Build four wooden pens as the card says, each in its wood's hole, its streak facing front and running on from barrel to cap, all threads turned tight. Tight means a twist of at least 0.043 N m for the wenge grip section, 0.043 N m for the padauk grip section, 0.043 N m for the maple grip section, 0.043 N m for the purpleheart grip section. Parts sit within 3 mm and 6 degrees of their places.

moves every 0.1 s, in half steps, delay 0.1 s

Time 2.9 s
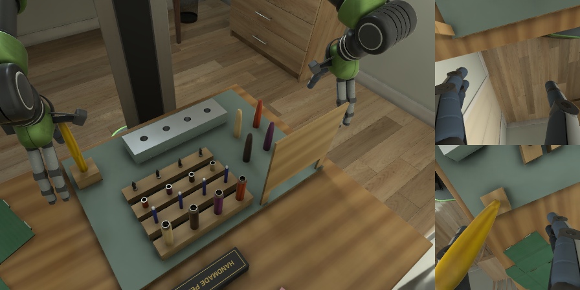C548 R426617341500600500530500405126t500425646i512574647m488574647e407530402 L571617394500600500470500595126t500575645i512426647m488426647e529532445

R499498504 L497498503
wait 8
R497496501t500501500i500499500m500499500 Lt500499500i500501500m500501500
R501488492497496497500t500509500i500491500m500491500 L495500502494498498500t500491500i500509500m500509500
R504480482494492494500t500512500i500488500m500488500 L489502502489494496500t500488500i500512500m500512500
R508470471491486490500t500511499i500489499m500489499 L480506504482490496500t500489500i500511500m500511500
R509464467489480490500t500510499i500490499m500490499 L473506505478486497500t500489500i500511500m500511500
R510462465489474490500t500511500i500489500m500489500 L463502508472484496500t500489500i500511500m500511500
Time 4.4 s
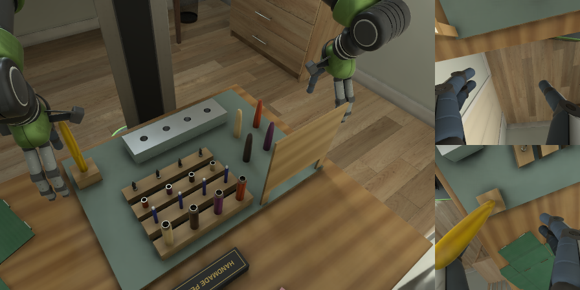C548 R427613336504600496536495407102t500440645i512559647m488559647e406530401 L569618394502600492466508594103t500561646i512441647m488441647e525538451

R509464469488470487500t500512500i500488500m500488500 L453498513468482495500t500489500i500511500m500511500
R506468477488466487500t500512500i500488500m500488500 L441490518463480496500t500489500i500511500m500511500
R501472485489464488500t500512500i500488500m500488500 L429484522458480498500t500489500i500511500m500511500
R499474491489462488500t500512500i500488500m500488500 L420474523456480499500t500489500i500511500m500511500
R495478496491464489500t500512500i500488500m500488500 L413470525455482501500t500489500i500511500m500511500
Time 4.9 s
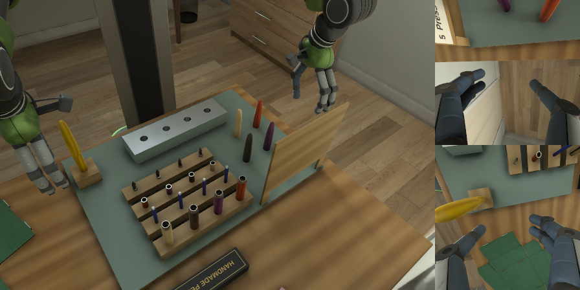C548 R429607331514599491555484418066t500458646i512541647m488541647e406532404 L558616397507595468454531583068t500543646i512458647m488458647e512551470

R496484499494474492500t500503500i500498500m500498500 L408464521454484503500t500489500i500511500m500511500
Rt500512498i500491499m500491499 L409464517456486506500t500493499i500505499m500505499
R497496501498494499500t500502500i500499500m500499500 L433472511468492506500t500497500i500503500m500503500
Rt500511498i500491499m500491499 L461482508482496504500t500494498i500505499m500505499
Rt500499501i500498501m500498501 Lt500486497i500511498m500511498
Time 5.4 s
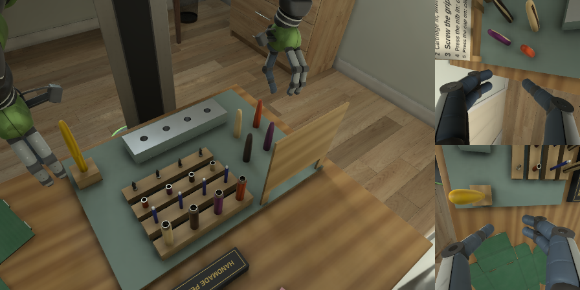C548 R428605331519598490564480426047t500468645i512533646m488533646e405534405 L543610399509584447447549569049t500533646i512467647m488467647e499557487

Rt500507499i500494499m500494499 Lt500497500i500502500m500502500
Rt500497501i500501500m500501500 Lt500504501i500498501m500498501
Ri500502500m500502500
hold
hold
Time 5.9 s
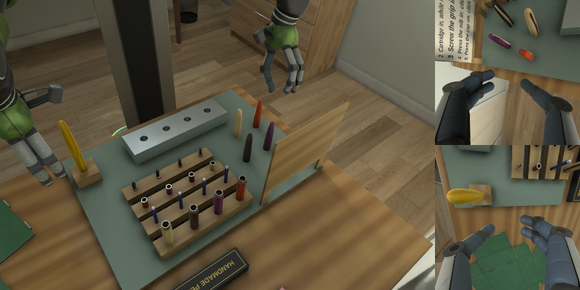C548 R429605331519598490564480426044t500469645i512530646m488530646e405534405 L542610399508583445446550568044t500531645i512470647m488470647e498557489

Rt500499500 L499498504
L499498504
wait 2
R500496500497492497500 L490496509494498498500
R501492498494480494500 L480492516488496498500
R501486498488466492500 L462486525480494497500
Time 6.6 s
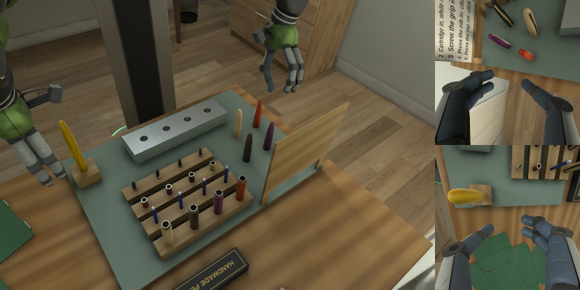C548 R429605330520598490565479427046t500468645i512531646m488531646e404535406 L541610400509582444446551567045t500531645i512470647m488470647e496557492

R501478498484456490500 L448480528473492497500
R500472500482448490500 L428474524465492498500
R497464501480444491500 L412472516458492500500
R496460505481444493500 L393470503454492505500
R496454505484446497500 L382472493449494512500
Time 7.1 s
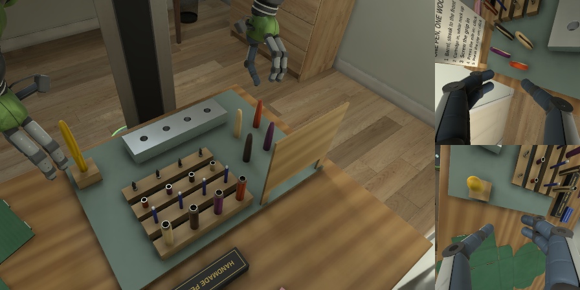C548 R429600330530595487583468454046t500468645i512531646m488531646e402540413 L529605403513569428444565552045t500531645i512469647m488470647e485556510

R495452509487450500500 L372474483449496518500
R494450511489454502500 L367476481447496524500
R495450513490456505500 L366478483450494529500
R495450515492458506500 L370480491455494533500
R493452519494458506500 L374480496460494535500
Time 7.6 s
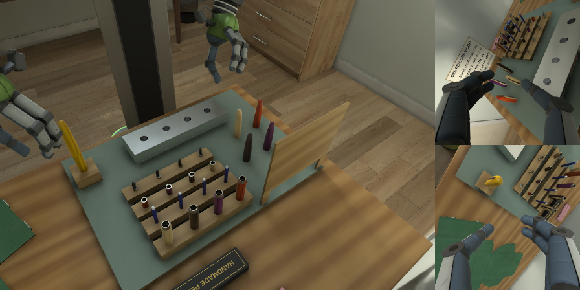C548 R428591331533594490593466488046t500468645i512531646m488531646e401543417 L503600399509542410433570525045t500532645i512469647m488469647e483552528

R493452519495458507500 L379478502464496536500
R493456521495456509500 L382474505467496535500
R491458520496454511500 L383472508470498536500
R490460522495452513500 L382470510474500538500
R490460522495452513500 L382468512476500538500
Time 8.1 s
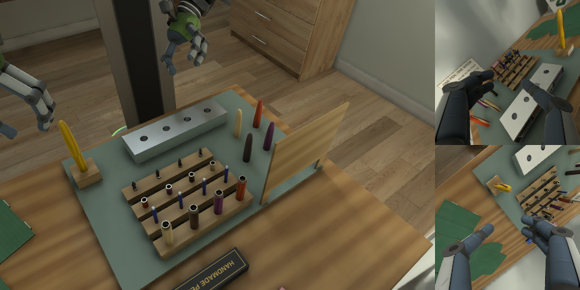C548 R427582335531595496594470514046t500468645i512531646m488531646e401545420 L481595399506523403418557509045t500532645i512469647m488469647e492550535

R490460524493450514500 L381468514480500540500
R490460524493448514500 L380472516482498538500
R490460524492448516500 L382474516486496540500
R488460521494448517500 L384476517491494539500
R489462519494450517500 L393476516494492536500
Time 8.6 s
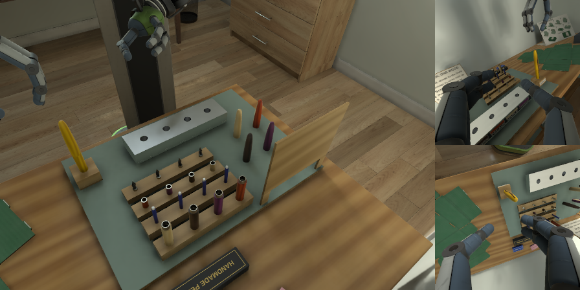C548 R425575339521598501586481548046t500468645i512531646m488531646e401547423 L457589401503510401406534501045t500532645i512469647m488469647e508550530

R489464519494454517500 L399478516497490533500
R492466518494458517500 L406478516500488530500
R492466518494460517500 L412480516503488527500
R492470516494464517500 L420480517505488523500
R493474514495470515500 L432484519506490519500
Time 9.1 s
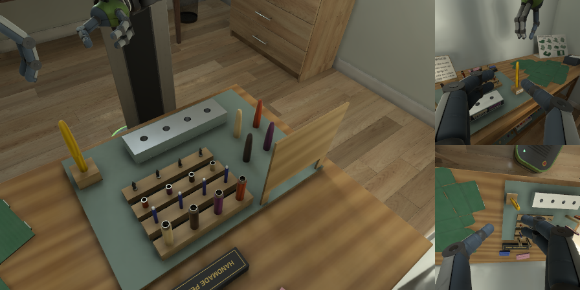C548 R423568342509600502568493573046t500468645i512531646m488531646e402548427 L438585403508509401401511493045t500532645i512469647m488469647e512554515

R494478513498476512500 L445488517505492517500
R495482509497482509500 L459490515504494512500
R496488505498488506500 L473494510504496508500
R499492504499494504500 L485496507
hold
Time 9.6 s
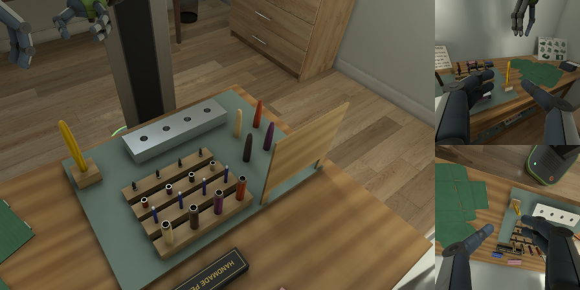C548 R421564344500600500555500584046t500468645i512531646m488531646e402549429 L427582406513513402401501487045t500532645i512469647m488469647e509556508

hold
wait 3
R499498504 L500498500
hold
hold
R501498504
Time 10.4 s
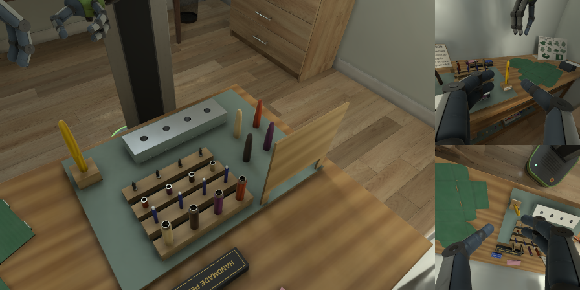C548 R421563344500600500554500584046t500468645i512531646m488531646e402549429 L426582406513514402401500487045t500532645i512469647m488469647e508556507

hold
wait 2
B500500502
B503501511
B508502527
B512504544
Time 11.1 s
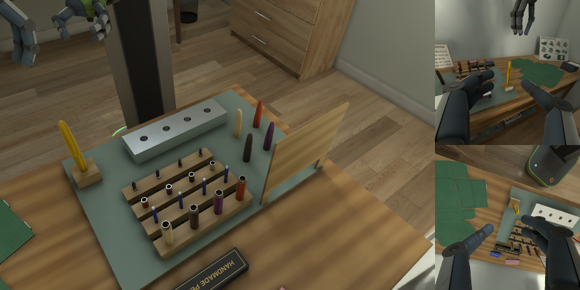C548 R425563344500600500552500585046t500468645i512531646m488531646e403549428 L428582406515514402401500485045t500532645i512469647m488469647e508556508

B515505557
L507500499 B518506563
B518506563
B516505558
B512504547
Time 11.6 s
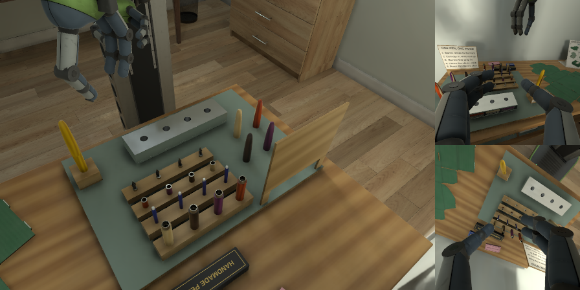C548 R466563338499600500532500595046t500468645i512531646m488531646e424549417 L456582399536514408407500464045t500532645i512469647m488469647e511556516

B508502531
B503501513
R493498502
hold
hold
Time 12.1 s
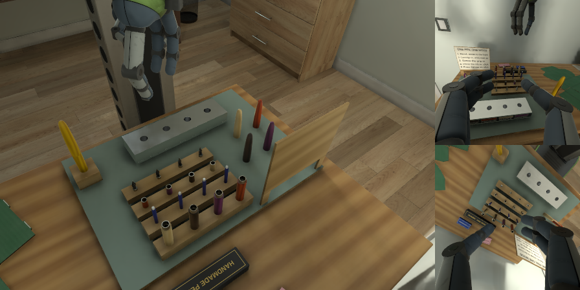C548 R479563339500600500525500597046t500468645i512531646m488531646e434549413 L464582399543514411410500457045t500532645i512469647m488469647e511556521

hold
hold
hold
hold
hold
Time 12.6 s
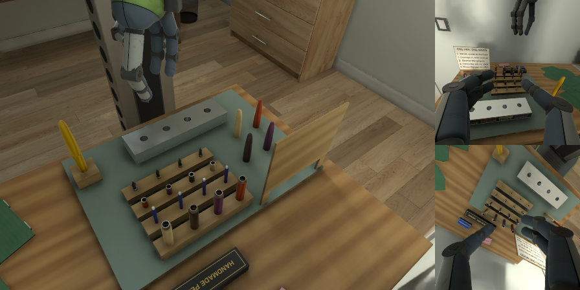C548 R479563339500600500525500597046t500468645i512531646m488531646e434549413 L465582399543514411410500457045t500532645i512469647m488469647e511556521

hold
hold
hold
hold
R499508502e501508498 L499508502e500510500
R499520502e500522500 L499520502e500522500
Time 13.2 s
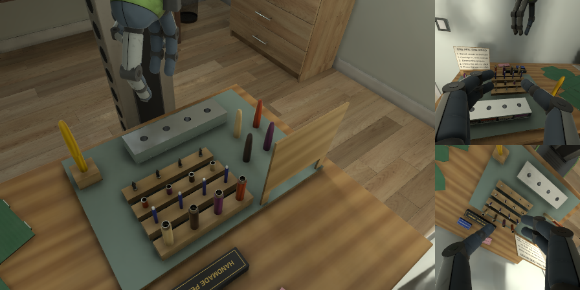C548 R479563339500600500525500597046t500468645i512531646m488531646e434549413 L465582399543514411410500457045t500532645i512469647m488469647e511556521

R498530503e500532500 L499530502e500532500
R499528502e501530498 L499528502e500530500
hold
R500506503
hold
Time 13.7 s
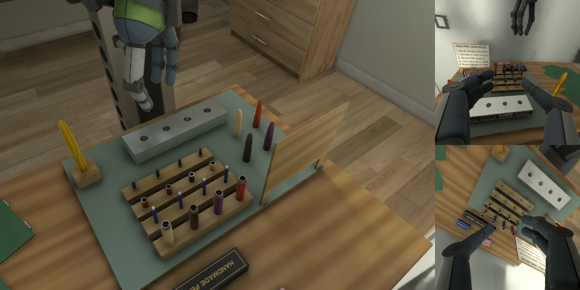C548 R479568339500600500525500597046t500468645i512531646m488531646e434554413 L465587399543514411410500457045t500532645i512469647m488469647e511561521

hold
hold
hold
E495499
E476495
E451490
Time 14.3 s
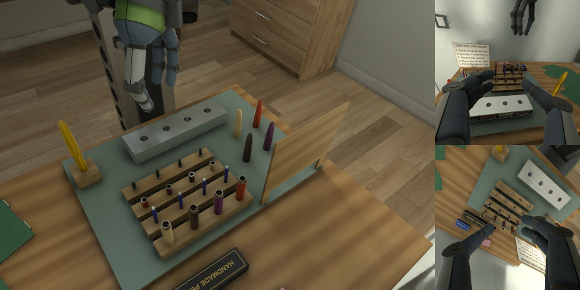C548 R479568339500600500525500597046t500468645i512531646m488531646e434554413 L465587399543514411410500457045t500532645i512469647m488469647e511561521

E437487
E445489
hold
hold
hold
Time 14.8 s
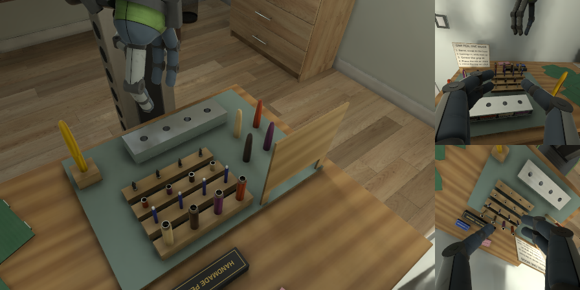C548 R479568339500600500525500597046t500468645i512531646m488531646e434554413 L465587399543514411410500457045t500532645i512469647m488469647e511561521

hold
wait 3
R510514496500502500500 L495514496500498500500
R522532487502506501500 L490528487500496500500
R539550479504508501500 L485544479500494500500
R548564472504510501500 L481552473501492498500
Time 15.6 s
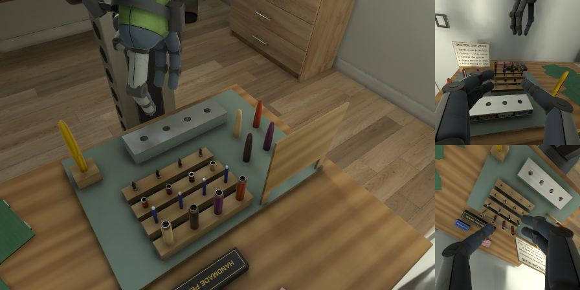C548 R481571338499600501527499596046t500468645i512531646m488531646e436553412 L464590398544514411410500456045t500532645i512469647m488469647e509561518

R553570469503510499500 L478558470499490497500
R553574469503512499500 L476560469
R554572472501512498500 L476560469498492499500
R553572474501510498500 L476560469500494500500
R553572474501510498500 L476560469499494502500
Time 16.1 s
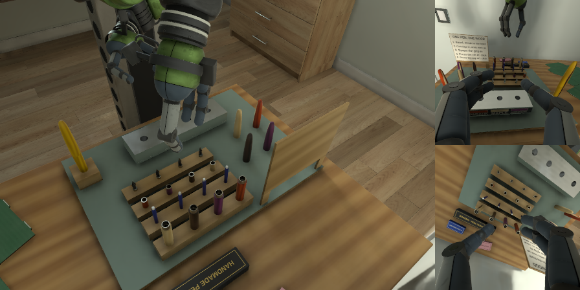C548 R492585331499600503534497594046t500468645i512531646m488531646e442549407 L460601391549513414413501450045t500532645i512469647m488469647e499562507

R553570474501510498500 L475560471499494502500
R551568475499510497500 L477558471
R547562478500508496500 L478552474502496501500
R538550485 L482542480
R528536490500504496500 L486530486
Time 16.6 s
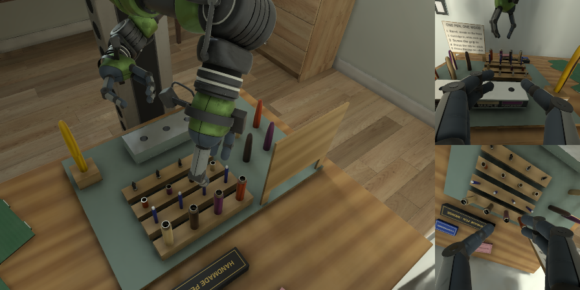C548 R502600326501600504540496592046t500468645i512531646m488531646e449543401 L455613385552513416415500447045t500532645i512469647m488469647e489561496

R517520496 L492518493
L496508499501500503500
hold
hold
hold
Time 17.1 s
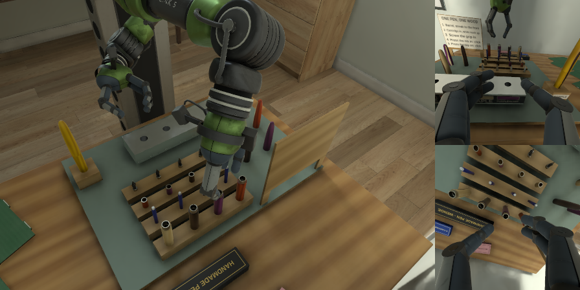C548 R505603325502600504541495591046t500468645i512531646m488531646e450542400 L454616383552514416415500447045t500532645i512469647m488469647e487561494

hold
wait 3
R495518502500512500500t500505500i500496500m500496500
R492538499497522501500
R490556498497530501500t500505500i500496500m500496500
R492562499500530500500t500505500i500496500m500496500
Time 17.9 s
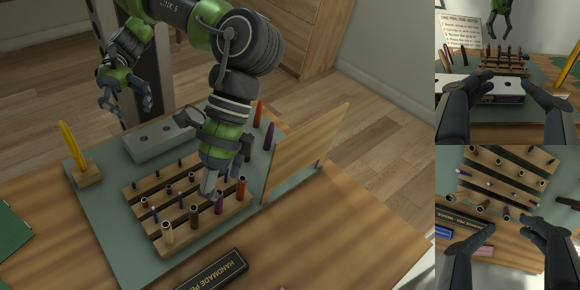C548 R504608324503600503549496587037t500473645i512527646m488527646e451540399 L454616383552514416415500447045t500532645i512469647m488469647e487561494

R491558501500524500500t500505500i500496500m500496500
R493548502500516500500t500505500i500496500m500496500
R497532503t500505500i500496500m500496500
R499518502t500505500i500496500m500496500
R499508502t500505500i500496500m500496500
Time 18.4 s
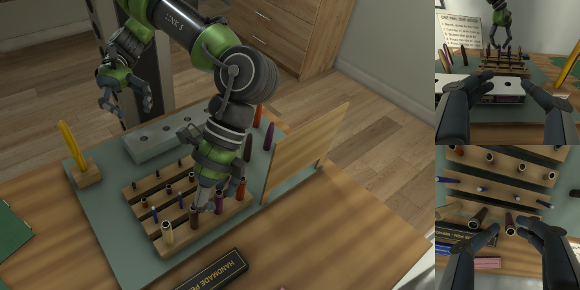C548 R503617324503600503559496581025t500480645i512522646m488522646e454537396 L454616383552514416415500447045t500532645i512469647m488469647e487561494

Rt500505500i500496500m500496500
Rt500505500i500496500m500496500
Rt500505500i500496500m500496500
Rt500505500i500496500m500496500
Rt500505500i500496500m500496500
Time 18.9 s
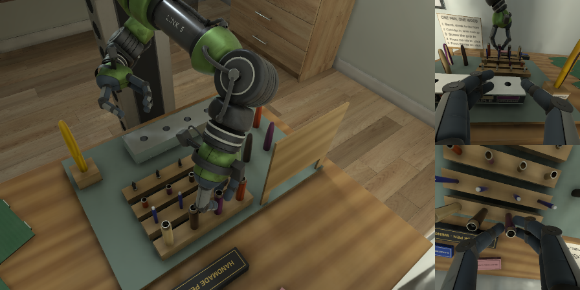C548 R503618324503600503559496581012t500487645i512516646m488516646e454536396 L454616383552514416415500447045t500532645i512469647m488469647e487561494

Rt500499500i500501500m500496500
R499496504t500505498i500496499m500497499
R499480504t500511495i500492497m500493497
R499460504t500514493i500490496m500491496
R499438504500498500500t500510495i500492497m500493497
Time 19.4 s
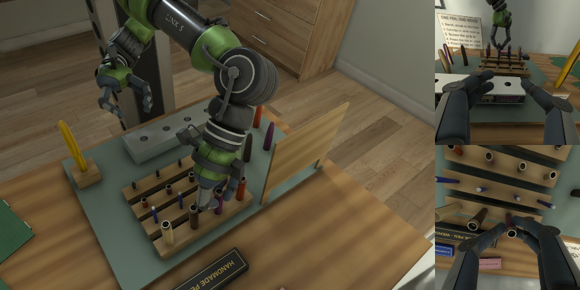C548 R503616324503600503559496581007t500490645i512515646m488514646e454537397 L454616383552514416415500447045t500532645i512469647m488469647e487561494

R497426507500494500500t500510496i500491497m500492497
R487416516500484500500i500490496
R473416530500476500500
R455426549500468500500t500512495i500489496m500490497
R437444566500462500500t500513494i500488496m500489496
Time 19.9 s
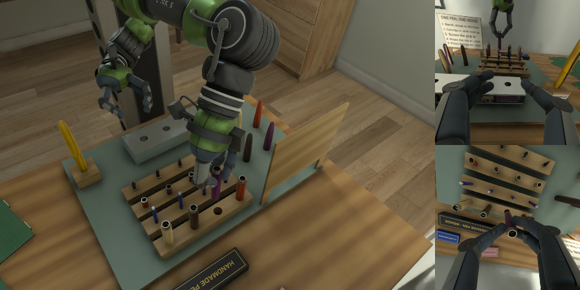C548 R501602326503600503551496586007t500490645i512515646m488514646e449543401 L454616383552514416415500447045t500532645i512469647m488469647e487561494

R425468580500454500500t500514494
R416486587500448500500
R411504594499444502500i500487495
R408514597499440502500
R406524601500440500500
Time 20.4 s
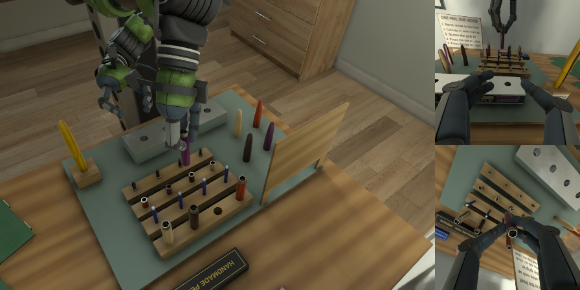C548 R484598344501600503516497599006t500491645i512515646m488514646e428558422 L454616383552514416415500447045t500532645i512469647m488469647e487561494

R405528600500440500500
R404530602500444500500
R407530599500450500500
R420534587500460500500
R439536568500470500500
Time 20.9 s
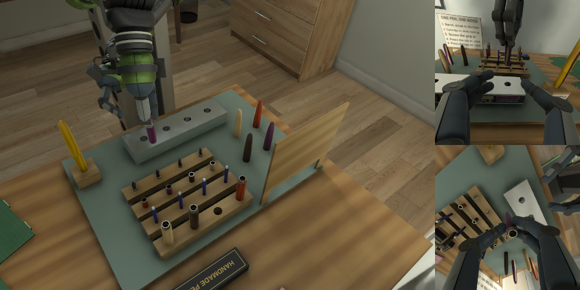C548 R465604363500600503479497598006t500491645i512515646m488514646e407562444 L454616383552514416415500447045t500532645i512469647m488469647e487561494

R462528543
hold
hold
hold
R501500503502500501500
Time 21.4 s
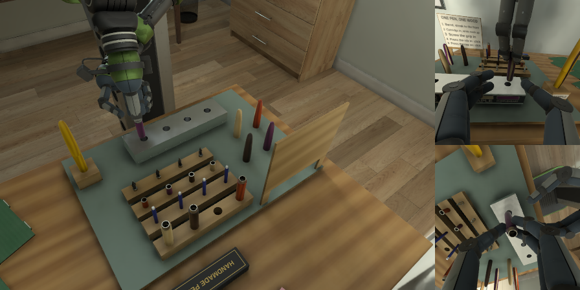C548 R460608368500600503471497596006t500491645i512515646m488514646e402562451 L454616383552514416415500447045t500532645i512469647m488469647e487561494

hold
hold
hold
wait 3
R503500503501480503500
R507504505505464504500
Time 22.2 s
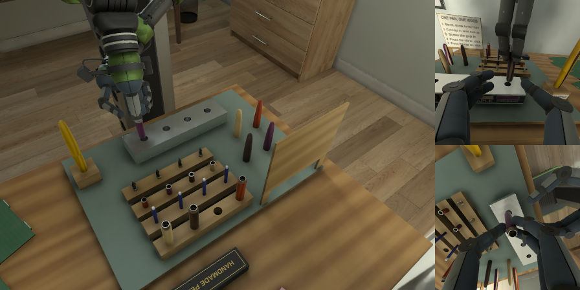C548 R460608369499600504471496596006t500491645i512515646m488514646e403562450 L454616383552514416415500447045t500532645i512469647m488469647e487561494

R507506505505464504500
R505508504505474504500
R503514503
R503520503
R501524503t500512494i500486494m500489495
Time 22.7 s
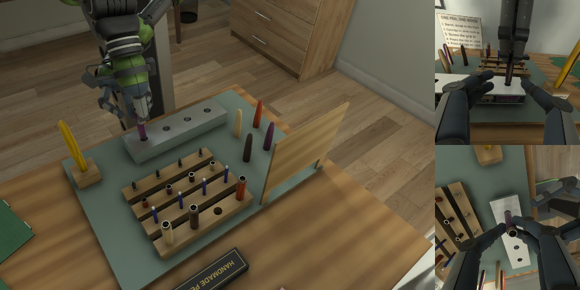C548 R461610369496600507454492589006t500491645i512515646m488514646e404562449 L454616383552514416415500447045t500532645i512469647m488469647e487561494

R500528504
R499528504
R499524504
R499520502
R501516503
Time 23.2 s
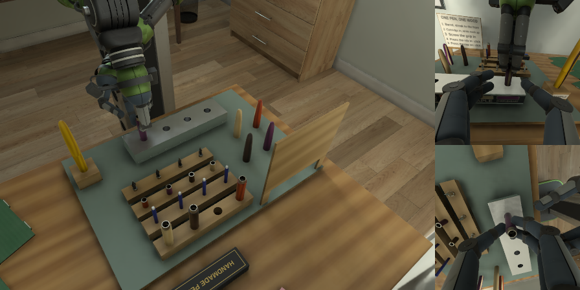C548 R461615369496600507454492588006t500490645i512514646m488513646e403562449 L454616383552514416415500447045t500532645i512469647m488469647e487561494

R501508503
hold
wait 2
Rt500507497i500493498m500495498
Rt500499500i500499500m500499500
Rt500499500i500501500m500501500
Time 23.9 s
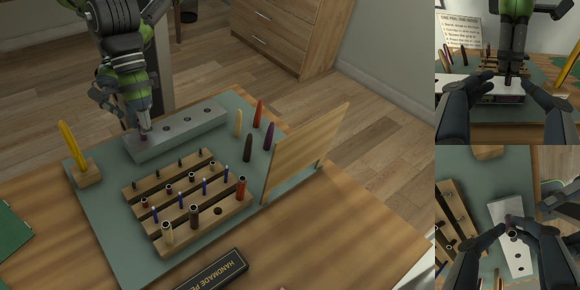C548 R461617369496600507454492588007t500490645i512515646m488513646e403562449 L454616383552514416415500447045t500532645i512469647m488469647e487561494

Rt500498500i500503500m500503500
Rt500497500i500504500m500504500
Rt500491500i500507500m500507500
Rt500491500m500506500
Ri500502500m500503500
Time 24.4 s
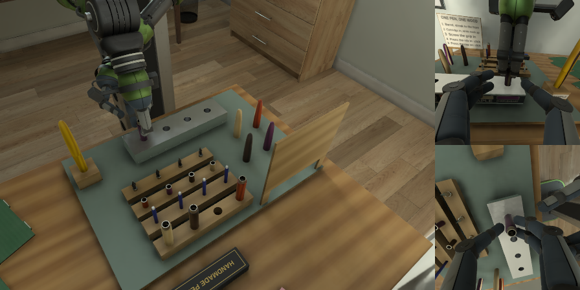C548 R462617369496600507454492588017t500484645i512519646m488518646e403562449 L454616383552514416415500447045t500532645i512469647m488469647e487561494

hold
hold
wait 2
R499490502
R499472502
R503456497500502500500
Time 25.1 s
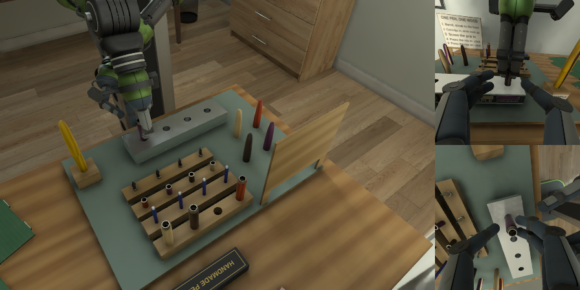C548 R461616369496600507454492588026t500478645i512521646m488521646e403562449 L454616383552514416415500447045t500532645i512469647m488469647e487561494

R510448485500506500500
R524452462499516502500
R541464434500528504500
R556478413500540504500
R565492397502550507500
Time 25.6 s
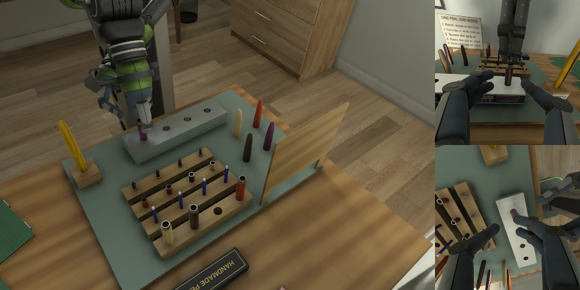C548 R465608362495600508463491592026t500478645i512521646m488521646e411562440 L454616383552514416415500447045t500532645i512469647m488469647e487561494

R568498389500556506500
R571502386499560508500
R570502388499558508500
R569502390499554508500
R561508401498546506500
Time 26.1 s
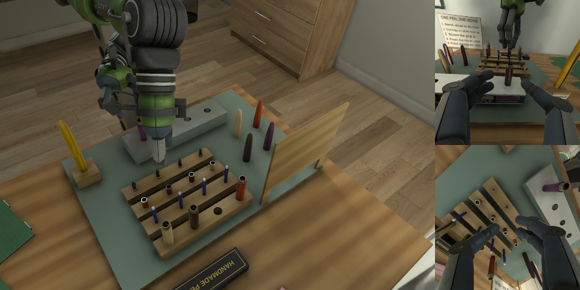C548 R478609342494599511497489599026t500478645i512521646m488521646e427558420 L454616383552514416415500447045t500532645i512469647m488469647e487561494

R549516420499534504500
R532518446499522502500
R518512471
hold
hold
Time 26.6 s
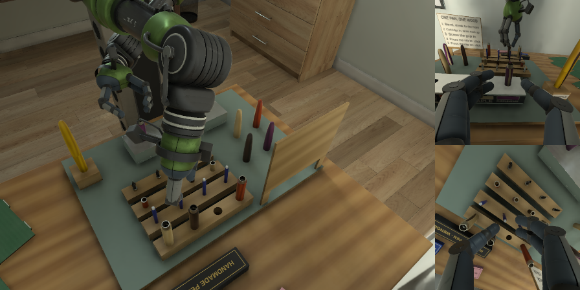C548 R487612326493599512521489597026t500478645i512521646m488521646e440548403 L454616383552514416415500447045t500532645i512469647m488469647e487561494

hold
hold
hold
hold
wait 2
R499508504t500504500i500496500m500496500
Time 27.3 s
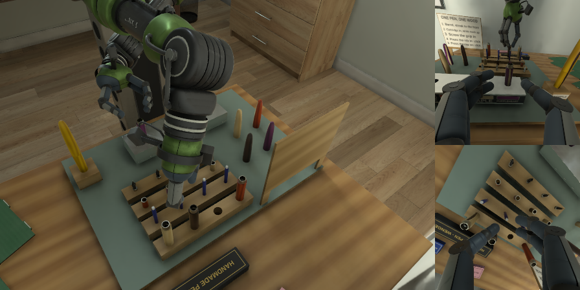C548 R488612326494599512521490597026t500478645i512521646m488521646e440548403 L454616383552514416415500447045t500532645i512469647m488469647e487561494

R501518503
R501526503i500496500
R501526503t500504500i500496500m500496500
R501524503t500504500i500496500
R499516502t500504500i500496500m500496500
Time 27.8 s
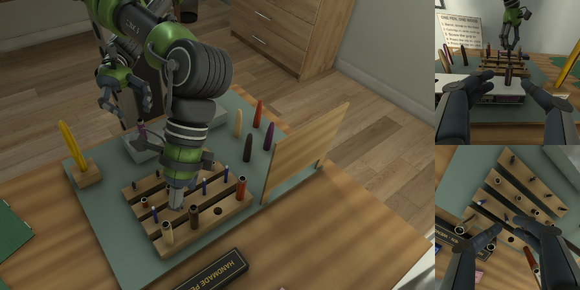C548 R488616326494599512521489597015t500484645i512516646m488516646e441548403 L454616383552514416415500447045t500532645i512469647m488469647e487561494

R499510502t500504500i500496500m500496500
Rt500504500i500496500
Rt500504500i500496500m500496500
Rt500504500i500496500
Rt500504500i500496500m500496500
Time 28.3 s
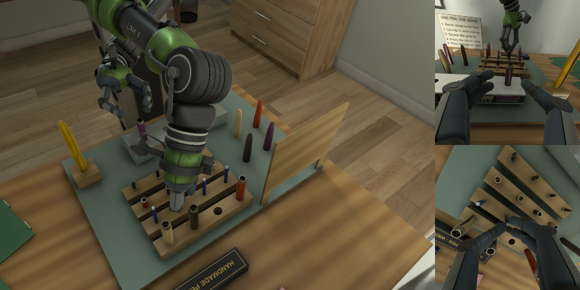C548 R488618326494599512521490597004t500489645i512510646m488511646e441547403 L454616383552514416415500447045t500532645i512469647m488469647e487561494

Rt500504500i500495500m500496500
Rt500499500i500501500
R500494504m500496500
R500480504t500503499i500497499m500499500
R498462506t500508498i500493498m500497499
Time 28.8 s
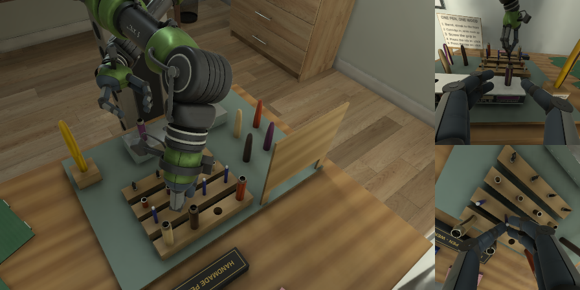C548 R488617326494599512521490597000t500491645i512510647m488506646e441548403 L454616383552514416415500447045t500532645i512469647m488469647e487561494

R492450516t500511495i500490496m500495497
R482444534500498500500i500490496
R468444560500496500500i500489496m500496498
R454444583499494502500t500507497
R443446600499492502500
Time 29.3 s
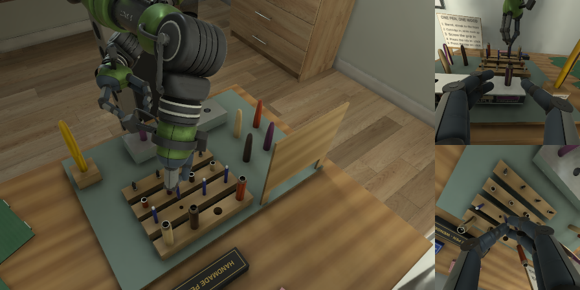C548 R483607333494599511519490598000t500494644i512509647m488503644e435553411 L454616383552514416415500447045t500532645i512469647m488469647e487561494

R440448608500492500500
R439448611500492500500
R438450613502490501500
R436450612502490501500
R438454609502492501500
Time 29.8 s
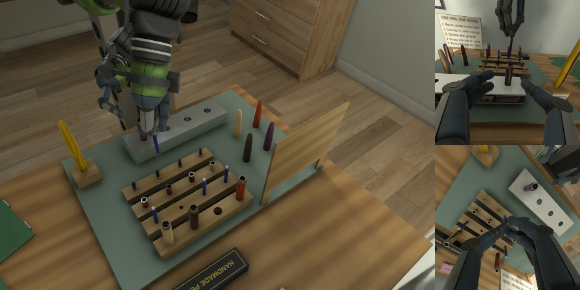C548 R473598352493599510514491599000t500494644i512508647m488503644e424560425 L454616383552514416415500447045t500532645i512469647m488469647e487561494

R447466595502494501500
R458482578
R474494550i500489495
hold
hold
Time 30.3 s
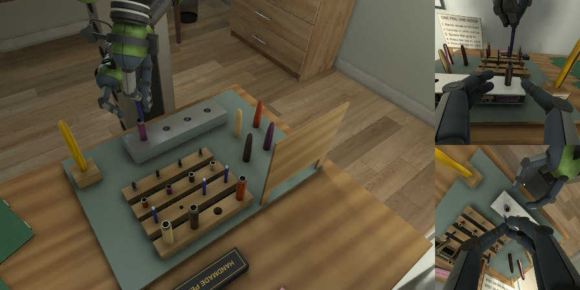C548 R463593368493599511510490599000t500494644i512508647m488503644e413562438 L454616383552514416415500447045t500532645i512469647m488469647e487561494

hold
hold
hold
R499498504
hold
hold
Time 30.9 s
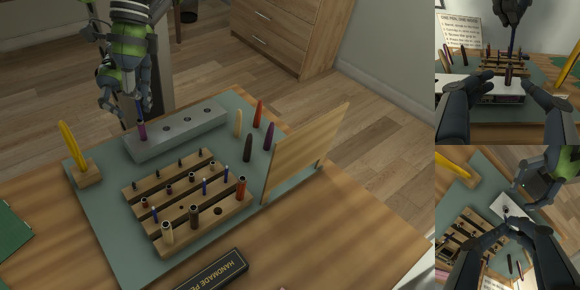C548 R463593369492599511510490599000t500494644i512508647m488503644e412562439 L454616383552514416415500447045t500532645i512469647m488469647e487561494

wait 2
R498502506503500503500
R497504507506500507500
R496506509508500507500i500488495
R497508507506500507500
R498510506
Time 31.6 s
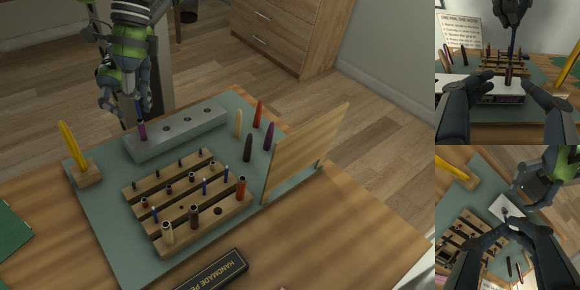C548 R463593369490599513511488599000t500494644i512508647m488503644e413562438 L454616383552514416415500447045t500532645i512469647m488469647e487561494

R499514504
R499520504
R499530504
R499540504
R501548503
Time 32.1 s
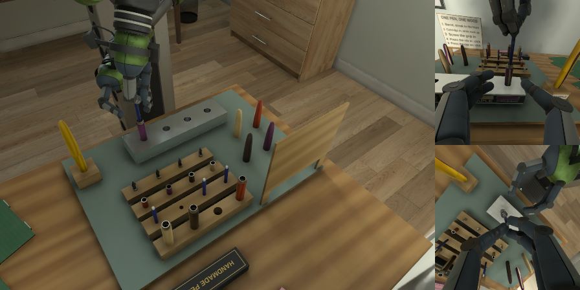C548 R462598370488598515511486598000t500494644i512508647m488503644e412562439 L454616383552514416415500447045t500532645i512469647m488469647e487561494

R501552503
R501552503
R501544503
R499534502
R499520502
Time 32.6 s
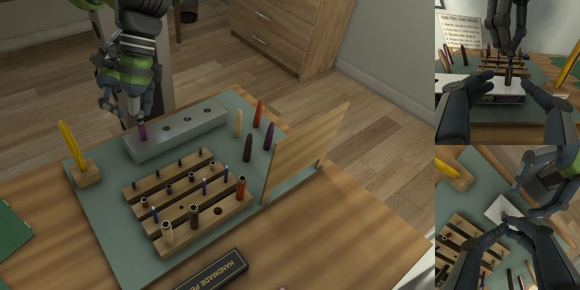C548 R462607370488598515511486598000t500494644i512508647m488503644e411562440 L454616383552514416415500447045t500532645i512469647m488469647e487561494

Rt500507498i500487494
hold
hold
hold
Rt500505498i500491496m500498499
Rt500502499i500497499m500499500
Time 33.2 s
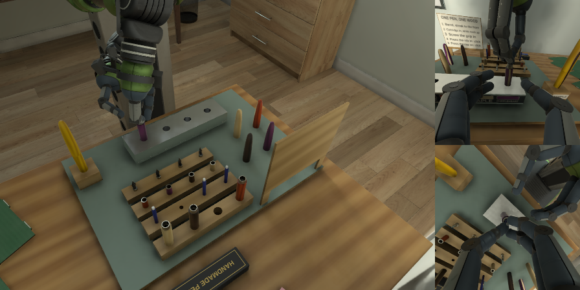C548 R462610370488598515511486598000t500494645i512508647m488503644e411562440 L454616383552514416415500447045t500532645i512469647m488469647e487561494

Rt500499500i500501500m500501500
Rt500498500i500502500m500502500
Rt500497500i500503500m500504500
Rt500496500i500503499m500505500
Rt500487500i500510499m500514501
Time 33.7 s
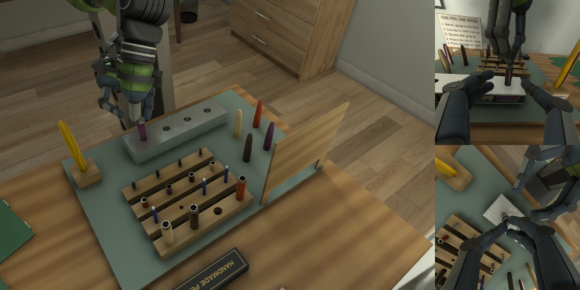C548 R462610370488598515511486598001t500491645i512511647m488506645e411562440 L454616383552514416415500447045t500532645i512469647m488469647e487561494

Rt500485500i500513499m500516501
Ri500510500m500513501
Rm500508501
hold
hold
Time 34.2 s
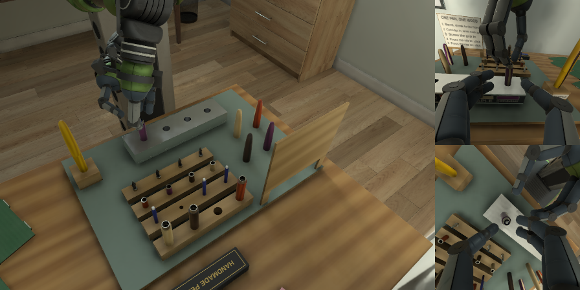C548 R462610370488598515511486598031t500475645i512523647m488523646e411562440 L454616383552514416415500447045t500532645i512469647m488469647e487561494

hold
hold
R502498501 L500500500
R510490487498496499500 L507504488500506500500
R520484467498494499500 L515508474498512499500
R536492437495486496500 L524512462500516500500
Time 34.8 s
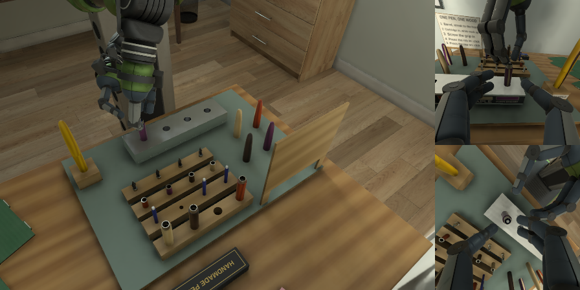C548 R463609368488598514509487599031t500475645i512523647m488524646e412562439 L455617381550514415414500449045t500532645i512469647m488469647e487561493

R551504410491480494500 L528514457500518500500
R560518392490474492500 L528516455500518500500
R565524384488470491500 L527516459500516500500
R561532389488470491500 L519512473501512498500
R555540399488472491500
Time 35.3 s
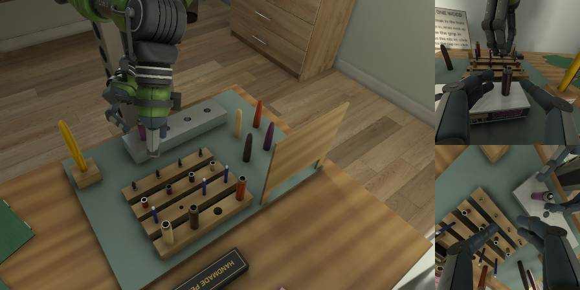C548 R474611349490599508494491599031t500475645i512524647m488524646e420561429 L459620373541514410409500459045t500532645i512469647m488469647e488561490

R543552424490478492500
R529558449492484493500
R515544474 L499498502
hold
R503508499
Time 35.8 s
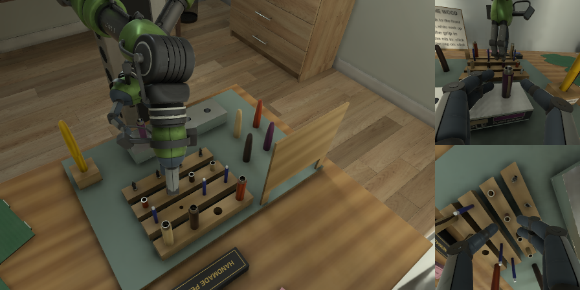C548 R481622336494600503481496598031t500475645i512524647m488524646e427558419 L460620372539514409408501461045t500532645i512469647m488469647e489560489

hold
hold
hold
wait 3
R499508504t500505500i500495500m500496500 Lt500492500i500509500m500509500
R499518504 L501498503t500489500i500512500m500512500
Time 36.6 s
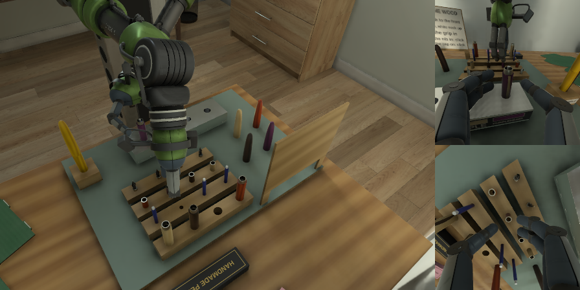C548 R481622336494600502481497598031t500475645i512523647m488523646e427558420 L460620372539514409408501461044t500531645i512470647m488470647e489560489

R499526504i500495500m500496500 Lt500489500i500512500m500512500
R499528502t500505500i500495500m500496500 Lt500489501i500511500m500511500
R501522503i500495500m500496500 Lt500497499i500503499m500503499
R501516503t500505500i500495500m500496500 Lt500498500i500503500m500503500
R501508503t500505500i500495500m500496500 Lt500497499i500503499m500503499
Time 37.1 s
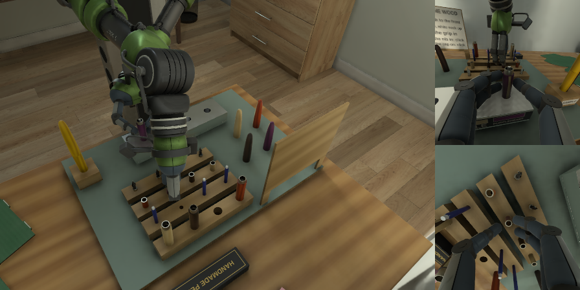C548 R481627336494600502481497598018t500482645i512516647m488518646e427558419 L460620372539514409408501461016t500517646i512484647m488484647e489560489

Rt500505500i500495500m500496500 Lt500492498i500506498m500506498
Rt500505500i500495500m500496500 Lt500488496i500509497m500509497
Rt500505500i500499500m500496500 Li500509497m500509497
Rt500499500m500495500
Rm500495500 Lt500490496
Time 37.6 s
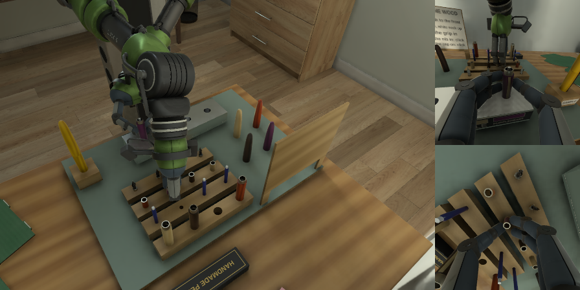C548 R481628336494600502481497598007t500489646i512512648m488512646e427558419 L460620372539514409408501461013t500515645i512485646m488485646e489560489

Ri500499499m500495500
R499496502m500495500
R499482504t500503499i500496499m500499499
R497462507500498500500t500508497i500493498m500497498
R489446523500494500500t500512495i500490496m500495497
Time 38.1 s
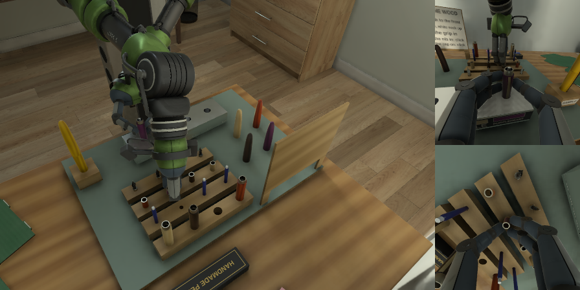C548 R481627336494600502481497598005t500487645i512512647m488506646e427558419 L460620372539514409408501461012t500515645i512485646m488485646e489560489

R480436544500490500500i500490496m500495497
R469434567500486500500i500489495m500496498 L499498502
R461434583500482500500t500507497i500488495
R454436596500480500500
R452436599502478501500
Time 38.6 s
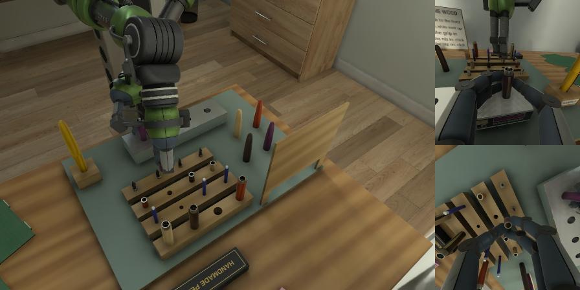C548 R477616345494600501474497597000t500491644i512512647m488502643e420561428 L460620372539514409408501461012t500515645i512485646m488485646e489560489

R451440601502478501500
R452444599501480503500
R457460586502484501500
R466476568500490500500
R479488543500494500500
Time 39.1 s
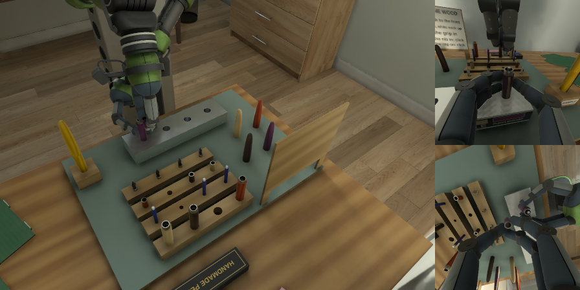C548 R467604364494600501461497592000t500491644i512512647m488501643e407562444 L460620372539514409408501461012t500515645i512485646m488485646e489560489

hold
R496498509
Ri500487495
hold
hold
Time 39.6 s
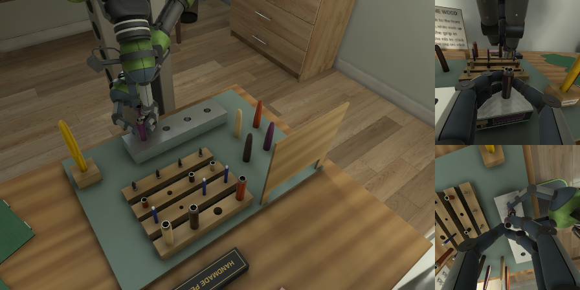C548 R464603369494600501458497591000t500491644i512512647m488501643e404562448 L460620372539514409408501461012t500515645i512485646m488485646e489560489

hold
hold
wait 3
R494502509500500504500
R490504515501500509500t500506498i500486494
R487506516501500509500
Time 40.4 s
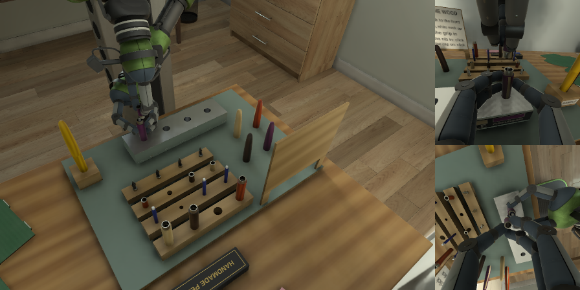C548 R464603369493600501458497591000t500491644i512512647m488501643e404562448 L460620372539514409408501461012t500515645i512485646m488485646e489560489

R490508515499500508500
R492508510
R498508506
R499508504
R499508502
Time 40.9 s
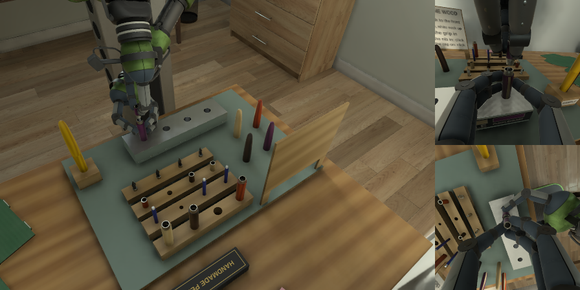C548 R462605371489599500459495591000t500491644i512511647m488501643e402562449 L460620372539514409408501461012t500515645i512485646m488485646e489560489

R499508502
R499510502
R501508503
R501508503
hold
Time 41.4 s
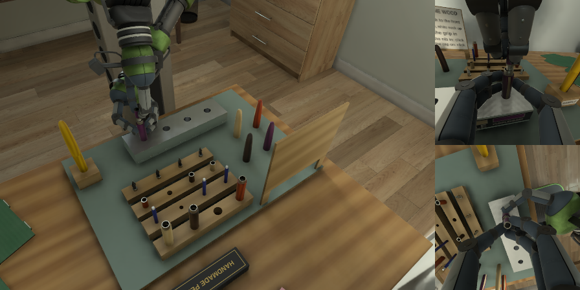C548 R462607371488599500459495591000t500491644i512511647m488501643e402562449 L460620372539514409408501461012t500515645i512486646m488485646e489560489

hold
hold
R499490502
R499478502
R506474496
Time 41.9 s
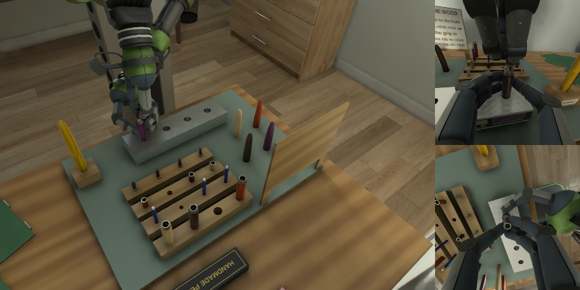C548 R462607371488599500459495591000t500490644i512511647m488501643e402562449 L460620372539514409408501461012t500515645i512486646m488485646e489560489

R512474492
R511484494
hold
hold
hold
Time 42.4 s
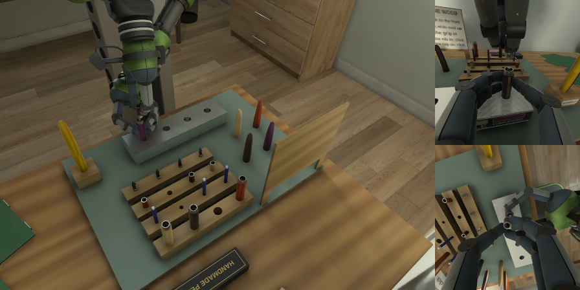C548 R464603370488599500459495591000t500490645i512511647m488501643e404562447 L460620372539514409408501461012t500515645i512486646m488485646e489560489

hold
hold
R501498503
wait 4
R495502507498500495500
R489506511495500491500
R489508513496500490500
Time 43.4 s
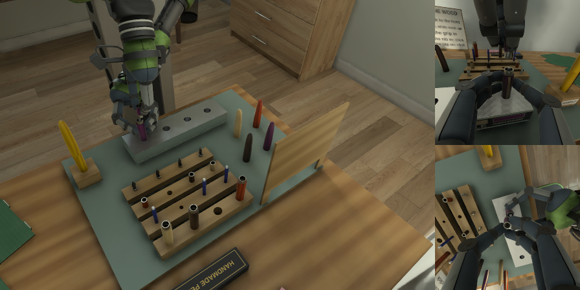C548 R464603370490599500459496591000t500490645i512511647m488501643e403562448 L460620372539514409408501461012t500515645i512486646m488485646e489560489

R489508513495500491500
R494508509
R496508505
R499508502
R499508502
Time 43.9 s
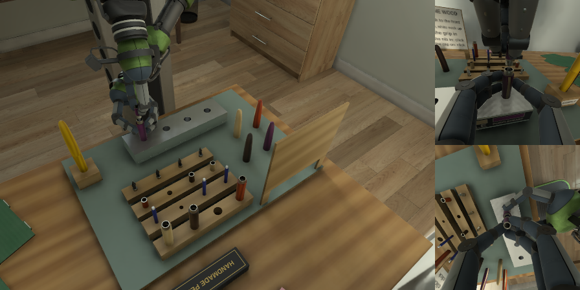C548 R462605371494600497459500591000t500490645i512511647m488501643e400562452 L460620372539514409408501461012t500515645i512486646m488485646e489560489

R501508503
R501508503
R501508503
R499508502
hold
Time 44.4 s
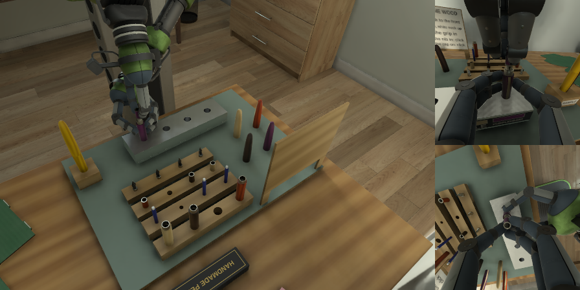C548 R462607371494600497458500591000t500490645i512511647m488501643e400562452 L460620372539514409408501461012t500515645i512486646m488485646e489560489

hold
Ri500486494
hold
hold
R501498503500522500500
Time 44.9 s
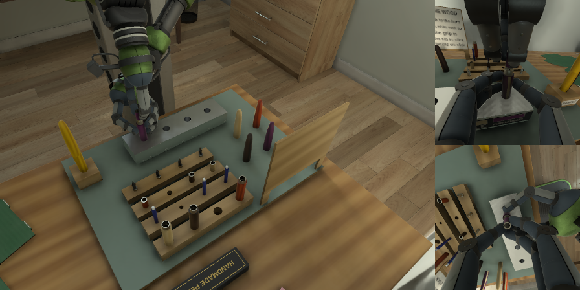C548 R462608371494600497459500591000t500490645i512511647m488501643e400562452 L460620372539514409408501461012t500515645i512486646m488485646e489560489

R502498501501550498500
R501498496501586498500
R500498494501612498500
R499498491501630498500
R499498491500638500500
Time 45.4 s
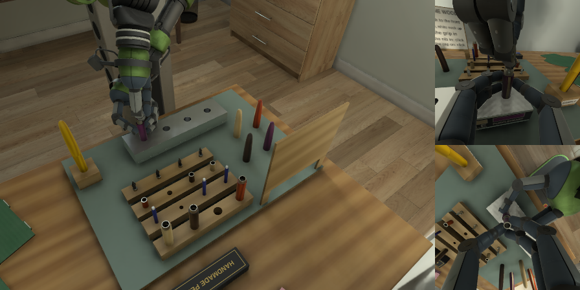C548 R462608371495600502504499600000t500490645i512511647m488501643e403562448 L460620372539514409408501461012t500515645i512486646m488485646e489560489

R497498492500642500500
R496498494500636500500
R495498496500600500500
hold
R497498501499524502500
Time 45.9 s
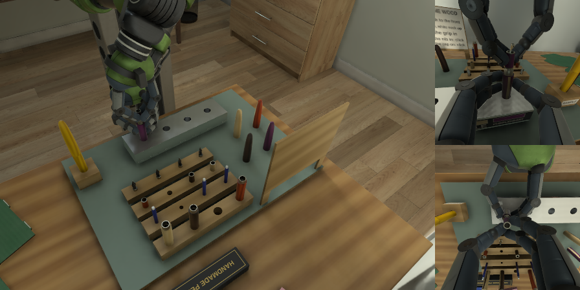C548 R462608369499600505579498562000t500490645i512511647m488501643e414562437 L460620372539514409408501461012t500515645i512485646m488485646e489560489

hold
hold
hold
hold
hold
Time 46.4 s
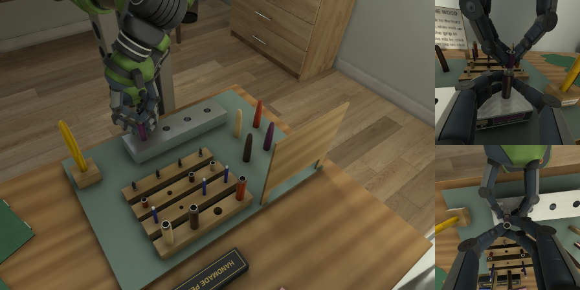C548 R461608369498600505583499556000t500490645i512511647m488501643e415562436 L460620372539514409408501461012t500515645i512485646m488485646e489560489

Rt500505499i500489495
Rt500502500i500496499m500499500
Rt500499500i500501500m500501500
Rt500498499i500502500m500503500
Rt500497499i500503499m500504500
Rt500496500i500503500m500505501
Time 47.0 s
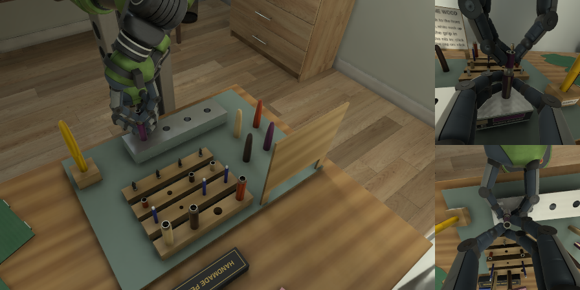C548 R461608369498600505582499557003t500488645i512513647m488502643e415562436 L460620372539514409408501461012t500515645i512485646m488485646e489560489

Rt500497500i500503500
Ri500501500m500507501
R501498503500498500500m500508502
R501498503499492502500t500499501m500507502 L501498503500502500500
R501498503500480504500m500505502 L501498503499504502500
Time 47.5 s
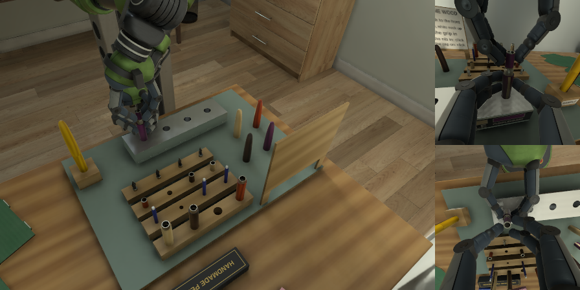C548 R461608369498600505582498557011t500485645i512516647m488510645e415562436 L460620372539514409408501461012t500515645i512485646m488485646e489560489

R502500505501444513500 L501498503499510502500
R502500505504408523500t500499500 L503498503500516500500
R503500508503382529500m500501500 L503498503500522500500
R503498508504370534500 L503500503500524500500
R502498507503364536500 L504498501498524499500
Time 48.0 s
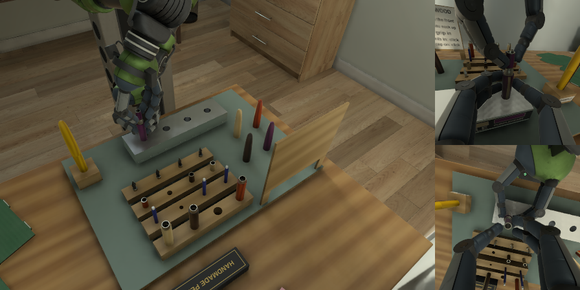C548 R462608369486599504552504585015t500483645i512516647m488515647e413562439 L460620372532514406405500468012t500515645i512485646m488485646e491561491

R502498505503364536500 L503500503500524500500
R500498504501362535500 L503500503500524500500
R500498506502370533500 L503500503500524500500
R500498504500406522500 L501500503500518500500
R501498503499446513500
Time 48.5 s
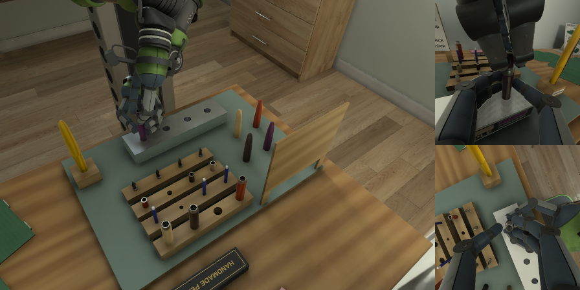C548 R462608370467592481453501588015t500483645i512516647m488515646e401562448 L460620372514514402401500485012t500515645i512485646m488485646e494562495

hold
hold
R499498502
hold
hold
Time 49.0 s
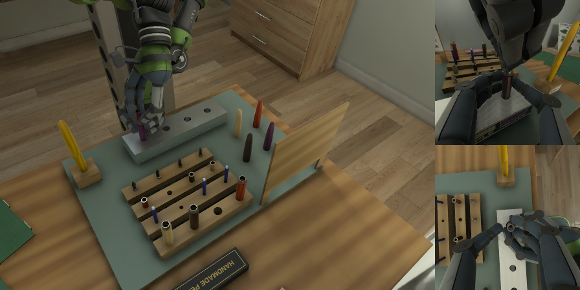C548 R462608370467591475440500580015t500483645i512516647m488515646e400562449 L460620372511514402401500488012t500515645i512485646m488485646e494562495

R499498504500502500500t500505500i500495500m500495500
R499498502500504500500 Li500509496m500510496
R499500502500506500500t500505500i500495500m500495500 L499500502500498500500
R500500500500508500500t500505500i500495500m500501500
R500498500500516500500t500505500i500495500m500501500 L499498502500494500500
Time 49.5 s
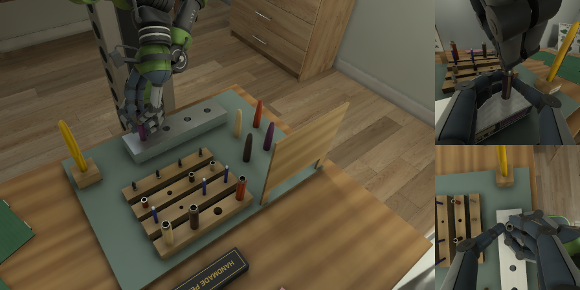C548 R462608370467591476441500581007t500488645i512511647m488512647e400562448 L460620372512514402401500488012t500515645i512485646m488486646e494562494

R500498500500530500500t500501500i500499500m500498500 L499498504500490500500
R500498500500554500500t500504498i500496498m500493498 L497498503498482499500
R499500497500580500500t500508495i500493496m500489495 L496498500498474499500
R500498496498596499500t500511494i500491496m500487495 L496498500500470500500
R498498495498604499500i500493497 L496500500500466500500
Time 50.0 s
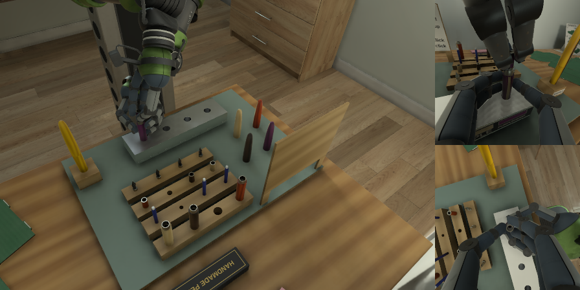C548 R461608370461591489470499596001t500491645i512507646m488511646e409562442 L460620372522513403403500477012t500515645i512486646m488486646e492561493

R498498495498608499500 L494500500500466500500
R495498496499610502500 L493500502501464498500
R494496498499610502500 L494500500503464499500
R494496498499604502500 L496500500503466499500
R496496499499574502500 L497500501500476500500
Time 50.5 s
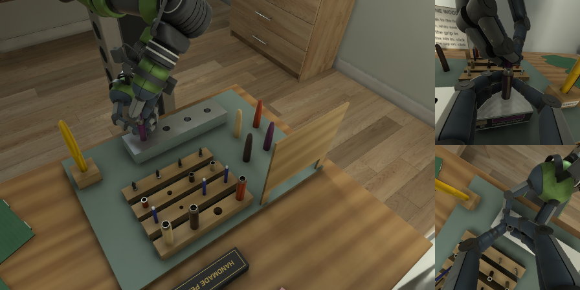C548 R461608369463592515536500593000t500491644i512506646m488511647e421561432 L460620371542513410410500457012t500515644i512485646m488485646e487560488

R498496499499542502500 L497500501500486500500i500511496
hold
hold
L500498504
hold
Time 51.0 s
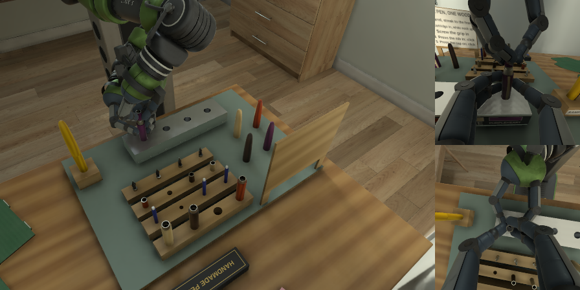C548 R461608369469591526565500576000t500491644i512507646m488511647e426560427 L460620371552514416415500448012t500515644i512485646m488485646e483558484

hold
R499498502
R499498502500496500500t500505498i500497499m500493498
R501498503500488500500t500499500i500499500m500499500 L500500504500504500500
R502498505500460500500t500498500i500501500m500501500 L500500504500512500500
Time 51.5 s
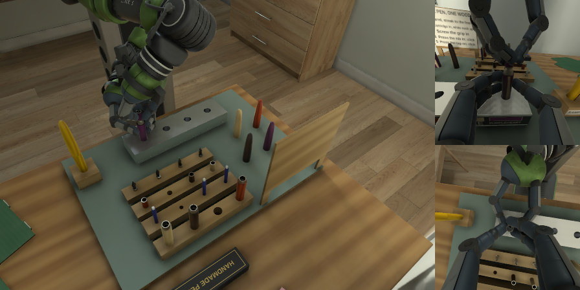C548 R461608369469591526564500576001t500491644i512507646m488511647e426560427 L460620371552514416415500448012t500515644i512485646m488485646e484558484

R504498506500418500500t500498500i500503500m500503500 L503498503500528500500
R505498509500384500500 L504496506498538499500
R504498510500370500500t500499500 L504496506498542499500
R504498510498366499500m500500499 L504496506498542499500
R503498510498370499500i500500499m500499500 L505498504500542500500
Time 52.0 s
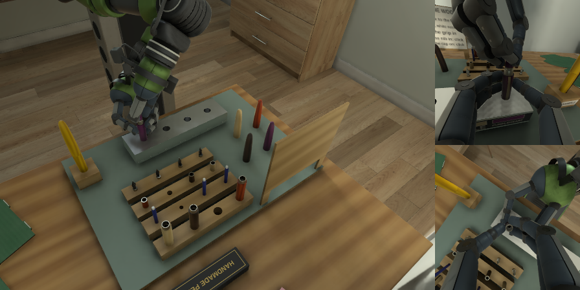C548 R461608369460591507515499599007t500488645i512510646m488514647e418562436 L460620371536514408407499464012t500515645i512485646m488485646e490561490

R501498509498374499500 L505502504501542498500
R500498506498404499500 L505504504501532498500
hold
hold
R502498501498492499500i500501501
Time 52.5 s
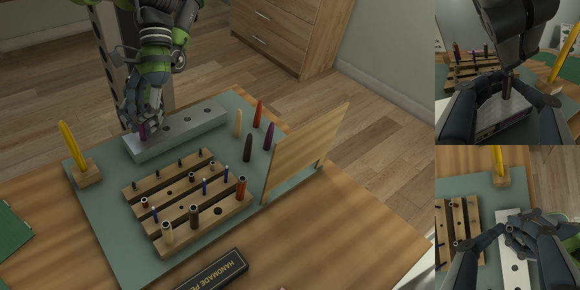C548 R462608370467591477442500581007t500488645i512510645m488514647e400562449 L461620372512513402401500488012t500515645i512486646m488486646e494562494

hold
Ri500501500
R499498504
hold
Rt500501501i500499501m500499500
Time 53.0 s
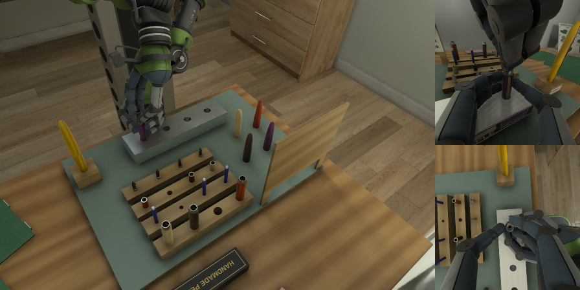C548 R462608370467591476440500580008t500488645i512511646m488514647e400562449 L461620372512513402401500488012t500515645i512486646m488486646e494562494

Rt500503501i500497501
R499500502500502500500t500504500i500496500m500499499
R499500502500504500500t500505500i500495500
R499498502500508500500t500501500i500494500 L499498502500498500500
R499498502500516500500t500503499i500498499m500495499 L497498503500496500500
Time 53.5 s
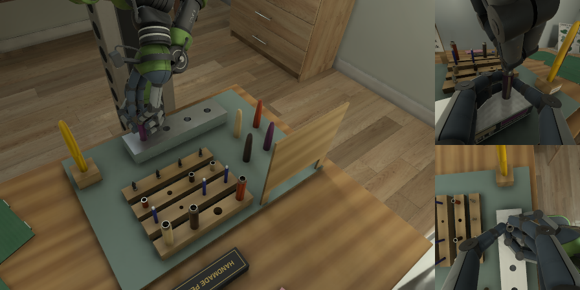C548 R462608370467591476441500581003t500491646i512508647m488514647e400562449 L461620372512513402401500488012t500515645i512486646m488486646e494562494

R500498500500526500500t500508496i500496497m500491497 L497498501500492500500
R501498498500550500500t500509495i500496497 L497498501500484500500
R500500496500574500500t500509496i500495498m500491497 L496498500500476500500
R500498496500594500500i500495498 L496498500500470500500
R498498495500604500500t500509496i500494498m500490497 L494500500500466500500
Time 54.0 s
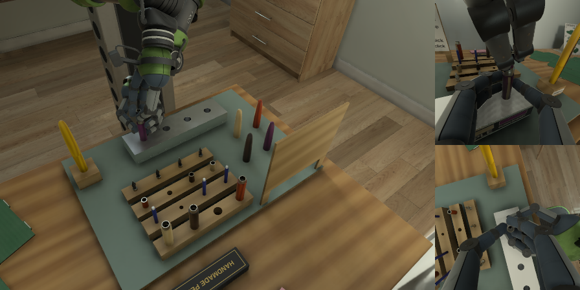C548 R461608370463592485462500593000t500492645i512507646m488513647e406562445 L460620372519513403402500481012t500515645i512486646m488486646e493561494

R498498495499606502500t500510495i500494497m500489496 L494500500500464500500
R497498497499608502500t500512495i500493497m500489496 L493500502500464500500
R494498498499608502500 L494498500503464499500
R494496498499606502500 L494498500503466499500
R496496499499582502500 L496500500503474499500
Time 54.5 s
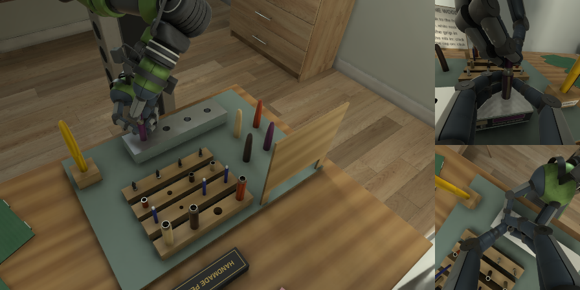C548 R461608369463592517540499591000t500493645i512506646m488512647e423561430 L460620372544514411410499456012t500515644i512485646m488486646e486560487

L496500500500484500500
R499498502 L497500503500492500500
L499498504
R500496504500502500500
hold
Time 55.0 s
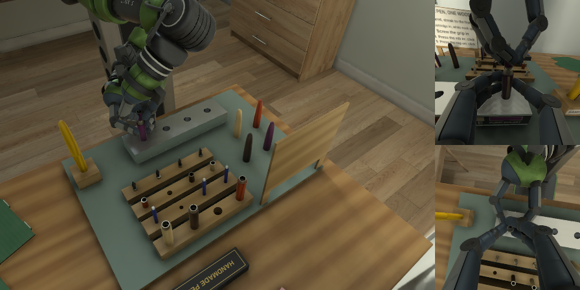C548 R460608369469591526564500576000t500493645i512506646m488512647e426560427 L460620371552514416415500448012t500515644i512485646m488485646e483558484

hold
R499498502500492500500t500507497i500496499m500493498 L499500504500502500500
R501498503500478500500t500501500i500499500m500499500 L499498504500508500500
R504498506500440500500t500499500i500501500m500501500 L500498504498520499500
R506498507500400500500t500498500i500502500m500503500 L502498505497534501500
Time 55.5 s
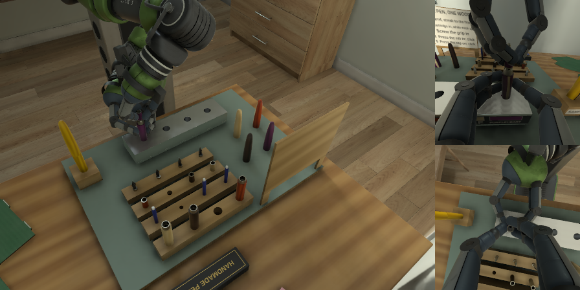C548 R460608369468591525562500579001t500492645i512507647m488513647e425560427 L460620371551514415414500448012t500515644i512485646m488485646e484559484

R505498509500376500500t500497499i500503499m500504500 L504498506498542499500
R504498510498370499500i500503499 L504498506500544500500
R503498510498370499500m500500499 L505498504501542498500
R501498509498372499500i500502500m500498500 L507500505501540498500
R502498507498384499500 L505502504501536498500
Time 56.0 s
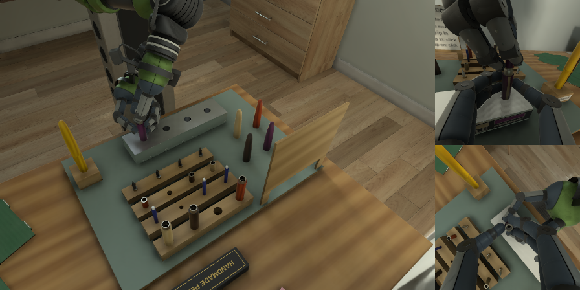C548 R461608370460591493480499598009t500488645i512511646m488516646e408562443 L460620372525514404403499474012t500515644i512485646m488485646e493561493

R500498504498420499500 L502504505501526498500
Rt500498500i500501500m500499500
R501498503
Ri500501500 L501500503
hold
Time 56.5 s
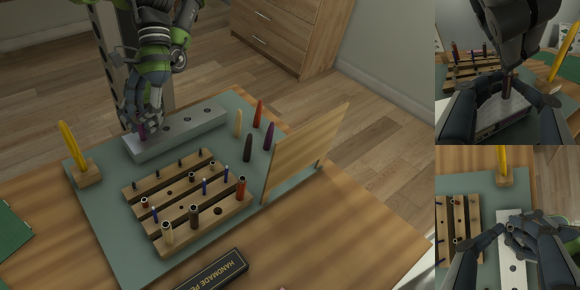C548 R462608370467591476440500580010t500486645i512512646m488514647e400562449 L460620372512514402401500488012t500515644i512485646m488485646e494562495

hold
Rt500500501i500499501m500497500
R499500504500502500500t500504501i500496501m500494500
R499500502500506500500
R500500500500508500500t500506500i500494500m500500499 L499498502500498500500
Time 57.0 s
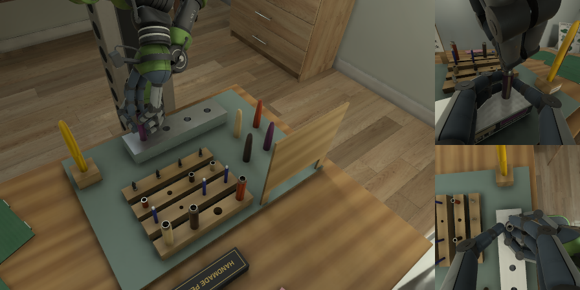C548 R462608370467591476441500581007t500488646i512511647m488512647e400562449 L460620372512514402401500488012t500515645i512485646m488485646e494562495

R500498500500518500500i500496499 L499498502500494500500
R500498500500530500500t500505498i500496498m500494498 L497498503500490500500
R498498499500554500500t500508496i500494497m500488497 L497498503499482502500
R499500497500578500500i500494497 L496498500499474502500
R500498496498596499500t500508496i500494497m500489496 L496498500500470500500
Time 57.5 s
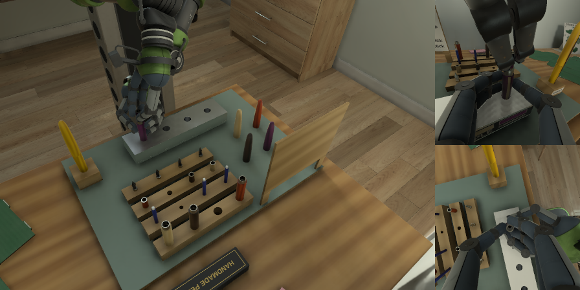C548 R461608370463592484459499591001t500491645i512508647m488511647e403562446 L460620372518514403402500482012t500515645i512486646m488485646e494562494

R498498495497604501500t500509496m500488496 L494500500500466500500
R498498495497608501500t500510495i500493497m500488495 L494500500500466500500
R495498496499608502500t500511495m500487495 L494500500500464500500
R495498496499608502500t500512494i500492497m500486494 L496498500501464498500
R494496498499604502500i500493497 L496498500503466499500
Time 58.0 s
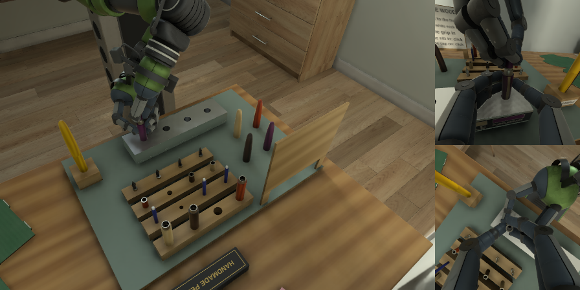C548 R461608369463592515536500593000t500491645i512506646m488511647e421561432 L460620371542514410410499457012t500515644i512485646m488485646e487560488

R496496499499576502500 L496500500503476499500
Rt500508497i500496499m500489496
L499500504500494500500
Ri500496498
Rt500509496
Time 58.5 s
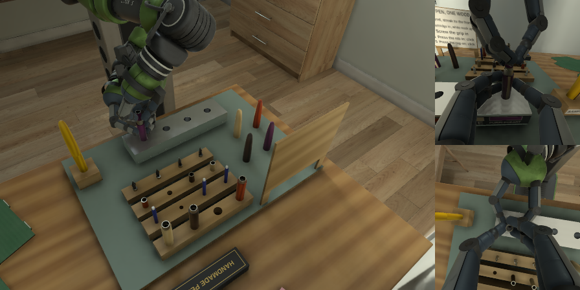C548 R461608369469591526565500576001t500491645i512507647m488511647e426560427 L460620371552514415415500448012t500515644i512485646m488485646e484559484

hold
hold
hold
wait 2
R501496503500492500500t500504498i500498499m500494498 L499500504500502500500
R501496503500478500500t500499500i500499500m500499500 L501498503500506500500
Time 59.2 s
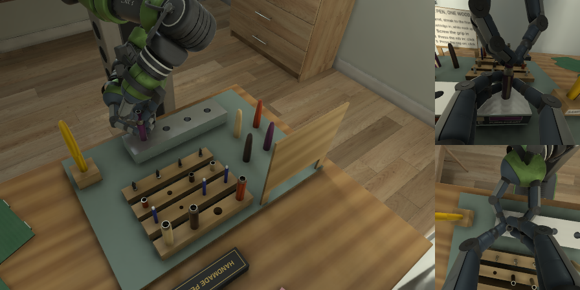C548 R461608369469591526565500576001t500491645i512507646m488511647e426560427 L460620371552514416415500448012t500515644i512485646m488485646e484559484

R503498503500440500500t500499500i500501500m500502500 L501498503500520500500
R506498507500400500500t500498500i500503500m500503500 L502498505497534501500
R505498509500376500500t500497500i500504500m500504500 L504498506498540499500
R504498510498370499500m500504500 L504496506498542499500
R503498510498370499500m500502500 L506498507500542500500
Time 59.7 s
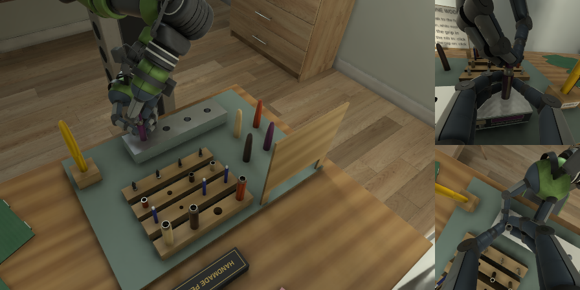C548 R461608369461591511525499597007t500487646i512510647m488513647e419562434 L460620371539514409408499461012t500515644i512486646m488485646e489560489

R501498509498372499500i500501499 L507500505500542500500
R501498509498384499500 L505502504501538498500
R500498506498420499500i500501500m500499500 L503504503503526499500
hold
Ri500501500m500499499
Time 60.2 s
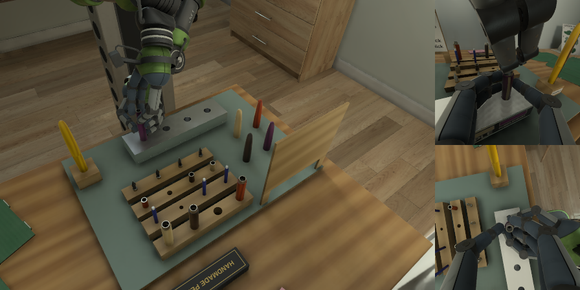C548 R462608370466591478446499584011t500486646i512512646m488515647e402562448 L460620372514514402401499486012t500515644i512486646m488485646e494562494

R502498501m500499499
hold
Rt500502500i500499500m500498500
Rt500506500i500496500m500495500
R499498504500502500500
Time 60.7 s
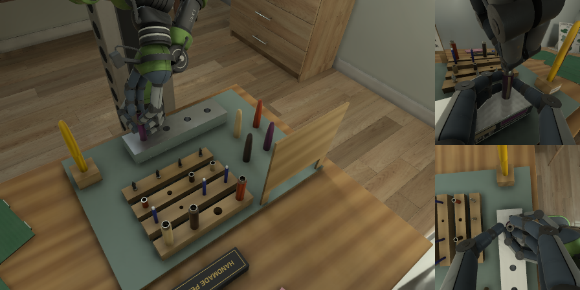C548 R462608370468591476440500580010t500486646i512513646m488514647e400562449 L461620372511515402401499488012t500515645i512486646m488485646e495562495

R499500502500504500500t500506500i500495500m500500499
R499500502500506500500t500502499i500499500m500498499 L499498504498498499500
R500500500500514500500t500506496i500496498m500493497 L499498502498496499500
R500498500498524499500t500509495i500494497m500490497 L497498501500492500500
R500498500498548499500 L497498501500484500500
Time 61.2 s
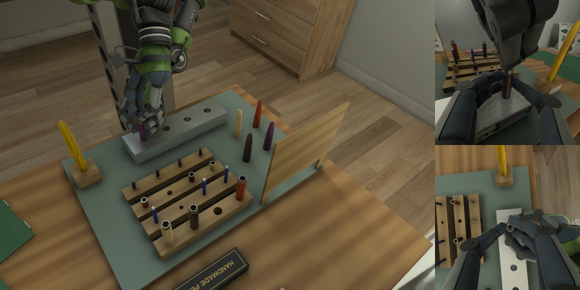C548 R462608370467592478444500583002t500492645i512509646m488512647e402562448 L461620372513514402401500487012t500515645i512486646m488485646e494562494

R499498497500572500500 L495498502500476500500
R500498496500592500500 L495498502500470500500
R498498495499602502500 L493498502500468500500
R498498495499608502500t500509496i500494497m500489496 L494500500501466498500
R497498497499610502500t500510496i500493497 L494500500501466498500
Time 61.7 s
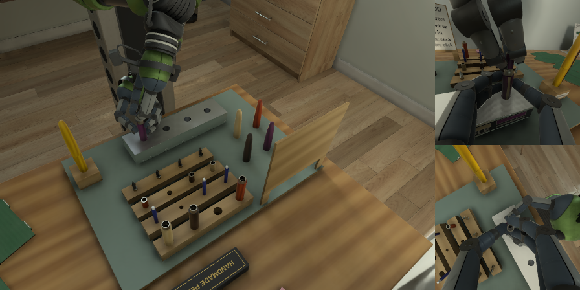C548 R461608370460592495487500599001t500492645i512509646m488512647e412562440 L460620372527514405404499472012t500515645i512486646m488485646e492561492

R494498498499610502500t500511495m500488495 L494500500501464498500
R494498498499608502500i500493497 L494500500500464500500
R494496498499584502500 L496498500500472500500
R498496499499552502500 L497498501501482498500
Rt500510495i500494497
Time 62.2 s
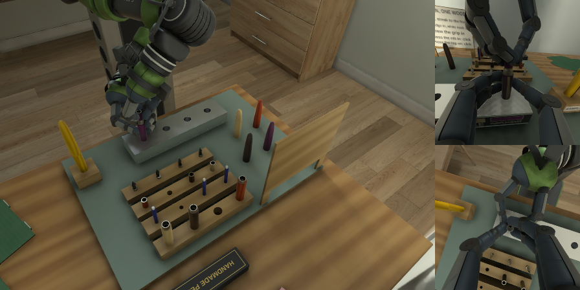C548 R461608369468591524560500580001t500492645i512508646m488512647e425560427 L460620371550514414413500450012t500515644i512485646m488485646e484559485

Rt500507497i500496498m500491496
hold
hold
R499498502500492500500t500505498i500497499m500494498 L499500504499502502500
R501498503500478500500t500501500i500499500m500499500 L499500502499508502500
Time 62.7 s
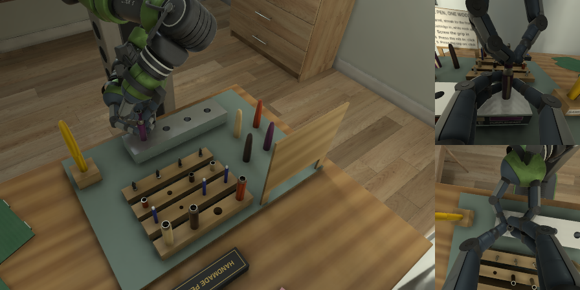C548 R461608369469591526565500576001t500492645i512508646m488512647e426560427 L460620371552514416415500448012t500515644i512485646m488485646e484559484

R502498505500438500500t500499500i500501500m500501500 L500498504499520502500
R505498509500400500500t500498500i500502500m500503500 L502496505498534499500
R504498510500376500500t500498499i500503499m500503500 L504496506498540499500
R504498510498370499500m500503500 L504498506498542499500
R503498510498370499500m500499500 L507498505500542500500
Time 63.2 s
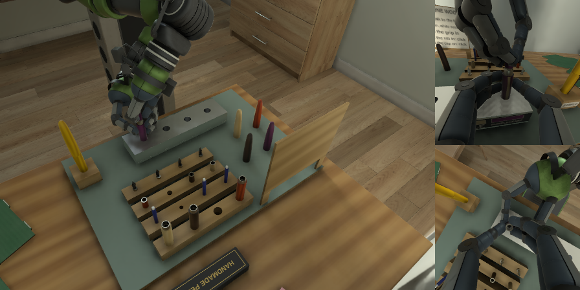C548 R461608369461591511525499597007t500489645i512511646m488514647e419562434 L460620371539514409408499461012t500515644i512485646m488485646e489560489

R501500509498372499500m500499500 L507500505501542498500
R502498507498384499500 L505502504501538498500
R502498505498420499500t500499500i500499500 L503504503501526498500
hold
hold
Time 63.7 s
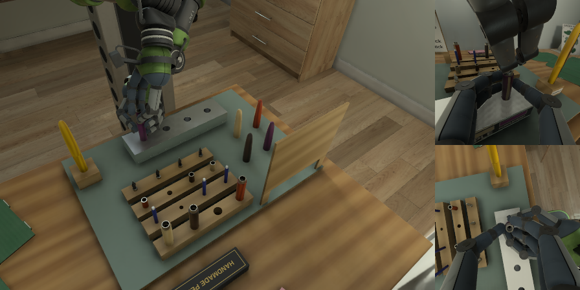C548 R462608370466591477443500582008t500488645i512512645m488514647e400562448 L460620372513513402401500487012t500515644i512486646m488485646e494562494

R499498502
hold
Rt500500501i500500501m500498500
Rt500503501i500497501m500495500
R499500502500502500500m500494500
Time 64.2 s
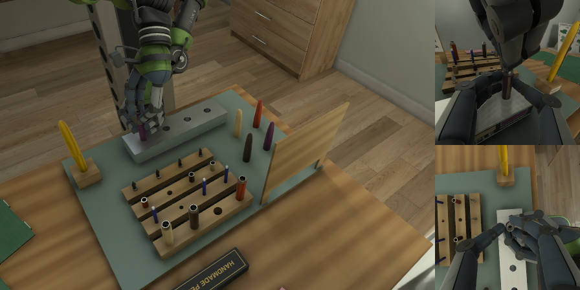C548 R462608370467591475440500580009t500487645i512512646m488514647e400562449 L461620372511514402401500489012t500515644i512486646m488486646e494562494

R499500502500504500500t500505500i500495500m500500499
R499500502500506500500t500501500i500499500m500498499 L499500504500498500500
R500498500500514500500t500505497i500496498m500494497 L499498504500496500500
R500498500500524500500t500509496i500493497m500490497 L499498504500492500500
R501498498500548500500 L497498503500484500500
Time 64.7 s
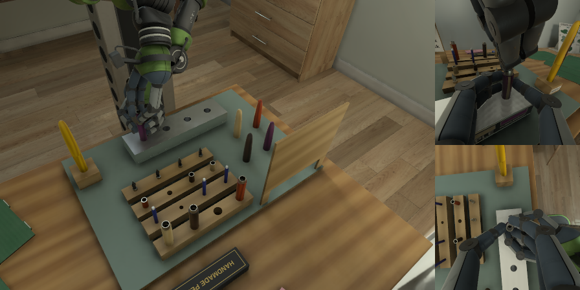C548 R462608370467591477443500582003t500490646i512510647m488512647e401562448 L460620372512514402401500488012t500515645i512486646m488486646e494562494

R499498497500572500500 L496498500500476500500
R500498496498592499500t500508496m500489496 L496498500500470500500
R498498495498604499500t500509495i500494497m500488495 L495500502500468500500
R498498495497608501500t500510495i500493497m500487495 L495500502500466500500
R495498496499608502500 L493500502500464500500
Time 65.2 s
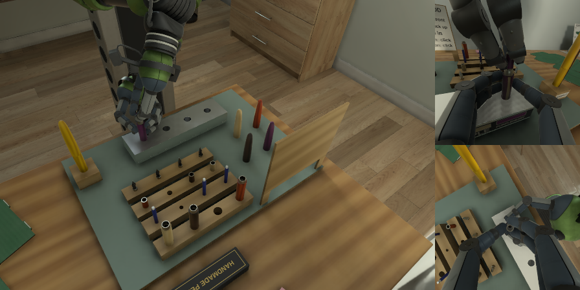C548 R461608370460592495487500599001t500492645i512508646m488511647e411562440 L460620372527514405404500472012t500515645i512486646m488485646e492561492

R494498498499608502500 L494500500501464498500
R494498498499608502500 L496500500503464499500
R496498499499584502500 L496500500503472499500
R496496499499552502500
Rt500508497i500496498m500489496
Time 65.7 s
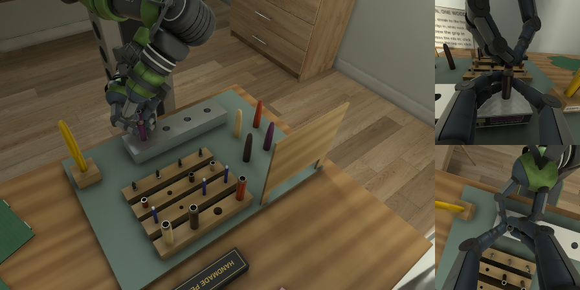C548 R461608369467592523557500582001t500492644i512507646m488511647e424560429 L460620371549514414413500451012t500515644i512485646m488485646e485559485

Rt500507497i500497498m500490496
hold
Ri500496498
R501498503500498500500t500505498i500497499m500493498
R501498503500490500500t500501500i500499500m500498500 L500500504500502500500
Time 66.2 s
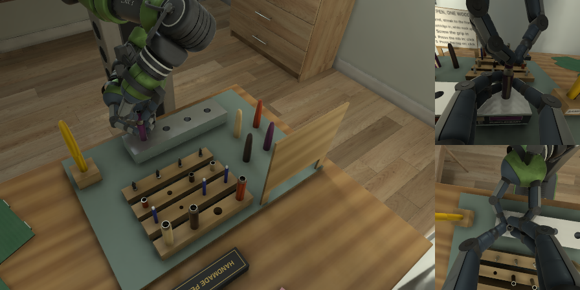C548 R460608369469591526565500576001t500491645i512508646m488511647e426560427 L460620371551514415415500448012t500515644i512485646m488485646e484559484

R503498503500472500500t500499500i500501500m500501500 L500498504500508500500
R504498506500430500500t500498500i500502500m500503500 L502498505497522501500
R505498509500394500500t500497500i500503500m500503500 L502498505497534501500
R504498510500374500500 L504498506498542499500
R504498510500370500500 L504498506500542500500
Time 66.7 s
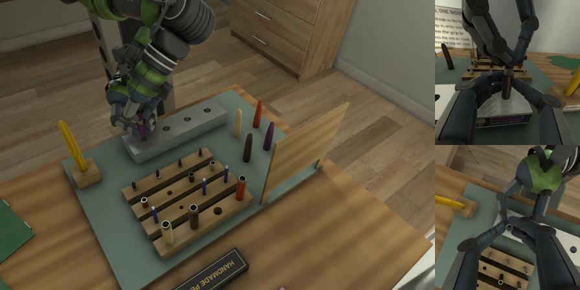C548 R461608369461591513530500595008t500488645i512511647m488514647e419562435 L460620371541514410409499459012t500515644i512486646m488485646e489560489

R503498510498372499500i500500499 L507498505501542498500
R501500509498372499500 L507500503501540498500
R500498506498390499500 L505502504501536498500
R500496504498428499500i500501500m500499499
Rt500499500i500501501
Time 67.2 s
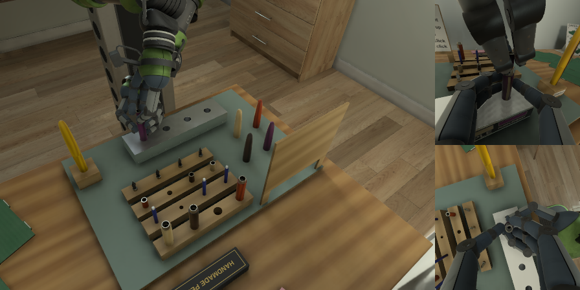C548 R461608370464591482453499588009t500487645i512512646m488515647e403562446 L461620372517513402401500483012t500515645i512486646m488486646e494562494

Ri500501501
Rt500499500 L501500503500502500500
hold
hold
hold
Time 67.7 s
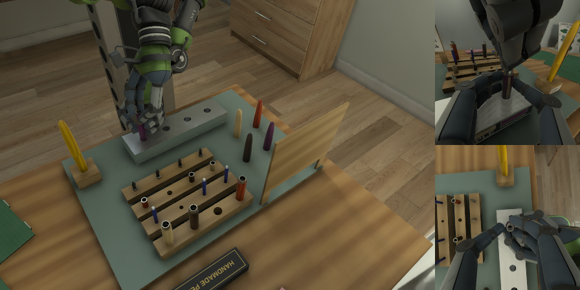C548 R462608370467591476440500580010t500486645i512513647m488514647e400562449 L461620372511514402401500488012t500515645i512486646m488486646e495562495

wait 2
R499500502
R499502502
hold
R499500504
hold
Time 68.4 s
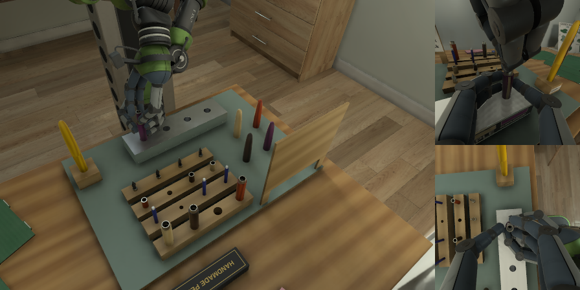C548 R462608370467591476440500580010t500486645i512513647m488514647e400562449 L461620372511514402401500488012t500515645i512486646m488486646e495562495

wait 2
Rt500505500i500495500m500495500
R499500502500502500500
R499498502500504500500t500505500i500495500m500499500
R499498502498508499500t500500499i500494500m500501500 L499498504500498500500
R500498500498516499500t500503499i500498499m500496499 L499498504500494500500
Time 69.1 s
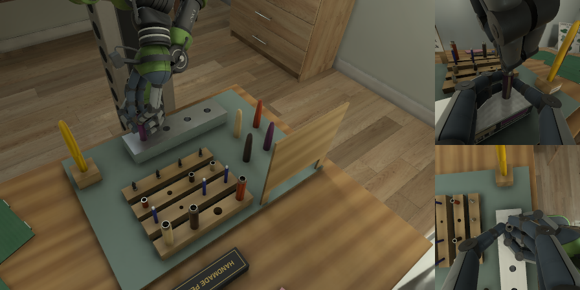C548 R462608370467591476441500581004t500489646i512509647m488512647e400562449 L461620372511514402401500488012t500515645i512486646m488486646e495562495

R500500500500530500500t500508497i500496498m500491497 L497498501500490500500
R501498498500554500500t500510496i500496497m500490496 L496498500500482500500
R501498496500580500500 L496498500500474500500
R500498496500596500500i500495498m500490497 L495498502500468500500
R500498496500604500500i500495498m500490496 L494500500500466500500
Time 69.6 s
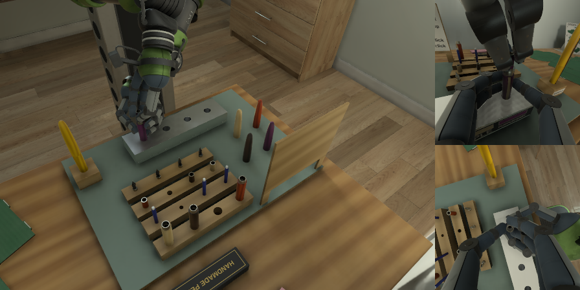C548 R461608370462592488471500596000t500492645i512507646m488512647e409562442 L460620372522514403403500478012t500515645i512486646m488486646e493561493

R498498495499608502500t500509496i500494498m500488496 L494500500500466500500i500511495m500509497
R497498497499608502500t500511495i500493497m500487495 L494500500500466500500
R495496496499608502500 L494498500500464500500
R494496498499602502500 L494500500501466498500
R496496499499576502500 L496500500501474498500
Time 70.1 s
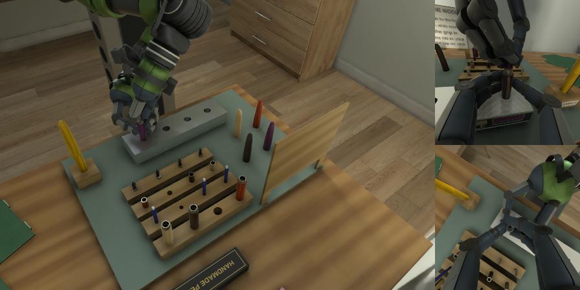C548 R461608369463592515536500593000t500492645i512506646m488511647e421561432 L460620371542514410409499458012t500515644i512485646m488485646e488560488

hold
hold
Rt500507497i500497498m500490496
hold
hold
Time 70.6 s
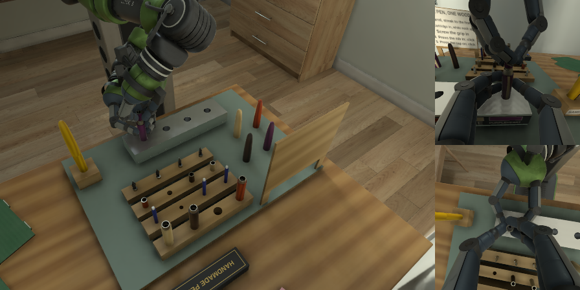C548 R461608369469591526564500577000t500491645i512506646m488511647e426560427 L460620371552514416415500448012t500515644i512485646m488485646e483558484

Rt500508497i500496498
hold
R502496501
hold
hold
R501496503500492500500t500504498i500498499m500495498 L499500504500502500500
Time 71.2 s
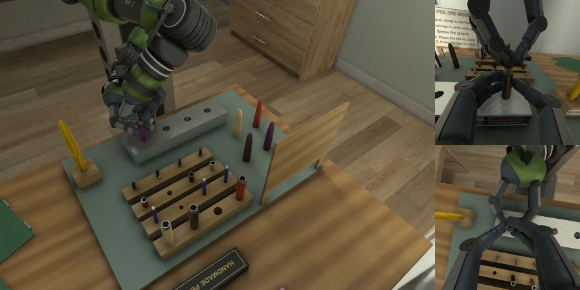C548 R461608369469591526564500577001t500491645i512507646m488511647e426560427 L460620371552514416415500448012t500515644i512485646m488485646e483558484

R501496503500478500500t500499500i500499500m500499500 L500498504500508500500
R502496505500440500500t500498500i500502500m500502500 L500498504500520500500
R506496507500400500500t500498500i500503500m500503500 L502498505499534502500
R505498509498376499500t500498500i500503500m500504500 L504498506497542501500
R504498510498370499500 L506498507498544499500
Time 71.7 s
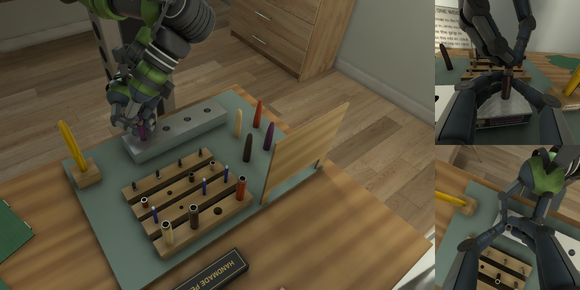C548 R461608369461591511525499597007t500488646i512510647m488514647e420561434 L460620371539514409408499461012t500515644i512485646m488485646e489560489

R503498510498372499500i500501499m500501500 L506498507499542497500
R501498509498372499500m500499500 L507500505501540498500
R502498507498384499500i500500499 L505502504501536498500
R502498507498420499500 L502504505503526499500
Rt500499500i500501500
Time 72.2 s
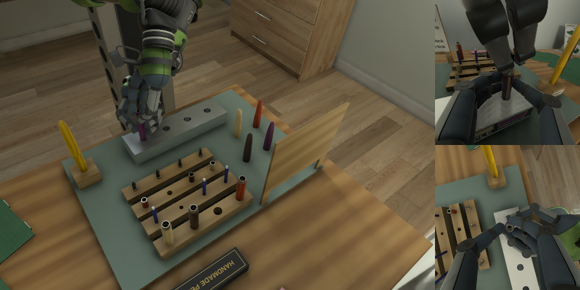C548 R462608370466591478446500584009t500487646i512512646m488514647e402562447 L460620372514514402401500486012t500515644i512485646m488485646e494562494

hold
hold
hold
Ri500499500
hold
hold
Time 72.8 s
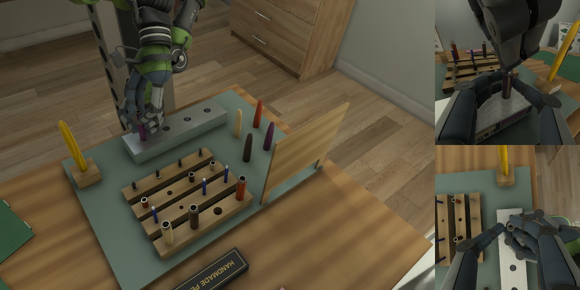C548 R462608370467591476440500580011t500486646i512513646m488514647e400562449 L460620372512514402401500488012t500515644i512485646m488485646e495562495

Ri500498500
R499500502
Rm500499499 L500500504
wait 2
Rt500505500i500495500
R499500502500502500500
R499498502500504500500t500506500i500495500
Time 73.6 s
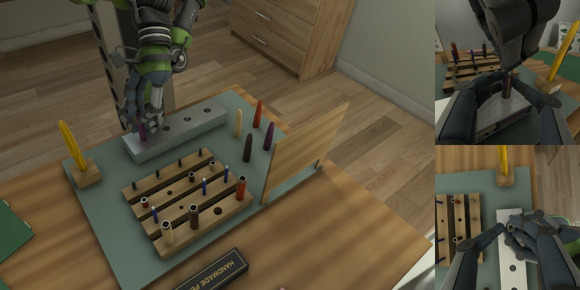C548 R462608370467591476440500580009t500487646i512511647m488514647e400562449 L460620372512514402401500488012t500515645i512485646m488485646e495562495

R499498502500508500500t500505500i500494500 L499500502500498500500
R500498500500516500500t500503498i500497498m500497499 L499500502500494500500
R500498500500530500500t500507496i500494497m500493498 L497498501500490500500
R499498497500554500500t500511493i500492495m500489496 L497498501500482500500
R499498497500578500500 L496498500498474499500
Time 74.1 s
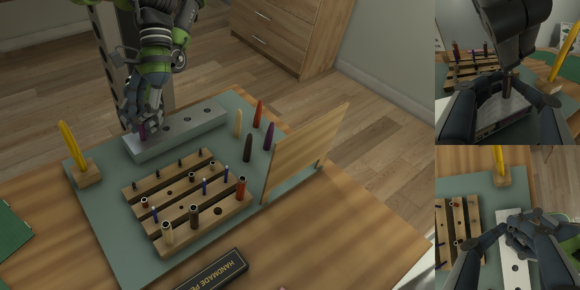C548 R462608370465591480450500586000t500493645i512507646m488514646e403562446 L460620372515514402401500485012t500515645i512486646m488485646e494562494

R500498496498596499500t500510495m500489496 L496498500498468499500
R500498496497606501500i500493497 L494500500500466500500
R498496495499608502500m500489496 L494500500500466500500
R495496496499608502500 L494500500500466500500
R495496496499608502500 L494500500500464500500
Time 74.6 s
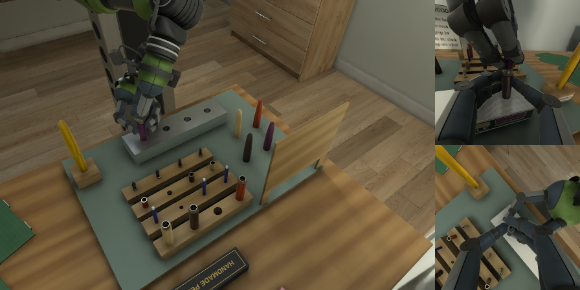C548 R461609369460592506514500599000t500493644i512506645m488513646e418562435 L460620372535514407407499464012t500515644i512485646m488485646e489560489

R494496498499604502500 L494500500501466498500
R496496499499576502500 L496500500501474498500t500491497i500512496m500510496
hold
hold
R500496504500506500500
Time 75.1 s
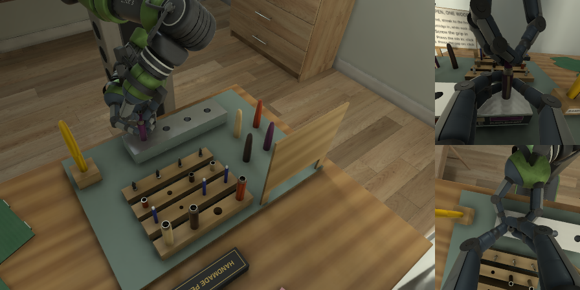C548 R460608369468591525563500577000t500493644i512505645m488513646e426560427 L460620371551513415415500448012t500515644i512485646m488486646e483558484

L499498504
hold
Rt500510496i500494498m500488496
hold
hold
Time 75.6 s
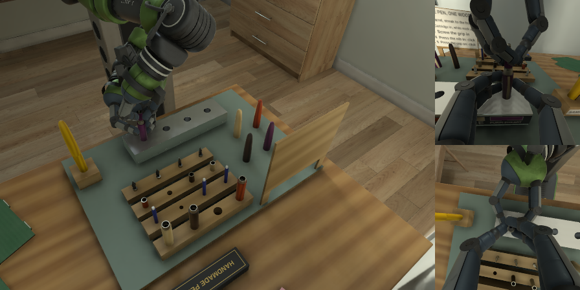C548 R460608369469592526564500576000t500493644i512505646m488513646e425560427 L460620372552514416415500448012t500515645i512485646m488486646e483558484

R502496501
hold
hold
hold
R501496503500492500500t500508496i500496498m500492496 L499500504500502500500
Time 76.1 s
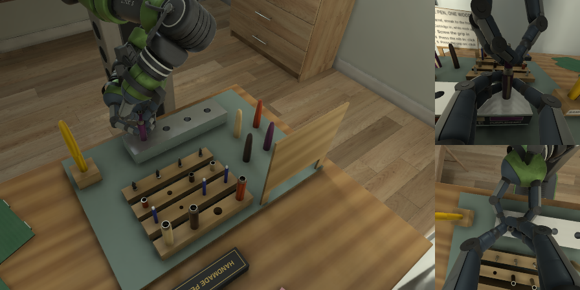C548 R461608369469591526564500576000t500493645i512505646m488513646e426560427 L460620371552514416415500448012t500515645i512485646m488486646e483558484

R501496503500478500500t500503499i500499499m500497499 L499500504499508502500
R504496506500438500500t500499500i500501500m500501500 L500498504499520502500
R505496509500400500500t500498500i500502500m500502500 L502498505499534502500
R506498511500374500500t500497500i500503500m500504500 L504498506500542500500
R504498510500366500500i500503500 L504498506500544500500
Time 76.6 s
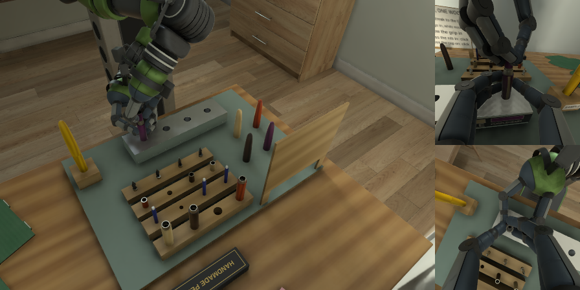C548 R461608369462591514533500594004t500490646i512507646m488514646e422561431 L460620371542514410409499458012t500515645i512485646m488485646e487560487

R503498510498368499500t500499499m500501500 L504498506499544497500
R501498509498370499500i500501499m500498500 L507498505501542498500
R502498507498388499500m500497500 L505502504501536498500
R500498504496424499500m500497500 L503504503503526499500
hold
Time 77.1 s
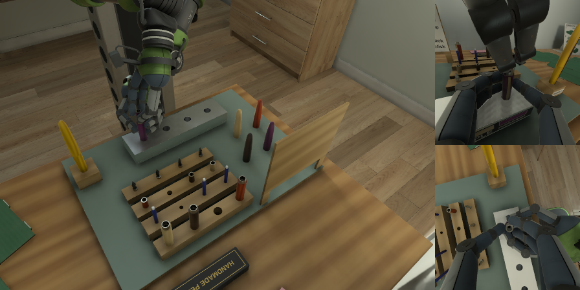C548 R462608370466591478445500584007t500488645i512511646m488514646e401562448 L460620372514514402401500486012t500515645i512486646m488486646e494562494

R501498503i500499500 L500502504500506500500
hold
hold
Rt500500501i500501500m500501500
R499498502500502500500t500503501m500501500
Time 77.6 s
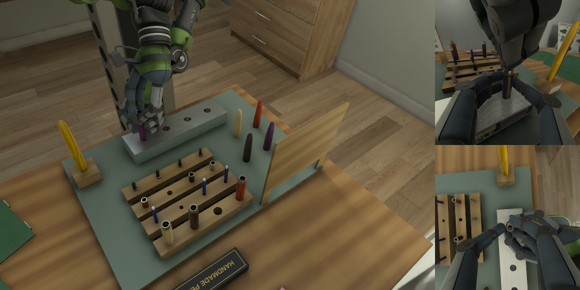C548 R462608370468591475440501580007t500488645i512511646m488514647e400562449 L461620372511514402401500489012t500515645i512486646m488486646e495562495

R499498502500504500500m500500501 L499500504500498500500
R499500502500508500500t500505500m500499500 L499500502
R500500500500518500500t500501500 L499498502500494500500
R500500500500530500500t500503498i500497499m500496498 L497498501500490500500
R499498497502556501500t500508496i500493498m500493497 L497498501500482500500
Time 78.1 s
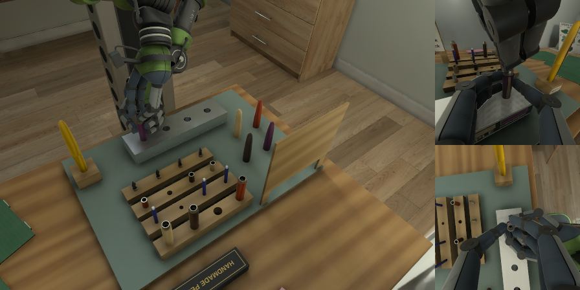C548 R462608370467591477445501584005t500491646i512512646m488514647e401562448 L460620372513514402401500487012t500515645i512486646m488486646e494562495

R499498497502578501500t500511494i500490496m500490496 L496498500500474500500
R500498496500596500500 L496498500500468500500
R498498495499604502500i500493497 L494500500500466500500
R498498495499608502500t500509496m500490497 L494500500500466500500
R497498497499608502500 L494500500501464498500
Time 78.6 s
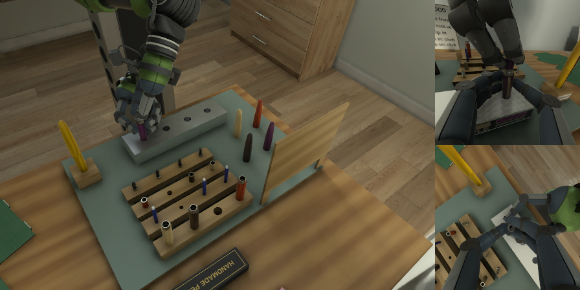C548 R461608369460592500499499600000t500494644i512509645m488513646e412562440 L460620372531514406405499469012t500515645i512486646m488486646e492561492

R494496498499608502500 L494500500501464498500
R494496498499604502500 L494500500501466498500
R496496499499576502500 L496500500501474498500
hold
R499498502
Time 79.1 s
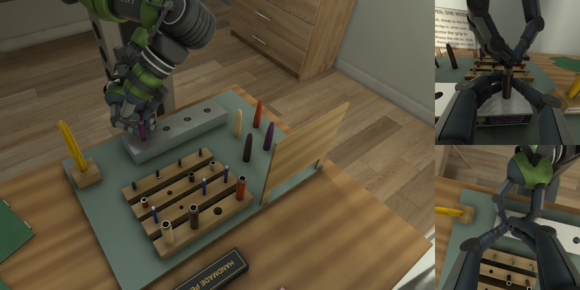C548 R461608369468591525563500578000t500493644i512509645m488513646e425560427 L460620371551513415414500448012t500515645i512485646m488486646e484559484

hold
R501498503500502500500
Lm500509497
hold
R499498502500496500500t500505498i500497499m500495498 L499498502499502502500
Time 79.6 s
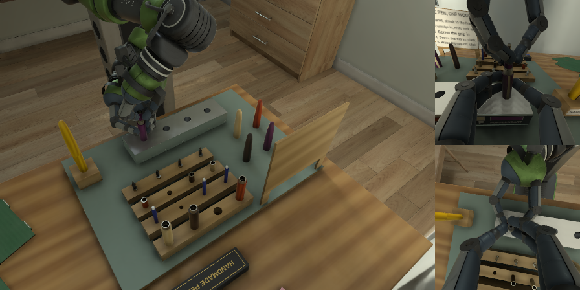C548 R461608369469591526565500576000t500493644i512509645m488513646e426560427 L460620372552513416415501447012t500515645i512485646m488486646e483558484

R501498503500488500500t500501500i500499500m500499500 L499498504499504502500
R502498505500460500500t500499500i500501500m500502500 L499498502499514502500
R506498507500418500500t500498500i500502500m500503500 L501498503500528500500
R505498509500384500500 L502498505500538500500
R504498510500370500500t500500499m500501500 L504498506500542500500
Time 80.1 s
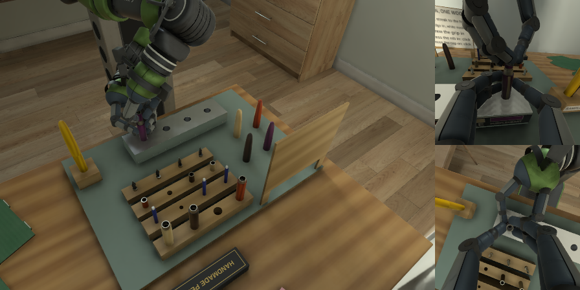C548 R461608369463591518542499591006t500490645i512511646m488515646e424560430 L460620371544514411411500455012t500515645i512485646m488485646e486559486

R504498510498366499500i500501499m500498500 L506498507500544500500
R503498510498370499500 L507498505498542499500
R501498509498374499500t500501499 L507500505501540498500
R500498506498404499500 L503504503501532498500
hold
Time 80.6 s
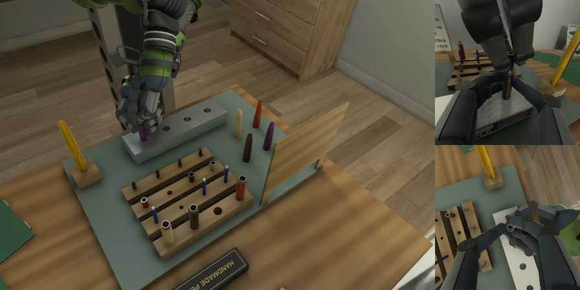C548 R462608370463591482454499589006t500490644i512513645m488514646e406562444 L460620372517513402402500482012t500515645i512486646m488486646e493561494

hold
R499498502498492499500i500499500
hold
hold
Rm500499500 Lt500491497i500510496m500508498
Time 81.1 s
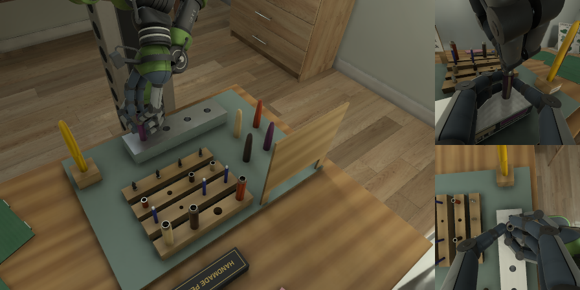C548 R462608370467591475440500580006t500490644i512513646m488514647e400562449 L460620372511514402401500488012t500515645i512486646m488486646e494562494

Rt500500501i500498500
hold
R499500502
R499502502 Lt500492497i500509496m500507497
hold
Rt500501499
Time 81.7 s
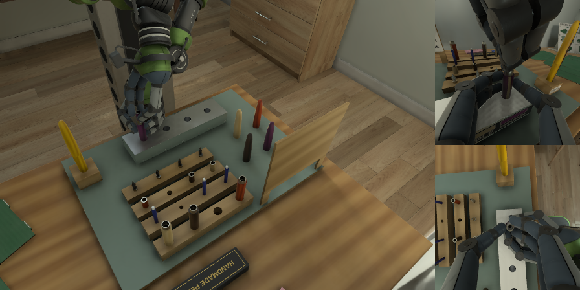C548 R462608370467591475440500580006t500490645i512512646m488513647e400562449 L460620372511514402401500488013t500516645i512486646m488486646e494562494

hold
hold
Rm500499499
Rm500497499 Lt500491496i500510496m500508497
R499498502500502500500t500505498i500496499m500494498
R499498502500504500500t500510496i500492497m500491497 Lt500490496
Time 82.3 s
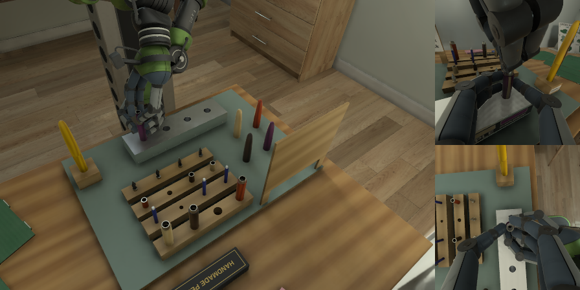C548 R462609370467591476440500580005t500490644i512512646m488513646e400562449 L460620372511514402401500488012t500516645i512486646m488486646e494562494

R499498502500506500500 L499498504500498500500m500509497
R500498500500510500500m500491497 L499498504500496500500
R500498500500518500500 L499498502500494500500
R501498498500536500500i500493497m500490496 L499498502500488500500t500489496
R501498498500562500500 L497498501500480500500
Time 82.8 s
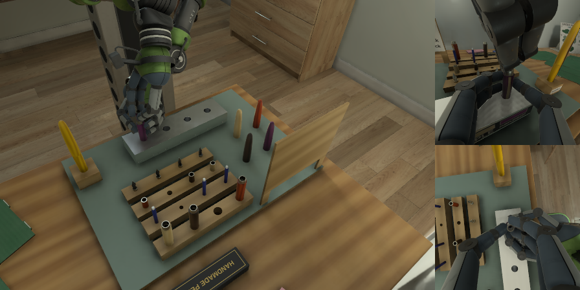C548 R461609370465591480449500586001t500492644i512510645m488512646e402562447 L460620372515514402401500485012t500515645i512486646m488486646e494562494

R500498496500586500500 L496498500500472500500
R500498496498600499500 L494498500500468500500
R498498495497606501500 L494500500500466500500
R498498495499608502500 L494500500500466500500
R497496497499608502500 L494500500500464500500
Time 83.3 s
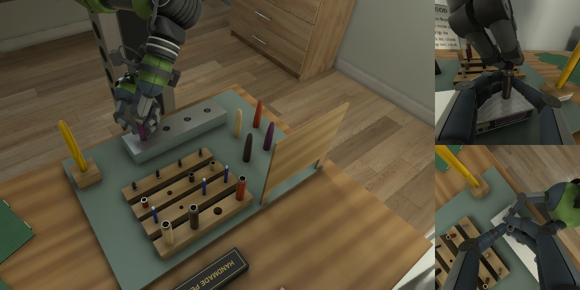C548 R461609370460592502504499600001t500492644i512509645m488512646e413562439 L460620372532514406406500467012t500515645i512486646m488486646e491561492

R497496497500608500500 L496500500501464498500
R494496498499596502500 L496500500501468498500
R496496499499566502500 L497500501501478498500
hold
hold
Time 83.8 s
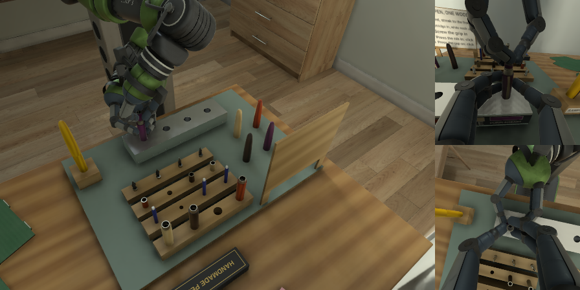C548 R460609369469591526563500577001t500492644i512509645m488512646e426560427 L460620371551514415414501448012t500515644i512485646m488486646e484558484

hold
hold
R501496503500492500500i500495498m500492497 L499500502499502502500
R501496503500478500500t500503499i500498499m500496499 L501500503499506502500
R504498506500438500500t500499500i500501500m500501500 L501498503499520502500
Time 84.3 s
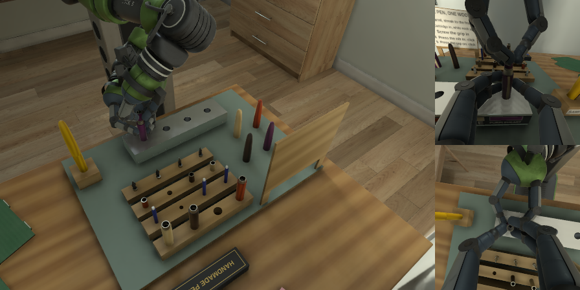C548 R461608369468591526563500578002t500492644i512509645m488512646e426560427 L460620371552514415415500448012t500515644i512485646m488485646e483558484

R505498509500400500500t500498500i500501500m500502500 L502498505500534500500
R504498510500374500500 L504498506500542500500
R504498510500366500500 L506498507500544500500
R503498510498366499500m500499500 L507498505498542499500
R501498509498370499500t500501499m500499500 L507500505498542499500
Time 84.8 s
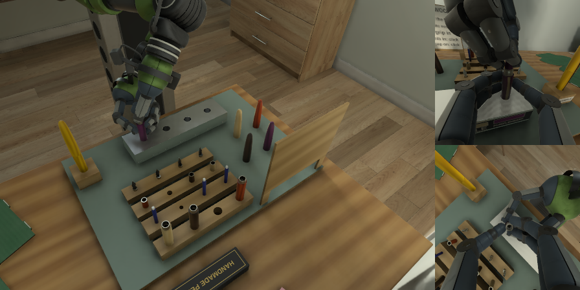C548 R461608370459591496487499599006t500489644i512512646m488513646e412562440 L460620372528514405404499472012t500515644i512485646m488485646e492561492

R502498507498386499500 L505502504501536498500
R500498504498424499500t500502500 L503504503503526499500
Rt500502500
hold
hold
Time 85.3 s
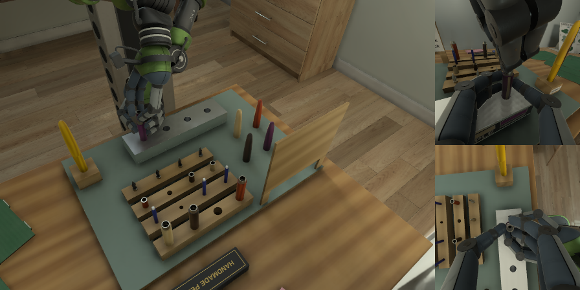C548 R462608370467591476440500580005t500490644i512511646m488513646e400562449 L460620372512514402401500488012t500515645i512485646m488485646e494562494

hold
Ri500499499
R499498504t500498501i500501501
Rt500502500i500498500m500496499
R499498502500502500500t500506498i500496499m500494498
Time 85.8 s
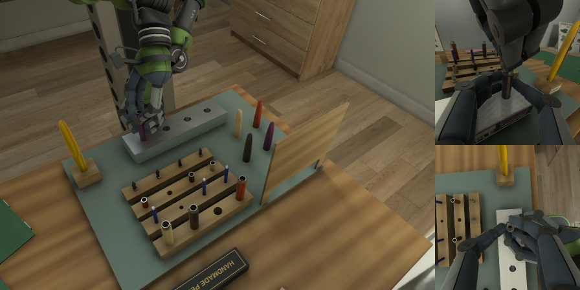C548 R462608370467591476440500580006t500490645i512512646m488513646e400562449 L460620372511514402401500488012t500515645i512485646m488485646e494562495

R499498502500504500500t500503499i500497499m500496499 L500500504500498500500
R499498502500508500500t500503498i500497499m500496498 Lt500491497i500511496m500510496
R499498502500514500500t500504498m500494498 L499498504500494500500
R500498500500526500500t500505498i500497499 L499498502498492499500
R501498498500550500500t500506498i500496499m500493498 L497498501498484499500
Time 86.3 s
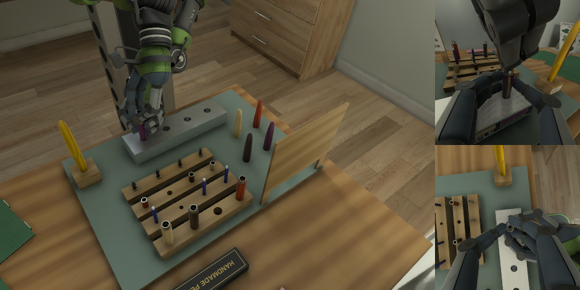C548 R462608370466591478444499583003t500491644i512510646m488512646e401562448 L461620372513514402401500486012t500515645i512486646m488486646e494562495

R500498496498574499500 L496498500498476499500
R500498496498594499500 L496498500500470500500
R498498495500604500500i500496498m500493497 L493500502500466500500
R497498497499608502500t500507497i500495498m500492497 L493500502500466500500
R497498497499608502500t500508497i500494498m500491497 L493500502500466500500i500509496m500508497
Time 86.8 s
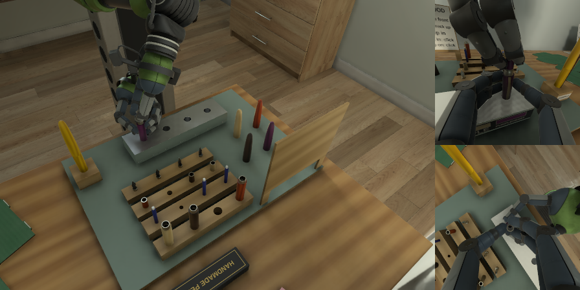C548 R461608369460592499496499600002t500492644i512509646m488512646e412562440 L460620372530513406405500469012t500515645i512486646m488486646e492561492

R496498499499608502500t500509496i500494497m500490496 L496500500501464498500
R494496498499606502500i500494497 L496500500501464498500t500491497
R496496499499582502500t500510496i500493497 L496500500503472499500i500510496m500509497
Ri500494498m500489496 Li500511496
hold
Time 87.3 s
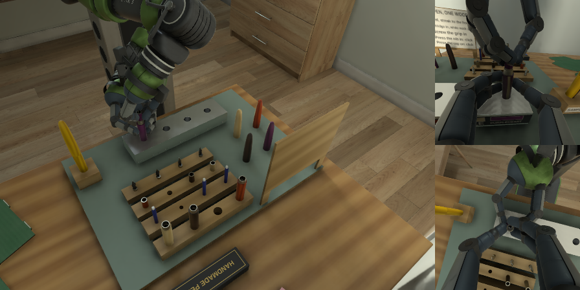C548 R461608369468591525560500580001t500492644i512508645m488512646e425560428 L460620371550514415414500449012t500515645i512485646m488486646e484559485

hold
R501498503500502500500
hold
hold
R499498502500492500500t500506497i500496498m500493497 L501500503498502499500
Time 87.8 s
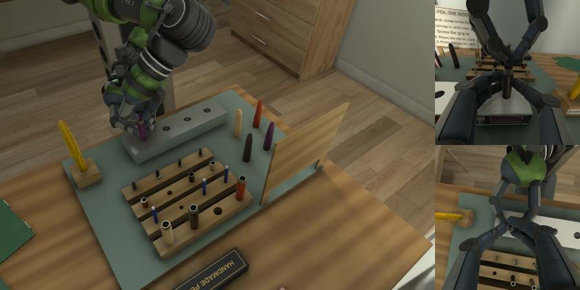C548 R461608369469591526564500576001t500492644i512508646m488512647e426560427 L460620372552514416415501448012t500515645i512485646m488486646e483558484

R501498503500478500500t500501500i500499500m500499500 L500498504498508499500
R504498506500438500500t500499500i500501500m500501500 L500498504497520501500
R505498509500400500500t500498500i500502500m500503500 L502498505499534502500
R504498510500374500500i500502500 L505498504499540502500
R504498510498366499500 L506498507500544500500
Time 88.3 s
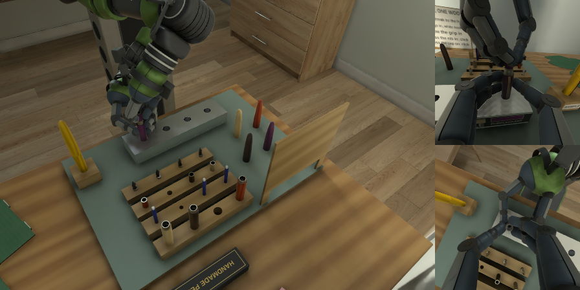C548 R461608369462591514533499594006t500489645i512511646m488513647e422561431 L460620371541514410409499458012t500515645i512485646m488485646e487560487

R503498510498368499500t500500499m500499500 L507498505501542498500t500492497i500509496m500508497
R501498509498370499500i500500499m500499500 L507500505501542498500
R502498507498388499500 L505502504501536498500
R500498504496424499500 L503504503501526498500
R501498503 Lt500490496i500509497m500508497
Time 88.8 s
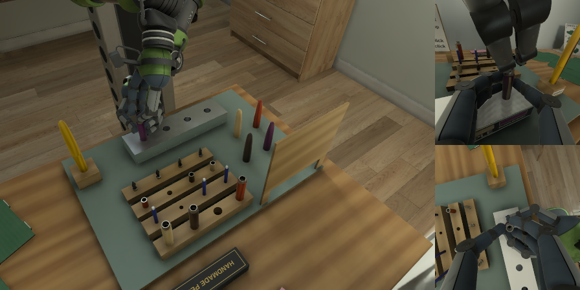C548 R462608370466591478445499584007t500489644i512512646m488513647e401562448 L460620372514514402401500486013t500516645i512486646m488486646e494562494

hold
hold
hold
hold
Rt500499502i500499501
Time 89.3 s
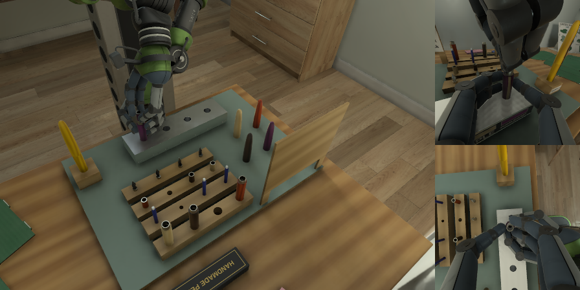C548 R462608370468591475440500580007t500489644i512512646m488514647e400562449 L461620372511514402401500489012t500515645i512486646m488486646e494562494

R499498504500502500500t500501502i500497501
R499498502500504500500t500503501i500496501 L499500504500498500500
R499498502500508500500t500505500i500495500
R500500500500518500500t500505500i500494500 L499498502500494500500
R500500500500530500500t500503498i500497498m500497499 L499498502500490500500
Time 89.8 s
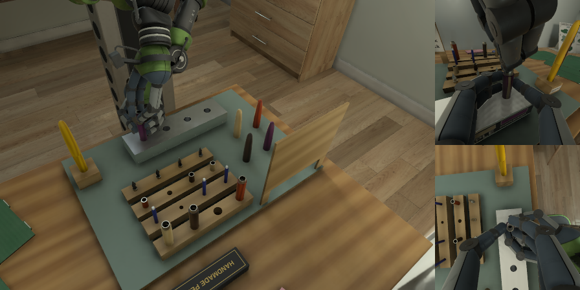C548 R462608370467591477444500583003t500491646i512509647m488514647e401562448 L461620372513514402401500487012t500515645i512486646m488486646e494562494

R501500498500554500500t500509495i500493496m500491497 L497498501500482500500
R499498497500578500500t500514492i500490495m500486495 L496498500500474500500
R500498496500596500500t500513494i500491496m500487495 L494498500500468500500
R498496495500606500500t500513494 L494500500500466500500
R498498495499608502500t500513493i500492496m500486494 L494500500500466500500
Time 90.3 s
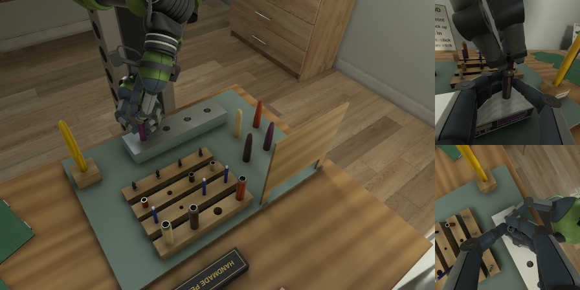C548 R461609370460592497492500600000t500493644i512506646m488513646e412562440 L460620372529514405404500471012t500515645i512485646m488486646e491561492

R497498497499608502500t500514493 L494500500500466500500t500490496i500511496m500509497
R494496498499608502500 L494500500500464500500
R494496498499604502500 L494500500500466500500i500512495m500510496
R496496499499576502500 L495500502503474499500
hold
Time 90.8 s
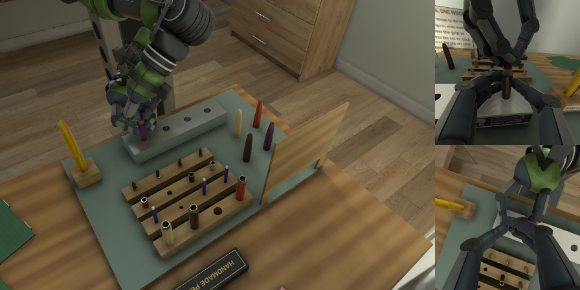C548 R461609369467592524559500581000t500494644i512505645m488513646e425560428 L460620371549514414413500450012t500514644i512485647m488485646e484559485

R499496502t500513493i500493497m500484493
hold
R501496503500502500500
hold
hold
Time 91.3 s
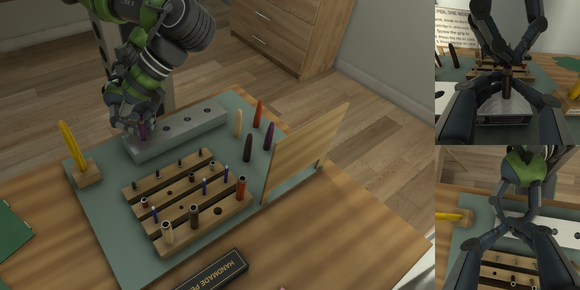C548 R461609369469592526565500576000t500494644i512505645m488513646e426560427 L460620371552514416415500448012t500514644i512484647m488485646e484559484

R499498502500492500500t500506497i500497498m500491497 L499500504498504499500
R501498503500478500500t500499500i500499500m500499500 L499498504498508499500
R502498505500444500500t500499500i500502500m500502500 L500498504497522501500i500514494m500511496
R505498509500412500500t500498500i500503500m500503500 L502498505499536502500
R505498509500394500500t500498500i500503500m500503500 L504498506499544502500
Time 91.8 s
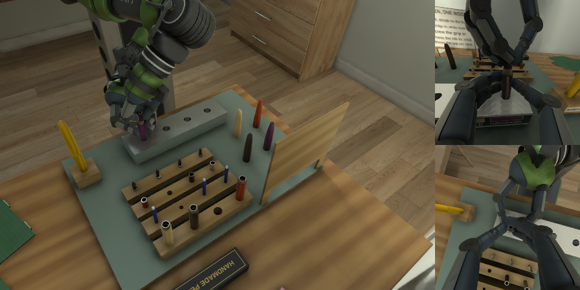C548 R461609369465592521550500586002t500491645i512506646m488515647e424560429 L460620371546514412412500453012t500514644i512485647m488485646e485559485

R505498509499392502500 L506498507500546500500m500512496
R503498508499402502500t500500499i500502500m500499500 L506500507501540498500
R502498505498432499500m500496500 L504502506501528498500
Ri500500499 Lm500511496
hold
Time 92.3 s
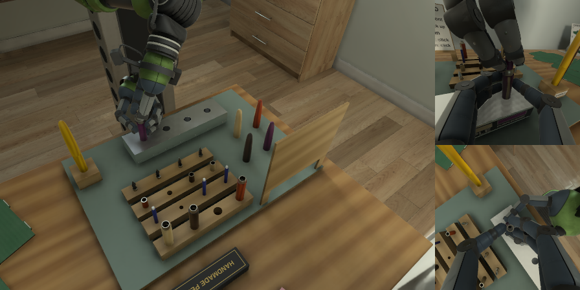C548 R461608370460591495487500599005t500490644i512510646m488515647e411562440 L460620372521514403402500479012t500515644i512486646m488486646e493561494

R499500502500496500500
Ri500498499
Rt500497501i500501500
Rt500501502i500497501 Li500512495m500510496
R499498502500502500500
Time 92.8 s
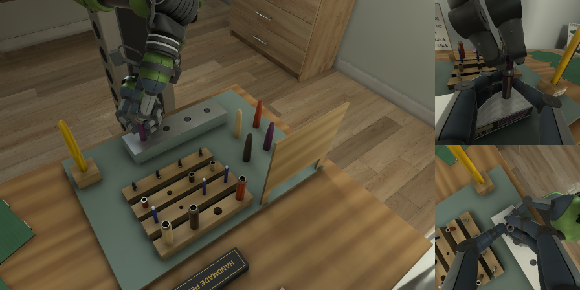C548 R461608370460591494485500599007t500489645i512511646m488514647e411562441 L460620372520514403402500480012t500515644i512486646m488486646e493561494

R499498502500504500500t500503501
R500498500500506500500t500505500i500494500 L499500502500498500500
R500500500500514500500t500505498i500496498m500495498 L499498502500494500500
R500500500500522500500t500511494i500491495m500489496 L497498501500490500500
R498500499500540500500t500516490i500487493m500484493 L497498503500484500500
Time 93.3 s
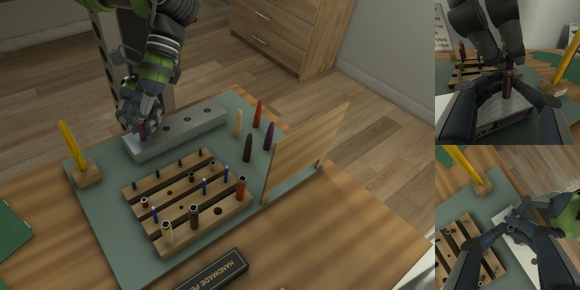C548 R461608370460591496490500599001t500492646i512507647m488514647e412562440 L460620372522514403402500478012t500515644i512486646m488486646e493561493

R498498499500558500500t500513493i500489495m500486495 L496498500500476500500
R497496497500574500500t500510495i500492497m500487495 L494498500500470500500
R497496497499582502500t500512494i500492496m500486494 L494498500500466500500
R497498497499584502500t500513493i500491495m500484493 L494498500501466498500
R496498499499586502500t500514492i500491495m500483492 L494500500501464498500
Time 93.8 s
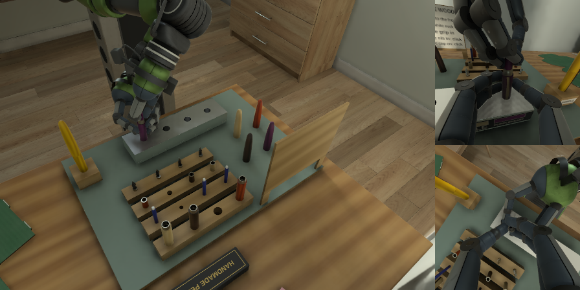C548 R461609369462592514533499595000t500494644i512504645m488513647e420561434 L460620372538514409408499461012t500515644i512485646m488485646e490561490

R496496499499570502500 L493498502501470498500
R497496501499544502500t500514493m500481492
Lt500490497i500514495m500512496
Ri500494497 L496498505
hold
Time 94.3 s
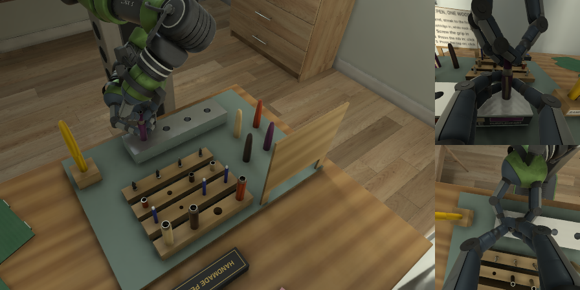C548 R460609369469591526564500577000t500495643i512502644m488514647e426560427 L460620371552514416415500448012t500514644i512485647m488485647e484559484

Lt500491497i500514494m500511495
R500498500500498500500t500510496i500496499m500486495 Lt500493498i500511495m500510496
R500498500500492500500t500503499i500499500m500496499 L499498504500504500500t500494498m500509496
R501498503500478500500t500499500i500501500m500501500 L499498504500510500500t500495498
R504498506500442500500t500498499i500502499m500502499 L500498504500524500500m500508497
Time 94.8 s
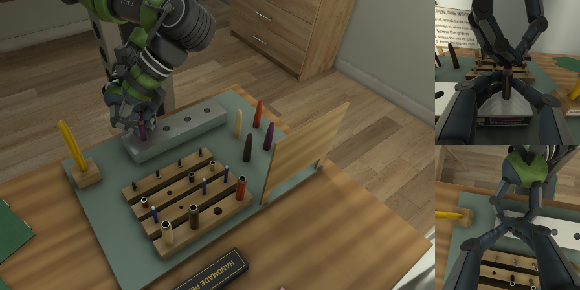C548 R461608369468591525561500579000t500493644i512503645m488515647e425560427 L460620371550514415414500449013t500515645i512485647m488485647e484559485

R505498509500408500500t500498499i500503499m500502499 L502496507497538501500i500510496
R505498509500392500500 L502496507498544499500
R505498509499390502500 L503498508498544499500t500494498i500511496m500509497
R503498508497404501500m500499500 L502500505501540498500
R502498505498436499500m500496501
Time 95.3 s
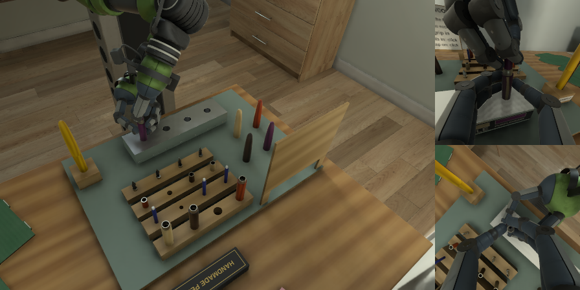C548 R461608370459591503506499600004t500491643i512507645m488517646e417562436 L460620372529513405404499471013t500515645i512485647m488485646e491561491

R501498503498466499500 L500502504i500510496
Lm500508497
Ri500497499m500498499 L499500504500504500500
L499500504500502500500
hold
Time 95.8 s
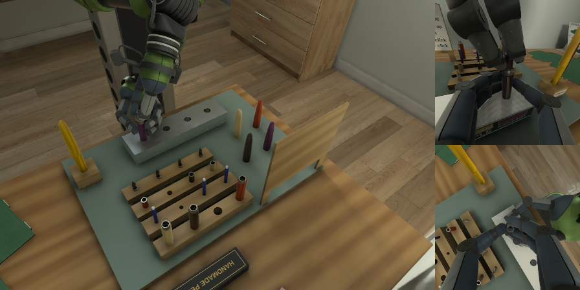C548 R461608370460591494484500599004t500491643i512508645m488515647e411562441 L460620372520514403402500480013t500515645i512485646m488485646e493561494

Rt500495502i500500501
Ri500498502m500499500
R499498502500502500500
R499500502500504500500i500495500 L499498504500498500500
R499500502500508500500t500505498i500496497m500495498
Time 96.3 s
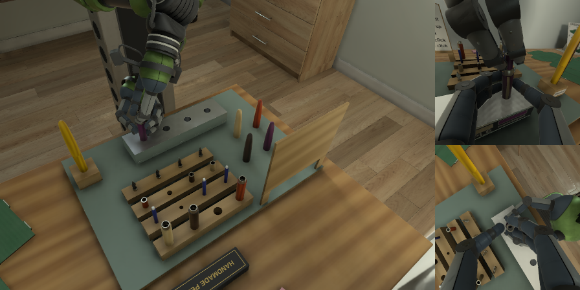C548 R461608370460591494485500599008t500486645i512508647m488514647e411562441 L460620372520514403402500480013t500515645i512485646m488485646e493561494

R500500500500514500500t500513495i500491495m500489496 L499498504500494500500
R500498500500524500500t500519490i500486492m500484493 L497498503500490500500
R498498499500542500500 L495498502500482500500
R497496497500560500500i500488494m500483493 L493498502500476500500
R497496497500576500500t500514493i500490495 L493498502500470500500
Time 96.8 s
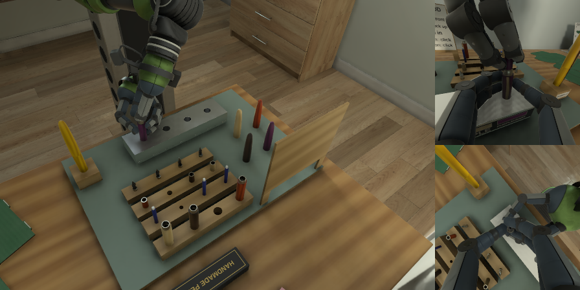C548 R461609370459591501501500600000t500493642i512502644m488512646e414562439 L460620372527514405404500473012t500515645i512485646m488486646e492561493

R497496497500582500500i500492496m500482492 L493498502500466500500
R497496497500586500500 L493498502500466500500
R494496498499586502500 L493498502501464498500
R496496499499568502500 L492498503501472498500
R498498499499542502500t500513494i500495497m500481491
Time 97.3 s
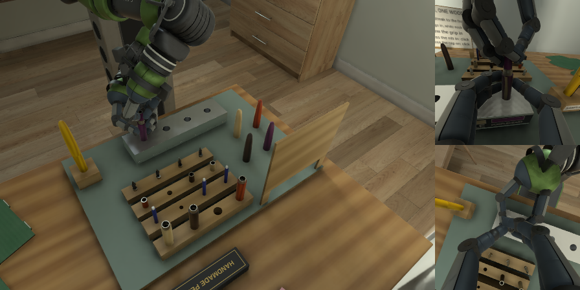C548 R461608369467591523554499584000t500494642i512497642m488513646e423561430 L460620371547514413412500453012t500515645i512485647m488485647e487560487

Ri500501501m500479490
hold
Ri500503502m500478489
Rt500510495i500496498m500479490
R499498502i500498500m500483493
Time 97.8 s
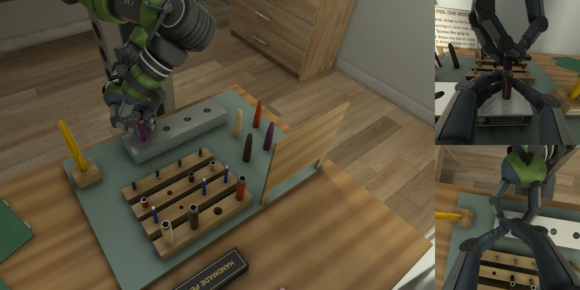C548 R461608369469591527564499577000t500495642i512495641m488513647e426560427 L460620371552514416415500448012t500515645i512485647m488485647e484559484

R498498499t500506497i500501501m500488495
R496496499t500503499i500504502m500490497
R496492499t500501500i500505503m500492497
R498486499t500500501i500506503m500493497
R499484502m500496499
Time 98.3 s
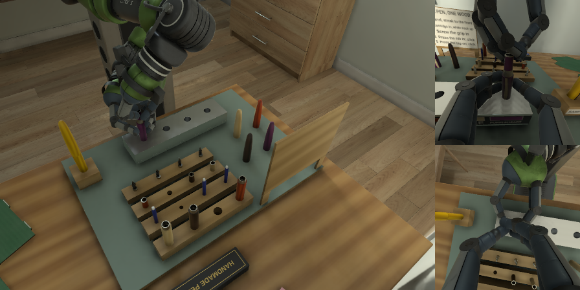C548 R460607369469591527564499577000t500496642i512497642m488507645e426560427 L460620372552514416415500448012t500515645i512486646m488485647e484559484

R499480504t500497502i500505503m500501501
R499480504t500495503i500506503m500504502
R499482504t500500503i500504503m500498502
Ri500503502
Rm500495500
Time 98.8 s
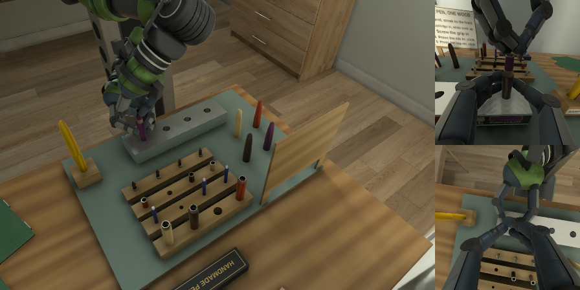C548 R460604369469591527564499577000t500494646i512504646m488507647e426560426 L460620371552514416415500448012t500515645i512486646m488485647e484559484

Rt500503499i500498500m500498499
Rt500503498i500498499m500498499 L499498502
Rm500499499
Rt500503499m500498499
Rt500504499i500497499m500497499
Rt500504498
Rt500502499i500499499m500499499
Rm500499500
hold
Ri500498499m500498499
Rm500498499
hold
Li500508497
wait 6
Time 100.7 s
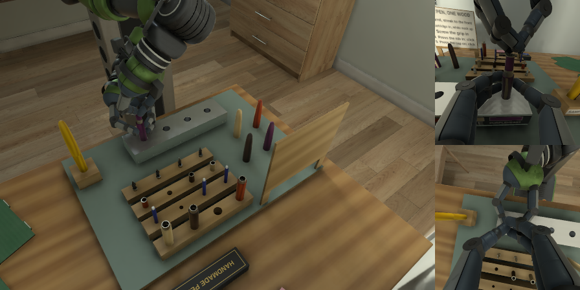C548 R460604369469591527564499577000t500495645i512504646m488505646e426560426 L460620371552514415415500448012t500515645i512486646m488485646e484559484

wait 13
R499494502t500500499i500499500m500501500 Lt500497499i500504499m500504499
R501488503500498500500t500492500i500508500m500508500 Lt500499500i500501500m500501500
R501486503500484500500t500483500i500515500m500515500 Lt500501500i500498500m500498500
R504488506500466500500t500481500i500519500m500517500 L500498504500502500500t500503500i500497500m500497500
R506494507498446499500t500487500 L500498504500512500500t500504500i500496500m500496500
R507496509498434499500 L502498505500524500500t500505500i500495500m500495500
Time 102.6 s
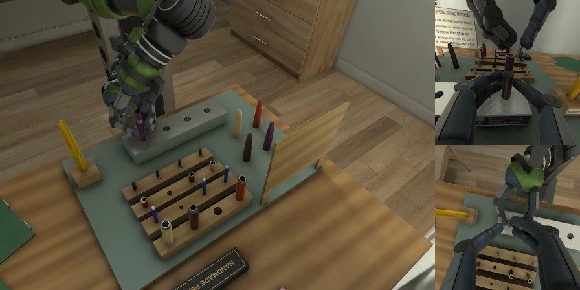C548 R460602369466591523556499583024t500478645i512519646m488520646e424560429 L460620371551514415414500449017t500518645i512484646m488483647e484559485

R505498509498436499500 L504498506498534499500t500504500
R505498509500446500500 L508498507498540499500t500503500i500497500
R502498505500464500500 L508498507500542500500i500498500
L508500507500540500500
L506502507503528499500
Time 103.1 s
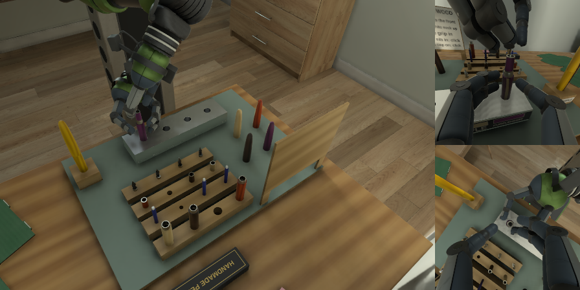C548 R461602370461591510523500597032t500475645i512524646m488524646e420561434 L460620372532513406405500468027t500522645i512479647m488479647e491561491

hold
L499500504501508498500
R499498502
hold
hold
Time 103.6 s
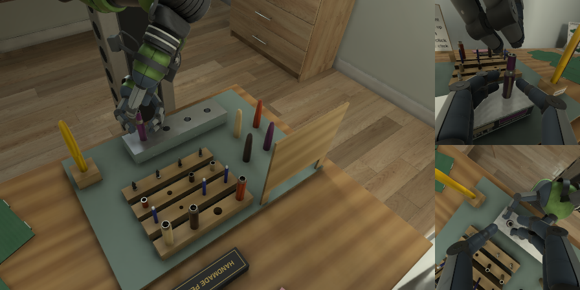C548 R461602369460591508520500598032t500475645i512524646m488524646e419562434 L460620372520514403402501480027t500523645i512478647m488478647e494562495

hold
Lt500498500i500502500m500503500
R499500502497498501500 L499500504t500495500i500505500m500506500
R499508502
R499516504 Lt500495500i500505500m500506500
R499522504500500500500 Lt500495500i500505500m500505500
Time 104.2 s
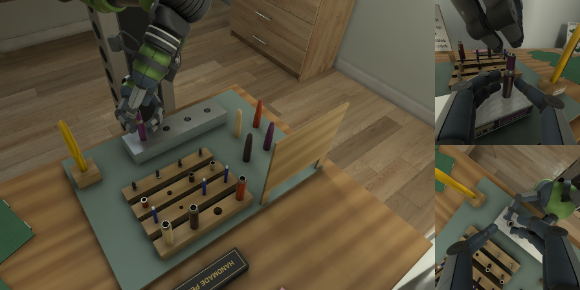C548 R461603369460591507519501598032t500475645i512524646m488524646e419562435 L460620372520514403402501480018t500518645i512482647m488484647e494562495

R501524503 Lt500495500i500505500
R501522503 L499498502t500495498i500504499m500505498
R499520502 Lt500489494i500508496m500510495
R499516502 Lt500487493i500510495m500511494
R499512502 L500498500t500488495m500510496
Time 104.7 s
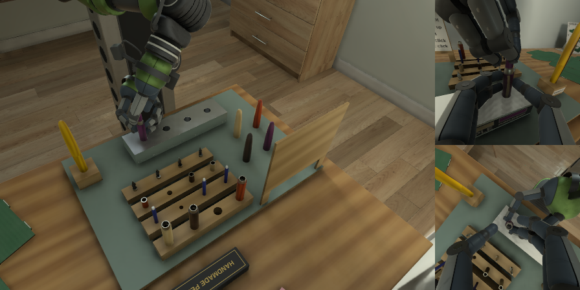C548 R461607369460591508519500598032t500475645i512524646m488524646e419562435 L460620372519514403402501480012t500515645i512485646m488486646e494562495

Lt500487495i500511496m500512496
Lm500512495
Lt500486494
hold
hold
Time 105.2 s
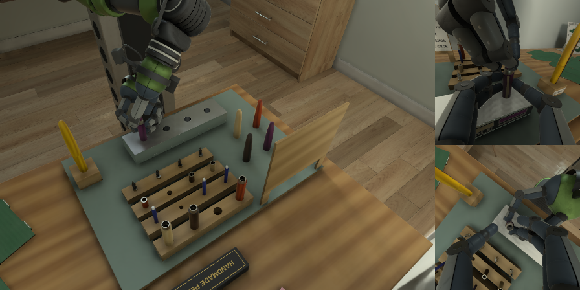C548 R461608369460591508519500598032t500475645i512524646m488524646e419562435 L460620372519514403402501480012t500515644i512485646m488486646e494562495

Rt500508500i500492500m500492500
Rt500502500i500499500m500499500
Rt500507498i500495499m500495499
Rt500504500i500496500m500495500
Rm500496501
Rt500502501i500497501m500496501
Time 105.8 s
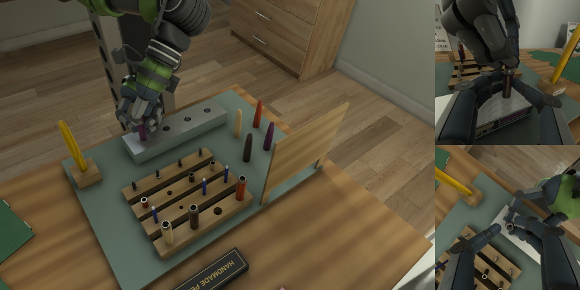C548 R461608369460591508519500598018t500482645i512518646m488517646e419562435 L460620372519514403402501480012t500515644i512485646m488486646e494562495

Ri500499500m500499500 Li500512495
Rt500508497i500494498m500493497
Rt500501500i500497500m500499500
Rt500503499i500497499m500496499
Rt500506497i500495498m500494498
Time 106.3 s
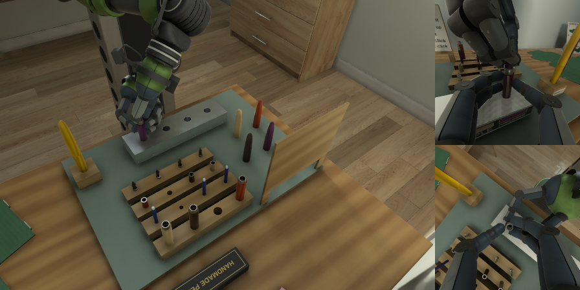C548 R461608369460591508519500598009t500487644i512513646m488513646e419562435 L460620372519514403402501480012t500515644i512485646m488486646e494562495

Rt500498501i500501501m500501501
hold
Rt500495503m500504502
Rt500498501m500502500
hold
hold
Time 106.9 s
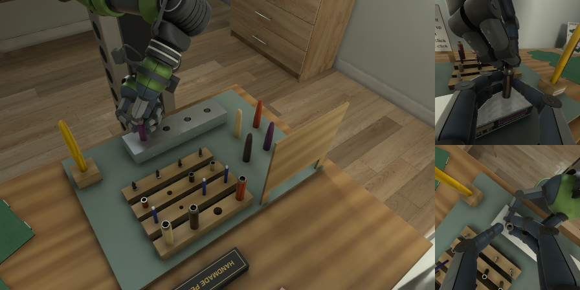C548 R461608369460591508519500598012t500485646i512514647m488514646e419562435 L460620372519514403402501480012t500515644i512485646m488486646e494562495

Rt500505500i500495500m500495500 Li500513495m500513495
hold
R499498502500502500500t500505500i500494500 L499498502500498500500
R499498502500504500500t500505500i500494500
R499500502500508500500t500504498i500497498m500497498 L499500502499496502500
R499500502500512500500t500510495i500492496m500491496 L497500501499494502500
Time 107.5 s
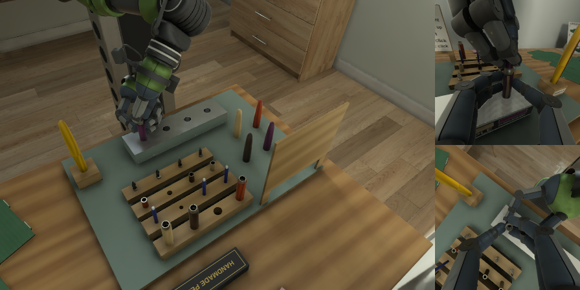C548 R461608369460591508521500598003t500490646i512509648m488510647e419562435 L460620372521514403402501479012t500515644i512485646m488486646e493562494

R497500501500520500500t500512494i500491495m500489496 L497498501499490502500
R497498501500530500500 L496498500500484500500
R496498499500546500500i500491496m500488495 L494498498500474500500
R496498499500562500500t500512495 L493498497500466500500
R496498499500570500500t500514493i500489495m500485493 L494500498500460500500
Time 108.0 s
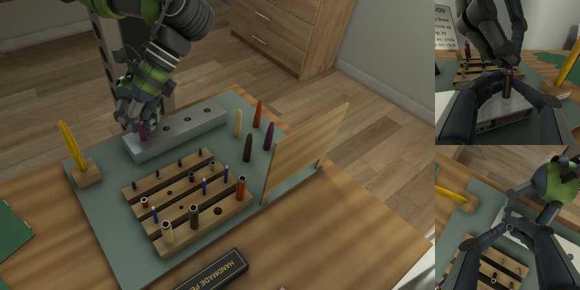C548 R461609369463591516539500592001t500491645i512507646m488510647e421561432 L460620372530514406405500469011t500514644i512485646m488486646e492561493

R496498499499556502500t500516492m500484493 L496500499501468498500
L498500499501480498500
Ri500492496m500482492 Lt500488496i500514494m500515494
hold
hold
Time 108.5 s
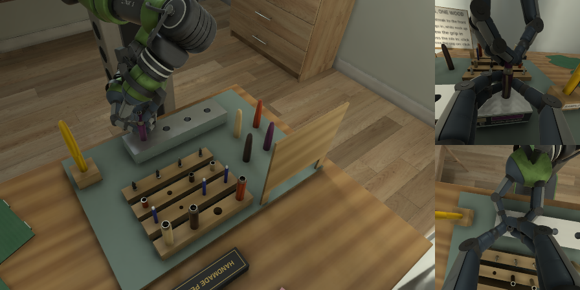C548 R461609369469591526564500577000t500492644i512505645m488511647e426560427 L460620372545514412411501454011t500514644i512485646m488486646e487560487

hold
Rt500508496i500496498m500489496 L500500500
Rt500501500i500499500m500499500
Rt500499500i500501500m500501500
Rt500498500i500503500m500503500
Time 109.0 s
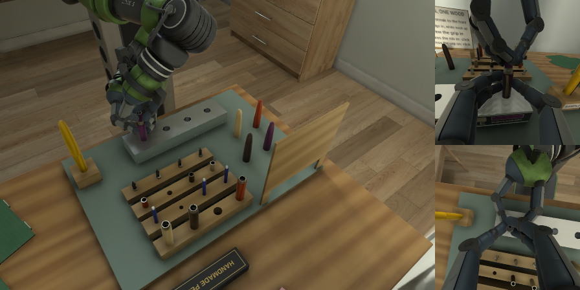C548 R461609369469591526564500577001t500491645i512506646m488512648e426560427 L460620372545514412411500454011t500514644i512485646m488486646e486560487

Rt500497499i500504499m500503499
Rt500493500i500510500m500506499
Rt500491500i500511500m500506499
Rt500494501i500508501m500503500
hold
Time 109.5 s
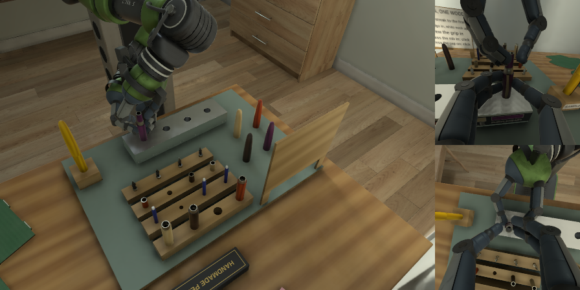C548 R461608369468591526564500577020t500481645i512517646m488519646e426560427 L460620372546514412411500454011t500514644i512485646m488486646e486560487

hold
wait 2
R499490502
R502474501501496498500
R507468488501490492500
R521476463501478481500
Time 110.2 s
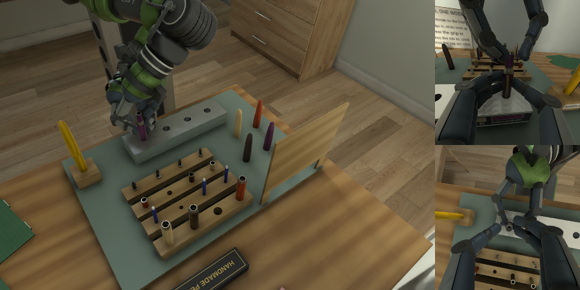C548 R461606369469592526563499578021t500481645i512518646m488519647e426560427 L460620372546514412411500454011t500514644i512485646m488486646e486560487

R530492441501466470500 L500498500500496500500
R537506429500454461500 L498498499500488500500
R538516427501446455500 L496498499500478500500
R534522430499442452500 L496500499500470500500
R532534435500440451500 L496500499500468500500
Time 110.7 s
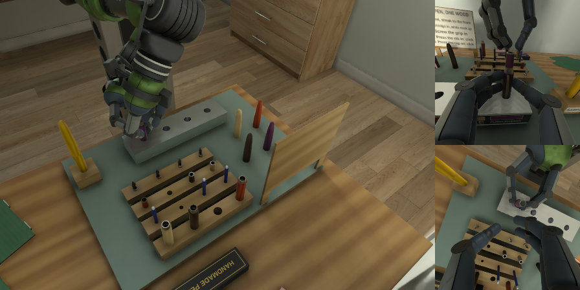C548 R468606357483596521539487591021t500481645i512518646m488519647e426559425 L460620372552514416415500448011t500515644i512486646m488486646e484559485

R527548442500440451500 L496500499500468500500
R524564451499444454500 L498500499500474500500
R516574465498452461500 L498498499500482500500
R510566480499466470500
R505544493498480482500
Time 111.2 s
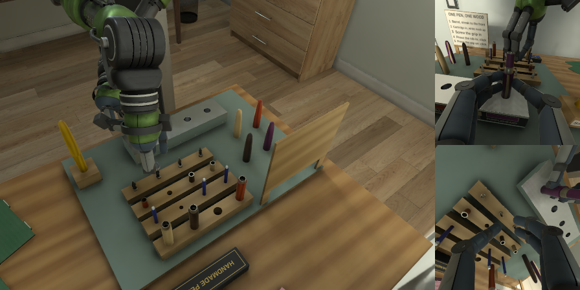C548 R473618346505598520496480598021t500481645i512518646m488519647e421560424 L459620371566514426425501434011t500515644i512486646m488486646e475554475

hold
hold
L501500503
R499500502
hold
hold
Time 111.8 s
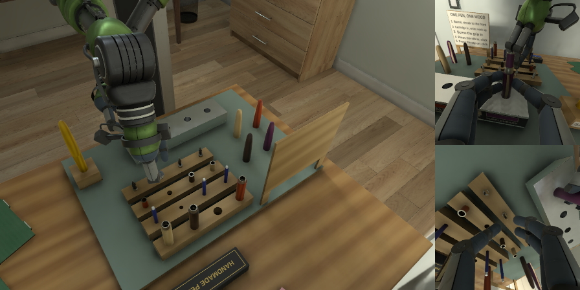C548 R473622345510598520490481598021t500481645i512518646m488519647e420560425 L459620371567514427426501433011t500515644i512486646m488486646e474553474

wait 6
R501498503
hold
hold
R502508501t500505500i500496500m500495500
R501520503
R501530503t500505500i500496500m500495500
R501534503t500505500i500496500m500495500
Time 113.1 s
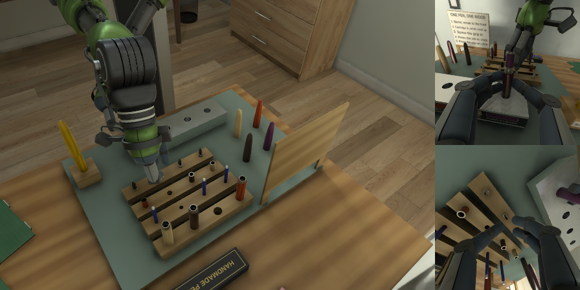C548 R473624345510598520490481598012t500485645i512515646m488514647e420560424 L459620371567514427426500433011t500515644i512486646m488486646e474553474

R501528503t500505500i500496500m500495500
R501520503t500505500i500496500m500495500
R499512502t500505500i500496500m500494500
Rt500505500i500496500m500494500
Ri500496500
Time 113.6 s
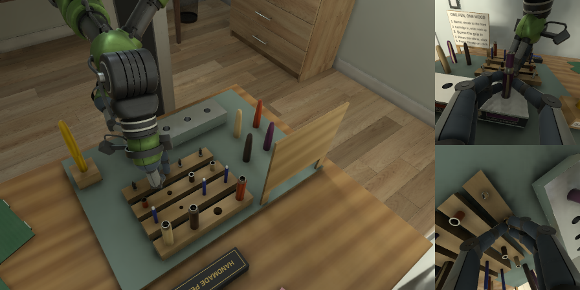C548 R473629345510598520490481598000t500493646i512510647m488507647e420560424 L459620371567514427426500433011t500515644i512486646m488486646e474553474

Rt500502499i500498499m500499499
R501500503t500504498i500496498m500498498
Rm500498498
Rt500505498i500494498m500496499
Rt500504498m500497499
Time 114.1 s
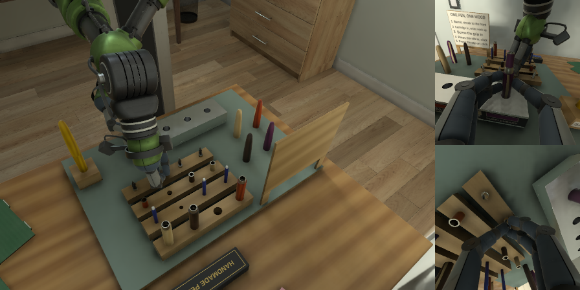C548 R473629345510598520490481598000t500494645i512510647m488504646e420560424 L459620371567514427426500433011t500515644i512486646m488486646e474553474

hold
R499494502
R499480502
R498460506
R491436522t500503499i500497499m500499500
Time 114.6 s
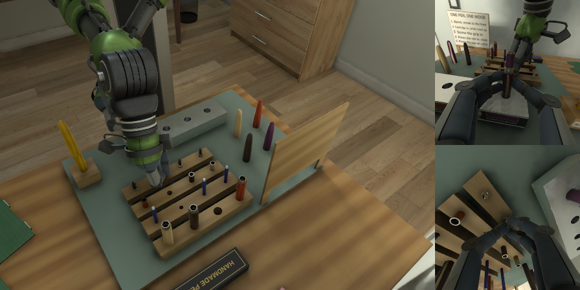C548 R473627345510598520490481598000t500495645i512508646m488504646e420560424 L459620371567514427426500433011t500515644i512486646m488486646e474553474

R483418543t500502500i500499500
R475408563501500498500
R469402574
R466400581t500503499i500499500m500497499
R466402581
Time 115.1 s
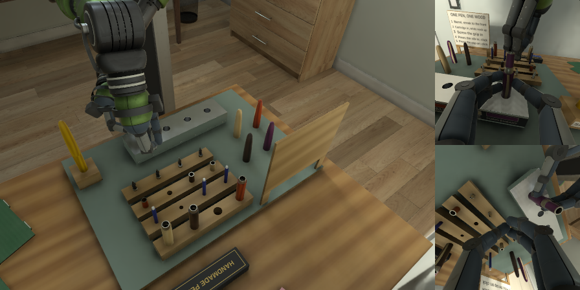C548 R469611355511597519490482598000t500495645i512506646m488505646e415562432 L459620372567514427426500433011t500515644i512486646m488486646e474553474

R469420574t500504498i500498499m500496499
R474442561t500504498i500497499
R484468541t500502499i500499499m500498499
Ri500499500
hold
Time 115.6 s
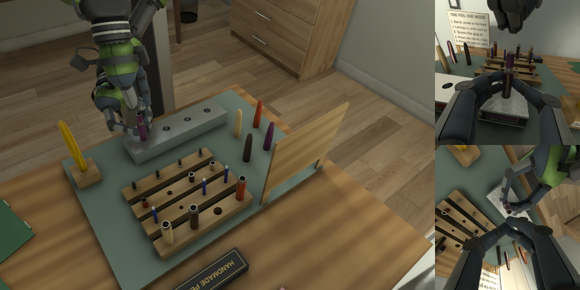C548 R464598367511597520490481598000t500496645i512506646m488504646e409562442 L459620372567514427426500433011t500515644i512486646m488486646e474553474

Rm500497499
hold
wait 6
R508506486t500500499i500500499m500499499
R515518467t500494500i500505500m500505500
R527544444t500487501i500511501m500512501
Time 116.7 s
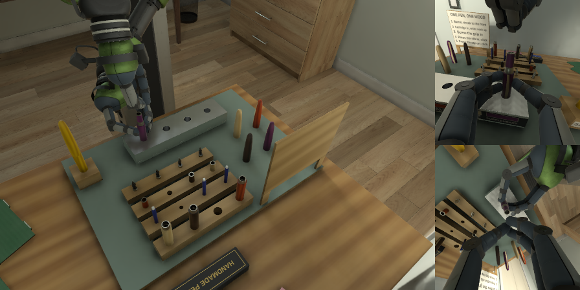C548 R464598366511597520489481598000t500495645i512506646m488504646e410562441 L459620372567514427426500433011t500515644i512486646m488486646e474553474

R533568427t500486501i500512501m500513500
R538586416m500510500
R538592416497500501500
R532588429
R523578447
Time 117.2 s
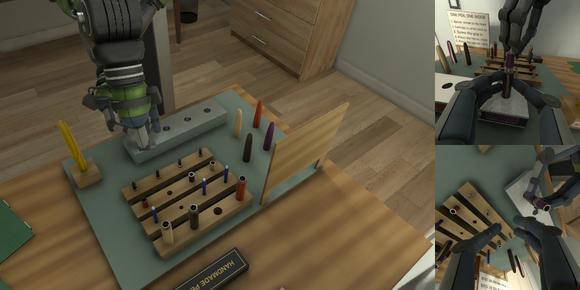C548 R470611353510597521489480597020t500481645i512518647m488518646e416561431 L459620371567514427426500433011t500515644i512486646m488486646e474553474

R514554469 Lt500488496i500514494m500515494
R506528485498500499500
hold
hold
R501500503
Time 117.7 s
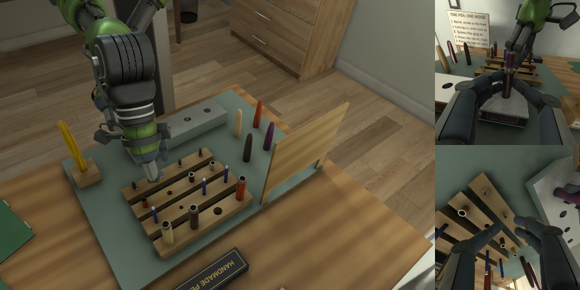C548 R473622345510597520489481598021t500480646i512519647m488519647e420560425 L459620372567514427426500433011t500515645i512486646m488487646e474553474

hold
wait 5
R499510502t500505500i500495500m500495500
R499520502
R499530502t500505500i500495500m500495500
R499534502t500505500i500495500m500495500
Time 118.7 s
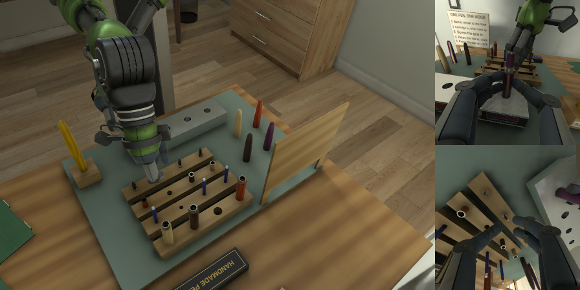C548 R473623345510598520489481598015t500484646i512515647m488515647e420560425 L459620372567514427426500433011t500515645i512486646m488487646e474553474

R501528503t500505500i500495500m500495500
R501520503t500505500i500495500m500495500
R501510503t500505500i500494500m500495500
Rt500505500i500494500m500495500
R499502502t500501499i500498499m500499499
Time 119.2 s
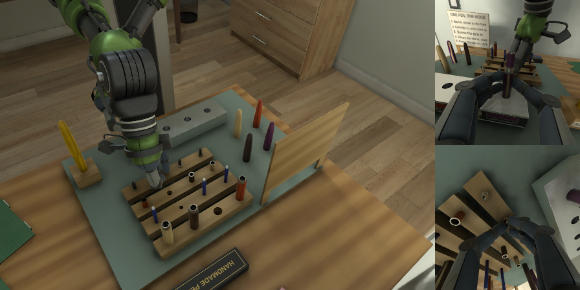C548 R473628345510598520489481598000t500491646i512509647m488508647e420560424 L459620372567514427426500433011t500515645i512486646m488487646e474553474

Rt500503497i500496497m500498498
Rt500504498i500495497
Rm500498499
Ri500494498
hold
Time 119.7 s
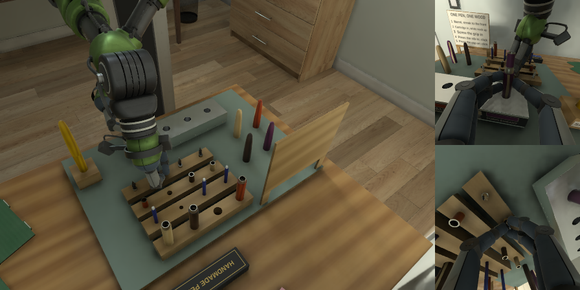C548 R473629345510598520489481598000t500493645i512509647m488505645e420560424 L459620372567514427426500433011t500515645i512486646m488487646e474553474

Rt500501499i500495498m500500501
Rt500501500m500501501
hold
Ri500496499
hold
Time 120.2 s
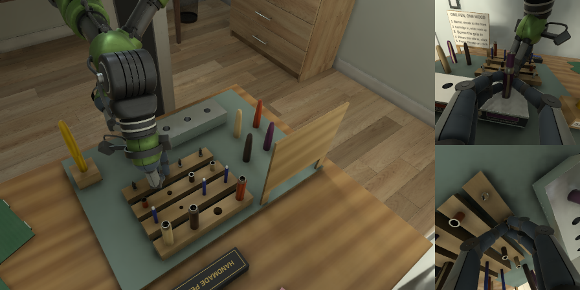C548 R473629345510598520489481598000t500492645i512509647m488505646e420560424 L459620372567514427426500433011t500515645i512486646m488487646e474553474

hold
hold
R501496503
R501482503
R500462506
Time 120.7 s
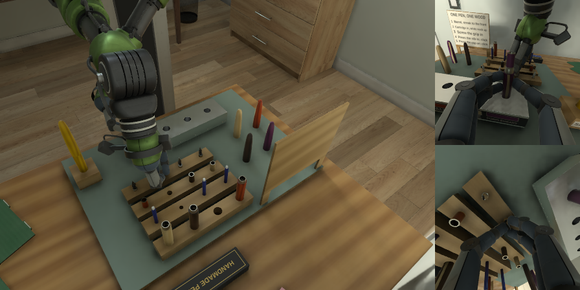C548 R473629345510598520489481598000t500492645i512509647m488505646e420560424 L459620372567514427426500433011t500515645i512486646m488487646e474553474

R491438522
R483418543
R474406561
R469400574
R466398581
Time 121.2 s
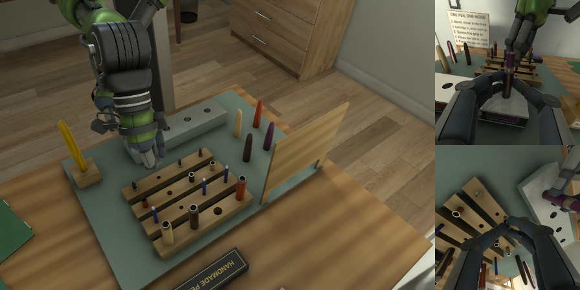C548 R471617350510598519489482598000t500492645i512509647m488505646e417561430 L459620372567514427426500433011t500515645i512486646m488487646e474553474

R466402581t500503499i500494498m500499500
R469420574502500501500t500504498m500498499
R474442561i500494497
R484468541t500505498i500494497m500498499
hold
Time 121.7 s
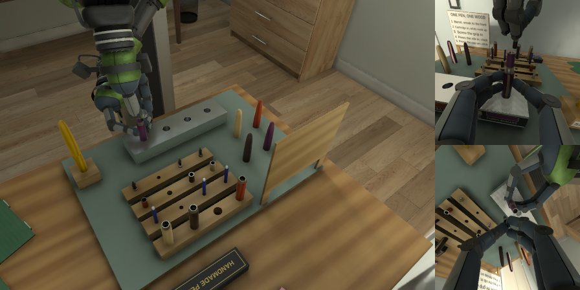C548 R465599365510598519490482598000t500493645i512508647m488504645e410562441 L459620372567514427426500433011t500515645i512486646m488487646e474553474

Rt500502499i500495498m500500501
hold
hold
hold
hold
R499498502
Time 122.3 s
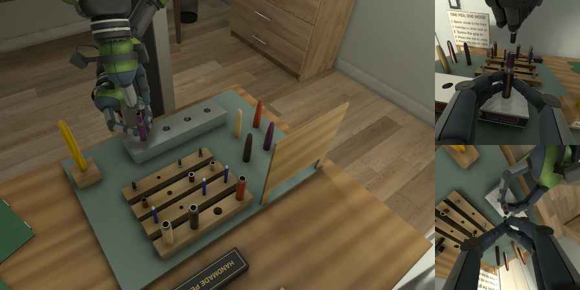C548 R464598367510597520490481598000t500493645i512508647m488504646e409562442 L459620372567514427426500433011t500515645i512486646m488487646e474553474

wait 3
R498502506504500501500 Lt500487495i500512495
R497504507509500506500
R495506507510500506500
R495508507
R498508506506500502500
R499508504
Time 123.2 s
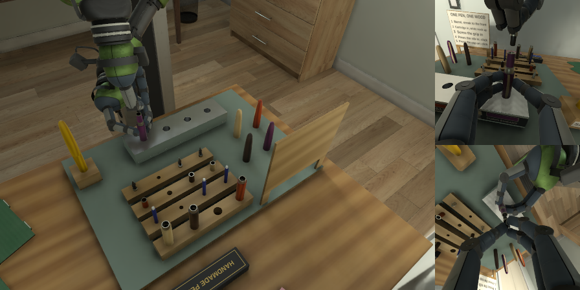C548 R463599368508597524490476597000t500493645i512508647m488504646e410562441 L459620372567514427426500433011t500515645i512486646m488487646e474553474

R499506502
R499506502
R501508503
R500508504
R500506504
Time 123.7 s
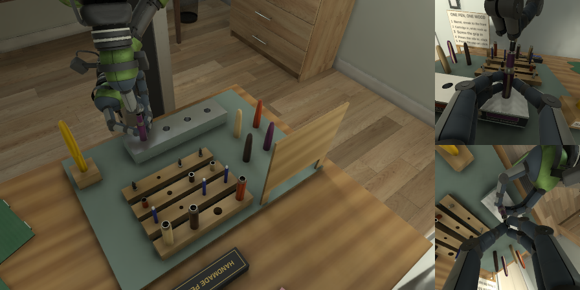C548 R463600368507596526490475596000t500493645i512508647m488504646e410562441 L459620372567514427426500433011t500515645i512486646m488487646e474553474

hold
hold
R499500502
hold
hold
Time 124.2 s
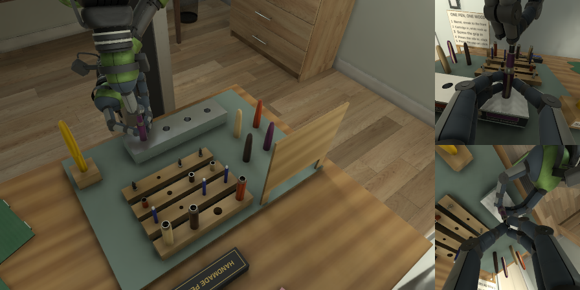C548 R463601369507596526490475596000t500493645i512508647m488504646e410562441 L459620372567514427426500433011t500515645i512486646m488487646e474553474

hold
R501504503i500494498m500499499
R501510503t500504499i500493498m500498499
R501514503
R499514502t500505498i500493497
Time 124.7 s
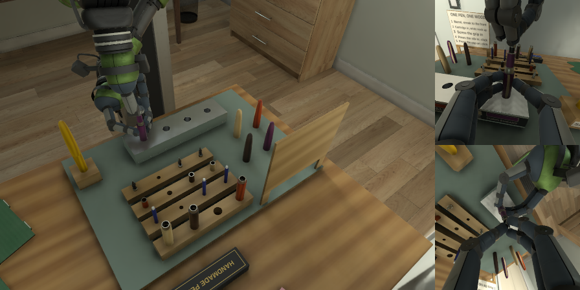C548 R463602369507596526490475596000t500492645i512508647m488504646e410562441 L459620372567514427426500433011t500515645i512486646m488487646e474553474

R499512504
R499510504
R499510504t500505498i500492496m500498499
R500512504t500506498i500490496m500497498
Rt500506498i500489496m500496498
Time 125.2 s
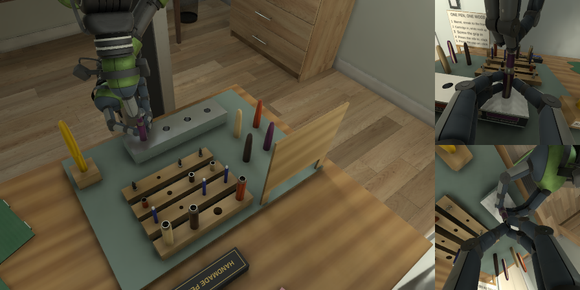C548 R463604369507596525490475596000t500494644i512508647m488503645e409562441 L459620372567514427426500433011t500515645i512486646m488487646e474553474

Rt500507497i500488495m500495498
R499504504t500508496i500487494
R499498504i500486494m500494497
R499496502
R499494502
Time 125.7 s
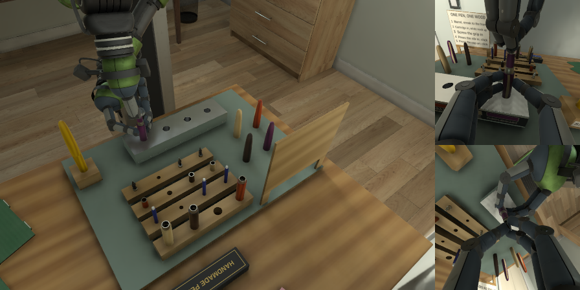C548 R463604369507596526490475596000t500495644i512508646m488502645e409562441 L459620372567514427426500433011t500515645i512486646m488487646e474553474

hold
Rt500507497i500488495m500497498
R501496503t500503499i500491496m500499500
Rt500502500i500492497m500501501
hold
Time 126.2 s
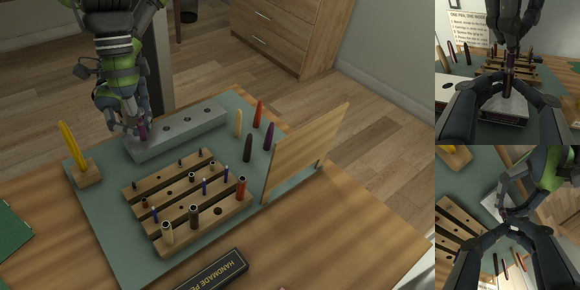C548 R463603369507596526490475596000t500493645i512508647m488503645e410562441 L459620372567514427426500433011t500515645i512486646m488487646e474553474

hold
Rt500504499
R499496502
R499494502
hold
hold
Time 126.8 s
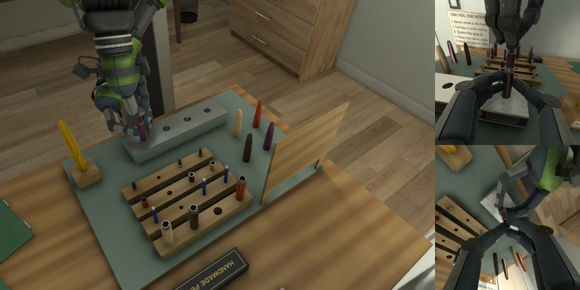C548 R463603369507596526490475596000t500493645i512508647m488503646e410562441 L459620372567514427426500433011t500515645i512486646m488487646e474553474

hold
hold
R501498503
hold
hold
hold
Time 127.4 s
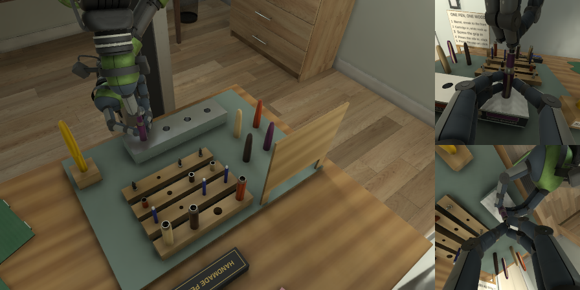C548 R463602369507596526490475596000t500493645i512508647m488503646e410562441 L459620372567514427426500433011t500515645i512486646m488487646e474553474

R499496502
R499494502
hold
Lt500486494i500511495
hold
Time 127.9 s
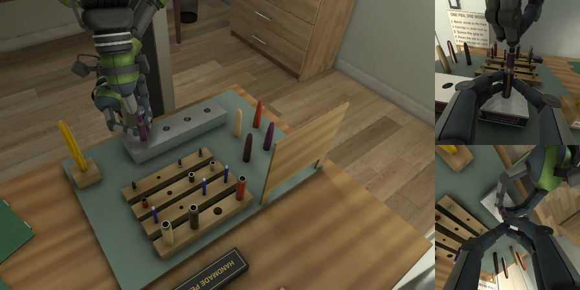C548 R463602369507596526490475596000t500493645i512508647m488503646e410562441 L459620372567514427426500433011t500515645i512486646m488487646e474553474

hold
R501502503t500506497i500490496m500497498
R501506503t500507496i500489495m500496498
R501510503t500508496m500496498
R499514504t500507497
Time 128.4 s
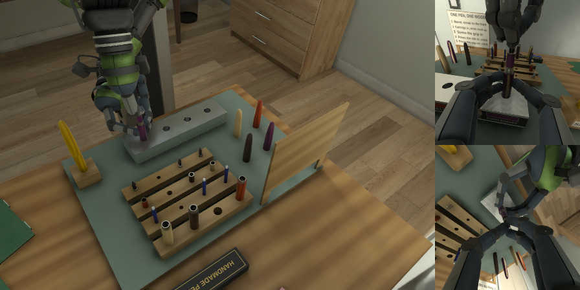C548 R463603369507596526490475596000t500494645i512508647m488502645e410562441 L459620372567514427426500433011t500515645i512486646m488487646e474553474

R499514504i500488495
R499514504
R500516504t500508497m500496498
R500518504t500509496i500486493m500494497
Rt500511495i500484492m500493496
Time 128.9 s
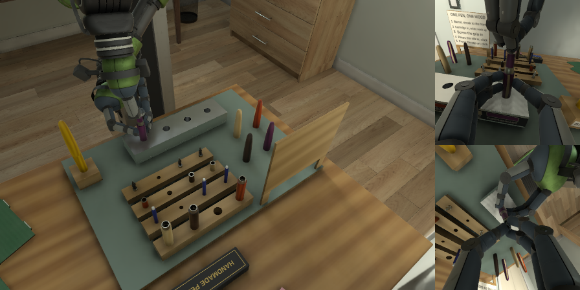C548 R463604369507596525490475596000t500495644i512508647m488502645e409562441 L459620372567514427426500433011t500515645i512486646m488487646e474553474

Rt500512495i500481491m500491496
R499506504t500513494i500479490m500490495
R499496504t500517491i500480492m500489495
R499494504t500517490
R499492502i500481492
R499492502t500515492i500483493m500492496
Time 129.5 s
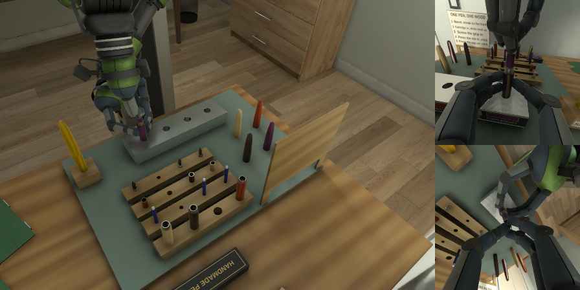C548 R463604369507596526490475596000t500496644i512509647m488501644e409563441 L459620372567514427426500433011t500515645i512486645m488487646e474553474

Rt500510495i500488495m500496498
Rt500511494i500487494m500495497
R501494503t500513493i500485493m500493497
Rt500516491i500483492m500491495
Rt500518490i500482491m500490495
R499498502i500481491 L501498503
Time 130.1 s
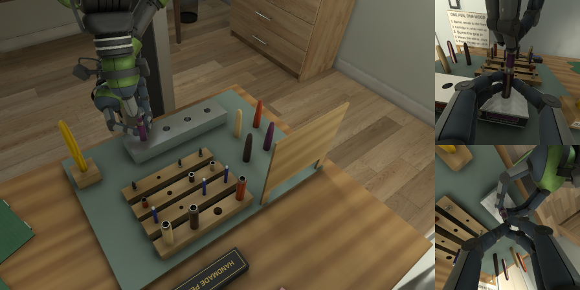C548 R463603369507596526490475596000t500495644i512508647m488501644e409562441 L459620372567514427426500433011t500515645i512486645m488487646e474553474

Rm500490495
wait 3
R501498503
hold
Rt500517490m500491495
Rt500512493i500486494m500494496 Lt500490496i500508497m500510495
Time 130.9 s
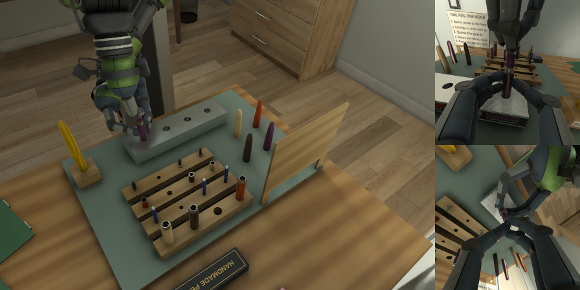C548 R463604369507596526490475596000t500495644i512508647m488500644e409562441 L459620372567514427426501433011t500515645i512486645m488487646e474553475

Rt500503498i500496498m500499499 Lt500497499i500502499m500503499
Rt500498500i500501500m500502500 Lt500501500i500499500m500499500
Rt500496500i500502500m500503500 Lt500502500i500498500m500498500
Rt500496500i500503500m500504500 Lt500503500i500497500m500497500
Rt500495500i500504500m500506501 Lt500504500i500496500m500495500
Rt500487501i500511499m500515502 Lt500513500i500487500m500486500
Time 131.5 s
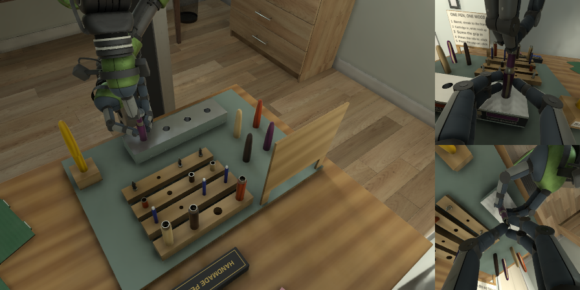C548 R463603368507596526490475596000t500491644i512511648m488504644e409562441 L459620372566514427426500433017t500518645i512484646m488484646e474553474

Rt500483501i500515499m500520502 Lt500513500i500487500m500486500
Rt500486501i500512499m500517501 Li500490501m500490500
Lt500504500i500495501
hold
hold
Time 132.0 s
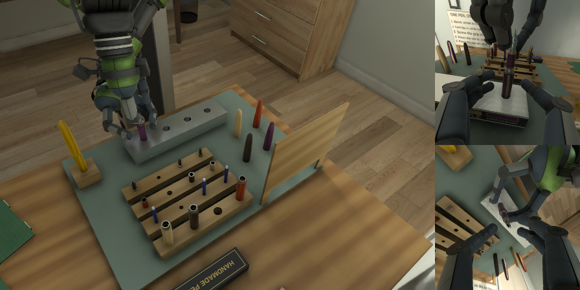C548 R463603368507596526490475596034t500474645i512525647m488524646e409562441 L459620371567514427426500433044t500532645i512470646m488470646e474553474

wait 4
R501494503 L498498506
R501476503 L490496515
R503458497 L478492528
R510454476497500501500 L470490538
R519462447495500502500 L468488543500502500500
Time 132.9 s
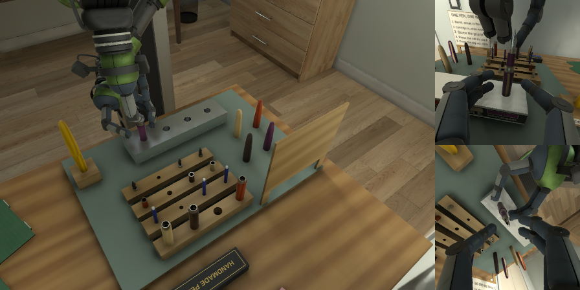C548 R463601368507596526490475596036t500473645i512526646m488526646e410562441 L458620373566514427426500433045t500532645i512470647m488469646e474554476

R529482417492500503500 L474488550500506500500
R536498394490500504500 L488488553500510500500
R541512381488500504500 L510490551498514499500
R542518377485500505500 L532492549498516499500
R541520374483500504500 L546494546498518499500
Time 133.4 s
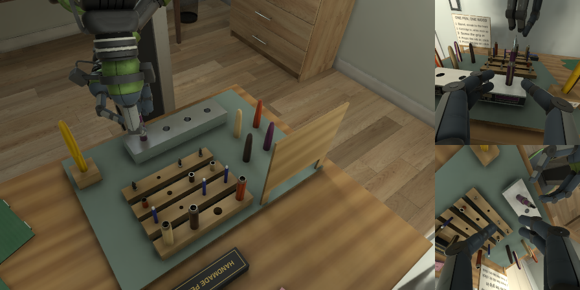C548 R468598352505598521491479597036t500473645i512526646m488526646e418561428 L454618382563515424423501436045t500532645i512470647m488469646e480558486

R542522372481500503500 L551494544500518500500
R542522372481498503500 L552496542500516500500
R541524374483498504500 L547496538498514499500
R539526380485498505500 L532498528498510499500
R535532389486500503500
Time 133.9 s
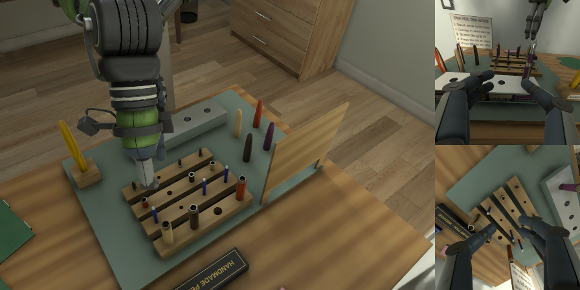C548 R477603323502599510490490599036t500473645i512526646m488526646e431553407 L464617391553514417416500446045t500532645i512470647m488469646e496562503

R528540414488500502500
R519544441
R510534470
hold
hold
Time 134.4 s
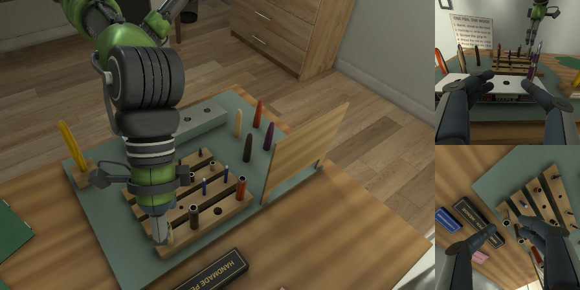C548 R482610308500600505490495599036t500473645i512526646m488526646e436547397 L465617392552514416415500448045t500532645i512470647m488469646e497562504

hold
hold
hold
hold
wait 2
R499508502t500505500i500495500m500496500
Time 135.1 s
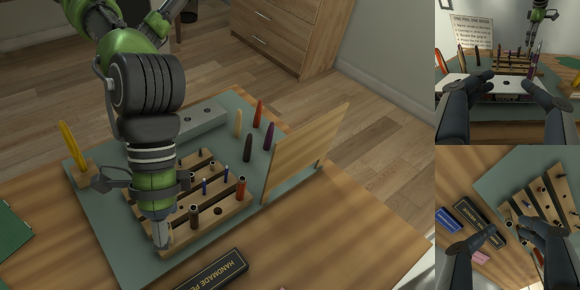C548 R482611308500600504490496599036t500473645i512526646m488526646e436546397 L465617392552514416415500448045t500532645i512470647m488469646e497562504

R499520502
R500530500t500505500i500495500m500496500
R499532502t500505500i500495500m500496500
R499528502t500505500i500495500m500496500
R499520502t500505500i500495500m500496500
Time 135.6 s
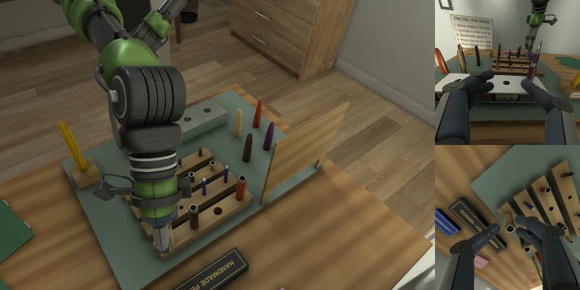C548 R482616308500600504490496599024t500480645i512520646m488521646e436546396 L465617392552514416415500448045t500532645i512470647m488469646e497562504

Rt500505500i500495500m500496500
Rt500505500i500495500m500496500
Rt500505500i500495500m500496500
Rt500505500i500495500m500496500
Rt500500499i500498500m500496500
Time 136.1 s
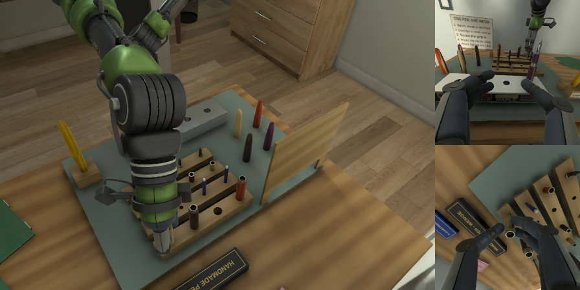C548 R482618308500600504490496599011t500487646i512513647m488516646e436545396 L465617392552514416415500448045t500532645i512470647m488469646e497562504

R499496502t500505498i500496499m500497499
R499482504t500511495i500492496m500493497
R500464504t500517492i500489494m500489495
R498450510t500515493i500489495
R497448523498502499500m500488495
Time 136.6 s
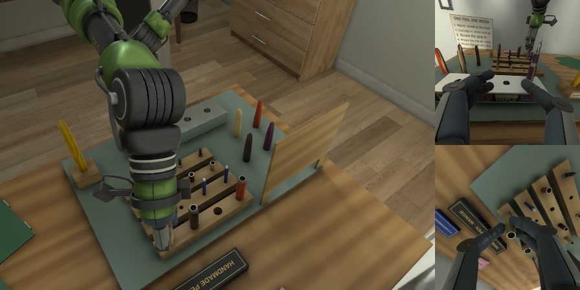C548 R482615308500600504490496599006t500489644i512511646m488515646e436546396 L465617392552514416415500448045t500532645i512470647m488469646e497562504

R494458554500504500500
R490468584500508500500
R486480611500510500500
R485486625500514500500
R482490633499516502500
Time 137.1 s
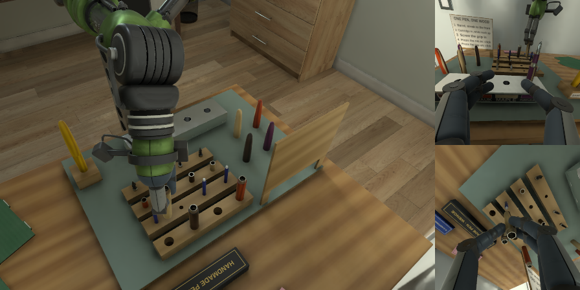C548 R480608321501600503495497600006t500490644i512510646m488515646e432552407 L465617392552514416415500448045t500532645i512470647m488469646e497562504

R483492635502518501500
R482492637502518501500
R482492637502518501500
R480492636502518501500
R480492636500518500500 L499498502
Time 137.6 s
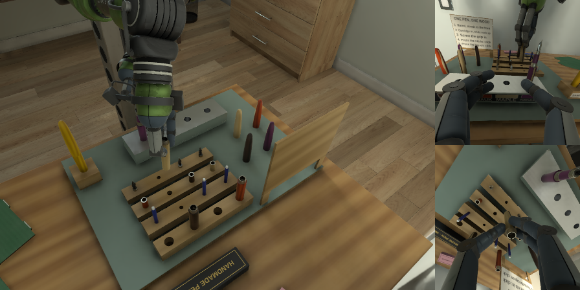C548 R476606350501600503508497600006t500490644i512510646m488515646e420561430 L465617392552514416415500448045t500532645i512470647m488469646e497562504

R480494636500518500500
R483496631502516501500
R486504613502512501500
R489512588502508501500
R491514555t500513495m500487495
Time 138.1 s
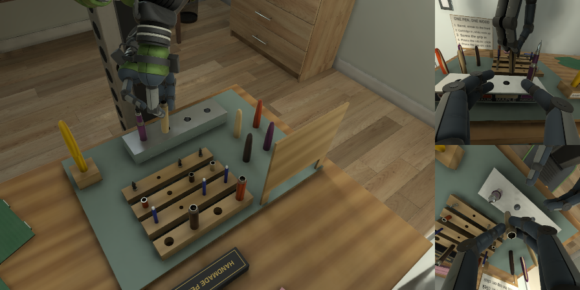C548 R473606375501600503518497598006t500490644i512510645m488515646e408562443 L465617392552514416415500448045t500532645i512470647m488469646e497562504

R495508528
hold
hold
hold
hold
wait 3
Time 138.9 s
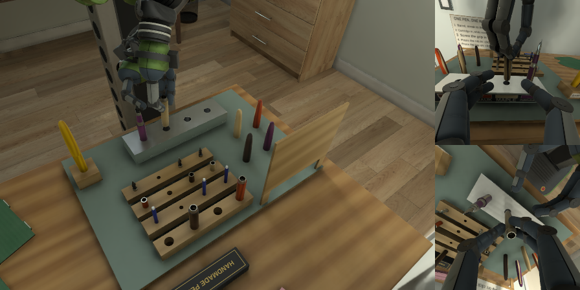C548 R473608378501600504519496598006t500490645i512510645m488515646e406562444 L465617392552514416415500448045t500532645i512470647m488469646e497562504

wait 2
R497502503500496496500
R495506502499494491500
R495508502500494489500i500491497m500486494
R497508503499494491500
R497514503500496494500
R497520503
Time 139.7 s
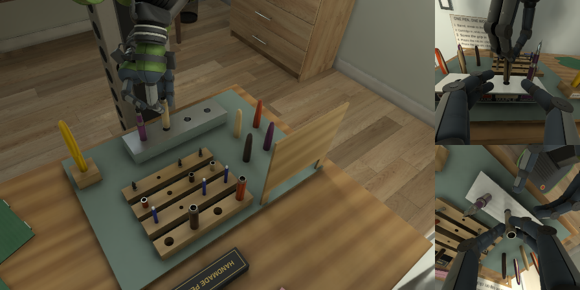C548 R472609378506600504516495599006t500489645i512510646m488514646e404562446 L465617392552514416415500448045t500532645i512470647m488469646e497562504

R499524502
R499526502
R499526502
R499526502
R501520503
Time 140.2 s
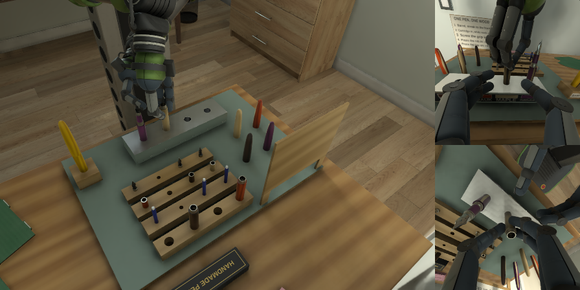C548 R472614378507600504515495599006t500489645i512510646m488514646e403562447 L465617392552514416415500448045t500532645i512470647m488469646e497562504

R501516503
hold
hold
hold
hold
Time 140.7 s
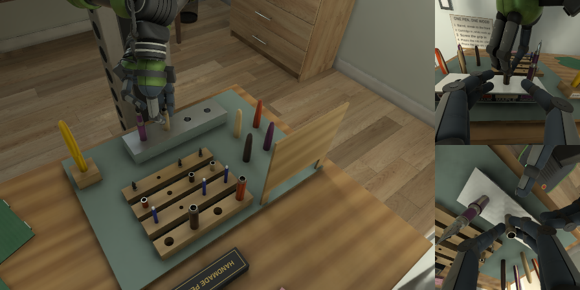C548 R472617378507600504515495599006t500489645i512510646m488514646e403562447 L465617392552514416415500448045t500532645i512470647m488469646e497562504

Rt500506497i500495498m500493497
Rt500501500i500499500m500499500
Rt500499500i500502500m500501500
Rt500498500i500503500m500503500
Rt500497500i500504500m500503500
Rt500492500i500508500m500507500
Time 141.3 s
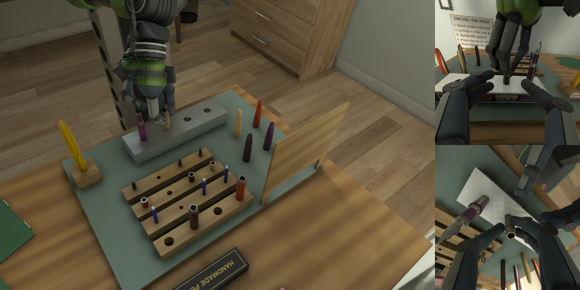C548 R472617378507600504515495599012t500486645i512513646m488518646e403562447 L465617392552514416415500448045t500532645i512470647m488469646e497562504

Rt500492500i500508500
Ri500505500m500502500
Rm500499500
hold
Ri500501500
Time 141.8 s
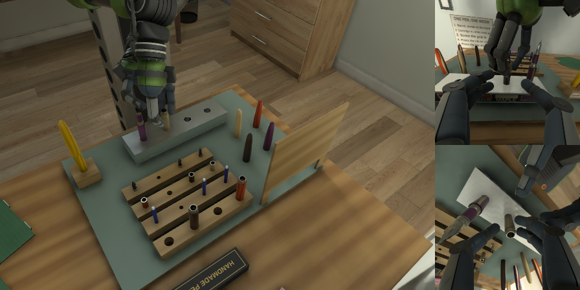C548 R472617378507600504515495599025t500478645i512520646m488521646e403562447 L465617392552514416415500448045t500532645i512470647m488469646e497562504

hold
R499488502
R499472502
R506456496
R516448487
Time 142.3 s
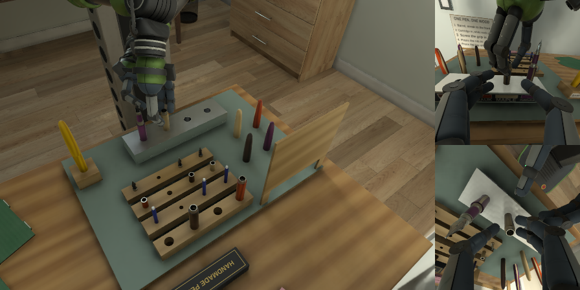C548 R472614378507600504515495599026t500478645i512521646m488521646e403562447 L465617392552514416415500448045t500532645i512470647m488469646e497562504

R537452467501500503500
R558466446504502506500
R579480426504502510500
R592492414506502511500
R599498408506502511500
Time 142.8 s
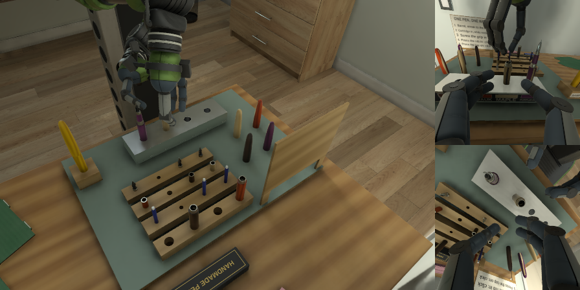C548 R482608369504600506515494599026t500478645i512521646m488521646e414562438 L465617392552514416415500448045t500532645i512470647m488469646e497562504

R601502407506504511500
R599502408504504510500
R599504408504504510500
R586508418503502510500
R572516432502502507500
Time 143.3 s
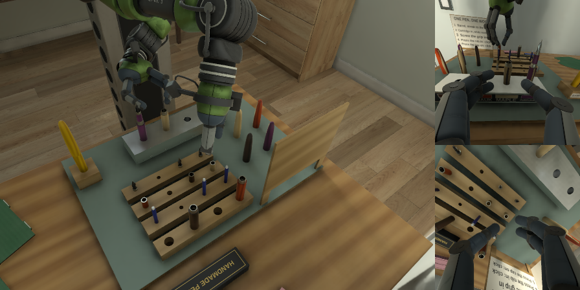C548 R502609350496599511518490598026t500478645i512521646m488521646e438554418 L465617392552514416415500448045t500532645i512470647m488469646e497562504

R548520455
R527514476
R510506491500500500500
hold
hold
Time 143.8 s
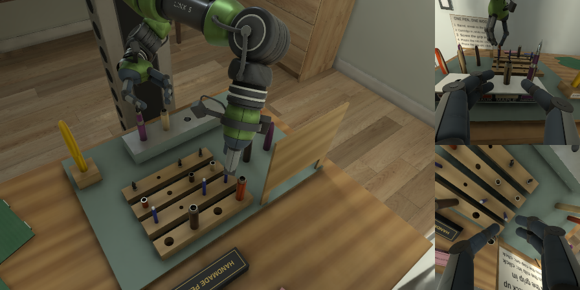C548 R510612342493599512519490598026t500478645i512521646m488521646e451545408 L465617392552514416415500448045t500532645i512470647m488469646e497562504

hold
hold
hold
hold
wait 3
R497498503
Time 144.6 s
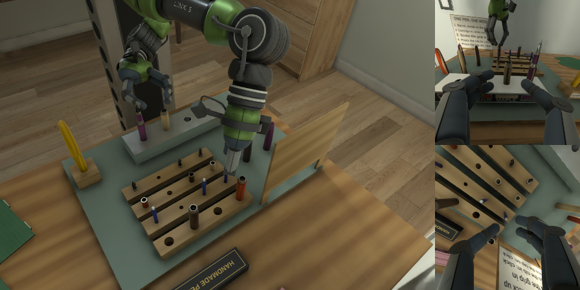C548 R510612342493599512519490598026t500478645i512521646m488521646e451545408 L465617392552514416415500448045t500532645i512470647m488469646e497562504

hold
hold
hold
R497508501t500503500i500496500m500496500
R497518501t500504500m500495500
R497526501t500504500i500496500
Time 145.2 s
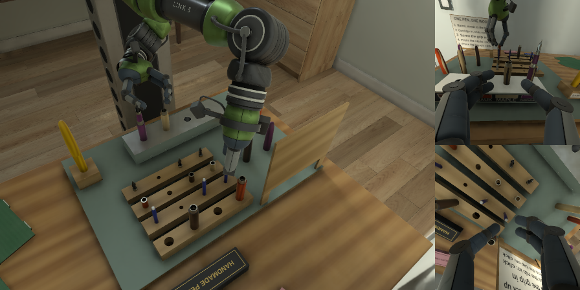C548 R510612342493599512519490598023t500480645i512519646m488519646e451545408 L465617392552514416415500448045t500532645i512470647m488469646e497562504

R499528502t500504500i500496500m500495500
R499524502t500504500i500496500m500495500
R499518502t500504500i500496500m500495500
Rt500504500i500496500m500495500
Rt500504500i500496500m500495500
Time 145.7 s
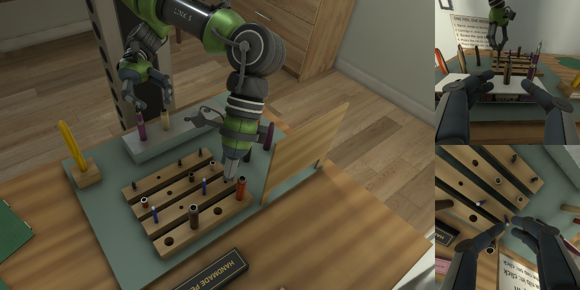C548 R510618342493599512519490598009t500486645i512513646m488511647e451545407 L465617392552514416415500448045t500532645i512470647m488469646e497562504

Rt500504500i500496500m500495500
Rt500504500i500495500m500495500
Rt500504500i500495500m500495500
Rt500504500i500495500m500497500
Rt500502499i500498499m500499499
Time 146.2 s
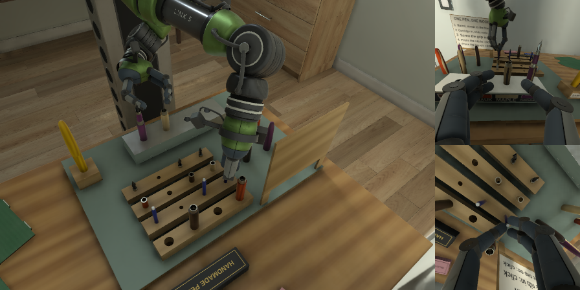C548 R510618342493599512519490598000t500491646i512509647m488505647e451545407 L465617392552514416415500448045t500532645i512470647m488469646e497562504

R499496502t500505497i500495497m500497498
R499482502t500509495i500492496m500494497
R496464505
R488450515i500491497m500495498
R474444528500498500500i500491496
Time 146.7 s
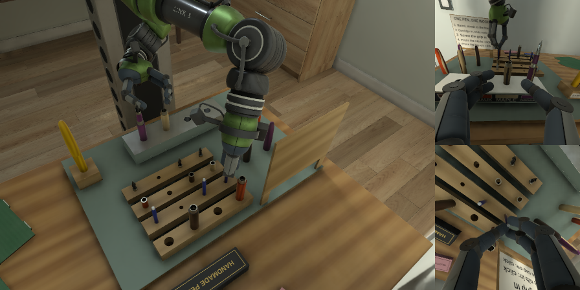C548 R509615342493599512519490598000t500493644i512508646m488502645e451545407 L465617392552514416415500448045t500532645i512470647m488469646e497562504

R452444550500496500500
R434444569500494500500
R422446583500492500500
R415448591502490501500
R411448594502490501500
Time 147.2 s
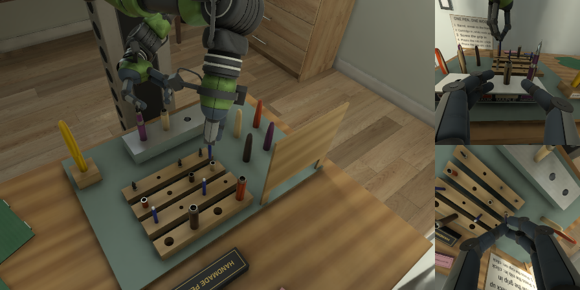C548 R497603355493599511515490598000t500493644i512508646m488501645e436556420 L465617392552514416415500448045t500532645i512470647m488469646e497562504

R411450594502490501500
R411450594502492501500
R415454591502492501500
R423468579
R440484564501494503500
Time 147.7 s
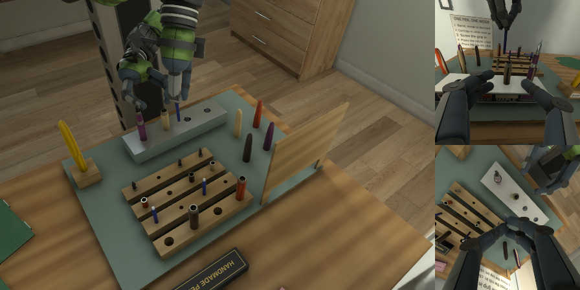C548 R481594371493599511510490599000t500493644i512508646m488501645e423561432 L465617392552514416415500448045t500532645i512470647m488469646e497562504

R462494541
hold
R493500508500500500500
hold
hold
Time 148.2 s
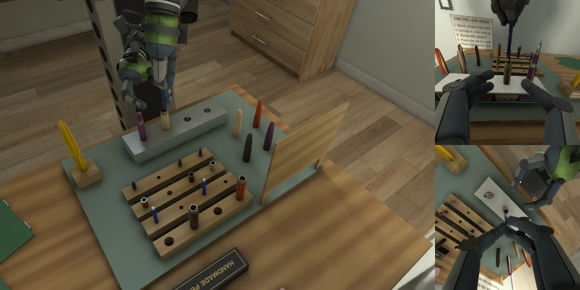C548 R475593378492599511508490599000t500493644i512508646m488501645e415562438 L465617392552514416415500448045t500532645i512470647m488469646e497562504

hold
R499498504
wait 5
R497502503501500503500
R493504506503500503500
R493506506505500504500
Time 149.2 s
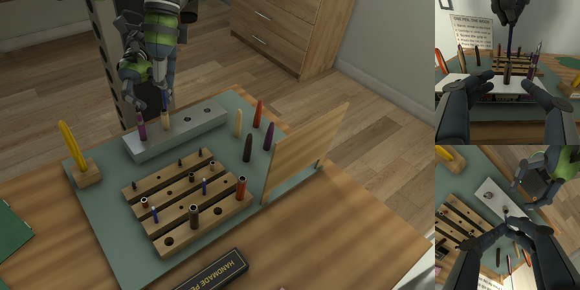C548 R475593378492599511508490599000t500493644i512508646m488501645e415562438 L465617392552514416415500448045t500532645i512470647m488469646e497562504

R496506505
R497508503
R499512504t500506498i500490496
R499520504
R499530504
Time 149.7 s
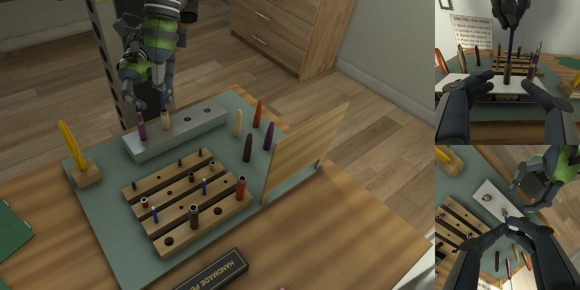C548 R474595378490599513508488599000t500493644i512508646m488501645e415562438 L465617392552514416415500448045t500532645i512470647m488469646e497562504

R499540504
R499548502t500508497m500496498
R499552502
R499552502500500500500
R499546504
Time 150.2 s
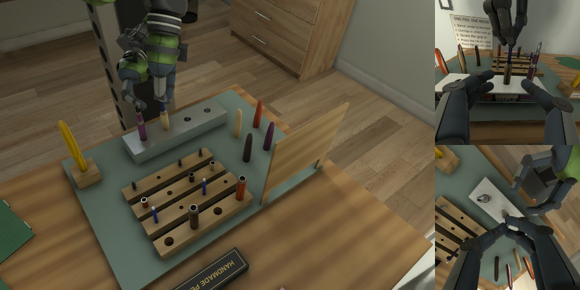C548 R474604378490599513508487599000t500493645i512507646m488501645e413562439 L465617392552514416415500448045t500532645i512470647m488469646e497562504

R501534503
R501520503
hold
hold
hold
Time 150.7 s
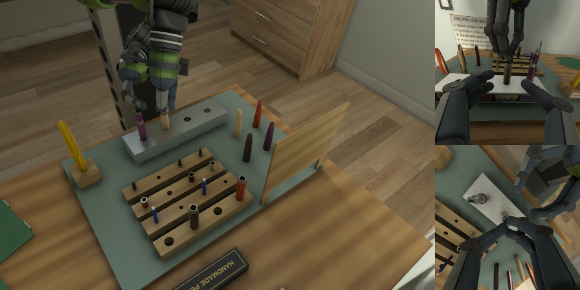C548 R474610378490599513508487599000t500493645i512507646m488501645e412562440 L465617392552514416415500448045t500532645i512470647m488469646e497562504

hold
Rt500504499i500495498m500498499
Rt500501500i500499500m500499500
Rt500499500i500501500m500502500
Rt500497500i500503500m500503500
Rt500496499i500503499m500504499
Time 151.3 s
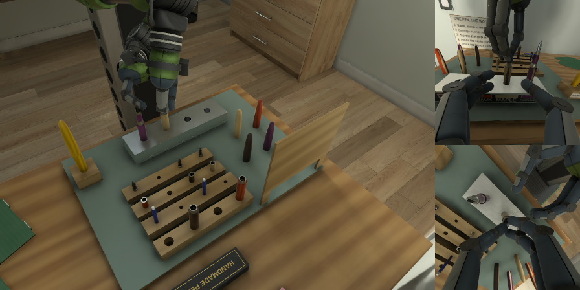C548 R474610378490599513508487599000t500492645i512509647m488502645e412562440 L465617392552514416415500448045t500532645i512470647m488469646e497562504

Rt500491500i500508500m500511501
Rt500485500i500514499m500519501
Ri500512500m500517502
Ri500507500m500511501
hold
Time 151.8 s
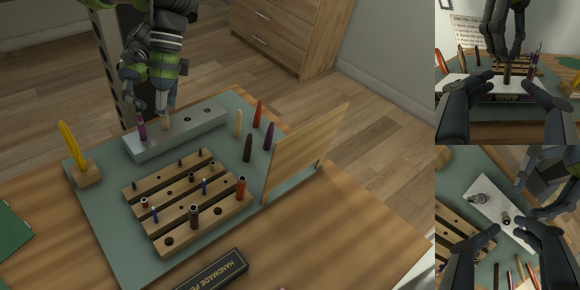C548 R474610378490599513508487599028t500476645i512522646m488521646e412562440 L465617392552514416415500448045t500532645i512470647m488469646e497562504

hold
Rm500501500
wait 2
R506494496500498500500 L505500493500502500500
R517488485498496499500 L514504480500508500500
R539490466496492499500 L523508468500512500500
R563504443495486496500 L529512460499516502500
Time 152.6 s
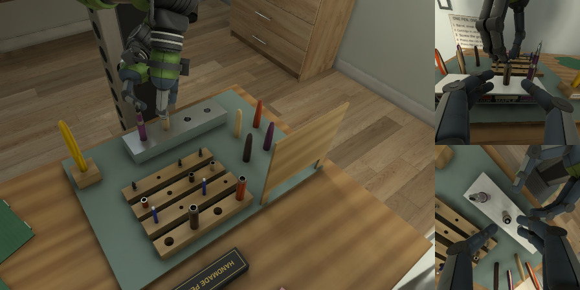C548 R475609378490599513507488599032t500475645i512523646m488524647e413562439 L466617391551514415414500449045t500532645i512470647m488469646e497562504

R583518425493480495500 L530512456499516502500
R593528416491474494500 L532514457500516500500
R597534414490472494500 L527512465501514498500
R593538416490472492500
R580544428490476492500 L507504492
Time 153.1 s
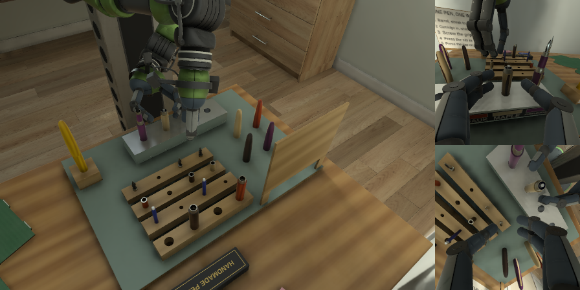C548 R491612363491599508493492599032t500475645i512523646m488524647e426560429 L471620382541514410409500458045t500532645i512470647m488469646e497562502

R562550447494482493500
R539546468495490496500
hold
R506514496
hold
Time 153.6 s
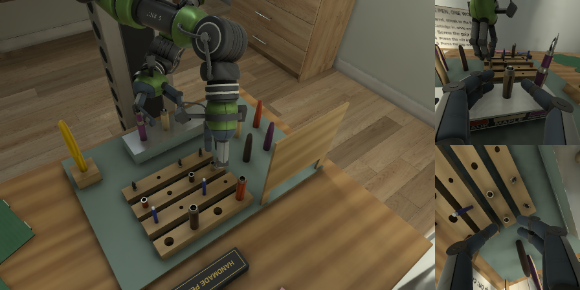C548 R503621352493600503482496598032t500475645i512523646m488524647e435556421 L473620381540514409408500460045t500532645i512470647m488469646e496562502

hold
hold
hold
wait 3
R500508500t500504500i500495500m500495500 L497498501t500493501i500509500m500508500
R500518500498498499500 L497498503t500489501i500512500m500512500
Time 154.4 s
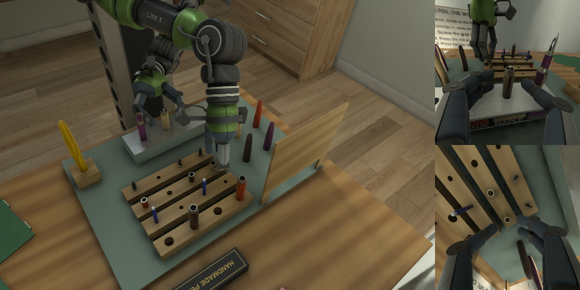C548 R503622352494600503482496598030t500476645i512523647m488523647e436556421 L472620381540514409408500460042t500530645i512471647m488471646e496562502

R500526500t500504500i500495500m500495500 Lt500489500i500512500m500512500
R500528500t500504500i500495500m500495500 Lt500487500i500512500m500512500
R499524502500500500500t500504500i500495500m500495500 Lt500497499i500502499m500502499
R502516501t500504500i500495500m500495500 Lt500493498i500505498m500505499
Rt500504500i500495500m500495500 Lt500499500i500501500m500501500
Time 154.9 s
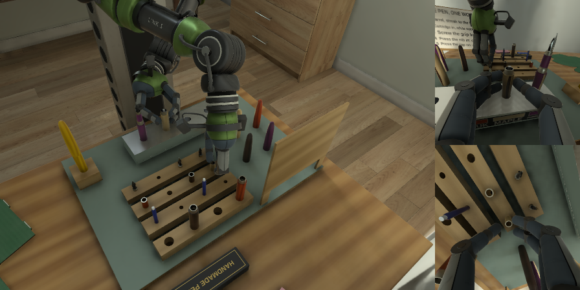C548 R503627352494600502481497598016t500482645i512515647m488515647e436556421 L472620381540514409408500460016t500517645i512484646m488484646e496562502

R499504502t500504500i500495500m500495500 Lt500494498i500505499m500504499
Rt500504501i500495500m500495500 Lt500491497i500508498m500507498
Rt500504501i500501500m500495500 Lt500488495i500510496m500509497
Rt500504500i500501499m500495500 Lt500489496
Rt500506500m500495500
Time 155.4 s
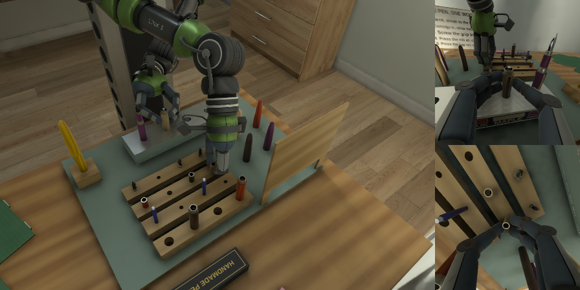C548 R503628352494600502481497598005t500488646i512513647m488508647e436556421 L472620381540514409408500460013t500515645i512485646m488485646e496562502

Rt500501500i500498500m500499500 L500498500
R499494502t500504498i500494498m500498498
R499480504t500507496i500490497m500495497
R495462507500498500500t500509495i500490496m500494497
R482446519500492500500i500490496
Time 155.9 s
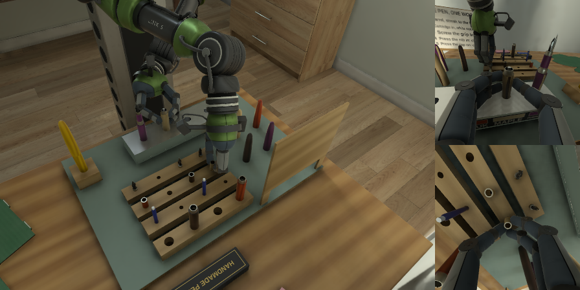C548 R503626352494600502481497598000t500492644i512513647m488502644e436556421 L472620381540514409408500460013t500515645i512485646m488485646e496562502

R466436536500486500500i500489496
R446432554500478500500i500488496m500497499
R435434567500474500500t500508497i500488495
R426436574500468500500
R422438579500466500500
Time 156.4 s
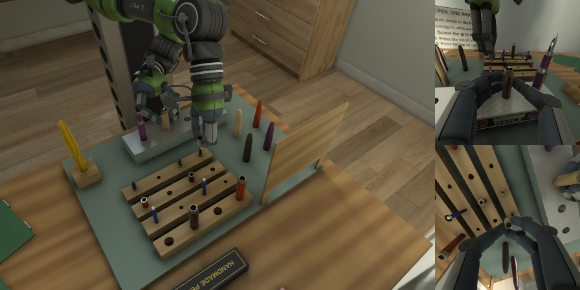C548 R493613362494600501467497594000t500492644i512513647m488501644e423561431 L472620381540514409408500460013t500515645i512485646m488485646e496562502

R421440580500466500500
R423444579502470501500
R434458569502476501500
R446476554502482501500
R466490536
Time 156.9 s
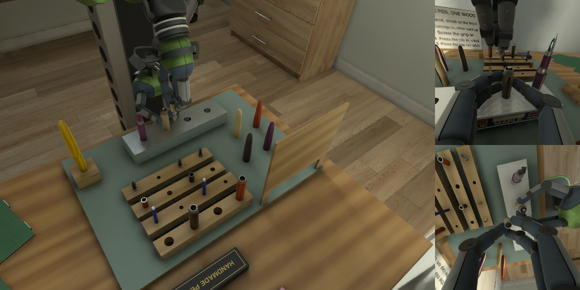C548 R480604375494600500450497587000t500492644i512513647m488501644e409562442 L472620381540514409408500460013t500515645i512485646m488485646e496562502

hold
R494498509
hold
hold
hold
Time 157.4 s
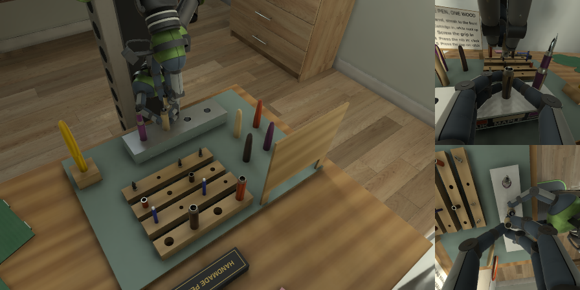C548 R477603378494600500447496585000t500492644i512513647m488501644e404562446 L472620380540514409408500460013t500515645i512485646m488485646e496562502

hold
hold
hold
Rt500507497i500487494
R499498502
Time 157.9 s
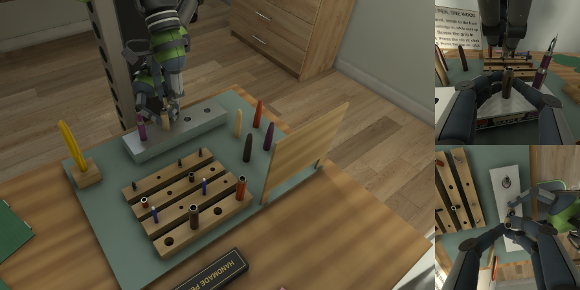C548 R477603378494600501447496585000t500492644i512512647m488501644e404562446 L472620380540514409408500460013t500515645i512485646m488485646e496562502

hold
hold
R493502506499500504500
R487506510500500506500
R485508511499500508500
R487508510500500506500
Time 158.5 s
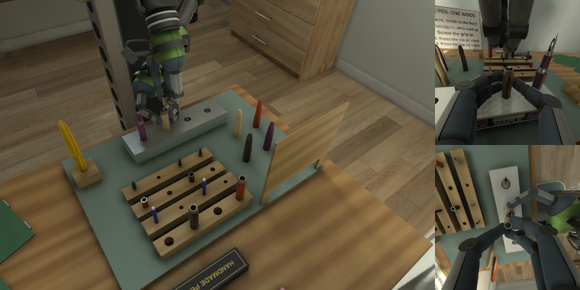C548 R476604379492600500447496585000t500492644i512512646m488501644e404562446 L472620380540514409408500460013t500515645i512485646m488485646e496562502

R493508508
R496508505
R499508504
R499508502
R499508502
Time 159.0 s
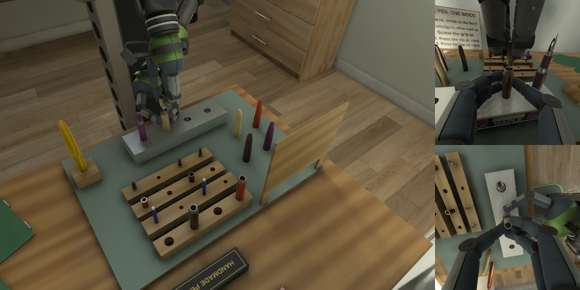C548 R474605380490599500447494585000t500492644i512512646m488501644e403562447 L472620381540514409408500460013t500515645i512485646m488485646e496562502

R499508502
R499510502
R499508504
R499506504
hold
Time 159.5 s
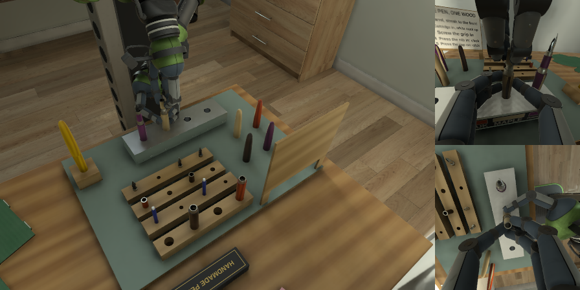C548 R474608380490599500448494585000t500492644i512512646m488501644e403562447 L472620380540514409408500460013t500515645i512485646m488485646e496562502

hold
hold
R500498500500524500500
R501498498500550500500
R501498496500584500500
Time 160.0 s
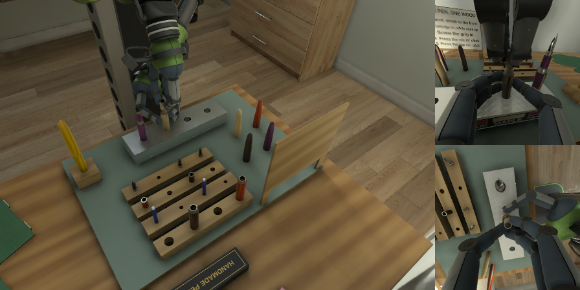C548 R474608380490599501453494588000t500491644i512512646m488501644e404562446 L472620381540514409408500460012t500515645i512486646m488485646e496562502

R500498494500610500500
R498498493500626500500
R497498490500634500500
R497498492500638500500
R494498493499632502500
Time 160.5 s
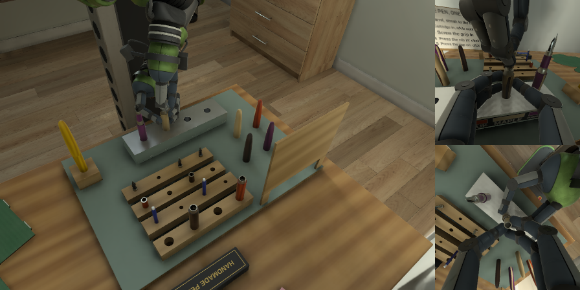C548 R474608379494599509528493596000t500491644i512512646m488501644e414562439 L472620381540514409408500460012t500515645i512486646m488485646e496562502

R495496496499596502500
R496496499499554502500 Lt500491497m500509497
Rt500503500i500489496m500500499
R499498502t500501500i500492497m500502501
Ri500493497
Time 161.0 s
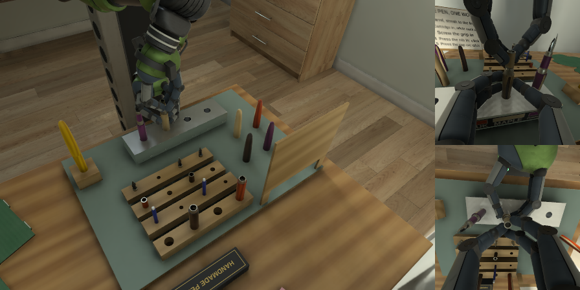C548 R474608378499599511572493570000t500491645i512512646m488501644e418562435 L472620381540514409408500460013t500515645i512486646m488486646e496562502

Rt500503499 L500500500
hold
hold
Rt500502499i500497499
Rt500501500i500500501
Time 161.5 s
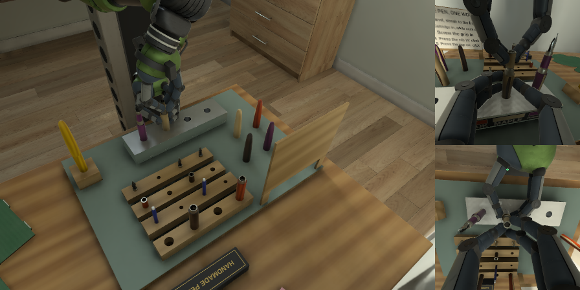C548 R474608378499599511572494569000t500490645i512512646m488503645e419562435 L472620380540514409408500460013t500516645i512486646m488486646e496562502

Rt500498500i500501500m500502500
Rt500497500i500502499m500503500
Rt500496500i500504499m500505500
Rt500495500i500505500m500509501
Ri500502500m500509501
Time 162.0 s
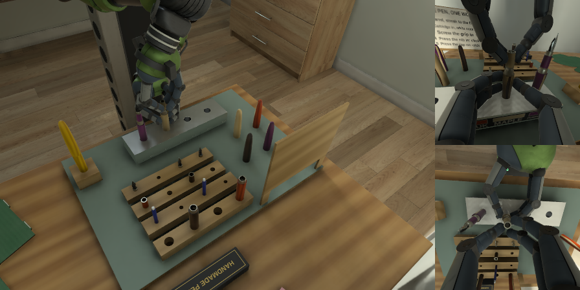C548 R474608378499599511572493569006t500487645i512514646m488505645e419562435 L472620380540514409408500460013t500516645i512486646m488486646e496562502

Rt500498500i500499500m500507501
R499498502499496502500
R499498502499490502500 L499498502500502500500
R501498503497464507500 L499498502499506502500
R504500506496426516500m500501500 L501498503499514502500
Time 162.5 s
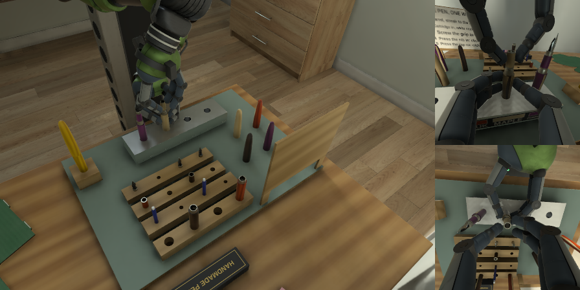C548 R474608378498599511571494571014t500484646i512516646m488514646e419562435 L472620380540514409408500460013t500516645i512486646m488486646e496562502

R503500508494392526500 L503498503500520500500
R504500510495372530500 L503498503500524500500
R503498510492366531500 L503498503500526500500
R501498509492362531500 L503498503500526500500
R499498508492362531500 L503500503500526500500
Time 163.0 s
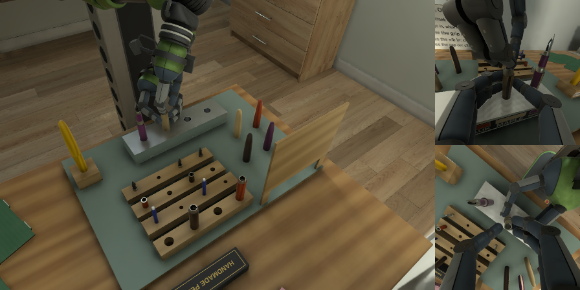C548 R474608379478598500510503599015t500484646i512515646m488515646e414562440 L472620380528514405404499472013t500516645i512486646m488486646e498562505

R499500508492362531500 L503502503500526500500
R500498506492386527500 L501502503501522498500
R499498502493426517500
R500498500497464507500 L499500502
L499500502500502500500
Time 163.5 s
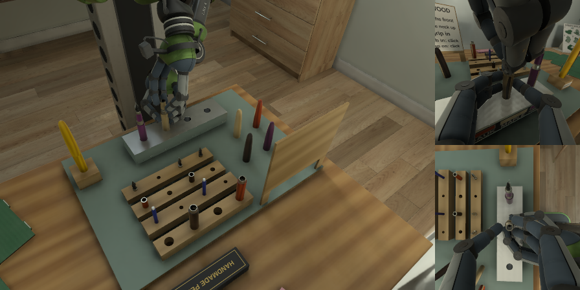C548 R474608379471591471430501571015t500484646i512515646m488515646e401562446 L473620381512514402401500488013t500516645i512486646m488486646e499562506

hold
hold
L499498502
Rt500504500i500496500m500497500
R499498504500502500500t500505500m500496500 Lt500489496i500509497m500509496
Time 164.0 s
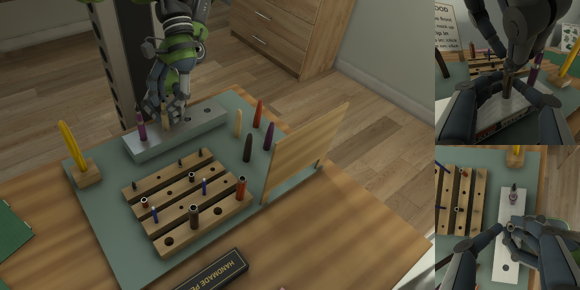C548 R474608379472591470428500569014t500484646i512515646m488515646e400562447 L473620381511514402401500488013t500516645i512486646m488486646e499562506

Rt500505500i500496500
R499498502500504500500t500505500i500495500m500496500 L499498502500498500500
R499500502500508500500t500505500m500496500
R500500500500518500500t500501500i500498500m500501500 L499498502500494500500
R500500500500530500500t500504498i500497499m500497499 L497498501498490499500
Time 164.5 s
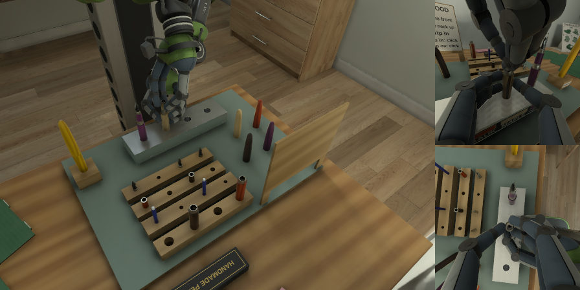C548 R474608379471591471430500571004t500490646i512510647m488512647e401562446 L473620381512515402401500488012t500516645i512486646m488486646e499562507

R498500499500554500500t500509495i500493497m500493497 L497498501498482499500
R499498497500578500500t500512494i500491496m500489496 L496498500498474499500
R498498495500596500500 L496498500500468500500
R498498495499606502500m500489495 L494500500500466500500
R498498495499608502500 L494500500500466500500
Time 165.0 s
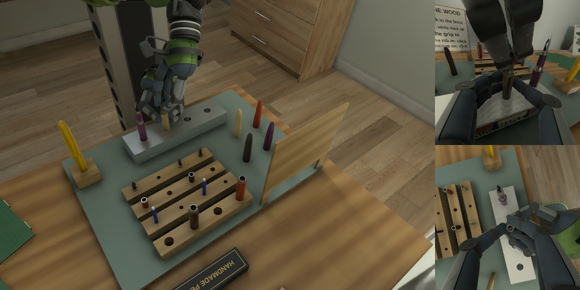C548 R474608379462592488468500595000t500492644i512508646m488512646e414562440 L473620381527513405404499473012t500516645i512486646m488486645e498562504

R498498495497608501500 L494500500500466500500
R495498496497608501500 L494500500503464499500
R494498498497602501500 L494500500503466499500
R496498499500574500500 L496500500503474499500
R498498499500542500500 Li500511496
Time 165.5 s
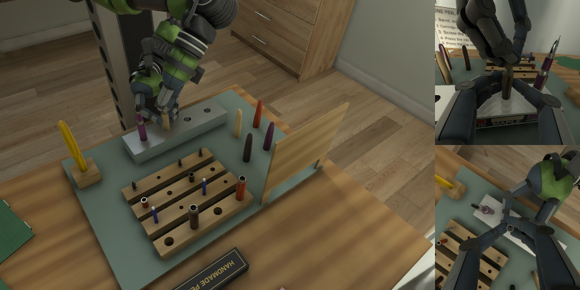C548 R473608378462591514534500594001t500492644i512508646m488512646e426560432 L472620380546514413412499453012t500515645i512485646m488485646e495562499

hold
hold
hold
hold
R499498502500492500500t500505498i500497499m500494498 L499500502500502500500
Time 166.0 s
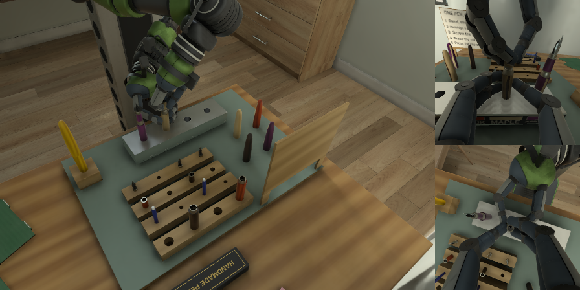C548 R473608378465591521551500586001t500492644i512508646m488512646e429559429 L472620380552514416415500447012t500515645i512485647m488485646e493562497

R501498503500478500500t500499500i500499500m500499500 L501500503498508499500
R502498505500442500500t500498500i500501500m500502500 L501498503498520499500
R503498508500404500500t500498500i500503500m500503500 L503498503498532499500
R503498510500382500500m500503500 L505498504500538500500
R503498510497378501500 L507498505500538500500
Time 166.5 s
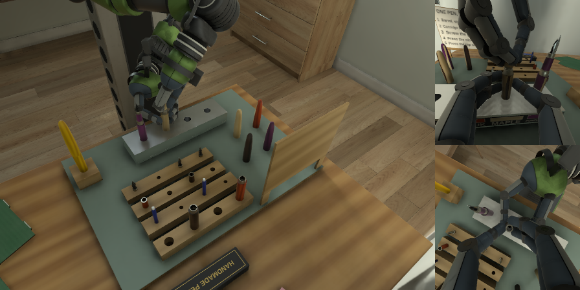C548 R473608378461591512527499596005t500489645i512509646m488513646e425560433 L472620380544513411411499455012t500515645i512485646m488485646e495562500

R503498510498378499500m500499500 L507498505500538500500
R501498509498378499500t500500499 L505500504501540498500
R499498508498380499500 L504502501501540498500
R499498508498410499500 L501506503503530499500
R498498506499448497500 L499506504503518499500
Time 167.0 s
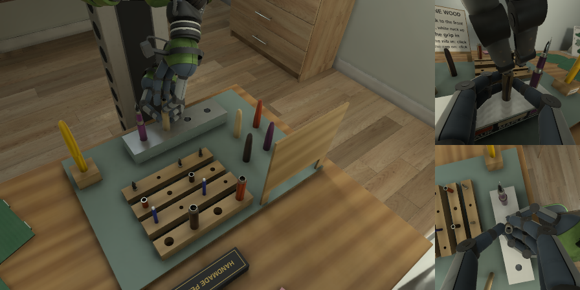C548 R474608379465591478445499584007t500488645i512511646m488513646e406562444 L473619380519513403402499480012t500515645i512485646m488486645e499562506

hold
Rt500501500
L499500502
hold
R499498502
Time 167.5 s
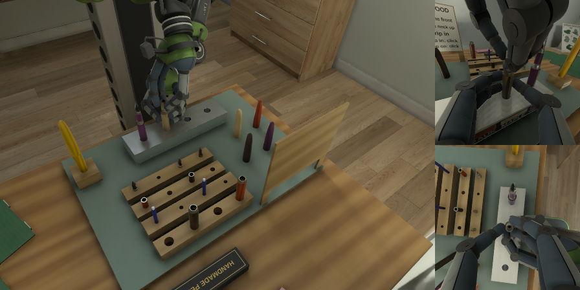C548 R474608379472591471428500569007t500489644i512511646m488513646e400562447 L473620381512514402401500488012t500515645i512485646m488486645e499562506

Rt500502501i500495500m500496500 L499498502
R499498502500502500500
R499500502500504500500t500498501i500495500m500495500
R499500502500506500500t500502499i500499499m500498499 L499498502500498500500
R499500502500510500500t500507497i500496498m500496498 L499498502500496500500
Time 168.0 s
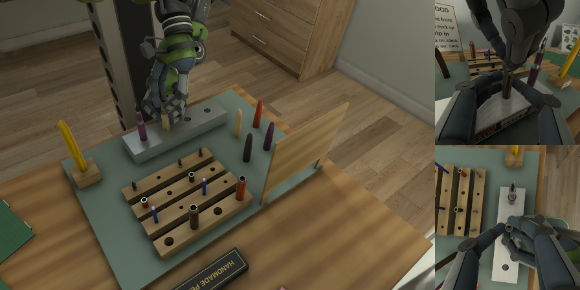C548 R474608379472591471429500570004t500488646i512508647m488511647e400562447 L473620381512514402401500488012t500515645i512485646m488486645e499562506

R500498500500520500500t500513494i500494496m500493496 L497498501500494500500
R500500500500538500500i500493496m500492496 L497498501498488499500
R501500498499566502500t500511495i500492497m500490496 L497498501498478499500
R501498496499588502500 L496498500500472500500
R500498494499600502500i500494498 L494498500500468500500
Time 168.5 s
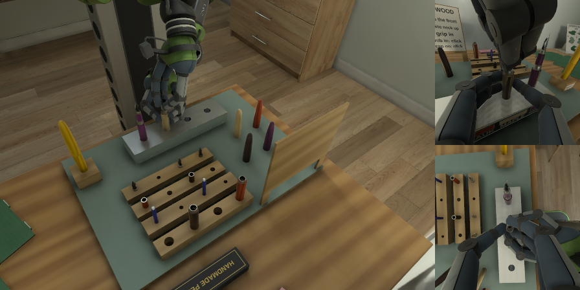C548 R474608379467592477443500582000t500491644i512506645m488511646e405562444 L473620381518513403402500482012t500515645i512486646m488486645e499562506

R498498493497606501500i500495498 L494500500500466500500
R498498495497608501500 L494500500500466500500
R496498494497608501500 L494500500503466499500
R495498496500608500500 L494500500503464499500
R495498496500594500500 L494500500503468499500
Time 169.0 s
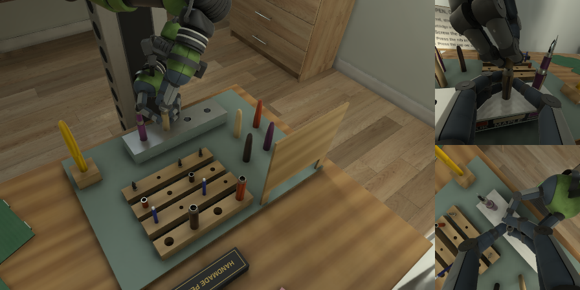C548 R473608378460591508519500598000t500491644i512506646m488511646e425561433 L472620380542514410409499458012t500515645i512485646m488486645e495562500

R496498499499562502500 Li500512495m500509497
hold
hold
hold
hold
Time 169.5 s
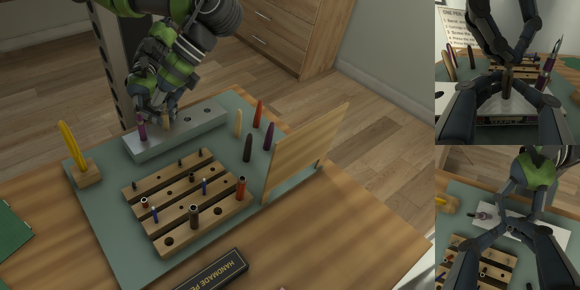C548 R473608378465591521551500586000t500491644i512506646m488511646e429559429 L472620380552514416415500448012t500515645i512485647m488485646e493562497

R501498503500492500500t500508497i500496498m500491497 L499500502498502499500
R501498503500478500500t500503499i500498499m500496499 L501498503498506499500
R502498505500444500500t500499500i500501500m500501500 L501498503498518499500
R503498508500408500500t500498500i500502500m500502500 L503496503500530500500
R503500510500386500500i500502500m500503500 L504498506500538500500
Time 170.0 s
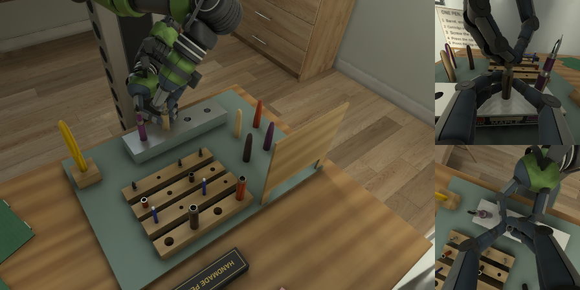C548 R473608378463591517541500591002t500490645i512507646m488511646e428560430 L472620380549514414413500451012t500515645i512485647m488485646e494562498

R503500510500378500500 L505498504500540500500
R501498509498380499500t500500499m500501500 L505498504500538500500
R501498509498378499500m500499500 L505502504501538498500
R499498508499380497500 L503502503501540498500
R500498506499406497500 L503506503501532498500
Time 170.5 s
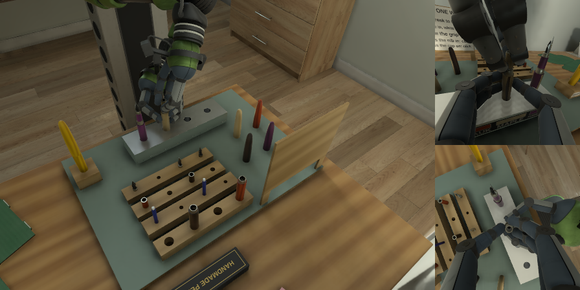C548 R474608379462591485462499593006t500488644i512509646m488514646e411562441 L473619380525513404403499474012t500515645i512486646m488486646e498562505

R500498504499444497500 L500506504503520499500
hold
Rt500501500
hold
R499498502
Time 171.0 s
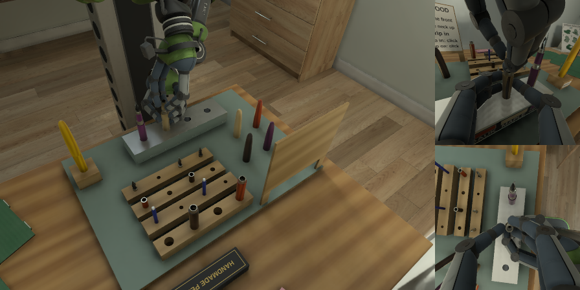C548 R474608379472591471428500569006t500488644i512509646m488513646e400562447 L473620381512514402401500488012t500515645i512486646m488486646e499562506

hold
Rt500501501i500496500
R499498502500502500500
R499498502500504500500t500502501i500495500
R499500502500506500500t500503501
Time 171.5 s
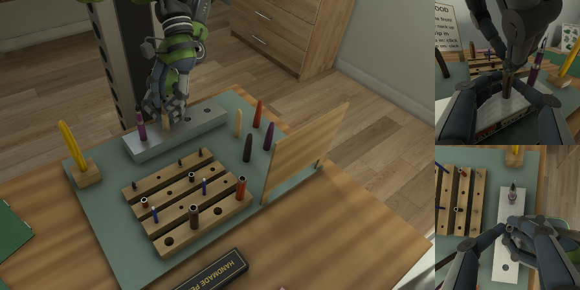C548 R474608379472591471428500570004t500489645i512507647m488513647e400562447 L473620381512514402401500488012t500515645i512486646m488486646e499562506

R499500502500510500500t500501500i500498499m500499500 L497498501498496499500
R500500500500518500500t500505497i500495497m500495498 L497498501498492499500
R498498499500536500500t500509495i500492496m500491497 L497496501500488500500
R499498497499562502500t500510495i500491496m500489496 L496496500500480500500
R500498496499586502500t500507497i500495498m500492497 L496498500500472500500
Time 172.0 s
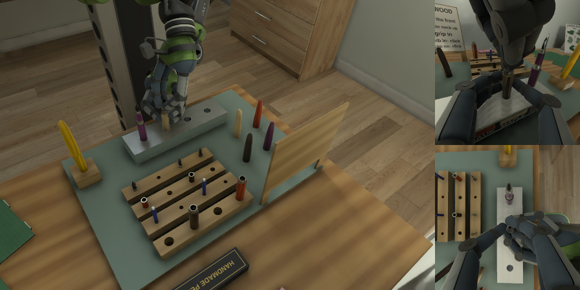C548 R474608379467591477442500582000t500492644i512504645m488512646e405562444 L473620381518514403402500482012t500515645i512486646m488486646e499562506

R500498496499600502500t500506498i500497499 L494500500500468500500
R500498496500606500500t500507497i500496499m500492497 L494500500500466500500
R498498495498608499500t500509496i500495498m500491497 L494500500501466498500
R495498496497608501500t500510495i500494497m500490496 L492500499501466498500
R495498496499608502500 L492500499501466498500
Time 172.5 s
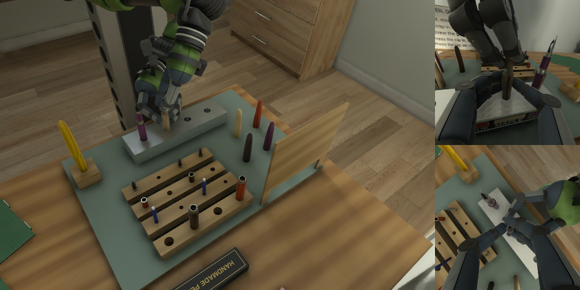C548 R474608378460592501503500600000t500491644i512504646m488512646e419562437 L472620380537513408407499463012t500515645i512485646m488486646e497562503

R495498496499596502500i500494497 L494500500501468498500
R496498499499566502500
hold
R499496502500512500500 L499500504500494500500t500491497i500514494m500509497
Rt500509496i500496498
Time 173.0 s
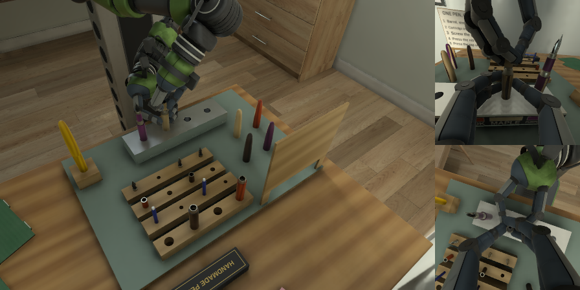C548 R473608378465591520551500586000t500492644i512503646m488512646e429559429 L472620380551514415414500448012t500515645i512485646m488485646e493562497

Rt500506498i500498499m500492498
L499500502500500500500
Rt500506498m500493498
R500498500500494500500t500503499i500499500m500497499 L499500502500502500500
R501498503500484500500t500500499i500500499m500501500 L499500502500506500500
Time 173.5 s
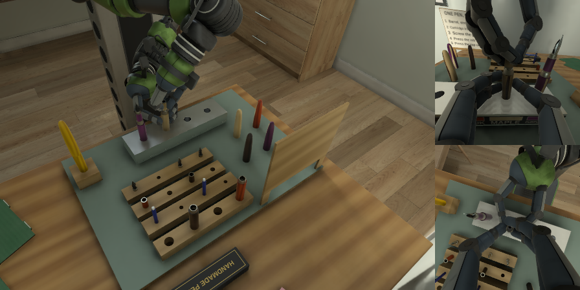C548 R473608378465591521551500586000t500491645i512504646m488512647e429559429 L472620380552514416415500448012t500515645i512485646m488485646e493562497

R502500505500450500500t500499500i500502500m500502500 L501498503500518500500
R503500508500410500500t500498499i500503499m500503499 L501496503500530500500
R505498509500384500500i500502500 L504496506500538500500
R503498510500378500500m500501500 L504496506498540499500
R503498510498378499500i500501500m500498500 L505498504498538499500
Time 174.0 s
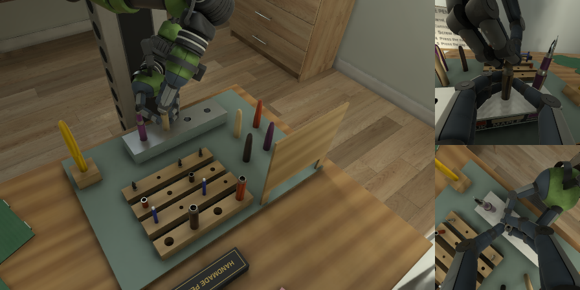C548 R474608378459591503505499600007t500487644i512507646m488515646e423561434 L472620380538514408408500462012t500515645i512485646m488485646e496562501

R501498509498378499500 L505502504500538500500
R499500508498378499500i500499499 L505502504501540498500
R500498506498404499500 L503504503503534499500
R500498504498440499500i500498499 L500506504
hold
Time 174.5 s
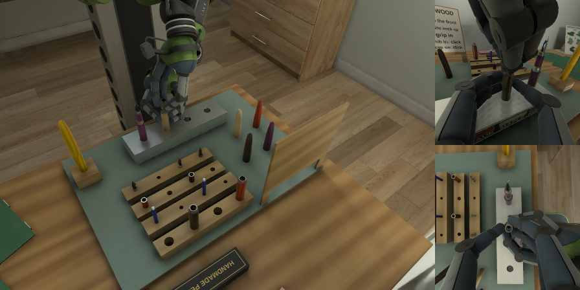C548 R474608379469591473433499574006t500488644i512509646m488513646e403562445 L473619380514513402401499486012t500515645i512486646m488486646e499562506

Ri500497499
R499498502
Rm500499500
Rt500502502i500496501m500502501
R499498502501502498500
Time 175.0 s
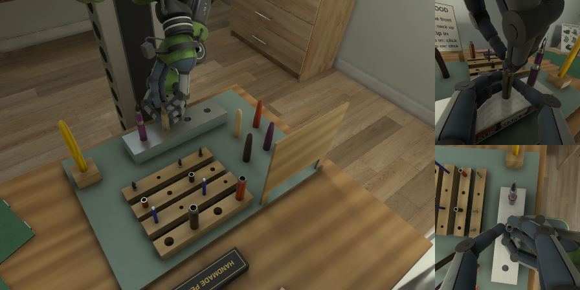C548 R474608379471591470428500569005t500488644i512508647m488513646e400562447 L473620381511514402401500489012t500515645i512486646m488486646e499562506

R499498502501504498500t500503501i500496500
R499500502500506500500t500505500 L499498502500498500500
R499500502500510500500t500502499i500496498m500498499 L499498502500496500500
R500500500500518500500t500506497i500493497m500494498 L497498501498494499500
R500498500500534500500t500508495i500491496m500492497 L498498499498488499500
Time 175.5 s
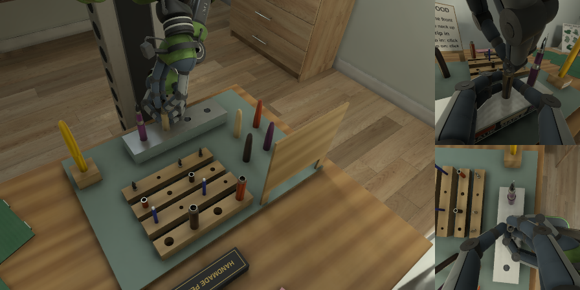C548 R474608379471591472430500572002t500491646i512507647m488514647e401562446 L473620381513514402401500487012t500515645i512486646m488486646e499562506

R499498497500560500500t500508496 L496498499498480499500
R499498497500584500500 L496498500500472500500
R500498496500598500500 L494500500501468498500
R500498496499606502500t500509496i500493497m500492498 L494500500501466498500
R498498495499608502500t500510495i500492496m500491497 L493500497501466498500
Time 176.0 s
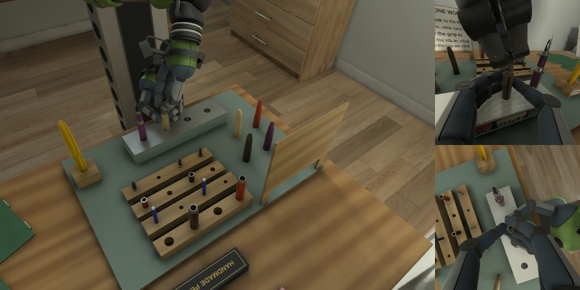C548 R474608379461592489471500596000t500492644i512504646m488513646e411562441 L473620381528513405404500472012t500515645i512486646m488486646e498562505

R498498495499608502500t500511495 L493500497502466501500
R495498496499608502500 L492500499503466499500
R494498498499598502500 L494500500503468499500
R496498499499568502500 L494500500501478498500
L496500500
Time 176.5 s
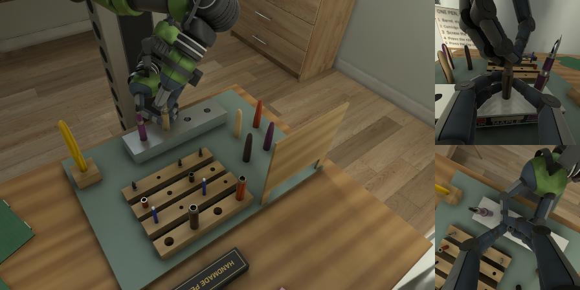C548 R473608378464591519546500589000t500492644i512504646m488512646e428560430 L472620380550514414414500450012t500515645i512485646m488486646e494562498

R499496502500514500500
L497500501500498500500
hold
hold
R501498503500492500500t500510496i500493497 L499500502500502500500
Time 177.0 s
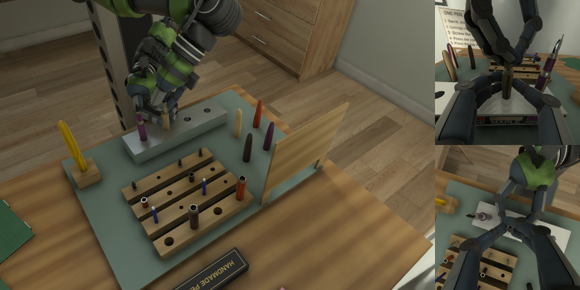C548 R473608378465591521551500586000t500492644i512504646m488512646e429559429 L472620380552514416415500448012t500515645i512485646m488485646e493562497

R501498503500478500500t500504498i500497499m500496499 L499500502500508500500
R502498505500440500500t500499500i500501500m500501500 L499498502498520499500
R503498508500404500500t500499500i500502500m500502500 L501498503498532499500
R504498510500382500500t500498500i500503500m500504500 L502498505498538499500
R504498510500376500500 L505498504500540500500
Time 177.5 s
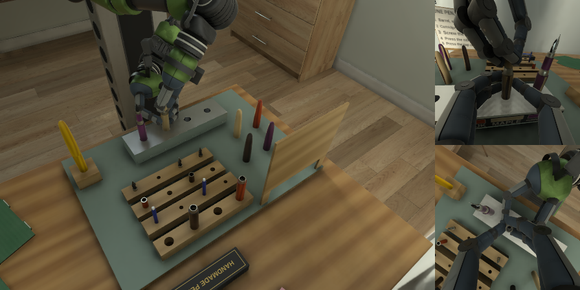C548 R473608378460591508520500598003t500489645i512506646m488513646e425561433 L472620380542513410410500457012t500515645i512485646m488485646e495562500

R503498510500378500500t500499499i500502499m500501500 L505498504500540500500
R501498509498378499500m500498500 L506500502501540498500
R499500508498380499500m500497500 L505502504501538498500
R500498506499410497500m500497500 L503504503503530499500
R499498504499448497500t500501499 L500506504
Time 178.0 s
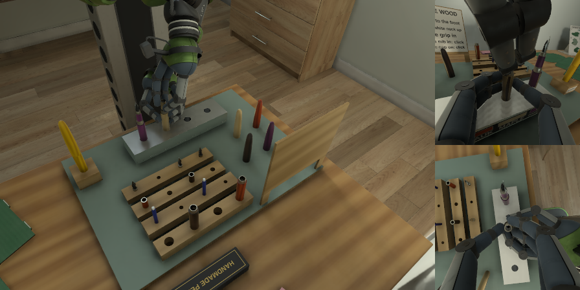C548 R474608379467591476439499580007t500487645i512509646m488514646e406562444 L473619380517513402401500483012t500515645i512486646m488486646e498562506

R499498502499478497500
R500498500i500498500
Rt500500501
Ri500497499
hold
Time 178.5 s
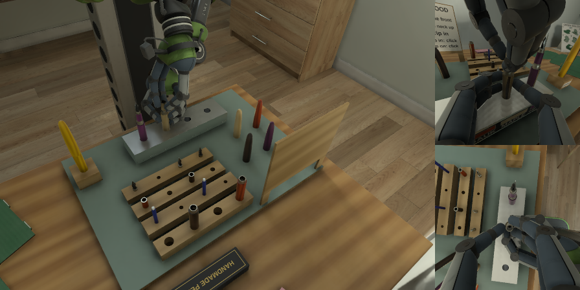C548 R474608379472591471428500569006t500488644i512510647m488513646e400562447 L473620380512514402401500488012t500515645i512486646m488486646e499562506

Rt500503501i500495500m500496501
R499498502500502500500
R499498502500504500500t500504500i500495500m500501500
R499500502500506500500t500503498i500497498m500497498 L499498502500498500500
R499500502500512500500t500508496i500493496m500493496 L499498502500496500500
R499500502500520500500t500511494i500490495m500488495 L497498501500492500500
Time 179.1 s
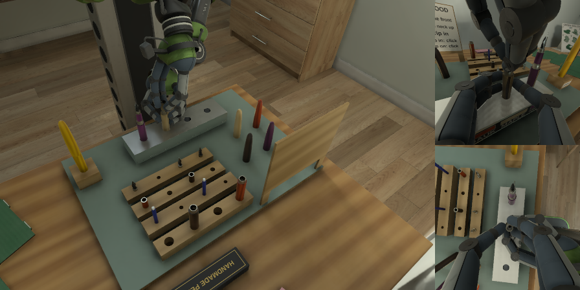C548 R474608379472592471429500571003t500490646i512507647m488512647e400562447 L473620380512514402401500488012t500515645i512486646m488486646e499562506

R500498500500538500500m500489496 L497498501498488499500
R501498498499564502500i500492496 L496498500498478499500
R500498496499588502500t500508497i500494498m500490497 L496498500498472499500
R500500496499602502500t500508496i500494497m500489496 L494498500501468498500t500490496i500512495
R500500494497606501500t500510496i500493497 L494500500501466498500
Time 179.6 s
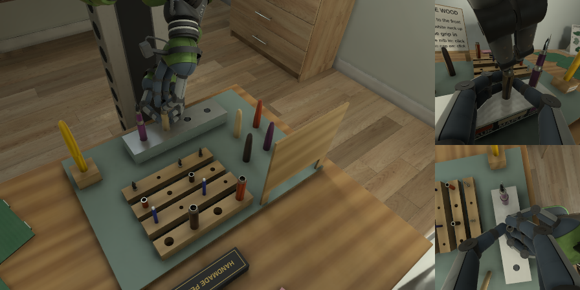C548 R474608379464592482454500589000t500492644i512505646m488511646e408562442 L472620381522513403403500477012t500515645i512486646m488486646e498562505

R498498495497608501500 L494500500501466498500
R496498494497608501500 L492498499500466500500
R495498496500608500500 L492498499500466500500
R495498496500594500500 L494500500503468499500
R496498499499562502500
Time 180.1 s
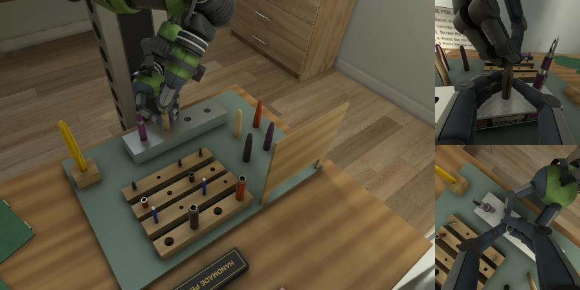C548 R473608378462592514533500594000t500491644i512505646m488511646e427560431 L472620380546513412411500454012t500515645i512485646m488485646e494562499

R497498501499532502500
L499498504500496500500
L499498504
hold
Rt500508496i500495497m500491496
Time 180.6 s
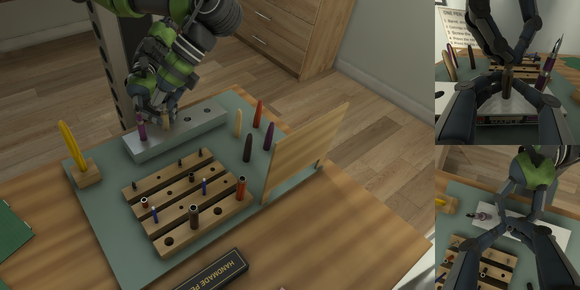C548 R473608378465591521552500586000t500491645i512505646m488511646e429559429 L472620380552514416415500448012t500515645i512485646m488485646e493562497

R499498502500492500500t500503499i500498499m500496499 L499500502498502499500
R499498502500480500500t500499500i500501500m500501500 L499498502498506499500
R502498505500444500500t500498500i500502500m500502500 L501498503498518499500
R503500508500408500500t500497500i500503500m500504500 L502496505498530499500
R505498509500384500500 L504496506500538500500
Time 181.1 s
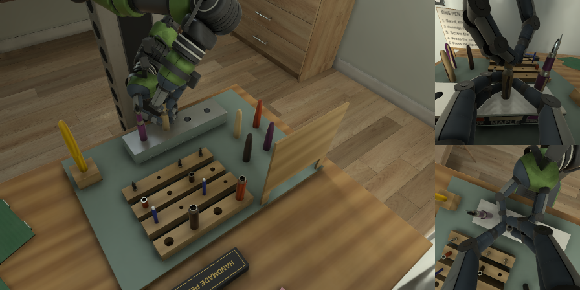C548 R473608378462591515536500593004t500489645i512507646m488513647e426560432 L472620380547514413412500452012t500515645i512485646m488485646e495562499

R503498510500378500500m500502500 L504498506500540500500
R503498510500378500500m500499500 L507500505500540500500
R501500509498378499500 L507502505501540498500
R499500508498378499500i500499499 L505504504501540498500
R498498506498406499500t500501500 L502506505503530499500
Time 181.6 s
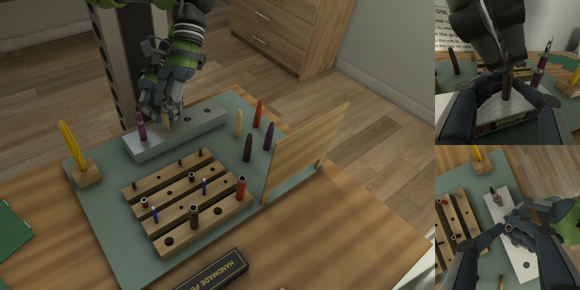C548 R474608379463591482455499589008t500487645i512510647m488514647e407562443 L473619380522513403403500477012t500515645i512485646m488486646e498562506

R499496504499444497500 L500506504503520499500
R501496503499476497500
hold
hold
hold
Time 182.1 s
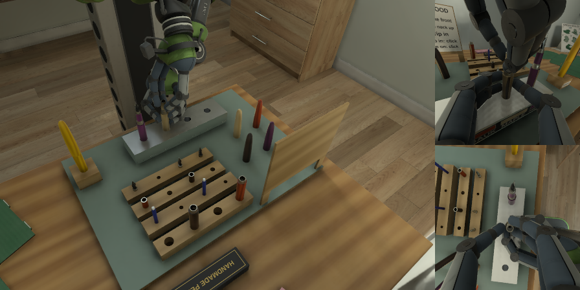C548 R474608379472591471428500569007t500488645i512510646m488514647e400562447 L473620381511514402401500489012t500515645i512486646m488486646e499562506

Ri500499500
Rt500504501i500496501m500495500
R497500501500502500500
R499500502500504500500t500504500i500495500m500500499 L499498502500498500500
R499500502500506500500t500502499i500497499m500497499
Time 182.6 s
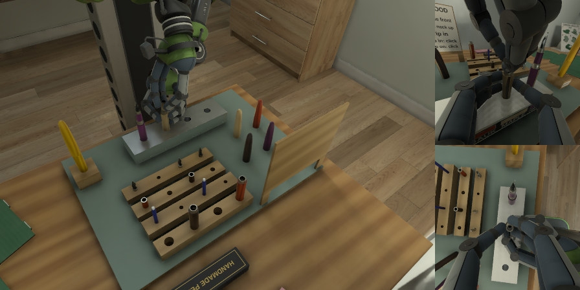C548 R474608379472591471428500570003t500490646i512508648m488512647e400562447 L473620381511514402401500489012t500515645i512486646m488486646e499562506

R500500500500510500500t500507496i500494497m500493497 L499498502500496500500
R500498500500520500500t500511494i500491495m500489496 L497498501498494499500
R500498500500536500500t500512494i500491495m500488495 L497498501498488499500
R499498497499562502500i500492496 L496498500498478499500
R500498496499584502500 L496498500500472500500
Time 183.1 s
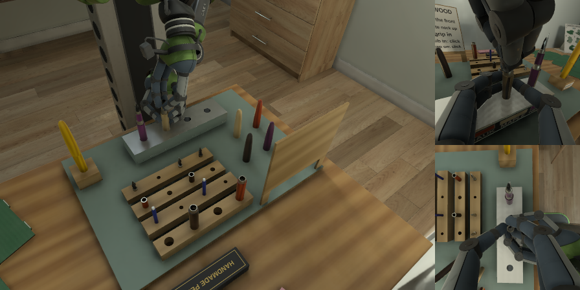C548 R474608379468592475439500579000t500492644i512505646m488512646e403562445 L473620381516513402401500484012t500515645i512486646m488486646e499562506

R498500495499600502500 L494500500500468500500
R498500493498606499500 L494500500502466501500
R498498495497608501500 L494500500500466500500
R496498494497608501500 L492500499501466498500
R495498496499608502500 L492500499501464498500
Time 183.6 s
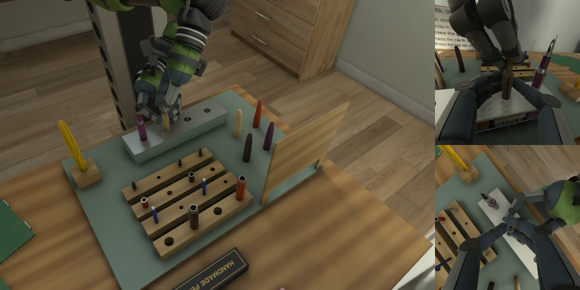C548 R473608378460591501503500600000t500492644i512505646m488512646e419562437 L472620380537513408407499463012t500515645i512485646m488486646e497562503

R495498496499596502500 L494500500503468499500
R496498499500566500500 L496500500503478499500
hold
hold
hold
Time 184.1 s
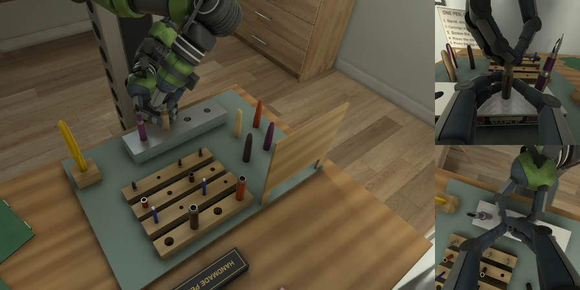C548 R473608378465591521551500586000t500492644i512505646m488512646e429559429 L472620380552514416415501448012t500515645i512485646m488485646e493562497

hold
R501498503499492502500t500509496i500495498m500489496 L499498504498502499500
R501498503499478502500t500504498i500498499m500495498 L499498502498506499500
R502498505500440500500t500499500i500501500m500501500 L501498503497520501500
R503498508500404500500t500498500i500502500m500502500 L500496504497532501500
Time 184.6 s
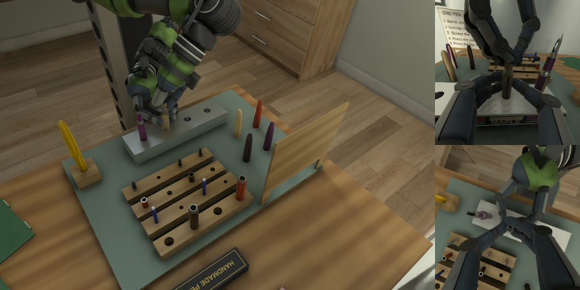C548 R473608378464591518546500589000t500491645i512506646m488512646e429559430 L472620380550514415414501449012t500515645i512485646m488485646e493562497

R504498510500382500500t500498500i500503500m500504501 L504498506500538500500
R503498510500378500500m500503500 L504498506500540500500
R503498510500378500500t500499499 L507498505501538498500
R501498509498378499500m500499500 L505500504501540498500
R500498506498380499500i500500499m500498500 L505502504501538498500
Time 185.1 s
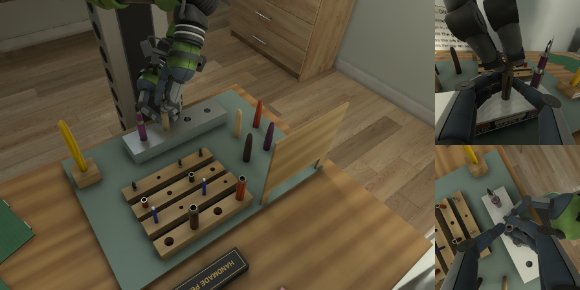C548 R474608379461591488469499595007t500488645i512510647m488515646e415562439 L472619380527513405404499472012t500515645i512485646m488485646e498562504

R500498506498410499500 L502506505503530499500
R499498504499448497500
R499498502499478497500
Ri500499500
hold
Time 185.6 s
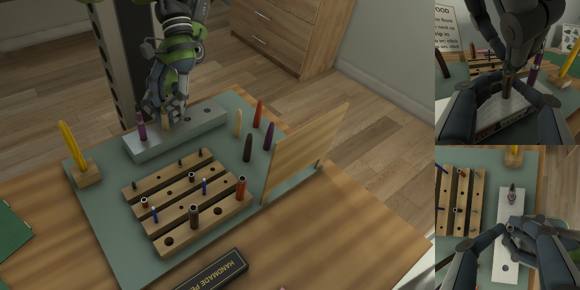C548 R474608379472591471428500570007t500488644i512510646m488514647e400562447 L472620381512514402401500488012t500515645i512485646m488485646e499562506

Ri500498500m500499500
Rt500502501i500496500m500499500
R499498502500502500500m500499500
R499498502500504500500t500502501i500495500m500500499
R499498502500506500500t500504501m500500499
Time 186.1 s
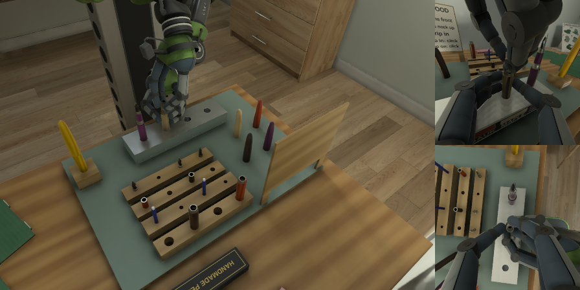C548 R474608379472591471428500570004t500489645i512508647m488514647e400562447 L472620381512514402401500488012t500515645i512485646m488485646e499562506

R499498502500512500500t500504500 L499498502498496499500
R500500500500520500500t500501500i500499500 L497498501498494499500
R500500500500540500500t500504498i500496498m500496499 L497498501500486500500
R501500498500564500500t500508495i500492496m500491497 L497498501500478500500
R501498496499586502500t500511494i500490495m500489496 L496498500500472500500
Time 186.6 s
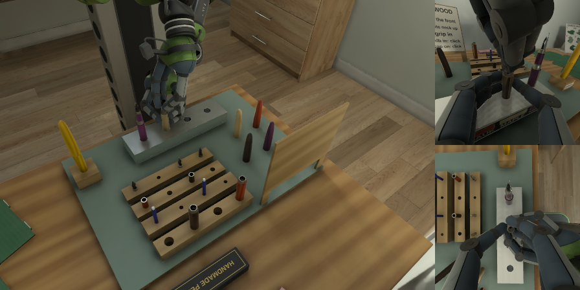C548 R474608379468592476439500580001t500492645i512505646m488514646e403562445 L473620381517514402401500483012t500515645i512486646m488485646e499562506

R500498496499600502500i500492496 L494498500500468500500
R500498496499606502500i500494497 L494500500500468500500
R498498495497608501500 L492500499500466500500
R498498495497610501500i500494498 L492500499501466498500
R495498496500610500500 L492500499501464498500
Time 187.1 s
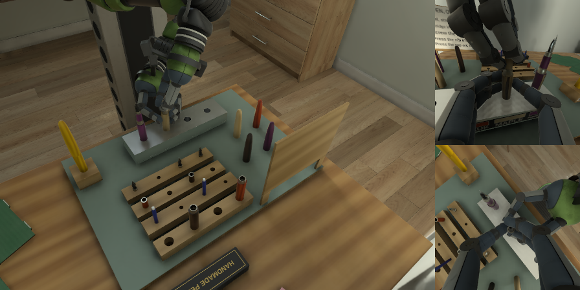C548 R473608378459591502504500600000t500493644i512503645m488514646e419562437 L472620380537513408407499462012t500515645i512485646m488485646e497562503

R495496496500594500500 L494500500501470498500
R496496499500562500500 L494500500501480498500
hold
Lt500492497m500510496
L499498504500498500500
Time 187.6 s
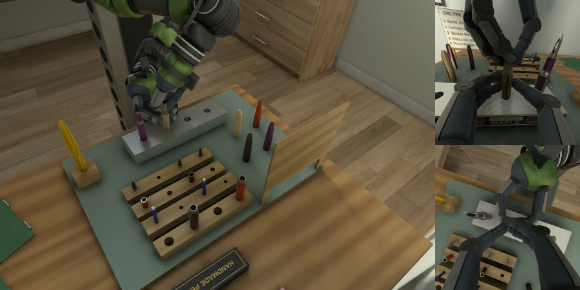C548 R473608378465591521551500586000t500493644i512503646m488513646e429559429 L472620380552513415415501448012t500514645i512485646m488485646e493562497

hold
hold
hold
R502498501500492500500t500508497i500495498m500492497 L497500501500502500500
R501498503500478500500t500503499i500498499m500497499 L497500503500508500500
R502498505500442500500t500499500i500501500m500501500 L499498504499520502500
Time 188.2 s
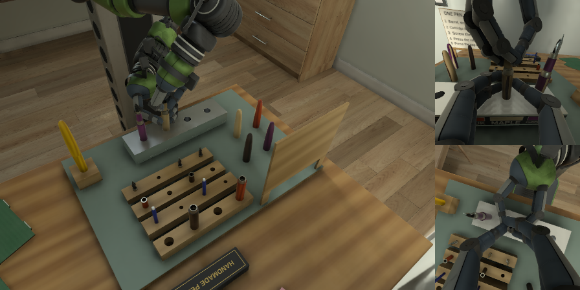C548 R473608378465591521551500586000t500493644i512503646m488513646e429559429 L472620380552514416415501448012t500515645i512485646m488485646e493562497

R503498508500404500500t500498499i500502500m500502500 L500496504497532501500
R505498509500382500500t500498499i500504500m500504500 L502498505498538499500
R504498510499376502500 L504496506498540499500
R503498510498378499500m500501500 L505498504501540498500
R501498509498378499500m500497500 L505500504501540498500
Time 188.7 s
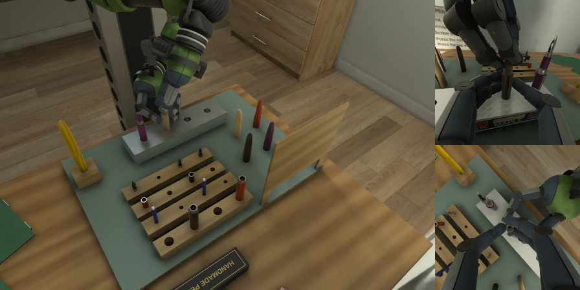C548 R474608379459591495485499599006t500489644i512507646m488517646e415562439 L472620380532513406405499468012t500515645i512485646m488485646e498562504

R499498508498380499500m500495500 L505502504501540498500
R500498506498410499500 L502504505503530499500
Ri500498499 L500506504
R499498502499478497500
Rm500498500
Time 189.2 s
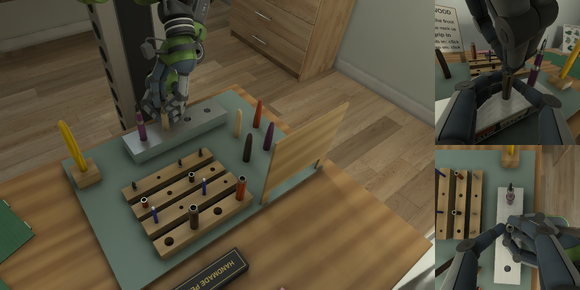C548 R474608379471591471429500571005t500489644i512508646m488513646e401562446 L473620381512514402401500488012t500515645i512486646m488486645e499562506

hold
Ri500497499m500497499
hold
Rt500502501i500496500m500500501
R499498502500502500500m500501500
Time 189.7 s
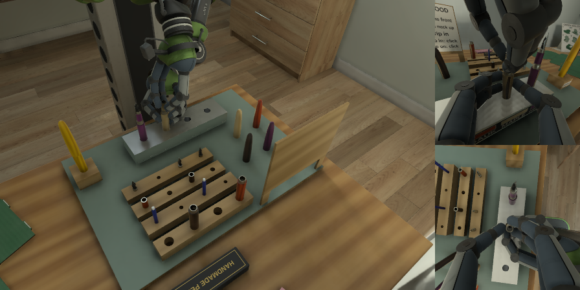C548 R474608379472591471428500569004t500489644i512507646m488513646e400562447 L473620381512514402401500488012t500515645i512486646m488486645e499562506

R499498502500504500500t500503501
R499500502500506500500t500501500i500498499m500497499 L499498502500498500500
R499500502500512500500t500505497i500495497m500492497 L497498501500496500500
R500498500500520500500t500509495i500491496m500489497 L497498503500494500500
R500498500500538500500t500510494i500491496m500489496 L497498501498488499500
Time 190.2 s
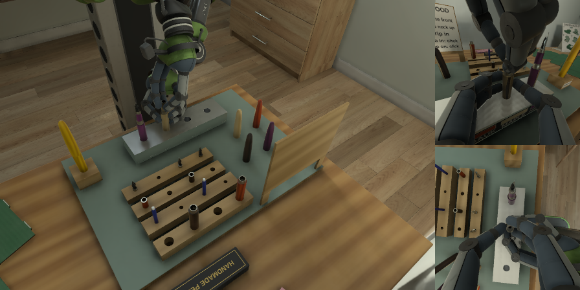C548 R474608379471591472430500572001t500491645i512506646m488513646e401562446 L473620381512514402401500487012t500515645i512486646m488486645e499562506

R501498498500564500500 L496498500498478499500
R500498496499588502500t500509496m500489496 L494498500498472499500
R500498496499602502500i500494497 L493498502500468500500
R500498496499608502500 L492500499500466500500
R498498495499608502500 L492500499502466501500
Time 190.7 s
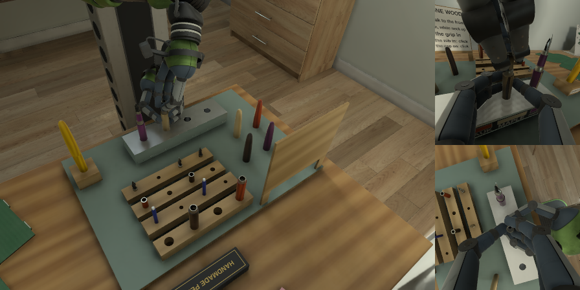C548 R474608379462591487467499594000t500492644i512503646m488512646e412562441 L473620381526513404404500473012t500515645i512486646m488486645e498562505

R496498494499608502500 L492500499503466499500
R495496496500608500500 L491500501501464498500
R495496496499594502500 L491500501501470498500
R496496499499564502500 L493500502501478498500
hold
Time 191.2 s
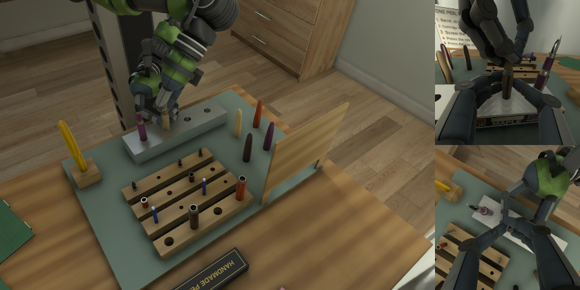C548 R473608378463591516539499592000t500491644i512503645m488511646e427560431 L472620380548513413412500452012t500515645i512485646m488486645e494562499

hold
hold
hold
R501498503500492500500t500508496i500496498m500492497 L497500503500504500500
R501498503500478500500t500503499i500498499m500497499 L497498503500508500500
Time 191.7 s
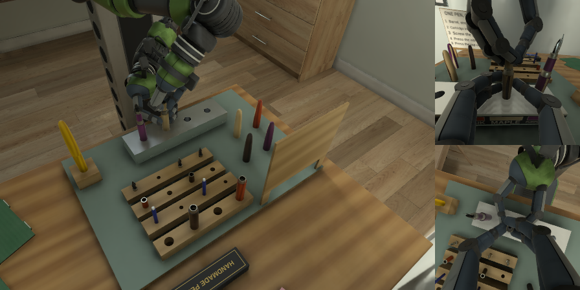C548 R473608378465591521552500586000t500491644i512503645m488512646e429559429 L472620380552514416415500447012t500515645i512485646m488486645e493562497

R503498503500440500500t500499500i500501500m500501500 L499498504499520502500
R503498508500404500500t500498500i500502500m500502500 L500496504497532501500
R504498510500382500500t500498500i500503500m500503500 L502498505498540499500
R503498510498376499500 L502498505498540499500
R503498510498378499500m500501500 L504498506501540498500
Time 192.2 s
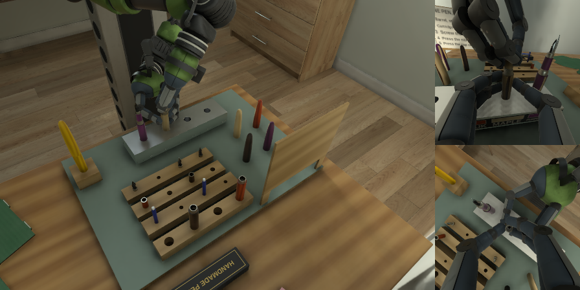C548 R473608378459591502503499600005t500488645i512507646m488514646e419562437 L472620380537513408407499463012t500515645i512485646m488486646e497562503

R501498509498376499500m500498500 L503498503501540498500
R499498508500380500500m500498500 L503502503503540499500
R500498506499410497500i500498499 L503504503503530499500
R500498504499448497500
Rt500501499i500497498
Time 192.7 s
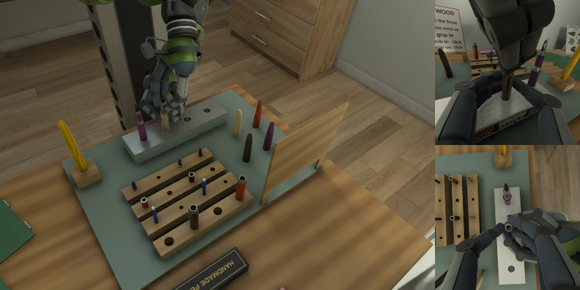C548 R474608379468591474435499576006t500488645i512509646m488513646e403562445 L472620380515513402401500485012t500515645i512486646m488486645e499562506

Ri500496498
hold
Ri500496498
Rt500501501i500496500m500501500
R499498502500502500500t500501502i500497501
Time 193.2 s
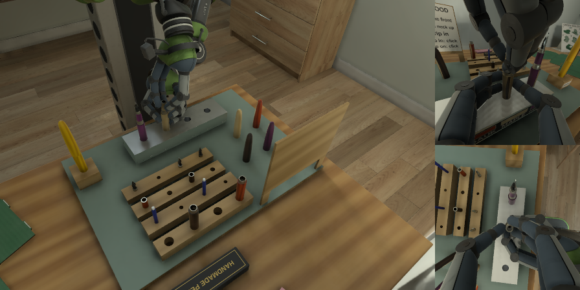C548 R474608379472591471428500569005t500489644i512508646m488513646e400562447 L473620380512514402401500488012t500515645i512486646m488486645e499562506

R499498502500504500500t500502501 L497498503
R500498500500506500500t500504501i500497500
R500498500500510500500t500505500 L497498501500496500500
R500498500500520500500t500501500 L497498503500492500500
R500500500500538500500t500504497i500494497m500495498 L496498500498486499500
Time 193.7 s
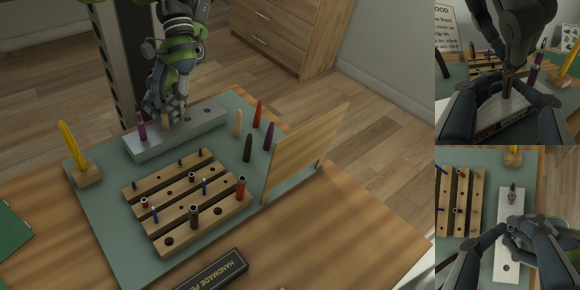C548 R474608379471591472430500572002t500491646i512507648m488514647e401562446 L473620381512514402401500488012t500515645i512486646m488486645e499562506

R499500497500564500500t500508495i500490495m500491497 L496498500498478499500
R500498496500588500500t500511494i500489495m500489496 L494498500500472500500
R500498496499602502500 L494498500500468500500
R500498496497608501500 L492500499500466500500
R500498496497608501500i500492497 L492500499501466498500
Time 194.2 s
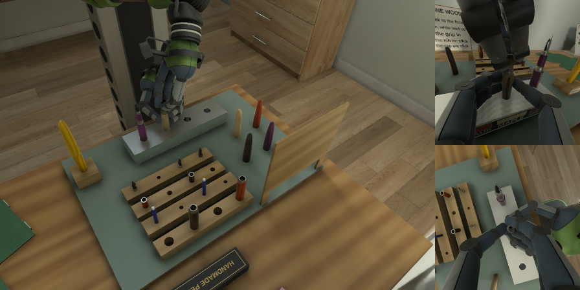C548 R474608379462592487467499594000t500493644i512504646m488513646e412562441 L472620381526513404404500473012t500515645i512486646m488486645e498562505

R498496495497608501500 L492500499501466498500
R495496496500608500500 L492500499503464499500
R495496496499594502500 L492500499503468499500
R496496499499564502500
hold
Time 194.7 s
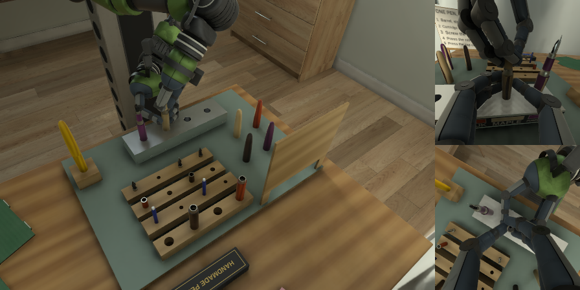C548 R473608378463592516538500592000t500493644i512504646m488512646e427560431 L472620380548514413412500452012t500515645i512485646m488486645e494562499

hold
hold
hold
R501498503500492500500t500508496i500494497m500493497 L497500503500502500500
R501498503500478500500t500503499i500498499m500497499 L497500503500506500500
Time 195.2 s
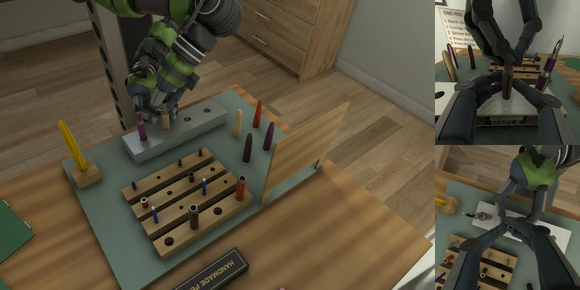C548 R473608378465591521551500586000t500492644i512504646m488512646e429559429 L472620380552514416415500448012t500515645i512485646m488486645e493562497

R503498503501440498500t500499500i500501500m500501500 L499500504498520499500
R504498506501404498500t500498500i500502500m500502500 L500498504498532499500
R504498510500382500500t500498499i500503499m500504500 L502498507500540500500
R504498510500376500500i500502499 L502498505500540500500
R503498510498378499500t500499500i500502500m500501500 L504500506501538498500
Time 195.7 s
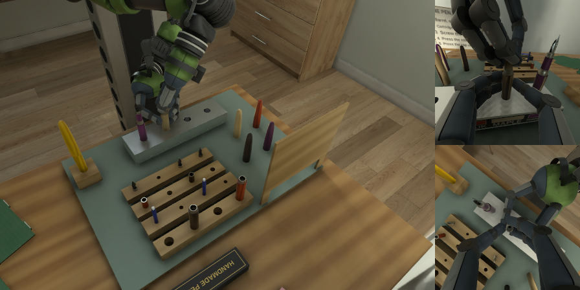C548 R473608378459591501502499600005t500489645i512507646m488515646e419562437 L472620380537513408407499463012t500515645i512485646m488485646e497562503

R501498509498378499500t500499500m500498500 L503500503501540498500
R499498508498380499500m500496500 L503502503501540498500
R500498506498410499500 L502504505503530499500
Ri500498499 L500506506503518499500t500491497m500509497
R499498502499478497500
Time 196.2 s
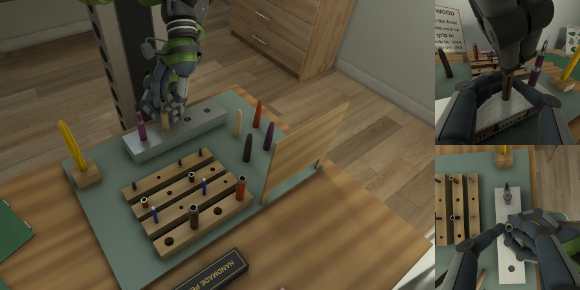C548 R474608379469591474435499576006t500488644i512510647m488513646e403562445 L473620380515513402401500485012t500515645i512486646m488486645e499562506

Ri500497499
hold
R499498502500500500500i500496499m500498500
Rt500502501i500494499m500501500
R499498502500502500500
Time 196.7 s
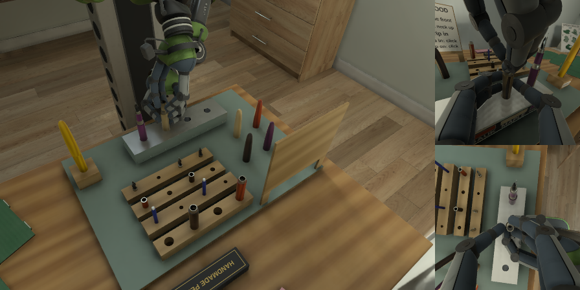C548 R474608379472591471428500569006t500488644i512509647m488513646e400562447 L473620381511514402401500489012t500515645i512486646m488486646e499562506

R499498502500504500500t500503501
R500498500500506500500t500504500m500501500 L497500503500498500500
R500498500500512500500t500505500 L497500503500496500500
R500498500500520500500t500502499m500499500 L497500501500492500500
R500500500500540500500t500505497i500493497m500494498 L497498501498486499500
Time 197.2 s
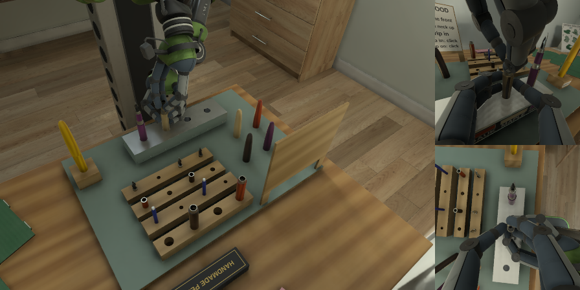C548 R474608379471591472430500571002t500492646i512506647m488515646e401562446 L473620381512514402401500488012t500515645i512486646m488486646e499562506

R501500498499564502500t500509494i500490495m500489496 L496498500498478499500
R500498496499588502500t500510494i500490495m500489496 L494498500500472500500
R500498496499600502500t500508496i500493497m500491497 L494500500500468500500
R500498496498606499500t500509496i500492497m500491497 L492500499501466498500
R498498495498608499500i500493497 L492500499501466498500
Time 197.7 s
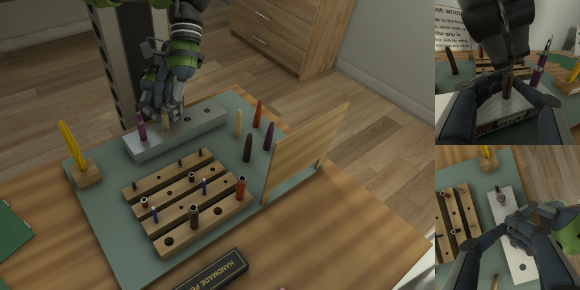C548 R474609378461591490474499597000t500493644i512504646m488513646e416562439 L473620381529513405404499471012t500515645i512486646m488486646e498562504

R495496496499610502500 L489500500503466499500
R495496496499610502500 L489500500503464499500
R495496496499594502500 L491500501503468499500
R498496499499562502500 L493502502
hold
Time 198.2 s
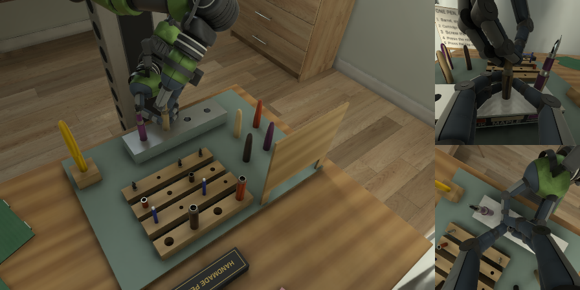C548 R473608378463591516539500592000t500493644i512503646m488513646e427560431 L472620380548514413413500452012t500515645i512485646m488485646e494562499

hold
R499498502500504500500
hold
hold
R501498503500492500500t500508497i500495498m500493498 L497500503500502500500
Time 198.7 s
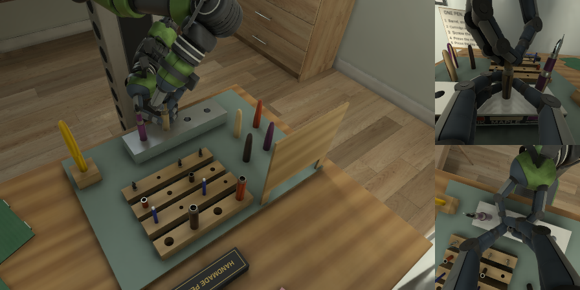C548 R473608378465591521551500586000t500493644i512503646m488513646e429559429 L472620380552514416415500448012t500515645i512485646m488486646e493562497

R501496503500478500500t500503499i500498499m500497499 L497500503500508500500
R504498506500442500500t500499500i500501500m500501500 L499498504498520499500
R505498509500404500500t500498500i500502500m500502500 L500498504498532499500
R504498510500382500500t500498499i500503500m500503500 L502498507498538499500
R503498510500376500500m500503500 L502498505500540500500
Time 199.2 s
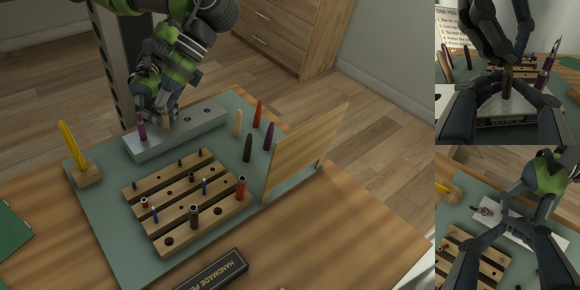C548 R473609378460591508520500598003t500489645i512506646m488514646e422561435 L472620380542513410410499457012t500515645i512485646m488485646e496562501

R501498509500378500500m500501500 L502500505501540498500
R501498509500378500500i500500499m500497500 L503500503501540498500
R499498508498380499500m500496500 L503502503501540498500
R500498506499410497500i500498499m500496500 L502504505503530499500
R500498504499448497500
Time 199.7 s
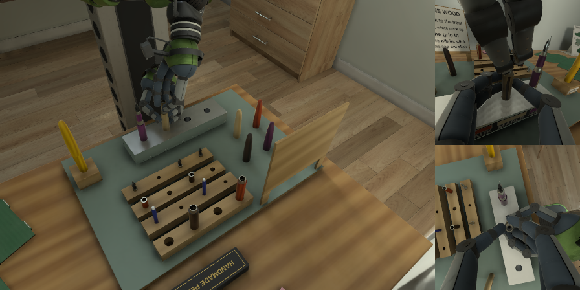C548 R474608379465591479446499584006t500489644i512509646m488514646e406562443 L472620380519513403402499481012t500515645i512485646m488485646e498562506

hold
hold
Ri500497498
Ri500496498m500498499
Rt500502501i500495500m500501500 Lt500487495i500515494m500511496
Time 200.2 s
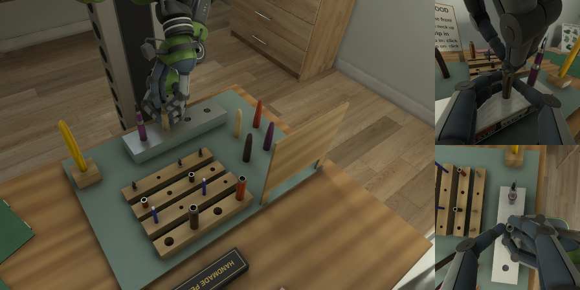C548 R474608379472591471428500570005t500489644i512509646m488513646e400562447 L473620381512514402401500488012t500515645i512485646m488486646e499562506

Ri500497501 L497500503
R499498502500504500500t500502501i500496500 Lm500512496
R499498502500506500500t500503501i500497500 Li500516494
R500498500500512500500t500500501i500498499 L497500503500496500500
R500500500500520500500t500505497i500494497m500495498 L497500503500492500500
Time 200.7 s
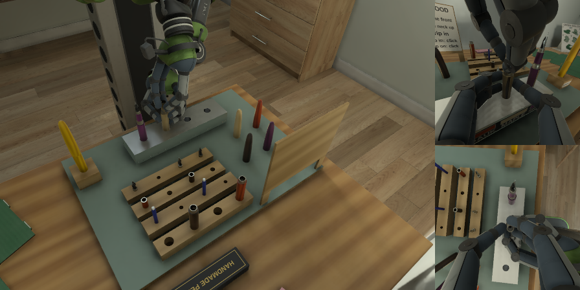C548 R474608379471591471429500571003t500491645i512507647m488514646e401562446 L473620381512514402401500488012t500515645i512486646m488486646e499562506

R500500500500538500500t500511494i500489495m500490497 L495498502498486499500
R499498497500566500500t500515491i500486493m500487495 L496498500498478499500
R500498496497588501500t500513493i500488494m500487495 L494498500500472500500
R500498494497602501500i500489495m500487495 L494500500501468498500
R500498496497608501500 L492500499501466498500
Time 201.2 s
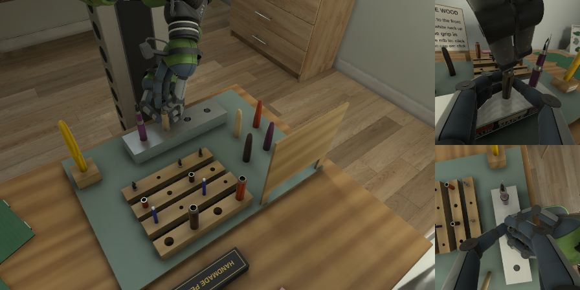C548 R474608379464592482454499589000t500493644i512503646m488513646e409562442 L473620381522513403403499478012t500515645i512486646m488486646e498562505

R498498495499610502500 L492500499501466498500
R495496496499612502500t500513494i500490496 L490500498501466498500
R495496496499612502500 L490500498503466499500
R495496496499596502500 L492500499503470499500
R496498499499564502500 L493500502503478499500
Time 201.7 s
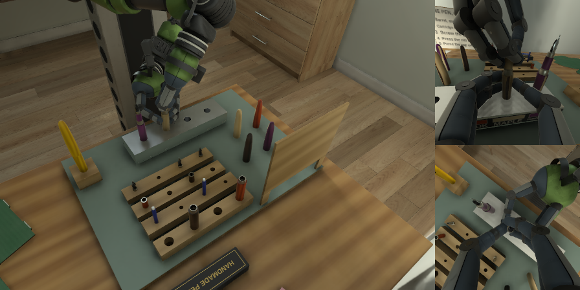C548 R473609378461591512527500596000t500493644i512503646m488512646e425560433 L472620380544513411410500456012t500515645i512485647m488486646e495562500

hold
hold
hold
Rt500512494i500493496m500488495
Rt500507497i500496498m500493497
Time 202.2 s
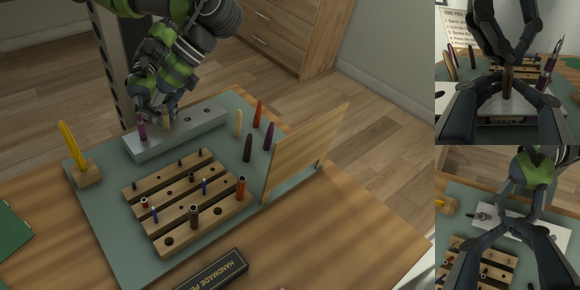C548 R473609378465591522553500585000t500493644i512503646m488512646e430559429 L472620380552514416415500447012t500515645i512485647m488486646e493562497

R500498500500492500500t500503499i500498499m500497499 L497500503500504500500
R501498503500482500500t500499500i500500499m500501500 L497500503500508500500
R502498505500444500500t500498500i500501500m500502500 L497500503498518499500
R503498508500406500500t500497500i500503500m500503500 L499498504498530499500
R503498510500382500500m500503500 L500498506498538499500
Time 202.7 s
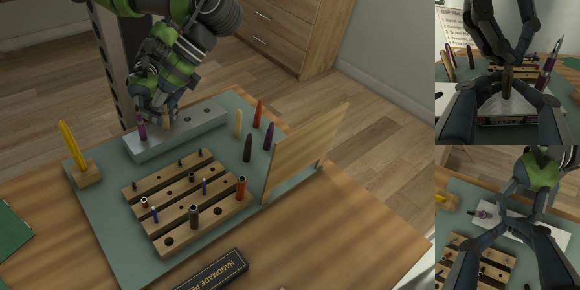C548 R473608378463591518544500590002t500490645i512504646m488514646e428560430 L472620380549514414413500450012t500515645i512485647m488486646e494562498

R503498510498376499500t500499499m500501500 L502498507501540498500
R503498510498376499500m500498500 L504500506501540498500
R501498509498376499500i500500499m500496500 L505500504501540498500
R499498508498376499500i500499499 L505502504501540498500
R500498506499406497500 L502504505503532499500
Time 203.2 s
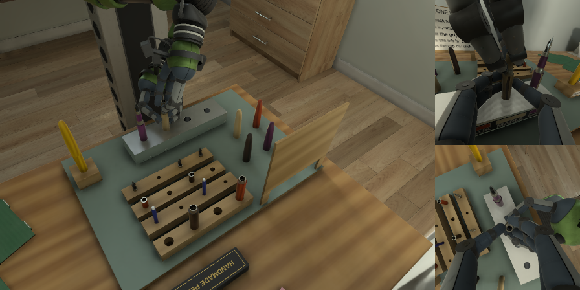C548 R474609379463591482455499589006t500488644i512508647m488513646e407562443 L473619380523513403403499477012t500515645i512486647m488486646e498562506

R500496504499444497500 L500506504
Ri500498499
hold
hold
Rm500498499
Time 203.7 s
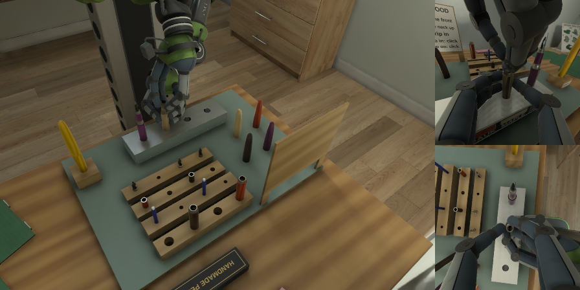C548 R474608379472591471428500569006t500488644i512508646m488513646e400562447 L473620381512514402401500488012t500515645i512486647m488486646e499562506

Rt500502501i500495500m500501500 L497500503
Ri500496500
R499500502500504500500t500502501i500496500
R500500500500506500500t500503501
R500500500500510500500t500504500 L497500503500496500500
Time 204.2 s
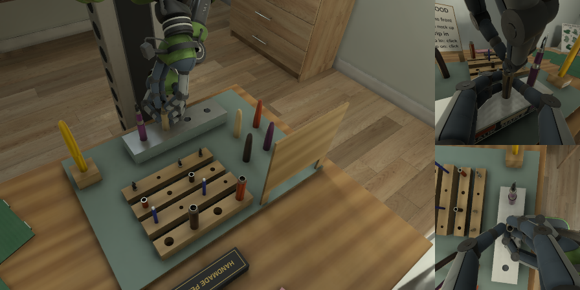C548 R474608379472591471428500570004t500490645i512507647m488514646e400562447 L473620381512514402401500488012t500515645i512486647m488486646e499562506

R500500500500520500500t500501500i500498499 L497500503500494500500
R500500500500536500500t500504497i500494497m500495498 L497498503500488500500
R499500497500562500500t500510495i500489495m500490497 L496498500500480500500
R500498496500586500500t500515492i500486493m500486495 L494498500500472500500
R500498496499602502500i500488494 L492500499500468500500
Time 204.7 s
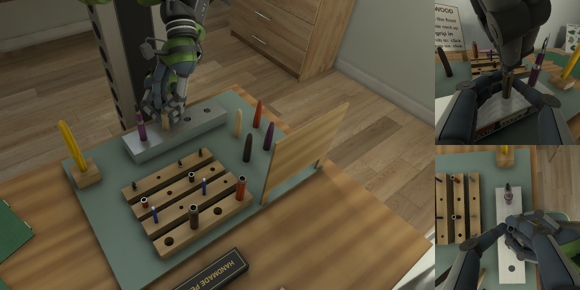C548 R474609379467591477442500582000t500492644i512504646m488513646e405562444 L473620381517514402402500482012t500515645i512486647m488486646e499562506

R500498496499608502500i500489495 L491500501501466498500
R498498495499610502500 L492500499501466498500
R496496494497610501500 L492500499501466498500
R495496496497610501500i500490496m500487495 L490500498501464498500t500489496i500516492
R495496496499598502500 L492500499501468498500
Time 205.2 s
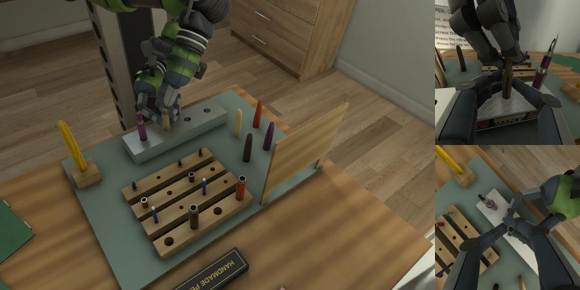C548 R473609378460591505511499599000t500493644i512502645m488513646e422561435 L472620380539514409408500461012t500514645i512485647m488486646e496562502

R496496499499568502500i500493496 L493500502501478498500
hold
R499498502i500496498m500485494
R501498503500504500500
hold
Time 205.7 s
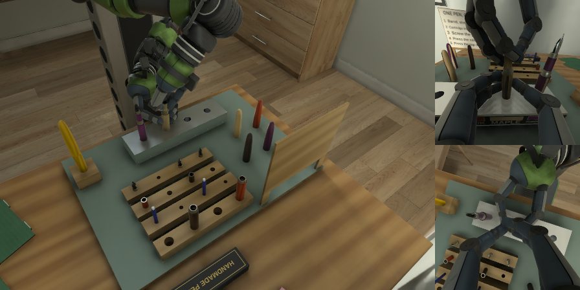C548 R473608378465591521552500585000t500494644i512499645m488514646e429559429 L472620380552514415415500448012t500514645i512485647m488485646e493562497

Rt500511495m500486495
R500498500500494500500t500505498i500499499m500494498 L495500502500502500500
R499498502500484500500t500499500i500501500m500501500 L497500503500506500500i500518491m500513494
R501500503500460500500t500498500i500502500m500502500 L497498503500516500500
R504500506500436500500t500497500i500503500m500503500 L499498504500526500500
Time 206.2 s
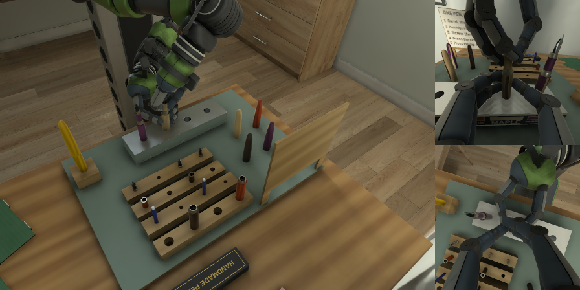C548 R473608378465591520550500586000t500493644i512500645m488515647e429559429 L472620380551514415414500449012t500514645i512485647m488485646e493562497

R504500506500416500500i500504500 L500498506500534500500
R504498506500424500500 L500500506500532500500
R503498503500450500500m500499500
Ri500501500m500497500 L497500503501510498500
Rm500496500
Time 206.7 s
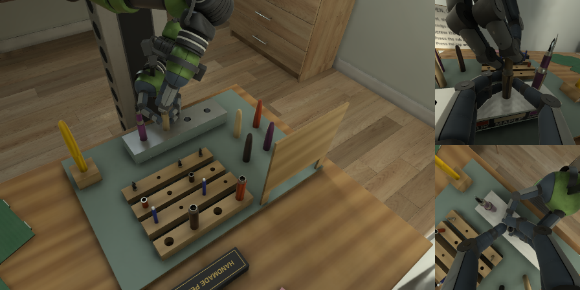C548 R473608378459591504509500600004t500490644i512504645m488517647e422561435 L472620381535514407406499465012t500515645i512485646m488486646e497562503

hold
Ri500499499
Rt500502501i500499501
Rm500499499
Rt500502501
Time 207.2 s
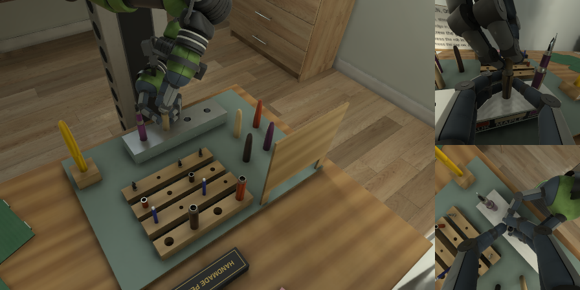C548 R473609378459591502505500600002t500490645i512505646m488515647e421561436 L472620380534514407406500466012t500515645i512485646m488486646e497562503

R499498502500502500500t500501499i500498499m500496499
R499498502500504500500t500507496i500493496m500491497
R499498502500506500500t500513493i500489494m500487495 L495500502500498500500
R500498500500510500500t500514492i500489494m500487495 L495500502500496500500t500488495m500512495
R500498500500520500500t500514493i500490495 L495500502500492500500
R500498500500534500500 L493498502498486499500
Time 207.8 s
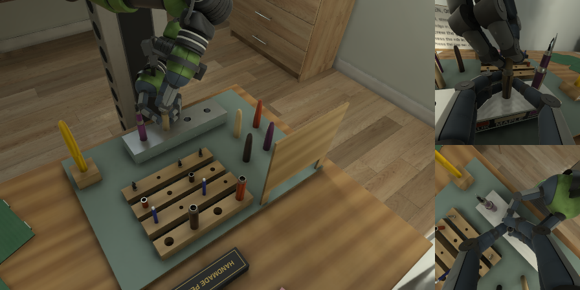C548 R473609378459591504508500600000t500492644i512503645m488513646e422561435 L472620380535514407406500465012t500515645i512485646m488486646e497562503

R498498499498560499500t500513494 L491498501498476499500
R497496497498580499500 L490498498500466500500
R497496497500570500500 L492500499501470498500
R499496497500544500500
Ri500495498m500486495
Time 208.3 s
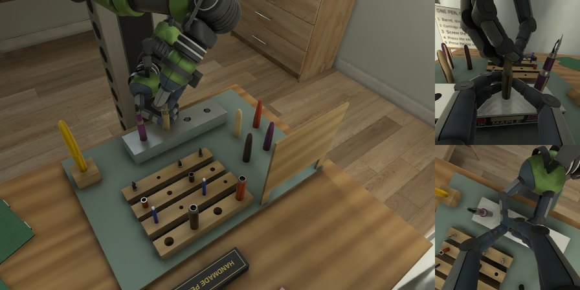C548 R473609378464591518545500589000t500493643i512500644m488513646e428560430 L472620380549514414413499451012t500514645i512485646m488485646e494562498

Ri500499500m500485494
Rt500512494i500502502m500484493
hold
R499500502500496500500t500507497i500501501m500491497 L495500502500502500500
R499500502500490500500t500501500i500500499m500499500 L495500502500504500500
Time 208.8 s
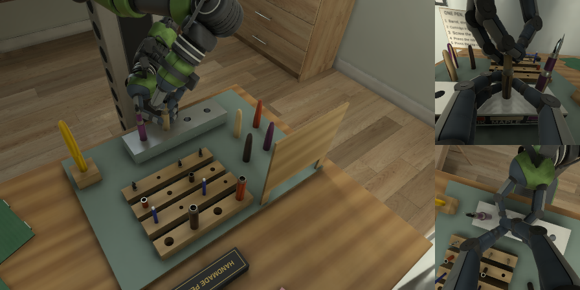C548 R473608378465591521552500585000t500494643i512496642m488513647e430559429 L472620380552514416415500448012t500514645i512485646m488486646e493562497

R501500503500472500500t500499500i500501500m500501500 L495498502500512500500
R502500505500444500500t500498500i500503500m500503500 L497498503500524500500
R503500508500418500500t500497500i500505501m500504500 L499498504500534500500
R503500508500404500500t500499499m500503500 L500498506500540500500
R503500508500402500500i500506502m500501500 L502498505500540500500
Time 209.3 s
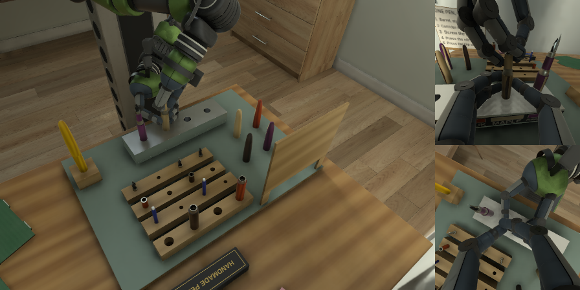C548 R473608378460591510524500597000t500491644i512495640m488517647e424561434 L472620380541514410409499459012t500514645i512485646m488485646e497562502

R503500508500404500500t500498501i500512504m500498500 L502498505501540498500
R502502507500424500500t500497501i500514504m500496500 L500500504501530498500
R500502504t500497501i500514504 L497500503501520498500
R500502504499478497500i500513504m500496499
Ri500512504
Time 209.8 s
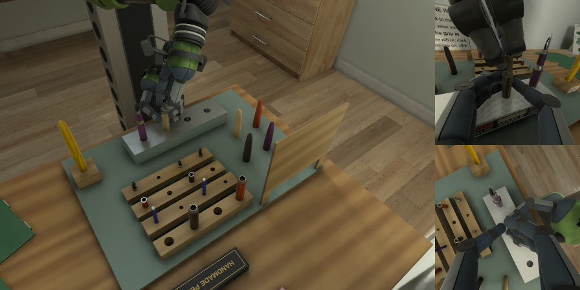C548 R474608378460591489474500597005t500489644i512503642m488517648e414562440 L472620381521514403402500478012t500514645i512485646m488485646e498562506

Ri500513505m500494498
R499504504500498500500i500513505
Ri500514506m500493498
Ri500515506m500492498
Rt500502501i500508506m500495498 Lt500487495i500518492m500514494
Ri500505504m500497498 Lm500515494
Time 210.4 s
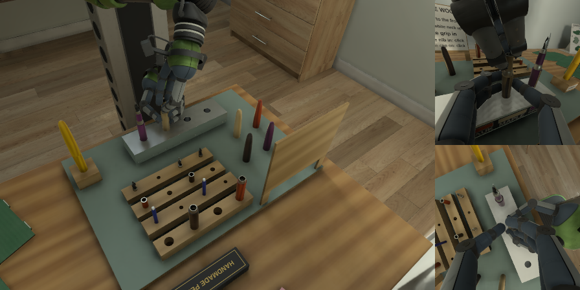C548 R474608378461591488470500596006t500488645i512505643m488518648e413562440 L472620381520514403402500480012t500514645i512485646m488485646e498562506

R499504504501502498500t500503501i500503504m500497499 L496500500500498500500
R497506501501506498500t500504500i500502503m500498499
R497506501501510498500t500505500i500501503 L496500500500496500500
R498506499500518500500t500502499i500504502m500497499 L496498500500492500500
R498508499500532500500t500507496i500500499m500492497 L494498500500488500500
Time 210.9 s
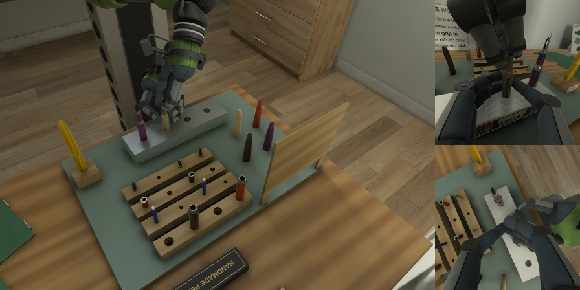C548 R474607378461591489474500597000t500493646i512502644m488517647e414562440 L472620381521514403402500478012t500514645i512485646m488485646e498562505

R496508499500552500500t500513492i500495497m500487495 L492498499500480500500
R496508499500568500500t500515491i500493497m500485494 L493498497500474500500
R497508497500578500500 L491498496501468498500
R494506498500584500500i500498500m500485494 L491498496501466498500
R494506498500586500500t500511494i500502502m500484494 L491500496501464498500
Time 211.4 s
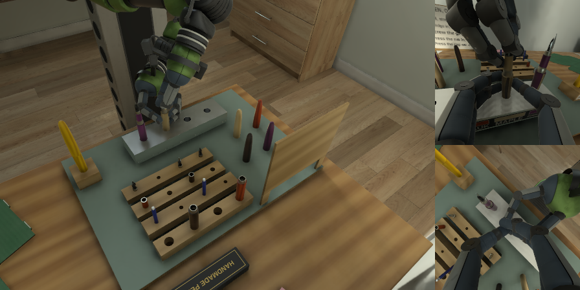C548 R474608378460591506513500599000t500498642i512495640m488514646e422561435 L472620381536514408407499463012t500514645i512485646m488485646e497562503

R492506499500578500500 L491500496501468498500
R493506502500556500500t500510495i500500501m500491496 L493500497501478498500
hold
hold
L494498500500498500500
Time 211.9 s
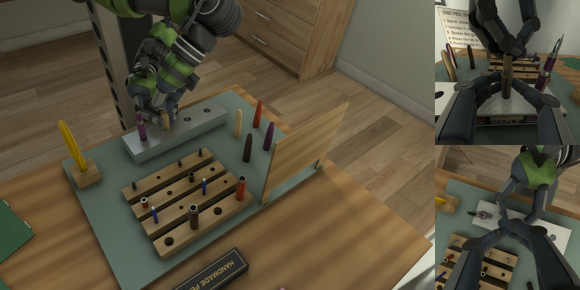C548 R473608377466592521552500585000t500500641i512494640m488506643e430559429 L472620380551514415415500448011t500514645i512485646m488485646e493562497

hold
hold
R496504505
R495502502t500506498i500503502m500497499
R495498502t500504499i500505503m500499500
R494494504t500502500i500506503m500500501
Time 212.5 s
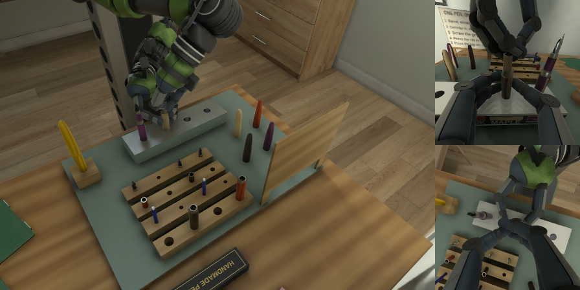C548 R473608377466591521553500585000t500500641i512494640m488507644e430559428 L472620380552514416415500448011t500514645i512485646m488485646e493562497

R496488505t500501501i500506504
R496482505t500500501m500499500
R498480506i500504503
R499482504
R499488504t500501500m500499500
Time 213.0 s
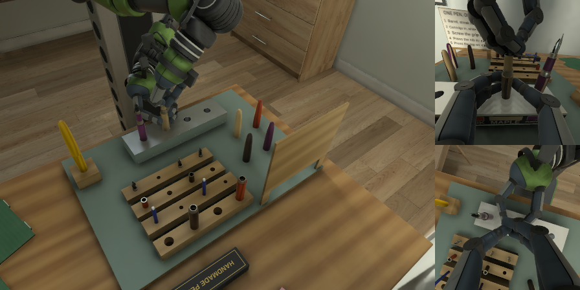C548 R473605378466591521553500585000t500499643i512499644m488508645e429559429 L472620380552514416415500448011t500514645i512486646m488485646e493562497

Rm500500501
L497500503
Rm500499500
L499498502
hold
Rt500499500
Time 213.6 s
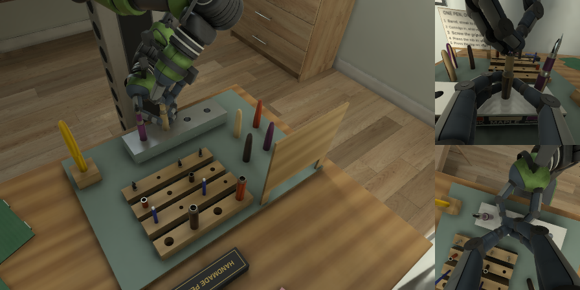C548 R473605378466591522553500585000t500499643i512500645m488508646e429559429 L472620380552514416415500448011t500514645i512486645m488486646e493562497

Ri500502501
hold
Rt500498500 Lt500488495i500515494m500514494
R499494502t500495501i500506502m500501500 Lt500494498i500507498m500506498
R499488502t500485502i500516502m500508500 Lt500501500i500499500m500499500
R501486503500488500500t500477502i500522502m500514501 Lt500501500i500498500m500498500
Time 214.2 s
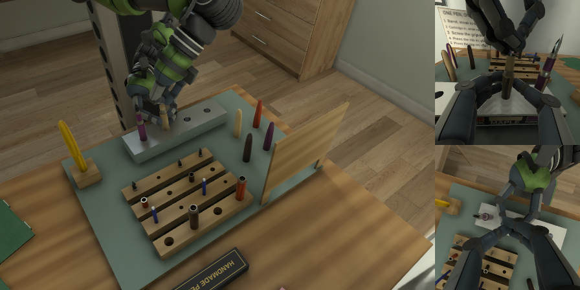C548 R473604378466591522553500585000t500497643i512500644m488509646e429559429 L472620380552514416415500448012t500515645i512486646m488485646e493562497

R501488503500472500500t500477502i500519502m500514501 Lt500502500i500497500m500497500
R502490505500452500500i500515501 L499500502500506500500t500503500i500496500m500497500
R504494506498436499500 L500498504500516500500t500506500i500495500m500495500
R504494506498434499500i500505500 L502498505500526500500
R503496508498440499500t500500501i500501500 L506498507500534500500i500497501
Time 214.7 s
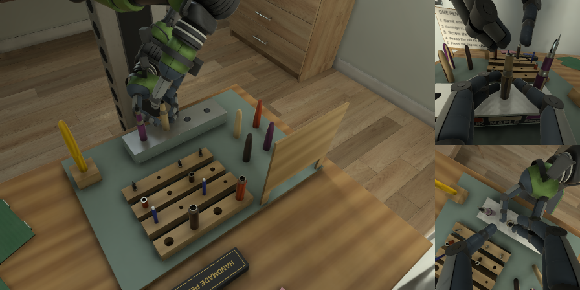C548 R473602378461591512528500596034t500473645i512525647m488524647e427560431 L472620380548514413412500452023t500521645i512481646m488480646e494562498

R502496505500458500500 L506500507500534500500m500499501
Rt500501500 L508502507501534498500t500501500
R501500503500490500500t500501500 L504502506501526498500
R499500502i500499500
Rt500501500
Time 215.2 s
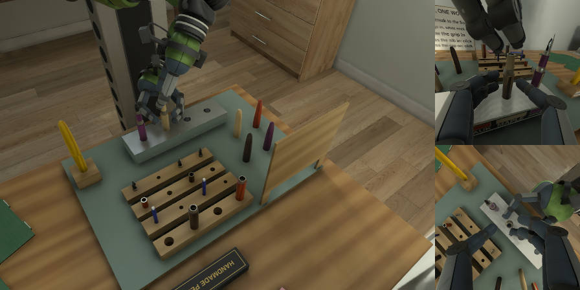C548 R474602378460591502505500600034t500474645i512525647m488524647e422561435 L472620381528514405404500472028t500523645i512478647m488478647e498562504

hold
hold
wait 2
Lt500494500i500505500m500506500
Lt500490500
Lt500495500i500505500m500506500
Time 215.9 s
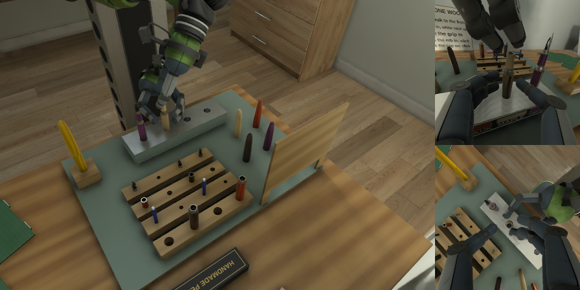C548 R474602378460591502505500600033t500474645i512524647m488524647e422561435 L472620381526514405404501473025t500522645i512479647m488479647e498562505

Lt500495500i500505500m500506500
Lt500499500i500503500m500502500
Lt500492497i500505498m500505498
Lt500486494i500509496m500510496
Lt500485493i500510495m500511495
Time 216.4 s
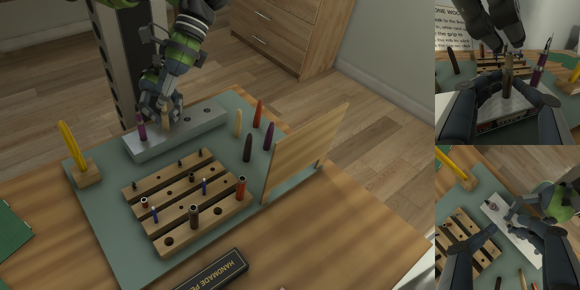C548 R474602378460591502505500600033t500474645i512524647m488524647e422561435 L472620381526514405404501473014t500516646i512484647m488485647e498562505

R499502502 Lt500485494i500512496m500512495
R497510501 Lt500484493i500513495m500513494
R497518501
R497522503
R499524502
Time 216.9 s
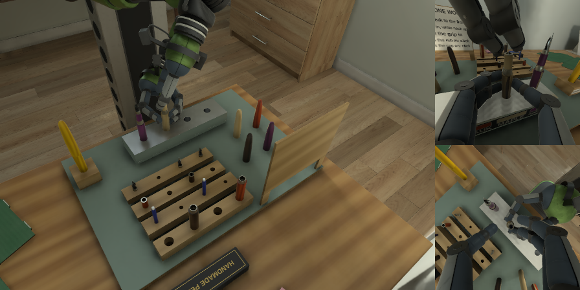C548 R474603378460591502505500600033t500474645i512524647m488524647e422561435 L472620381526514405404501473012t500514645i512484646m488485646e498562505

R499522502
R499518502
R499514502
R499510502 L498498499
hold
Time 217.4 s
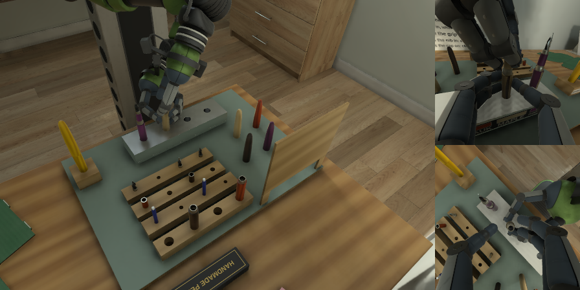C548 R473608378460591502505500600033t500474645i512524647m488524647e421561436 L472620381526514405404501473012t500514645i512484646m488485646e498562505

hold
L499500502
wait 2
Rt500502500i500498500m500498500
Rt500510500i500494500m500494500
Rt500510500
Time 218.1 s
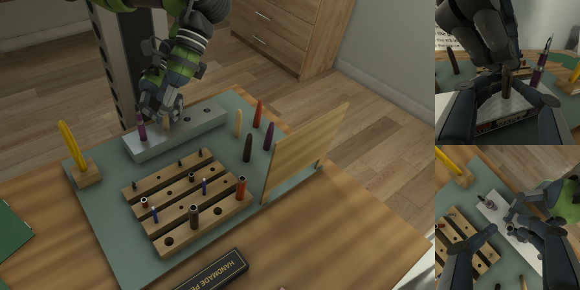C548 R473609378460591502505500600030t500476645i512523647m488523647e421561436 L472620380526514405404501473012t500514645i512484646m488485646e498562505

Rt500505500i500494500m500494500
Rt500503500i500494500m500494500
Rt500503499i500498499m500498499
Rt500508497i500495498m500495498
Rt500502499i500498499m500497499
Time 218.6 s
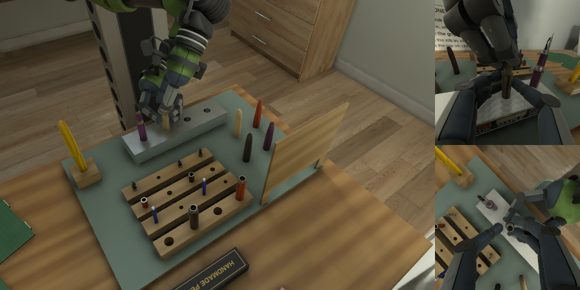C548 R473608378460591502505500600013t500485645i512516646m488515646e421561436 L472620380526514405404501473012t500514645i512484646m488485646e498562505

Rt500504499i500495499m500495499
Rt500505498i500494498m500494498
Ri500495499
Rt500495502i500503501m500503501
Rt500500501i500501501m500499500 Li500514495m500514495
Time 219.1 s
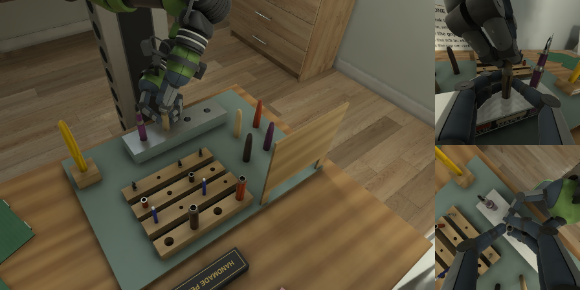C548 R473609378460591502505500600005t500489643i512511645m488512645e421561436 L472620380526514405404501473012t500514645i512484646m488485646e498562505

Rt500506498i500496499m500494499 Lt500484493
R497500501499502502500t500513494i500490496m500489496 L499498502500498500500
Rt500512494i500490496m500489496
R499498502500506500500t500512494m500488495 L499498502500496500500
R499498502498508499500t500510496i500494498 L499500502500496500500
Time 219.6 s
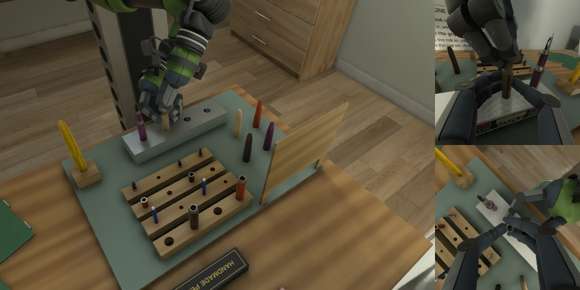C548 R473609378459591503506500600001t500492643i512508645m488511646e421561435 L472620380527514405404501472012t500514645i512485646m488485646e498562505

R497498501498514499500t500512495i500493497m500487495 L497498501499492502500
R498500499498524499500t500507497i500496498m500490496 L497498501499488502500
R496500499500538500500t500509496i500495498m500489495 L496498500497480501500
R496500499500554500500t500510495i500493497m500487494 L494498500498470499500
R496498499499564502500t500512495i500492497m500486494 L494498500500464500500
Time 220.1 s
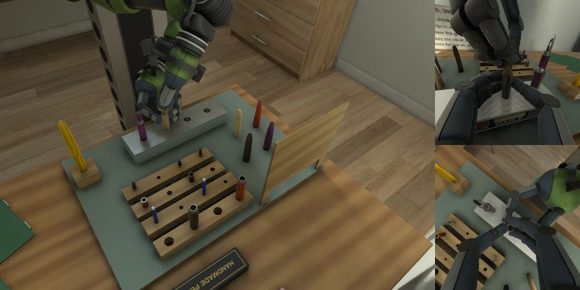C548 R473609378461592509522500598001t500492643i512508645m488512646e424561434 L472620380535513407406499465012t500514644i512485646m488485647e497562503

R496500499499564502500m500485494 L494500500503464499500
R496498499499546502500m500484493 L496502500503474499500i500515494m500516494
Rt500511495m500483493
R497498501500510500500
R499498502 Lt500486494m500516493
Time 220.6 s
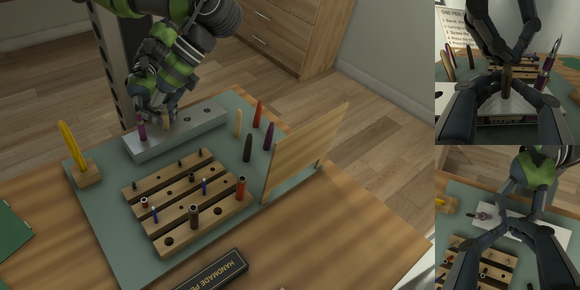C548 R473609378465591521552500585000t500493643i512506644m488513646e429559429 L472620380551514415414500448012t500513644i512484647m488484647e493562497

L499500504500498500500
Rm500481492
hold
hold
Rt500510495i500495498m500483492
Rt500505498i500498499m500492497
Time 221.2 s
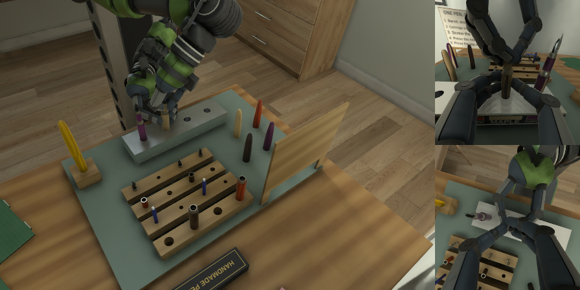C548 R473609378466591521553500585000t500493643i512506644m488512646e429559429 L472620380552514416415500448012t500513644i512484647m488485647e493562497

Rt500499500i500501500m500501500
Rt500498500i500502500m500502500
Rt500497500i500503500m500503500
Rt500496500i500504500m500503500
Rt500493501i500508501m500505500
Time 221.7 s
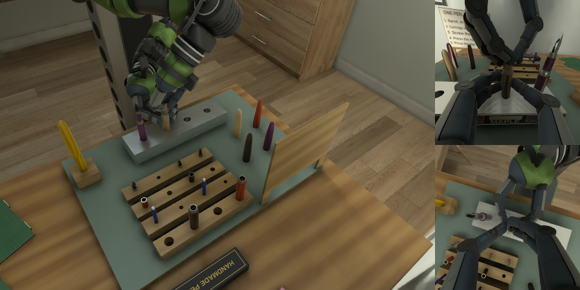C548 R473608378465591521553500585005t500490643i512509645m488516647e429559429 L472620380552514416415500448012t500513644i512484647m488485647e493562497

Rt500493502i500509501
Rt500494502i500509501m500501500
Rt500496501i500504501 Lt500486495i500516493m500516493
hold
Ri500499500
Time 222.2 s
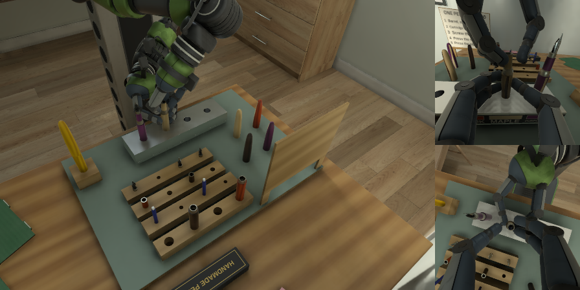C548 R473608378465591521553500585020t500482645i512519647m488519647e429559429 L472620380552514416415500448012t500514645i512484647m488485647e493562497

Rt500499500
Li500514494m500514494
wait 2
R499482502500496500500
R501468498499492497500
R511470477500486489500
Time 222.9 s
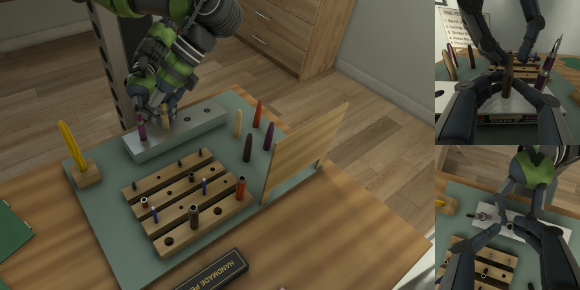C548 R473608378465591521552500585021t500480645i512519646m488519647e429559429 L472620380552514416415500448012t500514645i512485646m488486646e493562497

R522484451503480477500 L499498502500502500500
R532500429505470465500 L501498503500510500500
R534510419504462457500 L504498501500518500500
R534520421504456452500 L503498503497526501500
R531530426503452449500 L505498504498532499500
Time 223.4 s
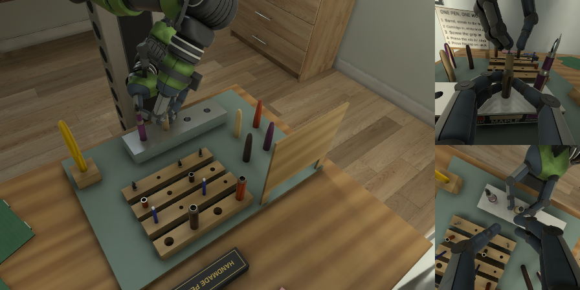C548 R478606368477595519538491592021t500480645i512519646m488519647e429559427 L472620380548514414413500451012t500514645i512485646m488486646e494562499

R528546434503452449500 L504498506500534500500
R523560442502452451500 L504500506501532498500i500513495m500514495
R516570459502460458500
R508570475501470466500 L501502503500512500500
R504552491500482478500
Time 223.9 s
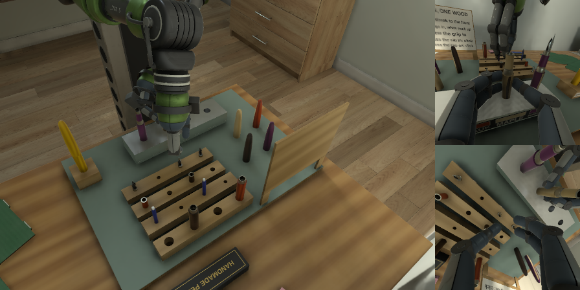C548 R484617354505598519499481598021t500480645i512519646m488519647e423560426 L472620381529514405404500471012t500515645i512485646m488486646e498562505

hold
R499510502
hold
R499500502
hold
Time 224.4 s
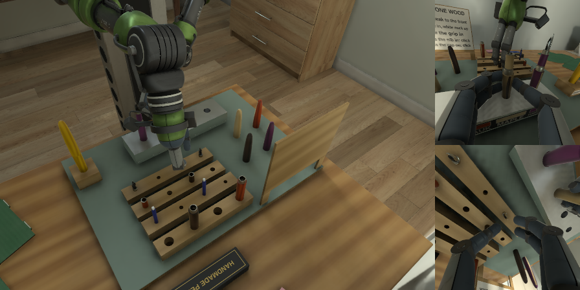C548 R484622353510597520492481598021t500480645i512519646m488519647e422560426 L472620381527514405404500472012t500515645i512485646m488486646e498562505

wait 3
Lt500485494i500512496m500513495
hold
hold
R499510502t500505500i500495500m500495500
R499522502
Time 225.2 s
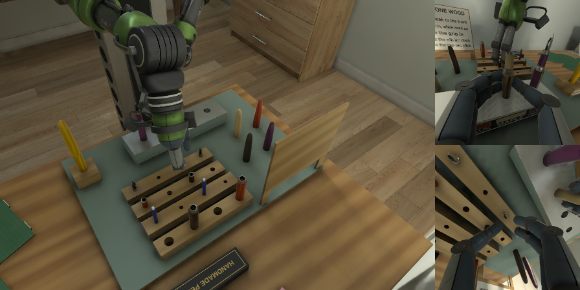C548 R484622353510597520492481598021t500481645i512518646m488518647e422560426 L472620381527514405404500472012t500515645i512485646m488486646e498562505

R499532502t500505500i500495500m500494500 Lm500512495
R499534502t500505500i500495500m500494500
R499528502t500505500i500495500m500494500
R499520502t500505500i500495500m500494500 Lt500486494
Rt500505500i500495500m500494500
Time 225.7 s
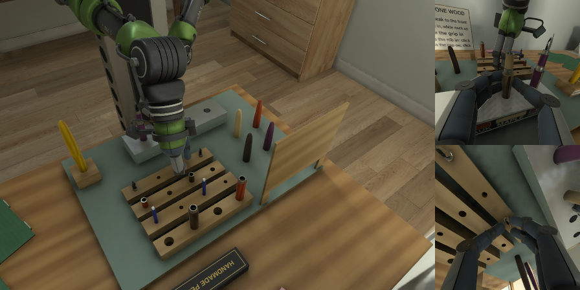C548 R484628353510597520492481598004t500489645i512511647m488510647e422560426 L472620381527514405404500472012t500515645i512485646m488486646e498562505

R499504502t500505500i500495500
Rt500501499i500499499m500498499
Rt500503498i500496498m500497498
Rt500503498i500495497
Rt500504498m500497499
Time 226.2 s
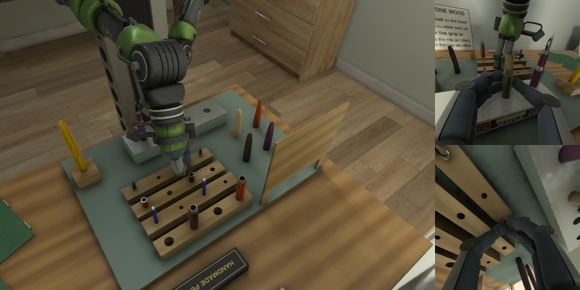C548 R484629353510597520492481598000t500492645i512509647m488504646e423560426 L472620381527514405404500472012t500515645i512485646m488486646e498562505

Ri500495498
hold
hold
hold
hold
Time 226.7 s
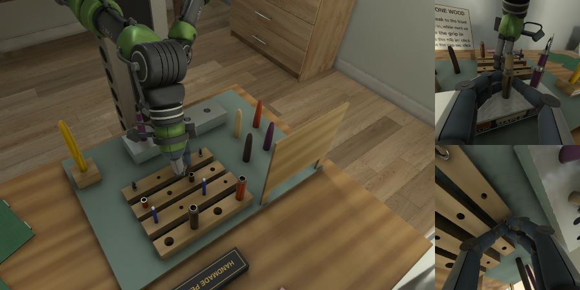C548 R484629353510597520492481598000t500493644i512508646m488503646e423560426 L472620381527514405404500472012t500515645i512485646m488486646e498562505

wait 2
R499496502
R499482502
R498462506
R491438522
R485418544
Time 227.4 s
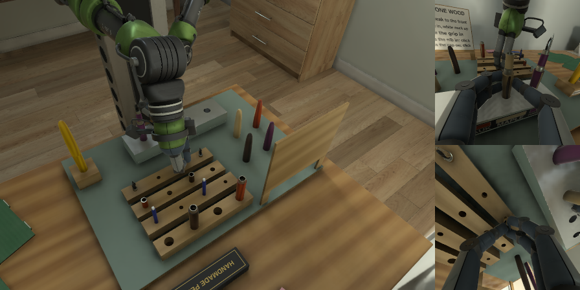C548 R484625354510598519492481598000t500493644i512508646m488503646e422560426 L472620381527514405404500472012t500515645i512485646m488486646e498562505

R477406564
R472400577500498500500
R467398584
R467402584
R470420576
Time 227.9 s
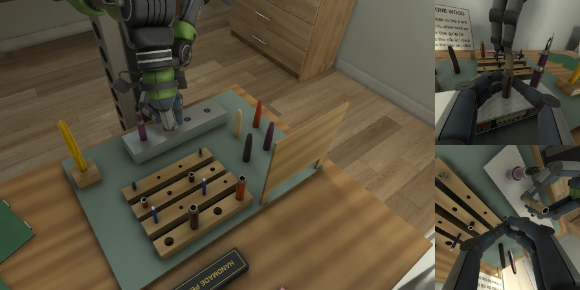C548 R479607366511598519492482598000t500493644i512508646m488503646e415562435 L472620381527514405404500472012t500515645i512485646m488486646e498562505

R475444563
R484468541
hold
hold
hold
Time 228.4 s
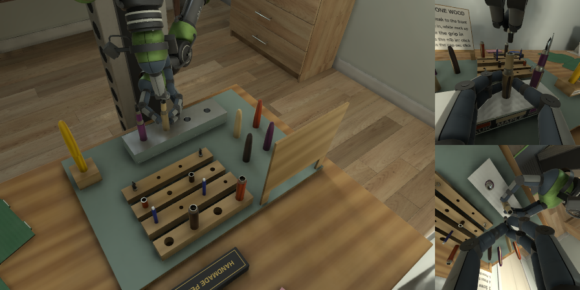C548 R475598376510598519491482598000t500493644i512508646m488503646e409562442 L472620381527514405404500472012t500515645i512485646m488486646e498562505

hold
hold
hold
hold
hold
hold
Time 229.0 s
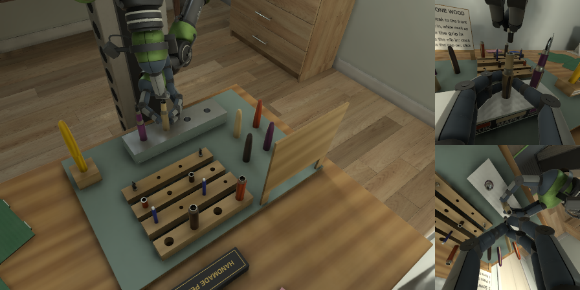C548 R475598376510598520491481598000t500493644i512508646m488503646e409562442 L472620381527514405404500472012t500515645i512485646m488486646e498562505

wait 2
R498502510
R495504517
R492508520499500502500
R493508517
R496508511
R498508506
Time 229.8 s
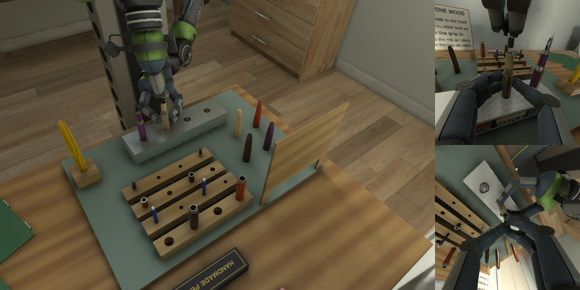C548 R475599379510598519492481598000t500493644i512508646m488503646e408562443 L472620381527514405404500472012t500515645i512485646m488486646e498562505

R499508504 Lt500485493
R499508502
R499508502
R499508502
Lt500484493i500513494m500513495
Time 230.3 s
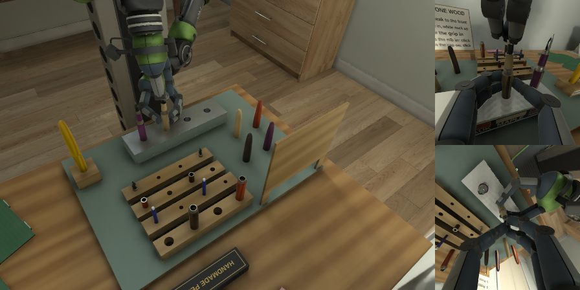C548 R474601379509598519491481598000t500493644i512508646m488503646e407562444 L472620381527514405404500472012t500514645i512485646m488485646e498562505

hold
hold
Li500514495m500514495
Rt500503499i500494498 Lt500483493
hold
R499502502t500507497i500490496m500495497
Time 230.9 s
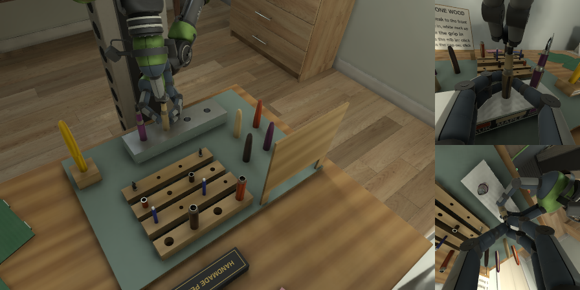C548 R474601379509598519492481598000t500493645i512508646m488503646e407562444 L472620381527514405404500472012t500514645i512485646m488485646e498562505

R499508502t500515493i500486493m500490495
R499514502t500518491i500483492m500488494
R499516502m500489494
R499514502i500483491
R499514502i500482491 Lt500484493i500513494m500513495
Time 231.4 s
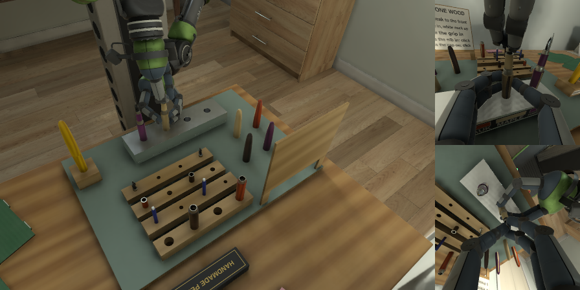C548 R474604379509598519491481598000t500495644i512508646m488500644e407562444 L472620381527514405404500472012t500514645i512485646m488485646e498562505

R499516504
R499518504
R499520504
R499518504500500500500
R499512504t500516491i500483493
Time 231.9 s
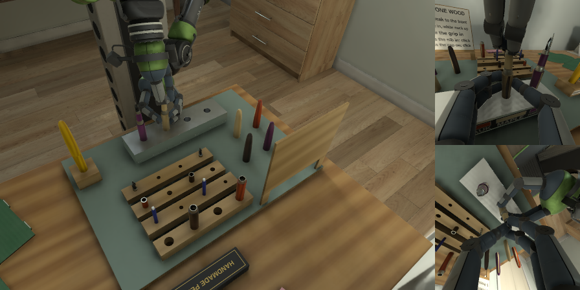C548 R475604379510598519491482598000t500496643i512508646m488500644e407562444 L472620381527514405404500472012t500514645i512485646m488485646e498562504

R499504504
R499498504 Li500514494m500514494
R499494504
R499494504
hold
hold
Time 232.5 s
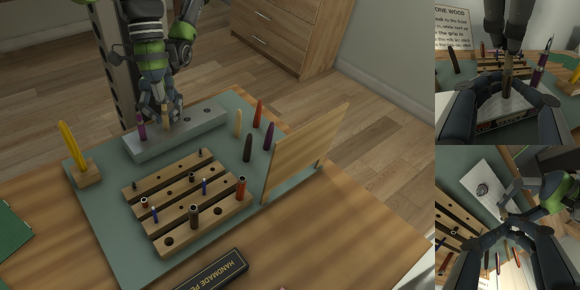C548 R474604379510598519491482598000t500495643i512508646m488500644e407562444 L472620381527514405404500472012t500514645i512485646m488485646e498563505

R499496502
hold
hold
Rt500509496i500491497m500495498 Lt500492497i500507498m500507498
Rt500501500i500499500m500499500 Lt500499500i500501500m500501500
Rt500499500i500501500m500501500 Lt500501500i500499500m500499500
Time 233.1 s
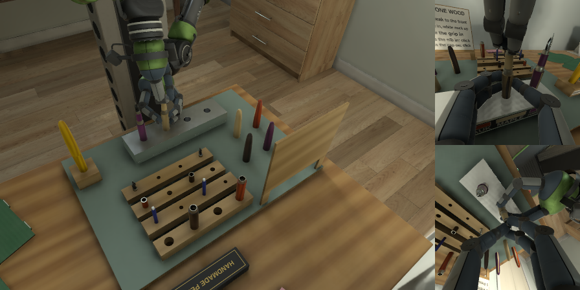C548 R474604379510598519491482598000t500495644i512508647m488501644e407562445 L472620381527514405404500472013t500515645i512484646m488485647e498562505

Rt500498499i500503499m500503499 Lt500503500i500497500m500497500
Rt500497499i500504499m500504499 Lt500504500i500497500m500497500
Rt500492501i500508500m500511501 Lt500509500i500492500m500492500
Rt500483502i500515500m500516502 Lt500514500i500487500m500487500
Rt500484501m500519502 Li500490500
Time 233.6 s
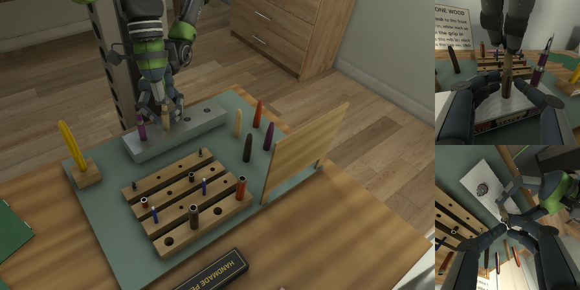C548 R474603379510598519491482598013t500485645i512518647m488511645e407562444 L472620381527514405404500472032t500525645i512476647m488476647e498562505

Rm500514501 Li500494500
Rt500495500m500509501 Lt500503500
Li500499500
Rt500498500 Li500499500
hold
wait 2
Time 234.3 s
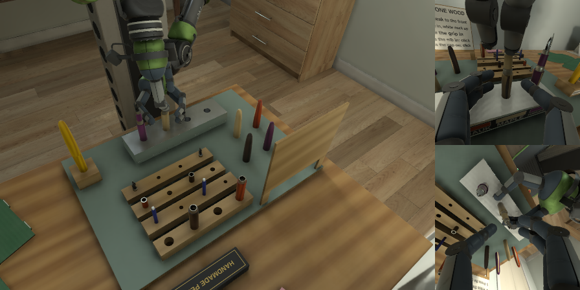C548 R474603379510598519491482598036t500473645i512526646m488526647e407562444 L472620381527514405404500472045t500532645i512469647m488469647e498562505

hold
R499490502 L496498509
R499472502 L492494525
R507460492 L488490541500498500500
R522458477499502502500 L486488552500494500500
R542472454497506503500 L487486555500488500500
R561490434494508504500 L492488557500482500500
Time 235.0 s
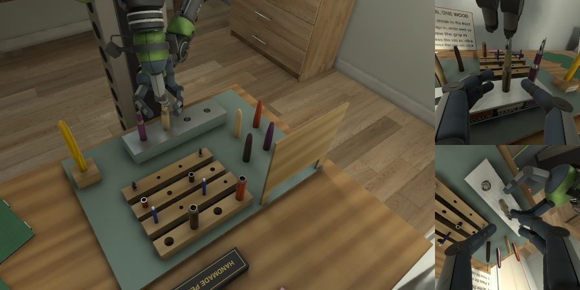C548 R477597376509598518493482598036t500473645i512526646m488526647e411562440 L470619388530514406405500470045t500532645i512469647m488469647e500562510

R574508417493512506500 L504490555500476500500
R581518409491514507500 L520496553501472498500
R585524405491516507500 L533496547501470498500
R585524405489516506500 L539498543501472498500
R585526405489516506500 L534498535500476500500
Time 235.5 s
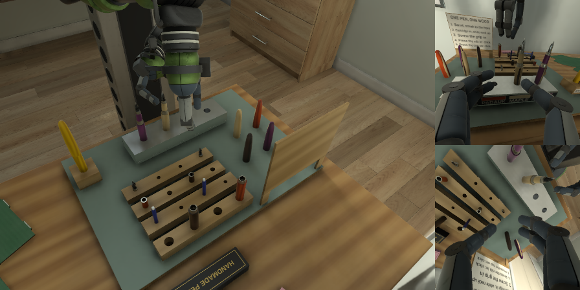C548 R493601357506599513503487599036t500473645i512526646m488526647e428559425 L474617398546514412412500453045t500532645i512469647m488469647e504562515

R585526405488516508500
R585526405489516506500 L510500513
R582526406489514506500
R574530415491512505500
R559534433492508503500
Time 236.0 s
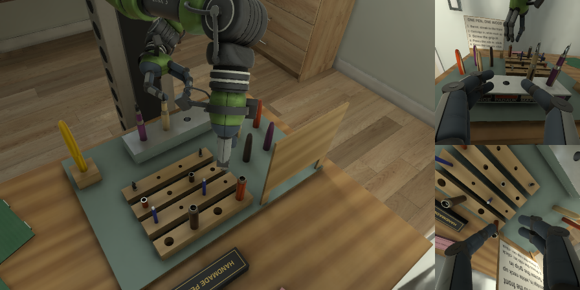C548 R510607338502600506513494599036t500473645i512526646m488526647e446548409 L477617400552514416415500448045t500532645i512469647m488469647e505562515

R539530455
R520520478
hold
L497498501
hold
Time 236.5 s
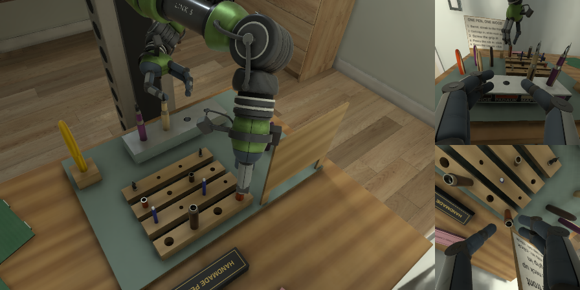C548 R515611332501600504515496599036t500473645i512526646m488526647e453542404 L477617400552514416415500448045t500532645i512469647m488469647e505562515

hold
hold
hold
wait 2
R497508503500530500500t500504500i500495500m500495500
R495520502500556500500
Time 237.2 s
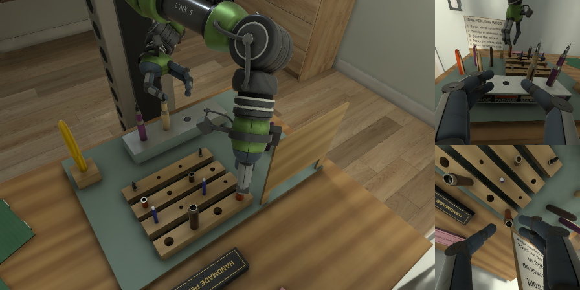C548 R515612332501600504518496598035t500473645i512525646m488525647e453542404 L477617400552514416415500448045t500532645i512469647m488469647e505562515

R496530500500562500500t500504500m500495500
R497532501500548500500t500504500i500495500m500495500
R497526501t500504500m500495500
R499518502500512500500t500504500i500496500m500495500
R497510503t500504500i500495500m500495500
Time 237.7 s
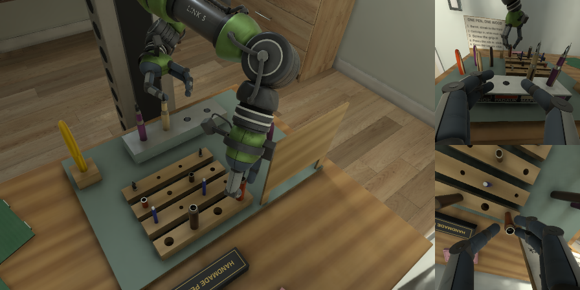C548 R515618332502600504547496588021t500480645i512518646m488517647e459536400 L477617400552514416415500448045t500532645i512469647m488469647e505562515

Rt500504500m500495500
Rt500504500i500495500m500495500
Rt500504500i500495500m500495500
Rt500504500i500495500m500495500
R499496502t500499500i500499500m500499500
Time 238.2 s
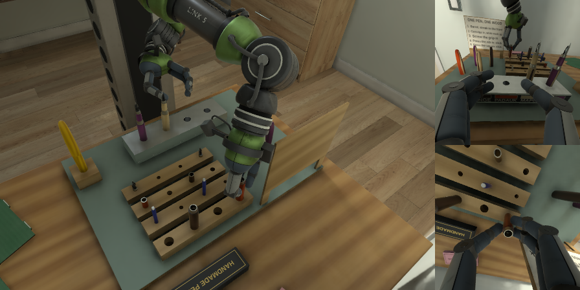C548 R515618332502600503547496588010t500485645i512513647m488511647e459536399 L477617400552514416415500448045t500532645i512469647m488469647e505562515

R499480502t500505498i500496498m500495498
R499462504t500512495i500492496m500491496
R494450509t500516493i500489495m500488494
R487448521500496500500
R472458549500488500500i500488495
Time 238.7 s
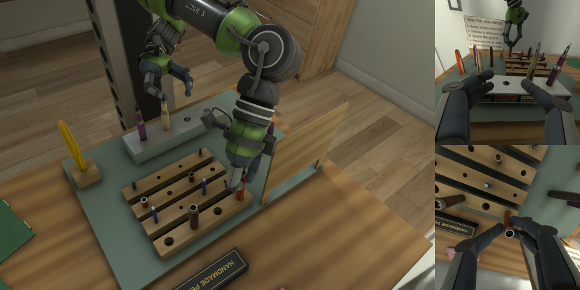C548 R514612333503600503547496588006t500487644i512512646m488509646e456539402 L477617400552514416415500448045t500532645i512469647m488469647e505562515

R458470580500478500500
R444480605500468500500
R437486617500460500500
R432488622500454500500
R432492624500450500500
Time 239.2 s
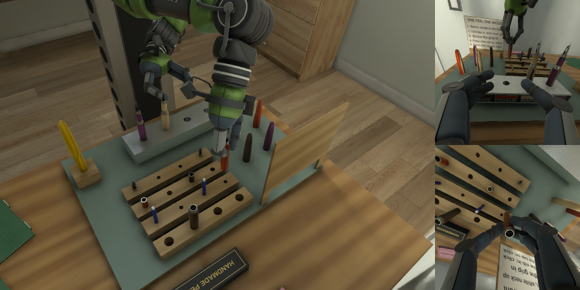C548 R506608349502600503530496595006t500487644i512512646m488509646e443552415 L477617400552514416415500448045t500532645i512469647m488469647e505562515

R432492624500448500500
R432492624502448501500
R432492624502452501500
R433494620502458501500
R444502605500468500500
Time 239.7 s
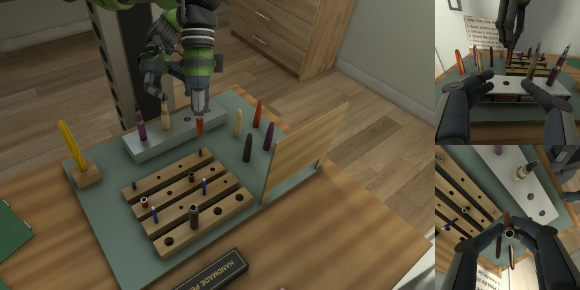C548 R491606376501600504493496600006t500487644i512512646m488509646e417562437 L477617400552514416415500448045t500532645i512469647m488469647e505562515

R455510581500476500500
R471512551
hold
hold
R499502504
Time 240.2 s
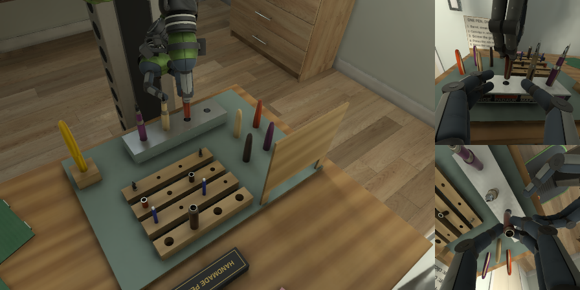C548 R485608387500600504482496598006t500487644i512512646m488509646e407562443 L477617400552514416415500448045t500532645i512469647m488469647e505562515

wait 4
R499498502
hold
hold
R499502504501492503500
R500504504501486503500
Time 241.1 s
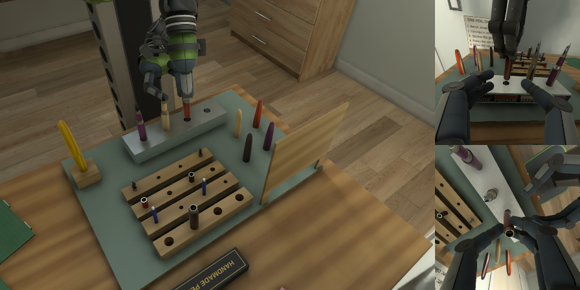C548 R485608387500600504482496598006t500487644i512512646m488509646e407562443 L477617400552514416415500448045t500532645i512469647m488469647e505562515

R500508504503486503500t500513495i500487495m500490496
R499508504502488501500
R499514504502492501500
R499520504
R499526504
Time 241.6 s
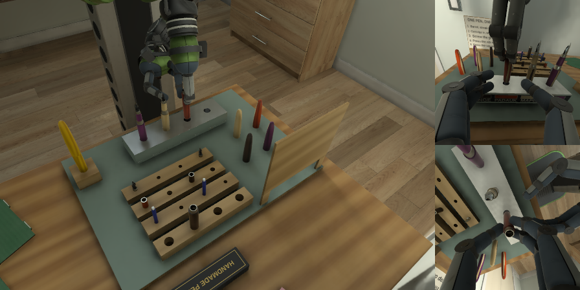C548 R485610387498600505475494597006t500487644i512512646m488509646e407562443 L477617400552514416415500448045t500532645i512469647m488469647e505562515

R499528502
R499528502
R499524502
R499520502
R497516503
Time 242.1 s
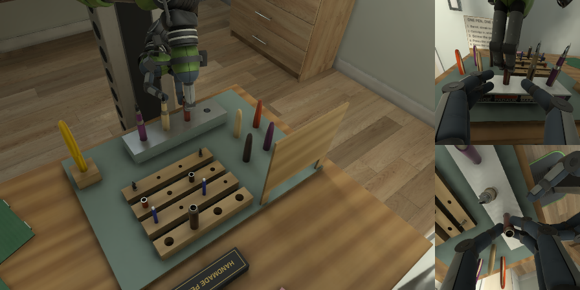C548 R485615387498600506474494596006t500487644i512512646m488509646e407562443 L477617400552514416415500448045t500532645i512469647m488469647e505562515

R499508502
hold
R499500502
hold
hold
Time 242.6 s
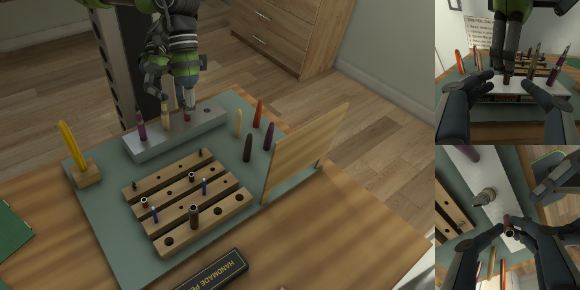C548 R485617387498600506474494596006t500487644i512512646m488509646e407562444 L477617400552514416415500448045t500532645i512469647m488469647e505562515

Rt500506497i500493497m500495498
Rt500499500i500499500m500499500
Rt500499500i500502500m500502500
Rt500498500i500503500m500503500
Rt500497500i500504500m500504500
Rt500493500i500507500m500510500
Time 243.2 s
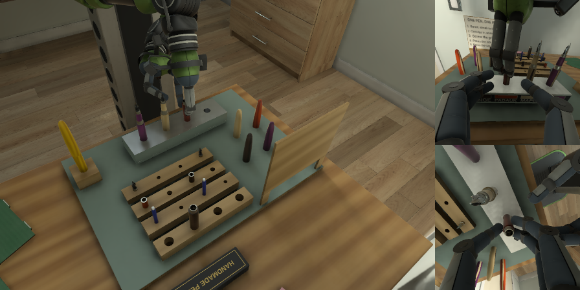C548 R485617387498600506474494596013t500484645i512515647m488512646e407562444 L477617400552514416415500448045t500532645i512469647m488469647e505562515

hold
Rt500497501
hold
hold
hold
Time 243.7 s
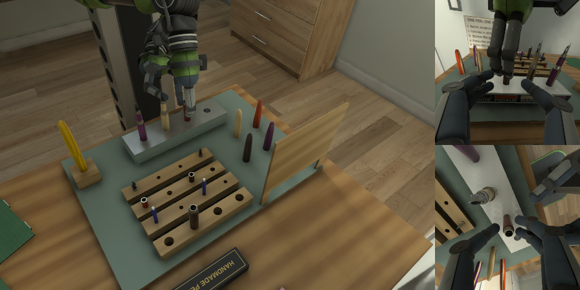C548 R485617387498600506474494596025t500478645i512521647m488520646e407562444 L477617400552514416415500448045t500532645i512469647m488469647e505562515

hold
R499488502t500499500
R499470502
R500452494500502500500
R504440480499504502500
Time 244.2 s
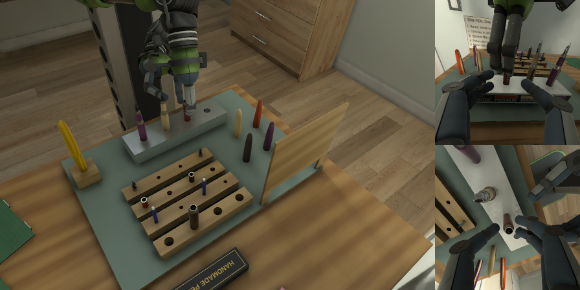C548 R485615387498600506474494596026t500478646i512521647m488521646e407562444 L477617400552514416415500448045t500532645i512469647m488469647e505562515

R512444453501508503500
R521458420501514503500
R528476391502520505500
R533492373502524507500
R535502363503526508500
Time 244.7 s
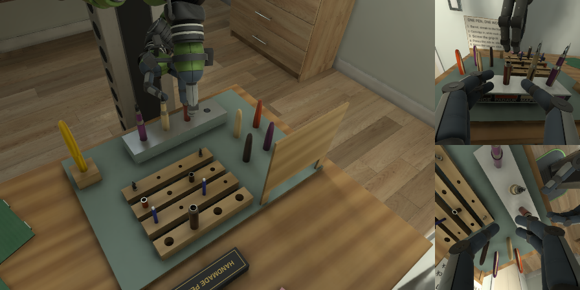C548 R489606374497600507482493598026t500478646i512521647m488521646e416562438 L477617400552514416415500448045t500532645i512469647m488469647e505562515

R534506361502528507500
R534508361502528507500
R533510362502528507500
R530514374500522504500
R525522398500518504500
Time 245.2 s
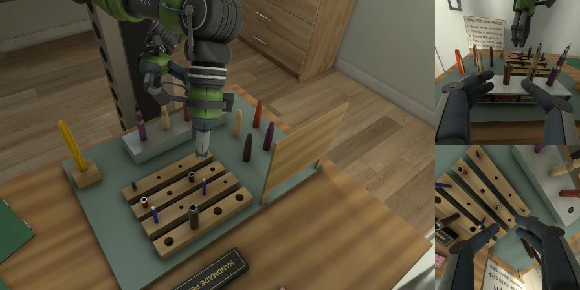C548 R496608346493599511502489599026t500478646i512521647m488521646e435556419 L477617400552514416415500448045t500532645i512469647m488469647e505562515

R517522429
R508516462
hold
hold
hold
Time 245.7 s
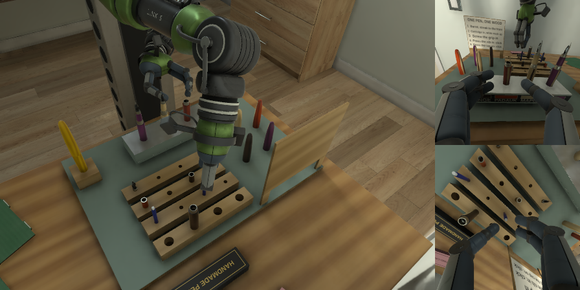C548 R499612334492599511508489599026t500478646i512521647m488521646e444548407 L477617400552514416415500448045t500532645i512469647m488469647e505562515

hold
hold
hold
hold
hold
R499508502t500505500i500495500m500495500
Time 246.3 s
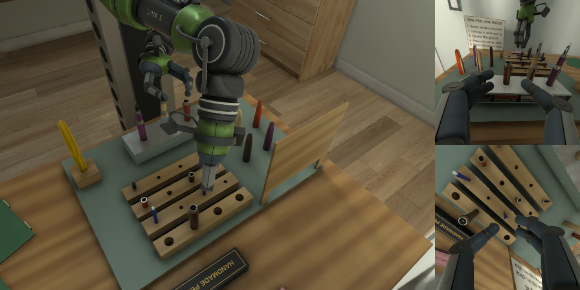C548 R499612334492599511508490599026t500478646i512521647m488521646e444548407 L477617400552514416415500448045t500532645i512469647m488469647e505562515

R499516502
R500526500t500505500i500495500m500495500
R500528500t500505500i500495500m500495500
R499524502t500505500i500495500m500495500
R499518502t500505500i500495500m500495500
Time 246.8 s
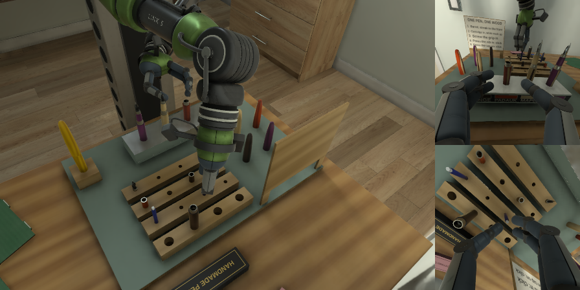C548 R499616334492599511508489599011t500485646i512514647m488513647e445548406 L477617400552514416415500448045t500532645i512469647m488469647e505562515

Rt500505500i500494500m500495500
Rt500505500i500494500m500495500
Rt500505500i500494500m500495500
Rt500505500i500498500m500495500
Rt500503498i500496498m500498499
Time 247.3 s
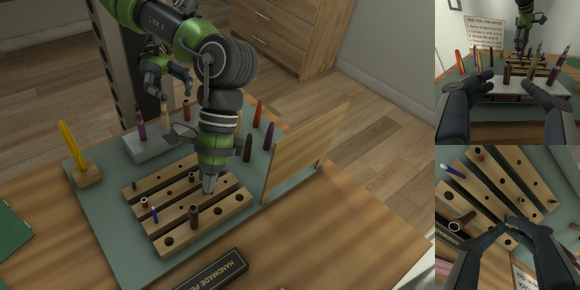C548 R499618334492599511508490599000t500491646i512508648m488507647e445548406 L477617400552514416415500448045t500532645i512469647m488469647e505562515

Rt500507496i500493496m500497497
Rt500509495i500490495m500495497
R497496501
R497480501i500490496
R498460506
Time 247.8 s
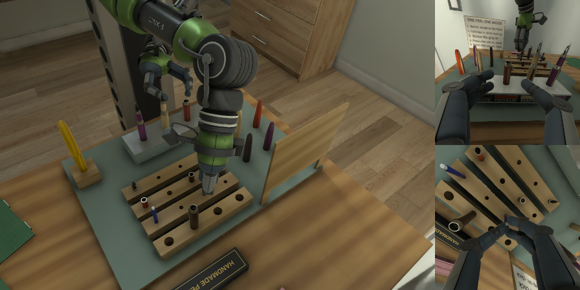C548 R499618334492599511508490599000t500494644i512508647m488503644e445548406 L477617400552514416415500448045t500532645i512469647m488469647e505562515

R494446521m500497499
R489442543
R483444575
R477446601
R474448621
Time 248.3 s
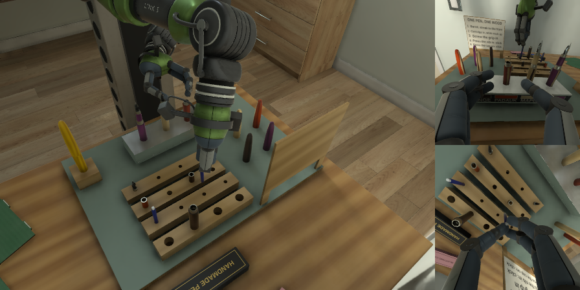C548 R497608341492599511508490599000t500494644i512507647m488503645e441551411 L477617400552514416415500448045t500532645i512469647m488469647e505562515

R471448628
R469450632
R469450634
R470452635
R472454631
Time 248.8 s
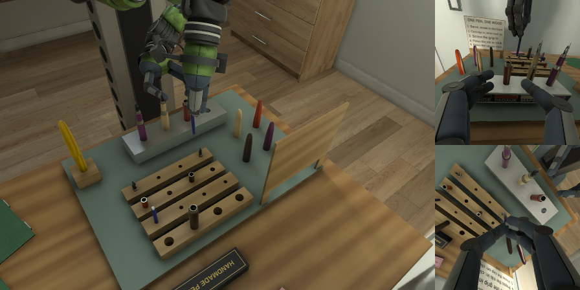C548 R491597369492599510508490599000t500494644i512507647m488503645e428560429 L477617400552514416415500448045t500532645i512469647m488469647e505562515

R475468613
R479484591
R485496559
hold
Rt500507497i500489495
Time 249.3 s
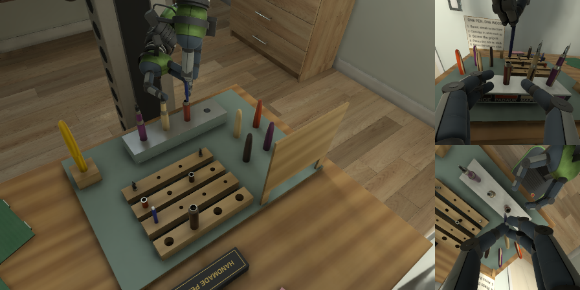C548 R487593386492599511508490599000t500494644i512507647m488503645e420562436 L477617400552514416415500448045t500532645i512469647m488469647e505562515

hold
hold
hold
hold
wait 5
R498502506
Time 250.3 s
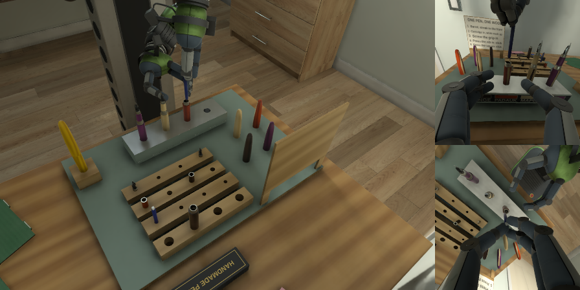C548 R487593386492599511508490599000t500494644i512507647m488503645e420562436 L477617400552514416415500448045t500532645i512469647m488469647e505562515

R498504510497500503500
R497506512
R498506510
R497510507
R499514504
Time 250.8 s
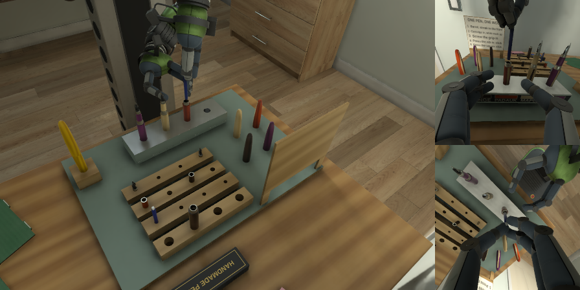C548 R487594388491599510508491599000t500494644i512507647m488503645e420562437 L477617400552514416415500448045t500532645i512469647m488469647e505562515

R499522504
R499530502
R499540502
R499546502
R499552502
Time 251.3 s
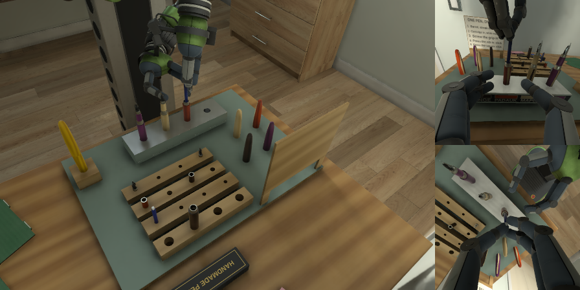C548 R487601388490599510508491599000t500494644i512507647m488503645e418562438 L477617400552514416415500448045t500532645i512469647m488469647e505562515

R499552502
R497546501
R497534501
R497520501
hold
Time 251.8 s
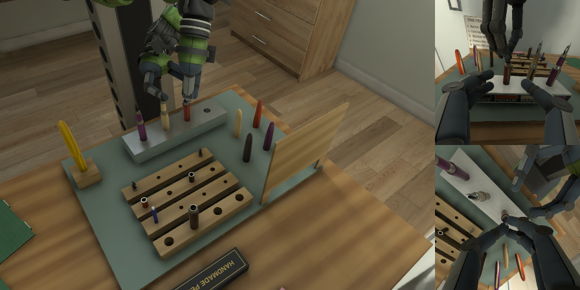C548 R487609388490599510508491599000t500494644i512507647m488503645e417562438 L477617400552514416415500448045t500532645i512469647m488469647e505562515

Rt500506498i500488495
R499500502
hold
hold
Rt500504498i500494497m500498499
Rt500500499i500500499m500501500
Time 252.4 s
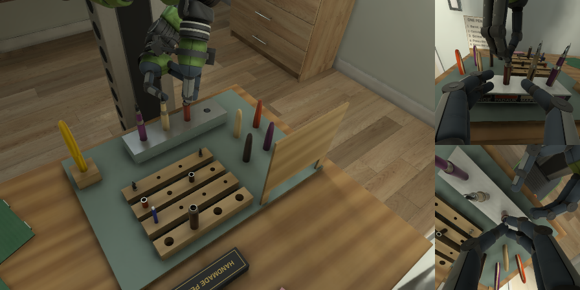C548 R487610388490599510508491599000t500493645i512507647m488502644e417562438 L477617400552514416415500448045t500532645i512469647m488469647e505562515

Rt500498500i500502500m500502500
Rt500497500i500502500m500503500
Rt500496500i500503500m500504500
Rt500492500i500507500m500509501
Rt500486501i500514500m500517502
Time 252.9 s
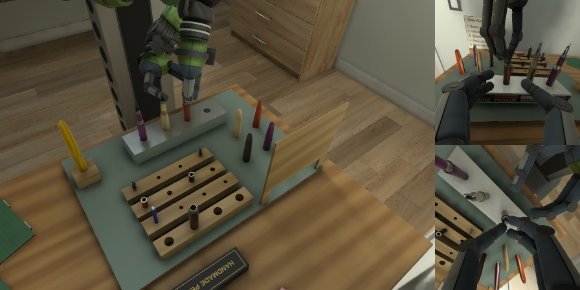C548 R487610388490599510508491599001t500490645i512510647m488505644e417562438 L477617400552514416415500448045t500532645i512469647m488469647e505562515

Rm500516502
Rt500492500
hold
hold
Rm500501500
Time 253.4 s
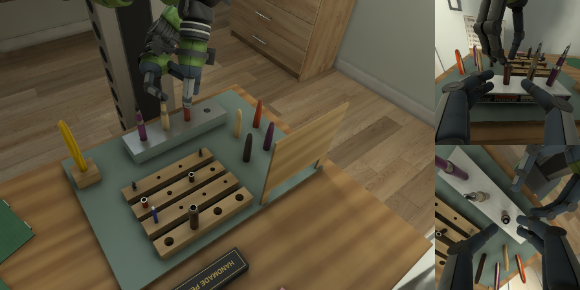C548 R487610388490599510508491599031t500475645i512524647m488523647e417562438 L477617400552514416415500448045t500532645i512469647m488469647e505562515

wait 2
R497490497 L504502495
R493476484 L512506481
R488472461 L520508467500502500500
R479484429498500499500 L525510458
R470502402496500499500 L528512455501504498500
R463518382 L528512455
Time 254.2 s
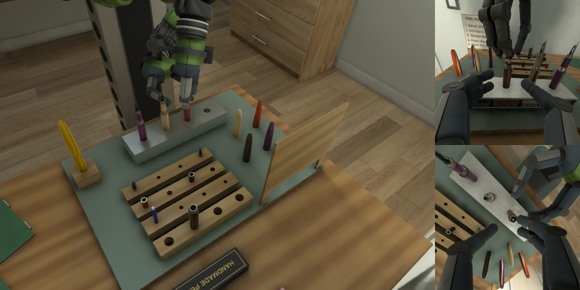C548 R486607382491599510508491599031t500475645i512524647m488524647e418562437 L480618396551514415414500448045t500532645i512469647m488469647e503562513

R460526372495500496500 L523510464
R459532370495500496500
R458532367493500495500
R458532367493500495500
R460532368
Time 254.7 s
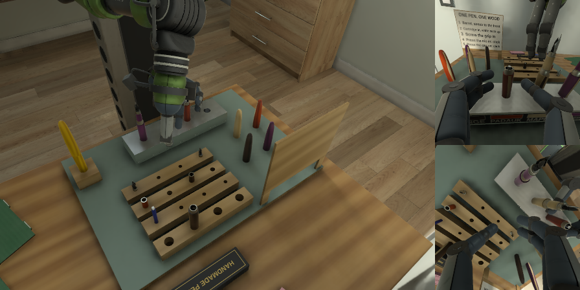C548 R478612357493599508508493599031t500475645i512524647m488524647e421561430 L484620389550514415414501449045t500532645i512469647m488469647e500562510

R461532371493500497500
R465536383494500498500
R469540404494500498500
R478534435
R488522465
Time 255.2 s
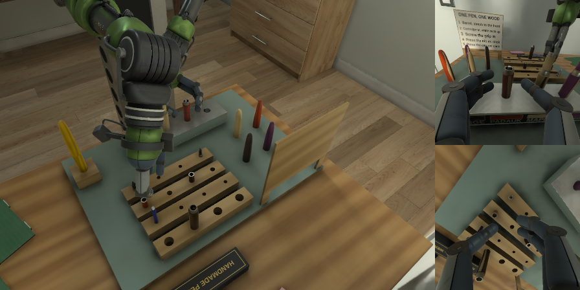C548 R471619332495600505508495600031t500475645i512524647m488524647e426558418 L484620389550514415414501449045t500532645i512469647m488469647e500562510

hold
hold
hold
hold
hold
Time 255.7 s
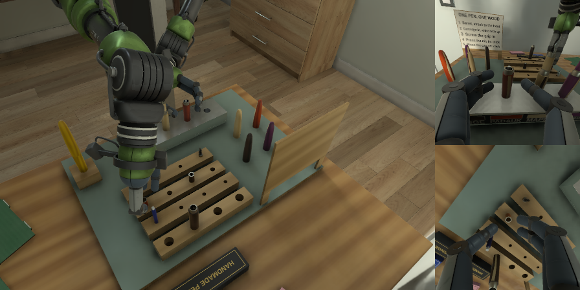C548 R469622327495600504508497600031t500475645i512524647m488524647e427557415 L484620389550514415414501449045t500532645i512469647m488469647e500562510

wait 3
R499506502t500504501i500495500m500495500 Lt500492500i500508500m500509500
R499516502 Lt500488500i500512500m500512500
R499526502t500505500i500495500m500495500 Lt500488500i500512500m500513500
R499528502t500506500i500494500m500495500 Lt500488500i500512500m500512500
R499524502t500506500i500495500m500495500 Lt500498499i500502499m500503499
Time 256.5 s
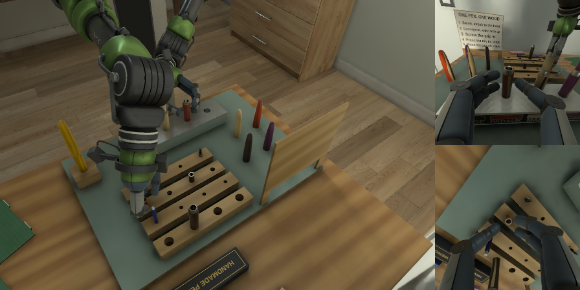C548 R469626327495600504508497600020t500481646i512518647m488518647e427556415 L484620389550514415414501449019t500518645i512482647m488483647e500562510

R499516502t500505500i500494500m500495500 Lt500494498i500506498m500506498
R499508502t500506500i500494500m500495500 Lt500490496i500508497m500509497
Rt500506500i500494500m500495500 Lt500489496i500509497m500510497
Rt500506500i500494500m500494500 Li500508498
Rt500501500i500499500m500494500
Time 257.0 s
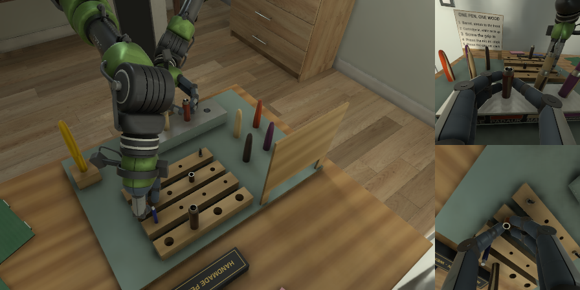C548 R469628327495600504508497600007t500488646i512512648m488511647e427556414 L484620389550514415414501449013t500515644i512485646m488486646e500562510

Ri500499499m500494500
Rt500505498i500494498m500498499
Rt500510496i500490496m500497497 L500498500
R501496503t500513494i500487495m500494496
R501480509500498500500i500486494 L500498500
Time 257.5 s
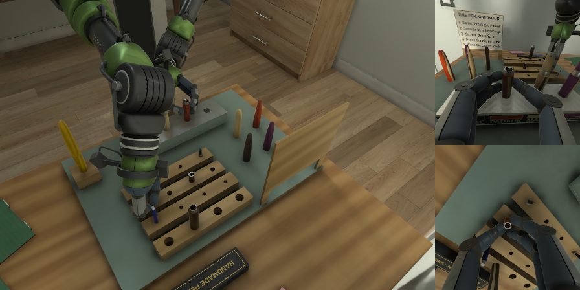C548 R469628327495600504508497600000t500491645i512512648m488504645e427556414 L484620389550514415414501449013t500515644i512485646m488486646e500562510

R505462519500496500500
R515448549500488500500i500485494
R525446583500480500500t500509496
R536446611500470500500t500506498i500487495m500501500
R539448625500462500500t500507498m500499500
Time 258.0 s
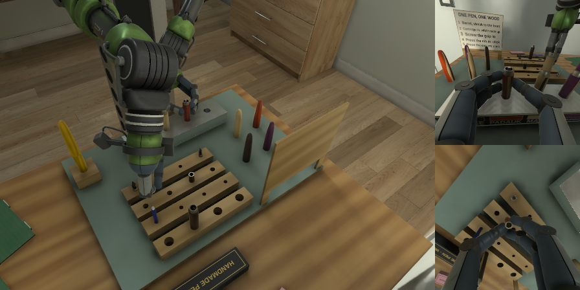C548 R472620335495600503501497600000t500492644i512513648m488502644e425558420 L484620389550514415414501449013t500515644i512485646m488486646e500562510

R542448633500458500500t500508497i500486495
R541448635502454501500t500510496i500485494m500497499
R543450635502452501500
R543450635503452499500
R541450635503456499500t500509496
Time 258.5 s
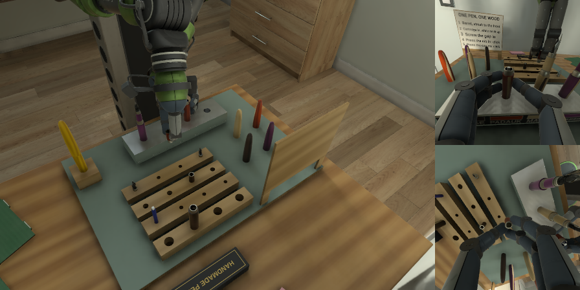C548 R481610362494600501471497596000t500492645i512513648m488502644e417562435 L484620389550514415414501449013t500515644i512485646m488486646e500562510

R540454632503460499500
R535468617500468500500
R530482593500478500500
R520494559
R509498532503494499500t500507497m500499500
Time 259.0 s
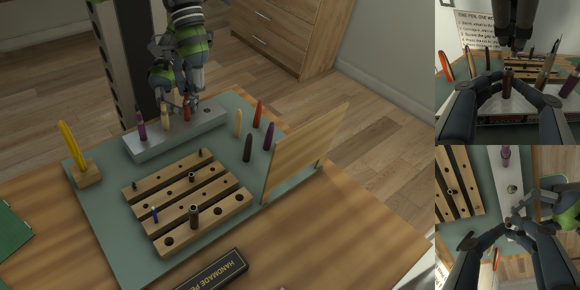C548 R488603385494600499449497586000t500492645i512513648m488502644e409562442 L484620389550514415414501449013t500515644i512485646m488486646e500562510

Rt500504499i500488496m500502501
Rt500502499i500489496m500503501
Rt500503499
hold
Rt500505498i500491496
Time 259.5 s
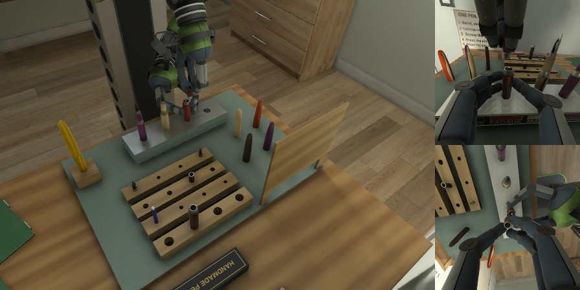C548 R489603387494600501448496585001t500490646i512512648m488504645e408562442 L484620389550514415414501449013t500515644i512485646m488486646e500562510

hold
hold
Li500509497
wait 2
R493502506497500501500
R487504512495500502500
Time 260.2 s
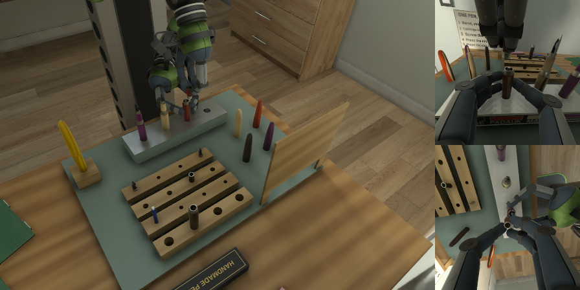C548 R489603387494600500448496585001t500491646i512512648m488505645e408562443 L484620389550514415414501449013t500515644i512485646m488486646e500562510

R484506513493500502500
R487508512
R493508508
R496508505
R499508504
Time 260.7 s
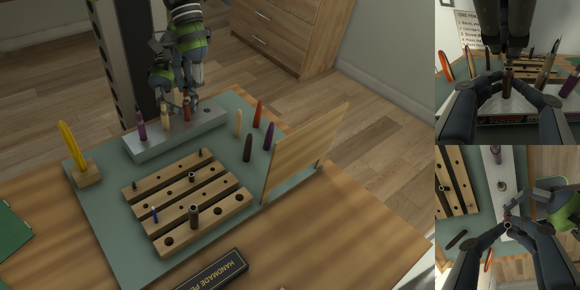C548 R487605389493600497448499585001t500491646i512512648m488505645e405562444 L484620389550514415414501449013t500515644i512485646m488486646e500562510

R499508502
R499508502
R499508502
R499510502 Lt500492498
R499508502
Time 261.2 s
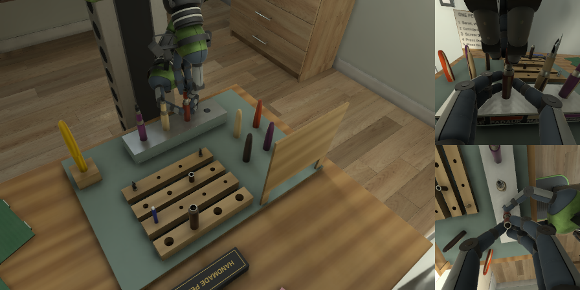C548 R487607389493600498448499585001t500491646i512512648m488505645e405562444 L484620389550514415414501449013t500515644i512486646m488486646e500562510

R499506502
hold
hold
hold
R499498502498524499500
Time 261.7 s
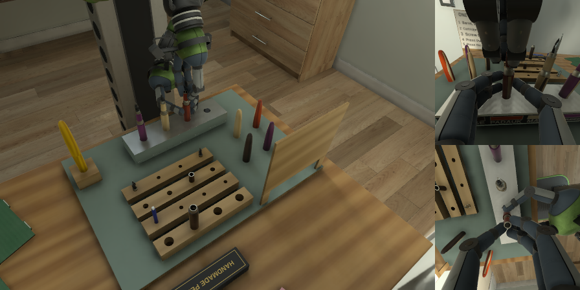C548 R487608389493600497448499585001t500491646i512512648m488505645e405562444 L484620389550514415414501449013t500516645i512486646m488486646e500562510

R500498500498548499500
R500498496498578499500
R500498494500600500500
R500498494500614500500
R500498494500620500500
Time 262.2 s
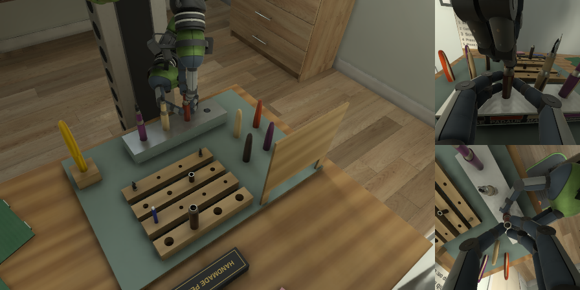C548 R487608388493600501496499600001t500491646i512512648m488505645e412562441 L484620389550514415414501449013t500516645i512486646m488486646e500562510

R498498495498620499500i500490496
R496498494498614499500i500489496m500499500
R495498496498584499500t500507497i500489495m500498499
Rt500508497i500488495m500497499
R497498501499520502500t500507497i500489495m500499499
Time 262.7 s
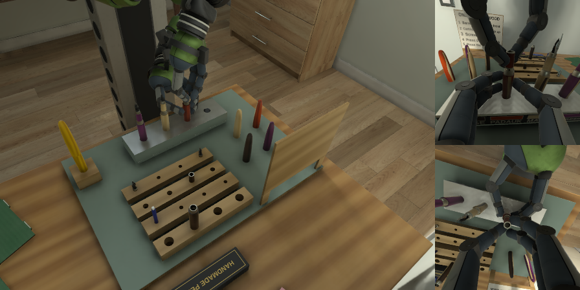C548 R486608387496600504560499580000t500491646i512511648m488503644e422561436 L484620389550514415414501449013t500516645i512486646m488486646e500562510

R499498502t500504498i500491496m500502500
Rm500502501
hold
Rt500503499i500496498
Rt500501500i500501500m500499499
Rt500499500i500502500m500500499
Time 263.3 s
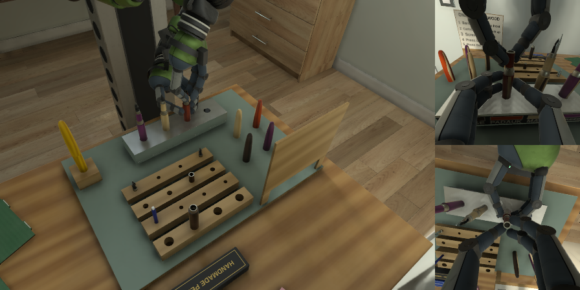C548 R486608387495600504562500578002t500490646i512512647m488505645e423561436 L484620389550514415414501449013t500516645i512486646m488486646e500562510

Rt500497500i500502500m500502499
Rt500496500i500503500m500504500
Rt500495500i500504500m500507501
Ri500502500m500508502
Ri500501499
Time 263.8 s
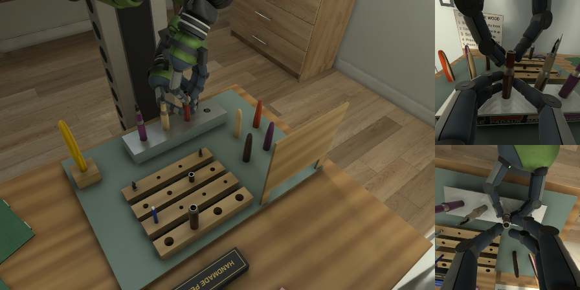C548 R486608387495600504562499578012t500484646i512516648m488510645e423561436 L484620389550514415414501449013t500516645i512486646m488486646e500562510

Ri500499499m500504501
Rm500503501
R499500502500496500500 L499500502500502500500
R499500502499488502500 L499500502500504500500
R500500504499464508500 L501498503499510502500
R500500506497426518500 L501498503499520502500
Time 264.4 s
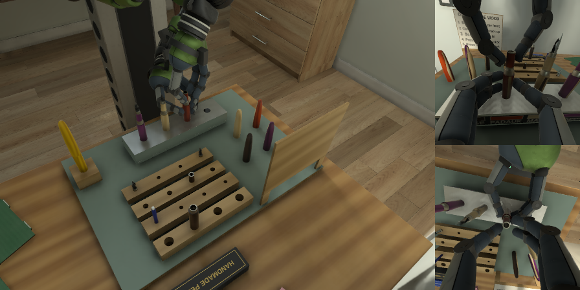C548 R486608387495600504561500579015t500483646i512516647m488515646e422561436 L484620389550514414413501450013t500516645i512486646m488486646e500562510

R501500509496394526500 L503498503497528501500
R500500506495374530500 L505498504498532499500
R500500506494366532500 L503500503500534500500t500490496i500508496m500508497
R498500506493362534500 L503500503501536498500
R498500506493362534500 L501502503503536499500
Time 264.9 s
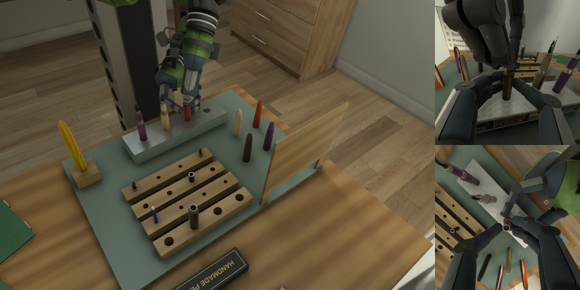C548 R486608388479598493497506600015t500483646i512516647m488515647e417562439 L485620389534513407406499466013t500516645i512486646m488486646e501562514

R498500506493362534500 L501502503503536499500
R499498504494386526500 L501504503503530499500
R499498502494426515500
L499504502500510500500
hold
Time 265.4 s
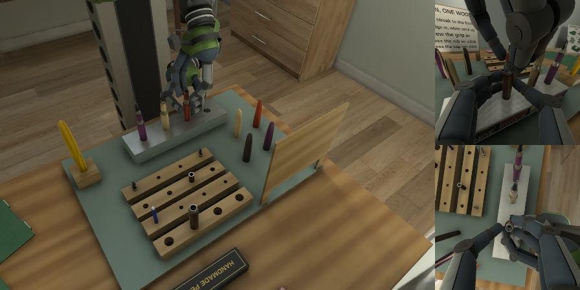C548 R486608388475592469422501563015t500483646i512516647m488515647e405562444 L485620389513514402401500487013t500516645i512486646m488486646e499562516

L498500499500502500500
hold
hold
L499498502
hold
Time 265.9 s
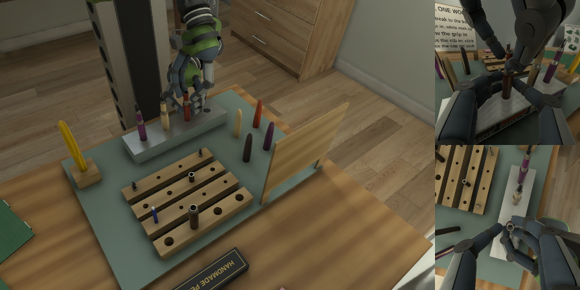C548 R486608388477591467419501559015t500483646i512516647m488515647e403562444 L485620389511514402401500489013t500515645i512486646m488486646e499562516

Rt500505500i500496500m500496500
R499498502500502500500t500506500i500495500m500495500
Rt500506500i500495500m500495500
R499498502500504500500t500506500i500495500m500499500 L497498501500498500500
R499500502500508500500t500506500i500495500m500501500
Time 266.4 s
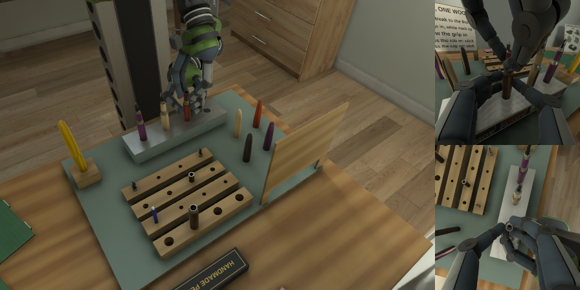C548 R486608388476591467420501560005t500490646i512511647m488512647e404562444 L485620389512514402401500488013t500515645i512486646m488486646e499562516

R500500500500518500500t500503499i500498499m500497499 L497498501500494500500
R498500499500530500500t500506496i500495497m500492497 L497498501498490499500
R499500497500556500500t500508495i500493496m500489496 L496498500498482499500
R500498496500580500500m500491497 L496498500498474499500
R500498496500598500500i500494498 L496498500500468500500
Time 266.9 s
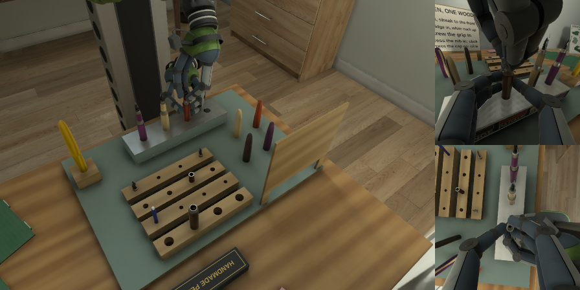C548 R486608388468592475438500579001t500492645i512509646m488511647e411562442 L485620389520513403402500479013t500515645i512486646m488486646e500562516

R498498493500606500500t500508497m500490497 L494498500500466500500
R498500495499608502500t500509496m500490496 L494500500500466500500
R496500494499610502500t500510496i500493497m500489496 L494502500500466500500
R495500496499610502500t500512494i500492496m500488495 L494502500502466501500
R495498496500604500500t500511495 L494500500503466499500
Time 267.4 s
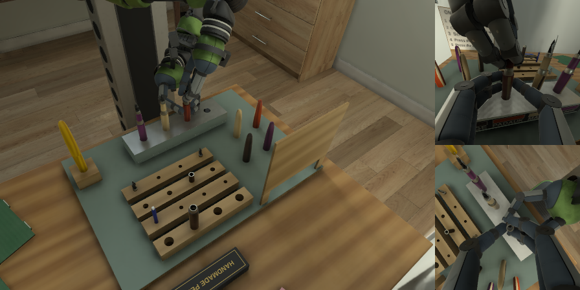C548 R486608387460591501501499600001t500492645i512508646m488511647e426561436 L484620389540513409409499459012t500515644i512485646m488486646e501562513

R495498496499576502500 L496500500503476499500
Ri500493497
Rt500509496i500494498m500489496 L497500501
Rt500507497i500496498m500490496
L499500502500498500500
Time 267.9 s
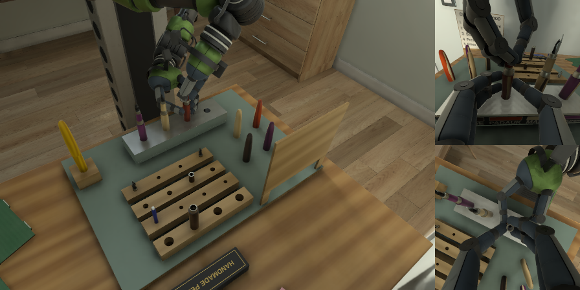C548 R485608387463591517541500591001t500492645i512509646m488511647e435558430 L484620389551514415415500448013t500515644i512485646m488485646e500562509

Ri500495498
hold
hold
hold
R499498502500492500500t500504499i500497499m500495498 L499500502500502500500
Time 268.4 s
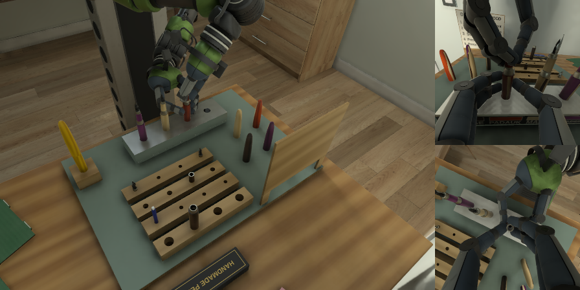C548 R485608387463591517541500591001t500492645i512509646m488511647e435558430 L484620389552514416415500448013t500515644i512485646m488485646e500562509

R499498504500480500500t500501500i500501500m500499500 L499500502500506500500
R500498504500452500500t500499500i500502500m500502500 L499498502498516499500
R502498507500422500500t500497500i500503500m500503500 L501496503498526499500
R503498508500400500500m500503500 L503496503498532499500
R501498509498392499500t500498499 L505498504500534500500
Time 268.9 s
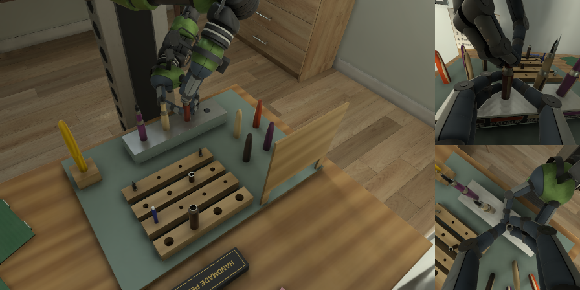C548 R486608387459591503506499600007t500488645i512512647m488514647e429560434 L484620389542513410409499458013t500515644i512485646m488485646e501562512

R501498509498390499500m500501500 L505500504500534500500
R499500508501382498500t500498500i500501500m500499500 L503500503500538500500
R496500509501370498500 L503502503501542498500
R497498507499384497500 L501506503503540499500
R498498506497422497500
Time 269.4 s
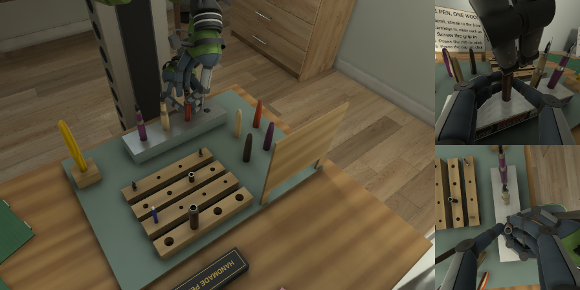C548 R486608388470591473430499572010t500486645i512513647m488514647e408562442 L485619389517513402402499482012t500515644i512485646m488485646e500562516

L497506503503514499500
hold
R499498502500496500500 L499500502
hold
R499498502m500500499
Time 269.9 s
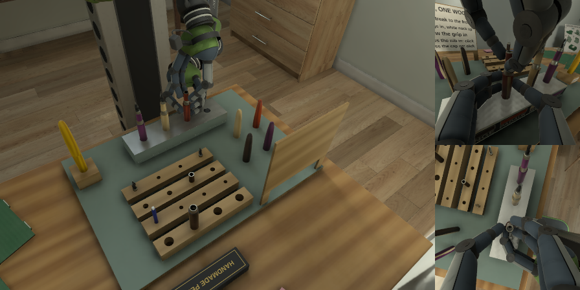C548 R486608388476591467419500559010t500486645i512513647m488514647e403562444 L485620389511514402401500488013t500515644i512485646m488485646e499562516

Rt500503500i500496500m500494499
R499500502500502500500t500504501i500495500
Rt500504500i500495500m500500499
R499500502500504500500t500505500i500494500m500502500 L499498502500498500500
R499500502500508500500t500503499i500498499m500497499
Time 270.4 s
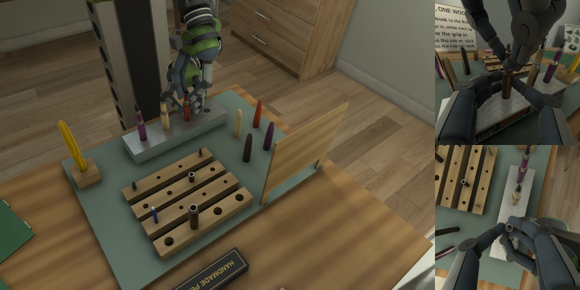C548 R486608388476591467420500560004t500490646i512508647m488513646e404562444 L485620389512514402401500488013t500515644i512485646m488485646e499562516

R498498499500518500500t500506497i500496497m500491497 L497498501500494500500
R498498499500530500500t500508496i500495497m500489497 L497498501500490500500
R499498497500556500500 L496498500498482499500
R501500496500580500500 L496498500498474499500i500510497m500510497
R500500494500598500500 L496498500500468500500
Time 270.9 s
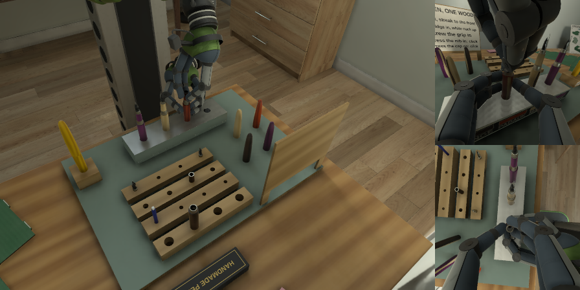C548 R486608388468592476439499579001t500491645i512507646m488511647e411562442 L485620389520513403402500479012t500515644i512485646m488485646e500562516

R500500494499606502500t500508496m500490496 L494500500500466500500
R498498495499608502500t500509496i500495498m500489496 L494500500500466500500
R496498494499610502500t500510495i500494497m500488495 L492500499500466500500
R495498496497610501500t500511495i500493497 L492500499503466499500
R495498496497604501500 L492500499503468499500
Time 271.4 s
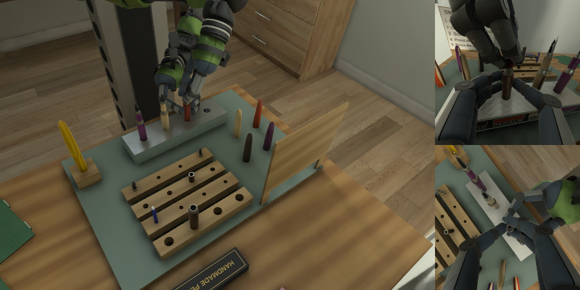C548 R486608387460591501501499600000t500491645i512506646m488511647e426561436 L484620389540513409409499459012t500515644i512485646m488486647e501562513

R495498496499576502500 L494500500503476499500
hold
R497498501500518500500 L497500501
Rt500509496i500496498
Rt500507497i500498499m500490496
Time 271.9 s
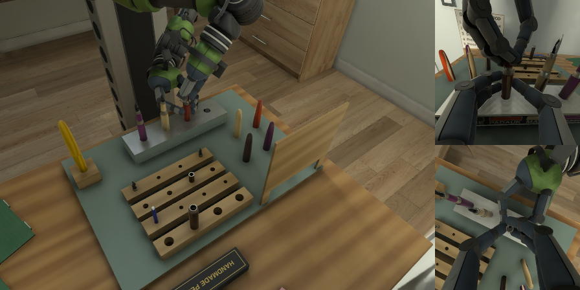C548 R485608387463591517541499591000t500491645i512506646m488511647e435558430 L484620389552514415415500448012t500515644i512485646m488485647e500562509

L499500502
R500498500500494500500t500504498i500498499m500495498
R500498500500488500500t500501500i500499500m500500501 L499500502500502500500
R501498503500466500500t500499500i500501500m500502500 L499498502498510499500
R502498505500436500500t500498500i500502500m500503500 L501498503497522501500t500492497i500511495m500511496
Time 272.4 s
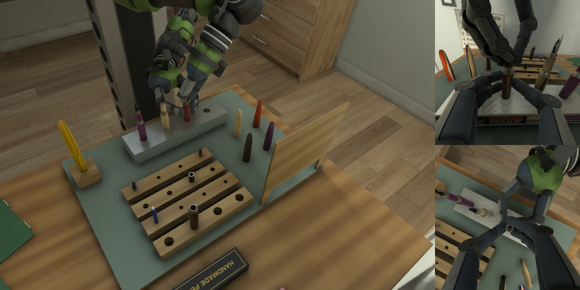C548 R485608387463591516538499593002t500490645i512507646m488512647e434558430 L484620389551514415414500448012t500515644i512485646m488485647e500562509

R502500507500410500500t500498499i500503499m500503499 L503498503497530501500
R501500509500394500500m500502500 L503498503498534499500
R501498509498390499500t500499499m500499500 L505498504500534500500
R499498508498388499500m500499500 L505500504501536498500
R499500508500376500500 L505500504501540498500
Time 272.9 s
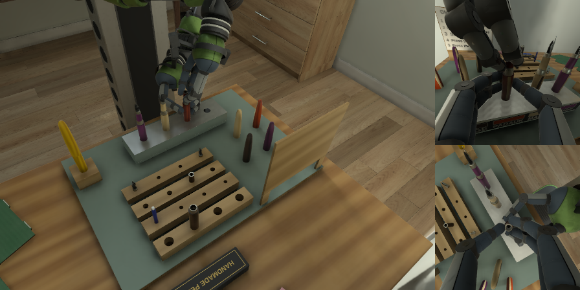C548 R486608387460591491475499597008t500487644i512511646m488514647e424561437 L484619389533513406406499467012t500515644i512486646m488486647e501562514

R496500509500370500500 L503504503501542498500
R497498507498400499500t500500501i500501501 L500506504503534499500
hold
Ri500501500
hold
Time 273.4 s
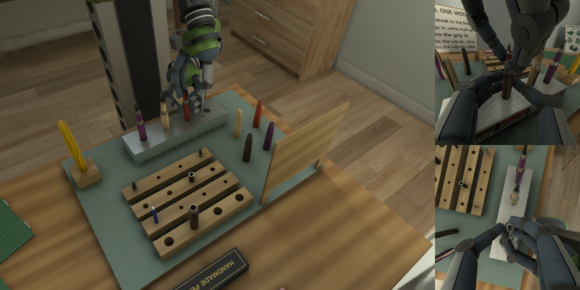C548 R486608388475591467420499560009t500487645i512512646m488514647e404562444 L485620389512513402401500488012t500516644i512486645m488486646e499562516

hold
hold
Rt500504500i500501500
R497498501500502500500i500501501 L497498501500498500500
R499500502500504500500t500504500
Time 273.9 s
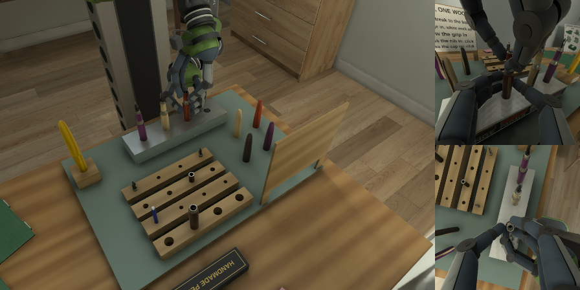C548 R486608388475591467419500559007t500489645i512513646m488514647e404562444 L485620389511514402401500489012t500516644i512486645m488486646e499562516

R499500502500508500500t500504500 L497498501500498500500
R500500500500518500500t500501500i500499500 L497498501500494500500
R500498500500530500500t500503499i500496499m500496499 L497498501500490500500
R499498497500556500500t500505497i500494498m500494498 L496498499498482499500
R500498496500580500500t500506497m500493498 L496498499498474499500
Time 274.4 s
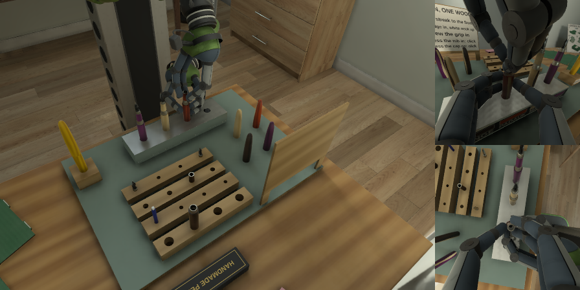C548 R486608388470591472430499571003t500492645i512512647m488513646e408562443 L485620389517514402401500483012t500516644i512486645m488486646e500562516

R500498494498598499500t500507497i500495498m500494498 L494498500500468500500
R500498494498606499500 L494500500500466500500t500490497i500508497m500509496
R498500495498608499500t500507497i500495498m500493498 L494500500502466501500
R498500495498608499500t500508496i500494497m500492497 L493502497502466501500
R495498496500610500500t500510496i500493497m500491497 L493502497502466501500
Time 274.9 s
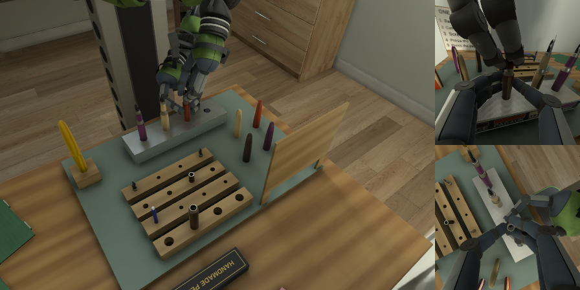C548 R486608387460592495486499599002t500493645i512511646m488512646e423561438 L484620389536513408407500463012t500515645i512486645m488486646e501562514

R495498496500604500500t500511495i500492497m500490496 L493502497500466500500
R497498497499576502500 L496500500501476498500
L497502501t500493497i500511496m500512496
hold
R499496502t500509496i500494498m500492497
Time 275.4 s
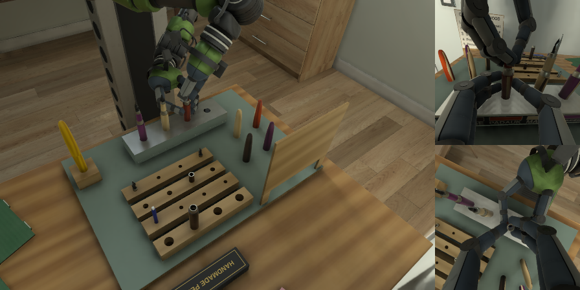C548 R485608387463591516540500592001t500493645i512510646m488512646e434558430 L484620389551514415414500448012t500514644i512484646m488485646e500562509

Rt500507497i500496498m500493497 L499500502500498500500
hold
hold
hold
hold
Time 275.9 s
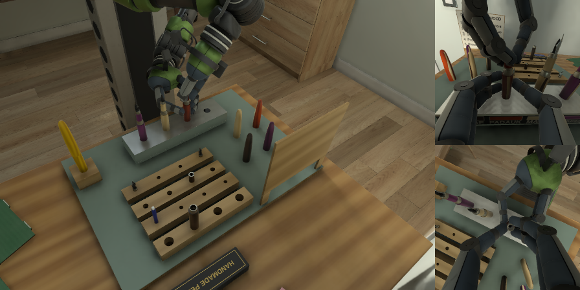C548 R485608387463591516540500592002t500493645i512511646m488512646e435558430 L484620389552514416415500447012t500515644i512485646m488485646e500562509

R499498502500494500500t500504498i500498499m500497499 L499500502500502500500
R499498502500480500500t500501500i500500501m500500501 L499500502500506500500
R500498504500452500500t500499500i500501500m500502500 L499498502499516502500
R502498507500422500500t500497500i500502500m500503500 L501496503497526501500
R503498510500400500500i500502499 L503496503497532501500
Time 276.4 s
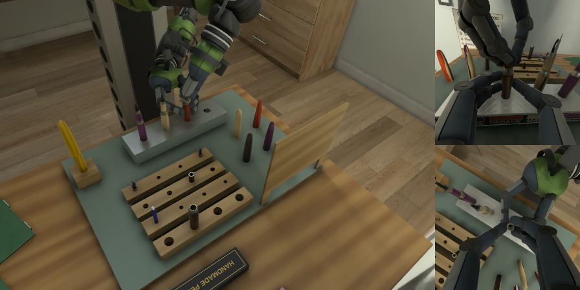C548 R485608387461591511526500597005t500491645i512512647m488513647e433559431 L484620389548514413412500452012t500515644i512485646m488485646e500562510

R501498509500392500500m500501500 L505498504498534499500
R499498508498390499500m500498500 L505500504501536498500
R499500508499382497500 L506502502501538498500
R496500509501370498500i500499500 L506502502501542498500
R497498507499382497500 L503506503503538499500t500490497m500509496
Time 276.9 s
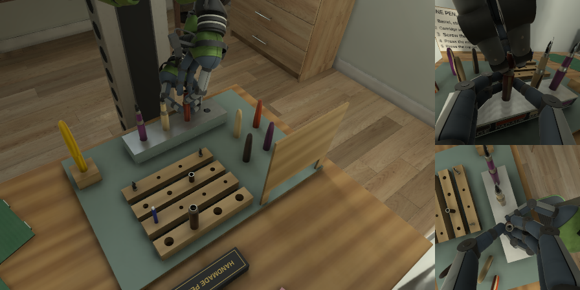C548 R486608388466591478444499583008t500489645i512514646m488513646e413562441 L485619389523512403403499477012t500516644i512486645m488487646e500562516

R498498506499422497500t500501499 L499506504504526500500
Ri500499500
hold
R499500502500496500500 L499500502500502500500
R499500502t500500501 L499500502
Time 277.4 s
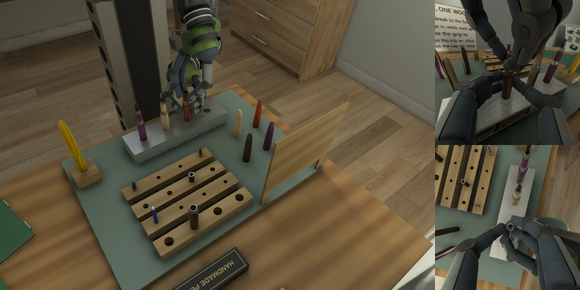C548 R486608388476592467419500559007t500490644i512514646m488513647e404562444 L485620389512514402401500488012t500516645i512486645m488486646e499562516

hold
Rt500501501m500496500
R499498502500502500500t500504501i500500501m500495500
Ri500500501m500500499
R499498502500504500500t500501499i500499499m500498499
R497500501500508500500t500504497i500494497m500494498 L499500502500498500500
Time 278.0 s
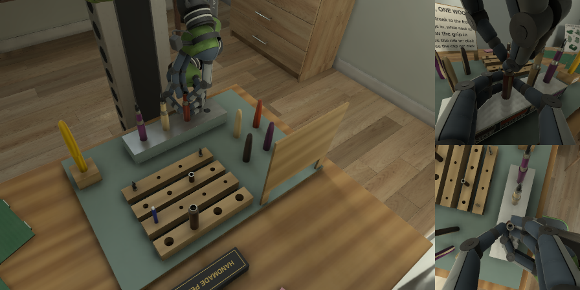C548 R486608388476591468419500559004t500491646i512514647m488512647e404562444 L485620389512514402401500488012t500516645i512486645m488486646e499562516

R498500499500518500500t500508495i500491496m500491497 L497498501500494500500
R498498499500530500500t500508496i500493497 L497498501500490500500
R501498498500556500500i500494498 L496498500498482499500
R501498496500580500500 L496498500498474499500
R500498494497598501500 L494498500500468500500i500508497m500509497
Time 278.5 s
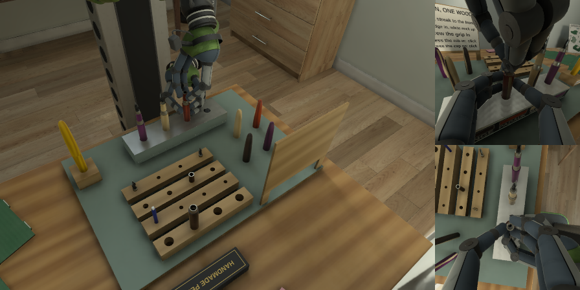C548 R486608388471592472430499571002t500492645i512512646m488511647e408562443 L485620389517514402401500483012t500516645i512487645m488486646e500562516

R498498493497606501500 L494500500500466500500
R498498493497608501500 L494500500500466500500
R496500494498610499500t500509496i500493497m500491496 L494500500500466500500
R495498496500610500500t500508497i500494498m500492497 L492500499502466501500
R495498496499604502500t500509496i500493497m500491496 L492500499503468499500
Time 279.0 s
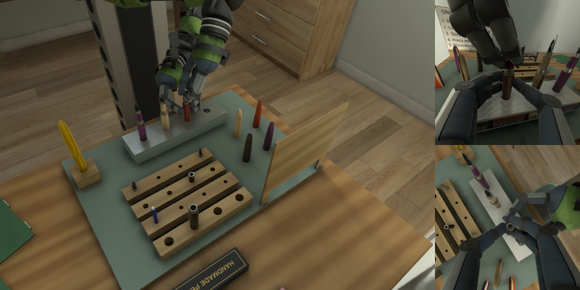C548 R486608387460592501501499600002t500492645i512512646m488511646e429560434 L484620389540513409409499459012t500516645i512486646m488486646e501562512

R495498496499576502500t500507497i500494498m500492497 L494502500503476499500
Rt500509496i500493497m500491496
Rt500510495i500492497m500490496
Rt500507497i500495498m500492497
hold
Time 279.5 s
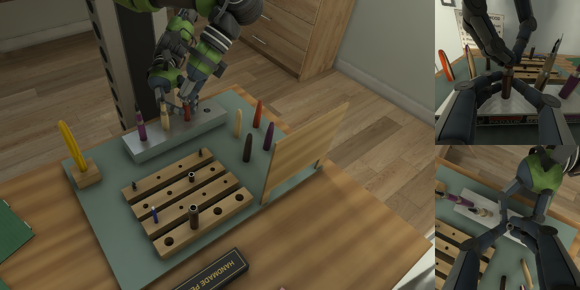C548 R485608387463591517540500591002t500492644i512511646m488511646e435558430 L484620389551514415415500448012t500515645i512485646m488485646e500562509

hold
hold
hold
hold
R500496500
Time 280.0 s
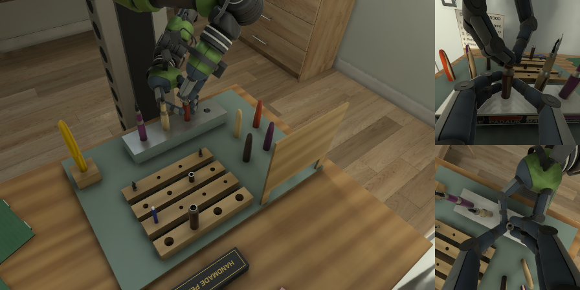C548 R485608387463591517541500591002t500492645i512512646m488511647e435558430 L484620389552514415415500448012t500515645i512485646m488485646e500562509

hold
hold
R499498502500492500500t500504499i500497499m500496499 L499500502500502500500
R499498502500480500500t500501500i500499500m500501500 L499500502500506500500
R500498504500452500500t500499500i500501500m500502500 L501498503498516499500
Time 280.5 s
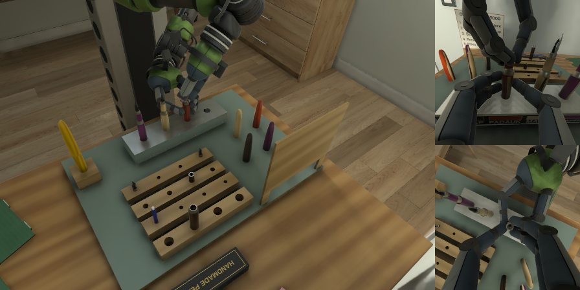C548 R485608386463591516539500592003t500491645i512512646m488510647e435558430 L484620389551514415414500448012t500515645i512485646m488485646e500562509

R502498507500422500500t500498500i500502500m500503500 L503498503497524501500
R503498508500400500500t500498499 L503498503498532499500
R501498509498392499500 L505498504500534500500
R499500508498390499500 L505500504500534500500
R499500508498382499500t500499500 L505500504500538500500
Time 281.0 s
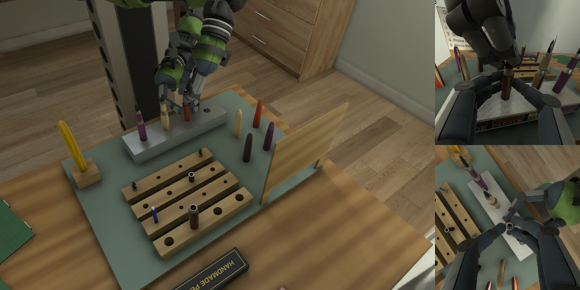C548 R486608387460591493483499598008t500489645i512514647m488513647e426561436 L484620389535513407407499465012t500515645i512485646m488485646e501562513

R496500509500370500500t500498501i500498500 L505502504501542498500
R497498507498384499500 L503506503503538499500
R498498506499422497500t500499500 L499508504503526497500
L497506503503514499500
hold
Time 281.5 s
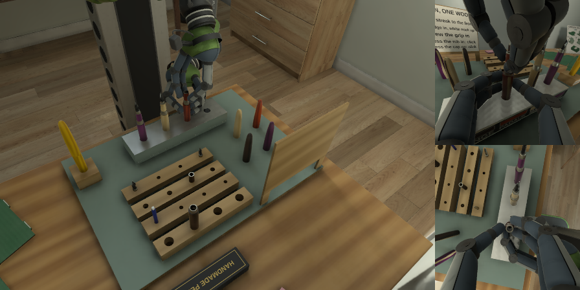C548 R486608388475591468420500560009t500487645i512513647m488514647e404562444 L485620389512513402401500488012t500515645i512485646m488486646e499562516

L499500502
hold
hold
hold
Rm500499500
hold
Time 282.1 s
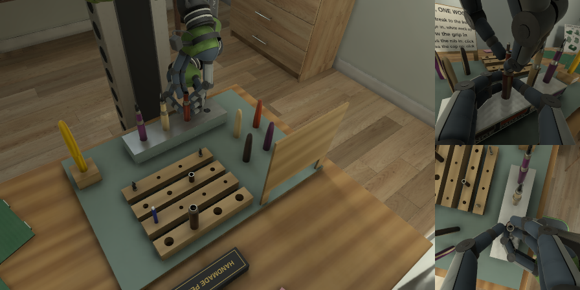C548 R486608388476591467419500559009t500487645i512513647m488514647e404562444 L485620389511514402401500488012t500515645i512485646m488486646e499562516

R497500503
hold
Rm500499499
Rm500499499
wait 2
Rt500503501i500495500m500496500
R499500502500502500500
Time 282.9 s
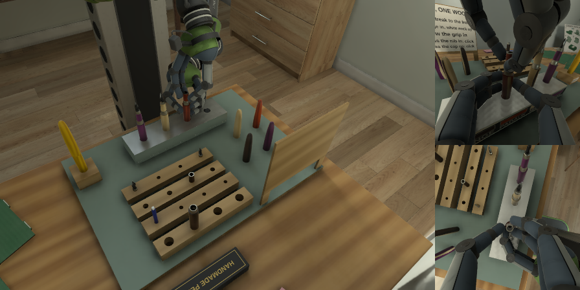C548 R486608388476591467419500559008t500487645i512512647m488513646e403562444 L485620389511514402401500488012t500515645i512485646m488486646e499562516

R499500502500504500500t500504500i500495500m500501500 L499500502500498500500
R500498500500508500500t500503500i500494500
R500498500500516500500t500504498i500497498m500496499 L497498501500494500500
R500498500500530500500t500507497i500495497m500491498 L497498501500490500500
R501498498500556500500t500508496i500495497m500490497 L497498501500482500500
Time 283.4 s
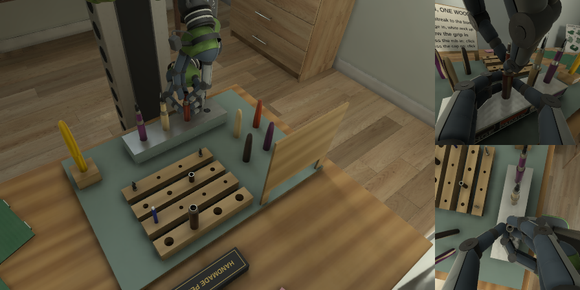C548 R486608388474592470424500565002t500491645i512507646m488512647e406562443 L485620389514514402401500486012t500515645i512485646m488485646e499562516

R501498496500580500500 L496498500500474500500
R500498496499598502500i500495498 L496498500500468500500
R500498494499606502500t500508497m500491497 L494500500500466500500
R498498495497608501500 L494500500500466500500
R498498495497610501500 L494500500500466500500
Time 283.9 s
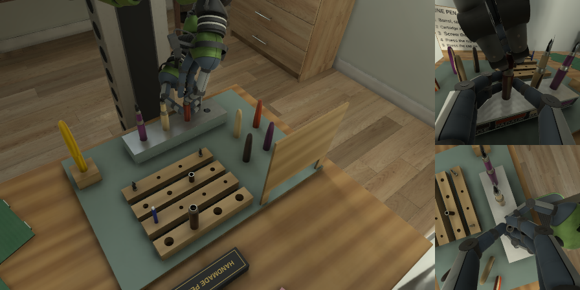C548 R486608387461592489471499596001t500491645i512506646m488511647e419562439 L485620389532513406405499468012t500515645i512485646m488486646e501562515

R496498494497610501500t500509496i500494498m500490496 L492500499503466499500
R496498494499604502500t500511495i500493497m500489495 L494500500503466499500
R495498496500576500500m500488495 L494502500503476499500
hold
hold
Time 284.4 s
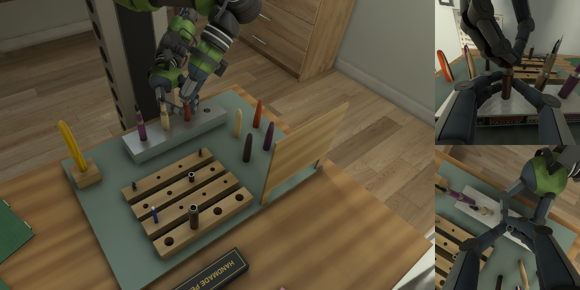C548 R485609387463591516539500592000t500491645i512506646m488511646e434558431 L484620389551514415414500449012t500515645i512485646m488485646e500562509

Rt500509496i500495498m500489496
Rt500507497i500497499m500491497
hold
Ri500496498m500491496
Rt500506497i500497498m500493497
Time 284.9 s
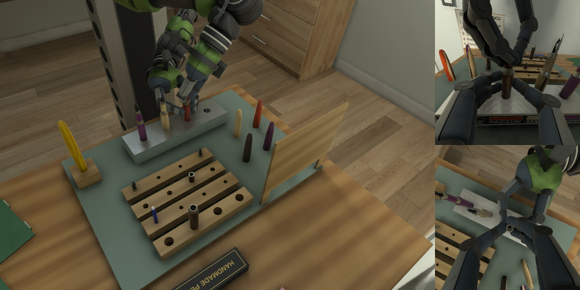C548 R485608387463591517541500591001t500491645i512506647m488511647e435558430 L484620389552514416415500448012t500515645i512485646m488485646e500562509

R499498502500492500500t500502499i500499499m500498499 L499500502500502500500
R501498503500480500500t500499500i500501500m500501500 L499498502500506500500
R502498505500450500500t500498500i500502500m500502500 L501498503498516499500
R502498507500422500500t500497500i500503500m500503500 L501496503497524501500
R502498507500400500500i500503500m500503500 L503498503497532501500t500491496i500511496m500509497
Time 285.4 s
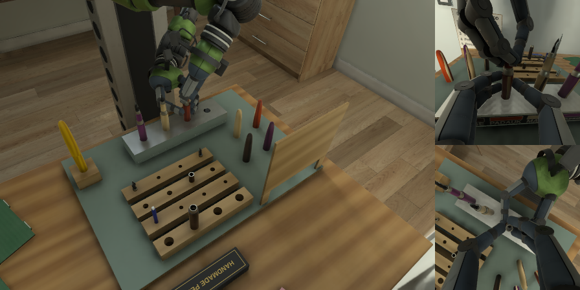C548 R485608387461591511526499597005t500489645i512508647m488513647e433559431 L484620389548514413412500452012t500515645i512485646m488485646e500562510

R501498509498392499500m500502500 L504498506500534500500
R501498509498390499500t500499500i500501500m500499500 L504500506501534498500
R499500508498382499500m500499500 L505500504501536498500
R497500507500370500500 L505502504501542498500
R497498507498384499500i500501500 L503506503503540499500
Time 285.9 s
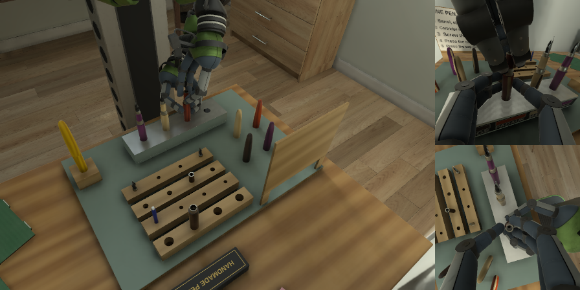C548 R486609387466591478443499582009t500486645i512511647m488514647e413562441 L485619389523512404403500476012t500515645i512486646m488486646e500562516

R498496506499422497500i500502500
hold
hold
L499500502500502500500
hold
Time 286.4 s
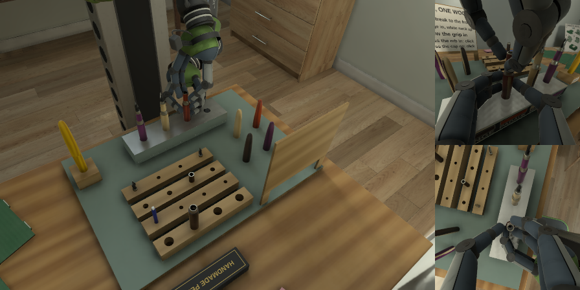C548 R486608388476591467419500559010t500486645i512513647m488514647e404562444 L485620389512514402401500488012t500515645i512486646m488486646e499562516

hold
Rt500504500i500495500m500496500
R497500501500502500500t500505500m500495500
R499500502500506500500i500494500m500499500 L499500502500498500500
R499500502500508500500t500505500i500499499
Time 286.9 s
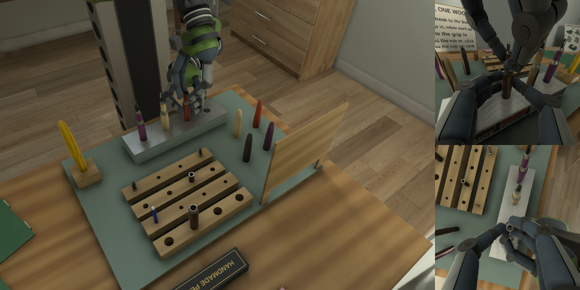C548 R486608388476592468419500559004t500490645i512510647m488512647e404562444 L485620389511514402401500488012t500515645i512486646m488486646e499562516

R500500500500516500500t500503498i500497498m500496498 L499498502500494500500
R500500500500530500500t500506497i500494497m500491497 L497498501500490500500
R501500498499556502500t500507496i500492497m500490497 L496498500500482500500
R501498496499580502500 L496498500498474499500
R500498494497598501500i500494498m500492497 L494498500498468499500
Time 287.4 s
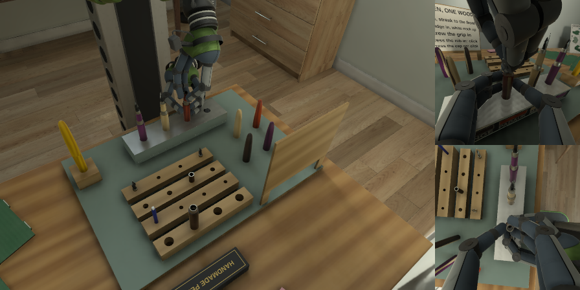C548 R486608388469591474433499575001t500491645i512508646m488511647e408562443 L485620389518514403402500481012t500515645i512486646m488486646e500562516

R500498494498606499500t500508496m500491496 L494498500500466500500
R498500495498610499500t500510496i500493497m500490496 L494500500502466501500
R496500494498610499500t500511495m500489496 L491500501502466501500
R495498496499610502500i500493497 L491500501500466500500
R495498496499604502500 L492500499501466498500
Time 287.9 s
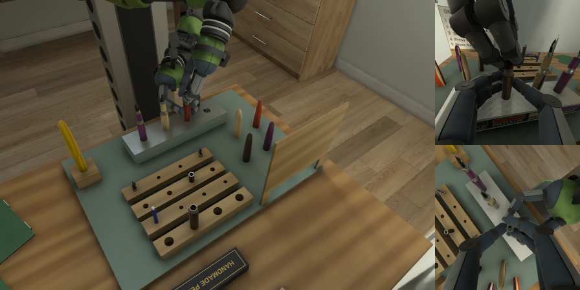C548 R486608387460592501501499600000t500492644i512507646m488511647e426561436 L484620389540514409409499459012t500515644i512486646m488486646e501562513

R497498497499576502500
L497502501503486499500
R497498501
hold
Rt500507497i500496498m500491496
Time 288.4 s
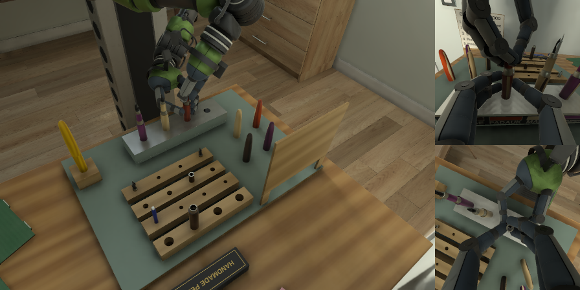C548 R485608387463591517540500592000t500492644i512507646m488511647e435558430 L484620389552514416415500448012t500515644i512485646m488485646e500562509

hold
hold
Rt500507497m500491497
R500496500
hold
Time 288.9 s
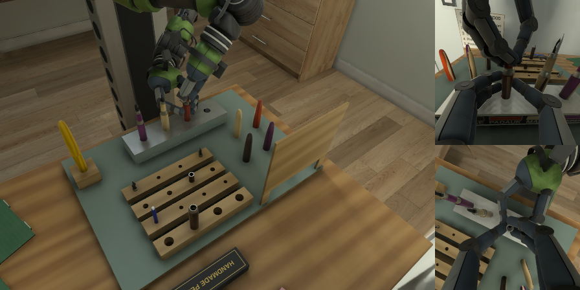C548 R485608387463591517540500591001t500491645i512507646m488511647e435558430 L484620389552514416415500448012t500515644i512485646m488485646e500562509

hold
R500496500500492500500t500503498i500498499m500495498 L499500504500502500500
R502496501500480500500t500500499i500499500m500500499 L499498504498506499500
R503498503500452500500t500499500i500501500m500502500 L500498504498516499500
R504498506500422500500t500498500i500503500m500503500 L501498503497524501500
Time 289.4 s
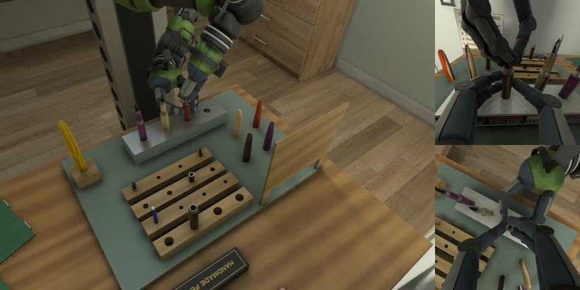C548 R485608386462591514535500594003t500490644i512508647m488512647e434558431 L484620389550514415414500449012t500515644i512485646m488485646e500562509

R503498510500400500500t500498500m500503500 L503498503498532499500
R501498509498392499500m500502500 L504498506500534500500
R499498508498390499500t500499500m500500501 L504500506501536498500
R499500508498382499500i500500499m500499500 L505500504501538498500
R496500509500370500500m500499500 L505504504501542498500
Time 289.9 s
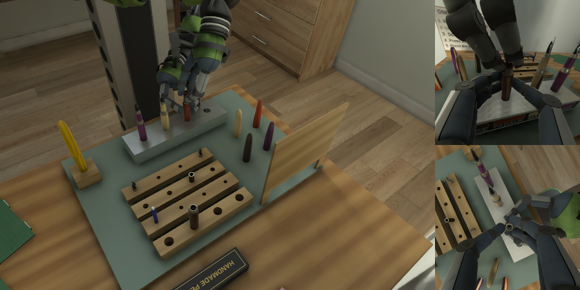C548 R486608387462591484460499591008t500488645i512512647m488514647e418562439 L485619389528513405404499471012t500515644i512485646m488485646e501562515

R497500507500384500500 L503506503503538499500
R498498506499422497500i500501500 L500506504504526500500
L499506504
hold
Rt500499500i500501500 L499500502500502500500
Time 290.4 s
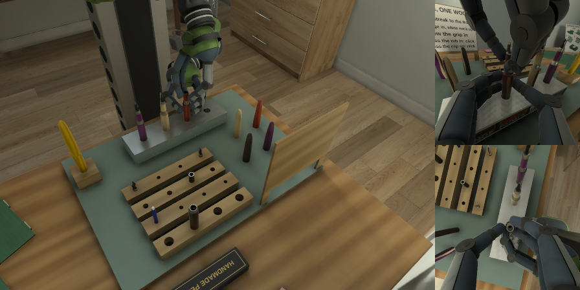C548 R486608388476591467419500559009t500487645i512512646m488514647e404562444 L485620389512514402401500488012t500515644i512485646m488485646e499562516

hold
hold
Rm500499499
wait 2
R497500503
Lt500492498i500511495
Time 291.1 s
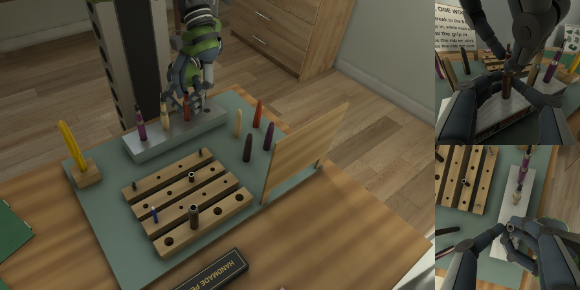C548 R486608388476591467419500559010t500486645i512513646m488514646e404562444 L485620389511514402401500488012t500515644i512485646m488485646e499562516

Rm500499500
hold
hold
Rt500503501i500496500m500500501 Lt500490496
R499500502500502500500m500500501
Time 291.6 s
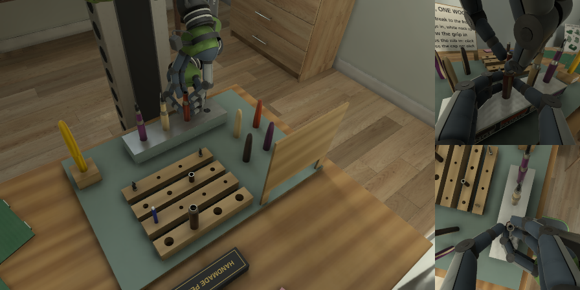C548 R486608388476591467419500559009t500487645i512513646m488514647e403562444 L485620389511514402401500488013t500516645i512486645m488486646e499562516

R499500502500504500500t500504501i500501501m500500499 L497500501500498500500
R500498500500508500500t500505500i500502500m500500499
R500498500500516500500t500505500 L497500501500494500500
R500498500500530500500t500503498i500495499m500496499 L497498501498490499500
R501498498500556500500t500506496i500491497m500492498 L497498501498482499500
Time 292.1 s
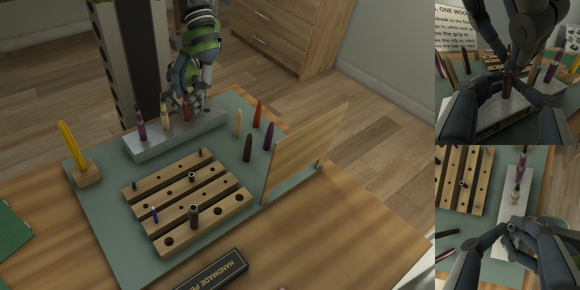C548 R486608388473591469424500565004t500492646i512513647m488514646e406562443 L485620389514514402401500486012t500516645i512486645m488486646e499562516

R500498496500580500500t500509495i500489496m500489497 L496498500498474499500
R500498494500598500500m500491497 L494498500500468500500
R500498494499606502500t500510495 L494500500500466500500
R500498494499608502500m500490496 L494500500502466501500
R498498495497610501500 L492500499502466501500
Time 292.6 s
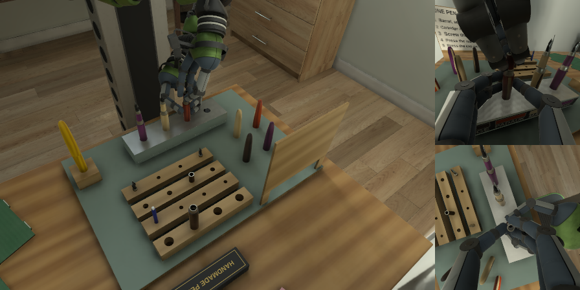C548 R486608387461591489470499596001t500493644i512510646m488512646e419562439 L485620389532513406405499468012t500516645i512486645m488486646e501562515

R495498496497610501500 L492500499503466499500
R495498496498604499500 L492500499501468498500
R495498496500576500500 L494502500501476498500
hold
hold
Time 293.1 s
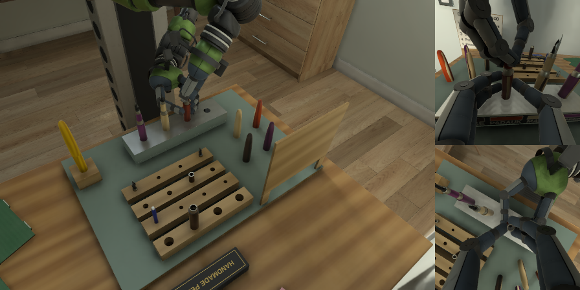C548 R485609387463591516538500592001t500493644i512510646m488512646e434558431 L484620389551514415414500449012t500515644i512485646m488485646e500562509

hold
hold
hold
R501496503500492500500t500505498i500496499m500495498 L499500502500502500500
R501496503500480500500t500499500i500499500m500500501 L499500502500506500500
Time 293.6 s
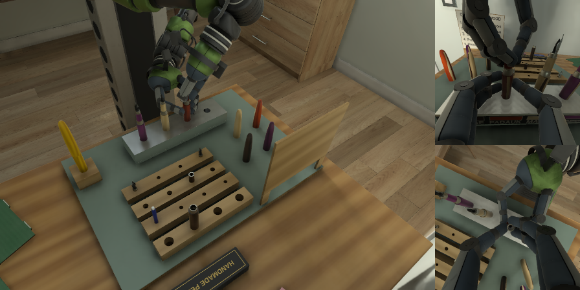C548 R485609387463591516540500592001t500492644i512510646m488512646e435558430 L484620389552514415415500448012t500515644i512485646m488485646e500562509

R502498505500452500500t500499500i500501500m500502500 L499498502500516500500
R502498507500422500500t500498500i500502500m500503500 L501496503498524499500
R503498508500400500500i500502499 L503496503498532499500
R501498509498392499500m500501500 L505498504498534499500
R499498508498390499500t500500499m500499500 L505500504500534500500
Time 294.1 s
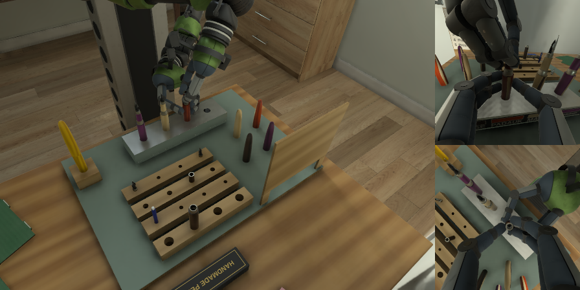C548 R486608387459591500498499600007t500489645i512513646m488514646e429560435 L484620389540513409408500460012t500515644i512485646m488485646e501562512

R499500508498382499500m500498500 L505500504500538500500
R496500509500370500500 L503502503501542498500
R497500507498384499500i500499500 L503506503503538499500
R498498506499422497500t500501500 L500508504504526500500
L499506504
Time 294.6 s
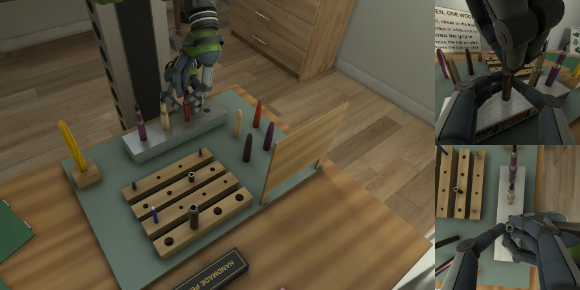C548 R486608388474591469423499564007t500489644i512512646m488513646e405562443 L485620389514513402401500486012t500515645i512486645m488486646e499562516

L499502502503506499500
L499500502
hold
hold
Rt500501501i500501501
R497498501500502500500t500502501
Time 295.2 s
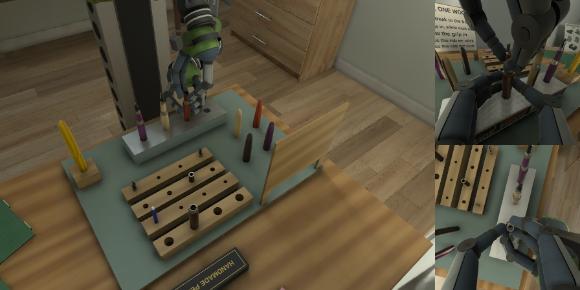C548 R486608388476591467419500559006t500490644i512512646m488513647e404562444 L485620389511514402401500489012t500515645i512486645m488486646e499562516

R497500501500504500500t500503501 L497500501498498499500
R499500502500508500500t500504500
R500500500500516500500t500502499i500497499m500497499 L499498502500494500500
R500498500500530500500t500504497i500494498m500495498 L497498501500490500500
R499498497499556502500m500494498 L497498501500482500500
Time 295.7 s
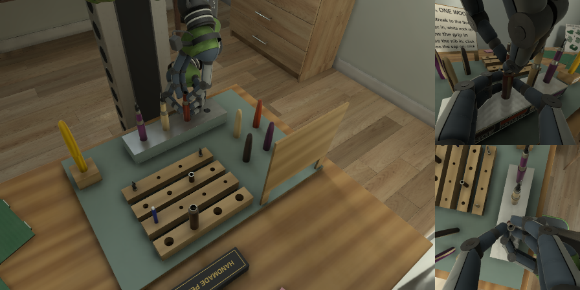C548 R486608388474592469423500563004t500492645i512513647m488513647e406562443 L485620389513514402401500487012t500515645i512486645m488486646e499562516

R500498496499580502500t500505497m500494498 L496498500498474499500
R500498494500598500500t500506497i500495498m500494498 L496498500500468500500
R500498494498606499500t500507497m500493498 L494500500500466500500
R498498495498610499500 L494500500500466500500
R496498494499610502500 L491500501500466500500
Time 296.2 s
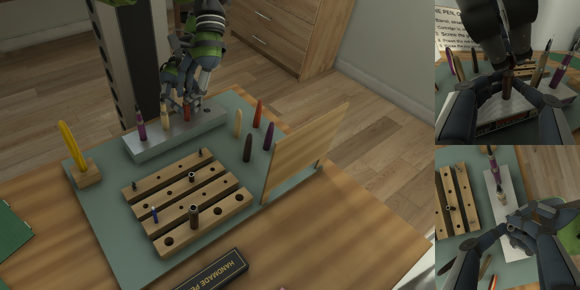C548 R486608387461592489470499595002t500493644i512511646m488512646e422561438 L485620389532513406405500468012t500515645i512486645m488486646e501562514

R495498496499610502500t500508497i500495498m500492497 L492500499500466500500
R495498496499604502500t500509496i500493497 L492500499502466501500
R497498497499576502500t500510496m500490496 L494502500503474499500
hold
Ri500493497
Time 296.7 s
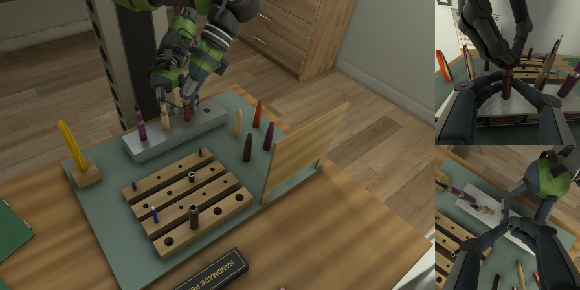C548 R485609387462591514534500594002t500493644i512511646m488512646e434558431 L484620389550514414414500450012t500515644i512485646m488485646e500562510

Rt500510495 Lt500492497m500510496
hold
hold
R499498502500492500500t500505498i500496499m500495498 L499500502500504500500
R499498502500480500500t500500501i500499500m500499500 L499500502498508499500
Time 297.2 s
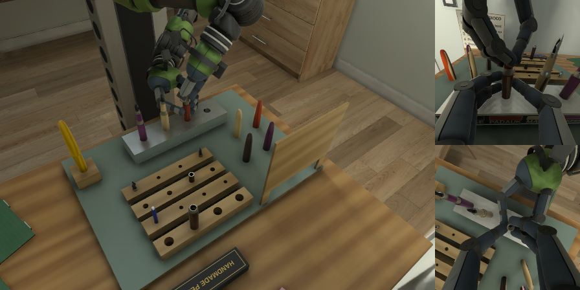C548 R485609387462591517540500591001t500493644i512511646m488512646e435558430 L484620389552514416415500447012t500515644i512485646m488485646e500562509

R500498504500450500500t500498500i500501500m500502500 L499498502497516501500
R502498507500422500500t500498500i500502500m500503500 L501496503497524501500
R503498508500400500500t500499499i500502499 L503496503498532499500
R502498507498392499500m500501500 L505498504500534500500
R501498509498390499500m500499500 L505500504500536500500
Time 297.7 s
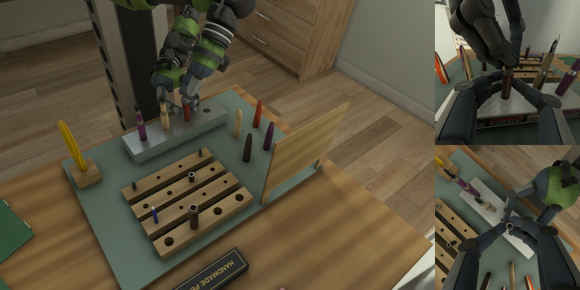C548 R486608387459591503505499600007t500490645i512513647m488514646e429560434 L484620389542513410409499458012t500515644i512485645m488485646e501562512

R499500508501382498500 L505500504500538500500
R496500509501370498500 L505502504501542498500
R497498507499384497500i500498500 L502506505503538499500i500509497
R498498506499422497500
Rm500499500 L499506504503514499500
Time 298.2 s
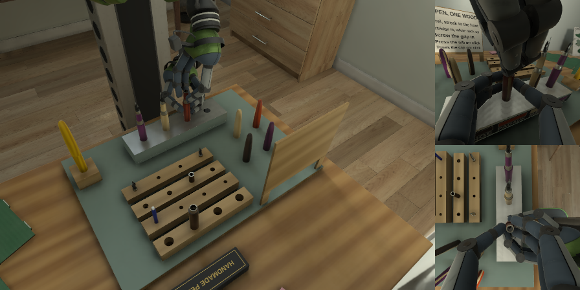C548 R486609388470591472430499572007t500489645i512514646m488514646e408562442 L485619389517512402402499482012t500516645i512486645m488486646e500562516

R499498502498486499500
hold
hold
hold
Rt500502501i500497501m500499500
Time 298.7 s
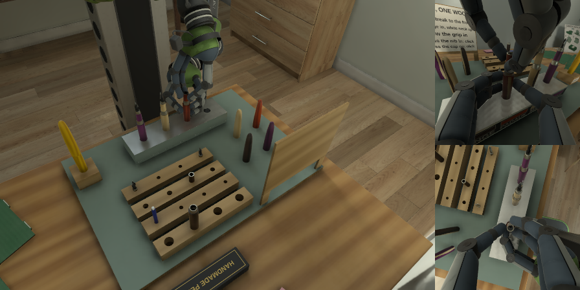C548 R486608388476591467419500559006t500490644i512512646m488514647e403562444 L485620389511513402401500488013t500516645i512486646m488486646e499562516

R497500501500502500500i500496501
R497500501500506500500t500503501i500495500 L497500503500498500500
R499500502500508500500t500501500i500499499
R500500500500518500500t500505497i500497498m500494498 L497498503500494500500
R500498500500530500500t500509495i500493497m500491497 L497498501500490500500
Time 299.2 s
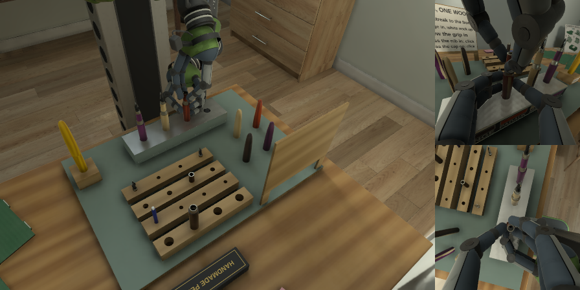C548 R486608388475591467420500560004t500491646i512510647m488514647e404562444 L485620389512513402401500488012t500516645i512486646m488486646e499562516

R499498497500556500500t500507496i500494497m500492497 L496498500500482500500
R500498496500580500500i500494498m500491497 L496498500500474500500
R500498494500598500500t500507497 L494498500500468500500
R500498494500606500500m500491497 L494500500500466500500
R500498496500608500500t500508497i500495498 L494500500500466500500
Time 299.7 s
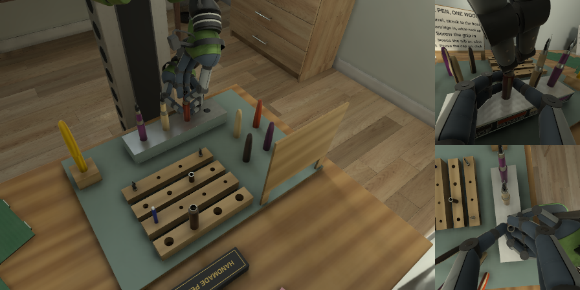C548 R486609387463591483456499590000t500493644i512508646m488513646e419562439 L485620389527513405404500472012t500516645i512486646m488486646e501562515

R498498495498610499500t500510495i500494497m500490496 L491500501502466501500
R495498496497610501500i500493497m500489496 L491500501503466499500
R495498496499604502500 L492500499503468499500
R495498496499576502500 L494500500501476498500
hold
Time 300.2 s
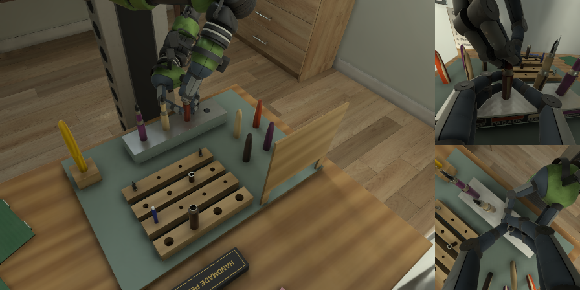C548 R485609387461592509523500597000t500493644i512507646m488512646e432559433 L484620389546514413412500453012t500515644i512485646m488485646e501562511

R497498501500518500500 Li500511495
L497500503
Rt500506498i500497499m500492497 L497500503500498500500
hold
Rt500508496i500496498m500491496
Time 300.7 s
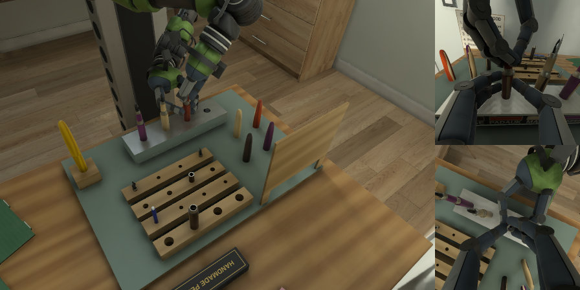C548 R485609387463591517541500591001t500492644i512508646m488512646e435558430 L484620389552514416415500447012t500515644i512485646m488485646e500562509

Rt500510495i500495497m500490496
Rt500511495i500494497
R499498502500496500500t500505498i500497499m500495498 L497500503500502500500
R501498503500488500500t500499500i500500501m500499500 L499500504500504500500
R501498503500466500500t500498500i500502500m500501500 L499498504500512500500
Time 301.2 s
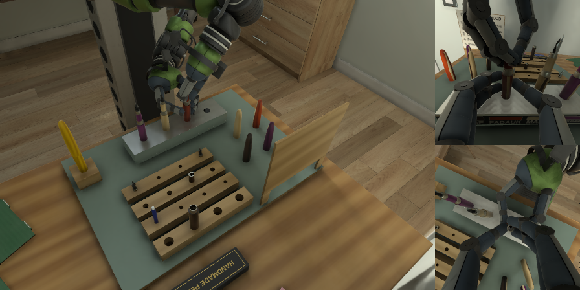C548 R485609387463591517540500591001t500492644i512508646m488512646e434558430 L484620389552514416415500447013t500515644i512485646m488485646e500562509

R502498505500436500500t500497500i500503500m500503500 L499498504500522500500
R502498507500410500500 L500498504498530499500
R503498510500394500500 L502498505498532499500
R501498509498390499500i500500499m500499500 L504498506500534500500
R499500508498388499500m500498500 L505498504500536500500
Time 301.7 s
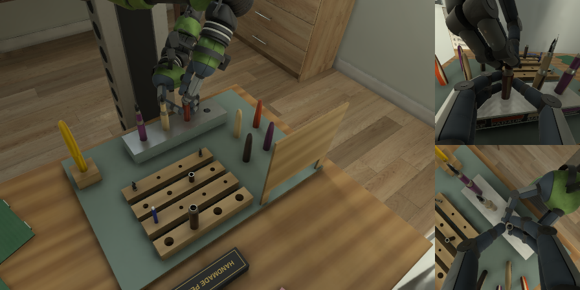C548 R486609387459591500498499600008t500489645i512512647m488515646e427560435 L484620389540513409408500460012t500515644i512485646m488485646e501562513

R497500507500376500500 L505500504500540500500
R496500509500372500500 L505504504503542499500
R497498507499400497500m500499500 L500506504503534499500
hold
hold
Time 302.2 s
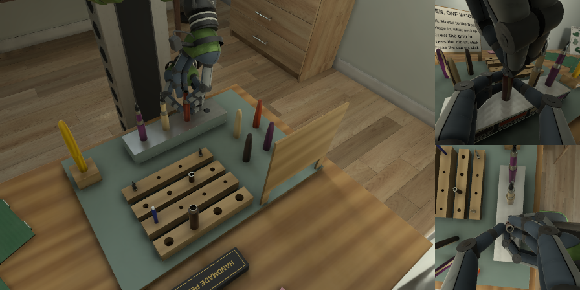C548 R486609388474591469423499564007t500489645i512512646m488514647e404562444 L485620389514513402401500486012t500515645i512486645m488486646e499562516

hold
hold
Ri500499500m500498499
Rt500503501i500496501m500499500
R497498501500502500500
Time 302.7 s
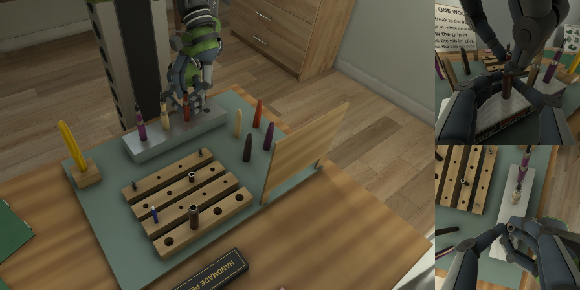C548 R486609388476592467419500559007t500489645i512512646m488514647e403562444 L485620389511514402401500489012t500515645i512486645m488486646e499562516

R499498502500504500500t500504501i500495500 L499500504500498500500
R500498500500506500500t500504500i500493499
R500498500500512500500t500504498i500496498m500495498 L499500504500496500500
R500498500500522500500t500508495i500493496m500491496 L497500503500492500500
R500500500500542500500t500512493i500491495m500488495 L497498501500486500500
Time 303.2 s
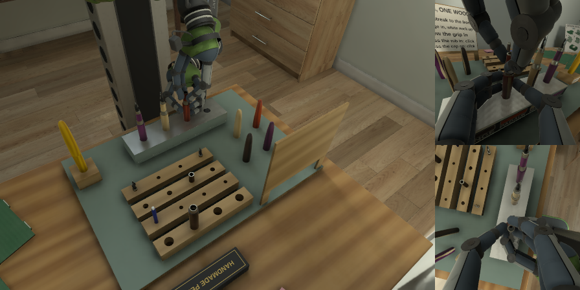C548 R486609388475592469422500563001t500492646i512508647m488514647e405562444 L485620389513514402401500487012t500516645i512486645m488486646e499562516

R501498496500568500500t500511494 L496498500500478500500
R500498496499590502500i500493497 L496498500500472500500
R500496494499602502500m500488496 L494498500500468500500
R500498494497608501500 L494500500500466500500
R498498493497608501500 L492500499500466500500
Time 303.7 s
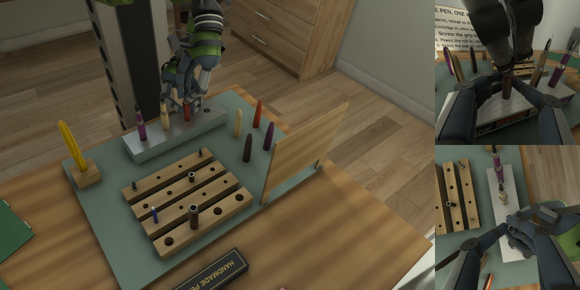C548 R486609387464592483457499590000t500494644i512506646m488513646e417562440 L485620389527513405404500473012t500515645i512486645m488486646e501562516

R498498495497610501500 L492502499500466500500
R495498496499610502500 L492500499503464499500
R495496496499592502500 L492502499503470499500
R497496497500558500500 L494502500503480499500
R498496499500528500500
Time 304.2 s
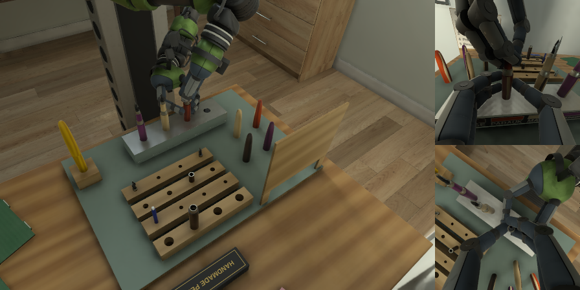C548 R485609387461591512529500596000t500493644i512506646m488513646e433559432 L484620389548514414413499451012t500515644i512485646m488485646e500562510

L497500503
hold
hold
R499496502500492500500t500508497i500496499m500491497 L497500503500502500500
R501496503500480500500t500503499i500498499m500497499 L497500503500506500500
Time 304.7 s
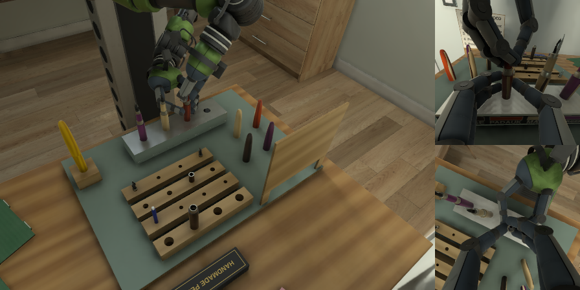C548 R485609387463591517541500591000t500493644i512506646m488513647e435558430 L484620389552514416415500447012t500515644i512485646m488485646e500562509

R503498503500450500500t500499500i500501500m500501500 L499500504498516499500
R502498505500420500500t500498499i500502499m500502500 L500498504498526499500
R503498508500398500500t500498499i500503499m500504500 L502498505498532499500
R501498509500390500500m500503500 L502498505500534500500
R501498509500390500500t500499500 L503500503500536500500
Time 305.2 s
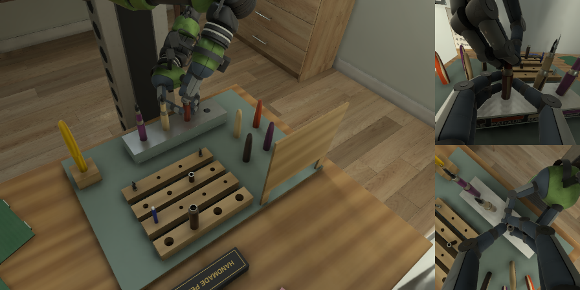C548 R486609387459591503506500600005t500490644i512509646m488515647e429560435 L484620389542513410409500458012t500515644i512485646m488485646e501562512

R499500508500382500500m500498500 L505500504500538500500
R498500510500370500500m500497500 L505502504501542498500
R497498507499382497500m500497500 L502504505503538499500
R498496506499422497500 L500506504
L499506504503514499500
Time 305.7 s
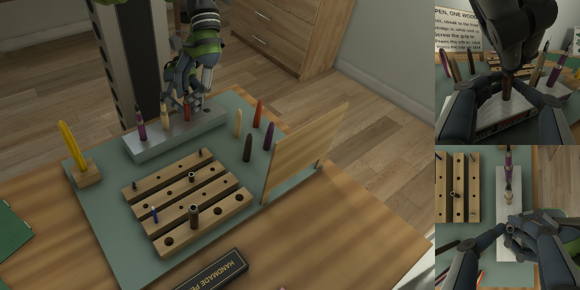C548 R486609388472591470425499567006t500489644i512511646m488514647e405562443 L485620389515513402401500484012t500515645i512486645m488486646e499562516

hold
hold
Ri500499500m500498499
hold
Rt500502501i500498501 Lt500488495i500511496m500510496
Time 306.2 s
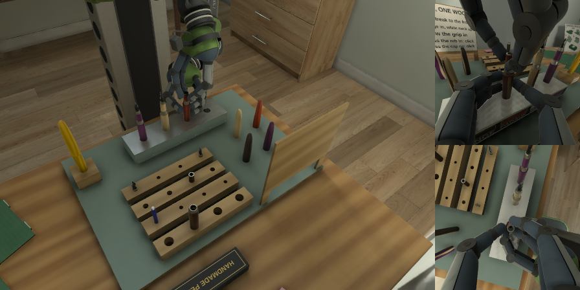C548 R486608388476591468419499559006t500489644i512511646m488515647e404562444 L485620389512514402401500488012t500515645i512486645m488486646e499562516

Ri500497501m500499500 Lt500487495i500512496m500511496
R499500502500502500500t500503501i500496501 Lt500486495m500512496
R499500502500504500500t500504500i500494500 L499500504500498500500i500513495
R499500502500508500500t500503499i500497499m500496499
R497500501498516499500t500508495i500493496m500491496 L497500501500494500500
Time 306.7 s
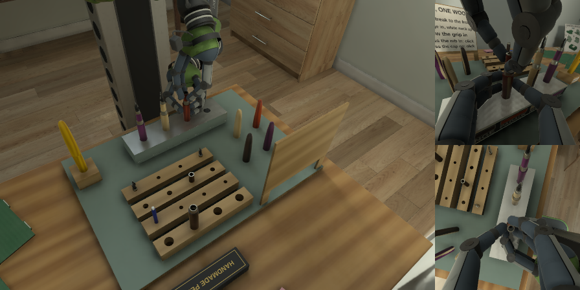C548 R486608388475591468420499560002t500492646i512507648m488515647e404562444 L485620389512514402401500488012t500515645i512486646m488486646e499562516

R498500499498530499500t500514492i500490494m500486494 L497500501500490500500
R499498497500556500500t500514492i500490494m500486494 L496498500500482500500
R501498496500580500500t500514493i500492496m500486495 L496498500500474500500
R500498494500598500500 L494498500500468500500
R500498494497606501500i500493497m500485494 L494498500500466500500
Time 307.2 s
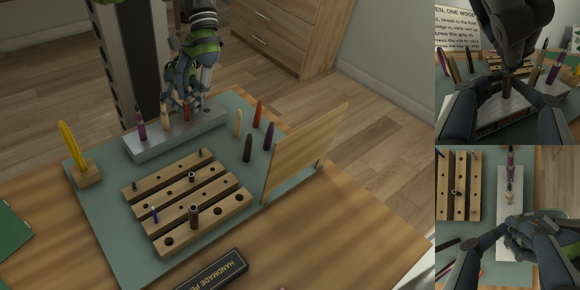C548 R486609387467592478444499583000t500494644i512504645m488514646e415562440 L485620389523514404403500477012t500515645i512486646m488486646e500562516

R498498493497610501500 L492500499500466500500
R498498495499610502500 L492500499500466500500
R495498496499610502500 L492500499500466500500
R495498496499604502500 L492500499503468499500
R495498496499576502500 L494500500503476499500
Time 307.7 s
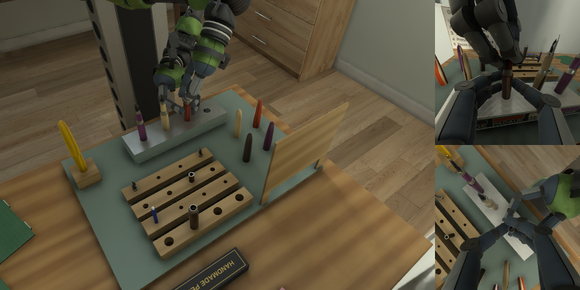C548 R485609387460591507516499599000t500494644i512505645m488513646e432559433 L484620389544513411411499455012t500514644i512485646m488485647e501562511

hold
hold
hold
hold
L497500503t500489495i500516493m500514494
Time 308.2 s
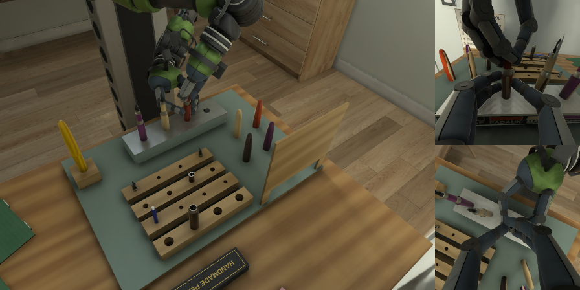C548 R485609387463591517540500592000t500494644i512504645m488514646e435558430 L484620389552514416415500448012t500514644i512484646m488485647e500562509

Rt500507497i500497499m500492497
Rt500501500i500499500m500499500
Rt500498500i500501500m500501500
R499498502t500497500i500503500m500502500
Rt500497499i500504499m500503499
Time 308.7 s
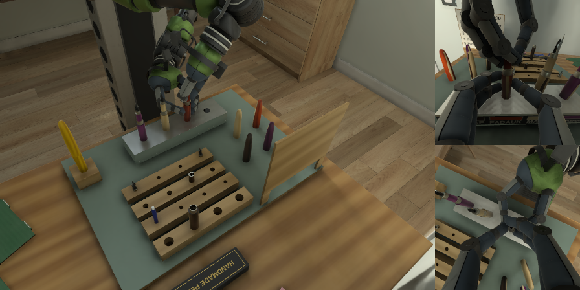C548 R485609387463591517540500592000t500493644i512505646m488515647e435558430 L484620389552514416415500448012t500514644i512484646m488485647e500562509

Rt500497500i500504500m500504500
Ri500503500m500503500
Rm500499500
R499498502498496499500t500499500i500502499m500496500
R499498502498490499500 L499500504500504500500
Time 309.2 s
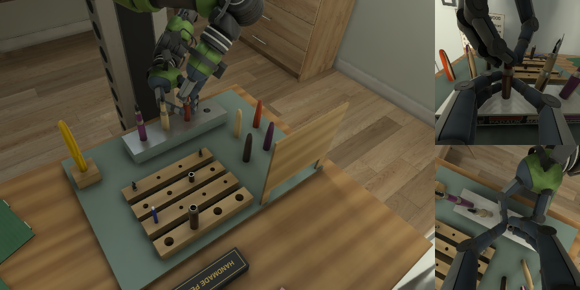C548 R485609387462591516540500592008t500489644i512510646m488517646e435558430 L484620389552514416415500448012t500514644i512485646m488485647e500562509

R501498503500472500500 L499498504500512500500
R500498504500450500500i500499499 L500498504498520499500
R502500507500430500500 L502498505498528499500
R502500507500420500500i500497499 L502498505498532499500
R502500507500416500500 L504498506500534500500i500513494m500513495
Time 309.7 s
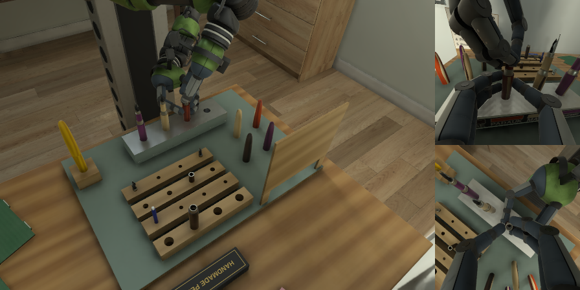C548 R486609387459591503507500600008t500488644i512512645m488515646e429560434 L484620389540513409408500460012t500515644i512486646m488486646e501562513

R500498506500414500500i500496500 L504500506500536500500
R500498506498416499500 L502502505502534501500
R499498504498440499500 L500506504503526499500
R499500502499466497500i500497499
hold
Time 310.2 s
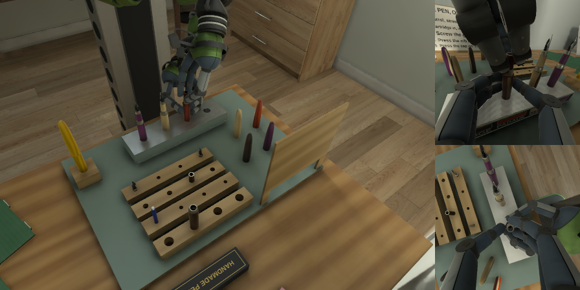C548 R486609387462591484461500592007t500488644i512510646m488515646e419562439 L485620389522514403402500478012t500515644i512486646m488486646e500562516

hold
R499498502
R499498502500500500500
Rt500502501i500497501m500496500 Lt500486494i500514494
R499498502500502500500
R499498502500504500500t500502501m500500501 L497500503500498500500m500513495
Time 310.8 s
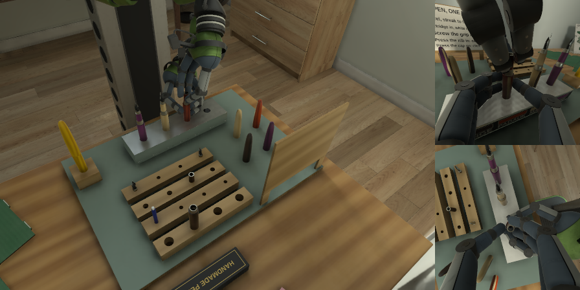C548 R486609387463591482458500591007t500489644i512510646m488515647e417562440 L485620389520514403402500480012t500515644i512486646m488486646e500562516

R497500501500506500500t500504501i500495500m500501500
R498500499500512500500 L497498503500494500500
R498500499500522500500t500501500i500498499m500497499 L497498503500492500500
R498498499500538500500t500506496i500494496m500491497 L496498500498484499500
R499498497500558500500t500512493i500490495m500486495 L494498500498476499500
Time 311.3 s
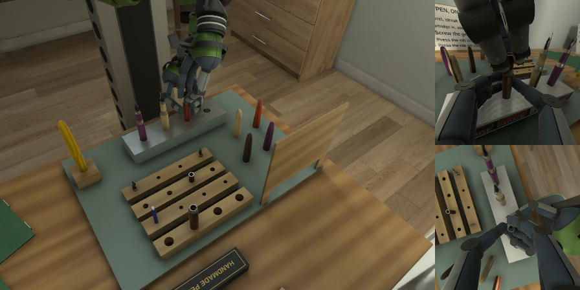C548 R486609387462591486465500594002t500492646i512507647m488515647e420562439 L485620389523514404403500476012t500515644i512486646m488486646e500562516

R499498497500572500500 L494498500498470499500
R497498497500580500500 L491500501500468500500
R495498496500584500500t500512494i500492496m500487495 L492500499500466500500
R495498496499586502500t500513493i500491496m500485494 L492500499503466499500
R495498496499572502500t500514493m500484494 L491502501503470499500
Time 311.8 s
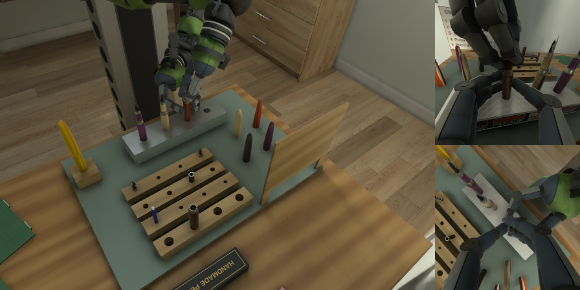C548 R486609387460592504509500600000t500494644i512504645m488513647e429560434 L484620389540513409409499459012t500514644i512485646m488486646e501562513

R496498499499546502500m500483493 L493502502
Lt500488496i500516493m500515494
hold
hold
hold
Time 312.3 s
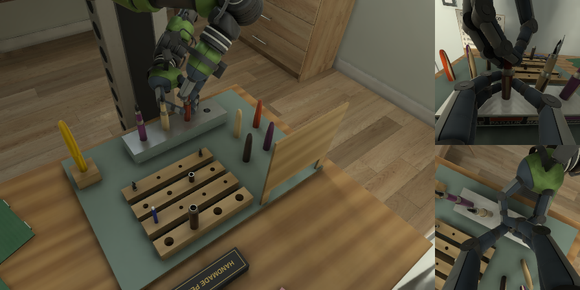C548 R485609387463591516540500592000t500494644i512503645m488514647e434558430 L484620389552514416415500448012t500514644i512485646m488485647e500562509

hold
hold
R500496500t500513493i500494497m500482492
hold
hold
Rt500507497i500497499m500491497
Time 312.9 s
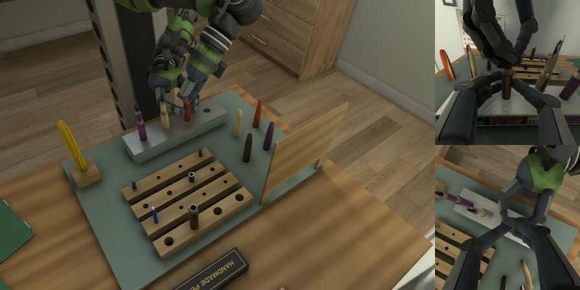C548 R485609387463591516540500592000t500494644i512503645m488514647e435558430 L484620389552514416415500448012t500514644i512484646m488485647e500562509

Rt500500501i500499500m500500501
Rt500498500i500501500m500501500
Rt500497499i500503499m500502499
Rt500497499i500504499m500503499
Rt500491500i500513500m500507499
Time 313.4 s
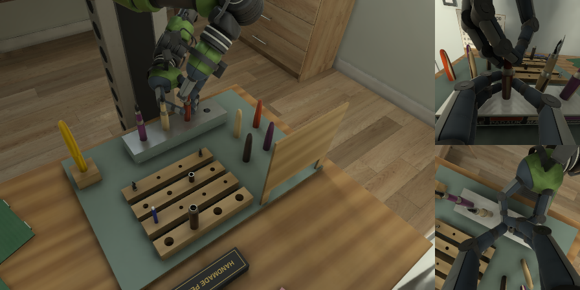C548 R485608387463591516540500592002t500491644i512505645m488517647e435558430 L484620389552514416415500447012t500514644i512485646m488485647e500562509

Rt500491502i500515501
Ri500515501m500502500
Rt500496501i500511501m500497500
Ri500502500
Ri500497500
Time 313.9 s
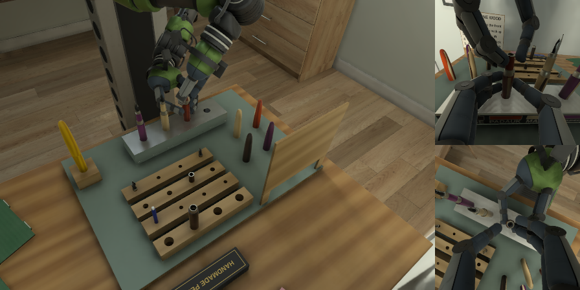C548 R485608387463591516540500592023t500481645i512523646m488520647e435558430 L484620389552514416415500448012t500515645i512486645m488486646e500562509

Rt500499500
hold
hold
hold
hold
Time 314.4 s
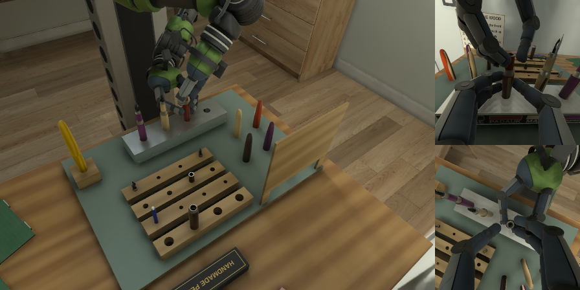C548 R485608387463591516540500592021t500480645i512519646m488519646e435558430 L484620389552514416415500448012t500515645i512486645m488486646e500562509

R497482501
R500468496501496498500
R508468475502490490500
R517482451504484480500
R526498429507476466500 L499498502500504500500
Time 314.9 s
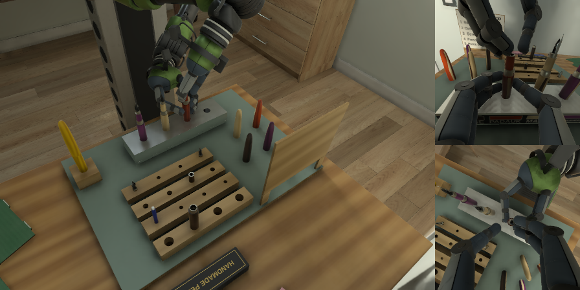C548 R486605385465592516537499593021t500480645i512519646m488519646e435558430 L484620389552514416415500448012t500515645i512486645m488486646e500562509

R531512417509468456500 L499498502500508500500
R531522416509460450500 L499498502500512500500
R528534419508458447500 L499498502500516500500
R524548428507458449500 L501498503498516499500
R519562441507462451500 L500500504498514499500t500486494i500513494
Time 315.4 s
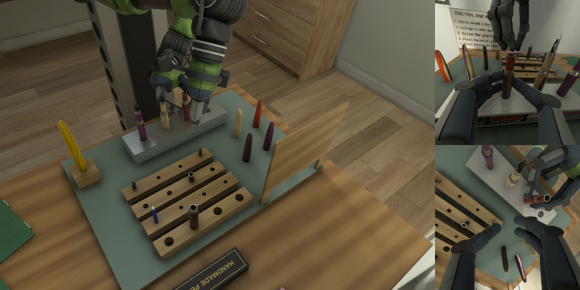C548 R493610367492598517508483598021t500480645i512519646m488519646e430559426 L484620389545514412411500455012t500515645i512486645m488486646e501562512

R512570459505468459500 L499500502500510500500
R507568477504478469500
R504550491502486479500
R501528498
hold
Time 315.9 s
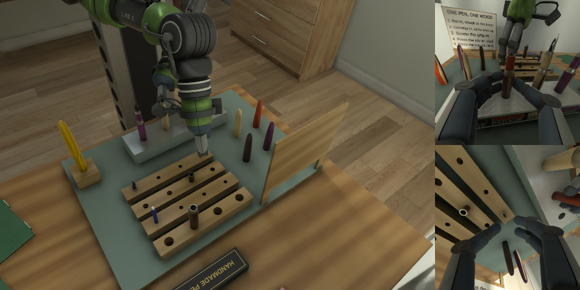C548 R496621361509597521489480597021t500480645i512519646m488519646e426560426 L484620389541514410409500459012t500515645i512486645m488486646e501562513

hold
hold
hold
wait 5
R499510502t500505500i500496500m500495500
R499522502
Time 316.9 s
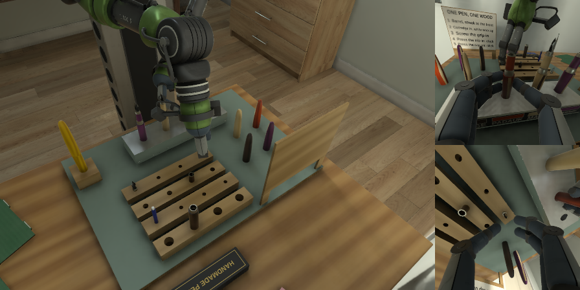C548 R496622361510597520489481597021t500481645i512519646m488518647e425560427 L484620389541514410409500459012t500515645i512486645m488486646e501562513

R499532502t500505500i500496500m500495500
R499534502t500505500i500496500m500495500 Li500512495m500514494
R497530501t500505500i500496500m500495500
R497520501t500505500i500496500m500495500
R497512501t500505500i500496500m500495500
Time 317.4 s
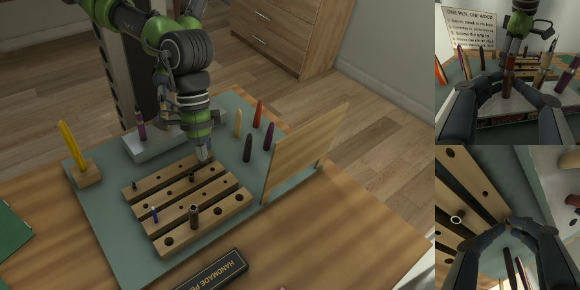C548 R496628361510597521489481597004t500490645i512512646m488510647e426559426 L484620389541514410409500459012t500515645i512486645m488486646e501562513

Rt500505500i500496500m500495500
Rt500504500i500496500m500495500
Rt500501499i500499499m500499499
Rt500503498i500496498m500498498
Rt500504498
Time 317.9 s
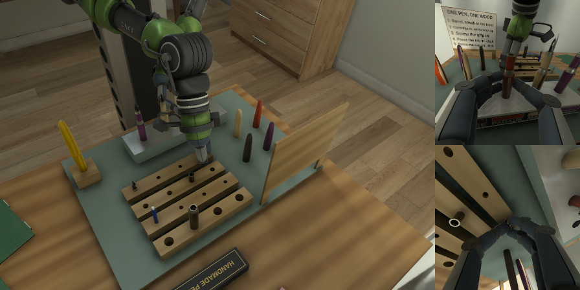C548 R496629361510597520489481597000t500493645i512510646m488505646e426559426 L484620389541514410409500459012t500515645i512486645m488486646e501562513

Ri500495498m500498499
hold
hold
hold
hold
hold
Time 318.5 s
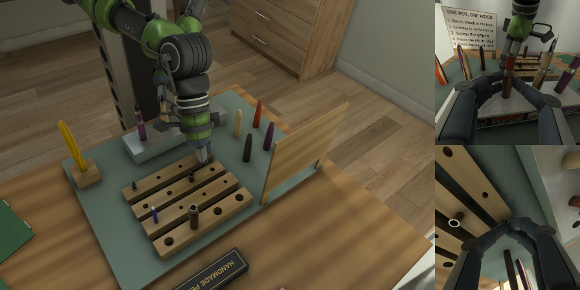C548 R496629361510597520489481597000t500494645i512510646m488504645e426560426 L484620389541514410409500459012t500515645i512486645m488486646e501562513

hold
R499496502
R499480502
R498460506
R491436522
R485420544
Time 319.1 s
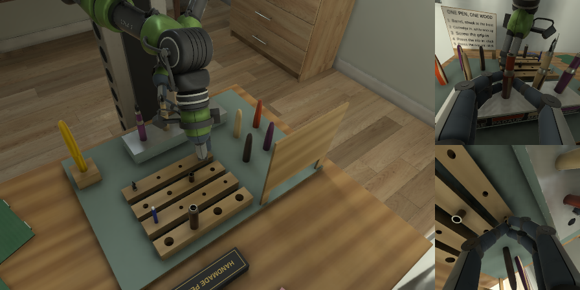C548 R495625362510597520489481597000t500494645i512510646m488504645e426560426 L484620389541514410409500459012t500515645i512486645m488486646e501562513

R479408565
R473402580
R471398585500502500500
R471402585 Li500511496
R474420578
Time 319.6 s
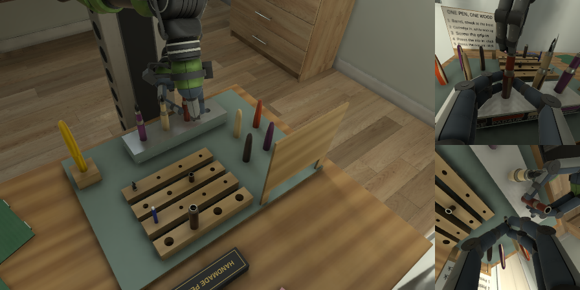C548 R491607375511598519489482598000t500494645i512510646m488504645e418562434 L484620389541514410409500459012t500515645i512486645m488486646e501562513

R479444565
R486468542
hold
hold
R499498504
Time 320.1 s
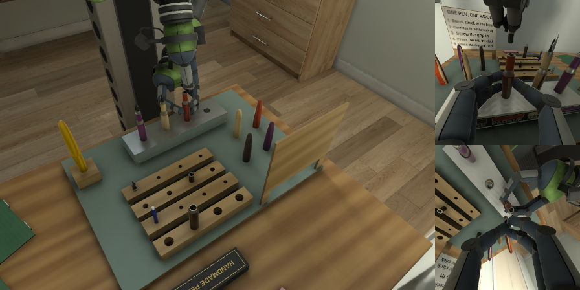C548 R488598385510597520490481598000t500494645i512510646m488504645e413562440 L484620389541514410409500459012t500515645i512486645m488486646e501562513

hold
hold
hold
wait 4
R491502512496500499500
R486504520493500497500
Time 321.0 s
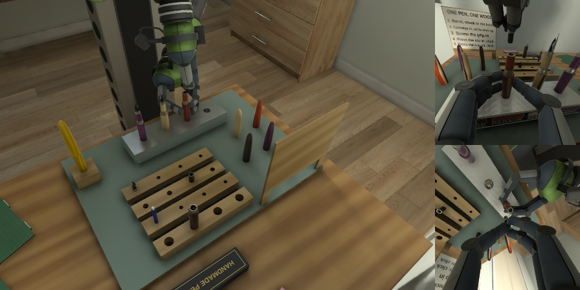C548 R488598385510597520490481598000t500494645i512510646m488504645e413562440 L484620389541514410409500459012t500515645i512486645m488486646e501562513

R484506524493500497500
R487506521
R490508513496500499500
R495508507
R499508504
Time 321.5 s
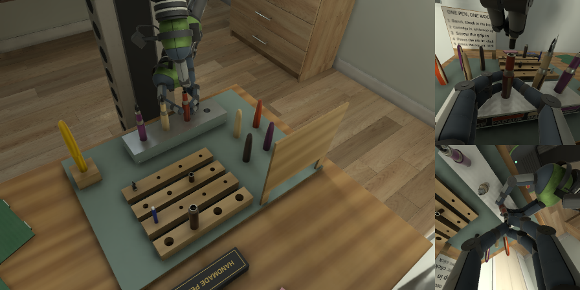C548 R486599388512598516490485598000t500494645i512510646m488504645e407562443 L484620389541514410409500459012t500515645i512486645m488486646e501562513

R499508502
R499508502
R497508501
hold
hold
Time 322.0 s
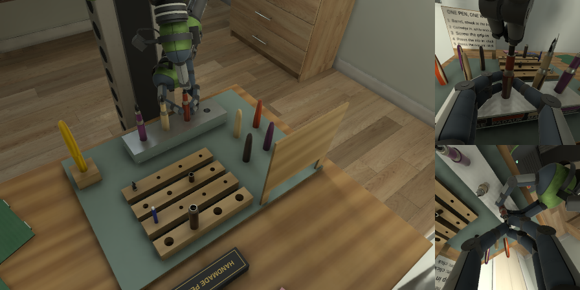C548 R486601388512598516489485598000t500494645i512510646m488504645e407562444 L484620389541514410409500459012t500515645i512486645m488486646e501562513

R499502502
R499500502
hold
hold
R499504502t500508497i500491497m500494498
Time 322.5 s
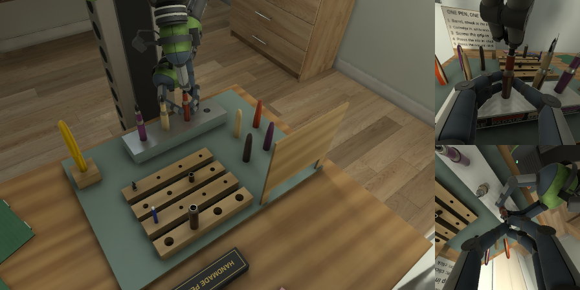C548 R486601388512598516489485598000t500494645i512510646m488504645e407562444 L484620389541514410409500459012t500515645i512486645m488486646e501562513

R499510502t500515492i500486494m500489495
R499514502t500518490i500484493m500487494
R499516502i500483492m500488494
R499514502
R499514502
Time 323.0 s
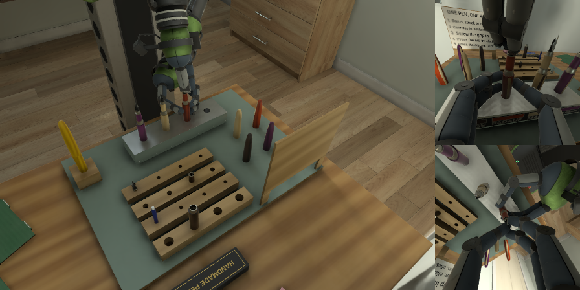C548 R486603388512598516489485598000t500496644i512509646m488501644e407562444 L484620389541514410409500459012t500515645i512486645m488486646e501562513

R497516501
R497520501t500515492
hold
R497516503
R497508503t500516491i500484493
R496498505 Lt500485493i500511496
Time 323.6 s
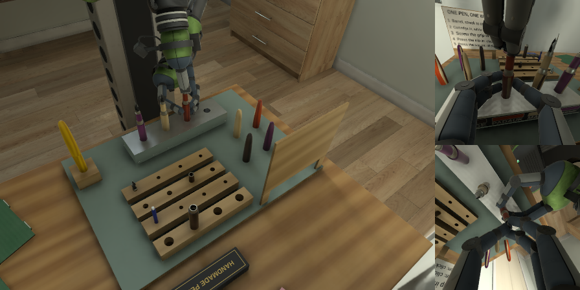C548 R486604388512598515489486598000t500497643i512510646m488501644e407562444 L484620389541514410409500459012t500515645i512486646m488486646e501562513

R497494503
R499492504
hold
hold
hold
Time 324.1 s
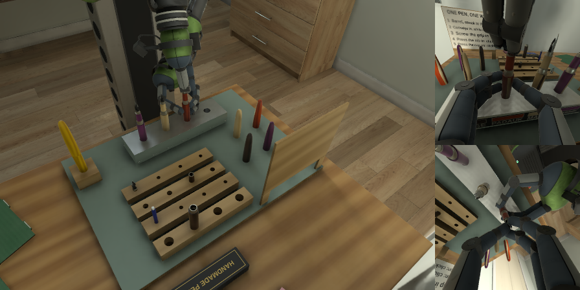C548 R486604388512598516489485598000t500496644i512510646m488501644e407563444 L484620389541514410409500459012t500515644i512486646m488486646e501562513

hold
L499500502
hold
R499498502
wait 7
Rt500511493i500489495m500493496 Lt500490496i500508497m500511495
Rt500502498i500497499m500499499 Lt500497499i500502499m500503499
Rt500498500i500501500m500502500 Lt500501500i500499500m500499500
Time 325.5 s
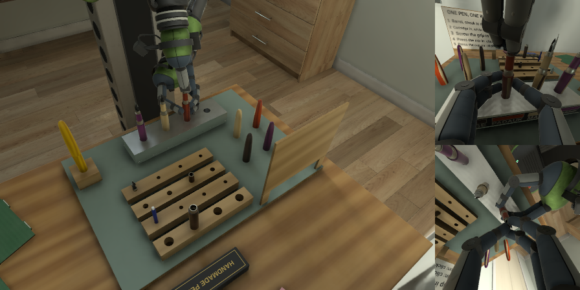C548 R486604388512598516489485598000t500496644i512510646m488501644e407562444 L484620389541514410409500459012t500515644i512486646m488486646e501562513

Rt500497500i500503500m500504500 Lt500502500i500498500m500498500
Rt500496500i500504500m500505500 Lt500503500i500497500m500497500
Rt500494500i500504500m500506501 Lt500504500i500496500m500495500
Rt500486501i500512500m500516502 Lt500513500i500487500m500487500
Rt500483502i500514501m500519502 Lt500513501i500487501m500487500
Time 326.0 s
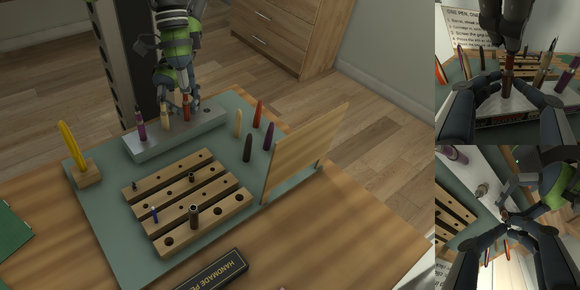C548 R486603388512598516489485598005t500489644i512515646m488508645e407562444 L484620389541514410409500459022t500520645i512481646m488481647e501562513

Rt500486501i500510500m500516501
Ri500504500
Rt500497500i500501500
Rm500501500
hold
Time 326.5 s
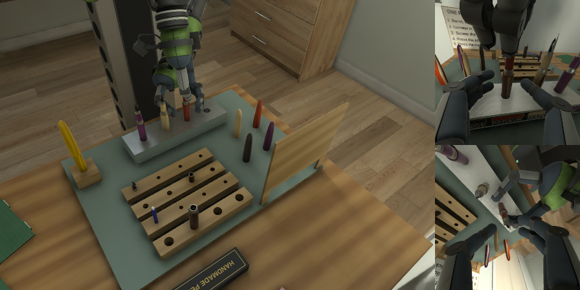C548 R486603388512598516489485598036t500473645i512526647m488526646e407562444 L484620389541514410409500459045t500531646i512469647m488469647e501562513

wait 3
R499496502 L498498506
R497478501 L492496520
R499460497 L483492536
R501448481 L478490549500498500500
R504450458497498501500 L478488556498496499500
R507468428497496503500 L485488559498492499500
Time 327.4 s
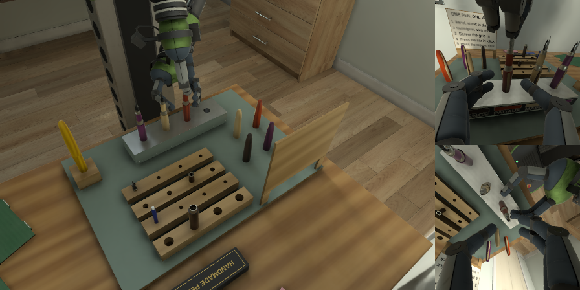C548 R486598387512598516489485598036t500473645i512526647m488526646e408562443 L482619394541514410409500458045t500531646i512469647m488469647e503562516

R511488401494494504500 L500490560500490500500
R512506382493494506500 L519492555501488498500
R513518374493492506500 L536494551501486498500
R512524371493492506500 L545496544500486500500
R511528369491492505500 L543496538500488500500
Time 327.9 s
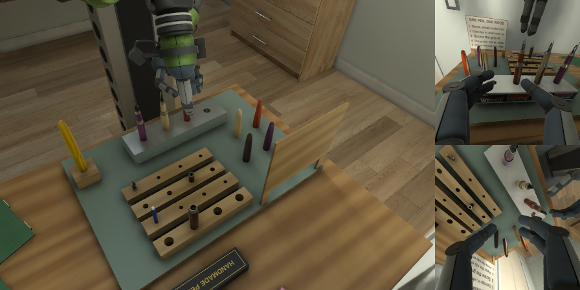C548 R489598363507599513485488598036t500473645i512526647m488526646e421561431 L485617406549514414413500451045t500531646i512469647m488469647e509560524

R511528369491492507500 L530496527
R511528369489492506500
R513528370489492506500
R513530370491492507500
R512530371491492505500
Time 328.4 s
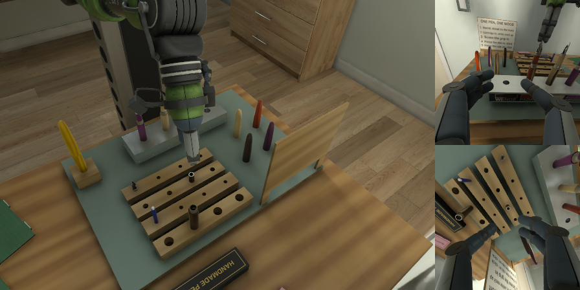C548 R491603339503600508480492598036t500473645i512526647m488526646e429557419 L489617409552514416415500448045t500531646i512469647m488469647e511559527

R512530378492494503500 L499500502
R509534400492496503500
R506534425495496502500
R502524458
hold
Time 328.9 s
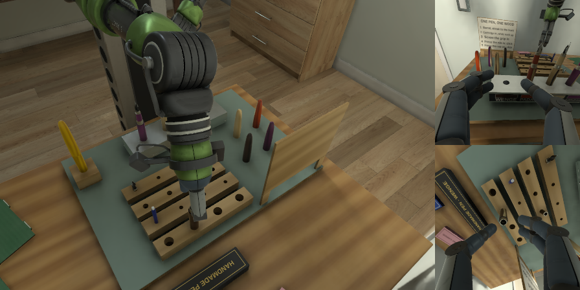C548 R493610317499600505477495597036t500473645i512526647m488526646e438549403 L489617409552514416415500448045t500531646i512469647m488469647e511559527

R500504496
hold
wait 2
R499498502
hold
hold
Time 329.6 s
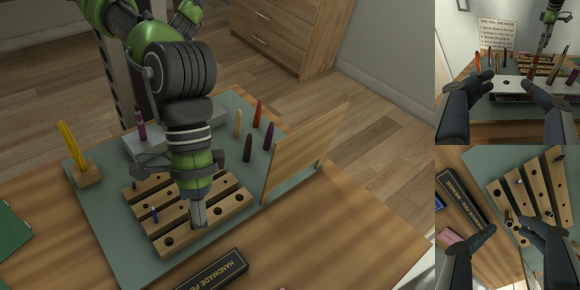C548 R493611316499600504476496597036t500473645i512526647m488526646e439547401 L489617409552514416415500448045t500531646i512469647m488469647e511559527

R499508502t500504500i500495500m500495500
R499520502
R499530502t500504500i500495500
R499532502t500504500i500495500m500495500
R499528502t500504500i500495500
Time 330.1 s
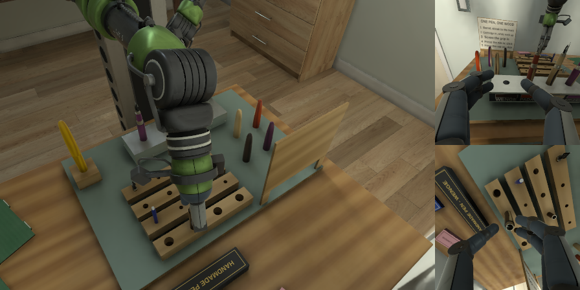C548 R493615316499600504476496597027t500477645i512521647m488521646e439547400 L489617409552514416415500448045t500531646i512469647m488469647e511559527

R499520502t500504500i500495500m500495500
Rt500504500i500495500m500495500
R499504502t500504500i500495500m500495500
Rt500504500i500495500m500495500
Rt500504500i500495500m500495500
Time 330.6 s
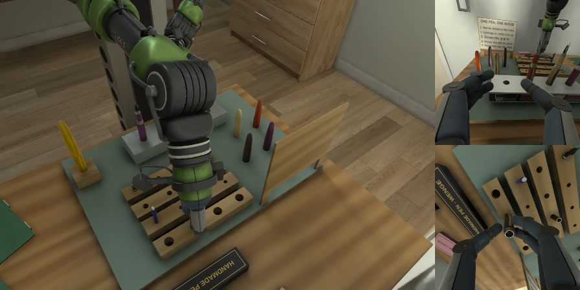C548 R493618316499600504476496597013t500483645i512514647m488514646e439547400 L489617409552514416415500448045t500531646i512469647m488469647e511559527

Rt500504500i500495500m500495500
R499496502t500502499i500498499m500498499
R499480502t500508496i500494497m500494497
R499460504500502500500t500514494i500489495m500490495
R499448514500504500500t500515493i500488495m500489495
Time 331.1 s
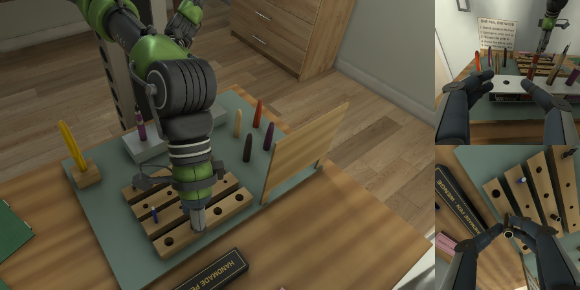C548 R493616316499600504476496597008t500486644i512511646m488511646e439547400 L489617409552514416415500448045t500531646i512469647m488469647e511559527

R500446532500506500500t500514494m500489495
R501460567500514500500i500488495
R503472602500522500500
R505482629500532500500
R504488641500540500500
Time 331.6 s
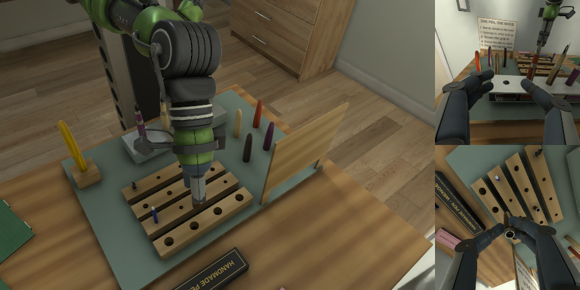C548 R494609327500600504485496599006t500487644i512510646m488511646e437551407 L489617409552514416415500448045t500531646i512469647m488469647e511559527

R505490646500546500500
R504492648500548500500
R506494649500550500500
R506494649502552501500
R505494650502552501500
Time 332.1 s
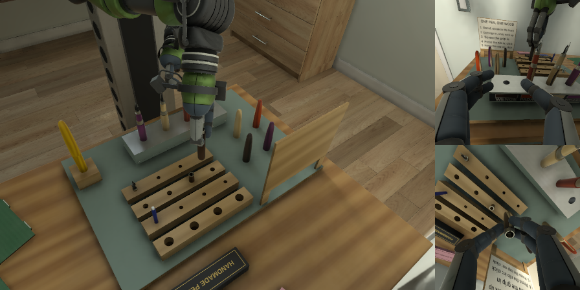C548 R495607356502600503516497599006t500487644i512510646m488511646e430558424 L489617410552514416415500448045t500531646i512469647m488469647e511559527

R503494650502550501500
R503494650502546501500
R505496644502540501500
R504506626502532501500
R503514600502524501500
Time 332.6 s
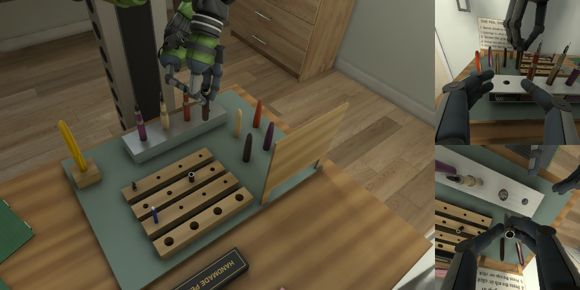C548 R496606388503600503549496587006t500487644i512510646m488511646e425561435 L489617410552514416415500448045t500531646i512469647m488469647e511559527

R500514565
hold
hold
hold
R499500502
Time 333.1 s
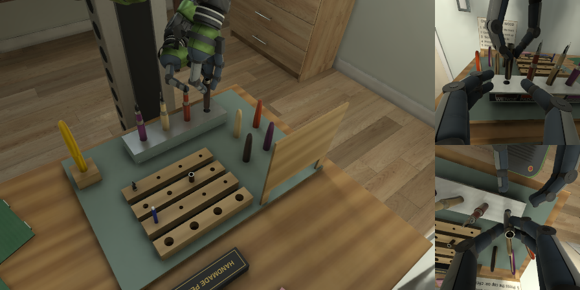C548 R497608396503600503554496584006t500487644i512510646m488511646e424561437 L489617409552514416415500448045t500531646i512469647m488469647e510559527

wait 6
R499502504
R498504506501500498500
R498508506501500496500
R497510503
R497514503t500512495i500487494m500489495
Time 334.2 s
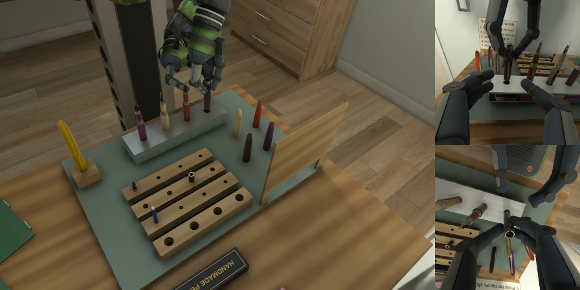C548 R497609396504600504554495584006t500487644i512510646m488511646e423561437 L489617410552514416415500448045t500531646i512469647m488469647e510559527

R497520503
R499524502
R499528502
R499526502
R497524501
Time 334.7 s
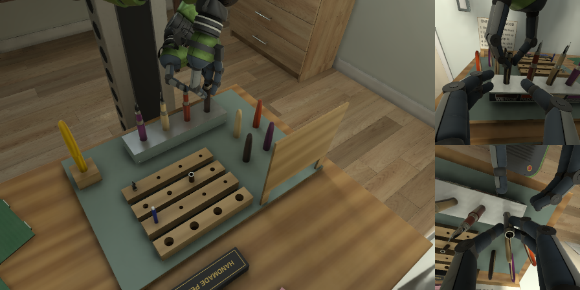C548 R497613396504600504554494584006t500487644i512510646m488511646e423561437 L489617409552514416415500448045t500531646i512469647m488469647e510559527

R497520501
R497516501
R499510502
hold
R499500502
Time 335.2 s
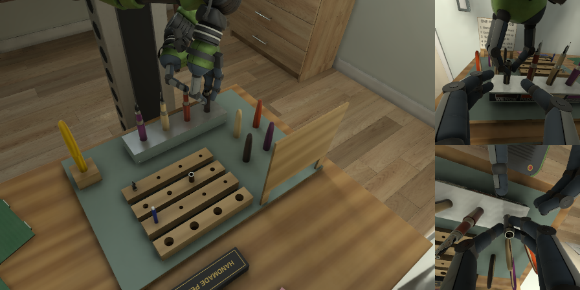C548 R497617396504600504554494584006t500487644i512510646m488511646e422561438 L489617409552514416415500448045t500531646i512469647m488469647e510559527

hold
hold
Rt500506498i500494498m500494498
Rt500500499i500499500m500499500
Rt500499500i500501500m500501500
Rt500498500i500503500m500503500
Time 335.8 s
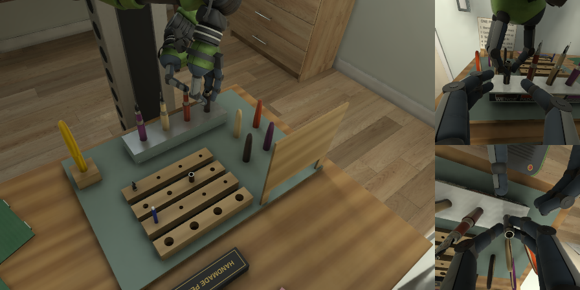C548 R497617396504600504554494584008t500486644i512511646m488511646e422561438 L489617409552514416415500448045t500531646i512469647m488469647e510559527

Rt500497500i500504500m500504500
Rt500494500i500509500m500507500
Rt500494501m500507500
Rt500497501
hold
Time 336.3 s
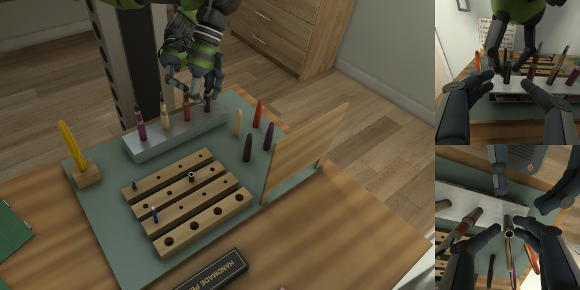C548 R497617396504600504554494584022t500479645i512518647m488518646e422561438 L489617409552514416415500448045t500531646i512469647m488469647e510559527

hold
Rt500499500
hold
R497488501
R497470501
R495454491
R491446473500496500500
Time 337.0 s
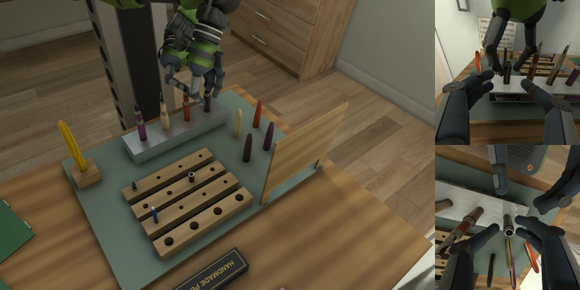C548 R497616396504600504554494584026t500478645i512521647m488521646e422561438 L489617409552514416415500448045t500531646i512469647m488469647e510559527

R483452444502492501500
R475466411501486503500
R468482384503480503500
R464492368503476503500
R462498362502472505500
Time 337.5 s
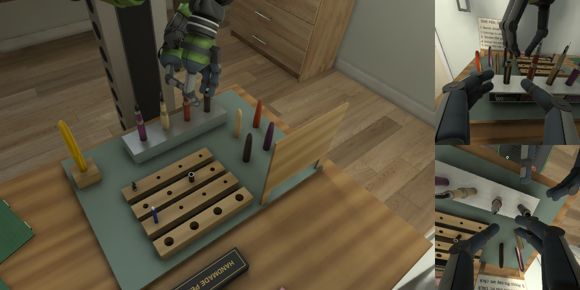C548 R494608384503600506548494587026t500478645i512521647m488521646e424561435 L489617410552514416415500448045t500531646i512469647m488469647e510559527

R461502360502470505500
R461502360502470505500
R462502358502468505500
R462502358502468505500
R462502358502470505500
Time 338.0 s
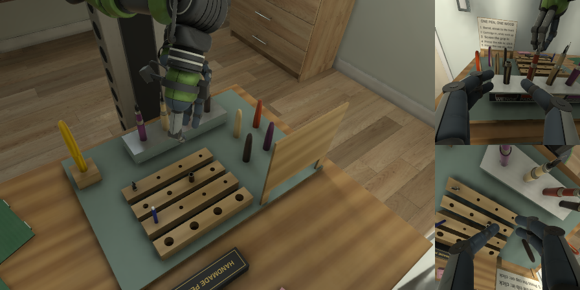C548 R486608356498600509530492595026t500478645i512521647m488521646e428559425 L489617409552514416415500448045t500531646i512469647m488469647e511559527

R462504358502472505500
R461504360503474503500
R464508374501478503500
R470516396499484502500
R479518429499490502500
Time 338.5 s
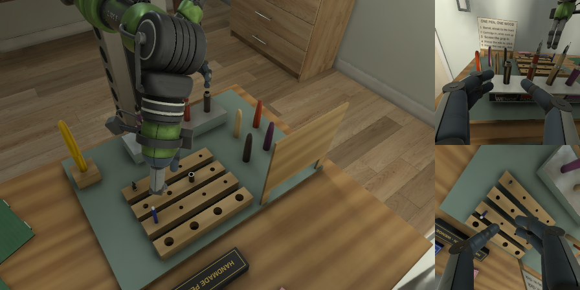C548 R478609325493599511510489599026t500478645i512521647m488521646e434551405 L489617409552514416415500448045t500531646i512469647m488469647e511559527

R489514463
R495506485
hold
hold
hold
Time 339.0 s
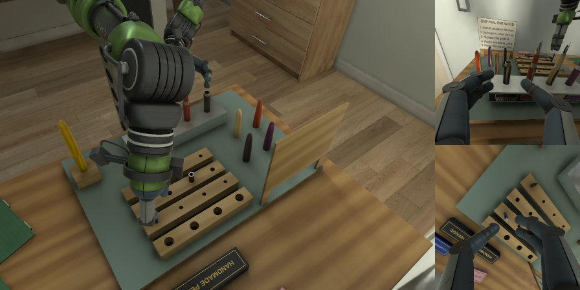C548 R476612318492599511507490599026t500478645i512521647m488521646e435549402 L489617409552514416415500448045t500531646i512469647m488469647e511559527

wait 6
R500498504
hold
hold
hold
R499508502t500504500i500496500m500497500
R499518504t500505500i500495500m500496500
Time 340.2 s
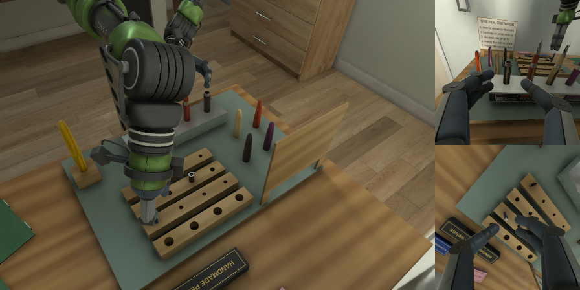C548 R477612318492599511507490599026t500478645i512521647m488521646e435549402 L489617409552514416415500448045t500531646i512469647m488469647e511559527

R499526504t500505500i500495500
R499528504t500505500i500495500m500496500
R499522502t500505500i500495500m500496500
R499516502t500505500i500495500m500496500
Rt500505500i500495500m500496500
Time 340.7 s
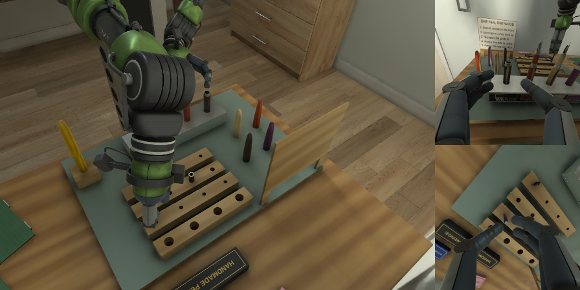C548 R476616318492599511507490599013t500485645i512514647m488515646e435549402 L489617409552514416415500448045t500531646i512469647m488469647e511559527

Rt500505500i500495500m500496500
R497500501t500505500i500495500m500496500
Rt500505500i500495500m500496500
Rt500500499i500499500m500496501
Rt500499499m500496500
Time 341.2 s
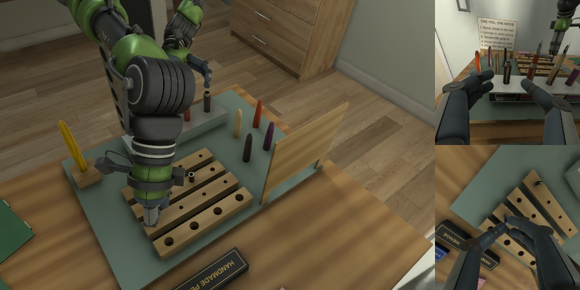C548 R476618318492599511507490599001t500491646i512508647m488510646e435549402 L489617409552514416415500448045t500531646i512469647m488469647e511559527

Rt500501500i500497499m500498500
R499496502t500506498i500495498m500498498
R499480502t500510496i500492497m500496497
R500462504t500512495i500490496m500494497
R506448524t500509496i500489495
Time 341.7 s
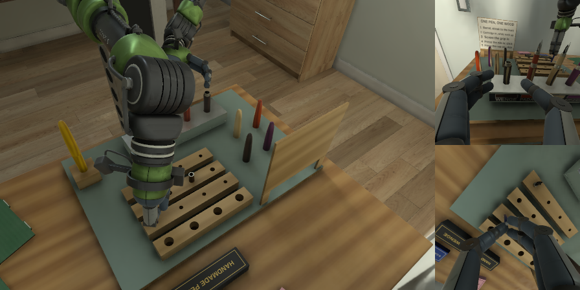C548 R476616318492599511507490599000t500495644i512507647m488505645e435549402 L489617409552514416415500448045t500531646i512469647m488469647e511559527

R513446548t500505498i500495498m500497499
R524450581t500505497i500496498m500496498
R531456607t500506497m500495498
R537460624
R538464633
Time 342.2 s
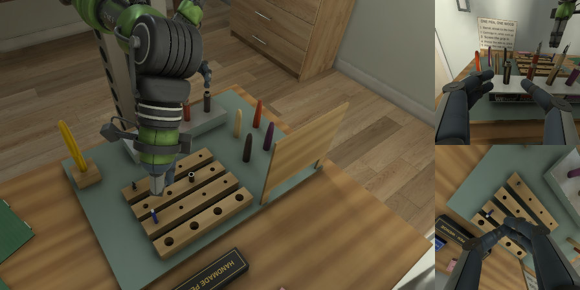C548 R480607331492599510507490599000t500498643i512502645m488505645e433554413 L489617409552514416415500448045t500531646i512469647m488469647e511559527

R539464636
R540466638t500503499i500497499m500497499
R540466638t500498501i500502501m500501501
R540466638t500498501
R540464638
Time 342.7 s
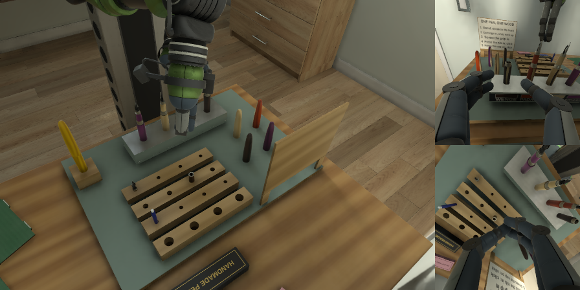C548 R489600358492599510507491599000t500496644i512503646m488506646e429559426 L489617409552514416415500448045t500531646i512469647m488469647e511559527

R540464638
R540466638503498499500
R539470634t500499500
R533480617
R525494594
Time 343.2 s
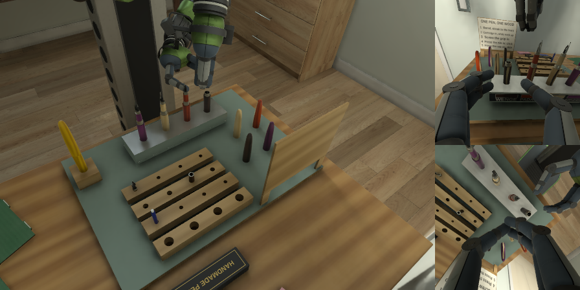C548 R497593385492599510506490599000t500496644i512503646m488506646e428560434 L489617410552514416415500448045t500531646i512469647m488469647e511559527

R515500560
R507502531
hold
hold
hold
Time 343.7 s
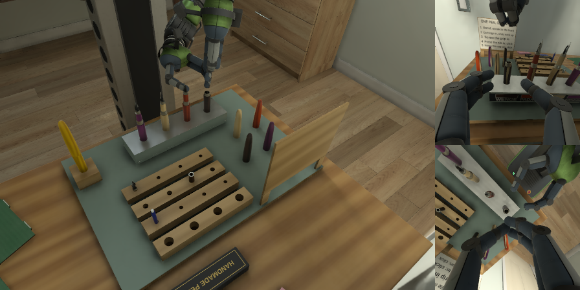C548 R500593395492599511506490599000t500495644i512503646m488506646e428560435 L489617409552514416415500448045t500531646i512469647m488469647e510559527

hold
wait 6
R491494479
R484492453t500495501i500505501m500504501
R474500419t500487502i500513501m500510501
R465512392t500483502i500516501m500514501
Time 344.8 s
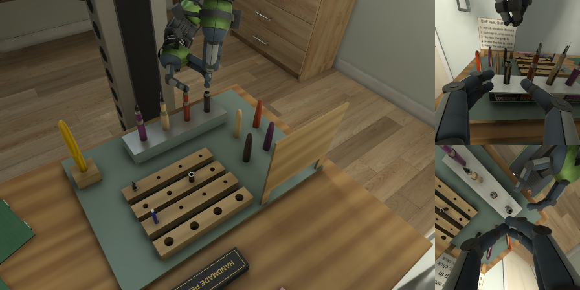C548 R498592391492599511506489599000t500493644i512506646m488508646e428560435 L489617410552514416415500448045t500531646i512469647m488469647e510559527

R459524374i500514500
R456530366t500493500i500508500m500507500
R457530365498502499500
R455530364i500501500
R455532364
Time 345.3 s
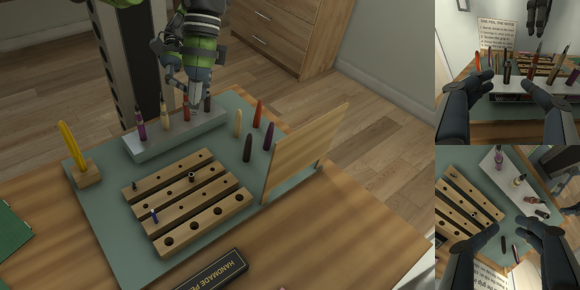C548 R491598365492599512506489599026t500478646i512521647m488521647e429559428 L489617409552514416415500448045t500531646i512469647m488469647e510559527

R455532364
R457532365
R457532365
R457532365
R459532370
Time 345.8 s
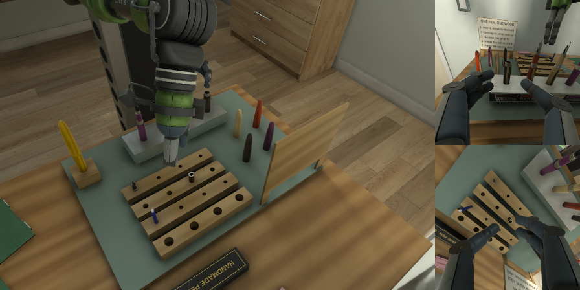C548 R482605335492599512507489599027t500477646i512521647m488521647e433554413 L489617409552514416415500448045t500531646i512469647m488469647e511559527

R464536391
R471536415
R481528450
hold
hold
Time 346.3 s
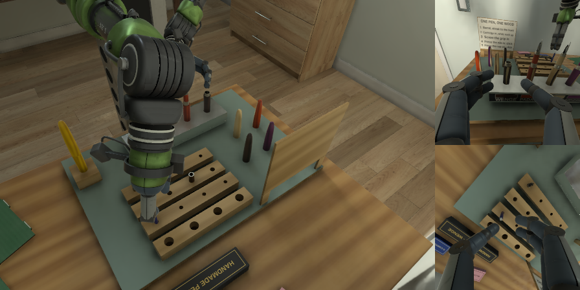C548 R477611319492599512507489599027t500477646i512521647m488521647e435550403 L489617409552514416415500448045t500531646i512469647m488469647e511559527

hold
hold
hold
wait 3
R499508497t500505500i500495500m500495500
R498518493
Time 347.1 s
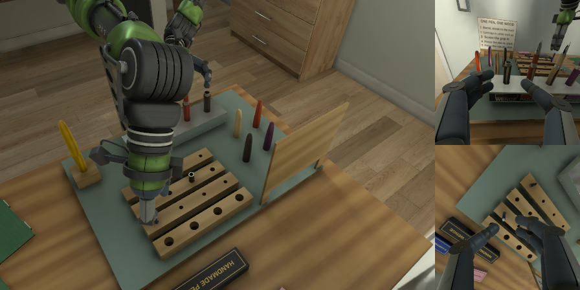C548 R476612318492599511507490599026t500477646i512521647m488521647e435549402 L489617409552514416415500448045t500531646i512469647m488469647e511559527

R498526493t500505500i500495500m500495500
R498528495t500505500i500495500m500494500
R499524497t500505500i500495500m500495500
R498516499t500505500i500495500m500494500
R499508502t500505500i500495500m500494500
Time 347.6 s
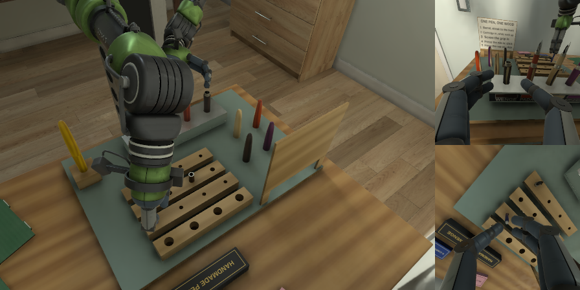C548 R476616317492599511507489599012t500485646i512514647m488513647e436548400 L489617409552514416415500448045t500531646i512469647m488469647e511559527

Rt500505500i500495500m500494500
Rt500505500i500494500m500494500
Rt500505500i500494500
Rt500503498i500497498m500498498
Rt500506496i500494496m500496497
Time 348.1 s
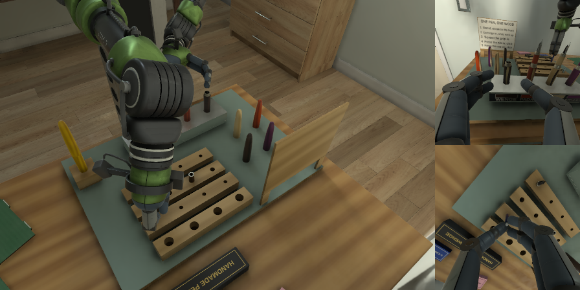C548 R476618317492599511507490599000t500492646i512508648m488505647e436548400 L489617409552514416415500448045t500531646i512469647m488469647e511559527

Rt500509494i500492495m500494496
Rt500508496m500495498
hold
Ri500491497
Rt500505498i500493497m500498499
Rt500502500i500495498m500501500
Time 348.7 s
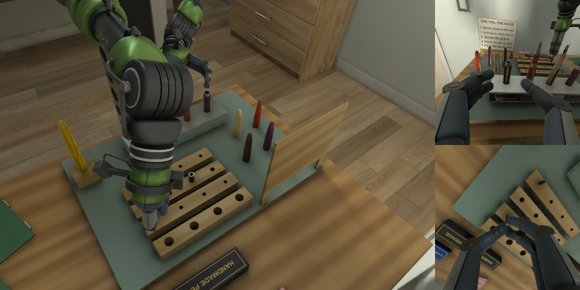C548 R476618317492599511507490599000t500494644i512508646m488502645e436548400 L489617409552514416415500448045t500531646i512469647m488469647e511559527

Rt500501500i500496498
hold
hold
hold
R499488502
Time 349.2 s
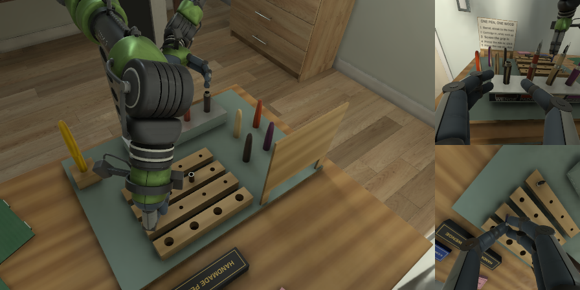C548 R476618317492599511507490599000t500492645i512508646m488503645e436548400 L489617409552514416415500448045t500531646i512469647m488469647e511559527

R499472502
R501458509
R506450524
R512452550
R522456580
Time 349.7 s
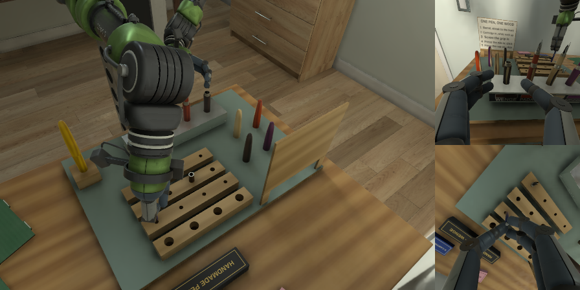C548 R477611320492599511507490599000t500492645i512508646m488503645e435550403 L489617409552514416415500448045t500531646i512469647m488469647e511559527

R530460602
R533466617t500503499i500495498m500499500
R535468624t500505498i500494498m500498499
R534468625i500493498m500497499
R534468625t500506497i500492497m500496499
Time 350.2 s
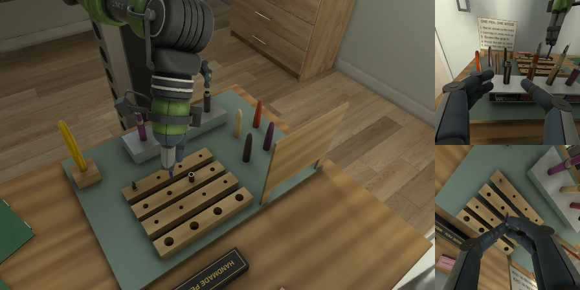C548 R484604342492599510507490599000t500493645i512508646m488503645e432556417 L489617410552514416415500448045t500531646i512469647m488469647e511559527

R534468625t500507497i500491496m500496498
R536470626
R536470626t500507497i500491496m500496498
R536468626
R535468628
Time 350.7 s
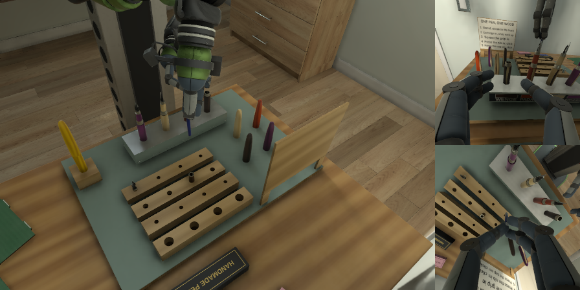C548 R491598364492599510507490599000t500493644i512508646m488502644e429559426 L489617409552514416415500448045t500531646i512469647m488469647e511559527

R536468626
R534470625
R532478614
R524492596
R517502567
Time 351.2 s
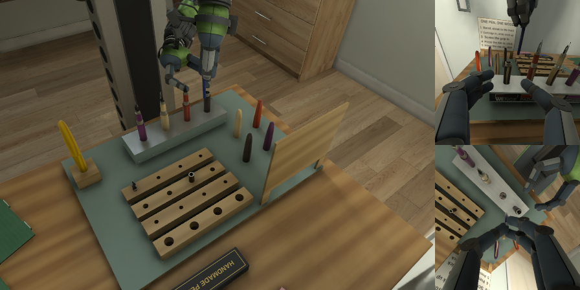C548 R498593390492599510507490599000t500493644i512508646m488502644e428560434 L489617410552514416415500448045t500531646i512469647m488469647e511559527

R509502538t500505498i500492497m500498499
Rt500502500i500494498m500500501
R500500506t500501500i500495498m500501501
hold
Rt500503499
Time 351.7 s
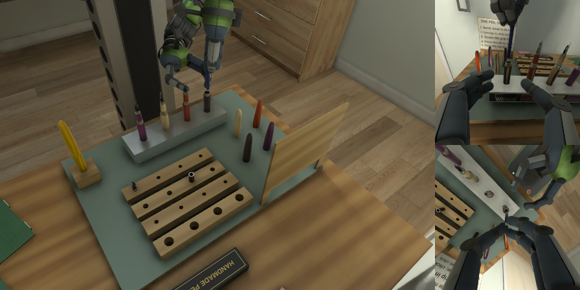C548 R500593395492599511507490599000t500492645i512508647m488503645e428560435 L489617409552514416415500448045t500531646i512469647m488469647e510559527

Rm500499500
hold
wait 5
R498500506494500500500
R496502509487500499500
R496504511483500500500
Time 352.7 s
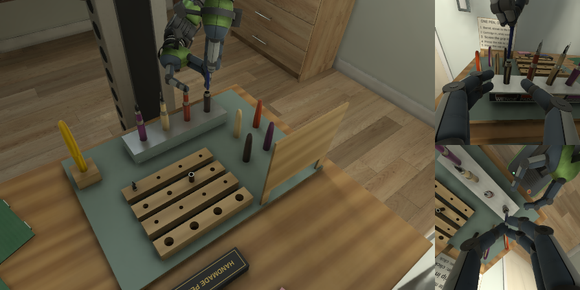C548 R500593395492599508507492599000t500492645i512508646m488502646e427561436 L489617409552514416415500448045t500531646i512469647m488469647e510559527

R496504511486500499500
R495508507
R497512503
R497522501
R499530502
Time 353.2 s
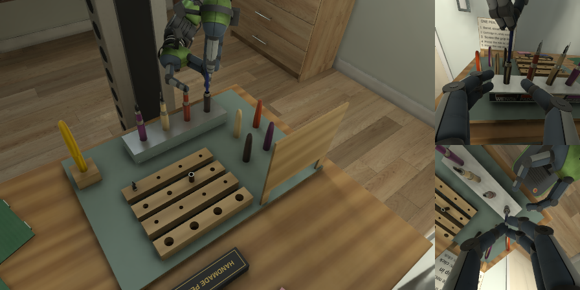C548 R499595396493600502507498600000t500492645i512508646m488502646e425561437 L489617410552514416415500448045t500531646i512469647m488469647e510559527

R499540502
R499548504
R497552503
R497552503
R497544501
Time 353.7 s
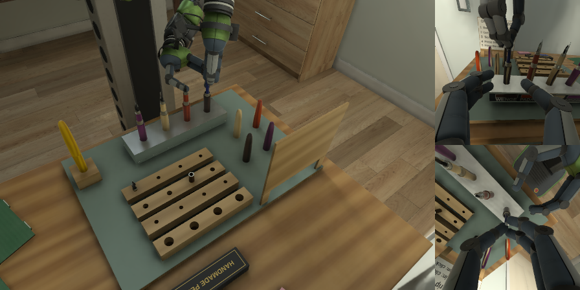C548 R499604397493600502507498600000t500492645i512508646m488502646e423561438 L489617410552514416415500448045t500531646i512469647m488469647e510559527

R497534501
R497520501
R497510501
hold
hold
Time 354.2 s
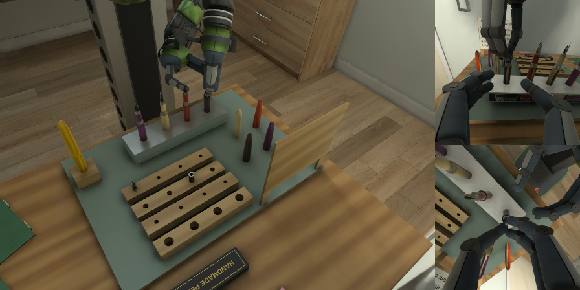C548 R499609397493600502507498600000t500492645i512508646m488502646e422561438 L489617409552514416415500448045t500531646i512469647m488469647e510559527

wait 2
Ri500496498
Rt500501500i500499500
Rt500499500i500501500m500501500
Rt500498500i500502500m500503500
Rt500496500i500503500m500504500
Rt500495500i500504500m500505500
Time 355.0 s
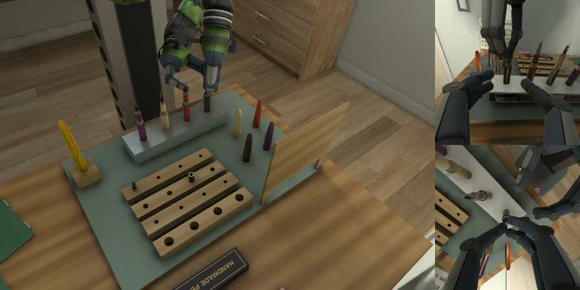C548 R499610396493600502507498600000t500491645i512509647m488503646e422561438 L489617409552514416415500448045t500531646i512469647m488469647e510559527

Rt500488500i500511500m500515501
Rt500487500i500513500m500517501
Rm500514501
hold
Rt500498500
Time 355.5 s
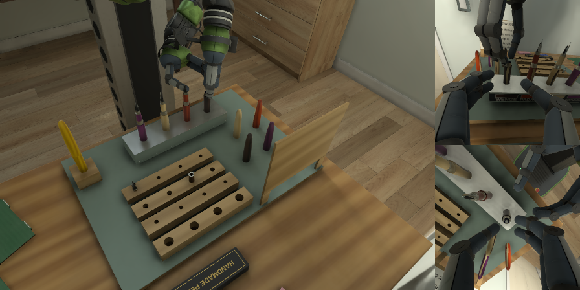C548 R499609396493600502507498600029t500476645i512523647m488522647e422561438 L489617409552514416415500448045t500531646i512469647m488469647e510559527

hold
Rm500501500
hold
R498496499 L498498499
R498484488500498500500 L507502488500504500500
R496472473500494500500 L517504474498510499500
R489480440500488500500 L525508463498514499500
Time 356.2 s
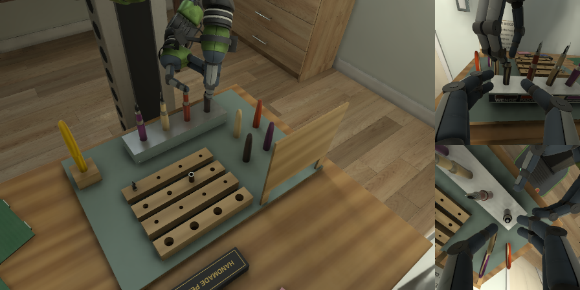C548 R499608396493600502506498600032t500475645i512524647m488524647e422561438 L490617408551514415414500449045t500531646i512469647m488469647e510560527

R485498408501480498500 L530512456500516500500
R480518382501472498500 L530514456502518501500
R478532371501468498500 L530514458503516499500
R478538365501464498500 L520512471503512499500
R479540363501462498500
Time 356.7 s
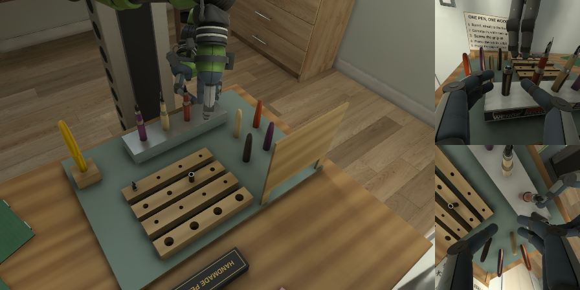C548 R496610376493600502490497599032t500475645i512524647m488524647e423561435 L496619400541514410409500458045t500531646i512469647m488469647e503560526

R479540363499464497500
R479540367499466497500
R481542385499474497500
R486544411499482497500
R489534446498490499500
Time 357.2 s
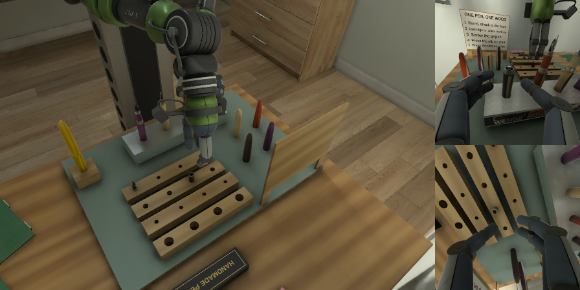C548 R493618349493600502468496595032t500475645i512524647m488524647e428559425 L496620398539514409408500460045t500531646i512469647m488469647e502561524

R493518474498494499500
hold
hold
hold
hold
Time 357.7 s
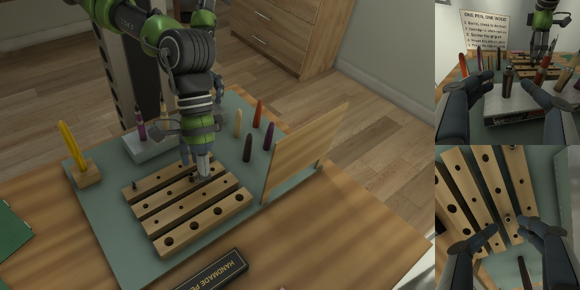C548 R492622344494600501464497593032t500475645i512524647m488524647e429558422 L496620398539514409408500460045t500531646i512469647m488469647e502561525

hold
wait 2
R499508502t500505500i500494500m500494500 Lt500491500i500509500m500508500
R499518502 L498498499t500488500i500512500m500512500
R499526502t500505500i500494500m500494500 Lt500488500i500513500m500512500
R499530502t500505500i500494500m500494500 Lt500489500i500512500m500512500
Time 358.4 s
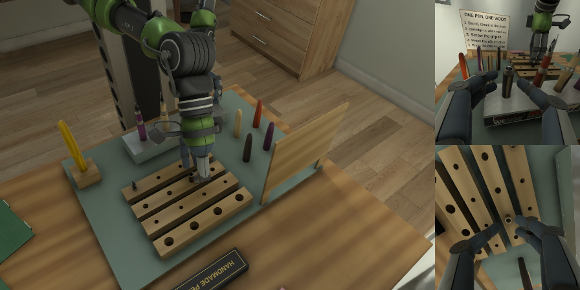C548 R492624344494600501464497593023t500479645i512519647m488519647e429558422 L496620398539514409408500460028t500523646i512478647m488477647e502561524

R499524502t500505500i500494500m500494500 L499500502t500497499i500503499m500502499
R499518502t500505500i500494500m500494500 Lt500493498i500505498m500505499
Rt500505500i500494500m500494500 Lt500490496i500508497m500507498
R499504502t500505500i500494500m500494500 Lt500488496i500510497m500509498
Rt500505500i500499500m500494500
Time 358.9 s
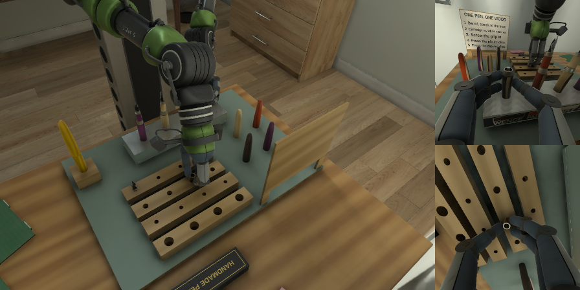C548 R492628344494600501464497593008t500487646i512512647m488511647e429558421 L496620398539514409408500460013t500515645i512485646m488485646e502561524

Rt500501500i500497499 Lm500507497
Rt500504498i500493497m500497498
Rt500508496i500489496m500495497
Rt500511495i500488495m500494496
R499496502 L500500500
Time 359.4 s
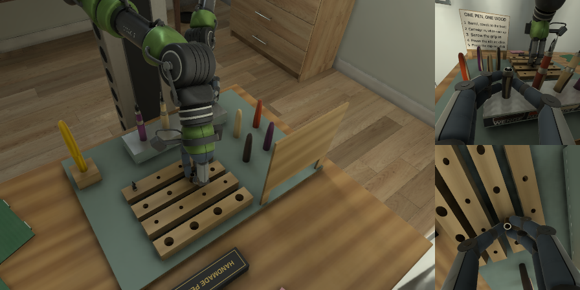C548 R492628344494600501465497593001t500490645i512512647m488504645e430558421 L496620398539514409408500460013t500515645i512485646m488485646e502561524

R500482504i500486494m500496498
R502464512t500504499i500489496m500500501
R507452537500498500500t500501500i500491497m500503502
R510446566500494500500
R514446594500492500500t500503499
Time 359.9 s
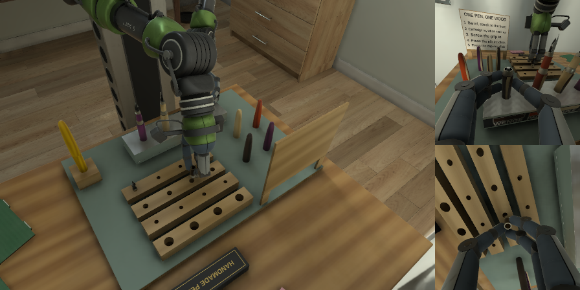C548 R493623347494600501464497593001t500489645i512511647m488503645e429558423 L497620398539514409408500460013t500515645i512485646m488485646e502561524

R517446610500490500500t500504498
R518448617500488500500t500506497m500499499
R519448620502488501500t500507497i500490496m500498499
R519448620502488501500t500507497i500489495m500497498
R520448618502488501500t500508497i500488495m500497499
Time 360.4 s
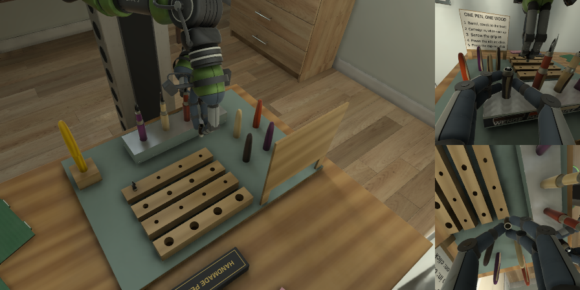C548 R496612369494600500457497590000t500490645i512511647m488503644e422561433 L496620398539514409408500460013t500515645i512485646m488485646e502561524

R520450618502488501500t500509496i500487494m500497498
R519452615503488499500m500498499
R516466601
R511482580500494500500t500508497
R506494550
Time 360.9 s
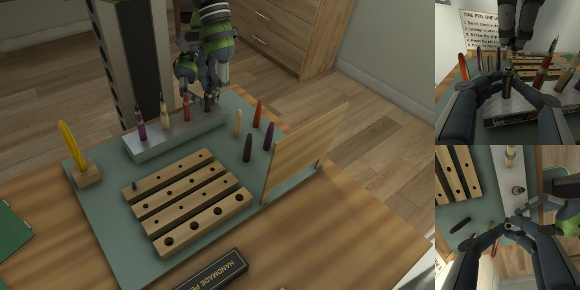C548 R500603391494600500450497587000t500491644i512511647m488501643e417562439 L496620398539514409408500460013t500515645i512485646m488485646e501561524

R502498527t500504499i500489496m500501501
Rt500502500i500491497m500503502
Lm500508497
hold
Ri500492497
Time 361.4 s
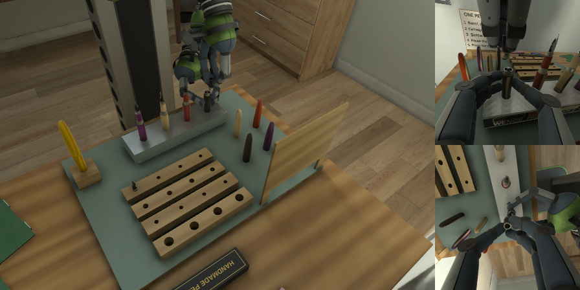C548 R501603396494600500450497586001t500489645i512511647m488503645e416562440 L497620398539514409408500460012t500515645i512485646m488485646e501561524

hold
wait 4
R493502508498500495500
R486506514497500492500
R483508517495500491500
R485510516
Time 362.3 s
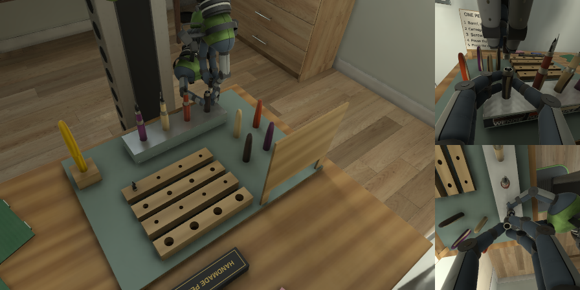C548 R501603396495600499450499586001t500489646i512511647m488503645e414562441 L497620398539514409408500460012t500515645i512485646m488485646e501561524

R490510509497500497500
R496508505
R499508502
R499508502
R497510501
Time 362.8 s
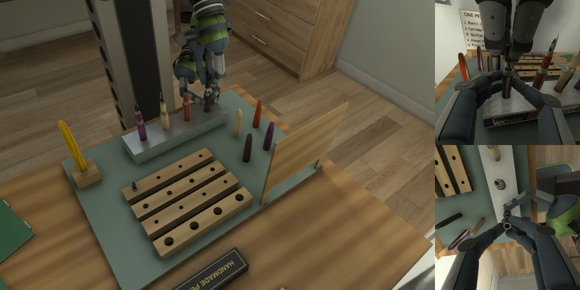C548 R499605398498600497450502586001t500489646i512511647m488503645e410562442 L496620398539514409408500460012t500515645i512485646m488485646e501561524

R497510501
R497510501
R499508502
hold
hold
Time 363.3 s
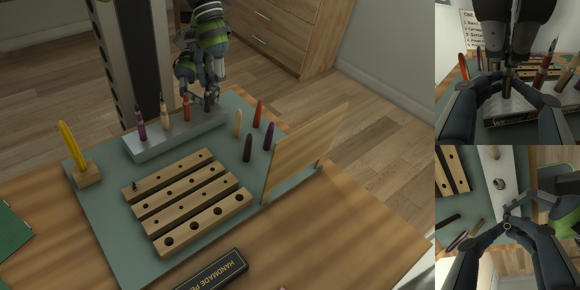C548 R499608398498600497450502586001t500489646i512511647m488503645e410562442 L496620398539514409408500460012t500515645i512485646m488485646e501561524

hold
R500500500498522499500
R501500498499548497500
R501500498499574497500
R501500496499590497500t500505498 Lt500491497m500509497
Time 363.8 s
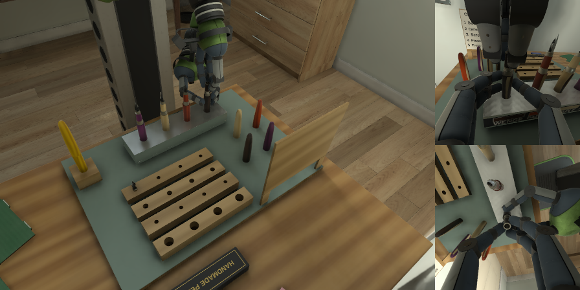C548 R499608398498600497463502593001t500489646i512511647m488503645e411562442 L496620398539514409408500460012t500515645i512485647m488485646e501561524

R500500496499598497500t500506497i500491496m500499499
R500500496499602497500t500508497i500490496m500498499
R500500496498604499500t500508496i500489495m500497498
R498500495498600499500t500509496i500488495m500497498
R500500496498572499500i500487495
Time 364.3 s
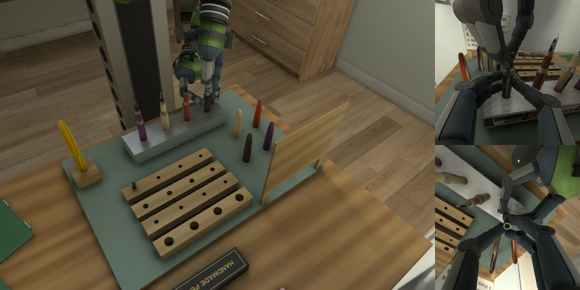C548 R499608397498600498530502595000t500490645i512511647m488501644e421562439 L497620398539514409408500460012t500515645i512485646m488485646e502561524

R499498497498542499500
hold
Rt500505498i500490496m500501501 L497498501
Rt500502500i500492497m500503502
hold
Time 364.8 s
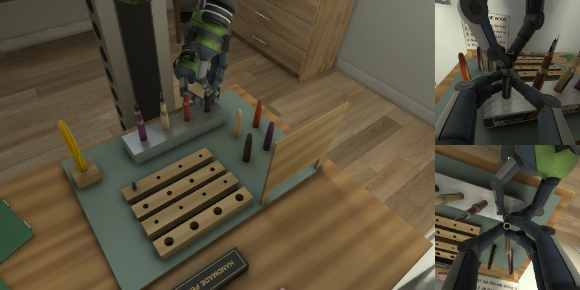C548 R499608396498600498553503585000t500489645i512511647m488501644e427561437 L497620398539514409408500460013t500515645i512485647m488485646e502561524

Rt500502499i500496498m500501500
Rt500501499i500501500m500498499
R497500501t500500499i500502500m500500499
Rt500498499i500503500m500502499
Rt500497500i500503500m500504500
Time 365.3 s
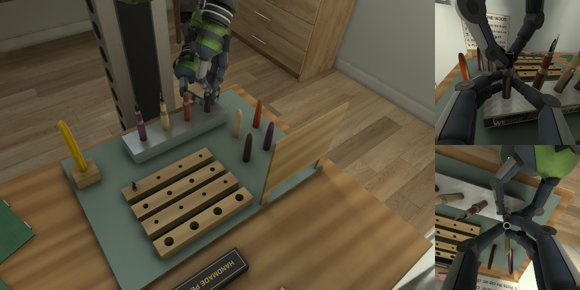C548 R499608396498600498553503585002t500488645i512513648m488502644e427561437 L497620398539514409408500460013t500515645i512485646m488485646e502561524

Rt500496500i500504500m500504500
Rm500506501
Rm500507502
R499500502499496502500i500500499m500507502
R499500502500488504500t500500501m500506502 L499500502500502500500
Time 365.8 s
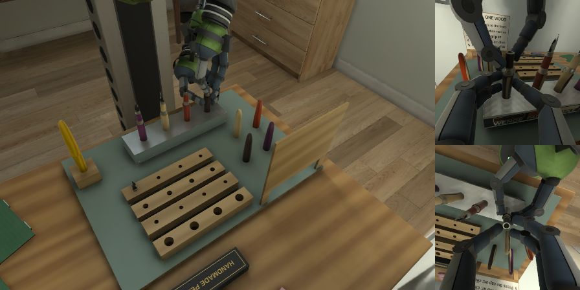C548 R499608396498600498552503585013t500484645i512516647m488511645e427561437 L497620398539514409408500460013t500515645i512485646m488485646e502561524

R499500504498464510500 L500498500498506499500
R499500504496426520500 L502498501498514499500
R496500505495394530500 L502498501498520499500
R496500505492374536500m500501500 L501498503500524500500
R496500505492366538500 L499500502500524500500
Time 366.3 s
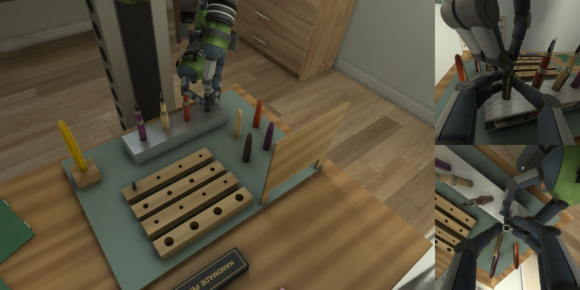C548 R499608397486599492504509600014t500484646i512516647m488515646e423561439 L497620398531513406405500469013t500515645i512485646m488486646e500561525

R497498503492364538500 L499502502502526501500
R497498501492364538500 L500502500500526500500
R499498502492364538500 L502502501500526500500
R499498502493386529500 L501502503501520498500
R499498502495426517500
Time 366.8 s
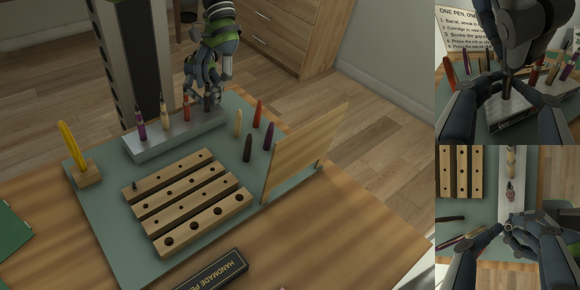C548 R498608397478593471426503567015t500484646i512516646m488515646e414562441 L497620398516513402401499484012t500515645i512485646m488486646e497561524

R500498500497464507500
L497500501500502500500
hold
R497500501 Li500508497m500509496
Rt500505500i500496500m500497500
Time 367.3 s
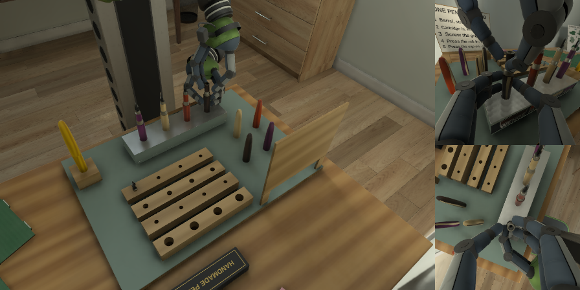C548 R499608397481591465412500548015t500484646i512516646m488515646e409562442 L497620398512513402401500488013t500515645i512485646m488485646e496561523

R497500501500502500500i500495500m500496500
Rt500506500i500495500m500496500
R499500502500506500500t500506500i500495500m500501500
R499498502500508500500t500506500i500498500m500501500 L499500502500498500500
R499498502500516500500t500502499i500498499m500497499 L497498501500494500500
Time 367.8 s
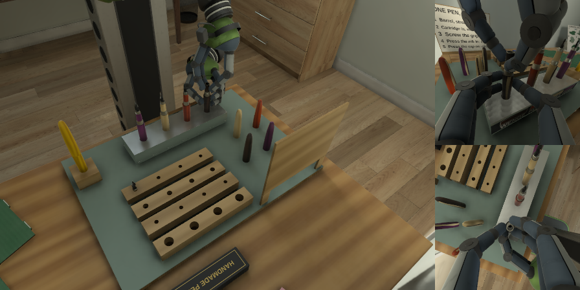C548 R498608397480591465413500550004t500491646i512511647m488513647e410562442 L497620398512513402401500488013t500515645i512485646m488485645e496561523

R498498499500530500500t500506496i500494497m500492497 L497498501500490500500
R499500497500556500500t500510494i500491496m500489496 L496498500500482500500
R500500496500582500500t500511494i500491496 L496498499500474500500
R500498494500600500500t500507497i500495498m500493498 L496498499500470500500
R500498494499610502500t500507497m500492497 L496498499500466500500
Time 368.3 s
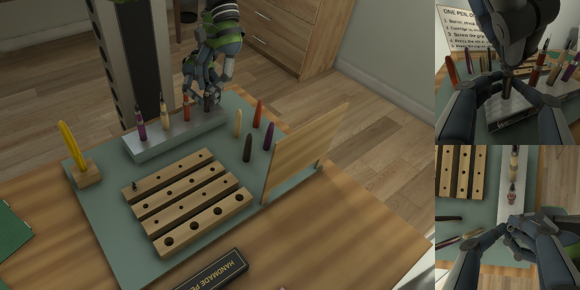C548 R498608396470592474434500575001t500492644i512509646m488512646e417562441 L497620398523513404403500477012t500515645i512486646m488486645e497561524

R498498493499612502500t500506497 L494498498500466500500
R496500494497612501500 L494500498500466500500
R496500494497612501500 L493500497502466501500
R495498496497606501500 L492502499502468501500
R494498498499578502500t500508496 L494502500502476501500
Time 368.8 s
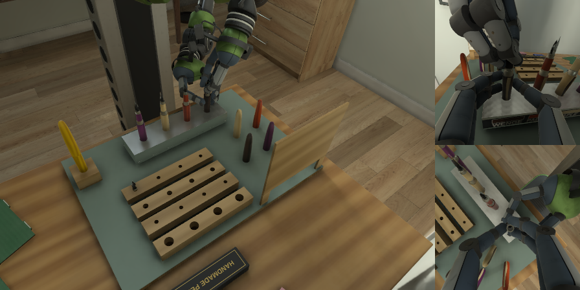C548 R498608396460592503506500600001t500492644i512509646m488512646e436558435 L497620398545513411411499455012t500515645i512485646m488486645e502561523

Rt500510496i500494498m500491497
R497498501500518500500t500511495i500493497m500490496 Lt500490496i500510497m500511496
Rt500507498i500496499m500493498
hold
hold
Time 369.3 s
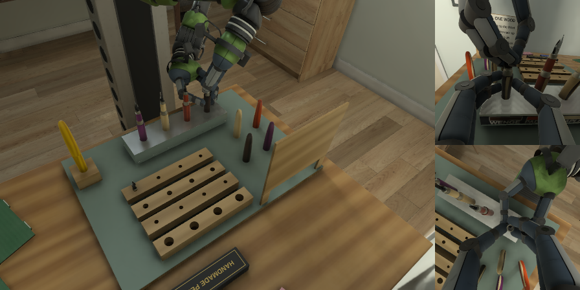C548 R497608396462591513532500595001t500492645i512509646m488512646e442556432 L496620398552514415415500448012t500514645i512485647m488485645e503561520

R500498500500492500500t500504498i500498498m500496498 L499500502500502500500
R499498502500480500500t500500499i500499500m500500499 L499500502500506500500
R500498504500452500500t500499500i500501500m500502500 L501498503500514500500
R502498507500426500500t500498500i500502500m500503500 L503498503498522499500
R502498507500404500500 L503498503498530499500
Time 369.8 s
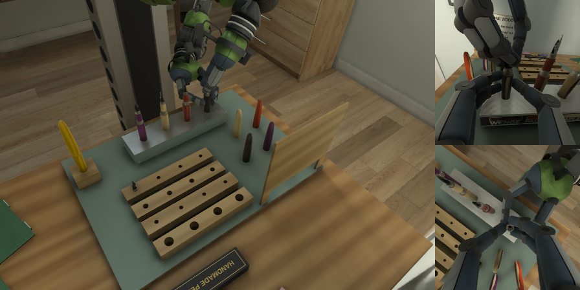C548 R498608396460591505512500599005t500490645i512510647m488513646e439557434 L496620398546514412412499453012t500514645i512485647m488485645e503561522

R499500508500394500500m500502500 L503498503500534500500
R499500508498388499500i500501500m500499500 L503500503501536498500
R499500508498384499500t500500499m500498500 L501502503503536499500
R497498507499382497500 L501504503503538499500
R495498507501382498500 L501506503503538499500
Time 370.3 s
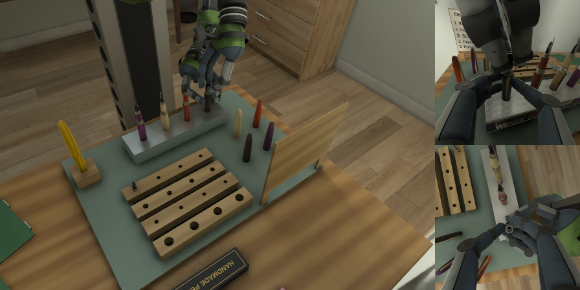C548 R498608396465591478446499584007t500488645i512512646m488513646e425561439 L497619398527513404404499473012t500515645i512485647m488485645e499561525

R496498505499408497500 L501506503503530499500
hold
R499496502498476499500
hold
hold
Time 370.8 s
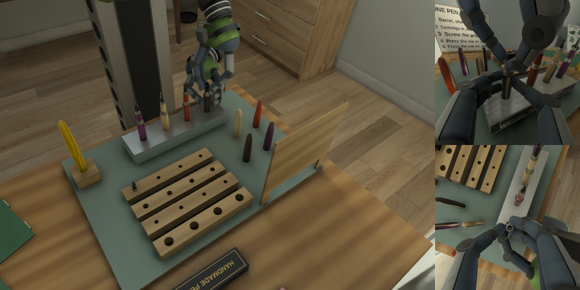C548 R498608397480591464413500549007t500489644i512512646m488513646e410562442 L497620398511514402401500488012t500515645i512485647m488485645e496561523

hold
hold
hold
R497500501
R497502501
R496502500
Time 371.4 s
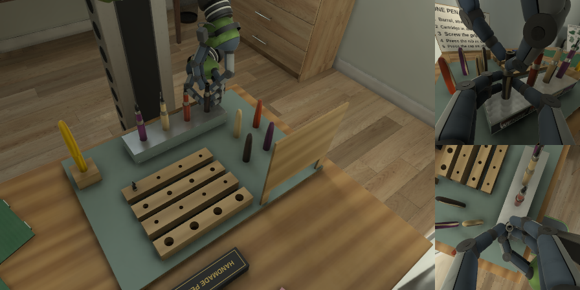C548 R498608397480591464413500549007t500489644i512512646m488513646e410562442 L497620398511514402401500488012t500515645i512485647m488486645e496561523

hold
hold
hold
Rt500497501i500495500m500496500
R499498502500502500500
R499498502500504500500m500502500 L499500502500498500500
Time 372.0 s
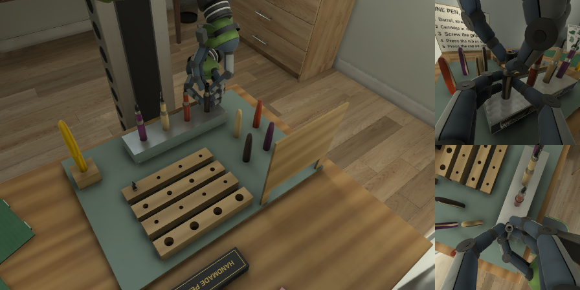C548 R498608396480591464413500549007t500488645i512511646m488512646e409562442 L497620398511514402401500488012t500515645i512485647m488486645e496561523

R499498502500508500500m500501500
R500500500500518500500t500504499i500497499m500497499 L497500503500494500500
R500500500500530500500t500509496i500494497m500492497 L496498500500490500500
R501498498500556500500t500512495i500492496m500490497 L496498500500482500500
R501498496500580500500t500508496i500495497m500492497 L496498500500474500500
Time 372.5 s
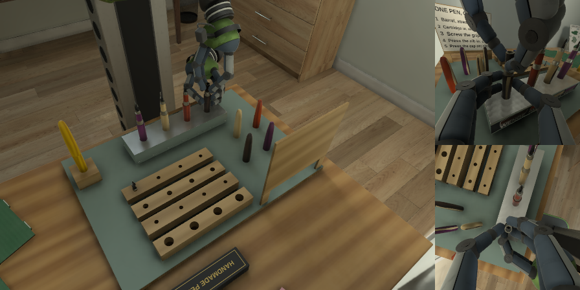C548 R498608397477591466417500556003t500489644i512506646m488511646e412562442 L497620398514514402401500485012t500515645i512485647m488486645e496561524

R502496494498600499500t500507497m500491497 L494498500498470499500
R500496494498608499500i500497499 L494498500500466500500
R500498494498608499500 L494500500500466500500
R498498495498608499500t500508497i500496498m500490496 L494500500500466500500
R496498494497606501500 L492502499500468500500
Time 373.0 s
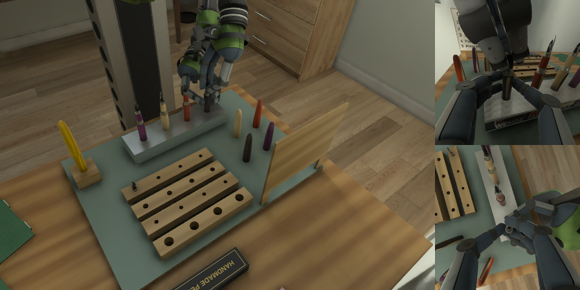C548 R498608396462592487467499594000t500490644i512504645m488511646e429560438 L497620398534513407406499466012t500515645i512485647m488486645e500561524

R496498494499604502500 L492502499502468501500
R495496496499580502500i500496499 L493502502503476499500
hold
R498496499
Rt500505498i500498499m500491497
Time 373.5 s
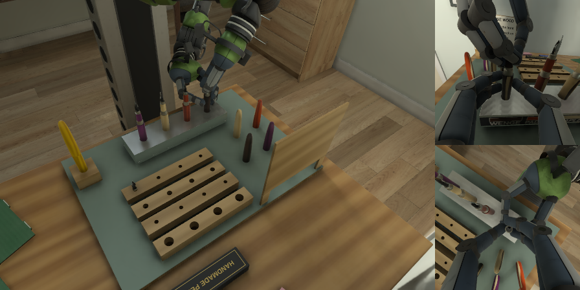C548 R497608396461591512529500596000t500490644i512504645m488510646e442556432 L496620397551514415414500449012t500515645i512485647m488485645e503561521

Ri500499499m500492497 L499500502500498500500
Lt500491497i500510496
Ri500497499
hold
hold
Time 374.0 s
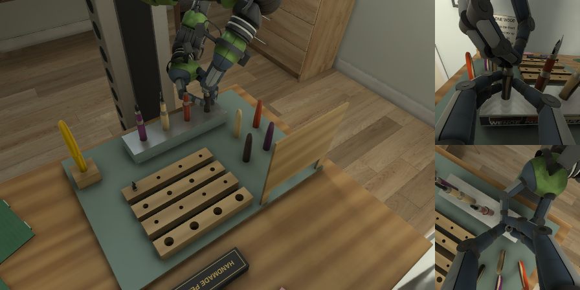C548 R497608395461591512531500595001t500490644i512505646m488510646e442556432 L496620397552514416415500448012t500515645i512485647m488485645e503561520

Rm500491497
hold
R500496500
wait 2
R499496502500494500500t500504499i500498499m500495498 L499502504500502500500
R499496502500482500500t500501500i500499500m500499500 L499500504500506500500
R500496504500454500500t500499500i500501500m500501500 L499498504500514500500
R500498504500426500500t500498500i500503500m500503500 L501498503497524501500
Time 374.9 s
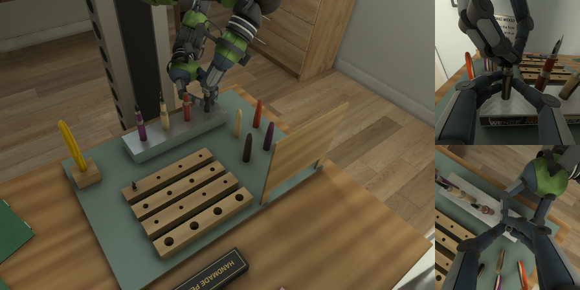C548 R498608395461591511527500596002t500489645i512505646m488510646e442556432 L496620397551514415414500449012t500515645i512485647m488485645e503561521

R502498507500404500500 L503498503497530501500
R499498508500388500500 L503498503498536499500
R498500510499378497500 L502500505501538498500
R496500509499366497500 L502504505503542499500
R494500509501358498500i500499499 L501504503503546499500
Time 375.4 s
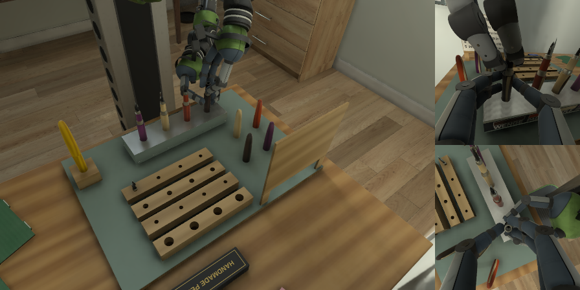C548 R498608396462591486465499594007t500487645i512508646m488513646e429560438 L497619398533512407406499466012t500515645i512485647m488486645e500561524

R497498507498384499500 L500508504504538500500
R499496504497428497500
L499506504503512499500
Rt500502499i500498499m500499500
hold
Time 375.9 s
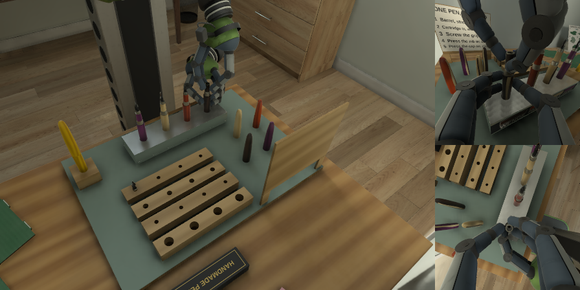C548 R498608396480591464413500549007t500487645i512509646m488513647e409562442 L497620398512514402401500488012t500515645i512485647m488486645e496561523

Ri500497499
hold
hold
R497498501500502500500t500498502i500498501
Rt500501502i500496501 L497500501500498500500
R499500502500504500500t500502501
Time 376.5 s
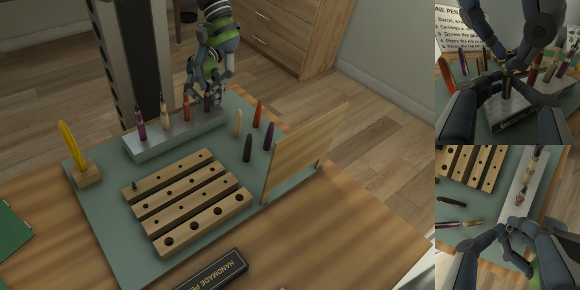C548 R498608397481591464413501549006t500488644i512508646m488513647e409562442 L497620398511514402401500489012t500515645i512485647m488486645e496561523

R499500502500508500500t500505500m500499500
R499500502500518500500t500505500m500499500 L497498501500494500500
R500500500500530500500t500502499i500496498m500498499 L496498500500490500500
R499500497502556501500t500506497i500492497m500493498 L494498500500482500500
R500500496502582501500t500508496i500491496m500492497 L494498500500474500500
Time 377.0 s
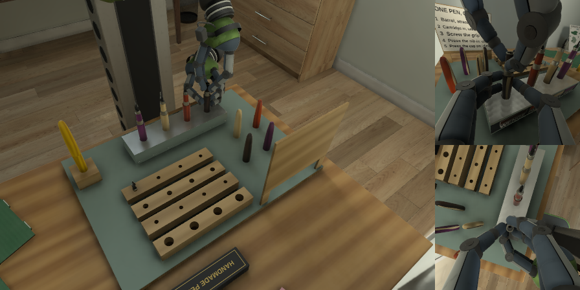C548 R498608397478591466417500556002t500491646i512506648m488513647e411562442 L497620398514514402401500486012t500515645i512486647m488486645e496561524

R500498494500600500500t500509496i500491496m500491497 L494498500498468499500
R500498494499610502500t500510495m500491496 L494498498500466500500
R498498493499612502500t500511494i500491495m500491496 L493498497500466500500
R498498495499610502500t500510495i500491496 L492500499500466500500
R496498494497608501500m500490496 L490500498500468500500
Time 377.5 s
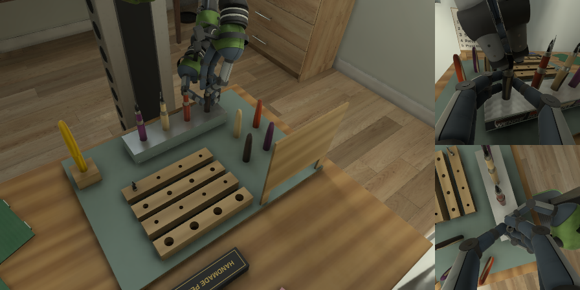C548 R498608396462592488467499595000t500492644i512503646m488512646e429560438 L497620398534513407406499466012t500515645i512486647m488486645e500561524

R495498496497606501500 L490500498503468499500
R495498496499582502500 L492502499503476499500
hold
hold
R497498501500506500500 Li500511495
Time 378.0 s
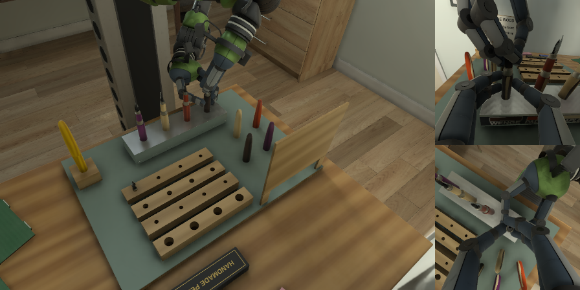C548 R497608395461591513531500595000t500492644i512503646m488512646e442556432 L496620397551514415414500448012t500514645i512485647m488485646e503561520

L497500503500498500500
hold
L497500501
hold
hold
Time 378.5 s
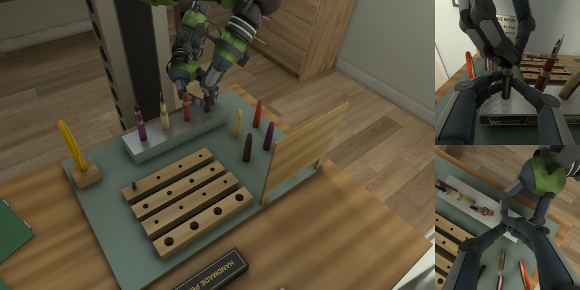C548 R497608395461591513533500595000t500492644i512503646m488512646e442556431 L496620398552514416415500447012t500514645i512485646m488485646e503561520

R499498502500492500500t500506497i500495498m500494498 L497500501500502500500
R499498502500480500500t500501500i500499500m500499500 L497500501500506500500
R500498504500452500500t500499500i500501500m500501500 L499498502498516499500
R502498505500426500500t500498500i500502500m500503500 L501498503498524499500
R502498507500404500500t500498499i500503499m500504500 L501498503498530499500
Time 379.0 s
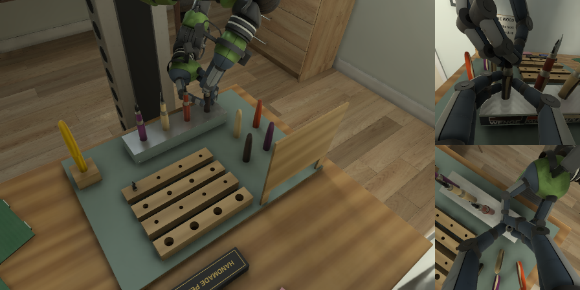C548 R497608395460591510523500597001t500490645i512504647m488512646e441556433 L496620397549514414413500450012t500514645i512485646m488485645e503561521

R501498509500394500500 L500498504500532500500
R499498508498388499500t500499500m500501500 L500500504500536500500
R499498508499384497500i500501500m500497500 L501500503502538501500
R497500507501382498500 L501502503503538499500
R497498507501382498500 L501504503503538499500
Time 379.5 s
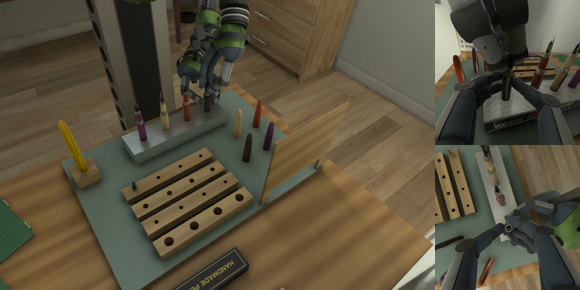C548 R498608396465591479446499584007t500487645i512509647m488514646e421562440 L497619398527513405404499473012t500515645i512485646m488485645e498561525

R496498505498408499500 L500506504503530499500
Ri500498499
R499498502499476497500t500501500i500497499
hold
Ri500497499
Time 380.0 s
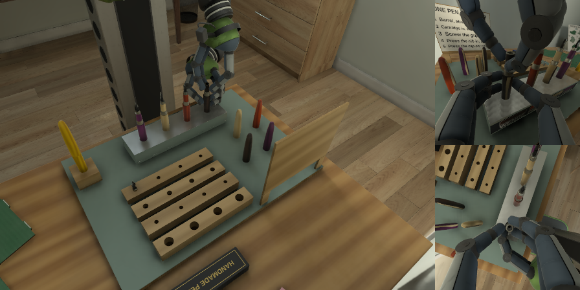C548 R498608397479591465413500550007t500487645i512509647m488513646e410562442 L497620398512514402401500488012t500515645i512485646m488485645e496561523

Ri500496499
Rt500503500i500494499m500501500
Rt500503501i500495500
R497498501500502500500t500503501
R499498502500506500500t500499500i500498499m500499500 L497500501500498500500
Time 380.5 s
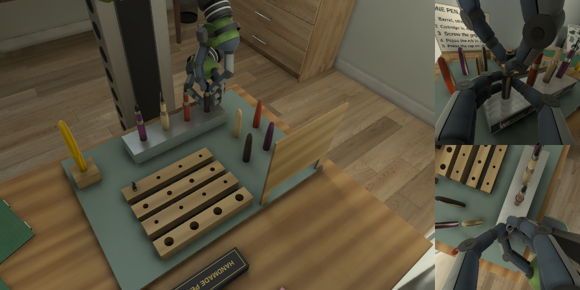C548 R498608397480592465413500549003t500490646i512507648m488514646e409562442 L497620398511514402401500488012t500515645i512485646m488485645e496561523

R500500500500510500500t500504498i500494497m500496499 L497500501500496500500
R500500500500520500500t500509495i500491495m500492497 L496500500498494499500
R500498500500534500500t500511495i500490495m500491497 L496498500498488499500
R501498498500562500500t500507497i500494497m500494498 L494498500498480499500
R501498496500586500500i500493497m500493497 L494498500500472500500
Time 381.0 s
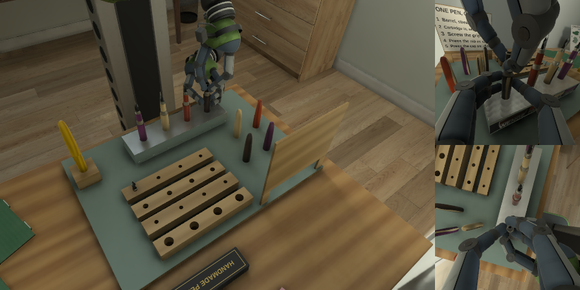C548 R498608397476592468420500560000t500492644i512504646m488512646e412562442 L497620398516514402401500484012t500515645i512485646m488485645e496561524

R500498494497604501500t500508496m500492497 L494498500500468500500
R500498494497610501500t500509496i500492497m500491497 L492498499500466500500
R498498493497612501500 L492500499500466500500
R497498492499610502500 L490500498501466498500
R496498494500610500500 L490500498501468498500
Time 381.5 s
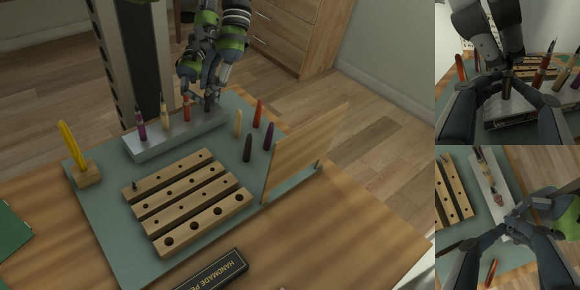C548 R498608396460591494485499599000t500492644i512503646m488512646e433559436 L497620398539513409408499461012t500515645i512485646m488485645e501561524

R493498495499604502500 L490502498503468499500
R495498496497576501500 L491502501503478499500
hold
L493502502
R497498501500506500500
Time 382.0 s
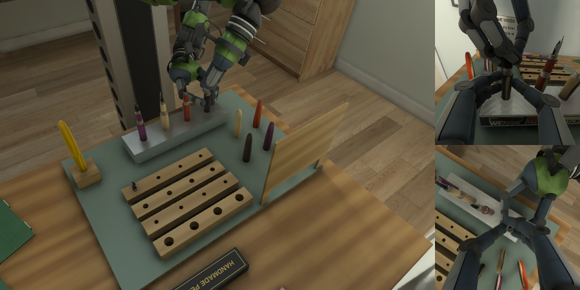C548 R498608395461591513531500595000t500492644i512503646m488512646e442556432 L496620398551514415415499448012t500515645i512485646m488485645e503561520

Ri500494497m500490496
hold
R498498499500496500500t500505498i500497498m500495498
R500498500500488500500t500501500i500499500m500500501 L496502500501502498500
R499498502500468500500t500499500i500501500m500502500 L495500502501510498500
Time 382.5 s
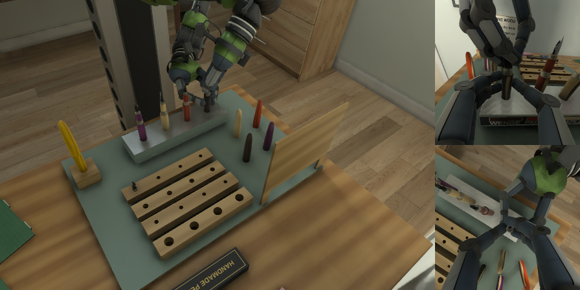C548 R498608395461591512531500595000t500491645i512504646m488512646e442556432 L496620397552514415415500448012t500515645i512485646m488485645e503561520

R500498504500438500500t500497500i500503500m500503500 L497500503500520500500
R502498507500414500500 L499498504500528500500
R501498509500398500500m500502500 L500500504500532500500
R501498509500390500500m500499500 L500500504501534498500
R499500508500386500500m500497500 L500502504501536498500
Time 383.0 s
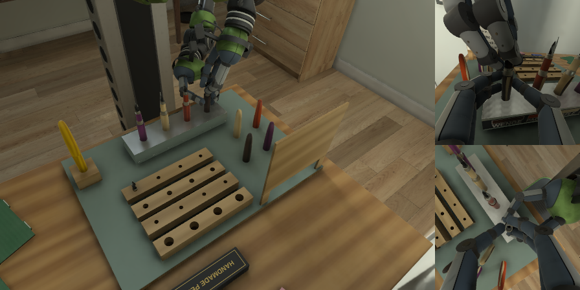C548 R498608396460591491476499597007t500488645i512508647m488515646e432560437 L497619398536513408407499463012t500515645i512485646m488485645e501561524

R497500507500382500500i500500499 L500504504503538499500i500510497
R495500507499382497500 L501504503503538499500
R495498507499392497500i500499499 L499506504503534499500
R496496505499426497500i500498499 L499506504503524499500
hold
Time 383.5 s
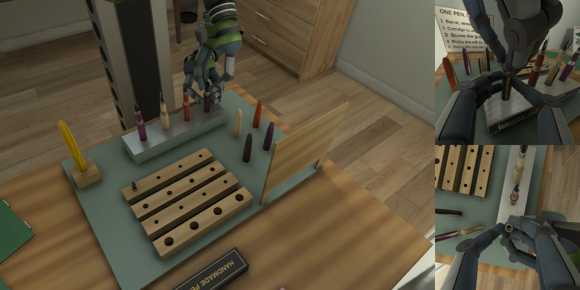C548 R498608397477591466416499554006t500488645i512509646m488512646e411562442 L497620398514513402401500486012t500515645i512485646m488485645e496561523

Ri500497499
hold
R499500502500498500500
Ri500497499
hold
Rt500500501i500497500m500501500
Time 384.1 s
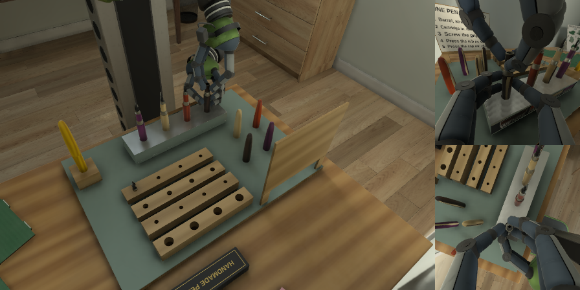C548 R498608397480591465412500548005t500488645i512508646m488512646e409562442 L497620398511514402401500488012t500515645i512485647m488485645e496561523

R500498500500502500500t500503501i500495500
hold
R500500500500504500500t500505500
R499500502500506500500t500502499i500498499 L497500503500498500500
R499500502500514500500t500505497i500494497m500495498 L495500502500494500500
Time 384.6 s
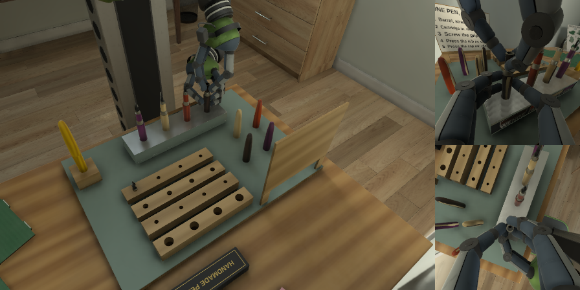C548 R498608396480591465413500550002t500491646i512507647m488514647e410562442 L497620398511514402401500488012t500515645i512485647m488485645e496561523

R499498502500524500500t500508496i500491496m500492497 L495500502500492500500
R501498498500548500500 L494498500500484500500
R501498496500574500500t500508497m500493498 L494498500500476500500
R500498494498596499500t500509496i500492496m500492497 L494498500500470500500
R500498494498608499500t500510495i500491496m500491497 L492498499500466500500
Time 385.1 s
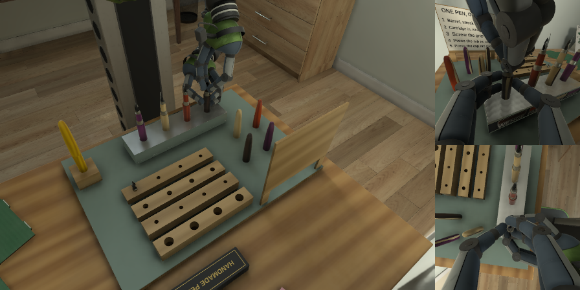C548 R498608396469592475436499577000t500492645i512505646m488512646e420562440 L497620398523514404403499477012t500515645i512485647m488485645e498561525

R498498493498612499500 L492500499501466498500
R498498495497612501500 L490500498501466498500
R496500494499610502500 L490500498501466498500
R494500493499610502500 L488502497503466499500
R493498495499592502500 L489502500503472499500
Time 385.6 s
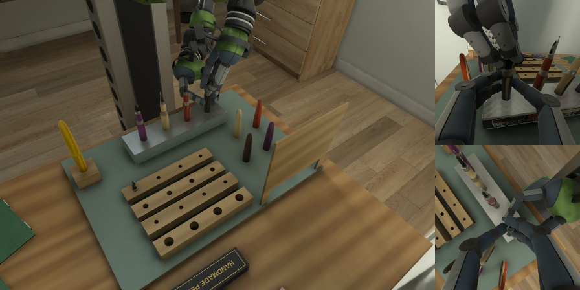C548 R498608396460592500499499600000t500492644i512504646m488512646e435558436 L497620398543513411410499456012t500515645i512485647m488485645e502561523

R494498498499560502500
L493502502
hold
hold
Rt500506497i500496498m500493497
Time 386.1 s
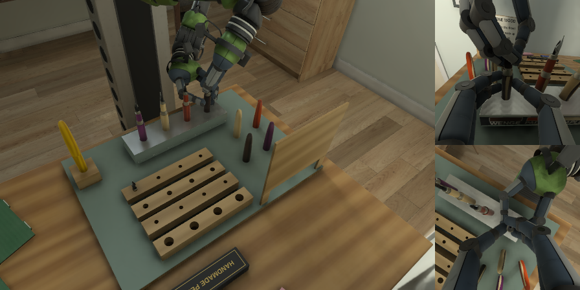C548 R498608395461591513532500595000t500492644i512504646m488512646e442556431 L496620398552514416415500447012t500514645i512485647m488485645e503561520

R498500499500498500500t500505498i500497498m500495498
R500500500500492500500t500502499i500499499m500498499 L495502502501502498500
R499498502500480500500t500499500i500501500m500501500 L495502502501506498500
R500498504500454500500t500498500i500502500m500502500 L497500503500516500500
R500498506500426500500t500497500i500503500m500504500 L497498503500524500500
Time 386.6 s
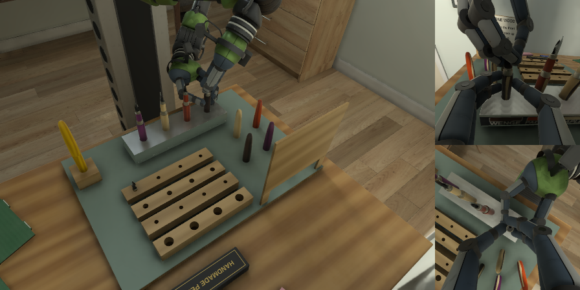C548 R498608395461591511526500596002t500490645i512506646m488513646e442556432 L496620397551513415414500449012t500514645i512485647m488485645e503561520

R501498509500404500500 L499498504500530500500
R501500509498394499500m500501501 L499500504501534498500
R499500508498388499500m500498500 L500502504503536499500
R497500507498384499500m500496500 L500504504503538499500
R497498507501382498500t500501499i500499499 L500504504503538499500
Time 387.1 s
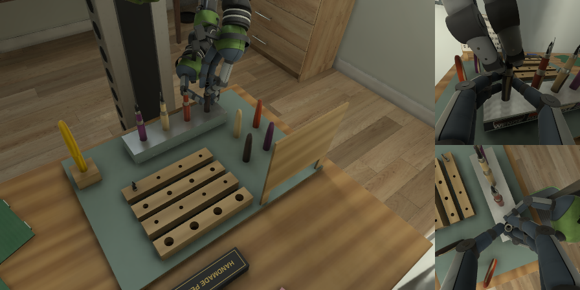C548 R498608396462591484461500592008t500487645i512509647m488515646e430560438 L497619398532513406405499468012t500515645i512485647m488485645e501561524

R497498507501382498500 L500506504503538499500
R498496506499408497500i500498499 L499506504503530499500
R499496504499444497500
R499496502i500497499
hold
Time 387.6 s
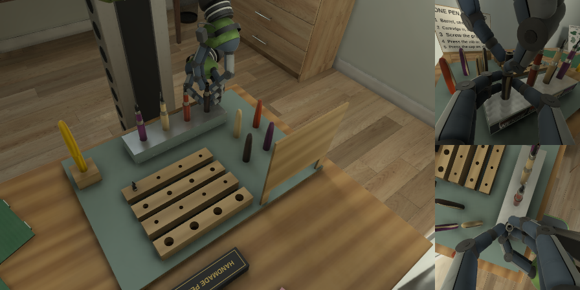C548 R498608397480591465413500550006t500488644i512510646m488512646e410562442 L497620398512514402401500487012t500515645i512485647m488485645e496561523

Ri500496499
hold
Rt500501502i500499500m500501501
R497500501500502500500i500500499
Rt500502501i500500499m500501500
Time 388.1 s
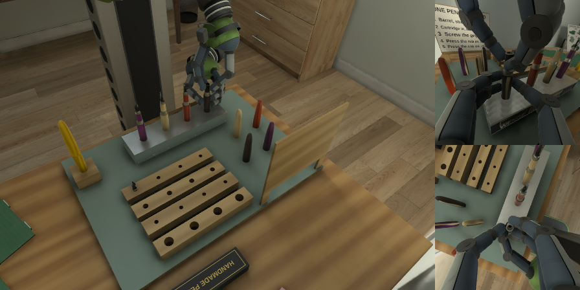C548 R498608397480591465413500548006t500489645i512510647m488513647e409562442 L497620398512514402401500488012t500515645i512485647m488485645e496561523

R497500501500506500500t500505500 L497500503500498500500
R499498502500510500500t500505500
R500498500500518500500t500503498i500497499m500496499 L495500502500494500500
R500498500500534500500t500505497i500493498m500492498 L495498502500488500500
R499498497500562500500t500509494i500490496m500489496 L494498500500480500500
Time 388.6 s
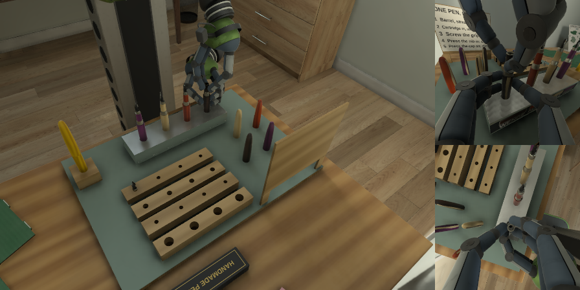C548 R498608397478592466416500554003t500492645i512511647m488513647e411562442 L496620398513514402401500486012t500515645i512485647m488485646e496561523

R500498496500586500500t500507496i500492497m500492497 L494498500500472500500
R500498494497602501500t500508496m500492497 L494498500500468500500
R500498494497610501500t500509496i500492497m500491497 L494500500500466500500
R498498493497612501500 L492500499500466500500
R498498493498610499500 L492502499500466500500
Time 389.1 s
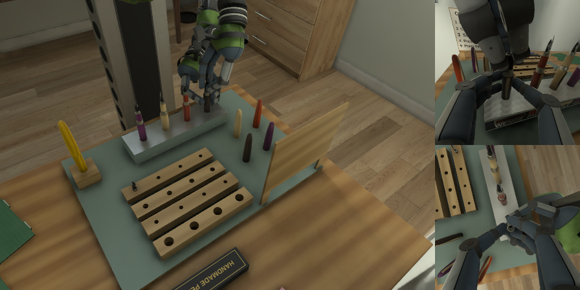C548 R498608396461591488470500595000t500493644i512508646m488512646e430560438 L496620398535513407406499465012t500515645i512485647m488485646e501561524

R496498494500608500500t500510496m500490496 L490502498500468500500
R495498496499602502500 L490502498503470499500
R495498496499576502500 L491502501503478499500
hold
hold
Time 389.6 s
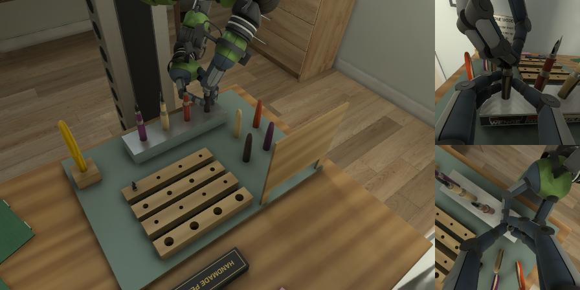C548 R498608395461591512528500596001t500492644i512508646m488512646e441556432 L496620398551514415414500449012t500514645i512484647m488485646e503561521

hold
Lt500492497i500512495m500512495
hold
R499498502500494500500t500505498i500496498m500495498
R499498502500488500500t500500499i500499500m500499500 L495502502500504500500
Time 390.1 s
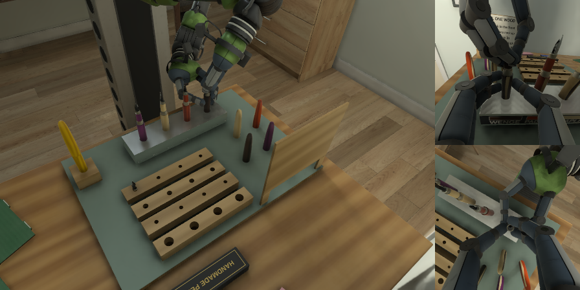C548 R497608395461591513533500595001t500492645i512508646m488512646e443556431 L496620398552514416415500448012t500514645i512485647m488485646e503561520

R499498504500466500500t500499500i500502500m500502500 L497500503500510500500
R500498504501438498500t500498500i500503500m500503500 L499498504500520500500
R502498507501412498500t500498500m500503500 L500498504500526500500
R501498509500396500500 L500498504500532500500
R499498508500388500500m500499500 L500500504500534500500
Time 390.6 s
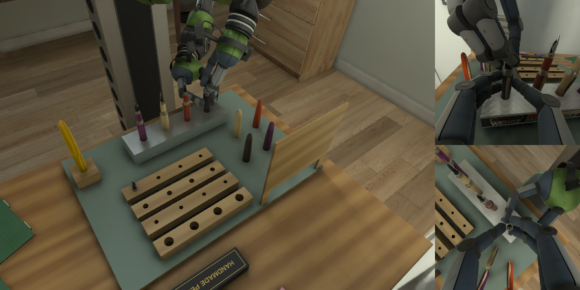C548 R498608396459591500499500600007t500489645i512512647m488515646e438558434 L496620398543514411410499457012t500515645i512485646m488485645e502561523

R499500508500386500500m500498500 L500502504501536498500i500510497
R497500507500384500500i500499499 L501504503501538498500
R497500507499382497500 L501504503503538499500
R496498505499392497500 L500504504503536499500
R497496503499426497500i500498499
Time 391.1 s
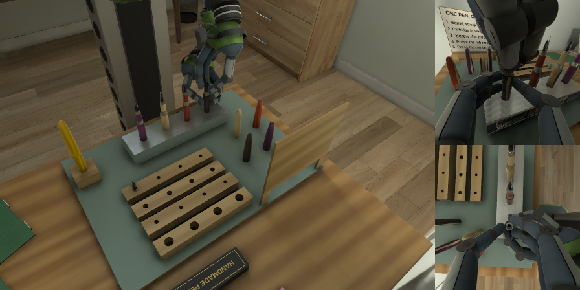C548 R498609397474591469422499563007t500488645i512513646m488513646e414562441 L497620398517513402402500483012t500515645i512486647m488486645e497561524

R499496502499460497500
R499498502 L497502503
L497502503500502500500
Ri500497499
Rm500499500
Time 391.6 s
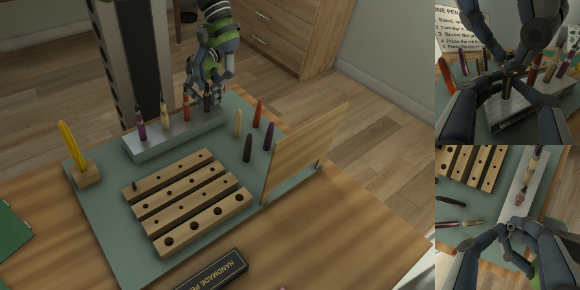C548 R498608397481591464412500548008t500488645i512513646m488513646e409562442 L497620398512514402401500488012t500515645i512486647m488486645e496561523

hold
Ri500497499
Rt500504501i500500501m500501500
R499498502500502500500i500501500m500501500
R499498502500504500500t500504500
R497498501500506500500t500501499i500497499m500498499 L497500503500498500500
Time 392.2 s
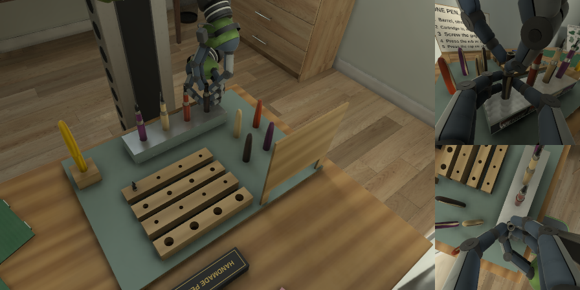C548 R498608397480591465413500549005t500491646i512514647m488514647e409562442 L497620398511514402401500488012t500515645i512486647m488486645e496561523

R497498501500510500500t500504497i500494498m500495498 L495500502500496500500
R498498499500518500500t500507496i500492497m500493497 L495500502500494500500i500509496m500510496
R500498500500534500500t500508496m500493498 L495500502500490500500
R501498498500560500500t500507497 L495500502500480500500
R501498496500586500500i500494498 L493498502500472500500
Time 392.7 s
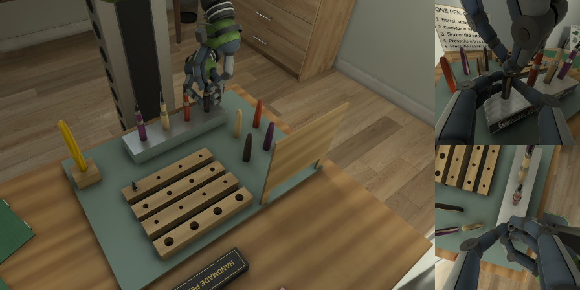C548 R498608396476592468420500560002t500493644i512512646m488513646e412562442 L496620398515514402401500485012t500515645i512486646m488485645e496561524

R500498494499604502500t500507497i500493498m500492497 L494498500500468500500
R500498494497610501500t500508496i500492497m500491497 L492500499500466500500
R498498493497612501500t500509496i500491497m500490497 L492500499500466500500
R496498494497610501500 L490502498502466501500
R496498494500610500500m500490496 L490502498503468499500
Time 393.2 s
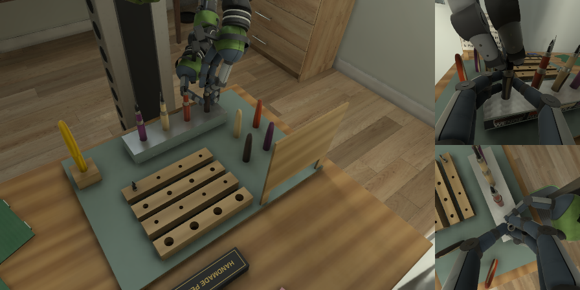C548 R498608396460591494485500599001t500494644i512511646m488512646e434559436 L496620398539513409408499461012t500515645i512486646m488486645e501561524

R493498495500602500500 L490502498503470499500
R495498496499574502500 L491502501503478499500
R496498499499542502500
L493502502
hold
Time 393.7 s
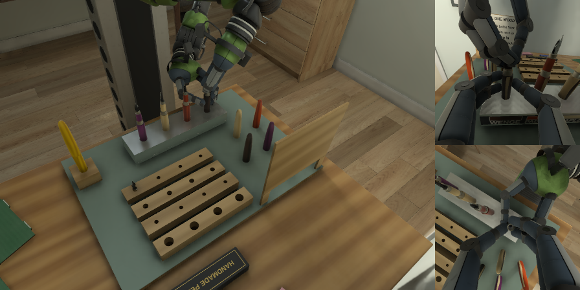C548 R498608395461591513531500595001t500493644i512510646m488512646e442556432 L496620398551514415414500448012t500514645i512485647m488485645e503561521

R497498501500502500500
hold
hold
R499498502500492500500t500505498i500496498m500495498 L496502500501502498500i500512496
R499498502500480500500t500501500i500500501m500499500 L495500502500506500500
R500498504500452500500t500499500i500502500m500502500 L497500503500514500500
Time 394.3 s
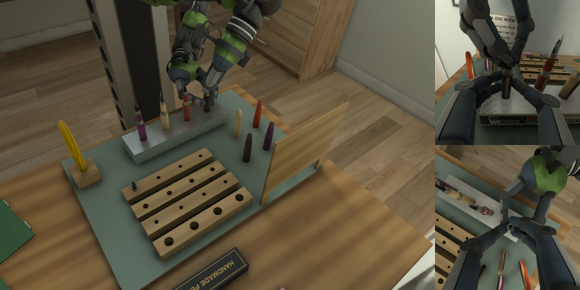C548 R498608395461591512531500595002t500493645i512510646m488512646e442556432 L496620398551514415415500448012t500514645i512485647m488485645e503561521

R500498506500424500500t500498500i500503500m500503500 L499498504500524500500
R501498509500402500500 L499500504500530500500
R499498508500392500500t500499499m500501500 L500500504501534498500
R499498508500386500500i500500499m500498500 L500502504501536498500
R497500507500384500500i500499499m500498500 L501502503501536498500
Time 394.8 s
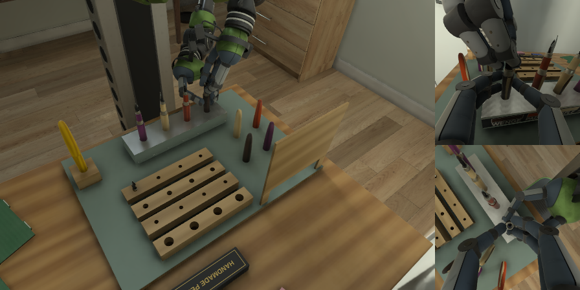C548 R498608396460591490476500597008t500490644i512515647m488515646e430560438 L496620398536513408407499463012t500515645i512486647m488485645e501561525

R497500507501382498500 L501504503503538499500
R497498507501384498500 L500504504503538499500
R498496506499408497500 L500504504503530499500
R497496503i500498499 L499504504
hold
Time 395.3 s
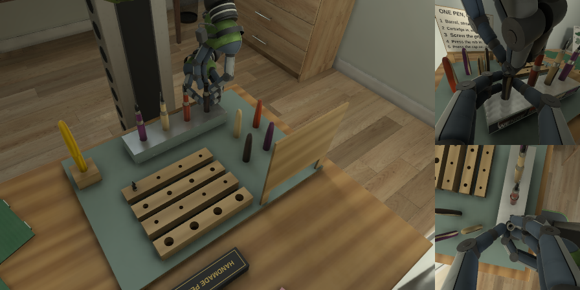C548 R498608397477591466416499554007t500490644i512515646m488513646e411562442 L496620398514513402401500486012t500515645i512486647m488485645e496561523

R499498502498492499500
Ri500498500
hold
Rt500502501i500501500
R497500501i500501500m500501500
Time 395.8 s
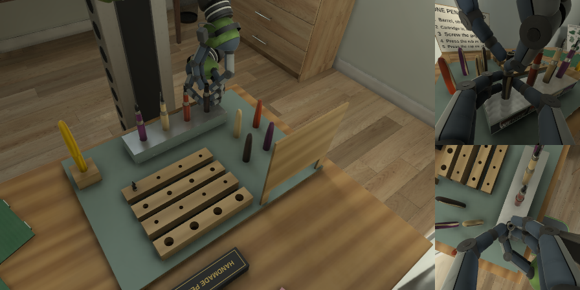C548 R498608397480591464413500549007t500490644i512514646m488513646e409562442 L497620398512514402401500488012t500515645i512486647m488485645e496561523

R497500501500502500500t500502501i500501500
R497500501500506500500t500503501
R498500499500510500500t500502499i500498499m500497499 L497500503500498500500
R498498499500520500500t500506497i500494498m500494498 L495500502500494500500
R498498499500534500500t500510494i500490496m500490496 L495500502500488500500
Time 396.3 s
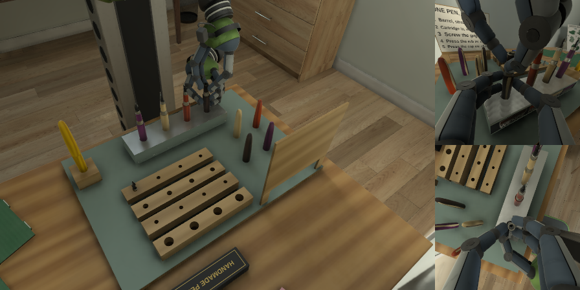C548 R498608397479591465414500552004t500493645i512515646m488513646e411562442 L496620398512514402401500488012t500515645i512486646m488485645e496561523

R501498498500562500500i500491497 L495500502500480500500
R501498496500586500500m500489496 L493500502500472500500
R502498494500602500500 L494500500500468500500
R500498494498608499500 L494500500500466500500
R500498494498610499500 L494500500500466500500
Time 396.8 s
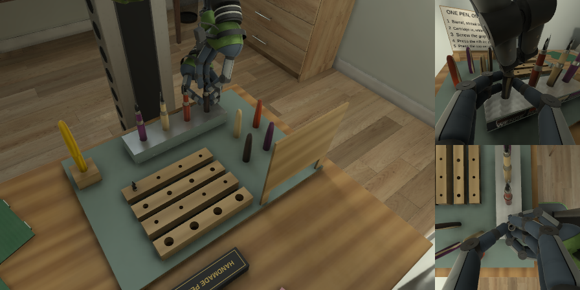C548 R498609396466591477443499582001t500494644i512513646m488513646e422562440 L496620398525513404403500474012t500515645i512486646m488485645e499561525

R498498493498610499500 L492500499502466501500
R496498494500610500500 L490500498502468501500
R494498493499602502500 L490502498502470501500
R495498496499574502500 L492502499503478499500
R498498499499542502500
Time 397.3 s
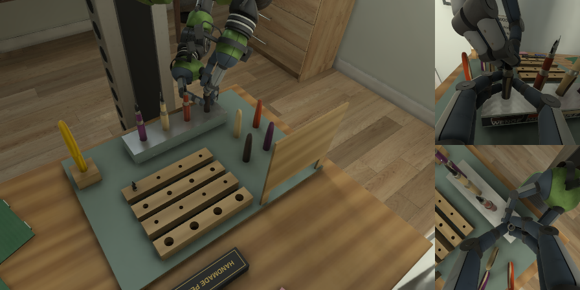C548 R498609395460591509520500598002t500494644i512512646m488512646e441556432 L496620398548514413413499451012t500515645i512485647m488485645e503561521

hold
L495500502500498500500
hold
hold
hold
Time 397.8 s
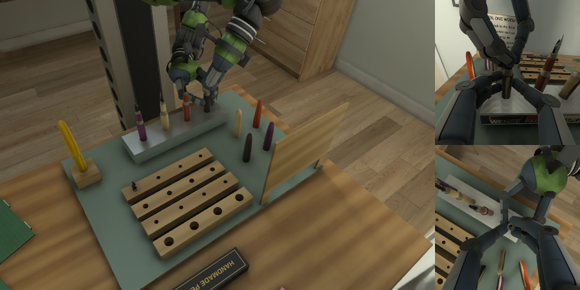C548 R497609396461591513533500595002t500494644i512512646m488512646e443556431 L496620398552514416415500448012t500515645i512485647m488485645e503561520

R497498501500492500500t500505498i500497499m500495498 L496502500500502500500
R499498502501480498500t500501500i500499500m500499500 L495500502500506500500
R500498504501452498500t500499500i500501500m500502500 L497500503500514500500
R502498507501424498500t500499500i500502500 L499498504500524500500
R502498507500402500500 L501498503500530500500
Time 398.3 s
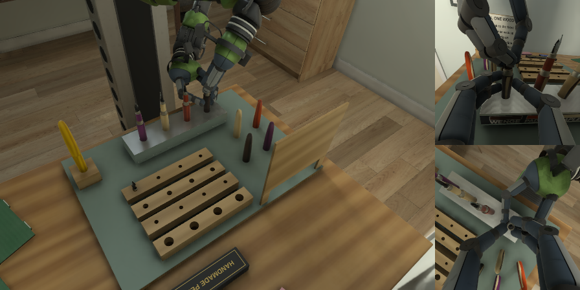C548 R498608395460591508519500598005t500492645i512514646m488513646e439557434 L496620398548514413413499451012t500515645i512485647m488485645e503561522

R499498508500392500500t500500499m500499500 L500500504501534498500
R499498508498386499500i500499499 L500500504501536498500
R497500507498384499500 L501502503501536498500
R497500507498382499500i500498499 L501504503503538499500
R495498507500382500500 L501506503503538499500t500490497i500510496m500509497
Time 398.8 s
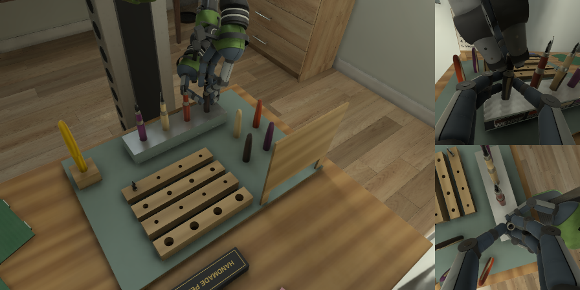C548 R498608396464591481453499588006t500491644i512515646m488513646e425561439 L496619398529513405404499470012t500515645i512486647m488486645e499561525

R495498507499408497500 L500506504503530499500
R499496504499444497500
hold
Ri500498499
L499502504500502500500
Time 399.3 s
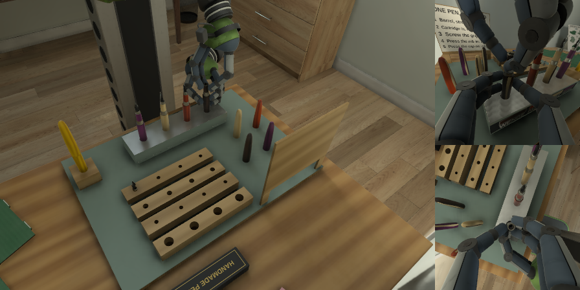C548 R498608397480591464413500549006t500491644i512515646m488513646e410562442 L496620398512514402401500488012t500515646i512486647m488485645e496561523

hold
hold
hold
Ri500498500
R497500501m500499500
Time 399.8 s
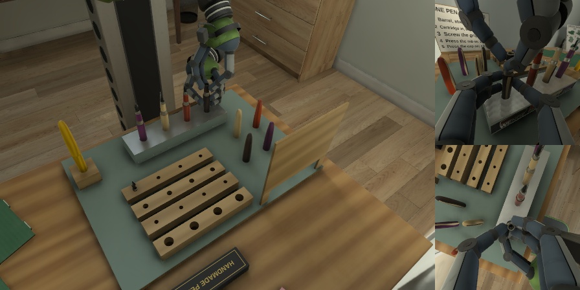C548 R498608397480591464413500549006t500491644i512515646m488513646e409562442 L497620398511514402401500489012t500515646i512486647m488485645e496561523

hold
R497502501
Ri500498499
hold
Rm500499499
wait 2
Rt500499501i500500501m500499500
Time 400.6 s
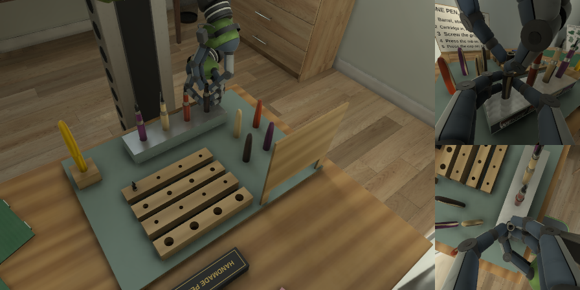C548 R498609397480591464413500549005t500491644i512514645m488512646e409562442 L497620398511514402401500489012t500515646i512486647m488485645e496561523

R497498501500502500500t500503499i500497499m500496499
R497498501500504500500t500508496i500493497m500492497 L497500503500498500500
R499498502500508500500t500507497i500494498 L497500503500496500500
R500498500500518500500t500504498i500496499m500494498 L497500503500494500500
R500498500500530500500 L497500503500490500500
R501498496500556500500 L495500502500482500500
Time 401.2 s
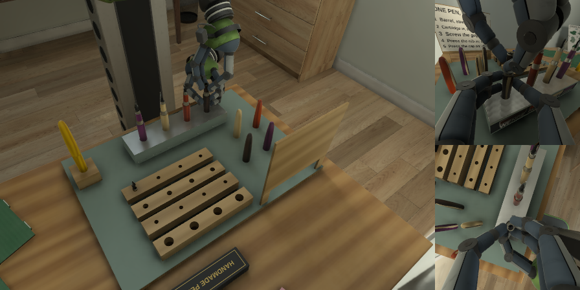C548 R498609397478591466416500554003t500492643i512512645m488512646e410562442 L496620398513514402401500487012t500515646i512486647m488485645e496561523

R501498496500582500500m500493498 L495500502500474500500
R500498494498600499500t500505498 L494500500500468500500
R500498494498608499500t500506497i500495498m500492497 L494500500500466500500
R498498493498610499500t500507497i500494498m500491497 L494500500500466500500t500489495
R498498493499610502500t500508497 L492500499502466501500
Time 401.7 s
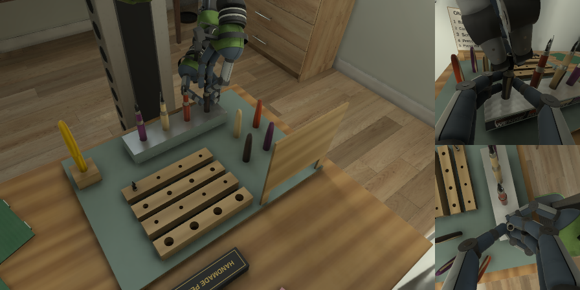C548 R498609396463592484460499592002t500492643i512512645m488511646e425561439 L496620398531513406405499468012t500515646i512486646m488486645e499561525

R496498494499610502500i500494498 L492500499502466501500
R494498493499606502500m500491496 L491502501503468499500
R495498496497580501500 L493502502503476499500
R496498499498548499500
hold
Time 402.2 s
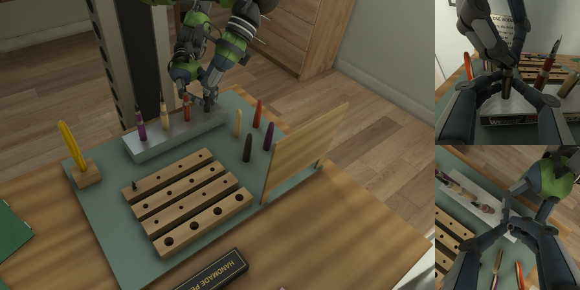C548 R497609395461591511527500596002t500492644i512512646m488511646e441556432 L496620398550514415414500449012t500514645i512485647m488485646e503561521

L497502503500496500500t500491497i500511495
hold
hold
hold
hold
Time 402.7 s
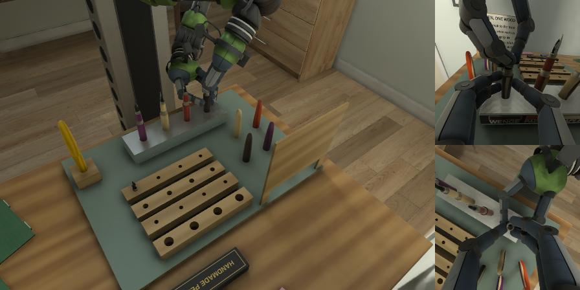C548 R497609396462592513532500595002t500492644i512512646m488511646e442556432 L496620398552514416415500447012t500514645i512485646m488485646e503561520

R500498500500492500500t500505498i500496499m500494498 L497500503500502500500
R499498502500480500500t500501500i500499500m500499500 L499500504500506500500
R500498504500452500500t500499500i500501500m500501500 L500500504500516500500
R502498505500426500500 L500500504500524500500
R502498507500404500500 L502500505500530500500
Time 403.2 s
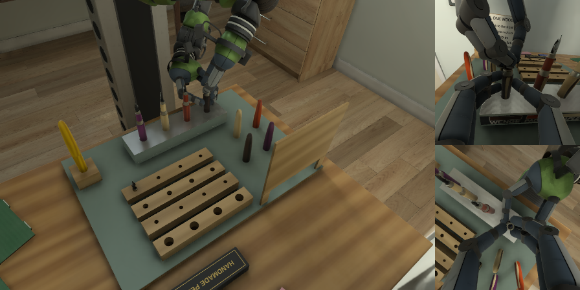C548 R498609396460592505512500599005t500491644i512514646m488511646e439557434 L496620398546514412412499453012t500514645i512485646m488485646e503561522

R499498508500394500500 L502500505500532500500
R499498508498388499500 L503500503500534500500
R497500507498384499500 L503502503501536498500
R497500507498382499500 L501504503501538498500
R495500507498382499500 L500504504503538499500
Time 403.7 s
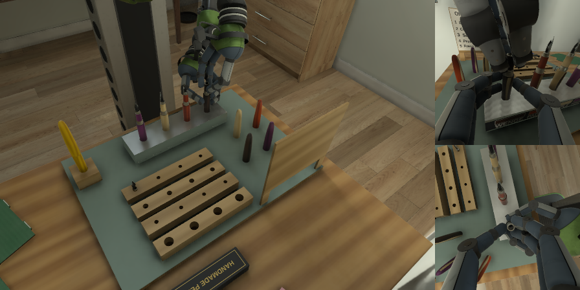C548 R498609396467591476439499579005t500491644i512514646m488512646e421562440 L496620398525513404403499475012t500515645i512486646m488485645e498561525

R496498505498408499500i500498499 L500504504503530499500
R497496503499444497500
hold
R499498502 L499502504500504500500
hold
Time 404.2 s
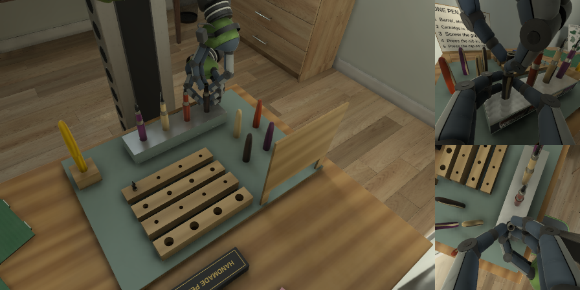C548 R498608397480591464413500549005t500491644i512514646m488513646e410562442 L497620398512514402401500488012t500515645i512486646m488485645e496561523

hold
Rm500498500
Rt500501501i500501500m500501500
Rt500501502i500502501
R497500501500502500500t500502501 L497500503500498500500t500489496i500509497
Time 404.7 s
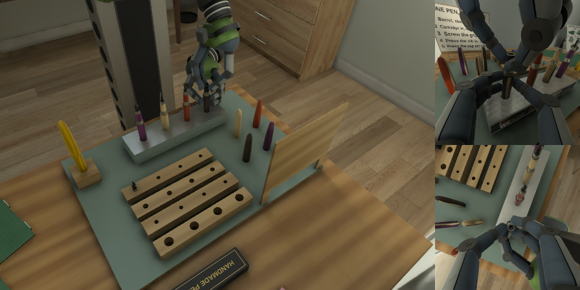C548 R498608397481591464413500548006t500491644i512514646m488513646e409562442 L497620398511514402401500489012t500515645i512486646m488485645e496561523

R498500499500506500500t500503500
R498500499500510500500i500498499m500497499 L497500503500496500500
R500500500500520500500t500503498i500496499m500495499 L497500503500494500500
R500500500500534500500 L497500503500488500500
R501498498500562500500t500504498i500496499m500495499 L497500503500480500500
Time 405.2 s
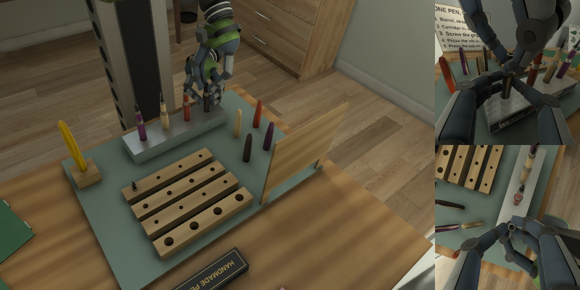C548 R498609397477592467418500557003t500493645i512514646m488513646e412562442 L496620398514514402401500485012t500515645i512486646m488485645e496561524

R500498496500586500500t500505498m500494498 L495500502500472500500
R500498494500602500500t500506497i500496498m500494497 L496500500500468500500
R500498494499610502500m500493497 L494500500500466500500
R498498493499610502500t500506497i500495498m500492497 L494500500500466500500
R498498493499610502500 L494500500500466500500
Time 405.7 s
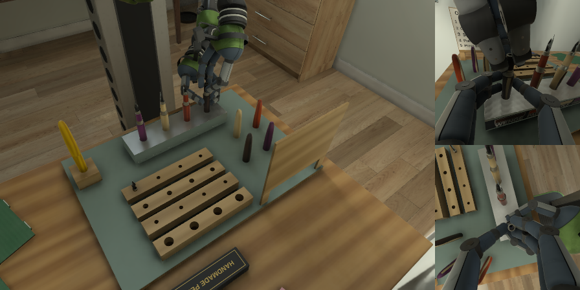C548 R498609396462592486463499593002t500494644i512513646m488513646e426561439 L496620398533513406406499467012t500515645i512486646m488485645e500561525

R496498494498608499500 L492500499502468501500
R496498494498602499500t500507497 L492502499503468499500
R495496496499574502500t500508497i500494498m500491497
R496496499499542502500t500509496i500493498m500490497 L496502500503486499500
Rt500510495m500490496
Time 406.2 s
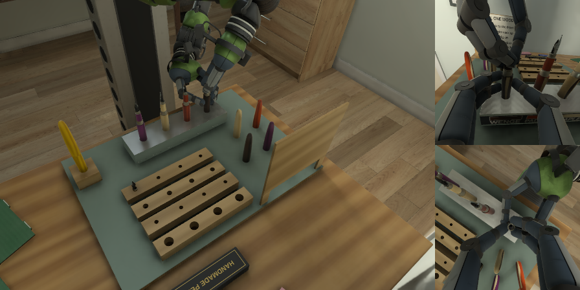C548 R497609395461591513530500595002t500494644i512513646m488512646e442556432 L496620398551514415414500448012t500514645i512485647m488485646e503561521

R499498502
Rt500506497i500496498m500493497
Rt500506498m500492497
hold
R499498502500496500500t500503499i500498500m500496499 L499500502498502499500
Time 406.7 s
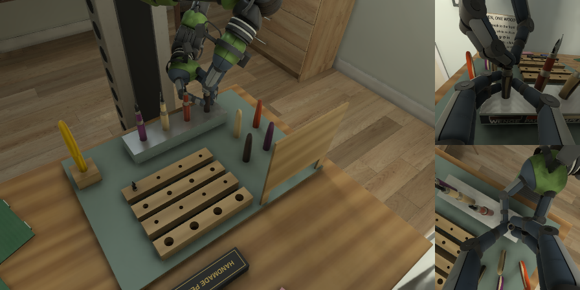C548 R497609395461591513533500595002t500493645i512513646m488512646e443556431 L496620398552515416415500447012t500514645i512484647m488485646e503561520

R499498502500488500500t500500499i500500501m500501500 L499500504498504499500
R499498502500472500500t500499499i500501500m500502500 L499500504498512499500
R500498504501450498500t500498499i500502499m500503500 L501500503500520500500
R500498504501432498500t500499500 L503498503500528500500
R500498506500420500500m500499500 L505498504500532500500
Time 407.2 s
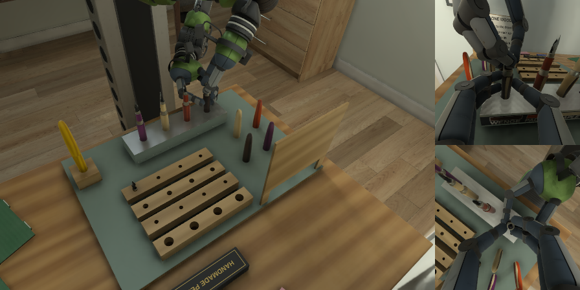C548 R498609395460591507515500599007t500491644i512515646m488514646e441556433 L496620398546514412411500454012t500514645i512485647m488485646e503561522

R500500506500412500500 L504500506500536500500
R499500508500404500500t500499500 L502502505500538500500
R498500506498414499500i500498500 L500506504503536499500
R499498504498442499500i500497500
L499506504503514499500
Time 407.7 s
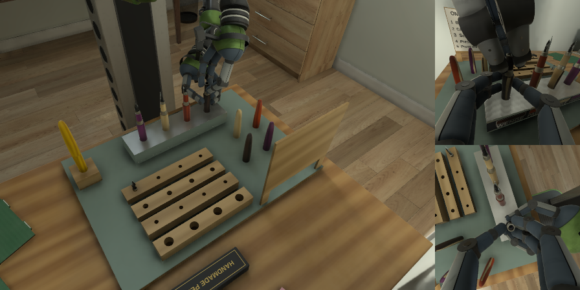C548 R498609396463591483457499590007t500490644i512515646m488513647e428560438 L496620398524513404403500476012t500515645i512485646m488485645e499561525

hold
hold
Ri500498500
hold
Rt500501501i500500501 Lt500488495i500511496m500511496
R497500501t500502501i500501500 Lt500486494i500513495m500512495
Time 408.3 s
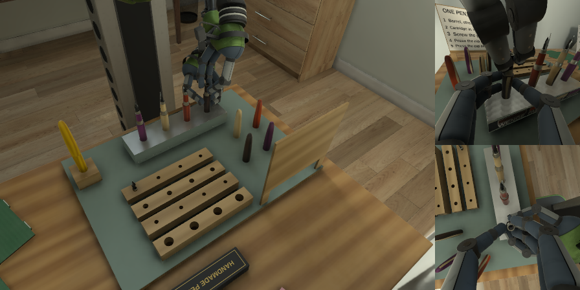C548 R498608396465591480450500587007t500490644i512514647m488514647e425561439 L497620398520514403402500480012t500515645i512485646m488485645e497561525

R497500501500502500500t500503501m500499500 L497500503500498500500m500513495
R497500501500504500500t500504500m500499500
R497498501500508500500t500502499i500496499m500497499 L497500503500496500500
R497498501500516500500t500505497i500492498m500493498 L497500503500494500500
R498498499500528500500t500508496i500490497m500491497 L497500501500488500500
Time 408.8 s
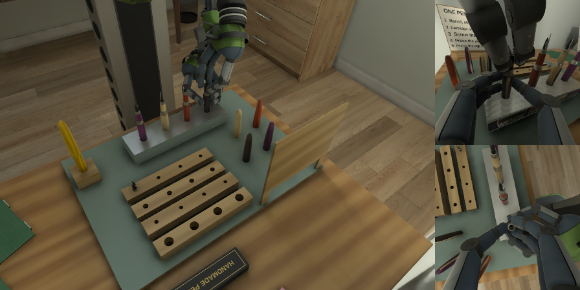C548 R498609396464591481452500588004t500492645i512513647m488513647e425561439 L496620398521514403402500479012t500514645i512486646m488485645e498561525

R499498497500546500500t500510495m500491497 L496500500500480500500
R497498497500564500500t500509495m500491496 L496500500500474500500
R497498497500574500500t500510495m500490496 L494500500500470500500
R495498496500580500500i500493497 L494500500500468500500
R495498496498582499500t500509496 L492500499500468500500
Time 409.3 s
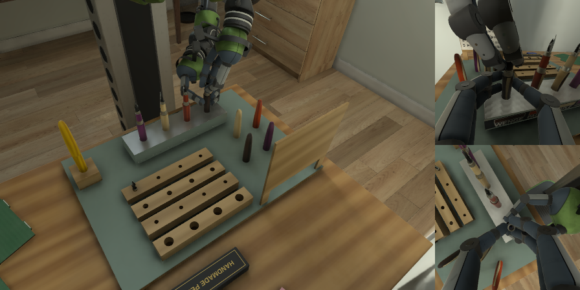C548 R498609396460591496488499599001t500494644i512511646m488513646e433559437 L496620398536513408407499464012t500514645i512486646m488486645e500561525

R495498496498582499500 L492500499502468501500
R494498498499564502500m500489496 L494502500503474499500
R496498499499538502500t500511495i500491497m500488496
Rt500513494i500490496m500486495
Rt500510495i500493497m500489495
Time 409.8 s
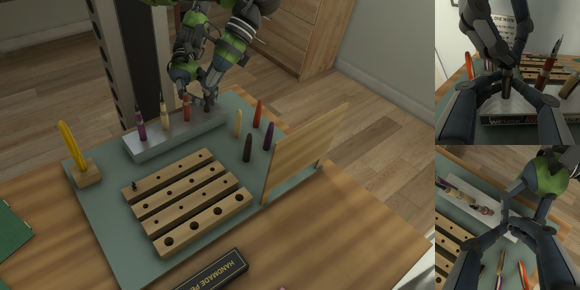C548 R497609395461591513531500595001t500493644i512510646m488512647e442556432 L496620398551514415414500448012t500514645i512485647m488485645e503561521

hold
hold
R500498500500492500500t500506497i500496498m500493497 L497502501500502500500
R499498502500480500500t500501500i500499500m500498500 L499500502500506500500
R500498504500452500500t500499500i500501500m500501500 L499500504500514500500
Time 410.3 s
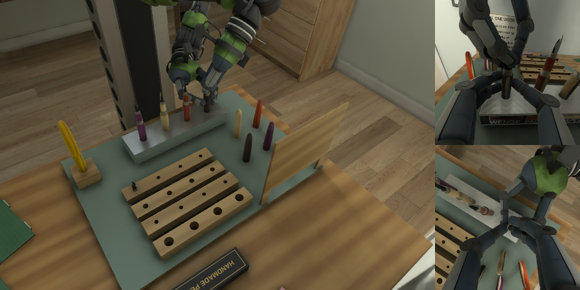C548 R497609395461591512529500596002t500492645i512511646m488512646e442556432 L496620398551514415414500449012t500514645i512485647m488485645e503561521

R502498505500426500500t500498500i500502500m500503500 L500498504500522500500
R502500507500404500500t500498499i500502499m500503500 L502498505500530500500
R501500509500394500500 L505500504500532500500
R499500508499388497500 L503500503500536500500
R497498507499384497500m500499500 L503502503500536500500
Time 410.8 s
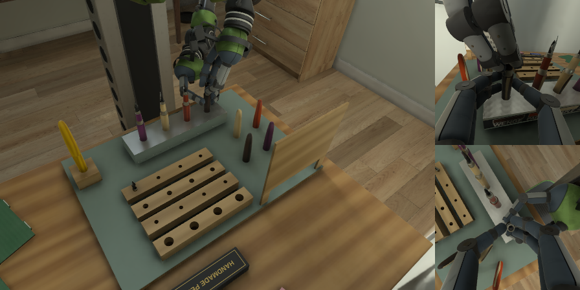C548 R498609396461591487468499595007t500490644i512513646m488515647e430560438 L497620398534513407406499465012t500514645i512485647m488485645e500561525

R497498507501382498500i500499500 L501504503503538499500
R495498507500382500500 L500506504503538499500
R496498505498408499500 L500506504503530499500
R497498503m500499500
R499498502499476497500
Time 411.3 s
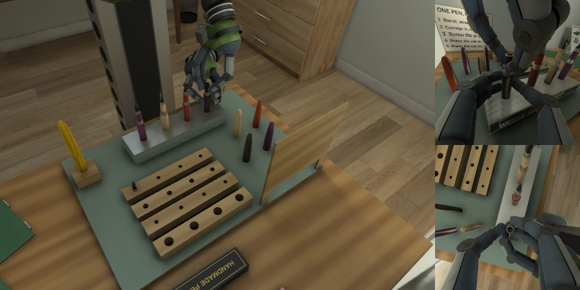C548 R498609397478591465414499552007t500489644i512512646m488515647e410562442 L497620398513514402401500487012t500514645i512485647m488485645e496561523

hold
hold
Rm500498499
Rt500502502i500497501m500499500
R497500501500502500500
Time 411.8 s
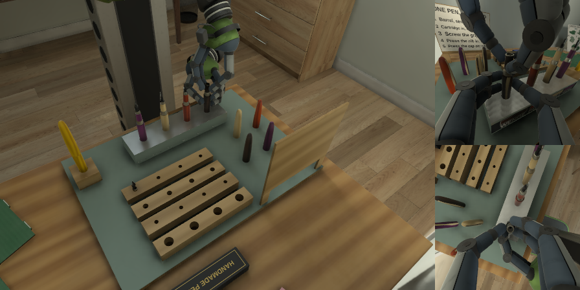C548 R498609397480591465413500549007t500490645i512512646m488515647e409562442 L497620398512514402401500488012t500514645i512485647m488485645e496561523

Rt500503501i500496501
R499500502500504500500i500495500
R499498502500510500500t500500499i500494500 L499500502500496500500
R500498500500520500500t500506497i500497498m500495498 L497500501500494500500
R498498499500536500500t500512494i500494496m500490496 L497500501500488500500
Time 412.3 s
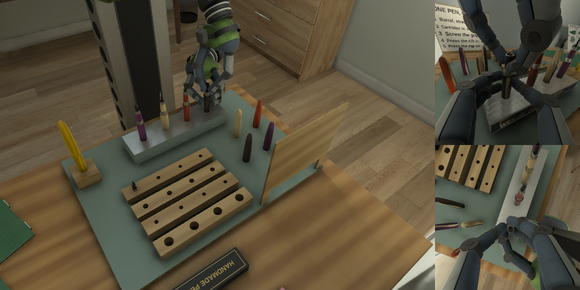C548 R498609397479592466414500552003t500491646i512506647m488515647e410562442 L497620398513514402401500487012t500514645i512485647m488485645e496561523

R501500498500562500500t500514494i500494496m500489496 L496500500500480500500
R501498496500586500500t500512495m500489496 L496500500500472500500
R502498494500602500500i500496498 L496500500500468500500
R500498494497608501500t500512494i500495498m500487495 L496500499500466500500
R498498493497610501500t500513493i500494497m500485494 L494500498500466500500
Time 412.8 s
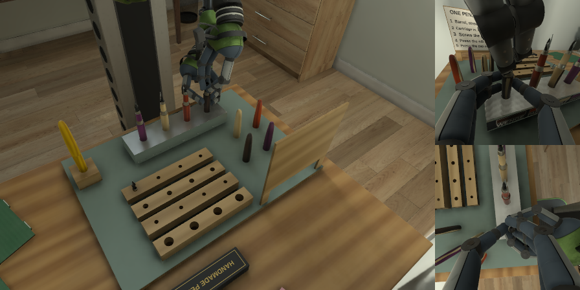C548 R498609396465592480449499586000t500494644i512504645m488515647e422562440 L497620398528514405404500472012t500514645i512486646m488485645e499561525

R498498495497610501500t500514492i500493497m500483493 L493500497500466500500
R496498494499608502500t500514493 L492500499503468499500
R496496494499602502500i500494497 L491502501503470499500
R497496497499574502500i500495498m500482493 L493502502503478499500
Li500515494m500515494
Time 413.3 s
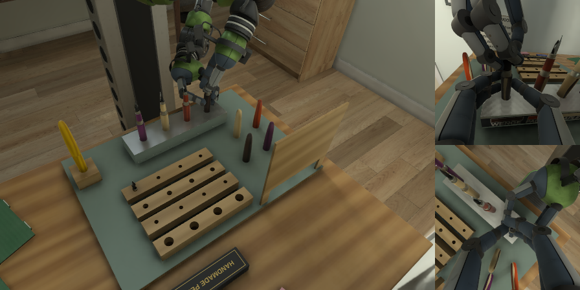C548 R497609395461591511525500597000t500496644i512502644m488516647e441556432 L496620397549514414413500450011t500513644i512484647m488484646e503561521

R500498500498518499500t500513494i500497499m500481492 L496502505
hold
hold
Lt500489496i500516493
hold
R497500501500500500500
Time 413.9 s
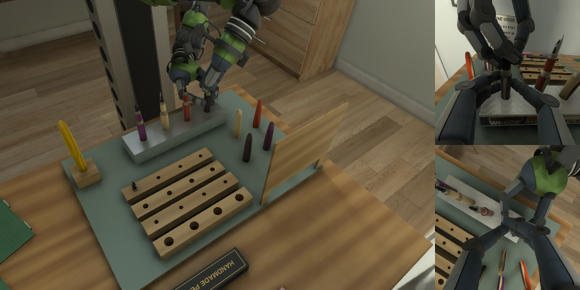C548 R497609395462591513533500594000t500496644i512501644m488516647e442556432 L496620397552514415415500448011t500513644i512484647m488484646e503561520

Rm500480491
hold
hold
R497498501500500500500
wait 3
Ri500498499
Rt500506497i500500499m500489496 Lt500490496m500515494
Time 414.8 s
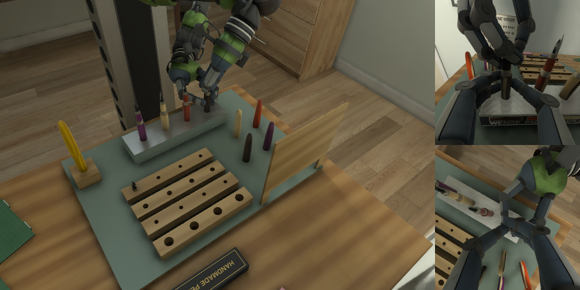C548 R497609396462591513534500594000t500496644i512502645m488516647e442556432 L496620397551514415415500448011t500513645i512484647m488484646e503561520

Rt500499500i500501500m500499500
Rt500497500i500503500m500501500
Rt500496500i500504501m500502500
Rt500495500i500506501m500503500
Rt500489500i500514501m500506499
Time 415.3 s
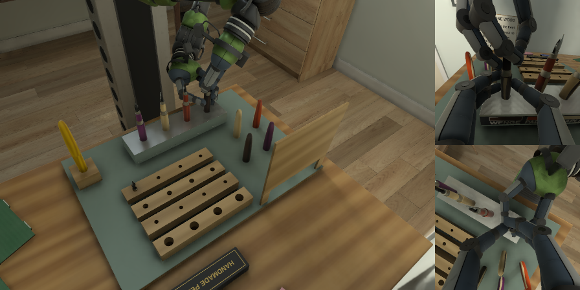C548 R497609396462591513533500594002t500492644i512503644m488519647e442556432 L496620398552514415415500448011t500513645i512484647m488484646e503561520

Rt500489501i500518502m500507499
Ri500517502m500504500
Ri500512501m500499500
R497500501i500503500m500495500 Li500513494
Ri500497500m500494500
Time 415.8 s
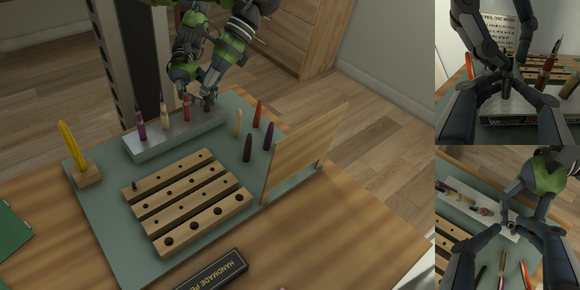C548 R497609396462591513534500594026t500481645i512524647m488523647e442556432 L496620397552514415415500448011t500514645i512486646m488485646e503561520

Ri500495500
Ri500496500
hold
hold
hold
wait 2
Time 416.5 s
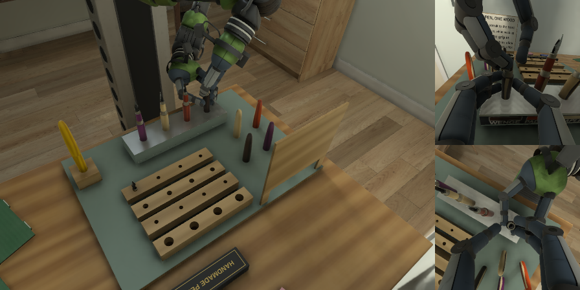C548 R497609396462591513534500594021t500481645i512519646m488519647e442556432 L496620398552514415415500448011t500514645i512486646m488485646e503561520

hold
hold
R500480500500494500500
R501458498501488498500
R496434490502484494500
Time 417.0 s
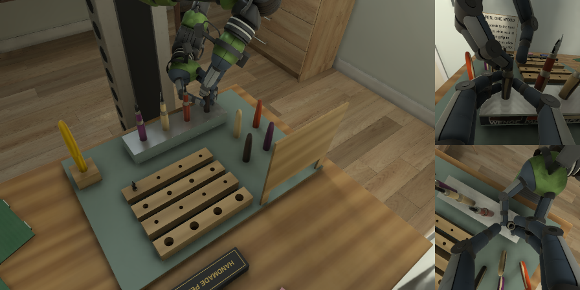C548 R497607395461591513532500595021t500481645i512519646m488519647e442556432 L496620397552514415415500448011t500514645i512486646m488485646e503561520

R484424476504484491500 L499500504500498500500
R467434453503490486500 L499500504500494500500
R454458432505498483500 L497500501500490500500
R440488412504498478500 L496500500498484499500
R434514401506492474500 L496500500500482500500
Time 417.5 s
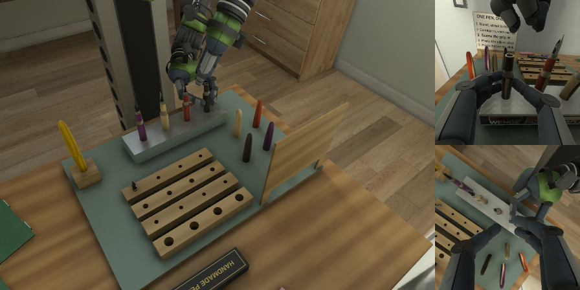C548 R493596387468594513525495597021t500481645i512519646m488519647e435558430 L496620397554514417416500445011t500514645i512486646m488485646e503562519

R430534395505484470500 L496500500500480500500
R428546394504480467500 L497502501500482500500
R429552392505480465500
R429556392505480465500 L499502504t500488495i500512495m500515493
R429558392505480465500
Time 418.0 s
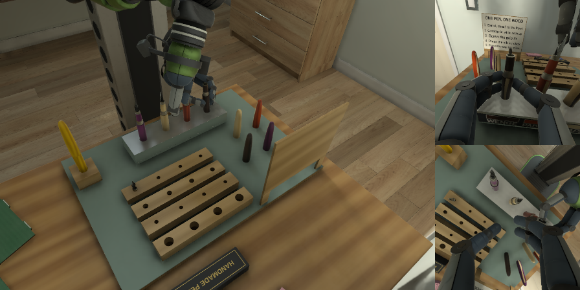C548 R480603366487598515513486598021t500481645i512519646m488519647e423561430 L496620397563514423423500437011t500514645i512486646m488485646e503562515

R429560392504480467500
R429560392504482469500
R432560395503484471500
R441558410503488477500
R454554432500492483500
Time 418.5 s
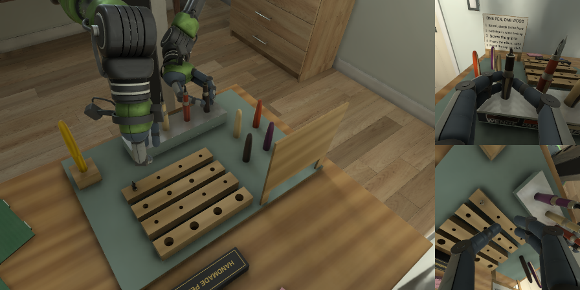C548 R466616344506598519496481598021t500481645i512519646m488519647e419560425 L496620397563514424423501436011t500514645i512486646m488485645e503562515

R471538458
L500500504499498502500
hold
hold
R499500502
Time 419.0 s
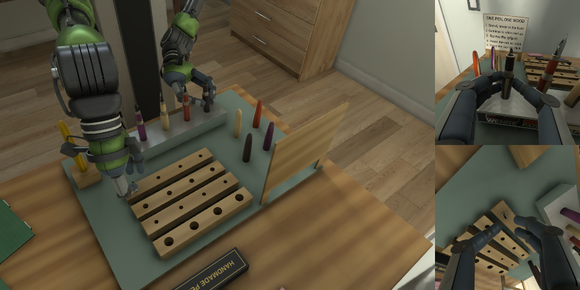C548 R462622337511597520493481598021t500481645i512519646m488519647e418560422 L496620397564514424423500436011t500514645i512486646m488485645e503562515

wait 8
R501498503
hold
hold
hold
R499508502t500503500i500496500m500495500
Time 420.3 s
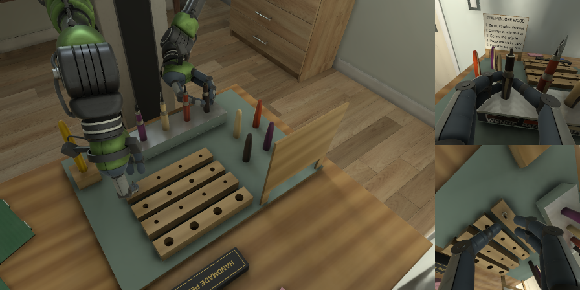C548 R462622337511597519493481598021t500481645i512519646m488519647e418560422 L496620397564514424423500436011t500514645i512486646m488485645e503562515

R499520502t500504500
R499530502t500504500i500495500m500494500 Lt500487495
R500532500500498500500t500504500i500495500m500494500
R499528502t500504500i500495500m500494500
R499520502t500504500i500495500m500494499 Li500512496
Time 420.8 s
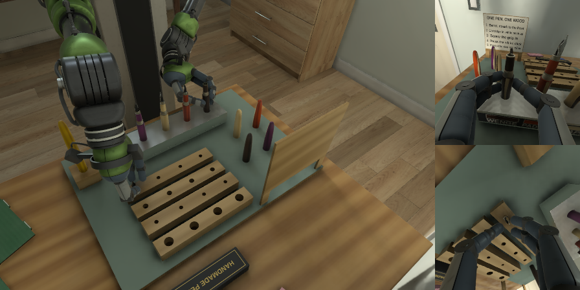C548 R462627337511597520492481598009t500486645i512513647m488511647e418560422 L496620397564514424423500436011t500514645i512486646m488485645e503562515

Rt500504500i500495500m500494499
R499504502t500504500i500495500m500495500
Rt500504500i500495500
Rt500504500i500500499
Rt500501500i500498499
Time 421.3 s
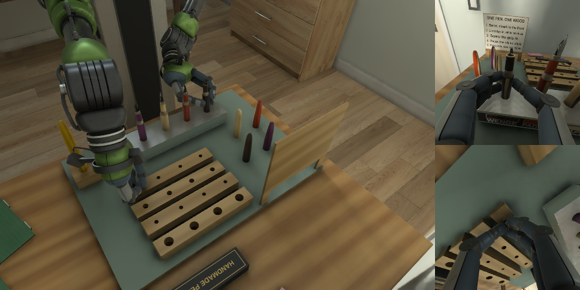C548 R462629337511597520492481598000t500492646i512508647m488504647e419560421 L496620397564514424423500436011t500514645i512486647m488485645e503562515

Rt500503498i500495497m500497498
Rt500502498i500494498
Rt500502499m500498499
Ri500495499
hold
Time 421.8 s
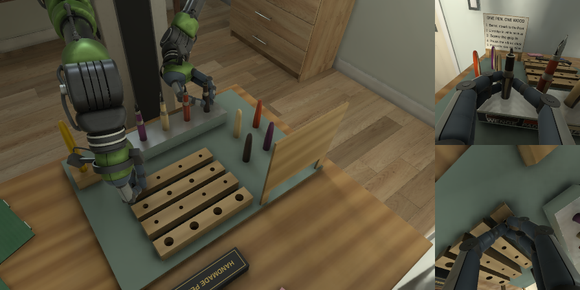C548 R462629337511597520492481598000t500492645i512508647m488503646e419560421 L496620397564514424423500436011t500514645i512486647m488485645e503562515

hold
hold
hold
R499496502
R499482502
R502464505
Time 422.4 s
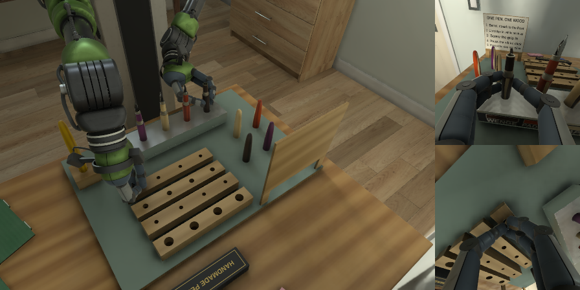C548 R462628337511597520492481598000t500492645i512508647m488503646e419560421 L496620397564514424423500436011t500514645i512486647m488485645e503562515

R516448526
R531440551
R547438577
R558440592
R564440599
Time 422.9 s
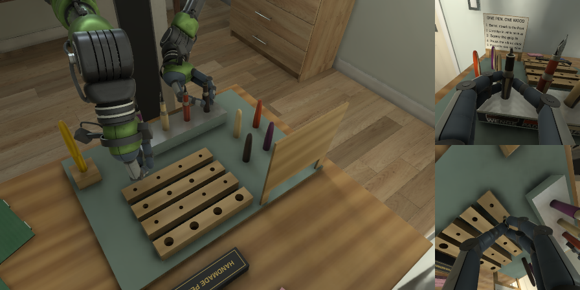C548 R467618345511598519492481598000t500492645i512507647m488503646e418561426 L496620397564514424423500436011t500514645i512486647m488485645e503562515

R567440602t500503499
R566440604i500495498m500498499
R566440604t500504498
R566440604i500494498m500497499
R568440605502498501500t500504498
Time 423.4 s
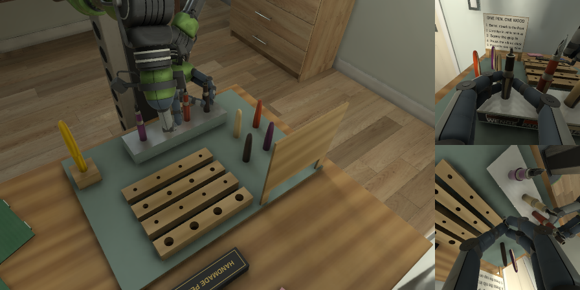C548 R481606365511598519492482598000t500492645i512507647m488502646e416562434 L496620397564514424423500436011t500514645i512486647m488485645e503562515

R566442604
R565444601 Lt500488495i500511495
R562452598
R559466590
R545494572
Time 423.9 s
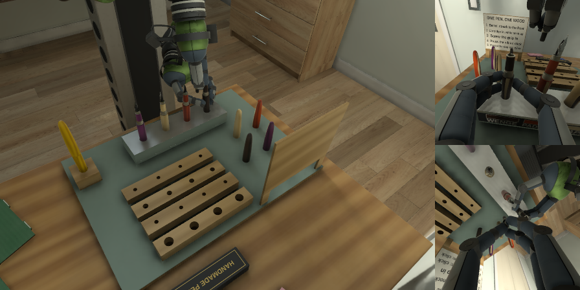C548 R495596385510598519491481598000t500492645i512507647m488502646e417562437 L496620397564514424423500436011t500514645i512487646m488485645e503562515

R531516551t500503499i500495498m500499500
R517522528t500502500i500496498m500500499
Rm500499500
hold
R499502502501500498500
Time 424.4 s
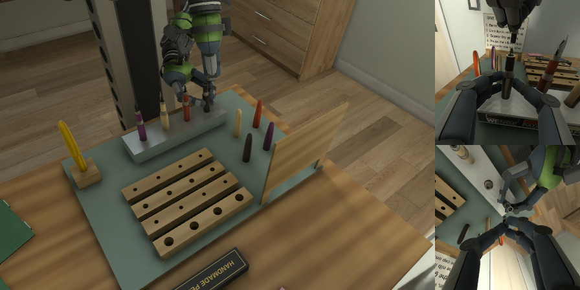C548 R500598394510597520491481598000t500491645i512507647m488502646e418562437 L496620397564514424423500436011t500514645i512487646m488485645e503562515

hold
hold
hold
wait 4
R490500513496500499500
R482502523493500495500
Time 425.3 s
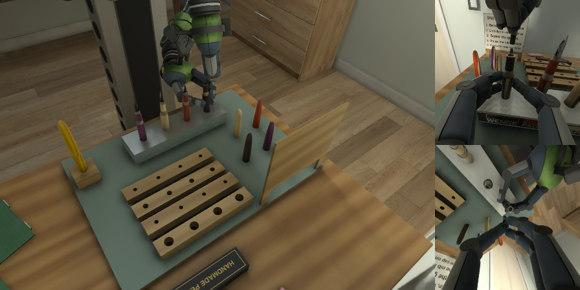C548 R500598394511597520491481598000t500491646i512507647m488502646e418562438 L496620397564514424423500436011t500514645i512487646m488485645e503562515

R481506527493500495500
R482506523495500496500
R490506513
R495506507
R499506504
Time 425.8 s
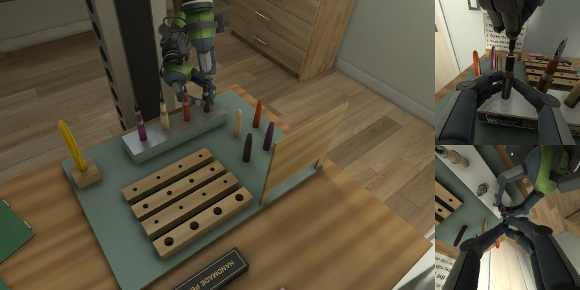C548 R497599397513598517491484598000t500491646i512507647m488502646e413562441 L496620397564514424423500436011t500515645i512487646m488485645e503562515

R497508503
R497508501
R497510501
hold
hold
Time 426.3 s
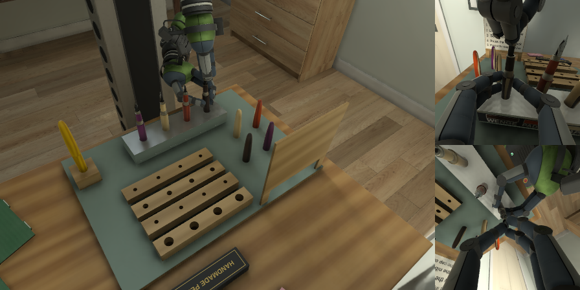C548 R497601397513598517491484598000t500491646i512507647m488502646e412562441 L496620397564514424423500436011t500514645i512487646m488485645e503562515

hold
hold
R499506502t500504498m500499499
R499510502t500507496i500493497m500496498
R499514502t500509495i500492496m500495497
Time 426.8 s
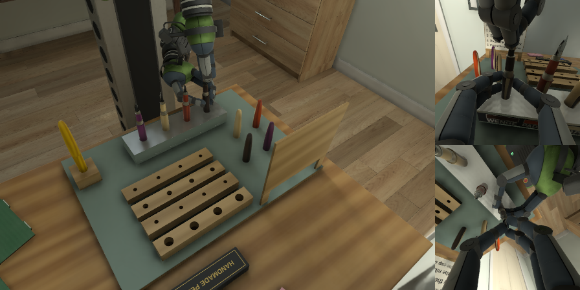C548 R497602397513598517491484598000t500492645i512507647m488502646e412562441 L496620397564514424423500436011t500514645i512487646m488485645e503562515

R499514502t500508496
R499514502 Lt500486494m500515493
R498516499t500507497i500493497m500494497
R498516499t500508497i500492497m500493497
R498518499t500510496i500490496m500491496
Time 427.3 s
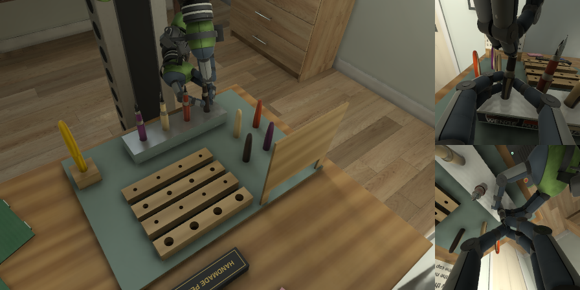C548 R498604397513598517491484598000t500497643i512504645m488502645e412562441 L496620397564514424423500436011t500515645i512487646m488486645e502562515

Rt500511495i500489495m500489495
R496510499t500511494i500487494m500487494
R494496498t500511493i500486493m500486492 Li500509497
R494486498
R494482498m500486493
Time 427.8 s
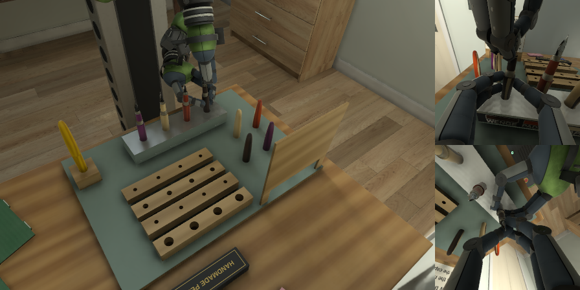C548 R498605398513598517491484598000t500501641i512503645m488502645e412562441 L496620397564514424423500436011t500515645i512488646m488486645e502562515

R496482499
hold
hold
hold
hold
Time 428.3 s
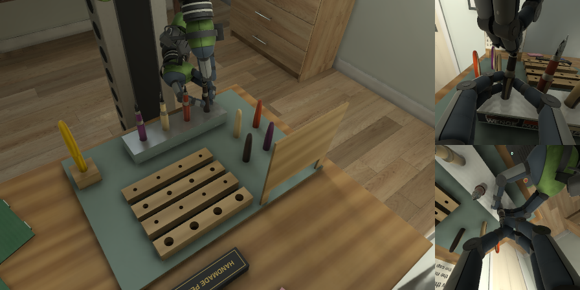C548 R498603398513598517491484598000t500501641i512503645m488501645e412562441 L496620397564514424423500436011t500515645i512488646m488486645e502562515

R498496499
R498494499
hold
R497494501
R497494501
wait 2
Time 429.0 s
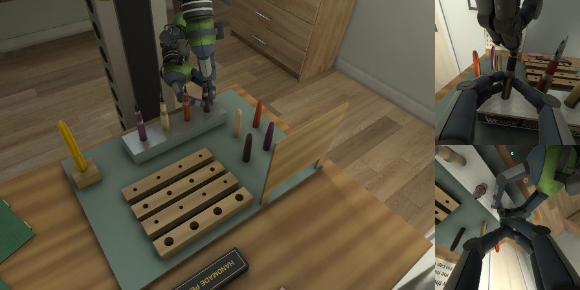C548 R498602398513598517491484598000t500500641i512502645m488501645e412562441 L496620397564514424423500436011t500515645i512488646m488486645e502562515

Rt500506497i500492496m500491495
Rt500500501i500496499m500495498
hold
Rt500501500
Rt500503499i500494497m500493497
Rt500505497i500493496m500491496
Rt500507496i500491495m500490495
Rt500502499i500495498m500494497
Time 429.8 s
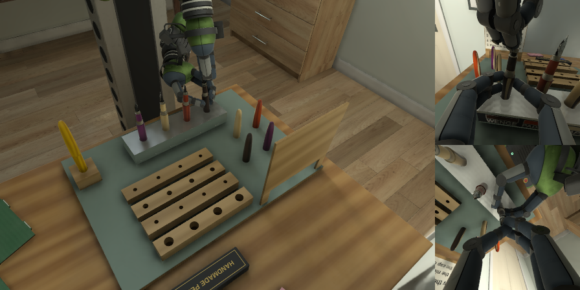C548 R498602398513598517491484598000t500499642i512502645m488502646e412562441 L496620397564514424423500436011t500515645i512488646m488486645e502562515

hold
R497498501
R497496501t500504498i500493496m500492496
Rt500506497i500492496m500490496
R497496501t500502499i500495497m500494497
Lt500484493m500514494
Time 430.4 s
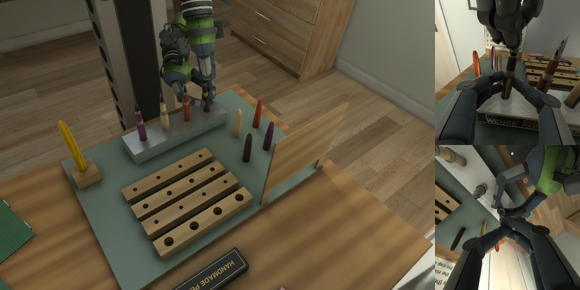C548 R497602398513598517491484598000t500499642i512502646m488501646e412562441 L496620397564514424423500436011t500515645i512488646m488486645e502562515

hold
Rt500503499i500495498
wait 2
R500502500t500504499i500494497m500493497
R500508500t500504498
R500512500t500505498i500493497m500492497
R497514501t500506497i500492496m500491496
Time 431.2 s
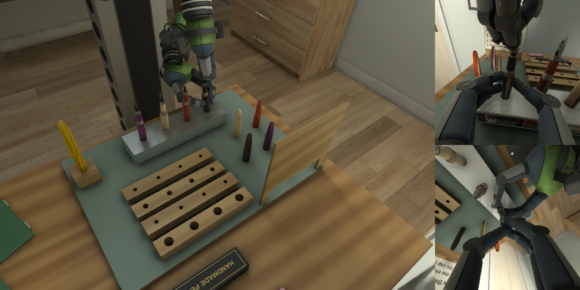C548 R498602397513598517491484598000t500499642i512502646m488502646e412562441 L496620397564514424423500436011t500515645i512488646m488486645e502562515

R497516501t500508496i500490495m500489494
R497518501t500510494i500488494m500487493
R498522499t500512493i500487493m500486492
R498520499t500514492i500485492m500484492
Rt500514491i500484491m500482490
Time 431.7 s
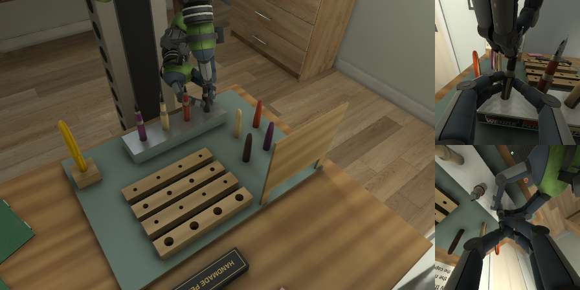C548 R498605398513598517491484598000t500502641i512501645m488501646e412562441 L496620397564514424423500436011t500515645i512487646m488486645e502562515

hold
R494498498
R494486498
R494482498
R496482499i500485492
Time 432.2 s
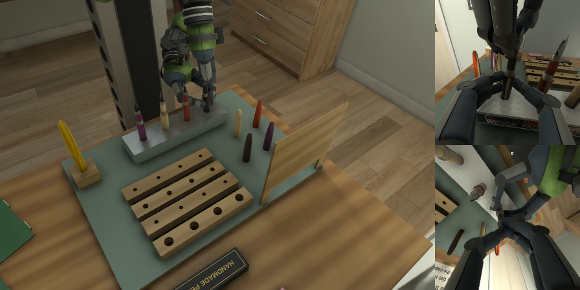C548 R498605398513598517491484598000t500503640i512501645m488500645e412562441 L496620397564514424423500436011t500515645i512487646m488486645e502562515

hold
hold
hold
Lm500513495
hold
hold
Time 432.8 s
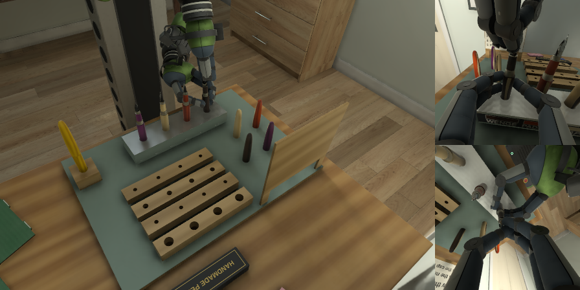C548 R498603398513598517491484598000t500502640i512500644m488500645e412562441 L496620397564514424423500436011t500515645i512487646m488486645e502562515

R498496499
R498494499
hold
R498494499
hold
hold
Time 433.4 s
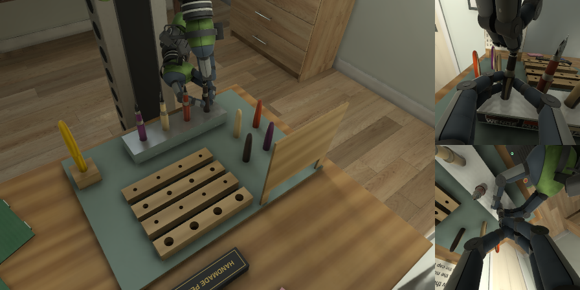C548 R497603398513598517491484598000t500502640i512500644m488500645e412562441 L496620397564514424423500436011t500515645i512487646m488486645e502562515

hold
hold
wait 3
R497494501
R497492501
hold
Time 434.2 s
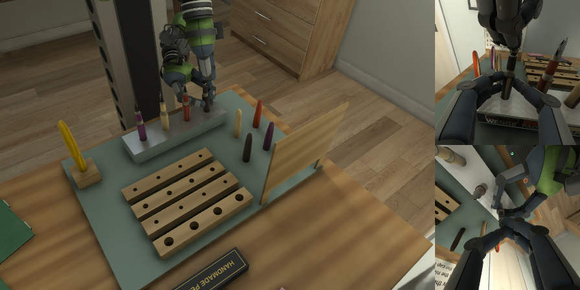C548 R497602398513598517491484598000t500502640i512500644m488500645e412562441 L496620397564514424423500436011t500515645i512487646m488486645e502562515

hold
hold
hold
R500502500t500514491
R500506500
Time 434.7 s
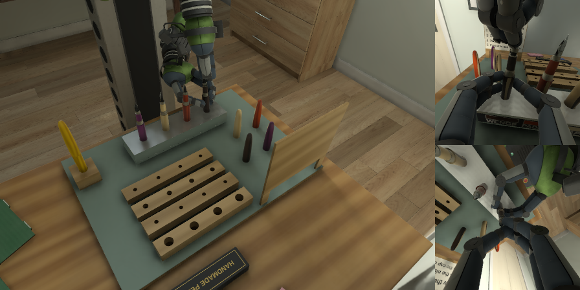C548 R497602398513598517491484598000t500502640i512500644m488500645e412562441 L496620397564514424423500436011t500515645i512487646m488486645e502562515

R500510500i500485492
R498514499
R497518501
R497522501
R498526499
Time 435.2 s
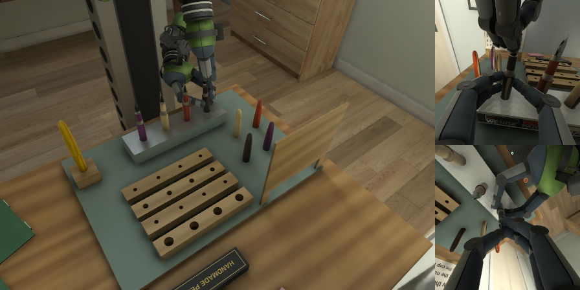C548 R498603398513598517491484598000t500502640i512500644m488500645e412562441 L496620397564514424423500436012t500515645i512487646m488486645e502562515

R498526499
R497518497
R496510499
R494498498
R494484498
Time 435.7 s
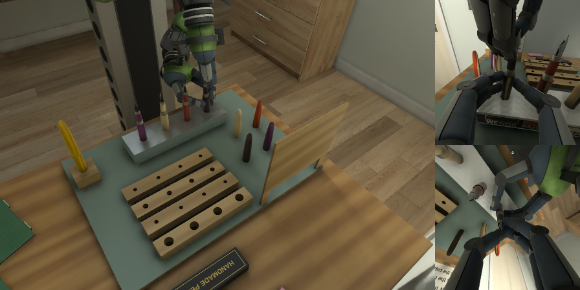C548 R498606398513598517491484598000t500503640i512500645m488500645e412562441 L496620397564514424423500436012t500515645i512487646m488486645e502562515

R494480498
R496482499
R496488500
hold
hold
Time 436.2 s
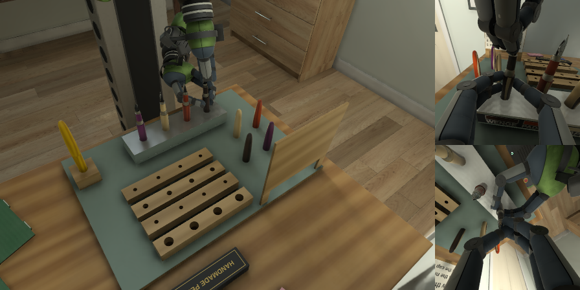C548 R498603398513598517491484598000t500502640i512500645m488500645e412562441 L496620397564514424423500436012t500515645i512487646m488486645e502562515

hold
R498498499
hold
hold
R498496499
R497494501
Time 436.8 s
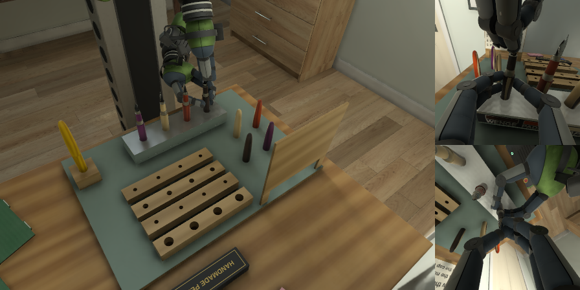C548 R497603398513598517491484598000t500502640i512500645m488500645e412562441 L496620397564514424423500436012t500515645i512487646m488486645e502562515

hold
R497494501
hold
hold
hold
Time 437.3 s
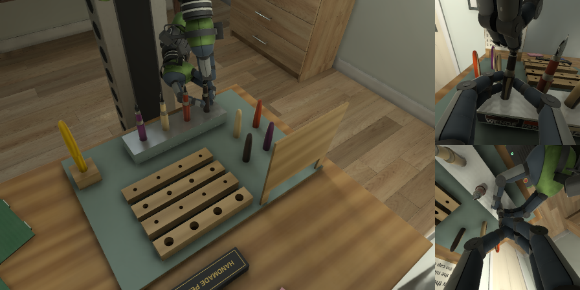C548 R497602398513598517491484598000t500502640i512499645m488500645e412562441 L496620397564514424423500436012t500515645i512487646m488486645e502562515

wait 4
R497496501
R497494501
hold
hold
hold
R502498501
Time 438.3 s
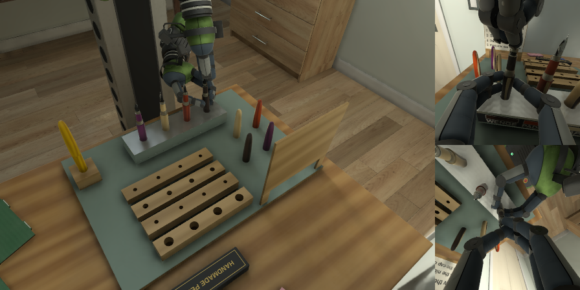C548 R497602398513598517491484598000t500502640i512499645m488500645e412562441 L496620397564514424423500436012t500515645i512487646m488486645e502562515

R504498501t500505496i500494495m500492494
R504498501t500489502i500510500m500508499
R504498501t500480504i500518502m500518501
R504498501t500478506
Rt500481505i500516502m500515502
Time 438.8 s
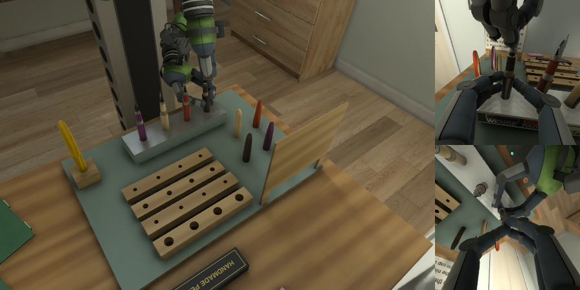C548 R498602397513598517491484598010t500486644i512513646m488513646e413562441 L496620397564514424423500436011t500515645i512487646m488486645e503562515

Ri500509501
hold
Rm500502500
hold
hold
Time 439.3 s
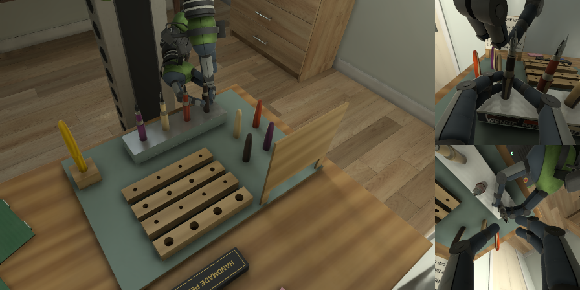C548 R498602397513598517491484598027t500478646i512521647m488521646e413562441 L496620397564514424423500436011t500515645i512487646m488486645e503562515

hold
hold
R494504500499496497500t500505500i500495500m500496500
R491508496500494496500
R487508495500492494500t500505500i500495500m500496500
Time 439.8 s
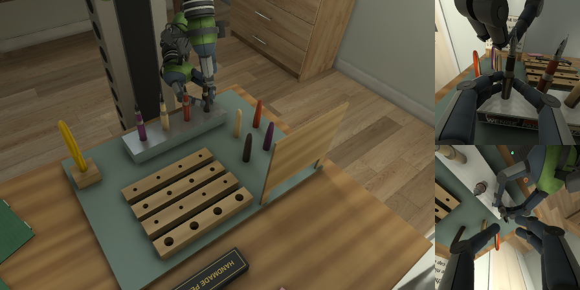C548 R498602397513598517490485598023t500480646i512519647m488520646e413562441 L496620397564514424423500436011t500515645i512487646m488486645e503562515

R489508496t500505500i500495500m500496500
Rt500505500i500495500m500496500
Rt500505500i500495500m500496500
R497500501t500505500i500495500m500496500
Rt500505500i500495500m500496500
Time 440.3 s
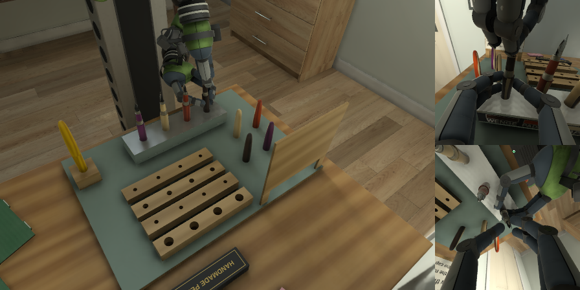C548 R497603397515597517487485598008t500487646i512512647m488514646e410562442 L496620397564514424423500436011t500515645i512487646m488486645e503562515

Rt500505500i500495500m500495500
Rt500505500i500500499m500495500
Rt500501500i500500499m500495500
Rm500495500
Rt500503498i500496499m500499499
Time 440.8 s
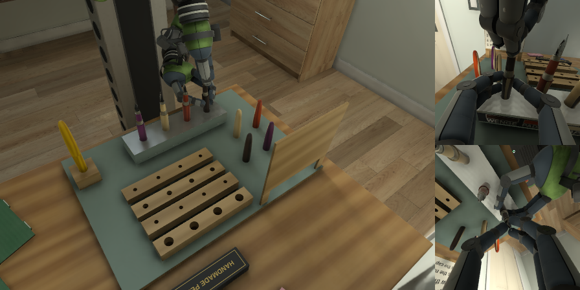C548 R497603396515597517487485598000t500492646i512511647m488506647e410562442 L496620397564514424423500436011t500515645i512487646m488486645e503562515

Rt500507497i500494498m500498498
hold
Rt500504499m500500499
Rt500502500i500496499m500501501
hold
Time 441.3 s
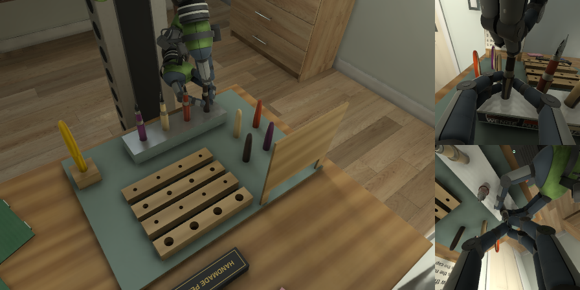C548 R497603396515597517487485598000t500494645i512510647m488506645e410562442 L496620397564514424423500436011t500515645i512487646m488486645e503562515

hold
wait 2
Rt500505497i500493497m500498498
Rt500507497i500491497m500496498
R499504502i500491496
R499508502
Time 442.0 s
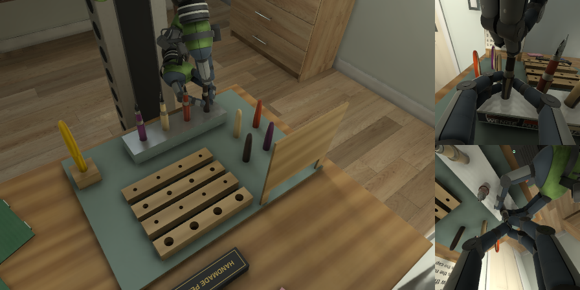C548 R497603396515597517487485598000t500495645i512510647m488505645e410562442 L496620397564514424423500436011t500515645i512487646m488486645e503562515

R499510502m500497499
R499514502t500508496i500489496m500495498
R499518502t500509495i500488495m500494497
R497520501t500510495i500486494m500493497
Rt500511494i500484493m500492496
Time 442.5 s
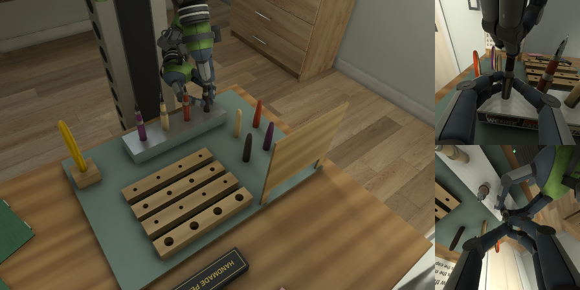C548 R497604396515597517487485598000t500497644i512510647m488504645e410562442 L496620397564514424423500436011t500515645i512487646m488486645e502562515

R497516503t500514493m500491496
R497508503t500514492i500483493m500490495
R496500505
R496496505
R497492503
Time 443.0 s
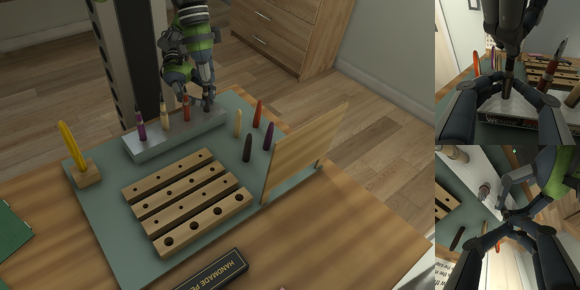C548 R497604396515597517487485598000t500497643i512511646m488503644e410563442 L496620397564514424423500436011t500514645i512487646m488486645e503562515

hold
hold
Rt500511495i500488496m500495498
Rt500506498i500492498m500499500
Ri500492497
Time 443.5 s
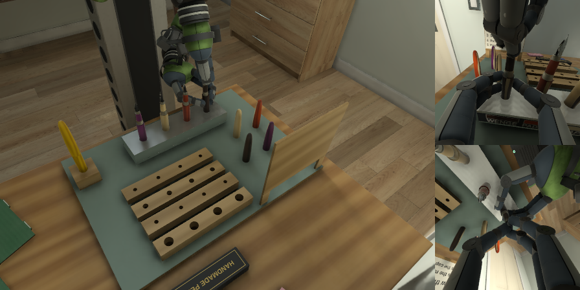C548 R497604396515597517487485598000t500497644i512510647m488503644e410563442 L496620397564514424423500436011t500514645i512487646m488486645e503562515

Rt500507497
hold
Rt500506497i500494497 Li500511495m500513495
Rt500502499i500498499m500499500
Rt500499500i500501500m500501500
Rt500498500i500502500m500502500
Rt500497500i500503500m500504500
Rt500496500i500504500m500505500
Rt500486500i500511499m500513501
Rt500481501i500514499m500518501
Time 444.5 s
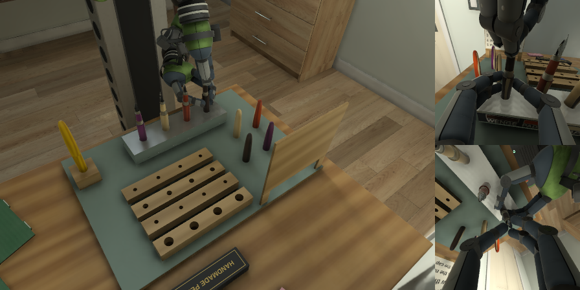C548 R497603396515597517487485598003t500491645i512515648m488509645e410562442 L496620397564514424423500436011t500514645i512487646m488486645e503562515

Ri500510499
hold
Rt500496500i500501500
hold
Rt500499500
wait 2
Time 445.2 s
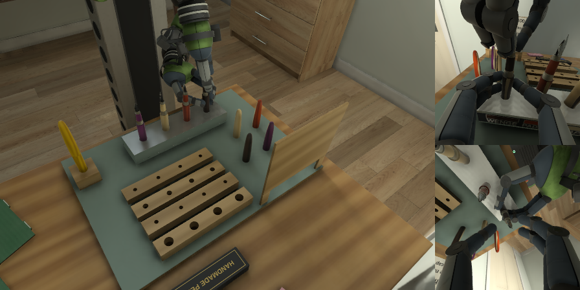C548 R497603396515597517487485598036t500473646i512526647m488525646e410562442 L496620397564514424423500436011t500514645i512487646m488486645e503562515

hold
R499496502
R499482504
R500464500
R508450490499508502500
R518448475499518504500
R534468453499534508500 L501502503
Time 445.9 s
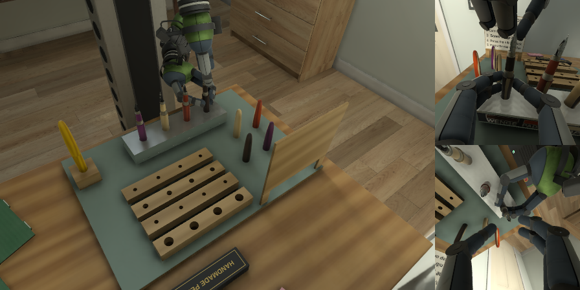C548 R497598396515597517489485598036t500473646i512526647m488525646e411562441 L496620397564514424423500436011t500514645i512487646m488485645e503562515

R545494434498546510500
R554518423499558514500
R558534420499566514500 L502502501
R558544418498570516500
R558548420496570516500
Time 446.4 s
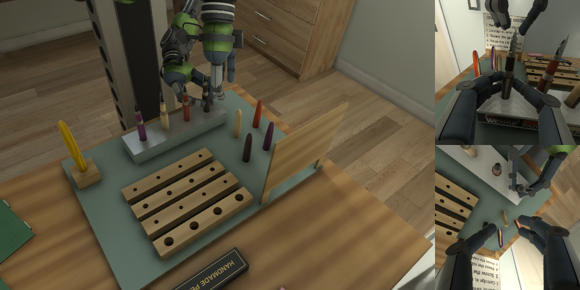C548 R507599382512599512525485596036t500473646i512526647m488525646e428560432 L496620397564514424423500436011t500514645i512487646m488485645e502562515

R559552416496568516500
R557556415496564516500
R548556427497554512500
R535552443496540509500
R520536467
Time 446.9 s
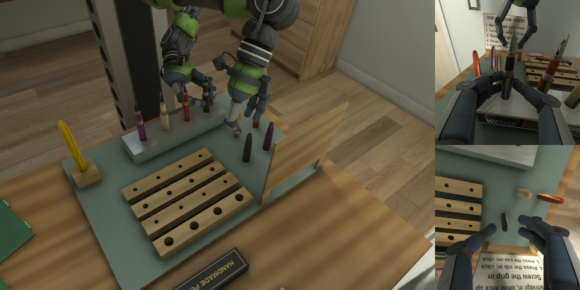C548 R520611364505600506566492574036t500473646i512526647m488525646e453547417 L496620397564514424423500436011t500514645i512487646m488485645e502562515

R508520486
R501506496500504500500
hold
hold
R497500501
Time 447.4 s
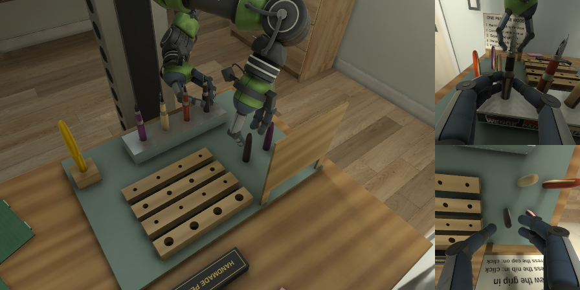C548 R521614362504600505570493571036t500473646i512526647m488525646e457545415 L496620397564514424423500436011t500514645i512487646m488485645e502562515

hold
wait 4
R498510499t500505500i500495500m500496500
R496520500
R496530500t500505500i500495500m500496500
R496534500t500505500i500495500m500496500
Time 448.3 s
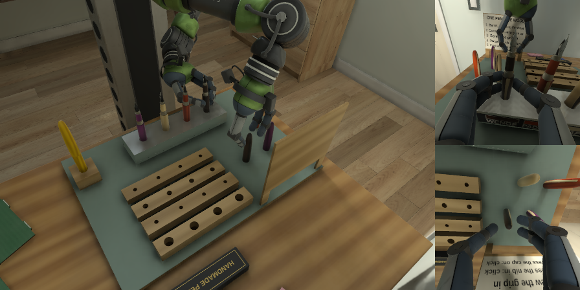C548 R521615362504600505570493571030t500476646i512523647m488523646e457545415 L496620397564514424423500436011t500514645i512487646m488485645e502562515

R498528499t500505500i500495500m500496500
R497520501t500505500i500495500m500496500
R497512501t500505500i500495500m500496500
Rt500505500i500495500m500496500
Rt500505500i500495500m500496500
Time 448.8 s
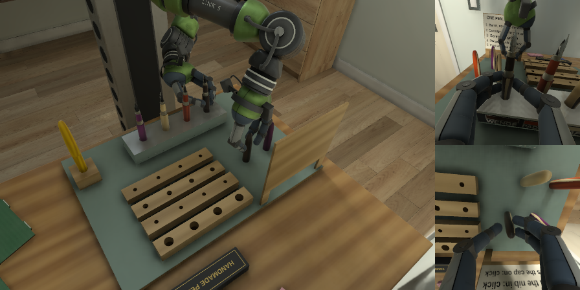C548 R520621362504600505570493571015t500484646i512515647m488517646e458544414 L496620397564514424423500436011t500514645i512487646m488485645e502562515

Rt500505500i500495500m500496500
Rt500505500i500495500m500496500
R499496502t500500499i500500499m500496501
R499482502t500504498i500496498m500498499
R497464503500498500500t500511495i500492497m500494497
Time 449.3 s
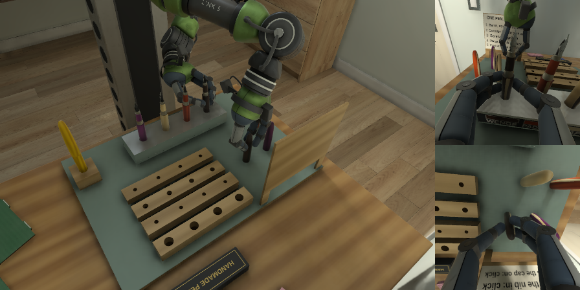C548 R520621362504600505570493571007t500488646i512512647m488513647e457544414 L496620397564514424423500436011t500514645i512487646m488485645e502562515

R487446516500490500500t500513495i500491497m500493497
R476434534500480500500t500511495m500492497
R462426552500466500500
R452420567500452500500t500511495i500491496m500490495
R446418577500442500500t500512495i500490496m500488495
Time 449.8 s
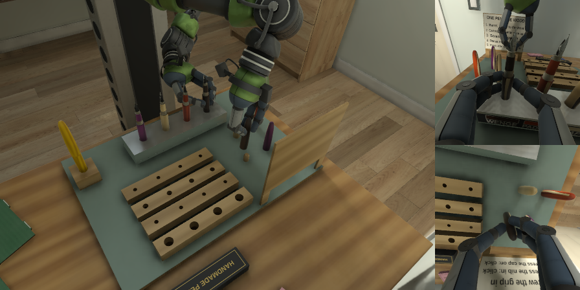C548 R517610367504600506561493579004t500491645i512510646m488513647e448551421 L496620397564514424423500436011t500514645i512487646m488485645e502562515

R442416580500434500500t500513493i500489495m500487494
R442416582500432500500t500513494m500487495
R440418582500432500500i500490496
R442418582499434502500
R443422579501440503500
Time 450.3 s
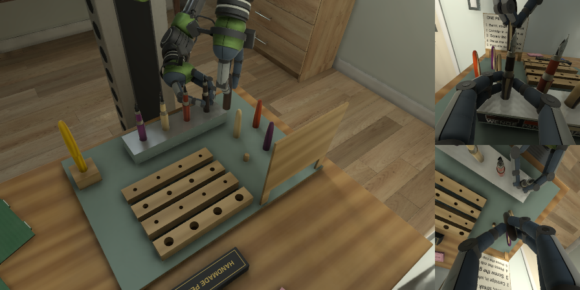C548 R507595382502600506525493597003t500491644i512509646m488513646e434558431 L496620397564514424423500436011t500514645i512487646m488485645e502562515

R451440569502454501500
R459460555502468501500
R474480537500482500500
hold
hold
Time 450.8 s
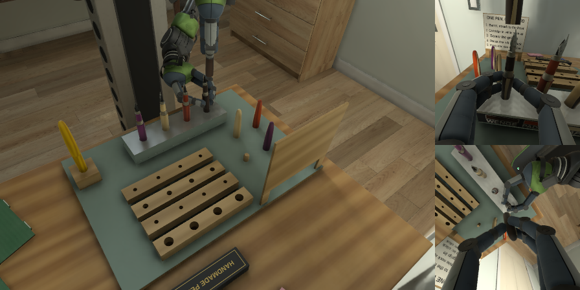C548 R498584395499600507495493600003t500491644i512509646m488513646e423561437 L496620397564514424423500436011t500514645i512487646m488485645e502562515

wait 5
Rm500486494
hold
hold
R490502503503496497500
R484504502507492494500
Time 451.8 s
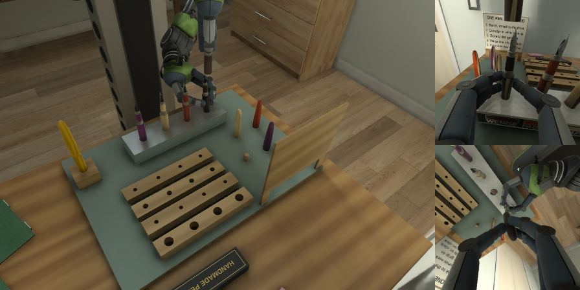C548 R497583395499600507494493600003t500491644i512509646m488513646e423561437 L496620397564514424423500436011t500514645i512487646m488485645e502562515

R481506503507490492500
R486508503505492493500
R490514503504494495500
R495522502
R499532502
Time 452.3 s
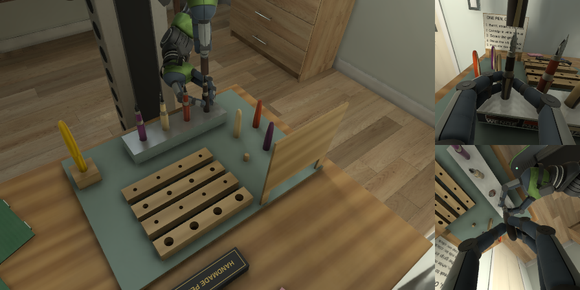C548 R495585396502599510488490599003t500491644i512509646m488513646e419562438 L496620397564514424423500436011t500514645i512487646m488485645e502562515

R499538502
R500540500
R500538500
R500536500
R500536500
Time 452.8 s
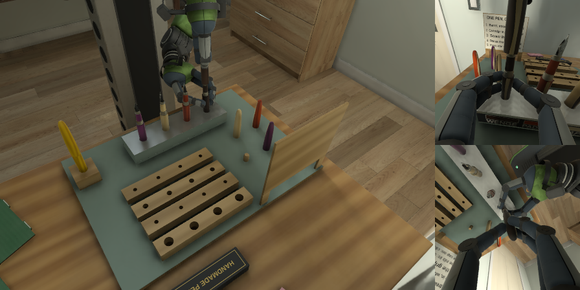C548 R495592396503599511487489599003t500491644i512509646m488513646e416562439 L496620397564514424423500436011t500514645i512487646m488485645e502562515

R499530502
R499524502
R499514502
hold
Lt500486494m500514494
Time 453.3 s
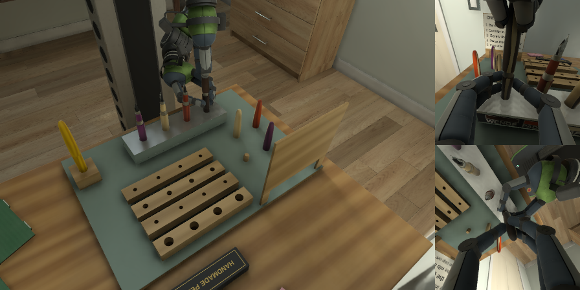C548 R495598396503599511487489599003t500491644i512509646m488513646e415562440 L496620397564514424423500436011t500514645i512487646m488485645e502562515

Rt500512495i500491496m500485493
R497500501
hold
Rt500508497i500495498m500489495
hold
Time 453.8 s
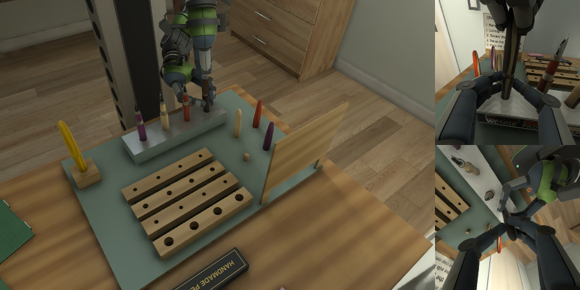C548 R495598396503599511487490599003t500491645i512509646m488513646e415562440 L496620397564514424423500436011t500514645i512487646m488485645e502562515

hold
R499502502500498500500t500509496i500494498
R500506500500494500500t500510496m500488495
R500510500
R498510499
R497512501
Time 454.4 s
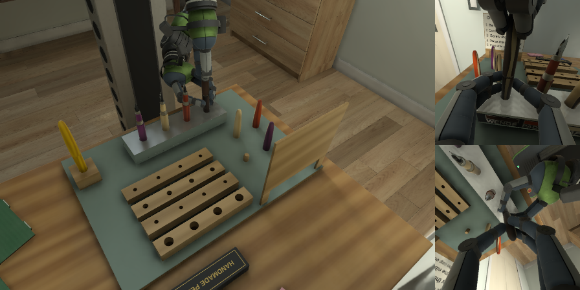C548 R496600396502599511485490598004t500490645i512509646m488513646e414562440 L496620397564514424423500436011t500514645i512487646m488485645e502562515

R499512502
R499514502t500511495i500492497m500487494
R499518502t500513494i500491496m500485493
Rt500514494i500489496m500484493
hold
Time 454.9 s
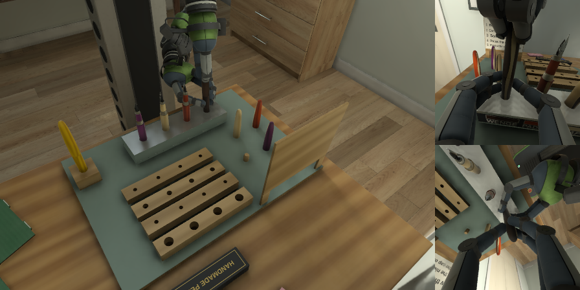C548 R496600396503599511485490598003t500491644i512509646m488513645e414562440 L496620397564514424423500436011t500514645i512487646m488485645e502562515

R497506503i500490496
R497500503
R497496501
R497494501
hold
Rt500512495i500492497m500486494
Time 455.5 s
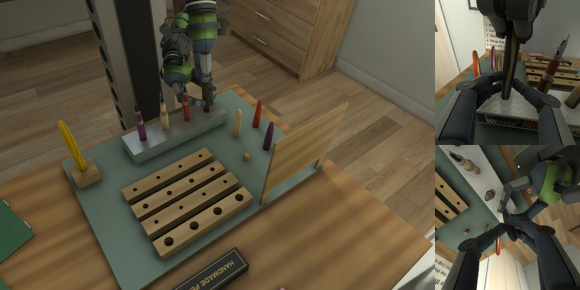C548 R495600396503599511485490598003t500491645i512508646m488513645e414562440 L496620397564514424423500436011t500514645i512487646m488485645e502562515

Rt500509497i500495498m500488495
Rt500510496i500494497m500487494
Rt500512495i500492497m500486494
Rt500514493i500491496m500484493
Rt500507497i500495498m500492497
Rt500499500i500501500m500499500
Rt500498500i500502500m500501500
Rt500497500i500503500m500503500
Rt500497500i500504500m500503500
Rt500491500i500510500m500508500
Rt500486500i500517500m500515500
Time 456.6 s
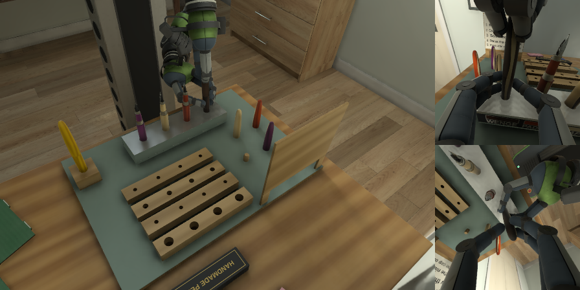C548 R495600396503599511485490598012t500486645i512513646m488517646e414562440 L496620397564514424423500436011t500514645i512487646m488486645e502562515

Ri500513500m500511500
Ri500507500m500504500
Ri500501500m500499500
hold
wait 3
R499488502
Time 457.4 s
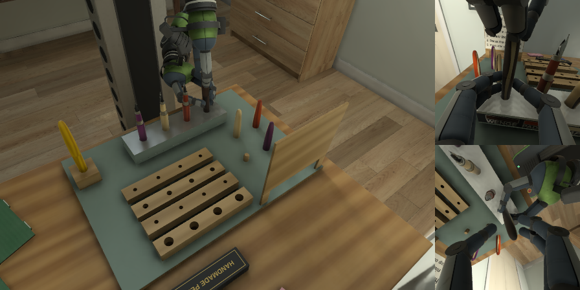C548 R495600396503599511485490598036t500473645i512526646m488526646e414562440 L496620397564514424423500436011t500514645i512487646m488485645e502562515

R499470502
R502452501 L501500503500502500500
R504440501500496500500 L501500503500506500500
R520446497497490501500 L501500503500512500500
R549464496497480501500 L501500503498516499500
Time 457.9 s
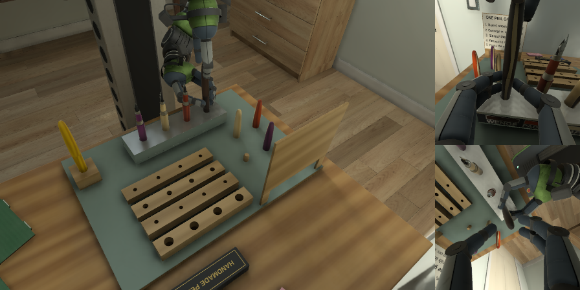C548 R496591396502599511483490598036t500473645i512526646m488526646e417562439 L496620397561514422422501438011t500514645i512487646m488485645e503562516

R578492492497468501500 L501500503498518499500
R601518489497456501500 L501500503499516502500
R611540486497446503500 L501500503500514500500
R613556487495440502500 L501500503500508500500
R606568488496438500500
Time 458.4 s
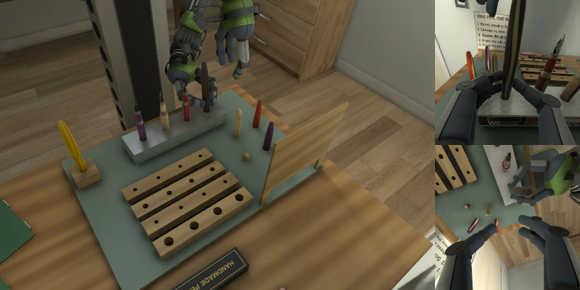C548 R515595393497600509455491589036t500473645i512526646m488526646e431559434 L496620397553514416416500446011t500514645i512487646m488486645e503561519

R592580491496442500500
R571588494496450499500
R546590497496462499500
R526574500497474497500
R511546500499486497500
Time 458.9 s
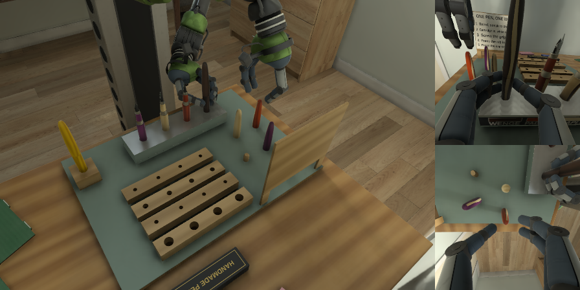C548 R529610392494600505430492571036t500473645i512526646m488526646e439557431 L496620397553514416415500447011t500514645i512487646m488486645e503561520

hold
hold
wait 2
R497500501
hold
hold
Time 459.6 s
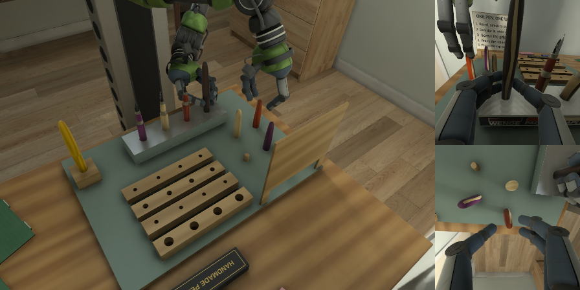C548 R530614391495600505427493568036t500473645i512526646m488526646e439557431 L496620397553514416415500447011t500514645i512487646m488486645e503561520

hold
R497510501t500504500i500495500m500496500 Lt500493498i500506498m500507498
R498520499 Lt500501500i500501500m500501500
R498530499t500504500i500495500m500496500 Lt500501500i500498500m500499500
R500532500t500504500i500495500m500496500 L497500501t500502500i500497500m500497500
R499530502t500504500i500495500m500496500 L497500501t500503500i500496500m500496500
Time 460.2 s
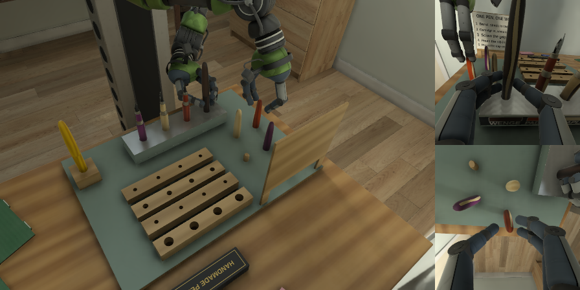C548 R530618391495600505427493568026t500478645i512520646m488522646e439557431 L496620397553514416415500447015t500517645i512485646m488484645e503561520

R497520501t500504500i500495500m500496500 L497498503t500509500i500491500m500491500
R497512501t500504500i500495500m500496500 L490498515t500511500i500489500m500490501
Rt500504500i500495500m500496500 L482496529i500491500
Rt500504500i500495500m500496500 L473494541t500505500
Rt500504500i500495500m500496500 L467494545i500497500
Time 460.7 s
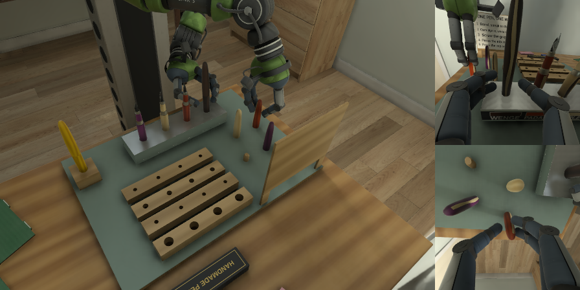C548 R530621391495600505427493568015t500483645i512514647m488516646e439557431 L495620400553514416415500447037t500528645i512474646m488474646e504561521

Rt500504500i500495500m500496500 L458494531
R499496502t500504500i500495500m500496500 L449496514500498500500
R497480501t500499500i500499500m500496500 L444498491
R496458500500504500500t500505498i500496498m500497499 L441500475m500499500
R484434498500514500500t500511495i500492496m500493497 L446500462500498500500
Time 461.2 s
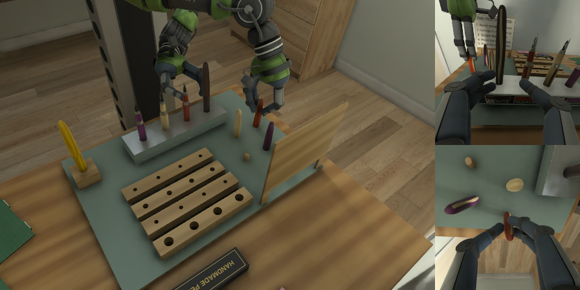C548 R530620391495600505427493568008t500486646i512509647m488512647e439557431 L486620403553514417416500446039t500529645i512472646m488473646e507561520

R467414498500528500500t500514494i500491496m500492496 L458500455
R441406496500544500500t500509496i500494497 L478500453
R421406494500556500500t500509496i500494497m500490496 L499502452
R404416492499568502500t500510495i500493497m500488495 L516502455
R394422490499574502500t500512495i500492497m500487495 L521502459
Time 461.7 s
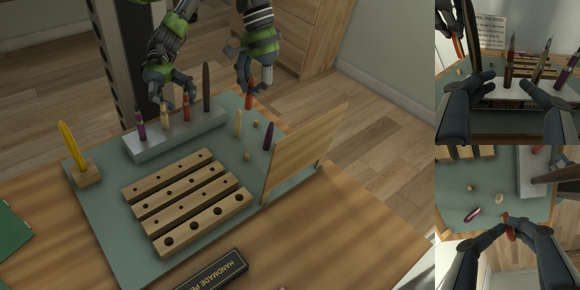C548 R521603390497600506446493584003t500489644i512506645m488513646e434558433 L481620394554514417416500445040t500529645i512472646m488472646e502562511

R388428490499578502500 L517502472
R384430488499578502500t500512495m500486494
R380430489499576502500
R380434489501572503500
R392448491501558503500
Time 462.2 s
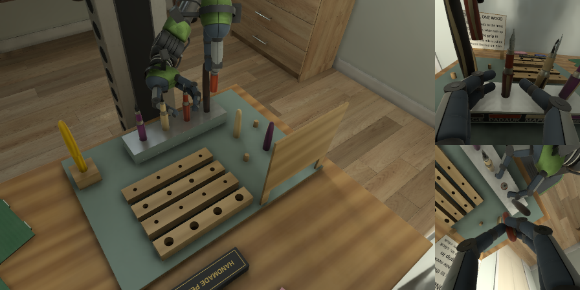C548 R496587388500600507500493600001t500490644i512504645m488513646e423561436 L483620389554514417416500445040t500529645i512472646m488472646e500562508

R412466493501542503500
R443484497499524502500
R468494498i500496499m500485494
Rt500507497i500499500m500489495
hold
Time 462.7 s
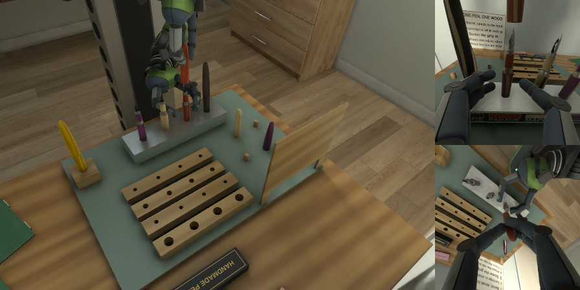C548 R485583386501600507519493598002t500490644i512504645m488513646e418562437 L483620389554514417416500445040t500529645i512472646m488472646e500562508

hold
hold
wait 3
R497502501505508498500 L500500500t500492500i500508500m500507500
R496504500509516495500 Lt500489500i500512500m500511500
R496506500510518496500 Lt500489500i500512500m500511500
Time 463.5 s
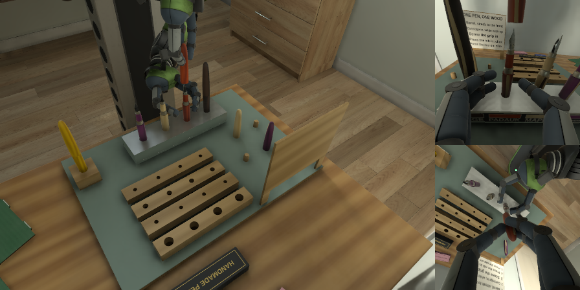C548 R484583387501600508521492597002t500490644i512505645m488513646e418562437 L483620389554514417416500445032t500525645i512476647m488475646e500562508

R496508500508516497500 L500498500t500493500i500507500
R497514501505510498500 Lt500496499i500503499m500503499
R499522504 Lt500498500i500503500m500502500
R499532504 Lt500501500i500501500m500504500
R499538504 Lt500499499m500500501
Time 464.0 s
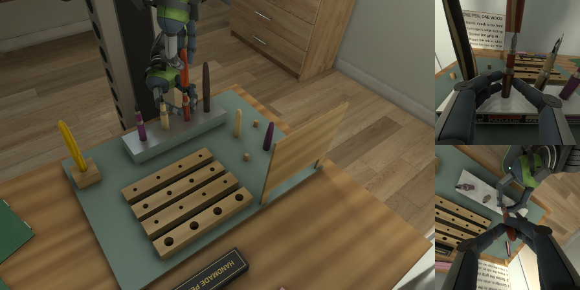C548 R484587387504599512529487595002t500490644i512505645m488513646e418562437 L483620389554514417416500445015t500517645i512484647m488484646e500562508

R497540501 Lt500492497i500506498m500504499
R497538501i500499500m500488495 Lt500486494i500510496m500508496
R497536501 Lt500485494i500512495m500511495
R499534502 Li500513495
R499530502
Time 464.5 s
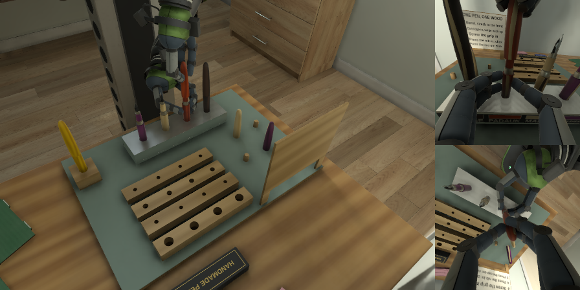C548 R484594387504599512529487595002t500490644i512505646m488513646e416562438 L483620389554514417416500445012t500514644i512485646m488485646e499562508

R499524502 L500500500
R499514502 Lt500487495m500511496
hold
hold
hold
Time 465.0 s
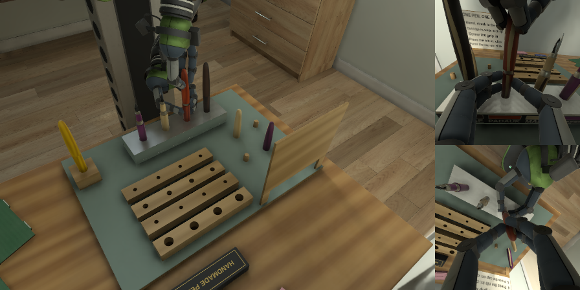C548 R484598386504599512529487595002t500490644i512505646m488513646e415562439 L484620389554514417416500445012t500514644i512485646m488485646e499562508

hold
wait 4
Rt500507498m500487495
hold
L500498500
hold
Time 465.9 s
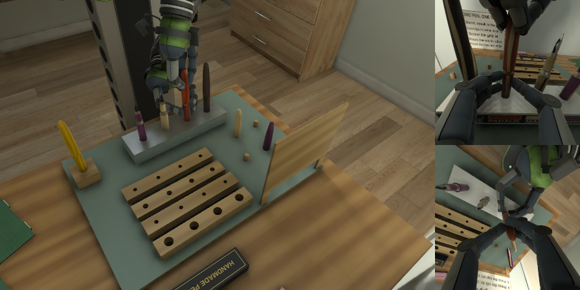C548 R484598386504599512529487595002t500489645i512505646m488513646e415562439 L484620389554514417416500445012t500514644i512485646m488485646e499562508

hold
R499502502t500509496m500486494
R499506504500502500500
R499510504
R499512504
R499512502
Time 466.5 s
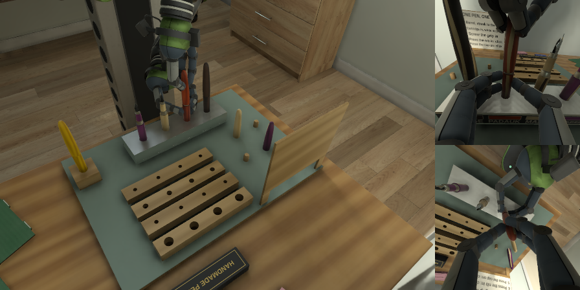C548 R484599387504599512530487595002t500490644i512505646m488513646e415562439 L484620389554514417416500445012t500514644i512485646m488485646e499562508

R499512502
R499514502t500510496i500497499m500484493
R499518504t500511495i500496498m500483492
Rt500513494i500495498m500482491
R499514504
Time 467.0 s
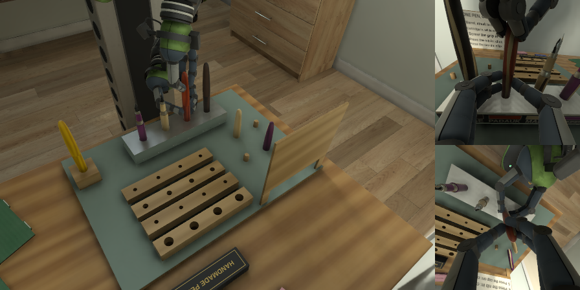C548 R484600387505599512530487595001t500490644i512504645m488513646e414562439 L484620389554514417416500445012t500514644i512485646m488485646e499562508

R499506504i500497499m500483492
R499498504m500483493 Lt500488496m500512495
R499494502
R499492502i500498499m500482492
hold
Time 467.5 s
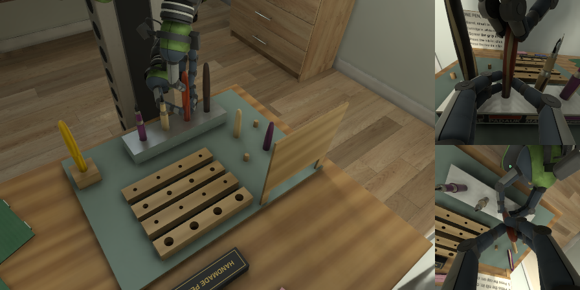C548 R484600387504599512530487595001t500491644i512503645m488513646e414562439 L484620389554514417416500445012t500514644i512485646m488485646e499563508

Rt500507497i500501500m500484493
Rt500509496i500500501
Rt500511496i500498500m500482492
Rt500513494i500497499m500481491
hold
Rt500507497i500499499m500490496
Rt500499500i500501500m500500501
Rt500498500i500502500m500502500
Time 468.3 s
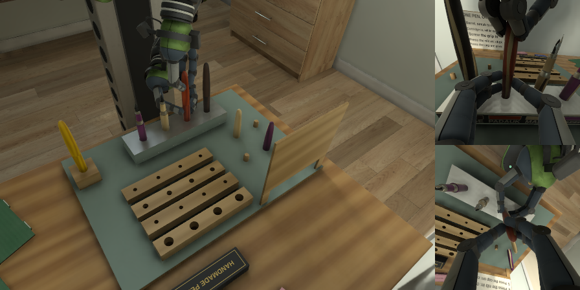C548 R484600387504599512530487595001t500490644i512503645m488513646e415562439 L484620389554514417416500445012t500514644i512485646m488485646e499562508

Rt500498500i500503501m500503500
Rt500497500i500505501m500503499
Rt500492500i500514501m500508500
Rt500484500i500521500m500512500
Rt500485500i500517500m500508500
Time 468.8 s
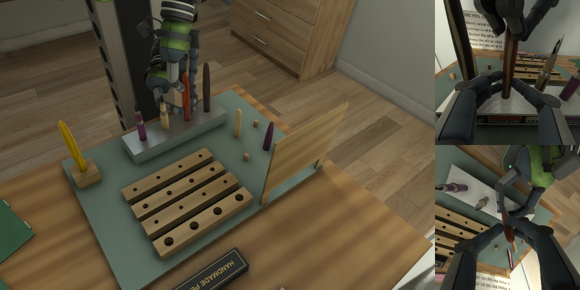C548 R484600387504599512530487595017t500482645i512512646m488520646e415562439 L484620389554514417416500445012t500514645i512485646m488486646e499562508

Rt500493501
Rt500500501i500504501
Rm500500501
hold
hold
hold
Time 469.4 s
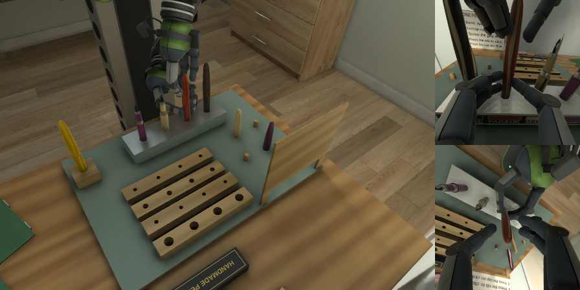C548 R484600387504599512530487595036t500473646i512526647m488526647e415562439 L484620389554514417416500445012t500515645i512485646m488486645e499562508

R499488502
R499470502
R502452501 L499500502500498500500
R508442501 L499500502500496500500
R529446497500502500500 L497498501500492500500
R563460493499506502500 L497498501500490500500
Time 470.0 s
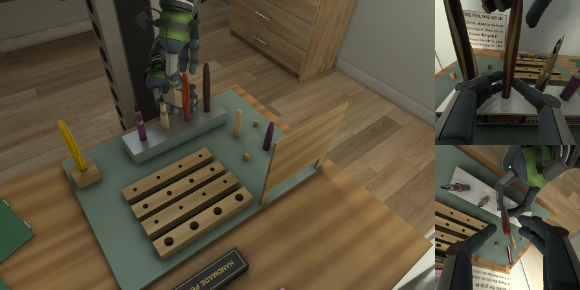C548 R484594387504599512530487595036t500473646i512526647m488526647e416562438 L484620389555514418417500445012t500515645i512485646m488486645e499562508

R593482487497508501500 L497498501500490500500
R612500484497510503500 L497498501500490500500
R614520483495512502500 L497498501500492500500
R607542486495512502500
R588566490495512502500
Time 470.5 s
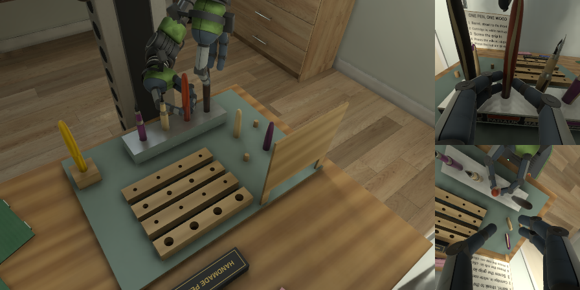C548 R502590384503599511535489593036t500473646i512526647m488526647e432559431 L484620389560514421420500439012t500515645i512486646m488486645e498562505

R568590492496510500500
R545602496496510500500
R526604500
R511582500498506499500
R504550501
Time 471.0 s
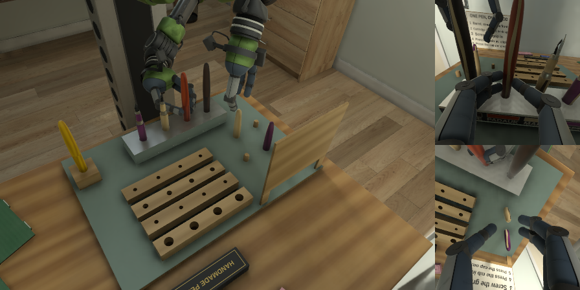C548 R515608382502600507542492590036t500473646i512526647m488526647e442555428 L483620389561514422421500439012t500515645i512486646m488486645e498562505

R500522500
hold
hold
hold
hold
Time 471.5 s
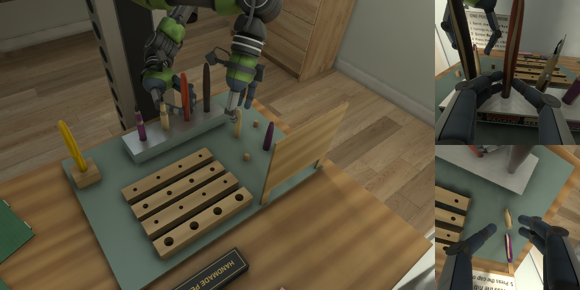C548 R516614382503600507543492590036t500473646i512526647m488526647e443555428 L483620389561514422421500439012t500515645i512486646m488486645e498562505

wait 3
R499510502500462500500t500505500i500494500m500494500 Lt500493498i500506498m500506498
R502520501498428499500 Lt500501500i500501500m500501500
R501530503498420499500t500505500i500494500m500494500 Lt500501500i500498500m500498500
R499532502498438499500t500505500i500494500m500494500 Lt500502500i500497500m500497500
R500528500498464499500t500505500i500494500m500494500 L499500502t500503500i500496500m500496500
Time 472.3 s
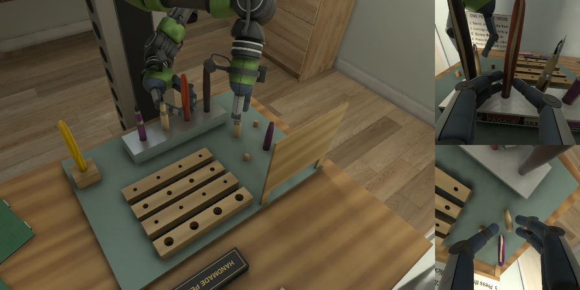C548 R516617382500600507512493599025t500478646i512520647m488520647e438557430 L483620389561514422421500439016t500517645i512484647m488484646e498562505

R499522502t500505500i500494500m500494500 L499500504t500508500i500492500m500492500
Rt500505500i500494500m500494500 L490498515t500511500i500490500m500491501
Rt500505500i500494500m500494500 L477496530m500492501
Rt500505500i500494500m500494500 L465494540498502499500i500495500
Rt500505500i500494500m500494500 L455494538498504499500
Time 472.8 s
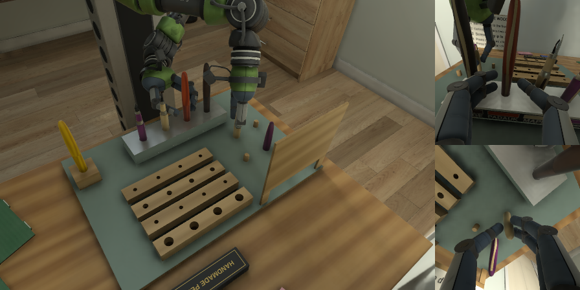C548 R516621382500600507501493600010t500485646i512512647m488512647e438557430 L482620391561514422421500439035t500527645i512474647m488475646e498562506

Rt500504498i500496498m500496498 L446496517500508500500
R498496499t500510495i500492496m500493496 L441496492500510500500m500499500
R498482499t500515492i500488494m500489494 L442498468500510500500
R496460499500502500500t500515492i500488494m500489494 L449500456500510500500
R487434499500508500500t500514493m500489495 L470502450500508500500
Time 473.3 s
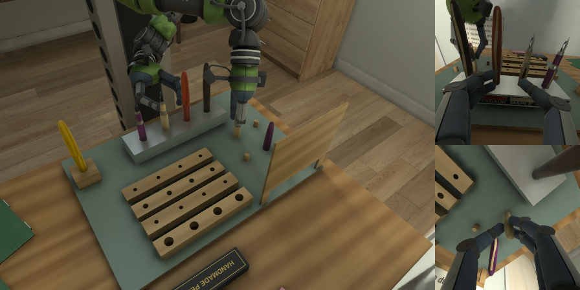C548 R516620382500600507501493600004t500488645i512510647m488509646e438557430 L472619393557514419418500442039t500529645i512472647m488472647e497562505

R474412500500514500500i500488494 L494502450500506500500
R451404498500522500500t500513494 L513502451
R430404498500530500500 L521502457
R411412497500536500500 L516502470
R399418494500540500500
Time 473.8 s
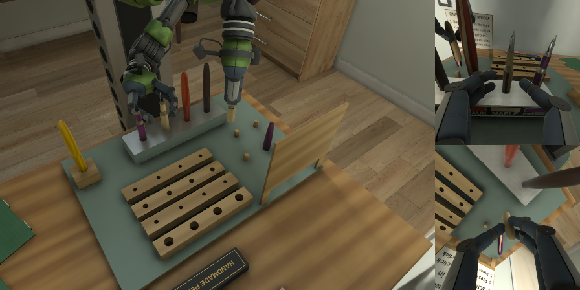C548 R508603381501600507514493599003t500489644i512510646m488509646e432559431 L471620382554514417416500446039t500529645i512472647m488472647e492562497

R386426494501542503500 L502500494
R380430493501542503500
R378432493501540503500
R380436493499538502500
R395452495499530502500
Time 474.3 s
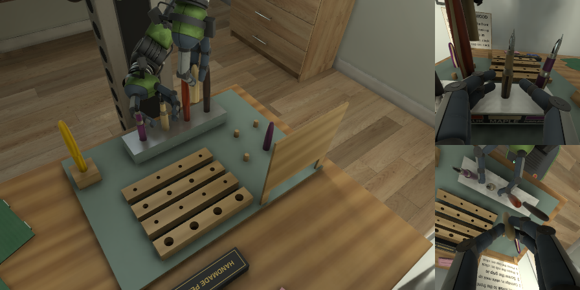C548 R486588379503600506541493591003t500489644i512510646m488509646e421561434 L471620380554514417416500446039t500529645i512472647m488472647e492562496

R413472496500522500500
R445486498
R470494499501506503500
hold
hold
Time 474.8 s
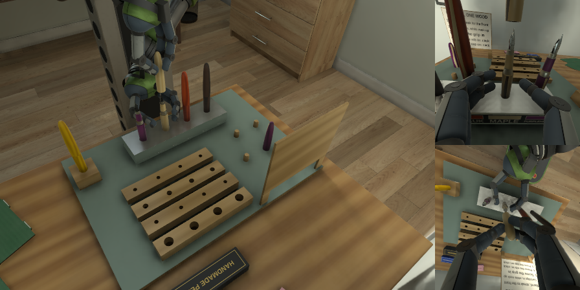C548 R472583378504600506552493585003t500489644i512510646m488509646e416562437 L471620380554514417416500446039t500529645i512472647m488472647e492562496

hold
hold
hold
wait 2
R500502504501504498500 Lt500492500i500509500m500509500
R500504504503508497500 Lt500489500i500512500m500512500
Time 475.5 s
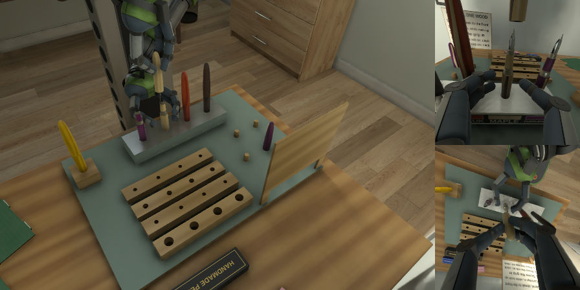C548 R472583378503600506552493585003t500489644i512510646m488509646e417562436 L471620380554514417416500446039t500528645i512472647m488472647e492562496

R500504504503510497500 Lt500489500i500513500m500512500
R499504504503512497500 Lt500499500i500502500m500502500
R499504502503518497500 Lt500494498i500506498m500506498
R499504502503516499500 Lt500495500i500504500m500505500
Lt500496501
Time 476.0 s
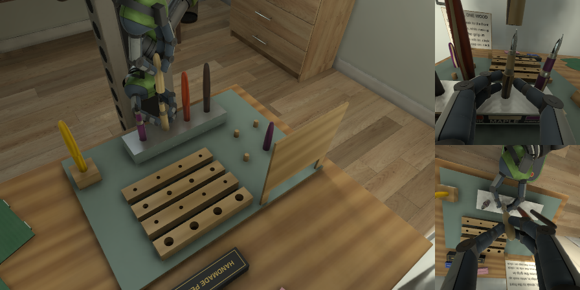C548 R472584378506599508559490580003t500489644i512510646m488509646e417562436 L471620380554514417416500446015t500517645i512485646m488484646e492562496

R499500502 Lt500498499i500502499m500503499
Lt500492495i500507496m500507496
Lt500488494i500510495m500510495
Lt500488495
R499498502 Lt500488495i500510496m500510496
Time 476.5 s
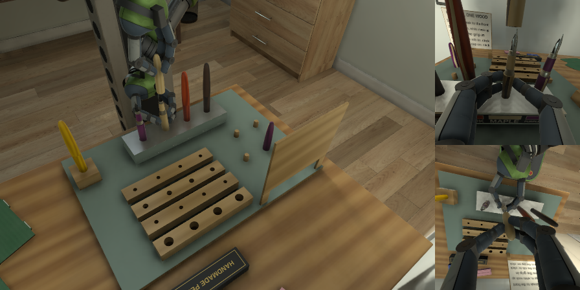C548 R472585378506599509561490578003t500489644i512510646m488509646e417562436 L471620380554514417416500446012t500516644i512486646m488486646e492562496

R499498502498486499500t500512495i500487494m500488495 Lt500487495i500511496m500511496
R500498500499458497500
R500498500501432496500
R499500497501416496500
R499500497500410496500
R499500497500408496500
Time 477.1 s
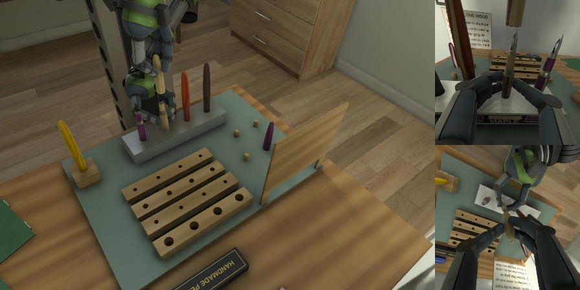C548 R472584378504599511536488593004t500488644i512509646m488509646e415562438 L471620380554514417416500446012t500515644i512486646m488486646e492562496

R499498497500408496500
R499498497500408496500
R499498497500416496500
R501498498500430496500
R500504500499452497500
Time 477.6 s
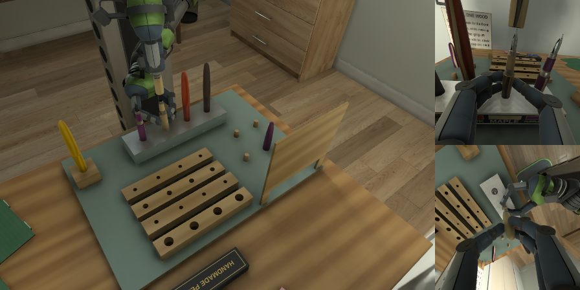C548 R472585377499599513468488594004t500488644i512509646m488509646e410562441 L471620380554514417416500446012t500515644i512486646m488486646e492562496

R501514503
R499526504
R499534504
R499538504
R501538503
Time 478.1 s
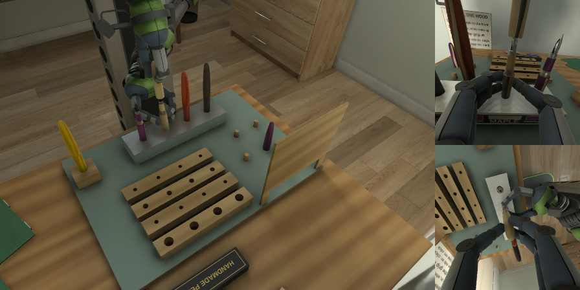C548 R472588377498599512454488588004t500488644i512509646m488509646e409562443 L471620380554514417416500446012t500515644i512486646m488486646e492562496

R501538503
R501538503
R500534504
R500528504
R500518504
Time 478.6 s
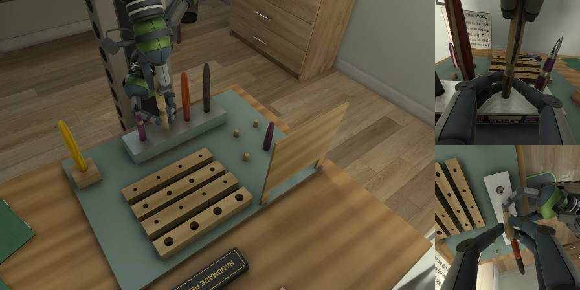C548 R472596377498599512454488588004t500488644i512509646m488509646e407562444 L471620380554514417416500446012t500515644i512486646m488486646e492562496

R499510502
hold
hold
hold
hold
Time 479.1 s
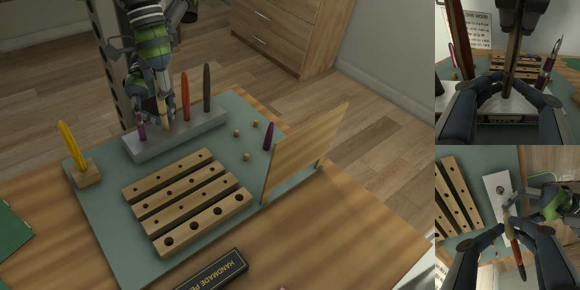C548 R472598377498599512454488588004t500488644i512509646m488509646e406562445 L471620380554514417416500446012t500515644i512486646m488486646e492562496

hold
R501498503500498500500
hold
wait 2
R499502502500510500500
R497504501500518500500t500514494i500486494m500487495
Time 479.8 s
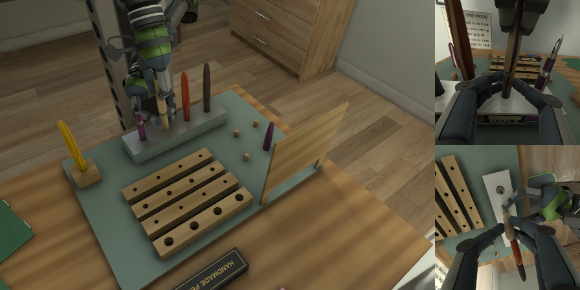C548 R472598377498599512453488588004t500488644i512509646m488509646e406562445 L471620380554514417416500446012t500515644i512486646m488486646e492562496

Ri500486493m500487494
R499502502500510500500
R499504502
R501508503
R501512503
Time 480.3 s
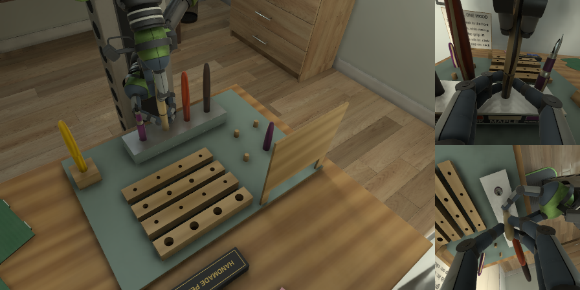C548 R472599377499599513461488591003t500488644i512509646m488508646e406562445 L471620380554514417416500446012t500515644i512486646m488486646e492562496

R499514502
R499514504
R499516504
hold
hold
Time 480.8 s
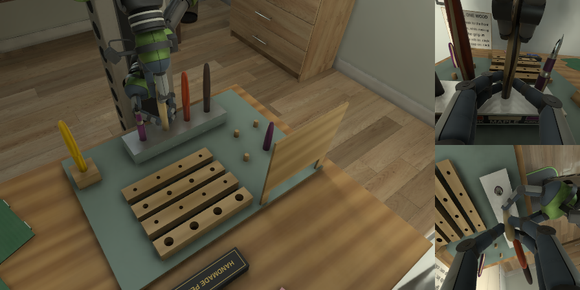C548 R472600377499599512461488591003t500489644i512509645m488509646e406562445 L472620380554514417416500446012t500516644i512486646m488486646e492562496

R499506502
R497500501
R497496501
R499494504
R499494504
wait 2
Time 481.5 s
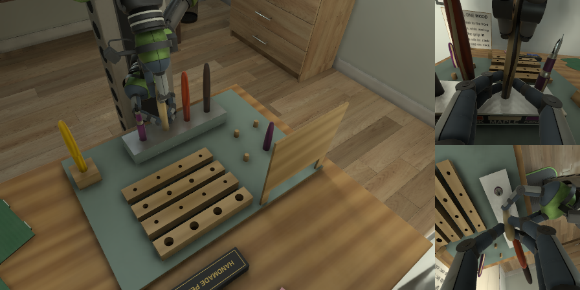C548 R472600377498599513461488591003t500488644i512509645m488508646e406562445 L472620380554514417416500446012t500515644i512486646m488486646e492562496

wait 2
Rt500507497i500493497m500493497
Rt500501500i500499500m500499500
Rt500499500i500501500m500501500
Rt500497500i500502500m500503500
Rt500496499i500503499m500503499
Rt500492500i500508500m500510500
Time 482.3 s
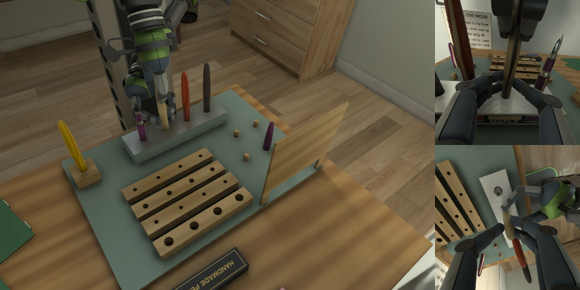C548 R472600377499599513461488591009t500486645i512512646m488512646e406562445 L471620380554514417416500446012t500516644i512486646m488486646e492562496

Rt500489501i500515500m500516500
Rt500491501m500517500
Ri500507500m500508500
Rt500497500m500501500
hold
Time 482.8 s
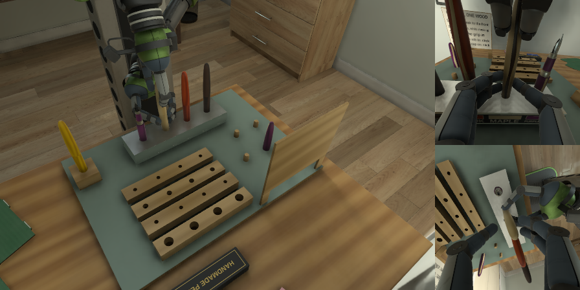C548 R472600377499599513461488591036t500474645i512526646m488528646e406562445 L471620380554514417416500446012t500515644i512486646m488486646e492562496

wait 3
R499488502
R499470502
R501452503
R504438501 L499498502500498500500
R519440501500498500500 L499498502500496500500
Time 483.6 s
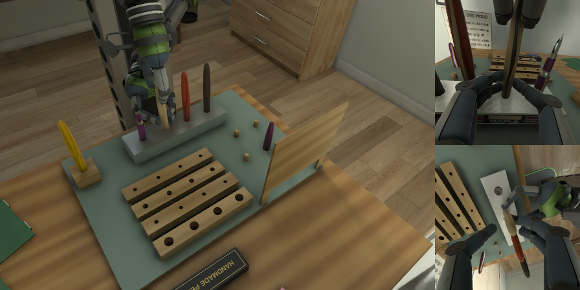C548 R472596377499599513461488591036t500473645i512526646m488526646e407562444 L471620380554514417416500446012t500515644i512486646m488486646e492562496

R544452498498496499500 L499498504500494500500
R572476496498494499500 L499500504500494500500
R597502493497492501500 L499500502500494500500
R613524493497492501500
R621538492496490500500
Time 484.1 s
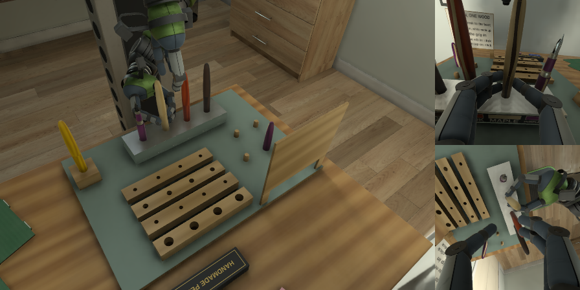C548 R484589376498599511458489590036t500473645i512526646m488526646e417562436 L471620380557514419418500443012t500515644i512486646m488486646e491561495

R625548494496488500500
R625554494496486500500 L499498504
R627556494496486499500
R628558493496486499500
R626558492494488498500
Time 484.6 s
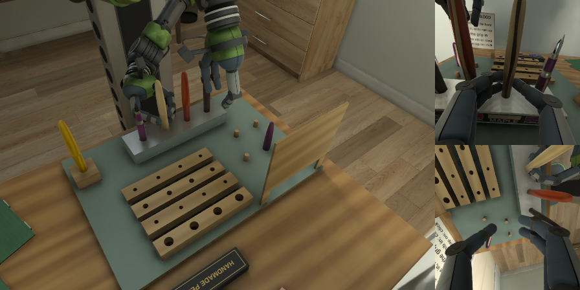C548 R509599374496600509450490586036t500473645i512526646m488526646e432558428 L471620380557514419418500442012t500515644i512486646m488486646e491561495

R626558492494488498500
R613558493496490499500
R590556495
R561546498498496499500
R532528500 L499498502
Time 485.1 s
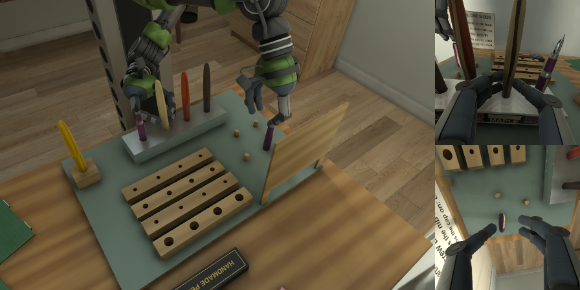C548 R530610372495600507444492583036t500473645i512526646m488526646e446552423 L471620381557514419418500442012t500515644i512486646m488486646e491561495

hold
R502504501
hold
hold
hold
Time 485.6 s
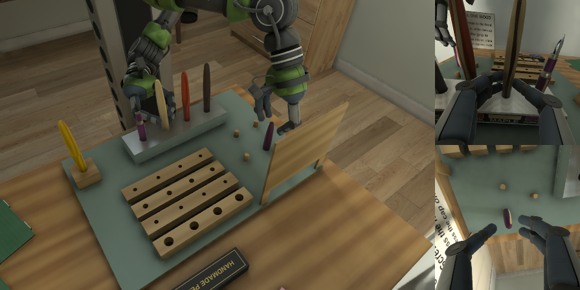C548 R535614372496600506444492582036t500473645i512526646m488526646e450550422 L471620381557514419418500442012t500515644i512486646m488486646e491561495

hold
hold
hold
R499508502t500504500i500496500m500496500 Lt500494498i500506498m500506498
R500520500 Lt500501500i500501500m500501500
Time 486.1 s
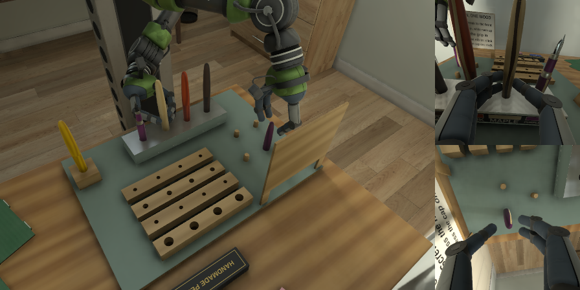C548 R535614372496600506444493582036t500473645i512526646m488526646e450550422 L472620381557514419418500442012t500516644i512486646m488486646e491561495

R500530500498500499500t500504500i500496500m500496500 Lt500501500i500498500m500499500
R500534500t500504500i500496500m500496500 Lt500502500i500497500m500497500
R499528502t500504500i500496500m500496500 Lt500503500i500496500m500496500
R499520502t500504500i500496500m500496500 L498498506t500508500i500491500m500491500
Rt500504500i500496500m500496500 L489498517t500509500i500489500m500489500
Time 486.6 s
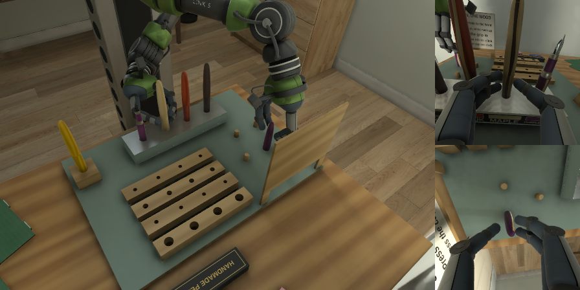C548 R535620371496600505444493582023t500480645i512520646m488520646e451550421 L472620381557514419418500442020t500520645i512483646m488482646e491561495

R499504502t500504500i500496500m500496500 L477496532
Rt500504500i500496500m500496500 L465496540t500504501
Rt500504500i500496500m500496500 L454494540
Rt500504500i500496500m500496500 L446496517
R499496502t500504500i500496500m500496500 L439496491t500501500
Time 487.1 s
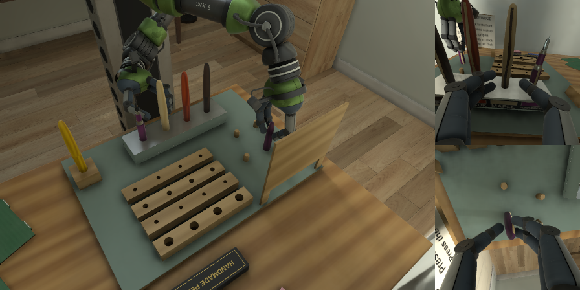C548 R535621372496600505444493582011t500486645i512514646m488514646e451550421 L466620386557514419418500442039t500528645i512473646m488472646e492562497

R497480501t500504500i500496500m500496500 L438498467
R494462500t500501500i500501500m500501500 L442500456500502500500
R470448499500504500500t500505497i500496498m500496498 L466500450
R440440500500510500500t500511494i500491496m500491496 L492502450
R409440501500516500500t500515493i500488495m500488495 L514502449
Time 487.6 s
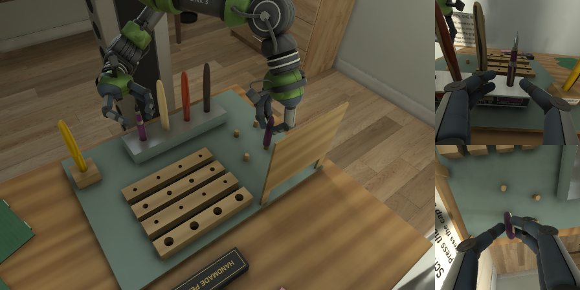C548 R533615371496600505445494583006t500489645i512512646m488512646e449551422 L456620379557514419418500443040t500529645i512473646m488472646e483559488

R389438499500522500500t500513494i500488495 L522502455
R377440501502526501500 L519502469
R371440499502530501500
R371440500502532501500
R371440499499534502500
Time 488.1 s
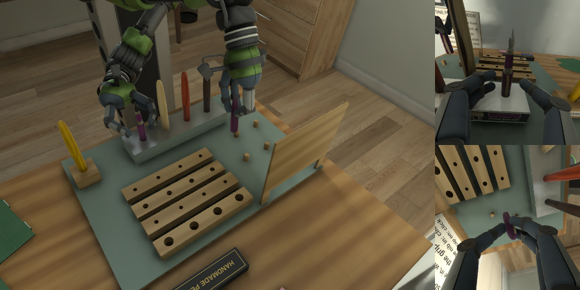C548 R508602371498600506461494592004t500490644i512511646m488511646e430559429 L459620372557514419418500443040t500529645i512473646m488472646e480557481

R371440499499534502500
R371442499499536502500
R371442499501534503500
R371442499501532503500
R371442499501530503500
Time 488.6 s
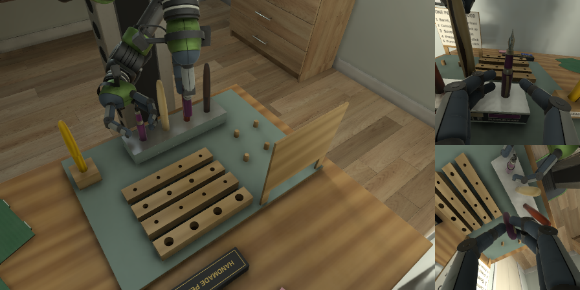C548 R482590370500600507483493598004t500490644i512511646m488511646e417562436 L459620372557514419418500443040t500529645i512473646m488472646e481557481

R376444498499526502500
R390460500499522502500
R412476500499516502500
R444490501
hold
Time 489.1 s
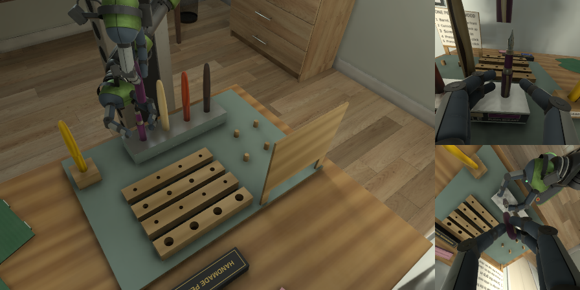C548 R462583369500600507497493600004t500490644i512511646m488511646e409562442 L459620372557514419418500443040t500529645i512473646m488472646e481557481

hold
hold
Rt500511495i500488495
hold
hold
hold
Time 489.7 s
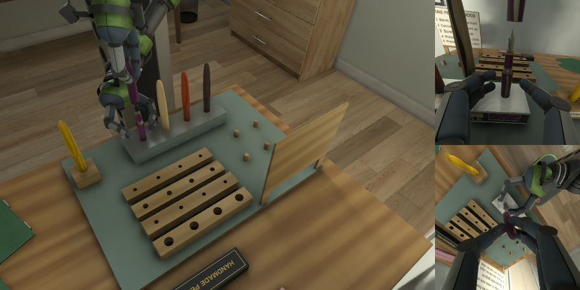C548 R460583369500600507498493600004t500490644i512511646m488511646e409562442 L459620372557514419418500443040t500529645i512473646m488472646e480557481

hold
R499502502504506500500 L501498503t500492500i500508500m500508500
R499504502506512500500 L503498503t500488500i500511500m500511500
R499506502509516499500 Lt500488500i500511500m500511500
R501508503506514500500 Lt500497500i500501500m500501500
R501514503504508500500 Lt500495498i500504499m500504499
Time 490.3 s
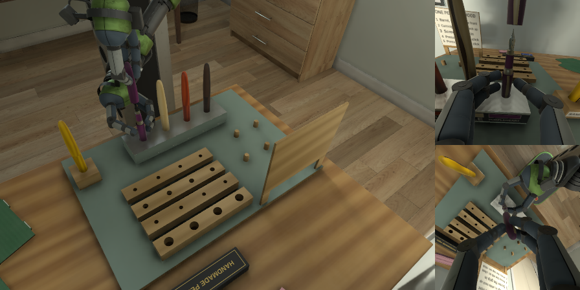C548 R460584369500599510504490599004t500490644i512511646m488511646e410562441 L459620372557514419418500443018t500518645i512483646m488482646e481557482

R500524504 Lt500497500i500503500m500503500
R499532504 Lt500496500i500504500m500504500
R499536504 Lt500502501i500499501m500504501
R499538502 Lt500497499i500503499m500502499
R501538503 Lt500490496i500507497m500506497
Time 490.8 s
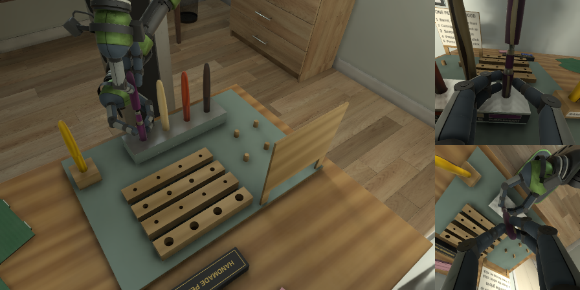C548 R460590369501599512506488599004t500490644i512511646m488511646e409562442 L459620372557514419418500443015t500517646i512484647m488485647e481557482

R501536503 Lt500484493i500512496m500510496
R501536503 Li500511496m500510496
R500530504 Lt500486494i500512496m500511496
R500524504 L502498501
hold
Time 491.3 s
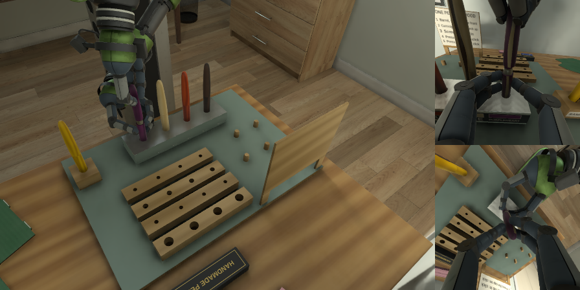C548 R460597369501599512506488599004t500490644i512511646m488511646e407562444 L459620372557514419418500443012t500514644i512484646m488485646e481557482

R501506503
hold
hold
hold
Rt500510496m500489495
hold
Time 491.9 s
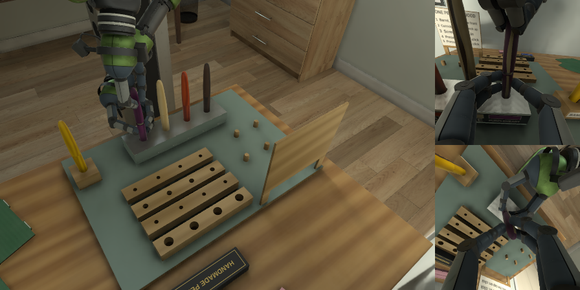C548 R460598369501599512506488599004t500490644i512511646m488511646e407562444 L459620372557514419418500443012t500514644i512484646m488485646e481557482

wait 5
L501498503
hold
hold
R499500502500502500500t500512495i500487494m500489495
R499504502500506500500m500488495
R499506502t500513494
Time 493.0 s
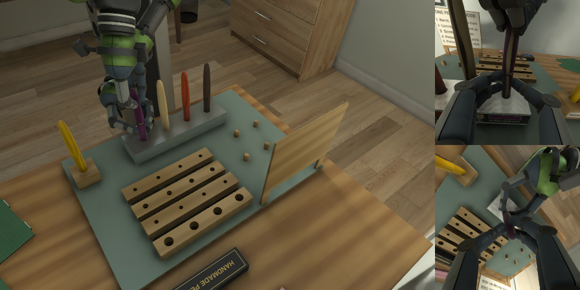C548 R460598369501599512507488599004t500490644i512511646m488511645e407562444 L459620372557514419418500443012t500514644i512484646m488485646e481557482

R500510504
R500510504i500487494
R500512504
R500514504
R500516504
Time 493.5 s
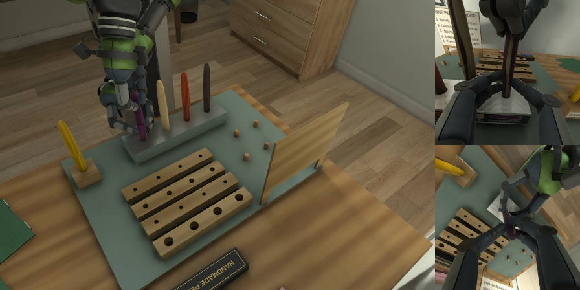C548 R460600369501599511509489599003t500490644i512510645m488510645e407562444 L459620372557514419418500443012t500514644i512485646m488485646e481557482

hold
hold
R499506504
R499498504
R499494504
R500492504
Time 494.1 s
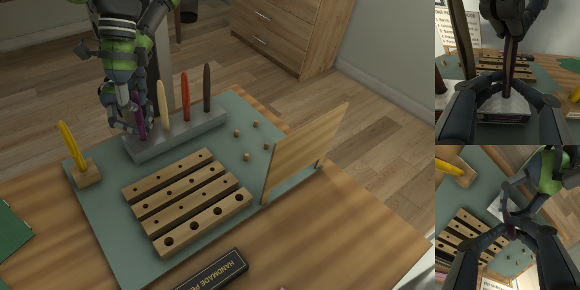C548 R460600369501599512509488599003t500490644i512510645m488510645e407562444 L459620372557514419418500443012t500514644i512485646m488485646e481557481

hold
Lm500512495
hold
hold
hold
Rt500506498i500493498m500494498
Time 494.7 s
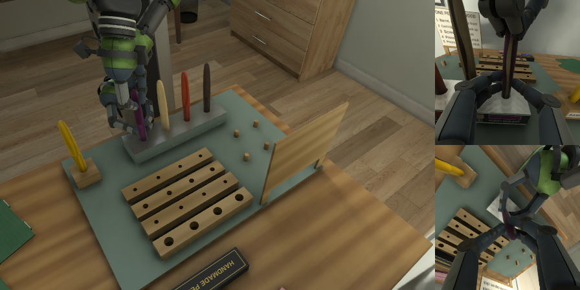C548 R460600369501599512509488599003t500490644i512510645m488511645e407562444 L459620372557514419418500443012t500514644i512485646m488485646e481557482

Rt500501500i500499500m500499500
Rt500499500i500501500m500501500
Rt500498499i500502499m500503499
Rt500497499i500504499m500504499
Rt500491500i500509500m500508500
Rt500484501i500516501m500516501
Ri500512501m500513501
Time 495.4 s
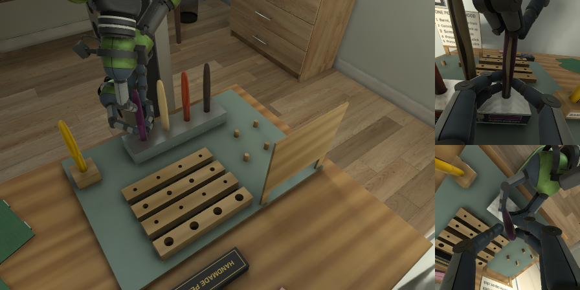C548 R460599369501599512509488599024t500479644i512521646m488521646e407562444 L459620372557514419418500443012t500514644i512485646m488486646e481557482

Rt500492501m500507501
Rm500502500
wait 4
R499490502
R499474502
R501456503
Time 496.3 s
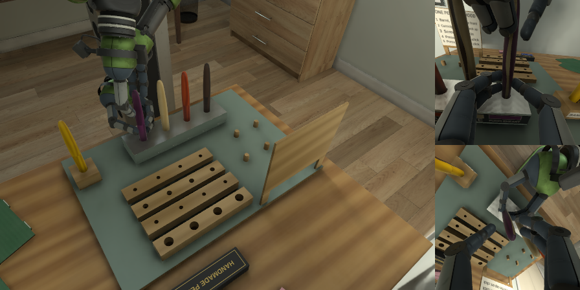C548 R460598369501599512509488599039t500471645i512527646m488528646e407562444 L459620372557514419418500443012t500514644i512485646m488486646e481557482

R501444503
R497440503
R491440501
R476444501
R455450499
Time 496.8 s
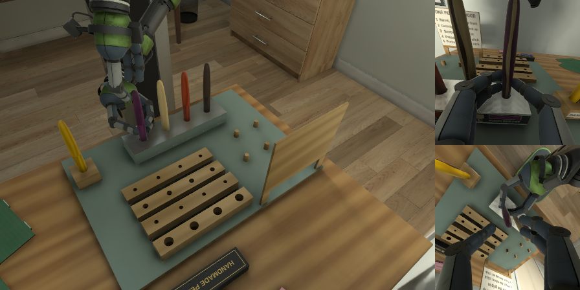C548 R459587369501599511509488599039t500471645i512527646m488528646e409562442 L459620372557514419418500443012t500514644i512485646m488486646e481557482

R434462499
R418472500
R416480499
R423484500
R440488500
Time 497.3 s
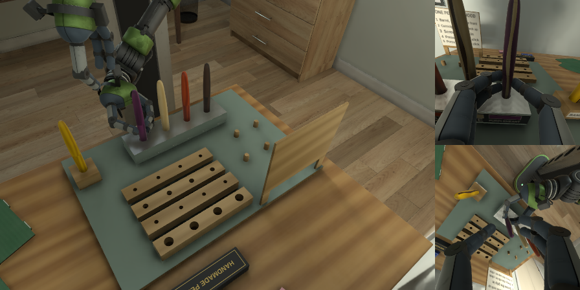C548 R444581368501599512509488599039t500471645i512527646m488528646e407562446 L459620372557514419418500443012t500514644i512485646m488485646e481557482

hold
R484496502
hold
hold
hold
Lt500494498i500506498m500506498
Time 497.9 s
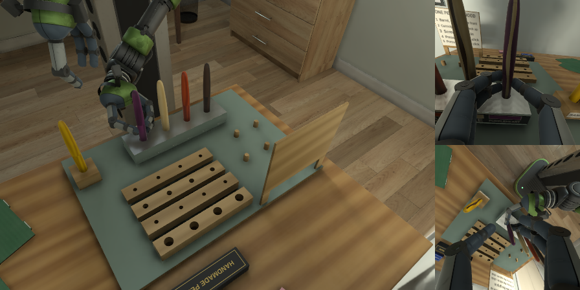C548 R440581368501599512509488599039t500471645i512527646m488528646e406562448 L459620372557514419418500443012t500514644i512485646m488486646e481557482

Lt500501500i500501500m500501500
Lt500501500i500498500m500499500
Lt500502500i500497500m500497500
Lt500503500i500496500m500496500
Lt500508500i500492500m500492500
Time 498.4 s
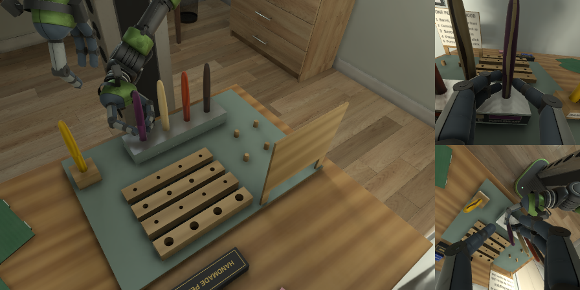C548 R440581368501599512509488599039t500471645i512527646m488528646e406562448 L459620372557514419418500443018t500517645i512482647m488483646e481557482

Lt500511500i500490500m500490500
hold
Li500496500
Lt500502501
hold
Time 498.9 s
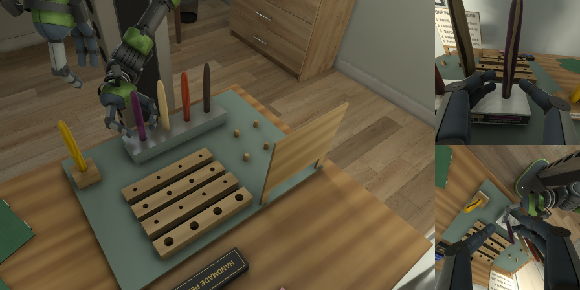C548 R440581368501599512509488599039t500471645i512527646m488528646e406562448 L459620372557514419418500443039t500529646i512472647m488473646e481557482

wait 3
L496498511
L486496525
L478494539
L472492549
L474488554
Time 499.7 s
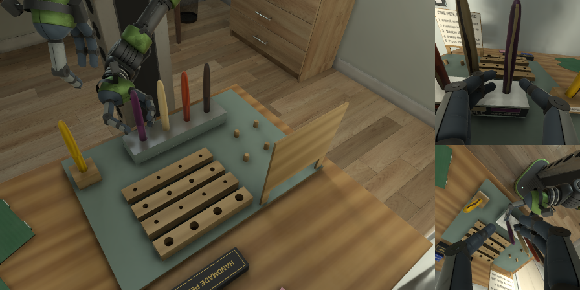C548 R440581368501599512509488599039t500471645i512527646m488528646e406562448 L457620376557514419418500443039t500529646i512472647m488473646e482558485

L483486560
L496484563500502500500
L514480568
L527478569498504499500
L535476570498504499500
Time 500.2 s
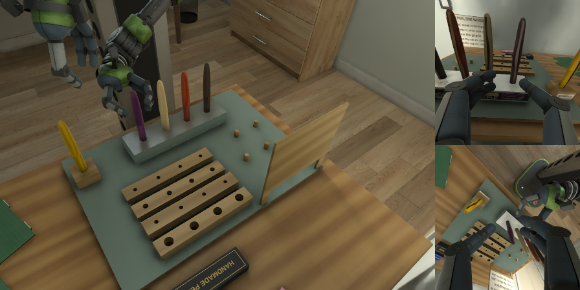C548 R439581368501599512509488599039t500471645i512527646m488528646e406562448 L456616388556514418417500444039t500529646i512472647m488473646e489562497

L537476569498506499500
L540476567
L539478565500504500500
L536478562500504500500
L528482550
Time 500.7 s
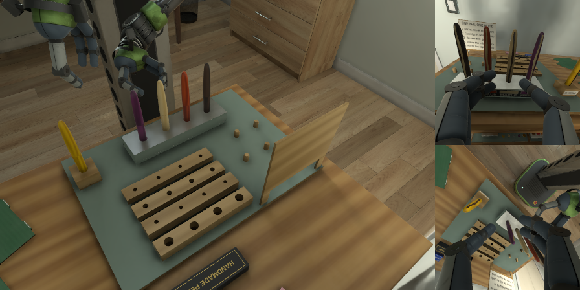C548 R440580368501599512509488599039t500471645i512527646m488528646e406562448 L464612401553515416415500447039t500529646i512472647m488473646e503562511

L518488531
hold
L502498505498500499500
hold
hold
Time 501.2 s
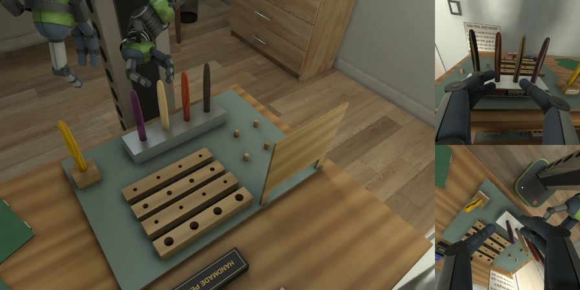C548 R440580368501599512509488599039t500471645i512527646m488528646e406562448 L466611405552514416415500447039t500529646i512472647m488473646e506562514

hold
hold
hold
hold
hold
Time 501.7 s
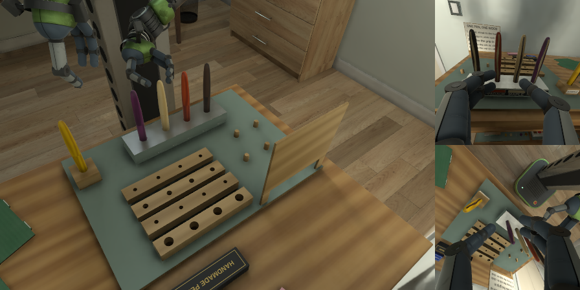C548 R440580368501599512509488599039t500471645i512527646m488528646e406562448 L466611405552514416415500447039t500529646i512472647m488473646e506562514

hold
hold
hold
hold
hold
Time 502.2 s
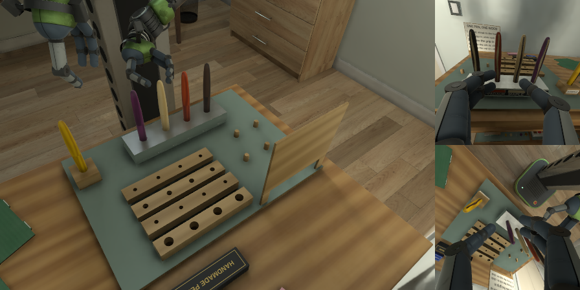C548 R440580368501599512509488599039t500471645i512527646m488528646e406562448 L466611405552514416415500447039t500529646i512472647m488473646e506562514

done
